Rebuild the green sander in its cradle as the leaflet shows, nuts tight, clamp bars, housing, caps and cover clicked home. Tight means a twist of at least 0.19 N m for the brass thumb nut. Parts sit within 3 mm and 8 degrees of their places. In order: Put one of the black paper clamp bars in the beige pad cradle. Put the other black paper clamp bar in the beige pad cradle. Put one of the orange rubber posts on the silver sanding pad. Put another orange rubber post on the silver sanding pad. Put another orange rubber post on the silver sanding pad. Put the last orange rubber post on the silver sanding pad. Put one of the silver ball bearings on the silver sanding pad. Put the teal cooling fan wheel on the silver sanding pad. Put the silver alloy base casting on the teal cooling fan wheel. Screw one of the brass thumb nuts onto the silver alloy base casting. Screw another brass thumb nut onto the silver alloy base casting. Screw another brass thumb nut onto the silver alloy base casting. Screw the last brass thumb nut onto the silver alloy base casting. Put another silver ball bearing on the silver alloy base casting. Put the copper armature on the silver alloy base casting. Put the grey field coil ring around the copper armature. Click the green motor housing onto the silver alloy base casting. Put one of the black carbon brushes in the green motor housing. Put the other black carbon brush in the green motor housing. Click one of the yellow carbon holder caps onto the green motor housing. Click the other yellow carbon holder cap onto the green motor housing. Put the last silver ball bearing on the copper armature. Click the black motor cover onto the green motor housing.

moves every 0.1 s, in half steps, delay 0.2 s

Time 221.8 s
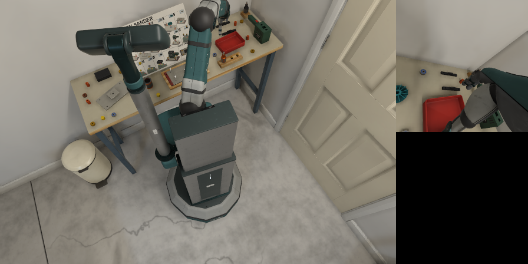C563 R520755550500600500528500596096t515488623i521606624m504606625e494661446

hold
Rm500498500
Ri498500500m500481499
Ri496500500m500456485
Ri495500500m501445462
Rm502458456
Ri498500500m502481468
Rm501495486
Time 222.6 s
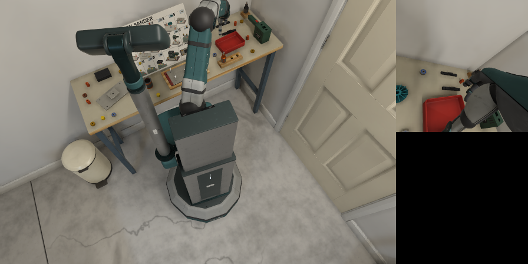C563 R520755550500600500528500596073t515488623i516605624m505548592e494661446

Rm501499494
Rm500500496
R500496500m500500497
R500484500e500484500
R500468500m500500499e500466500
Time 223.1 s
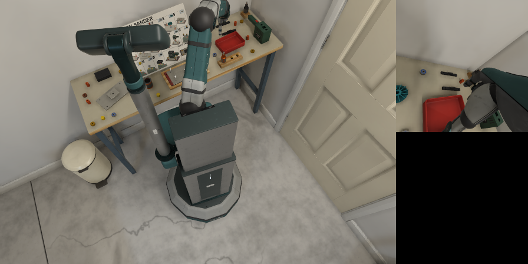C563 R520755550500600500528500596072t515488623i516605624m506543575e494661446

R500452500e500454500
R500444500e499452496
R500444500e499454496
R500454500e499456498
R500460500e501458502
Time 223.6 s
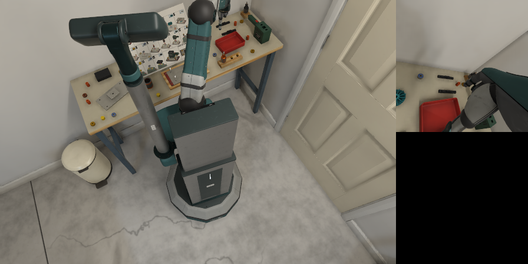C563 R520742550500600500528500596072t515488623i516605624m506543574e494650445

R500460500e501456502
R500456500e500456500
R500458500e500456500
R500462500e501458502
R500472500e501462504
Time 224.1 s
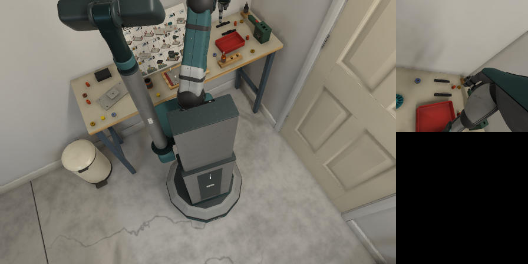C563 R520732550500600500528500596072t515488623i516605624m506543574e494639445

R500484500e501476504
hold
hold
hold
hold
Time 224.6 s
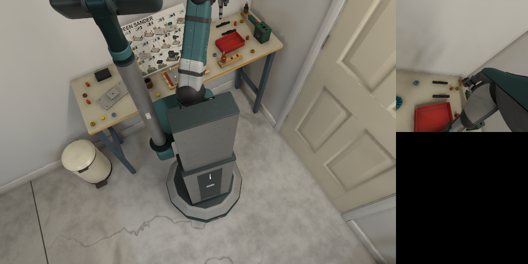C563 R520728550500600500528500596072t515488623i516605624m506543574e494634446

R484508491496490495500t500504501i499496501
R467516483493480492500t500512501i499489501
R454524475491474488500t500511501i500489501
R446526472490468487500t500506500i500494500
R443530471488466485500t500502500
R443528471488466485500t500507501i500492501m500500499
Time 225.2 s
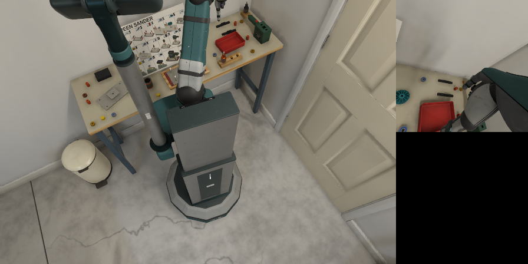C563 R513732546506600496514503599055t515499624i515594625m506543574e491633445

R444528472489466487500t500502500i500498500m499500500
R442526473490464487500t500507501i500493501m500500499
R443528475490464487500t500499500i500502500m500500501
R443528475490464487500
R444528477491466488500
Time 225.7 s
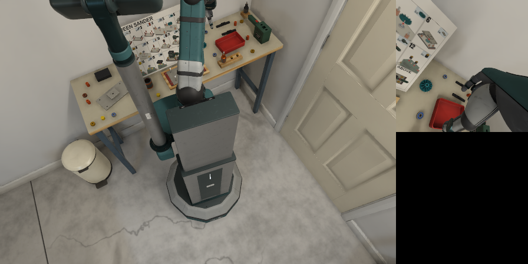C563 R499740538523597491481514597046t515504625i515588626m506544574e487632444

R446526476491466488500
R446526476491464488500
R444526477491464488500
R444526479491464488500
R444526479491464488500
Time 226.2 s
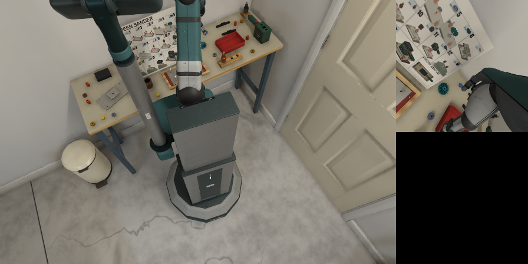C563 R487746532535593493456523587050t516502625i515591626m506543575e482633445

R445526481494464490500
R445526481494464490500
R445526481494462490500
R445526481494462490500
R443524481494464490500
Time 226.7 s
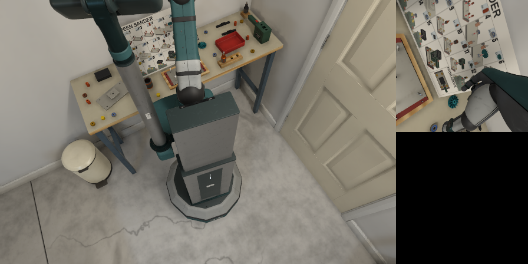C563 R474752527546589500434534567050t516502625i515591626m506543575e476634447

R443524481494464490500
R444526483496462491500
R446526482496464491500
R454520486497470493500
R461516489495476493500
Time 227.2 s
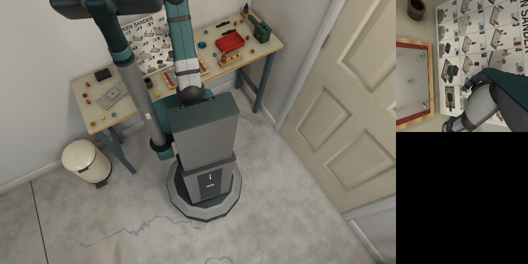C563 R460759523552584514419544538050t515502625i515591626m506544575e470636450

R476510494497486497500
hold
hold
hold
B500500498
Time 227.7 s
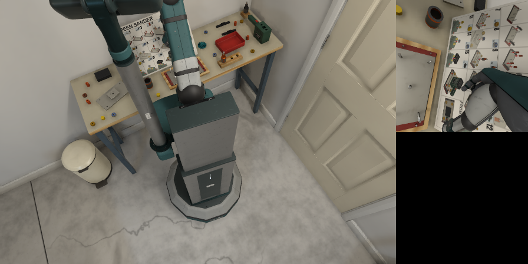C563 R454762522553583518416547527050t515502625i515591626m506544575e467638451

B500500493
B500500484
B500500475
R503500501 B500500466
B500500458
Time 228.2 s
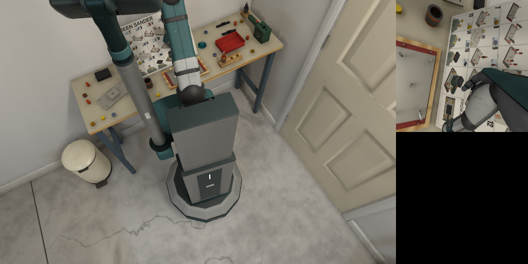C563 R458762522553583517417547530050t515502625i515591626m506544575e469638451

B500500450
R502500499 B500500443
B500500437
B500500431
B500500426
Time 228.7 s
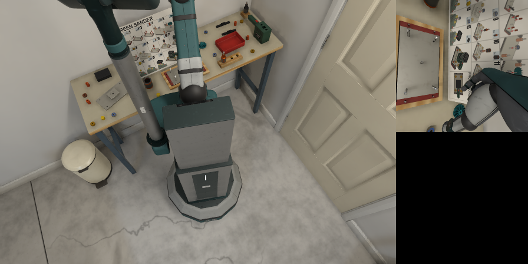C563 R482762525555583508423547544050t515502625i515591626m506544575e482638453

B500500421
R502498499 B500500418
B500500415
R502500499 B500500413
B500500412
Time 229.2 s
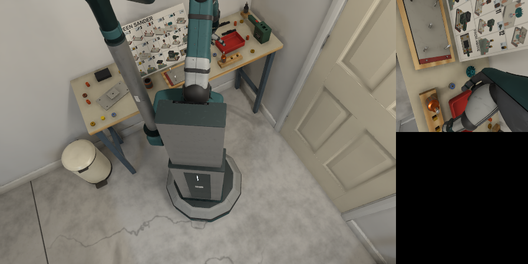C563 R521761521555583492438547563050t515502625i515591626m506544575e501638451

B500500411
B500500412
B500500414
B500500417
B500500420
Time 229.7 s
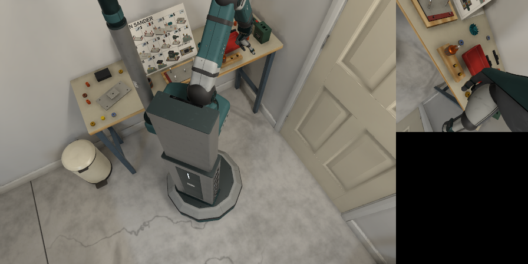C563 R561762503550583476460547579050t515502625i515591626m506544575e521638443

B500500424
B500500430
B500500435
B500500441
R500500500 B500500448
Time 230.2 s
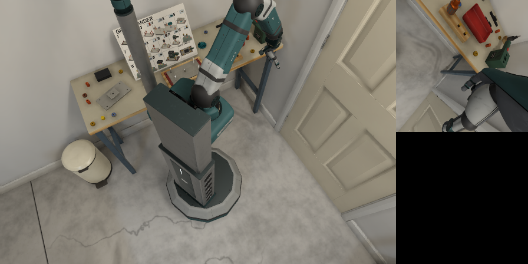C563 R590762479542583463483547587050t515502625i515591626m506544575e535638432

B500500457
R498498501 B500500465
B500500473
B500500481
R501500502 B500500490
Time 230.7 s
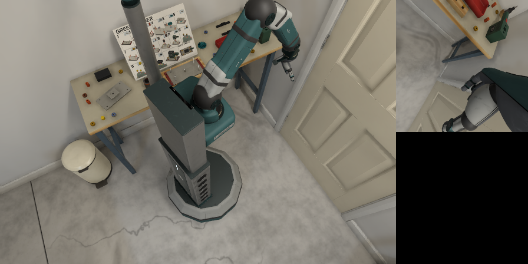C563 R604761461535583457497547588050t515502625i515591626m506544575e541638424

hold
hold
R500500500
B504500499
B515500498
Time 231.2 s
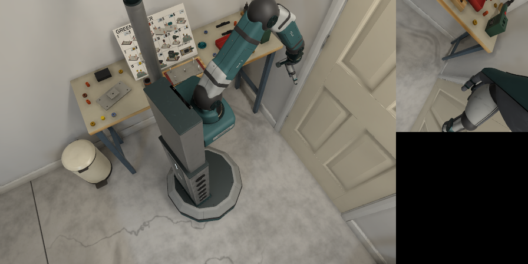C563 R606761458534583456499547588050t515502625i515591626m506544575e542638423

B530500497
B545500495
B555500493
B561500492
B562500492
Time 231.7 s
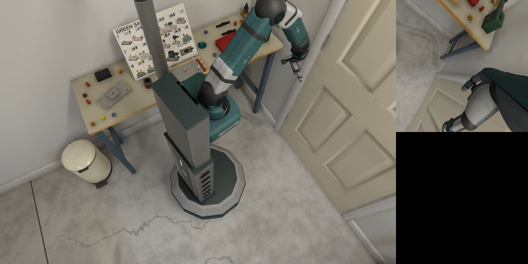C563 R617761465534583456500547588050t515502625i515591626m506544575e556638432

B559500492
B552500493
B541500495
B527500497
hold
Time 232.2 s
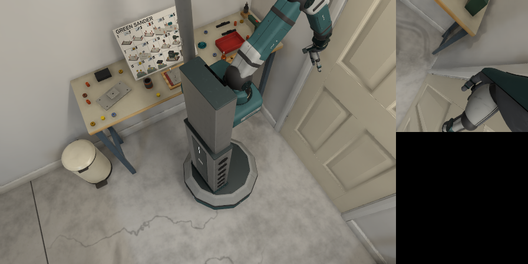C563 R643762479532583455502547588050t515502625i515591626m506544575e580638447

B502500506
B499500518
B500500532
R501502504 B500500543
R499500503 B500500553
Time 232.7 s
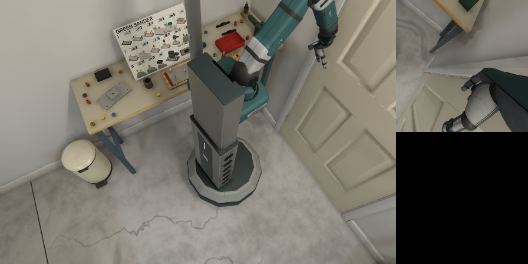C563 R645761484534583456500547588050t515502625i515591626m506544575e581638451

B499500562
B499500569
B500500575
R500500500 B500500580
R498500501 B500500584
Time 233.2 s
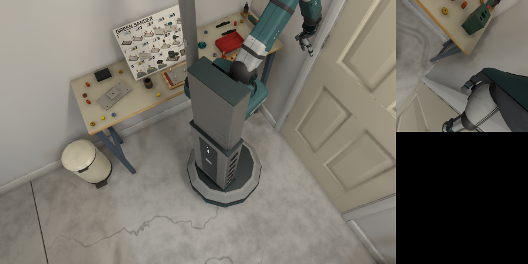C563 R627761508542583464482547586050t515502625i515591626m506544575e570638463

B500500584
B500500582
B500500580
B500500575
B500500569
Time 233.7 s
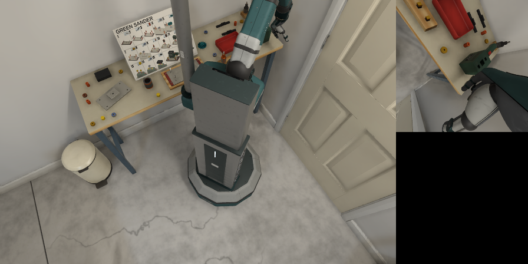C563 R591762536551583479456547576050t515502625i515591626m506544575e554638474

B500500561
R502500499 B500500551
B500500541
B500500529
B500500517
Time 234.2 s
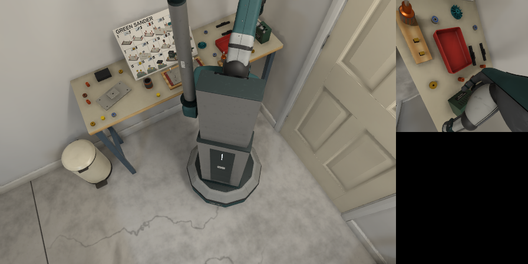C563 R567762546555583489442547566050t515502625i515591626m506544575e541638479

R502500499
hold
hold
hold
R492516524500496500500
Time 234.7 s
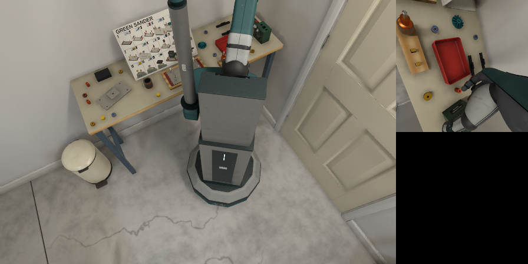C563 R561762548555583491439547564050t515502625i515591626m506544575e539638479

R484532551500494500500
R473550575500492500500
R469556585500490500500
R468556588502490499500
R467554586502490499500
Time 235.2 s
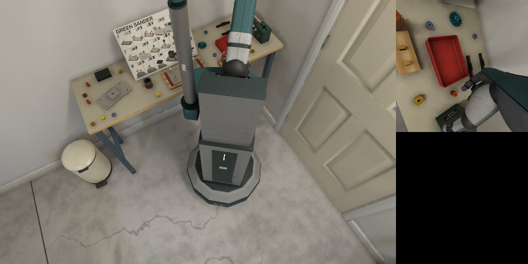C563 R557770561555583494436547560050t515502625i515591626m506544575e538648490

R472546571502492499500
R477534552502494499500
R488516528
R493506509
R496500501
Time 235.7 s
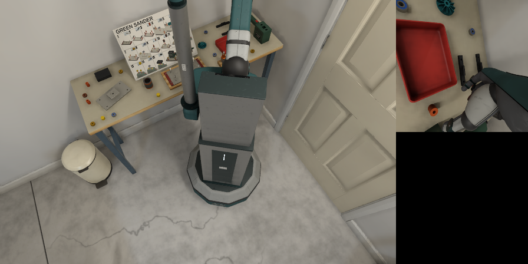C563 R551780577556583497433547557050t515502625i515591626m506544575e536662501

hold
hold
hold
R500520500
R499538503
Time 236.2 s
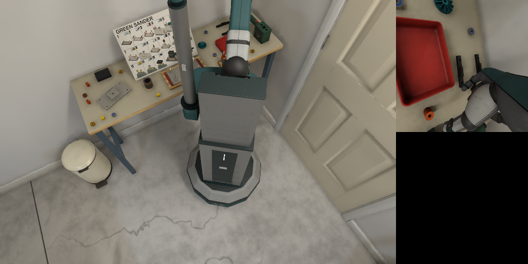C563 R551780577556583498432547557050t515502625i515591626m506544575e535662501

R498544505
R497532510
R493518516500498500500
R491506525
R487500533500496500500
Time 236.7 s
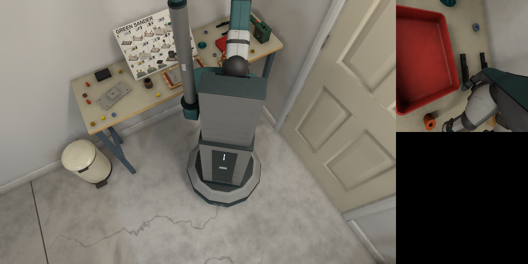C563 R550788579556583498432547556050t515502625i515591626m506544575e535669504

R485500534
R484500530500496500500
R481500529502496499500
R479500528502496499500
R478498526500496500500
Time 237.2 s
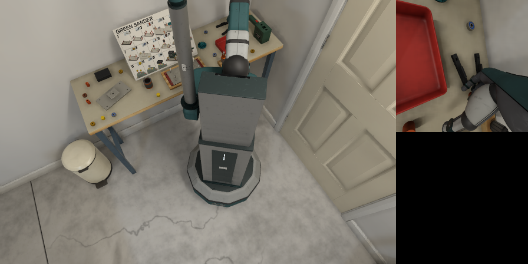C563 R546789587556583499430547554050t515502625i515591626m506544575e533674507

R478500521500496500500
R481500516500496500500
R487500510
hold
hold
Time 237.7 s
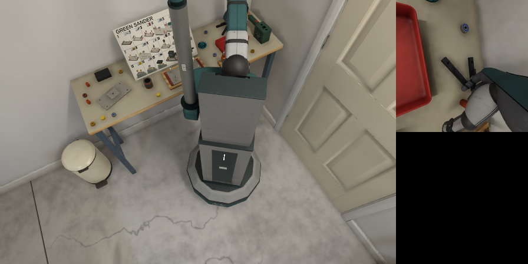C563 R541789592556583501429547552050t515502625i515591626m506544575e531678508

hold
R498482501503506501500t500504497i500494492
R497466499504512505500t500508491i500490486
R495472498505522507500t500511484i501489483
R492490497506528510500t501511491i500497499m500500499
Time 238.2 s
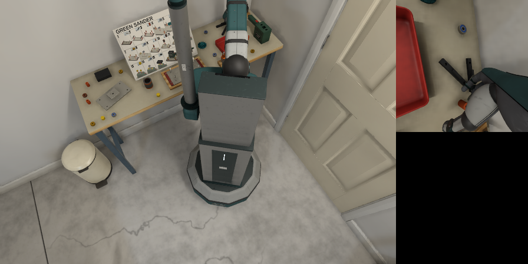C563 R541785592555584500430545556042t516507622i515584619m506544575e531675507

R492504497509532512500t500513496i501490499m500500497
R492504497510534513500t500501496i500499498m500500499
R492502497510534513500t500506496i501492494m500500499
R490502497508532514500t501513495i502488494m500500497
R490504497508532514500t500497501i500502500m500500501
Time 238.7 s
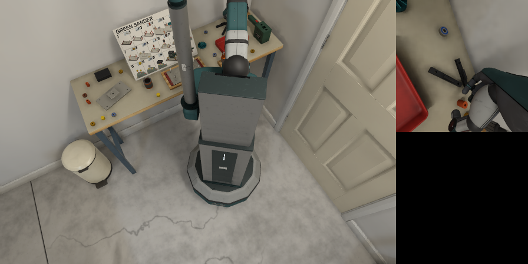C563 R538785591543590492446533578023t516520609i516573609m506544573e531672506

R490504497510532513500t500492498i499508499m500500502
R491502495510532515500
R492502497508532516500t500495498
R492502497508532516500
R492504497508530516500
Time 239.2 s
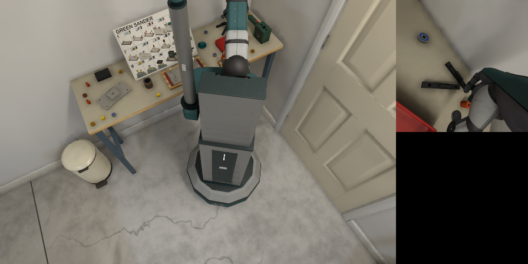C563 R536786590529595489465521591030t516516607i516578608m506544574e531670505

R490504495509530518500
R490504495509530518500
R490502497509530518500
R492502497509530518500
R492504497509530518500
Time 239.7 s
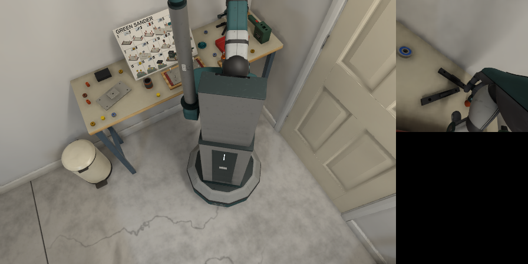C563 R533787589512599491489510599030t516515607i516578608m506544574e530668504

R491504495510530520500
R491504495510530520500
R491504495508528520500
R492504497508528520500
R492504497508528520500
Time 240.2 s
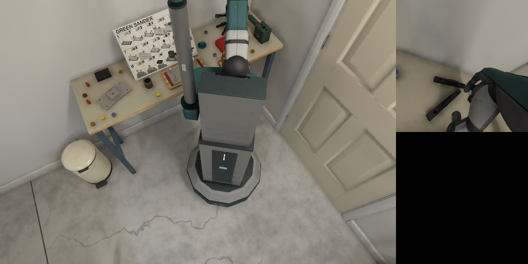C563 R530788588493600498514503599030t516515607i516578608m506544574e530667504

R492504497511528522500
R491504495511526522500
R492504497507522519500
R495502498505516513500
R497500499503508507500
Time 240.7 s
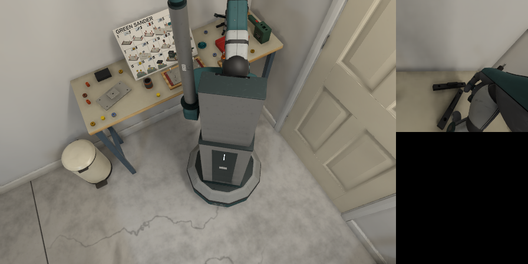C563 R527789588475596510538500592030t516515607i516578608m506544574e530667504

hold
R500500500
R500500500500500500500
R501504502t500503499i500496500
R500516506501502502500t500504499
R498530511501506504500i501495500
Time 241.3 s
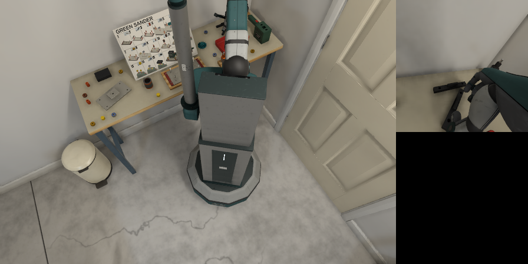C563 R527789588473596512541500591028t516517607i516576608m506544574e530667504

R498538511t501505500i501495500
R500534506501502504500i501495500
R501520502503502501500i501495500
Rt500502500i500495500
R500502500500500500500i500495500
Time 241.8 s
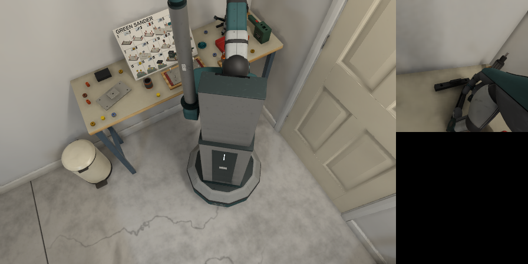C563 R526796590471595514543500590019t517522607i517570608m506544574e530674507

Rt500503500i500500499
Rt500500499i500499500
Rt500502499i501497499m500500499
Rt500504499i501493498m500500497
Rt500507498i501492497
R500496500m500500497
R500470500t500507498i501492497m500500497
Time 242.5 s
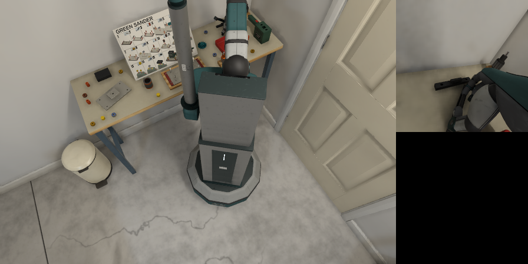C563 R526796590471595514543500590016t517524606i517567608m506544572e530674507

R501438502t500504499i501494498m500500497
R502410499t500503499m500500497
R502396499t500502499i501495498m500500497
R500388500m500500497
R498386501t499503499i501494498m500500497
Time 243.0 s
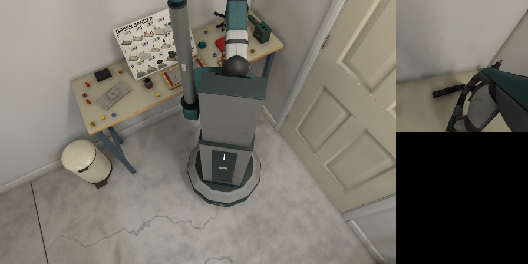C563 R526783590471595514543500590016t517524607i517567608m506544568e530662501

R498386501t499504498i501493497
R498388501m500501498
R500386500t500505498i501492497
R497386499
R489388494500498500500t500502499i501495498
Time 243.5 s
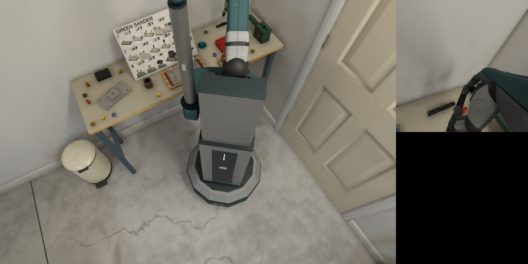C563 R526754590471595514543500590016t517525607i517567608m506544564e529645489

R475398486500496500500
R450422472500492500500m500500501
R427452456498488501500
R409484448498484501500
R403508444498482501500i501494498
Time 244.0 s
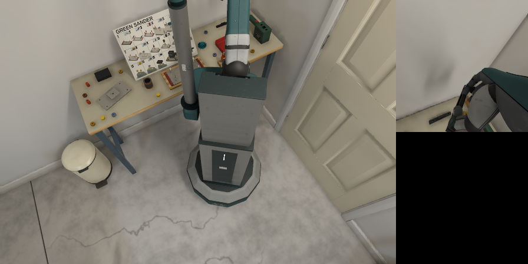C563 R520730586470595513540500592016t517525607i517567608m506545564e526634475

R401520444500480500500t499503498m500500499
R403522444500480500500t499504498i501493497
R402522442498480501500t499505498i501492497
R401524438498480501500t500504498i501493497
R404524435499480503500t500503498m500500499
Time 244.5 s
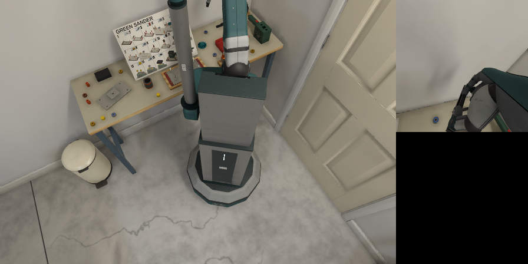C563 R496732571469595508524500597016t517525607i517567608m506545564e519630469

R407522433501480502500t500504498
R411522427499480503500t500505498i502492497
R414524422498480501500t499504498i501493497
R419524418498480501500t499505498i501492497
R423526414500480500500t500506498
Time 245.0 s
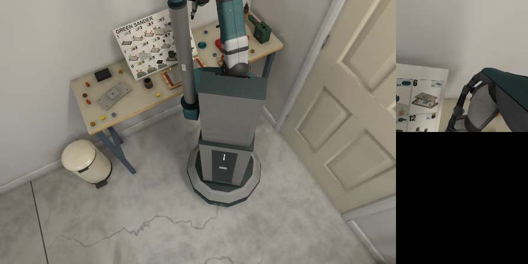C563 R474738554467595502507500600016t517525607i518567608m506545563e513628464

R428526410501480502500i502491496
R433524406498478501500
R439524404498478501500t500506497
R445524399498478501500
R449526397499478503500
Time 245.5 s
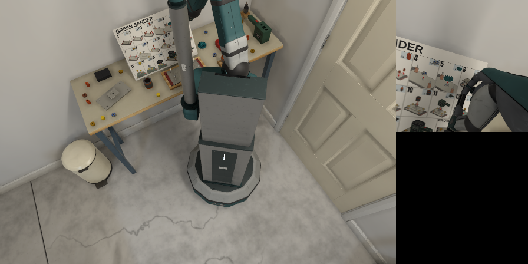C563 R457744532468595496488501599016t517525607i518567608m506545563e508627458

R453526396499478503500
R455526395498478501500
R457530395498476501500
R458544403498476501500
R462564414498478501500
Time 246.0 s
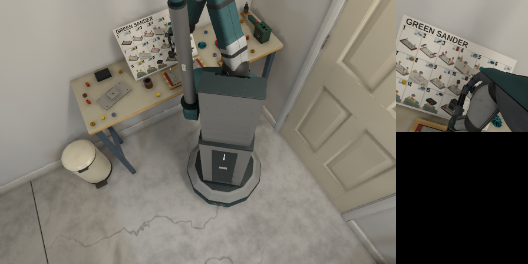C563 R445751506469594489469501595016t517525607i518567608m506545563e503626453

R471586436498484501500
R481600458498490501500
R489608477
R496604489
R499586496
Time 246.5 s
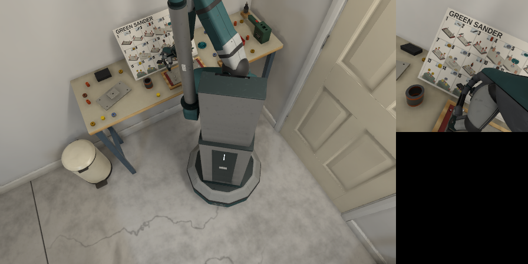C563 R439771490471594484456502590016t517525607i518567608m506545563e484639462

R500562500
R502532499
R502512499t500504498i500493497
Rt500502499i500495499
Rm500500501
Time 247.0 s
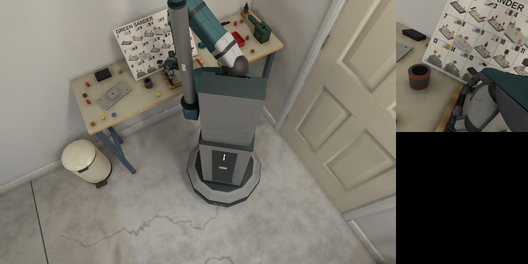C563 R438788489470594484456502590016t517525607i518567608m506545563e475651469

Ri501495498m500500502
R501504504501498497500
R504510505500498496500
R503514503
R501514502499500498500
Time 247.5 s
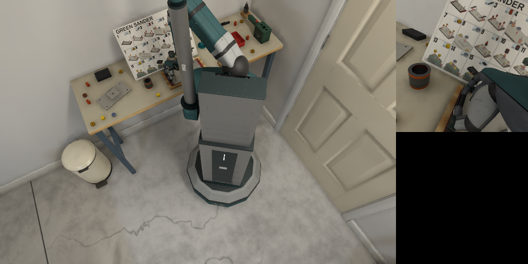C563 R439788489471594484455502589016t517525607i517567608m506545564e475651470

R500512500
R500512500t500503498i501494497
Rt500504498i501493498m501500500
R500508500t500505498i501493498m501501499
Rt499506498
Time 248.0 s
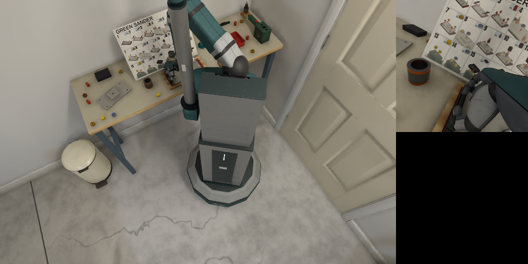C563 R439791490473595484454502589016t518524607i517567608m506544564e474653471

Ri501492497
hold
R499506498
R500504500494506502500
hold
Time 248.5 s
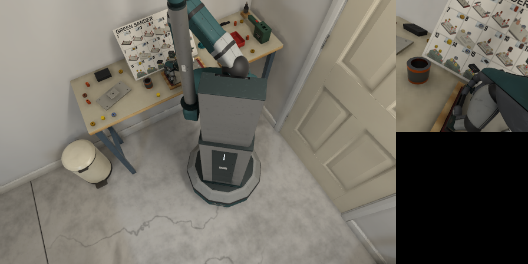C563 R439791490474595485454501589016t518524607i517567608m506544561e474653471

R496504500
R490504495494502502500
R484504493
R484504493
R486504491
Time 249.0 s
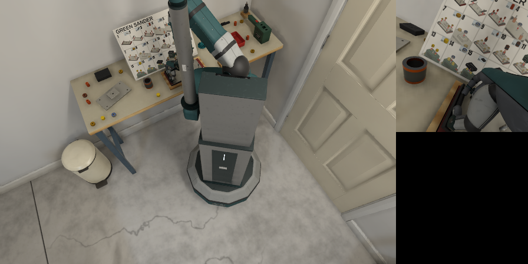C563 R441791491473595485456502590016t518524607i517567608m507544561e474653472

R486504491497498499500
R488504492
R491502495
R494502496
R495502498497500499500
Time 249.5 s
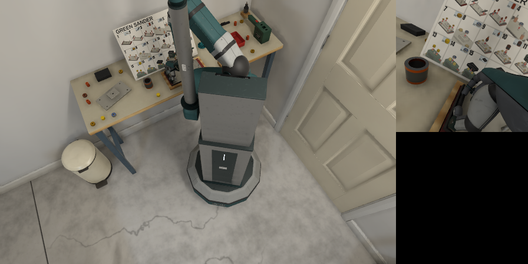C563 R440791490472595484455502590016t517525607i517567608m507544561e474654471

R496502500
R495502498
R492502497t501506497
R492504497
hold
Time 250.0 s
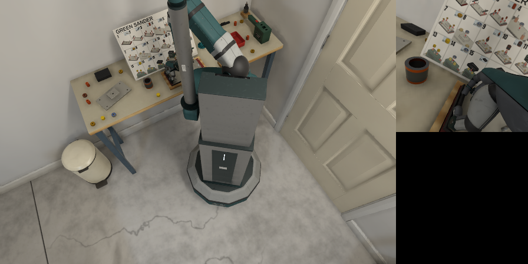C563 R440791490473595484455502589016t517525607i517567608m507544561e474654471

hold
R492488497
R492474497
R492476497
R493488494
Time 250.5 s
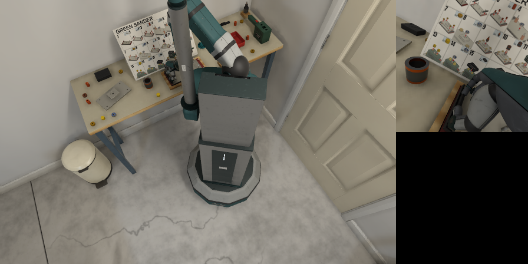C563 R440790490473595484455502589016t518525607i517567608m507545562e475651470

Rt500505498i501492497
Rt500503499i501495498
Rt500502499m500500501
hold
R500504500500498500500m500499502
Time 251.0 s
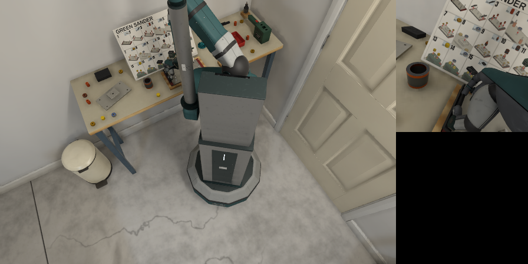C563 R439787490473595483455503589016t518525607i517567608m507545563e476650469

R502512499
R502516499501498497500
R502514499
R502512499
R502514499500500500500
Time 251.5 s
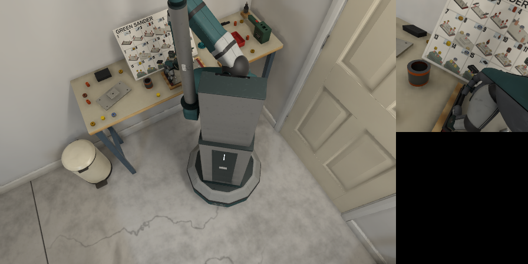C563 R439790490474595483454503589016t519525607i517567608m507544565e474652470

Rt500504498i501494498m500501499
R502512499t499504498i501493498
Rt498505498m500501499
Rt498506498i501492498
hold
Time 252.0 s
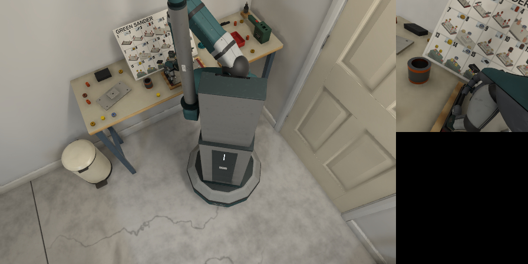C563 R439790490474595485453502588016t519524607i518567607m506544563e474653471

R499508498
R502506499496504501500
R503504501
R501504502
R496504500
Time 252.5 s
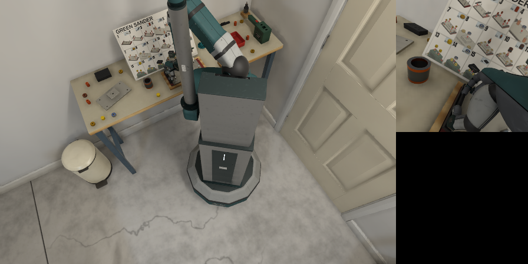C563 R440790490474595485453501588016t519525607i518567608m506544561e474653471

R489504498
R483504496
R483504494496500500500
R482504492496498500500
R484504491
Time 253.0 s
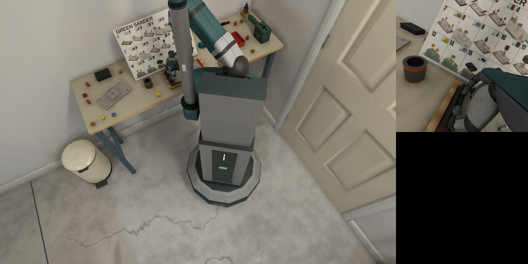C563 R441791491473595485455502589015t518525607i518567608m507544561e474653472

R487504490
R493502492
R495502493
R498500494
R500500496
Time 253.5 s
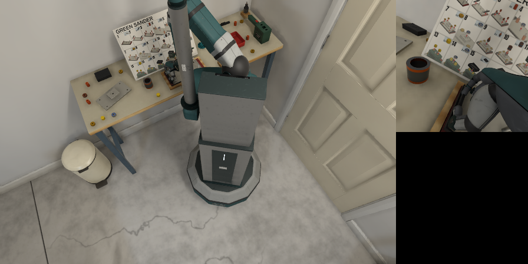C563 R440791490473595484454502589016t518525607i517567608m507544562e474653471

R501500497
R500500500
R501500502498502501500
R498500501
R495502498
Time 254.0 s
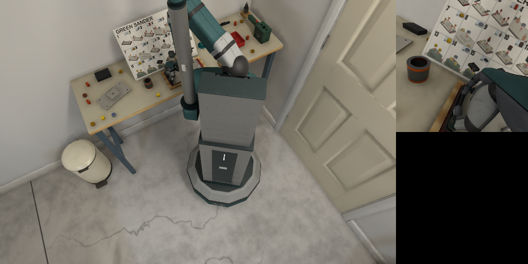C563 R440791490474595484454502589016t518525607i518567609m506544562e474653471

R492502497
R492506497
hold
R492506497
R490506497496500500500
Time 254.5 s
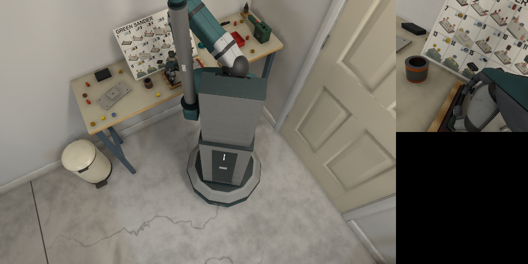C563 R441791490473595485455502589015t518525607i518567608m506544561e474654472

hold
hold
R490490495
R490476495
R490476495
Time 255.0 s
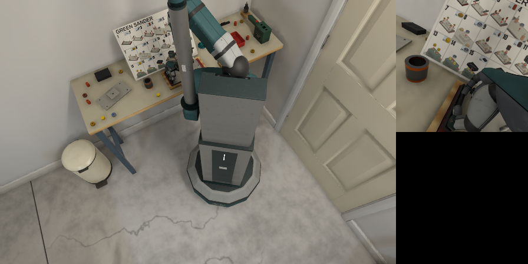C563 R441791490474595485455502589016t518525607i518567608m507544561e474653471

R493486492
R491496495
Rt500504498i501493497
R499502496t499502499i500495498
R496506495496502500500m500500501
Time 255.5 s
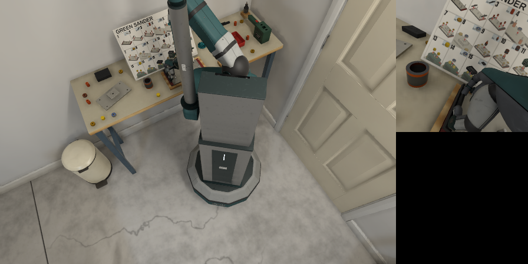C563 R439788490474595483455503589016t518525607i517567608m507545563e476650469

R494514496492504497500t500502499m500500502
R495516498
R500514500
R502512499t500503498
R502514499t500504498i501495499
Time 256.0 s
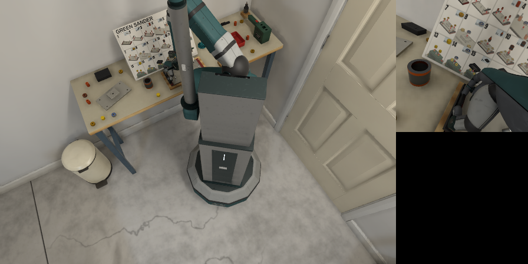C563 R438790489474595480456507590017t518524607i517567608m507545565e474652470

Ri501494499m500500499
R502512499497502499500t499506497
R502512499m500500498
Rt499507497i500493499
hold
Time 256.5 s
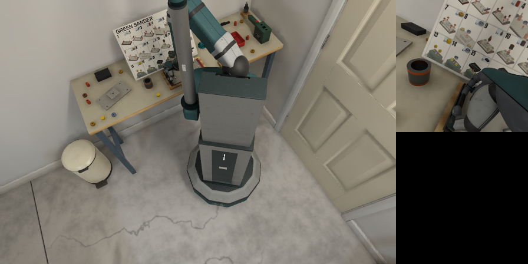C563 R439790489474595481456506590017t519524607i518567607m507545564e474652470

R504508500i501492498
R507506502
R505506502497502499500
R501506504
R499506503
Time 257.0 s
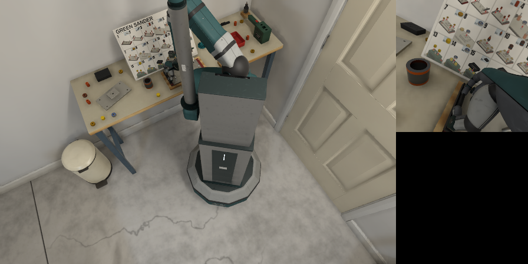C563 R439790489474595481457506590016t518524607i519567607m506544562e474652470

R497506503
R494506502
R494506500
R493506498496500500500
R492506497
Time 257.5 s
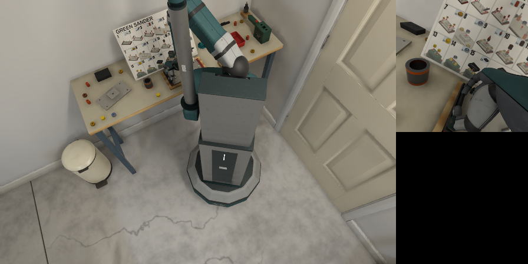C563 R439790490474595481456506590016t518524607i518567607m506544561e474652470

R491506495
R493506492
hold
R496506491497498499500
R499506492
R502506493497500499500
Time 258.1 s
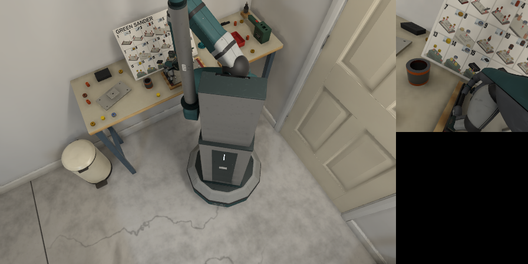C563 R439790489474595481456506590016t518524607i518567607m507545562e474652470

hold
R504506494
R505506496497502499500
R504506499
R503506501
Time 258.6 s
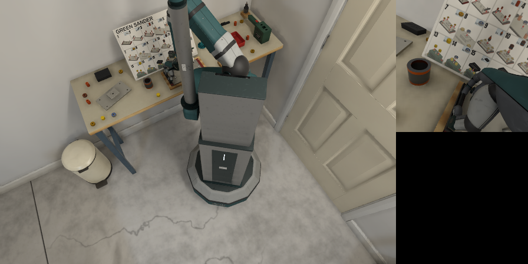C563 R439790489474595481456506590016t518525607i518567607m507545563e474652470

R503506501
R500506500
R497506499
R497510497
R497512497
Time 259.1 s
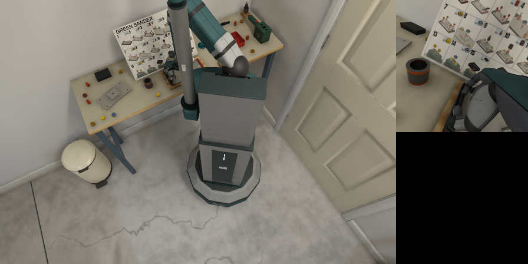C563 R439790489474595481457506590016t518525607i518567607m507545562e474652470

hold
R499512498497500499500
hold
hold
R497494497
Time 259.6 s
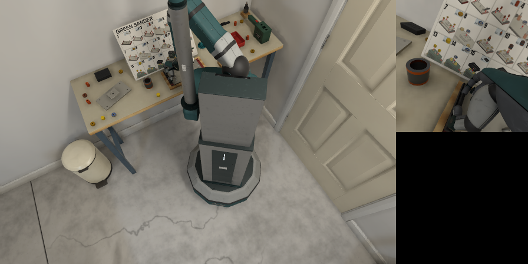C563 R439790489474595481456506590016t518524607i518567607m506544562e474652470

R497482497
R497482497
Rt499505498
R498496494t499502499i500494498
Rt499501499i500495498m500500501
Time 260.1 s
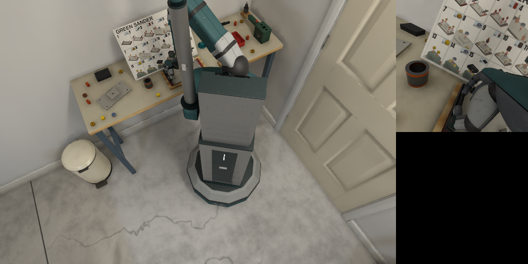C563 R439788490474595480457507590016t518525606i518567608m507545563e476650469

R499502498
R502508499498496494500m500500502
R503512501498494490500
R501514502
R501512502
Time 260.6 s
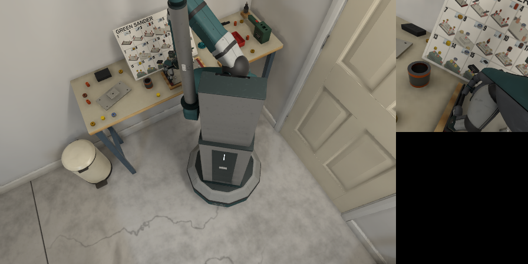C563 R439789489477595479455509589016t517525606i517567608m507545564e475650469

R503512501499500498500
R500514500t500504499i501495499
R500514500t500505498i501494499m500500499
R502512499
Rt500507497i501494499m500500499
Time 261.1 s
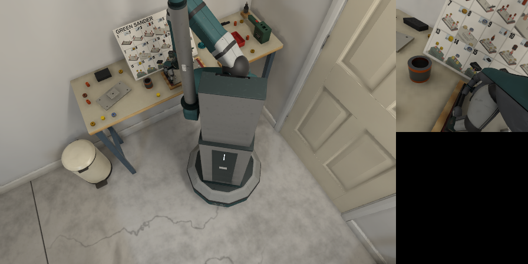C563 R439790489479596479454509588017t518523608i518566606m507545565e475651470

Ri500493499m500500499
Rt499508497
R502508499
R504506500496504500500t500508497
R503506501
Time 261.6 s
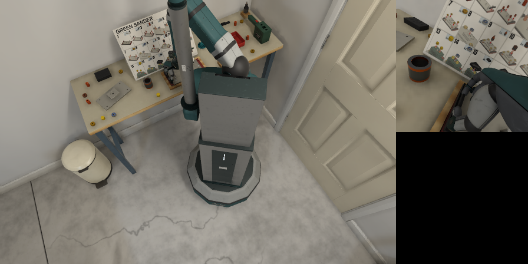C563 R439791489480596480454509588017t517523608i518566606m506545563e475651470

R503506501
R501506502
R498506501
R496506500
R493506498
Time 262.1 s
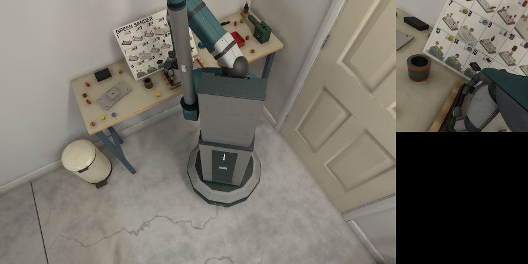C563 R440790490481596480453508588016t517523608i518566606m506544561e475651470

hold
R491506495
R491506493493504503500
R490506491
hold
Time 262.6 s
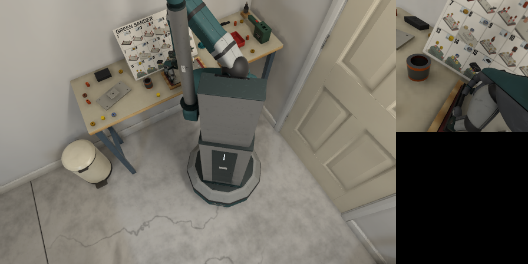C563 R440790490481596481452508587016t518524607i517566607m505543560e475651470

R489506489
R490504487
R492504486
R492506486
R492506486
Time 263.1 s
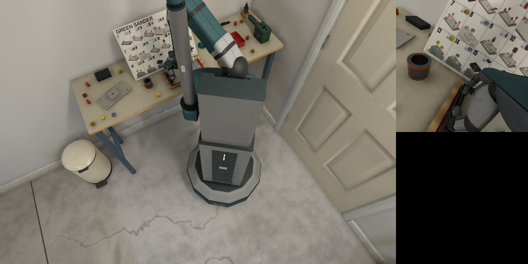C563 R440790490482597481451508587015t518524607i517567608m505543560e476651470

R493506488
R493506488
R493506488489510504500
hold
Ri502491496
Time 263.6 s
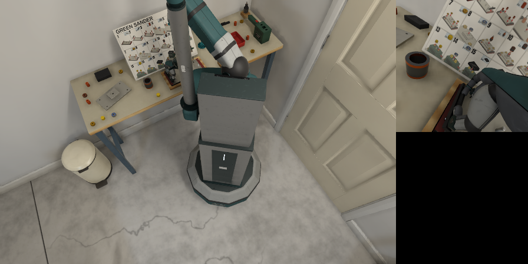C563 R442791491481596481453508588015t518525606i517567608m506543560e476651471

R485504489
R486504492
hold
R484504493
R484504491
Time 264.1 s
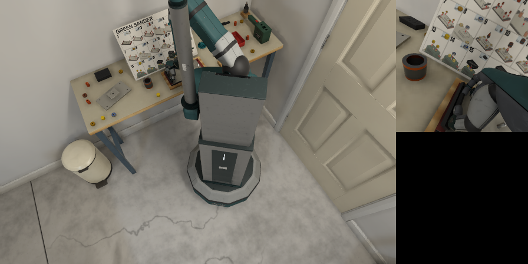C563 R441791490478595479456509589015t518526606i517568608m507544561e475651471

R484506491
R484510493
hold
hold
R489508494
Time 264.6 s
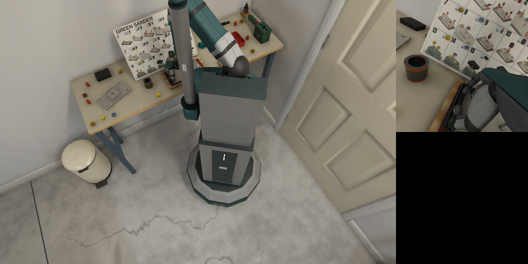C563 R441791490478595480456509589015t518526606i518568608m507543561e475652471

hold
hold
R491504493
R491498495
R491492495
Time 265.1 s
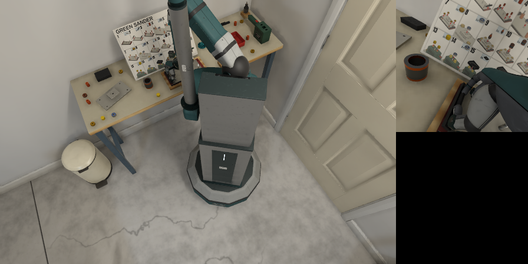C563 R441791490479596480455508589015t519526606i518568608m506543561e475651471

R491484493
R488476492
R489474494
R490482495
Rt499503498i500493498
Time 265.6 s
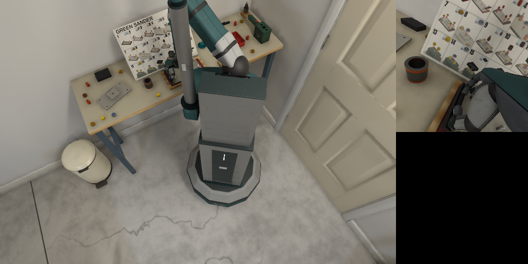C563 R440787490479595479455510589016t518525607i518567608m506545563e477648468

Rt499501499i500495499
Rm500500501
hold
Rm500500502
R502486499
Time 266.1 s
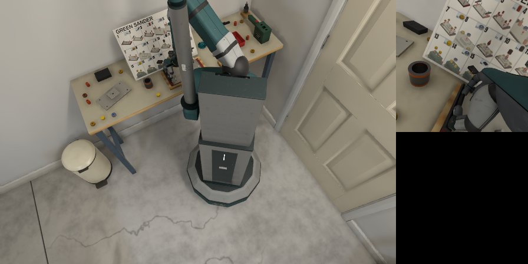C563 R439786489480595478455511589016t517525607i517567608m506545563e478647467

R503460501502498499500
R516436507504498499500
R534426517507498495500
R556438528508498493500
R575466539512498491500t500503499i501494498
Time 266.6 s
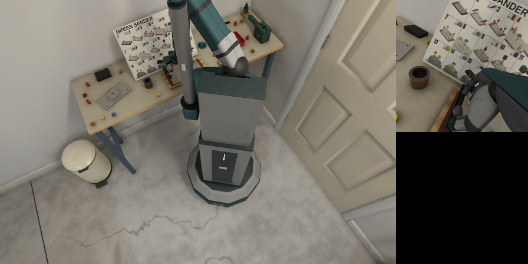C563 R441777490480596480454509588016t517525607i517567608m506545565e486638462

R585490548515498488500t500503498m500500499
R588500554514498486500t500504498i501493497
R587504558514500486500t500505498i502492497m500500498
R588504560514500486500t500506498
R590508559513500484500i502491497
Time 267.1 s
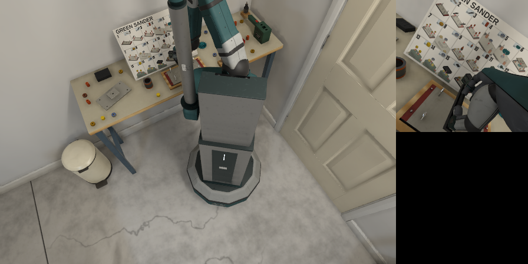C563 R460771501490599490454504588016t517525607i517567608m506545564e498633465

R592512554513502484500i501491496
R588528543511502485500
R573554527508502488500
R553570514505500491500
R531568503502500495500
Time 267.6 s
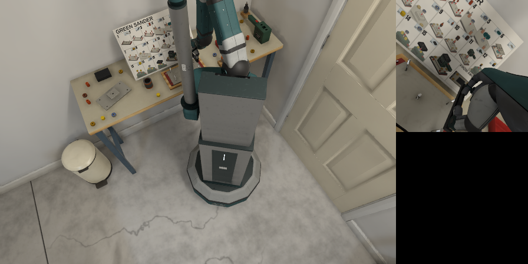C563 R482775514502600501455500589016t517525607i517567608m506545563e504637475

R516548498
Rt500504498i501494497
Rt500502498i501495498
R502500499m500500501
hold
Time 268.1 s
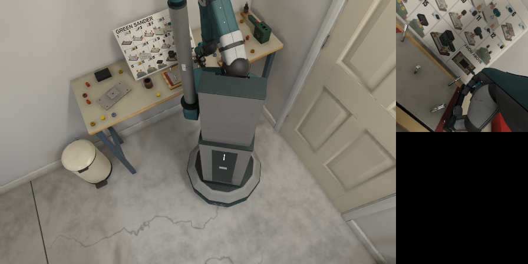C563 R487787514505600502455501589016t518525607i517567608m506545563e503646485

R500504500500502500500t499502499m500500502
R496508501499504503500
R496512501497504503500
R498514501
R500512500
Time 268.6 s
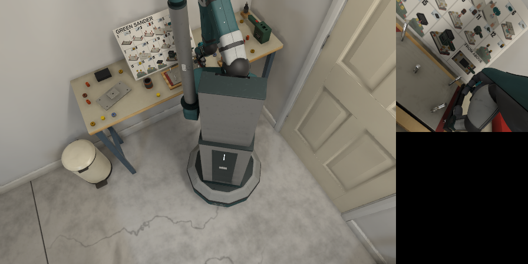C563 R487788514504600501457501590016t517525607i518567608m506545565e502647486

R500512500
R500508500
R500506500
Rt500502499
hold
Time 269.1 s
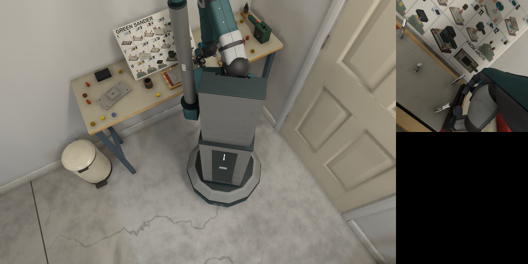C563 R487791514504600501457501590016t517525607i518567608m506545565e501650488

hold
R500506500
R500512500
R500514500m500500499
R500512500t500503498
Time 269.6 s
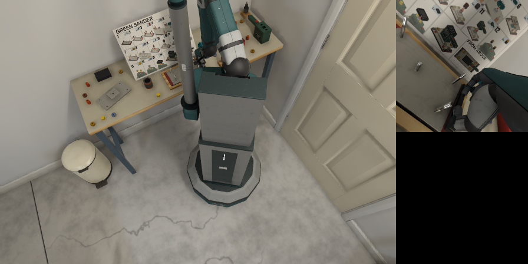C563 R487792514504600501457501590016t518525607i518567608m506545565e501651489

R500512500t500504498i501493498
Rt500505498m500500499
R500504500t500506498i501492498
R500498500t500507498i501491498
R500494500t500508497i501490497
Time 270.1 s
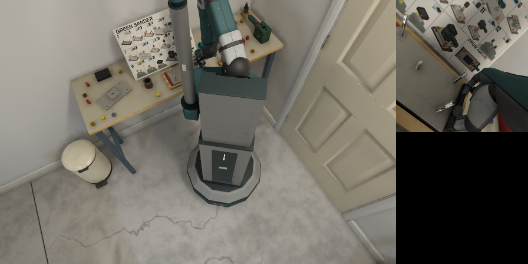C563 R487792514504600501457501590016t517525606i517568607m506545563e501651489

R502492499
Rt501506498i502491497
Rt500503499i501494498m500501499
R501498502
hold
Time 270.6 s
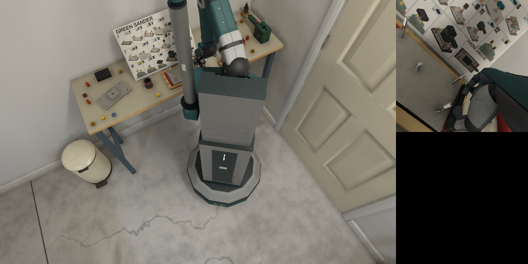C563 R487791514504600501457501590016t518525607i517567608m506545563e501650488

R500500500500500500500m500499501
R500506500
R500510500
R500512500
R500514500
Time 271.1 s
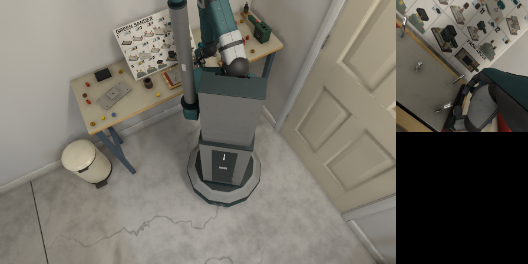C563 R487792515504600501457501590016t517525607i517567608m506545563e501651489

R500518500t500504498i501493498
R502520499t500505498m500501499
R500520500t500506498i501491498
R500518500t500507498
R500510500i502490497
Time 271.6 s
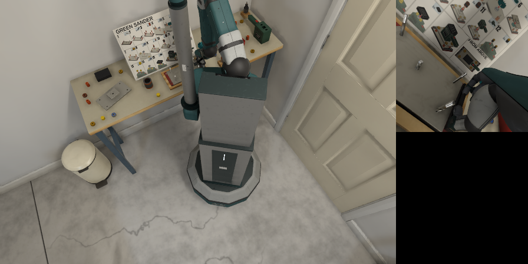C563 R487793515503600501457500590017t517525606i517568607m506545563e501652490

R500502500
R500496500t500508498
R502490499
hold
hold
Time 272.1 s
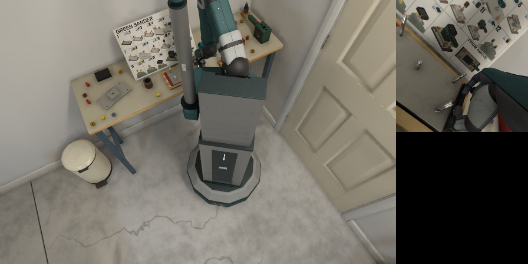C563 R487792515504600501457501590016t517525607i518567608m506545563e501651489

hold
R500498500t500506498i501492497
Rt500502499i500497499
Rt500499500i500501500
Rt500496501i500503500
R503498501t500494500i500505500
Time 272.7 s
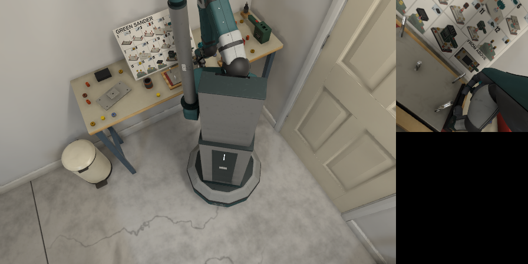C563 R487791514504600501457501590017t517525607i517568608m506545563e501650488

R500498500t499487506i498517507m500499505
R500500500t498488507i498514507m500498507
Rt498492506i499509505m500498507
Rt498497502i499506502m500500506
Rt500499501i499505502m500500505
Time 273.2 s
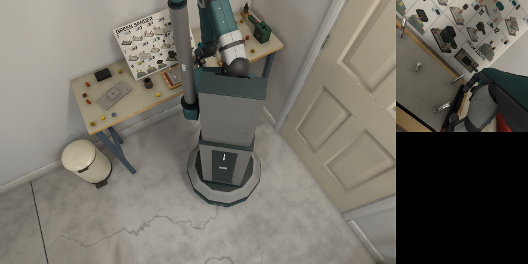C563 R487790514504600501457501590035t515511614i516580614m506543570e501649488

Rt499499501i498506502
hold
R503502501t499498500
R504482509498504501500
R506464521497510503500
R513466540492520507500i500500499
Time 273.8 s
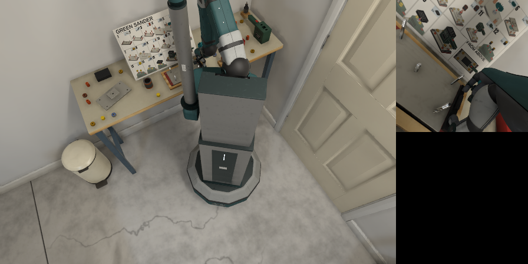C563 R487790515504600501457501590038t515511614i515583616m506543574e502648487

R518484557489530511500t501501500i501498499
R520496574490534513500
R521498576490536513500
R524496577490536513500i500499500
R525496576490536513500
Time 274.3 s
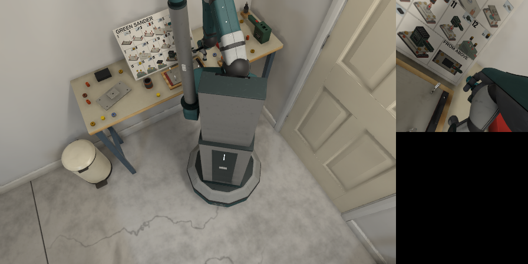C563 R490785529494600493481506598038t515511614i515584615m506543574e508645486

R527498580490536513500
R528498582490534513500
R528496582492534512500
R528496583492536514500
R527496586492536514500
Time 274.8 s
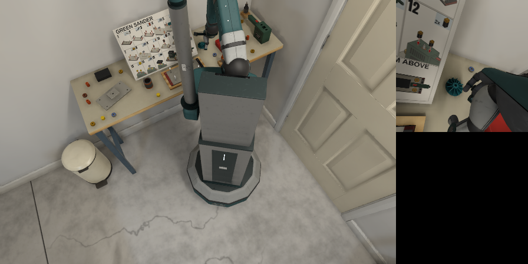C563 R495784547481597487508514599038t515511614i515583615m506543574e514649491

R530498587492536514500
R528498588492534512500
R530498589492536512500
R530496589492536514500
R531496591494536513500
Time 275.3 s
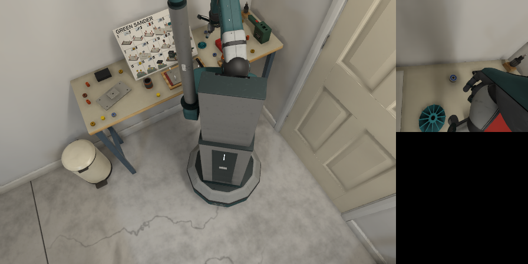C563 R501783572464593488539526589038t515511614i515583615m506543574e518657498

R530496589494534511500
R529498585494532511500
R524498568495526509500
R517498549496520506500
R510498526
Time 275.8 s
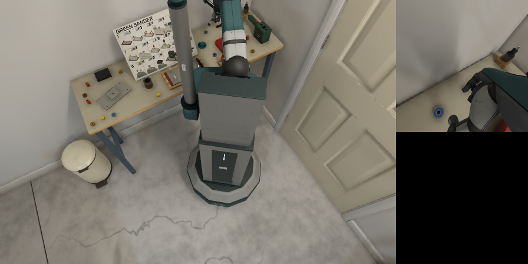C563 R507782592453588494558536573038t515511614i515583615m506543574e522670505

hold
hold
hold
R495520498
R490542497500498500500
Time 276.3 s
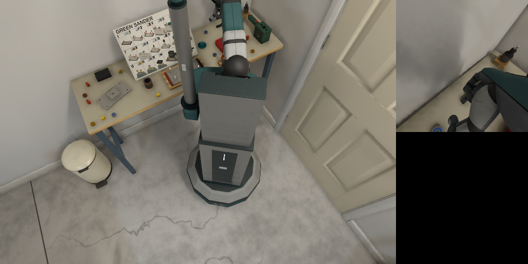C563 R508782597451587496561538569038t515511614i515583615m506543574e522673506

R490550497
R497542497
R504526488
R510514477502502499500
R513504473
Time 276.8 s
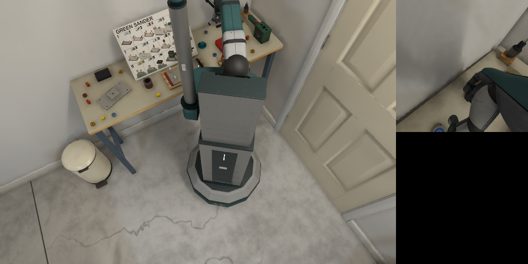C563 R507791596451587495561538570038t515511614i515583615m506543574e522679508

R516502470500502500500
R519500471500504500500
R519500471
R521500472500504500500
R523498476498504501500
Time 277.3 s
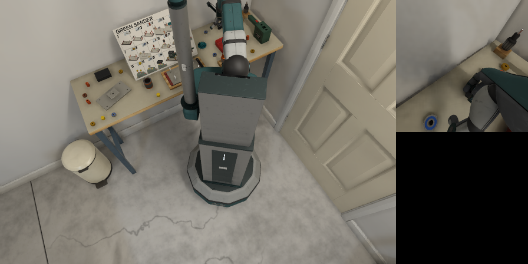C563 R511792588451587497563537569038t515511614i515583615m506543574e523673507

R526500479498504501500
R527500481500504500500
R529500482500506500500
R530500484500506500500
R528500489
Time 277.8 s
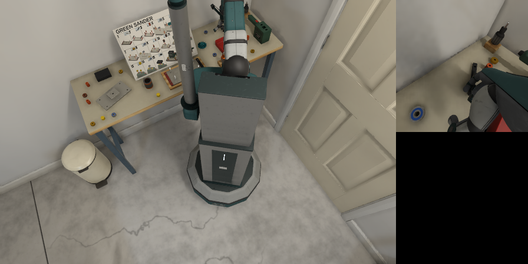C563 R518792583451587499565537566037t515511614i515583615m506543574e527669505

R523500493500504500500
R514502497
hold
R502500499
Ri500501500
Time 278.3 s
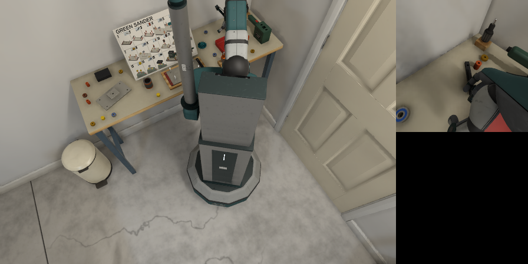C563 R522792581451587501567537564037t515511614i515583615m506543574e529668504

hold
hold
R501482502499496498500t500503496i501496493
R504468505502490495500t500502500i500498500
R508472510505482491500t500505499i500495500m500500498
R510488515508474486500t500509498i500492499m500500497
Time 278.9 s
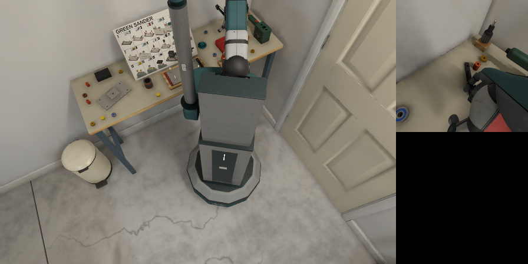C563 R523789582452588500566536566034t515513612i516580611m506543574e529666503

R512500519507470484500t500501498i500500499m500500501
R513502516509470484500t500501500i500499499m500500501
R512500515509470484500t501504499i501497498m500500497
R513500516509470484500t500507499i501492498m500500497
R511500517508470482500i501494498m500500497
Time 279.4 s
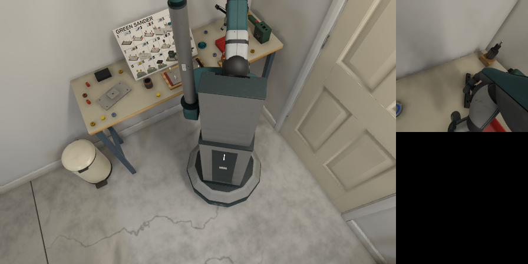C563 R526788585465593495551523583027t515518611i516576612m506543572e530667504

R510502515508470482500t500496496i500504497m500500504
R512500515508472482500t500493497i499508497
R513500516508472482500
R513500516508472482500
R511500517507472480500i500501500
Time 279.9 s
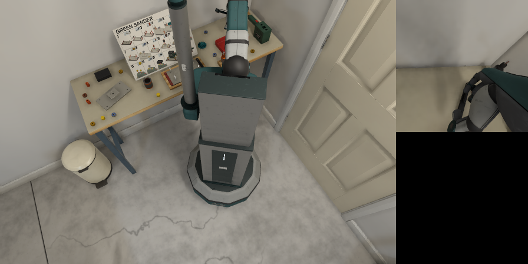C563 R530788590481598495530511595029t516517607i516578607m506543574e531669505

R512500515507472480500
R512502515507474480500
R509502512507478484500
R506500509504484488500
R504498505
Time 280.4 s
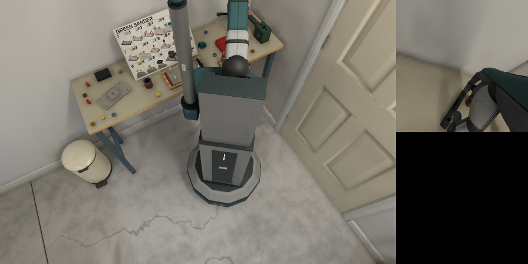C563 R534789594500600499507501600030t515516607i516579607m506543574e532671506

R503500501501498497500
hold
R500500500
R497498497
R486490475501500502500
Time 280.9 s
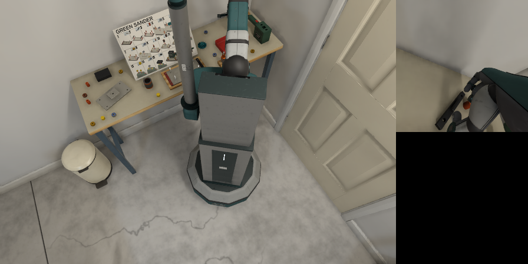C563 R534789594502600500504500600030t515516607i516579607m506543574e532671506

R474482450501498502500
R462472425501496502500
R454468411499496503500
R450466406499496503500
R448466405499496503500
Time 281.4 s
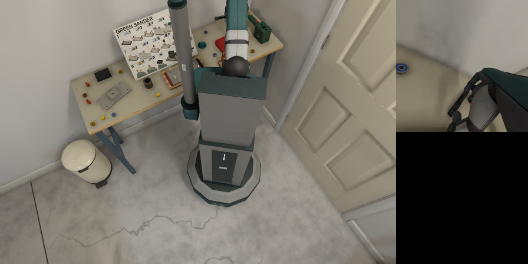C563 R526783578500600500502500600030t515516607i516579607m506543574e529660500

R448466405499494503500
R448466405497494503500
R448466405497492503500
R448466405497492503500
R448466405499492503500
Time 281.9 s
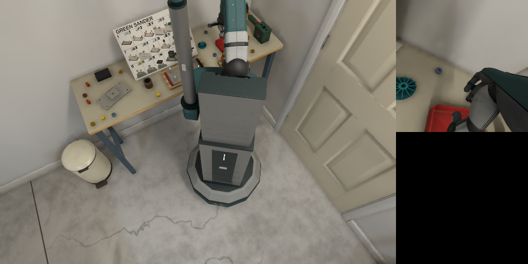C563 R515775556498600500497500600030t515516607i516579607m506543574e523644488

R446466405500490504500
R447466407499490503500
R449468413497488503500
R457474429497490503500
R468482446497492503500
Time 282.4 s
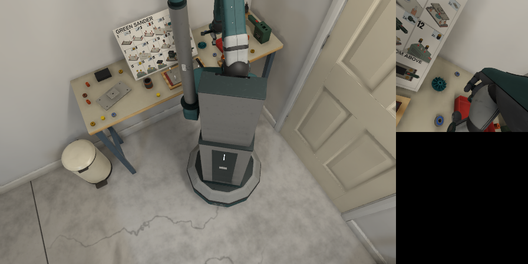C563 R503766533495600500488499599030t515516607i516579607m506543574e518632472

R480492471
R491498488498498501500
hold
hold
hold
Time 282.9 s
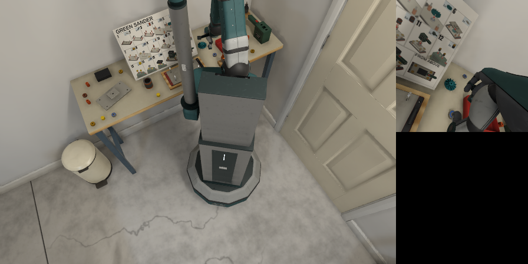C563 R498764525494600499485500599030t515516607i516579607m506543574e517629467

hold
B500500498
B500500491
B500500480
R503500501 B500500468
B500500458
B500500448
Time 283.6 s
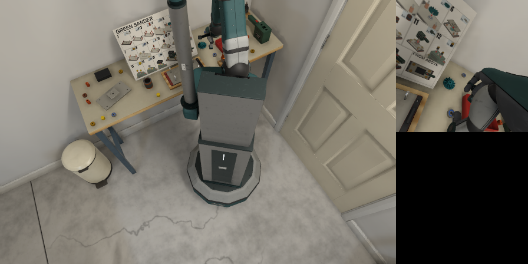C563 R502764526494600499488500599030t515516607i516579607m506543574e520629468

B500500440
B500500432
R503500501 B500500426
B500500420
B500500417
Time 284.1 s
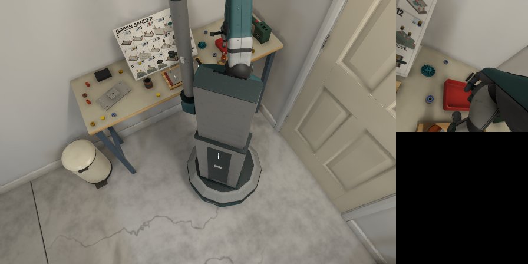C563 R529764528494600500511500599030t515516607i516579607m506543574e532629467

B500500416
B500500415
B500500416
B500500419
B500500423
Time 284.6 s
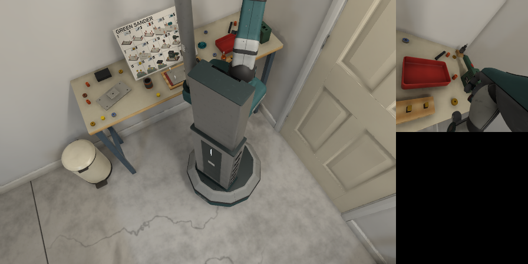C563 R560764523494600502537500593030t515516607i516579607m506543574e548629462

B500500427
B500500434
B500500443
B500500452
B500500461
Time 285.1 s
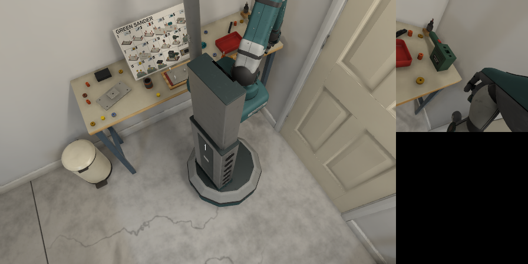C563 R587764510495600503560500580030t515516607i516579607m506543574e559629455

R500498500 B500500472
B500500483
R498500501
hold
hold
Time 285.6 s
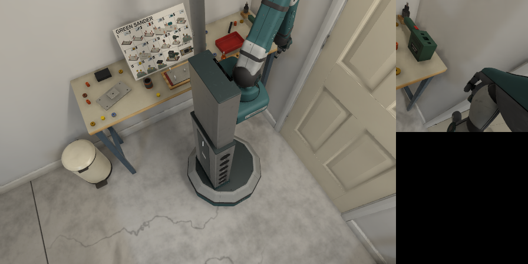C563 R597764502495600504568500573030t515516607i516579607m506543574e563629452

hold
hold
B494500500
B481500500
B464500500
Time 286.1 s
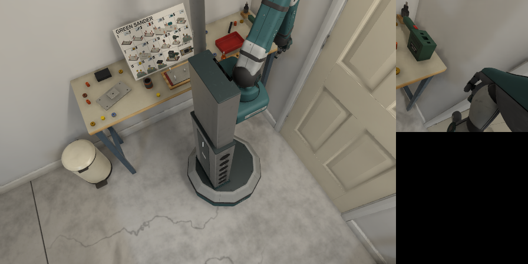C563 R597764502495600504568501573030t515516607i516579607m506543574e562629452

B451500500
B445500500
B446500500
B455500500
B468500499
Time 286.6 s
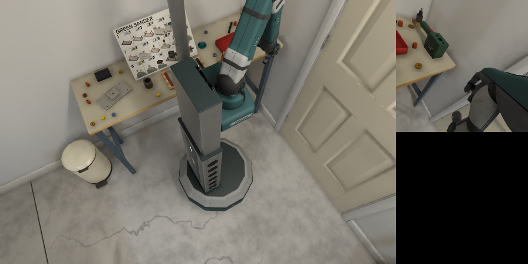C563 R576764491495600504568500573030t515516607i516579607m506543574e542629440

hold
hold
hold
hold
hold
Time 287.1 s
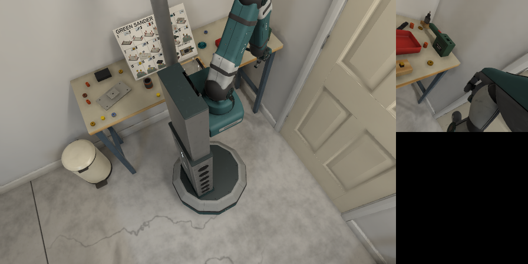C563 R570764487495600504568500573030t515516607i516579607m506543574e535629437

hold
hold
hold
hold
R491506527500494500500
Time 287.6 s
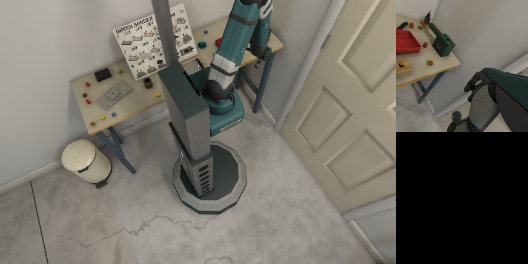C563 R569764487495600504568500573030t515516607i516579607m506543574e535629437

R483514556500486500500
R474520583500482500500
R469522596500480500500
R465522602500480500500
R463524603502480499500
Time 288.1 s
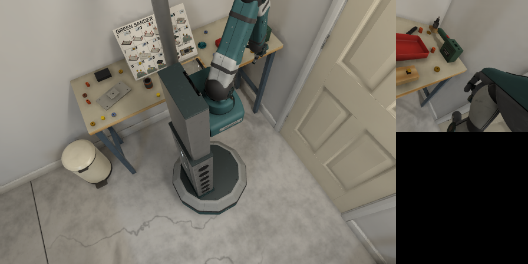C563 R564768504495600502558501581030t515516607i516579607m506543574e535634445

R462524605502482499500
R462524605502484499500
R464522604502484499500
R464522604502486499500
R463524603500486500500
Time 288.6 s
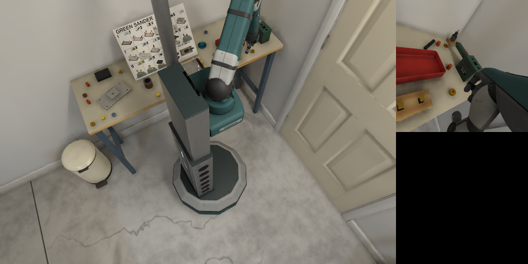C563 R556774528495600502546500589030t515516607i516579607m506543574e533644460

R463524603500486500500
R464524604502488499500
R465524604503490501500
R465524602503490501500
R465522602502490499500
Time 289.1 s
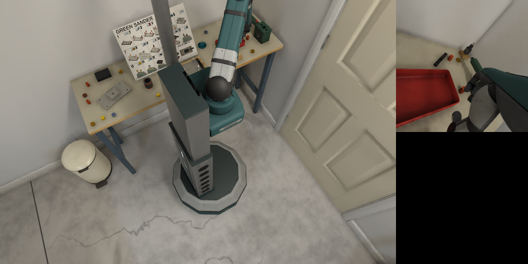C563 R547781557494600501534501594030t515516607i516579607m506543574e529658473

R465522604502490499500
R467524603502490499500
R467524601502492499500
R468522594502492499500
R474516577
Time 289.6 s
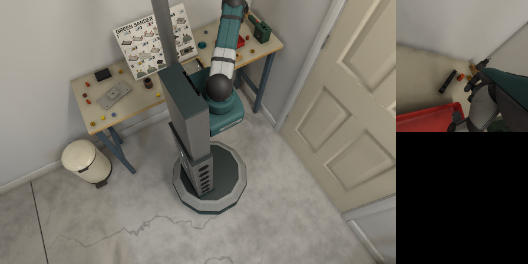C563 R539786580494600500527501596030t515516607i516579607m506543574e525678484

R481512557503496501500
R491506531
hold
R501498502
R500498500502500499500
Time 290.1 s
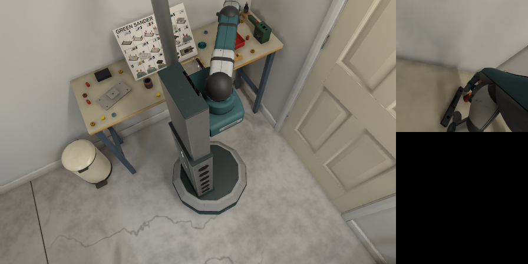C563 R535789592494600501524501597030t515516607i516579607m506543574e523692488

R500502500t501504499i501495500
R505516507
R507530512t501505499i500495500
R507538512t501504500i500495500
R503532507i500495500
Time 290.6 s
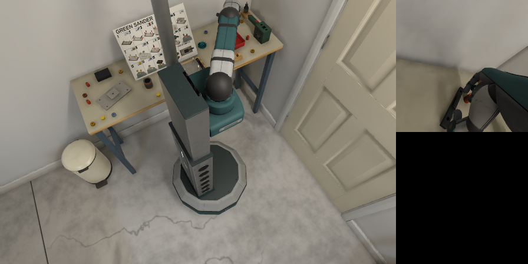C563 R535792594494600501524500597024t516519606i517574607m506543574e523696488

R501520502t500502500i500495500
Rt500502500i501495500
Rt500503500i500495500
Rt500501500i500500501
Rt500501499i500498499m500500499
Rt500504498i501496497m500500497
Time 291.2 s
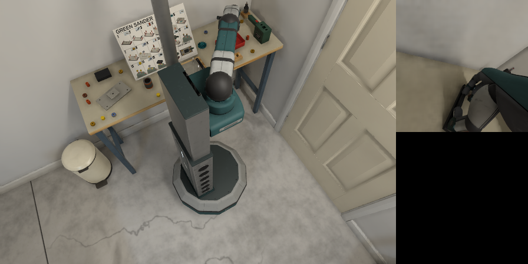C563 R536796595494600501524500597017t517523607i517567608m506543574e523702488

Rt500506498i501493497
Ri501494498m500500497
Rm500500497
Rt500502499i500496499m500500497
Rm500500497
Rm500500497
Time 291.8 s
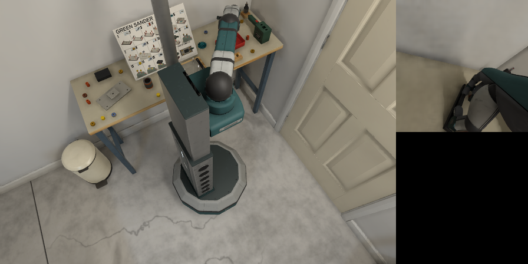C563 R536796595494600501524500597016t517525606i517567608m506544569e523702488

Ri501496499m500500497
hold
R500486500t500503499i501495498m500501498
R499458498i501494498m500501498
R493426492t500502499i500495498m500501498
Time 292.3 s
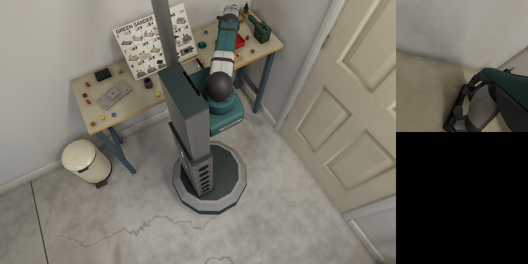C563 R536796595494600501524500597016t517525606i517568608m506544566e523701488

R481406479500498500500i500496499m500500499
R464410463500496500500
R446430444500494500500t500503499i501495498
R431454428498490501500i501494498
R421472419498488501500t500504498i501493497m500500499
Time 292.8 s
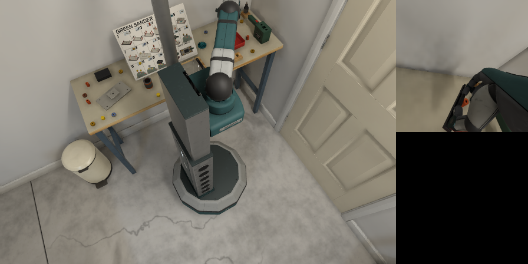C563 R529776588494600502521499598016t517525607i517568608m506545564e520676484

R418484416498488501500t500505498i501492497
R418492416498488501500t500506498
R418492416498486501500
R416492417497486499500
R416490417498484501500
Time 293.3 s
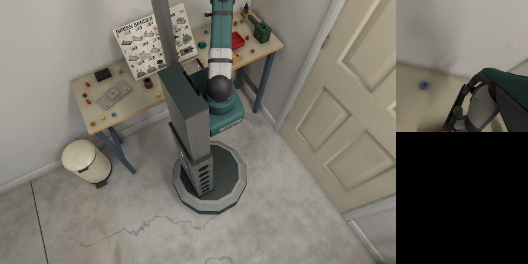C563 R512772569494600502512499599016t517525607i517567608m506545563e511657475

R416490417498484501500
R416492417498484501500
R416492417498482501500
R416492417498482501500
R416490417498480501500
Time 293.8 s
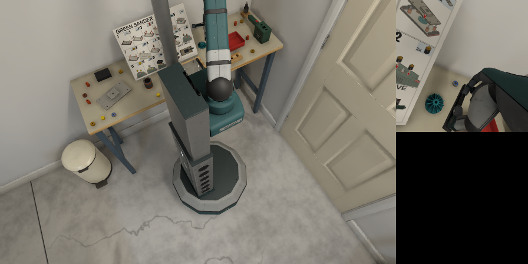C563 R490769546494600501497499600016t517525607i517567608m506545563e503645466

R416490417498480501500
R414490418498480501500
R413490416498478501500
R413492416500476500500
R415492415500476500500
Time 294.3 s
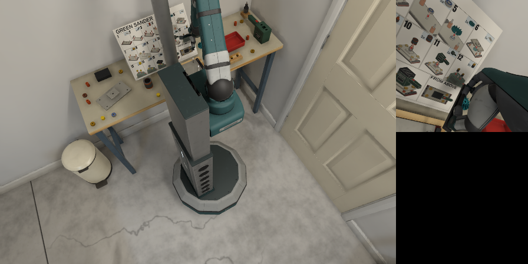C563 R472767527494600499481500598016t517525607i517567608m506545563e494638456

R413490416498476501500
R416498417498476501500
R420516422498476501500
R433536434500478500500
R456552459500486500500
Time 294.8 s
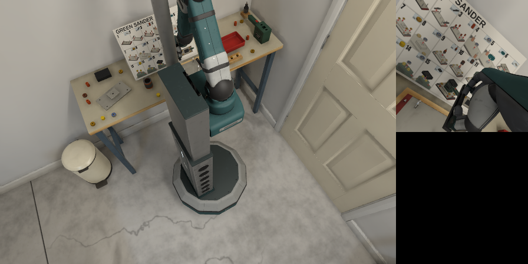C563 R452766506495600498461500592016t517525607i517567608m506545563e486634448

R477550481
R489528494t499505498i501493497
Rt500502498i501495498
Rt500501499i501496499m500500501
R499500498500500500500
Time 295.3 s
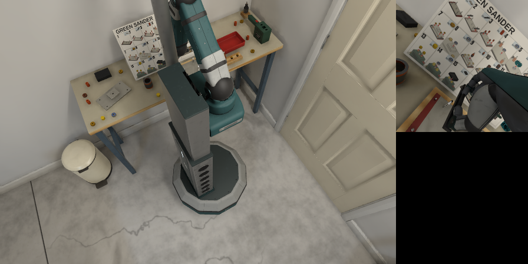C563 R444775499495600497453500588016t517525607i517567608m506545563e479639452

Rt499501499m500500502
hold
B496500500
B490500500
B489500500
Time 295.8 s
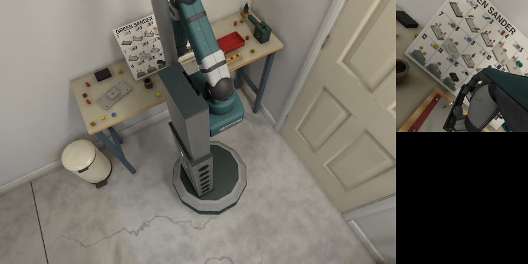C563 R444775499495600497453500588016t517525606i518567608m506545565e479640451

hold
hold
hold
hold
hold
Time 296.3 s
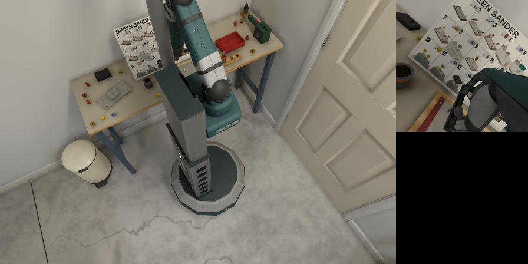C563 R441775497495600497453500588016t517525606i518567608m506545565e476640450

R486522492499500503500
R476546488498500507500
R476564488
R482560492
R493538494501500502500t500502499i500495498
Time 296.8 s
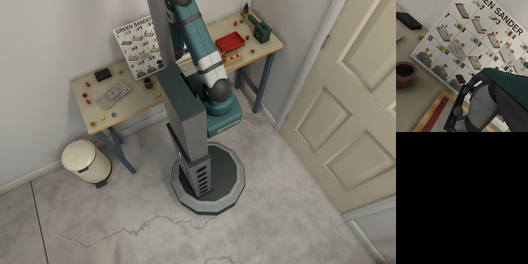C563 R438781496493600497453499588016t516525606i518567608m506545565e471646454

R499514496i500496498
hold
hold
R506500487t500501499
R513500473
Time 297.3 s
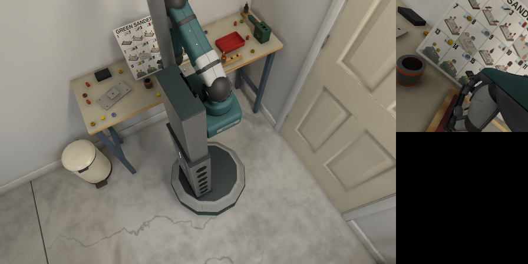C563 R437788495492600497453499588016t517525607i517568608m506545565e469650457

R514504471501500502500
R512510476
R506514487
R502514495
R499512498
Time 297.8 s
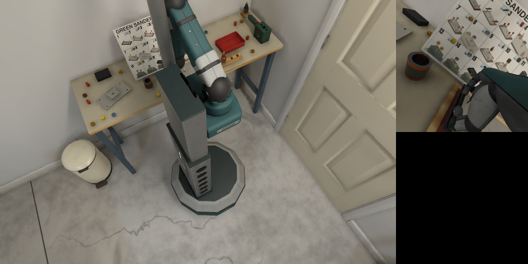C563 R439789490491600497453498588016t517525606i517567608m506545565e468651457

R500512500
hold
hold
hold
R499508498t500502499
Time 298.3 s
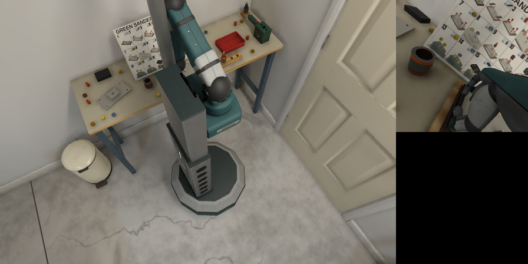C563 R439792489491600497453498588016t517525606i517567607m506545565e467653459

R500514500i501495498
R500518500m500500499
R500520500t500503499i501494498
R500520500t500504499i501493498
R500518500t500505499i501492498m500500499
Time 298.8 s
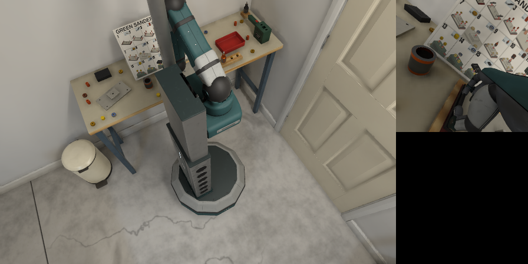C563 R439793489491600497453498588016t517525605i517568607m506545564e467654459

R500510500t500506499i501491498
R500502500
R500498500t501507499i502490497
R500494500
hold
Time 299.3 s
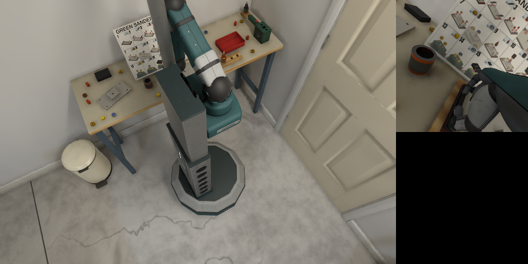C563 R439792489491600497453499588016t517525606i517568608m506545563e467653459

Ri501491496
Rt500508497
hold
Rt500506497i501493497
Rt500502499i500497499
Rt500499500i500501500
Rt500496501i500503500
R500498500t500494501i500505500
Rt497486505i498515504m500499505
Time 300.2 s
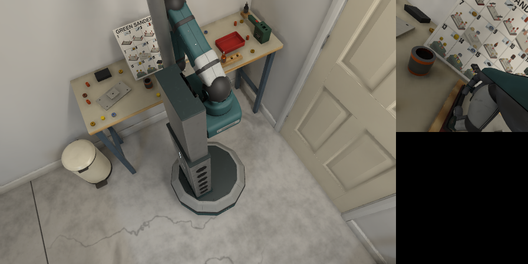C563 R439792489491600497453498588018t516523607i517569608m506545563e467653459

Rt498490504i498512504m500500506
Rt498493503m500500506
Rt498494502m500500506
Rt498494503i500500501m500499505
R503500497t499493502
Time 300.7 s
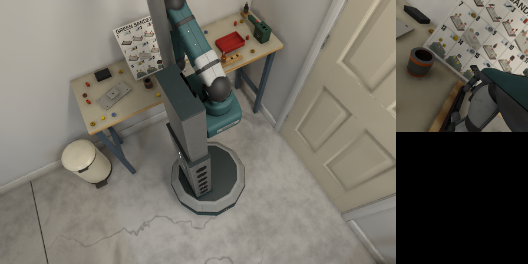C563 R439791490491600497453498588033t515515610i515582612m506544570e467652458

R503484497t499493502
R503464497t500493502
R499452498t501499500
R499454498t501503499
R500472500
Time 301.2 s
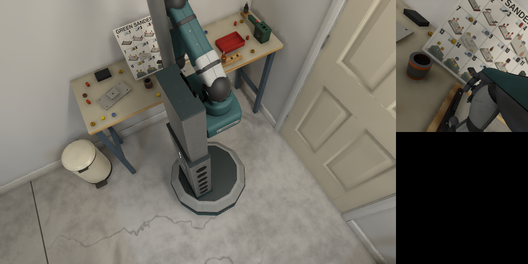C563 R439785489491600497453498588039t514508613i515582613m506543574e470647455

hold
hold
hold
Rt500500501i500501501m500500501
Rt501496506i501506507m499501512
Rt502488511i503515511m498511532
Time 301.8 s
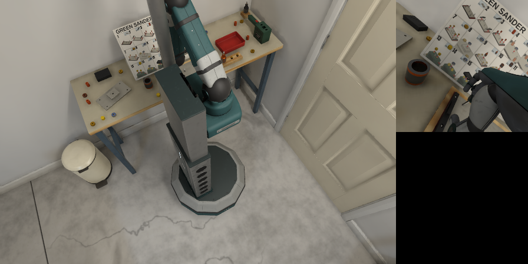C563 R439781489491600497453498588036t515512612i515582613m506543574e472644452

Rt501481510i507519509m499539546
Rt499481505i506516504m501559538
Rt500488501i506508501m502546519
Rt499495500m502526503
Rm501512499
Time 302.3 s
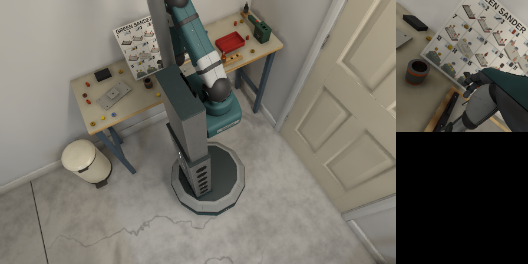C563 R439781489491600497453498588096t516488623i523606624m506598626e472644452

Rt499500500
R504484505500502500500t500512501i500485501m500488500
R512458515500504500500t500511501m500488500
R529450536499510498500t500514501i500487500m500488500
R550466562499518498500t500511500i500490500m500488500
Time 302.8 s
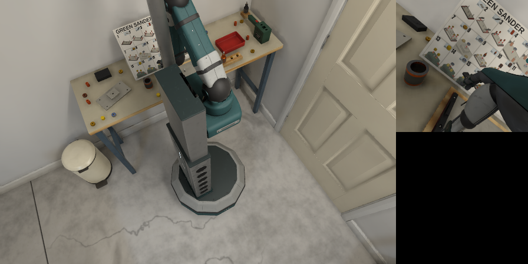C563 R440778491491600497454498589082t516497625i524593626m507595625e474641450

R564486582501522497500t500512500i500488500m500488500
R570494591501522497500t500511500i500488500m500488500
R572496590501522497500t500510500i500496500m500495500
R574496589501520497500t500503500i500497500m500495500
R575496589501520497500t500502500i500498500
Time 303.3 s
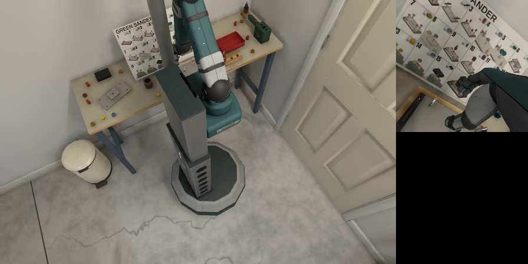C563 R456773512492600499472499596049t515515625i524578626m507580625e484639454

R579498587501518497500t500499500i500499500m500499500
R582496584501518497500t500506499i500496499m500497499
R586496578501518497500t500502500i500498500m500498500
R590496572501518497500t500508499i500496499m500495499
R595496566501518497500t500499500i500501500m500501500
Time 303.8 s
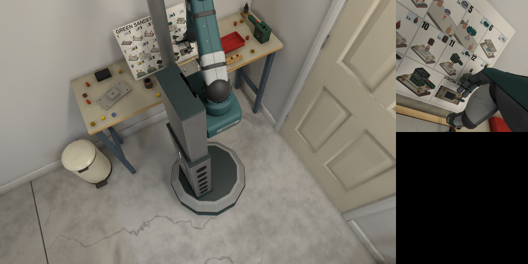C563 R474772531494600500487499599042t515518624i524575625m507576625e494643461

R599496560501518497500i500502500
R602496557501518497500
R604498552501518497500
R606496547501518497500
R608496539501516497500
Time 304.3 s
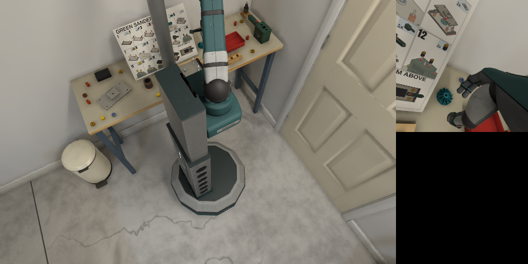C563 R498772547496600501503500600044t515517624i524576625m507577625e504647467

R613496535500516496500
R613496531499516498500
R612498529499518498500
R612496527501516497500
R613496525501516497500
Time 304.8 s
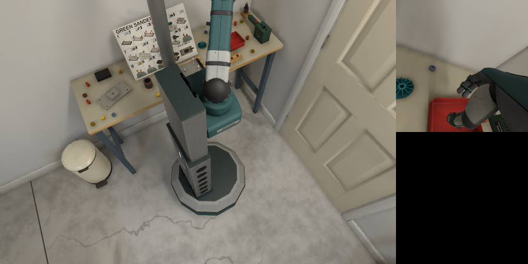C563 R525771556498600500518500598044t515517624i524576625m507577625e516652470

R613498525499516498500
R613504525499514498500
R604518524499512498500
R592544520501510497500
R568564514501508497500
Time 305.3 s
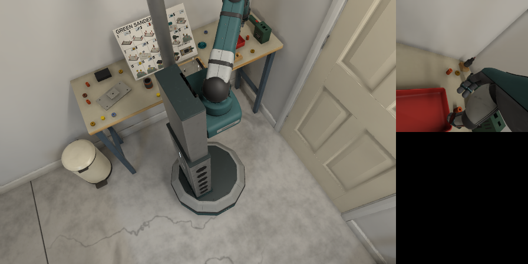C563 R552772563499600500531500595044t515517624i524576625m507577625e528660472

R539568506
R513550501
R504524499
hold
R502500499
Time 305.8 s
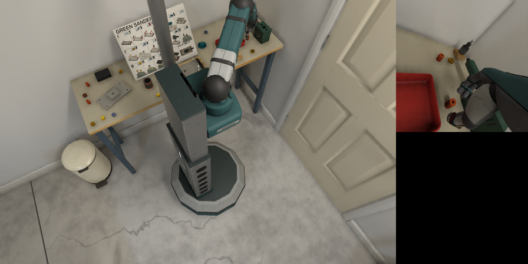C563 R561785565500600500534500594044t515517624i524576625m507577625e533671477

hold
R501508504t500505500i500496500m500496500
R503524512
R502536516i500496500m500496500
R500538511t500504500i500496500m500496500
R500528504t500504500i500496500m500496500
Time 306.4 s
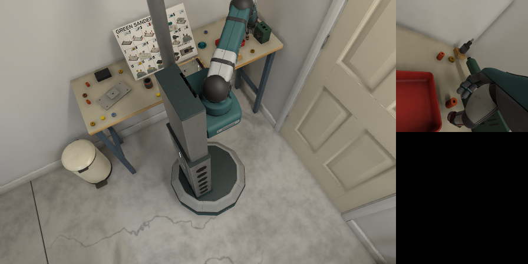C563 R562788567500600500534500594037t515521624i524573625m507573625e534676478

Ri500496500m500496500
Rt500504500i500496500m500496500
Rt500504500i500496500m500496500
Ri500496500m500496500
Rt499504500i500496500m500496500
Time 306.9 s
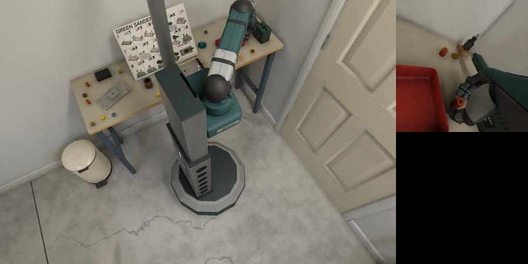C563 R562793568500600500534500594026t516526624i524567625m507567625e534679479

Rt499504500i500496500m500496500
Rt500504500i500496500m500496500
Rt500504500i500496500m500496500
Rt500504500i500496500m500496500
Rt500499500i500495500m500496500
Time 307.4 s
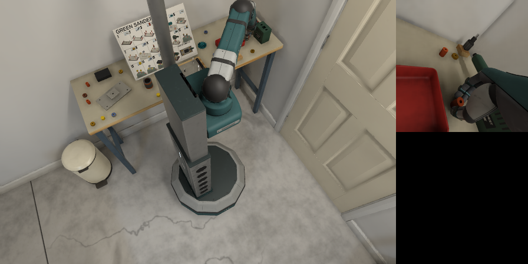C563 R562792568500600500534500594015t515531624i524561625m507561625e534679479

Rt500501500i500499500m499500500
Rt501506498i499499499m500499499
R502488499t501512497i499498499m500498499
R501464502t501512496i499496498m500496498
R504438511t501510497i499495498
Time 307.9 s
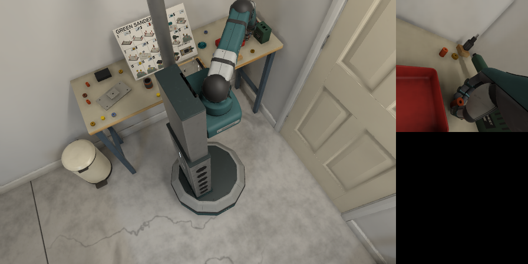C563 R562792568500600500534500594012t515533624i524559625m506559625e534678479

R507422523i499493498m500495498
R513420540
R519428553
R519446553
R515460544
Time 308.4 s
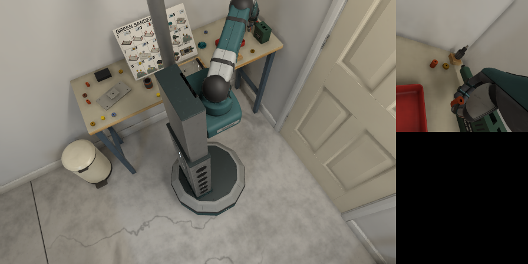C563 R564774575500600500534500594009t515534624i524559625m507559625e533673477

R509476529
R504488511
hold
hold
R500500500
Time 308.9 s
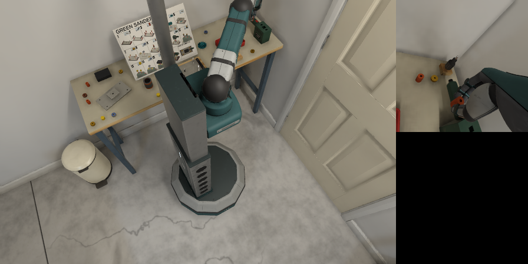C563 R567768582500600500534500594009t515534624i524559625m507559625e534676479

B498500500
B492500500
B484500500
B475500500
B466500500
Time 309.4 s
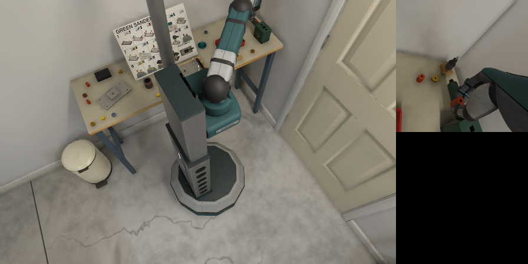C563 R563768580500600500534500594009t515534624i524559625m507559625e531676477

B458500500
B451500500
B444500500
B438500500
B434500501
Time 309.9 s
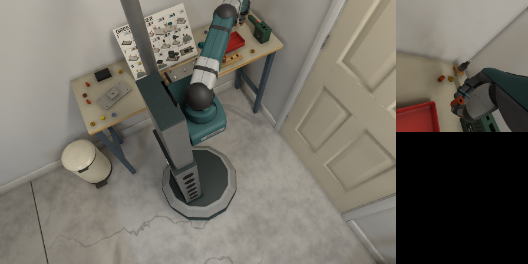C563 R542769568500600500534500594009t515534624i524559625m507559625e511676467

B430500501
B426500500
B425500500
B425500500
B425500501
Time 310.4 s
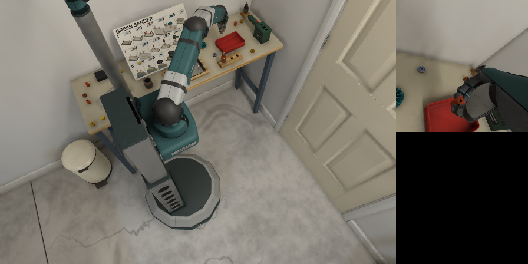C563 R512768553500600500534500594009t515534624i524559625m507559625e480676450

B427500500
B429500501
B433500500
B438500500
B443500500
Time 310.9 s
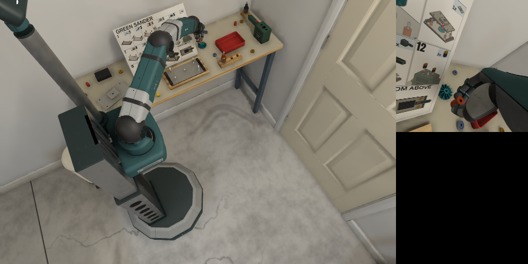C563 R480768535500600500533500594009t515534624i524559625m507559625e447676432

B450500501
B458500500
B466500500
B474500500
B483500500
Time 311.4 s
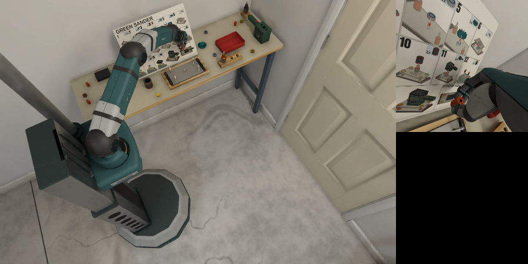C563 R457768523500600500533500594009t515534624i524559625m507559625e426676421

B492500500
R503502501
hold
hold
hold
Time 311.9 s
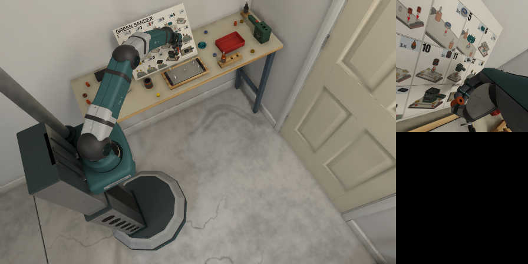C563 R455769522500600500533500594009t515534624i524559625m507559625e422676419

R522502489500504500500
R545506478500508500500
R567510467500510500500
R578510463500512500500
R585512460500514500500
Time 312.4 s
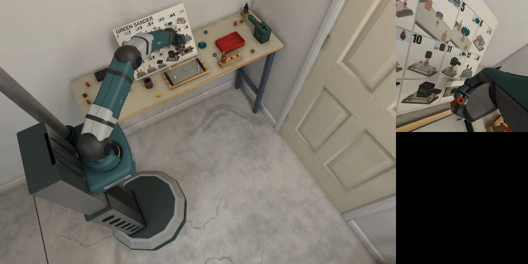C563 R462769518500600500538500593009t515534624i524559625m507559625e425676417

R589512459500514500500
R585512460500514500500
R578510463500512500500
R563508469500510500500
R547506477500508500500
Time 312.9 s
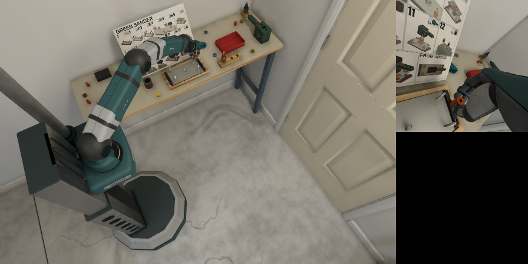C563 R483772509500600500549500587009t515534624i524559625m507559625e434678414

R527502487
hold
hold
hold
R486500491504504500500
R474502482510508503500
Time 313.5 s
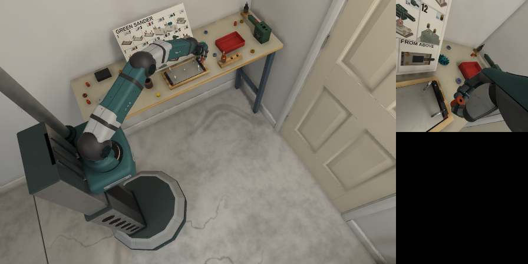C563 R489773506500600500552500586009t515534624i524559625m507559625e437679412

R470506479510508503500
R477514485508506503500t502508498
R489516494
R495516498
R500512500
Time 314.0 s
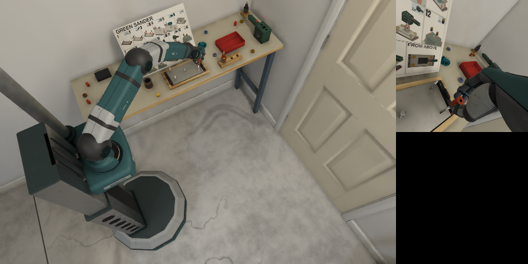C563 R484775502498600507556495583010t516534624i524559625m507558625e435673411

R500510500
hold
R500504500
hold
hold
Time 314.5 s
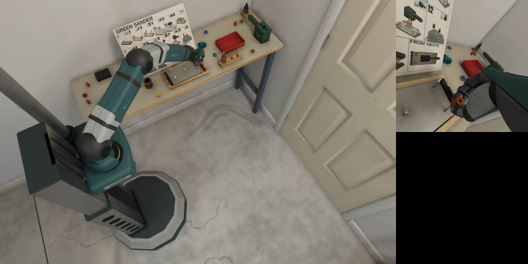C563 R484778502498600507556495583010t516533624i524559625m507558625e436674412

R502512499
R499524498
R499534498
R500532500
R500534500
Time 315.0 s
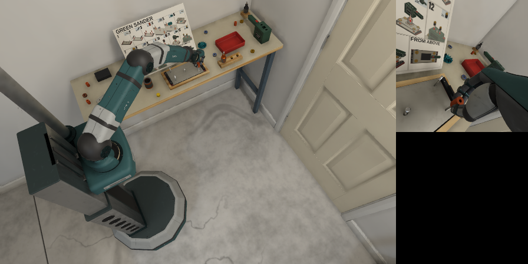C563 R484781502498600507556495583010t516533624i524559625m507558625e436677413

R500532500
R499524498t500509498m499497499
R499514498
hold
R500502500
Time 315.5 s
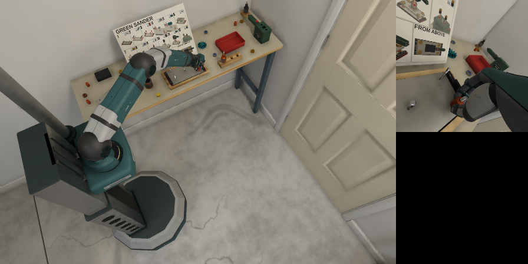C563 R484789502498600507556495583010t516534624i524559625m506558625e437682414

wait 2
Rt501507498i499495498m500498499
Rt500502500i500498500m500499500
Rt500499500i500501500m500501500
Rt500497500i500503500m500503500
Rt500495500i500505500m500505500
Rt500493499i500508499m500508500
Rt500495500i499505500
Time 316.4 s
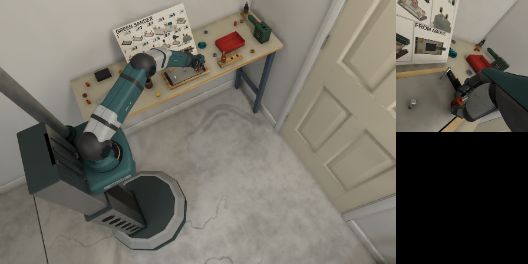C563 R484789502498600507556496583016t515531625i524562626m506561625e437682414

Rt500498500
Rm501503501
Rm501503501
R502498499m501504502
R502494499
R500488500
R501480502m500504501
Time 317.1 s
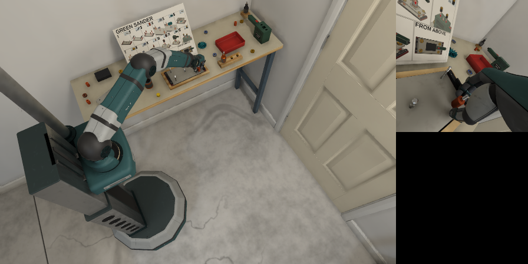C563 R484789502498600507556496583025t515527625i523567626m507566625e437682414

R500476500m500499500
Rm500498499
R499494498
hold
hold
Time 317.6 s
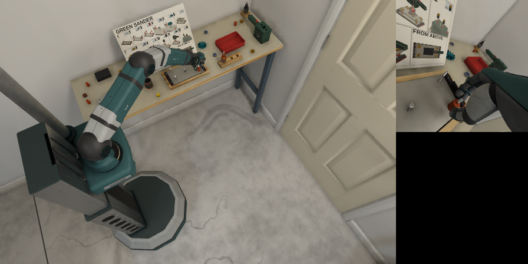C563 R484785502498600507556495583025t515527625i523567626m507567626e436679413

R500468500t500491500i500509500m500509500
R500436500
R492406501
R479398502500496500500
R456400509498492501500
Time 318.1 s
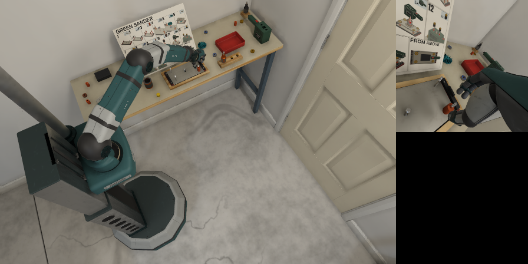C563 R483774502498600507556495583042t515519625i523575626m507575625e435672411

R432416514498488501500
R410438518498486501500
R398456519498484501500
R390468520498482501500
R388472520497480499500
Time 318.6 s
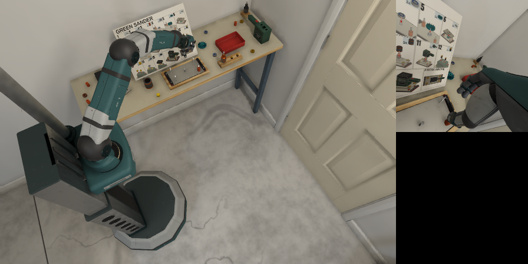C563 R463754506498600506546496589043t515518625i523576626m507576625e425657407

R388474522497480499500
R387472523498480501500
R386472521498482501500
R386472517500480500500
R385472515500480500500
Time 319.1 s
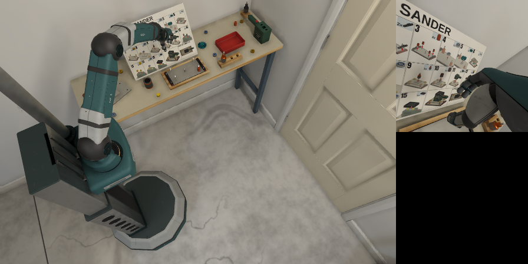C563 R435747511498600504530497595043t515518625i523576626m507576625e413651407

R384472511498480501500
R386472506498480501500
R386470499500480500500
R384470494500480500500
R385470491498480501500
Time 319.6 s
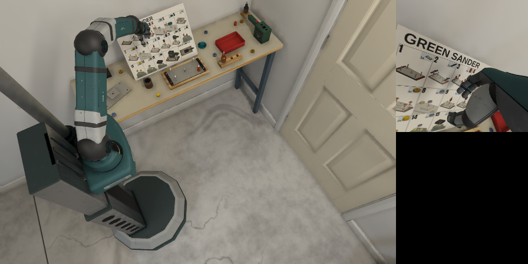C563 R407739512498600503513497599043t515518625i523576626m507576625e402646405

R385472487497480499500
R388470482498480501500
R387470475500480500500
R390470470500480500500
R390470466497480499500
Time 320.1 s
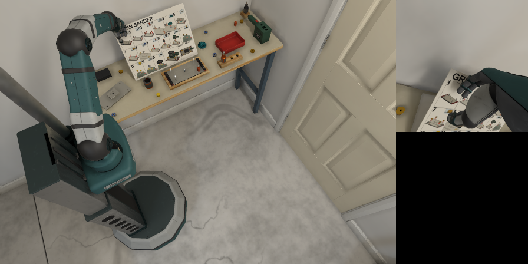C563 R378732508498600502495498600043t515518625i523576626m507576625e392641400

R390472461497480499500
R391472457500480500500
R394472453500480500500
R395470451497480499500
R395470451497478499500
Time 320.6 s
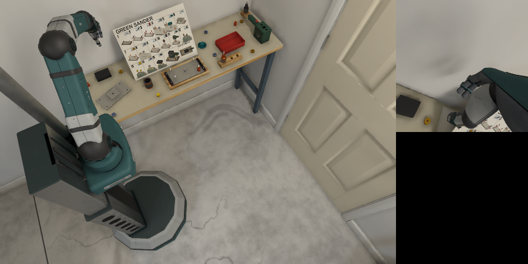C563 R355726499499600501479498598043t515518625i523576626m507576625e383636393

R395472451499478498500
R395476451500478500500
R397494450500480500500
R403520454498480501500
R427560466497486499500
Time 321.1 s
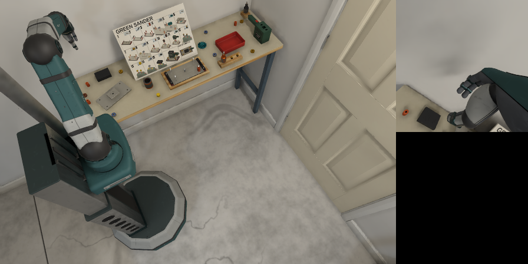C563 R329720486500600501461499592043t515518625i523576626m507576625e376633386

R455592479500492500500
R479610489500496500500
R491612495
R497614499
R500614500
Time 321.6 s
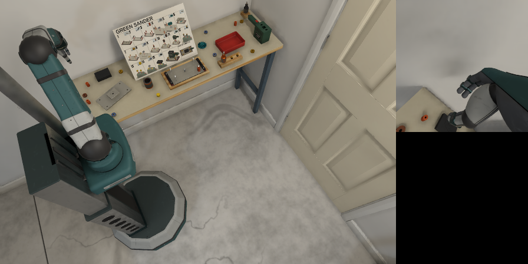C563 R319742481501600500454501589043t515518625i523576626m507576625e369640393

R501616497
R501614497
R502612499
R500606500
R500588500
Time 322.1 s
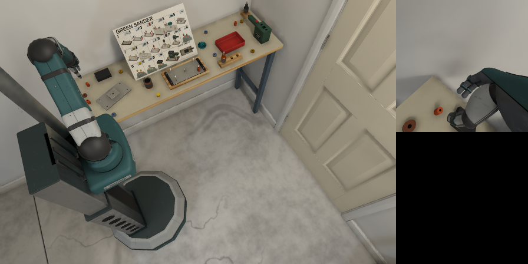C563 R319774481501600499454501589043t515518625i523576626m507576625e363654404

R500564500
R502534499
hold
hold
hold
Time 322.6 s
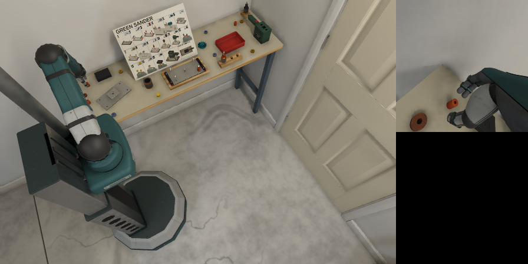C563 R319785481500600500454500589043t515518625i523576626m507576625e360663409

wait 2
R498516507t500506500i500495500m500495500
R495530515
R497538514t500506500i500494500m500495500
R499532509t500505500i500494500m500495500
R501518502501502502500t500505500i500494500m500495500
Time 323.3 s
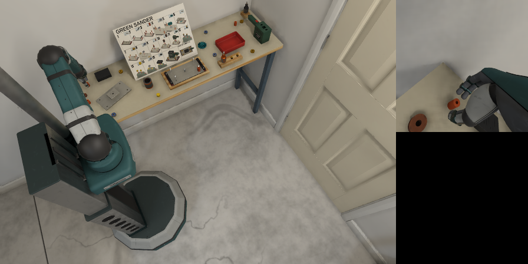C563 R318790484501600500454501589033t515523625i523571626m507571625e359668411

R500506500t500505500i500494500m500495500
R499502498500500500500t500505500i500494500m500495500
Rt500505500i500494500m500495500
Rt500505500i500494500m500495500
Rt500505500i500494500m500495500
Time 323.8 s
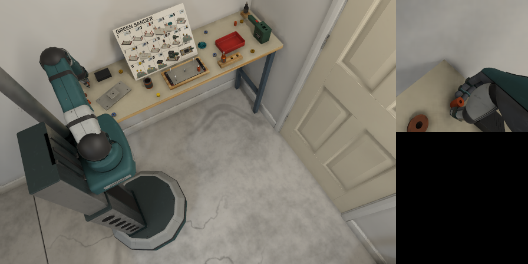C563 R318793484500600500454500589016t515531625i524561626m507563625e359670412

Rt500503500m500495500
Rt500500499i500499499m500495500
Rt500504499i500496499m500499500
Rt501509497i499495498m499499498
R502494499t501512497m499498498
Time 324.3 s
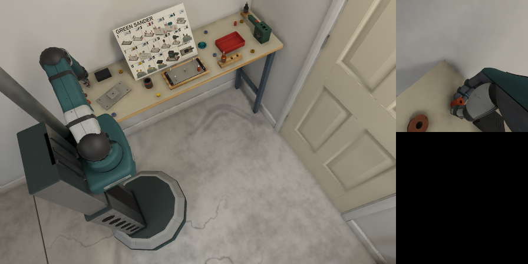C563 R318793484500600500454500589012t515531625i524558626m507558626e359670412

R502470499t501510497i499495498
R504440500
R519414503500504500500i499494498
R536408505500506500500
R564420509500512500500m500496499
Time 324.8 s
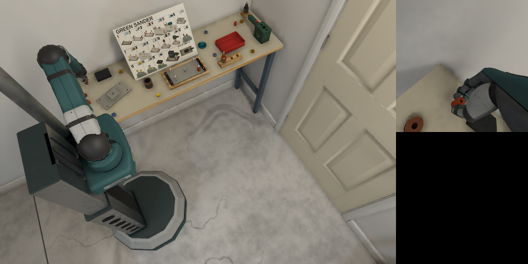C563 R320780484500600500456500590010t515534624i524558626m506559625e361662409

R586440511500516500500t502510497i498493498m500496498
R602464514500518500500
R609480515499518498500t502511497m500495498
R614488516499520498500
R614488516500522500500
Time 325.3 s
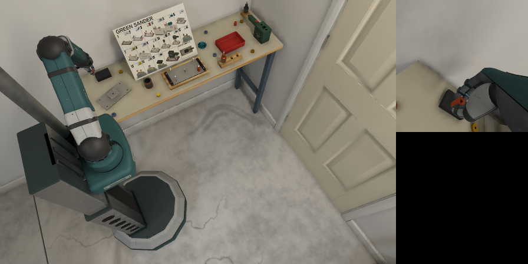C563 R340769487500600500467500594009t515534624i524558626m506559625e373650405

R614488516500522500500m500496498
R614488518499520498500
R616490517499520498500
R615490515500522500500
R615488515500522500500
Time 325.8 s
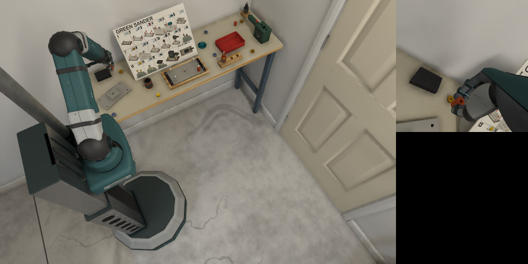C563 R368766491500600500485500599009t515534624i524558626m507558625e385647406

R615488515500520500500
R615488515499520498500
R615488515500520500500
R615488515500520500500
R615488515500520500500
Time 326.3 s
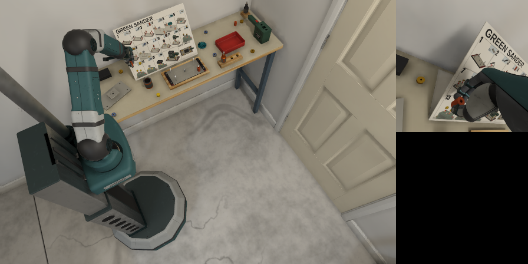C563 R397763495500600500504500600009t515534624i524558626m507558625e397646406

R615490513500520500500
R615490513500520500500
R615492513500518500500
R612498512500518500500
R603524511502516499500
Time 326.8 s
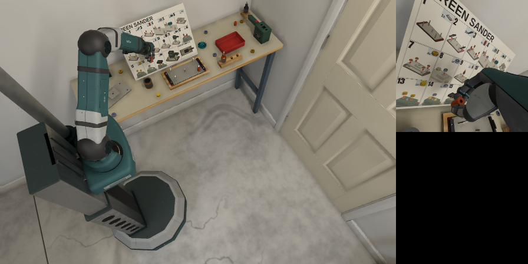C563 R425761499500600499522501598009t515534624i524558626m507558625e409649406

R585550510502512499500
R556564506500508500500
R527560502
R510538498
R504514499502500499500
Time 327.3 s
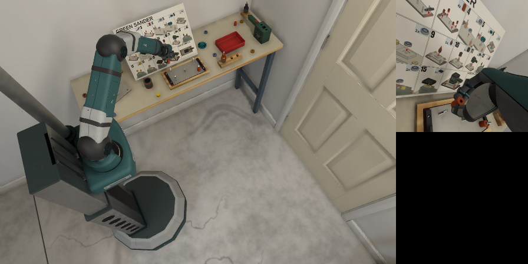C563 R442773501499600499531501595009t515534624i524558626m507558625e417659412

hold
hold
R498506494503506503500
R494514491505510507500
R497516493502508506500
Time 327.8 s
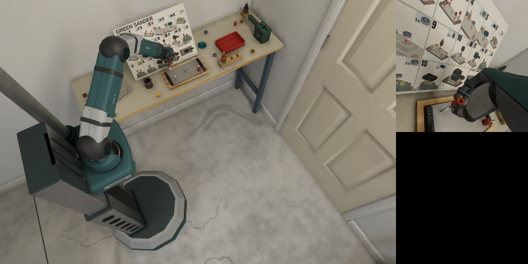C563 R443774501499600500533500595009t515534624i524558626m507558625e418660412

R499514496
R500512500
R500512500
hold
R500506500
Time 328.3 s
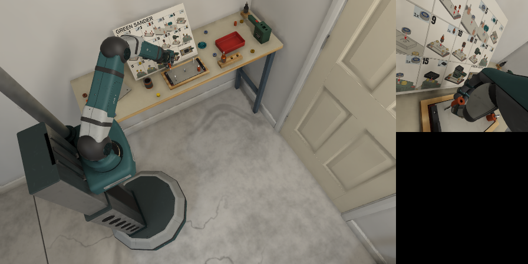C563 R442777500497600502536500593009t515533624i524557626m507558624e418661413

hold
hold
hold
R503504501
R501504502
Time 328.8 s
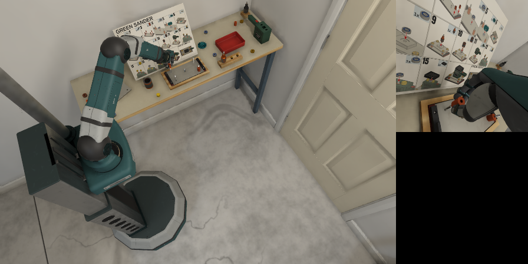C563 R442777500497600502536500593009t515533624i524557626m507558624e418661413

hold
R498504501
R497504499
hold
R499504496
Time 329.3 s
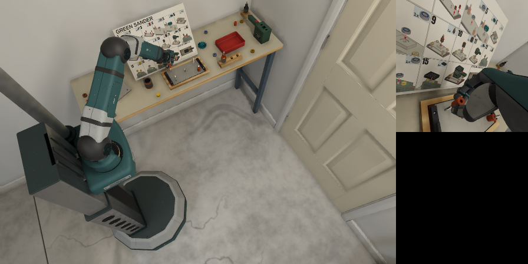C563 R442777500497600502536500593009t515533624i524557626m507558624e418661413

hold
R501504497
R504504499500502500500
hold
R502504499
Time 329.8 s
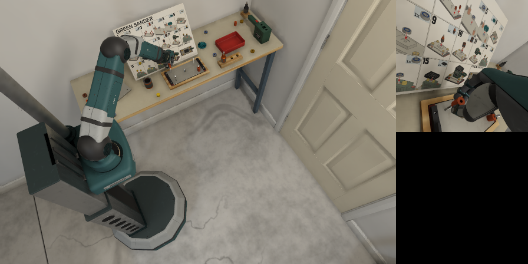C563 R442777500496600502537499593009t515533624i524557626m507558624e418661413

R501504502
R500504500
R497504499
hold
R500506500
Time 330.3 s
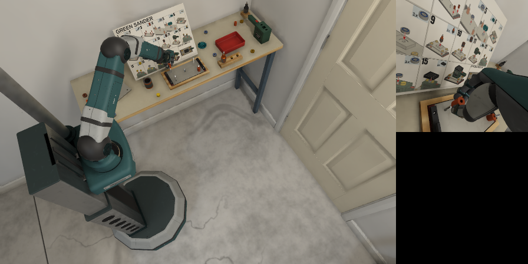C563 R442777500496600502537499593009t515533624i524557626m507558624e418661413

Ri499492497m500497499
hold
hold
R499490498500500500500
R499476498501502502500
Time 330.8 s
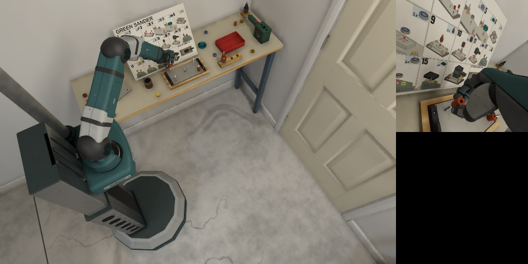C563 R442777500496600502537499593009t515533624i524556625m507558624e418661413

R500478500503504503500
R500488500504506505500
hold
R500500500501502502500
hold
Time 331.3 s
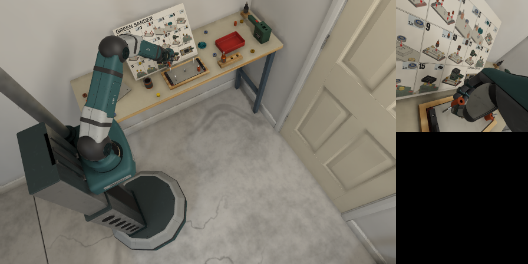C563 R442774500494600504540498592009t515533624i525557625m507558625e418659412

hold
R500506500
R500514500
R500516500
R500512500
R500512500
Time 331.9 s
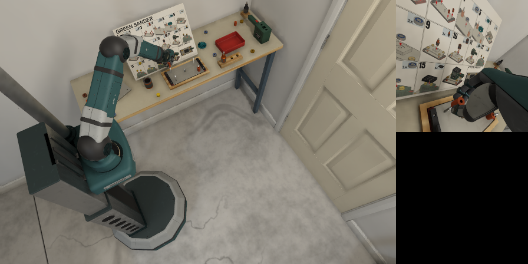C563 R442776500494600504540498592009t515533624i525557625m507558625e418660412

R500512500
hold
hold
hold
Rt503512497
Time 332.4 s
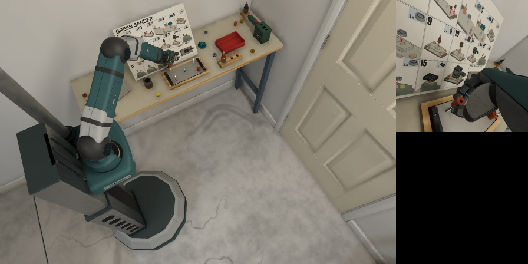C563 R442777500494600505540498592009t515533624i524557625m507558624e418661413

R503504501
hold
R501504502500498500500
R498504501
R497506499
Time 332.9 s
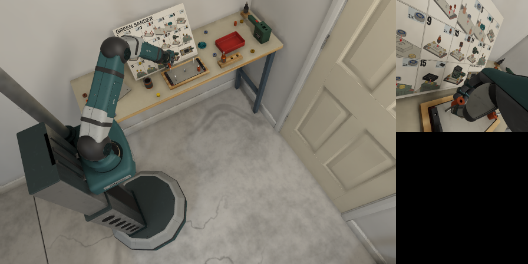C563 R442777500494600504540498592009t515533625i524557625m507558624e418661413

hold
R499504496
R500504496
R503504497
R504504499498500501500
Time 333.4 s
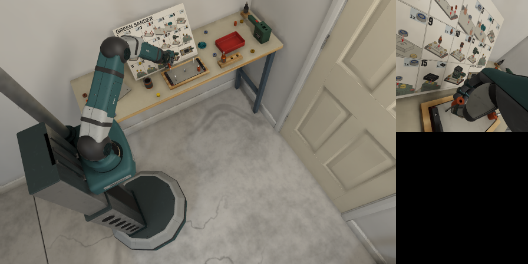C563 R442777500495600505539498592009t515533625i525557625m507558624e418661413

hold
R503506501
R503506501500500500500
hold
R499504498m500498500
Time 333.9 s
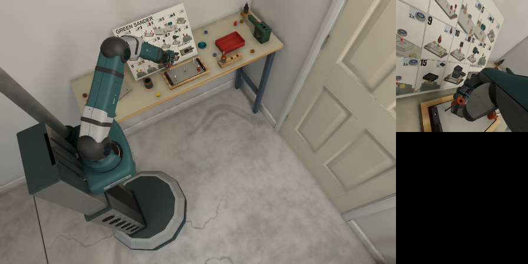C563 R442777500495600504540498592009t516533625i525557625m507558624e418661413

R499506498
hold
hold
R500502500
R500496500
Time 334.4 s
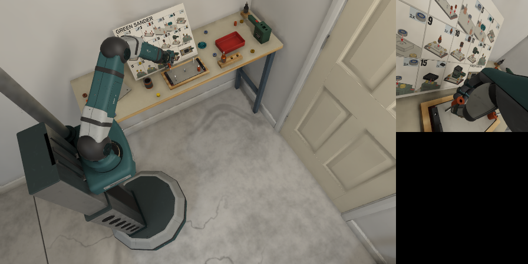C563 R442777500495600504540498592009t516533625i525557625m507558625e418661413

R502492499
R503488501
hold
R500496500
hold
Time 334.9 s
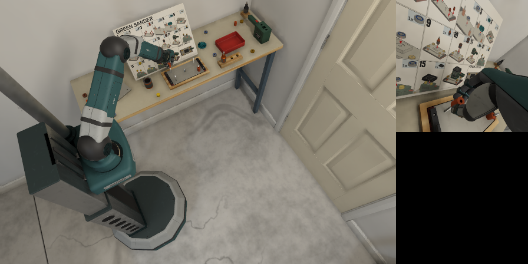C563 R442775500495600504540498592009t515534625i525557626m507559625e418660412

hold
R500502500501496497500
R500504500500494496500
R500506500500494496500
R500506500
R499510498
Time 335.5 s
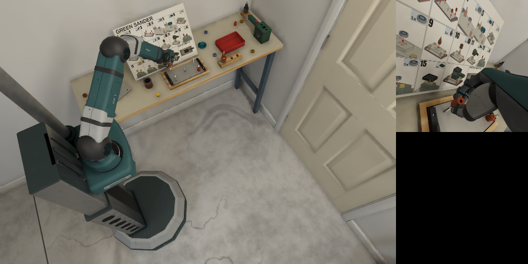C563 R442776500497600504537497593009t515534625i525557626m507559625e418660412

R499512498
hold
hold
hold
R500512500
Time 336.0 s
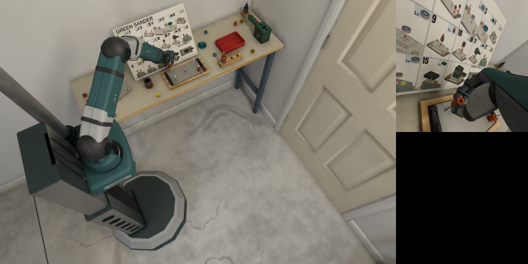C563 R442778500497600504536497593009t515534625i525557626m507559625e418662413

R500526500
R500534500
R500534500
R500532500
R499530498
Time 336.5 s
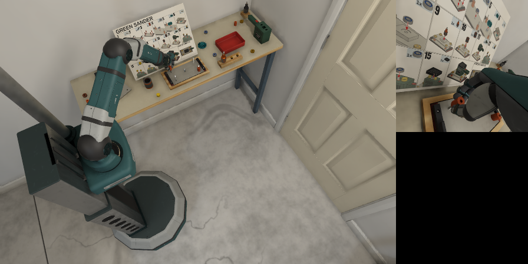C563 R442785500497600504536497593009t515534625i525557626m507559625e419666415

R499524498
R499516498
Rt503512496i497492497m499496498
R500502500
hold
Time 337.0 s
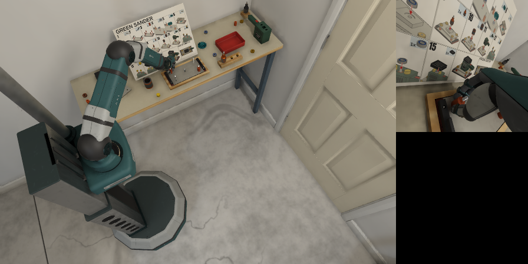C563 R442789500497600504536497593009t515534625i524558626m507559625e419669417

hold
Rt502509498i499493498m500497499
Rt501503499i500498499m500499499
Rt500499500i500501500m500501500
Rt500497500i500503500m500503500
Rt500495500i500505500m500505500
Rt500493500i500509500m500508500
Rt500496500i500507500m500505500
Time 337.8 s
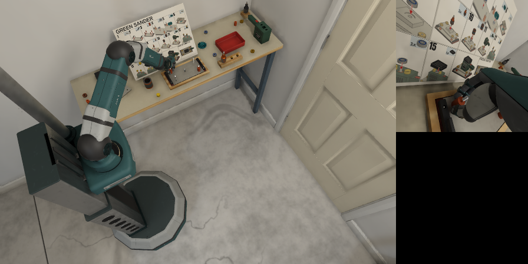C563 R442789500497600504536497593014t515531624i524560626m506561625e419669417

Ri500503500
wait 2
R500498500
R500494500
R499490498
R501482497
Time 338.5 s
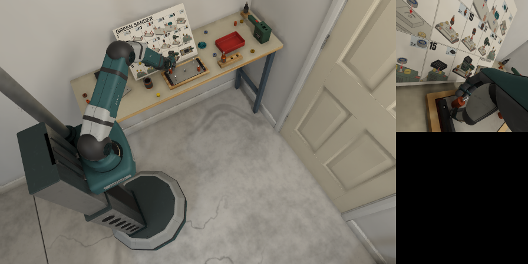C563 R442789500497600504536497593025t515527624i524567626m506567625e419669417

R502476499
R500482500
R500492500
hold
hold
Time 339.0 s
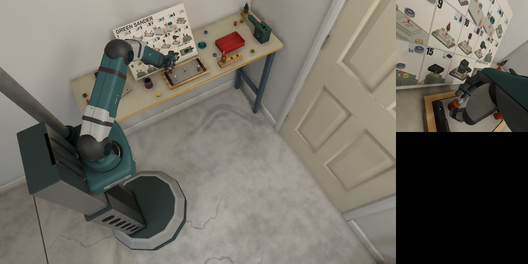C563 R442785500497600504536497593025t515527624i524567626m506567625e419666415

R500472500t500495500i500505500m500505500
R492446497t500490500i500509500m500510500
R461450483500494500500t500491500
R427474468498488501500m500505500
R407494461497484499500
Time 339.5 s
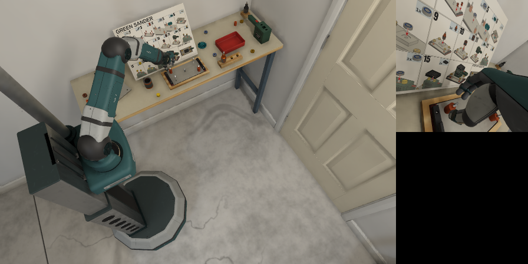C563 R439777499497600505535497594040t515519624i524574626m506575625e417660413

R400504459497482499500
R397508456498482501500
R397510456498482501500
R395510457498480501500
R396508459500480500500
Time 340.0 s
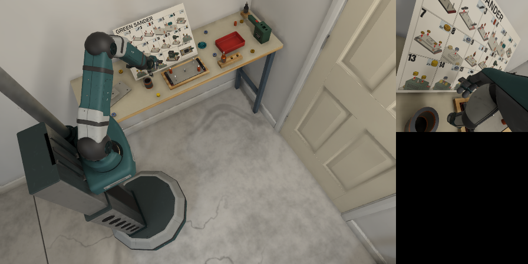C563 R415778488497600503521498598044t515517624i524576626m506576625e406652410

R396508459500480500500
R395508457497478499500
R395510457497478499500
R395510457497476499500
R395510457500476500500
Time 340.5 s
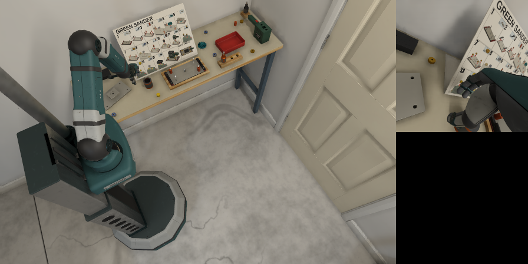C563 R390780477498600502502498600044t515517624i524576626m506576625e394649408

R395508457500476500500
R395508457500476500500
R395508455498476501500
R395508455498474501500
R395508455497474499500
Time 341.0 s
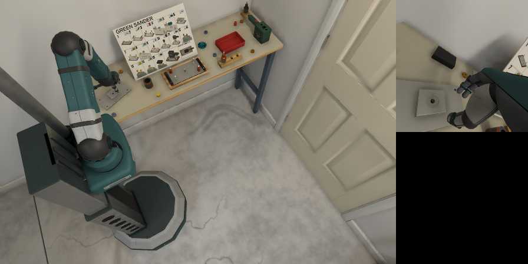C563 R364782466499600501480499598044t515517624i524576626m506576625e381648406

R395508455499474498500
R395508455500474500500
R397508456500474500500
R402508459500476500500
R420508465500480500500
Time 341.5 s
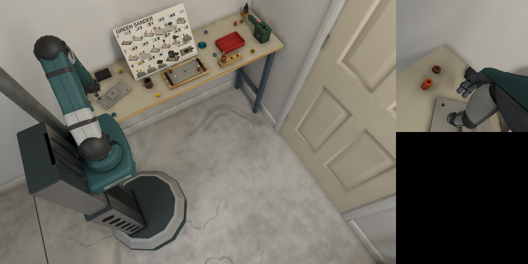C563 R339784456500600500458500591044t515517624i524576626m506576625e367649402

R440506472500486500500
R466502483500492500500
hold
hold
hold
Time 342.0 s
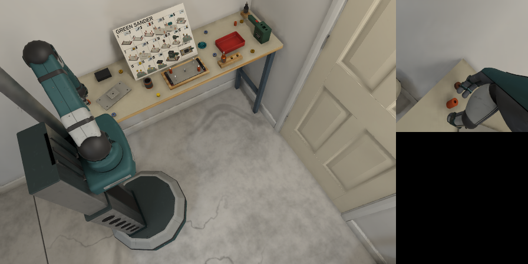C563 R326786450500600500448500586044t515517624i524576626m506576625e361651400

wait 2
R498514507t500506500i500494500m500495500
R495530515500502500500
R497536514i500493500m500495500
R497530510t500505500i500493500m500495500
R501518502t500504500i500493500m500495500
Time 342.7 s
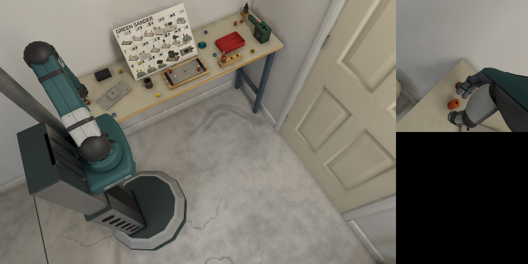C563 R325789452500600500449500586034t515522624i524571626m506572625e359655403

Rt500504500i500493499m500495500
Rt500505500i500493499m500495500
Rt500505500i500494500m500495500
Rt500505500m500495500
R500500500t500505500i500495500m500495500
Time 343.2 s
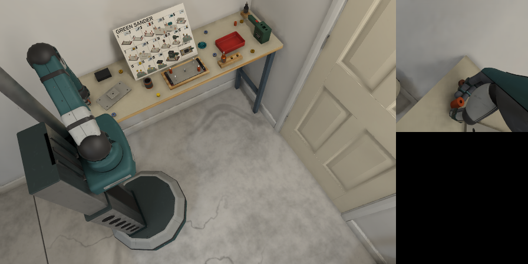C563 R325793452500600500449500586019t515528625i524560625m506565625e358657404

Rt500501500i500494500m500495500
Ri500499500m500495500
Ri499500499m500495500
Rm500495500
R503496501t501506499i499495499m500499499
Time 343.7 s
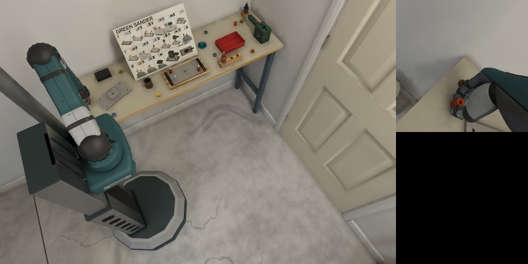C563 R325793453500600500449500586012t515530625i525557626m506558626e358657404

R511478506500504500500t501510497i499492498m500499498
R526460518500508500500t500511497m500499498
R554460535500514500500i499494498m500497498
R580474550500520500500
R594484560500524500500t502509498
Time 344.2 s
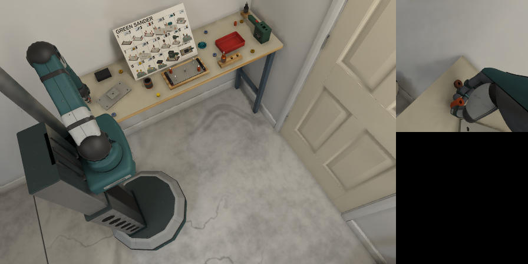C563 R329787455500600500452500588010t514532624i524556626m506557625e363653403

R599486562500524500500i498493498m500496499
R599484560499524498500t502510497
R601484561500524500500t502512497m500495498
R604484558500524500500
R605484554502522499500i498492497
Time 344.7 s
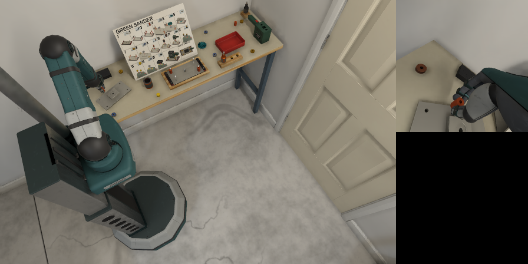C563 R354783471500600500473500596009t514532624i524555626m507557625e377651407

R606484547502522499500
R610484541500522500500
R613484535499522498500
R615484530500522500500
R616484521502522499500
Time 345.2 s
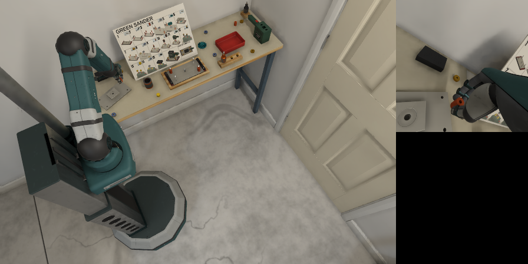C563 R378779482500600500491500600009t514532625i524555626m507556625e390651409

R616484517502522499500
R616484511500522500500
R616486506500522500500
R618486501499522498500
R619486496499522498500
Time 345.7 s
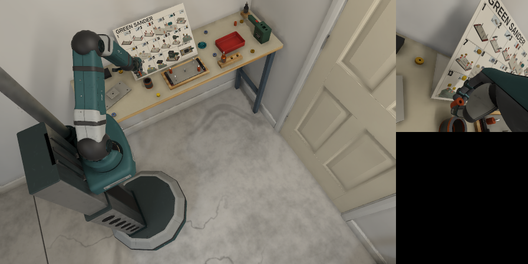C563 R406775487499600500511500599009t514532625i524555626m507556625e403650408

R618486495500522500500
R616486495500520500500
R616486493499520498500
R611488493500520500500
R588502494502516499500
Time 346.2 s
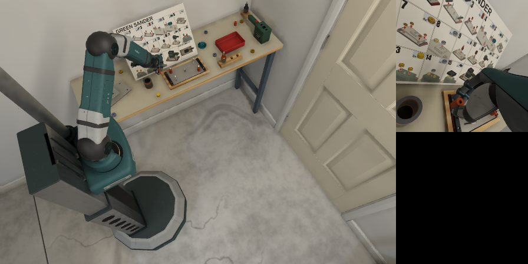C563 R435772487500600499530501595009t514532625i524555626m507556625e415650406

R561518496502510499500t503512497i498493498
R532518498
R513508499
hold
hold
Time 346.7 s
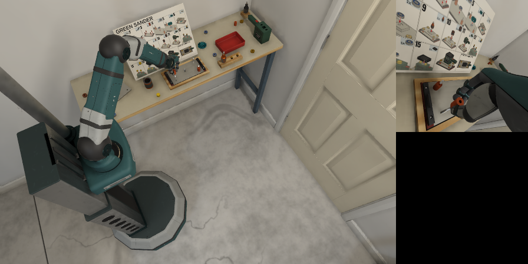C563 R451774486500600500539500592009t515532625i524556627m507556625e421653406

R502500499500500500500
hold
R499500498503504503500
R499504496507514508500
R500508494511520511500
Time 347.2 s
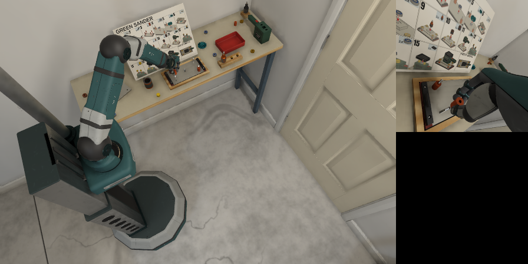C563 R451774486500600500539500592009t515532625i524556627m507556625e422653406

R500510494511520511500
R500510496510514509500
R499512498504508505500
R500512500
R500512500500500500500
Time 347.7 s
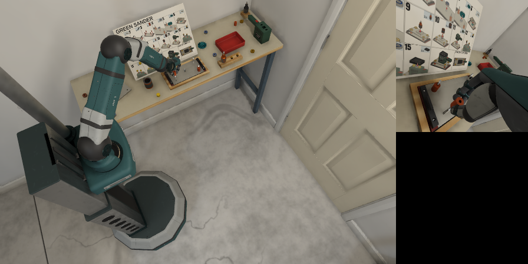C563 R451776485493599509552496585009t515532625i524556627m507556625e422654406

R500508500
hold
hold
hold
R500514500
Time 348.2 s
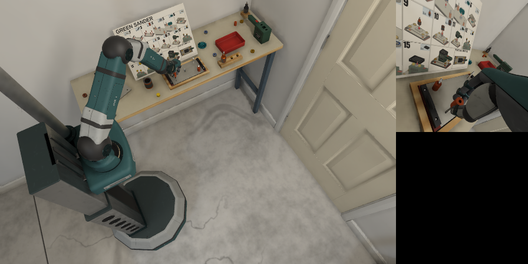C563 R451778485492599509552496585009t515532625i524556627m507556625e423655407

R500526500
R500534500
R499532498
R499532498
R500530500
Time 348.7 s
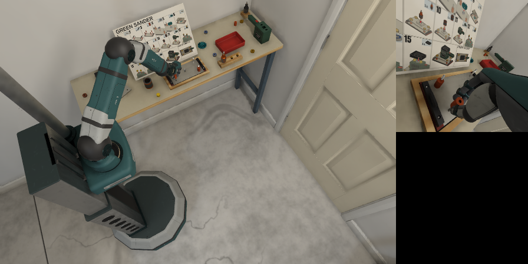C563 R451785485492599509552496585009t515532625i524556627m507557625e424659410

R500524500
R500516500
hold
hold
hold
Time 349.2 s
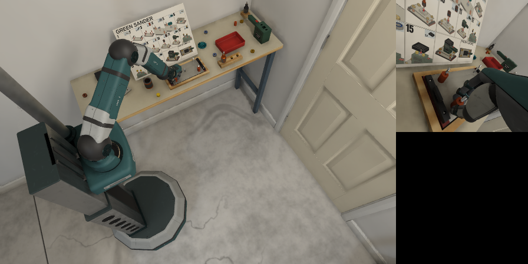C563 R451789485492599509552496585009t515532625i524556627m507556625e425663412

Rt501509498i499494498m499497499
Rt500503499i500498499m500499499
Rt500499500i500501500m500501500
Rt500497500i500503500m501503500
Rt500495500i500505500m500505500
Rt500492500i499512499m500510500
Rt500496500
Rt500498500i499506499m500505500
hold
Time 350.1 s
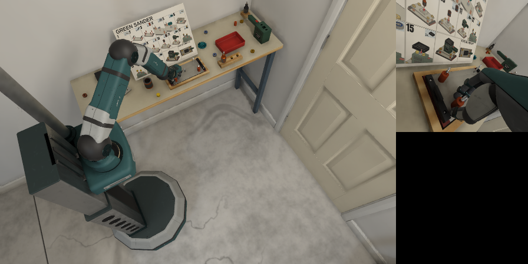C563 R451789485492599509552496585023t515527624i524565626m507564625e425663412

Ri500499500
Ri500499500
hold
Rt501499500i500499500
R501496497
R501490497
R500480500
R500476500t500501500
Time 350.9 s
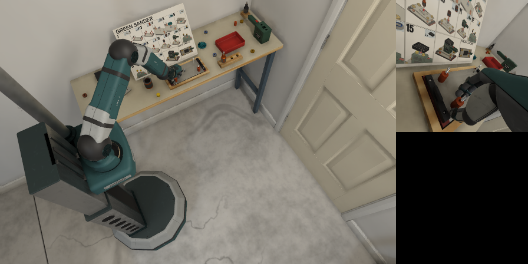C563 R451788485492599509552496585026t516526624i524567626m507567625e425662411

R500482500
hold
hold
hold
R498468501t499490500i500510500m500509500
R490442502500498500500
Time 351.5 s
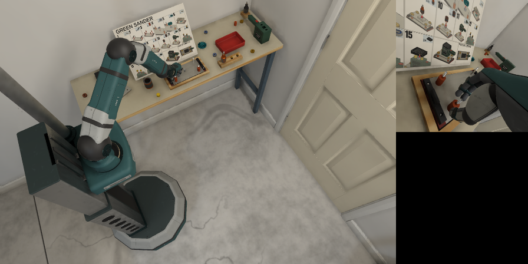C563 R451785485492599509552496585025t516527624i524567626m507567625e424660410

R456442502497488497500i500508500
R418464504493476494500t500497500
R392480510493468492500
R386488510493466492500
R384494507493466494500
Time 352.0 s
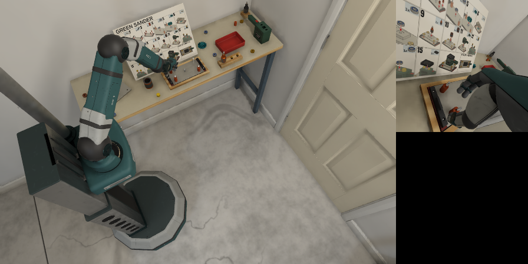C563 R440775486494600506543497590044t515517624i524576626m507576625e416651406

R391494508495470493500
R410496507496474495500
R435496504497482497500
R462496502499490498500
hold
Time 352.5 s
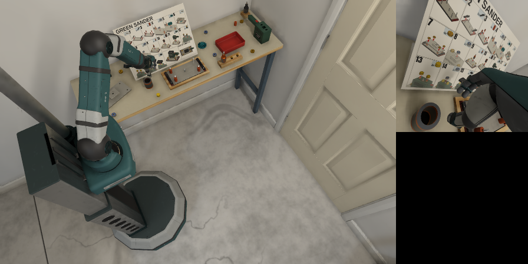C563 R415773487500600500517500599044t515517624i524576626m507576625e405649407

hold
hold
hold
hold
B502500500
B507500500
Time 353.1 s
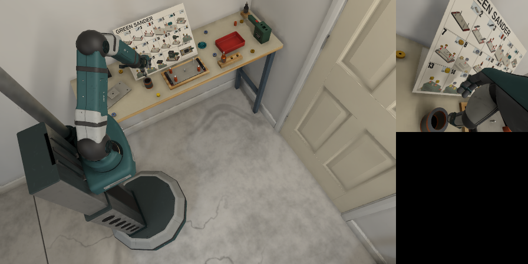C563 R412773487500600500514500599044t515517624i524576626m507576625e404649407

B514500500
B522500500
B531500500
B539500500
B545500500
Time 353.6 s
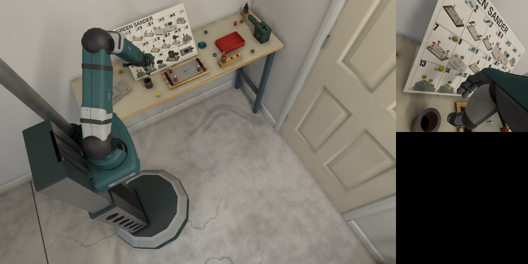C563 R419773491500600500514500599044t515517624i524576626m507576625e412649411

B551500499
B557500499
B563500500
B567500500
B571500500
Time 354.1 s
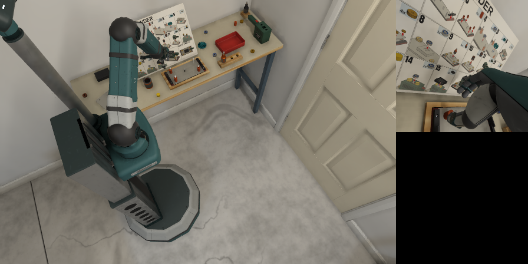C563 R443773504500600500515500599044t515517624i524576626m507576625e435649424

B573500500
B575500500
B576500500
B576500500
B576500500
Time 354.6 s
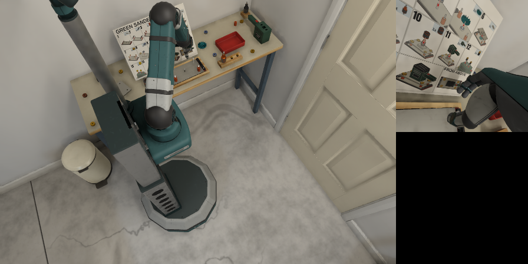C563 R476773522500600500515500599044t515517624i524576626m507576625e468649442

B574500499
B571500499
B568500500
B564500500
B560500500
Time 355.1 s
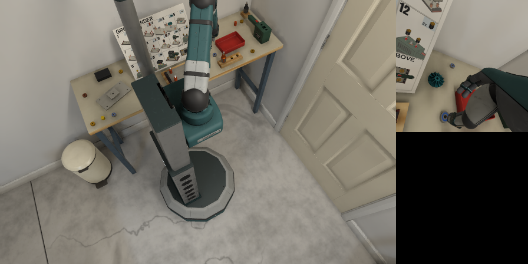C563 R509773540500600500515500599044t515517624i524576626m507576625e501649459

B553500500
B547500500
B540500500
B534500500
B526500500
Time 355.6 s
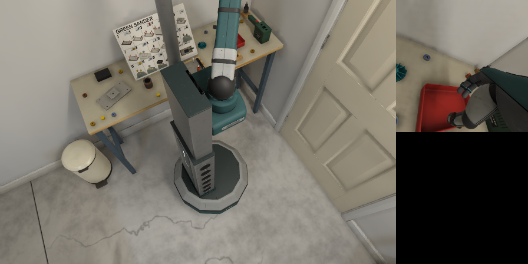C563 R532773552500600500515500599044t515517624i524576626m507576625e524649472

B518500500
B509500500
hold
hold
hold
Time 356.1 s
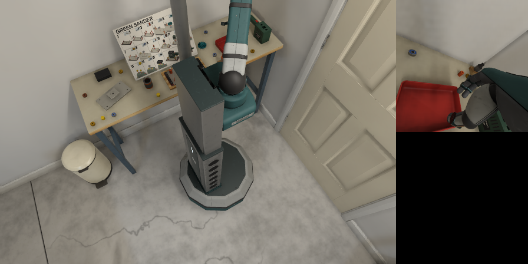C563 R540773556500600500515500599044t515517624i524576626m507576625e532649476

hold
R504508526
R505516556
R509524583
R512528596
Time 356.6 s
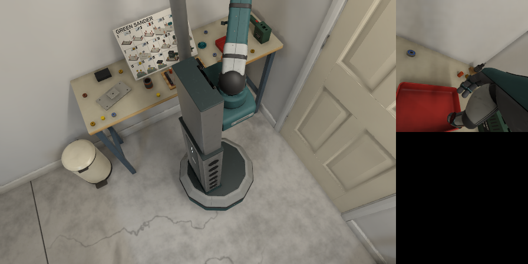C563 R540775563500600500515500599044t515517624i524576626m507576625e532652478

R511530601
R510530601502498499500
R510528601
R509526595
R509522578
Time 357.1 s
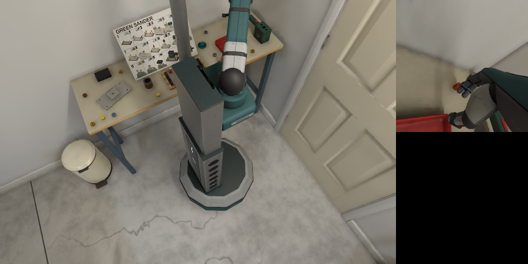C563 R543782586500600499514501599044t515517624i524576626m507576625e533673490

R507516557
R503508531
hold
hold
hold
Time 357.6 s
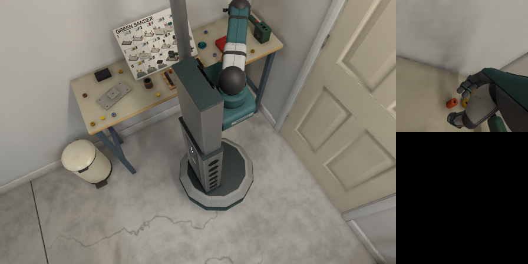C563 R544785599500600500514500599044t515517624i524576626m507576625e533688494

R501516508t500506500i500494500m500495500
R503530514
R503538512i500494500
R501532508t500504500i500494500m500495500
R501520502t500504500i500494500
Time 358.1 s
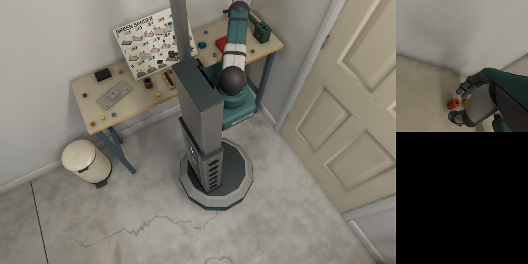C563 R544790601500600500514500599033t515523624i524571626m507572625e534694495

Rt500504500i500494500m500495500
Rt500504500i500494500m500495500
Rt500505500i500494500m500495500
Rt500505500i500494500m500495500
Rt500505500i500494500m500495500
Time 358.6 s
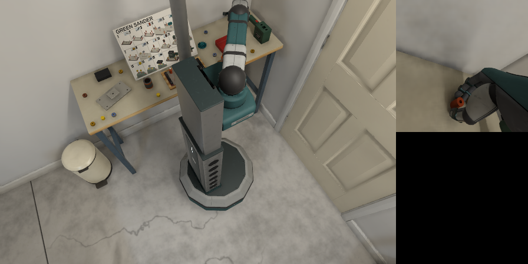C563 R544792601500600500514500599020t515528624i524562626m507564625e534697496

Rt500505500i500494500m500495500
Rt500499500i500499499m500495500
Rt500499500m500495500
Rt501504499i499496499m499500500
R497496499t501510498i499494499m499500499
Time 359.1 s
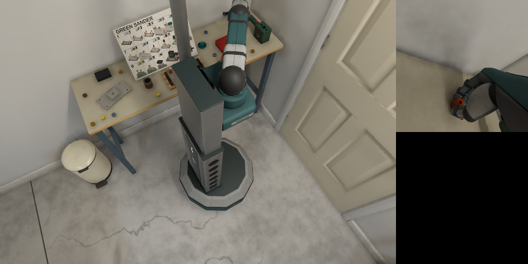C563 R544792601500600500514500599013t515529625i524558625m507557626e534697496

R491478488
R480458478500498500500t501510497i499494498m500497498
R460458453500494500500i499493498
R440472429500492500500
R431480417498490501500t502509498i498493498m500496499
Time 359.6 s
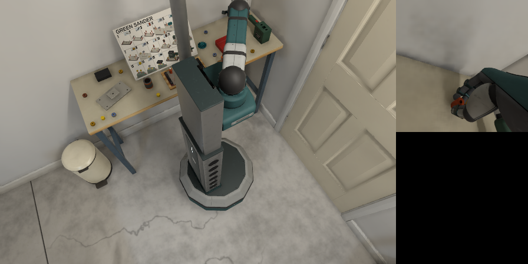C563 R540786596500600501512499599009t514533624i525556626m506559625e532685494

R429482416498490501500t502510498
R429482416498488501500t502511497i498492497m500495498
R428482414498488501500m500496498
R428482414498488501500
R429482416498488501500
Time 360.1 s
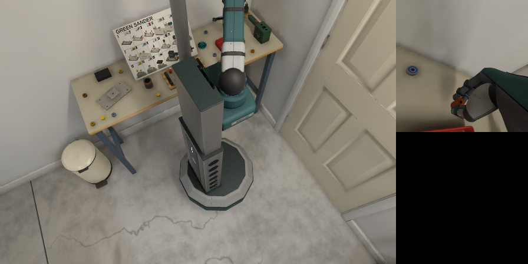C563 R523782575500600501503499600009t514533624i525555626m507558625e524664487

R427482417498486501500
R427482417498486501500
R426484415498484501500
R426484415498484501500
R424482416498484501500
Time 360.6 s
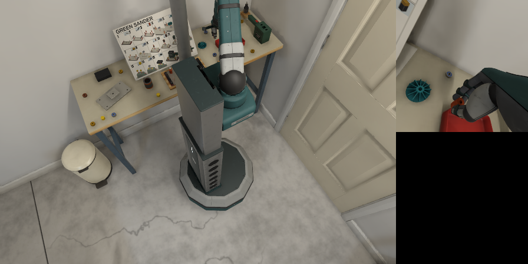C563 R505777554500600501491499600009t514533624i525555626m507558625e516650478

R425482418498482501500
R424482416500480500500
R426484415500480500500
R427484417498480501500
R428486421498480501500
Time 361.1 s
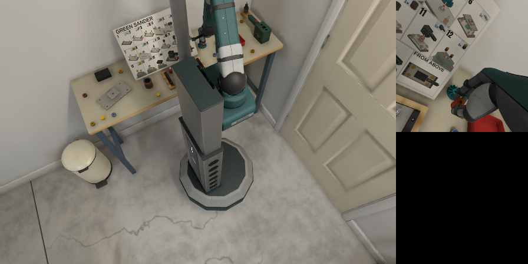C563 R488773532500600501475499597009t514533624i525555626m507558625e508641467

R443502436498484501500
R460516458498490501500
R477518479498494501500
R488508492
Rt503511497i497492497
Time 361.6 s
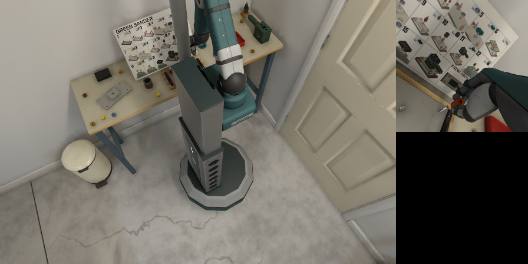C563 R476773519500600500463500593009t514533624i525555626m507558625e502639463

hold
R500500500
R500504500500506504500
R501506497501510508500
R501508497502512510500
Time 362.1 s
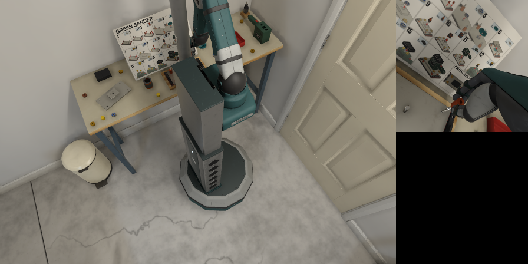C563 R475774518499600500464500593009t515533624i524555626m507558625e502639463

R501508497501510508500
R502510499
R502510499501502502500
R500510500
R500510500
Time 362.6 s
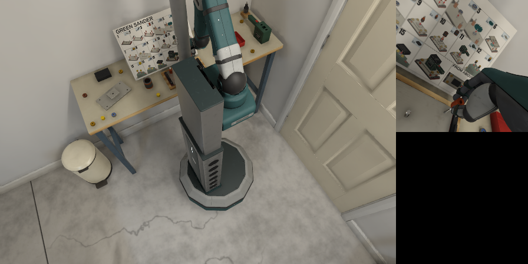C563 R475776518493600501471497596009t515533624i524555626m507558625e501641465

R500508500
Rm500498500
hold
hold
R500500500
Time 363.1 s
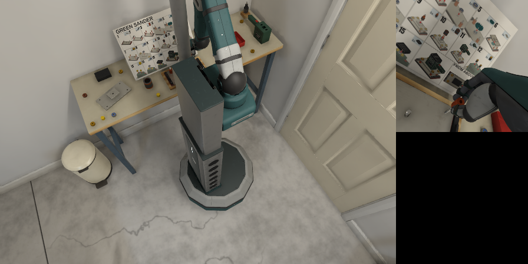C563 R475777518493600502471496596009t515532625i524555626m507558625e501642466

R500496500
R500492500
R500488500
hold
hold
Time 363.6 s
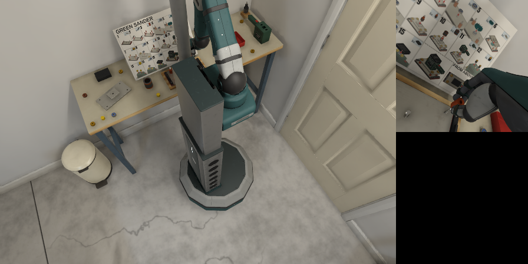C563 R475775518493600501471497596009t515532625i524555626m507558625e501641465

hold
R503502501
R503504501502498499500
R501506502
R500506500
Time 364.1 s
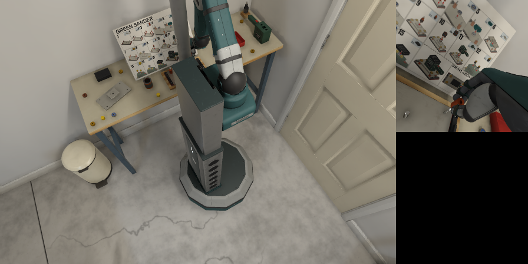C563 R476776518494600502470496595009t515532624i524555626m507558625e501641465

R500508500
R502510499
R500508500
hold
hold
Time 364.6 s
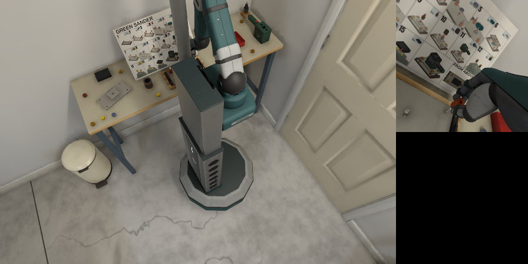C563 R476778519494600502470496595009t515532625i524555626m507558625e501642466

hold
R500512500
R500526500
R500532500
R502532499
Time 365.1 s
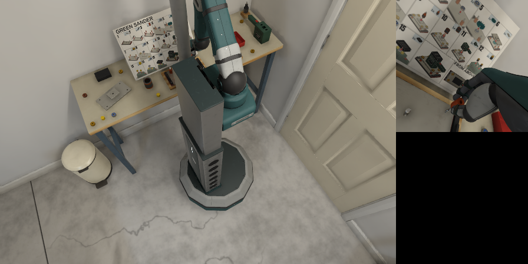C563 R475780519494600502470496595009t515532625i524555626m507558625e500644468

R502532499
R500532500
R500524500
R500514500
hold
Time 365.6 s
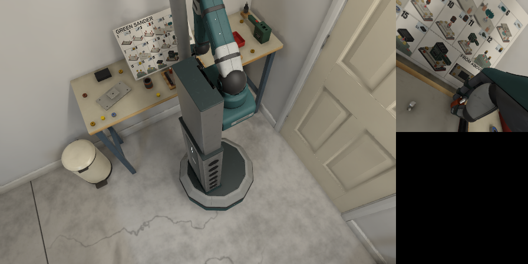C563 R476788519494600502470496595009t515532625i524555626m507558625e498651473

hold
hold
Rt501505498i499496498m500498499
Rt500499500i500499500m500499500
Rt500498500i500502500m500502500
Rt500497500i500504500m500505500
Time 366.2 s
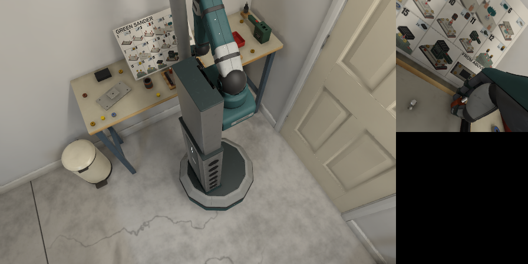C563 R476788519494600502470496595011t515531625i525556626m507558625e498651474

Rt500491500i499514499m500511500
Rt501485500i499519499m500517500
Rt501490500i499515500m500512500
Rt500496500i500507500
hold
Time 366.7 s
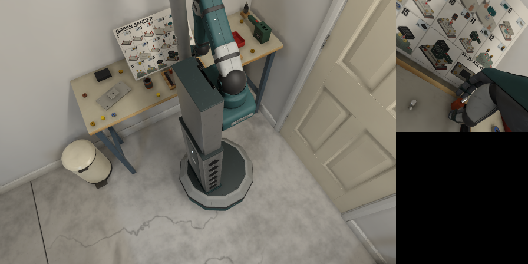C563 R476788519494600502470496595040t515518625i524574625m507574625e498651474

Rt500501500
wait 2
R500490500
R502472499
R502454499
R500440500
R502442506500500500500
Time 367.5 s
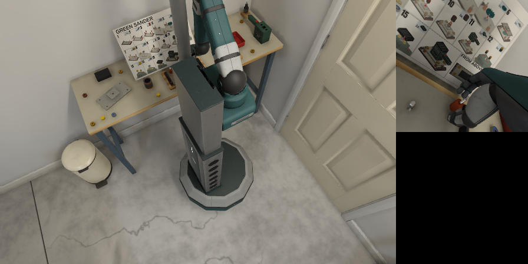C563 R476785519494600502470496595041t515519625i524575625m507575625e499647471

R503454514
R504472516500502500500
hold
R501496502
hold
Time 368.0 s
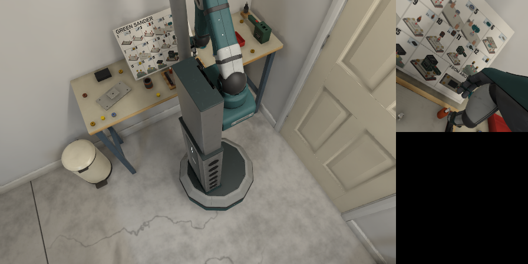C563 R476774521494600502471496596041t515519625i524575625m507575625e502640464

hold
Rt500499500i500502500m500499500
Rt500493501i498509502m499490495
Rt500482501i496520501m498477480
Rt500474499i493524499m499471461
Rt500476498i494521497m501480456
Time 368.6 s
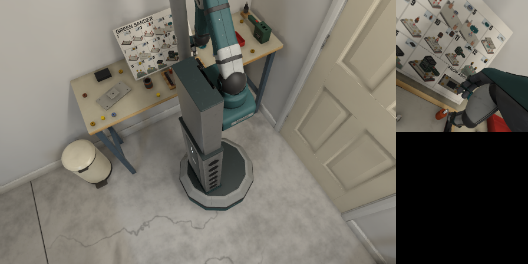C563 R476774521494600502471496596045t515515625i523581627m506569622e502640464

Ri495512497m501492472
hold
Rm500500496
hold
hold
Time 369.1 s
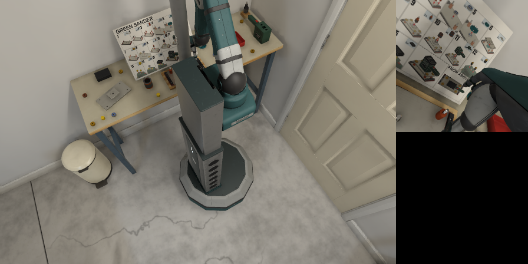C563 R476774521494600502471496596071t515488623i515606624m506544575e502640464

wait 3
R505476513500502500500t500514502i500493502
R510458531499504498500t500517500i500489502
R519470559499506498500t500516496i500489501
R528498583499508496500t500511490i500488495
R532516599499510496500t501511484i500490491
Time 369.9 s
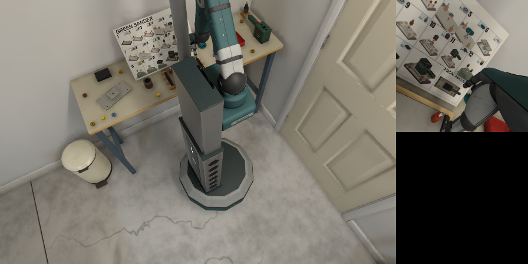C563 R477768525494600502473496596053t515502624i515597626m506544574e505638462

R534520603499510498500t501506490i501487483
R535522600499510498500t500506492i501491487
R535522600501508497500t500503498i500500502
R535522600501506497500t500502497i500500499
R535522600501506497500t500500501i500498498
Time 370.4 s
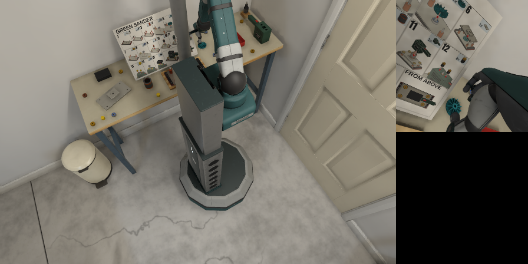C563 R485773550497600501481499598031t516515609i516578609m506544574e508649475

R534522598499506498500t500502501i501494494m500500498
R534526598499506498500t500501499i499502500m500499500
R530540589501504497500t500503498i499501502m500500499
R527556573501504497500t500505498i500498501m500500497
R517564545t500499500i501499497m500500501
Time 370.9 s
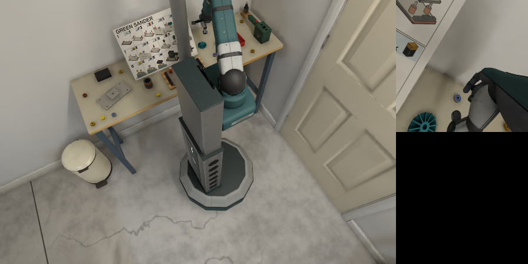C563 R493779575499600500486500599028t516518608i516578610m506543574e511666487

R509558522t500499500i500500499m500500501
R503536507t500496500i500501498m500500502
Rm500500501
hold
hold
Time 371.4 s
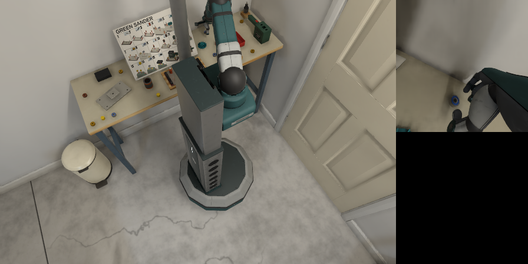C563 R496791584500600500487500599028t516517607i516577609m506543574e512678492

R500516506t501505500i501495500
R499532513
R498538511i501495500
R498532507t500503500i500495500
R501518502i500495500
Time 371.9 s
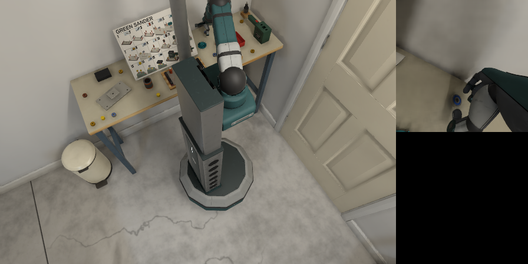C563 R496797585500600500487500599022t517521607i517572608m506543574e511683494

R500506500i501495500
Rt500503500i500495500
Rt501504500i501495500
Ri501495500
Rt501504500i501495500
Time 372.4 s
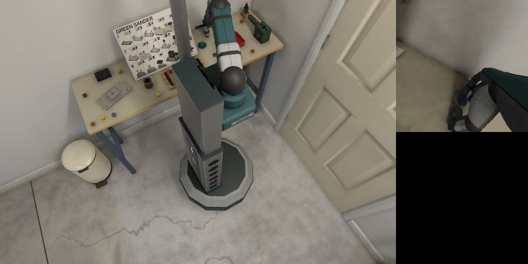C563 R496799586500600500487500599015t517524607i517566608m506543574e511686494

Rt500500499i500499499
Rt500502498i500498498m500500498
Rt500504498i501496498m500500497
Ri500496498m500500497
Rt500504499i501494498m500500497
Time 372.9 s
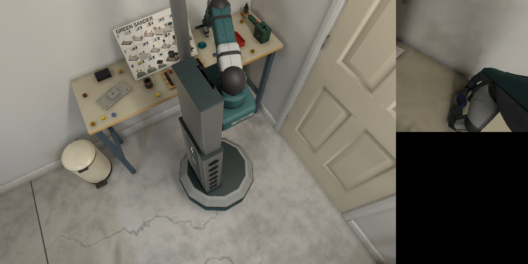C563 R496799586500600500487500599012t517526606i518563607m506543573e511686494

Rm500500497
R500496500i501494498m500500497
R500472500m500500497
R502442499
R502412499m500500497
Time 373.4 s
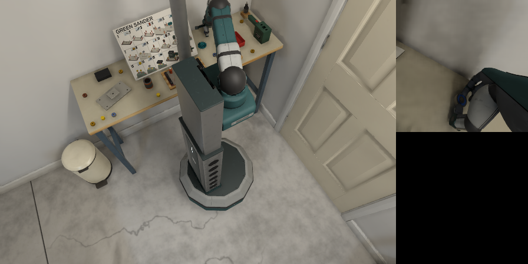C563 R496798586500600500487500599010t518528607i518564608m506543568e511684494

R499398496
R495394487m500500497
R489398472500498500500
R479416446500494500500
R469438422497492499500m500501499
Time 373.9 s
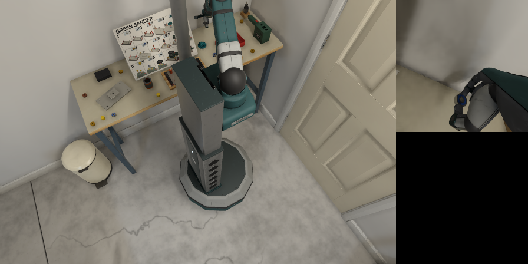C563 R495775584500600501487499599010t518528607i518564608m506543564e512665487

R464466407497492499500
R459482400498490501500
R457494396498490501500
R457496396498488501500
R457498396498488501500
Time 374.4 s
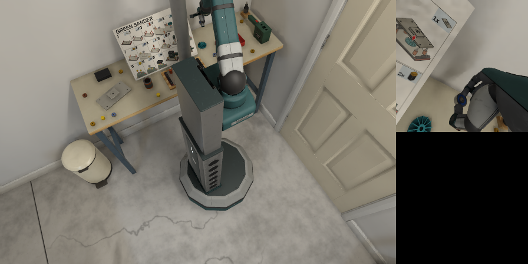C563 R487764563500600501480499598011t518528607i518564608m506544563e509647473

R457498396498486501500
R457498395497486499500
R457496395497484499500
R457496396500484500500
R456498397500484500500
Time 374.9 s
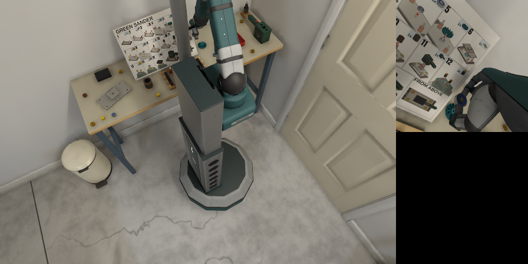C563 R477763537500600500469500595011t518528607i518564608m506544563e505637461

R456502397498482501500
R456510399498482501500
R460534408498482501500
R466562423498484501500
R476586449498490501500
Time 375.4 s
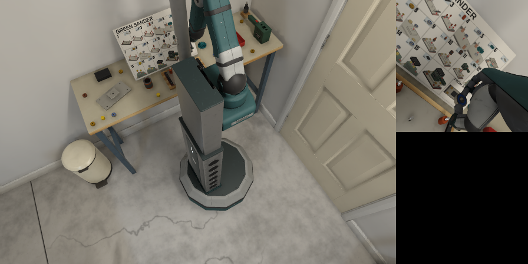C563 R468764511500600501455499589011t518528607i518564608m506544563e500633453

R485594474498494501500
R493582488
R498558494
R499530498
hold
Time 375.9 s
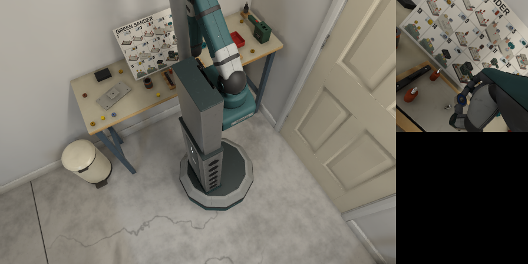C563 R464784502500600500449500586011t518528607i518564608m506544563e490646465

hold
hold
R501508502
R501514504500502500500
R501516504
R501512502
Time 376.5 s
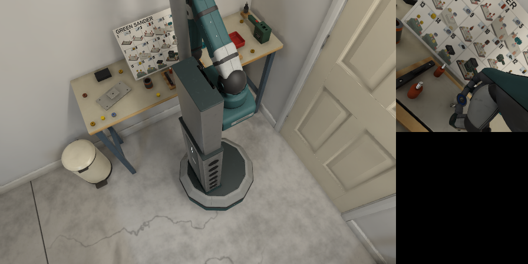C563 R464787502500600500449500586011t518528607i518564608m506544563e489648467

R502512499
R502512499
hold
hold
hold
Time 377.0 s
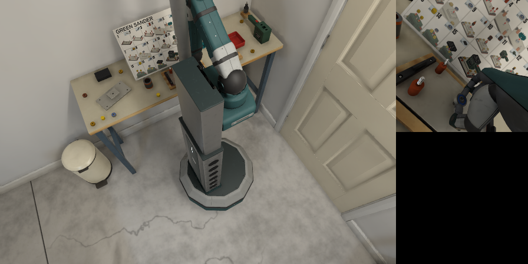C563 R464791503500600500450500586011t518528607i518564608m506544563e488651469

R500500500
R498502501
R500512500
R500524500
R500524500t498503498m500501499
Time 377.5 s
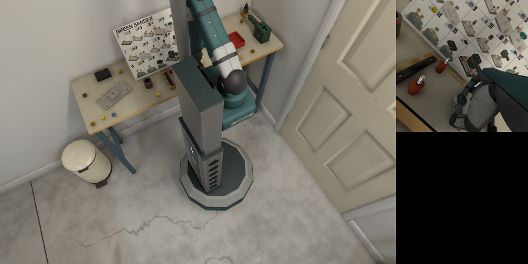C563 R464791503500600500450500586011t518528607i518563608m506544563e488652470

R500514500
R500506500
hold
hold
Rt500501499i501497499
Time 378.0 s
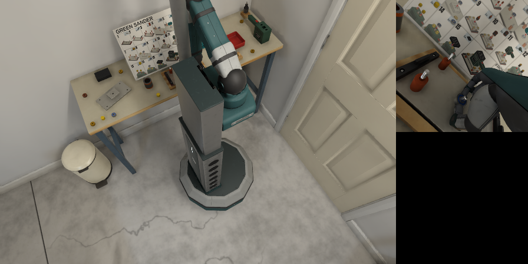C563 R464795503500600500450500586011t517528607i518564608m506545562e487655471

Rt500500501i500499500
Rt500498500i500502500
Rt499495500i499504500
Rt499490501i499512500m500499503
Rt496485502i497517500m500498507
Rt498485502i498517500m500499508
Rt498488501i498513500m500499507
Rt500491501i500504501m500500505
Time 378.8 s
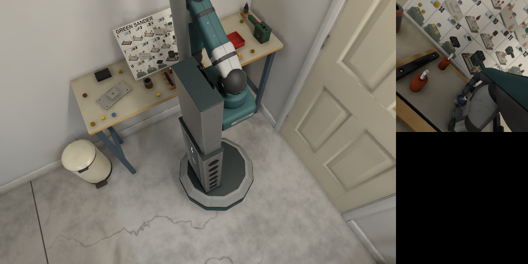C563 R464795503500600500450500586028t515517607i516577607m506544567e487655471

Ri500497501
Rt501495501i500494501m500500502
Ri500495500
R502498495t502497501m500500501
R502480495
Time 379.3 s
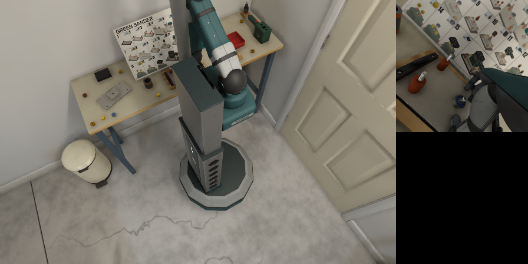C563 R464794503500600500450500586036t514511609i515581608m506543573e487654471

R501460502t501500500
R503444507500502500500t500505498
R507448512500504500500t500506498
R509460518500504500500
R508478516500504500500
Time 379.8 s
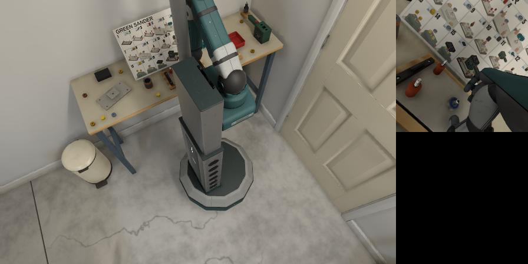C563 R464786504500600500450500587035t516511608i516579608m506543574e491646466

R504490509t500501500
hold
hold
hold
Rt501498503i500503505m500500504
Rt503491512i502511514m499505523
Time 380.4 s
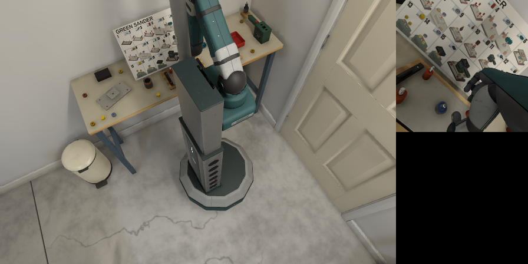C563 R465782506500600500452500588031t516515608i516579608m506543574e493644464

Rt500482515i504520515m499527543
Rt498477511i505521509m500552544
Rt499483505i505511504m501555527
Rt500490501i505503502
Rt499496499i503502500m501518500
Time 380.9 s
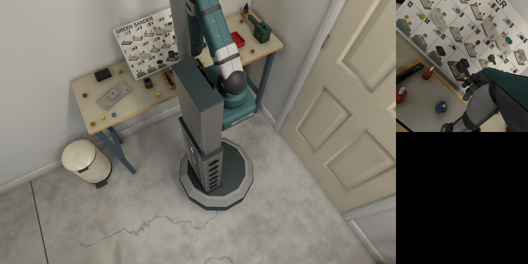C563 R465782506500600500452500588094t516490624i521604625m506595626e493644464

hold
Rt499499500
hold
hold
hold
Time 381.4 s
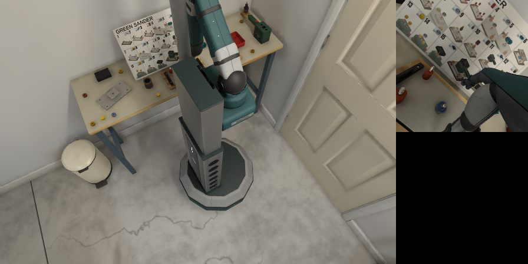C563 R465782506500600500452500588096t515487623i523604625m506606625e493644464

R505472507500502500500t500505501i501498500m500497500
R510446520500504500500t500511501i501495500m500489500
R522438545500510500500t500508501i500496500m500494500
R535448568500514500500t500506500i500500499m500495500
R542456585500518500500i500503498m500497500
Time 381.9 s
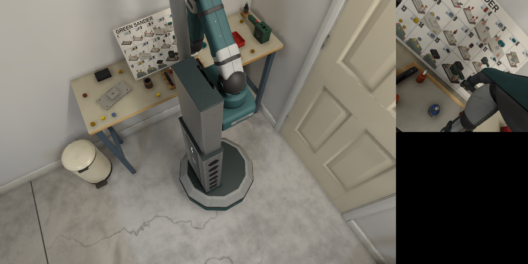C563 R467774510500600500455500589086t515497624i524596627m506598625e497638460

R546460589500518500500
R548462589500516500500t500502500i500508498m500499500
R548464589502516499500t500506501i500505499m500497500
R548464591502514499500t500499500i500503498m500499500
R548470589502514499500t500498500
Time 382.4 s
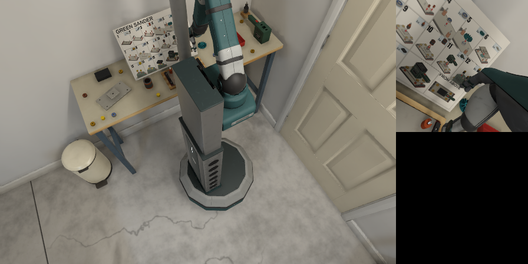C563 R478763532500600500469500595082t515500624i523600626m506595625e506637461

R548488589500514500500i500498499m500501500
R545514583500512500500i501496500
R535552562502508499500
R521582537502504499500
R510598515i500499500
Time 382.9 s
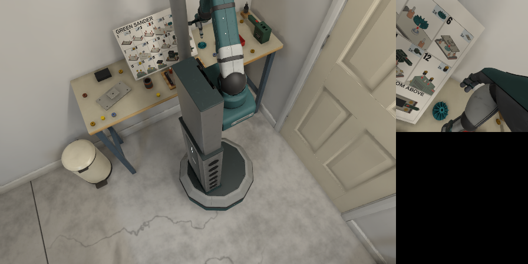C563 R488764553500600499480501598082t515499624i524596626m506595625e510644470

R506596504
R502578499
R501556497
R499530498
hold
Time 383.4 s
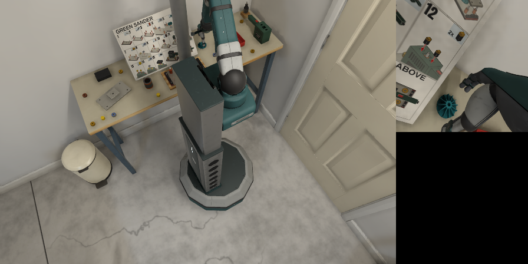C563 R489785555500600500480500598081t515499624i524595626m506595625e508658482

hold
R501500497
R500502500t500505500i500496500m500495500
R498516507
R497530514t500505500i500496500m500495500
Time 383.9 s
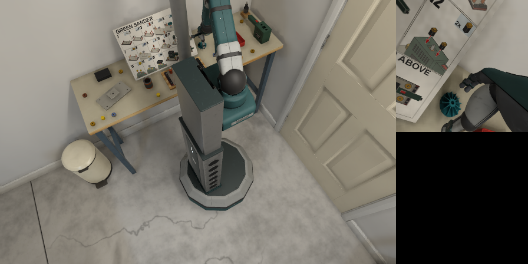C563 R489787555500600500480500598077t515501624i524593626m506593625e508659482

R499538513t500505500i500496500m500495500
R498534507t500505500i500496500m500495500
R501518502t500505500i500496500m500495500
R500506500t500505500i500496500m500495500
Rt500505500i500496500m500495500
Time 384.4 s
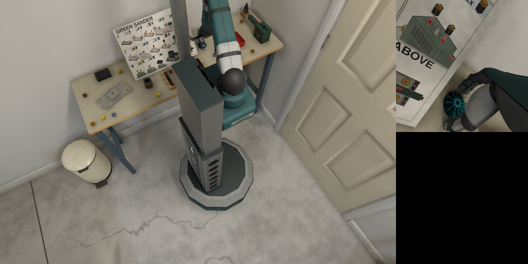C563 R489794557500600500480500598064t515507624i524587626m506586625e507665486

Rt500504500i500496500m500495500
Rt500504500i500495500m500495500
Rt500504500i500495500m500495500
Rt500504500i500495500m500495500
Rt500499500i500495500m500501500
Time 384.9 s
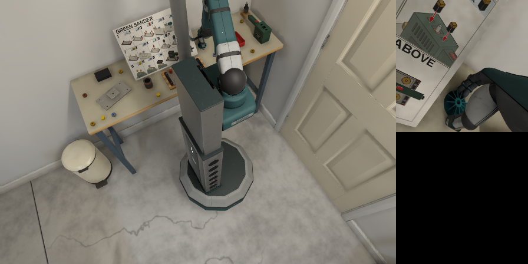C563 R489794557500600500480500598052t515513624i524580626m506579625e507666486

Rt500501500i500499500m500499500
Rt500507499i500498499m500497499
Rt500513499i499496499m500494499
Rt501515498i499494499m500494498
R502494499
R506474498500502500500i499493500m500492499
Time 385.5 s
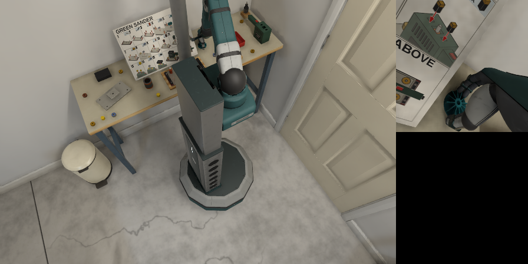C563 R489794557500600500480500598049t515514624i524578625m506578625e507666486

R514450499500504500500m500492499
R542442497500508500500
R572448493500514500500
R593462491500518500500
R601472490500520500500
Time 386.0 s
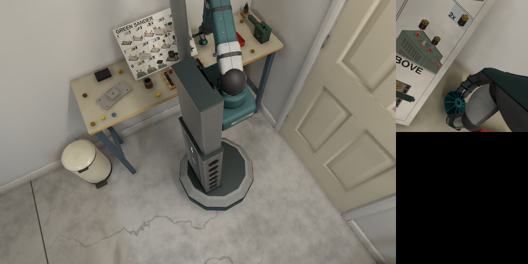C563 R497784557500600500486500599049t516514624i524578626m506578625e512657482

R605476489499520498500
R606476491499520498500
R606476491499520498500
R606476491500520500500
R608476490500520500500
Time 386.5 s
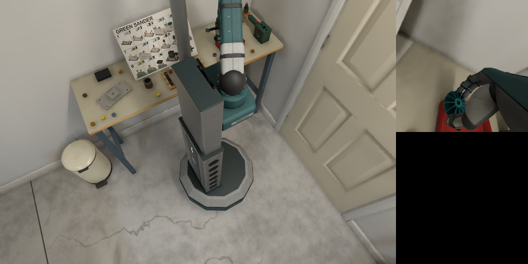C563 R522777554500600500503500600049t515514624i524578626m506578625e524650478

R608476490500520500500
R606476491500520500500
R598478492500518500500
R581482492499516498500
R560486494499510498500
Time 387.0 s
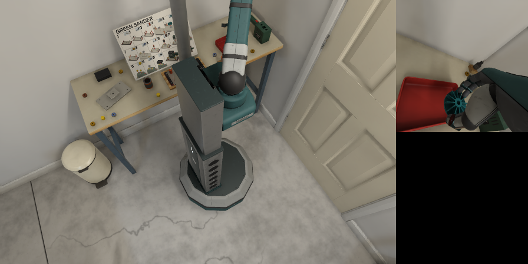C563 R548771552500600500521500598049t515514624i524578626m506578625e535647473

R535492495500506500500
R516496498
hold
hold
hold
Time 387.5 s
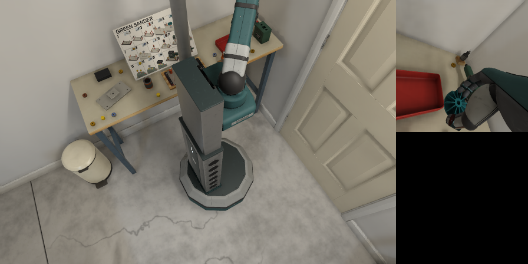C563 R556769552500600500526500597049t515514624i524578626m506578625e538646472

hold
B498500500
B492500500
B482500500
B471500500
B461500500
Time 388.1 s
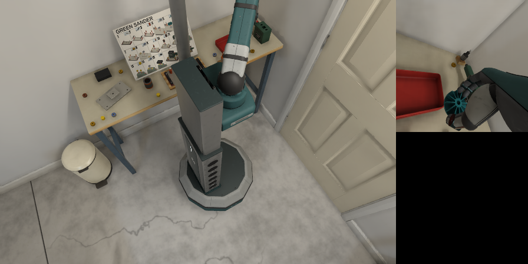C563 R554770550500600500526500597049t515514624i524578626m506578625e536646470

B453500500
B445500500
B439500500
B434500499
B430500499
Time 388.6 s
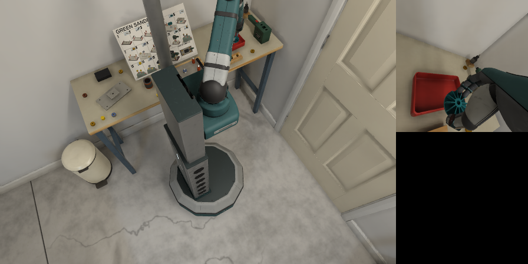C563 R529769537500600500526500597049t515514624i524578626m506578625e514646459

B427500499
B427500500
R500500500 B427500500
B429500500
B432500500
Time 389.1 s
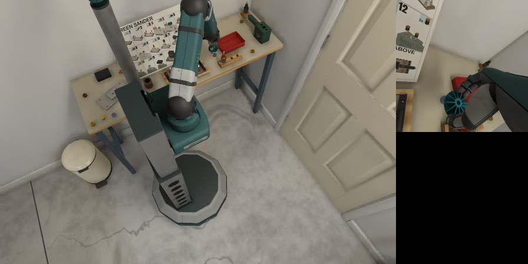C563 R496769519500600500526500596049t515514624i524578626m506578625e482646441

B438500500
B444500500
B452500499
B460500499
B470500500
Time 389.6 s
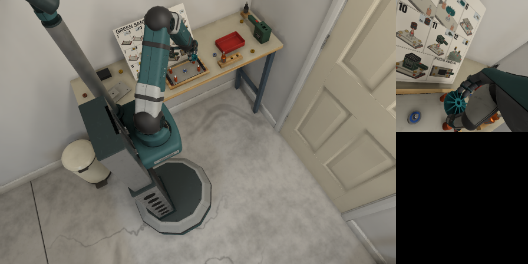C563 R471769505500600500526500596049t516514624i524578626m506578625e455646427

Rt500514499i500493499 B480500500
B490500500
hold
hold
hold
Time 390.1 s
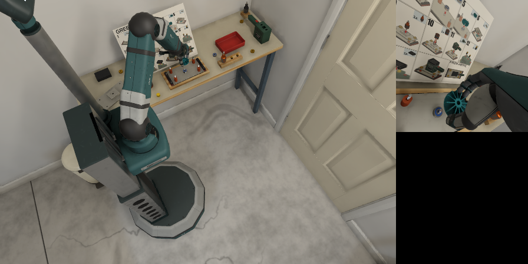C563 R464769502500600500526500596049t515514625i524577626m506578625e446646422

hold
R495524498
R493550498500498500500
R493564498
R496556500
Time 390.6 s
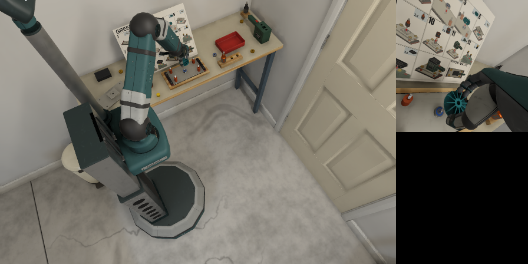C563 R464774502500600500526500597049t515514625i524577626m506578625e447649425

R499534498
hold
R500500500
hold
R500500500
R500506500497498499500
R502512499
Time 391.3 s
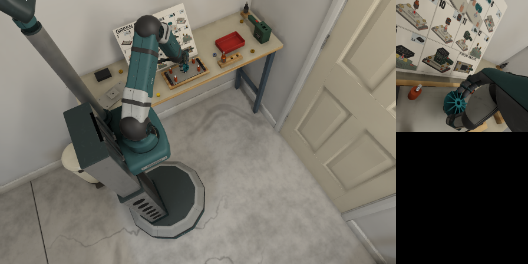C563 R463782502500600500526500597049t515514625i524577626m506578625e448654429

R500514500
R500512500498500501500
R500512500
R500512500
Rt502514498i499494499
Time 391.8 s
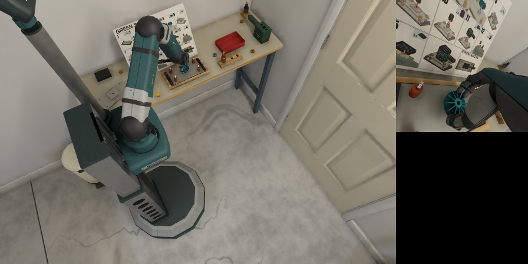C563 R463785502500600498525502597049t515514625i524577626m506578625e448656430

R500502500
hold
hold
R500502500
R500508500
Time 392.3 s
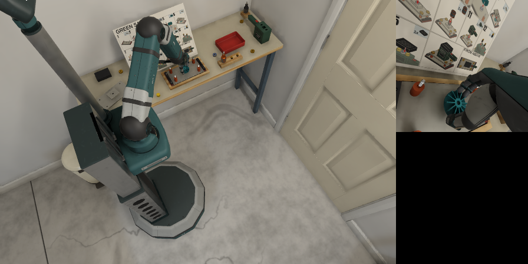C563 R463786502500600498525502597049t516514624i524578625m506578625e448657431

R500510500
R500510500
hold
hold
hold
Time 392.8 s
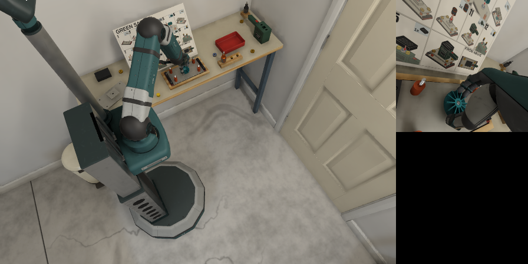C563 R463788502500600498525502597049t516514624i524578625m506577625e448658432

Rt501511499i499495500m500495499
Rt500504500i500498500m500498500
Rt500499500i500501500m500501500
Rt500497500i500503500m500503500
Rt500495500i500505500m500505500
Rt500486500i500515500m500515500
Rt500490500i500512500m500512500
hold
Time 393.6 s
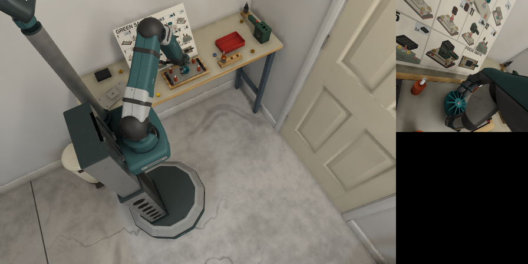C563 R463788502500600498525502597057t515509625i524582626m506582626e448658432

hold
hold
R499494498
R497468497
R490442495500498500500
R460434486501490497500t500501500
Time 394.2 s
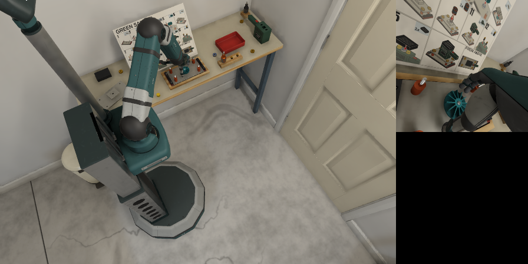C563 R463787502500600498525502597077t515501625i524593626m506592626e448657431

R429446472500482496500
R404470464500476496500
R392494461499472496500
R387506458498470494500
R387508458500468496500
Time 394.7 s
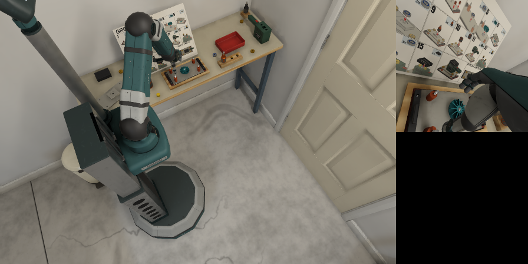C563 R448775496503600499512500599076t515501625i524593626m506592626e439646424

R384508457500468496500
R384508457500468496500
R384508457500466496500
R384506457500466496500
R384506457500466496500
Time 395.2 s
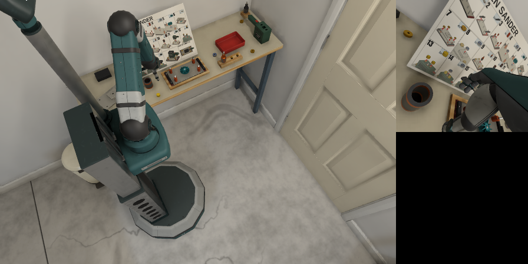C563 R418777484509600502480500598076t515501625i524593626m506592626e425643422

R384506457503466497500
R384508455503464497500
R384508455503464497500
R384508455501464497500
R384508455501464497500
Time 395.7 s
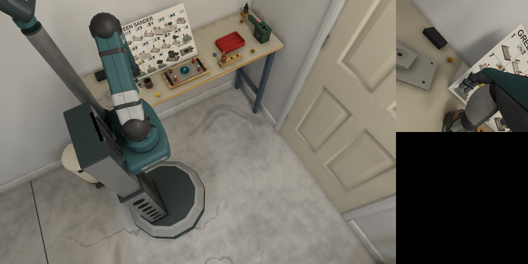C563 R393779475512599506454500589076t515501625i524593626m506592626e411643419

R386508455503464497500
R390510455503466497500
R413520465502474499500
R439528476502484499500
R469524486500492500500
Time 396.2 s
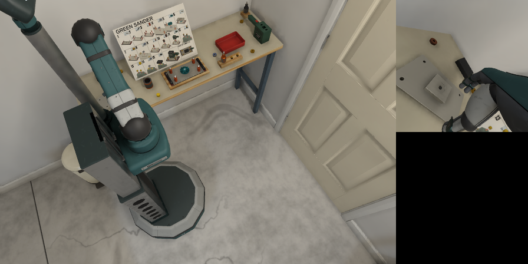C563 R366781464513598513429500571076t515501625i524593626m506592626e397646415

hold
R497500497
hold
hold
hold
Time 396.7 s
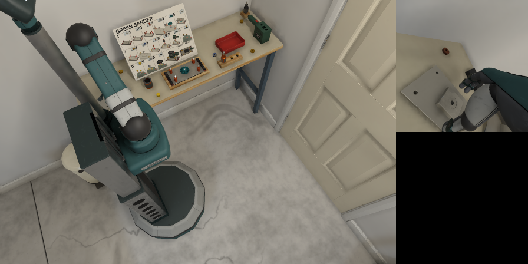C563 R361785462512598513426500567076t515501625i524593626m506592626e394648416

R497516508t500504500i500496500m500495500
R494530513502500499500
R494538513t500504500i500496500m500495500
R497532508t500504500i500496500m500495500
R501520502t499504500i500496500m500495500
Rt499504500i500496500m500495500
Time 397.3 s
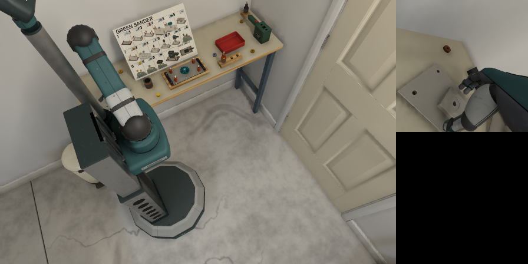C563 R360790464513598514426500567068t516505625i524589626m506587626e391654419

Rt500504500i500495500m500495500
Rt500504500m500495500
Rt500504500m500495500
Rt500504500i500495500m500495500
R502502499t500504500i500495500m500494500
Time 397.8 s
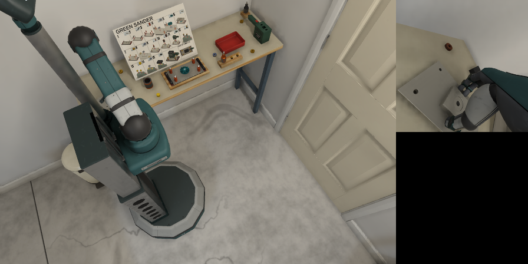C563 R359792464512598514426499567056t515511625i524585625m506579626e391655420

Rt500504500i500495500m500499500
Rt500499500i500495500
Ri500495500
Ri500495500
Ri500495500
Ri500495500
Ri500495500
Ri500495500
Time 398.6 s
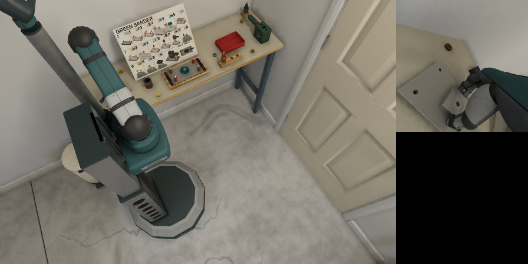C563 R359792465512598514426499567050t515512625i524578626m506577626e391655420

Ri500495500
Ri500494500
Rt500507499i500496499m500496499
Rt501522497i499489498m500489497
Rt503536491i498482495m500483494
Rt503538489i498480495m499481494
Rt504539488i498478494m499480493
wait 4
R506476500
R515452500500502500500
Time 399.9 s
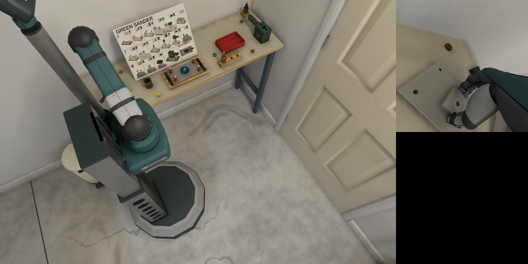C563 R359792464512598514426500567043t515516624i524575625m506575625e391655420

R538436504500508500500
R565436507500514500500
R584444512500518500500
R595456512500522500500
R599462513500522500500
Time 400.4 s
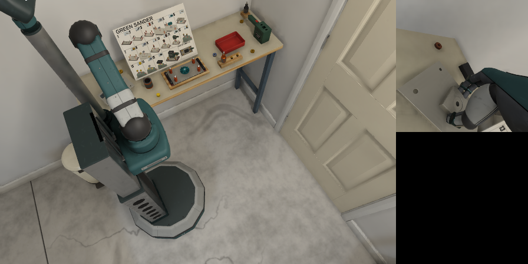C563 R371779466513598513432500573043t516516625i524574625m506574625e401643415

R598464513500524500500
R598464513500524500500
R593466513500522500500
R577472511502518499500
R557478508502512499500
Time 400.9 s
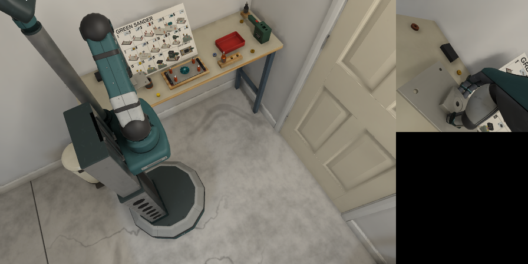C563 R396770469515598510449499586043t516516625i524574625m506574625e414636411

R532488505499508498500
hold
hold
Rt502539488
hold
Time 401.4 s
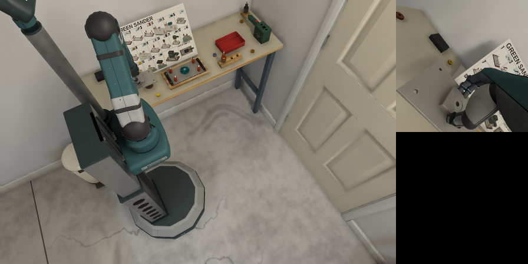C563 R402768470516598509453500588043t516516625i524574625m506574625e418634409

B506500500
B518500500
B531500500
R507498502 B543500500
B553500500
B561500500
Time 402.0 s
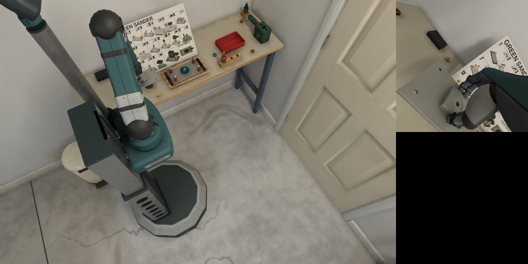C563 R409768474516598509453499588043t515516625i524574625m506574625e428634414

B566500500
B568500500
B568500500
B564500499
B558500499
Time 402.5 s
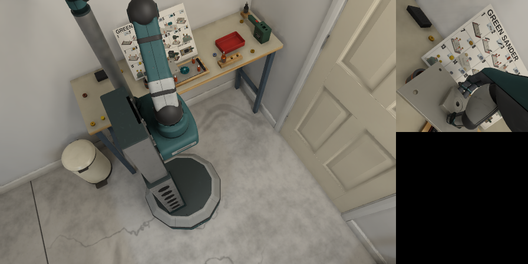C563 R438768489516598509453500589043t515516625i524574625m506574625e457634430

B549500500
B539500500
B526500500
B513500500
hold
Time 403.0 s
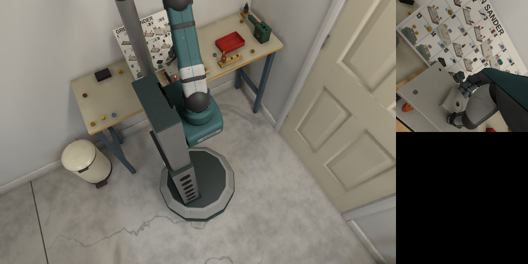C563 R461768501516598509454500589043t515516625i524574625m506574625e478634441

hold
hold
hold
hold
hold
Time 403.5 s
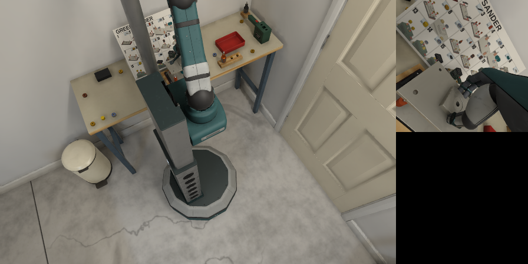C563 R462768502516598509454500589043t515516625i524574625m506574625e478634441

R501512502497500499500
R502526506
R502532506
R501526502
R501518497
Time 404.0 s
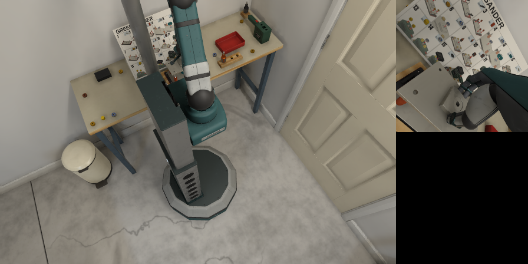C563 R463772502517598508454501589043t515516625i524574625m506574625e478637445

R499512498
R500510500
R500508500
R500504500
hold
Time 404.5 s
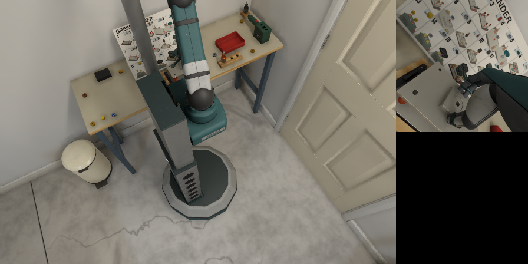C563 R463776502517598508454501589043t515516625i524574625m506574625e477640449

hold
hold
R500510500
R500522500
R500522500
R499514498
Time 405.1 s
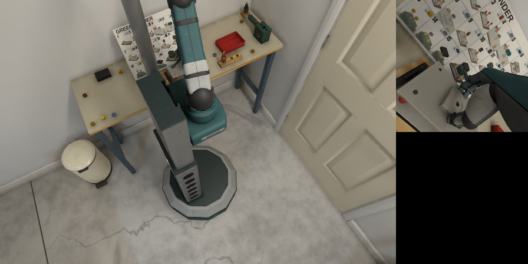C563 R463779502517598508454501589043t515516625i524574625m506574625e476642451

hold
hold
hold
R500502500t501521496i499490498m500490498
Rt500501500i500500501m500499500
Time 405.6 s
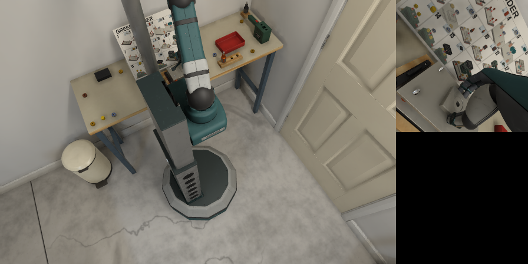C563 R463781502517598508454500589045t515514625i524574625m506575625e476643452

Rt500498500i500502500m500502500
Rt500497500i500504500m500504500
Rt500491499i500511500m500511500
Rt500485499i500520500m500517500
Rt500489499i500522499m500512500
Rt500496500i500518498
Rt500502501i500507499
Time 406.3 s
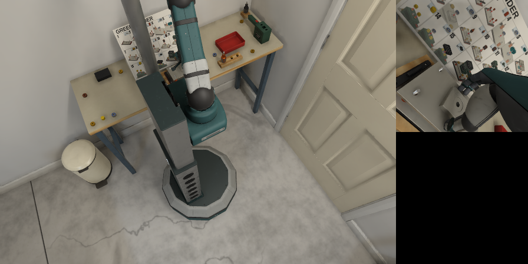C563 R463781502517598508454500589076t515501624i524593625m506590625e476644453

Ri500495501
Ri500491501
Rt501501500
hold
hold
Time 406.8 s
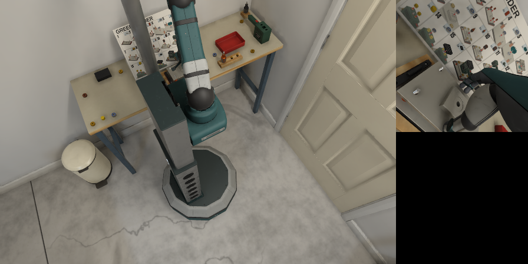C563 R463782502517598508454501589073t515503625i524592625m506591625e476644453

R500490500i500499500
R502472499
R506460500500502500500
R514462503500504500500
R515474505498504501500
hold
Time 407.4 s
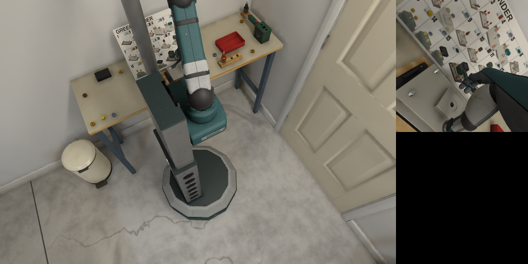C563 R464775503517598508455501589073t515503625i524591625m506591625e478639448

R503496501500502500500
hold
hold
Rt500499500i500501501m500499500
Rt500496500i498504501m499486497
Rt500491500i495509500m499468483
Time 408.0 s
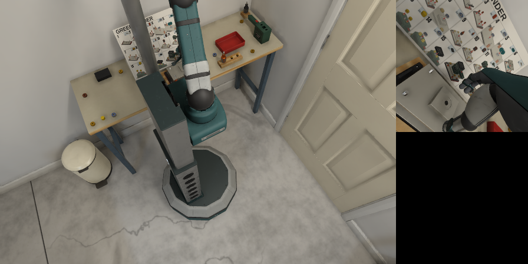C563 R465774503517598507456501590073t515503625i524591625m506591625e479638446

Rt500487499i493512498m500457461
Rt500489498i494510498m501468456
Rm501485468
hold
Ri499500500m500499495
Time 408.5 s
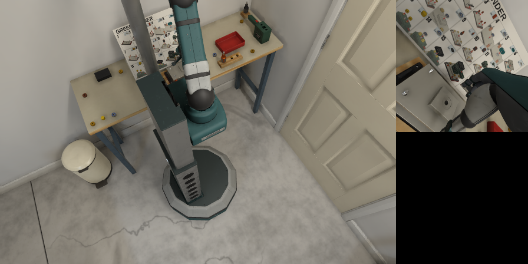C563 R465774503517598507456501590070t515489624i517605624m506545583e479638447

Rm500500498
R512492504500504500500t500517502i499488502
R532476511501510502500
R559470520499520503500t500515501i500487501
R584478529500528504500t500510500i500489500
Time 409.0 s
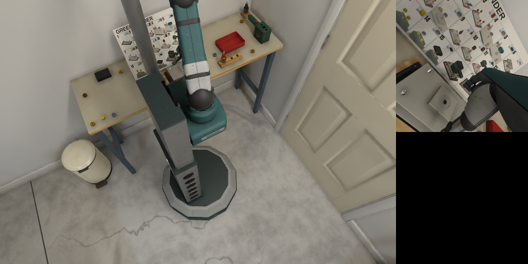C563 R468772504517598507459501591055t515500625i515596626m506544574e480636445

R602488535500532504500t500510500i500490500
R609492537500534504500t500506500i500490500
R611490536500534504500t500504500i500496500
R614490535500534504500i500496500
R614490535500532504500t500507499i501493499m500500499
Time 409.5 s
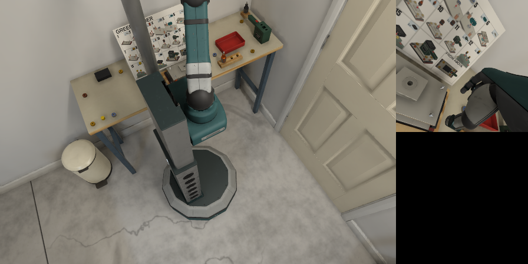C563 R491768512513599502485500599035t515512625i515581626m506544574e491636445

R613492537500532504500t500501500i500499500m501500500
R615492537501530504500t500507499i500492499m500500499
R614492535501530504500t500498500i500503500m500500501
R614490533501528504500
R612490534502528506500t500496500
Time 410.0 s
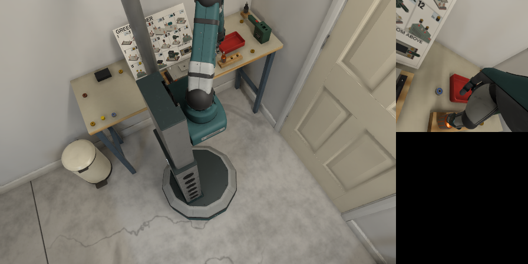C563 R518766522508600499513500599026t515518624i515575625m506544574e503638447

R612490534502526506500
R612492534501526504500
R612494534503524503500m500500499
R610498534503524503500
R604514530503522503500
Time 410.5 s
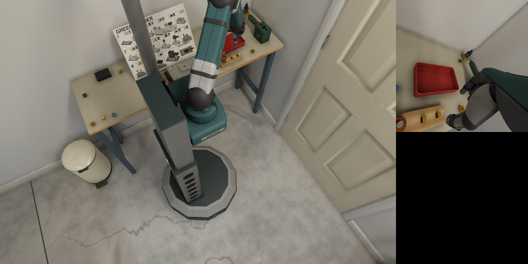C563 R548763532503600499537500593033t515514624i516580625m506544574e514644450

R592540526501518504500
R570570520501514502500
R543592511503508501500
R520592503
R506574500
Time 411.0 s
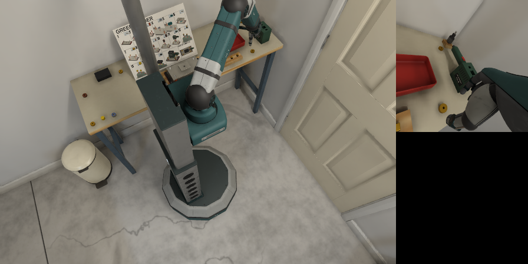C563 R565776537499600499549501587033t515514624i516580625m506544574e525659457

R500548500
R499522498
R499506498
hold
hold
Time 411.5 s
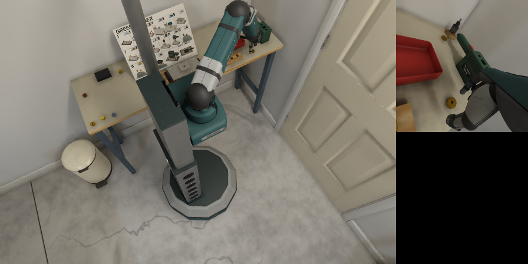C563 R566787537500600500549500587033t515514624i516580625m506544574e528667461

R503516507t500505500i500495500
R503530514
R503538512t500505500
R503532507t500504500i500496500
R501520502t500504500i500496500
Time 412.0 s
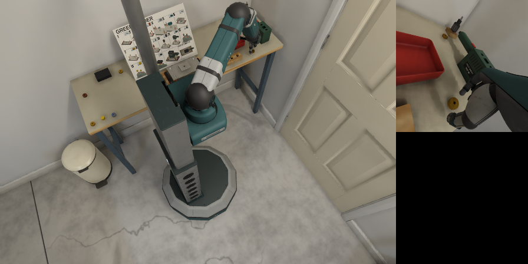C563 R567792539500600500549500587026t515518624i516576625m506544574e528671463

Ri500496500
Rt500503500i500496500
Rt500503500i500496500
Rt500504500i500496500
Rt500504500i500496500
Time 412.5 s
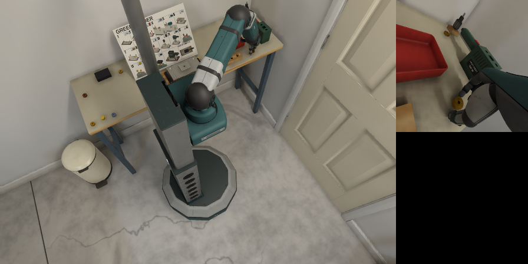C563 R567794540500600500549500587019t516523624i516570625m506544574e529674464

Rt500504500i500496500
Rt500504500i500495500
Rt500504500i500495500
Rt500504500i500495500
Rt499500500i500498500
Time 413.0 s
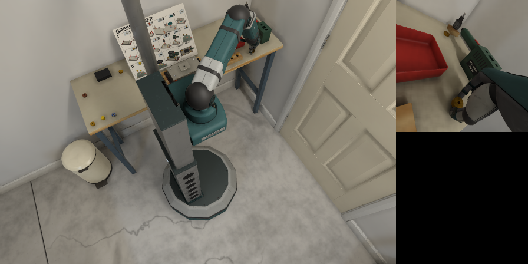C563 R567794540500600500549500587011t516528624i516565626m506544574e529673464

Rt500505499i501494498m500500499
R500496500t500510497i501489496m500500497
R499476498t501513496i501487496
R495448498m500500497
R481426497500498500500t501513497i502488497m500500497
R466416494500496500500m500500497
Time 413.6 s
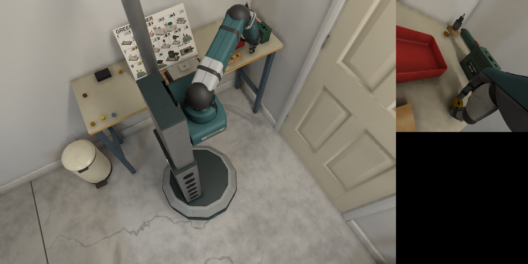C563 R567791540500600500549500587009t515529624i515563625m506544571e528670462

R449420490500492500500m500500497
R435426489500490500500
R429434489498490501500m500500497
R431440488498490501500
R443454490500492500500
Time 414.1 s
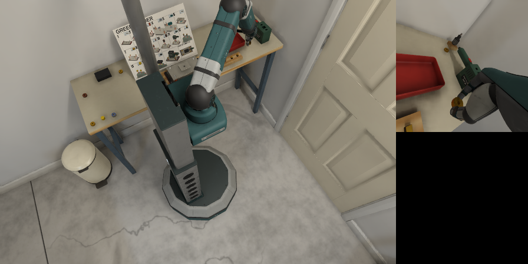C563 R555771537500600501544499590009t515529624i515563625m506544567e519652455

R457466493500494500500m500500497
R476482499
R490492502498498501500
hold
hold
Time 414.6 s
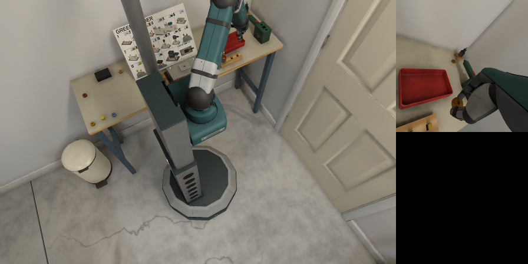C563 R545762536500600501539499592009t515530624i515563625m507544563e514646451

hold
B494500500
B482500500
B469500500
B457500500
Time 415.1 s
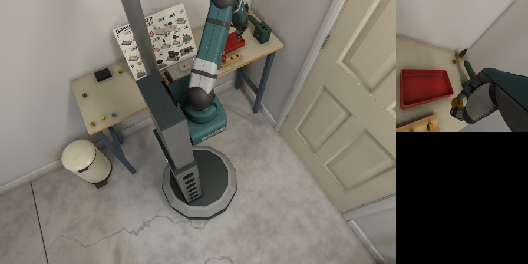C563 R544763535500600500538500592009t515530624i515563625m507544563e511646450

B447500500
B439500500
B434500500
B432500500
B432500500
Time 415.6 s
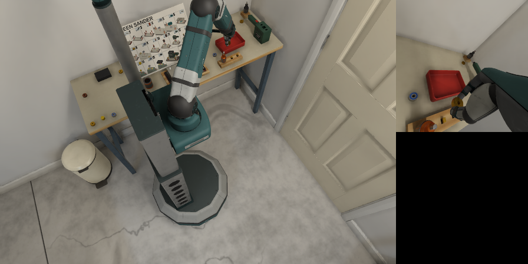C563 R521763523500600500538500592009t515530624i515563625m507544563e487646438

B435500500
B441500500
B449500500
B460500500
B472500500
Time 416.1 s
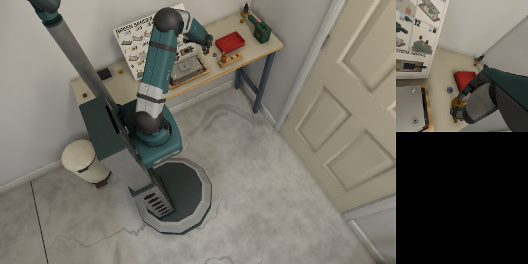C563 R490762507500600500538500592009t515530624i515563625m507544563e460646423

B485500500
hold
R503502501
hold
hold
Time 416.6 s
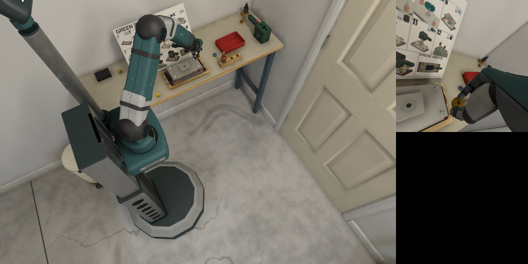C563 R483762503500600500538500592009t515530624i515563625m507544563e453646419

R499504498
R502526499
R504550500
R505560502
R503554501
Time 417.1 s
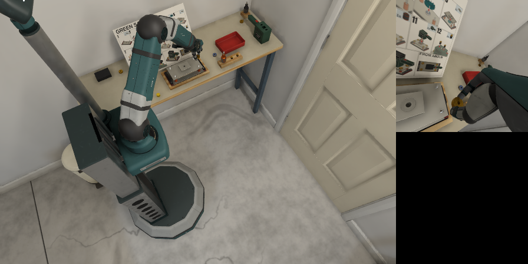C563 R484766503500600500538500592009t515530624i515563625m507544563e454649421

R501534497
hold
hold
R500498500
R500500500
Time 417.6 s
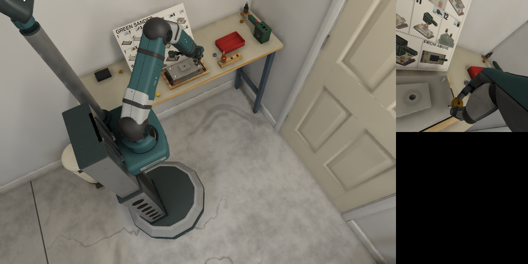C563 R484775503500600500538500592009t515530624i515563625m507544563e455653425

R500506500503502501500
R500512500504502500500
R500514500
R501514502502500499500
R500512500
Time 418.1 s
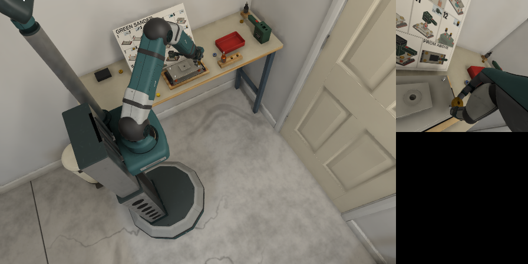C563 R484778503500600502539498592009t515530624i515563625m507544563e456654426

R500512500
R499514498
R500518500
hold
hold
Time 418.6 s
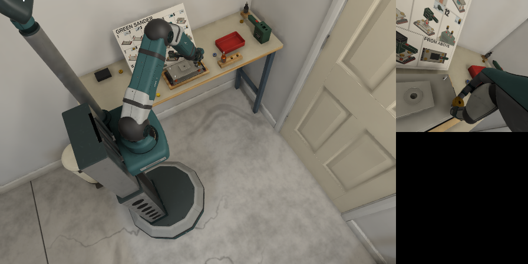C563 R484780503500600502539498592007t515531624i516562625m507544563e456656427

Rt502510497i502488496m500501500
Rt501508498
Rt500505498i500497499
Rt500507498i500496499
R500498500
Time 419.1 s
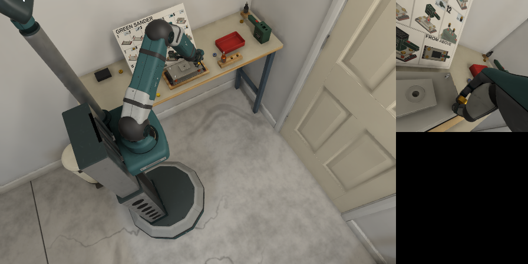C563 R484781503500600502539498592000t516537623i517554623m507545563e456657427

Rt500506498
Rt500502499i500499499
Rt500499500i500501500
Rt500497500i500504500
Rt500495500i500505500
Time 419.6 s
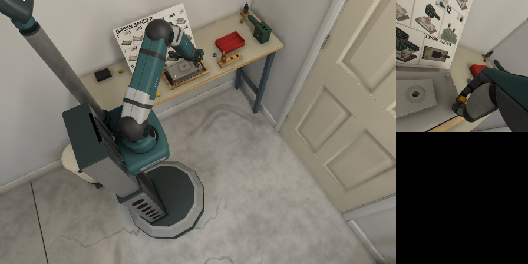C563 R484781503500600502539498592000t516536623i517554623m507545563e456657427

Rt500496500
Rt500496501i499504501m500500502
Rt500496501i499506502m500500504
R498500501t500496501i499506502m500499504
R488502503498496501500i499505501m500499507
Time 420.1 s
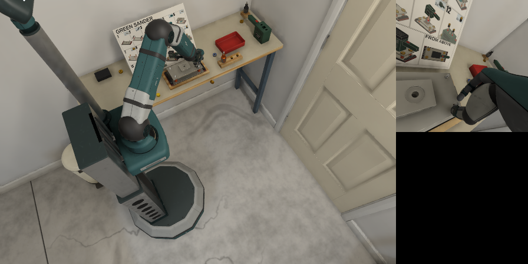C563 R484781503500600502539498592008t516530624i516561624m507545565e456657427

R477502502496494500500t500498500m500500505
R469500493496494501500i500502500m500501504
R471498481498496501500t500499500i500501500m500500502
R498500477500502500500m499500502
R528500483500506500500
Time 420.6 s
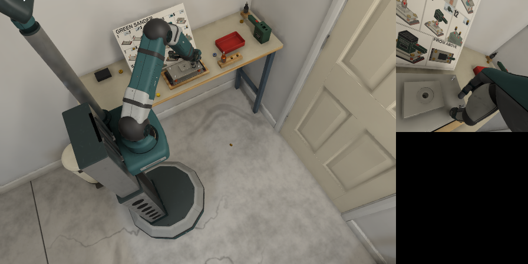C563 R479781502500600500536500593013t515527624i515567625m507544571e454656427

R545502483500510500500m500500502
R545500483500510500500
R540500510
R535498544
R503502546498496501500
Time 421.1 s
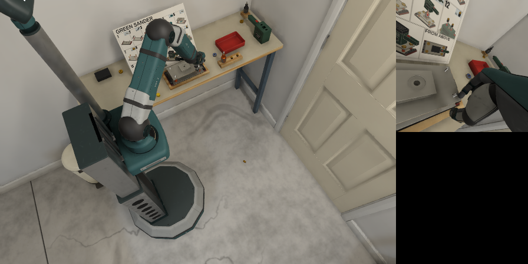C563 R488781499500600501542499591014t515527624i515568625m507544574e458656426

R470500529500492500500
R453498518502490499500
R455498517502492499500
R460500490500494500500
R467500455
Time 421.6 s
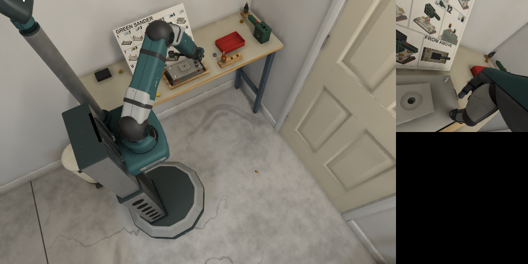C563 R482781508500600500537500593015t515526624i515568625m507544574e455659429

R497498449500502500500
R529498469500508500500
R547502482498510501500
R545502484500510500500
R540500510500506500500
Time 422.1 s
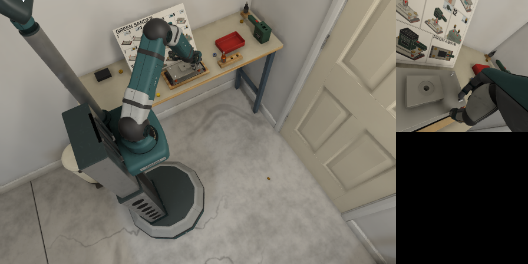C563 R483781500500600500539500592015t515526624i515568625m507544574e456655426

R534498543
R504500548500496500500
R470500529500492500500
R453498518500490500500
R455498516500492500500
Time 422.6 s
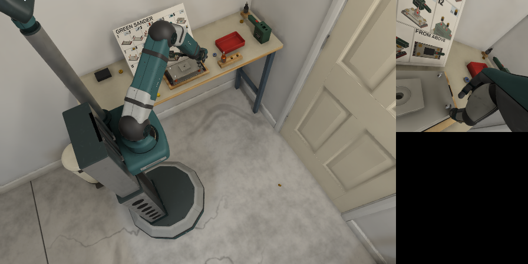C563 R487781506500600500539500592014t514526624i515568625m507544574e457659428

R460500490500494500500t501501500
R467500455
R498498451502504499500
R529500469500508500500
R546504480498510501500
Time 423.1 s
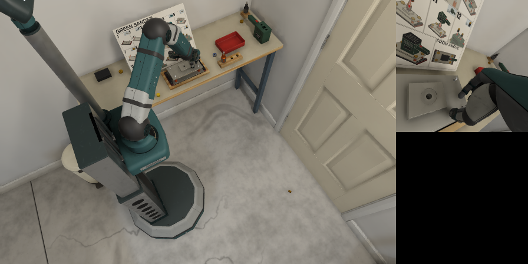C563 R479781501500600501536499593014t515526624i515568625m507544574e454655427

R545502484500510500500
R542498509500506500500
R534498543
R504502548500496500500
R471500531500492500500
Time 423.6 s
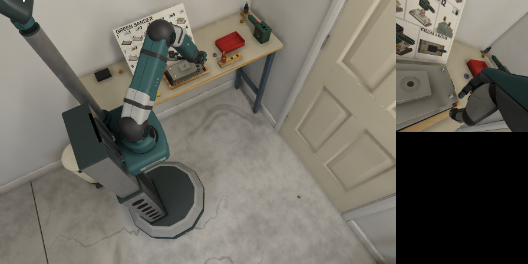C563 R489781502500600500542500591014t515526624i515568625m507544574e459658427

R453496518500490500500
R455496516502492499500
R459500488502494499500
R467502455500498500500
R496500452500502500500
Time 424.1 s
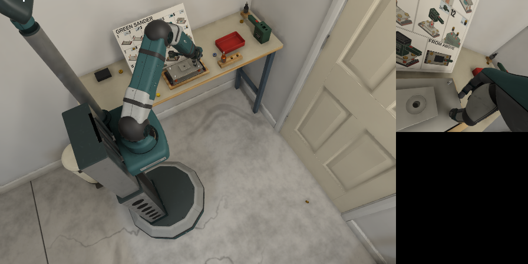C563 R480781507500600500536500593015t515526624i515568625m507544574e455658429

R530498471500508500500
R546502480498510501500
R545502484498510501500
R540500510500506500500
R538498543
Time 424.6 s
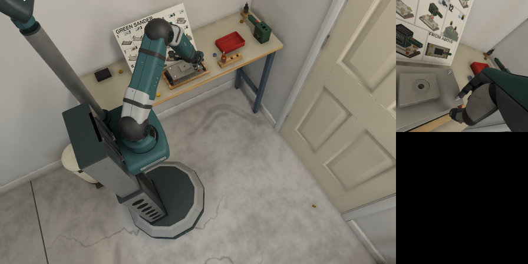C563 R486781498500600500541500591015t515526624i515568625m507544574e457655426

R525500542
hold
hold
hold
R501500502
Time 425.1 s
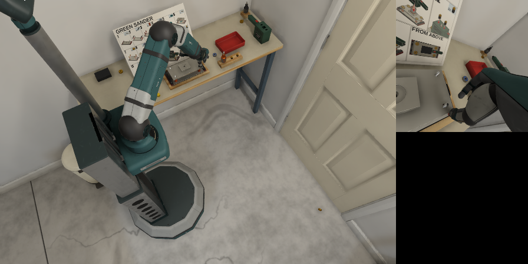C563 R491781504500600500542500591014t515526624i515568625m507544574e459659427

hold
hold
R480500504500496500500
R459500510500492500500
R449500518500490500500
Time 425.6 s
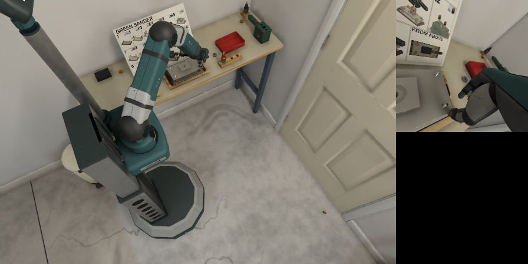C563 R488781505500600500540500592014t515526624i515568625m507544574e459659428

R455500517500492500500
R459500488
R467500455500498500500
R496498452500502500500
R530500471500508500500
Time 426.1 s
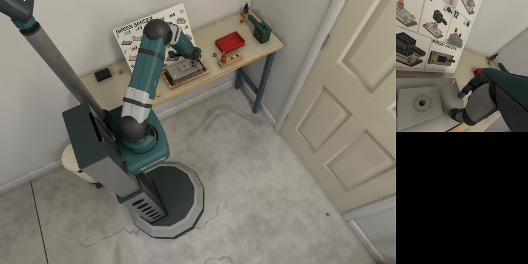C563 R479781503500600500536500593015t515526624i515568625m507544574e454656428

R546502480498510501500
R545502484498510501500
R540498510500506500500
R535498544
R504502548500496500500
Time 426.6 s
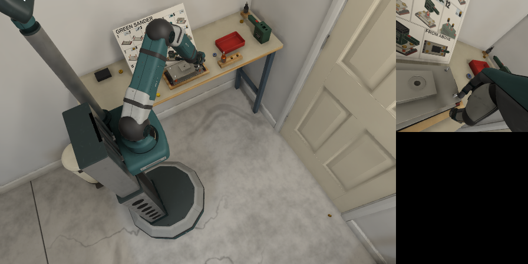C563 R487781499500600500542500591015t515526624i515568625m507544574e458656426

R470500529500492500500
R453498518500490500500
R455496516502492499500
R459500488500494500500
R467500455
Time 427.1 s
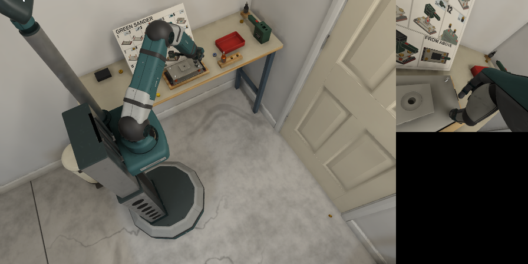C563 R482781507500600500537500593015t515526624i515568625m507544574e455659429

R498500451500502500500
R530500471500508500500
R546502480500510500500
R545500483500510500500
R540498510
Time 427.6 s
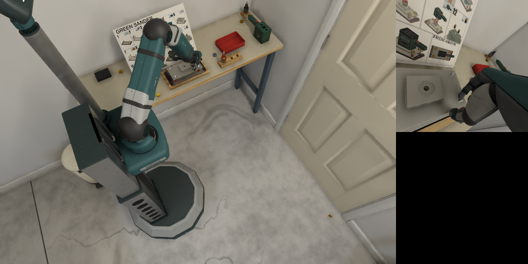C563 R483781500500600500539500592015t515526624i515569625m507544574e456655426

R535498544
R504502548498496501500
R470502529500492500500
R453498518502490499500
R455498516502492499500
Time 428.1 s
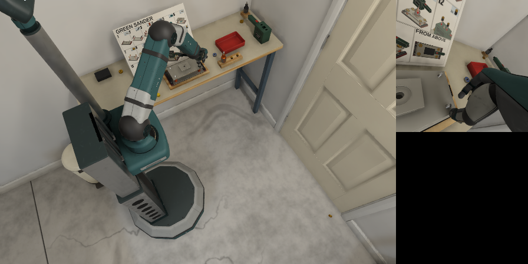C563 R487781506500600499539501592015t514526624i515568625m507544574e457659428

R460500490500494500500
R467500455
R498498451500504500500
R530498471500508500500
R546502480498510501500
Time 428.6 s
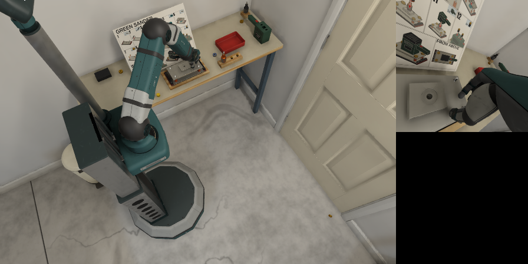C563 R479781501500600500536499593015t515526624i515568625m507544574e454655427

R545502483500510500500
R540500510500506500500
R535498544
R504502548500496500500
R470500529500492500500
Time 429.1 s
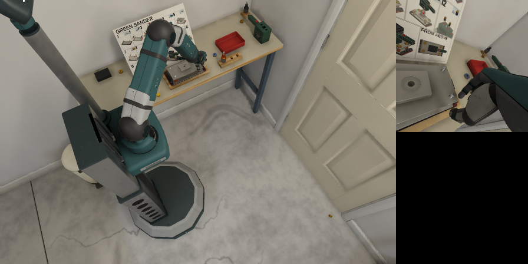C563 R489781502500600500542500591015t515526624i515568625m507544574e459658427

R453498518500490500500
R455496517500492500500
R459500488500494500500
R467500455
R496500452502504499500
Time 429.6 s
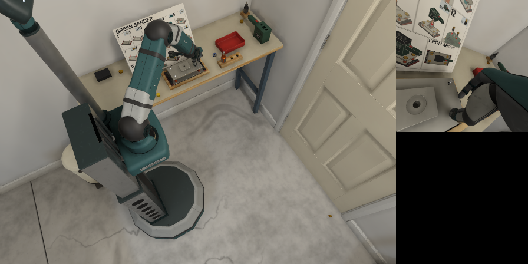C563 R480781507500600500536500593015t515526624i515568625m507544574e455658429

R528500472500508500500
R529502491
R514500499
hold
hold
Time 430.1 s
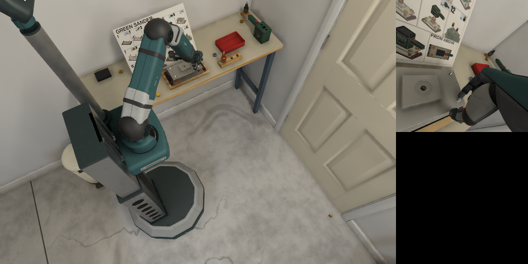C563 R482781500500600500538500592015t515526624i515568625m507544574e456655426

R518500486500504500500
R532500483500508500500i500498500
R537500507
R531500540
R501500547500496500500
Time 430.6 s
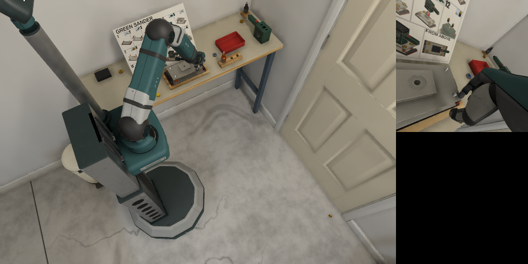C563 R487781499500600500542500591014t515526624i515567625m507544574e458656426

R472500532500492500500
R457498523502492499500
R458498519502492499500
R462500491
R471500460
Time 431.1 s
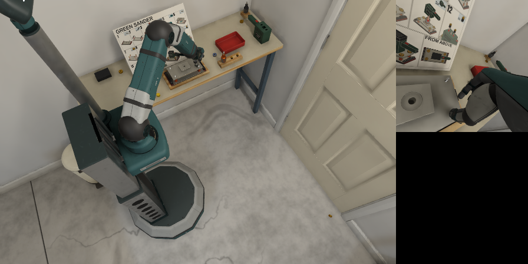C563 R481781508500600500536500593014t515526624i515567625m507544574e455659429

R499498453500502500500
R526498468500506500500
R543502477498510501500
R544502481498510501500
R539500506500506500500i500499500
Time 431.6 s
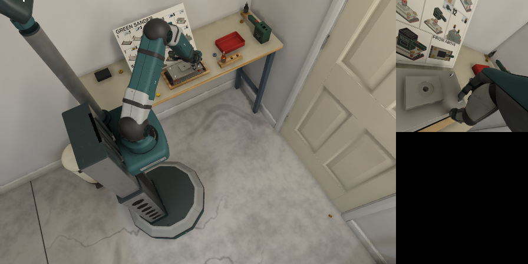C563 R483781500500600500539500592015t515526624i515568626m507544574e456655426

R530498538
R500500545500496500500
R472500532500492500500
R457500523500490500500
R458498519502492499500
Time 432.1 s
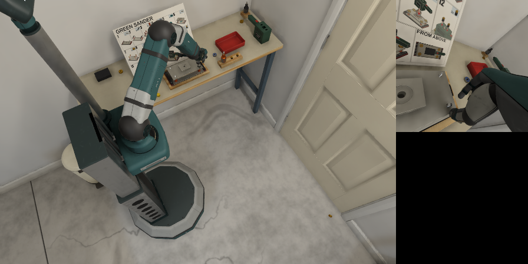C563 R485781506500600500539500592015t515525624i515567626m507544574e457659428

R463500493
R471500460500498500500
R497498454500502500500
R526498466500508500500
R543502477498510501500
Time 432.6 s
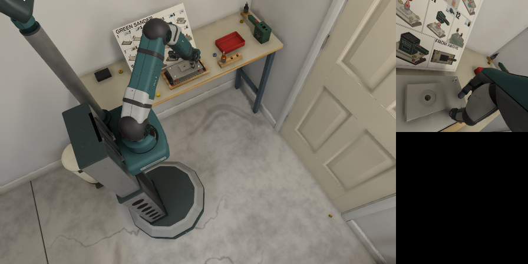C563 R479781502500600500536500593014t515526624i515567626m507544574e454656427

R544502481498510501500
R539500506
R530498538
R503500546500496500500
R473500534502492499500
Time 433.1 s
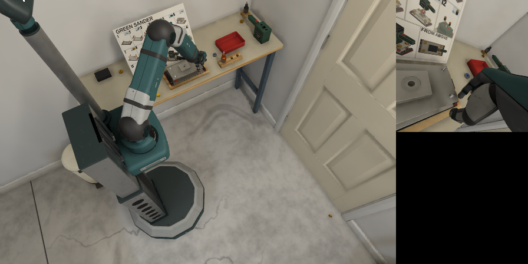C563 R489781502500600500542500591015t515526624i515568626m507544574e459657427

R457500523502490499500
R458498519500492500500
R462500491500494500500
R471500460
R499498453500504500500
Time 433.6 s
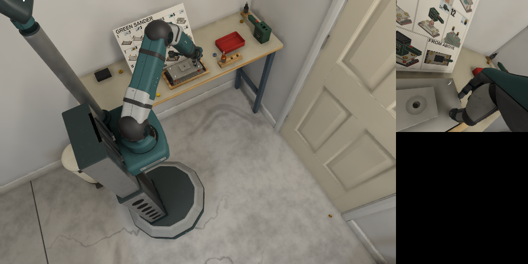C563 R480781506500600500536500593015t515526624i515568626m507544574e455658429

R528498468500508500500
R543502477500510500500
R541502480500508500500
R537500507498506501500
R531498540
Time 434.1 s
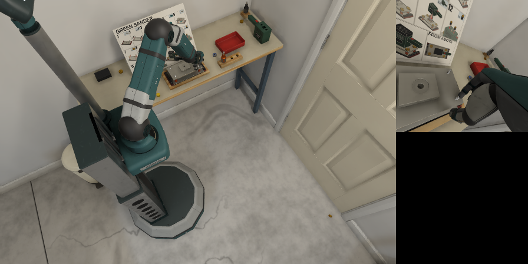C563 R486781498500600500541500591015t515526624i515568626m507544574e457655426

R503502546500496500500
R474500532502492499500
R457498521502490499500
R459496520500490500500
R474492510498486494500
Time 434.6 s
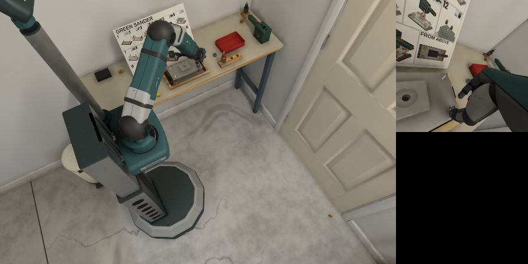C563 R484781506500600500538500593015t515525624i515568626m507544574e456659428

R492486490496482489500
R503486475495476481500
R510496470494472479500
R508502482496480484500
hold
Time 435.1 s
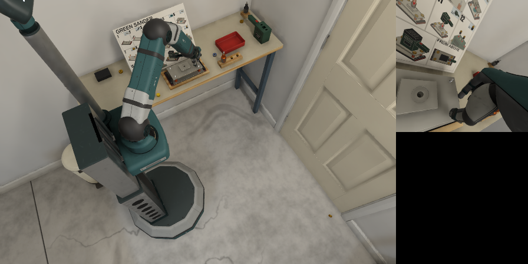C563 R483779503514599497519500598014t515526624i515567626m507544574e455656427

hold
R502498499
hold
hold
R501512497500494496500
R501520497499490492500
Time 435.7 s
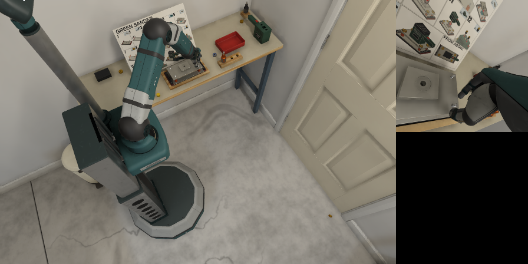C563 R483779503515599497518500598014t515526624i515567626m507544574e455656427

R501518497
hold
hold
Rt500505500i500495500
Ri500495500
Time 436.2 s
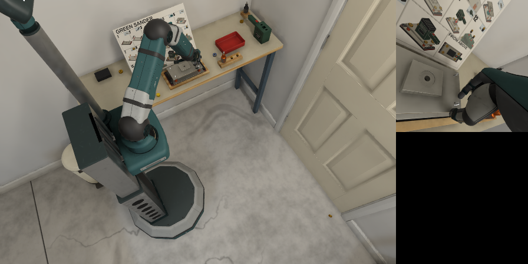C563 R484782503519598498513500599014t515526624i515567626m507544574e455657428

Rt500502500i500498500
Rt500506499i501492498
Rt501512497i502486496m500500497
R502502499501510508500t501515496i502483495
R504500500502522516500t500496501i499504501m500500501
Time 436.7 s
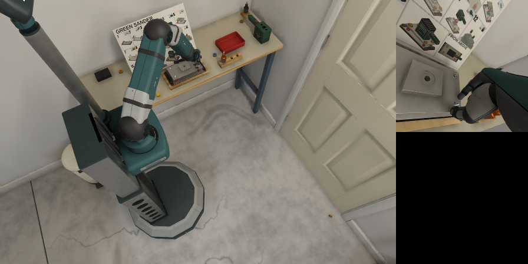C563 R484782503519598498513500599005t515532624i516561625m507544574e455657428

R506498500504530522500i498509502
R506498498506530521500t499490502i498511502
R504500499508530520500t500495501
R504500499508530520500t500499500i499505501
R504500499510530520500t500501500
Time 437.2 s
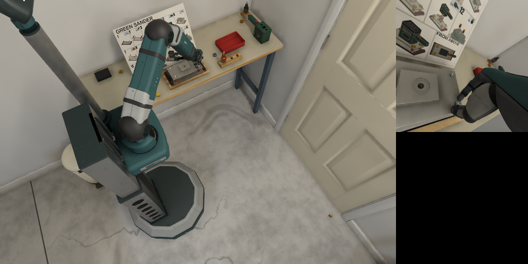C563 R484782503502600499536500593009t515530624i515564625m507544574e456657428

R505502496510530520500
R505502496512530519500t500501500i500501500
R505502496511528517500i500499500
R503502497506518510500
R502500499t500503499i500496499
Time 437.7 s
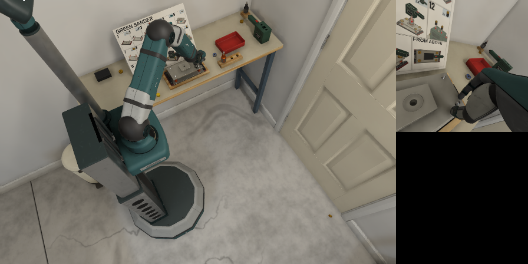C563 R484782503486599510559500581009t515531624i515566626m507544574e458657427

Rt500501500i500497500
Rt500499500
R500500500t500494501i500504500
Ri500505499
Rt500496500i500506499
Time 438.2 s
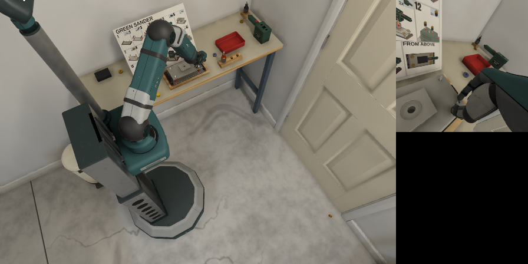C563 R484782503485598512562500579007t515531624i515563626m507544574e458657427

R500502500500500500500t500497500i500503500
Ri500501501
Rt500498500
R500498500499498498500i500499500
R498490501495488493500t500497500
R495482504492476486500t500499500
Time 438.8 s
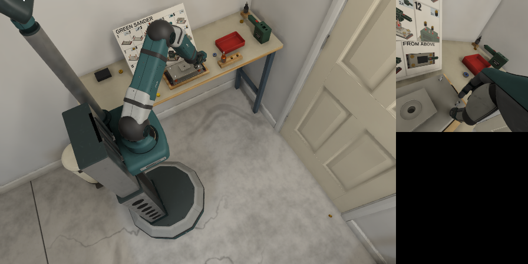C563 R484782503485598511561500579014t515527624i515568626m507544574e458657427

R487484510488464479500
R478494511486458475500t500501500
R482500509491470482500
R491500504
hold
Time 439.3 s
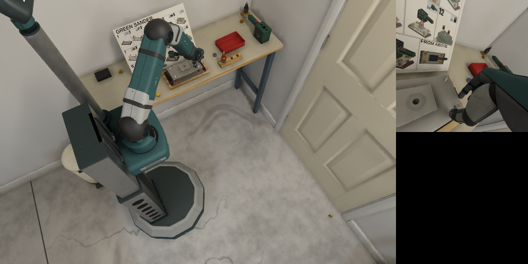C563 R482779504499600500539500592015t515526624i515567625m507544574e455656427

R500500500500500500500
R498500501
hold
R490506497
R483512496500498500500
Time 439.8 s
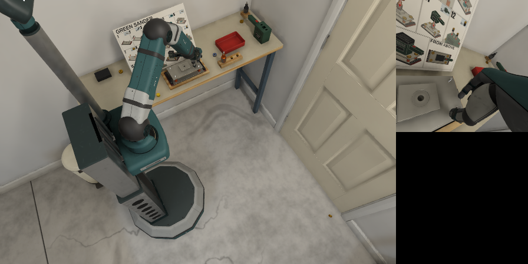C563 R481779504500600500537500593015t515526624i515567625m507544574e455656427

R482510492
R490504487
R512500480500504500500
R532500479500508500500
R543500477500510500500
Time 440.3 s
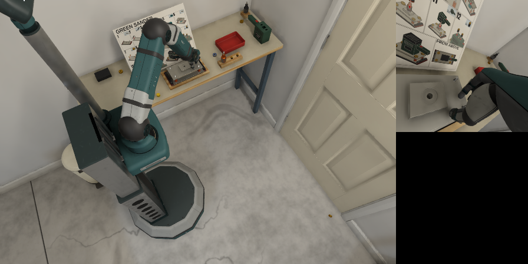C563 R479781502500600500536500593015t515526624i515567625m507544574e454656427

R543500479500508500500
R539500506
R531500540
R503500546500496500500
R472500532500494500500
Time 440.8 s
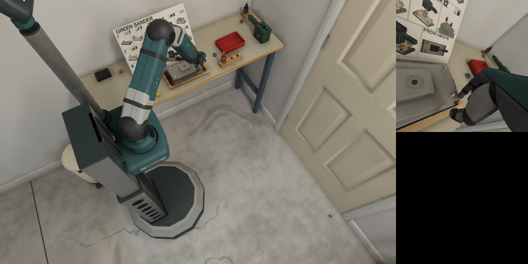C563 R488781500500600500542500591015t515526624i515568625m507544574e459658427

R457498523500492500500
R458498519500492500500
R463500493500494500500
R471500460
R497498454502502499500
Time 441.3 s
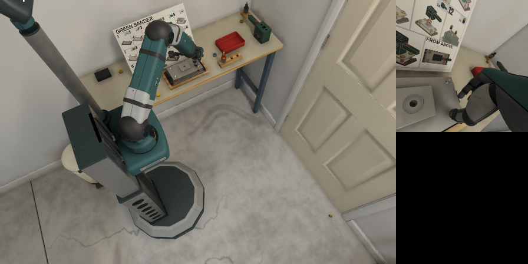C563 R481781508500600500536500593015t515526624i515568625m507544574e455658429

R526498466500508500500
R542502475500510500500
R544502481498510501500
R540500508
R531498540500502500500
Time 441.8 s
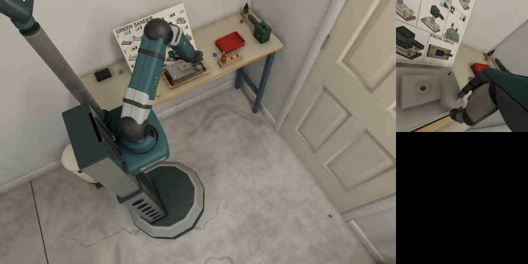C563 R485781499500600500540500592015t515526624i515568625m507544574e457655426

R502502544500496500500
R472500532500492500500
R457498523502490499500
R459496522501490497500
R473492508498486494500t501502500
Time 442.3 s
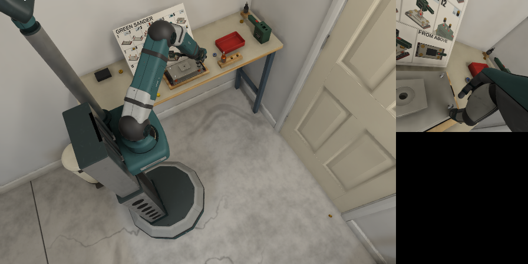C563 R485781506500600499539501592016t514525624i515568625m507544574e456659429

R491486488496482489500
R505486474495476481500
R511498472496472478500
R510512481495476481500
R505520491497484486500
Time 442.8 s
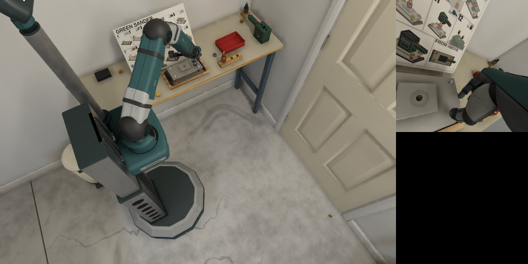C563 R482779505510599498523500597014t515527624i515568625m507544574e455656427

R503516497499492492500
hold
hold
R500502500498500501500t500504500i500496500
hold
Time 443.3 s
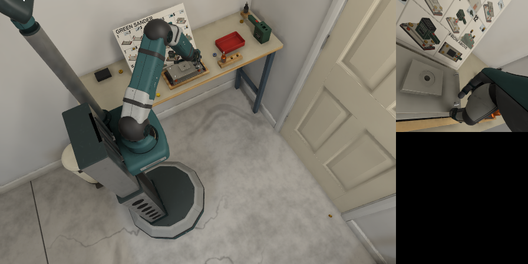C563 R484782503519598498513499599014t515527624i515568625m507544574e455657428

Rt500504500i500495500
Rt500506498i501493498m500500499
Rt501515495i502484495m500500497
Rt502521493i503480493
R502500499501502502500t501515495i502486495m500500497
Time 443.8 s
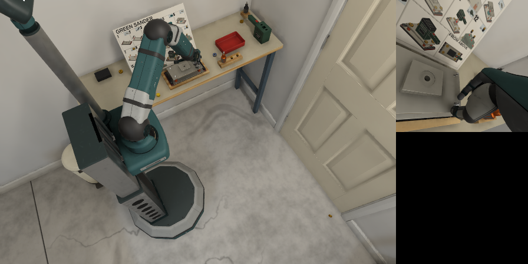C563 R484782503519598497513500599000t516538622i517555623m507544572e455657428

R503498501503512507500t501508498i501494498m500500497
R504498500504522516500t500500501i500501500m500500497
R506498500504528520500t499496501i499505502m500500497
R506498500506530521500t499496501i499506502m500500497
R504500499508532520500t499499500i499502501
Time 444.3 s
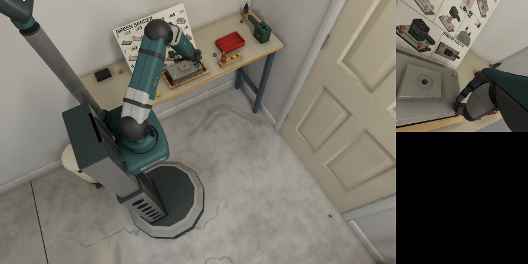C563 R484782503509600497525500597000t516538623i517556623m507544568e456657428

R504502499508532520500t499495501i499505501m499500504
R504500499508530520500t500495501
R504500499510530520500
R505500496511530517500m500500502
R505500496513526516500m500500502
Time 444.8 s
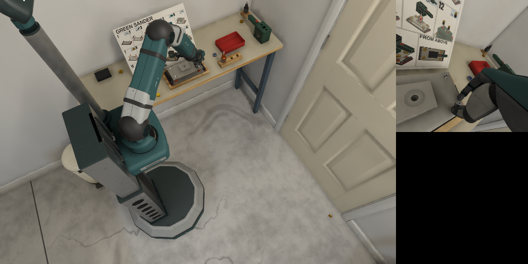C563 R484782503491600505551500586006t515532624i515562625m506544571e457658427

R503500497508518510500m500500502
Rm500500502
hold
Rm500500501
Rt500495500i500504500
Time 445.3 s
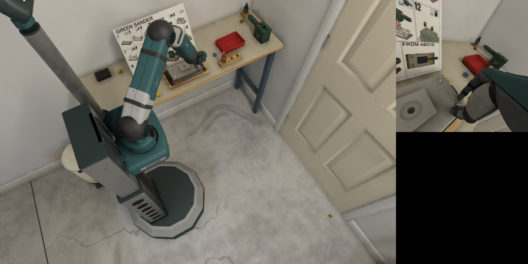C563 R484782503485598512562500579007t515531624i515563625m506544574e458657427

Rt500494500
R500500500500500500500t500493500
hold
hold
Rt500500501
R500500500499498498500
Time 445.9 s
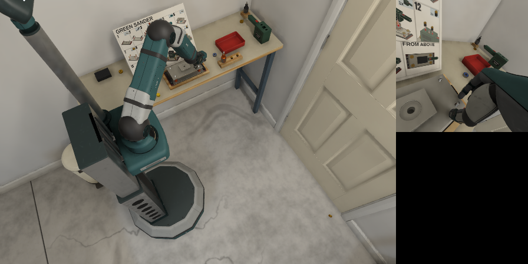C563 R484782503485598512562500579016t515524624i515567625m506544574e458657427

R498490501495488493500
R495484504490476487500t500501500
R487484510488464479500
R477494511486458475500t500502499
R481500507491470482500
R491500504
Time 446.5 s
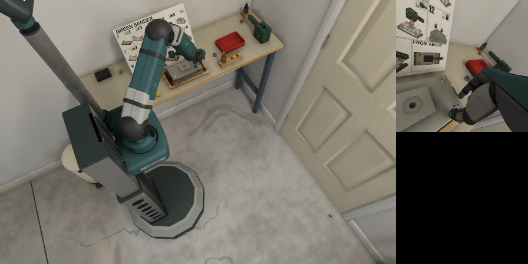C563 R482779504497600502542500591014t515526625i515567625m506544574e456656427

hold
R500498500500500500500
R500500500
R498502501
R491508499500498500500
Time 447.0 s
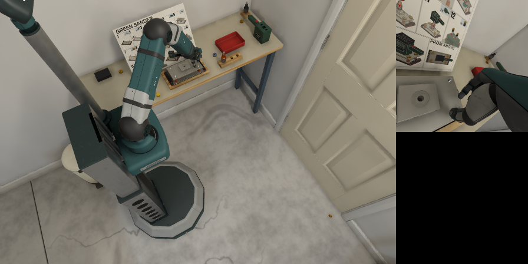C563 R481779504500600500537500593013t516527624i515567625m506544574e455656427

R483512496
R483510489500498500500
R490502485
R512500482500504500500
R533500481500508500500
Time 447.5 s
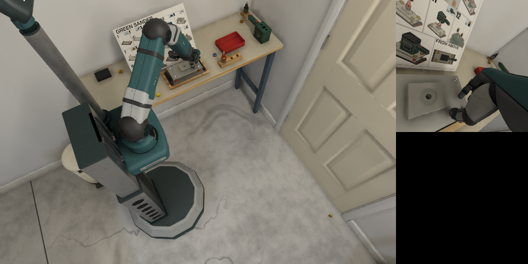C563 R479781502500600500536500593013t516527624i515567625m506544574e454656427

R543500477500510500500
R543500479500508500500
R537500507500506500500
R531500540500502500500
R503500546500496500500
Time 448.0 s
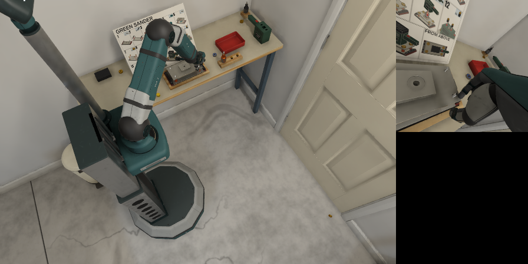C563 R488781499500600500542500591014t515527624i515567625m506544574e458656426

R472500532500492500500
R457498523500490500500
R458498519500492500500
R463500493500494500500t501502500
R471500460
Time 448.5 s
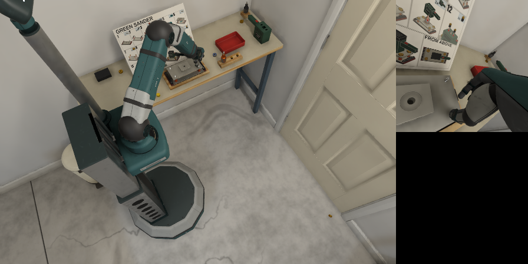C563 R482781508500600500536500593014t515526624i515567625m506544574e455659429

R497498454502504499500
R526498466500508500500
R543502477500510500500
R544502481498510501500
R539500506
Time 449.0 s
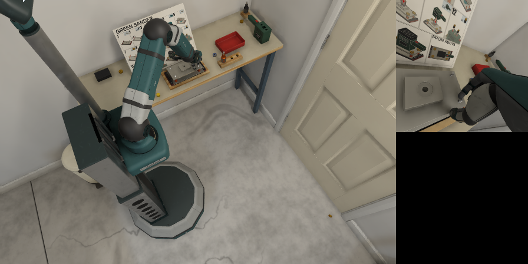C563 R484781500500600500539500592014t515527624i515568625m506544574e456655426

R530498538
R501500547500496500500
R472500532502492499500
R457498523502490499500
R459496522501490497500t501500500
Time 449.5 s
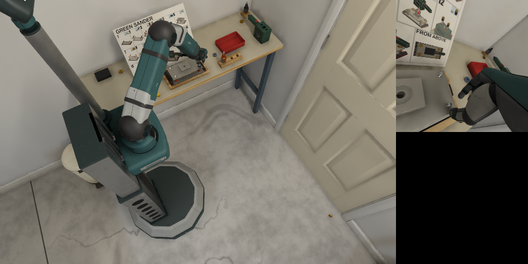C563 R486781506500600500539500592015t514525624i515567625m506544574e457659428

R474492510498486494500
R491488488496482489500
R504488473495476481500
R511496472496472478500
R510510481495476481500
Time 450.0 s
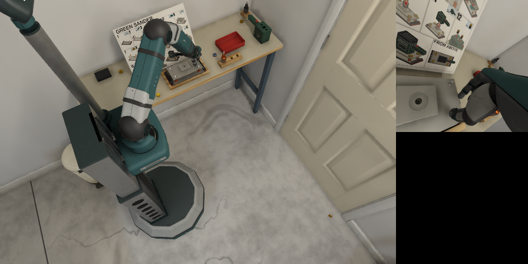C563 R482779506508600498526500597014t515526624i515567625m506544574e455657428

R505520491497482486500
R503516497
hold
hold
Rt500505500i500496500
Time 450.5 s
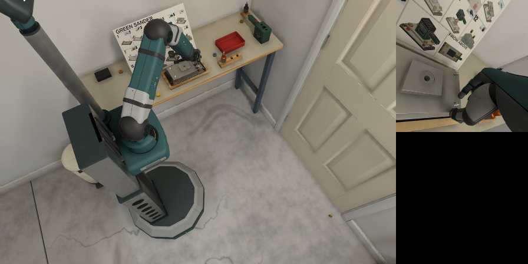C563 R484782503519598498513500599014t515526624i515567625m506544574e455657428

R500502500
hold
Rt501506499i501494499m500500499
Rt501515496i502486496m500500497
Rt502521493i503480493
R501500502500502500500t502517494i502487495m500500497
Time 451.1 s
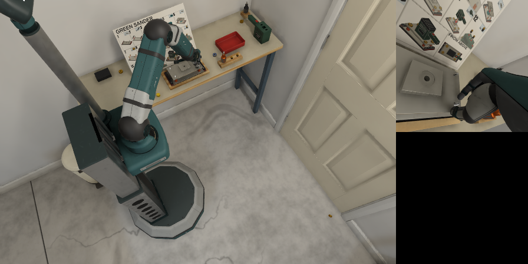C563 R484782503519598498513500599007t515531624i516562625m506544573e455657428

R503500501501512508500t499491502i498510503m500500502
R504498500504522516500t500490503i498512504
R506500500505528519500t500489503i498513503
R506500498506530521500t500496501i499507501m500500502
R504502499505528519500i499504501m500500501
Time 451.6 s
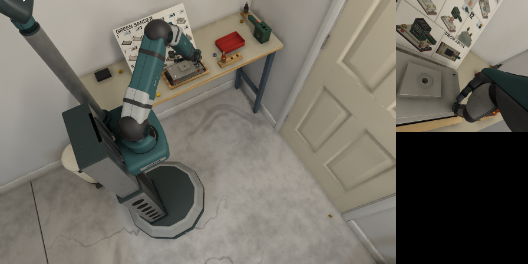C563 R484782503510600498525499597008t515530625i515563626m506544573e456657428

R502502499503518512500t500501499
Ri499501500
Rt500501500
R500498500500500500500t500496500i500505499
R500474500t500484500i500519499
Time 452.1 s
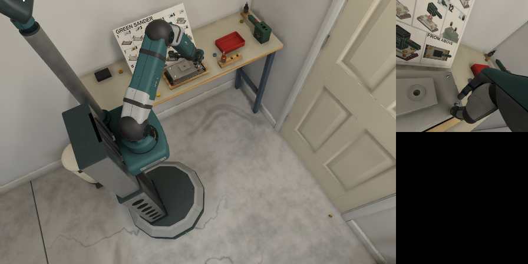C563 R484781503500600500538500592009t515530624i515565626m506544574e456658428

R502446495
R514436469500504500500i500509500
R525446439500510500500
R536468415500514500500i500497500
R539486403500516500500
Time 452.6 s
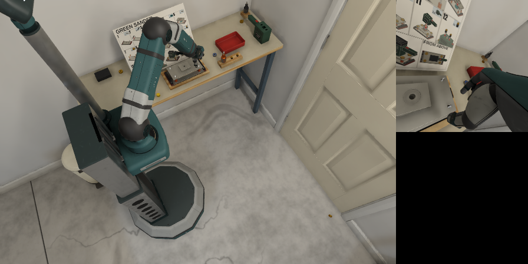C563 R486772499500600500540500592032t515515624i515582625m506544575e456648420

R542498398498518501500
R544502397498518501500
R545506396498520501500
R545512396500520500500
R546524398500520500500
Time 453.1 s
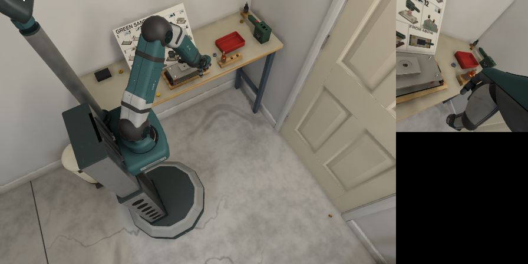C563 R495769475500600500553500585032t515514624i515579625m506544575e460640409

R545536401498520501500
R543548406498520501500
R540558411500520500500
R537570419500520500500
R535578426500518500500
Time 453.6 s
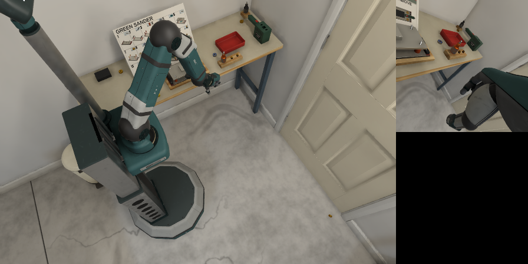C563 R505777451500600500568500573032t515514624i515579625m506544575e470643405

R533584431499516498500
R532588434499516498500
R531588436500516500500
R531588436500518500500
R531586436500516500500
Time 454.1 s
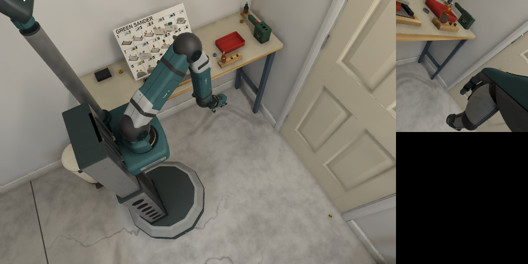C563 R513798433500600500579500562032t515514624i515579625m506544575e487660406

R531586436499516498500
R530586439499516498500
R529582442500516500500
R523568450500514500500
R517548461500510500500
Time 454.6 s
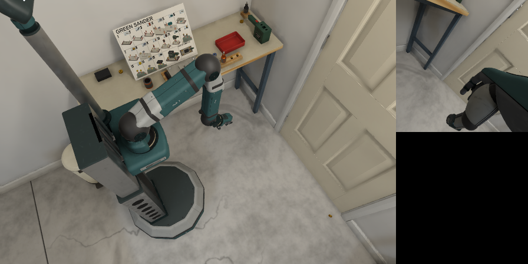C563 R521821418500600500587500550032t515514624i515579625m506544575e501682401

R508526477499506498500
hold
R501502497
R502500499500500500500
hold
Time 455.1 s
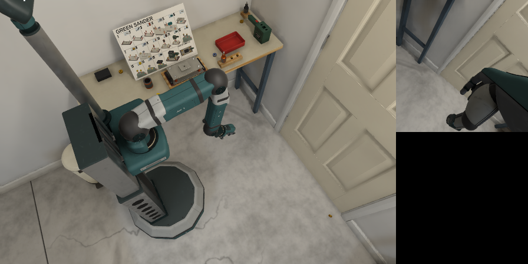C563 R524829412500600500590500544032t515514624i515579625m506544575e504689398

B500500494
B500500482
B500500467
B500500453
R501500497 B500500441
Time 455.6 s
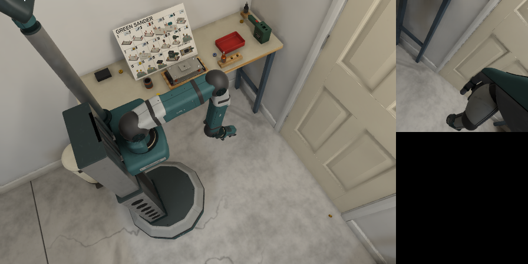C563 R527830405500600500592500538032t515514624i515579625m506544575e506689394

B500500432
B500500425
B500500422
B500500420
B500500423
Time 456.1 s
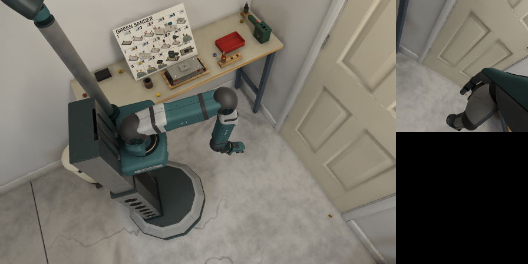C563 R536830375500600500599500514032t515514624i515579625m506544575e513689371

B500500427
B500500435
B500500444
B500500457
B500500470
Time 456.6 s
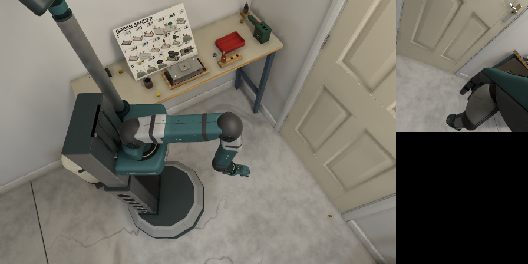C563 R538830348500600500600500492032t515514624i515579625m506544575e514689347

B500500485
R499498503 B502500496
B507500501
B514500501
B522500500
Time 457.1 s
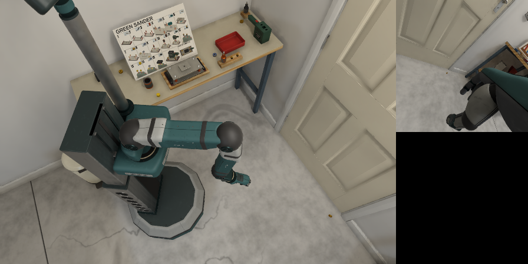C563 R538829342500600500599500486032t515514624i515579625m506544575e515689341

B529500500
R502502499 B535500500
B541500500
B547500500
B553500500
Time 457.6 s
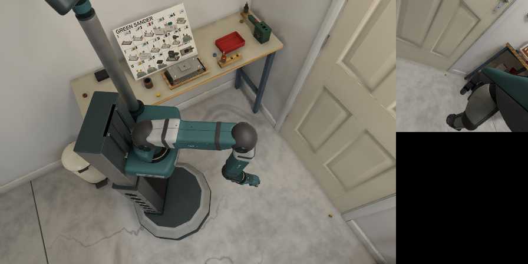C563 R553829340500600500599500486032t515514624i515579625m506544575e530689340

B558500500
B563500500
B567500500
B570500500
B573500500
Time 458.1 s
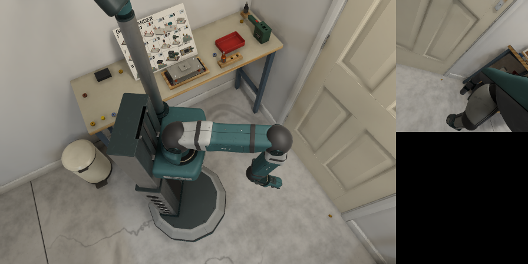C563 R587829337500600500599500486032t515514624i515579625m506544575e560689337

B575500500
B577500499
B577500499
B578500500
B578500500
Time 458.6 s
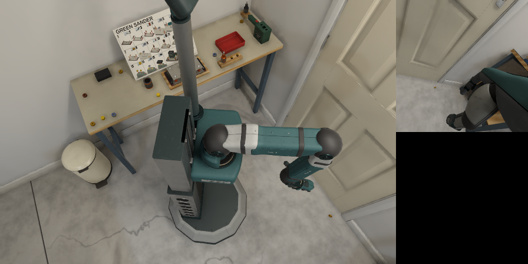C563 R622830333500600500599500486032t515514624i515579625m506544575e598689333

B576500500
B575500500
B572500500
B569500499
B565500499
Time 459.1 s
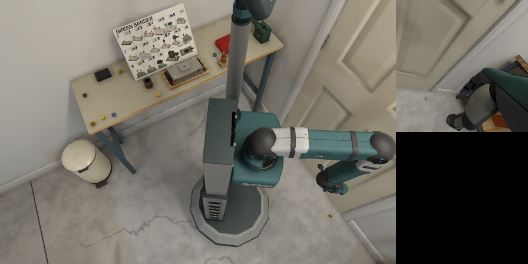C563 R660830329500600500599500486032t515514624i515579625m506544575e636689329

B561500500
B556500500
B551500500
B545500500
B540500500
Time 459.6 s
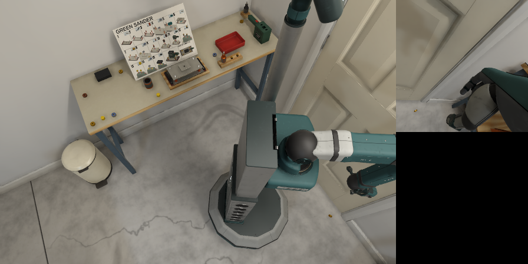C563 R693830326500600500599500486032t515514624i515579625m506544575e667689325

B533500500
B526500500
B519500500
B512500500
hold
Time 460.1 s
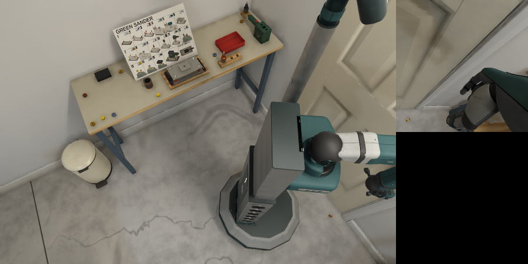C563 R706830324500600500599500486032t515514624i515579625m506544575e682689324

hold
hold
R500502500
R502506499
R500512500e500512500
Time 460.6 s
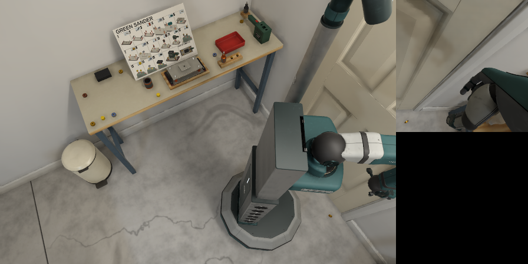C563 R707830324500600500599500486032t515514624i515579625m506544575e684689324

R498520501e500520500
R500526500e499526498
R502532499e500532500
R500540500e500540500
R498546501e500546500
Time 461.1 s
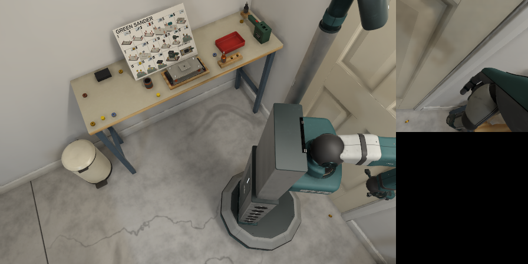C563 R707835324500600500599500486032t515514624i515579625m506544575e684695324

R500550500e500550500
R500554500e502554499
R500548500e502548499
R500536500e500536500
R500534500e500534500
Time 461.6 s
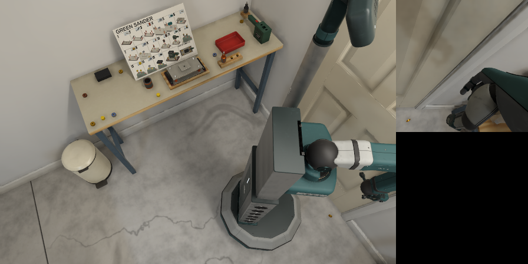C563 R707849324500600500599500486032t515514624i515579625m506544575e684707324

R500536500e500536500
R500538500e500538500
R500536500e500536500
R500532500e500534500
R500532500e500532500
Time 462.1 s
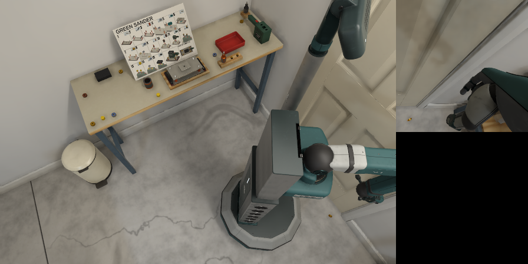C563 R707858324500600500599500486032t515514624i515579625m506544575e684716324

R500536500e500536500
R500538500e500538500
R500536500e500536500
R499532498e500532500
R499532498e500532500
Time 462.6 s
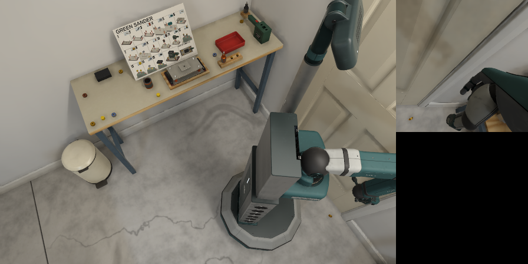C563 R707867324500600500599500486032t515514624i515579625m506544575e684726324

R500534500e500534500
R500534500e500534500
R500532500e500532500
R500532500e500532500
R500534500e500534500
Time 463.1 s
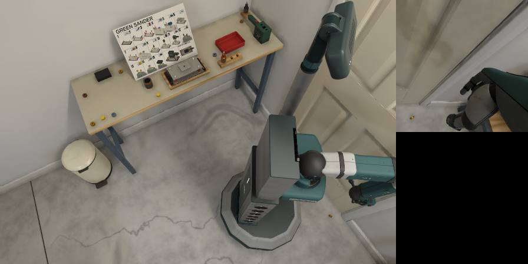C563 R707875324500600500599500486032t515514624i515579625m506544575e684734323

R500534500e500534500
R500534500e500534500
R500534500e500534500
R500534500e500534500
R500532500e500532500
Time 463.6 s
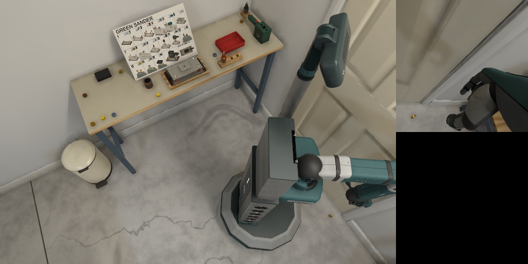C563 R707884324500600500599500486032t515514624i515579625m506544575e684743324

R500532500e500532500
R500532500e500532500
R500534500e500534500
R500532500e500532500
R500532500e500532500
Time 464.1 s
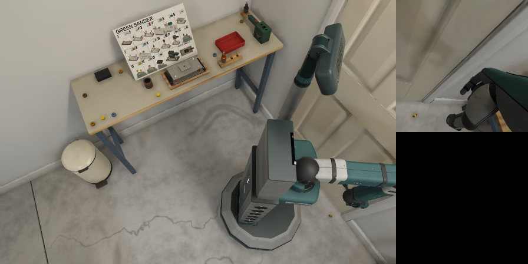C563 R707893324500600500599500486032t515514624i515579625m506544575e684751324

R500532500e500532500
R500532500e500532500
R500530500e497530499
R500538500e500538500
R500540500e500540500
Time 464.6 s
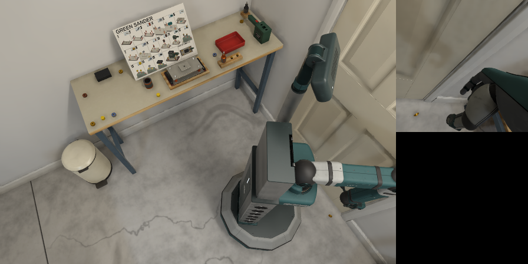C563 R707900324500600500599500486032t515514624i515579625m506544575e684759324

R500540500e500540500
R500540500e500540500
R500540500e500540500
R500540500e500540500
R500540500e500540500
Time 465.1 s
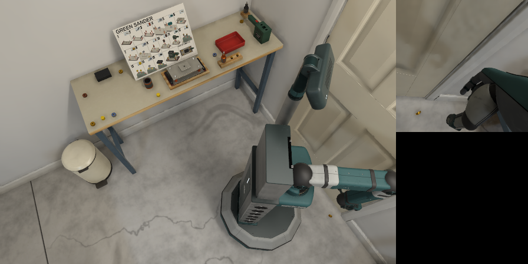C563 R707910324500600500599500486032t515514624i515579625m506544575e684770324

R500538500e500538500
R500536500e500536500
R500536500e500536500
R500536500e500536500
R500536500e500536500
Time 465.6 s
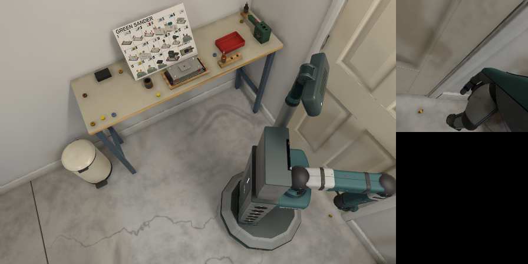C563 R707920324500600500599500486032t515514624i515579625m506544575e684779324

R499534498e500534500
R499530498e497530499
R500524500e498524501
R500518500e498518501
R500510500
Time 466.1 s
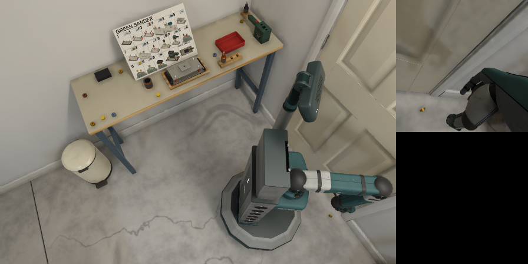C563 R707928324500600500599500486032t515514624i515579625m506544575e684788324

hold
hold
R500504500
R500512500e500512500
R500524500e500524500
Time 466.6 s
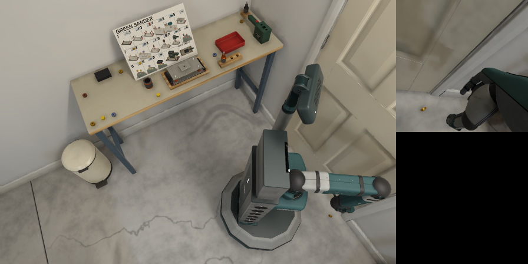C563 R707930324500600500599500486032t515514624i515579625m506544575e684789324

R500540500e500540500
R500552500e502552499
R500550500e502550499
R500540500e500540500
R500538500e500538500
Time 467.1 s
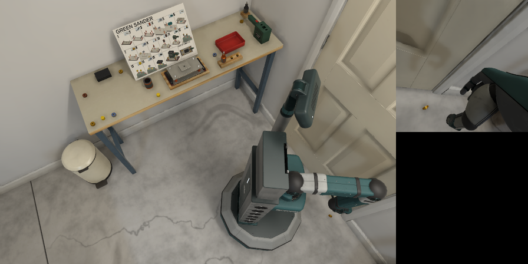C563 R707940324500600500599500486032t515514624i515579625m506544575e684799323

R500538500e500538500
R500536500e500536500
R500538500e500538500
R500540500e500540500
R500538500e500538500
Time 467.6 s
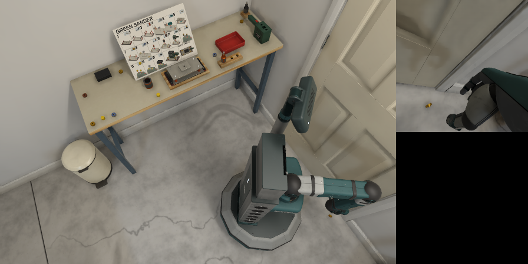C563 R707949324500600500599500486032t515514624i515579625m506544575e684809324

R500538500e500538500
R500536500e500536500
R500536500e500536500
R500526500e498526501
R500514500e498514501
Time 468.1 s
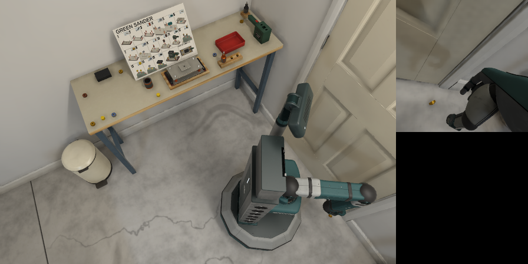C563 R707959324500600500599500486032t515514624i515579625m506544575e684818324

hold
hold
hold
hold
R507524508500498500500
R517546517500494500500
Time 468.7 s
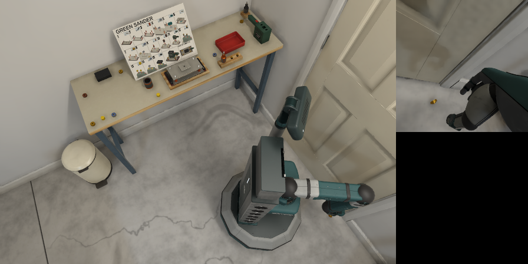C563 R707961324500600500599500486032t515514624i515579625m506544575e684820324

R525568527500492500500
R529578530500492500500
R523584525500494500500
R517580517500496500500
R508568510
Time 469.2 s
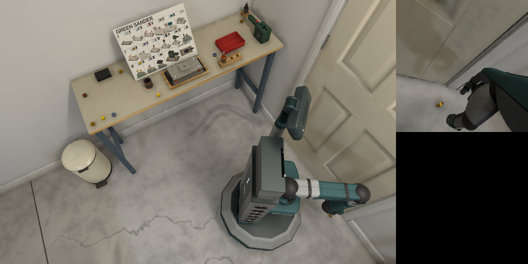C563 R713975329499600500600501492032t515514624i515579625m506544575e686836328

R504550505
R501528502499500498500
hold
hold
hold
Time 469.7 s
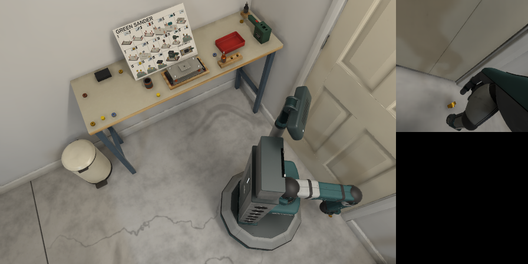C563 R714988331500600500600500493032t515514624i515579625m506544575e685848329

hold
hold
hold
R502500499
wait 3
R502524499
R506548498
R504562499
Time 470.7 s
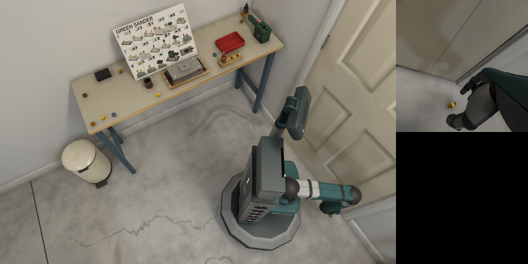C563 R715990331500600500600500493032t515514624i515579625m506544575e684849329

R504556499
R502548499
R500534496
R494518491500502500500
R491506488500504500500
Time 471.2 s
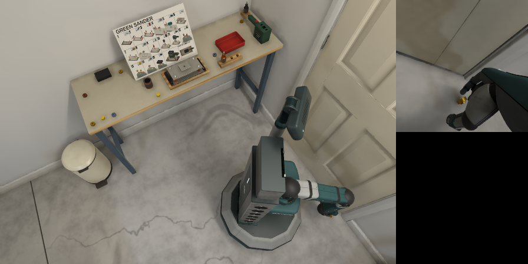C563 R715999330500600500600500493032t515514624i515579625m506544575e681862329

R490502487500504500500
R490500487500504500500
hold
hold
R499500498
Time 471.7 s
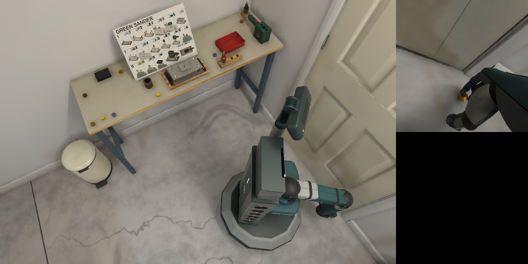C563 R713999328500600500599500490032t515514624i515579625m506544575e681863327

hold
hold
hold
hold
hold
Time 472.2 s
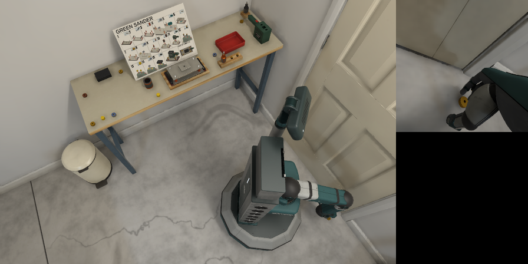C563 R713999327500600500599500490032t515514624i515579625m506544575e681863327

R505484496
R509472490500502500500
R517472483500504500500
R519486477500506500500
R516492481
hold
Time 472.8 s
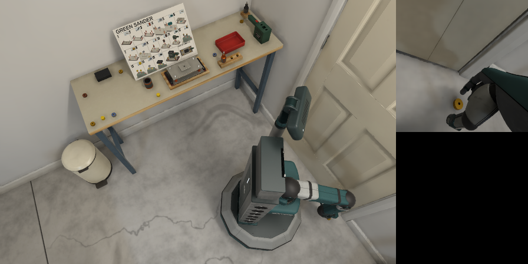C563 R716999324500600500599500488032t515514624i515579625m506544575e682859325

hold
hold
R503520497500502500500t500505500i500495500
R505536491
R503542492i500495500
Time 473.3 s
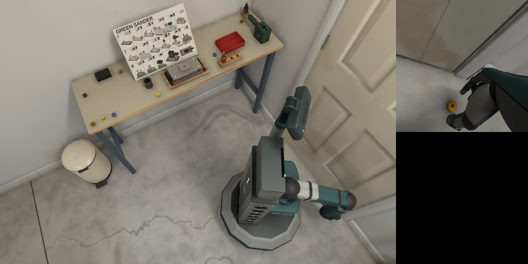C563 R717999323500600500599500487032t515514624i515579625m506544575e681859324

R503532497t500499500i500499500
R500520500t500503500i500496500m500500499
Rt500502500i500498500m500499500
Rt501504500i501496500m500500499
Rt500509499i501490499m500500497
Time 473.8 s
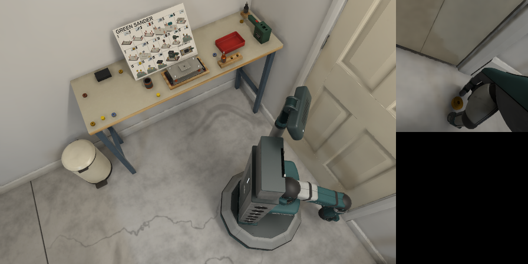C563 R718999322500600500599500486025t515519624i515574625m506544574e679867324

Rm500500497
Rt500510498i501487497m500500497
Rt501510498i501488497m500500497
R500502500t501509498i501490498m500500497
Rm500500497
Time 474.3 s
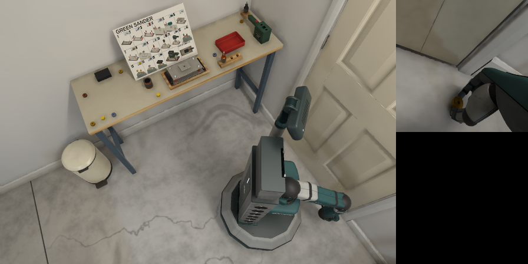C563 R718999322500600500599500486010t515529623i516565624m506543570e679867324

Rt501510498m500500497
Ri501491498m500500497
Rt501511498m500500497
hold
hold
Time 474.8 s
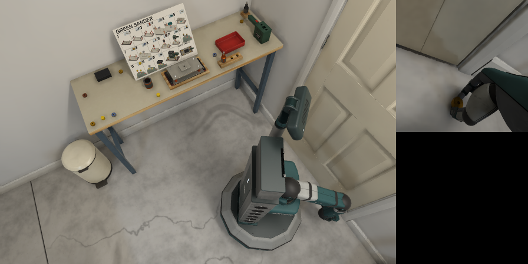C563 R718999322500600500599500486009t515529624i516563625m507543565e679867324

Rt501511497i502490497m500501499
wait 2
R499480498
R497456499
R492432501
R484418504
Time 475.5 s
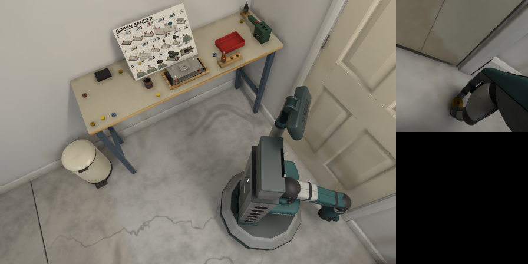C563 R718999322500600500599500486010t515529624i516563625m507544563e680862324

R476408505
R472404506
R471402507
R471402507
R470404505
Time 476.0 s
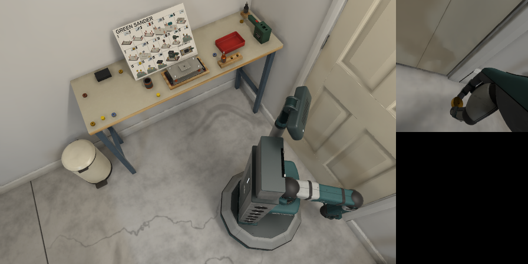C563 R712980323500600500599500486009t515529624i516563625m507544563e685839323

R472410506
R478428504
R483448505
R490472502
hold
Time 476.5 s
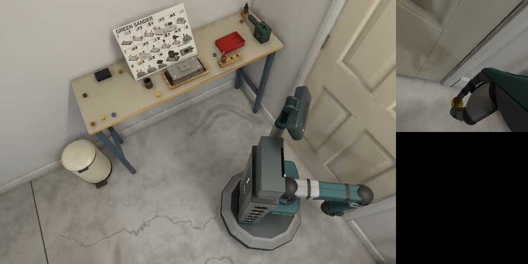C563 R706961324500600500599500486009t515529624i516563625m507544563e684819323

hold
hold
R500498500
R500494500
R500486500e500488500
R501480502
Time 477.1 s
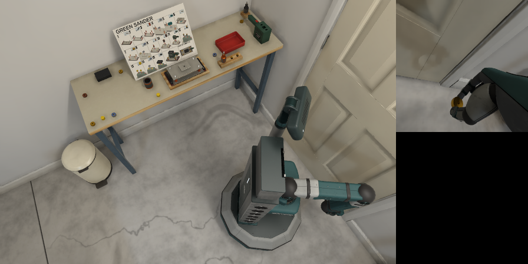C563 R705958324500600500599500486009t515529624i516563625m507544563e683817324

R501474502e500474500
R500468500e500468500
R500458500e500460500
R500456500e500456500
R500448500e498450501
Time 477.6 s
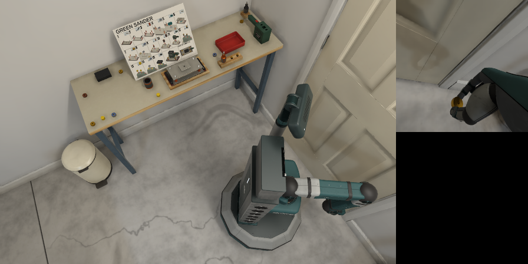C563 R705951324500600500599500486009t515529624i516563625m507544563e683810324

R500448500e498448501
R500452500e498452501
R500460500e500460500
R500460500e500462500
R500460500e500460500
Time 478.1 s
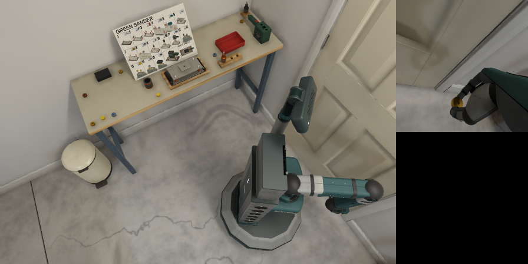C563 R705939324500600500599500486009t515529624i516563625m507544563e683797324

R500460500e500460500
R500458500e500458500
R500458500e500458500
R500460500e500460500
R500460500e500462500
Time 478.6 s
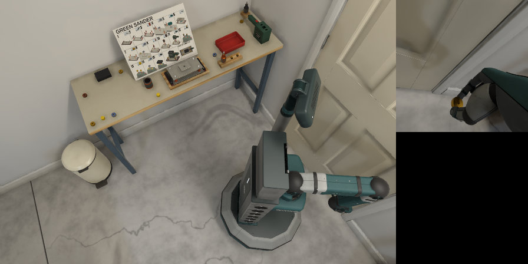C563 R705928324500600500599500486009t515529624i516563625m507544563e683787324

R500460500e500460500
R500458500e500460500
R500460500e500460500
R500458500e500460500
R500458500e500458500
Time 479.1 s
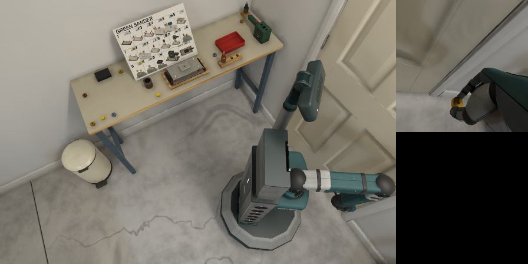C563 R705917324500600500599500486009t515529624i516563625m507544563e683777324

R500458500i501491498m500501499e500458500
R500458500e500458500
R500458500e500458500
R500458500t502512497i501488497e500458500
R500458500e500458500
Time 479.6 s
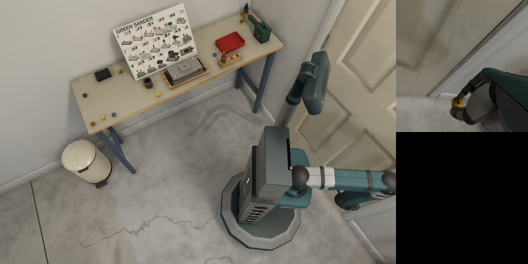C563 R705907324500600500599500486010t516530624i516564625m507545563e683766324

R500458500e500458500
R500458500e500458500
R500458500e500460500
R500458500e500460500
R500460500e500460500
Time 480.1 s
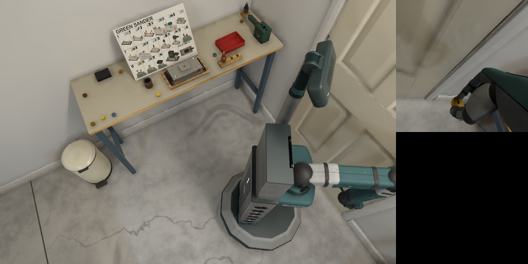C563 R705897324500600500599500486009t517530624i515564625m507545562e683755324

R500460500t500511497e500462500
R500458500e500458500
R500458500e500460500
R500458500e500460500
R501458502e500458500
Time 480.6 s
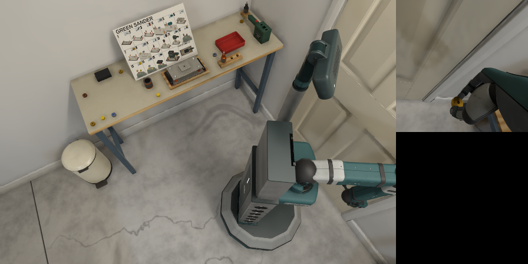C563 R705886324500600500599500486009t516530624i515564625m507545562e683745324

R500458500e500458500
R500460500e500460500
R500460500e500462500
R500460500e500460500
R500460500e500460500
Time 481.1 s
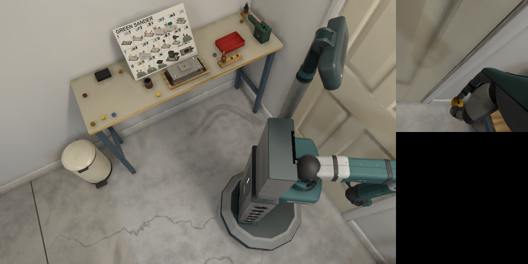C563 R705876324500600500599500486009t516530624i515564625m507545562e683734324

R500460500e500460500
R500458500e500458500
R500458500t499511497i502487496e500458500
R500462500e500462500
R500468500e502468499
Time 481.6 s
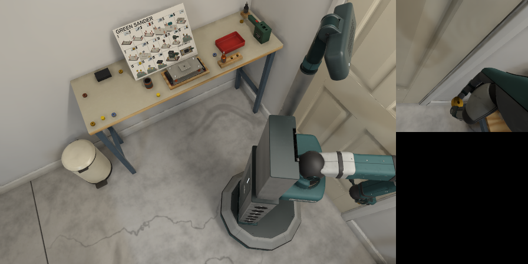C563 R705865324500600500599500486009t516530624i515564625m507545562e683724324

R500474500e503476501
R500480500e503482501
R498490501
hold
hold
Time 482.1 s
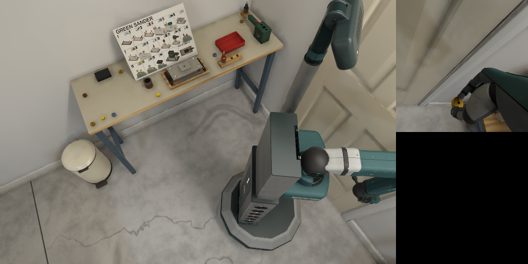C563 R705859324500600500599500486009t514530624i516564625m507545562e683718324

hold
hold
R500496500
R500488500e500488500
R500474500e500476500
R500460500e500462500
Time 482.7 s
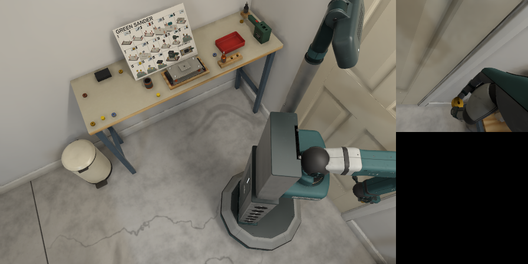C563 R705858324500600500599500486009t514530624i516564625m507545562e683717324

R500450500e498450501
R500444500e498446501
R500448500e498448501
R500454500e500454500
R500456500e500458500
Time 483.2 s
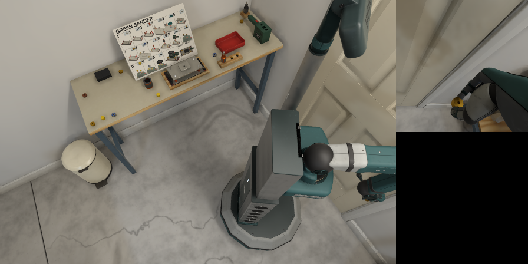C563 R705844324500600500599500486009t514530624i516564625m507545562e683705324

R500458500e500458500
R500460500e500460500
R500460500t502511497e500460500
R500458500e500458500
R500458500e500458500
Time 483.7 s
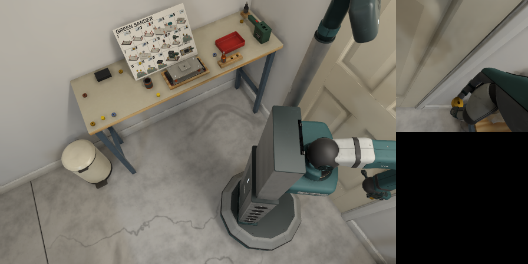C563 R705834324500600500599500486009t515530624i516564625m507545562e683694324

R500464500e502464499
R500478500e504478500
hold
hold
hold
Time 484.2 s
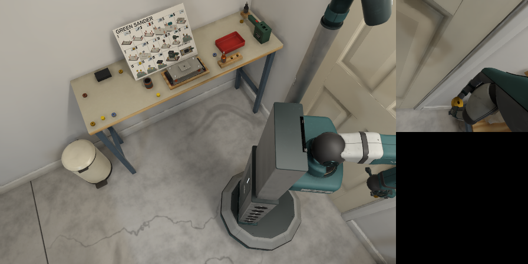C563 R705828324500600500599500486010t515530624i516564625m507545562e683687324

hold
hold
hold
B495500500
B488500500
B481500500
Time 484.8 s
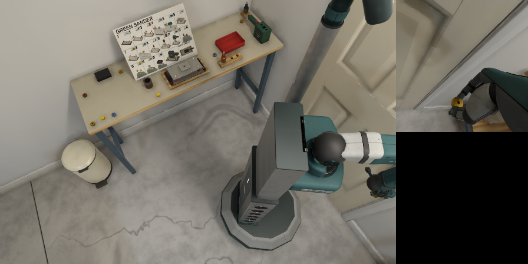C563 R705828324500600500599500486010t515530624i516564625m507545562e683687324

B474500500
B467500500
B461500500
B455500499
B449500499
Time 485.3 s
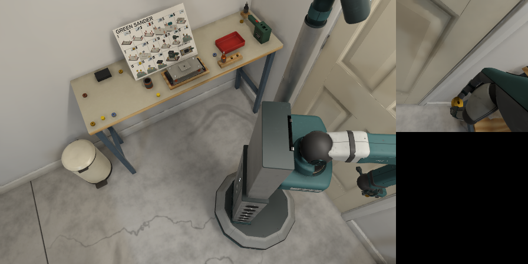C563 R691828326500600500599500486010t515530624i516564625m507545562e669687325

B444500500
R498498501 B440500500
B436500500
B431500499
B428500500
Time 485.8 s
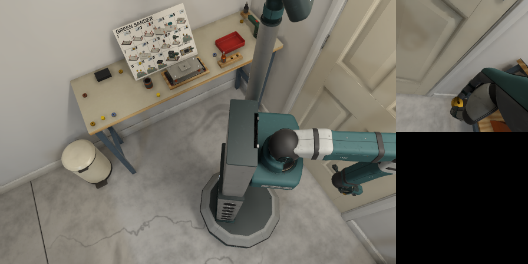C563 R662828329500600500599500486010t515530624i516564625m507545562e640687328

B426500500
B424500500
B422500499
B422500499
B423500499
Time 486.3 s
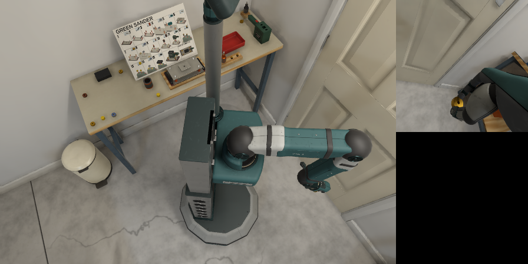C563 R624828333500600500599500486010t515530624i516564625m507545562e602687332

B423500500
B425500500
B426500500
B429500499
B432500499
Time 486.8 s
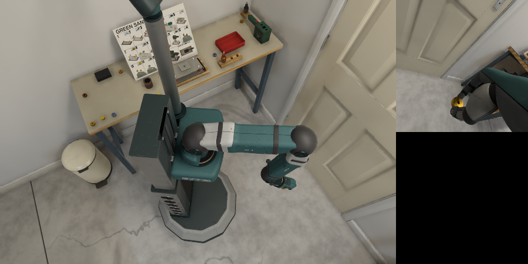C563 R585828337500600500599500486010t515530624i516564625m507545562e564687336

B436500500
B440500500
B445500500
B450500500
B456500500
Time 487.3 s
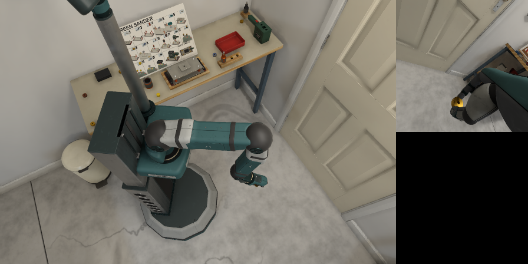C563 R553828340500600500599500486010t515530624i516564625m507545562e531687339

B462500500
B468500500
B475500500
B482500499
B489500500
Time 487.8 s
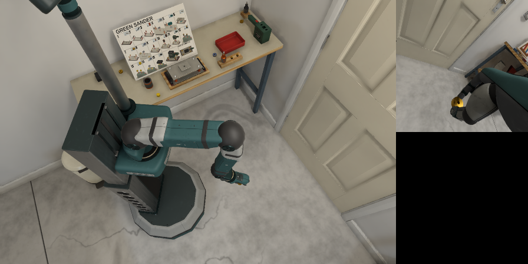C563 R533828342500600500599500486010t515530624i516564625m507545562e513687341

hold
B499500508
B500500521
R501500502 B500500537
B500500549
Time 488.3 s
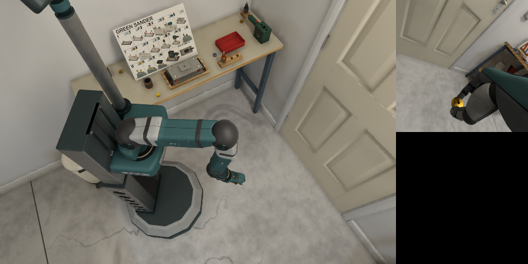C563 R532828345500600500599500488010t515530624i516564625m507545562e510687344

B501500560
R500500500 B500500569
B500500576
R499498503 B500500579
B500500579
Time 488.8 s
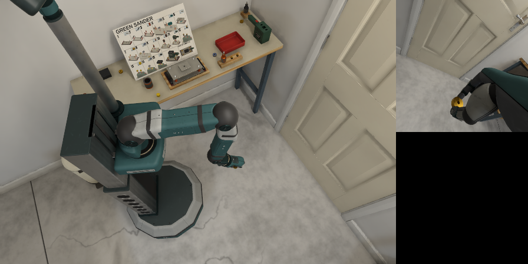C563 R531828371500600500600500509010t515530624i516564625m507545562e511687366

R500500500500500500500 B500500577
B500500571
B500500564
B500500553
B500500541
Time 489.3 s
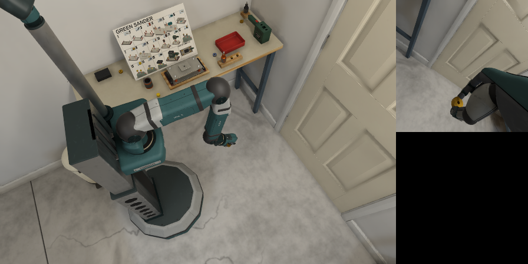C563 R523828402500600500594500535010t515530624i516564625m507545562e505687391

B500500527
R502500499 B500500512
R501500497
hold
hold
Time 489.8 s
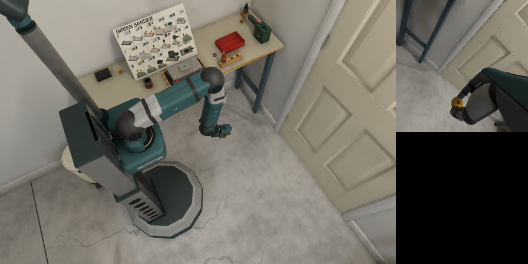C563 R519828411500600500590500543010t515530624i516564625m507545562e501687398

hold
R499470503
R498436505500498500500
R496406506
R495394509500498500500
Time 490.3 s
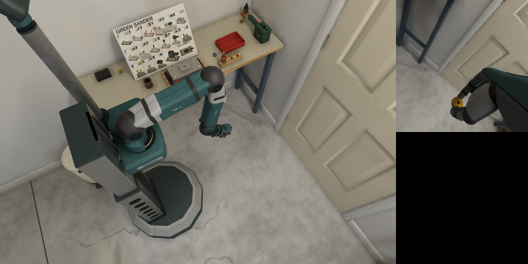C563 R519822411500600500590500543010t515530624i516564625m507545562e500681398

R495388510500496500500
R494386513
R491388521501494502500
R486392531501492502500
R480402548498486501500t500511497i502487496
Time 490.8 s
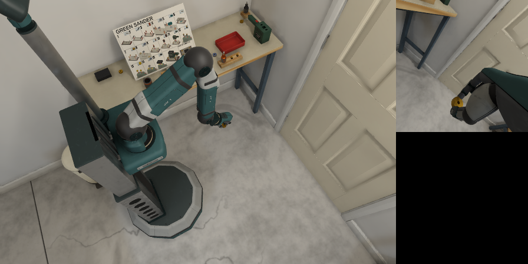C563 R517794414500600500589500546010t515530624i516564625m507545562e487653394

R475410563500482500500
R469424579500478500500
R465440591500476500500
R462460601501474502500
R459474608501474502500
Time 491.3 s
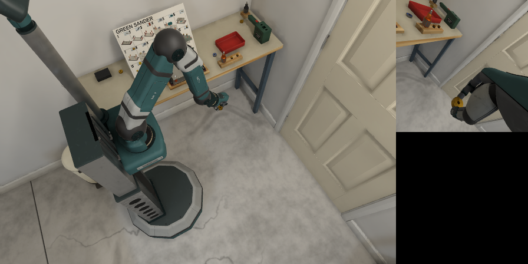C563 R511772430500600500580500560010t515530624i516564625m507545562e467636393

R458482611500472500500
R456486612500474500500
R456490612501476502500
R455492614503476501500
R455492614502478499500
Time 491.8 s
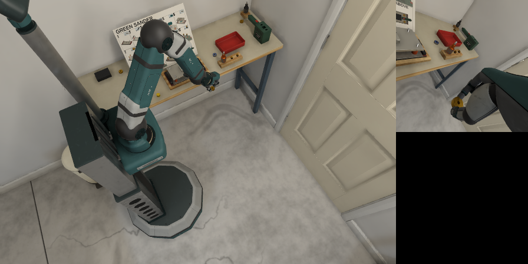C563 R501767457500600499564501577010t515530624i516564625m507545562e459636402

R456490612502478499500
R455488610502480499500
R455490610500480500500
R455490610501482502500
R458492602503484501500
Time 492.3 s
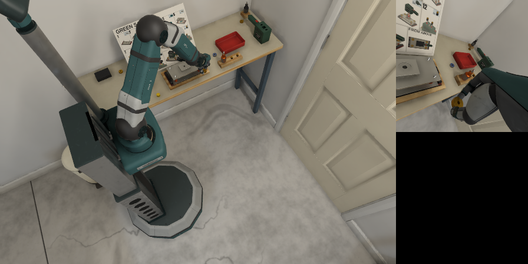C563 R489764487500600499547501588010t515530624i516564625m507545562e454641412

R464492583502488499500
R474494560502492499500
R483496534502496499500
hold
hold
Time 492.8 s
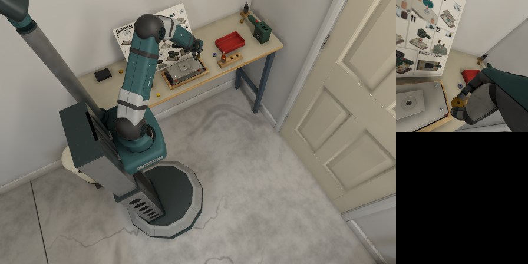C563 R483763503500600500540500592010t515530624i516564625m507545562e451646420

R500498500500500500500
hold
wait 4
R497500499
hold
Rt502511497
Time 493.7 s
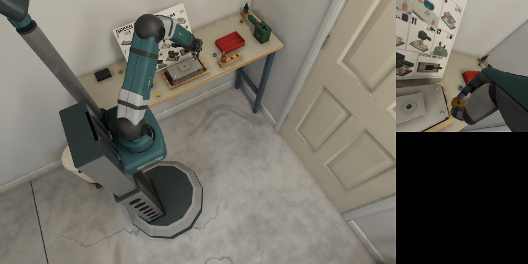C563 R483763503500600500540500592010t515530624i516564625m507545562e451646420

hold
hold
R506526500502502499500
R510552498504504500500
R510564498504504500500
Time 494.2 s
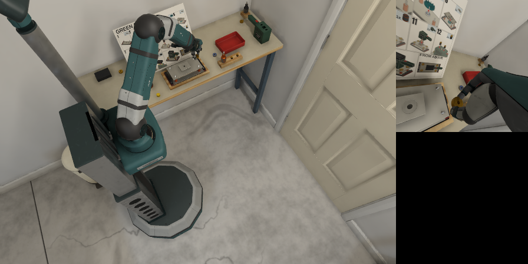C563 R483763503500600500540500592010t516530624i516564625m507545562e451647421

R506556500504502500500
R504534499
R501512497502500499500
hold
hold
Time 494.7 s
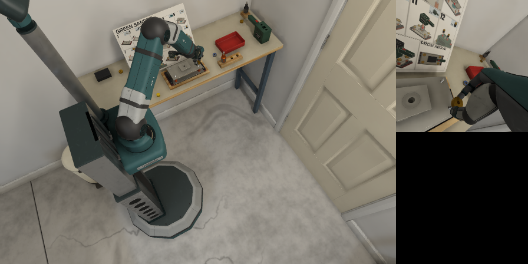C563 R484776503500600503542497591010t516530624i516564625m507545562e454654425

R502506499
R502512499
R502512499
R500508500
R500508500
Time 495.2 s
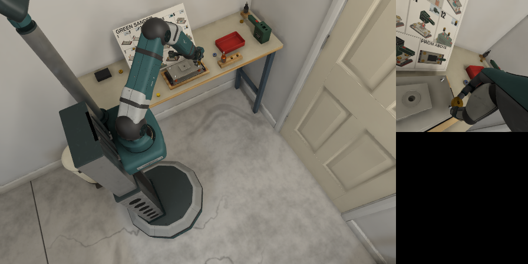C563 R484777503500600503542497591010t516530624i516564625m507545562e454655426

R500508500
hold
hold
R500502500
hold
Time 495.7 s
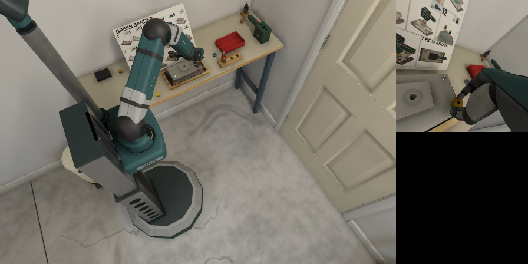C563 R484779503500600503542497591010t516529624i516563625m507545562e455656427

hold
R500504500
R500508500
R500510500
R500508500
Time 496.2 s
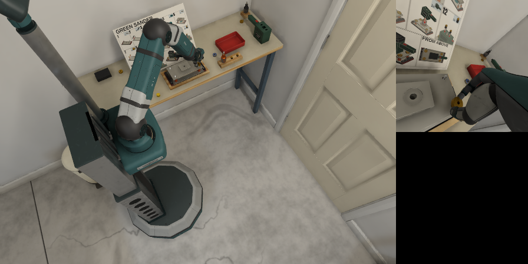C563 R484779503500600503542497591010t516529624i516563625m507545562e455656427

R500504500
hold
hold
R502502499t500506499i500494499
Rt500501500i500500501
Rt500498500i500502500
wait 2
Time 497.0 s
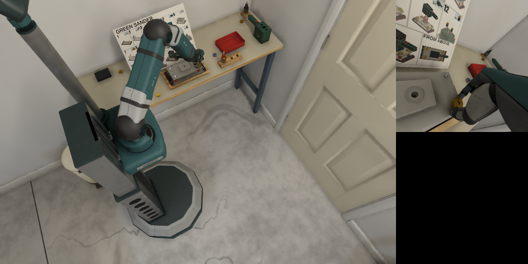C563 R484781503500600503542497591012t515528624i516565626m507545562e455657427

R500500500
R493500503498498501500
R483500505496494500500
R472500500494492500500
R463500489496494501500
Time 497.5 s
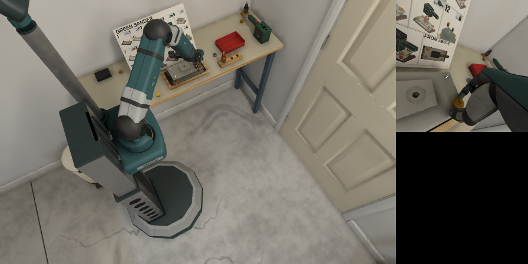C563 R483781503500600502540498592013t515527624i516566625m507545562e454657428

R479500480
R515500479500504500500i500501500m500499503
R540500480500508500500m500499506
R548500475500510500500
R552502486498510501500
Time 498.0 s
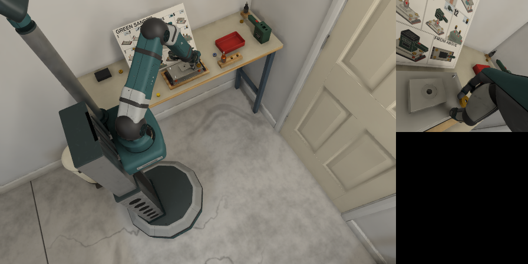C563 R481781501500600500540499592015t515527624i517571626m507544565e454655427

R548502520i499490498
R522500545500500500500i500494499m500500501
R487502537500494500500i500499500m500500502
R459500522500492500500
R453498523502490499500i500501500m500500502
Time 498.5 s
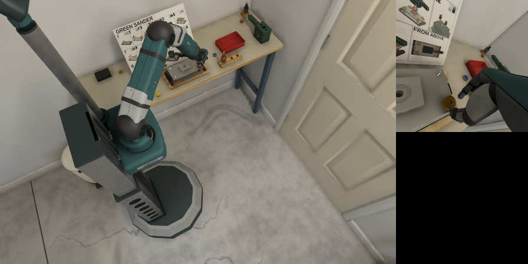C563 R488782505500600499542501591015t512525624i515566625m507544569e457659428

R453498512502492499500t509504500m500500502
R457500478t509509500
R481500452t504506500m500500502
R516498457500506500500t500501500
R540500476500510500500t498499500m500500502
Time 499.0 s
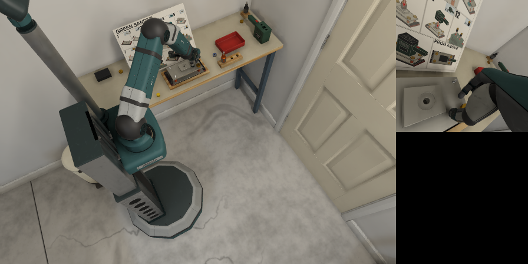C563 R478781502500600500537500593013t517527624i516567625m507544572e452656428

R549502477498512501500
R552502486498510501500
R548500520i499490499
R522500545500500500500
R485502538500494500500i500499500
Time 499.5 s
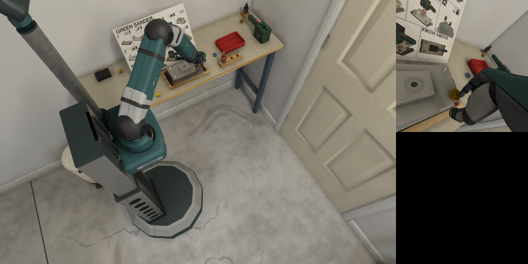C563 R489781500500600500544500590014t516526624i515568625m507544573e457657427

R459500522500492500500
R453498523502490499500
R455500511502492499500t508505500
R459500477t508509499
R479498452t503506499
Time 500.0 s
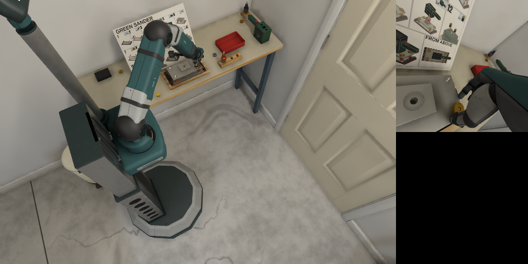C563 R481781507500600500538500593018t514522625i515567625m507544574e453659429

R514496458500506500500t500501500m500500501
R540500476500510500500t498499500
R549504477498510501500i499500500
R552504486498508501500
R548502520i499491499
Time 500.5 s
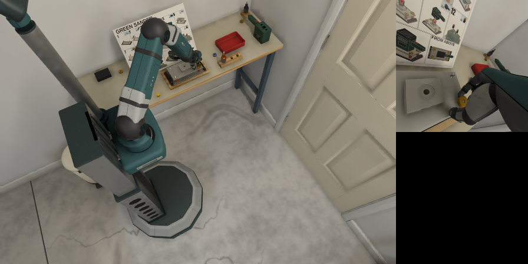C563 R483781500500600501541499591018t516526624i516575626m507544574e455655426

R522500545i500494499
R486500540500496500500i500498500
R462498523500492500500i500501500
R453496523502490499500i500501500
R454498509502492499500t508506500
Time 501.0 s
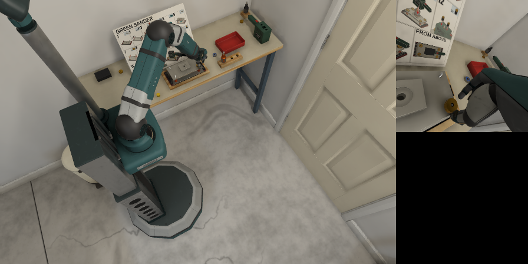C563 R486781505500600499541501591019t508521624i515567625m507544574e456659429

R456500476t509510500
R479500452500500500500t504507500
R516498459500506500500t500501500
R540500476500508500500t498499500
R549502477498510501500
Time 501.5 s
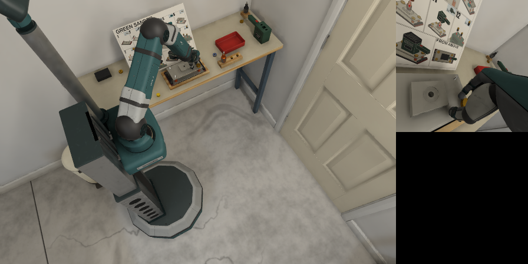C563 R479781501500600501539499592013t517528625i516568625m507544574e453655427

R552502486498510501500i499495499
R548500520i499490499
R532500543i500494499
R517502532i500499500
hold
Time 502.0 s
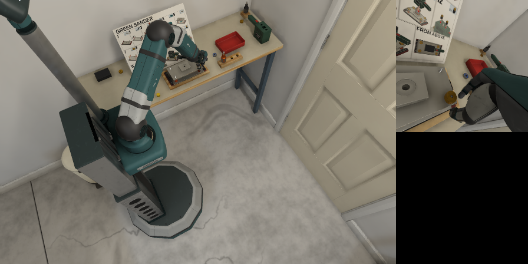C563 R490781504500600500544501590013t515526625i515566625m507544574e457659428

R501496497i500501500
hold
R487500505500498500500
R469500508500494500500
R456500513500492500500
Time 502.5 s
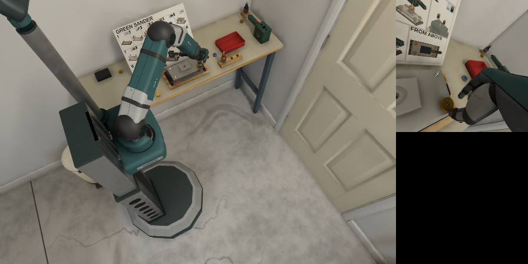C563 R490781505500600500543500590014t514526625i515567625m507544574e457659428

R451500523500490500500
R452500510500492500500t510503500
R456498476t511509499
R482500453t505507499
R517498461500506500500t500502500
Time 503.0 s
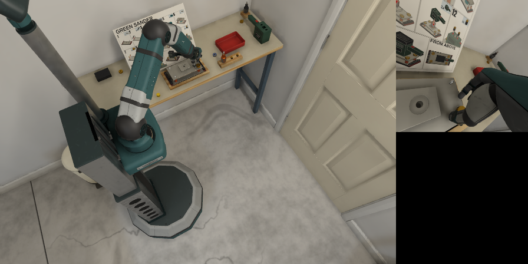C563 R479781505500600500537500593015t516525624i515567625m507544574e452657429

R542500475500510500500t498500500
R549502477500510500500
R551504487498508501500
R545502521498506501500i499491499
R520500546500500500500
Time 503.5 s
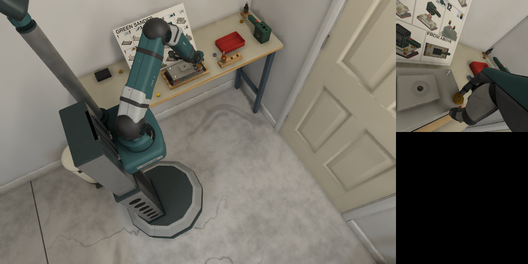C563 R488781499500600500543500590015t516527624i515569625m507544574e456656426

R485500538500496500500i500499500
R461500522500492500500
R454498525502490499500
R455500511502492499500t508505500
R456498476t508509500
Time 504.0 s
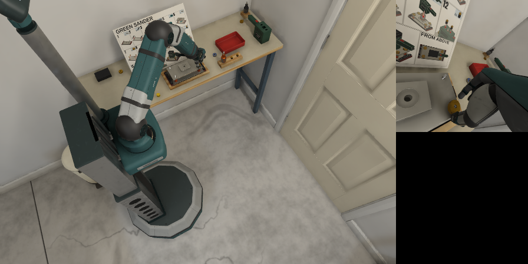C563 R484781506500600500539501592021t510519625i515567625m507544574e454659429

R481498452
R516498459500506500500t500501500
R540502476500510500500t498499500
R549504477498510501500
R552502486498508501500
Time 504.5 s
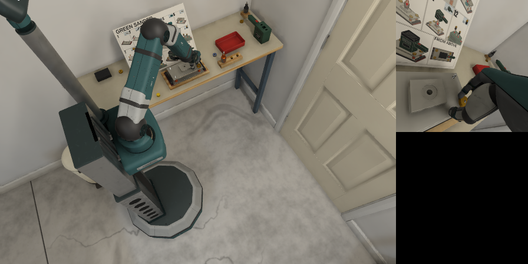C563 R481781501500600501540499592016t516527625i516571626m507544574e454655427

R548500520i499490499
R520500546
R485502538500496500500i500499500
R459500522500492500500
R453496523502490499500t504503500
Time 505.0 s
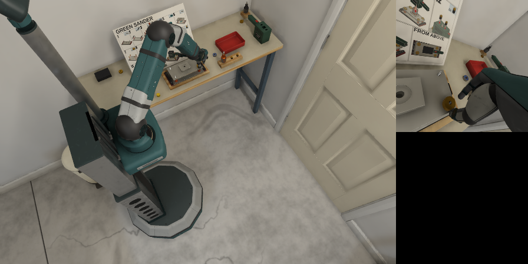C563 R488782505500600500543501591016t511524625i515566626m507544574e457659428

R455498511502492499500t508506500i500501500
R459500477t508510499
R481500452500500500500t503505499
R514498460500506500500t500501500
R540500476498508501500t498499500
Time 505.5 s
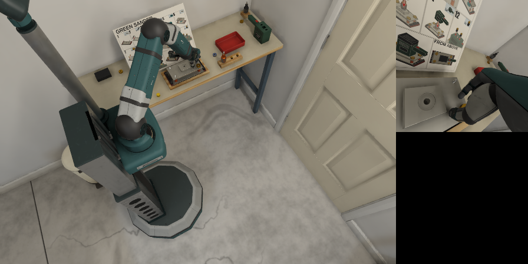C563 R478781502500600500538500593013t517528624i515567626m507544574e452656428

R549502477498510501500
R552502486498510501500t499499500i499496499
R546502519i499490498
R522500545500500500500i500494499
R486502540500494500500i500499500
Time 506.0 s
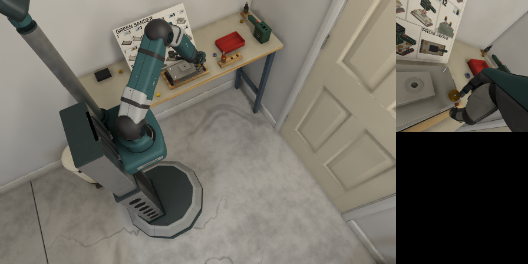C563 R488781500500600500544500590014t515527624i515568625m507544574e457657427

R460500524500492500500
R453496523502490499500
R454498509502492499500t508506500
R458500476t508510499
R481500452t503506499
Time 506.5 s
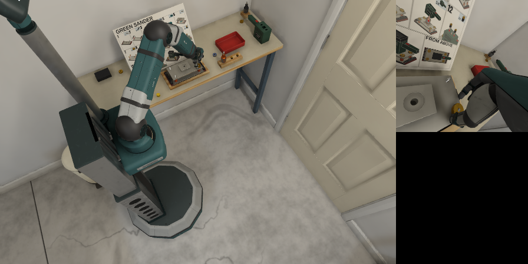C563 R481781507500600500538500593018t514522625i515567625m507544574e453659429

R514498460500506500500t500501500
R532500483
R526502494498506501500i499500500
Rt499499500
Ri498495499
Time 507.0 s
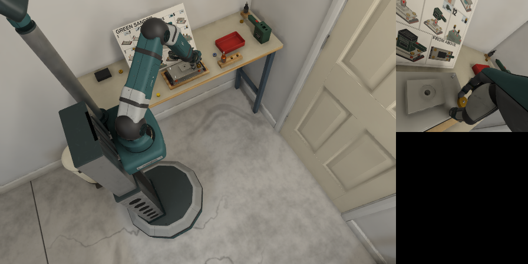C563 R481781501500600500540500592016t516527625i516571626m507544574e454656427

R503502492
Ri500490498
R503502492500500500500i501488498
R512502487500502500500i501487498
R525502475498506501500i501486498
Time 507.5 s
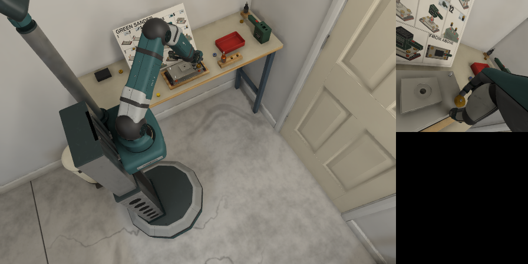C563 R482781501500600500540500591018t515526624i514574626m507544574e454656427

R534502487498506501500i502485497
R535502518i502485497
R517500543i501492498
R486500540500496500500i500504501
R464500529500492500500i499508502
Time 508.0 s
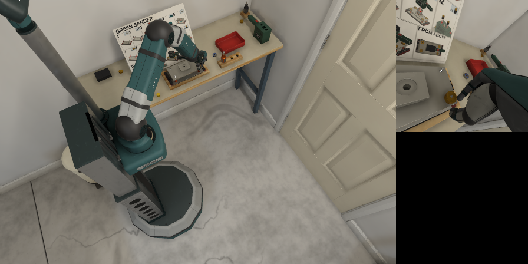C563 R488781504500600500543501590011t514525625i516559623m507544574e457658427

R454498526502490499500
R458498512502492499500t508506500
R462498480t508510499
R484500455500500500500t503506499i500501500
R514500458500506500500t500501500
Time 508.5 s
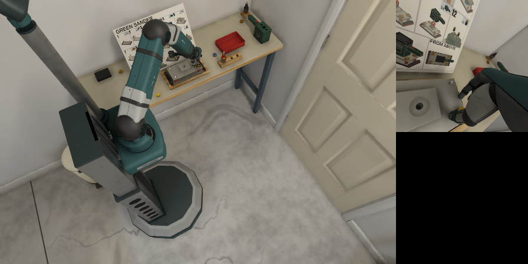C563 R479781506500600500537500593014t516526625i515566625m507544574e453657429

R538500470500510500500t498499500
R546502474498510501500
R547502484498508501500
R543502516i499490499
R519500542500500500500i500493499
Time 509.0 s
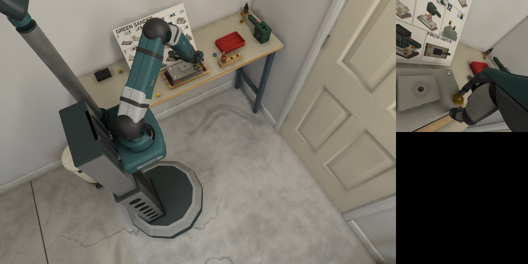C563 R486781499500600500543500590016t515526624i515572626m507544574e456656426

R488502541500496500500i500498500
R465500526500492500500i500501500
R456498526502490499500
R456498513502492499500t508506500
R460498481t510510500
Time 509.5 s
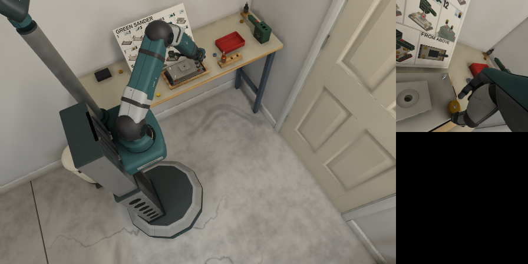C563 R484781506500600500539501592022t508519625i515567625m507544574e454659429

R483498457t504507499
R514498458500506500500t500501500
R538500470500510500500t498499500
R547504473498510501500
R550502485498508501500i499496499
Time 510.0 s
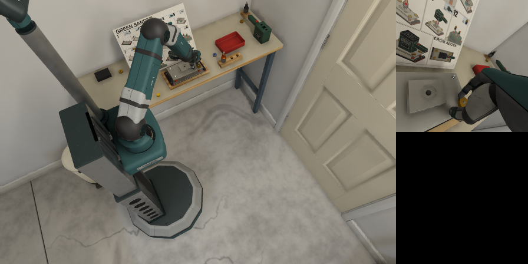C563 R481781501500600501540499592015t516528624i517571626m507544574e454655427

R544500515i499490499
R519500542500500500500i500494499
R486502540500496500500i500499500
R465500526500492500500
R456498526500490500500
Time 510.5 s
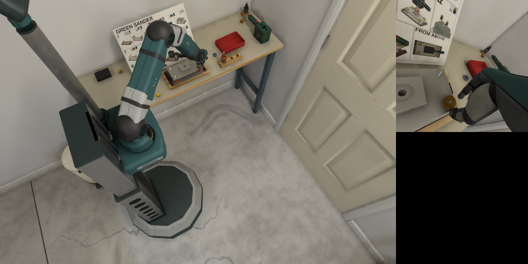C563 R488781505500600500542500591016t512524625i515566625m507544574e456659428

R456500513500492500500t508506500
R459498482t510509499
R483498457t505507499
R514498458502506499500t500501500
R538500470500510500500t498499500
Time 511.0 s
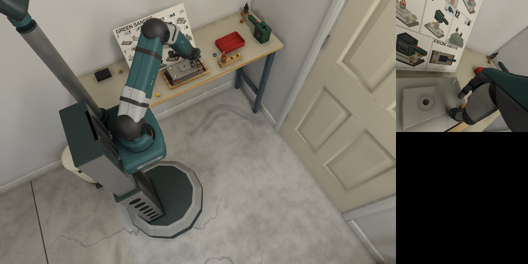C563 R479781503500600500537500593013t517527624i515567625m507544574e452656428

R546502474498510501500
R552502484498510501500
R552504512i497494499
R523502538500500500500i499492498
R486500540499494498500i500498499
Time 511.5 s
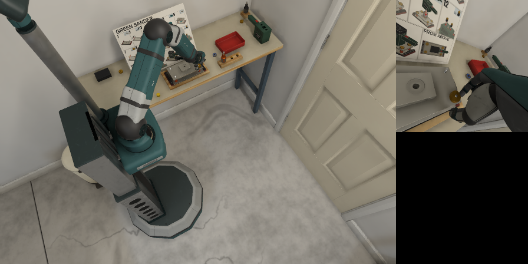C563 R488781500499600500544500590015t516526624i515569626m507544574e457657427

R464500529500492500500
R456498526502492499500i500501501
R461494522501488497500t509504501
R475486508498484490500t512509500
R497486486494478485500t507510499
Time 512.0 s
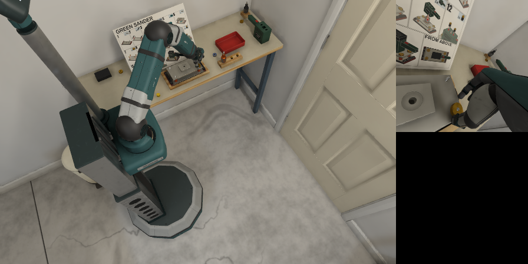C563 R482781507501600500537500593021t512520625i515567626m507544574e453659429

R512492470494474479500t501503499
R513498473495476481500t498500500
R508500486t497498500
hold
hold
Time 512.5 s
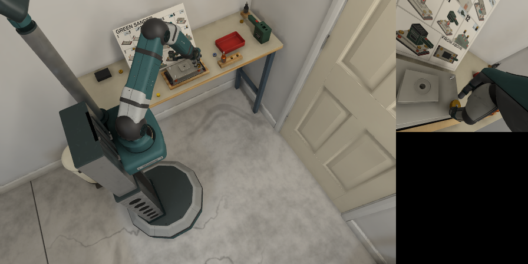C563 R483779503515599497520500598014t516527624i515567626m507544574e453656427

hold
R502510499499494496500
R502520499499490492500
R502518499500492494500
hold
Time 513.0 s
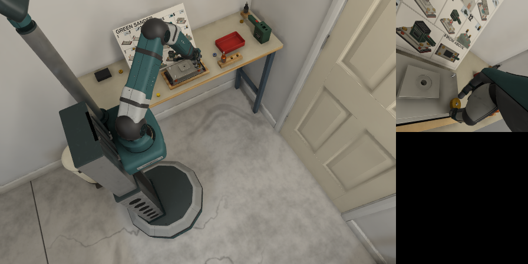C563 R483781503518598497516500599014t515526624i515567626m507544574e453657428

Ri500501500
hold
Rt500505500i500496500
Rt500506499i501493499m499500499
R499502498t501515496i502485495m500500497
Rt502522492i504478491
R499502498499502503500m500500497
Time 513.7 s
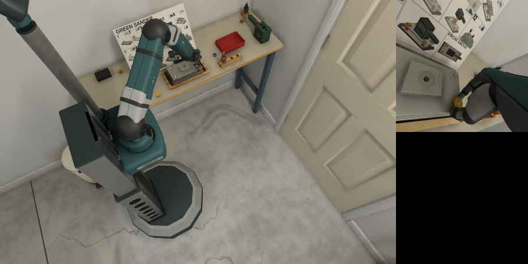C563 R484782503519598498515500599010t515529624i515564625m506544573e453657428

R502502499501512508500t503523492i504478492m500500497
R504500499502522516500t504524491i504477491m500500497
R504500499504528520500m500500497
R504502499506530521500m500500497
R506502498508532520500m500500497
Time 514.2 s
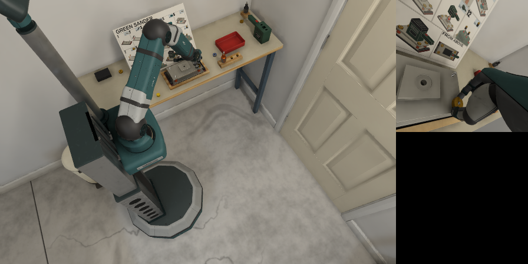C563 R483782503509600497527500596009t513530624i516563625m507544569e454658428

R507500497508532520500
R509500494510532520500t505522492i503478492m500500497
R509500494510532520500
R509500494512530519500
R507502495511528517500t507520493i504479492m500501498
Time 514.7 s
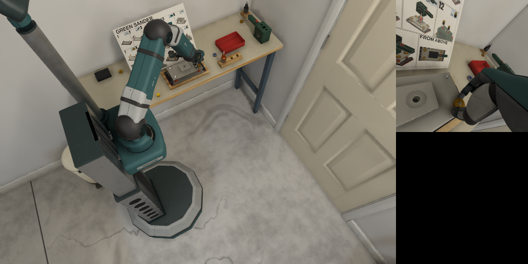C563 R484782503492600505552500585008t513531623i515563625m507544564e455658428

R505502496508518510500i504481493
Rt507519494i503482494
hold
Rt507520493i501480492
R500500500t506515496i502485495
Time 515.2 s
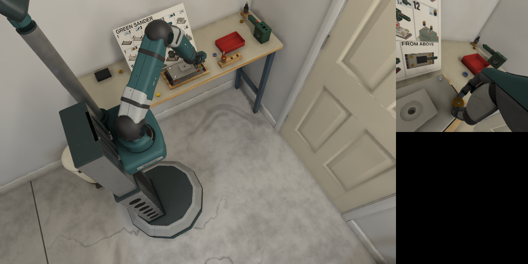C563 R484782503485598512563500578009t513530623i516563625m507545562e456658427

Rt502505499i501495499
R500502500t500499500i501501500
Rt500498500i500502500
R500502500
hold
R500502500500500500500
Ri501500500
R500500500499498498500t501499500
R498492501495488493500
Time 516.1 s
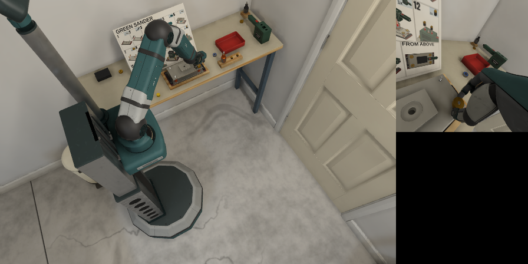C563 R484782503485598512563500578012t512529623i517566625m507545562e456658427

R496482501490476487500
R486484508488464479500
R478492511486458475500
R484500508491470482500t501499500i499500500m500499505
Rt501499501i498501500m500498507
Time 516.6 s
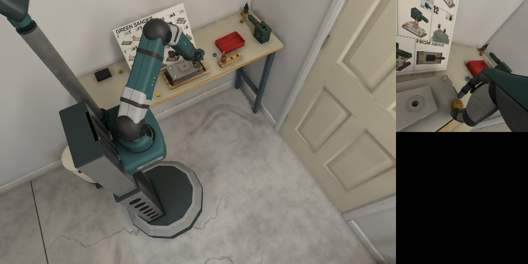C563 R481779504499600501541500591013t513528623i517566625m507545562e454656427

R498500501t501499501m500499508
Rt501499501m500500506
Rm499500505
Rt501500500m499500502
R495502498500500500500m500500502
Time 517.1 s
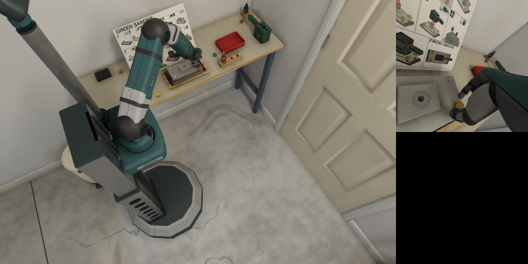C563 R481780504500600500539500592014t514526624i515567625m506543573e453656428

R486508497500498500500m500500501
R483512494
R485508489498498501500
R500502483500500500500
R522498480500504500500
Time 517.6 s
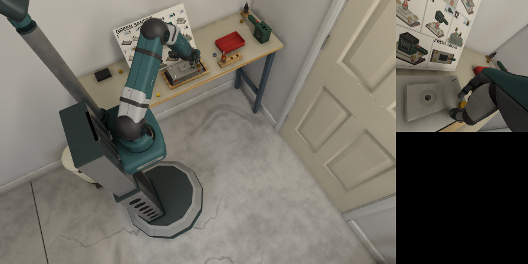C563 R478781503500600500538500593014t515526624i515567625m506543574e452656428

R541500478500508500500
R547500473498510501500
R547502484498510501500
R543502516i499490499
R519500542500500500500
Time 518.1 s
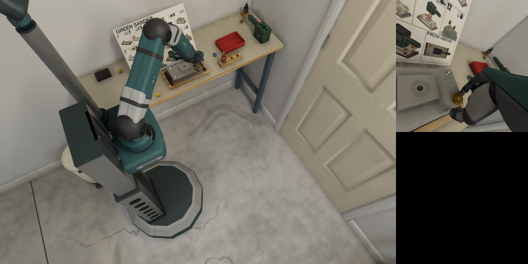C563 R487781499500600500543500590015t515526624i515569626m506543574e456656426

R487500539500494500500i500499500
R463500527502492499500
R454498526502490499500
R456500513500492500500t509504500
R459498482t512509500
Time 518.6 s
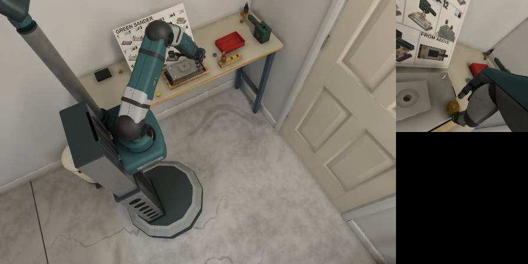C563 R482781507500600499538501592022t509518625i515567625m506543574e454659429

R483498457t506507499
R516498457502506499500t500502500
R538500470500510500500t498499500
R546502474498510501500
R547502484498508501500
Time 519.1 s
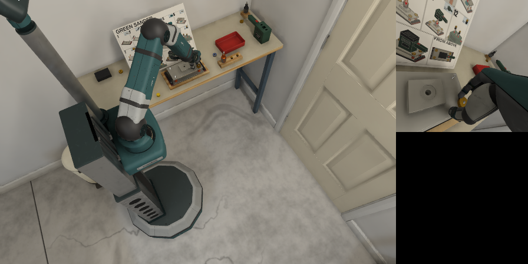C563 R481781501500600501540499592015t517527624i517571626m506543574e454656427

R544502515t499500500i499491498
R519500542i499494499
R488502541500496500500i500499500
R465500526500492500500
R456498526502490499500
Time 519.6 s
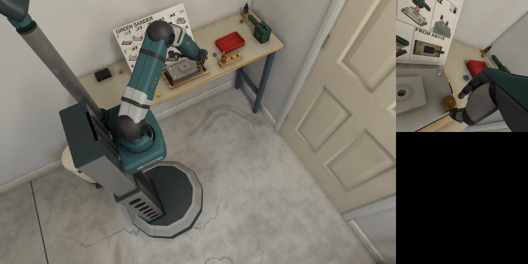C563 R488782505500600499542501591016t512524625i515567625m506543574e456659428

R461494522500488496500t509504500
R477486507498484490500t512509500
R497484486496478484500t508511499
R510492470494474479500t502504499
R511504474494474479500t498500500
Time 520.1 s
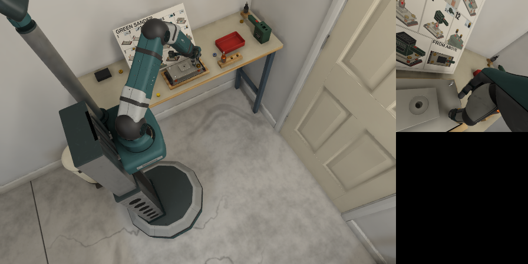C563 R481779507506600498530500595013t517527625i515567625m506543574e453657428

R509518486496480484500t497498500
R506520493496488491500
R503510497499494496500
hold
R500502500500500500500
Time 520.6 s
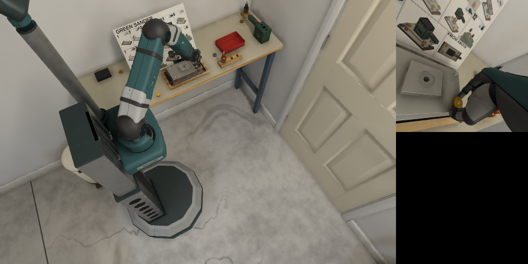C563 R484782503519598497515500599013t516527624i515567625m506543574e453657428

hold
Rt500502500i500498500
Rt500511497i501490497m500500498
Rt502520494i503480494m500500497
Rt502526491i504475490m500500497
R502502499500506504500m500500497
R502502499503518512500t502522493i503479493m500500497
R504502499505526519500t502518494i502483494m500500497
R504502499506530521500t504521493i503480493m500500497
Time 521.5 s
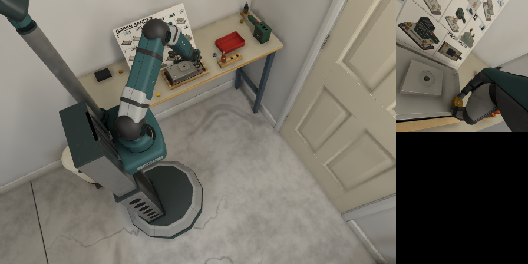C563 R484782503517599497518500598008t515530624i516563624m506543570e454658428

R506502498506532521500t505523492i503478492m500500497
R506502498506532521500t507524491m500500497
R507502497508532520500t507523492m500500497
R509502494510532520500t507522492i504479492
R509502494512532519500
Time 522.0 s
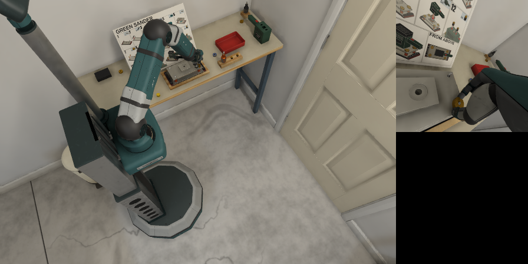C563 R483782503498600501542500591008t513530624i515563625m506544565e455658428

R507502495512530519500t505521493i503481493m500501499
R505500496510524513500
hold
R503502497503504501500
Rt508520493
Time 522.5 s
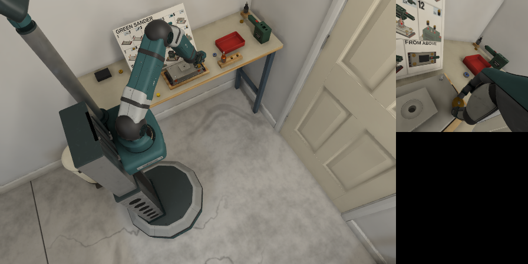C563 R484782503485598511563500578008t513531624i515563625m506544563e456658427

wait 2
R500502500t504510497i502491497
Rt499500500i500499500
R498502501t500498500i500502500
R498500501500498500500
R500492500495490493500
R499484503490478487500
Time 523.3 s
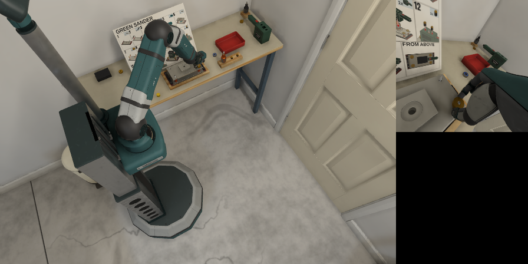C563 R484782503486598511562500578012t512529623i515566625m506544563e456657427

R488484507488464479500
R478492511486456475500i500499500
R482498509489468483500t501498500m500499504
Ri500501501m500499507
Rt502498501m500499508
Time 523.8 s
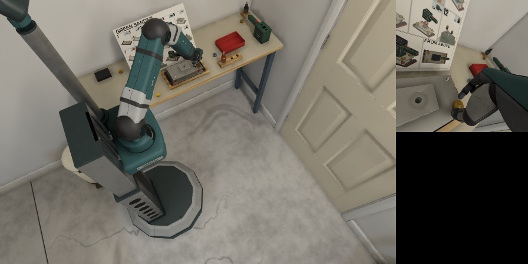C563 R481780504500600500539500592012t513528624i515565625m506544564e453656427

hold
R497500499m500500504
R491506499
R483512496500498500500m500500502
R484510491
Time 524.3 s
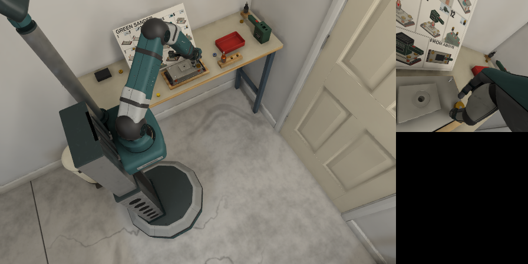C563 R480780504500600500539501592014t515526624i516567626m506543573e453656428

R490504487m500501501
R512500480500502500500
R532500479500506500500
R544500476500510500500
R548502475500510500500
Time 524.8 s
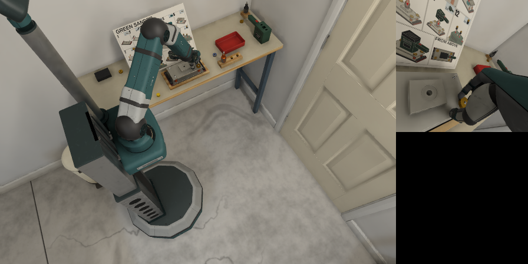C563 R481781501500600500539500592016t515526624i516570626m507544574e453656427

R544502498i499493498
R532500533i499491498
R502500544500498500500i499498499
R474500534500494500500
R458498525500490500500
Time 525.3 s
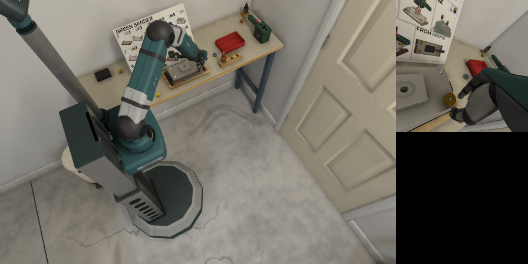C563 R488781504500600500543500590015t514525625i515566625m507544574e457659428

R455498522502490499500t506503500i500501501
R456500498t511507500
R468498467t509511499
R499498453500504500500t502504500
R529498465500508500500t499500500
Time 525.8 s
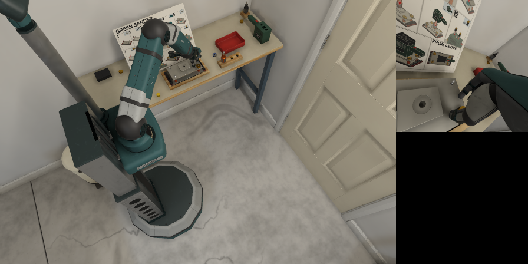C563 R479781504500600500537500593014t516527624i515568626m507544574e452657428

R544502474498510501500
R548504475498510501500i499496499
R544502498t499499500i499492498
R532500533i500492498
R503500546500498500500i500498499
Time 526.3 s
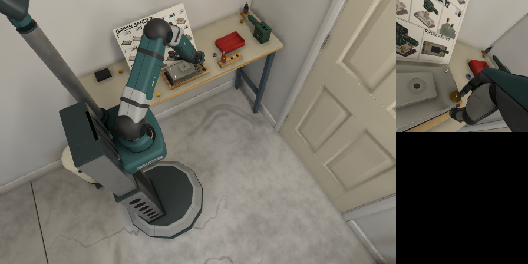C563 R487781499500600500543500590014t515527624i515568626m507544574e456656426

R474500534500494500500
R458498525500490500500i500501501
R456498526499490498500t506503500
R467492515500486494500t512506500
R488484496497482488500t511512499
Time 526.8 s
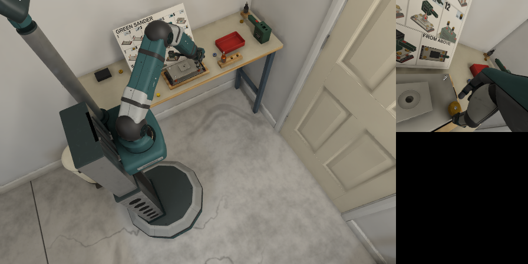C563 R483781507500600499538501592023t508517625i515567626m507544574e454659429

R505486474495476481500t506509499
R512496470494472479500t500502500
R512512480495476481500t497498500
R507522491497482486500
R503516497
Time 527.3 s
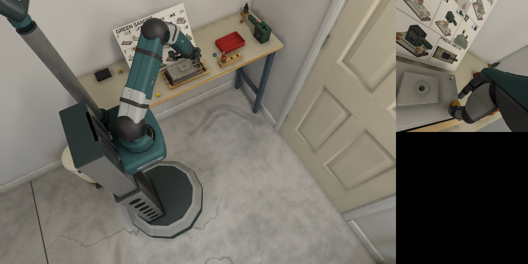C563 R483781503517599497517500598013t517528624i515567626m507544574e453656428

hold
R502504499500500500500
R502504499
hold
Rt499504500i500496500
hold
Rt500502500
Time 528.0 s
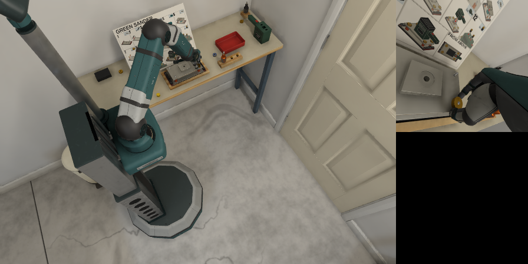C563 R484782503519598498515499599011t515528624i515565626m507544574e453657428

Rt501509498i502489497m500500498
R501504497499502503500t502516495i503482494m500500497
R502502499499512509500t501516495m500500497
R504502499502522516500t501516495m500500497
R504502499504528520500t502516495i503483494m500500497
R504502499506530521500t503517495m500500497
R505502496506532521500m500500497
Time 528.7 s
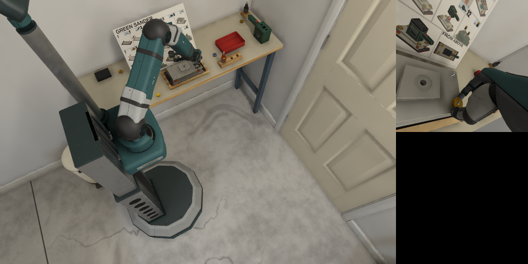C563 R484782503508600498530500596009t513529624i516563625m507544569e454658428

R505502496508532520500
R505502496510532520500t507516495i502484495m500500497
R507502495510532520500
R506502493512530519500t508517495m500500497
R504502494511528517500t506516496i501484495m500500497
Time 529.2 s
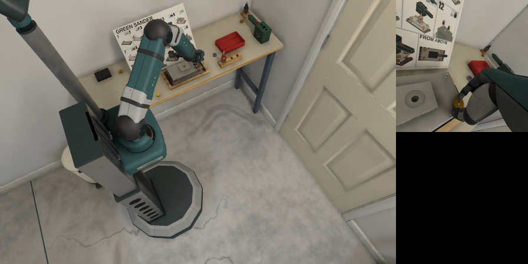C563 R484782503492600505552500585009t513530624i516563625m507544566e455658428

R503502497507518512500
hold
Rt506514496i502486496m500501500
R503502497500500500500t506513496i502487496
Rt505509498i501490498
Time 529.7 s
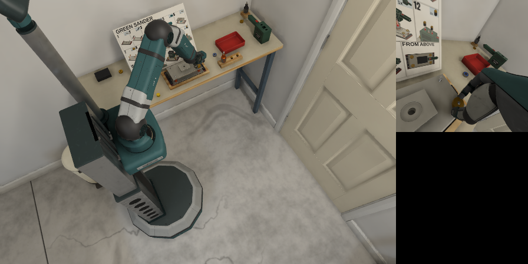C563 R484782503485598512563500578009t514530624i515563625m507545563e456658427

R502502499t501503499i500497499m500499500
R498502501t500499500i500501500m500499500
Rt500497500i500503500
R500500500499498498500
R500492500495488493500
R498484501490478487500t500499500
R488484507488464479500
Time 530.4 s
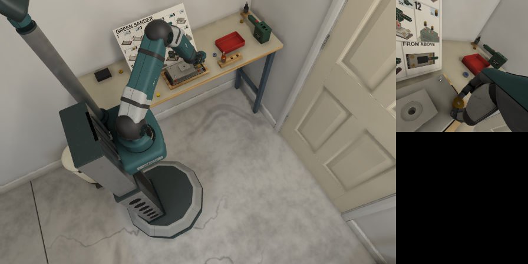C563 R484781503486599510561500579013t513527624i515566626m507544563e456657427

R478492511486458475500t501500500i500501500m500499505
R480498510491470482500m500499506
Rm500500506
R498500501499498498500m499500503
Rm499500502
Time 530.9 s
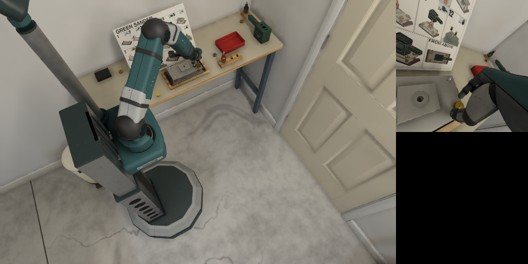C563 R481779504500600500539500592014t514527624i515568626m507543568e453656427

Rm500500502
R498500501500500500500t501500501m500500502
R491506499500498500500m500500502
R483512496t501500500m500500502
R483510489500498500500m500500502
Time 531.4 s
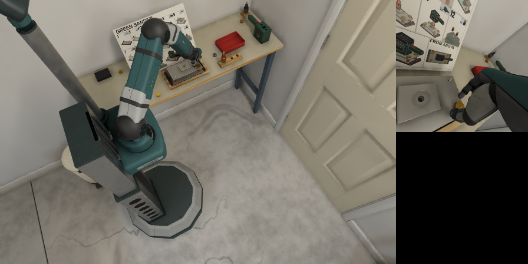C563 R480780504500600500538500592014t515526625i515568626m506543571e453656428

R492504484m500500502
R512500480500504500500m500501502
R532500479500508500500
R544500476500510500500
R547500473498510501500i499496499
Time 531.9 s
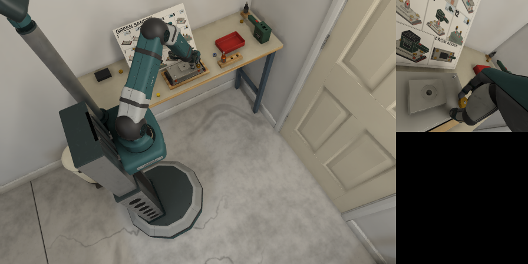C563 R481781501500600500539500592015t515527624i516571626m506543574e453656427

R545502500i499491498
R531500535i500492498
R503500546500496500500i500498499
R474500534500494500500i500501500
R458498525502490499500
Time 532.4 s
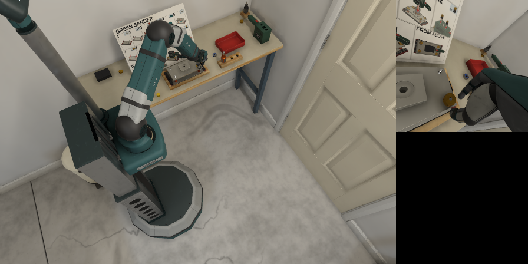C563 R488781504500600499543501590014t514526624i515566625m506544574e457659428

R453498523502490499500t506503500i500501501
R456500498t512506501
R468498467t510511499
R499498453500504500500t503504500
R529498463500508500500t499500500
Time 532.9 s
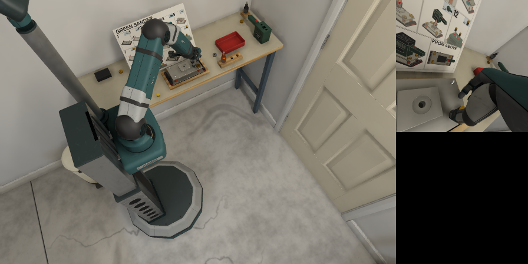C563 R478781503500600500537500593013t518527624i515568626m506544574e452657428

R544502474500510500500
R546504475498510501500t498499500
R544502498i499492499
R534500532i500491498
R503500546500498500500i500497499
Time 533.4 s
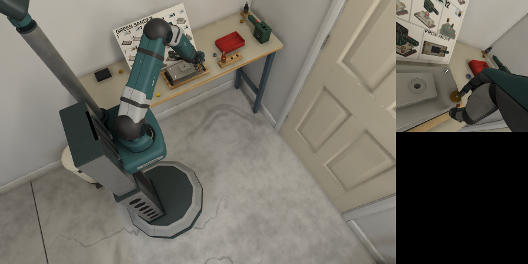C563 R487781499500600500543500590014t516527625i515569626m506544574e456656426

R474500534500494500500i499500500
R458498525502490499500i500501501
R456496526501490497500t506503500i500501500
R467492515500486494500t511506500
R488484496497482488500t510511499
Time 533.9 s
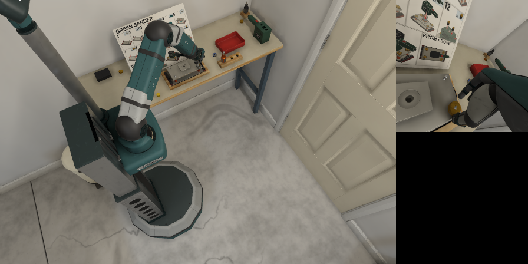C563 R483781507500600499538501592022t509518625i515567626m506544574e454659429

R506488476495476481500t505508498
R512496470493472477500t500501500
R512510480495476481500t497499500
R507520491497484486500t497497501
R503516497498492494500
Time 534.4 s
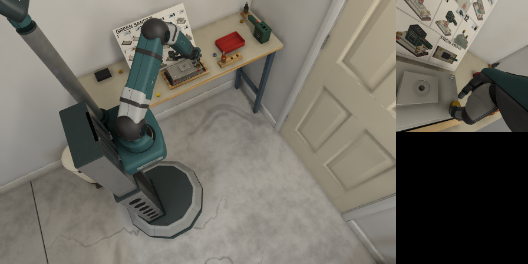C563 R483780503516599497519500598012t517528624i515567625m506544574e453656428

R499506498499496498500t499499500
R499502498
hold
Rt500505500i500497501
hold
Ri500496500
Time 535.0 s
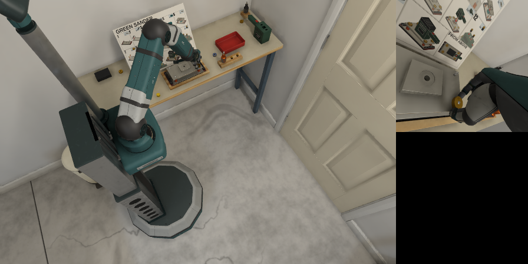C563 R484782503519598497515500599013t515527624i515567625m506544574e453657428

Rt500506498i501493498m500500499
R502504499499502503500t501514496i502485495m500500497
R502502499501512508500t502517494i503483494
R504502499502522516500t502518494i503483494m500500497
R506502498504530522500t502520493i503482493m500500497
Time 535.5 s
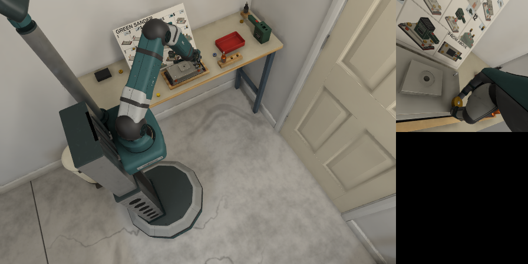C563 R484782503515599497520500598008t515530624i515564625m507544572e454657428

R504502499506532521500t503521493i503480493m500500497
R504502499508532520500t505522492i503479492m500500497
R506502498508530520500t506523492m500500497
R507502495510530520500t508523492m500500497
R509502494510532520500m500500497
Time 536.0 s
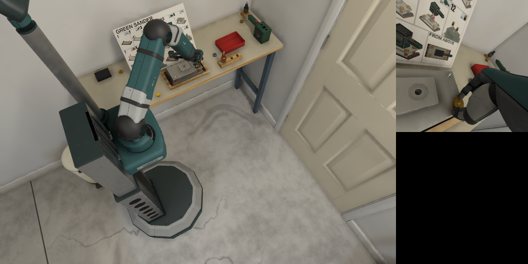C563 R483782503498600501543500590008t510531624i516564625m507544568e455658428

R507502495512530519500t510522493i503480493m500500497
R503502497511528517500
R501500497508518510500t510520493i503481493m500501498
hold
Rt510519494i502482494
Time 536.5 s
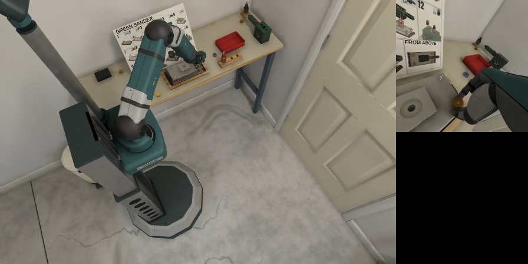C563 R484782502485598512563500578008t512531624i517564625m507545563e456657427

R500502500500500500500
Rt506515496i501486496
Rt501505499i500495499
R500500500t499499500i500501500
Rt500497500i501503500
Rt500495500i500505500
Rt502482500i500516500m500499505
R500496500t503480500i499513500m500500506
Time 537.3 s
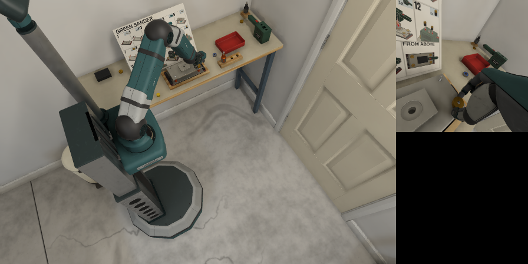C563 R484782503485598512563500578014t512528624i516569625m507545563e456657427

R497472499t503481500i499508500m500500506
R487448499500496500500t501494500m500500506
R452444497499488498500t500502500
R415456497499480496500t500505500m499499504
R394464498499476496500
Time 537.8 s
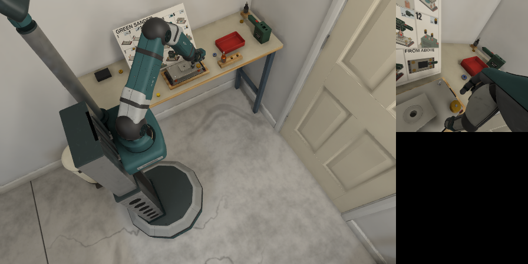C563 R480774502485598511560500580037t515510624i515580626m507544572e453651424

R390468500497474497500
R388468499497474497500
R386468499497472497500
R386468499499472496500
R386470499499472496500
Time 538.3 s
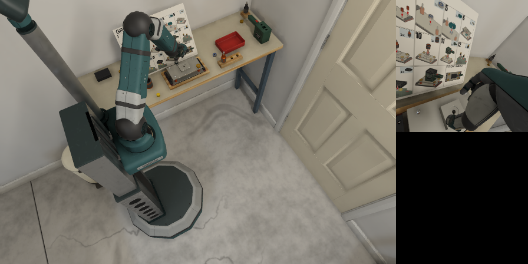C563 R453765501487599506541500591033t515513624i515580626m506543574e440642420

R385470498499472496500
R385468498499472496500
R383468498499472496500
R383470498499472496500
R383468498499470496500
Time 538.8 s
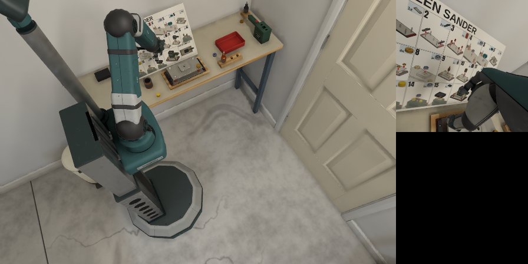C563 R426757501490599502517499599033t515513624i515580626m506543574e428637415

R387468497500472496500
R387468497501472497500
R385468496500472496500
R385468496499472496500
R385468496500472496500
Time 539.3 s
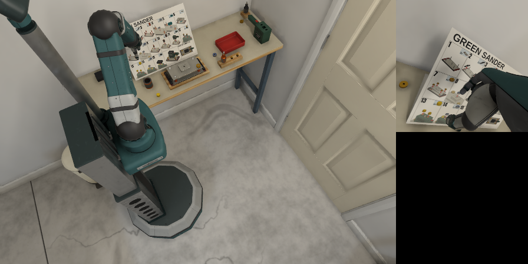C563 R398749500494600500491499600033t515513624i515580626m506543574e418634411

R385468496501472497500
R385470496501474497500
R385474496501474497500
R389484496500474496500
R406518500500478496500
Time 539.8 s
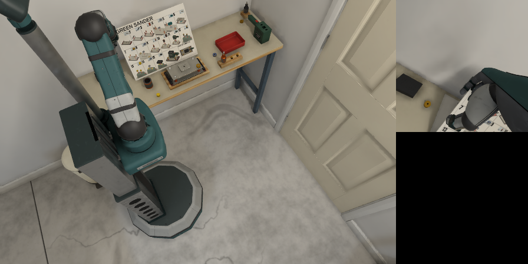C563 R370742499498600500468500595033t515513624i515580626m506543574e408634409

R431560505501486497500
R470590512
R503604514
R524608512501506502500
R528610512501506502500
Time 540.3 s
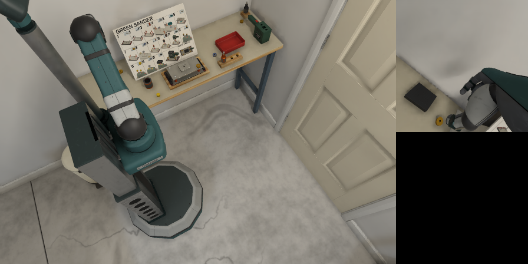C563 R357757501500600500457500590033t515513624i515580626m506543574e400644418

R529606514501506502500
R527600515500506500500
R523582510
R518560508502504499500
R512532504
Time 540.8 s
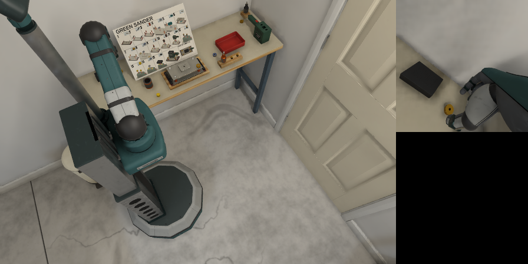C563 R364784505500600499462501593033t515513624i515580626m506543574e398660430

hold
hold
R500498500500500500500
R500502500t500504501i500495500
R498516507
R497530514t500504500i500495500
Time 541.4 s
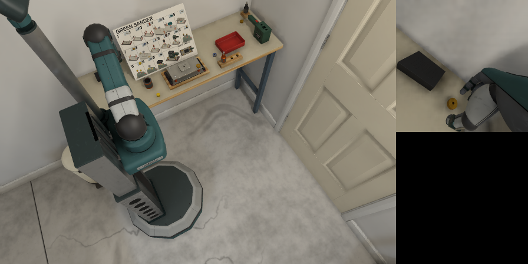C563 R365786505500600500463500593033t515513624i515580626m506543574e398663432

R497536514t500504500i500495500
R498534507t500504500i500495500
R501520502t500504500i500495500
Rt500505500i500494500
Rt500505500i500495500
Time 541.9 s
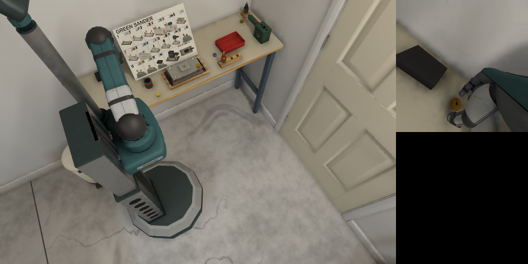C563 R364794508500600500463500593022t515520625i516571626m506543574e397669435

Rt500505500i500494500
Rt500505500i500494500
Rt500505500i500494500
Rt499505500i500493500
Rt500501499i500497499
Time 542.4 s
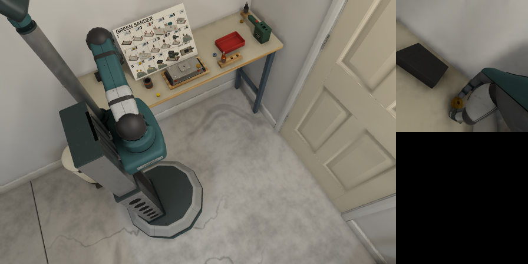C563 R364794508500600500463500593013t516527625i516565626m506543574e397669435

Rt500505498i501492497m500500499
Rt501510497i502488496m501500497
Rt501515496i502486495
Rm500500497
R499494498i501488496m500500497
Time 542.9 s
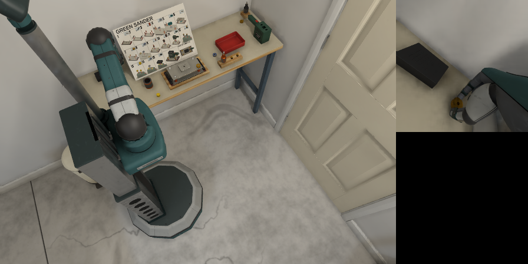C563 R364794508500600500463500593010t515528624i516562625m507544572e397669435

R495470498m500500497
R486442492500498500500m500500497
R460428479500492500500
R434428463500486500500t502514496m500500497
R420432454500482500500
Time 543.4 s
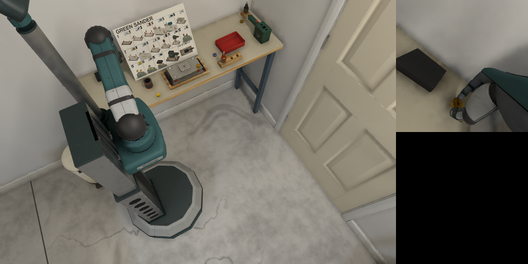C563 R362787506500600500462500593010t515528624i515562625m507544568e397662431

R425436452500484500500
R472442451m500500497
R527452453498502501500
R575472466498510501500
R602492481500516500500t501513497m500501499
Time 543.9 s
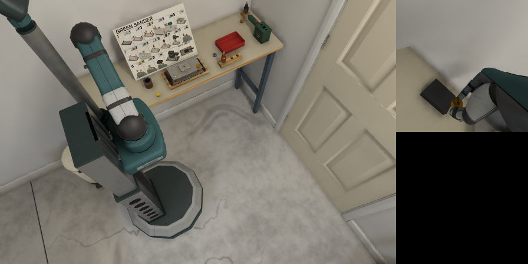C563 R351769494500600500453500588009t516528624i515562625m507544564e395649420

R614502490500520500500
R616504493500522500500
R617504493497522499500
R619504492497522499500
R620504494499522498500
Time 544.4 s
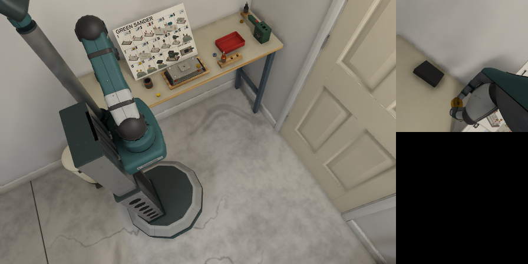C563 R378769490499600500468500595010t516528624i515562625m507545563e407643419

R623504495500524500500
R624504494500526500500
R622504493499526498500
R622504493499526498500
R621504491499526498500
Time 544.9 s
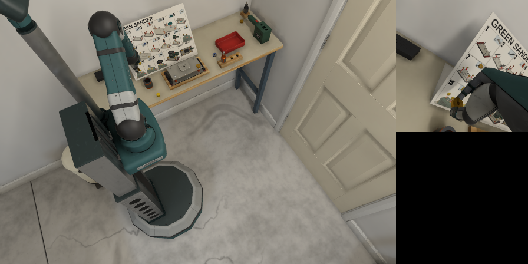C563 R405770489499600500487500599010t516528624i515562625m507545563e419640419

R623504491499526498500
R624504492499526498500
R622504493500526500500
R617506493502526499500
R594518493502520499500
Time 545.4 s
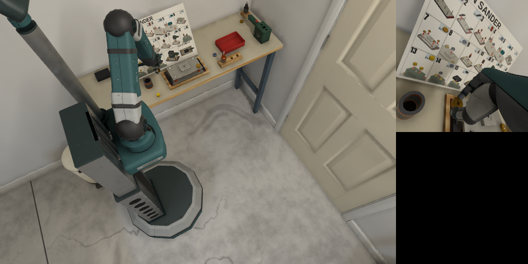C563 R434771487500600499510501599010t516528624i515562625m507545563e433640418

R564528494499512498500
R533522498499506498500
R514508499
hold
hold
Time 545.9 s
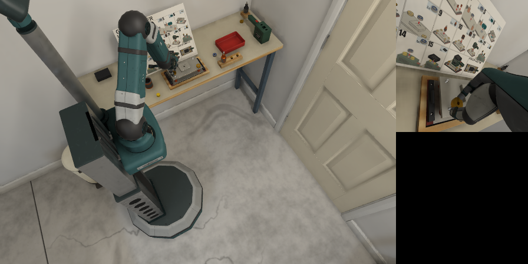C563 R451775486500600500523500597010t516528624i515562625m507545563e439643421

hold
hold
R500506500
R497512499501498497500
R497516499
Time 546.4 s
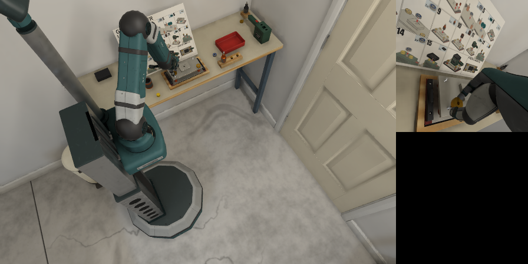C563 R451775486500600500523500597010t516528624i515562625m507545563e440643421

R499514498
R500510500
R500506500
R500506500
hold
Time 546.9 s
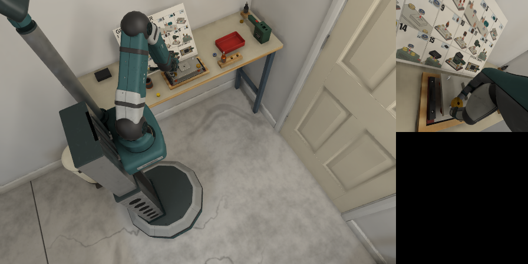C563 R451778486501600501522499598010t515528624i515562625m507545563e440645423

R498504501500500500500
hold
hold
R500500500
R499496498
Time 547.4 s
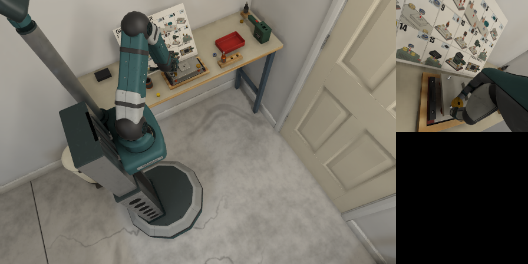C563 R451779486501600501522499598010t515528624i515562625m507545563e440645423

R499492498
R497490499
hold
R500496500
R502500499
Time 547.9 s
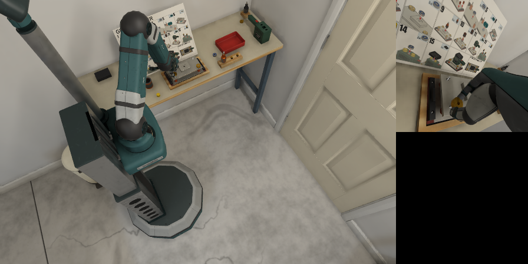C563 R450777486501600501522499598010t515528624i515562625m507545563e439644422

hold
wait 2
R499500498504500500500
R499502496506500500500
R499504496506500500500
R500506500
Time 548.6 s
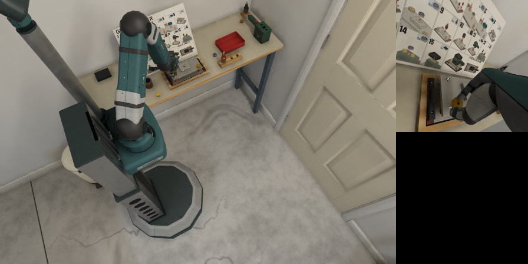C563 R450777485501600503522496597010t515528624i515562625m507545563e440644422

R500508500
R500508500
hold
R500502500
hold
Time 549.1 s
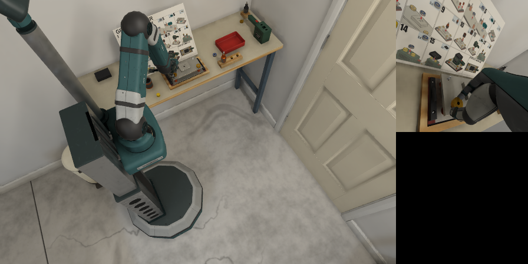C563 R450779485501600504522496597010t515528624i515562625m507545563e440645423

Rt501514496i502488497
hold
R500504500
R500508500
R500510500
R500508500
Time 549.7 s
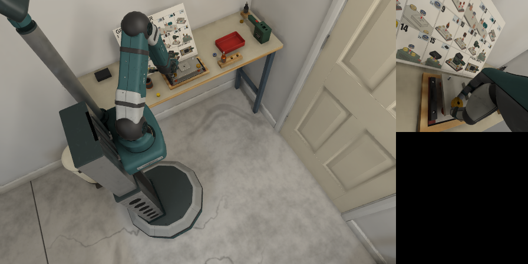C563 R450780485501600504522496597010t515529624i515563626m507545563e440646424

hold
R500502500
hold
hold
Rt501507498i501493498
Rt500499500i500499500
Rt500498500i500502500
Rt500497500i500504500
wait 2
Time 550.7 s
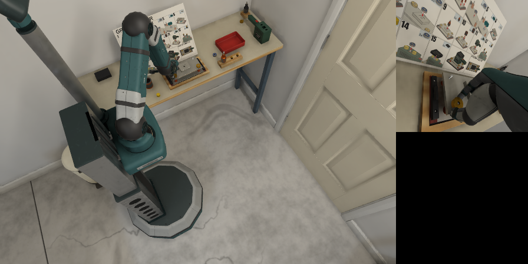C563 R450781485501600504522496597013t515527624i515564626m507545563e440647424

R494500500496500501500t500501500i500502500m500499504
R484500502493498503500m500499506
R475500497492494501500m500500507
R469500482496494500500i500500499
R485500474498498501500m499501504
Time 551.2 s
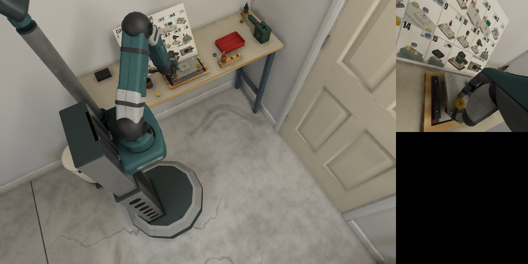C563 R448781485500600501521499598015t515526624i515568626m507544567e439647424

R517498483500506500500i500499500
R543500490500510500500m500500502
R552500486500512500500i499498500m500500502
R550502496498510501500i499493499m500499502
R540502530i499489498
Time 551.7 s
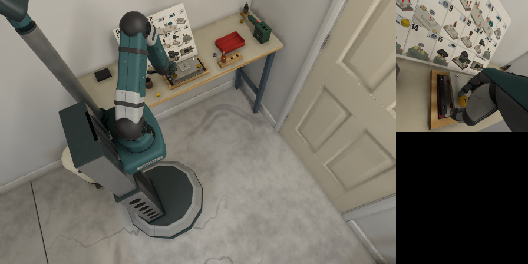C563 R450781482500600500523500597018t515526624i516575627m506544572e441646423

R513500551500500500500
R482500535500494500500i500499500
R456500515500490500500i500501500
R449498513502488499500t504502500
R453498501502490499500t509505500i500501500
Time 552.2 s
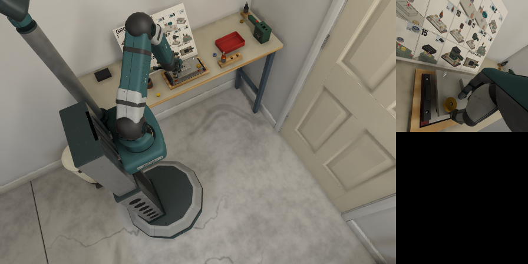C563 R453781488500600499524501597016t509524624i515566625m506544574e441648425

R464500469t508509499
R491500450501500502500
R522498463500508500500t500501500
R543500483500512500500t498499500
R551502487500512500500
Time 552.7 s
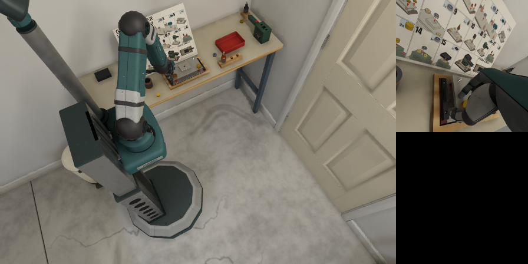C563 R446781482500600500519500598013t517527624i515567625m506544574e438646424

R552502497498510501500i499495499
R543500528498506501500i499490499
R513500549500500500500
R480500536500494500500i500499500
R458500514500490500500
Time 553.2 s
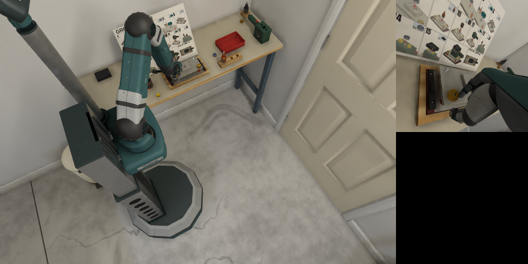C563 R456781485500600500527500596014t515526624i515567625m506544574e442648424

R449498513502488499500t505503501i500501500
R453500501502490499500t508506501
R464500469t508510500
R490500448500500500500t503505499
R522498463500506500500t500501499
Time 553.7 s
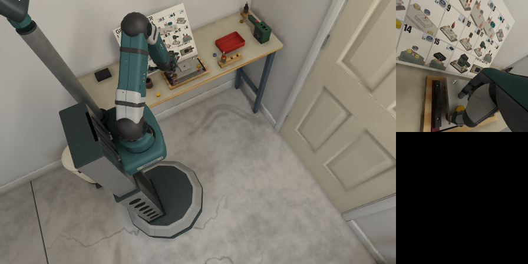C563 R445781486500600500518500598014t516526625i515567625m506544574e438647425

R543500483500512500500t498499500
R553502488498514501500
R552502497498512501500i499495499
R541500529i499490499
R513500549500500500500i500494499
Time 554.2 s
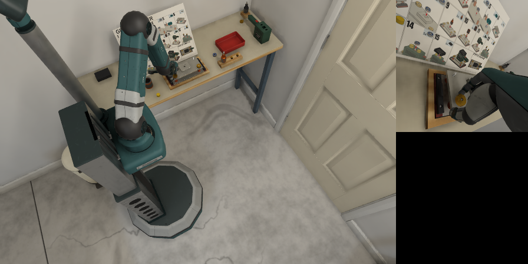C563 R454781481500600500526500597016t515527625i515571626m506544574e442646423

R480500536500494500500i500499500
R458500514500490500500
R449498513502488499500
R453498501502490499500t509506499
R462500470t508509499
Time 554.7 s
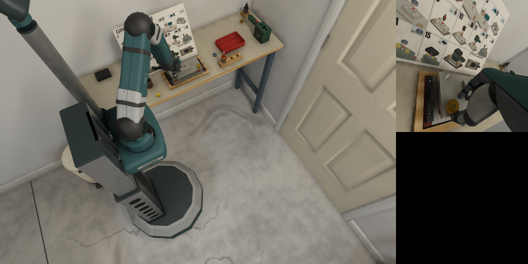C563 R451781488500600499522501598020t508520625i516567626m506544574e439648425

R489500449500500500500
R522498463500506500500t500501500
R544500485500510500500t498499500
R553502488500512500500
R554502496498512501500
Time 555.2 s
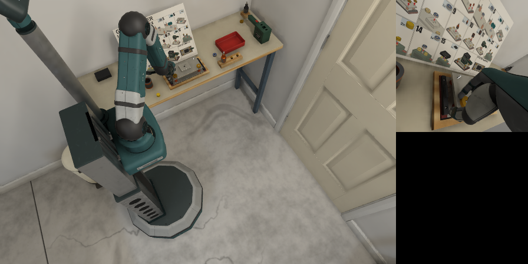C563 R448781482500600500521500598015t516527624i517571626m506544574e439646423

R543500526i499491498
R523500549
R512500536i500499500
R506500509
hold
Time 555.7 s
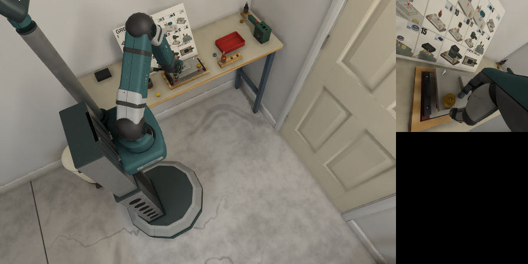C563 R456781488500600499527501596014t515526624i516565625m506544574e443648425

Ri499502500
Ri499502500
hold
R502502499
R503502501
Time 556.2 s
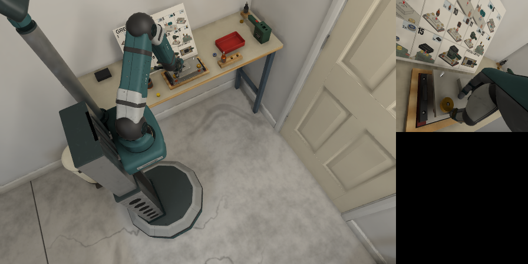C563 R456781488500600500527500596013t515526624i516566625m506544574e443648424

Ri499503500
hold
hold
R481500501500496500500i498504501
R461500505500492500500
R451500511500488500500i500501500
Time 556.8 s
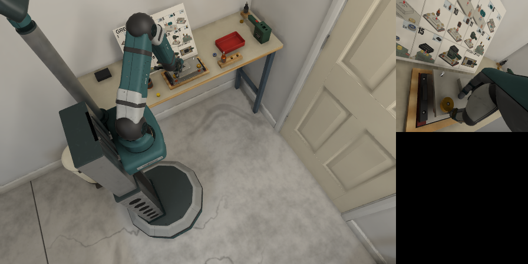C563 R455781488500600500526500597014t513526624i515568625m506544574e442648425

R449500511500488500500t507501501i501499500
R456500485t512506500i501498500
R472500455t510511499i500499500
R506500455500504500500t503505499
R535498475500508500500t499501500
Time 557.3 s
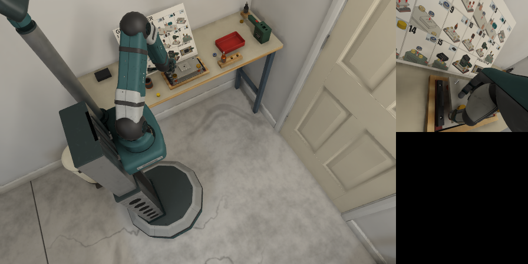C563 R445781483500600500519500598014t518527624i515568626m506544574e438646424

R549500487500512500500t497499500
R553502488498514501500i499496499
R547502510i499491498
R528500545i500490498
R495500547500496500500i500497500
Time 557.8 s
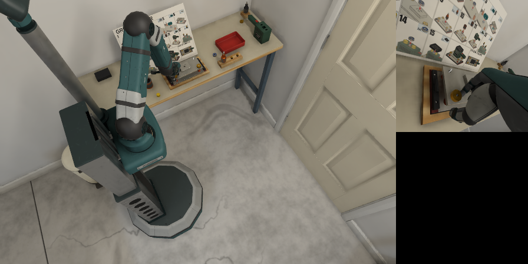C563 R455781482500600500526500596014t515527624i515569625m506544574e442646423

R466500524500492500500i500500501
R453498512502488499500
R451498511502488499500t507503500i500501500
R458500486t510507500
R474500454t508510500
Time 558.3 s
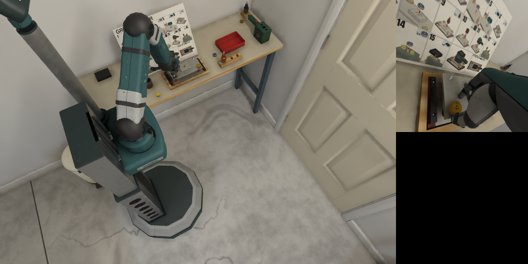C563 R448781488500600499520500598021t511519625i515567626m506544574e439648426

R505498453500504500500t502504500
R533498474500508500500t499500500
R549502487500512500500t498499500
R555502487498512501500t498499500
R549502511498510501500i499492499
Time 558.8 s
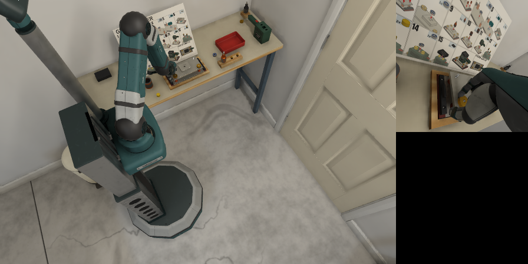C563 R449781482500600500523499597017t516527624i516575626m506544574e440646423

R530500544500504500500i499491499
R495500547500496500500i500497500
R466500524500490500500i500499500
R453498512500488500500i500501500
R450498509500490500500t507502500
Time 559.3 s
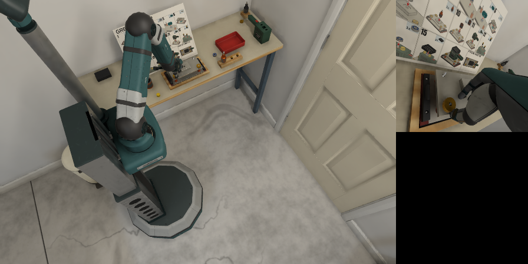C563 R452781488500600499523501597017t508523624i515566626m506544574e441648425

R456500487502492499500t510507500
R472500455t508510499
R505500453500504500500t502504499
R535498474501510502500t499500500
R551500489500514500500t498499500
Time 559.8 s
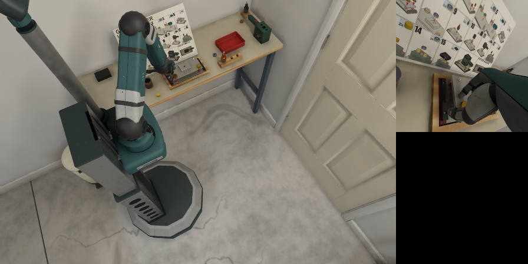C563 R446781482500600500519500598013t518528624i515567625m506544574e438646424

R555502487498512501500
R547502510498508501500t499499500i499492499
R528500545i500491499
R497500546500496500500i500497499
R468500523500492500500i500500499
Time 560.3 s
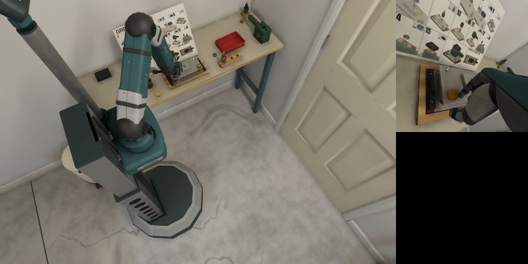C563 R456781487500600500526500596014t515526624i515566625m506544574e443647424

R453498512500488500500i500501500
R449498511500488500500t506503500
R456500487502492499500t509508500
R474500454t507511499
R507498452501504502500t502504499
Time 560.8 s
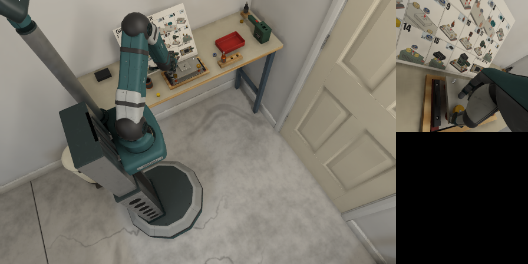C563 R446781488500600499518500598016t515524625i515567625m506544574e438647425

R531498475500510500500t499500500
R531502497t498498500
R522502496
hold
Ri499492499
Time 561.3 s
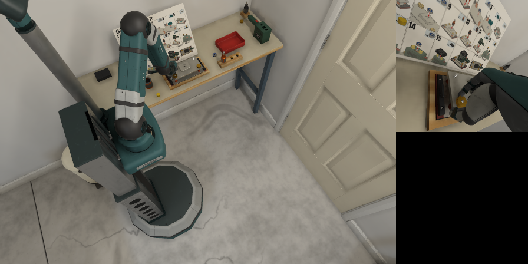C563 R449781483500600500522500598016t516527624i516573626m506544574e440646423

Ri500489498
Ri500488498
Ri501487498
R503502492498502501500i501486497
R515502488498504501500i501485497
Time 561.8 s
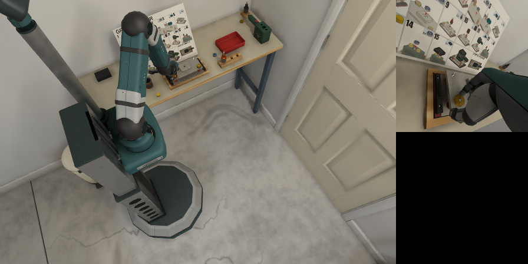C563 R450781483500600500522499598017t515526624i515574626m506544574e440646423

R531502481498508501500i501484497
R537502501498508501500i502483497
R526500535500504500500i502485497
R499500546500496500500i501495499
R471500531500492500500i499507501
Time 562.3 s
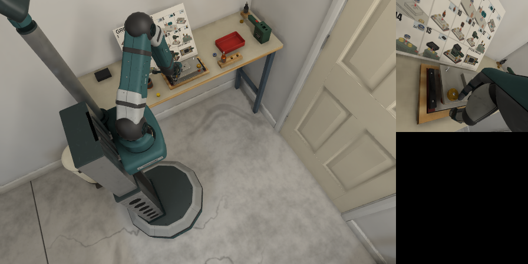C563 R456781484500600500527500596009t515526624i516558623m506543574e443647424

R457500517500490500500i499510502
R453498516502490499500
R460500496502492499500t508507500
R472500466t507510500
R501498452500502500500t503505500
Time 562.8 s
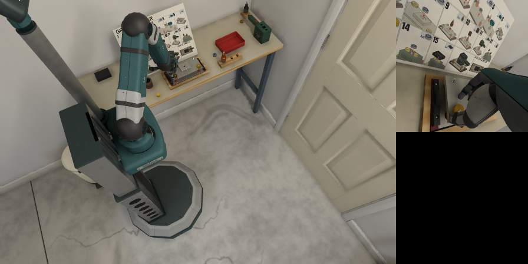C563 R447781488500600500519500598017t514523625i515566625m506544574e438648425

R528498468500508500500t500501500
R545500483500512500500t498499500
R551502482498512501500
R545502500498510501500i499492499
R532500533i500490499
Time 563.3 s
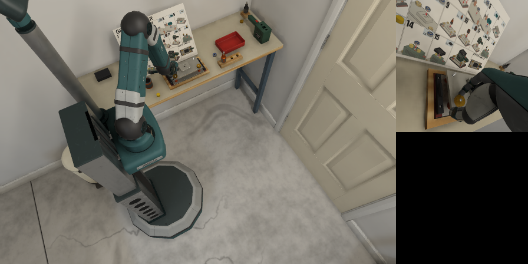C563 R452781482500600500525500597017t516527625i515574626m506544574e441646423

R503500546500498500500i500496500
R474500532500492500500i499500500
R455500517500488500500i500501500
R451498517502488499500t505502500i500501500
R458500497502492499500t509506499i500501500
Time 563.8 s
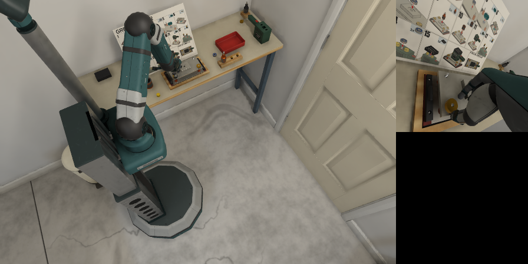C563 R451781488500600499522501597018t507521625i515566625m506544574e440648425

R469500465t511511499
R499500453500502500500t504506499
R530498467500508500500t500501500
R547500482500512500500t498499500
R554502483498514501500
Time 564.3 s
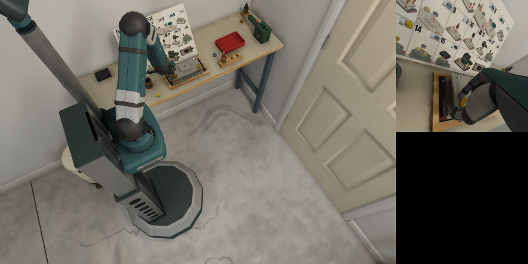C563 R447781482500600500520500598013t518528624i517569626m506544574e439646424

R550502502498510501500
R534500532t499499500i499490498
R500500545500498500500i500496499
R474500532500492500500i500499500
R457498517500488500500
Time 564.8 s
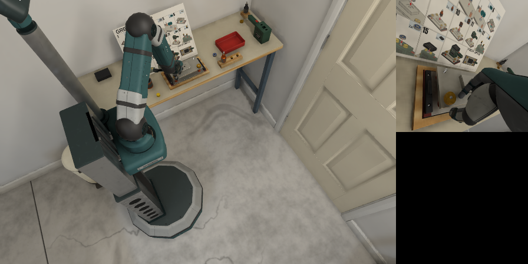C563 R455781487500600499526501597014t515526624i515567625m506543574e442648424

R453498516502488499500t505503500
R455500496t511505500
R470500467t512511500
R501500454500502500500t505507499
R530498467500508500500t500501500
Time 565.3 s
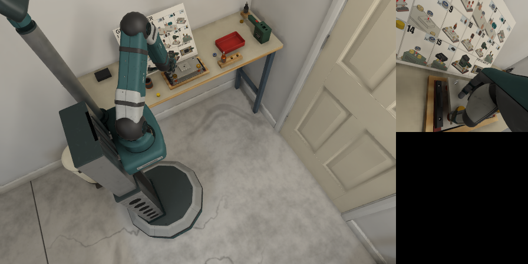C563 R445782486500600500519500598015t516526624i515567625m506544574e438647425

R544500481500512500500t497499500
R551502482498512501500
R546502501498510501500i499492499
R531500535500504500500i500491498
R500500545500498500500i500497499
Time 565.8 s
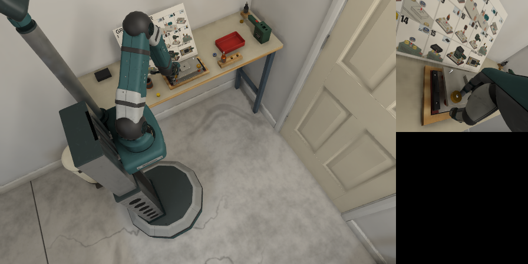C563 R454781482500600500526500597014t515527624i515569626m506544574e442646423

R473500530500492500500i500501500
R459498516500490500500i500502501
R453498518502488499500t505502500
R463492510500486496500t511505500
R481484497500482489500t513511500
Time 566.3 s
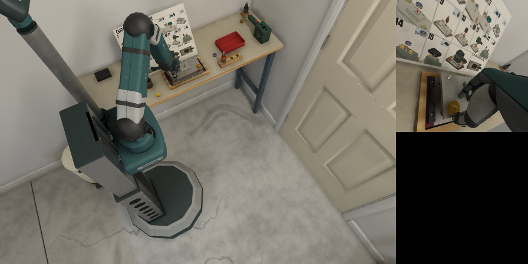C563 R449781488500600499520501598023t506518624i515568626m506544574e439648426

R505486481499476481500t508511499
R518494474498472477500t502505500
R514500482497480482500t498500500
Rt496498500
R503500497499498498500
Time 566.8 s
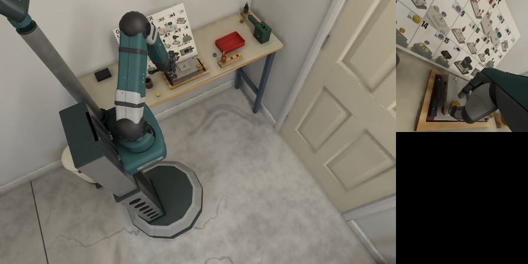C563 R450779485515599500501500600012t518529624i515568626m506544574e438645423

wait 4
R500500500
hold
R498500501
hold
hold
hold
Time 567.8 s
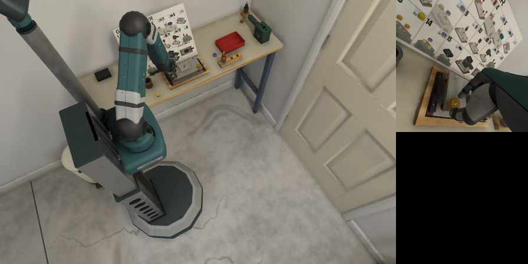C563 R450779485515599499500501600014t515527624i515568626m506544574e438645423

R499510498500494496500
R501520497502490493500
R502516499500492494500
hold
hold
Rt500504500i500495500
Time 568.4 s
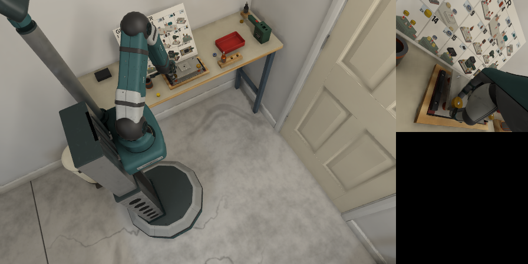C563 R450782485519598501495500600013t515527624i515567625m506544574e439647425

R502504499t500506499i500493499
Rt501516496i502484495m500500497
Rt502523493i504479492
R501502497501502502500t502521493m500500497
R503502497499512509500t502524492i503479492m500500497
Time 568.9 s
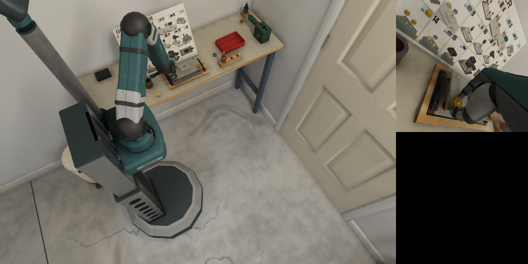C563 R450782485519598501495500600009t515529624i516563625m506544572e439647425

R504502499500524517500i502478492m500500497
R504502499500530522500t503524492m500500497
R507502497502532521500t505523492i504479492m500500497
R507502497502532521500t506521493i503481493m500500497
R507502497504532522500t507519494i503483494m500500497
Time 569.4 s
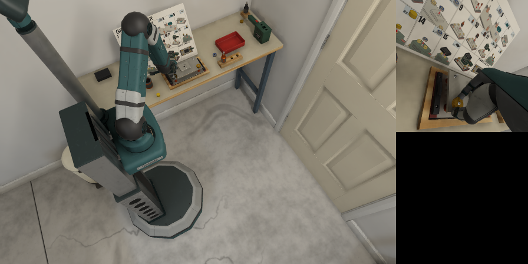C563 R450782485506600499514500599008t512530624i515563625m506544567e440647425

R507502497506532521500t507517495i502484495m500500497
R506502498506532521500i502485495
R503502497506532521500t507516495i501486495m500501498
R503502497507530519500t507516495
R503502497507518512500i502486496
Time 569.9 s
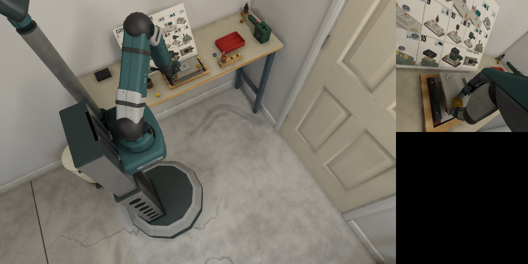C563 R450782485488599505540500592009t513530624i516563625m506544563e441648425

Rt507517495i502485495
Rt507518494i502483494
Ri502482494
Rt506513496i502487496
Rt502505499i501496499
Rt500499500i500501500
Rt500498500i500502500
hold
Ri500501500
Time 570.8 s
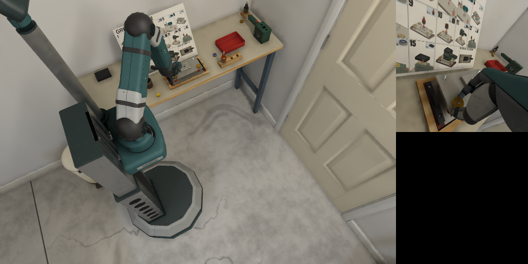C563 R450782485483598509547500588011t512529624i515566625m506545563e442648425

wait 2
R502500499t501499500
R501490502495490493500
R497482503492476484500
R485484506491462476500
R475492508492456473500t500499500m500499502
R481498505495468481500t501499500m500499506
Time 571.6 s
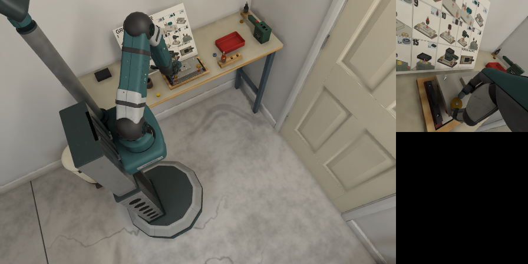C563 R450780485492600503534500594013t513528624i515567625m506545563e440646423

R491500504m500500507
Rt502499501m500502505
Rm500500505
Rm500499504
Rm500499504
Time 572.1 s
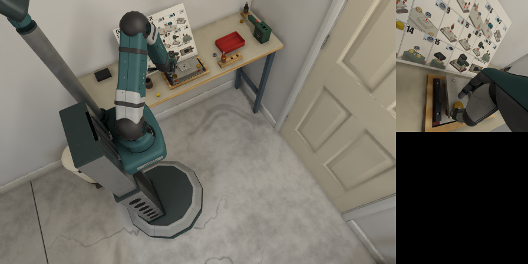C563 R448779486500600500520500598014t515526624i516567625m506545569e439646423

R495504498
R487510494500498500500
R483512489500496500500
R488506485
R505500485500502500500
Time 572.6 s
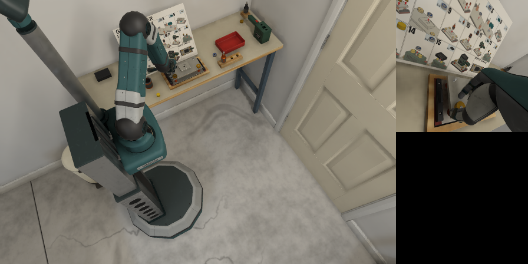C563 R446781485500600500519500598014t515526625i516567625m506544574e438646424

R526500485500506500500
R542500486500510500500
R550500480500512500500i499499500
R549502494498510501500
R537502524498506501500i499491499
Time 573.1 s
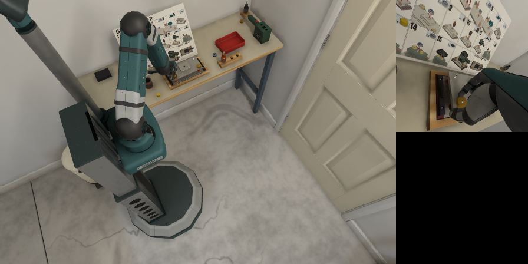C563 R450781482500600500523500597017t515526625i516574626m506544574e441646423

R510500548500500500500
R480500538500494500500i500499500
R460498520500490500500
R453498516502488499500i500501500
R454500503502490499500t509505500
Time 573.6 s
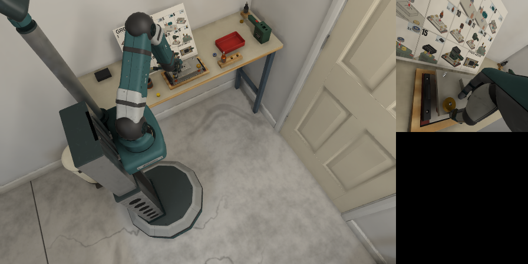C563 R453781488500600499524501597016t510523625i515566625m506544574e441648425

R464498473t512510499
R491498456501502502500t507510499
R521500462501508502500t501502500
R541500480500510500500t498499500
R548502481498512501500
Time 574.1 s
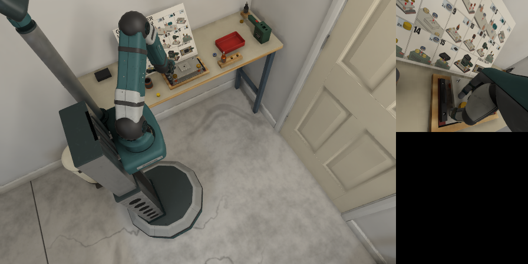C563 R446781483500600500520500598012t518528624i515567626m506544574e439646424

R549502494498510501500i499494499
R537500524i500491498
R511500545500498500500i500495499
R480500538500494500500i500499500
R460500520500490500500i500501500
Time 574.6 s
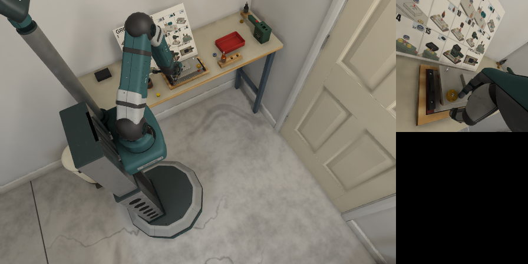C563 R455781485500600500526500596013t515526624i515566625m506544574e442647424

R453498516502488499500i500501500
R460494513500486496500t509505500
R477486502499484492500t512510500
R500486485499478486500t508513499
R513492473498474479500
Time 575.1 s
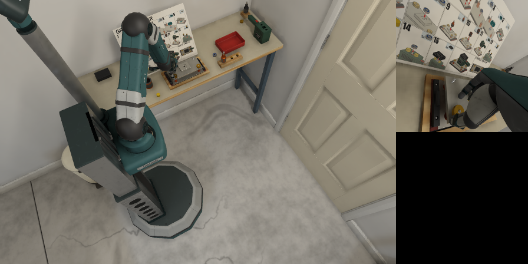C563 R447781489502600499517500599020t514520625i515567625m506544574e438647425

R515504477500474478500t499501500
R511516489500480483500t497497500
R507520495500486489500
Rt497498500
hold
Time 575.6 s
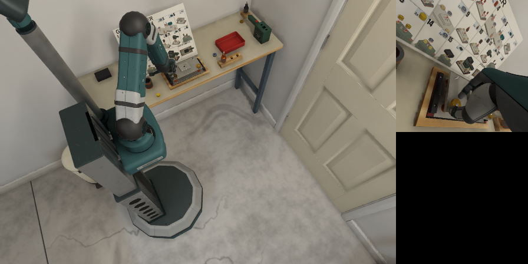C563 R450782485519598501496500600013t516527624i515567625m506544574e439647425

Rt499500500
hold
Rt500505500i500497500
hold
Ri500496500
Rt501505499i501496499
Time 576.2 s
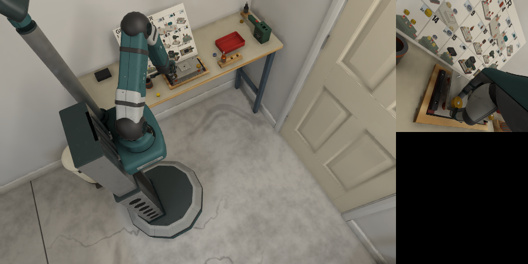C563 R450782485519598501496500600010t515529624i515565625m506544574e439647425

Rt501514496i502486496m500500497
Rt503524491i504478491
R500502500500506504500t503524491i504478492m500500497
R503502501499518513500t502522493i503480493m500500497
R504500500499526520500t502519494i502483495m500500497
R504502500502530521500t503522492i502480493m500500497
R506502500502532523500t505523491i503479492m500500497
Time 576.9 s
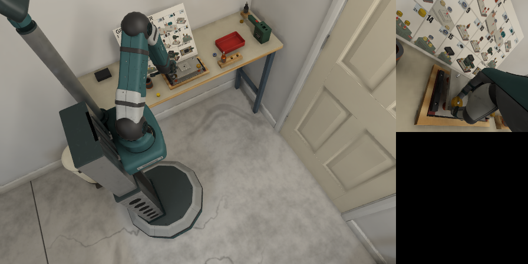C563 R450782485512599499506500600008t513530624i516563625m507544569e439647425

R506502500504532522500t506522492i503480493m500500497
R507502497504532522500t507521493i503482494m500500497
R506500498506532521500t508520494i503483494m500500497
R504500499508530520500t508519494
R504502499508530520500t509518495i503484495m500501498
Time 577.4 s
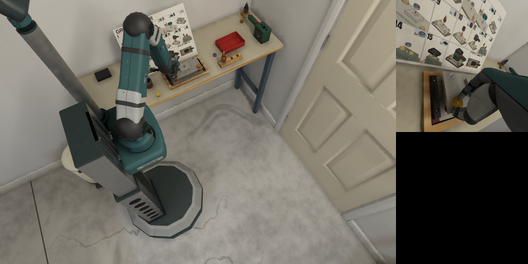C563 R451782485493600502533500594008t511531624i515563625m507544565e441647425

R504502499506524515500i502485495
Rt511518495
R500502500503504501500
hold
hold
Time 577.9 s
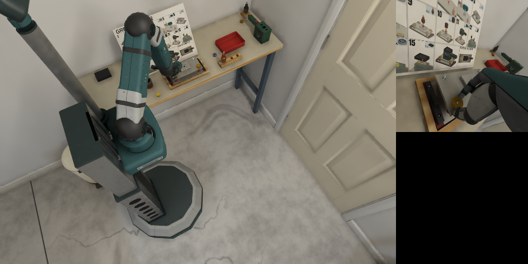C563 R451782485483598509547500588008t510531624i516563625m507545563e442648425

Rt512517495
Rt507509498i501492498
R500500500t499500500i500499500
Rt499498500i500502500
Rt500496500i500504500
R504502499t502488500i500511500m500499503
Rt505481500i500516500m500499507
Rt505483500i499512500m500498507
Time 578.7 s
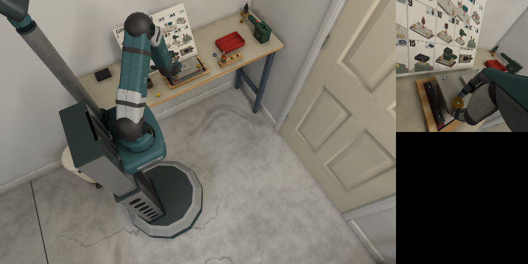C563 R451782485483598509548500588015t510526624i516569625m507545563e442648425

Rt503493500i499509500m500499507
Rt501500500i499505500m500500505
hold
hold
Ri500501500
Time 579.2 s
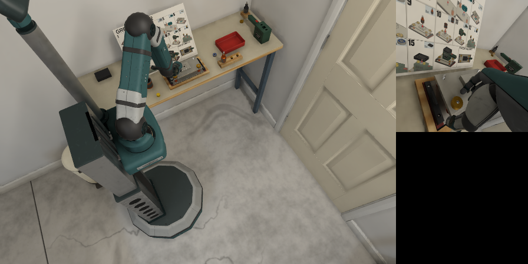C563 R451782485484598509548500588035t515513624i515583625m507543574e442648425

Ri500500501
R500500500i500499500
R499484503
R500460504499498498500t501501501i500499500
R500450511498490494500i500498500
R499462520497480486500
R501478530495472481500
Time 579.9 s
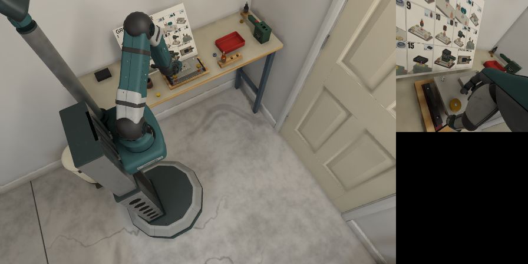C563 R451777485484598509547500588034t515513624i515582625m507543574e441643421

R503486535494470479500
R502488533496470478500
R502488532496470480500
R502488532496470480500
R502488532496470480500
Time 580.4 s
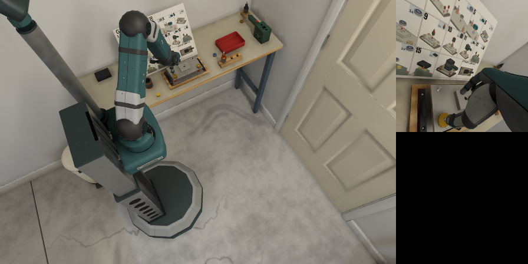C563 R452772493500600503523497597032t515514625i515580625m507543574e439643421

R502490532496470480500
R503490529496470480500
R504490526497474482500
R502492523498478484500
R501494514500486489500
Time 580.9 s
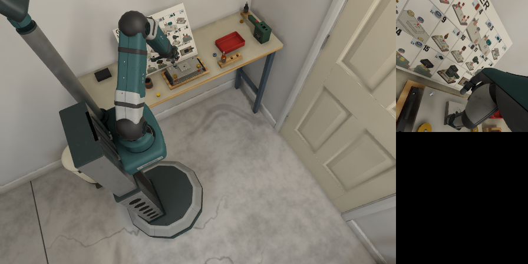C563 R453769500518598501497499600032t515514625i515580625m507543574e438644422

R500498506500494496500
hold
hold
hold
B502500501
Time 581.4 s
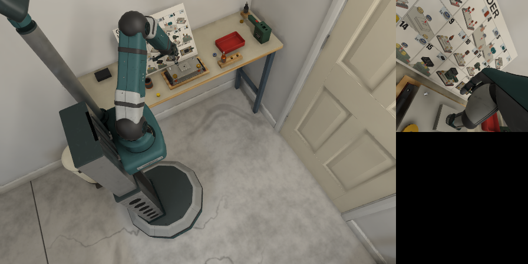C563 R454768503524597503489500599032t515514625i515580625m507543574e438645423

B507500501
B516500500
B525500500
B534500500
B542500500
B549500500
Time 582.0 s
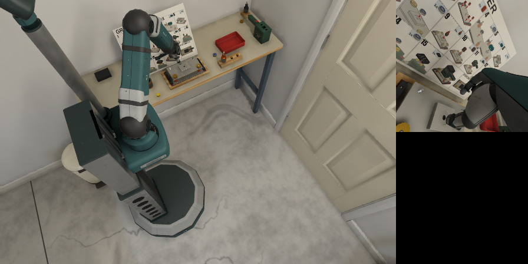C563 R460768506524597503489500599032t515514625i515580625m507543574e446645427

B555500500
B561500500
B566500500
B570500500
B573500500
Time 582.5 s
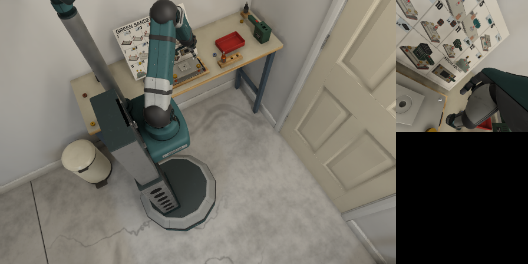C563 R487768521524597503489500599032t515514625i515580625m507543574e472645440

B575500500
B576500500
B575500500
B573500500
B571500500
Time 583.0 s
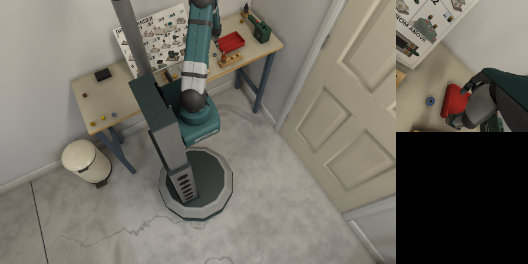C563 R518768536524597503489500599032t515514625i515580625m507543574e506645458

B568500500
B563500500
B557500500
B551500500
B544500500
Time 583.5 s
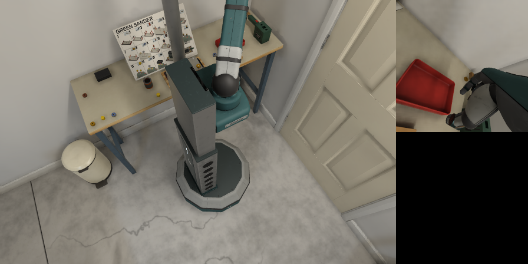C563 R549768553524597503489500599032t515514625i515580625m507543574e535645473

B537500500
B528500500
B520500500
B511500500
hold
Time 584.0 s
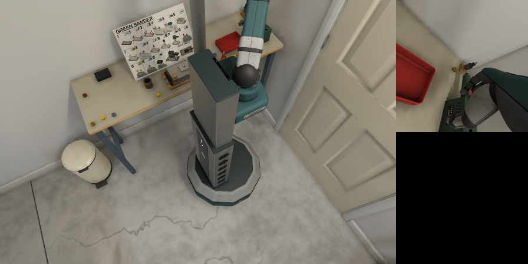C563 R566768561524597503489500599032t515514625i515580625m507543574e551645481

hold
hold
R492504524500498500500
R485508551500496500500
R477514573500492500500
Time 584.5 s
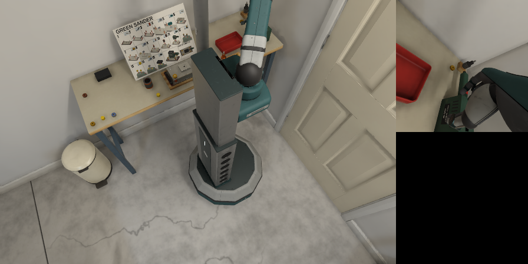C563 R568768562524597503489500599032t515514625i515580625m507543574e552646483

R471514586500492500500
R470516593500492500500
R469516596502492499500
R468516594502492499500
R469520591502494499500
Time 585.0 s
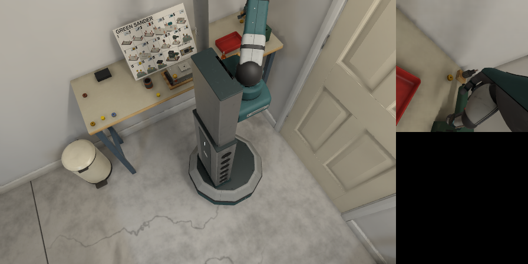C563 R562772583524597503482501598032t515514625i515580625m507543574e549659493

R472536582503494501500
R477554567
R484560543
R491554521502498499500
R498532505
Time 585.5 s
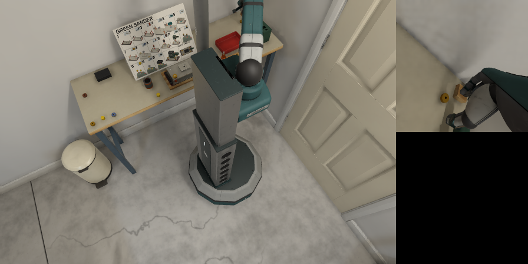C563 R555781603523597505478501598032t515514625i515580625m507543574e547679503

hold
hold
hold
R501516508t500504500i500495500
R502532516
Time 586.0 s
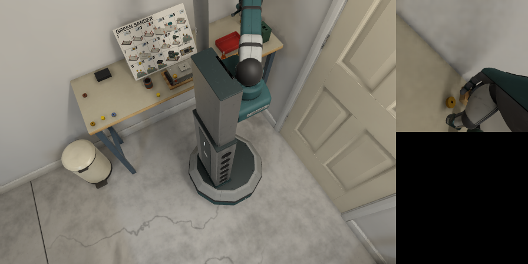C563 R554787605524597505477500597032t515514625i515580625m507543574e546682504

R503540514t500504500i500495500
R503532507t500505500i500495500
R501518502i500495500
Rt500505500i500495500
Rt500505500i500495500
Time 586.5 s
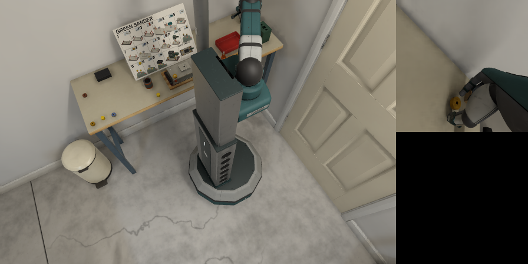C563 R555794607524597505477500597024t515520625i515573625m507543574e547691505

Rt500506499i500495500
Rt500507499i500495500
Rt500506500i500495500
Rt500504500i500494500
Rt500504500i501494500
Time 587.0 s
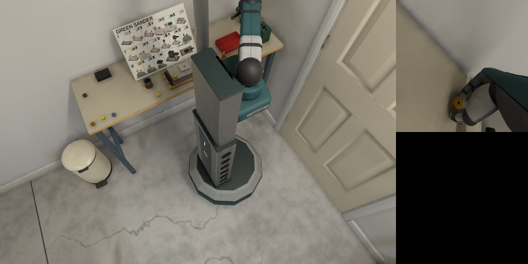C563 R555794607524597506477500597014t515526624i515567626m507543574e547691505

Rt501502499i501496499
Rt501507498i502492497m500500499
Rt501512497i502487496m500500497
Rt501514496i502487496
R500498500m500500497
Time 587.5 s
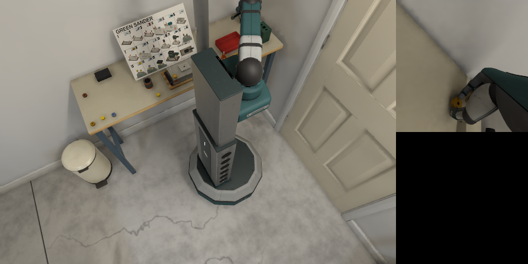C563 R555794607524597506477500597010t515528624i516563625m507544573e547691505

R500472500i502487496m500500497
R501438497m500500497
R503406492m500500497
R507396480500502500500t500508498i501491497m500500497
R515404456500504500500t500507499i501492498m500500497
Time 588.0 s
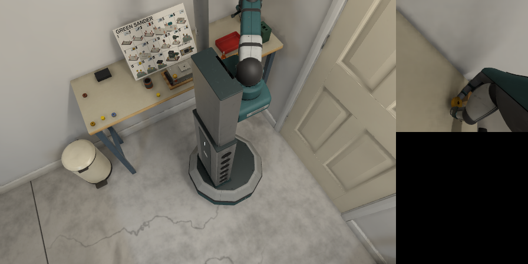C563 R555786607524597506477500597009t515529624i516563625m507544568e547682504

R524424429498506501500t500509498i501491497m500500497
R530450407498506501500t501511497i501489497m500500497
R535474396498508501500t501512497i502488497m500501498
R537488391498508501500t501513496i502487496
R536494389498510501500
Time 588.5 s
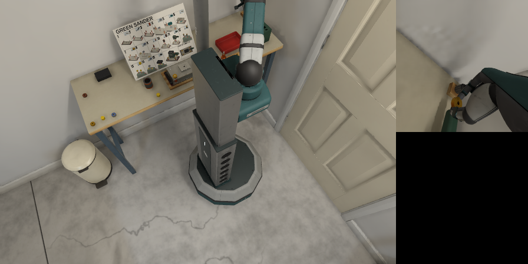C563 R560767591524597505481499598010t515529624i515563625m507544564e549657492

R538494389500510500500
R538494389498510501500
R539494390498510501500
R538496389498512501500
R540496388498514501500
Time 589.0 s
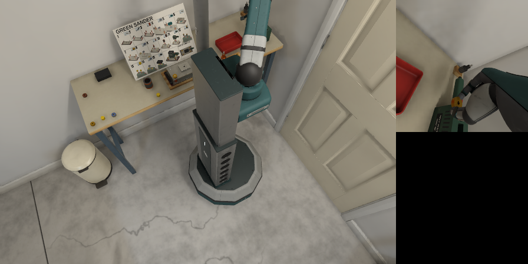C563 R569765561524597503490499600010t515529624i515563625m507545563e552642479

R541494390498514501500
R539494390498514501500
R539494390497516499500
R539496390500518500500
R538496395500518500500
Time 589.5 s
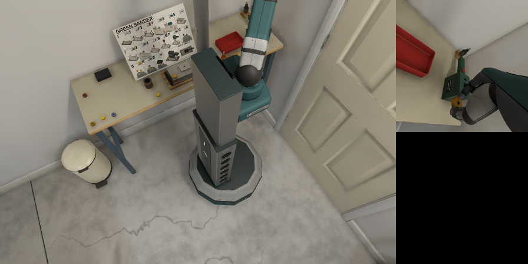C563 R577764535524597500501499600010t515529624i515563625m507545563e555633466

R533496414497516499500
R527496436497512499500
R517498466
R508500486t500509498i501491498
Rt500505499i501494499
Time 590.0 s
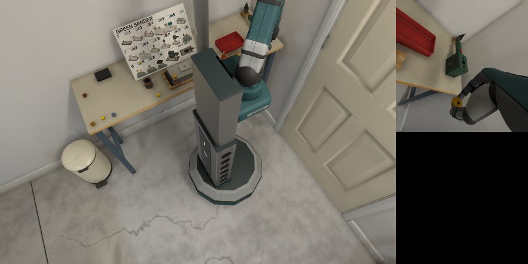C563 R584763514524597497514499599010t515529624i515563625m507545563e557629458

Rm500500501
hold
Rm500500502
R502500499
R503500501
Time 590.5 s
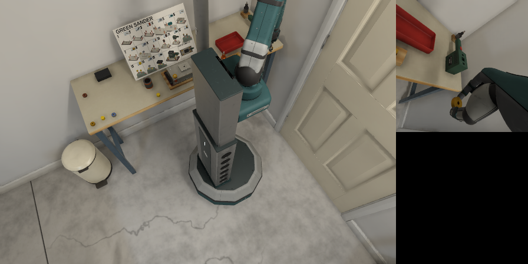C563 R585763513524597497514500599011t515528624i515564626m507545564e558629457

hold
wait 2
B497500500
B486500501
B470500502
B455500503
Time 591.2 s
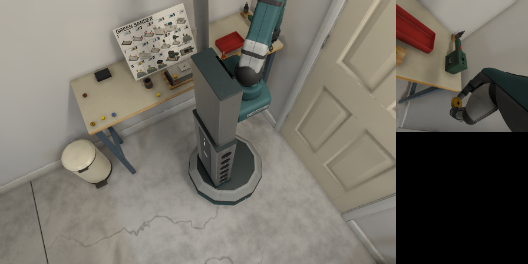C563 R584763513524597496514500599011t515528624i515564626m507545565e556629457

B444500503
B440500503
B441500503
B449500503
B460500503
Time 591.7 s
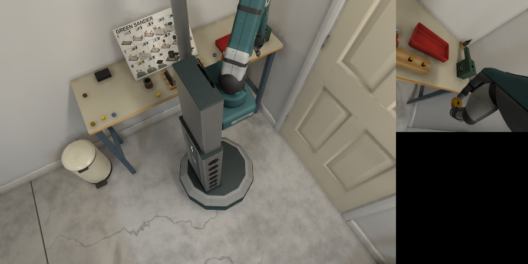C563 R561763502524597497514500599011t515528624i515564626m507545565e532629444

B475500502
B490500502
B499500508
B501500518
B500500530
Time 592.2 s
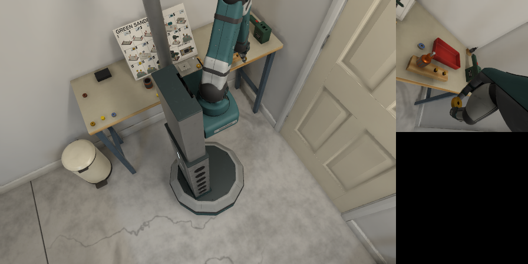C563 R547762496525597497513500599011t515528624i515564626m507545565e521629439

B500500541
B500500551
R500500500 B500500560
B500500568
B500500575
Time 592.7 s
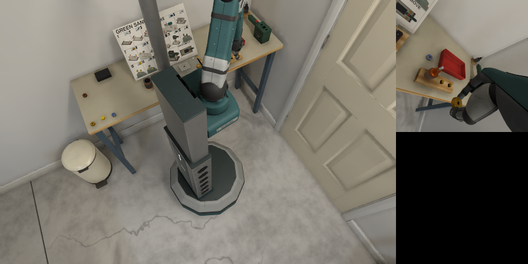C563 R534763503525597500499500600011t515528624i515564626m507545565e514629443

B500500579
R500500500 B500500582
B500500584
B500500584
B500500583
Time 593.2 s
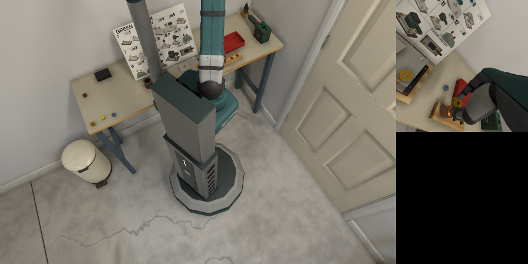C563 R503763510523597507472500596011t515528624i515564626m507545565e500629448

B500500580
B500500576
B500500570
B500500562
B500500553
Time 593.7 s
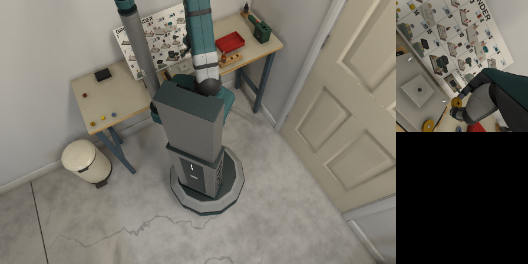C563 R470763509521597513446500584011t515528624i515564626m507545565e485629448

B500500543
B500500533
R501500502 B500500522
B500500511
R503500501
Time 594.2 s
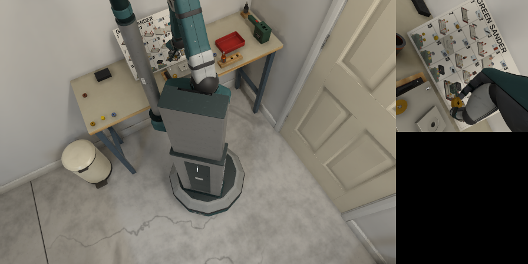C563 R452763504518597516433500575011t515528624i515564626m507545565e478629447

hold
hold
hold
R520510512500506500500
R542522524500514500500
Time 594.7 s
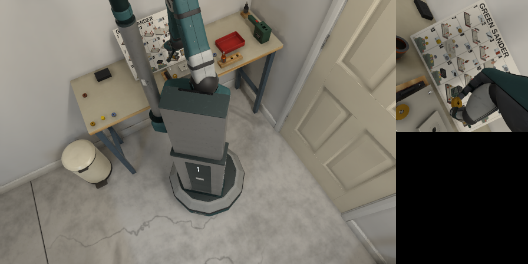C563 R451763504518597517433500574011t515528624i515564626m507545565e477629447

R562532538500520500500
R571536545500522500500
R576536546500524500500t501507499i501492498
R575536544500522500500t501508498i501491497m499500499
R561528536500518500500t501510498i502489497
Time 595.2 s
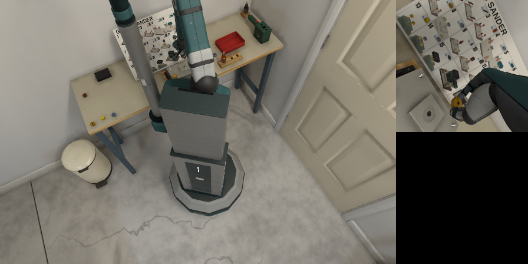C563 R467771514520597513447500585011t516528624i515564626m507545565e481634458

R547520527502512499500t501511497i502488496m500500498
R527510513502506499500t501513497i502488496
Rt500509498i501492498
R504500500t500506499i500495499
Rm500500501
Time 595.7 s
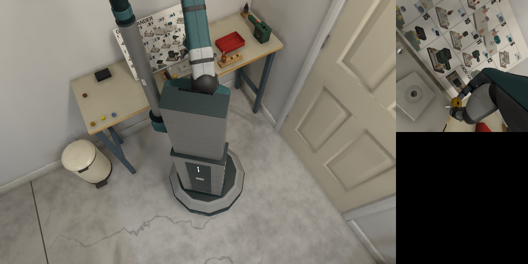C563 R475775518521597511454500589010t516528624i516563625m507545563e485638464

Rm500500502
Ri501493498
hold
R499500498
hold
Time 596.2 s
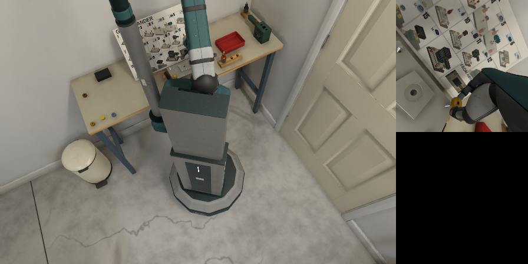C563 R475775518522597512454500589011t516528625i515563626m507544565e485638464

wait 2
R502506499503502501500
R504512499
R502514499503502501500
R500512500
R500510500
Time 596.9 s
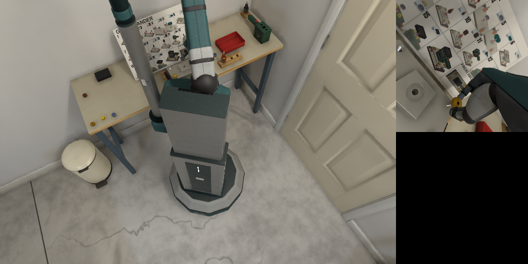C563 R476777518521597513455498589011t516528625i515563625m507544565e485640466

R500508500
hold
hold
hold
R500504500
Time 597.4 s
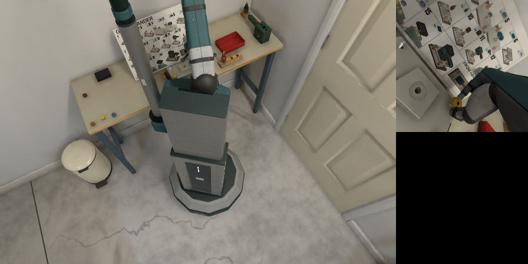C563 R476779518521597513455498589011t516528625i515563625m507544565e484641468

R500508500
R500510500
R500508500
R500506500
hold
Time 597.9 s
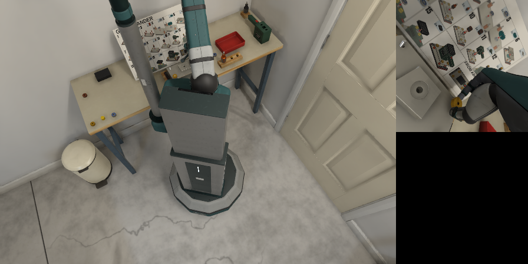C563 R476780518521597513455498589011t516528625i515564626m507544565e484643469

hold
Rt500503499i501497499
Rt501500500i500500501
Rt500498500i500502500
Rt500497500i500503500
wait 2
Rt500501500m500499503
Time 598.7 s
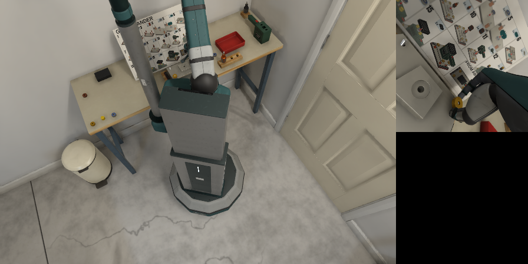C563 R476781518521597513455498589016t515525625i515567626m507545565e484643470

Rt500501500m500499505
R502500499497506503500m500500505
R503500501491516510500m499501504
R503500503489526517500m499501503
R503500503491530521500
R498500501492532523500m500500502
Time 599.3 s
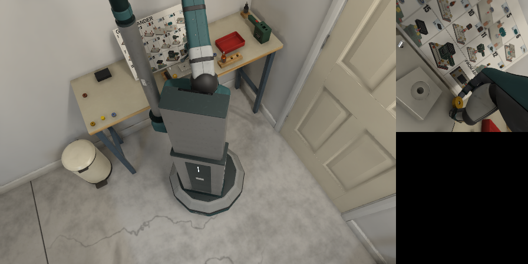C563 R476781518515599506464500593015t515526625i515568626m506544571e485643469

R489500500494530522500m500500502
R481498490497520519500
R478500472499506509500m500500501
R495500472499500503500m500499501
R522500491500506500500
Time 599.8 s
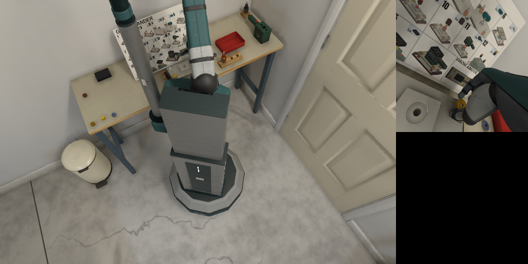C563 R473781517500600500483500599015t515526625i515568626m506544573e484642469

R543500507500512500500
R553500503500514500500i499499499
R550502513498512501500i499493499
R528500543i499490498
R494500552499498498500
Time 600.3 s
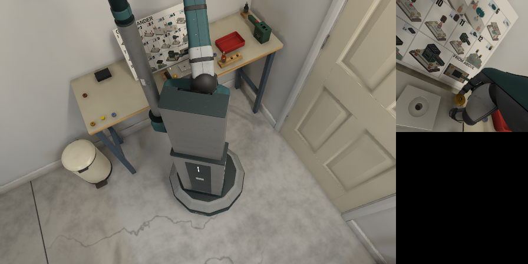C563 R480781516499600500491500600016t515526625i515571626m506543574e488642469

R469500525499492498500i500499500
R454500499500488500500i500501500
R448498494503488501500
R457500484503490501500t508505500
R479500457500494500500t508510499
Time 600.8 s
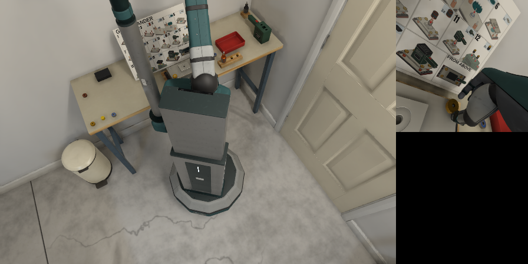C563 R474781521500600500485500599021t509518625i515567625m506543574e485644470

R508500450500500500500
R533500474500508500500t500502499
R545500500500512500500t499499500
R553502505498514501500
R550502513498512501500i499493499
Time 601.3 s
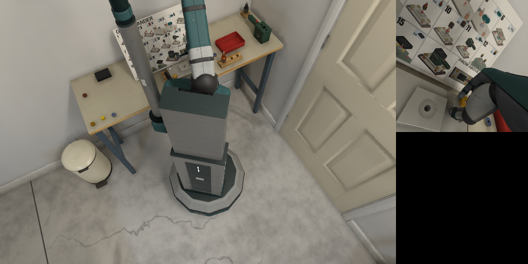C563 R475781515500600501486499599015t516528624i516573626m506543574e486642469

R529502540t499499500i500490499
R494500552500500500500i500495500
R470500527500492500500i500499500
R455498500500488500500i500501500
R448498494500486500500t504503500
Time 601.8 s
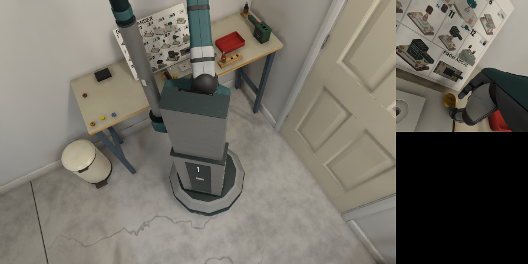C563 R479781522500600500491500600015t514525624i515566625m506543574e488644470

R457500484500490500500t508506500i500501500
R477500457502494499500t509510500
R507500448501500502500t505508499
R533498474501508502500t500501500
R548500501500512500500t498499500
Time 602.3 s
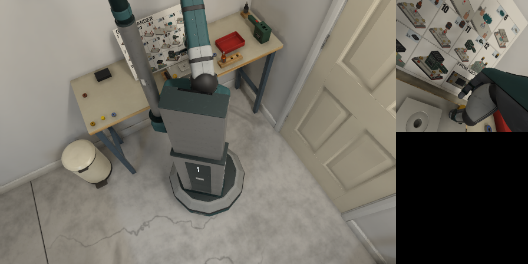C563 R471781516500600500482500598013t517527624i515567625m506543574e484642469

R553502505500514500500
R550502513498512501500i499493499
R527500541t499499500i499490499
R494500552499500498500i500495499
R470502527500492500500i500499500
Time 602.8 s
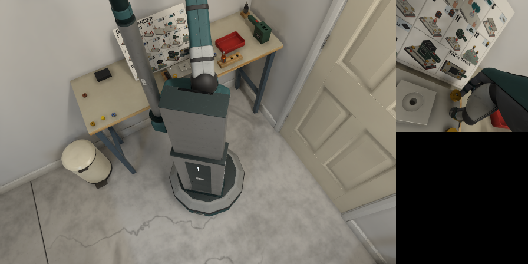C563 R481781517500600500492500600014t516527624i515568626m506543574e489643470

R455500500500488500500i500501500
R448498494500486500500
R455500483500490500500t508505500i500501500
R477500457501494502500t509510499
R508500450501500502500
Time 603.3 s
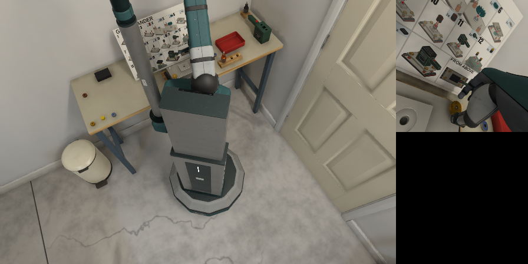C563 R472781521500600499484501599021t511518625i515567625m506543574e484643470

R535498474501508502500t501502500
R537500501500510500500t499499500
R524502506
Ri499494499
Rt499499500i499492499
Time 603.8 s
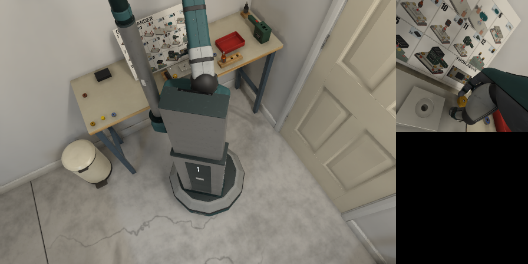C563 R475781515500600500486500599016t516527624i516573626m506543574e486642469

Ri499490498
R505502496i499488498
R515502494498504501500i500487498
R533502491498508501500i501486497
R536502510500510500500i502485497
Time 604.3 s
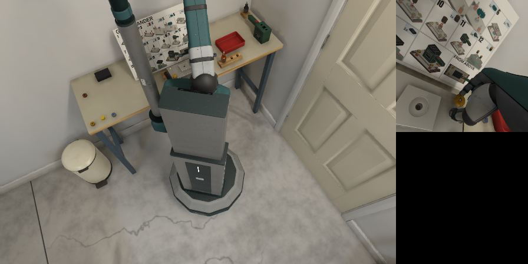C563 R476781516500600501487499599017t516526624i514574626m506543574e487642469

R520500541i502485497
R492500550500498500500
R467500526499492498500i500504501
R455500500500488500500i499508502
R448498494500488500500t504503500
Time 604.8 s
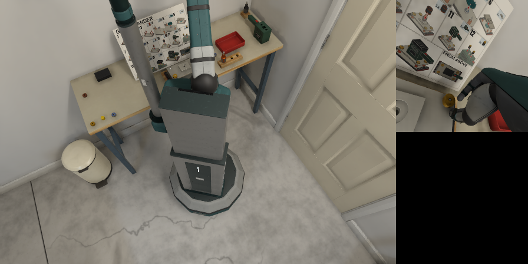C563 R479781522500600500490500600011t514525624i516559623m506543574e488644470

R457500484500490500500t508506500
R477500457500494500500t509510500
R507500448500500500500t504508499
R533498474501508502500t500502500
R548500501500512500500t498499500
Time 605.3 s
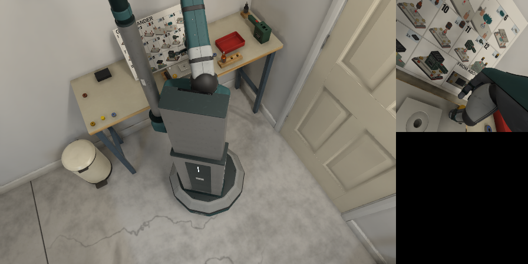C563 R471781516500600500482500598013t517527625i515566625m506543574e484642469

R553502505500514500500
R550502513498512501500
R527500541i499491499
R494500552500500500500i500495499
R470500527500492500500i500499500
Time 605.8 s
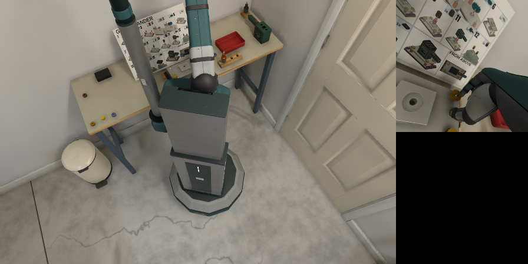C563 R481781518500600500492500600014t516527624i515568625m506543574e489643470

R455500500500488500500
R448498494500486500500
R457500483500490500500t508505500
R477500457503494501500t509510499
R506500450501500502500t505508499
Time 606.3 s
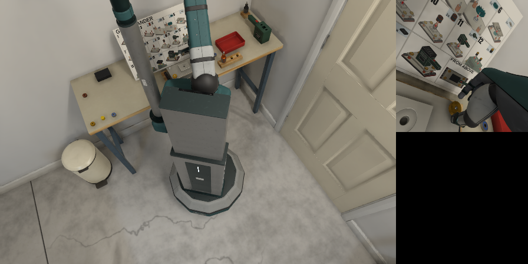C563 R471781520500600500483500599019t513521625i515567625m506543574e484643470

R533498474500508500500t500502500
R547500499500512500500t498499500
R555502504500514500500
R550502513498512501500
R527500541i500490498
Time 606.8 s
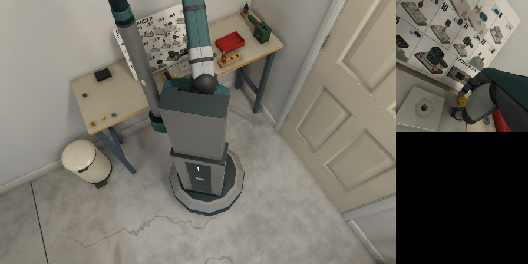C563 R476781515500600501487499599016t516527624i516575627m506543574e487642469

R494500552499500498500i500496499
R470502527500492500500i500499500
R455500500500488500500i500501500
R448498494500486500500
R455500483500490500500t509504500
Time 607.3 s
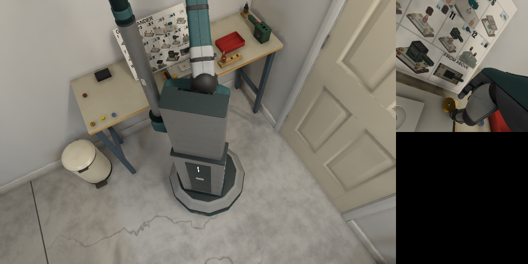C563 R477781522500600500488500599015t510524624i515567625m506543574e486644470

R477500457501494502500t510509500
R508500450501500502500t506508499
R533498474501508502500t500502500
R545500500500512500500t498500500
R553502505498514501500
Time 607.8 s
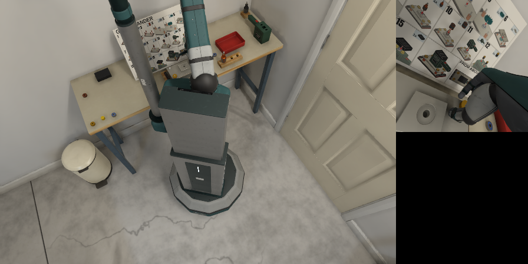C563 R473781514500600500483500599013t518527624i515568625m506543574e485642469

R551502515498512501500i499493499
R529500540t499499500i499491499
R494500552500498500500i500495500
R470502527500492500500i500499500
R455500500500488500500i500501500
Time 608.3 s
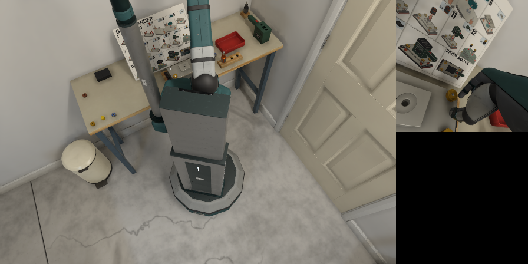C563 R481781520500600500492500600013t515527624i515567625m506543574e489643470

R448498494500486500500t504502500
R455500483500490500500t509505500
R477500457501494502500t510510499
R507500448501500502500t505508499
R535498474501508502500t500502500
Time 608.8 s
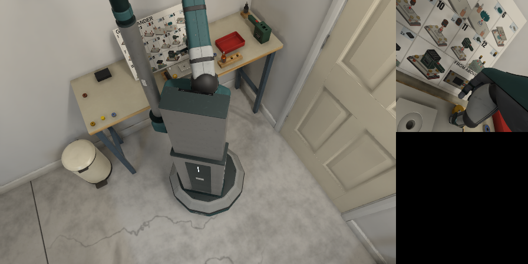C563 R471781518500600499482501598015t516525624i515567625m506543574e483643469

R537500501500510500500t498499500
R524502508
Ri499494499
Ri499492499
Ri500490499
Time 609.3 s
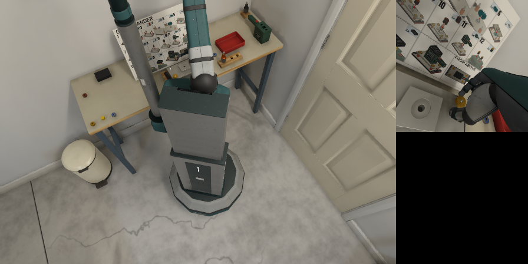C563 R476781516500600500487500599017t516527624i515573626m506543574e486642469

Ri500488498
Ri501487498
R514502492498504501500i501487498
R531502492498508501500i501486497
R534502506498508501500i502484497
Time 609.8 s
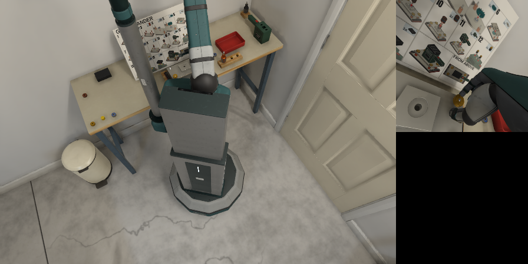C563 R476781516500600501487499599017t516526624i514573626m506543574e487642469

R520502535i502484497
R492500546500498500500
R468500528500492500500i499504501
R455500505500488500500i499509502
R450498498500488500500i499509502
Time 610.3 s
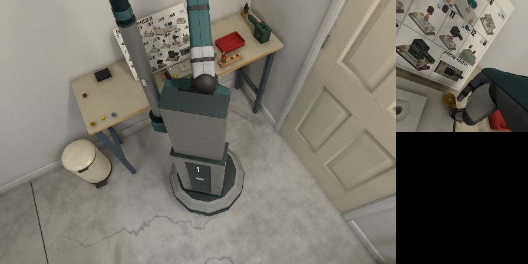C563 R479781522500600500490500600010t514525624i516557623m506543574e488643470

R459500488500490500500t507506500
R479500463t507510499
R508500454501500502500
R532498472503508501500t500501500
R545500495500512500500
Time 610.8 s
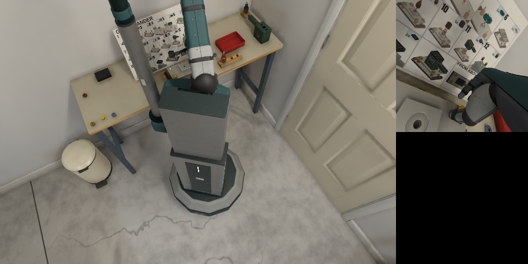C563 R471781516500600499482501598013t516527624i515566625m506543574e484642469

R554502500498514501500t498498500
R549502511498512501500t499499500
R526500535i500491498
R492500546500498500500
R468500528499492498500i500499500
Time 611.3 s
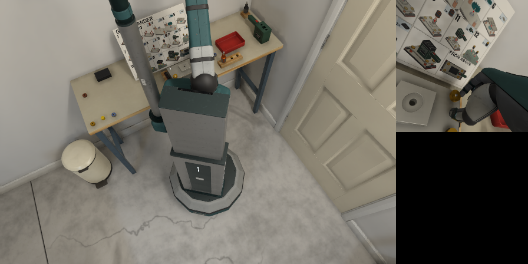C563 R481781517499600500492500600015t515526624i515569626m506543574e489643470

R457500506500488500500
R451498500500488500500
R456500487500490500500t508505500
R475500463t513509500
R506500455t508510499
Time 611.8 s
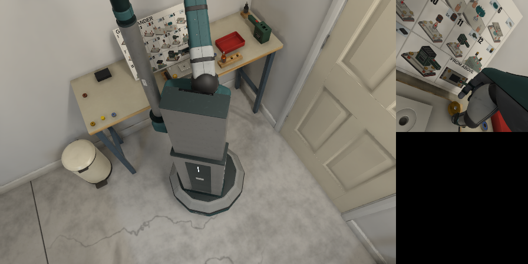C563 R473781521500600499484501599022t508518625i515567625m506543574e484643470

R534500472503508501500t501502500
R546500493501512502500t498499500
R553502499498514501500
R553502514497512499500i498496499
R532502537i499490498
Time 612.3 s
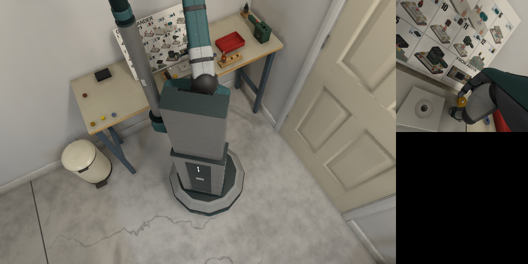C563 R475781515500600501487499599016t517527624i517573627m506543574e487642469

R495500547500500500500t499500500
R468500528500494500500i499499500
R457498504500488500500
R450498498502486499500i500501500
R456500487502490499500t509504500
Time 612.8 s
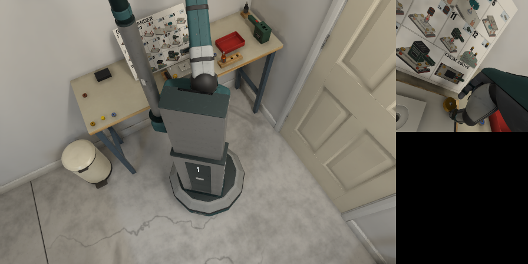C563 R477781522500600499488501599016t510524624i515567625m506543574e486643470

R477500462501494502500t513509500
R508500454500502500500t509510499
R535500474501508502500t501502500
R545500495500512500500t498499500
R551502499498514501500t497498500i499498500
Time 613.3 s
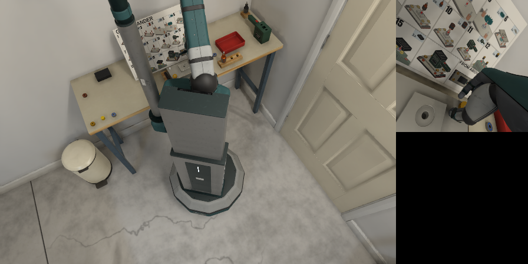C563 R473781515500600500483500599012t518528624i515568625m506543574e485642469

R549502511498512501500i499493499
R527500537i500490499
R494500545500498500500
R470500527500492500500i500499500
R457500504500488500500i499501500
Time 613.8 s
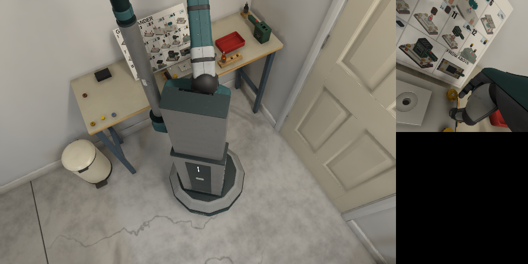C563 R481781520500600500492500600013t516526624i515566625m506543574e488643470

R449498501500488500500
R458496497501486497500t509504500i500501500
R480488493503482490500t511509500
R505486485505478485500t506511499
R522490480507474480500
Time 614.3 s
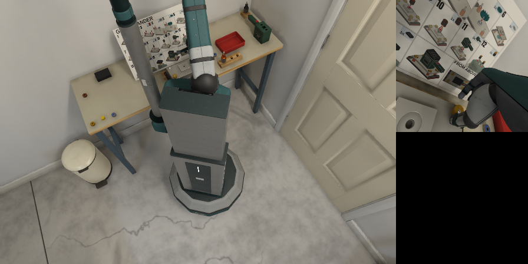C563 R471781521502600500481500598018t515521625i515567625m506543574e484643469

R522498485505478481500t499501500
R510502494502488489500t498498500
R504502499t497497500
R502500499
hold
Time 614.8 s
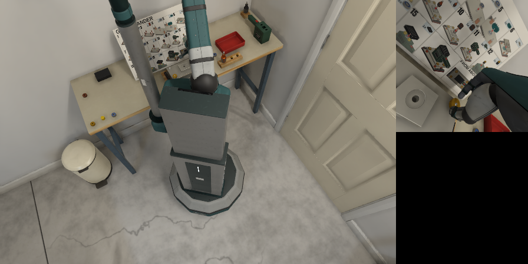C563 R475779518514599505465500594012t517528624i515567625m506543574e485641468

R502506499501498497500
R502516499502492495500
R502518499503490492500
hold
hold
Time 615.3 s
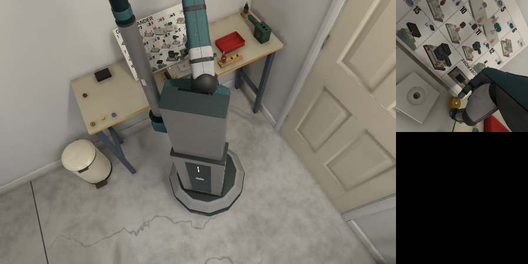C563 R476781518517598507462500592014t515526624i515568625m506543574e485643470

hold
R500502500
Rt500504500
hold
Rt500504500
Rt501502500i500497500
Rt501509497i501489497m500500498
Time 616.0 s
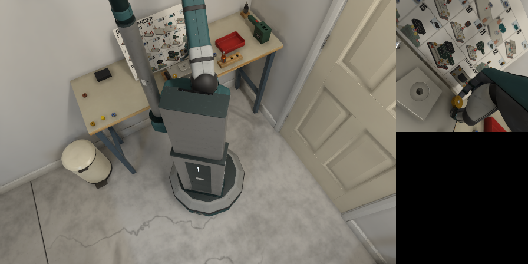C563 R476782518518598508460500592012t515528624i515568625m506543574e484643470

Rt503519494i503480494m500500497
Rt503524491i504474490m500500497
Ri504476491m500500497
R500500500498506505500t503523491i504475490m500500497
R503500501496518512500m500500497
R503500501495528519500m500500497
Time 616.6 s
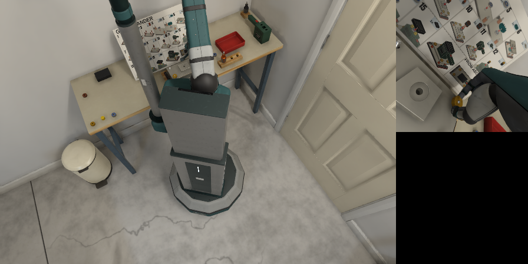C563 R476782518517598507462500592007t514532623i518565625m506543570e485643470

R503500501494532522500t504523491m500500497
R503500501494532522500
R504500500495532521500t507523492m500500497
R504500500497532520500
R504500500498532522500t510523491m500501498
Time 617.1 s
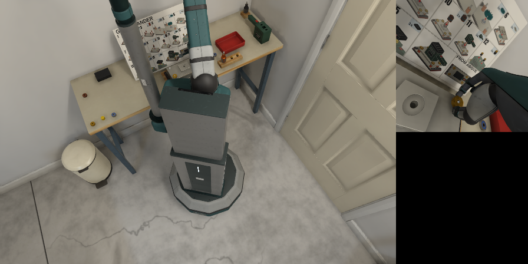C563 R476782518502600500484500599006t511532623i522564625m506543566e486644470

R504500500500532522500
R506500500502530521500t513523491i498476490m500501499
R506500500502524516500
hold
Rt512523491i497475489
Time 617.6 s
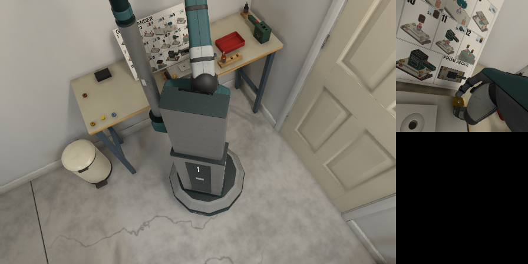C563 R476782518482598502512500599006t512533623i523563625m506545563e487644471

hold
Rt512523491i494475488
Rt505512497i490485494
R498498501t499500500i496498500
Rt499498500i500504501
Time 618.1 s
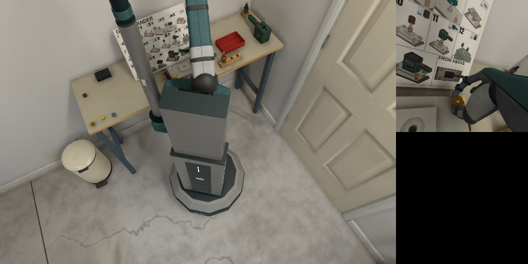C563 R476782518481598502514500599005t515533623i529560625m506545563e487644471

Rt500497499i503505500
R504500499t501487500i501514501m500499503
Rt502482500i496518500m500500506
R497484499t501486501i493512500m500500506
R496456501t501493501i492505500m500500506
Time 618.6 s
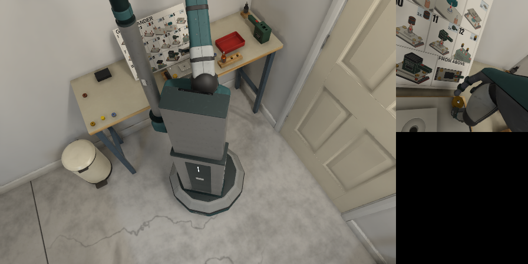C563 R476782518481598503514500599024t514520623i527574626m506544566e488644471

R480434497500494500500m500499505
R451428491499486498500i496500500m500499504
R423446483499476498500i496500499
R400474481501470497500
R389496479500466496500i498500500m500500501
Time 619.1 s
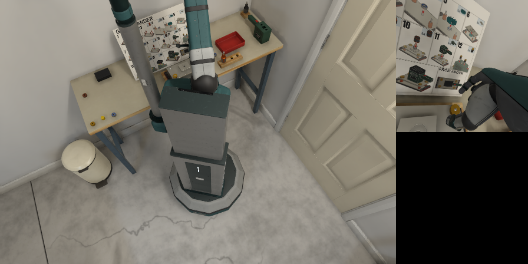C563 R470769517482598501507500600033t515513624i518580626m506543573e485634458

R384502477500464496500
R383504475499466498500
R382504473501466497500
R382504473501466497500
R381504469501468497500
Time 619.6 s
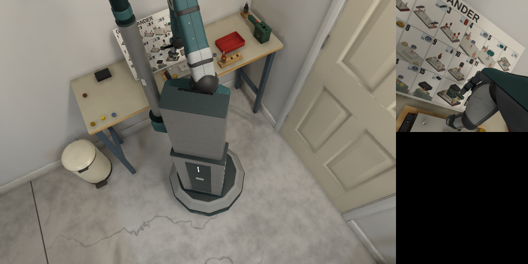C563 R443768511486599497478500598033t515513624i515580626m506543574e473635456

R383504464501468497500
R385502459502468499500
R389502451502468499500
R393504445501470497500
R396504438501470497500
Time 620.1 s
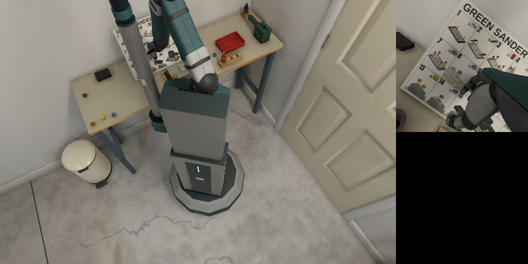C563 R415768503490599495451499587033t515513624i515580626m506543574e460637452

R398504432502470499500
R403504426502468499500
R407504422504470499500
R412504418502470499500
R416504412502470499500
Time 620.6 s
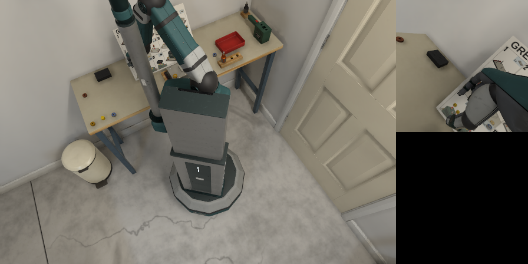C563 R391769488494600495430499571033t515513624i515580626m506543574e449640445

R421502408502470499500
R427502406502472499500
R432504402502472499500
R433502400502472499500
R435502399502472499500
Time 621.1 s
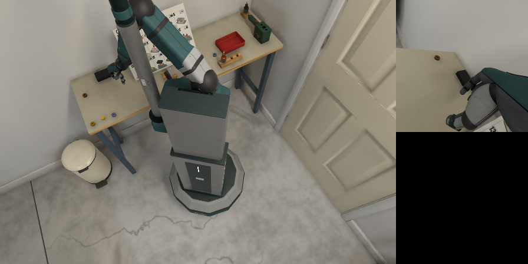C563 R372770466497600496414499551033t515513624i515580626m506543574e440643436

R437502398502472499500
R439504399502472499500
R439502399502474499500
R439504399502474499500
R439506399502474499500
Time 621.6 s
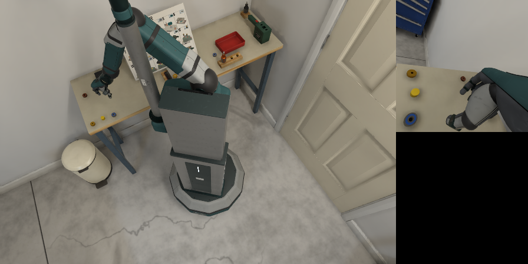C563 R356771442499600498404500528033t515513624i515580626m506543574e433646425

R444524406502478499500
R453550418503482501500
R466566440501486502500
R481568467501492502500
R494552485
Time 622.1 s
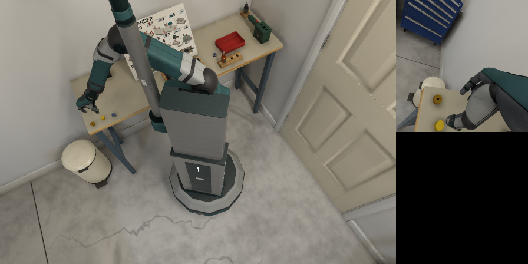C563 R342778419500600500400500509033t515513624i515580626m506543574e423657416

R500528494
R501508497
hold
hold
R494514502t500505500i500495500
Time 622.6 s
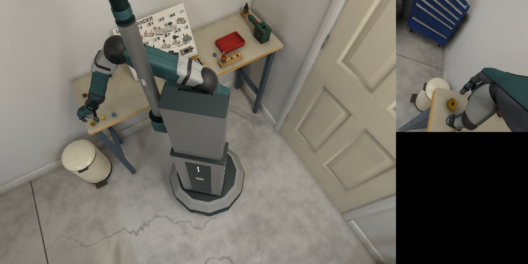C563 R340787416500600500400500506033t515513624i515580626m506543574e420662415

R489530504
R491538504t500505500i500494500
R494534502t500504500i500494500
R498520501t500504500i500494500
Rt500504500i500494500
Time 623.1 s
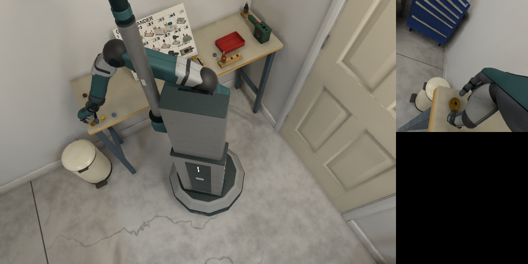C563 R338793417500600500400500506025t515518625i515573626m506543574e417668415

Rt500504500i500494500
Rt500505500i500493500
Rt500505500i500493500
Rt500505500i500493500
Rt500505500i501492500
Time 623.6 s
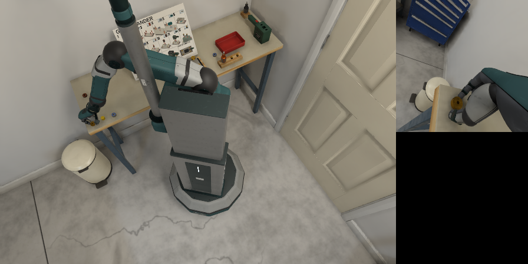C563 R338794417500600500400499507014t515525625i515565626m506543574e417668416

Rt500502500i501496499
Rt500505499i501492498m500500499
Rt501510497i502488496m500500497
Rt501515496i502485495
Rt501514496m500500497
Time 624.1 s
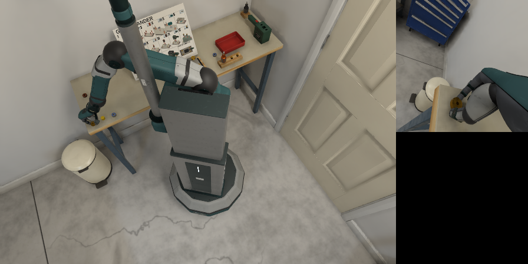C563 R338794417500600500400500507010t515527625i515561626m506543573e417668416

R503496501t501515496i502484495m500500497
R505472507500502500500m500500497
R512446519500504500500m500500497
R532446548500510500500
R551464577500516500500m500500497
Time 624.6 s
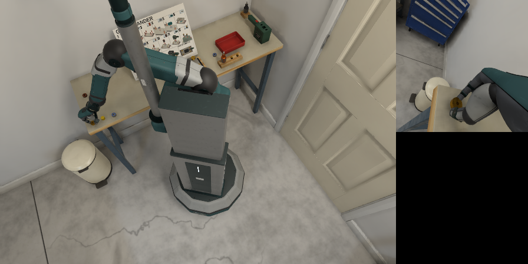C563 R339789418500600500400500508010t515527624i515561626m506544569e419664416

R561482594499520498500
R563488600499520498500
R565490601500522500500m500500497
R567492600500522500500
R569492600502522499500
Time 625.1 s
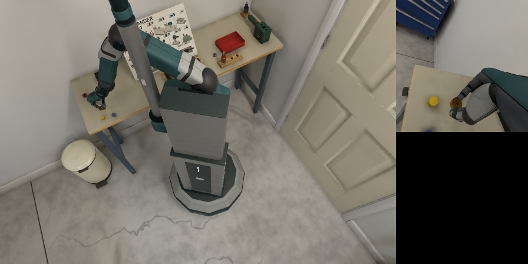C563 R354783440499600500403500524010t515527624i515561626m507544565e426655427

R571492599502522499500m500501499
R576492595500524500500
R581492591500524500500
R587490586500524500500
R591490580501524497500
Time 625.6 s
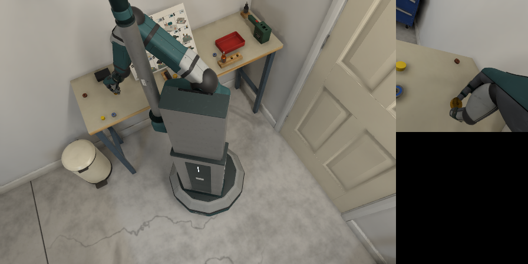C563 R374781466499600500411499545010t515527624i515561626m507545563e435649439

R596490576501524497500
R599492571502524499500
R602492568500526500500
R604492562500526500500
R609490558500526500500
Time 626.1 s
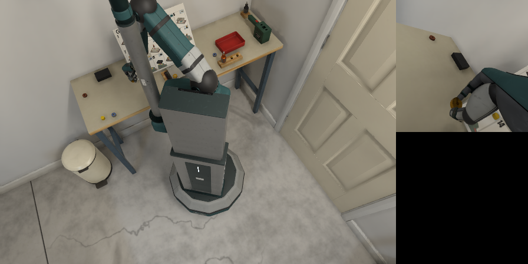C563 R396779482499600500422499562010t515527624i515561626m507545563e446644448

R611490553501526497500
R612490551501528497500
R615492547500528500500
R614492544500530500500
R610492539500528500500
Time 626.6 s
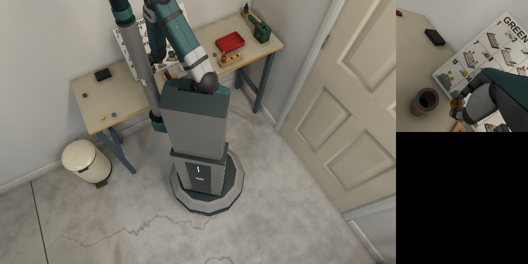C563 R423777494499600500439499579010t515527624i515561626m507545563e459640454

R592492533501524497500
R570494524501518497500
R540496514
hold
R506500504
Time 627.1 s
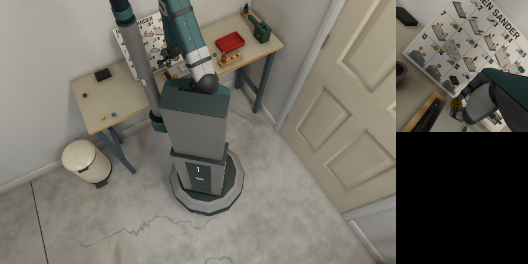C563 R442775501499600500454499589010t515527624i515561626m507545563e469637457

Rt503515496
hold
hold
R499506498503500501500
R497514499
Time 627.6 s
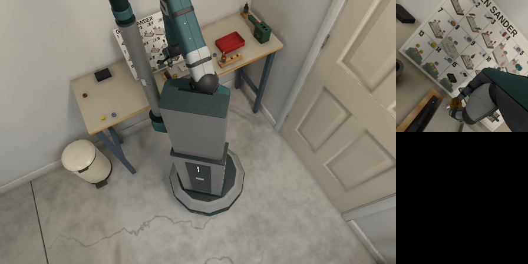C563 R443775502500600501454499589010t516527625i515561626m507545563e470637458

R498516501503500501500
R498512501
R500508500t500515496
R502508499
R502506499
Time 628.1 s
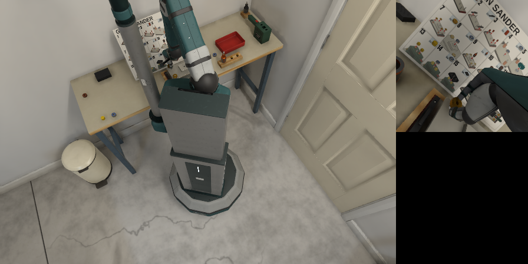C563 R442778502499600502454497589010t516527625i515561626m507545563e468640460

hold
hold
R500504500
R500508500
R500510500
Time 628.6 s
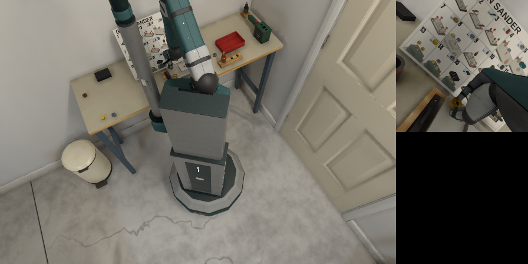C563 R443779502499600502454498589010t516527624i515561626m507545563e468641461

R500508500
hold
R500502500
hold
hold
Rt501511497i502489496
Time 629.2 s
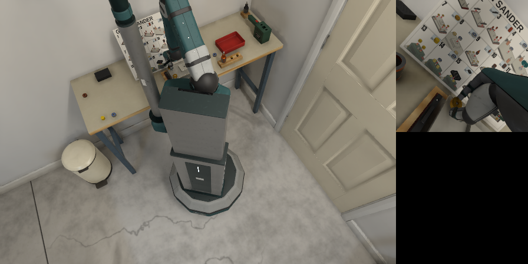C563 R442781502499600502454497589011t516527624i515561626m507545563e467642463

Rt500504499i500496499
Rt500499500i500501500
Rt500497500i500503500
Rt500495500i499505500
hold
Rt500499500i500505500m500500502
Rt500503500i500503499
R497500499t500504500i501501499m500499507
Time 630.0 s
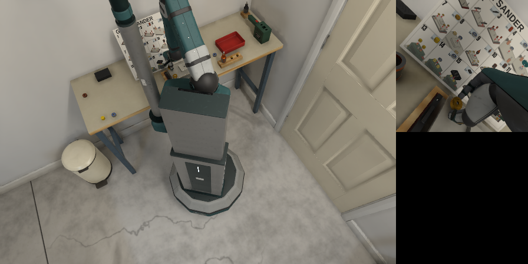C563 R443781502499600502454498589019t516522624i515567626m507545563e467642463

R491502493497496499500m500499504
R483502483495494498500i500499500
R484500470497492499500m500500502
R494500464
R515500483500502500500
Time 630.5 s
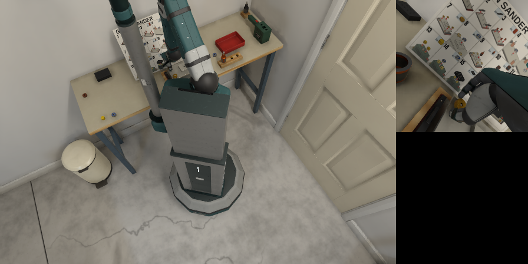C563 R440781498500600500451500587015t516526624i515568625m507543569e465642461

R530500512498510501500m500500502
R543502522497514499500m500500502
R552502523499514498500i499495499m500500504
R528500538500510500500i499492499
R491500555500504500500i500494499
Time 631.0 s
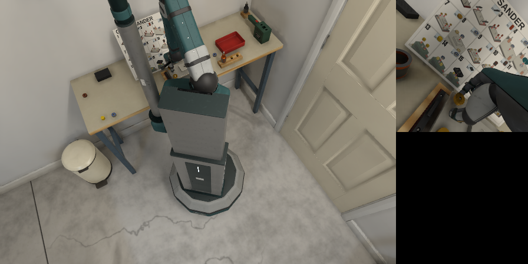C563 R447781499500600500457500590016t516526625i515571626m507543572e469641463

R466500535500496500500i500499500
R460500496500490500500
R456498476500486500500t501501500
R456498474500486500500t506502500
R477498462t511507500
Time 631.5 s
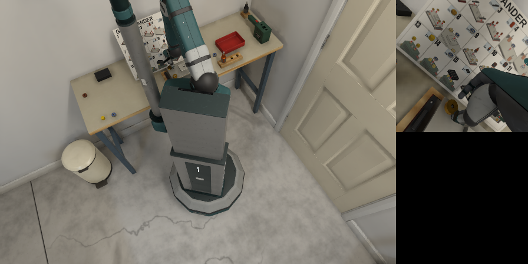C563 R440781503500600499452501588021t507519625i515567625m507543574e466643463

R508498450501496502500t509511499
R535500469501504502500t503505499
R543500505500510500500t499501500
R545502521500514500500t498499500
R550502523500516500500
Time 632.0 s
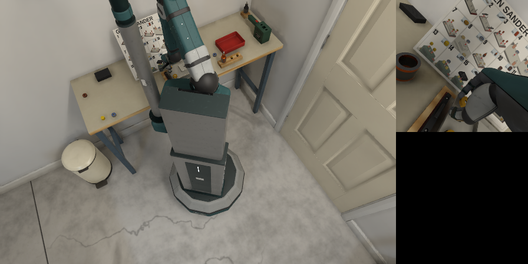C563 R442781497500600500452499588015t517528624i516572626m507543575e466641461

R527500537t499499500i500492499
R493500552
R466502533499496498500i500499500
R458500497499490498500i500501500
R455498479500486500500
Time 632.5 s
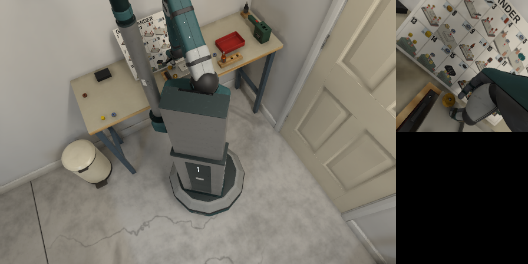C563 R444782506500600500457500590014t514526624i515566625m507543575e468643464

R456498476500488500500
R477498462501492502500t512507500
R507498448t510511499
R535500469500504500500t504506499
R545500504500510500500t499501500
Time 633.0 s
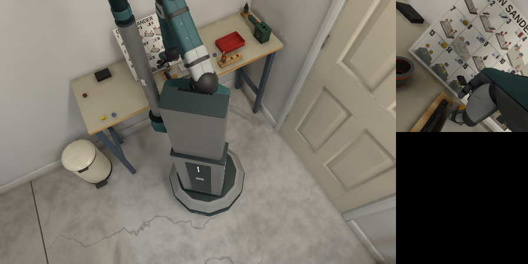C563 R438781497500600500450500586014t517526624i515567625m507543575e464642461

R545502521500514500500
R550502523500514500500t498499500i499495499
R527500537500510500500i499492498
R491500553i500494499
R466500533499496498500i500499500
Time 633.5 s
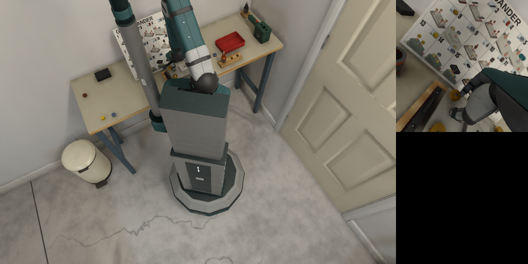C563 R448781501499600501458499591014t516527624i515568625m507543575e469642464

R458500497499490498500t499500500
R457498478500486500500
R456498476500488500500t507502501i500501500
R477498462501492502500t512506500
R508500450501496502500t511511499
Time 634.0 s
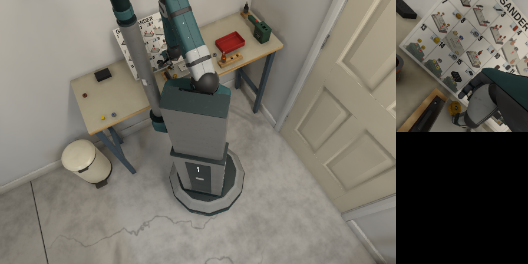C563 R438781501500600500450501587021t512519625i515567625m507543575e465643462

R534500467500504500500t504506499
R542500503500510500500t499501500
R545500521500514500500t497499500
R550502523500516500500i499495499
R528500538i499492499
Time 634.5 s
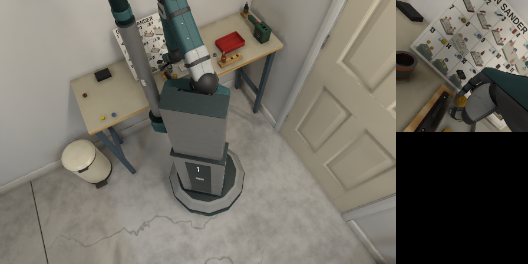C563 R444781498500600500454500589016t517527624i516574626m507543575e467641462

R494500556i500493499
R482500548i500498500
Ri500501500
R503498501500500500500
hold
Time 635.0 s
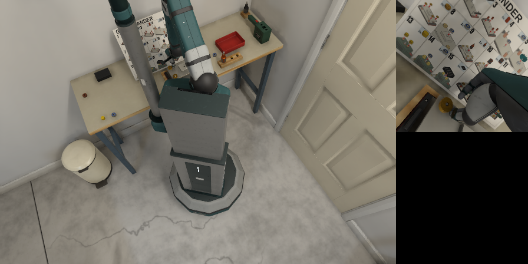C563 R445781507500600500458500591013t516527624i515566625m507543575e469643465

R495500498
R482500488500494500500
R467500476500490500500
R456500474500486500500
R456500474500488500500
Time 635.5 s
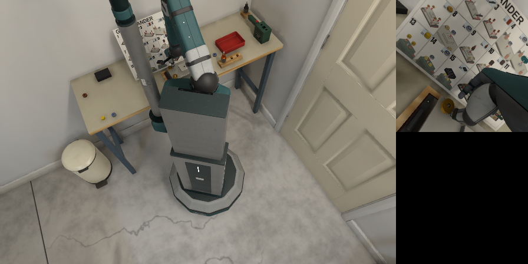C563 R443781505500600500455500589014t509527623i515567625m507543575e467643464

R476498460500492500500t514505501
R507498448t513510500
R533500470500504500500t505506500
R543500505500512500500t499501500
R546502523500516500500t497500500
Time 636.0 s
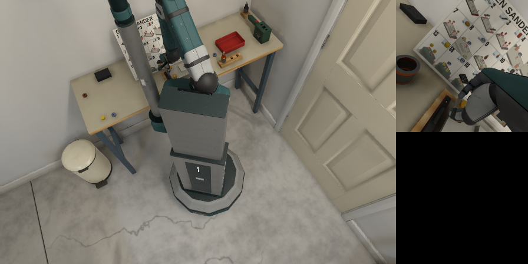C563 R441781496500600500450500587014t519527624i515568625m507543575e465641461

R549502522500514500500t497499500i499495499
R525500537500510500500i499492499
R491500553
R466502535499496498500i500499500
R460500496499488498500
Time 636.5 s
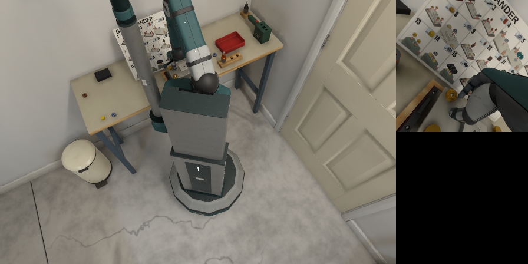C563 R445781506499600500458500591013t515527625i515566625m507543575e469642464

R456498476500486500500
R456498474501488502500t507502500
R477498462501492502500t511507500
R508498450t510511499
R535500469500504500500t503505499
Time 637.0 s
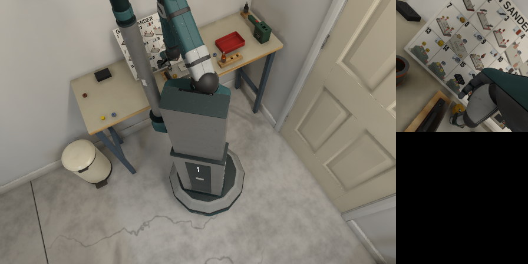C563 R438781499500600500450500586015t516525625i515567625m507543575e464642461

R543500505500510500500t499500500
R545502521500514500500
R550502523498514501500
R527500537498510501500t499499500i500492499
R491500553
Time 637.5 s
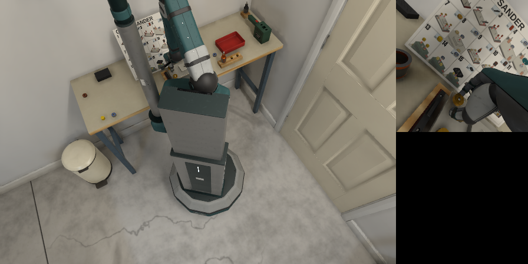C563 R448781500500600500458500591014t516527624i515569626m507543575e469642463

R466500535500496500500i500499500
R460500496500488500500i500501500
R457498478502486499500
R456498476500486500500
R477500462t511507500
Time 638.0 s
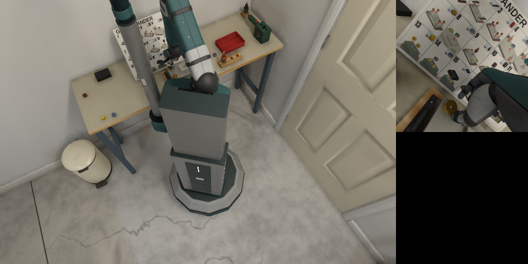C563 R441781503500600500453500588020t507520624i515567625m507543575e466643463

R508500450501496502500t509511499
R535498469501504502500t503506499
R542498503500510500500t499501500
R545502521500514500500
R550502523498516501500
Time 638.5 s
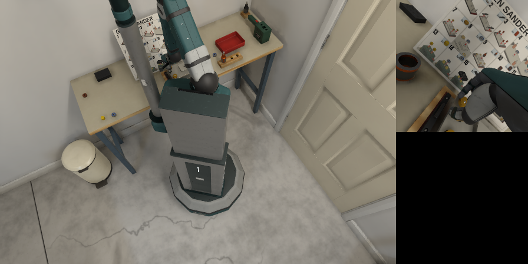C563 R442781497500600500452499588015t517528624i516572626m507543575e466641461

R528500538t499499500i499492499
R491500553i500494499
R466500533499494498500i500499500
R458500497500488500500
R457498478503486501500
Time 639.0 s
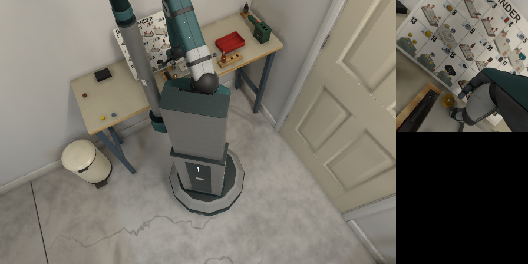C563 R444782506500600499457501590014t514525624i515566625m507543575e468643464

R456498476501488502500
R477498462500492500500t511508500
R508500450t510511499
R534500467500504500500t504506499
R539500502501510502500t499501500
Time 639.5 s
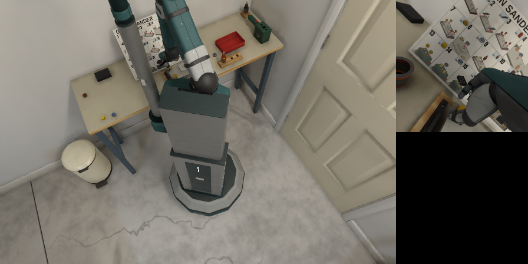C563 R439781497500600500449500586014t517526624i515567625m507543575e464642461

R526500516500510500500t497499500
R519502510
Rt499499500i499493499
Ri499492498
Ri500490498
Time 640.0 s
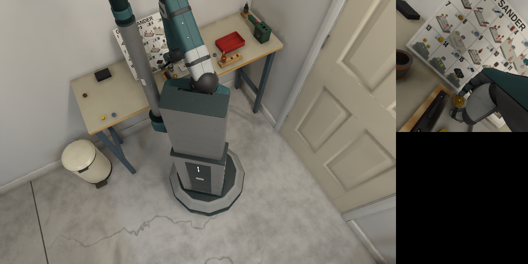C563 R444781498500600500454500589017t515527624i515573626m507543575e467642462

Ri501489498
Ri501489498
Ri502488498
R517500500500504500500i502487498
R534500506500510500500i502486497
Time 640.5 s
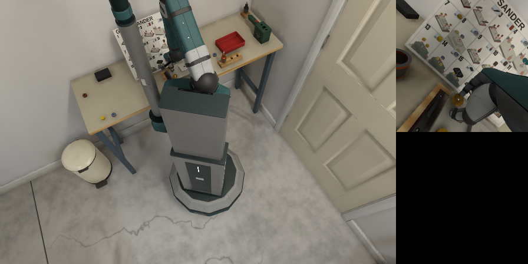C563 R444781499500600500454500589016t515527624i514572626m507543575e467642462

R525500525i501486497
R496500545
R469500536499496498500i500502501
R459500505499490498500i499507502
R455498483500488500500i499508502
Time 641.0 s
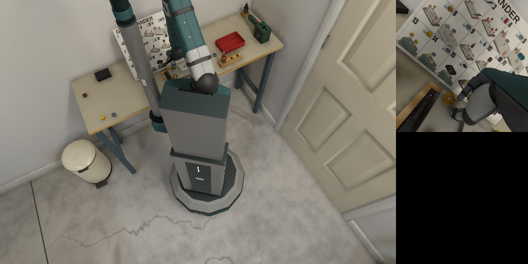C563 R445781505500600500457500590010t515526624i516559623m507543575e469643464

R453498480501488502500
R471500470501490502500t509507500
R500500457t509511499
R530500467500502500500t504507499i500501500
R543498494500510500500t500501500
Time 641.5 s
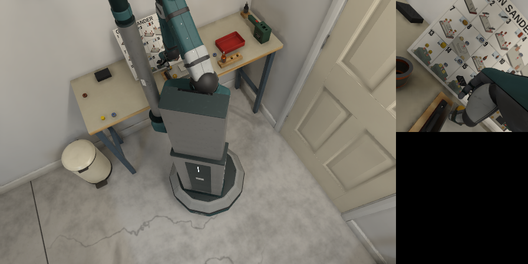C563 R438781498500600500449500586014t516526624i515567625m507544575e464642461

R546500514500514500500t498499500
R550502517498516501500
R531502529i499492499
R499500548500504500500t499499500i500493499
R471500537500496500500i500498500
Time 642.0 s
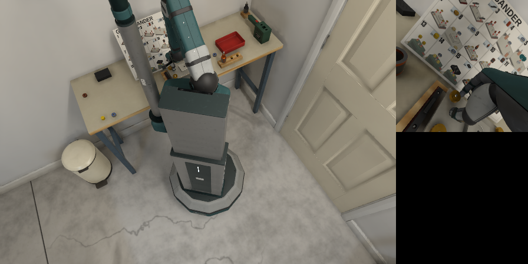C563 R448781500500600500458500591014t516527624i515568626m507543575e469642463

R462500506500490500500i500501500
R456498485500486500500
R452498480500486500500t505502500
R469500469501490502500t510505500
R500500455t513511500
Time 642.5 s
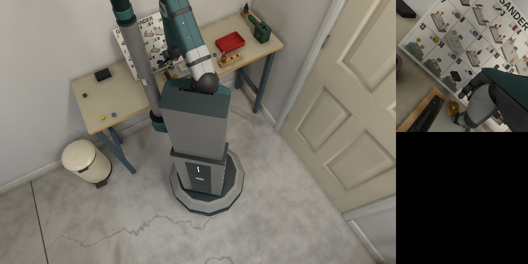C563 R438781502501600500450501587023t509517625i515567625m507543575e465643462

R529500465501504502500t506508499
R545498493500510500500t500502500
R546500514500514500500t498499500
R550502519497514499500i499496499
R533500530498510501500i500492499
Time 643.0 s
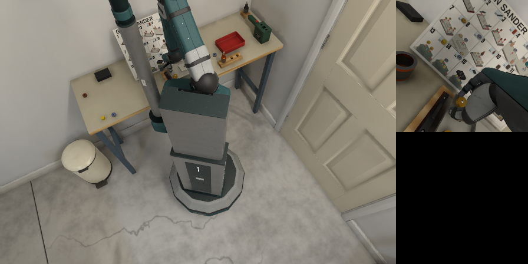C563 R443781498500600501454499589016t517527624i515573626m507543575e467642462

R501500547500504500500i500493499
R470500538500496500500t499500500i500498500
R460500507500490500500i500501500
R456498485500488500500
R453498480501488502500t505502500
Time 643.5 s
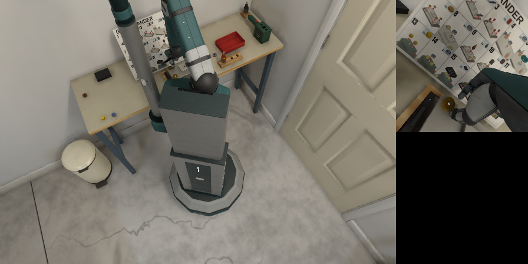C563 R443781505500600500455500590015t511524624i515566625m507543575e468643464

R470500467500490500500t512504501
R498500451t518509501
R527500466500504500500t510510499
R543498496501510502500t501502499
R547500516500514500500t498499500
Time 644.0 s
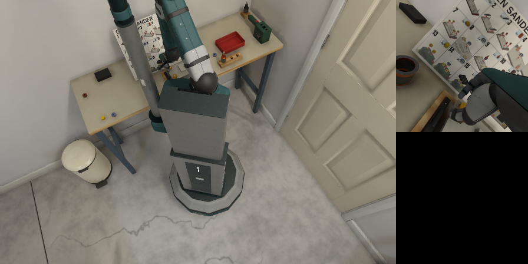C563 R440781497500600500450500587013t518527624i515567625m507543575e465642461

R550502519500514500500
R533502530500512500500i499493499
R501500547i500493499
R471500535499496498500i500498500
R459500505499490498500
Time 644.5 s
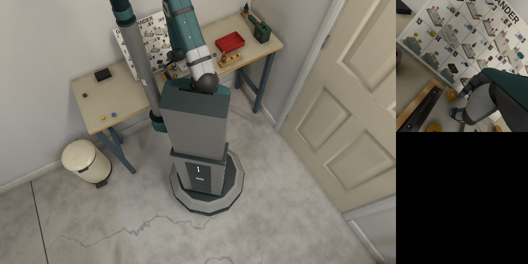C563 R447781504499600500459499591014t516526624i515567625m507543575e469642464

R456498485500486500500i500501500
R452498482500486500500
R466492485503484497500t510506500
R489484487508482493500t513511499
R515486490512478487500t508513498
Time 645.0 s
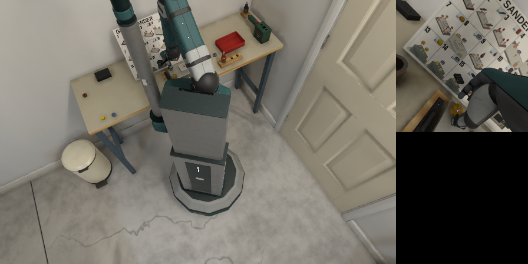C563 R437781502502600500448501586022t512518625i515567625m507543575e465642462

R531494490512474482500t504509499
R524500495509480486500t498501500
Rt496497501
R503500501
R503500501500500500500
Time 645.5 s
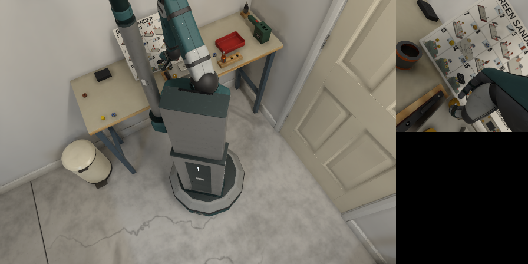C563 R442779501512599510435500576012t517528624i515567625m507543575e466640460

hold
R500508500503496497500
R502518499504490494500
R502518499505492496500
hold
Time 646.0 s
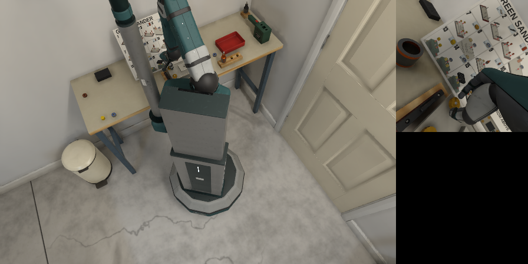C563 R442781501513598512433500574013t516527624i515567625m507543575e465642462

R500502500502498499500
hold
R500504500500500500500t499499500
Rt499504500i500497500
Ri500496500
Ri500498500
Rt501505499i501495499m499500499
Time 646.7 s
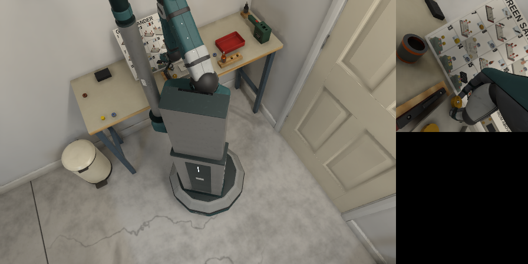C563 R442782501514598513431500573011t515528625i515566626m507543575e465642462

Rt501513496i502487496m500500497
Rt502521493i503480493
Rt502521492i503479492m500500497
R500502500496510506500t503522492i504478492m500500497
R501502502490522513500t503523492i504476491m500500497
R501500502488530518500t503523492m500500497
R501500502488532518500m500500497
R503500503488532518500t505522492i504479492m500500497
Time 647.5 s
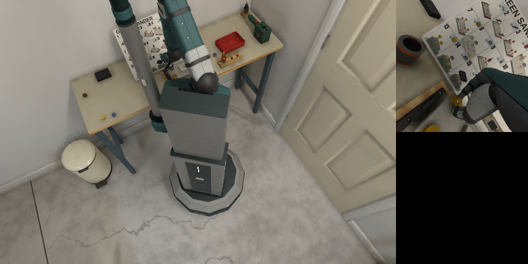C563 R443782501510599508439500579007t513531624i515563625m507544569e466642463

R503500503490532519500t506520493i503481493m500500497
R503500501491532521500t507518494i503483494m500500497
R504500500491532521500i502484495m500500497
R505502502493532520500t509517495i503485495m500501498
R504502500494530522500t509516495
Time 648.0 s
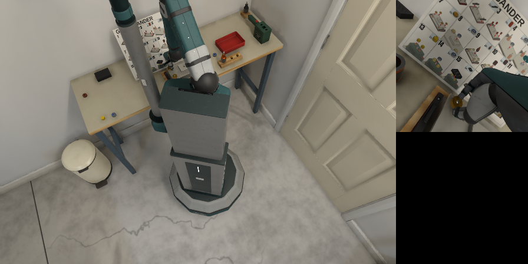C563 R443782501492600497465500594007t510532623i515563625m507544564e467643464

R503502501495522515500t510516496i502486496m500501499
Rt511515496
Rt512516495i501485495
R500502500501502502500t513515496i502486496
Rt513514496i501488496
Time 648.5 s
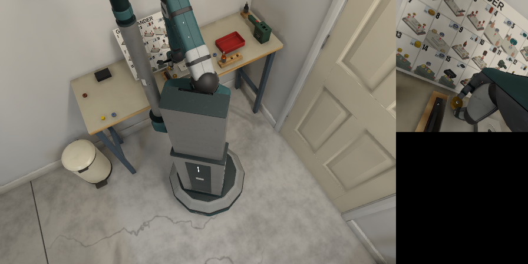C563 R443782501482598496479500598007t509532623i516563625m507545563e467643464

hold
Rt512511497i501490497
Rt505505499i501496499
Rt500499500i501501500
Rt500497500i501503500
Rt500495500i500504500
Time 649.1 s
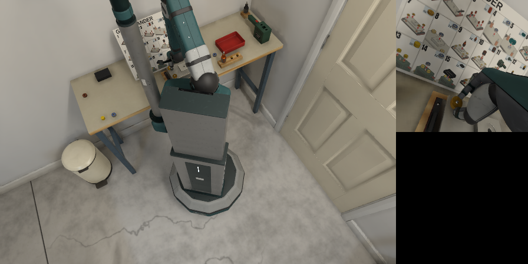C563 R443782501481598496479500598008t509531623i516564625m507545562e467644465

Rt504489501i500509500m500499504
Rt507488501i499507500m500499506
R502500499t508489501
Rt507491501m499500506
Rt505495501m499500506
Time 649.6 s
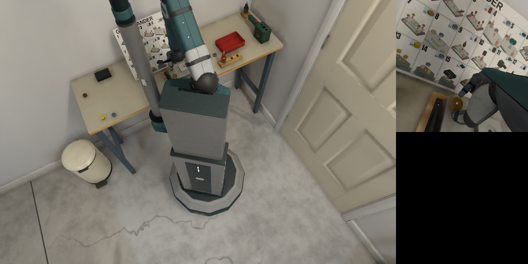C563 R443782501481598496480500598022t512522624i516573625m507544567e467644465

Rt500501500
Rt499504500
Rt498505500m500500501
R501488502t498504500
R500476500t498503500
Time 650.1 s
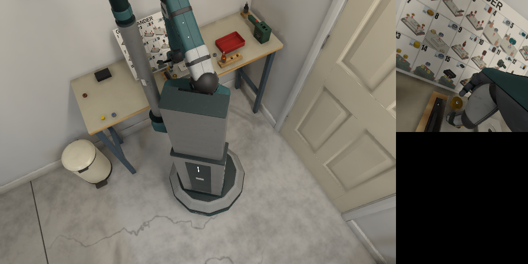C563 R443782501481598496480500598025t517518624i515573625m506544573e467644465

R500474500t499501500m500500501
R499482498
R500492500
hold
hold
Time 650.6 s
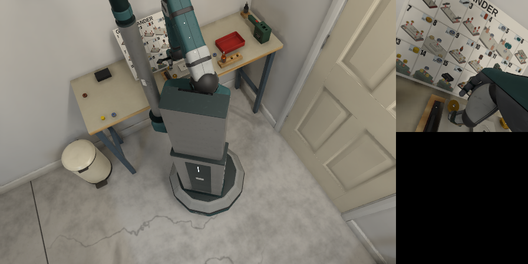C563 R443777501481598496480500598023t515521624i515573625m506543574e469640461

R496496484502488495500t500505500i500496500
R490492469504478488500
R483488462505470485500i500496500
R481490462505468485500t500504500i500496500
R488506464504474488500t500504500i500496500
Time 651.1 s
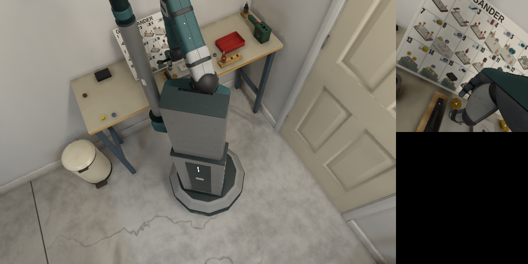C563 R441776495490599497464499593016t515525624i516570625m506543574e468638458

R494520468503480490500t500504500i500496500
R498518479t500504500i500496500
R498508490t500504500i500496500
Rt500504500i500496500
Rt500504500i500496500
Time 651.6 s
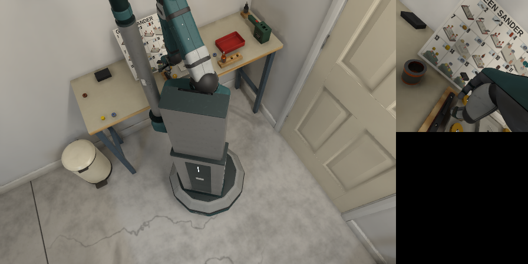C563 R440778490496600498454500589007t515531624i516564625m506543574e465639457

Rt500504500i500496500
Rt500504500i500495500
Ri500495500
Rt500504499i500496499m500500499
Rt499500500i500499500m501500500
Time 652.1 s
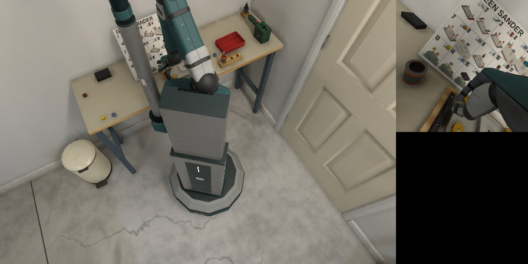C563 R440778490495600497454500589000t516536624i516558626m506544574e465639457

Rt500507498i501493498m500500499
Rt501513496i502488496m500500497
Rt500502500i500498500m499500500
Rt500496501i500504501m500500501
hold
Ri500502501
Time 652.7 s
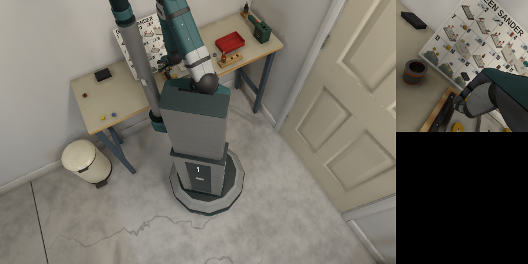C563 R440778490495600497454500589000t515540624i516554625m506543573e465639457

hold
hold
R499516496
R496530495
R497534497
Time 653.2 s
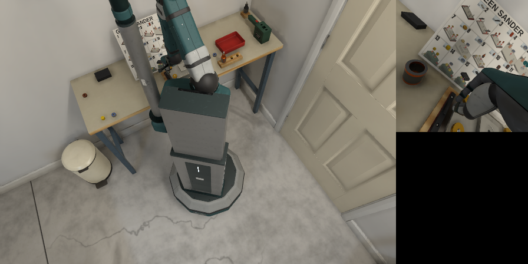C563 R440779490495600497454500589000t515537624i516556626m506544574e465639458

R497528499500500500500
R499522498
R500518500
R502516499
R501518497i499502500
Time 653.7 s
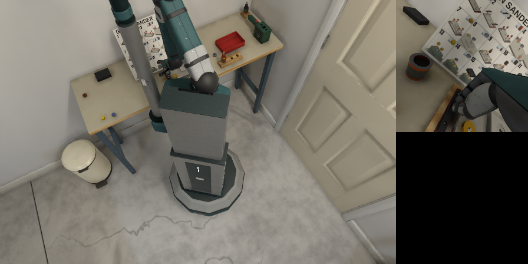C563 R439785489495600498454500589000t515537624i517555625m506544574e461645463

hold
Ri499503500
R502518499
hold
R502518499
Rt501504499i501496499m500500499
R502514499t501509497i501491497m500500497
R500488504t501513496i502488496
R498458511m500500497
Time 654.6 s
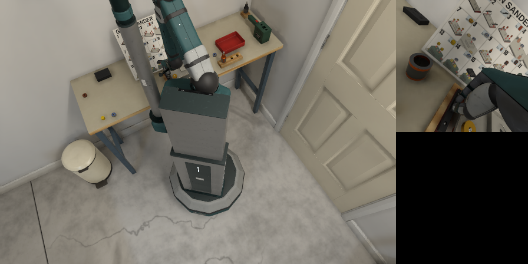C563 R439785489495600497454500589000t515538624i516556625m506544574e461645463

R511436523505500496500t501509497i501493497m500500497
R534436532508500493500t500496502i499505502m500500502
R562462544510500487500m500500502
R584488551511502483500t500496501
R600502551512502480500m500500502
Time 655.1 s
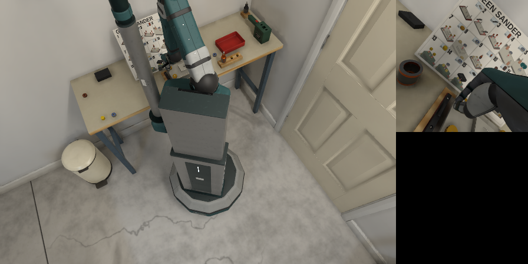C563 R443774494498600500453499589000t515540624i516554625m506544571e471635455

R602502546512502480500
R569502529508500486500m500500502
R532500511504500494500
R508500503
hold
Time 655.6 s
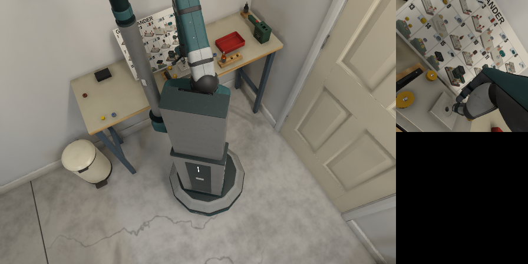C563 R463774505512599508454498589000t515537624i516557626m506544574e479636459

R502500499
R512500504501500497500
R528500512502500495500
R551502521505500490500
R569502529507500484500
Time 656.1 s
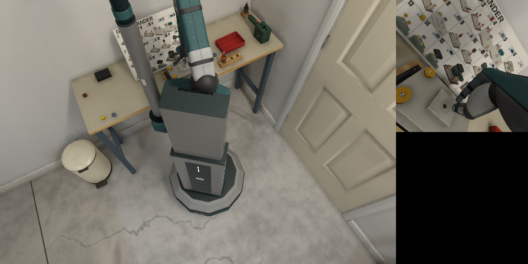C563 R466774506514599510454498589000t515537624i516557626m506544574e480636460

R576502530506500483500
R576504530506500483500
R563514525505500485500
R543526517503500490500
R525524509502500495500
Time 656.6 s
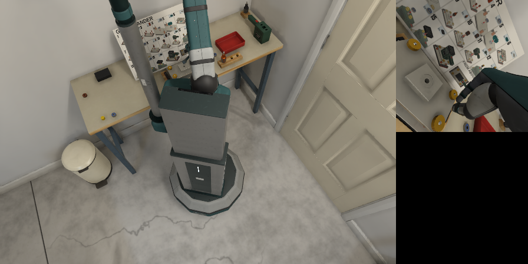C563 R482775512525596514454499589000t515537624i516557626m506544574e488638464

hold
hold
hold
R500516500
R498530501
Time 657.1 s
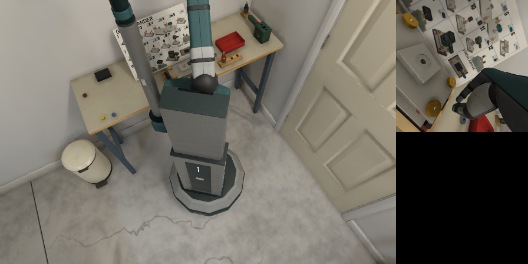C563 R487778514528595515454500589000t515537624i516557626m506544574e489640467

R498534501
R501528502
R500524500
R500518500
R499516498
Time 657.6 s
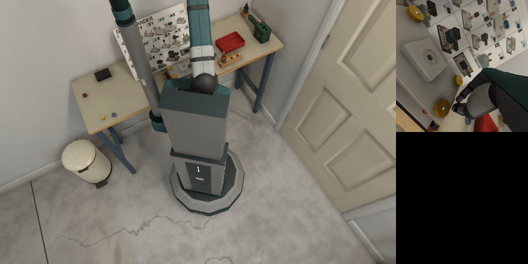C563 R487785514528595515454500589000t515537624i516557626m506544574e489647473

R499518498i500501500
hold
R500518496i500502500
Ri500503501
Ri500504501
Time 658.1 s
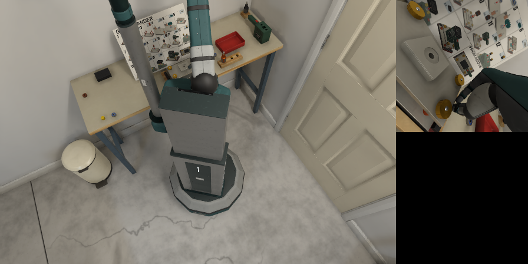C563 R486785515528594517454498589000t515537624i516554625m506544574e489647474

R500518496
hold
R500514496t501499500i499505502
R500498496i499506502
R500478496i499506502
R500452500i499505501
R502436499i500499500
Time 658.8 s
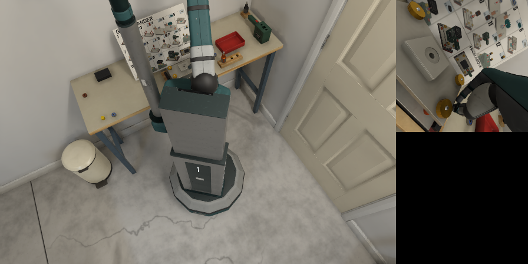C563 R486784515528595516454499589000t515536624i516560626m506544574e489645472

R509444505498502501500i501497499
R513460512
R511480511500502500500
R504492505
R500498500500500500500
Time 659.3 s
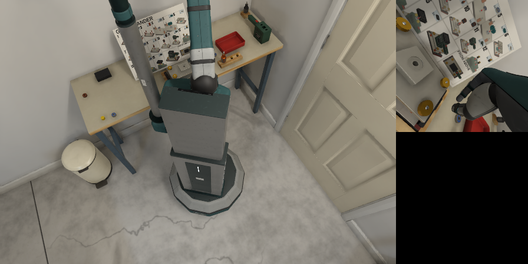C563 R488772516529595515455500589000t515536624i516557625m506544574e491636462

R500500500
hold
Rt500495502i499507502
Rt499481503i498523503
Rt499464501i498538500
Rt500459497i500539496
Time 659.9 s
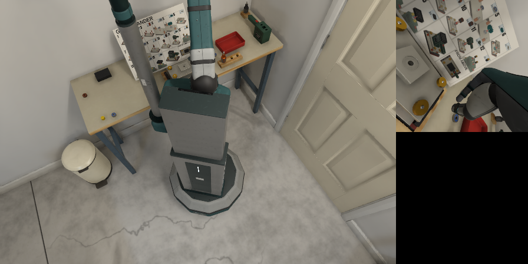C563 R488772516529595515455500589004t515533625i516561627m506544574e491636462

Rt501469496i501527496
hold
hold
hold
R513510510498510505500t500505501i500495501
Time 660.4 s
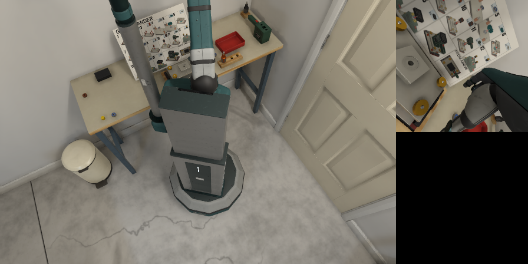C563 R488772516529595515455500589071t515489623i515605624m506544574e491636462

R525522520498522511500t500511501i500487501
R537532529497528514500t500514501i500487501
R540534532496530517500t500512498i500492499
R540534532496532517500t499511492i499492489
R542534531498534518500t500513484i500489484
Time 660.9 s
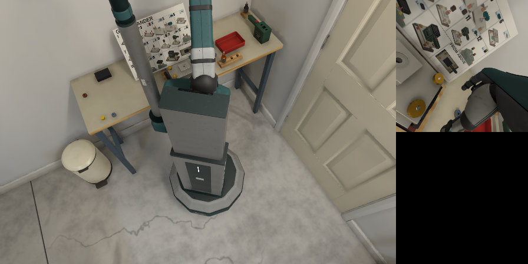C563 R493777520523597509469499595052t516500625i516591626m506544574e494641468

R543536533498534518500t501510485i501490484
R544536535498532516500t500504491i500498492
R543536533498532516500t500504495i500498496
R542534531500530515500t499501498i500499499
R536530527501526513500t500501499i500499499
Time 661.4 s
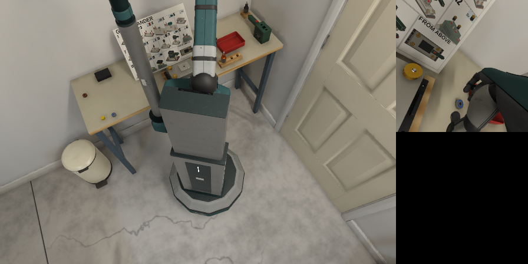C563 R503786528509600501498499600031t516515608i516578609m506544574e501650476

R527522520500520511500
R516512509
R508504503501504502500
hold
hold
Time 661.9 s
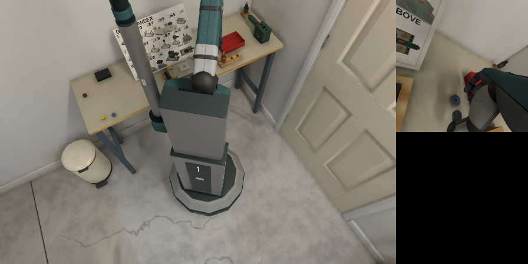C563 R509792533500600500515500599029t516517607i516577607m506544574e505655479

R501514508t501505500i501495500
R501530514
R501538514t501505499i501495500
R501532508i500495500
R499518503i500495500
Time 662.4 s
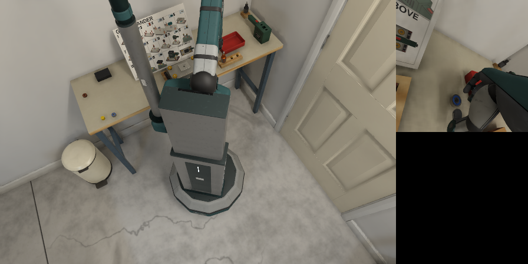C563 R509796535500600500515500599023t517521607i517573608m506544574e505659482

Rt500501500i500495500
Rt499496500i500495500
Ri500495500
Ri501495500
Ri501495500
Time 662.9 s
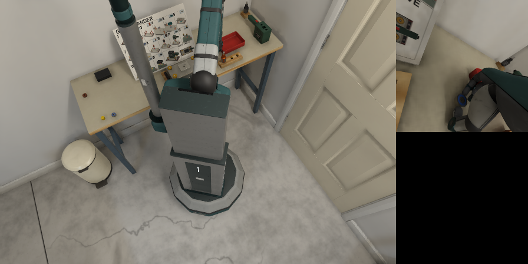C563 R509799536500600500515500599019t516520606i517565607m506544574e505661484

Rt500499500i501495500
Ri500495500
Ri500495500
Ri500495500
Ri501495500
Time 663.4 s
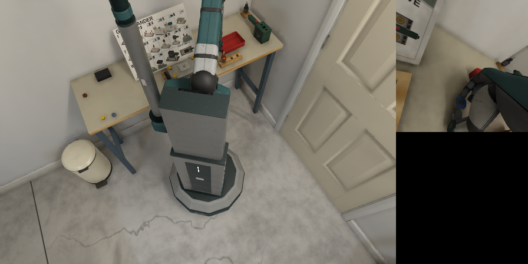C563 R509799536500600500515500599018t516518606i518559608m506544574e505661484

Ri500500499
R500496500t500503500i500499499m500500498
R500472500t500505499i500497497m500500497
R502442499i501496498m500500497
R504414494t501504499i501494498m500500497
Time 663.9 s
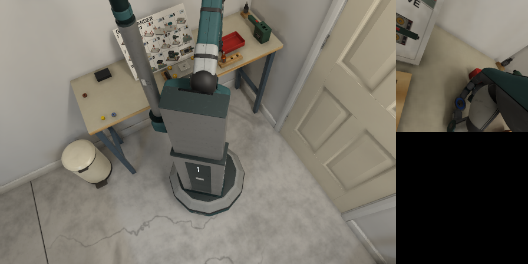C563 R509797536500600500515500599015t516520606i519557607m506544573e505660483

R509402486500502500500t500504499m500500497
R523402470500506500500m500500497
R535412452500510500500m500500497
R548432436498514501500
R558450424498518501500m500500497
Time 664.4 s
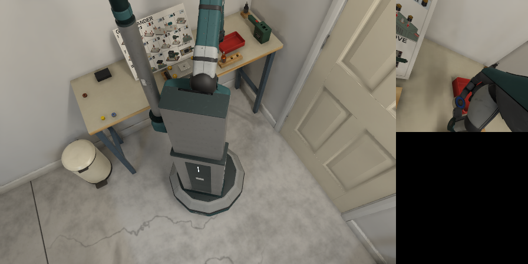C563 R513774530500600501519499598014t517522607i518558609m506544568e505641467

R564464417498522501500
R564474417500522500500m500500497
R551494433500518500500
R538512453497512499500
R521516477497506499500m500501499
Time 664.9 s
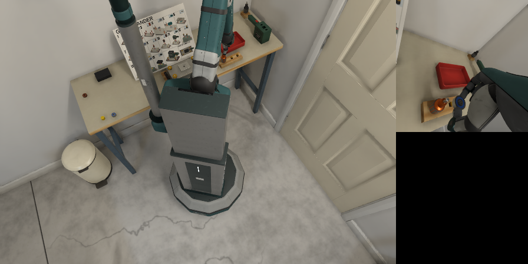C563 R527765511500600501535499594014t517522607i518558609m507544564e509631452

R512508491
hold
hold
hold
hold
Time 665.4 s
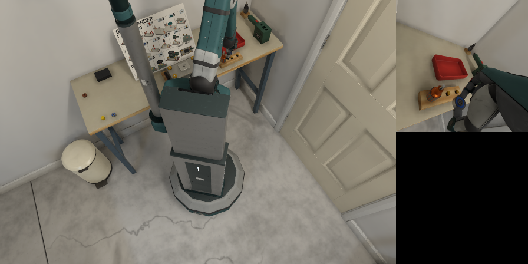C563 R530767508500600500538500593014t517522607i518558609m506545563e511632453

R471504498500494500500
R442510499502486499500
R413516504502478499500
R399520510503474501500
R390520511503472501500
R388518510503470501500
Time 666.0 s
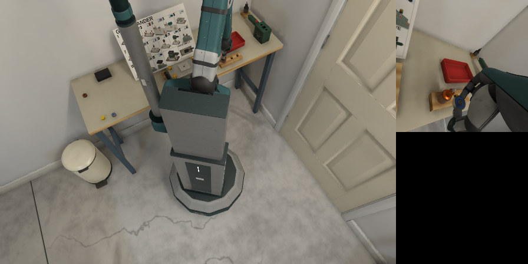C563 R517770508500600501527499596014t517522607i518558609m506545563e506633456

R384518505503470501500
R382518501503470503500
R382520495503470503500
R385520491501470504500
R386518484501470504500
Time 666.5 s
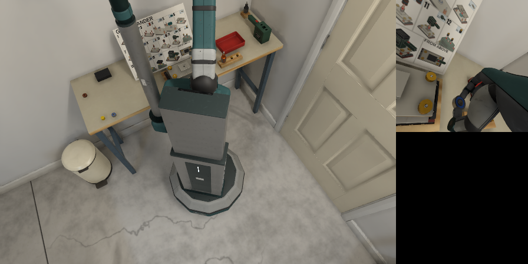C563 R490775509499600503501497600014t517522607i518558609m506545563e493637463

R394516481503472503500t498502499i501493496
R414514478501478504500
R438510479501484502500
R464506486
R484502493501496502500
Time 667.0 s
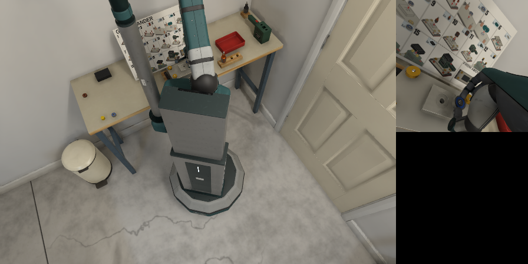C563 R466779505497600504479496598014t516522607i518557609m506545563e480640466

hold
hold
hold
hold
R498506501496500501500
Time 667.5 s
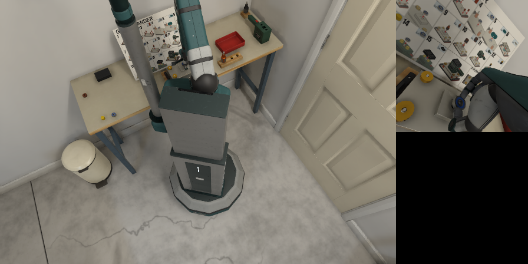C563 R463779504496600504476495597014t516522607i518557609m506545563e478641466

R498512501494502500500
R498516501
R500516500
hold
hold
hold
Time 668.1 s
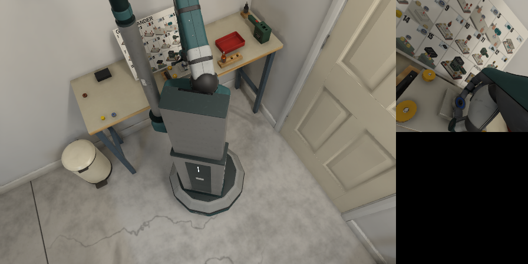C563 R463783504496600501477498597014t516522607i518557609m506545563e478643468

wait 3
Rt500502499i501495497
Rt500501499i500498499
Rt500499500i500501500
Rt500496500i500503500
Rt498495500i500505499
Rt498487509i497523499m500499505
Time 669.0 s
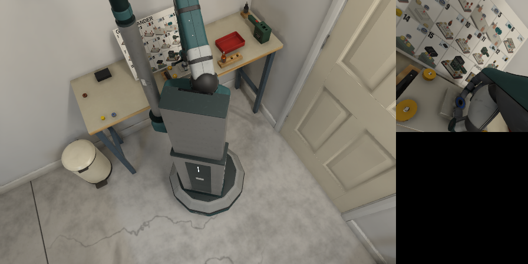C563 R463783504496600501477498597015t516521607i518559609m506545563e478643468

Rt499490509i497520500m500498507
Rt498492506i498513499m500498508
Rt499490504m500500506
Rt498488503m500501504
Rt498487503
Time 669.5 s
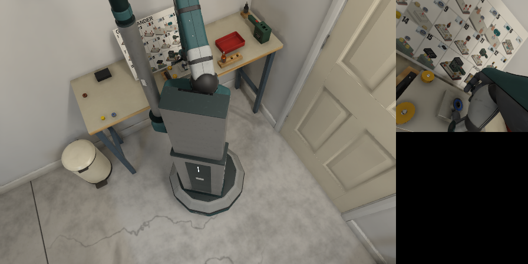C563 R463781504496600501477498597029t515517612i516579608m506543571e478642467

Rt498486503
R502508495t499486503i500500501m500500501
R500490496t499486503
R499470498t500487502
R498456501t501501498
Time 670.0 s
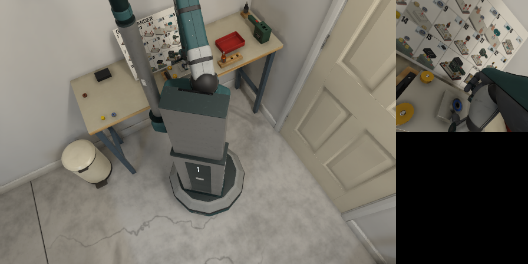C563 R463780504497600500477499597040t514506615i516579608m506544574e478641466

R500454496t502511493
R500472496t502512493
Rt501508495
R500500500
Rt500501499
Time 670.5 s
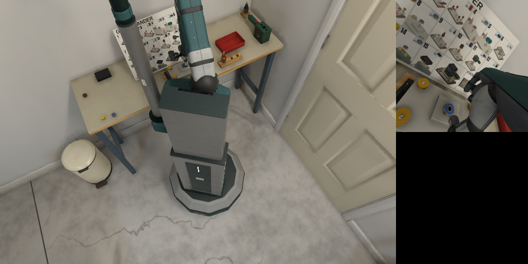C563 R463772504496600501477498597033t516513609i516579609m506544574e480634458

hold
Rt501499503i500503505m499500504
Rt502492511i502511513m499505522
Rt502483515i504520515m498528544
Rt499477511i505520510m499551544
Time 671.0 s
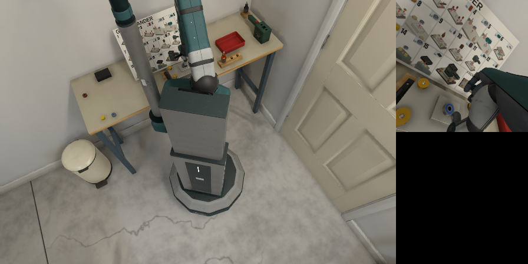C563 R463772504496600501477498597033t516514610i516581612m506543577e480634458

Rt498481505i505511504m500551527
Ri505503500m503536507
Ri503502499m502519500
Ri502503499m501509500
hold
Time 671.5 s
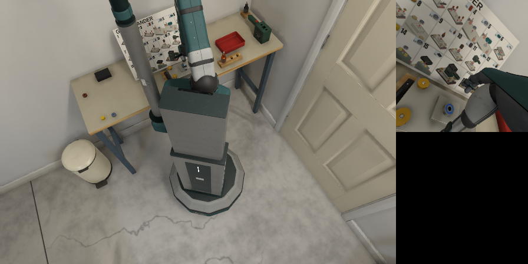C563 R463772504496600501477498597096t516488623i523603625m506600625e480634458

hold
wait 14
R503496503t500502501i500498501m500499500
R517484517500506500500t500516501i500484501m500488500
R537472529500512500500i500485501
R570474531500520500500t500512501i500488500m500488500
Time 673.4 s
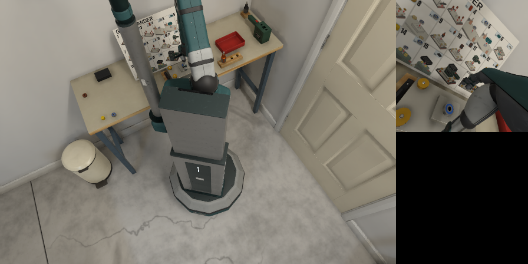C563 R464771505496600502478498598096t515491624i524601626m506603625e481634457

R597486524500528500500t500505500m500495500
R615494519500532500500m500495500
R619494514499532498500t500500498
R621494508499532498500t500497500i500497500m500495500
R623494501499532498500t500501500i500499500m500499500
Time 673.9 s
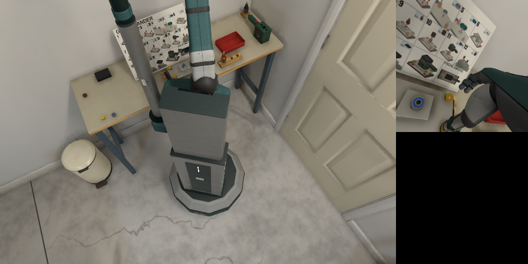C563 R484767511496600502499498600071t515504625i524590626m506591625e493631455

R624494494499532498500t500504500i500499500m500499500
R623494486499532498500t500509500i500498500m500498500
R622494478499532498500t500500499i500501500m500501500
R620494472499532498500
R619494470499532498500t500496500
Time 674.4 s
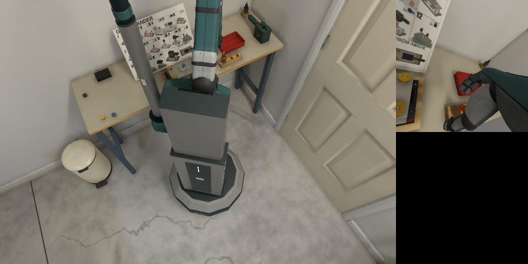C563 R513766510497600502527499596064t515509625i524587626m506587625e505630452

R621494468499532498500t500498500
R618494462499532498500
R615494455499532498500
R613494447499530498500
R610494442499530498500
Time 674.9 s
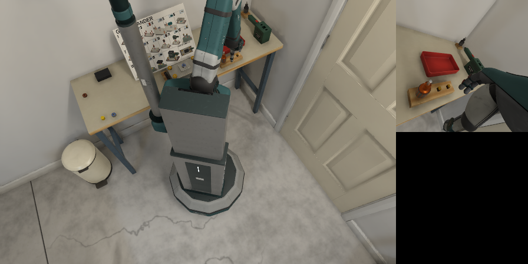C563 R541764502498600502553499585069t515505624i524589626m506589625e516630447

R607494434499530498500
R603494430499530498500
R599494423499530498500
R593494419499530498500
R588494412497530499500
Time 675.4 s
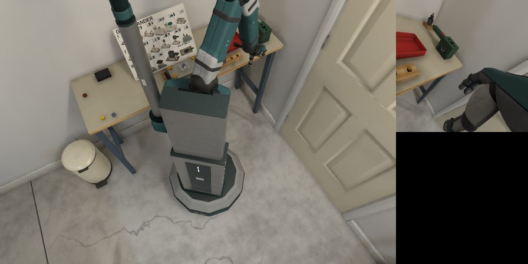C563 R567763488499600502573499568069t515505624i524589626m506589625e525630439

R581494406497530499500
R575494400497530499500
R571494397499530498500
R564494394499530498500
R558494389497530499500
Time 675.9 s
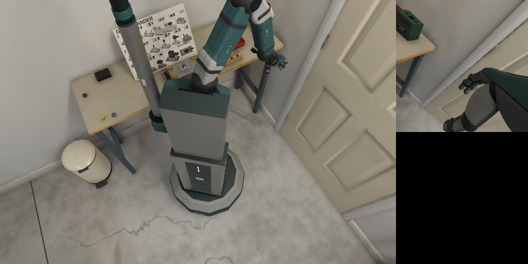C563 R587761466500600502589500547069t515505624i524589626m506589625e531629429

R553494387498530501500
R547496385498530501500
R542496383498530501500
R537496380497530499500
R533494382497528499500
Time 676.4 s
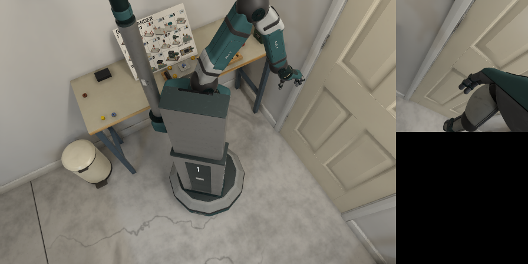C563 R600760440500600501598500522069t515505624i524589626m506589625e534629419

R528494380497528499500
R525496378498528501500
R525496378498528501500
R524496379498528501500
R521496384498526501500
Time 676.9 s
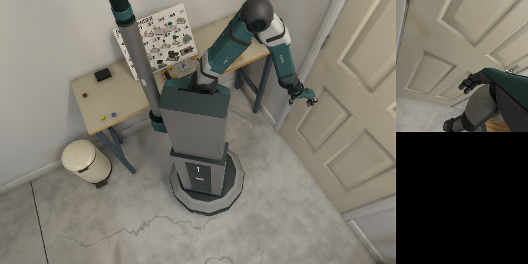C563 R608758409500600501600500494069t515505624i524589626m506589625e535629408

R516496404497520499500
R512496427497514499500
R505498457
R502500482500504500500
hold
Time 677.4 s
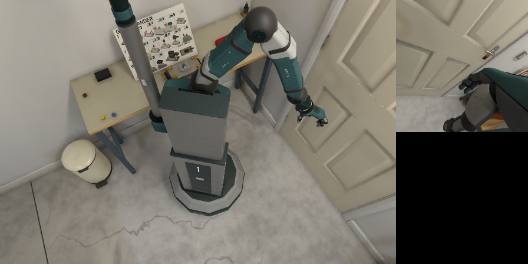C563 R612757389500600500598500479069t515505624i524589626m506589625e537631401

hold
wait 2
B500500502
B500500507
B500500515
B500500523
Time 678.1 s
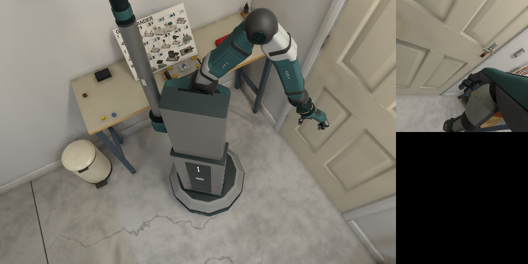C563 R612757389500600500598500478069t515505624i524589626m506589625e537631401

B500500531
B500500539
B500500546
R501500502 B500500553
B500500559
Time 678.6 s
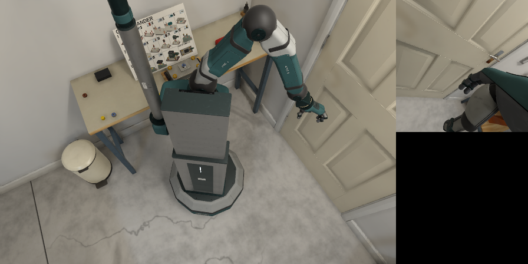C563 R612757401500600500599500488069t515505624i524589626m506589625e536631407

B500500565
B500500571
B500500576
R498500501500498500500 B500500579
B500500582
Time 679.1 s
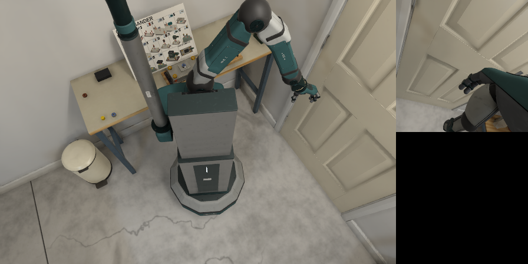C563 R608757428500600500599500511069t515505624i524589626m506589625e532631417

B500500585
R501498502 B500500588
B500500589
B500500589
R500500500500500500500 B500500589
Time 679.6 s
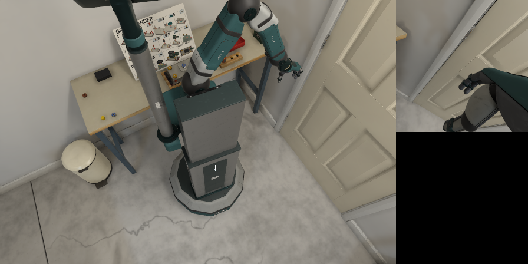C563 R591757465500600500590500543069t515505624i524589626m506589625e524631428

B500500589
B500500587
B500500585
B500500580
B500500577
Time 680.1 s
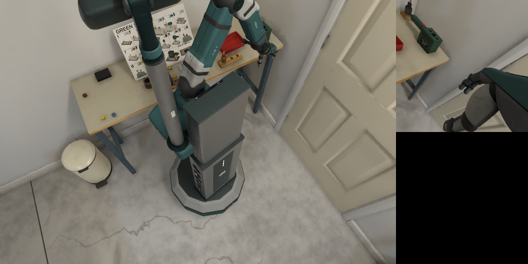C563 R568757490500600500574500567069t515505624i524589626m506589625e512631437

B500500572
B500500567
R500500500 B500500561
B500500555
B500500548
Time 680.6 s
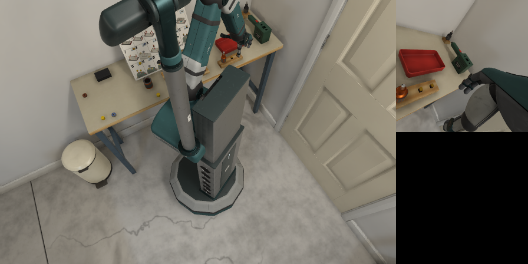C563 R541757507500600500555500584069t515505624i524589626m506589625e501631441

R500500500 B500500542
B500500534
R502500499 B500500526
B500500517
R502500499 B500500509
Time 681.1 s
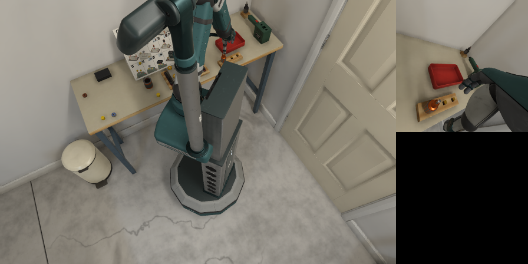C563 R523757513500600500541500591069t515505624i524589626m506589625e495631442

hold
hold
hold
R499522503t500506500i500496500m500495500
R500546506
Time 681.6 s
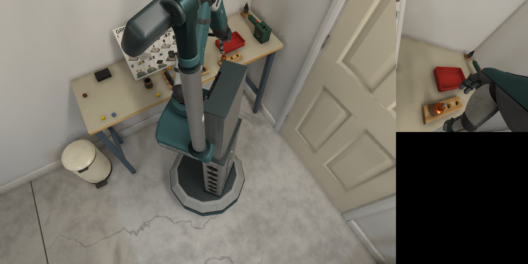C563 R521757514500600500539500592069t515505624i524589626m506589625e494631442

R500562511i500496500m500495500
R500564511t500505500i500496500m500495500
R499562509t500505500i500495500m500495500
R498560507m500495500
R500552504t500504500i500495500m500495500
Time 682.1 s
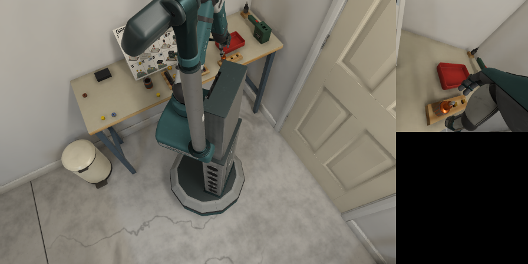C563 R521770516500600499539501592056t515512624i524583626m506582625e499639453

R499544503t500504500i500495500m500495500
R498536501502498499500i500495500m500495500
R498532501t500504500i500495500m500495500
R500520500t500504500i500494500m500495500
R500508500500500500500t500504500i500494500m500495500
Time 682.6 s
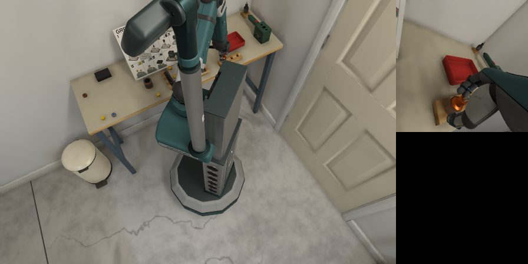C563 R521783517500600500538500592042t515518624i524575626m506574625e501647461

Rt500504500i500494500m500495500
Rt500504500i500494500m500495500
Rt500504500i500494500m500495500
Rt500504500i500494500m500499500
Rt499500500i500499500m500499500
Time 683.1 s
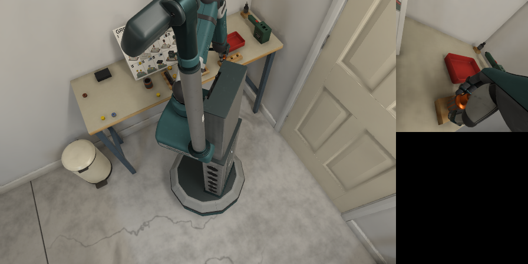C563 R521784517500600500538500592029t516523624i524567626m506568626e502648461

Rt500507498i499496498m500496498
Rt501514496i499493497m500492497
Rt501514497
R500494500t501514497i499493498
R497470499i499492498
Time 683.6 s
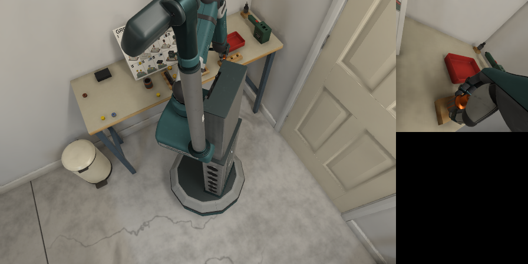C563 R521784517500600500538500592025t515525624i524565625m506566625e502648461

R488446496500498500500t501515496m500492497
R455442490500492500500t502517496i498491498m500491497
R421452479500484500500t502519495i498490498
R401464477500480500500i498490497
R394470475500478500500
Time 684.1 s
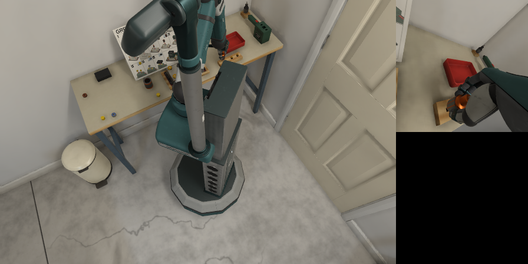C563 R515775515500600500535500594025t515525624i524564625m506565625e495640454

R392472476498476501500
R390472476498474501500
R390472476498474501500
R390472476501474502500
R387472475501472502500
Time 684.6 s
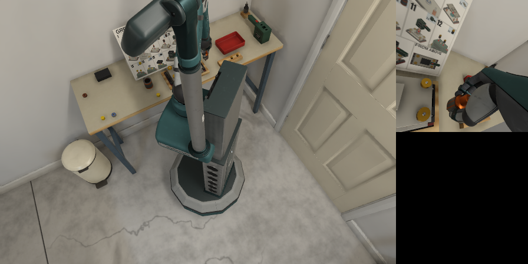C563 R489767509500600500514500599024t515525624i524564625m506565625e483632447

R392476476499472503500
R413494480498478501500
R439510487498484501500
R466514494
hold
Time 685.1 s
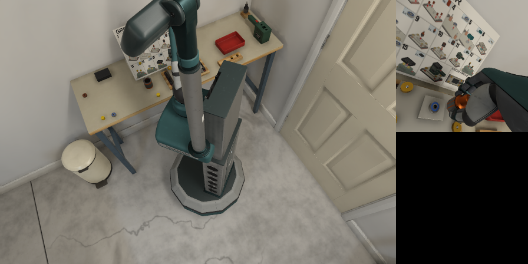C563 R466763503500600499493501600024t515525624i524564625m506565625e474629442

R494500500501500502500
hold
R498498501
hold
hold
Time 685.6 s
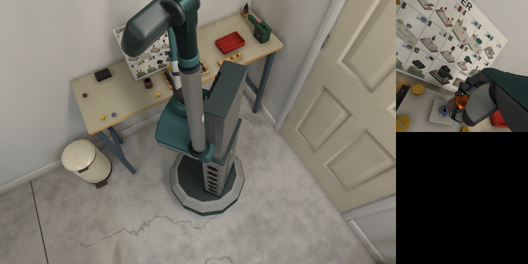C563 R463765503499600499491501600024t515525624i524564625m506565625e473630443

R499504496502498499500
R498510494504496499500
R498512494
R499512498
R500510500
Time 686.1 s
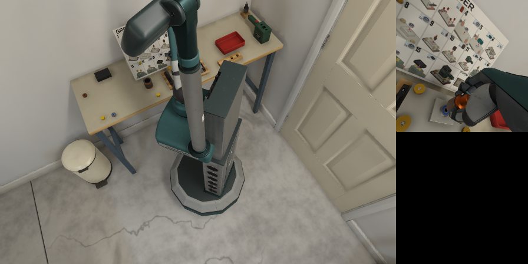C563 R462766502500600501489499599024t515525624i524564625m506565625e472631445

R500510500
hold
hold
hold
R500504500
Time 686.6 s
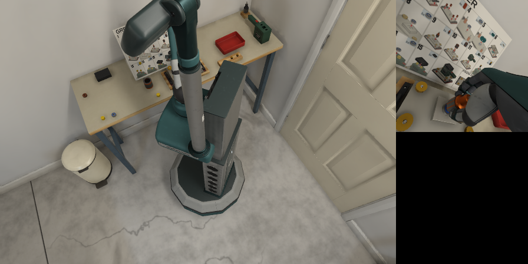C563 R462769502500600501489499599024t515525624i524564625m506565625e472632447

R500512500
R500514500
R500510500
hold
hold
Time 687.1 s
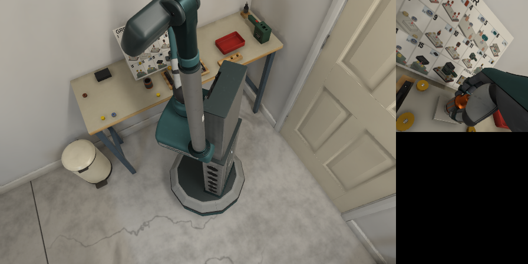C563 R462771502500600501489499599024t515525624i524564625m506565625e472634450

hold
R500502500t502510498i499495499m500495498
Rt501500500i500500501m500499500
Rt500498500i500502500m500502500
Rt500496500i500504500m500504500
Rt500490500i500513499m500512500
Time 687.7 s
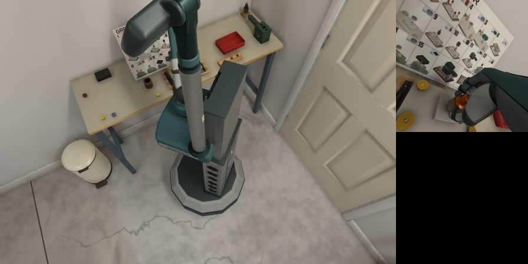C563 R462771502500600501489499599027t516523624i524566626m506566626e472634450

Rt500478500i500524499m500525499
Rt500481500i500522500m500522500
Rt500488500m500513500
Ri500504500
hold
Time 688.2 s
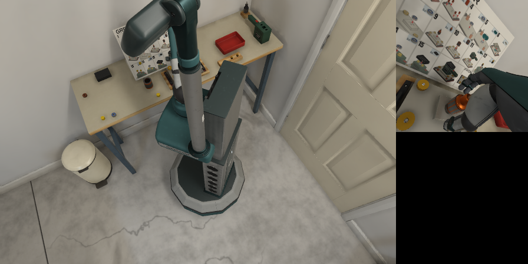C563 R462772502500600501489499599074t515502625i524591626m507592626e472634450

hold
hold
R500486500
R497460499
R477456492500492500500
R443480479500482500500
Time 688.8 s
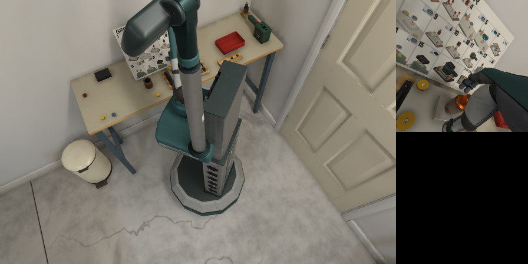C563 R462770502500600501489499599074t515502625i524591626m507592626e472632447

R416510471500474500500
R405524466498472501500
R403530461498472501500
R402530457498472501500
R403530454500470500500
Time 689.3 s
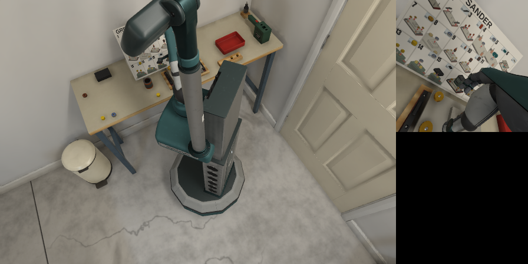C563 R446768496501600500471500596074t515502625i524591625m507592626e463632445

R403530450501470502500
R406532447499472503500
R408530450499472503500
R417526459498476501500
R434520468498480501500
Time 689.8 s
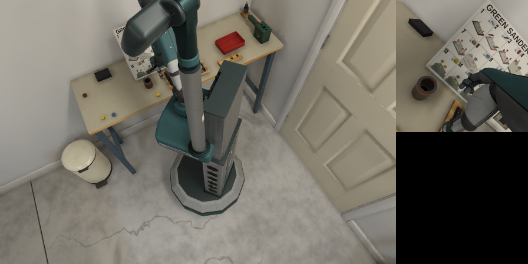C563 R423776484500600500448500586074t515502625i524591625m507592626e449637447

R455514479501488502500
R476506488501494502500
hold
hold
hold
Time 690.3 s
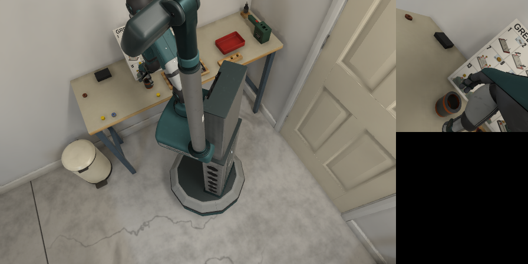C563 R412780479500600500438500579074t515502625i524591625m507592626e442640446

hold
hold
R499500498
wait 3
R496518506t500504500i500495500m500495500
R494534511
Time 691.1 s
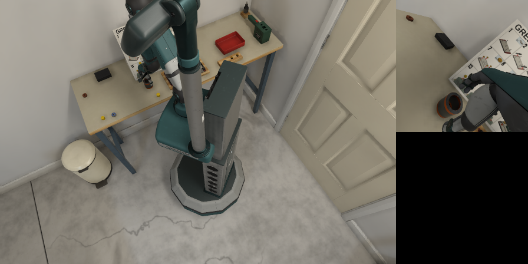C563 R411780478500600500438500579074t515502625i524591625m507592626e442640446

R492540512t500504500m500495500
R496532506t500504500i500495500m500495500
R499520503t500504500i500495500m500495500
Rt500504500i500495500m500495500
Rt500504500i500495500m500495500
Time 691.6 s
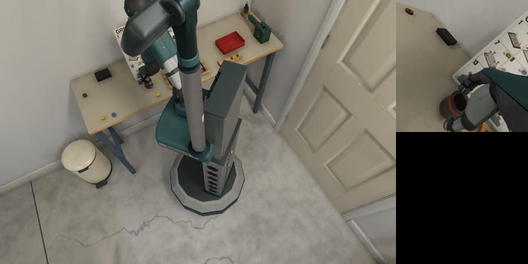C563 R410787480500600500438500579061t516508625i524583625m506584626e438647452

Rt500504500i500495500m500494500
Rt500504500i500495500m500494500
Rt500504500i500495500m500494500
Rt500504500i500495500m500494500
Rt500504500i500499500m500499500
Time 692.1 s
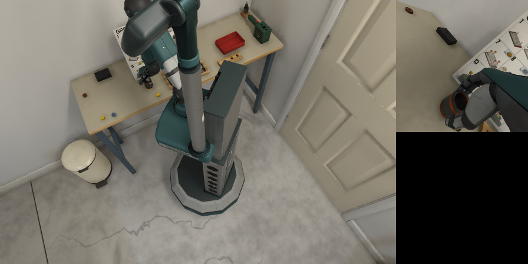C563 R410788480500600500438500579048t516513625i524576626m506576626e437647452

Rt500505500
Rt500503500i500497500m500497499
Rt500510499i499493499m500492498
Rt501517497i499489498m500488497
R502496499t501520496i499490498
R502472499t501521496i499489498m499488497
R505442502500502500500
R520418507500506500500
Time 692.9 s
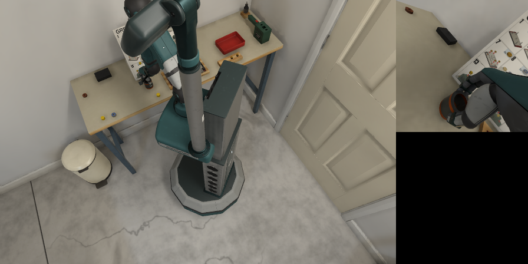C563 R410787480500600500438500579040t515517625i524573625m507572626e438646451

R536408516500512500500
R555414526500518500500
R570426535500522500500
R580440544500524500500
R585448548499526498500
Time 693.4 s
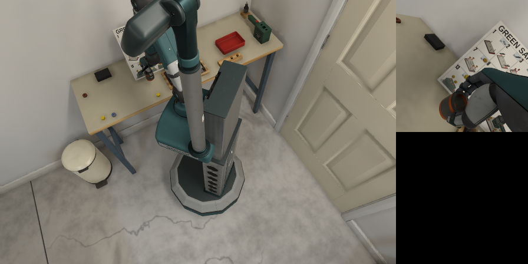C563 R419767484499600500446500584040t515517625i524572626m506571626e455630438

R591450546499528498500
R594450543500528500500
R597450539502528499500
R598452537502528499500
R599452532499528498500
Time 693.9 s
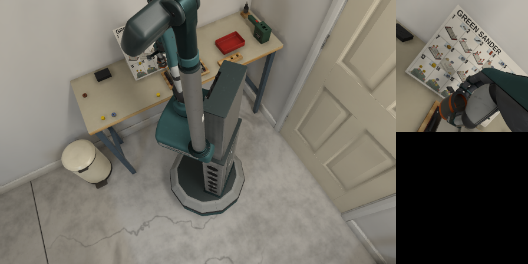C563 R440754494499600500467500594040t515517625i524572626m506571626e468623428

R596456527499526498500
R579476521501520497500
R556498517502514499500
R530508512500508500500
R516504507
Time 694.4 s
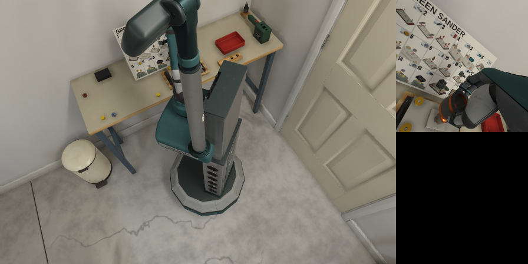C563 R460745501500600500488500599040t515517625i524572626m506571626e474621422

hold
hold
hold
R500498500500500500500
R501510502
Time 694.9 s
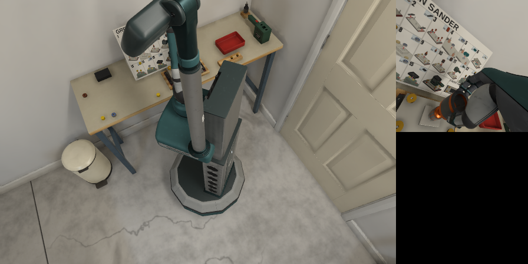C563 R463746502500600500490500600040t515517625i524572626m506571626e475622423

R500534504501496497500
R500550504
R499554503
R500540500
R499520498
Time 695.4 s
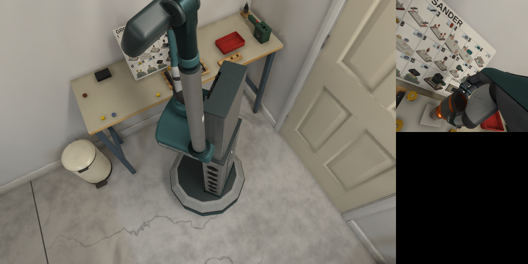C563 R463755503501600500488500599040t515517625i524572626m506571626e474625433

hold
hold
hold
R500502500
R499506498
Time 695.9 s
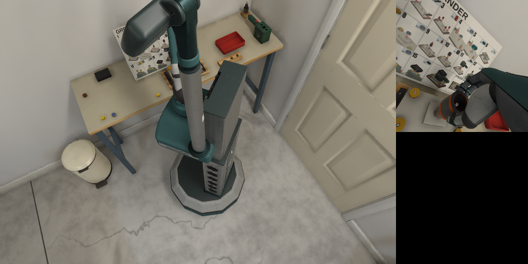C563 R463758503501600500488500599040t515517625i524572626m506571626e473626436

R499508498
R499510498
R500510500
R500510500
hold
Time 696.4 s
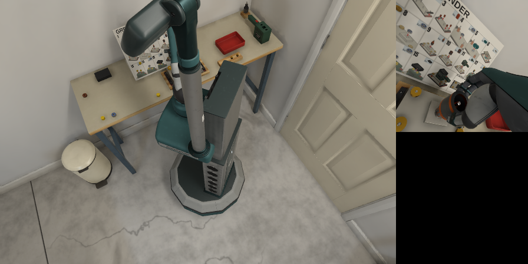C563 R463760502501600500488500599040t515517625i524572626m506571626e473627439

hold
hold
R500510500
R500522500
R500530500
R500528500
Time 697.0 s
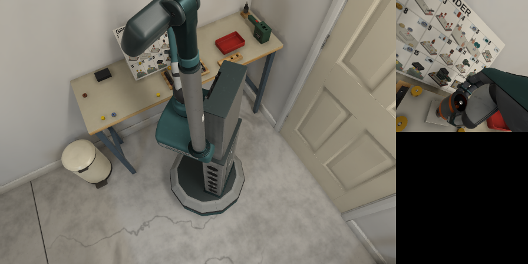C563 R463764502501600500488500599040t515517625i524572626m506571626e473629442

R500528500
R500526500
R500520500
R500512500
hold
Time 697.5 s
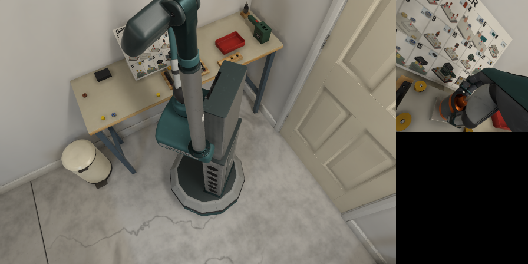C563 R463770503501600500488500599040t515517625i524572626m506571626e472634450

R500500500
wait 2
R499498498
R500498496
R500498496
hold
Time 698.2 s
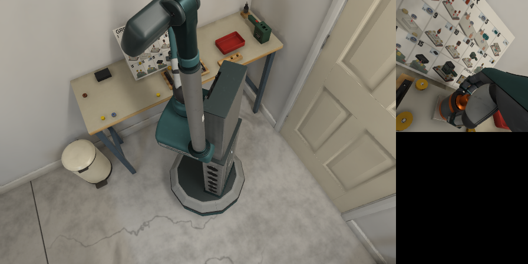C563 R463772502501600500488500599040t515517625i524572626m506571626e472634450

R499498498
hold
R499500498t501516497i498492498m501492497
Rt500506499i499497499m500497499
Rt500499500i500501500m500501500
R500498500t500497500i501503500m499503500
Rt500495500i501505500m500505500
Rt500484499i500518499m500519499
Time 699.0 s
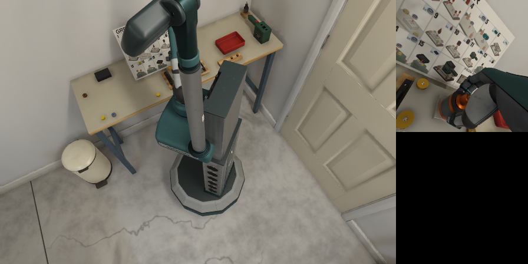C563 R463771502501600500488500599044t515515625i524574626m506573626e472634450

Rt500480499i500523499m500524499
Rt500486500i499518500m500518499
Ri499508500
Rm501502500
Rt500501500
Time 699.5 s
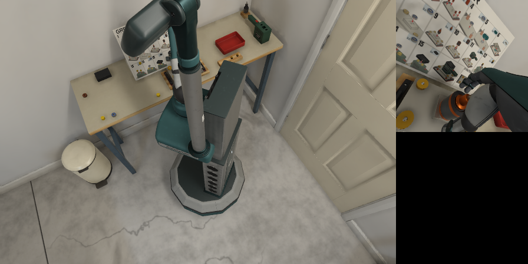C563 R463771502501600500488500599086t515496624i524597625m506597625e472634450

hold
R500494500
R500468500
R500438500
R508414503500502500500
R521410509501508502500
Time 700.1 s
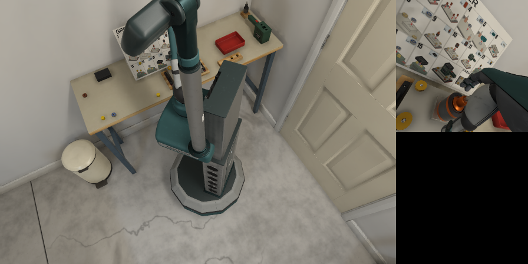C563 R463765502501600501488500599086t515497624i524598625m507598625e473630444

R550442528500520504500
R578482545500532506500
R597508556501538508500
R604514558503538507500
R607512555503538507500
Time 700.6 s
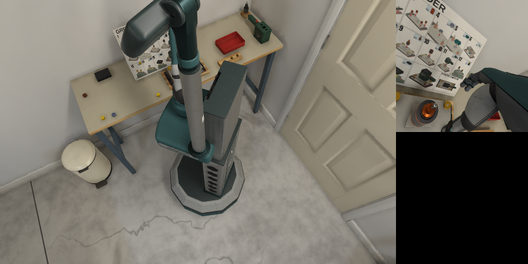C563 R476754510496600501508499600086t515497624i523598625m507598625e478626436

R610512556505536507500
R611512558505534507500
R611512558506534509500
R610512556506532509500
R609512554507530506500
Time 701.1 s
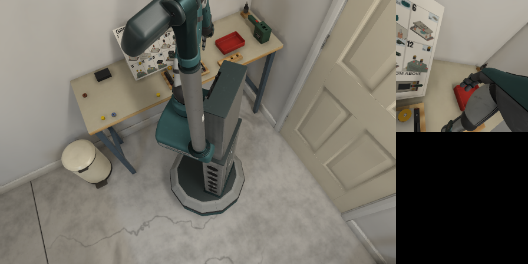C563 R502757525490599506539498592086t515497624i523598625m507598625e488632446

R610512556507530506500
R610514556507530508500
R610514556507528508500
R607514555507526506500
R607512555507524506500
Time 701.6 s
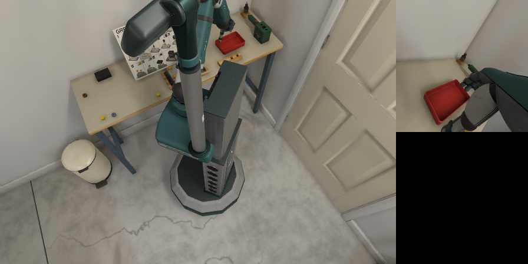C563 R528760540485598514561498579086t515497624i523598625m507598625e499642455

R607512555507524506500
R607512555509524507500
R605514555509524507500
R605514555509522507500
R605514554509520505500
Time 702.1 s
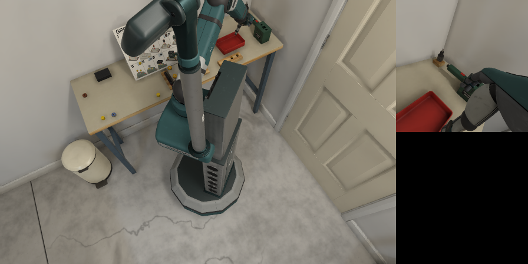C563 R554762555482596523577499564086t515497624i523598625m507598625e511656463

R605514554509520505500
R600516551509520505500
R575524539508516503500
R551532525505510502500
R526526511
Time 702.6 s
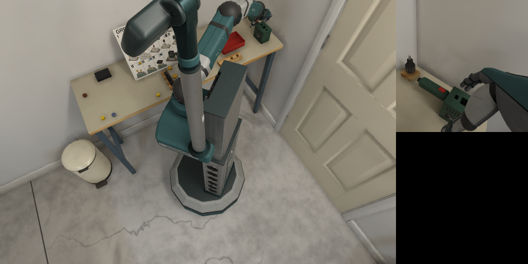C563 R578766568481593531586501551086t515497624i523598625m507598625e522677469

hold
hold
hold
R500520506502500499500t500505500i500494500m500495500
R501538514
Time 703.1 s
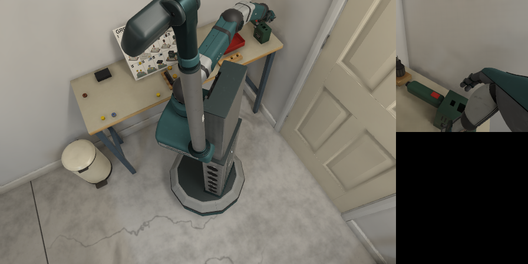C563 R581769570481593533587500549086t515497624i523598625m507598625e523682470

R501546513i500495500m500495500
R500536506t500504500i500495500m500495500
R501522502t500504500i500494500m500495500
R500508500t500504500m500495500
R500502500501502502500t500504500i500495500m500495500
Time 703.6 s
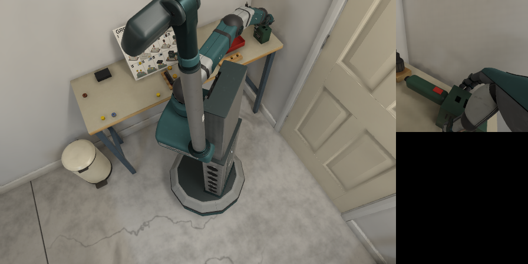C563 R581778572481592533587500549071t515503624i523588625m507590625e524691472

Rt500504500i500495500m500495500
R500498500500500500500t500504500i500495500m500495500
R500498500t500504500i500499500m500495500
Rt500504500m500495500
Rt500504500m500499500
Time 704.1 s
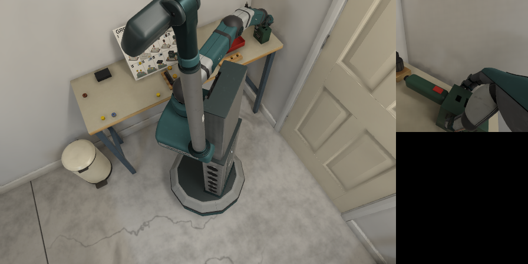C563 R581778572481592533587500549058t515509624i523583625m507582625e524691472

Rt500507500i500496500m500497499
Rt501522497i500488499m500489497
Rt503535492i499481497m499482495
Rt503539490i499480497m499480495
Rt503540489i498479496m499479494
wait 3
R502498499
hold
hold
R491474495
R476450488502498499500
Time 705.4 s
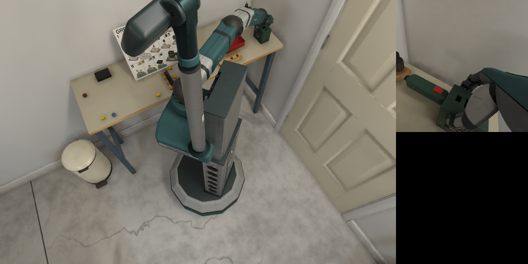C563 R581778572481592533587500549053t515513625i523581625m506581625e524691472

R446442478502496499500
R420450465500492500500
R407458459498490501500
R402460459498490501500
R400460459498490501500
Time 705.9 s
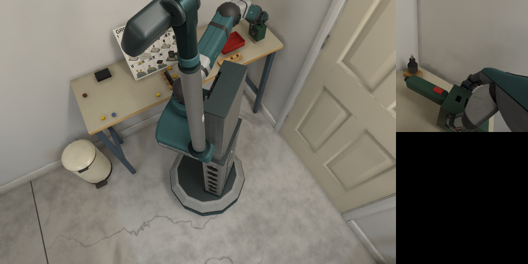C563 R565766564480592533585499553053t515513625i523581625m506581625e517669468

R399460462500490500500
R399460462498488501500
R399460460498488501500
R400460459498488501500
R399460460498488501500
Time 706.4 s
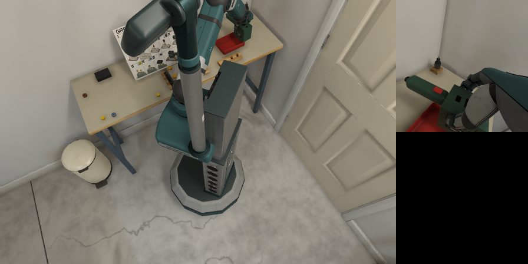C563 R543757555477592531580499561053t515513625i523581625m506581625e506650461

R399460462498486501500
R399460462498486501500
R399462462500486500500
R397460461500484500500
R397460461498484501500
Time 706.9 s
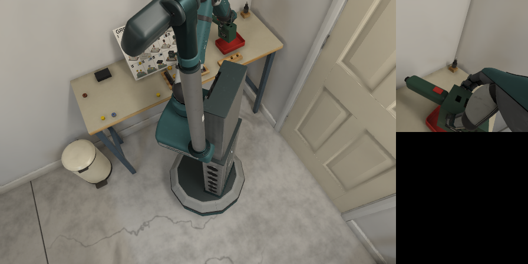C563 R518747544474592528572499569053t515513625i523581625m506581625e494636450

R397460461498484501500
R399462462498482501500
R399462462500482500500
R399460460500480500500
R397460461498480501500
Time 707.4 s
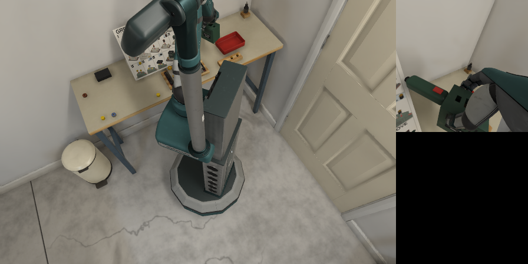C563 R494738534470592524561499580053t515513625i523581625m506581625e484627437

R399460460498480501500
R404462464499480503500
R419470469501484502500
R440478478501488502500
R463486489500492500500
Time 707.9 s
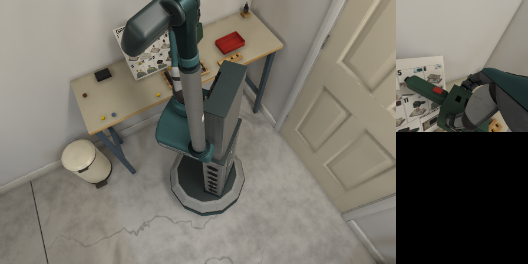C563 R471729524466592518547500588053t515513625i523581625m506581625e477621423

R483494496498496501500
hold
hold
hold
hold
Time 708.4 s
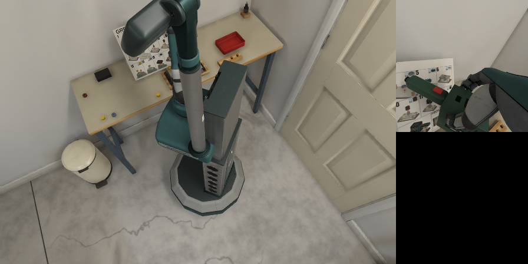C563 R467728522465592517544500590053t514513625i523581625m506581625e477621421

R498498501
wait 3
Rt505539489i498479496m500479495 B500500503
B500500510
B500500521
B500500533
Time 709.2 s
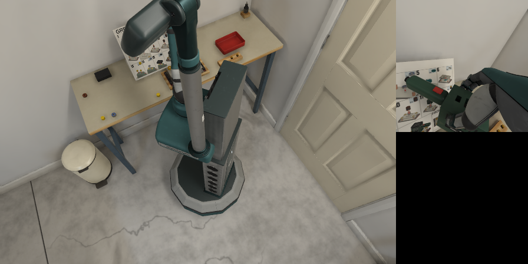C563 R466728522465592516543500590053t515513625i523581625m506581625e476621421

B500500544
R497498499 B500500553
B500500561
B500500568
B500500575
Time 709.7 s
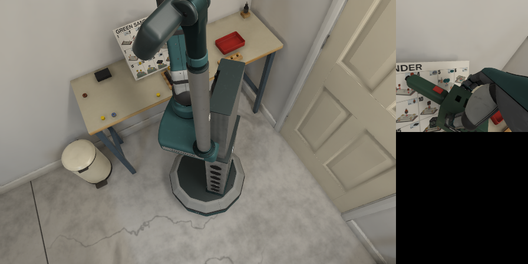C563 R445728516463592510528500596053t516512625i523581625m507581625e472621419

B500500580
B500500583
R499496498 B500500584
B500500584
R499498498t502540489 B500500583
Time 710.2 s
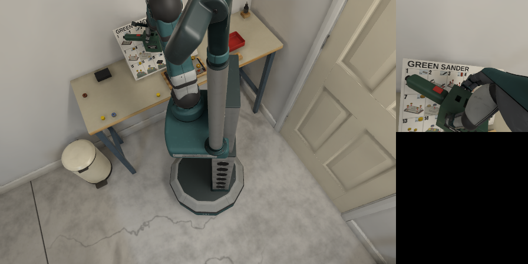C563 R417728501462592501503500600053t516512625i523581625m507581625e467621412

B500500580
B500500575
B500500569
B500500562
B500500553
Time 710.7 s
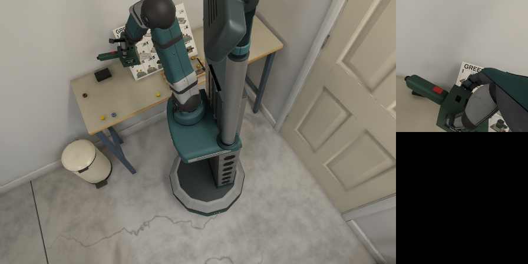C563 R388728473463592489472500596053t515512625i523581625m507581625e463621405

R500498500 B500500543
B500500533
B500500522
R500496500 B500500510
R501496502
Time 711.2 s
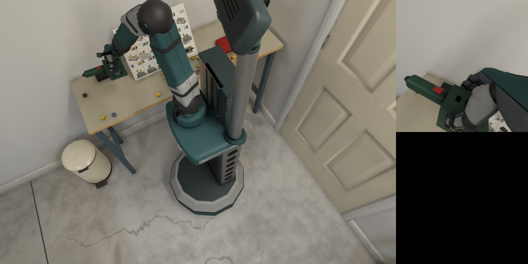C563 R378728459465592484459500591053t515512625i523581625m507581625e462621401

hold
hold
hold
B499500500
B492500500
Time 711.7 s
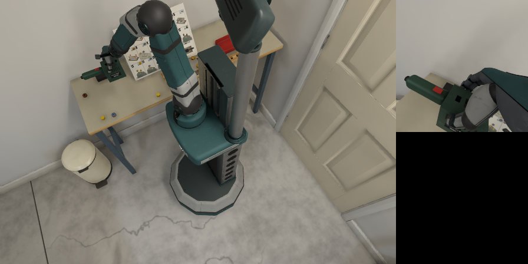C563 R378728458465592484459500591053t515512625i523581625m507581625e462621401

B482500500
B471500500
B461500500
B452500500
B444500500
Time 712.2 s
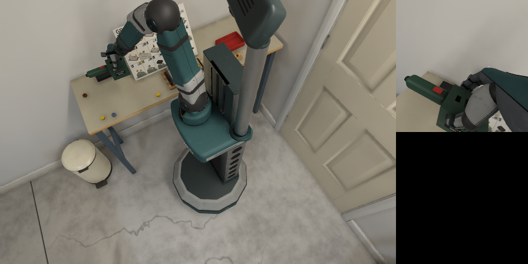C563 R387728463465592484459500591053t515512625i523581625m507581625e472621406

B438500501
B432500501
B429500500
B427500500
R500498500 B427500500
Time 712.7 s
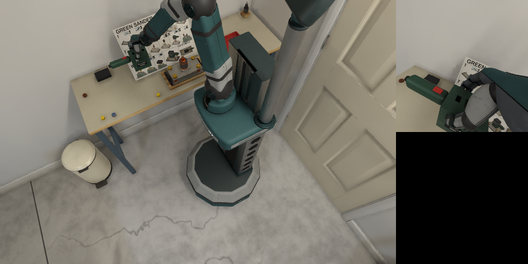C563 R416728478465592484458500591053t515512625i523581625m507581625e500621421

B430500500
B434500500
B438500500
B446500500
B454500500
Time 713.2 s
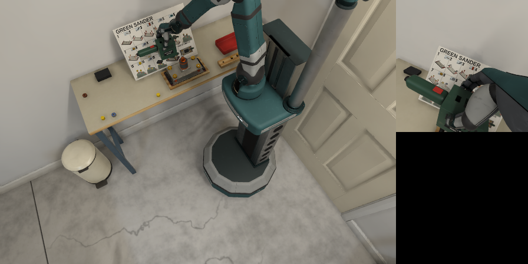C563 R447728494465592484459500591053t515512625i523581625m507581625e531621437

B464500500
B473500500
B484500500
hold
hold
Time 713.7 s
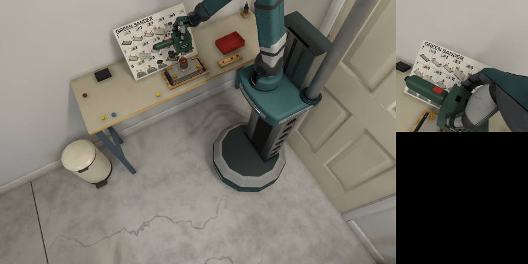C563 R463728502465592484459500591053t515512625i523581625m507581625e546621445

hold
hold
hold
hold
hold
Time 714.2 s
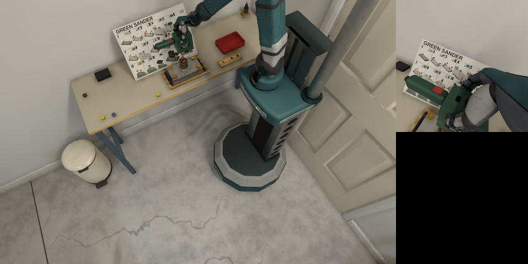C563 R462728502465592484459500591053t515512625i523581625m507581625e546621445

R494500496503490492500
R489502494504480483500
R483504489505474479500
R480504488506470476500
R482504486506468476500
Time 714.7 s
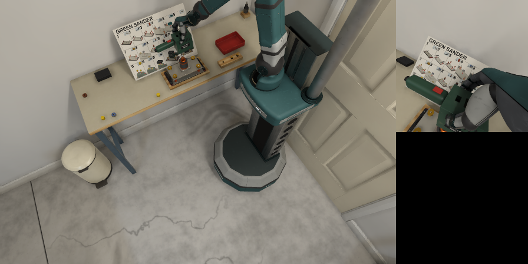C563 R461729501476596483449502586053t515512625i523581625m507581625e544621446

R483504485506468478500
R485506484505468479500
R487506484505468479500
R489508483505468479500
R490508485505468479500
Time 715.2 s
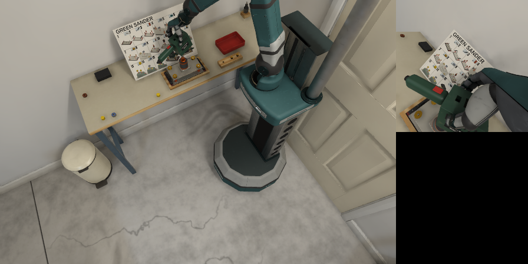C563 R458731498501599485428511569053t515512625i523581625m507581625e539623448

R490506485503468481500
R492506484503466481500
R495508483503466480500
R495508483501466480500
R496506484502466482500
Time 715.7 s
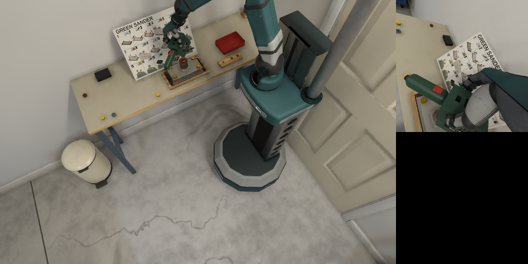C563 R457733494522597492414523546053t515513625i523581625m507581625e534625450

R499506486502466482500
R500506485502466482500
R502508484500466483500
R503506486500466483500
R504504488499466481500
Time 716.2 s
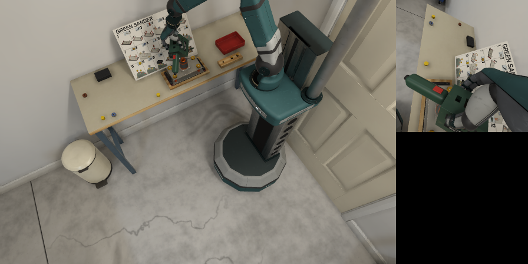C563 R457735491538592503409537519053t515513625i523581625m507581625e529628451

R506504487497464482500
R506506487498464484500
R506504489496464484500
R509502490496466484500
R510500492496466484500
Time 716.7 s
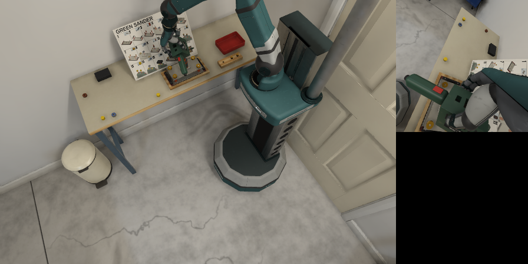C563 R459737488550585517416552487053t515513625i523581625m507581625e524630452

R510502494494464485500
R509500494493464483500
R509500494492464484500
R511498496492464486500
R512498497490464487500
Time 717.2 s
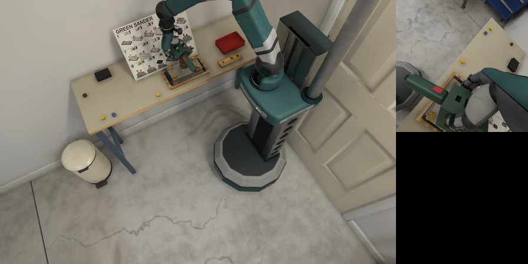C563 R461737487554580528430561462053t515513625i523581625m507581625e520632453

R511496500490466487500
R510496503488466485500
R511496502488466485500
R510494503487466488500
R510494505487466488500
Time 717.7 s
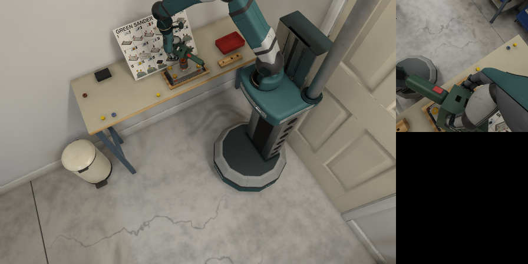C563 R464737488553576538454563438053t515513625i523581625m507581625e517635455

R509492505485466489500
R507492508484466487500
R506492509482468488500
R506492509480468488500
R504492511481468490500
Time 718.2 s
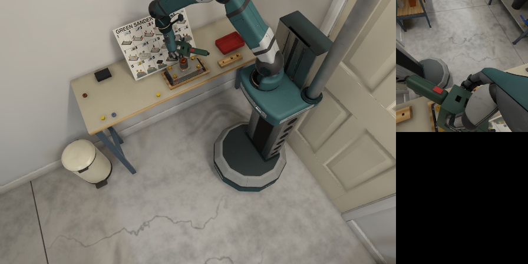C563 R467735490548576543482557420053t515513625i523581625m507581625e514638457

R505492513479470491500
R503490514479470491500
R501492514477470492500
R500492515476470492500
R500494517476472492500
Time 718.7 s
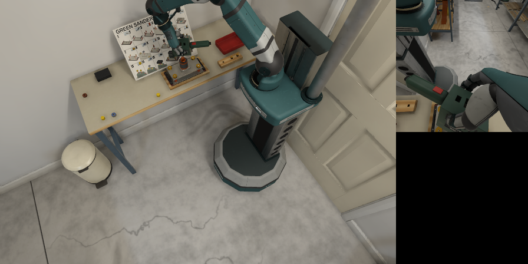C563 R468733495542581541513539409053t515513625i523581625m507581625e510642461

R499494520474472493500t504539489i499479497m499479495
R497494520472474494500
R497496519474476495500
R497498510484486498500
R499498503493494498500
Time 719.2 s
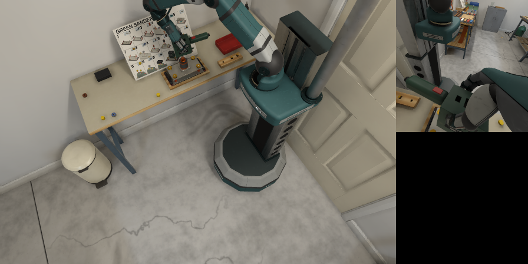C563 R467733500538587531534518408053t515512625i524581625m506581625e506649467

hold
hold
R498498507489492498500
R498500518478482498500
R497514519478482498500
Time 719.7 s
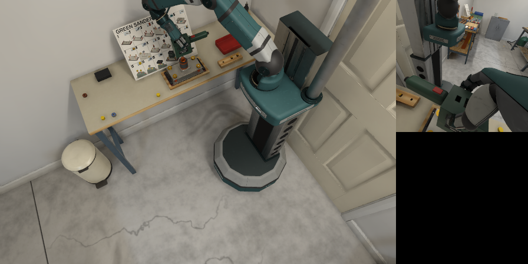C563 R467733500537588528539513409053t515512625i524581625m506581625e504651468

R496526512485488500500
R499520503493494498500
hold
R499498498
hold
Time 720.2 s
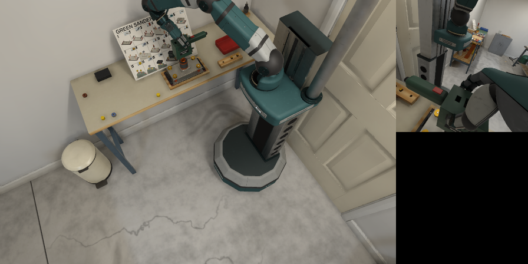C563 R467737503536591520548501412053t515512625i524581625m506581625e502657472

R500502500
R501520502500500500500
R504542505
R503550503499500498500
R501544502
R499526498
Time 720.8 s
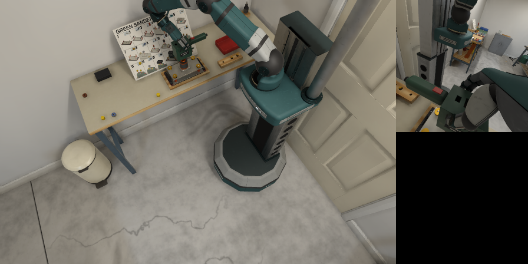C563 R467743504536591520547501412053t515512625i524581625m506581625e500661473

hold
hold
hold
R500498500500500500500
hold
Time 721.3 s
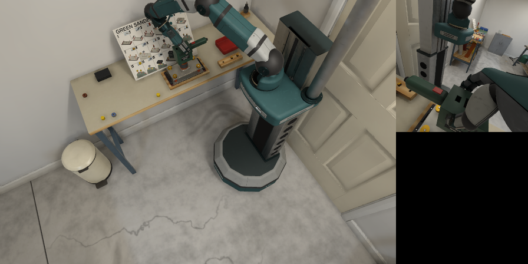C563 R467748504536591520547500412053t515512625i524581625m506581625e499662473

hold
R502498499t505540488
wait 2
R500496500
hold
R500500500
R497504499
R497508499
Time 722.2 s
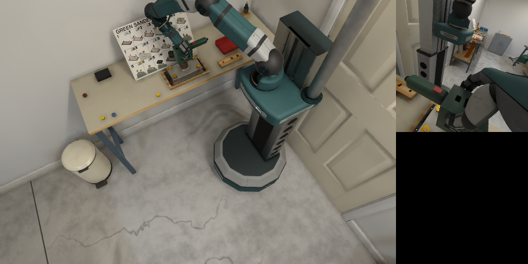C563 R467747504536591520547500412053t516512624i524581625m506581625e499662474

R497510499
R500510500
R500510500
R501508497
R499506498
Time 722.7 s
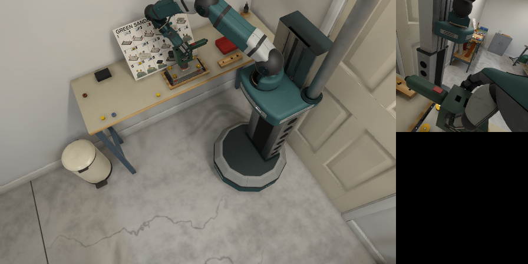C563 R467750504536591520547500412053t516512624i524581625m506581625e498664474

hold
hold
hold
R499498498t502540489m499480495
R499492496
R499492496
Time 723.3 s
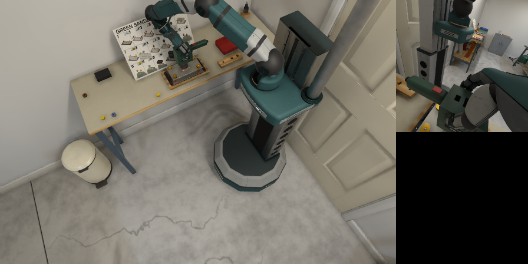C563 R467750504536591519547500412053t517512624i524581625m507581625e498664474

R500492496
R501496497
R501502497
R499508498
R500508500
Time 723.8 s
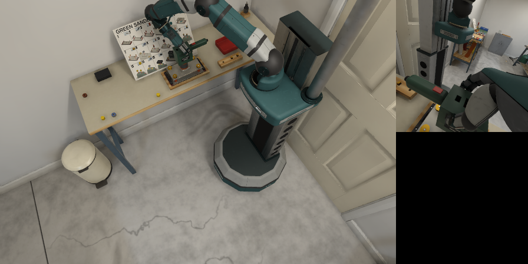C563 R467749504536591520547500412053t516512624i524581626m506581625e499663474

R500504500
R500500500
hold
hold
R498512501498498501500
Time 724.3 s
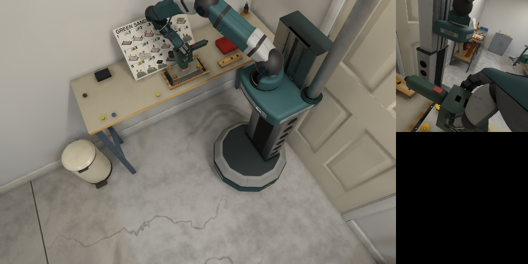C563 R467751504536591520547500412053t516512624i524581626m506581625e498664474

R499528503
R499538503t502540489
R500536500
R499530498
R499522498
R499514498
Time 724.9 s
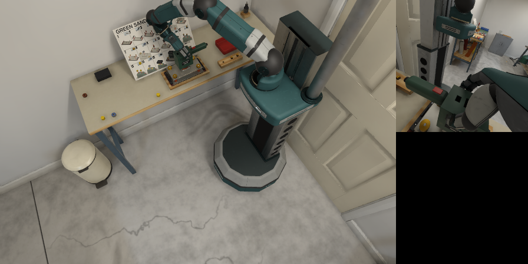C563 R467759504536591519548499412053t514512624i524581626m506581625e496669475

R500508500
R502508499
R500510500
hold
hold
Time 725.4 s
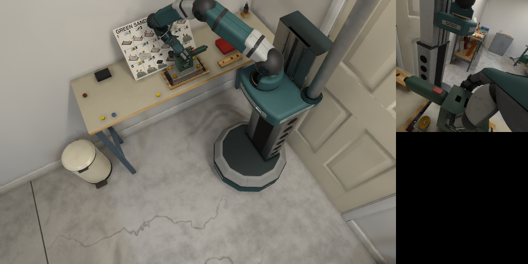C563 R467762504536591519548500412053t515512624i524581625m506581625e496670476

hold
R500504500
R502498499
R503494501
R503490501
hold
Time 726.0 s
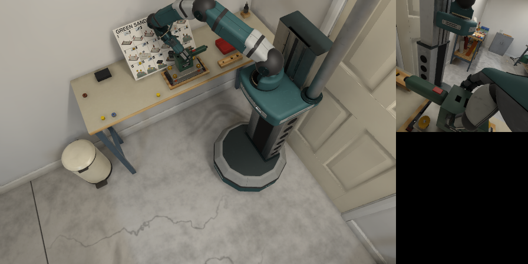C563 R467762504536591519548500412053t514512624i524581626m506581625e496670476

hold
R500498500499500498500
hold
hold
R499498496502502499500
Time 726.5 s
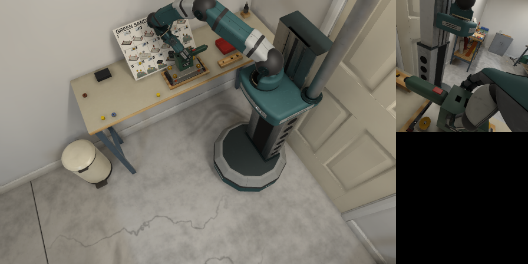C563 R467761504536591519548499412053t514512624i524581626m506581625e496670476

R498500494504504499500
R499502496t505540489
R499504498
R500508500501500502500
R500510500
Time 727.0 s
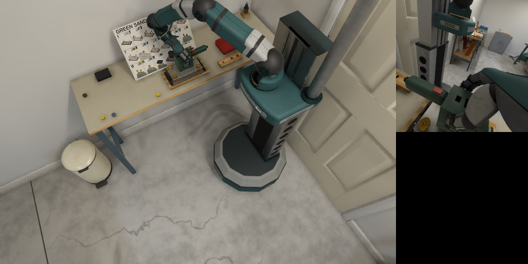C563 R467762504537591520547500411053t515512624i524581626m506581625e496670476

hold
hold
hold
R499502498
R499508498
R499516498
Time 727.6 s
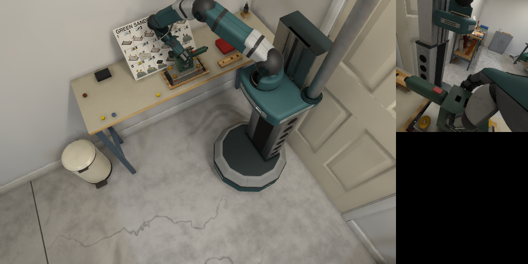C563 R467763504537591520547501412053t515512624i524581626m506581625e496671476

R500518500
R500520500
R500526500
hold
R500520500
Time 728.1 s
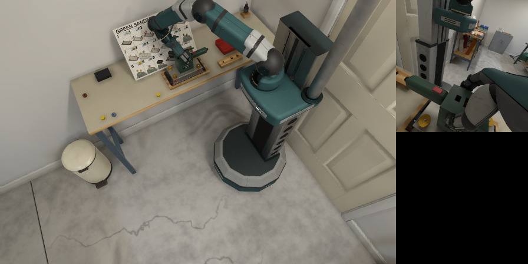C563 R467766504537591520547501412053t516512624i524581625m507581625e495673476

R500510500
R500500500
R500494500
R502492499
R500492500
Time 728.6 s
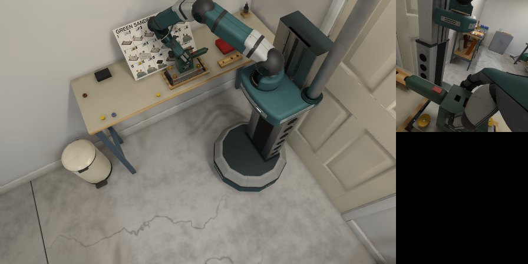C563 R467765504537591520547500412053t516512624i524581625m507581625e495672476

R500492500t503541488i498478496m499479494
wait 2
R499494498t503531493i499483497m500484496
Rt501511499i500494500m500494499
Rt500499500i500501500m500501500
Rt501497500i500503500m500503500
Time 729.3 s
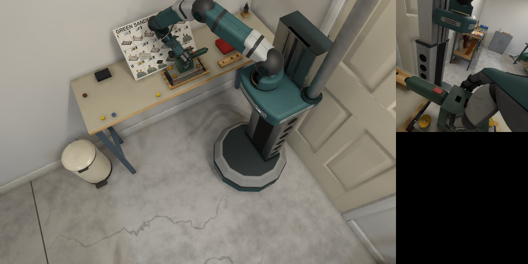C563 R467765504537591520547501411054t514512624i523581626m506581625e495672476

Rt501495500i500505500m500505500
Rt501483499i500517500m500516500
Rt500485500i500515500
Rt500491499i500507499m500508499
Rt501500500m500500499
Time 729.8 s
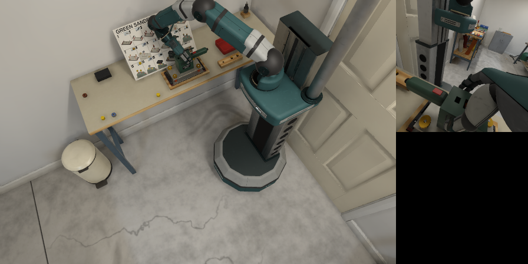C563 R467764504537591520547501412084t515497624i524597626m506596626e496671476

Rt500502500
Rt500502500
hold
R500494500
R500468500
R502442499
R510432503500502500500
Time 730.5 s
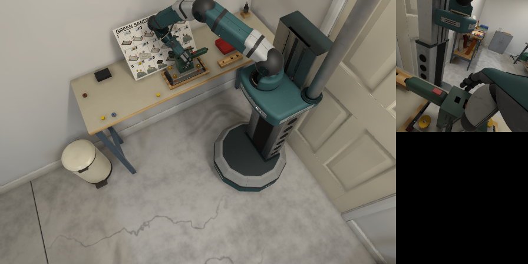C563 R467764504537591520547501412083t515498624i523596625m506596625e496670476

R517440504500504500500
R513464506
hold
R500500500499500498500
hold
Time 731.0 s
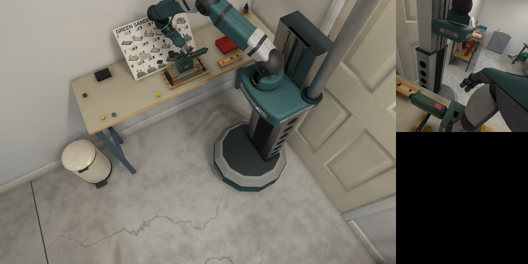C563 R470750505537591520545501411083t515498624i523596625m506596625e500662475

hold
Rt500499500i499501500m500494500
Rt500496500i497505500m499474493
Rt500492499i494508499m499453471
Rt500491499i493507498m500457455
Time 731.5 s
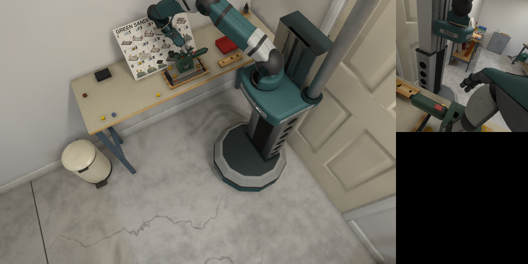C563 R470751505537591519545501411081t515497624i522598625m506587624e500663475

Ri495504499m501475459
hold
Rm501499492
hold
R502500499502502499500t500505502i499495502m500500499
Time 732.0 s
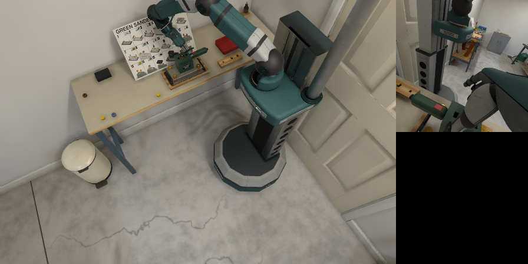C563 R470751505537591519545501411072t515488623i516606624m506543575e500663475

R510502503509508501500t500512502i500489502
R519504505516516502500t500512501i500489501
R529506508521522505500t500512500i500491500
R533506508524526506500
R533506508526528505500i500492499
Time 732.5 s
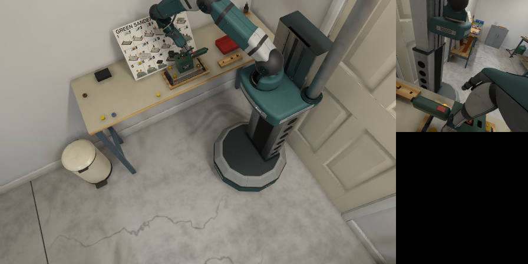C563 R473752506538589524536510407053t515500626i515592626m506543575e503659474

R533506508524530506500t500503498i500490499
R531506509524530506500t500509500i500489500
R532506511522530506500t500512500i500488500
R531508509522530506500t500511500i500489500
R531508509522530506500t500510500i500495500
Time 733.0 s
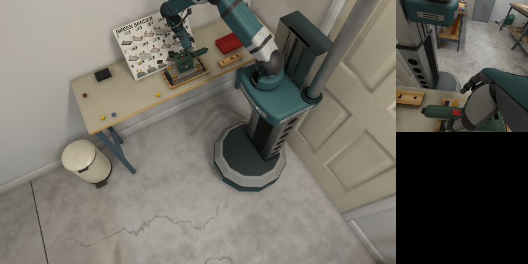C563 R481753508541585533510531406034t515511625i515578625m506543575e510649474

R531506509520532507500t500504500
R530506512519532505500t501507499i501490498m500500499
R530506512517532506500t500502500i500497500m500501500
R530506510518532508500t501509498i501491498m500500499
R530506510518532508500t501521495i502482495m500500497
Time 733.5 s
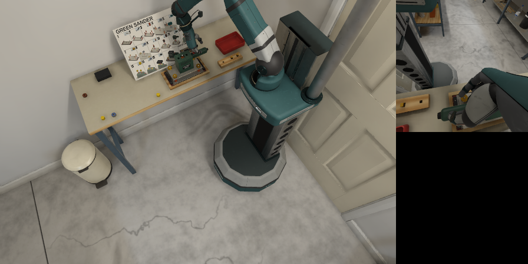C563 R489755511546581535482547414018t516522624i516567624m506544574e517643473

R530506510518532508500t500503500i500498500m500499500
R530506510516532507500t499494501i499509502m500500501
R530506510516532507500t499488503
R528506511516534509500
R530506510516534509500
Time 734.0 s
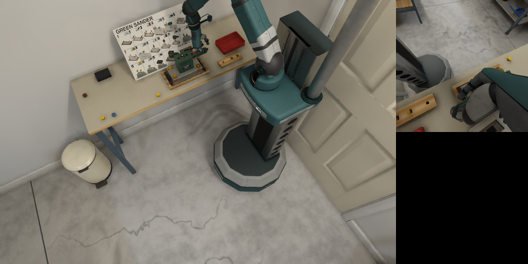C563 R497757514551579533456557431015t515526624i516568625m506543574e524638472

R530506510516534509500
R530506510514534509500
R528506511514534509500
R528506511514532509500
R528504511513534510500
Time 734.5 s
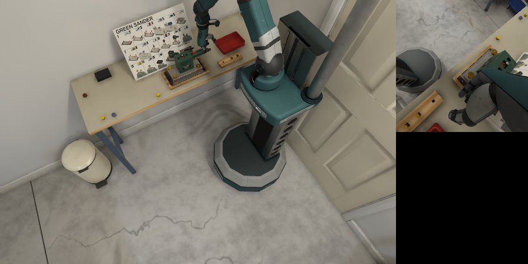C563 R505758516554579528434561456019t515523625i516570625m506544574e531634471

R530504510513534510500
R530506510513534510500
R530506510513532510500
R528506511513534510500
R528504511513534510500
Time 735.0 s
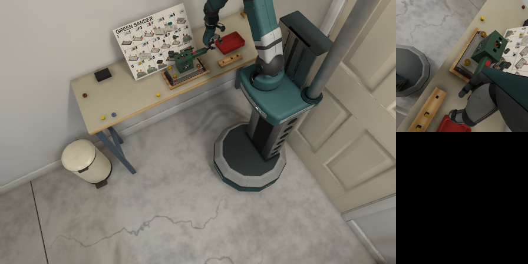C563 R512760518554581520420558485019t515523625i516570625m506544574e537631470

R530504510511534513500
R532506511511534513500
R530506512511534513500
R530504512511532513500
R530504510511532513500
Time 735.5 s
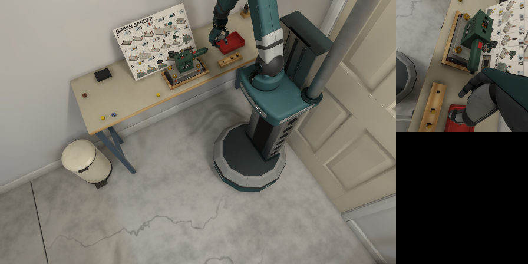C563 R519762521551585513414549517019t515523625i516570625m506544574e542629469

R531504509511532513500
R532504511512534515500
R532504511512534515500
R532506511512532515500
R532506511512532515500
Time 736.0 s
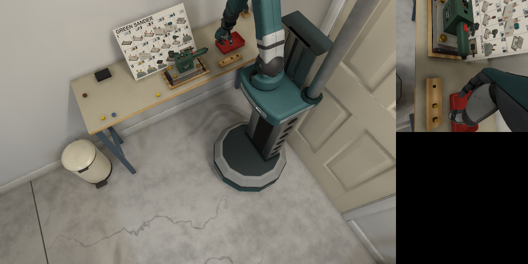C563 R527763523543590508419535546019t515523625i516570625m506544574e546628469

R532506511512532515500
R533506508512532515500
R533506508510532515500
R534506510512532515500
R533510513513532516500
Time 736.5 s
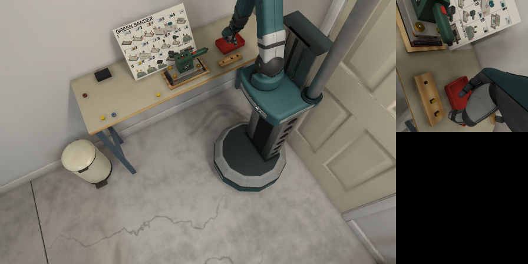C563 R534764526532594506432519571019t515523625i516570625m506544574e550628470

R533518517513532516500
R530540516512528515500
R528558511511524513500
R517546506507516508500
hold
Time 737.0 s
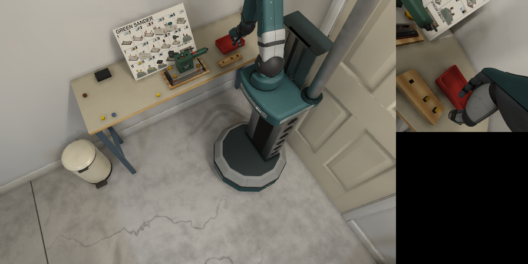C563 R541772529521597509451503587019t515523625i516570625m506544574e552634480

hold
hold
R502526495500500500500
R505546491501502502500
R503538492
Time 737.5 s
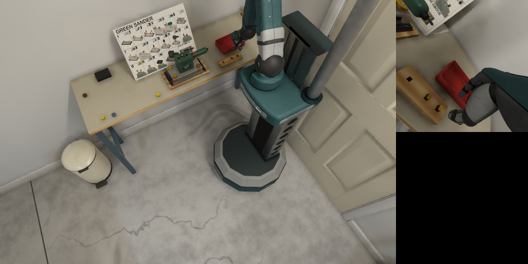C563 R542776529520598510454501589019t515523625i516570625m506544574e551637485

R501514497
hold
hold
R500518500t500506500i499496500
R500534500500500500500
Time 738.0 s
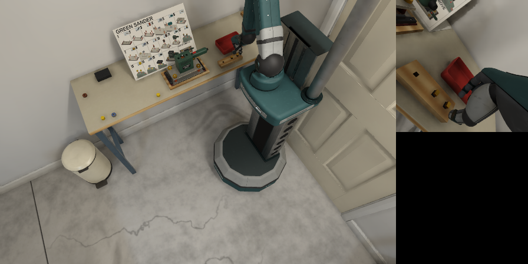C563 R542781528519598510455500589019t515523625i516570625m506544574e551641490

R500538500i500496500
R500532500t500504499
R502520499t501511497i502490498m500500498
Rt500503499i500497499m499500500
Rt501508498i501491498m500500498
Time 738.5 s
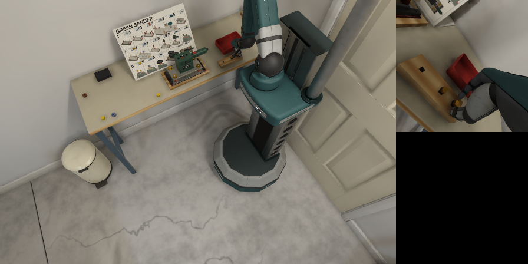C563 R542789528519598510455500589007t515531624i516565625m506543574e549648496

Rt501510497i501490497m500500497
Rt500503499i500497499
Rt499500500i499500500m500500497
Rm500500497
Rt500501500i500499500m500500497
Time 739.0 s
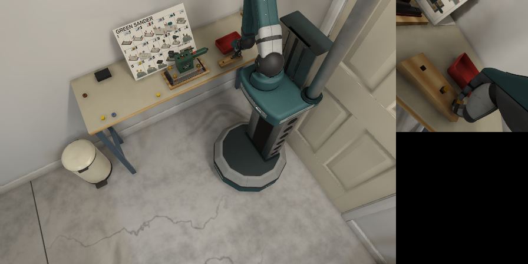C563 R543789528519598510455500589001t515535623i516560624m506544569e549648497

Rm500500497
hold
Rt500502500m500501498
Ri500498500
hold
Rt500503500
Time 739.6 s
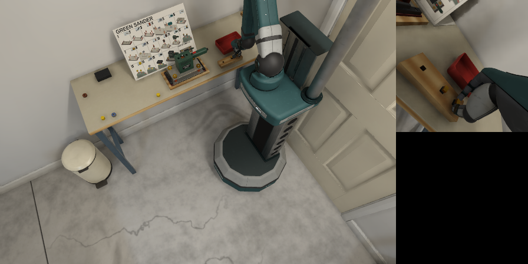C563 R543789528519598510455500589002t515535623i516560624m506544566e549648496

Ri500497499
hold
Rt501504499i501496499
hold
hold
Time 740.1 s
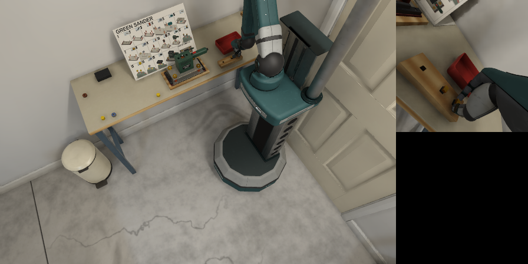C563 R543789528519598510455500589001t515536624i516559625m506545565e549648496

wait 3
R498496501
R498490501
R500484500
R500480500
R500474500
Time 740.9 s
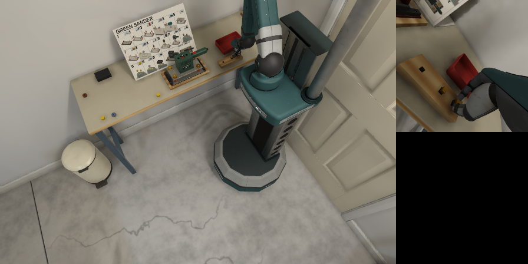C563 R542786528519598510455500589001t516536624i516559625m506545565e550647495

R500470500
R500478500
hold
hold
R500500500
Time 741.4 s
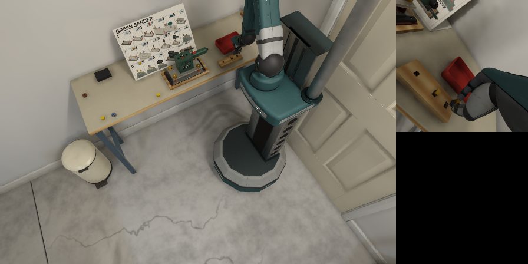C563 R542782528519598510455500589001t516536624i516559625m506545565e551642490

R500494500
R498470507
R496442512
R492414518
R487398522
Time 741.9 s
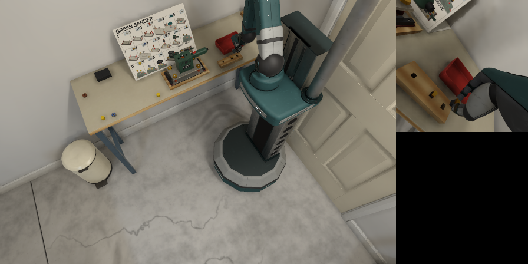C563 R542774530519598510455500589001t516536624i516559625m506545565e552637485

R480396531498498501500
R474404538
R475426540496498501500
R478448537
R487474522
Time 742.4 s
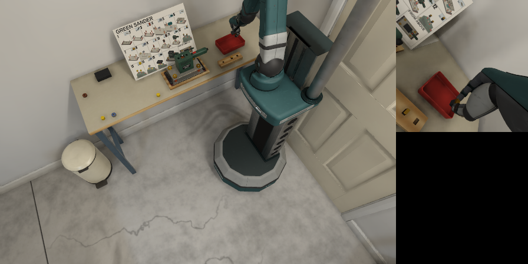C563 R537752537518598509453501588001t516536624i516559625m506545565e555625464

R495490509501500502500
hold
hold
hold
B506500500
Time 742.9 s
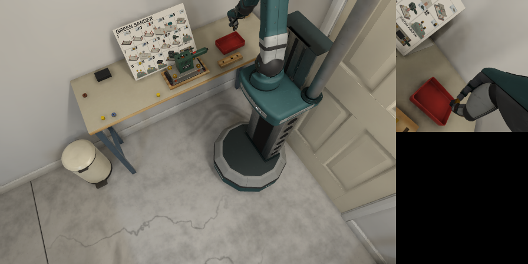C563 R535749540517598509453500588001t516536624i516559625m506545565e555624462

B516500500
B529500500
B541500500
R497500499 B551500500
B558500500
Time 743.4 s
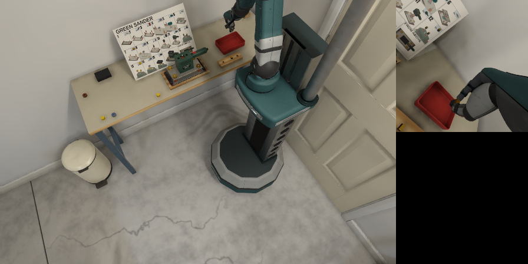C563 R526749535517598509453500588001t516536624i516559625m506545565e545624458

B564500499
B569500499
B570500499
B569500500
R502500499500500500500 B565500500
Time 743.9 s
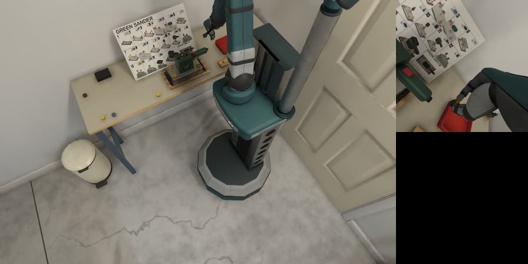C563 R497749520517598509454500589001t516536624i516559625m506545565e517624443

B560500500
B552500500
R501500502 B542500500
B531500500
B519500500
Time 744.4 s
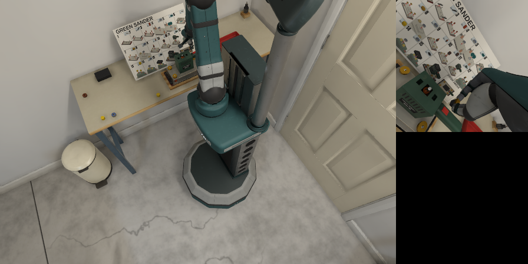C563 R470749506518598509454500589001t516536624i516559625m506545565e491624429

hold
hold
hold
hold
hold
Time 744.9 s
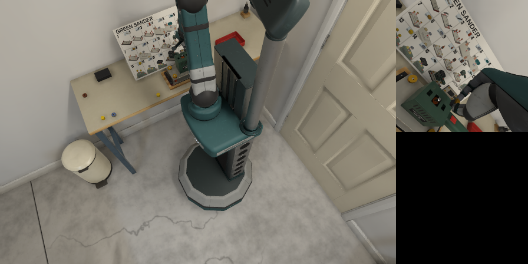C563 R468749505517598509454500589001t516536624i516559625m506545565e487624427

hold
hold
R504514500
R506528500497500499500
R504534500
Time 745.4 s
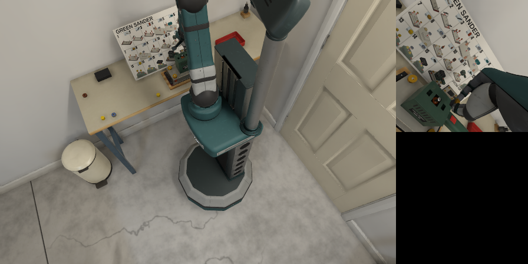C563 R468750505517598509454500589001t516536624i516559625m506545565e487625428

R503528501
R499522498
R499516498
R500512500
R500510500
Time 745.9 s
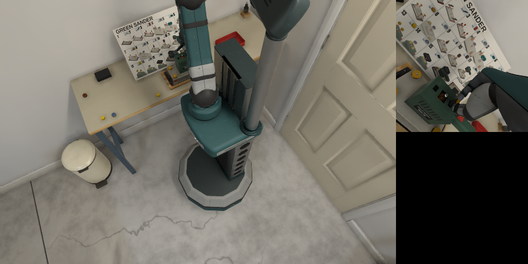C563 R468756505518598507454502589001t516536624i516559625m506545565e486627434

R500506500
hold
hold
R500504500
R500508500
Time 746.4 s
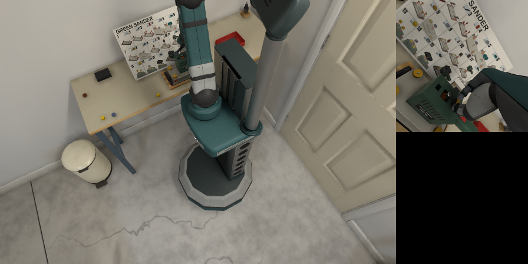C563 R469758505518598508454502589001t516536624i516559625m506545565e485628435

hold
R500502500
hold
hold
Rt501502500i500499500
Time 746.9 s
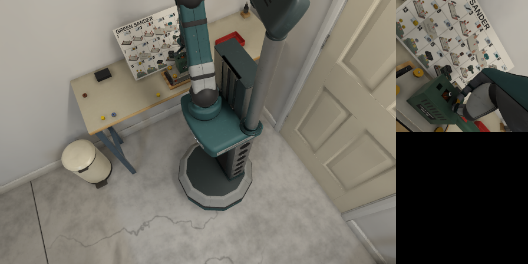C563 R469759505518598508454502589001t516536624i516559625m506545565e485628436

Rt501500500i500499500
Rt500498500i500502500
Rt500496500i500504500
Rt500489500i500510500m500500502
Rt499490500i499508500
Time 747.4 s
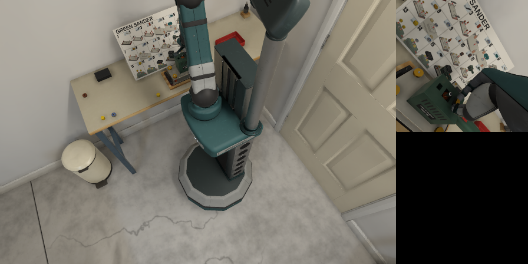C563 R469759505518598508454502589005t516533624i516563625m506545565e485628436

Rm500498505
Rm500499507
hold
Rt500499500m500500502
Ri500501500m500500502
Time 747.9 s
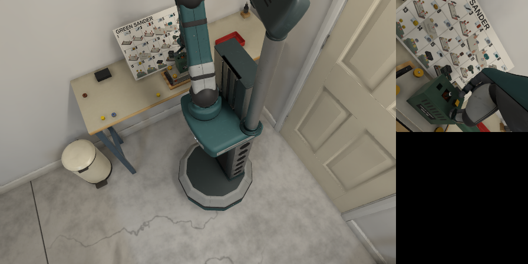C563 R469759505518598508454502589017t515524624i515570625m506543572e485628436

hold
R501488497
R500466496498502501500
R504454488495508504500
R509456473492516507500
R511470468491518510500
R510480470492516507500
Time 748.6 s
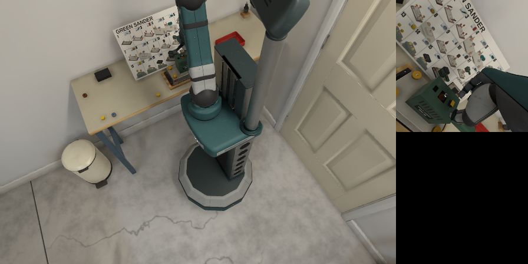C563 R469751502515599504458503591018t515524624i515571625m506543574e487624428

R505490481493510505500
hold
hold
R501500502
hold
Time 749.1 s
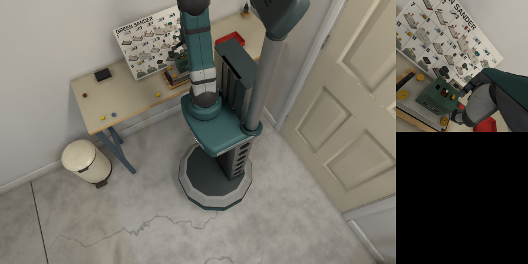C563 R470749497511599499465505594018t515524624i515571625m506543574e488623423

B498500500
B490500500
B478500500
B466500500
B456500500
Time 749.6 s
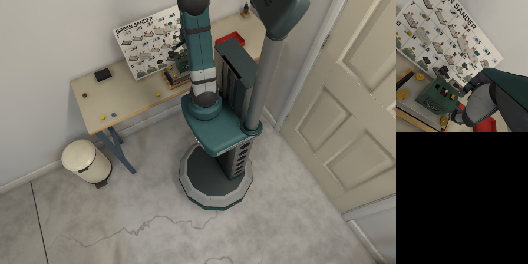C563 R472749498512599499465505594018t515524624i515571625m506543574e492623424

B447500500
B440500499
B434500499
B430500499
B429500500
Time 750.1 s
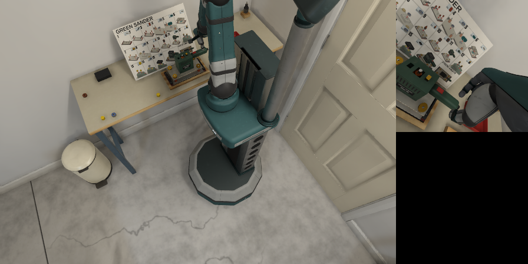C563 R495749510512599499465505594018t515524624i515571625m506543574e516623437

B431500500
B434500500
B439500500
B446500499
B455500499
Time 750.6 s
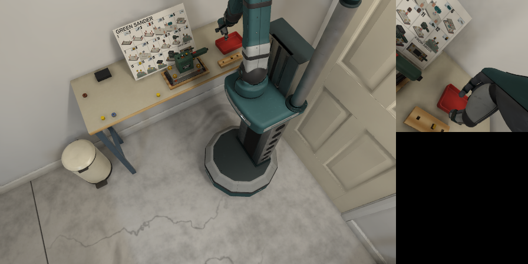C563 R526749527511599498465505594018t515524624i515571625m506543574e547623453

B466500500
B476500500
B488500500
hold
hold
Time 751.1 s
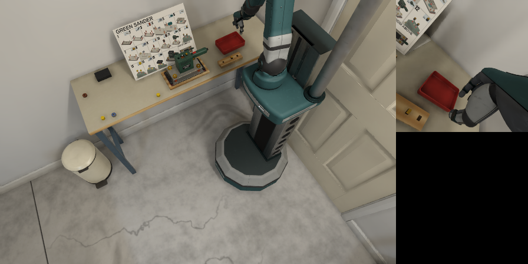C563 R543749535511599498466505594018t515524624i515571625m506543574e561623461

hold
hold
hold
hold
R488514485500496500500
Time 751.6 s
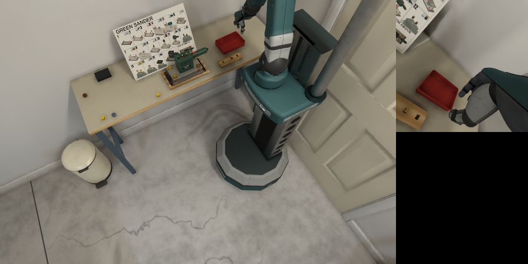C563 R543749535511599498466505594018t515524624i515571625m506543574e561623460

R476532473500492500500
R465554466500488500500
R459568467500488500500
R462580470500488500500
R470584473500490500500
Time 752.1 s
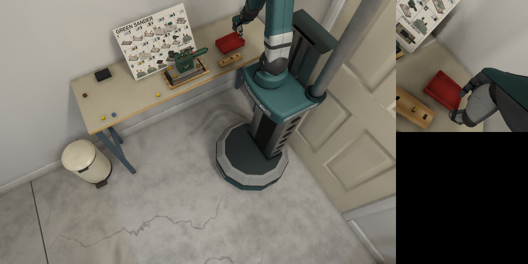C563 R537758530512599499459505591018t515524624i515571625m506543574e557625467

R480584478
R489578483501496502500
R495562487
R499544487
R501522491
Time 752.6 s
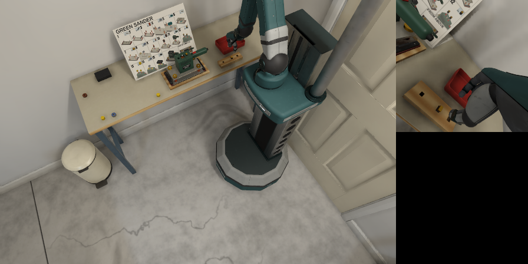C563 R533777525512599500454505589018t515524624i515571625m506543574e549637486

hold
hold
hold
R502516499t500504500i500497500
R503532501499498498500
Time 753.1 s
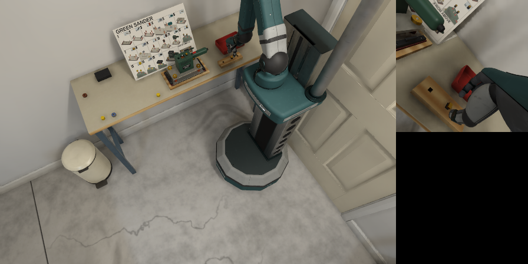C563 R533781523511599500454505589018t515524624i515571625m506543574e548640488

R501538502i500497500
R501532502t500503500i500497500
R500518500i500497500
R500506500i500497500
Rt500501500i500499500
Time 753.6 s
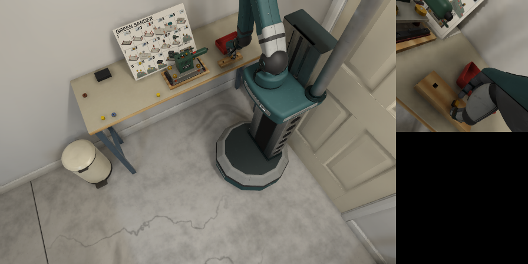C563 R534788524512599500453506588011t515529624i516567625m506543574e546646495

Rt500506499i500494499m500500498
Rt501508498i501493498m500500497
Rt500510497i501490497m500500497
Rt500509498i501492498m500500497
Rt500507498m500500497
Ri501494498m500500497
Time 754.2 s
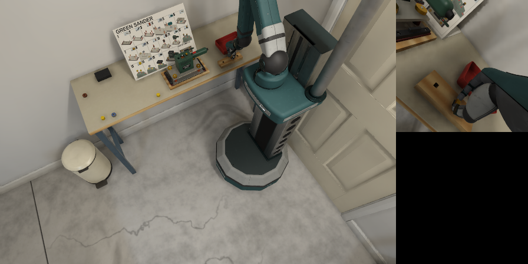C563 R534788524512599500453506588000t515536622i516559623m507543571e546646495

Rt501507498i501492498m500500497
Rm500500497
Rm500500497
Rt501508498i501492498m500500497
Rt501509498
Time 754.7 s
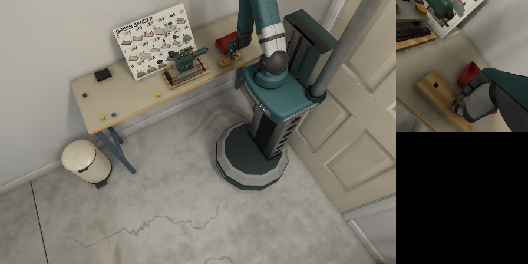C563 R534788524512599500453506588000t515536623i516559624m507543566e546646495

hold
Rt501510497i501490497m500501499
hold
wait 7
R501472502
R498440505
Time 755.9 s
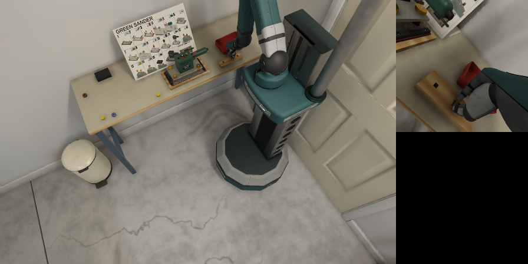C563 R534788524512599500453506588000t515537623i516559625m507544563e546646495

R495412510
R494398513
R496390517
R496390517
R492396524
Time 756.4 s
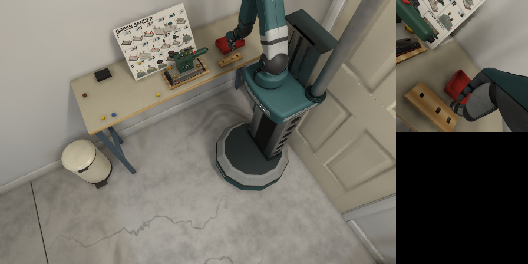C563 R533767526512599500453505588000t515537623i516559625m507544563e553630475

R489404537
R487426544497500499500
R487450544
R490478530
hold
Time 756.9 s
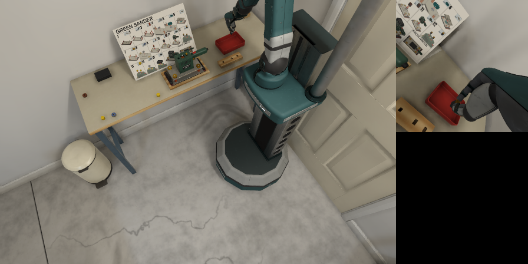C563 R530746535513599499453506588000t515537623i516559625m507544563e558622459

R501500502
hold
R500500500
B506500500
B517500500
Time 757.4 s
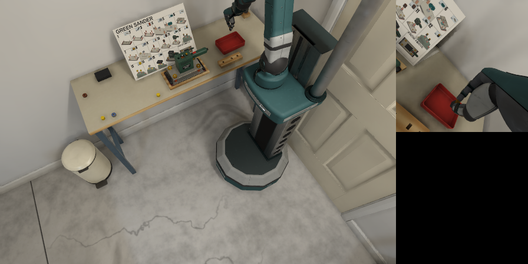C563 R530745536513599499453506588000t515537623i516559625m507544563e558623460

B530500500
B542500500
B552500500
B559500500
B565500500
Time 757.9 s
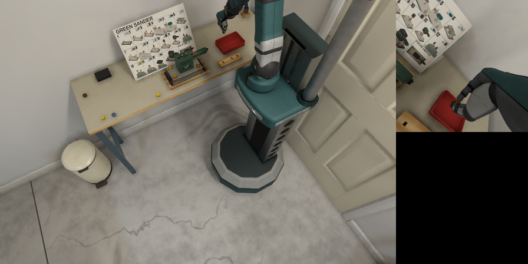C563 R515745529512599499453506588000t515537623i516559625m507544563e543623452

B568500499
B569500499
B567500500
B563500500
B556500500
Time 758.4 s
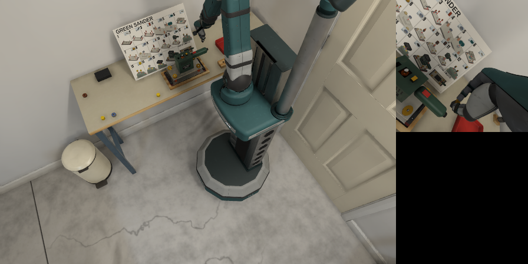C563 R485745513513599499453506588000t515537623i516559625m507544563e513623437

B547500500
B535500500
B523500500
B511500500
hold
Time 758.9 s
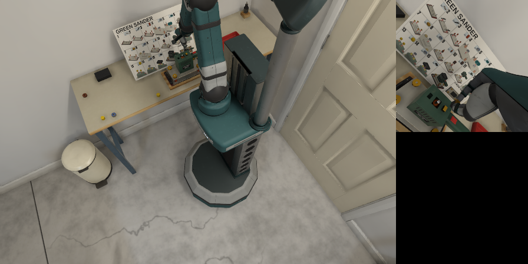C563 R465745503513599499454506588000t515537623i516559625m507544563e494623427

Rt502509497i502489496m500501499
hold
hold
R491512495499500503500
R483522489500502504500
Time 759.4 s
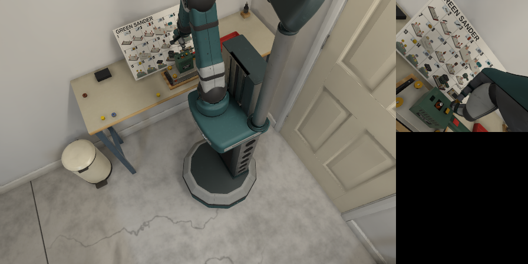C563 R465745503513599499453506588000t516537623i516558625m507545563e493623426

R475532486498502507500
R470534484498502507500
R474530484498502507500
R481522490
R489512494
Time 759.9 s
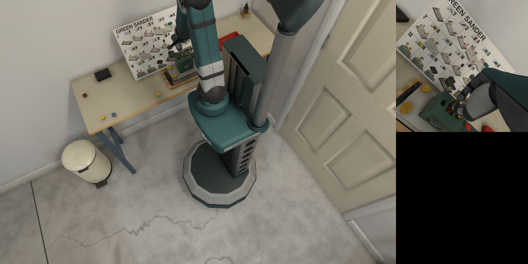C563 R459752500508600498455505589000t516536623i516558625m507545562e490625431

hold
hold
hold
R497506499
R495512498497498499500
R496514500
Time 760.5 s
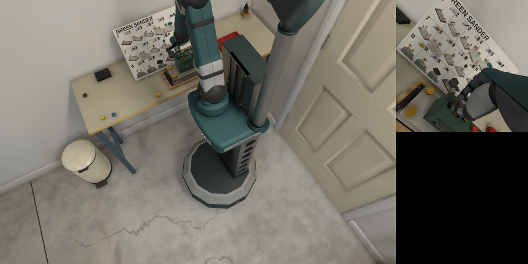C563 R458754499507600498455505589000t516536623i516558625m507545562e489625432

R498512501
R498512501
R500510500
R500508500
hold
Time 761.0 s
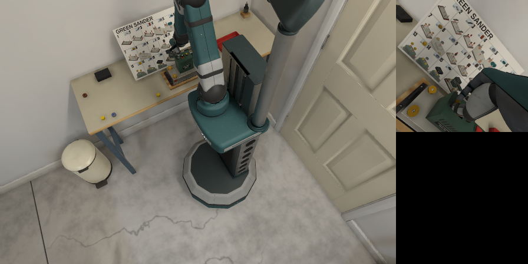C563 R457757499507600497454506589001t516536623i516558624m507545562e487627435

hold
R499500498
R500496500
R500496500
R501496502
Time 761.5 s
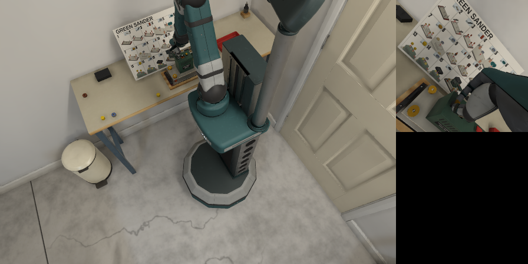C563 R457756499507600497454506589001t516536623i516558624m507545562e488627435

R500498500
R500502500
R500508500
R501510502
R500508500
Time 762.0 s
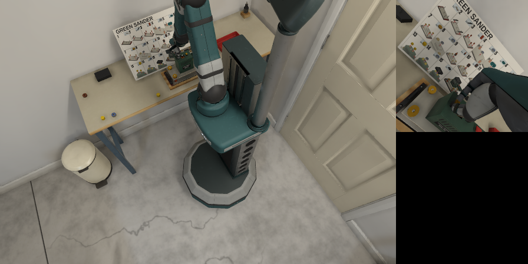C563 R457757499507600497454506589001t516536623i516558624m507545562e488627435

Rt500511497i501491497
hold
hold
R500500500
R500496500
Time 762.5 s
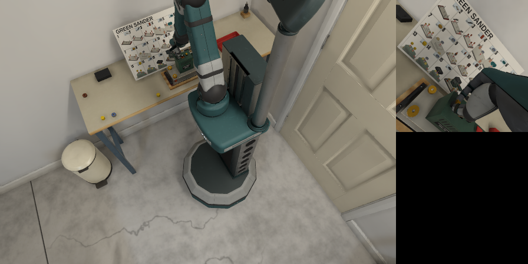C563 R457757499507600497454506589001t515536624i516558624m507545562e487627435

R500494500
R501490502
hold
hold
hold
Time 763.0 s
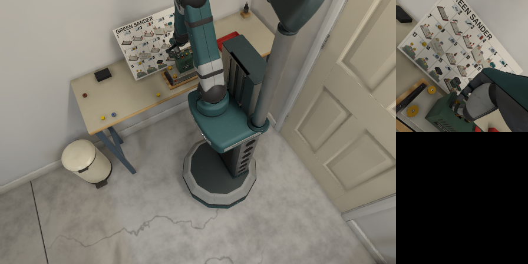C563 R457755499507600497454506589001t515536624i516558624m507545562e488626434

R500502500
R502504499
R503504501
R501506502
R500508500
R500512500
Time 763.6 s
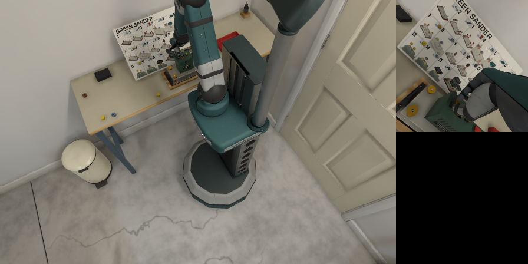C563 R457756499508600497454506589001t515536624i516558624m507545562e488626435

hold
hold
hold
hold
R500506500
R500510500
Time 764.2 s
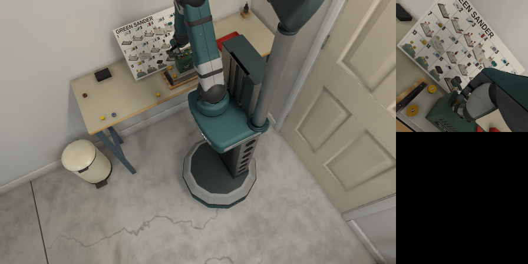C563 R457758499508600497454506589001t515536624i516558624m507545562e487627436

hold
hold
hold
Rt501505498i501495498
Rt500499500i500499500
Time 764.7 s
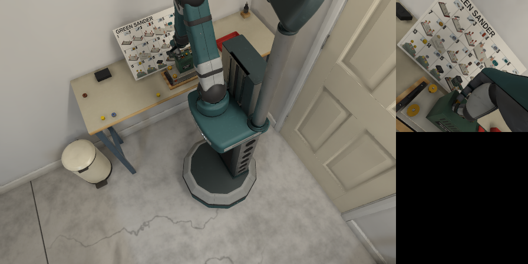C563 R457759499508600497454506589001t515536624i516558624m507545562e487628437

Rt500498500i500502500
Rt500496500i500504500
Rt500489500i500511500m500500502
Rt500488500i499512500m500497504
Ri499508501m500499506
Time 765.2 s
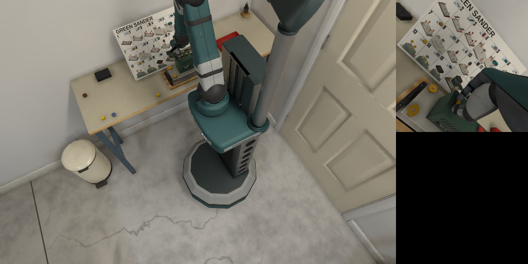C563 R457759499508600497454506589005t515533624i516561624m507545562e487628437

Rm499500506
Rm499500506
Ri500501500m500500506
Rt500500501m500499503
Rm500500502
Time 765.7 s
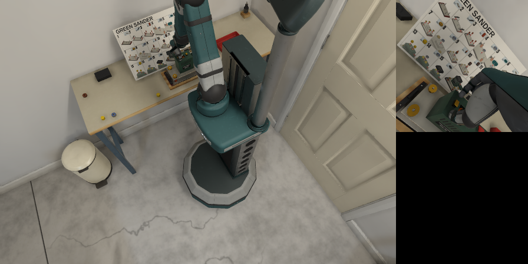C563 R457759499508600497454506589020t515522624i515571625m506543571e487628437

R500492500i500501500
R499476498
R496464495
R491464488500498500500
R489476489500496500500
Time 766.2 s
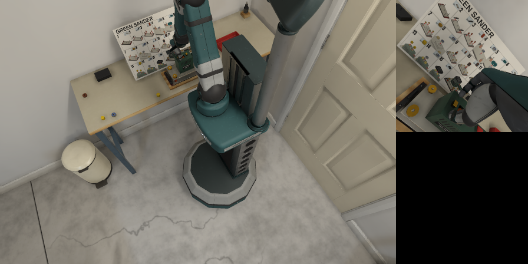C563 R457755499507600497454506589021t515522625i515572625m506543574e488626433

R493490494
hold
R499500498
hold
hold
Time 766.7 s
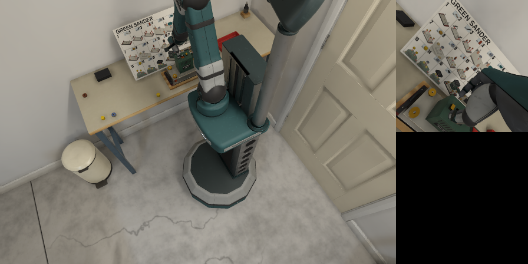C563 R456752497507600497453506588021t515522625i515572625m506543574e489624430

hold
Rt500496500i500505501m500500504
Rt500486501i500516502m499505523
Rt500475500i504523501m498528544
Rt500472499i506524499m499552545
Rt500478497i506517497m501557527
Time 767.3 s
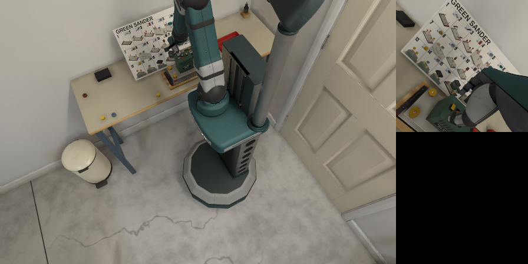C563 R456752497507600497453506588043t515509626i516587627m505548598e489624430

Ri505511498m502534508
Rm502518500
hold
hold
hold
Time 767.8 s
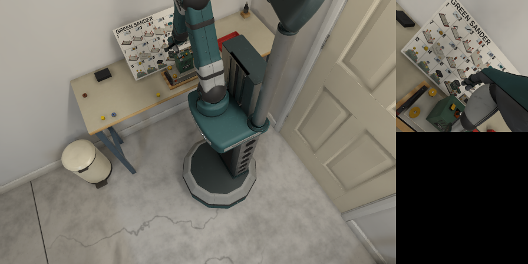C563 R456752497507600497453506588096t515488623i523606624m507606626e489624430

hold
R486518482501496502500t500504501i500497501m500498500
R470536462501490502500t500517502i500484502m500488500
R456554442501486502500
R447560435501484504500t500514501i500488500m500489500
R442566428502482506500t500510500i501491500m500488500
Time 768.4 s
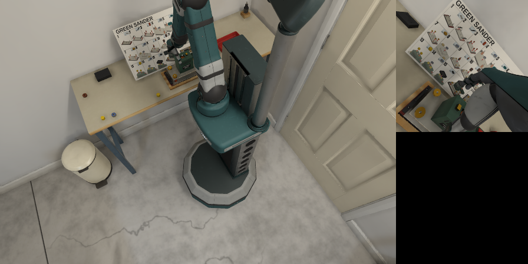C563 R452756493507600498449505586086t515497625i523596626m507599626e485626433

R440566429502480506500t500511500i501490500m500488500
R437568428500478504500t500511500i500489500m500488500
R437566428500478504500t501500500i500501500m500499500
R441564426500478504500t501504499i500499499m500497499
R446562429500480506500t500498500i500499500m500499500
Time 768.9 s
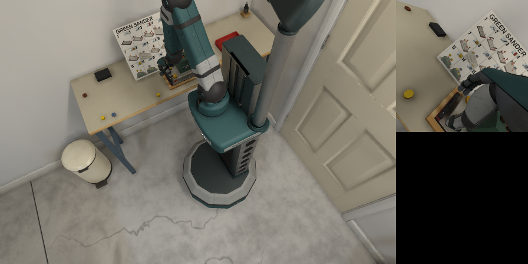C563 R438773475504600500435503576051t515514625i524580626m507582626e469635441

R457550439500484506500t500505499i500494499m500495499
R469536454500488504500t500502500i500496500m500496500
R481518473t500504500i500499500m500498500
Rt500509499i499497500m500497500
R497502497t500502500i500499500m500499500
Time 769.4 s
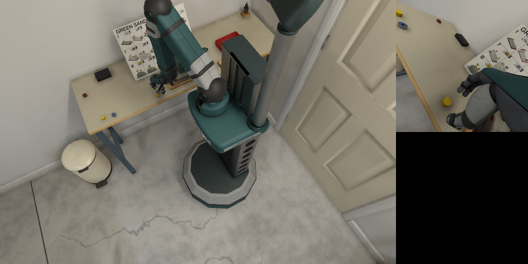C563 R428786461500600500424500566046t515516624i524577625m507578625e455645442

Rt500498500
R498502501t500502500i500496500m500496500
R493514505
R490530508t500504500i500495500m500495500
R490536508t500503500i500496500m500496500
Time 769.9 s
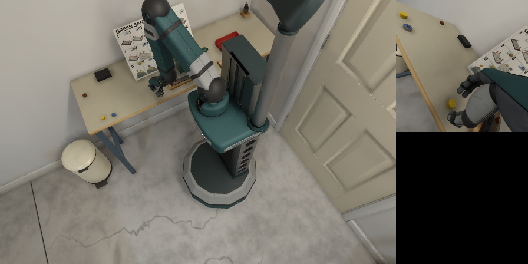C563 R427786461500600500424500565039t515520624i524574625m507575625e454646443

R493532505t500499500i501500500m500501500
R498520501t500503500i500498500m500499500
Rt500501500m500497500
Rt500503500m500497500
Rt499500500m500498500
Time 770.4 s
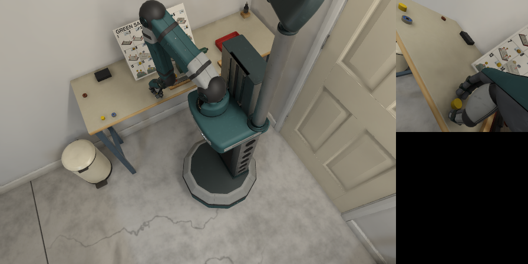C563 R425794462500600500424500565032t516524624i524570625m507572625e450653446

Rt500504500i500498500
Ri500496500m500496500
Rt500504500i500495500m500496500
Rt500503500i500495500m500496500
Rt499503500i500495500m500496500
Rt500503500i500495500m500496500
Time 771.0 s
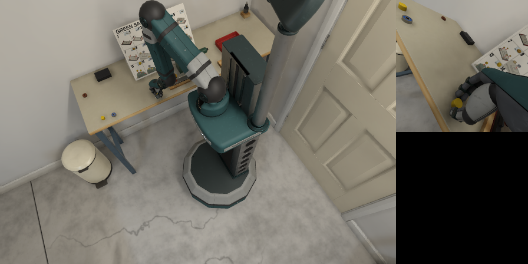C563 R426794462500600500424500565021t516529624i524564625m506566625e450653446

Rt500503500i500495500m500496500
Rt500499500i500499500m500495500
Rt500502499i500498499m500499499
Rt501509497i499496498m500497498
Rt502516496i499493498m500496498
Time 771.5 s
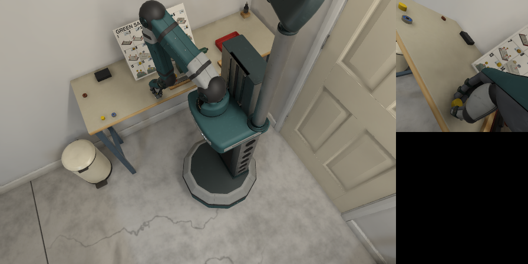C563 R425793462500600500424500565016t515529625i524560626m506561625e450653446

Rt501512497i499495499
hold
hold
R501468502i499494498
R503434503
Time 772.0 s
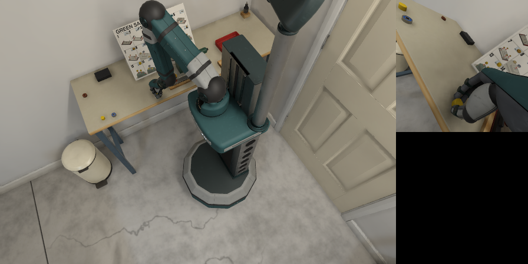C563 R426794462500600500424500565013t515532624i524559626m507562625e450653446

R508408516500504500500m499494498
R514400531499510498500
R529406551499516498500t501512497i498494498
R546418564499522498500t501513496i498493497m500494497
R563434572500528500500t501515495i498492497m500493496
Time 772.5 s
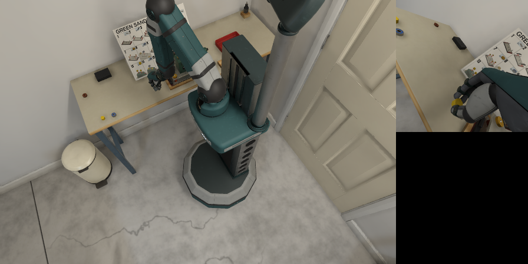C563 R427775466500600500427500569013t515532624i524559625m506561625e466634436

R575446576498532501500
R585452574497532499500m500493497
R590452570499530498500
R592452569499530498500
R590454572499530498500
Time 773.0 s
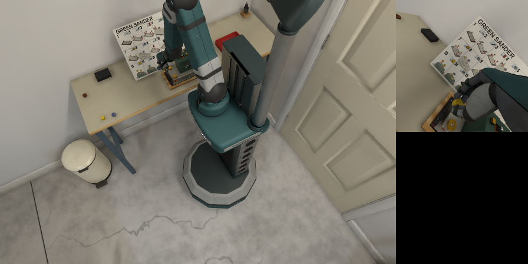C563 R444759483500600498447501585012t515533624i524559625m506561624e484625430

R588456577499530498500
R583464575499528498500
R564496559499520498500
R543528539500512500500
R521532522502506499500
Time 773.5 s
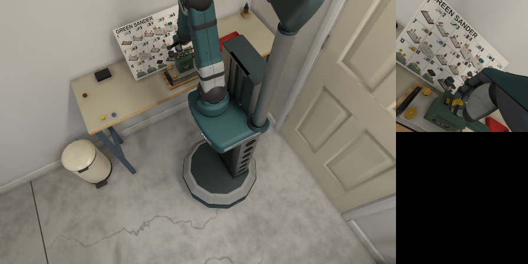C563 R464748501500600497469503595012t515533624i524559625m506561625e493624429

hold
hold
hold
R502508499499494496500
R502514499497490493500
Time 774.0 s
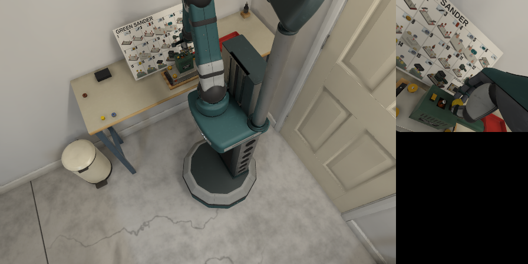C563 R468753504500600498473502596012t515533624i524559625m506561625e492625434

R502514499
R500512500
R500512500
R500510500
R500508500
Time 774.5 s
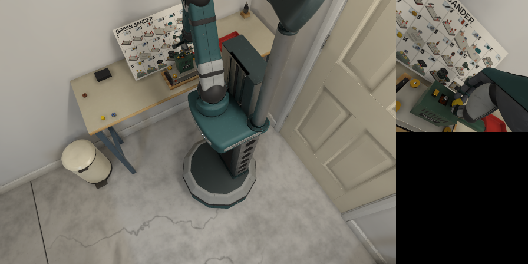C563 R468756504503600497469504595012t515533624i524559625m506561625e492627436

hold
hold
hold
hold
hold
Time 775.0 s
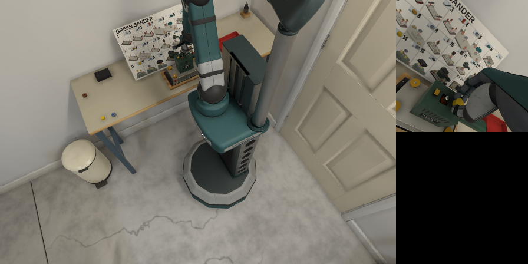C563 R468757504503600497469504595012t515533624i524558625m506561624e491627437

R501498497
R499492498
R500492500
hold
hold
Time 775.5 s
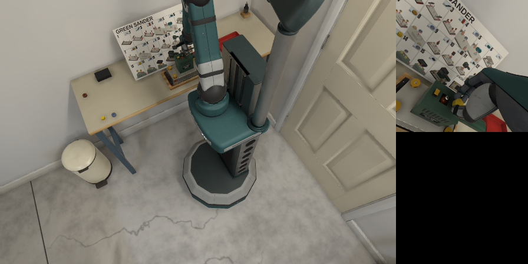C563 R468756504503600497469504595012t515533624i524558625m506561625e492626436

R498504501
R498508501
R500510500
R500508500
hold
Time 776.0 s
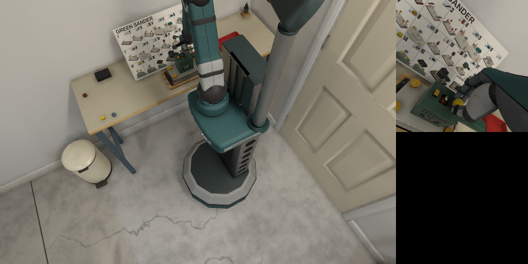C563 R468756504503600497469504595012t515533624i524558625m506561625e491627437

Rt500514495i499494498
hold
hold
R502496499
R503488501
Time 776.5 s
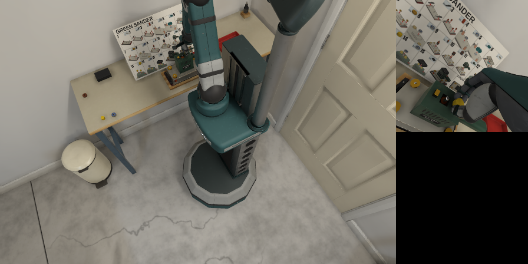C563 R468757504503600497469504595012t515533624i524558625m506561624e491627437

R504482509
R505478517500502500500t500509498i499496499m500495498
R504484516
R503494507
hold
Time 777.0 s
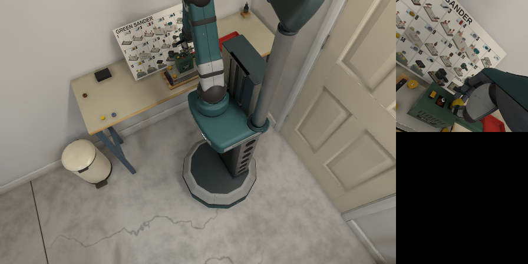C563 R469753507503600497470504595012t515532624i524558625m506562625e492626435

hold
R497506493500498500500
R494510485
R494512485500498500500
R496510491
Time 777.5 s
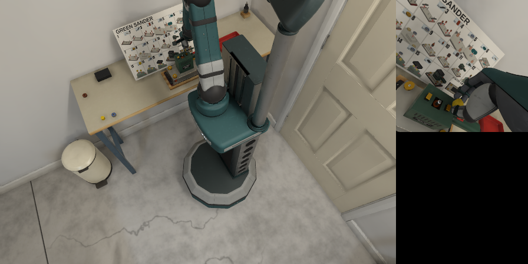C563 R468754506504600497469504595013t514532624i524558625m506562625e492626435

R499508496
R497508499
R497510499
R500512500
hold
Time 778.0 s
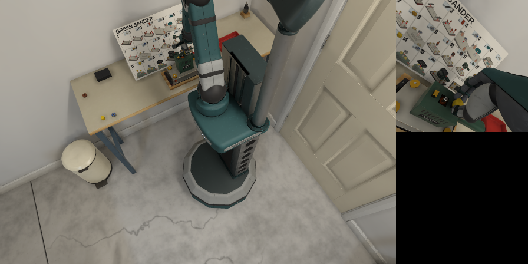C563 R468756504503600497469504595013t514532624i524558625m506562625e491627437

Rt501510497
hold
hold
R500504500t502516495i498493498m499492497
R500508500t502518494i498492497
R500510500t502519493i498491497m500490496
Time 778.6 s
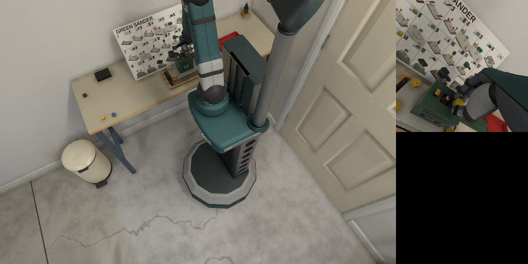C563 R468757504504600497469504595012t515532624i524558625m506562625e491627438

R500512500m500490496
R500512500
R500512500t502519493i498490497m499489496
R499512498t503522491i498489496m500488495
Rt503526490i498489496m500488495
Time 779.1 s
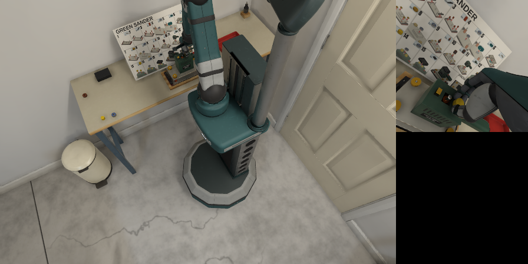C563 R468759505503600497469504595011t515533624i524557625m506561624e490628440

R501506497t503527489m500488495
R501500497
R499496498
R499492498
Rt503523491
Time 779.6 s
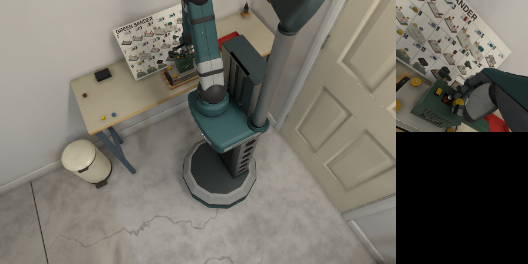C563 R468759504503600497469504595010t515534624i524557625m507561625e491628439

Rt502518494i498492497m499490496
hold
hold
R500502500
R500504500
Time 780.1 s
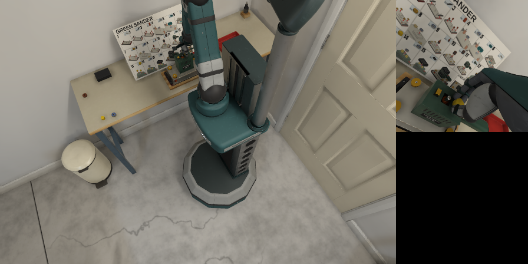C563 R468758504503600497469504595011t515533624i524557625m506561625e491628438

R500504500
hold
hold
hold
Rt501509497i499496498m500495498
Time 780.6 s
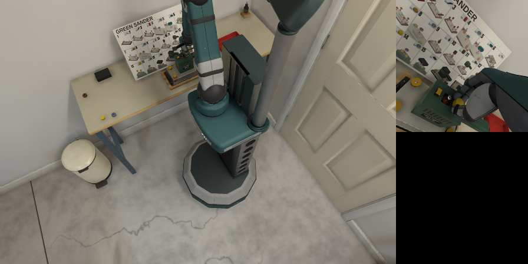C563 R468759504503600497469504595011t515533624i524557625m506561625e491628439

Rt500499500i500499500m500499500
Rt500498500i500502500m500502500
Rt500496500i500504500m500504500
Rt500494500i500510500m500507500
Rt500494500i500510500m500507500
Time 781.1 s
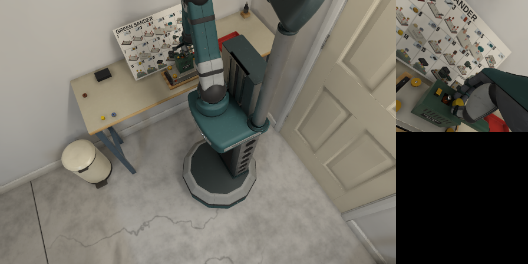C563 R468759504503600497469504595015t515531624i524559625m506563625e491628439

Rt500497500i500506500m500503500
Ri500501500
R503500501503502501500m501499500
R506496500507506506500
R508494499507508506500
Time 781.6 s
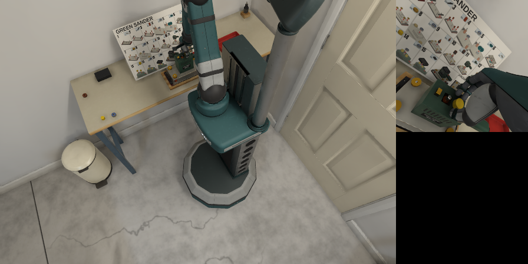C563 R468759504503600497469504595028t515526624i524568625m506569625e491628439

hold
R501498502501502502500
hold
hold
hold
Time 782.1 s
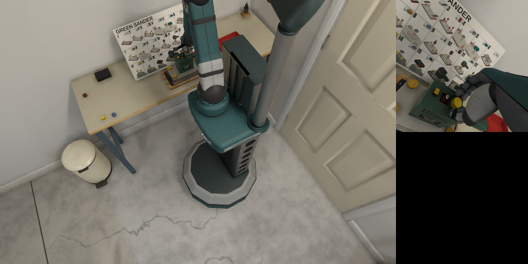C563 R469758505500600500473500596027t515526624i524568625m507568625e491627438

Rt500504500i500495500m500495500
hold
Ri500495500m500495500
Rt500503500i500495500m500495500
Rt500503500i500495500m500495500
Ri500494500m500495500
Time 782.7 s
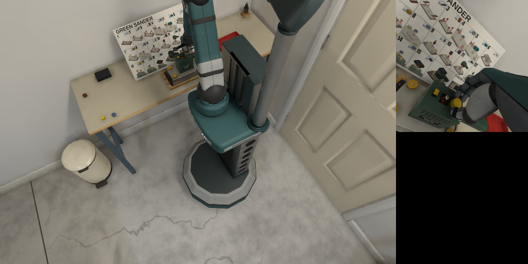C563 R469758505500600500473500596018t515529624i524563625m507563625e491627438

Ri499498499m500498499
Rt501508498i498496498m499496498
Rt501515495i498493497m499494496
Rt502516495m499493497
Rt501516495i499491497m500492497
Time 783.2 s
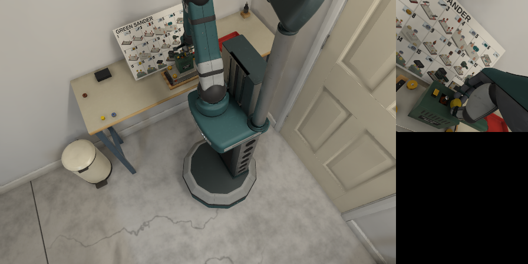C563 R469758505500600500473500596013t515531624i524560625m506560625e491627438

hold
hold
R500506500t502522492i497487496m499489495
R502512499t503525490i497486495m499488494
R502514499t503526490i497485495m499487494
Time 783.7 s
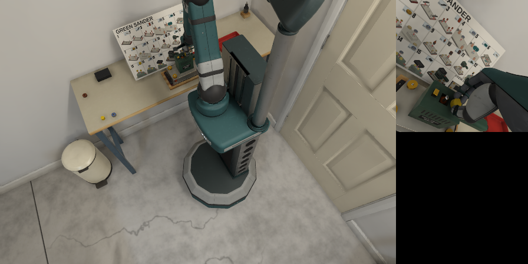C563 R469758505500600500473500596012t515532624i525559625m507559625e491628438

R501516497
R499516498
R501512497i496486494
R501504497
R501496497
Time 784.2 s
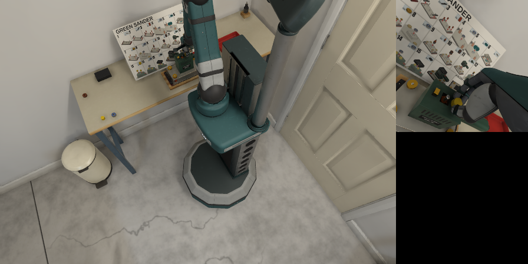C563 R469759505500600501473499596011t515532624i525558626m506558624e491628440

R501492497
R501492497
R502492499
hold
hold
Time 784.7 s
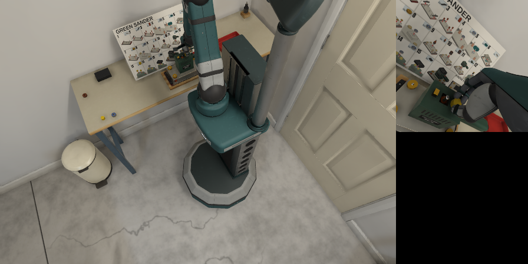C563 R469758505500600500473500596011t515533624i524560626m506559625e491627438

hold
hold
R501498497t502518492i498489496m500488494
R501496497t501511496i499494498m500493496
R501494497t500497500i500504500m500503499
Rt499487502i500512501m500510500
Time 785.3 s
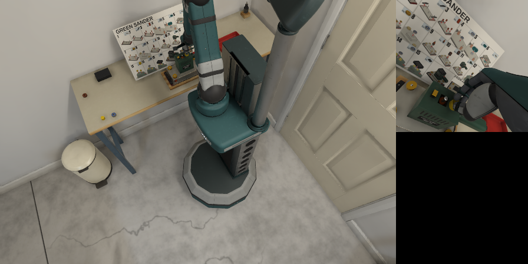C563 R469757505500600500473500596002t516540622i524556624m506558625e492627437

Rt499484503i501513501m500510500
Rt500488502i500509501m500508501
R500502500
R500506500
R500510500
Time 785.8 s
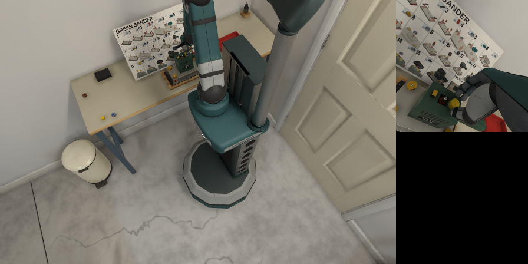C563 R469756504500600500473500596027t515526624i524568625m506569625e492627436

R500510500
R500508500
R500506500
hold
hold
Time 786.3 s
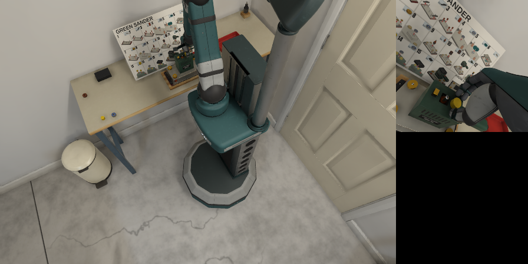C563 R469758504500600500473500596028t515525624i524568625m506569625e491628438

hold
Rt500505500i500495500m500495500
hold
Ri500495500m500495500
Rt500504500i500495500m500495500
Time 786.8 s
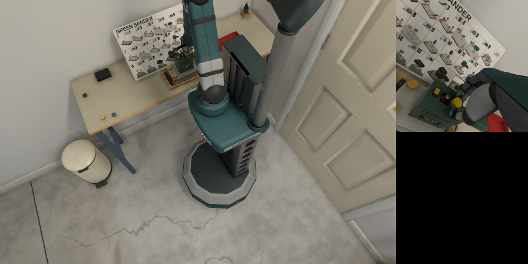C563 R469758504500600500473500596021t515529624i524565626m506565625e491628439

Rt500503500i500495500m500495500
Rt500503500i500499500m500495500
Rt500502499i500497499m500499499
Rt500508498i499494498m500496498
Rt501512496i499492497m500495497
Ri499493498
Ri499493498m500494498
hold
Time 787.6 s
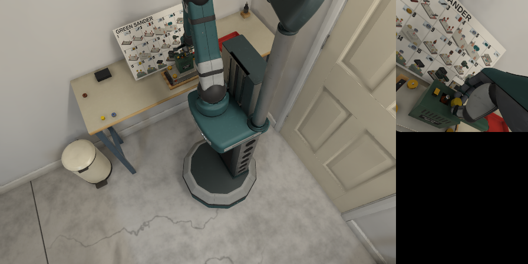C563 R469759505500600500473500596013t516533624i524561625m507560625e491628439

hold
R500496500
R500494500
hold
Rt501512497i498492498m499494497
Rt501514496m499493497
Rt501516495i498490497m499492496
Rt501512496i499493497m500494497
Rt500504499i500498499m500498499
Rt500499500i500501500m500502500
Rt500497500i500504500m500504500
Rt500495500i500505500m500505500
Rt500483500i499517499m500516500
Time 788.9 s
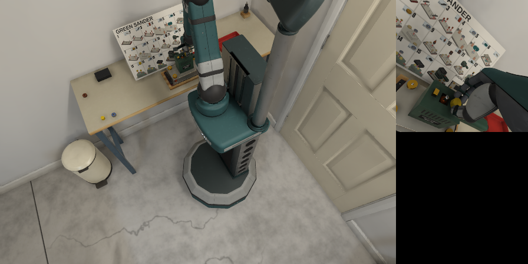C563 R469758505500600500473500596016t515531624i525563626m506562625e491627438

Rt500487500i499513500m500514500
Rm500510500
Rm500503500
hold
hold
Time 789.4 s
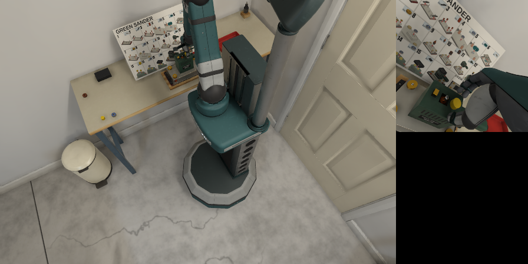C563 R469758505500600500473500596045t515517624i524577626m506577625e491627438

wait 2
R500498500
R499494498
R492470497500498500500
R481450495500494500500
R446464487500486500500
R410494479500476500500
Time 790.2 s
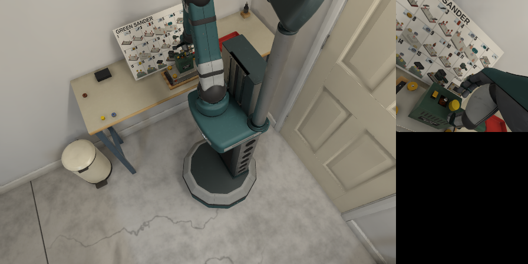C563 R467752504500600500471500596045t515516624i524577626m506577625e492625433

R390520476500472500500
R385528474500470500500
R385530470498472501500
R384532468498472501500
R384532466501474502500
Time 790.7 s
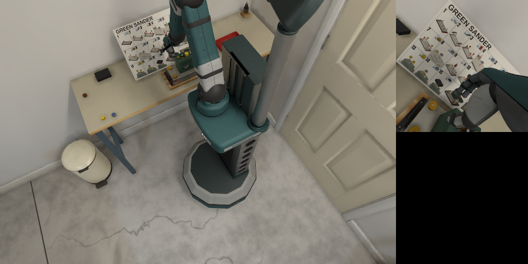C563 R443755498501600500450500587045t515516624i524577626m506577625e483628435

R384532462501474502500
R387532454501474502500
R392532448501474502500
R395532440501474502500
R399532434498474501500
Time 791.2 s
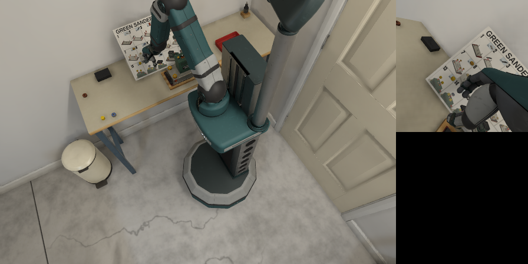C563 R413764488500600501430500571045t515516624i524577626m506577625e468635438

R403532428498476501500
R406532425498476501500
R411532421501476502500
R413532416501474502500
R416530412501476502500
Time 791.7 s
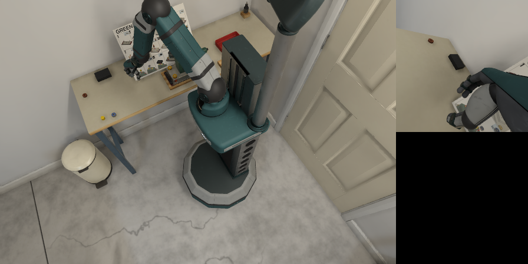C563 R392771472501600500417501556045t515516624i524577626m506577625e454642435

R420528411498476501500
R423528408498478501500
R427530406500476500500
R428530404501476502500
R430528403499478503500
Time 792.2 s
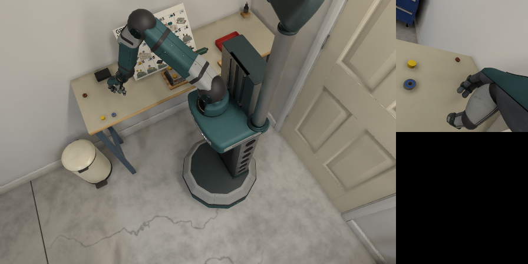C563 R371779449501600500406501535045t515516624i524577626m506577625e441649427

R431526407499480503500
R435526410498480501500
R447522424500484500500
R460516442500488500500
R479508468
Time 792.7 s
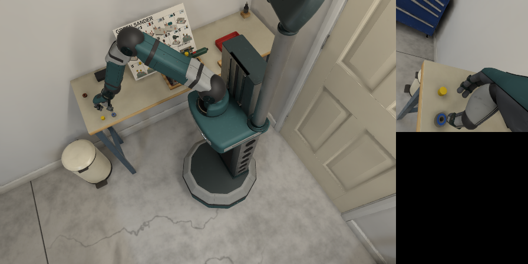C563 R356785429501600500402501520045t515516624i524577626m506577625e431658417

R493502488
hold
hold
R492516501t500506500i500495500m500495500
R484530504
R485538506i500494500m500495500
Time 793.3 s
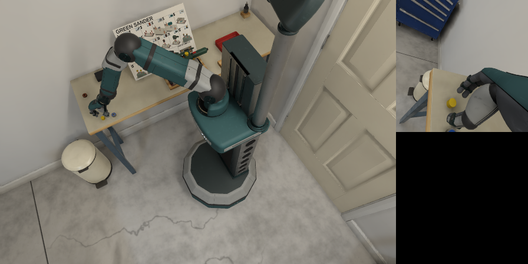C563 R353786425500600500402500518045t515517624i524577626m506577625e429661415

R491532504t500504500i500495500m500495500
R498518501t500501500i500499500m500499500
Rt500506499i500496499m500497499
R500500500t500501500i500498500m500499500
Rt500507499i500495499m500496499
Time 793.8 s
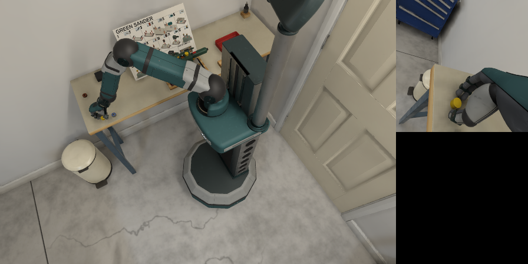C563 R351793426501600500402501518031t516524624i524570625m506570625e426666416

Rt500501500i500499500m500499500
Rt500502500i500496500m500496500
Rt499502501
Ri500496501m500496501
Rt500503500i500496500m500496500
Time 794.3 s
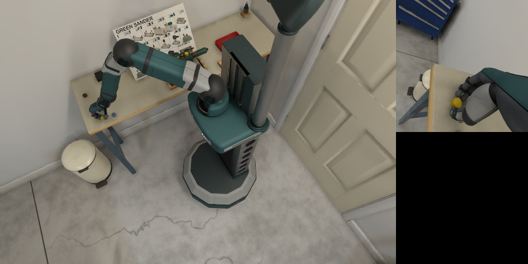C563 R351793426500600500402500518022t515528624i524564625m506565625e426666416

Rt500505500i500495500m500496500
Ri500494500m500495500
Rt500499500i500499500m500495500
Rm500495500
Rt501508498i499495498m500499499
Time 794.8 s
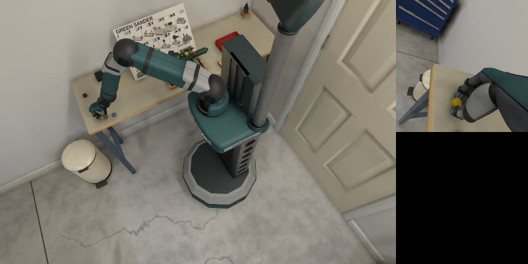C563 R351793426500600500402500518016t515529625i524561626m506559626e426666416

Rt502516496i499492498m500498498
Rt501514496i499493498m500499498
Rt501513497i499492498m500496498
Ri498491497
Rt502512497m500495498
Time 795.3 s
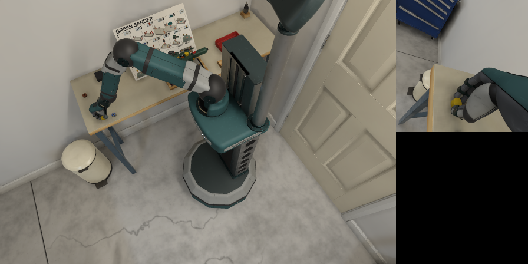C563 R351793426500600500402500518013t515532624i525560626m506560625e426666416

Rt502513496
Rt502514496
R503496501i498491497
R507476508500502500500t502515496
R517456521500506500500m499495498
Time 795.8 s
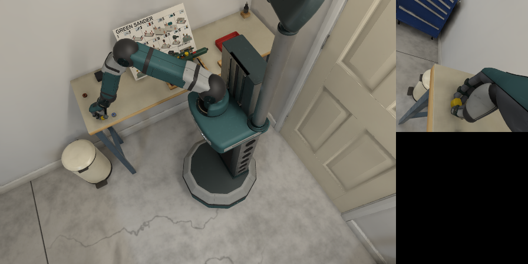C563 R351793426500600500402500518013t514532625i524560626m507559625e426666416

R535454546500512500500t503515495i498490497
R554464571500516500500t503516495m500494498
R562472583500518500500
R564472587500520500500t502517494i497488496m500493497
R564472587500520500500
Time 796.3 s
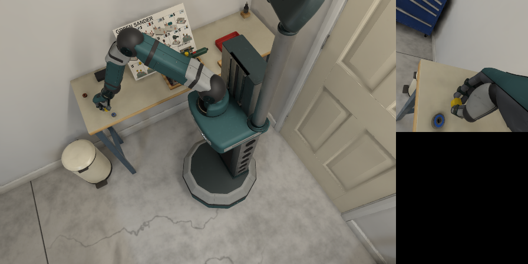C563 R361784439500600500404500528012t515533624i525560626m506560625e434656421

R564472587500520500500
R566472586500520500500
R570472584500522500500
R573470583500522500500
R574470580500522500500
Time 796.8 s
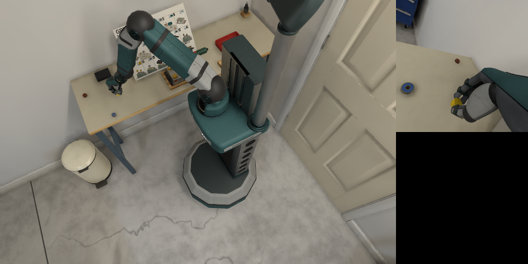C563 R377776460499600500411499546012t515533624i524560626m506559625e444648430

R577470577500522500500
R580470574499522498500
R585468570499522498500
R589468564500522500500
R594468560502522499500
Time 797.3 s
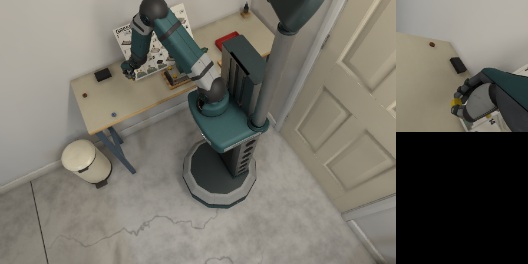C563 R399768480499600500423499564012t515533624i524560626m506559625e457640436

R596468553502522499500
R598468548500524500500
R600468542500524500500
R603468539500524500500
R604468535500524500500
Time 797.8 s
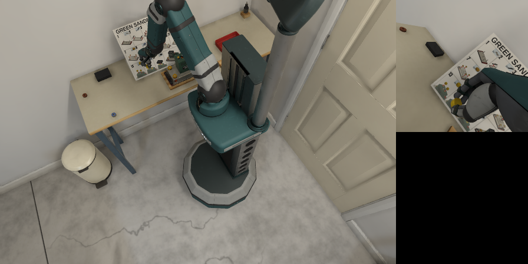C563 R420760490498600500436499577012t515533624i524560626m506559625e471632437

R605468532499524498500
R607468531499524498500
R606468529500526500500
R602472529502526499500
R580490524502520499500
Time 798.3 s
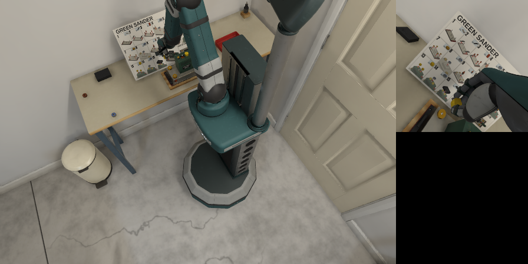C563 R446752498498600501455499589012t515533624i524560626m506559625e485626432

R559510518499514498500
R530514512
R513506506
hold
hold
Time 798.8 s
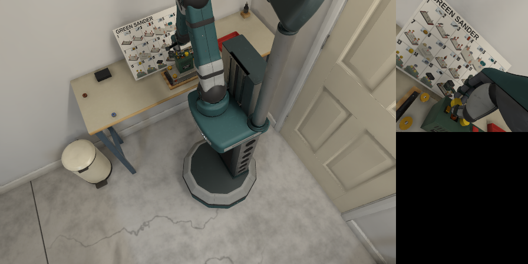C563 R458752501499600501464499593012t515533624i524560626m506559625e489625432

R502506495502498499500
R500510489
R499512486499496498500
R497510488
R500510494
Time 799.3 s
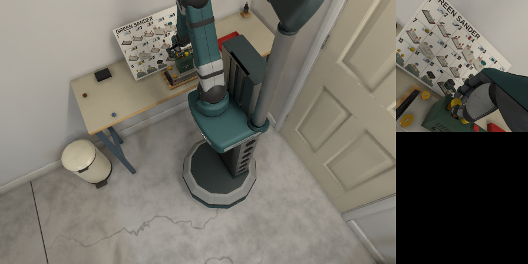C563 R458754499499600501463499593012t515533624i524560626m506559625e489625433

R499508498
R500510500
R500510500
R500508500
hold
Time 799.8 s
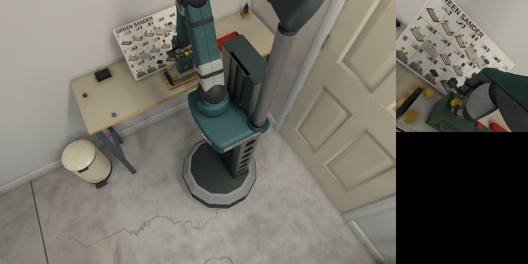C563 R458756499499600501462499593012t515533624i524560626m506559625e488626435

hold
hold
R500498500500500500500
R500492500
R499490498t502516495i497487495m500494498
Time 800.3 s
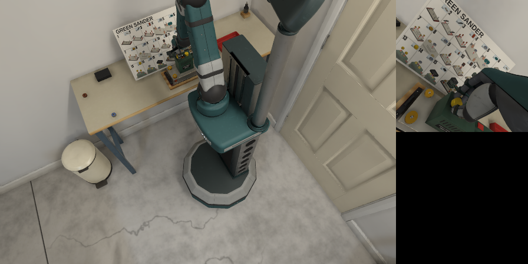C563 R458756499499600501462499593012t515533624i524560626m506559625e488626435

Rt502511497i498490496m500497499
hold
hold
hold
hold
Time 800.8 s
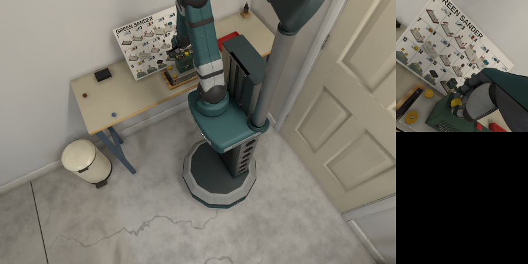C563 R458755498499600501462499593012t515532625i524559626m506559625e489626433

R499500503
R499502503
R498506501t502513496m500496498
R500508500t502514496
R500510500i498490497
hold
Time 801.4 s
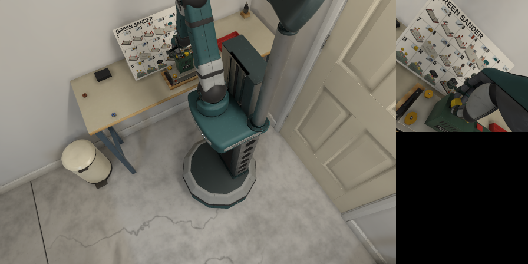C563 R458756499499600501462499593012t515532624i524559626m506559625e488626434

hold
hold
R500504500t502517495i497488496m500495499
R500508500t503522492i497486494m500493497
R500512500t503523492i497485494m500492497
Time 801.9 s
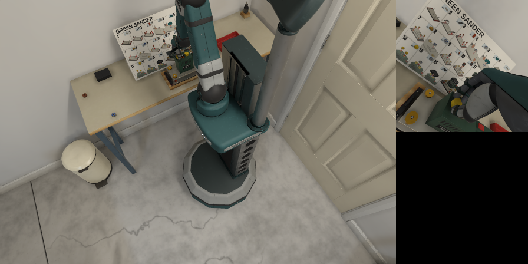C563 R458757499499600501462499593012t515532624i525559626m506559625e488627435

R500514500m500492496
R500514500
R499514498t505524491i496485494m500492496
Rt505527489i496484493m499491496
Rt505528489i495483493m499490496
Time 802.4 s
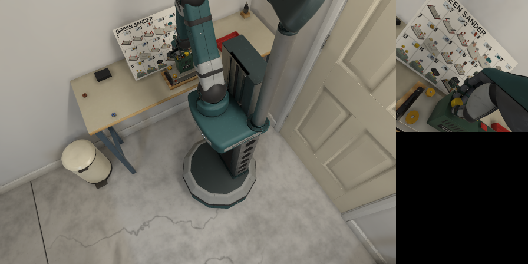C563 R458759499499600502462498593011t514533624i525558625m506559625e487628438

R499506498
R500498500t506527489m500489495
R502494499
R502490499
hold
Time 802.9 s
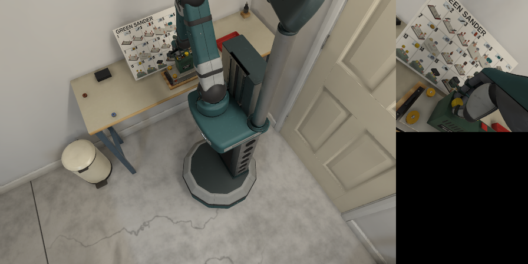C563 R457759499499600501462499593011t513533624i523559626m505559625e487628437

hold
hold
Rt502514496i499490497m500494498
R500498500t499500500i500499500m500499500
Rt500498500i500502500m500502500
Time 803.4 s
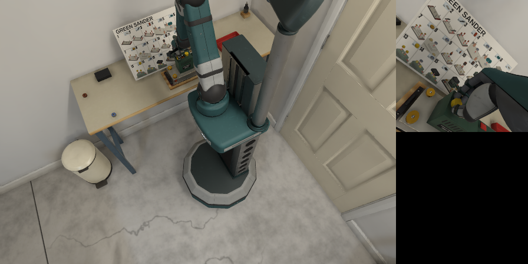C563 R458758499499600501462499593012t514533624i524560626m506560626e487627436

Rt500496500i499504500m500504500
Rt500491499i499511499m500511499
R502496499t501483499i499517498m500518499
R499480498t501488500i500513499m500513500
R497464497t501494500i501506500m501506500
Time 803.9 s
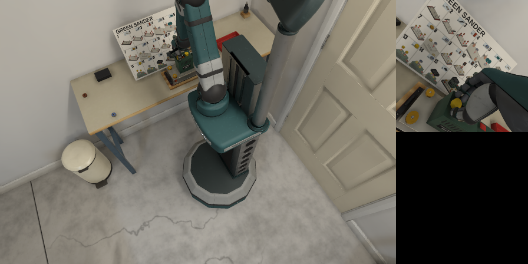C563 R458758499499600501462499593033t514523624i523571626m506570625e487627436

R493462492500498500500
R487470490500496500500t500501500
R489484494i500499500
hold
hold
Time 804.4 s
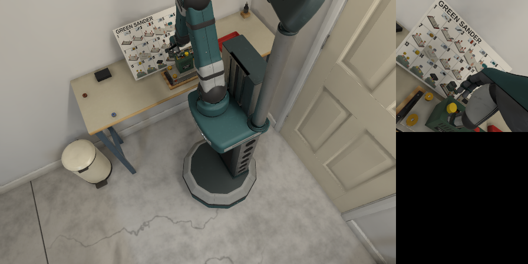C563 R456750497499600501461498592044t515517624i524577626m507577625e490624429

hold
Rt500499500i500501500m500499500
Rt500493501i498509501m499491497
Rt500483501i495519501m498475480
Rt500476500i493525499m499469460
Rt500478498i494519497m501479460
Ri496510497m501491474
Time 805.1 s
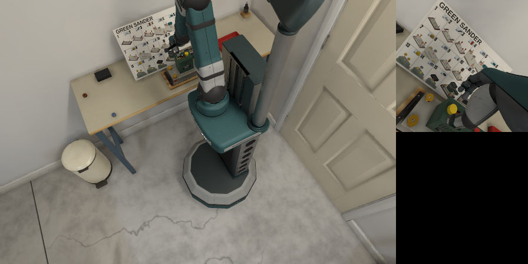C563 R456751497499600501461498592053t515506625i521590627m505558613e490624429

Rm501499488
Rm500500493
hold
Ri500504499
hold
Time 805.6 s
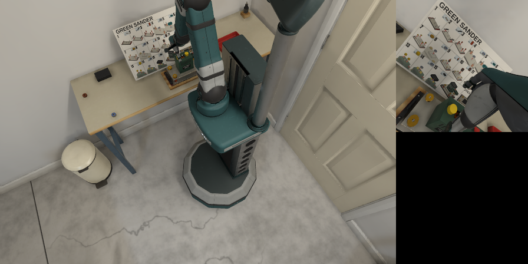C563 R456751497499600501461498592069t515489623i515602625m506544575e490624429

hold
R472510489500492500500t501512501i500491501
R443522479500484500500t501515501i500489502
R417532470500476500500t500514499i500485498
R404538464500474500500t500510494i500488492
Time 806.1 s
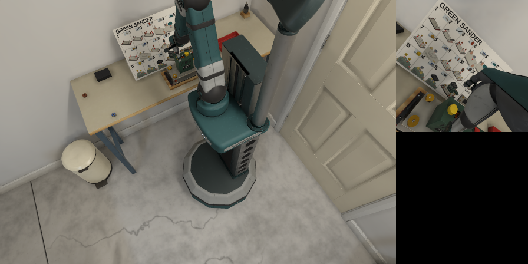C563 R452752496499600501457498590062t515495624i515599625m506544574e487625430

R398540458500472500500t500511486i500488485
R396542453500472500500t500510484i500490485
R396542448498472501500t500504491i500497492
R398542443498472501500t499501497i500501500
R401540440500474500500t500505499i500497501m500500499
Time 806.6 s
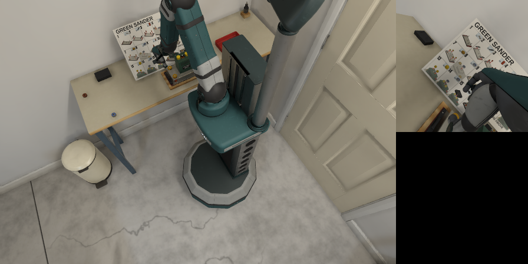C563 R429762487500600501437499578032t516514610i516579610m506544574e473631436

R404540435501474502500t500501499i500499499m500499500
R405540432501474502500t500505500i501493498m500500499
R408540429498474501500t501510499i502489496m500500497
R411540425498474501500t501513497i502487495m500500497
R414540422498476501500t500497498i499504499m500500501
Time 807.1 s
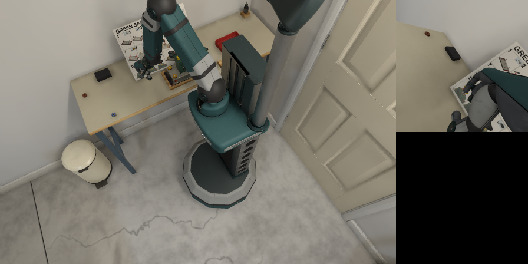C563 R405772472500600501421499561027t516518609i516575609m506544574e457640435

R419540418500476500500
R422540415500476500500
R423538414501476502500
R426538411499476503500i500501500
R430536409498478501500
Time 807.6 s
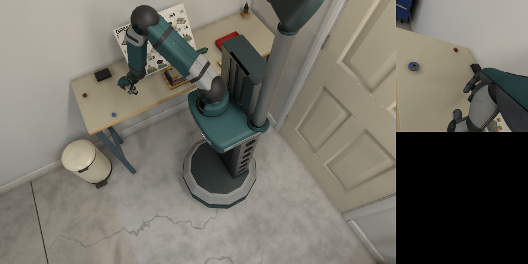C563 R385782453501600500409500543027t516518607i516576607m506544574e442649429

R435534411498478501500
R447528426500482500500
R461522444501488502500
R479512468499494503500
hold
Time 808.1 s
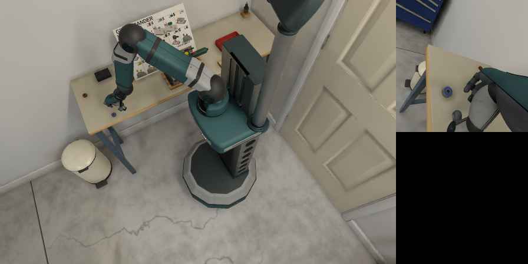C563 R370791433501600500403501525028t516517607i516577607m506544574e432658420

R499498496500500500500
hold
hold
R493516503t501505499i500495500
R485532506
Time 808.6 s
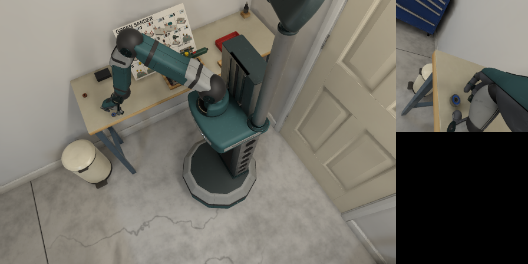C563 R368792431500600500403500524028t516517607i516577607m506544574e432658419

R485538506t501505500i501495500
R491532504i501495500
R498518501i500495500
Rt500501500i500495500
Rt499496500i500495501
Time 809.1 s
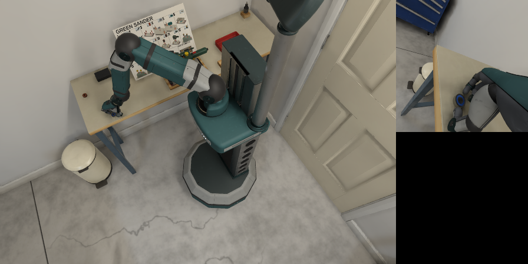C563 R365799432500600500403500524019t517522607i517570607m506544574e428665420

Ri501495501
Ri501495500
Rt500499500i501495500
Ri500495500
R500502500i500495500
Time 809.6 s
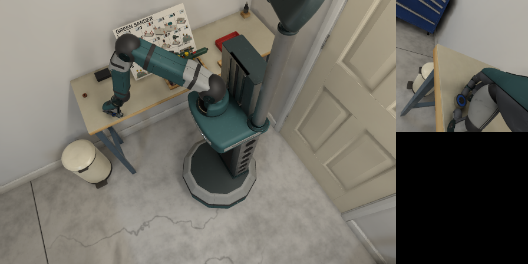C563 R365799432500600500403500524019t516519607i518562608m506544574e428665420

Ri500495500
Ri500495500
Ri500499500
Rt500503499i500499499
R502498499t501505499i501497498m500500497
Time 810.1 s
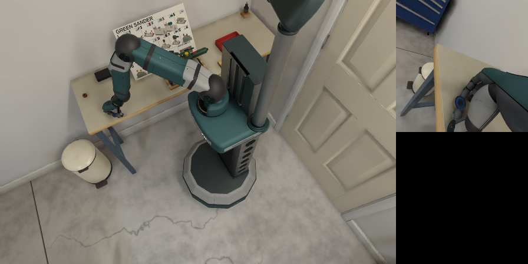C563 R365799432500600500403500524016t516519607i518557608m506544574e428665420

R504474505t501505499i501496498
R510446513500504500500m500500497
R527438541500510500500t499501499m500500497
R545446566500516500500i500496498m500500497
R559458584500520500500m500500497
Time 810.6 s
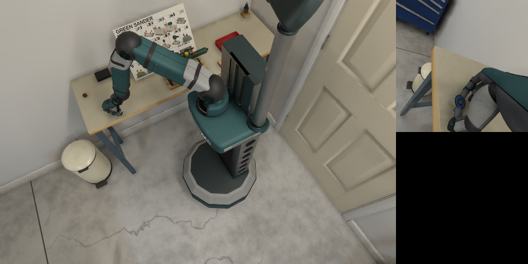C563 R367792433500600500403500526014t517522607i519558608m506544571e432658421

R563466589500522500500
R564470591500524500500t500502499m500500498
R565470595500524500500i501495498m500500498
R567470594500524500500t500503500m500501497
R571470593499524498500t500503499i501494497
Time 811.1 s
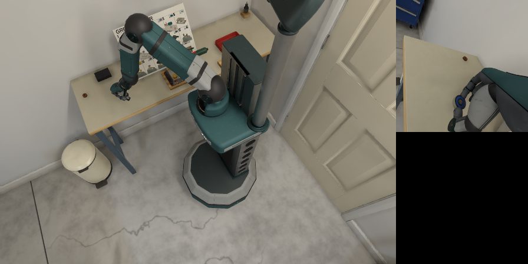C563 R381782454499600500410499543014t516522606i518558608m506544567e443649431

R575470587499524498500m500501498
R578468585502524499500t500503498
R583468581502524499500m500500499
R586468576500524500500
R590468570500526500500
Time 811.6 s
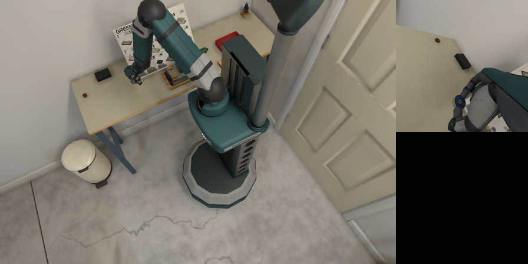C563 R402774478499600500423500563014t516523607i518558608m506545564e456642438

R595468566500526500500
R598468558500524500500
R602468552501524497500
R604468547499526498500
R607466544500526500500
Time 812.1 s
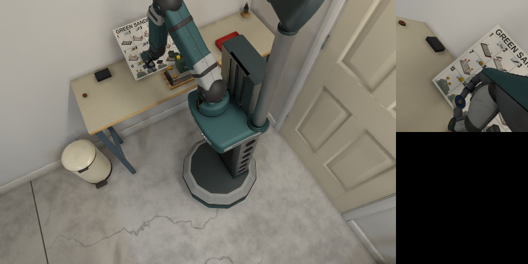C563 R422766491499600500437499578014t517523607i518558608m506545563e471635441

R608468541502526499500
R610468539501526497500
R609468537499528498500
R606472534499526498500
R586490529500522500500
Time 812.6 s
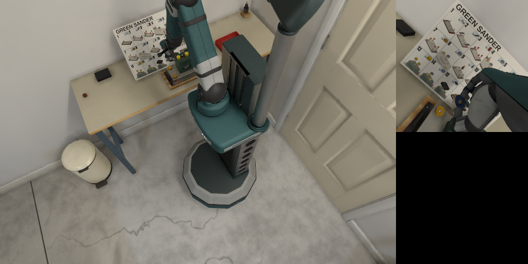C563 R448758501499600500456500590014t517523607i518558608m506545563e485628438

R562510521500514500500
R533514513499508498500
Rt500501499i501495498
Rt500500499i501496498m500500501
R503498501502500499500m500499502
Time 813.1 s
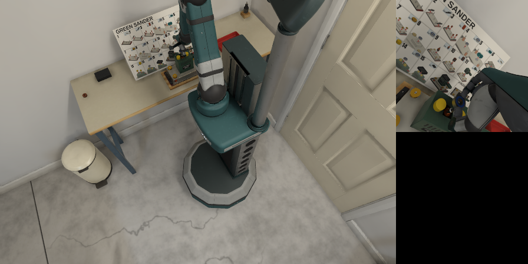C563 R463757507499600500470500595014t517523607i518558608m506545563e489628439

Rm500499503
R500500500m500499503
R501502497
R501506491503504503500
R501510487506508509500
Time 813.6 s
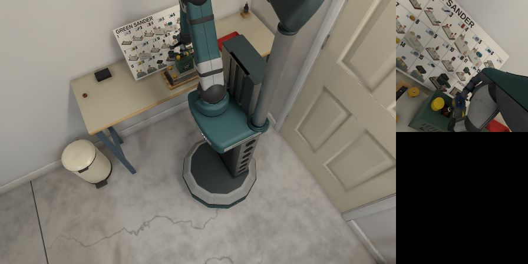C563 R464757507500600500470500595014t517522606i519558608m506544567e490628439

R501510487505506507500
R500510489
R499508496
R499510498
R500510500
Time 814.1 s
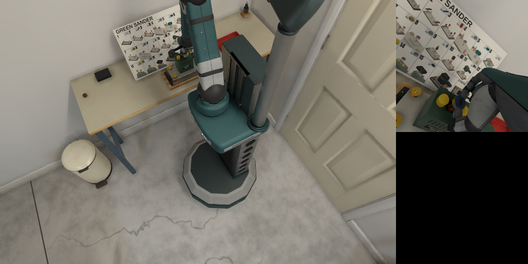C563 R464760504496600503473496596014t517522606i519558608m506544567e489629440

R500510500
R500506500
hold
hold
R500506500
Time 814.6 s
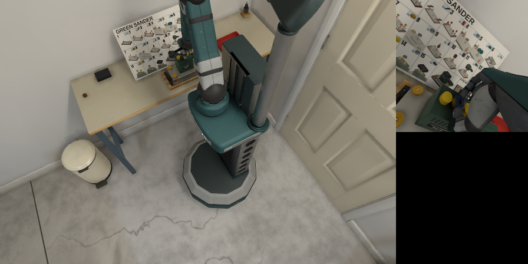C563 R464762504496600503473496596014t517522606i519558608m506544567e488630442

R500510500
R500512500
R500510500
R500506500
hold
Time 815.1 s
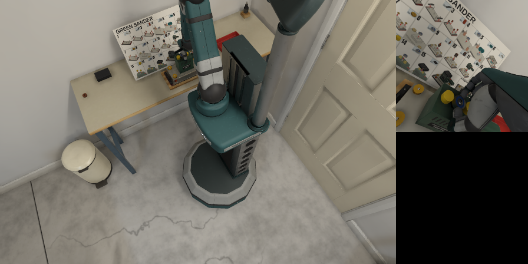C563 R464764504496600503473496596014t517522606i519558608m506544567e488631444

Rt499501500m500500501
hold
Rm500501500
Rt500501500i500499500m500500499
Rt500499500i500501500
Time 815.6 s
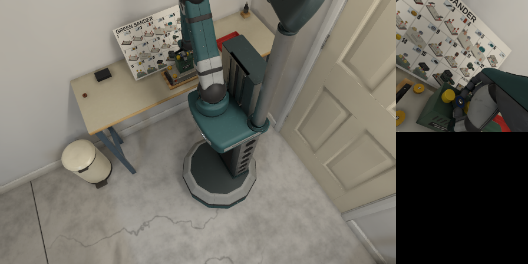C563 R464764504496600503473496596014t517522606i519558608m506544568e488631444

Rt499496500i500503500
Rt499494500i500505499
Rt498487510i497522499m500500504
Rt498483513i497519500m500500506
Rt498483512i498513500m500500506
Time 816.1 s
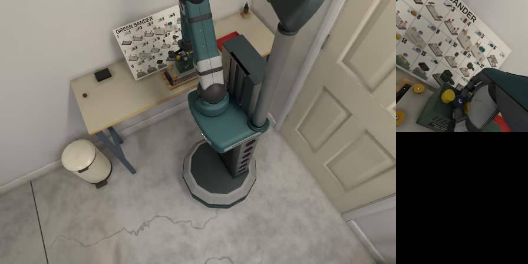C563 R464764504496600503473496596019t516519606i519562608m506544567e488631444

Rt497482508
Rm500500502
Rt496481503
Rt494480502
Rt494479501
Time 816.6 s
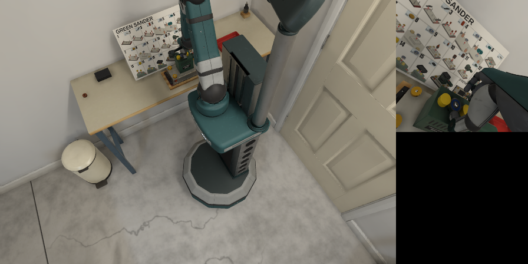C563 R463761505496600503473496596028t516518616i516579608m506543574e489630442

Rt495478501
Rt495478500
R502524489t496478500
hold
Rt496480500
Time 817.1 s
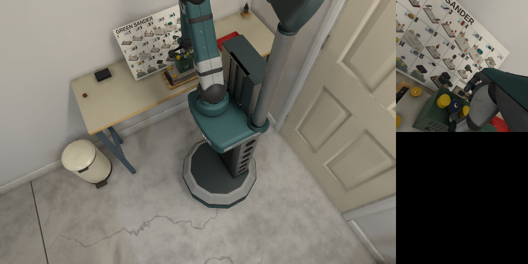C563 R463761506496600503473496596032t515514615i516579608m506543574e488630442

Rt496481500
Rt496482499
R502516489t496484499
R499494487t496485499
R494468490503498501500t497489500
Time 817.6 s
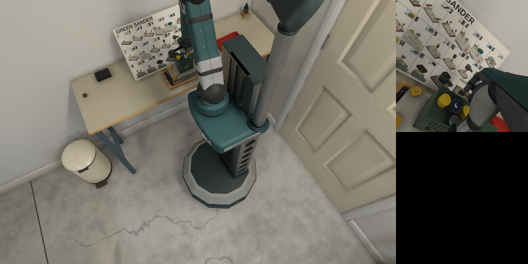C563 R464762505496600502473497596037t513509613i516579608m506543574e488630442

R481450497505496502500t502502500
R474454499503494501500t504512498
R481474501t505515494
R490490502t503511494
hold
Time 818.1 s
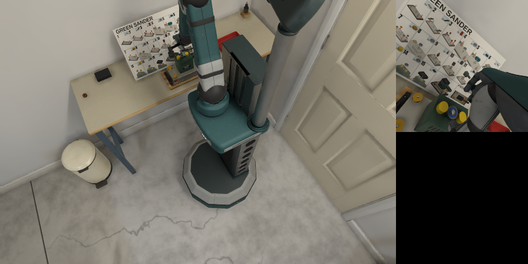C563 R460753504496600503470496595037t514509611i516579608m506543574e490626434

hold
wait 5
Rt500500501i499501502
Rt501496508i498506510
Rt503487514i498516515
Rt501479514i500521513
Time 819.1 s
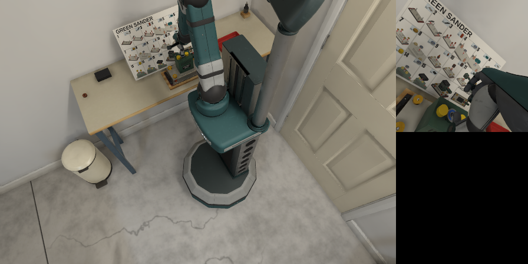C563 R460753504495600503470496595033t516514610i515581612m506543574e490626434

Rt498478508
Rt501485502
Rt499494500i501504500
Rt499498499
hold
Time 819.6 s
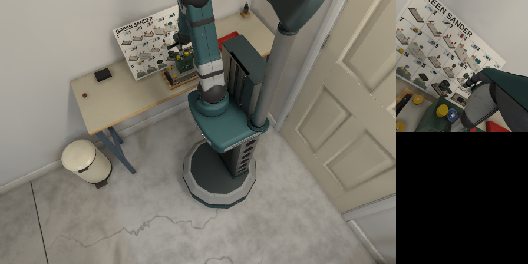C563 R460753504495600503470496595071t517488623i515605624m506543574e490626434

Rt499499500
hold
hold
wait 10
R470502495498494501500t500509502i500494501
R440502489499488503500i500494501
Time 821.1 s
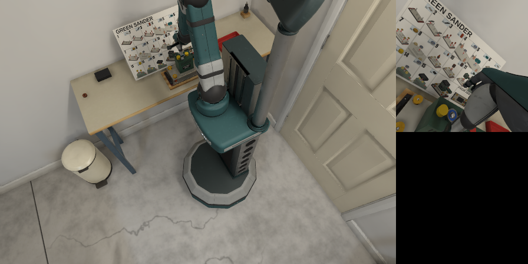C563 R460753504495600503470496595071t515488623i515604624m506543574e490626434

R417500485500484504500t500505502i500498501
R407500483498484505500t500506501i500499500m500500499
R403500482498484505500t499500500i500505499m500500501
R402500480498484505500t500504501i500501500m500500499
R400500481498484505500t500507501i500498500m500500497
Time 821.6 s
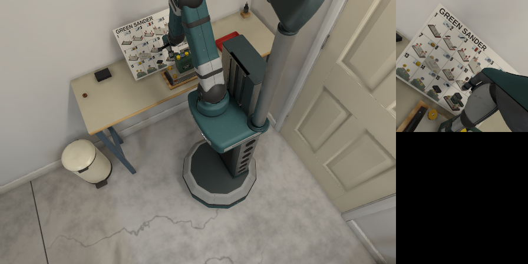C563 R440753501492600501458496591056t515497625i515594627m506543574e483628435

R400500479498486505500i500495501
R400500481498486505500m500500497
R400500479498486505500t500494498i500504498m500500503
R402500480498488505500t500495499i500504499m500500503
R402500480496490506500t500501500i500499500m500500501
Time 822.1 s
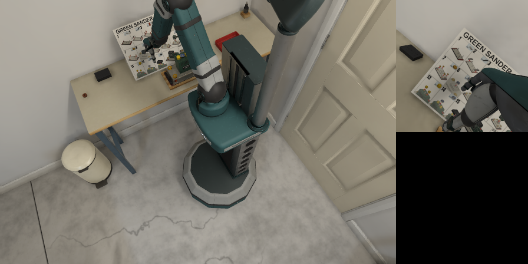C563 R413753496488599497446496584052t515501625i516593627m506543572e473631436

R402502480496490506500t500497499i500502499m500500501
R401504483496490506500
R402510487496492506500
R405516494496496506500
R410528501495500509500t500499500
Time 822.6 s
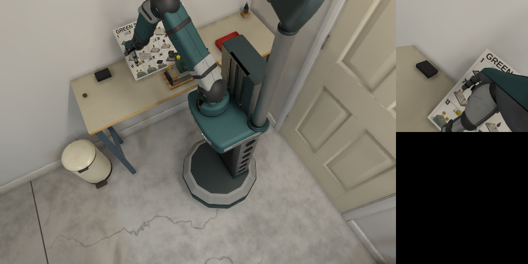C563 R389755492485599492440497580058t515497624i515596625m506543574e462637437

R413538508493504509500
R417548513493506509500
R422554515494508511500
R425558516494508511500
R426558518494510511500
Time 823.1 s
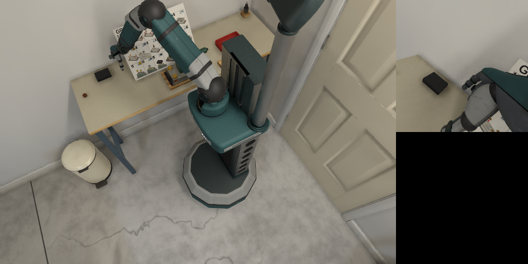C563 R369764494479597488443498582059t515496624i515597625m506543574e448651442

R426558520494510511500
R428558519494510511500
R428558519494510511500
R432554518494510511500
R444546516493508509500
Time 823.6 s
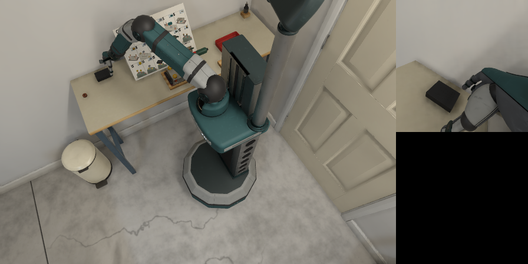C563 R350779499469594483449499586059t515496624i515597625m506543574e437672447

R458536514496506506500
R478520509498504505500
hold
hold
hold
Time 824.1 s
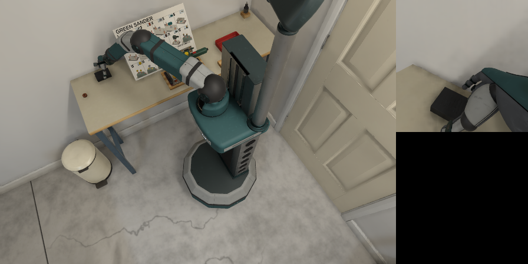C563 R340786501464591481454500589059t515496624i515597625m506543574e433685448

hold
hold
R501498502
hold
hold
hold
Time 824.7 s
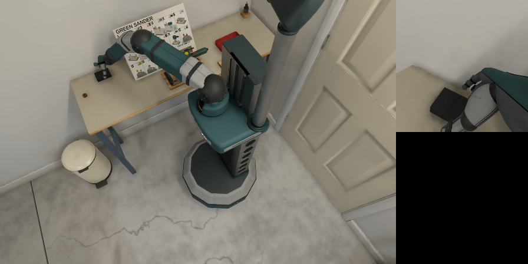C563 R340786501464591481454500589059t515496624i515597625m506543574e433685448

R494516502t500506500i500494500
R489530504
R488538503t500505500i500495500
R493532503t500505500i500495500
R498518501t500505500i500494500
Rt500505500
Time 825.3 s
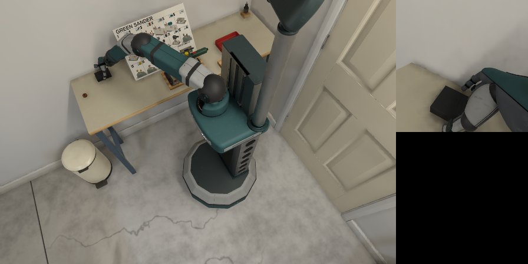C563 R338792502464591481454500589050t515502624i516591625m506543574e431692449

Rt500505500i500495500
Rt500505500i500495500
Rt500504500i500495500
Rt500504500i500495500
Rt500502500i500498500
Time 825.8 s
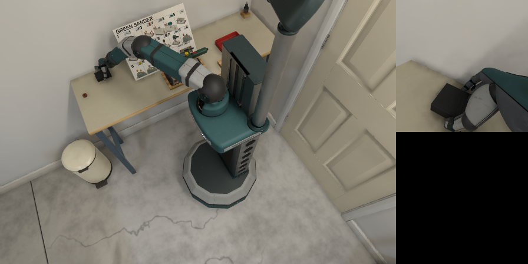C563 R338793502464591481454500589038t515509624i516582625m506543574e431693449

Rt500506500i500494500m500500498
Rm500500497
Rt500507500i500493500m500500497
Rm500500497
Rm500500497
Rm500500497
Rm500500497
R500502500501498497500
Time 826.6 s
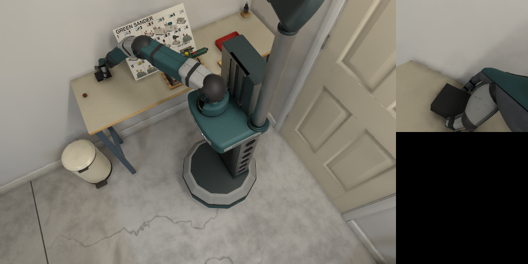C563 R338793502464591481454500589037t515510625i515581626m506543569e431693449

R499500498505490491500m500500497
R497500499511480483500
R495500498514474480500
R495500498514472480500
R495500498515470479500
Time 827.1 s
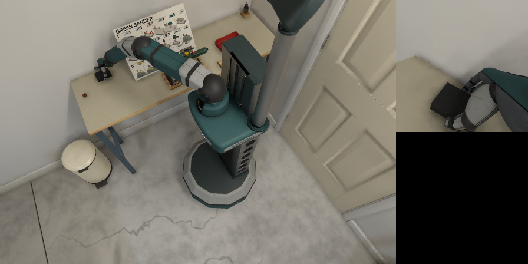C563 R338793502475595483443500582037t516510625i515581626m506543565e431694449

R495500498516468481500
R495500498517468483500
R497500497519466484500
R496502495519466484500
R496502495520466486500
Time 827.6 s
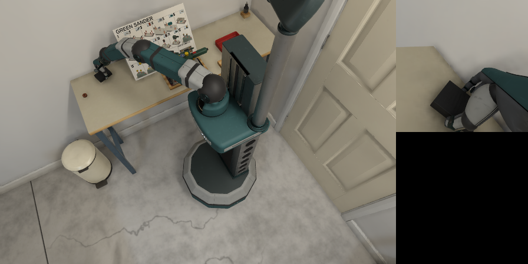C563 R338793502494600494423500563037t516510625i515581626m506543565e430698448

R498502494521466488500
R498500494522468489500
R499500496514478492500
hold
hold
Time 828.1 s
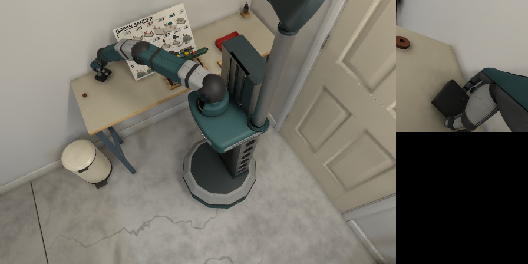C563 R338793502505599511408500539037t516510625i515581626m506543565e429699447

hold
Rt499513499i502487499m500501500
Rt499521497i502479496
Rt500525496i502476495m500501499
Rt501526496i502475495
hold
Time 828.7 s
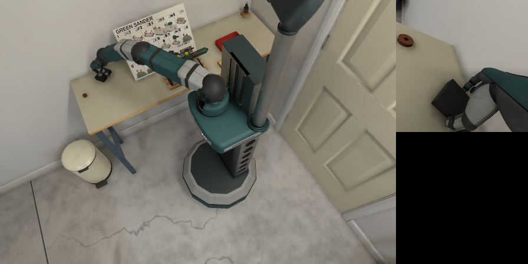C563 R338793501505599511408500539036t514511624i515580625m506544565e429699447

Rt502526496m500500499
R500496500
R500468500
R500436500
R500406500
R500390500
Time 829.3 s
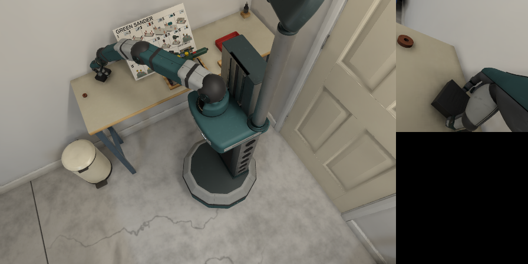C563 R337789501504599511408500539036t514511624i515580625m506545563e430694447

R500382500
R500380500
R500382500
R500382500
R500382500
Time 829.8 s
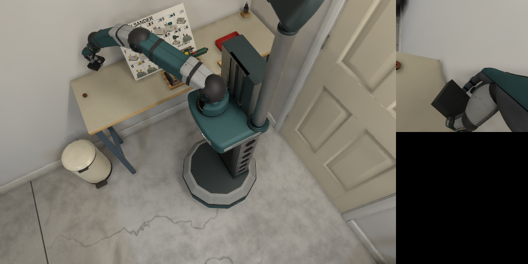C563 R338761501504599511408500539036t514511624i515580625m506545563e434675444

R504382500
R519388499500502500500
R540400499500504500500
R573432499499506498500
R599468500499508498500
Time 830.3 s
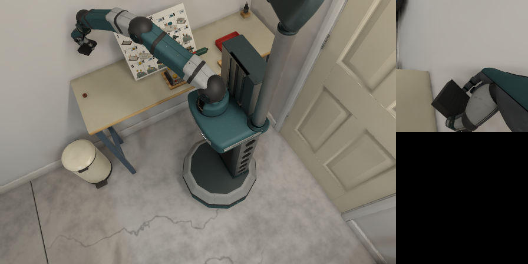C563 R341730501504599511409499541036t514511624i515580625m506545563e440659441

R612498501499512498500
R616514500498512501500
R615522502499512498500
R615524502499512498500t503526496
R617524504499514498500
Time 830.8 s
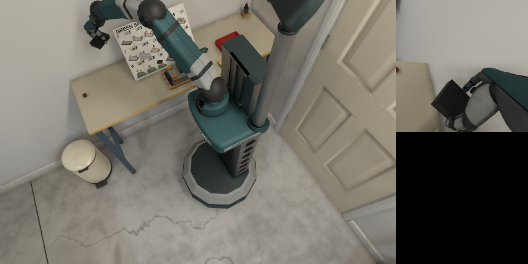C563 R365728501504599510412499548036t514511624i515580625m506545563e457640436

R617524502499514498500
R617524502499516498500
R617524504499516498500
R617524504500518500500
R617524504500518500500
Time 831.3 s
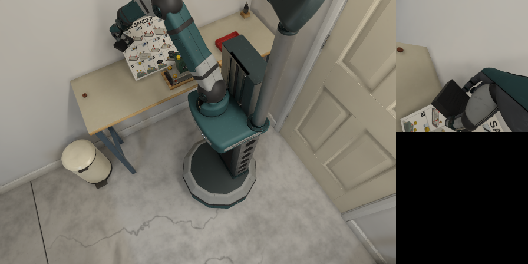C563 R395734501506599509419499558036t515511624i515580625m506545563e471630432

R617524504499518498500
R617524504499520498500
R618522505499522498500
R618522505499522498500
R618524505499524498500
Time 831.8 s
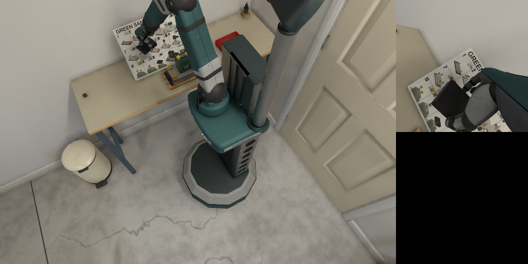C563 R424740501507599508430499571036t515511624i515580625m506545563e482625429

R620524505500524500500
R620524505500526500500
R615524504499526498500
R589532504499520498500
R562536506499514498500
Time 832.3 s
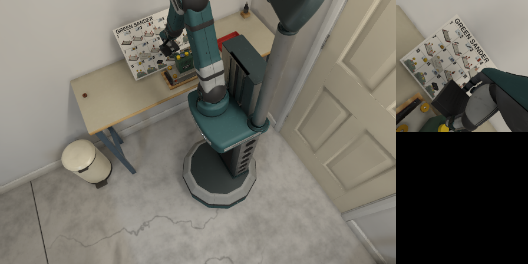C563 R455747501508600506448499586036t515511624i515580625m506545563e490623427

R534528504
hold
hold
hold
R500506506
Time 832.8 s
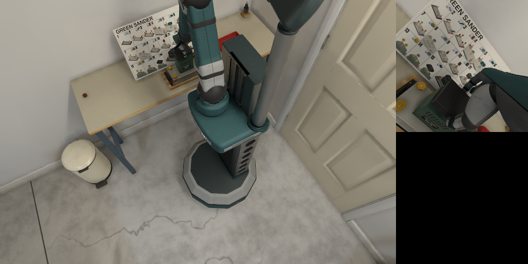C563 R463752501509599505454500589036t515511624i515580625m506545563e491624431

R500512506502500499500
R500514504
R501512502
R500512500
R500512500
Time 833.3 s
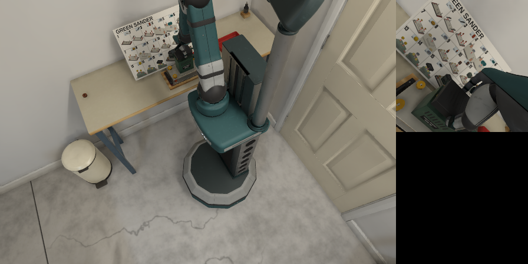C563 R464754502509599506454499589036t515511624i515580625m506545563e490626434

hold
hold
hold
R500500500
Rt503531494i503472493
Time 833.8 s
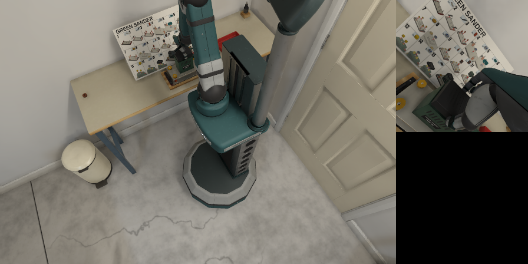C563 R464756502509599506454499589036t515511624i515580625m506545563e490626435

R500506500t504541489i505462488
R500510500t504542488i505461487
R500516500t504542488i504460487
R500518500t505542488i500459486
R497520499
R497522497t518541488i487462485
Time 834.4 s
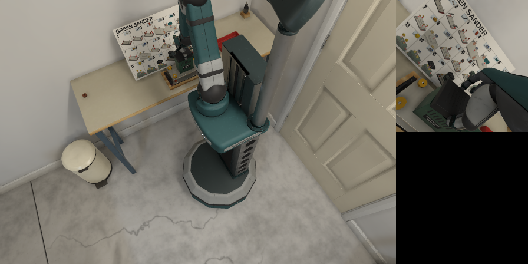C563 R464758503509599506454499589032t507513624i534576625m506545563e489628438

R503522501t510542489i500461487
R505518502497500499500
R503508501
R502500499
R504494500
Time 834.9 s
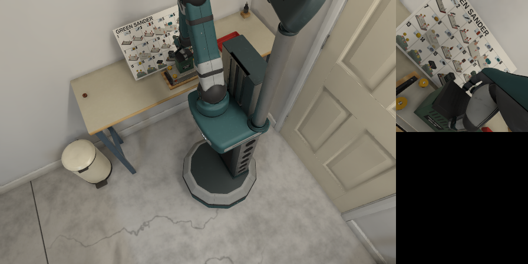C563 R463759502509599506453499588035t510511624i517578625m506545563e489628438

R503492501
R503492501
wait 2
R504496500t507536492i502467490m500501499
R504498500t506530494i501472493
Rt506526496i500476495
Rt505523497i499479496
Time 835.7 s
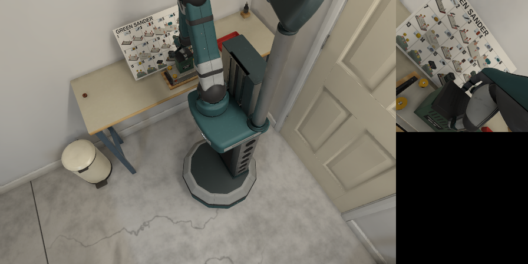C563 R463758502510599506453499588037t511510624i517579626m506546562e489628438

Rt504521498i499481497
Rt504520498i499482497
Rt505519498i500483497
Rt505518498i500484497
Rt505519498i500482497
R504496500t505521498i501481497
R504494500i501480497
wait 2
R503496501t502511500i500490499
R501498502t500499500i499500500
Rt500498500i500502500
Rt500497500i500504500
Rt502491500i500511500m500499503
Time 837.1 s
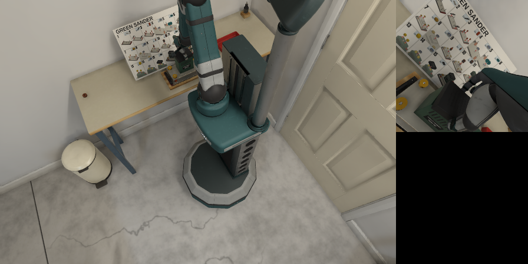C563 R463758502509599506453499588040t510508624i517581626m506546562e489627437

R503494501t504482499i499518500m500498507
R504470499t504487500m500498507
R504440494t503494500m500499507
R510420477i499501499m500500505
R516420459t501502500m500500504
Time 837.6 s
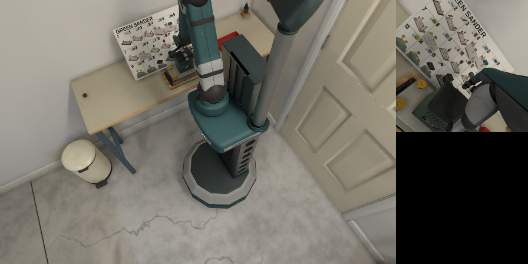C563 R463752502509599506453499588064t514492624i516600626m506543570e491625431

R517440455
R514464460
R508484477
hold
hold
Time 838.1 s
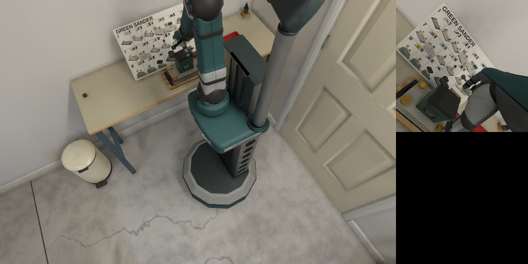C563 R467739493509599506453499588062t515494624i515599625m506543574e498619412

hold
hold
hold
hold
hold
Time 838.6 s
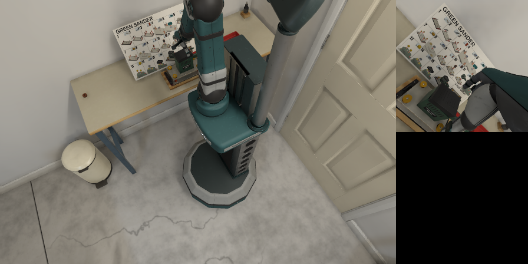C563 R467739493510599506453500588062t515494624i515599625m506543574e498619412

hold
hold
hold
hold
hold
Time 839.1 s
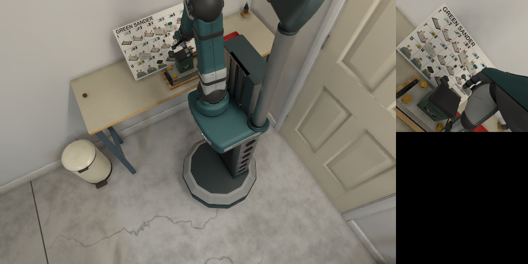C563 R467739493510599506453500588062t515494624i515599625m506543574e498619412

done
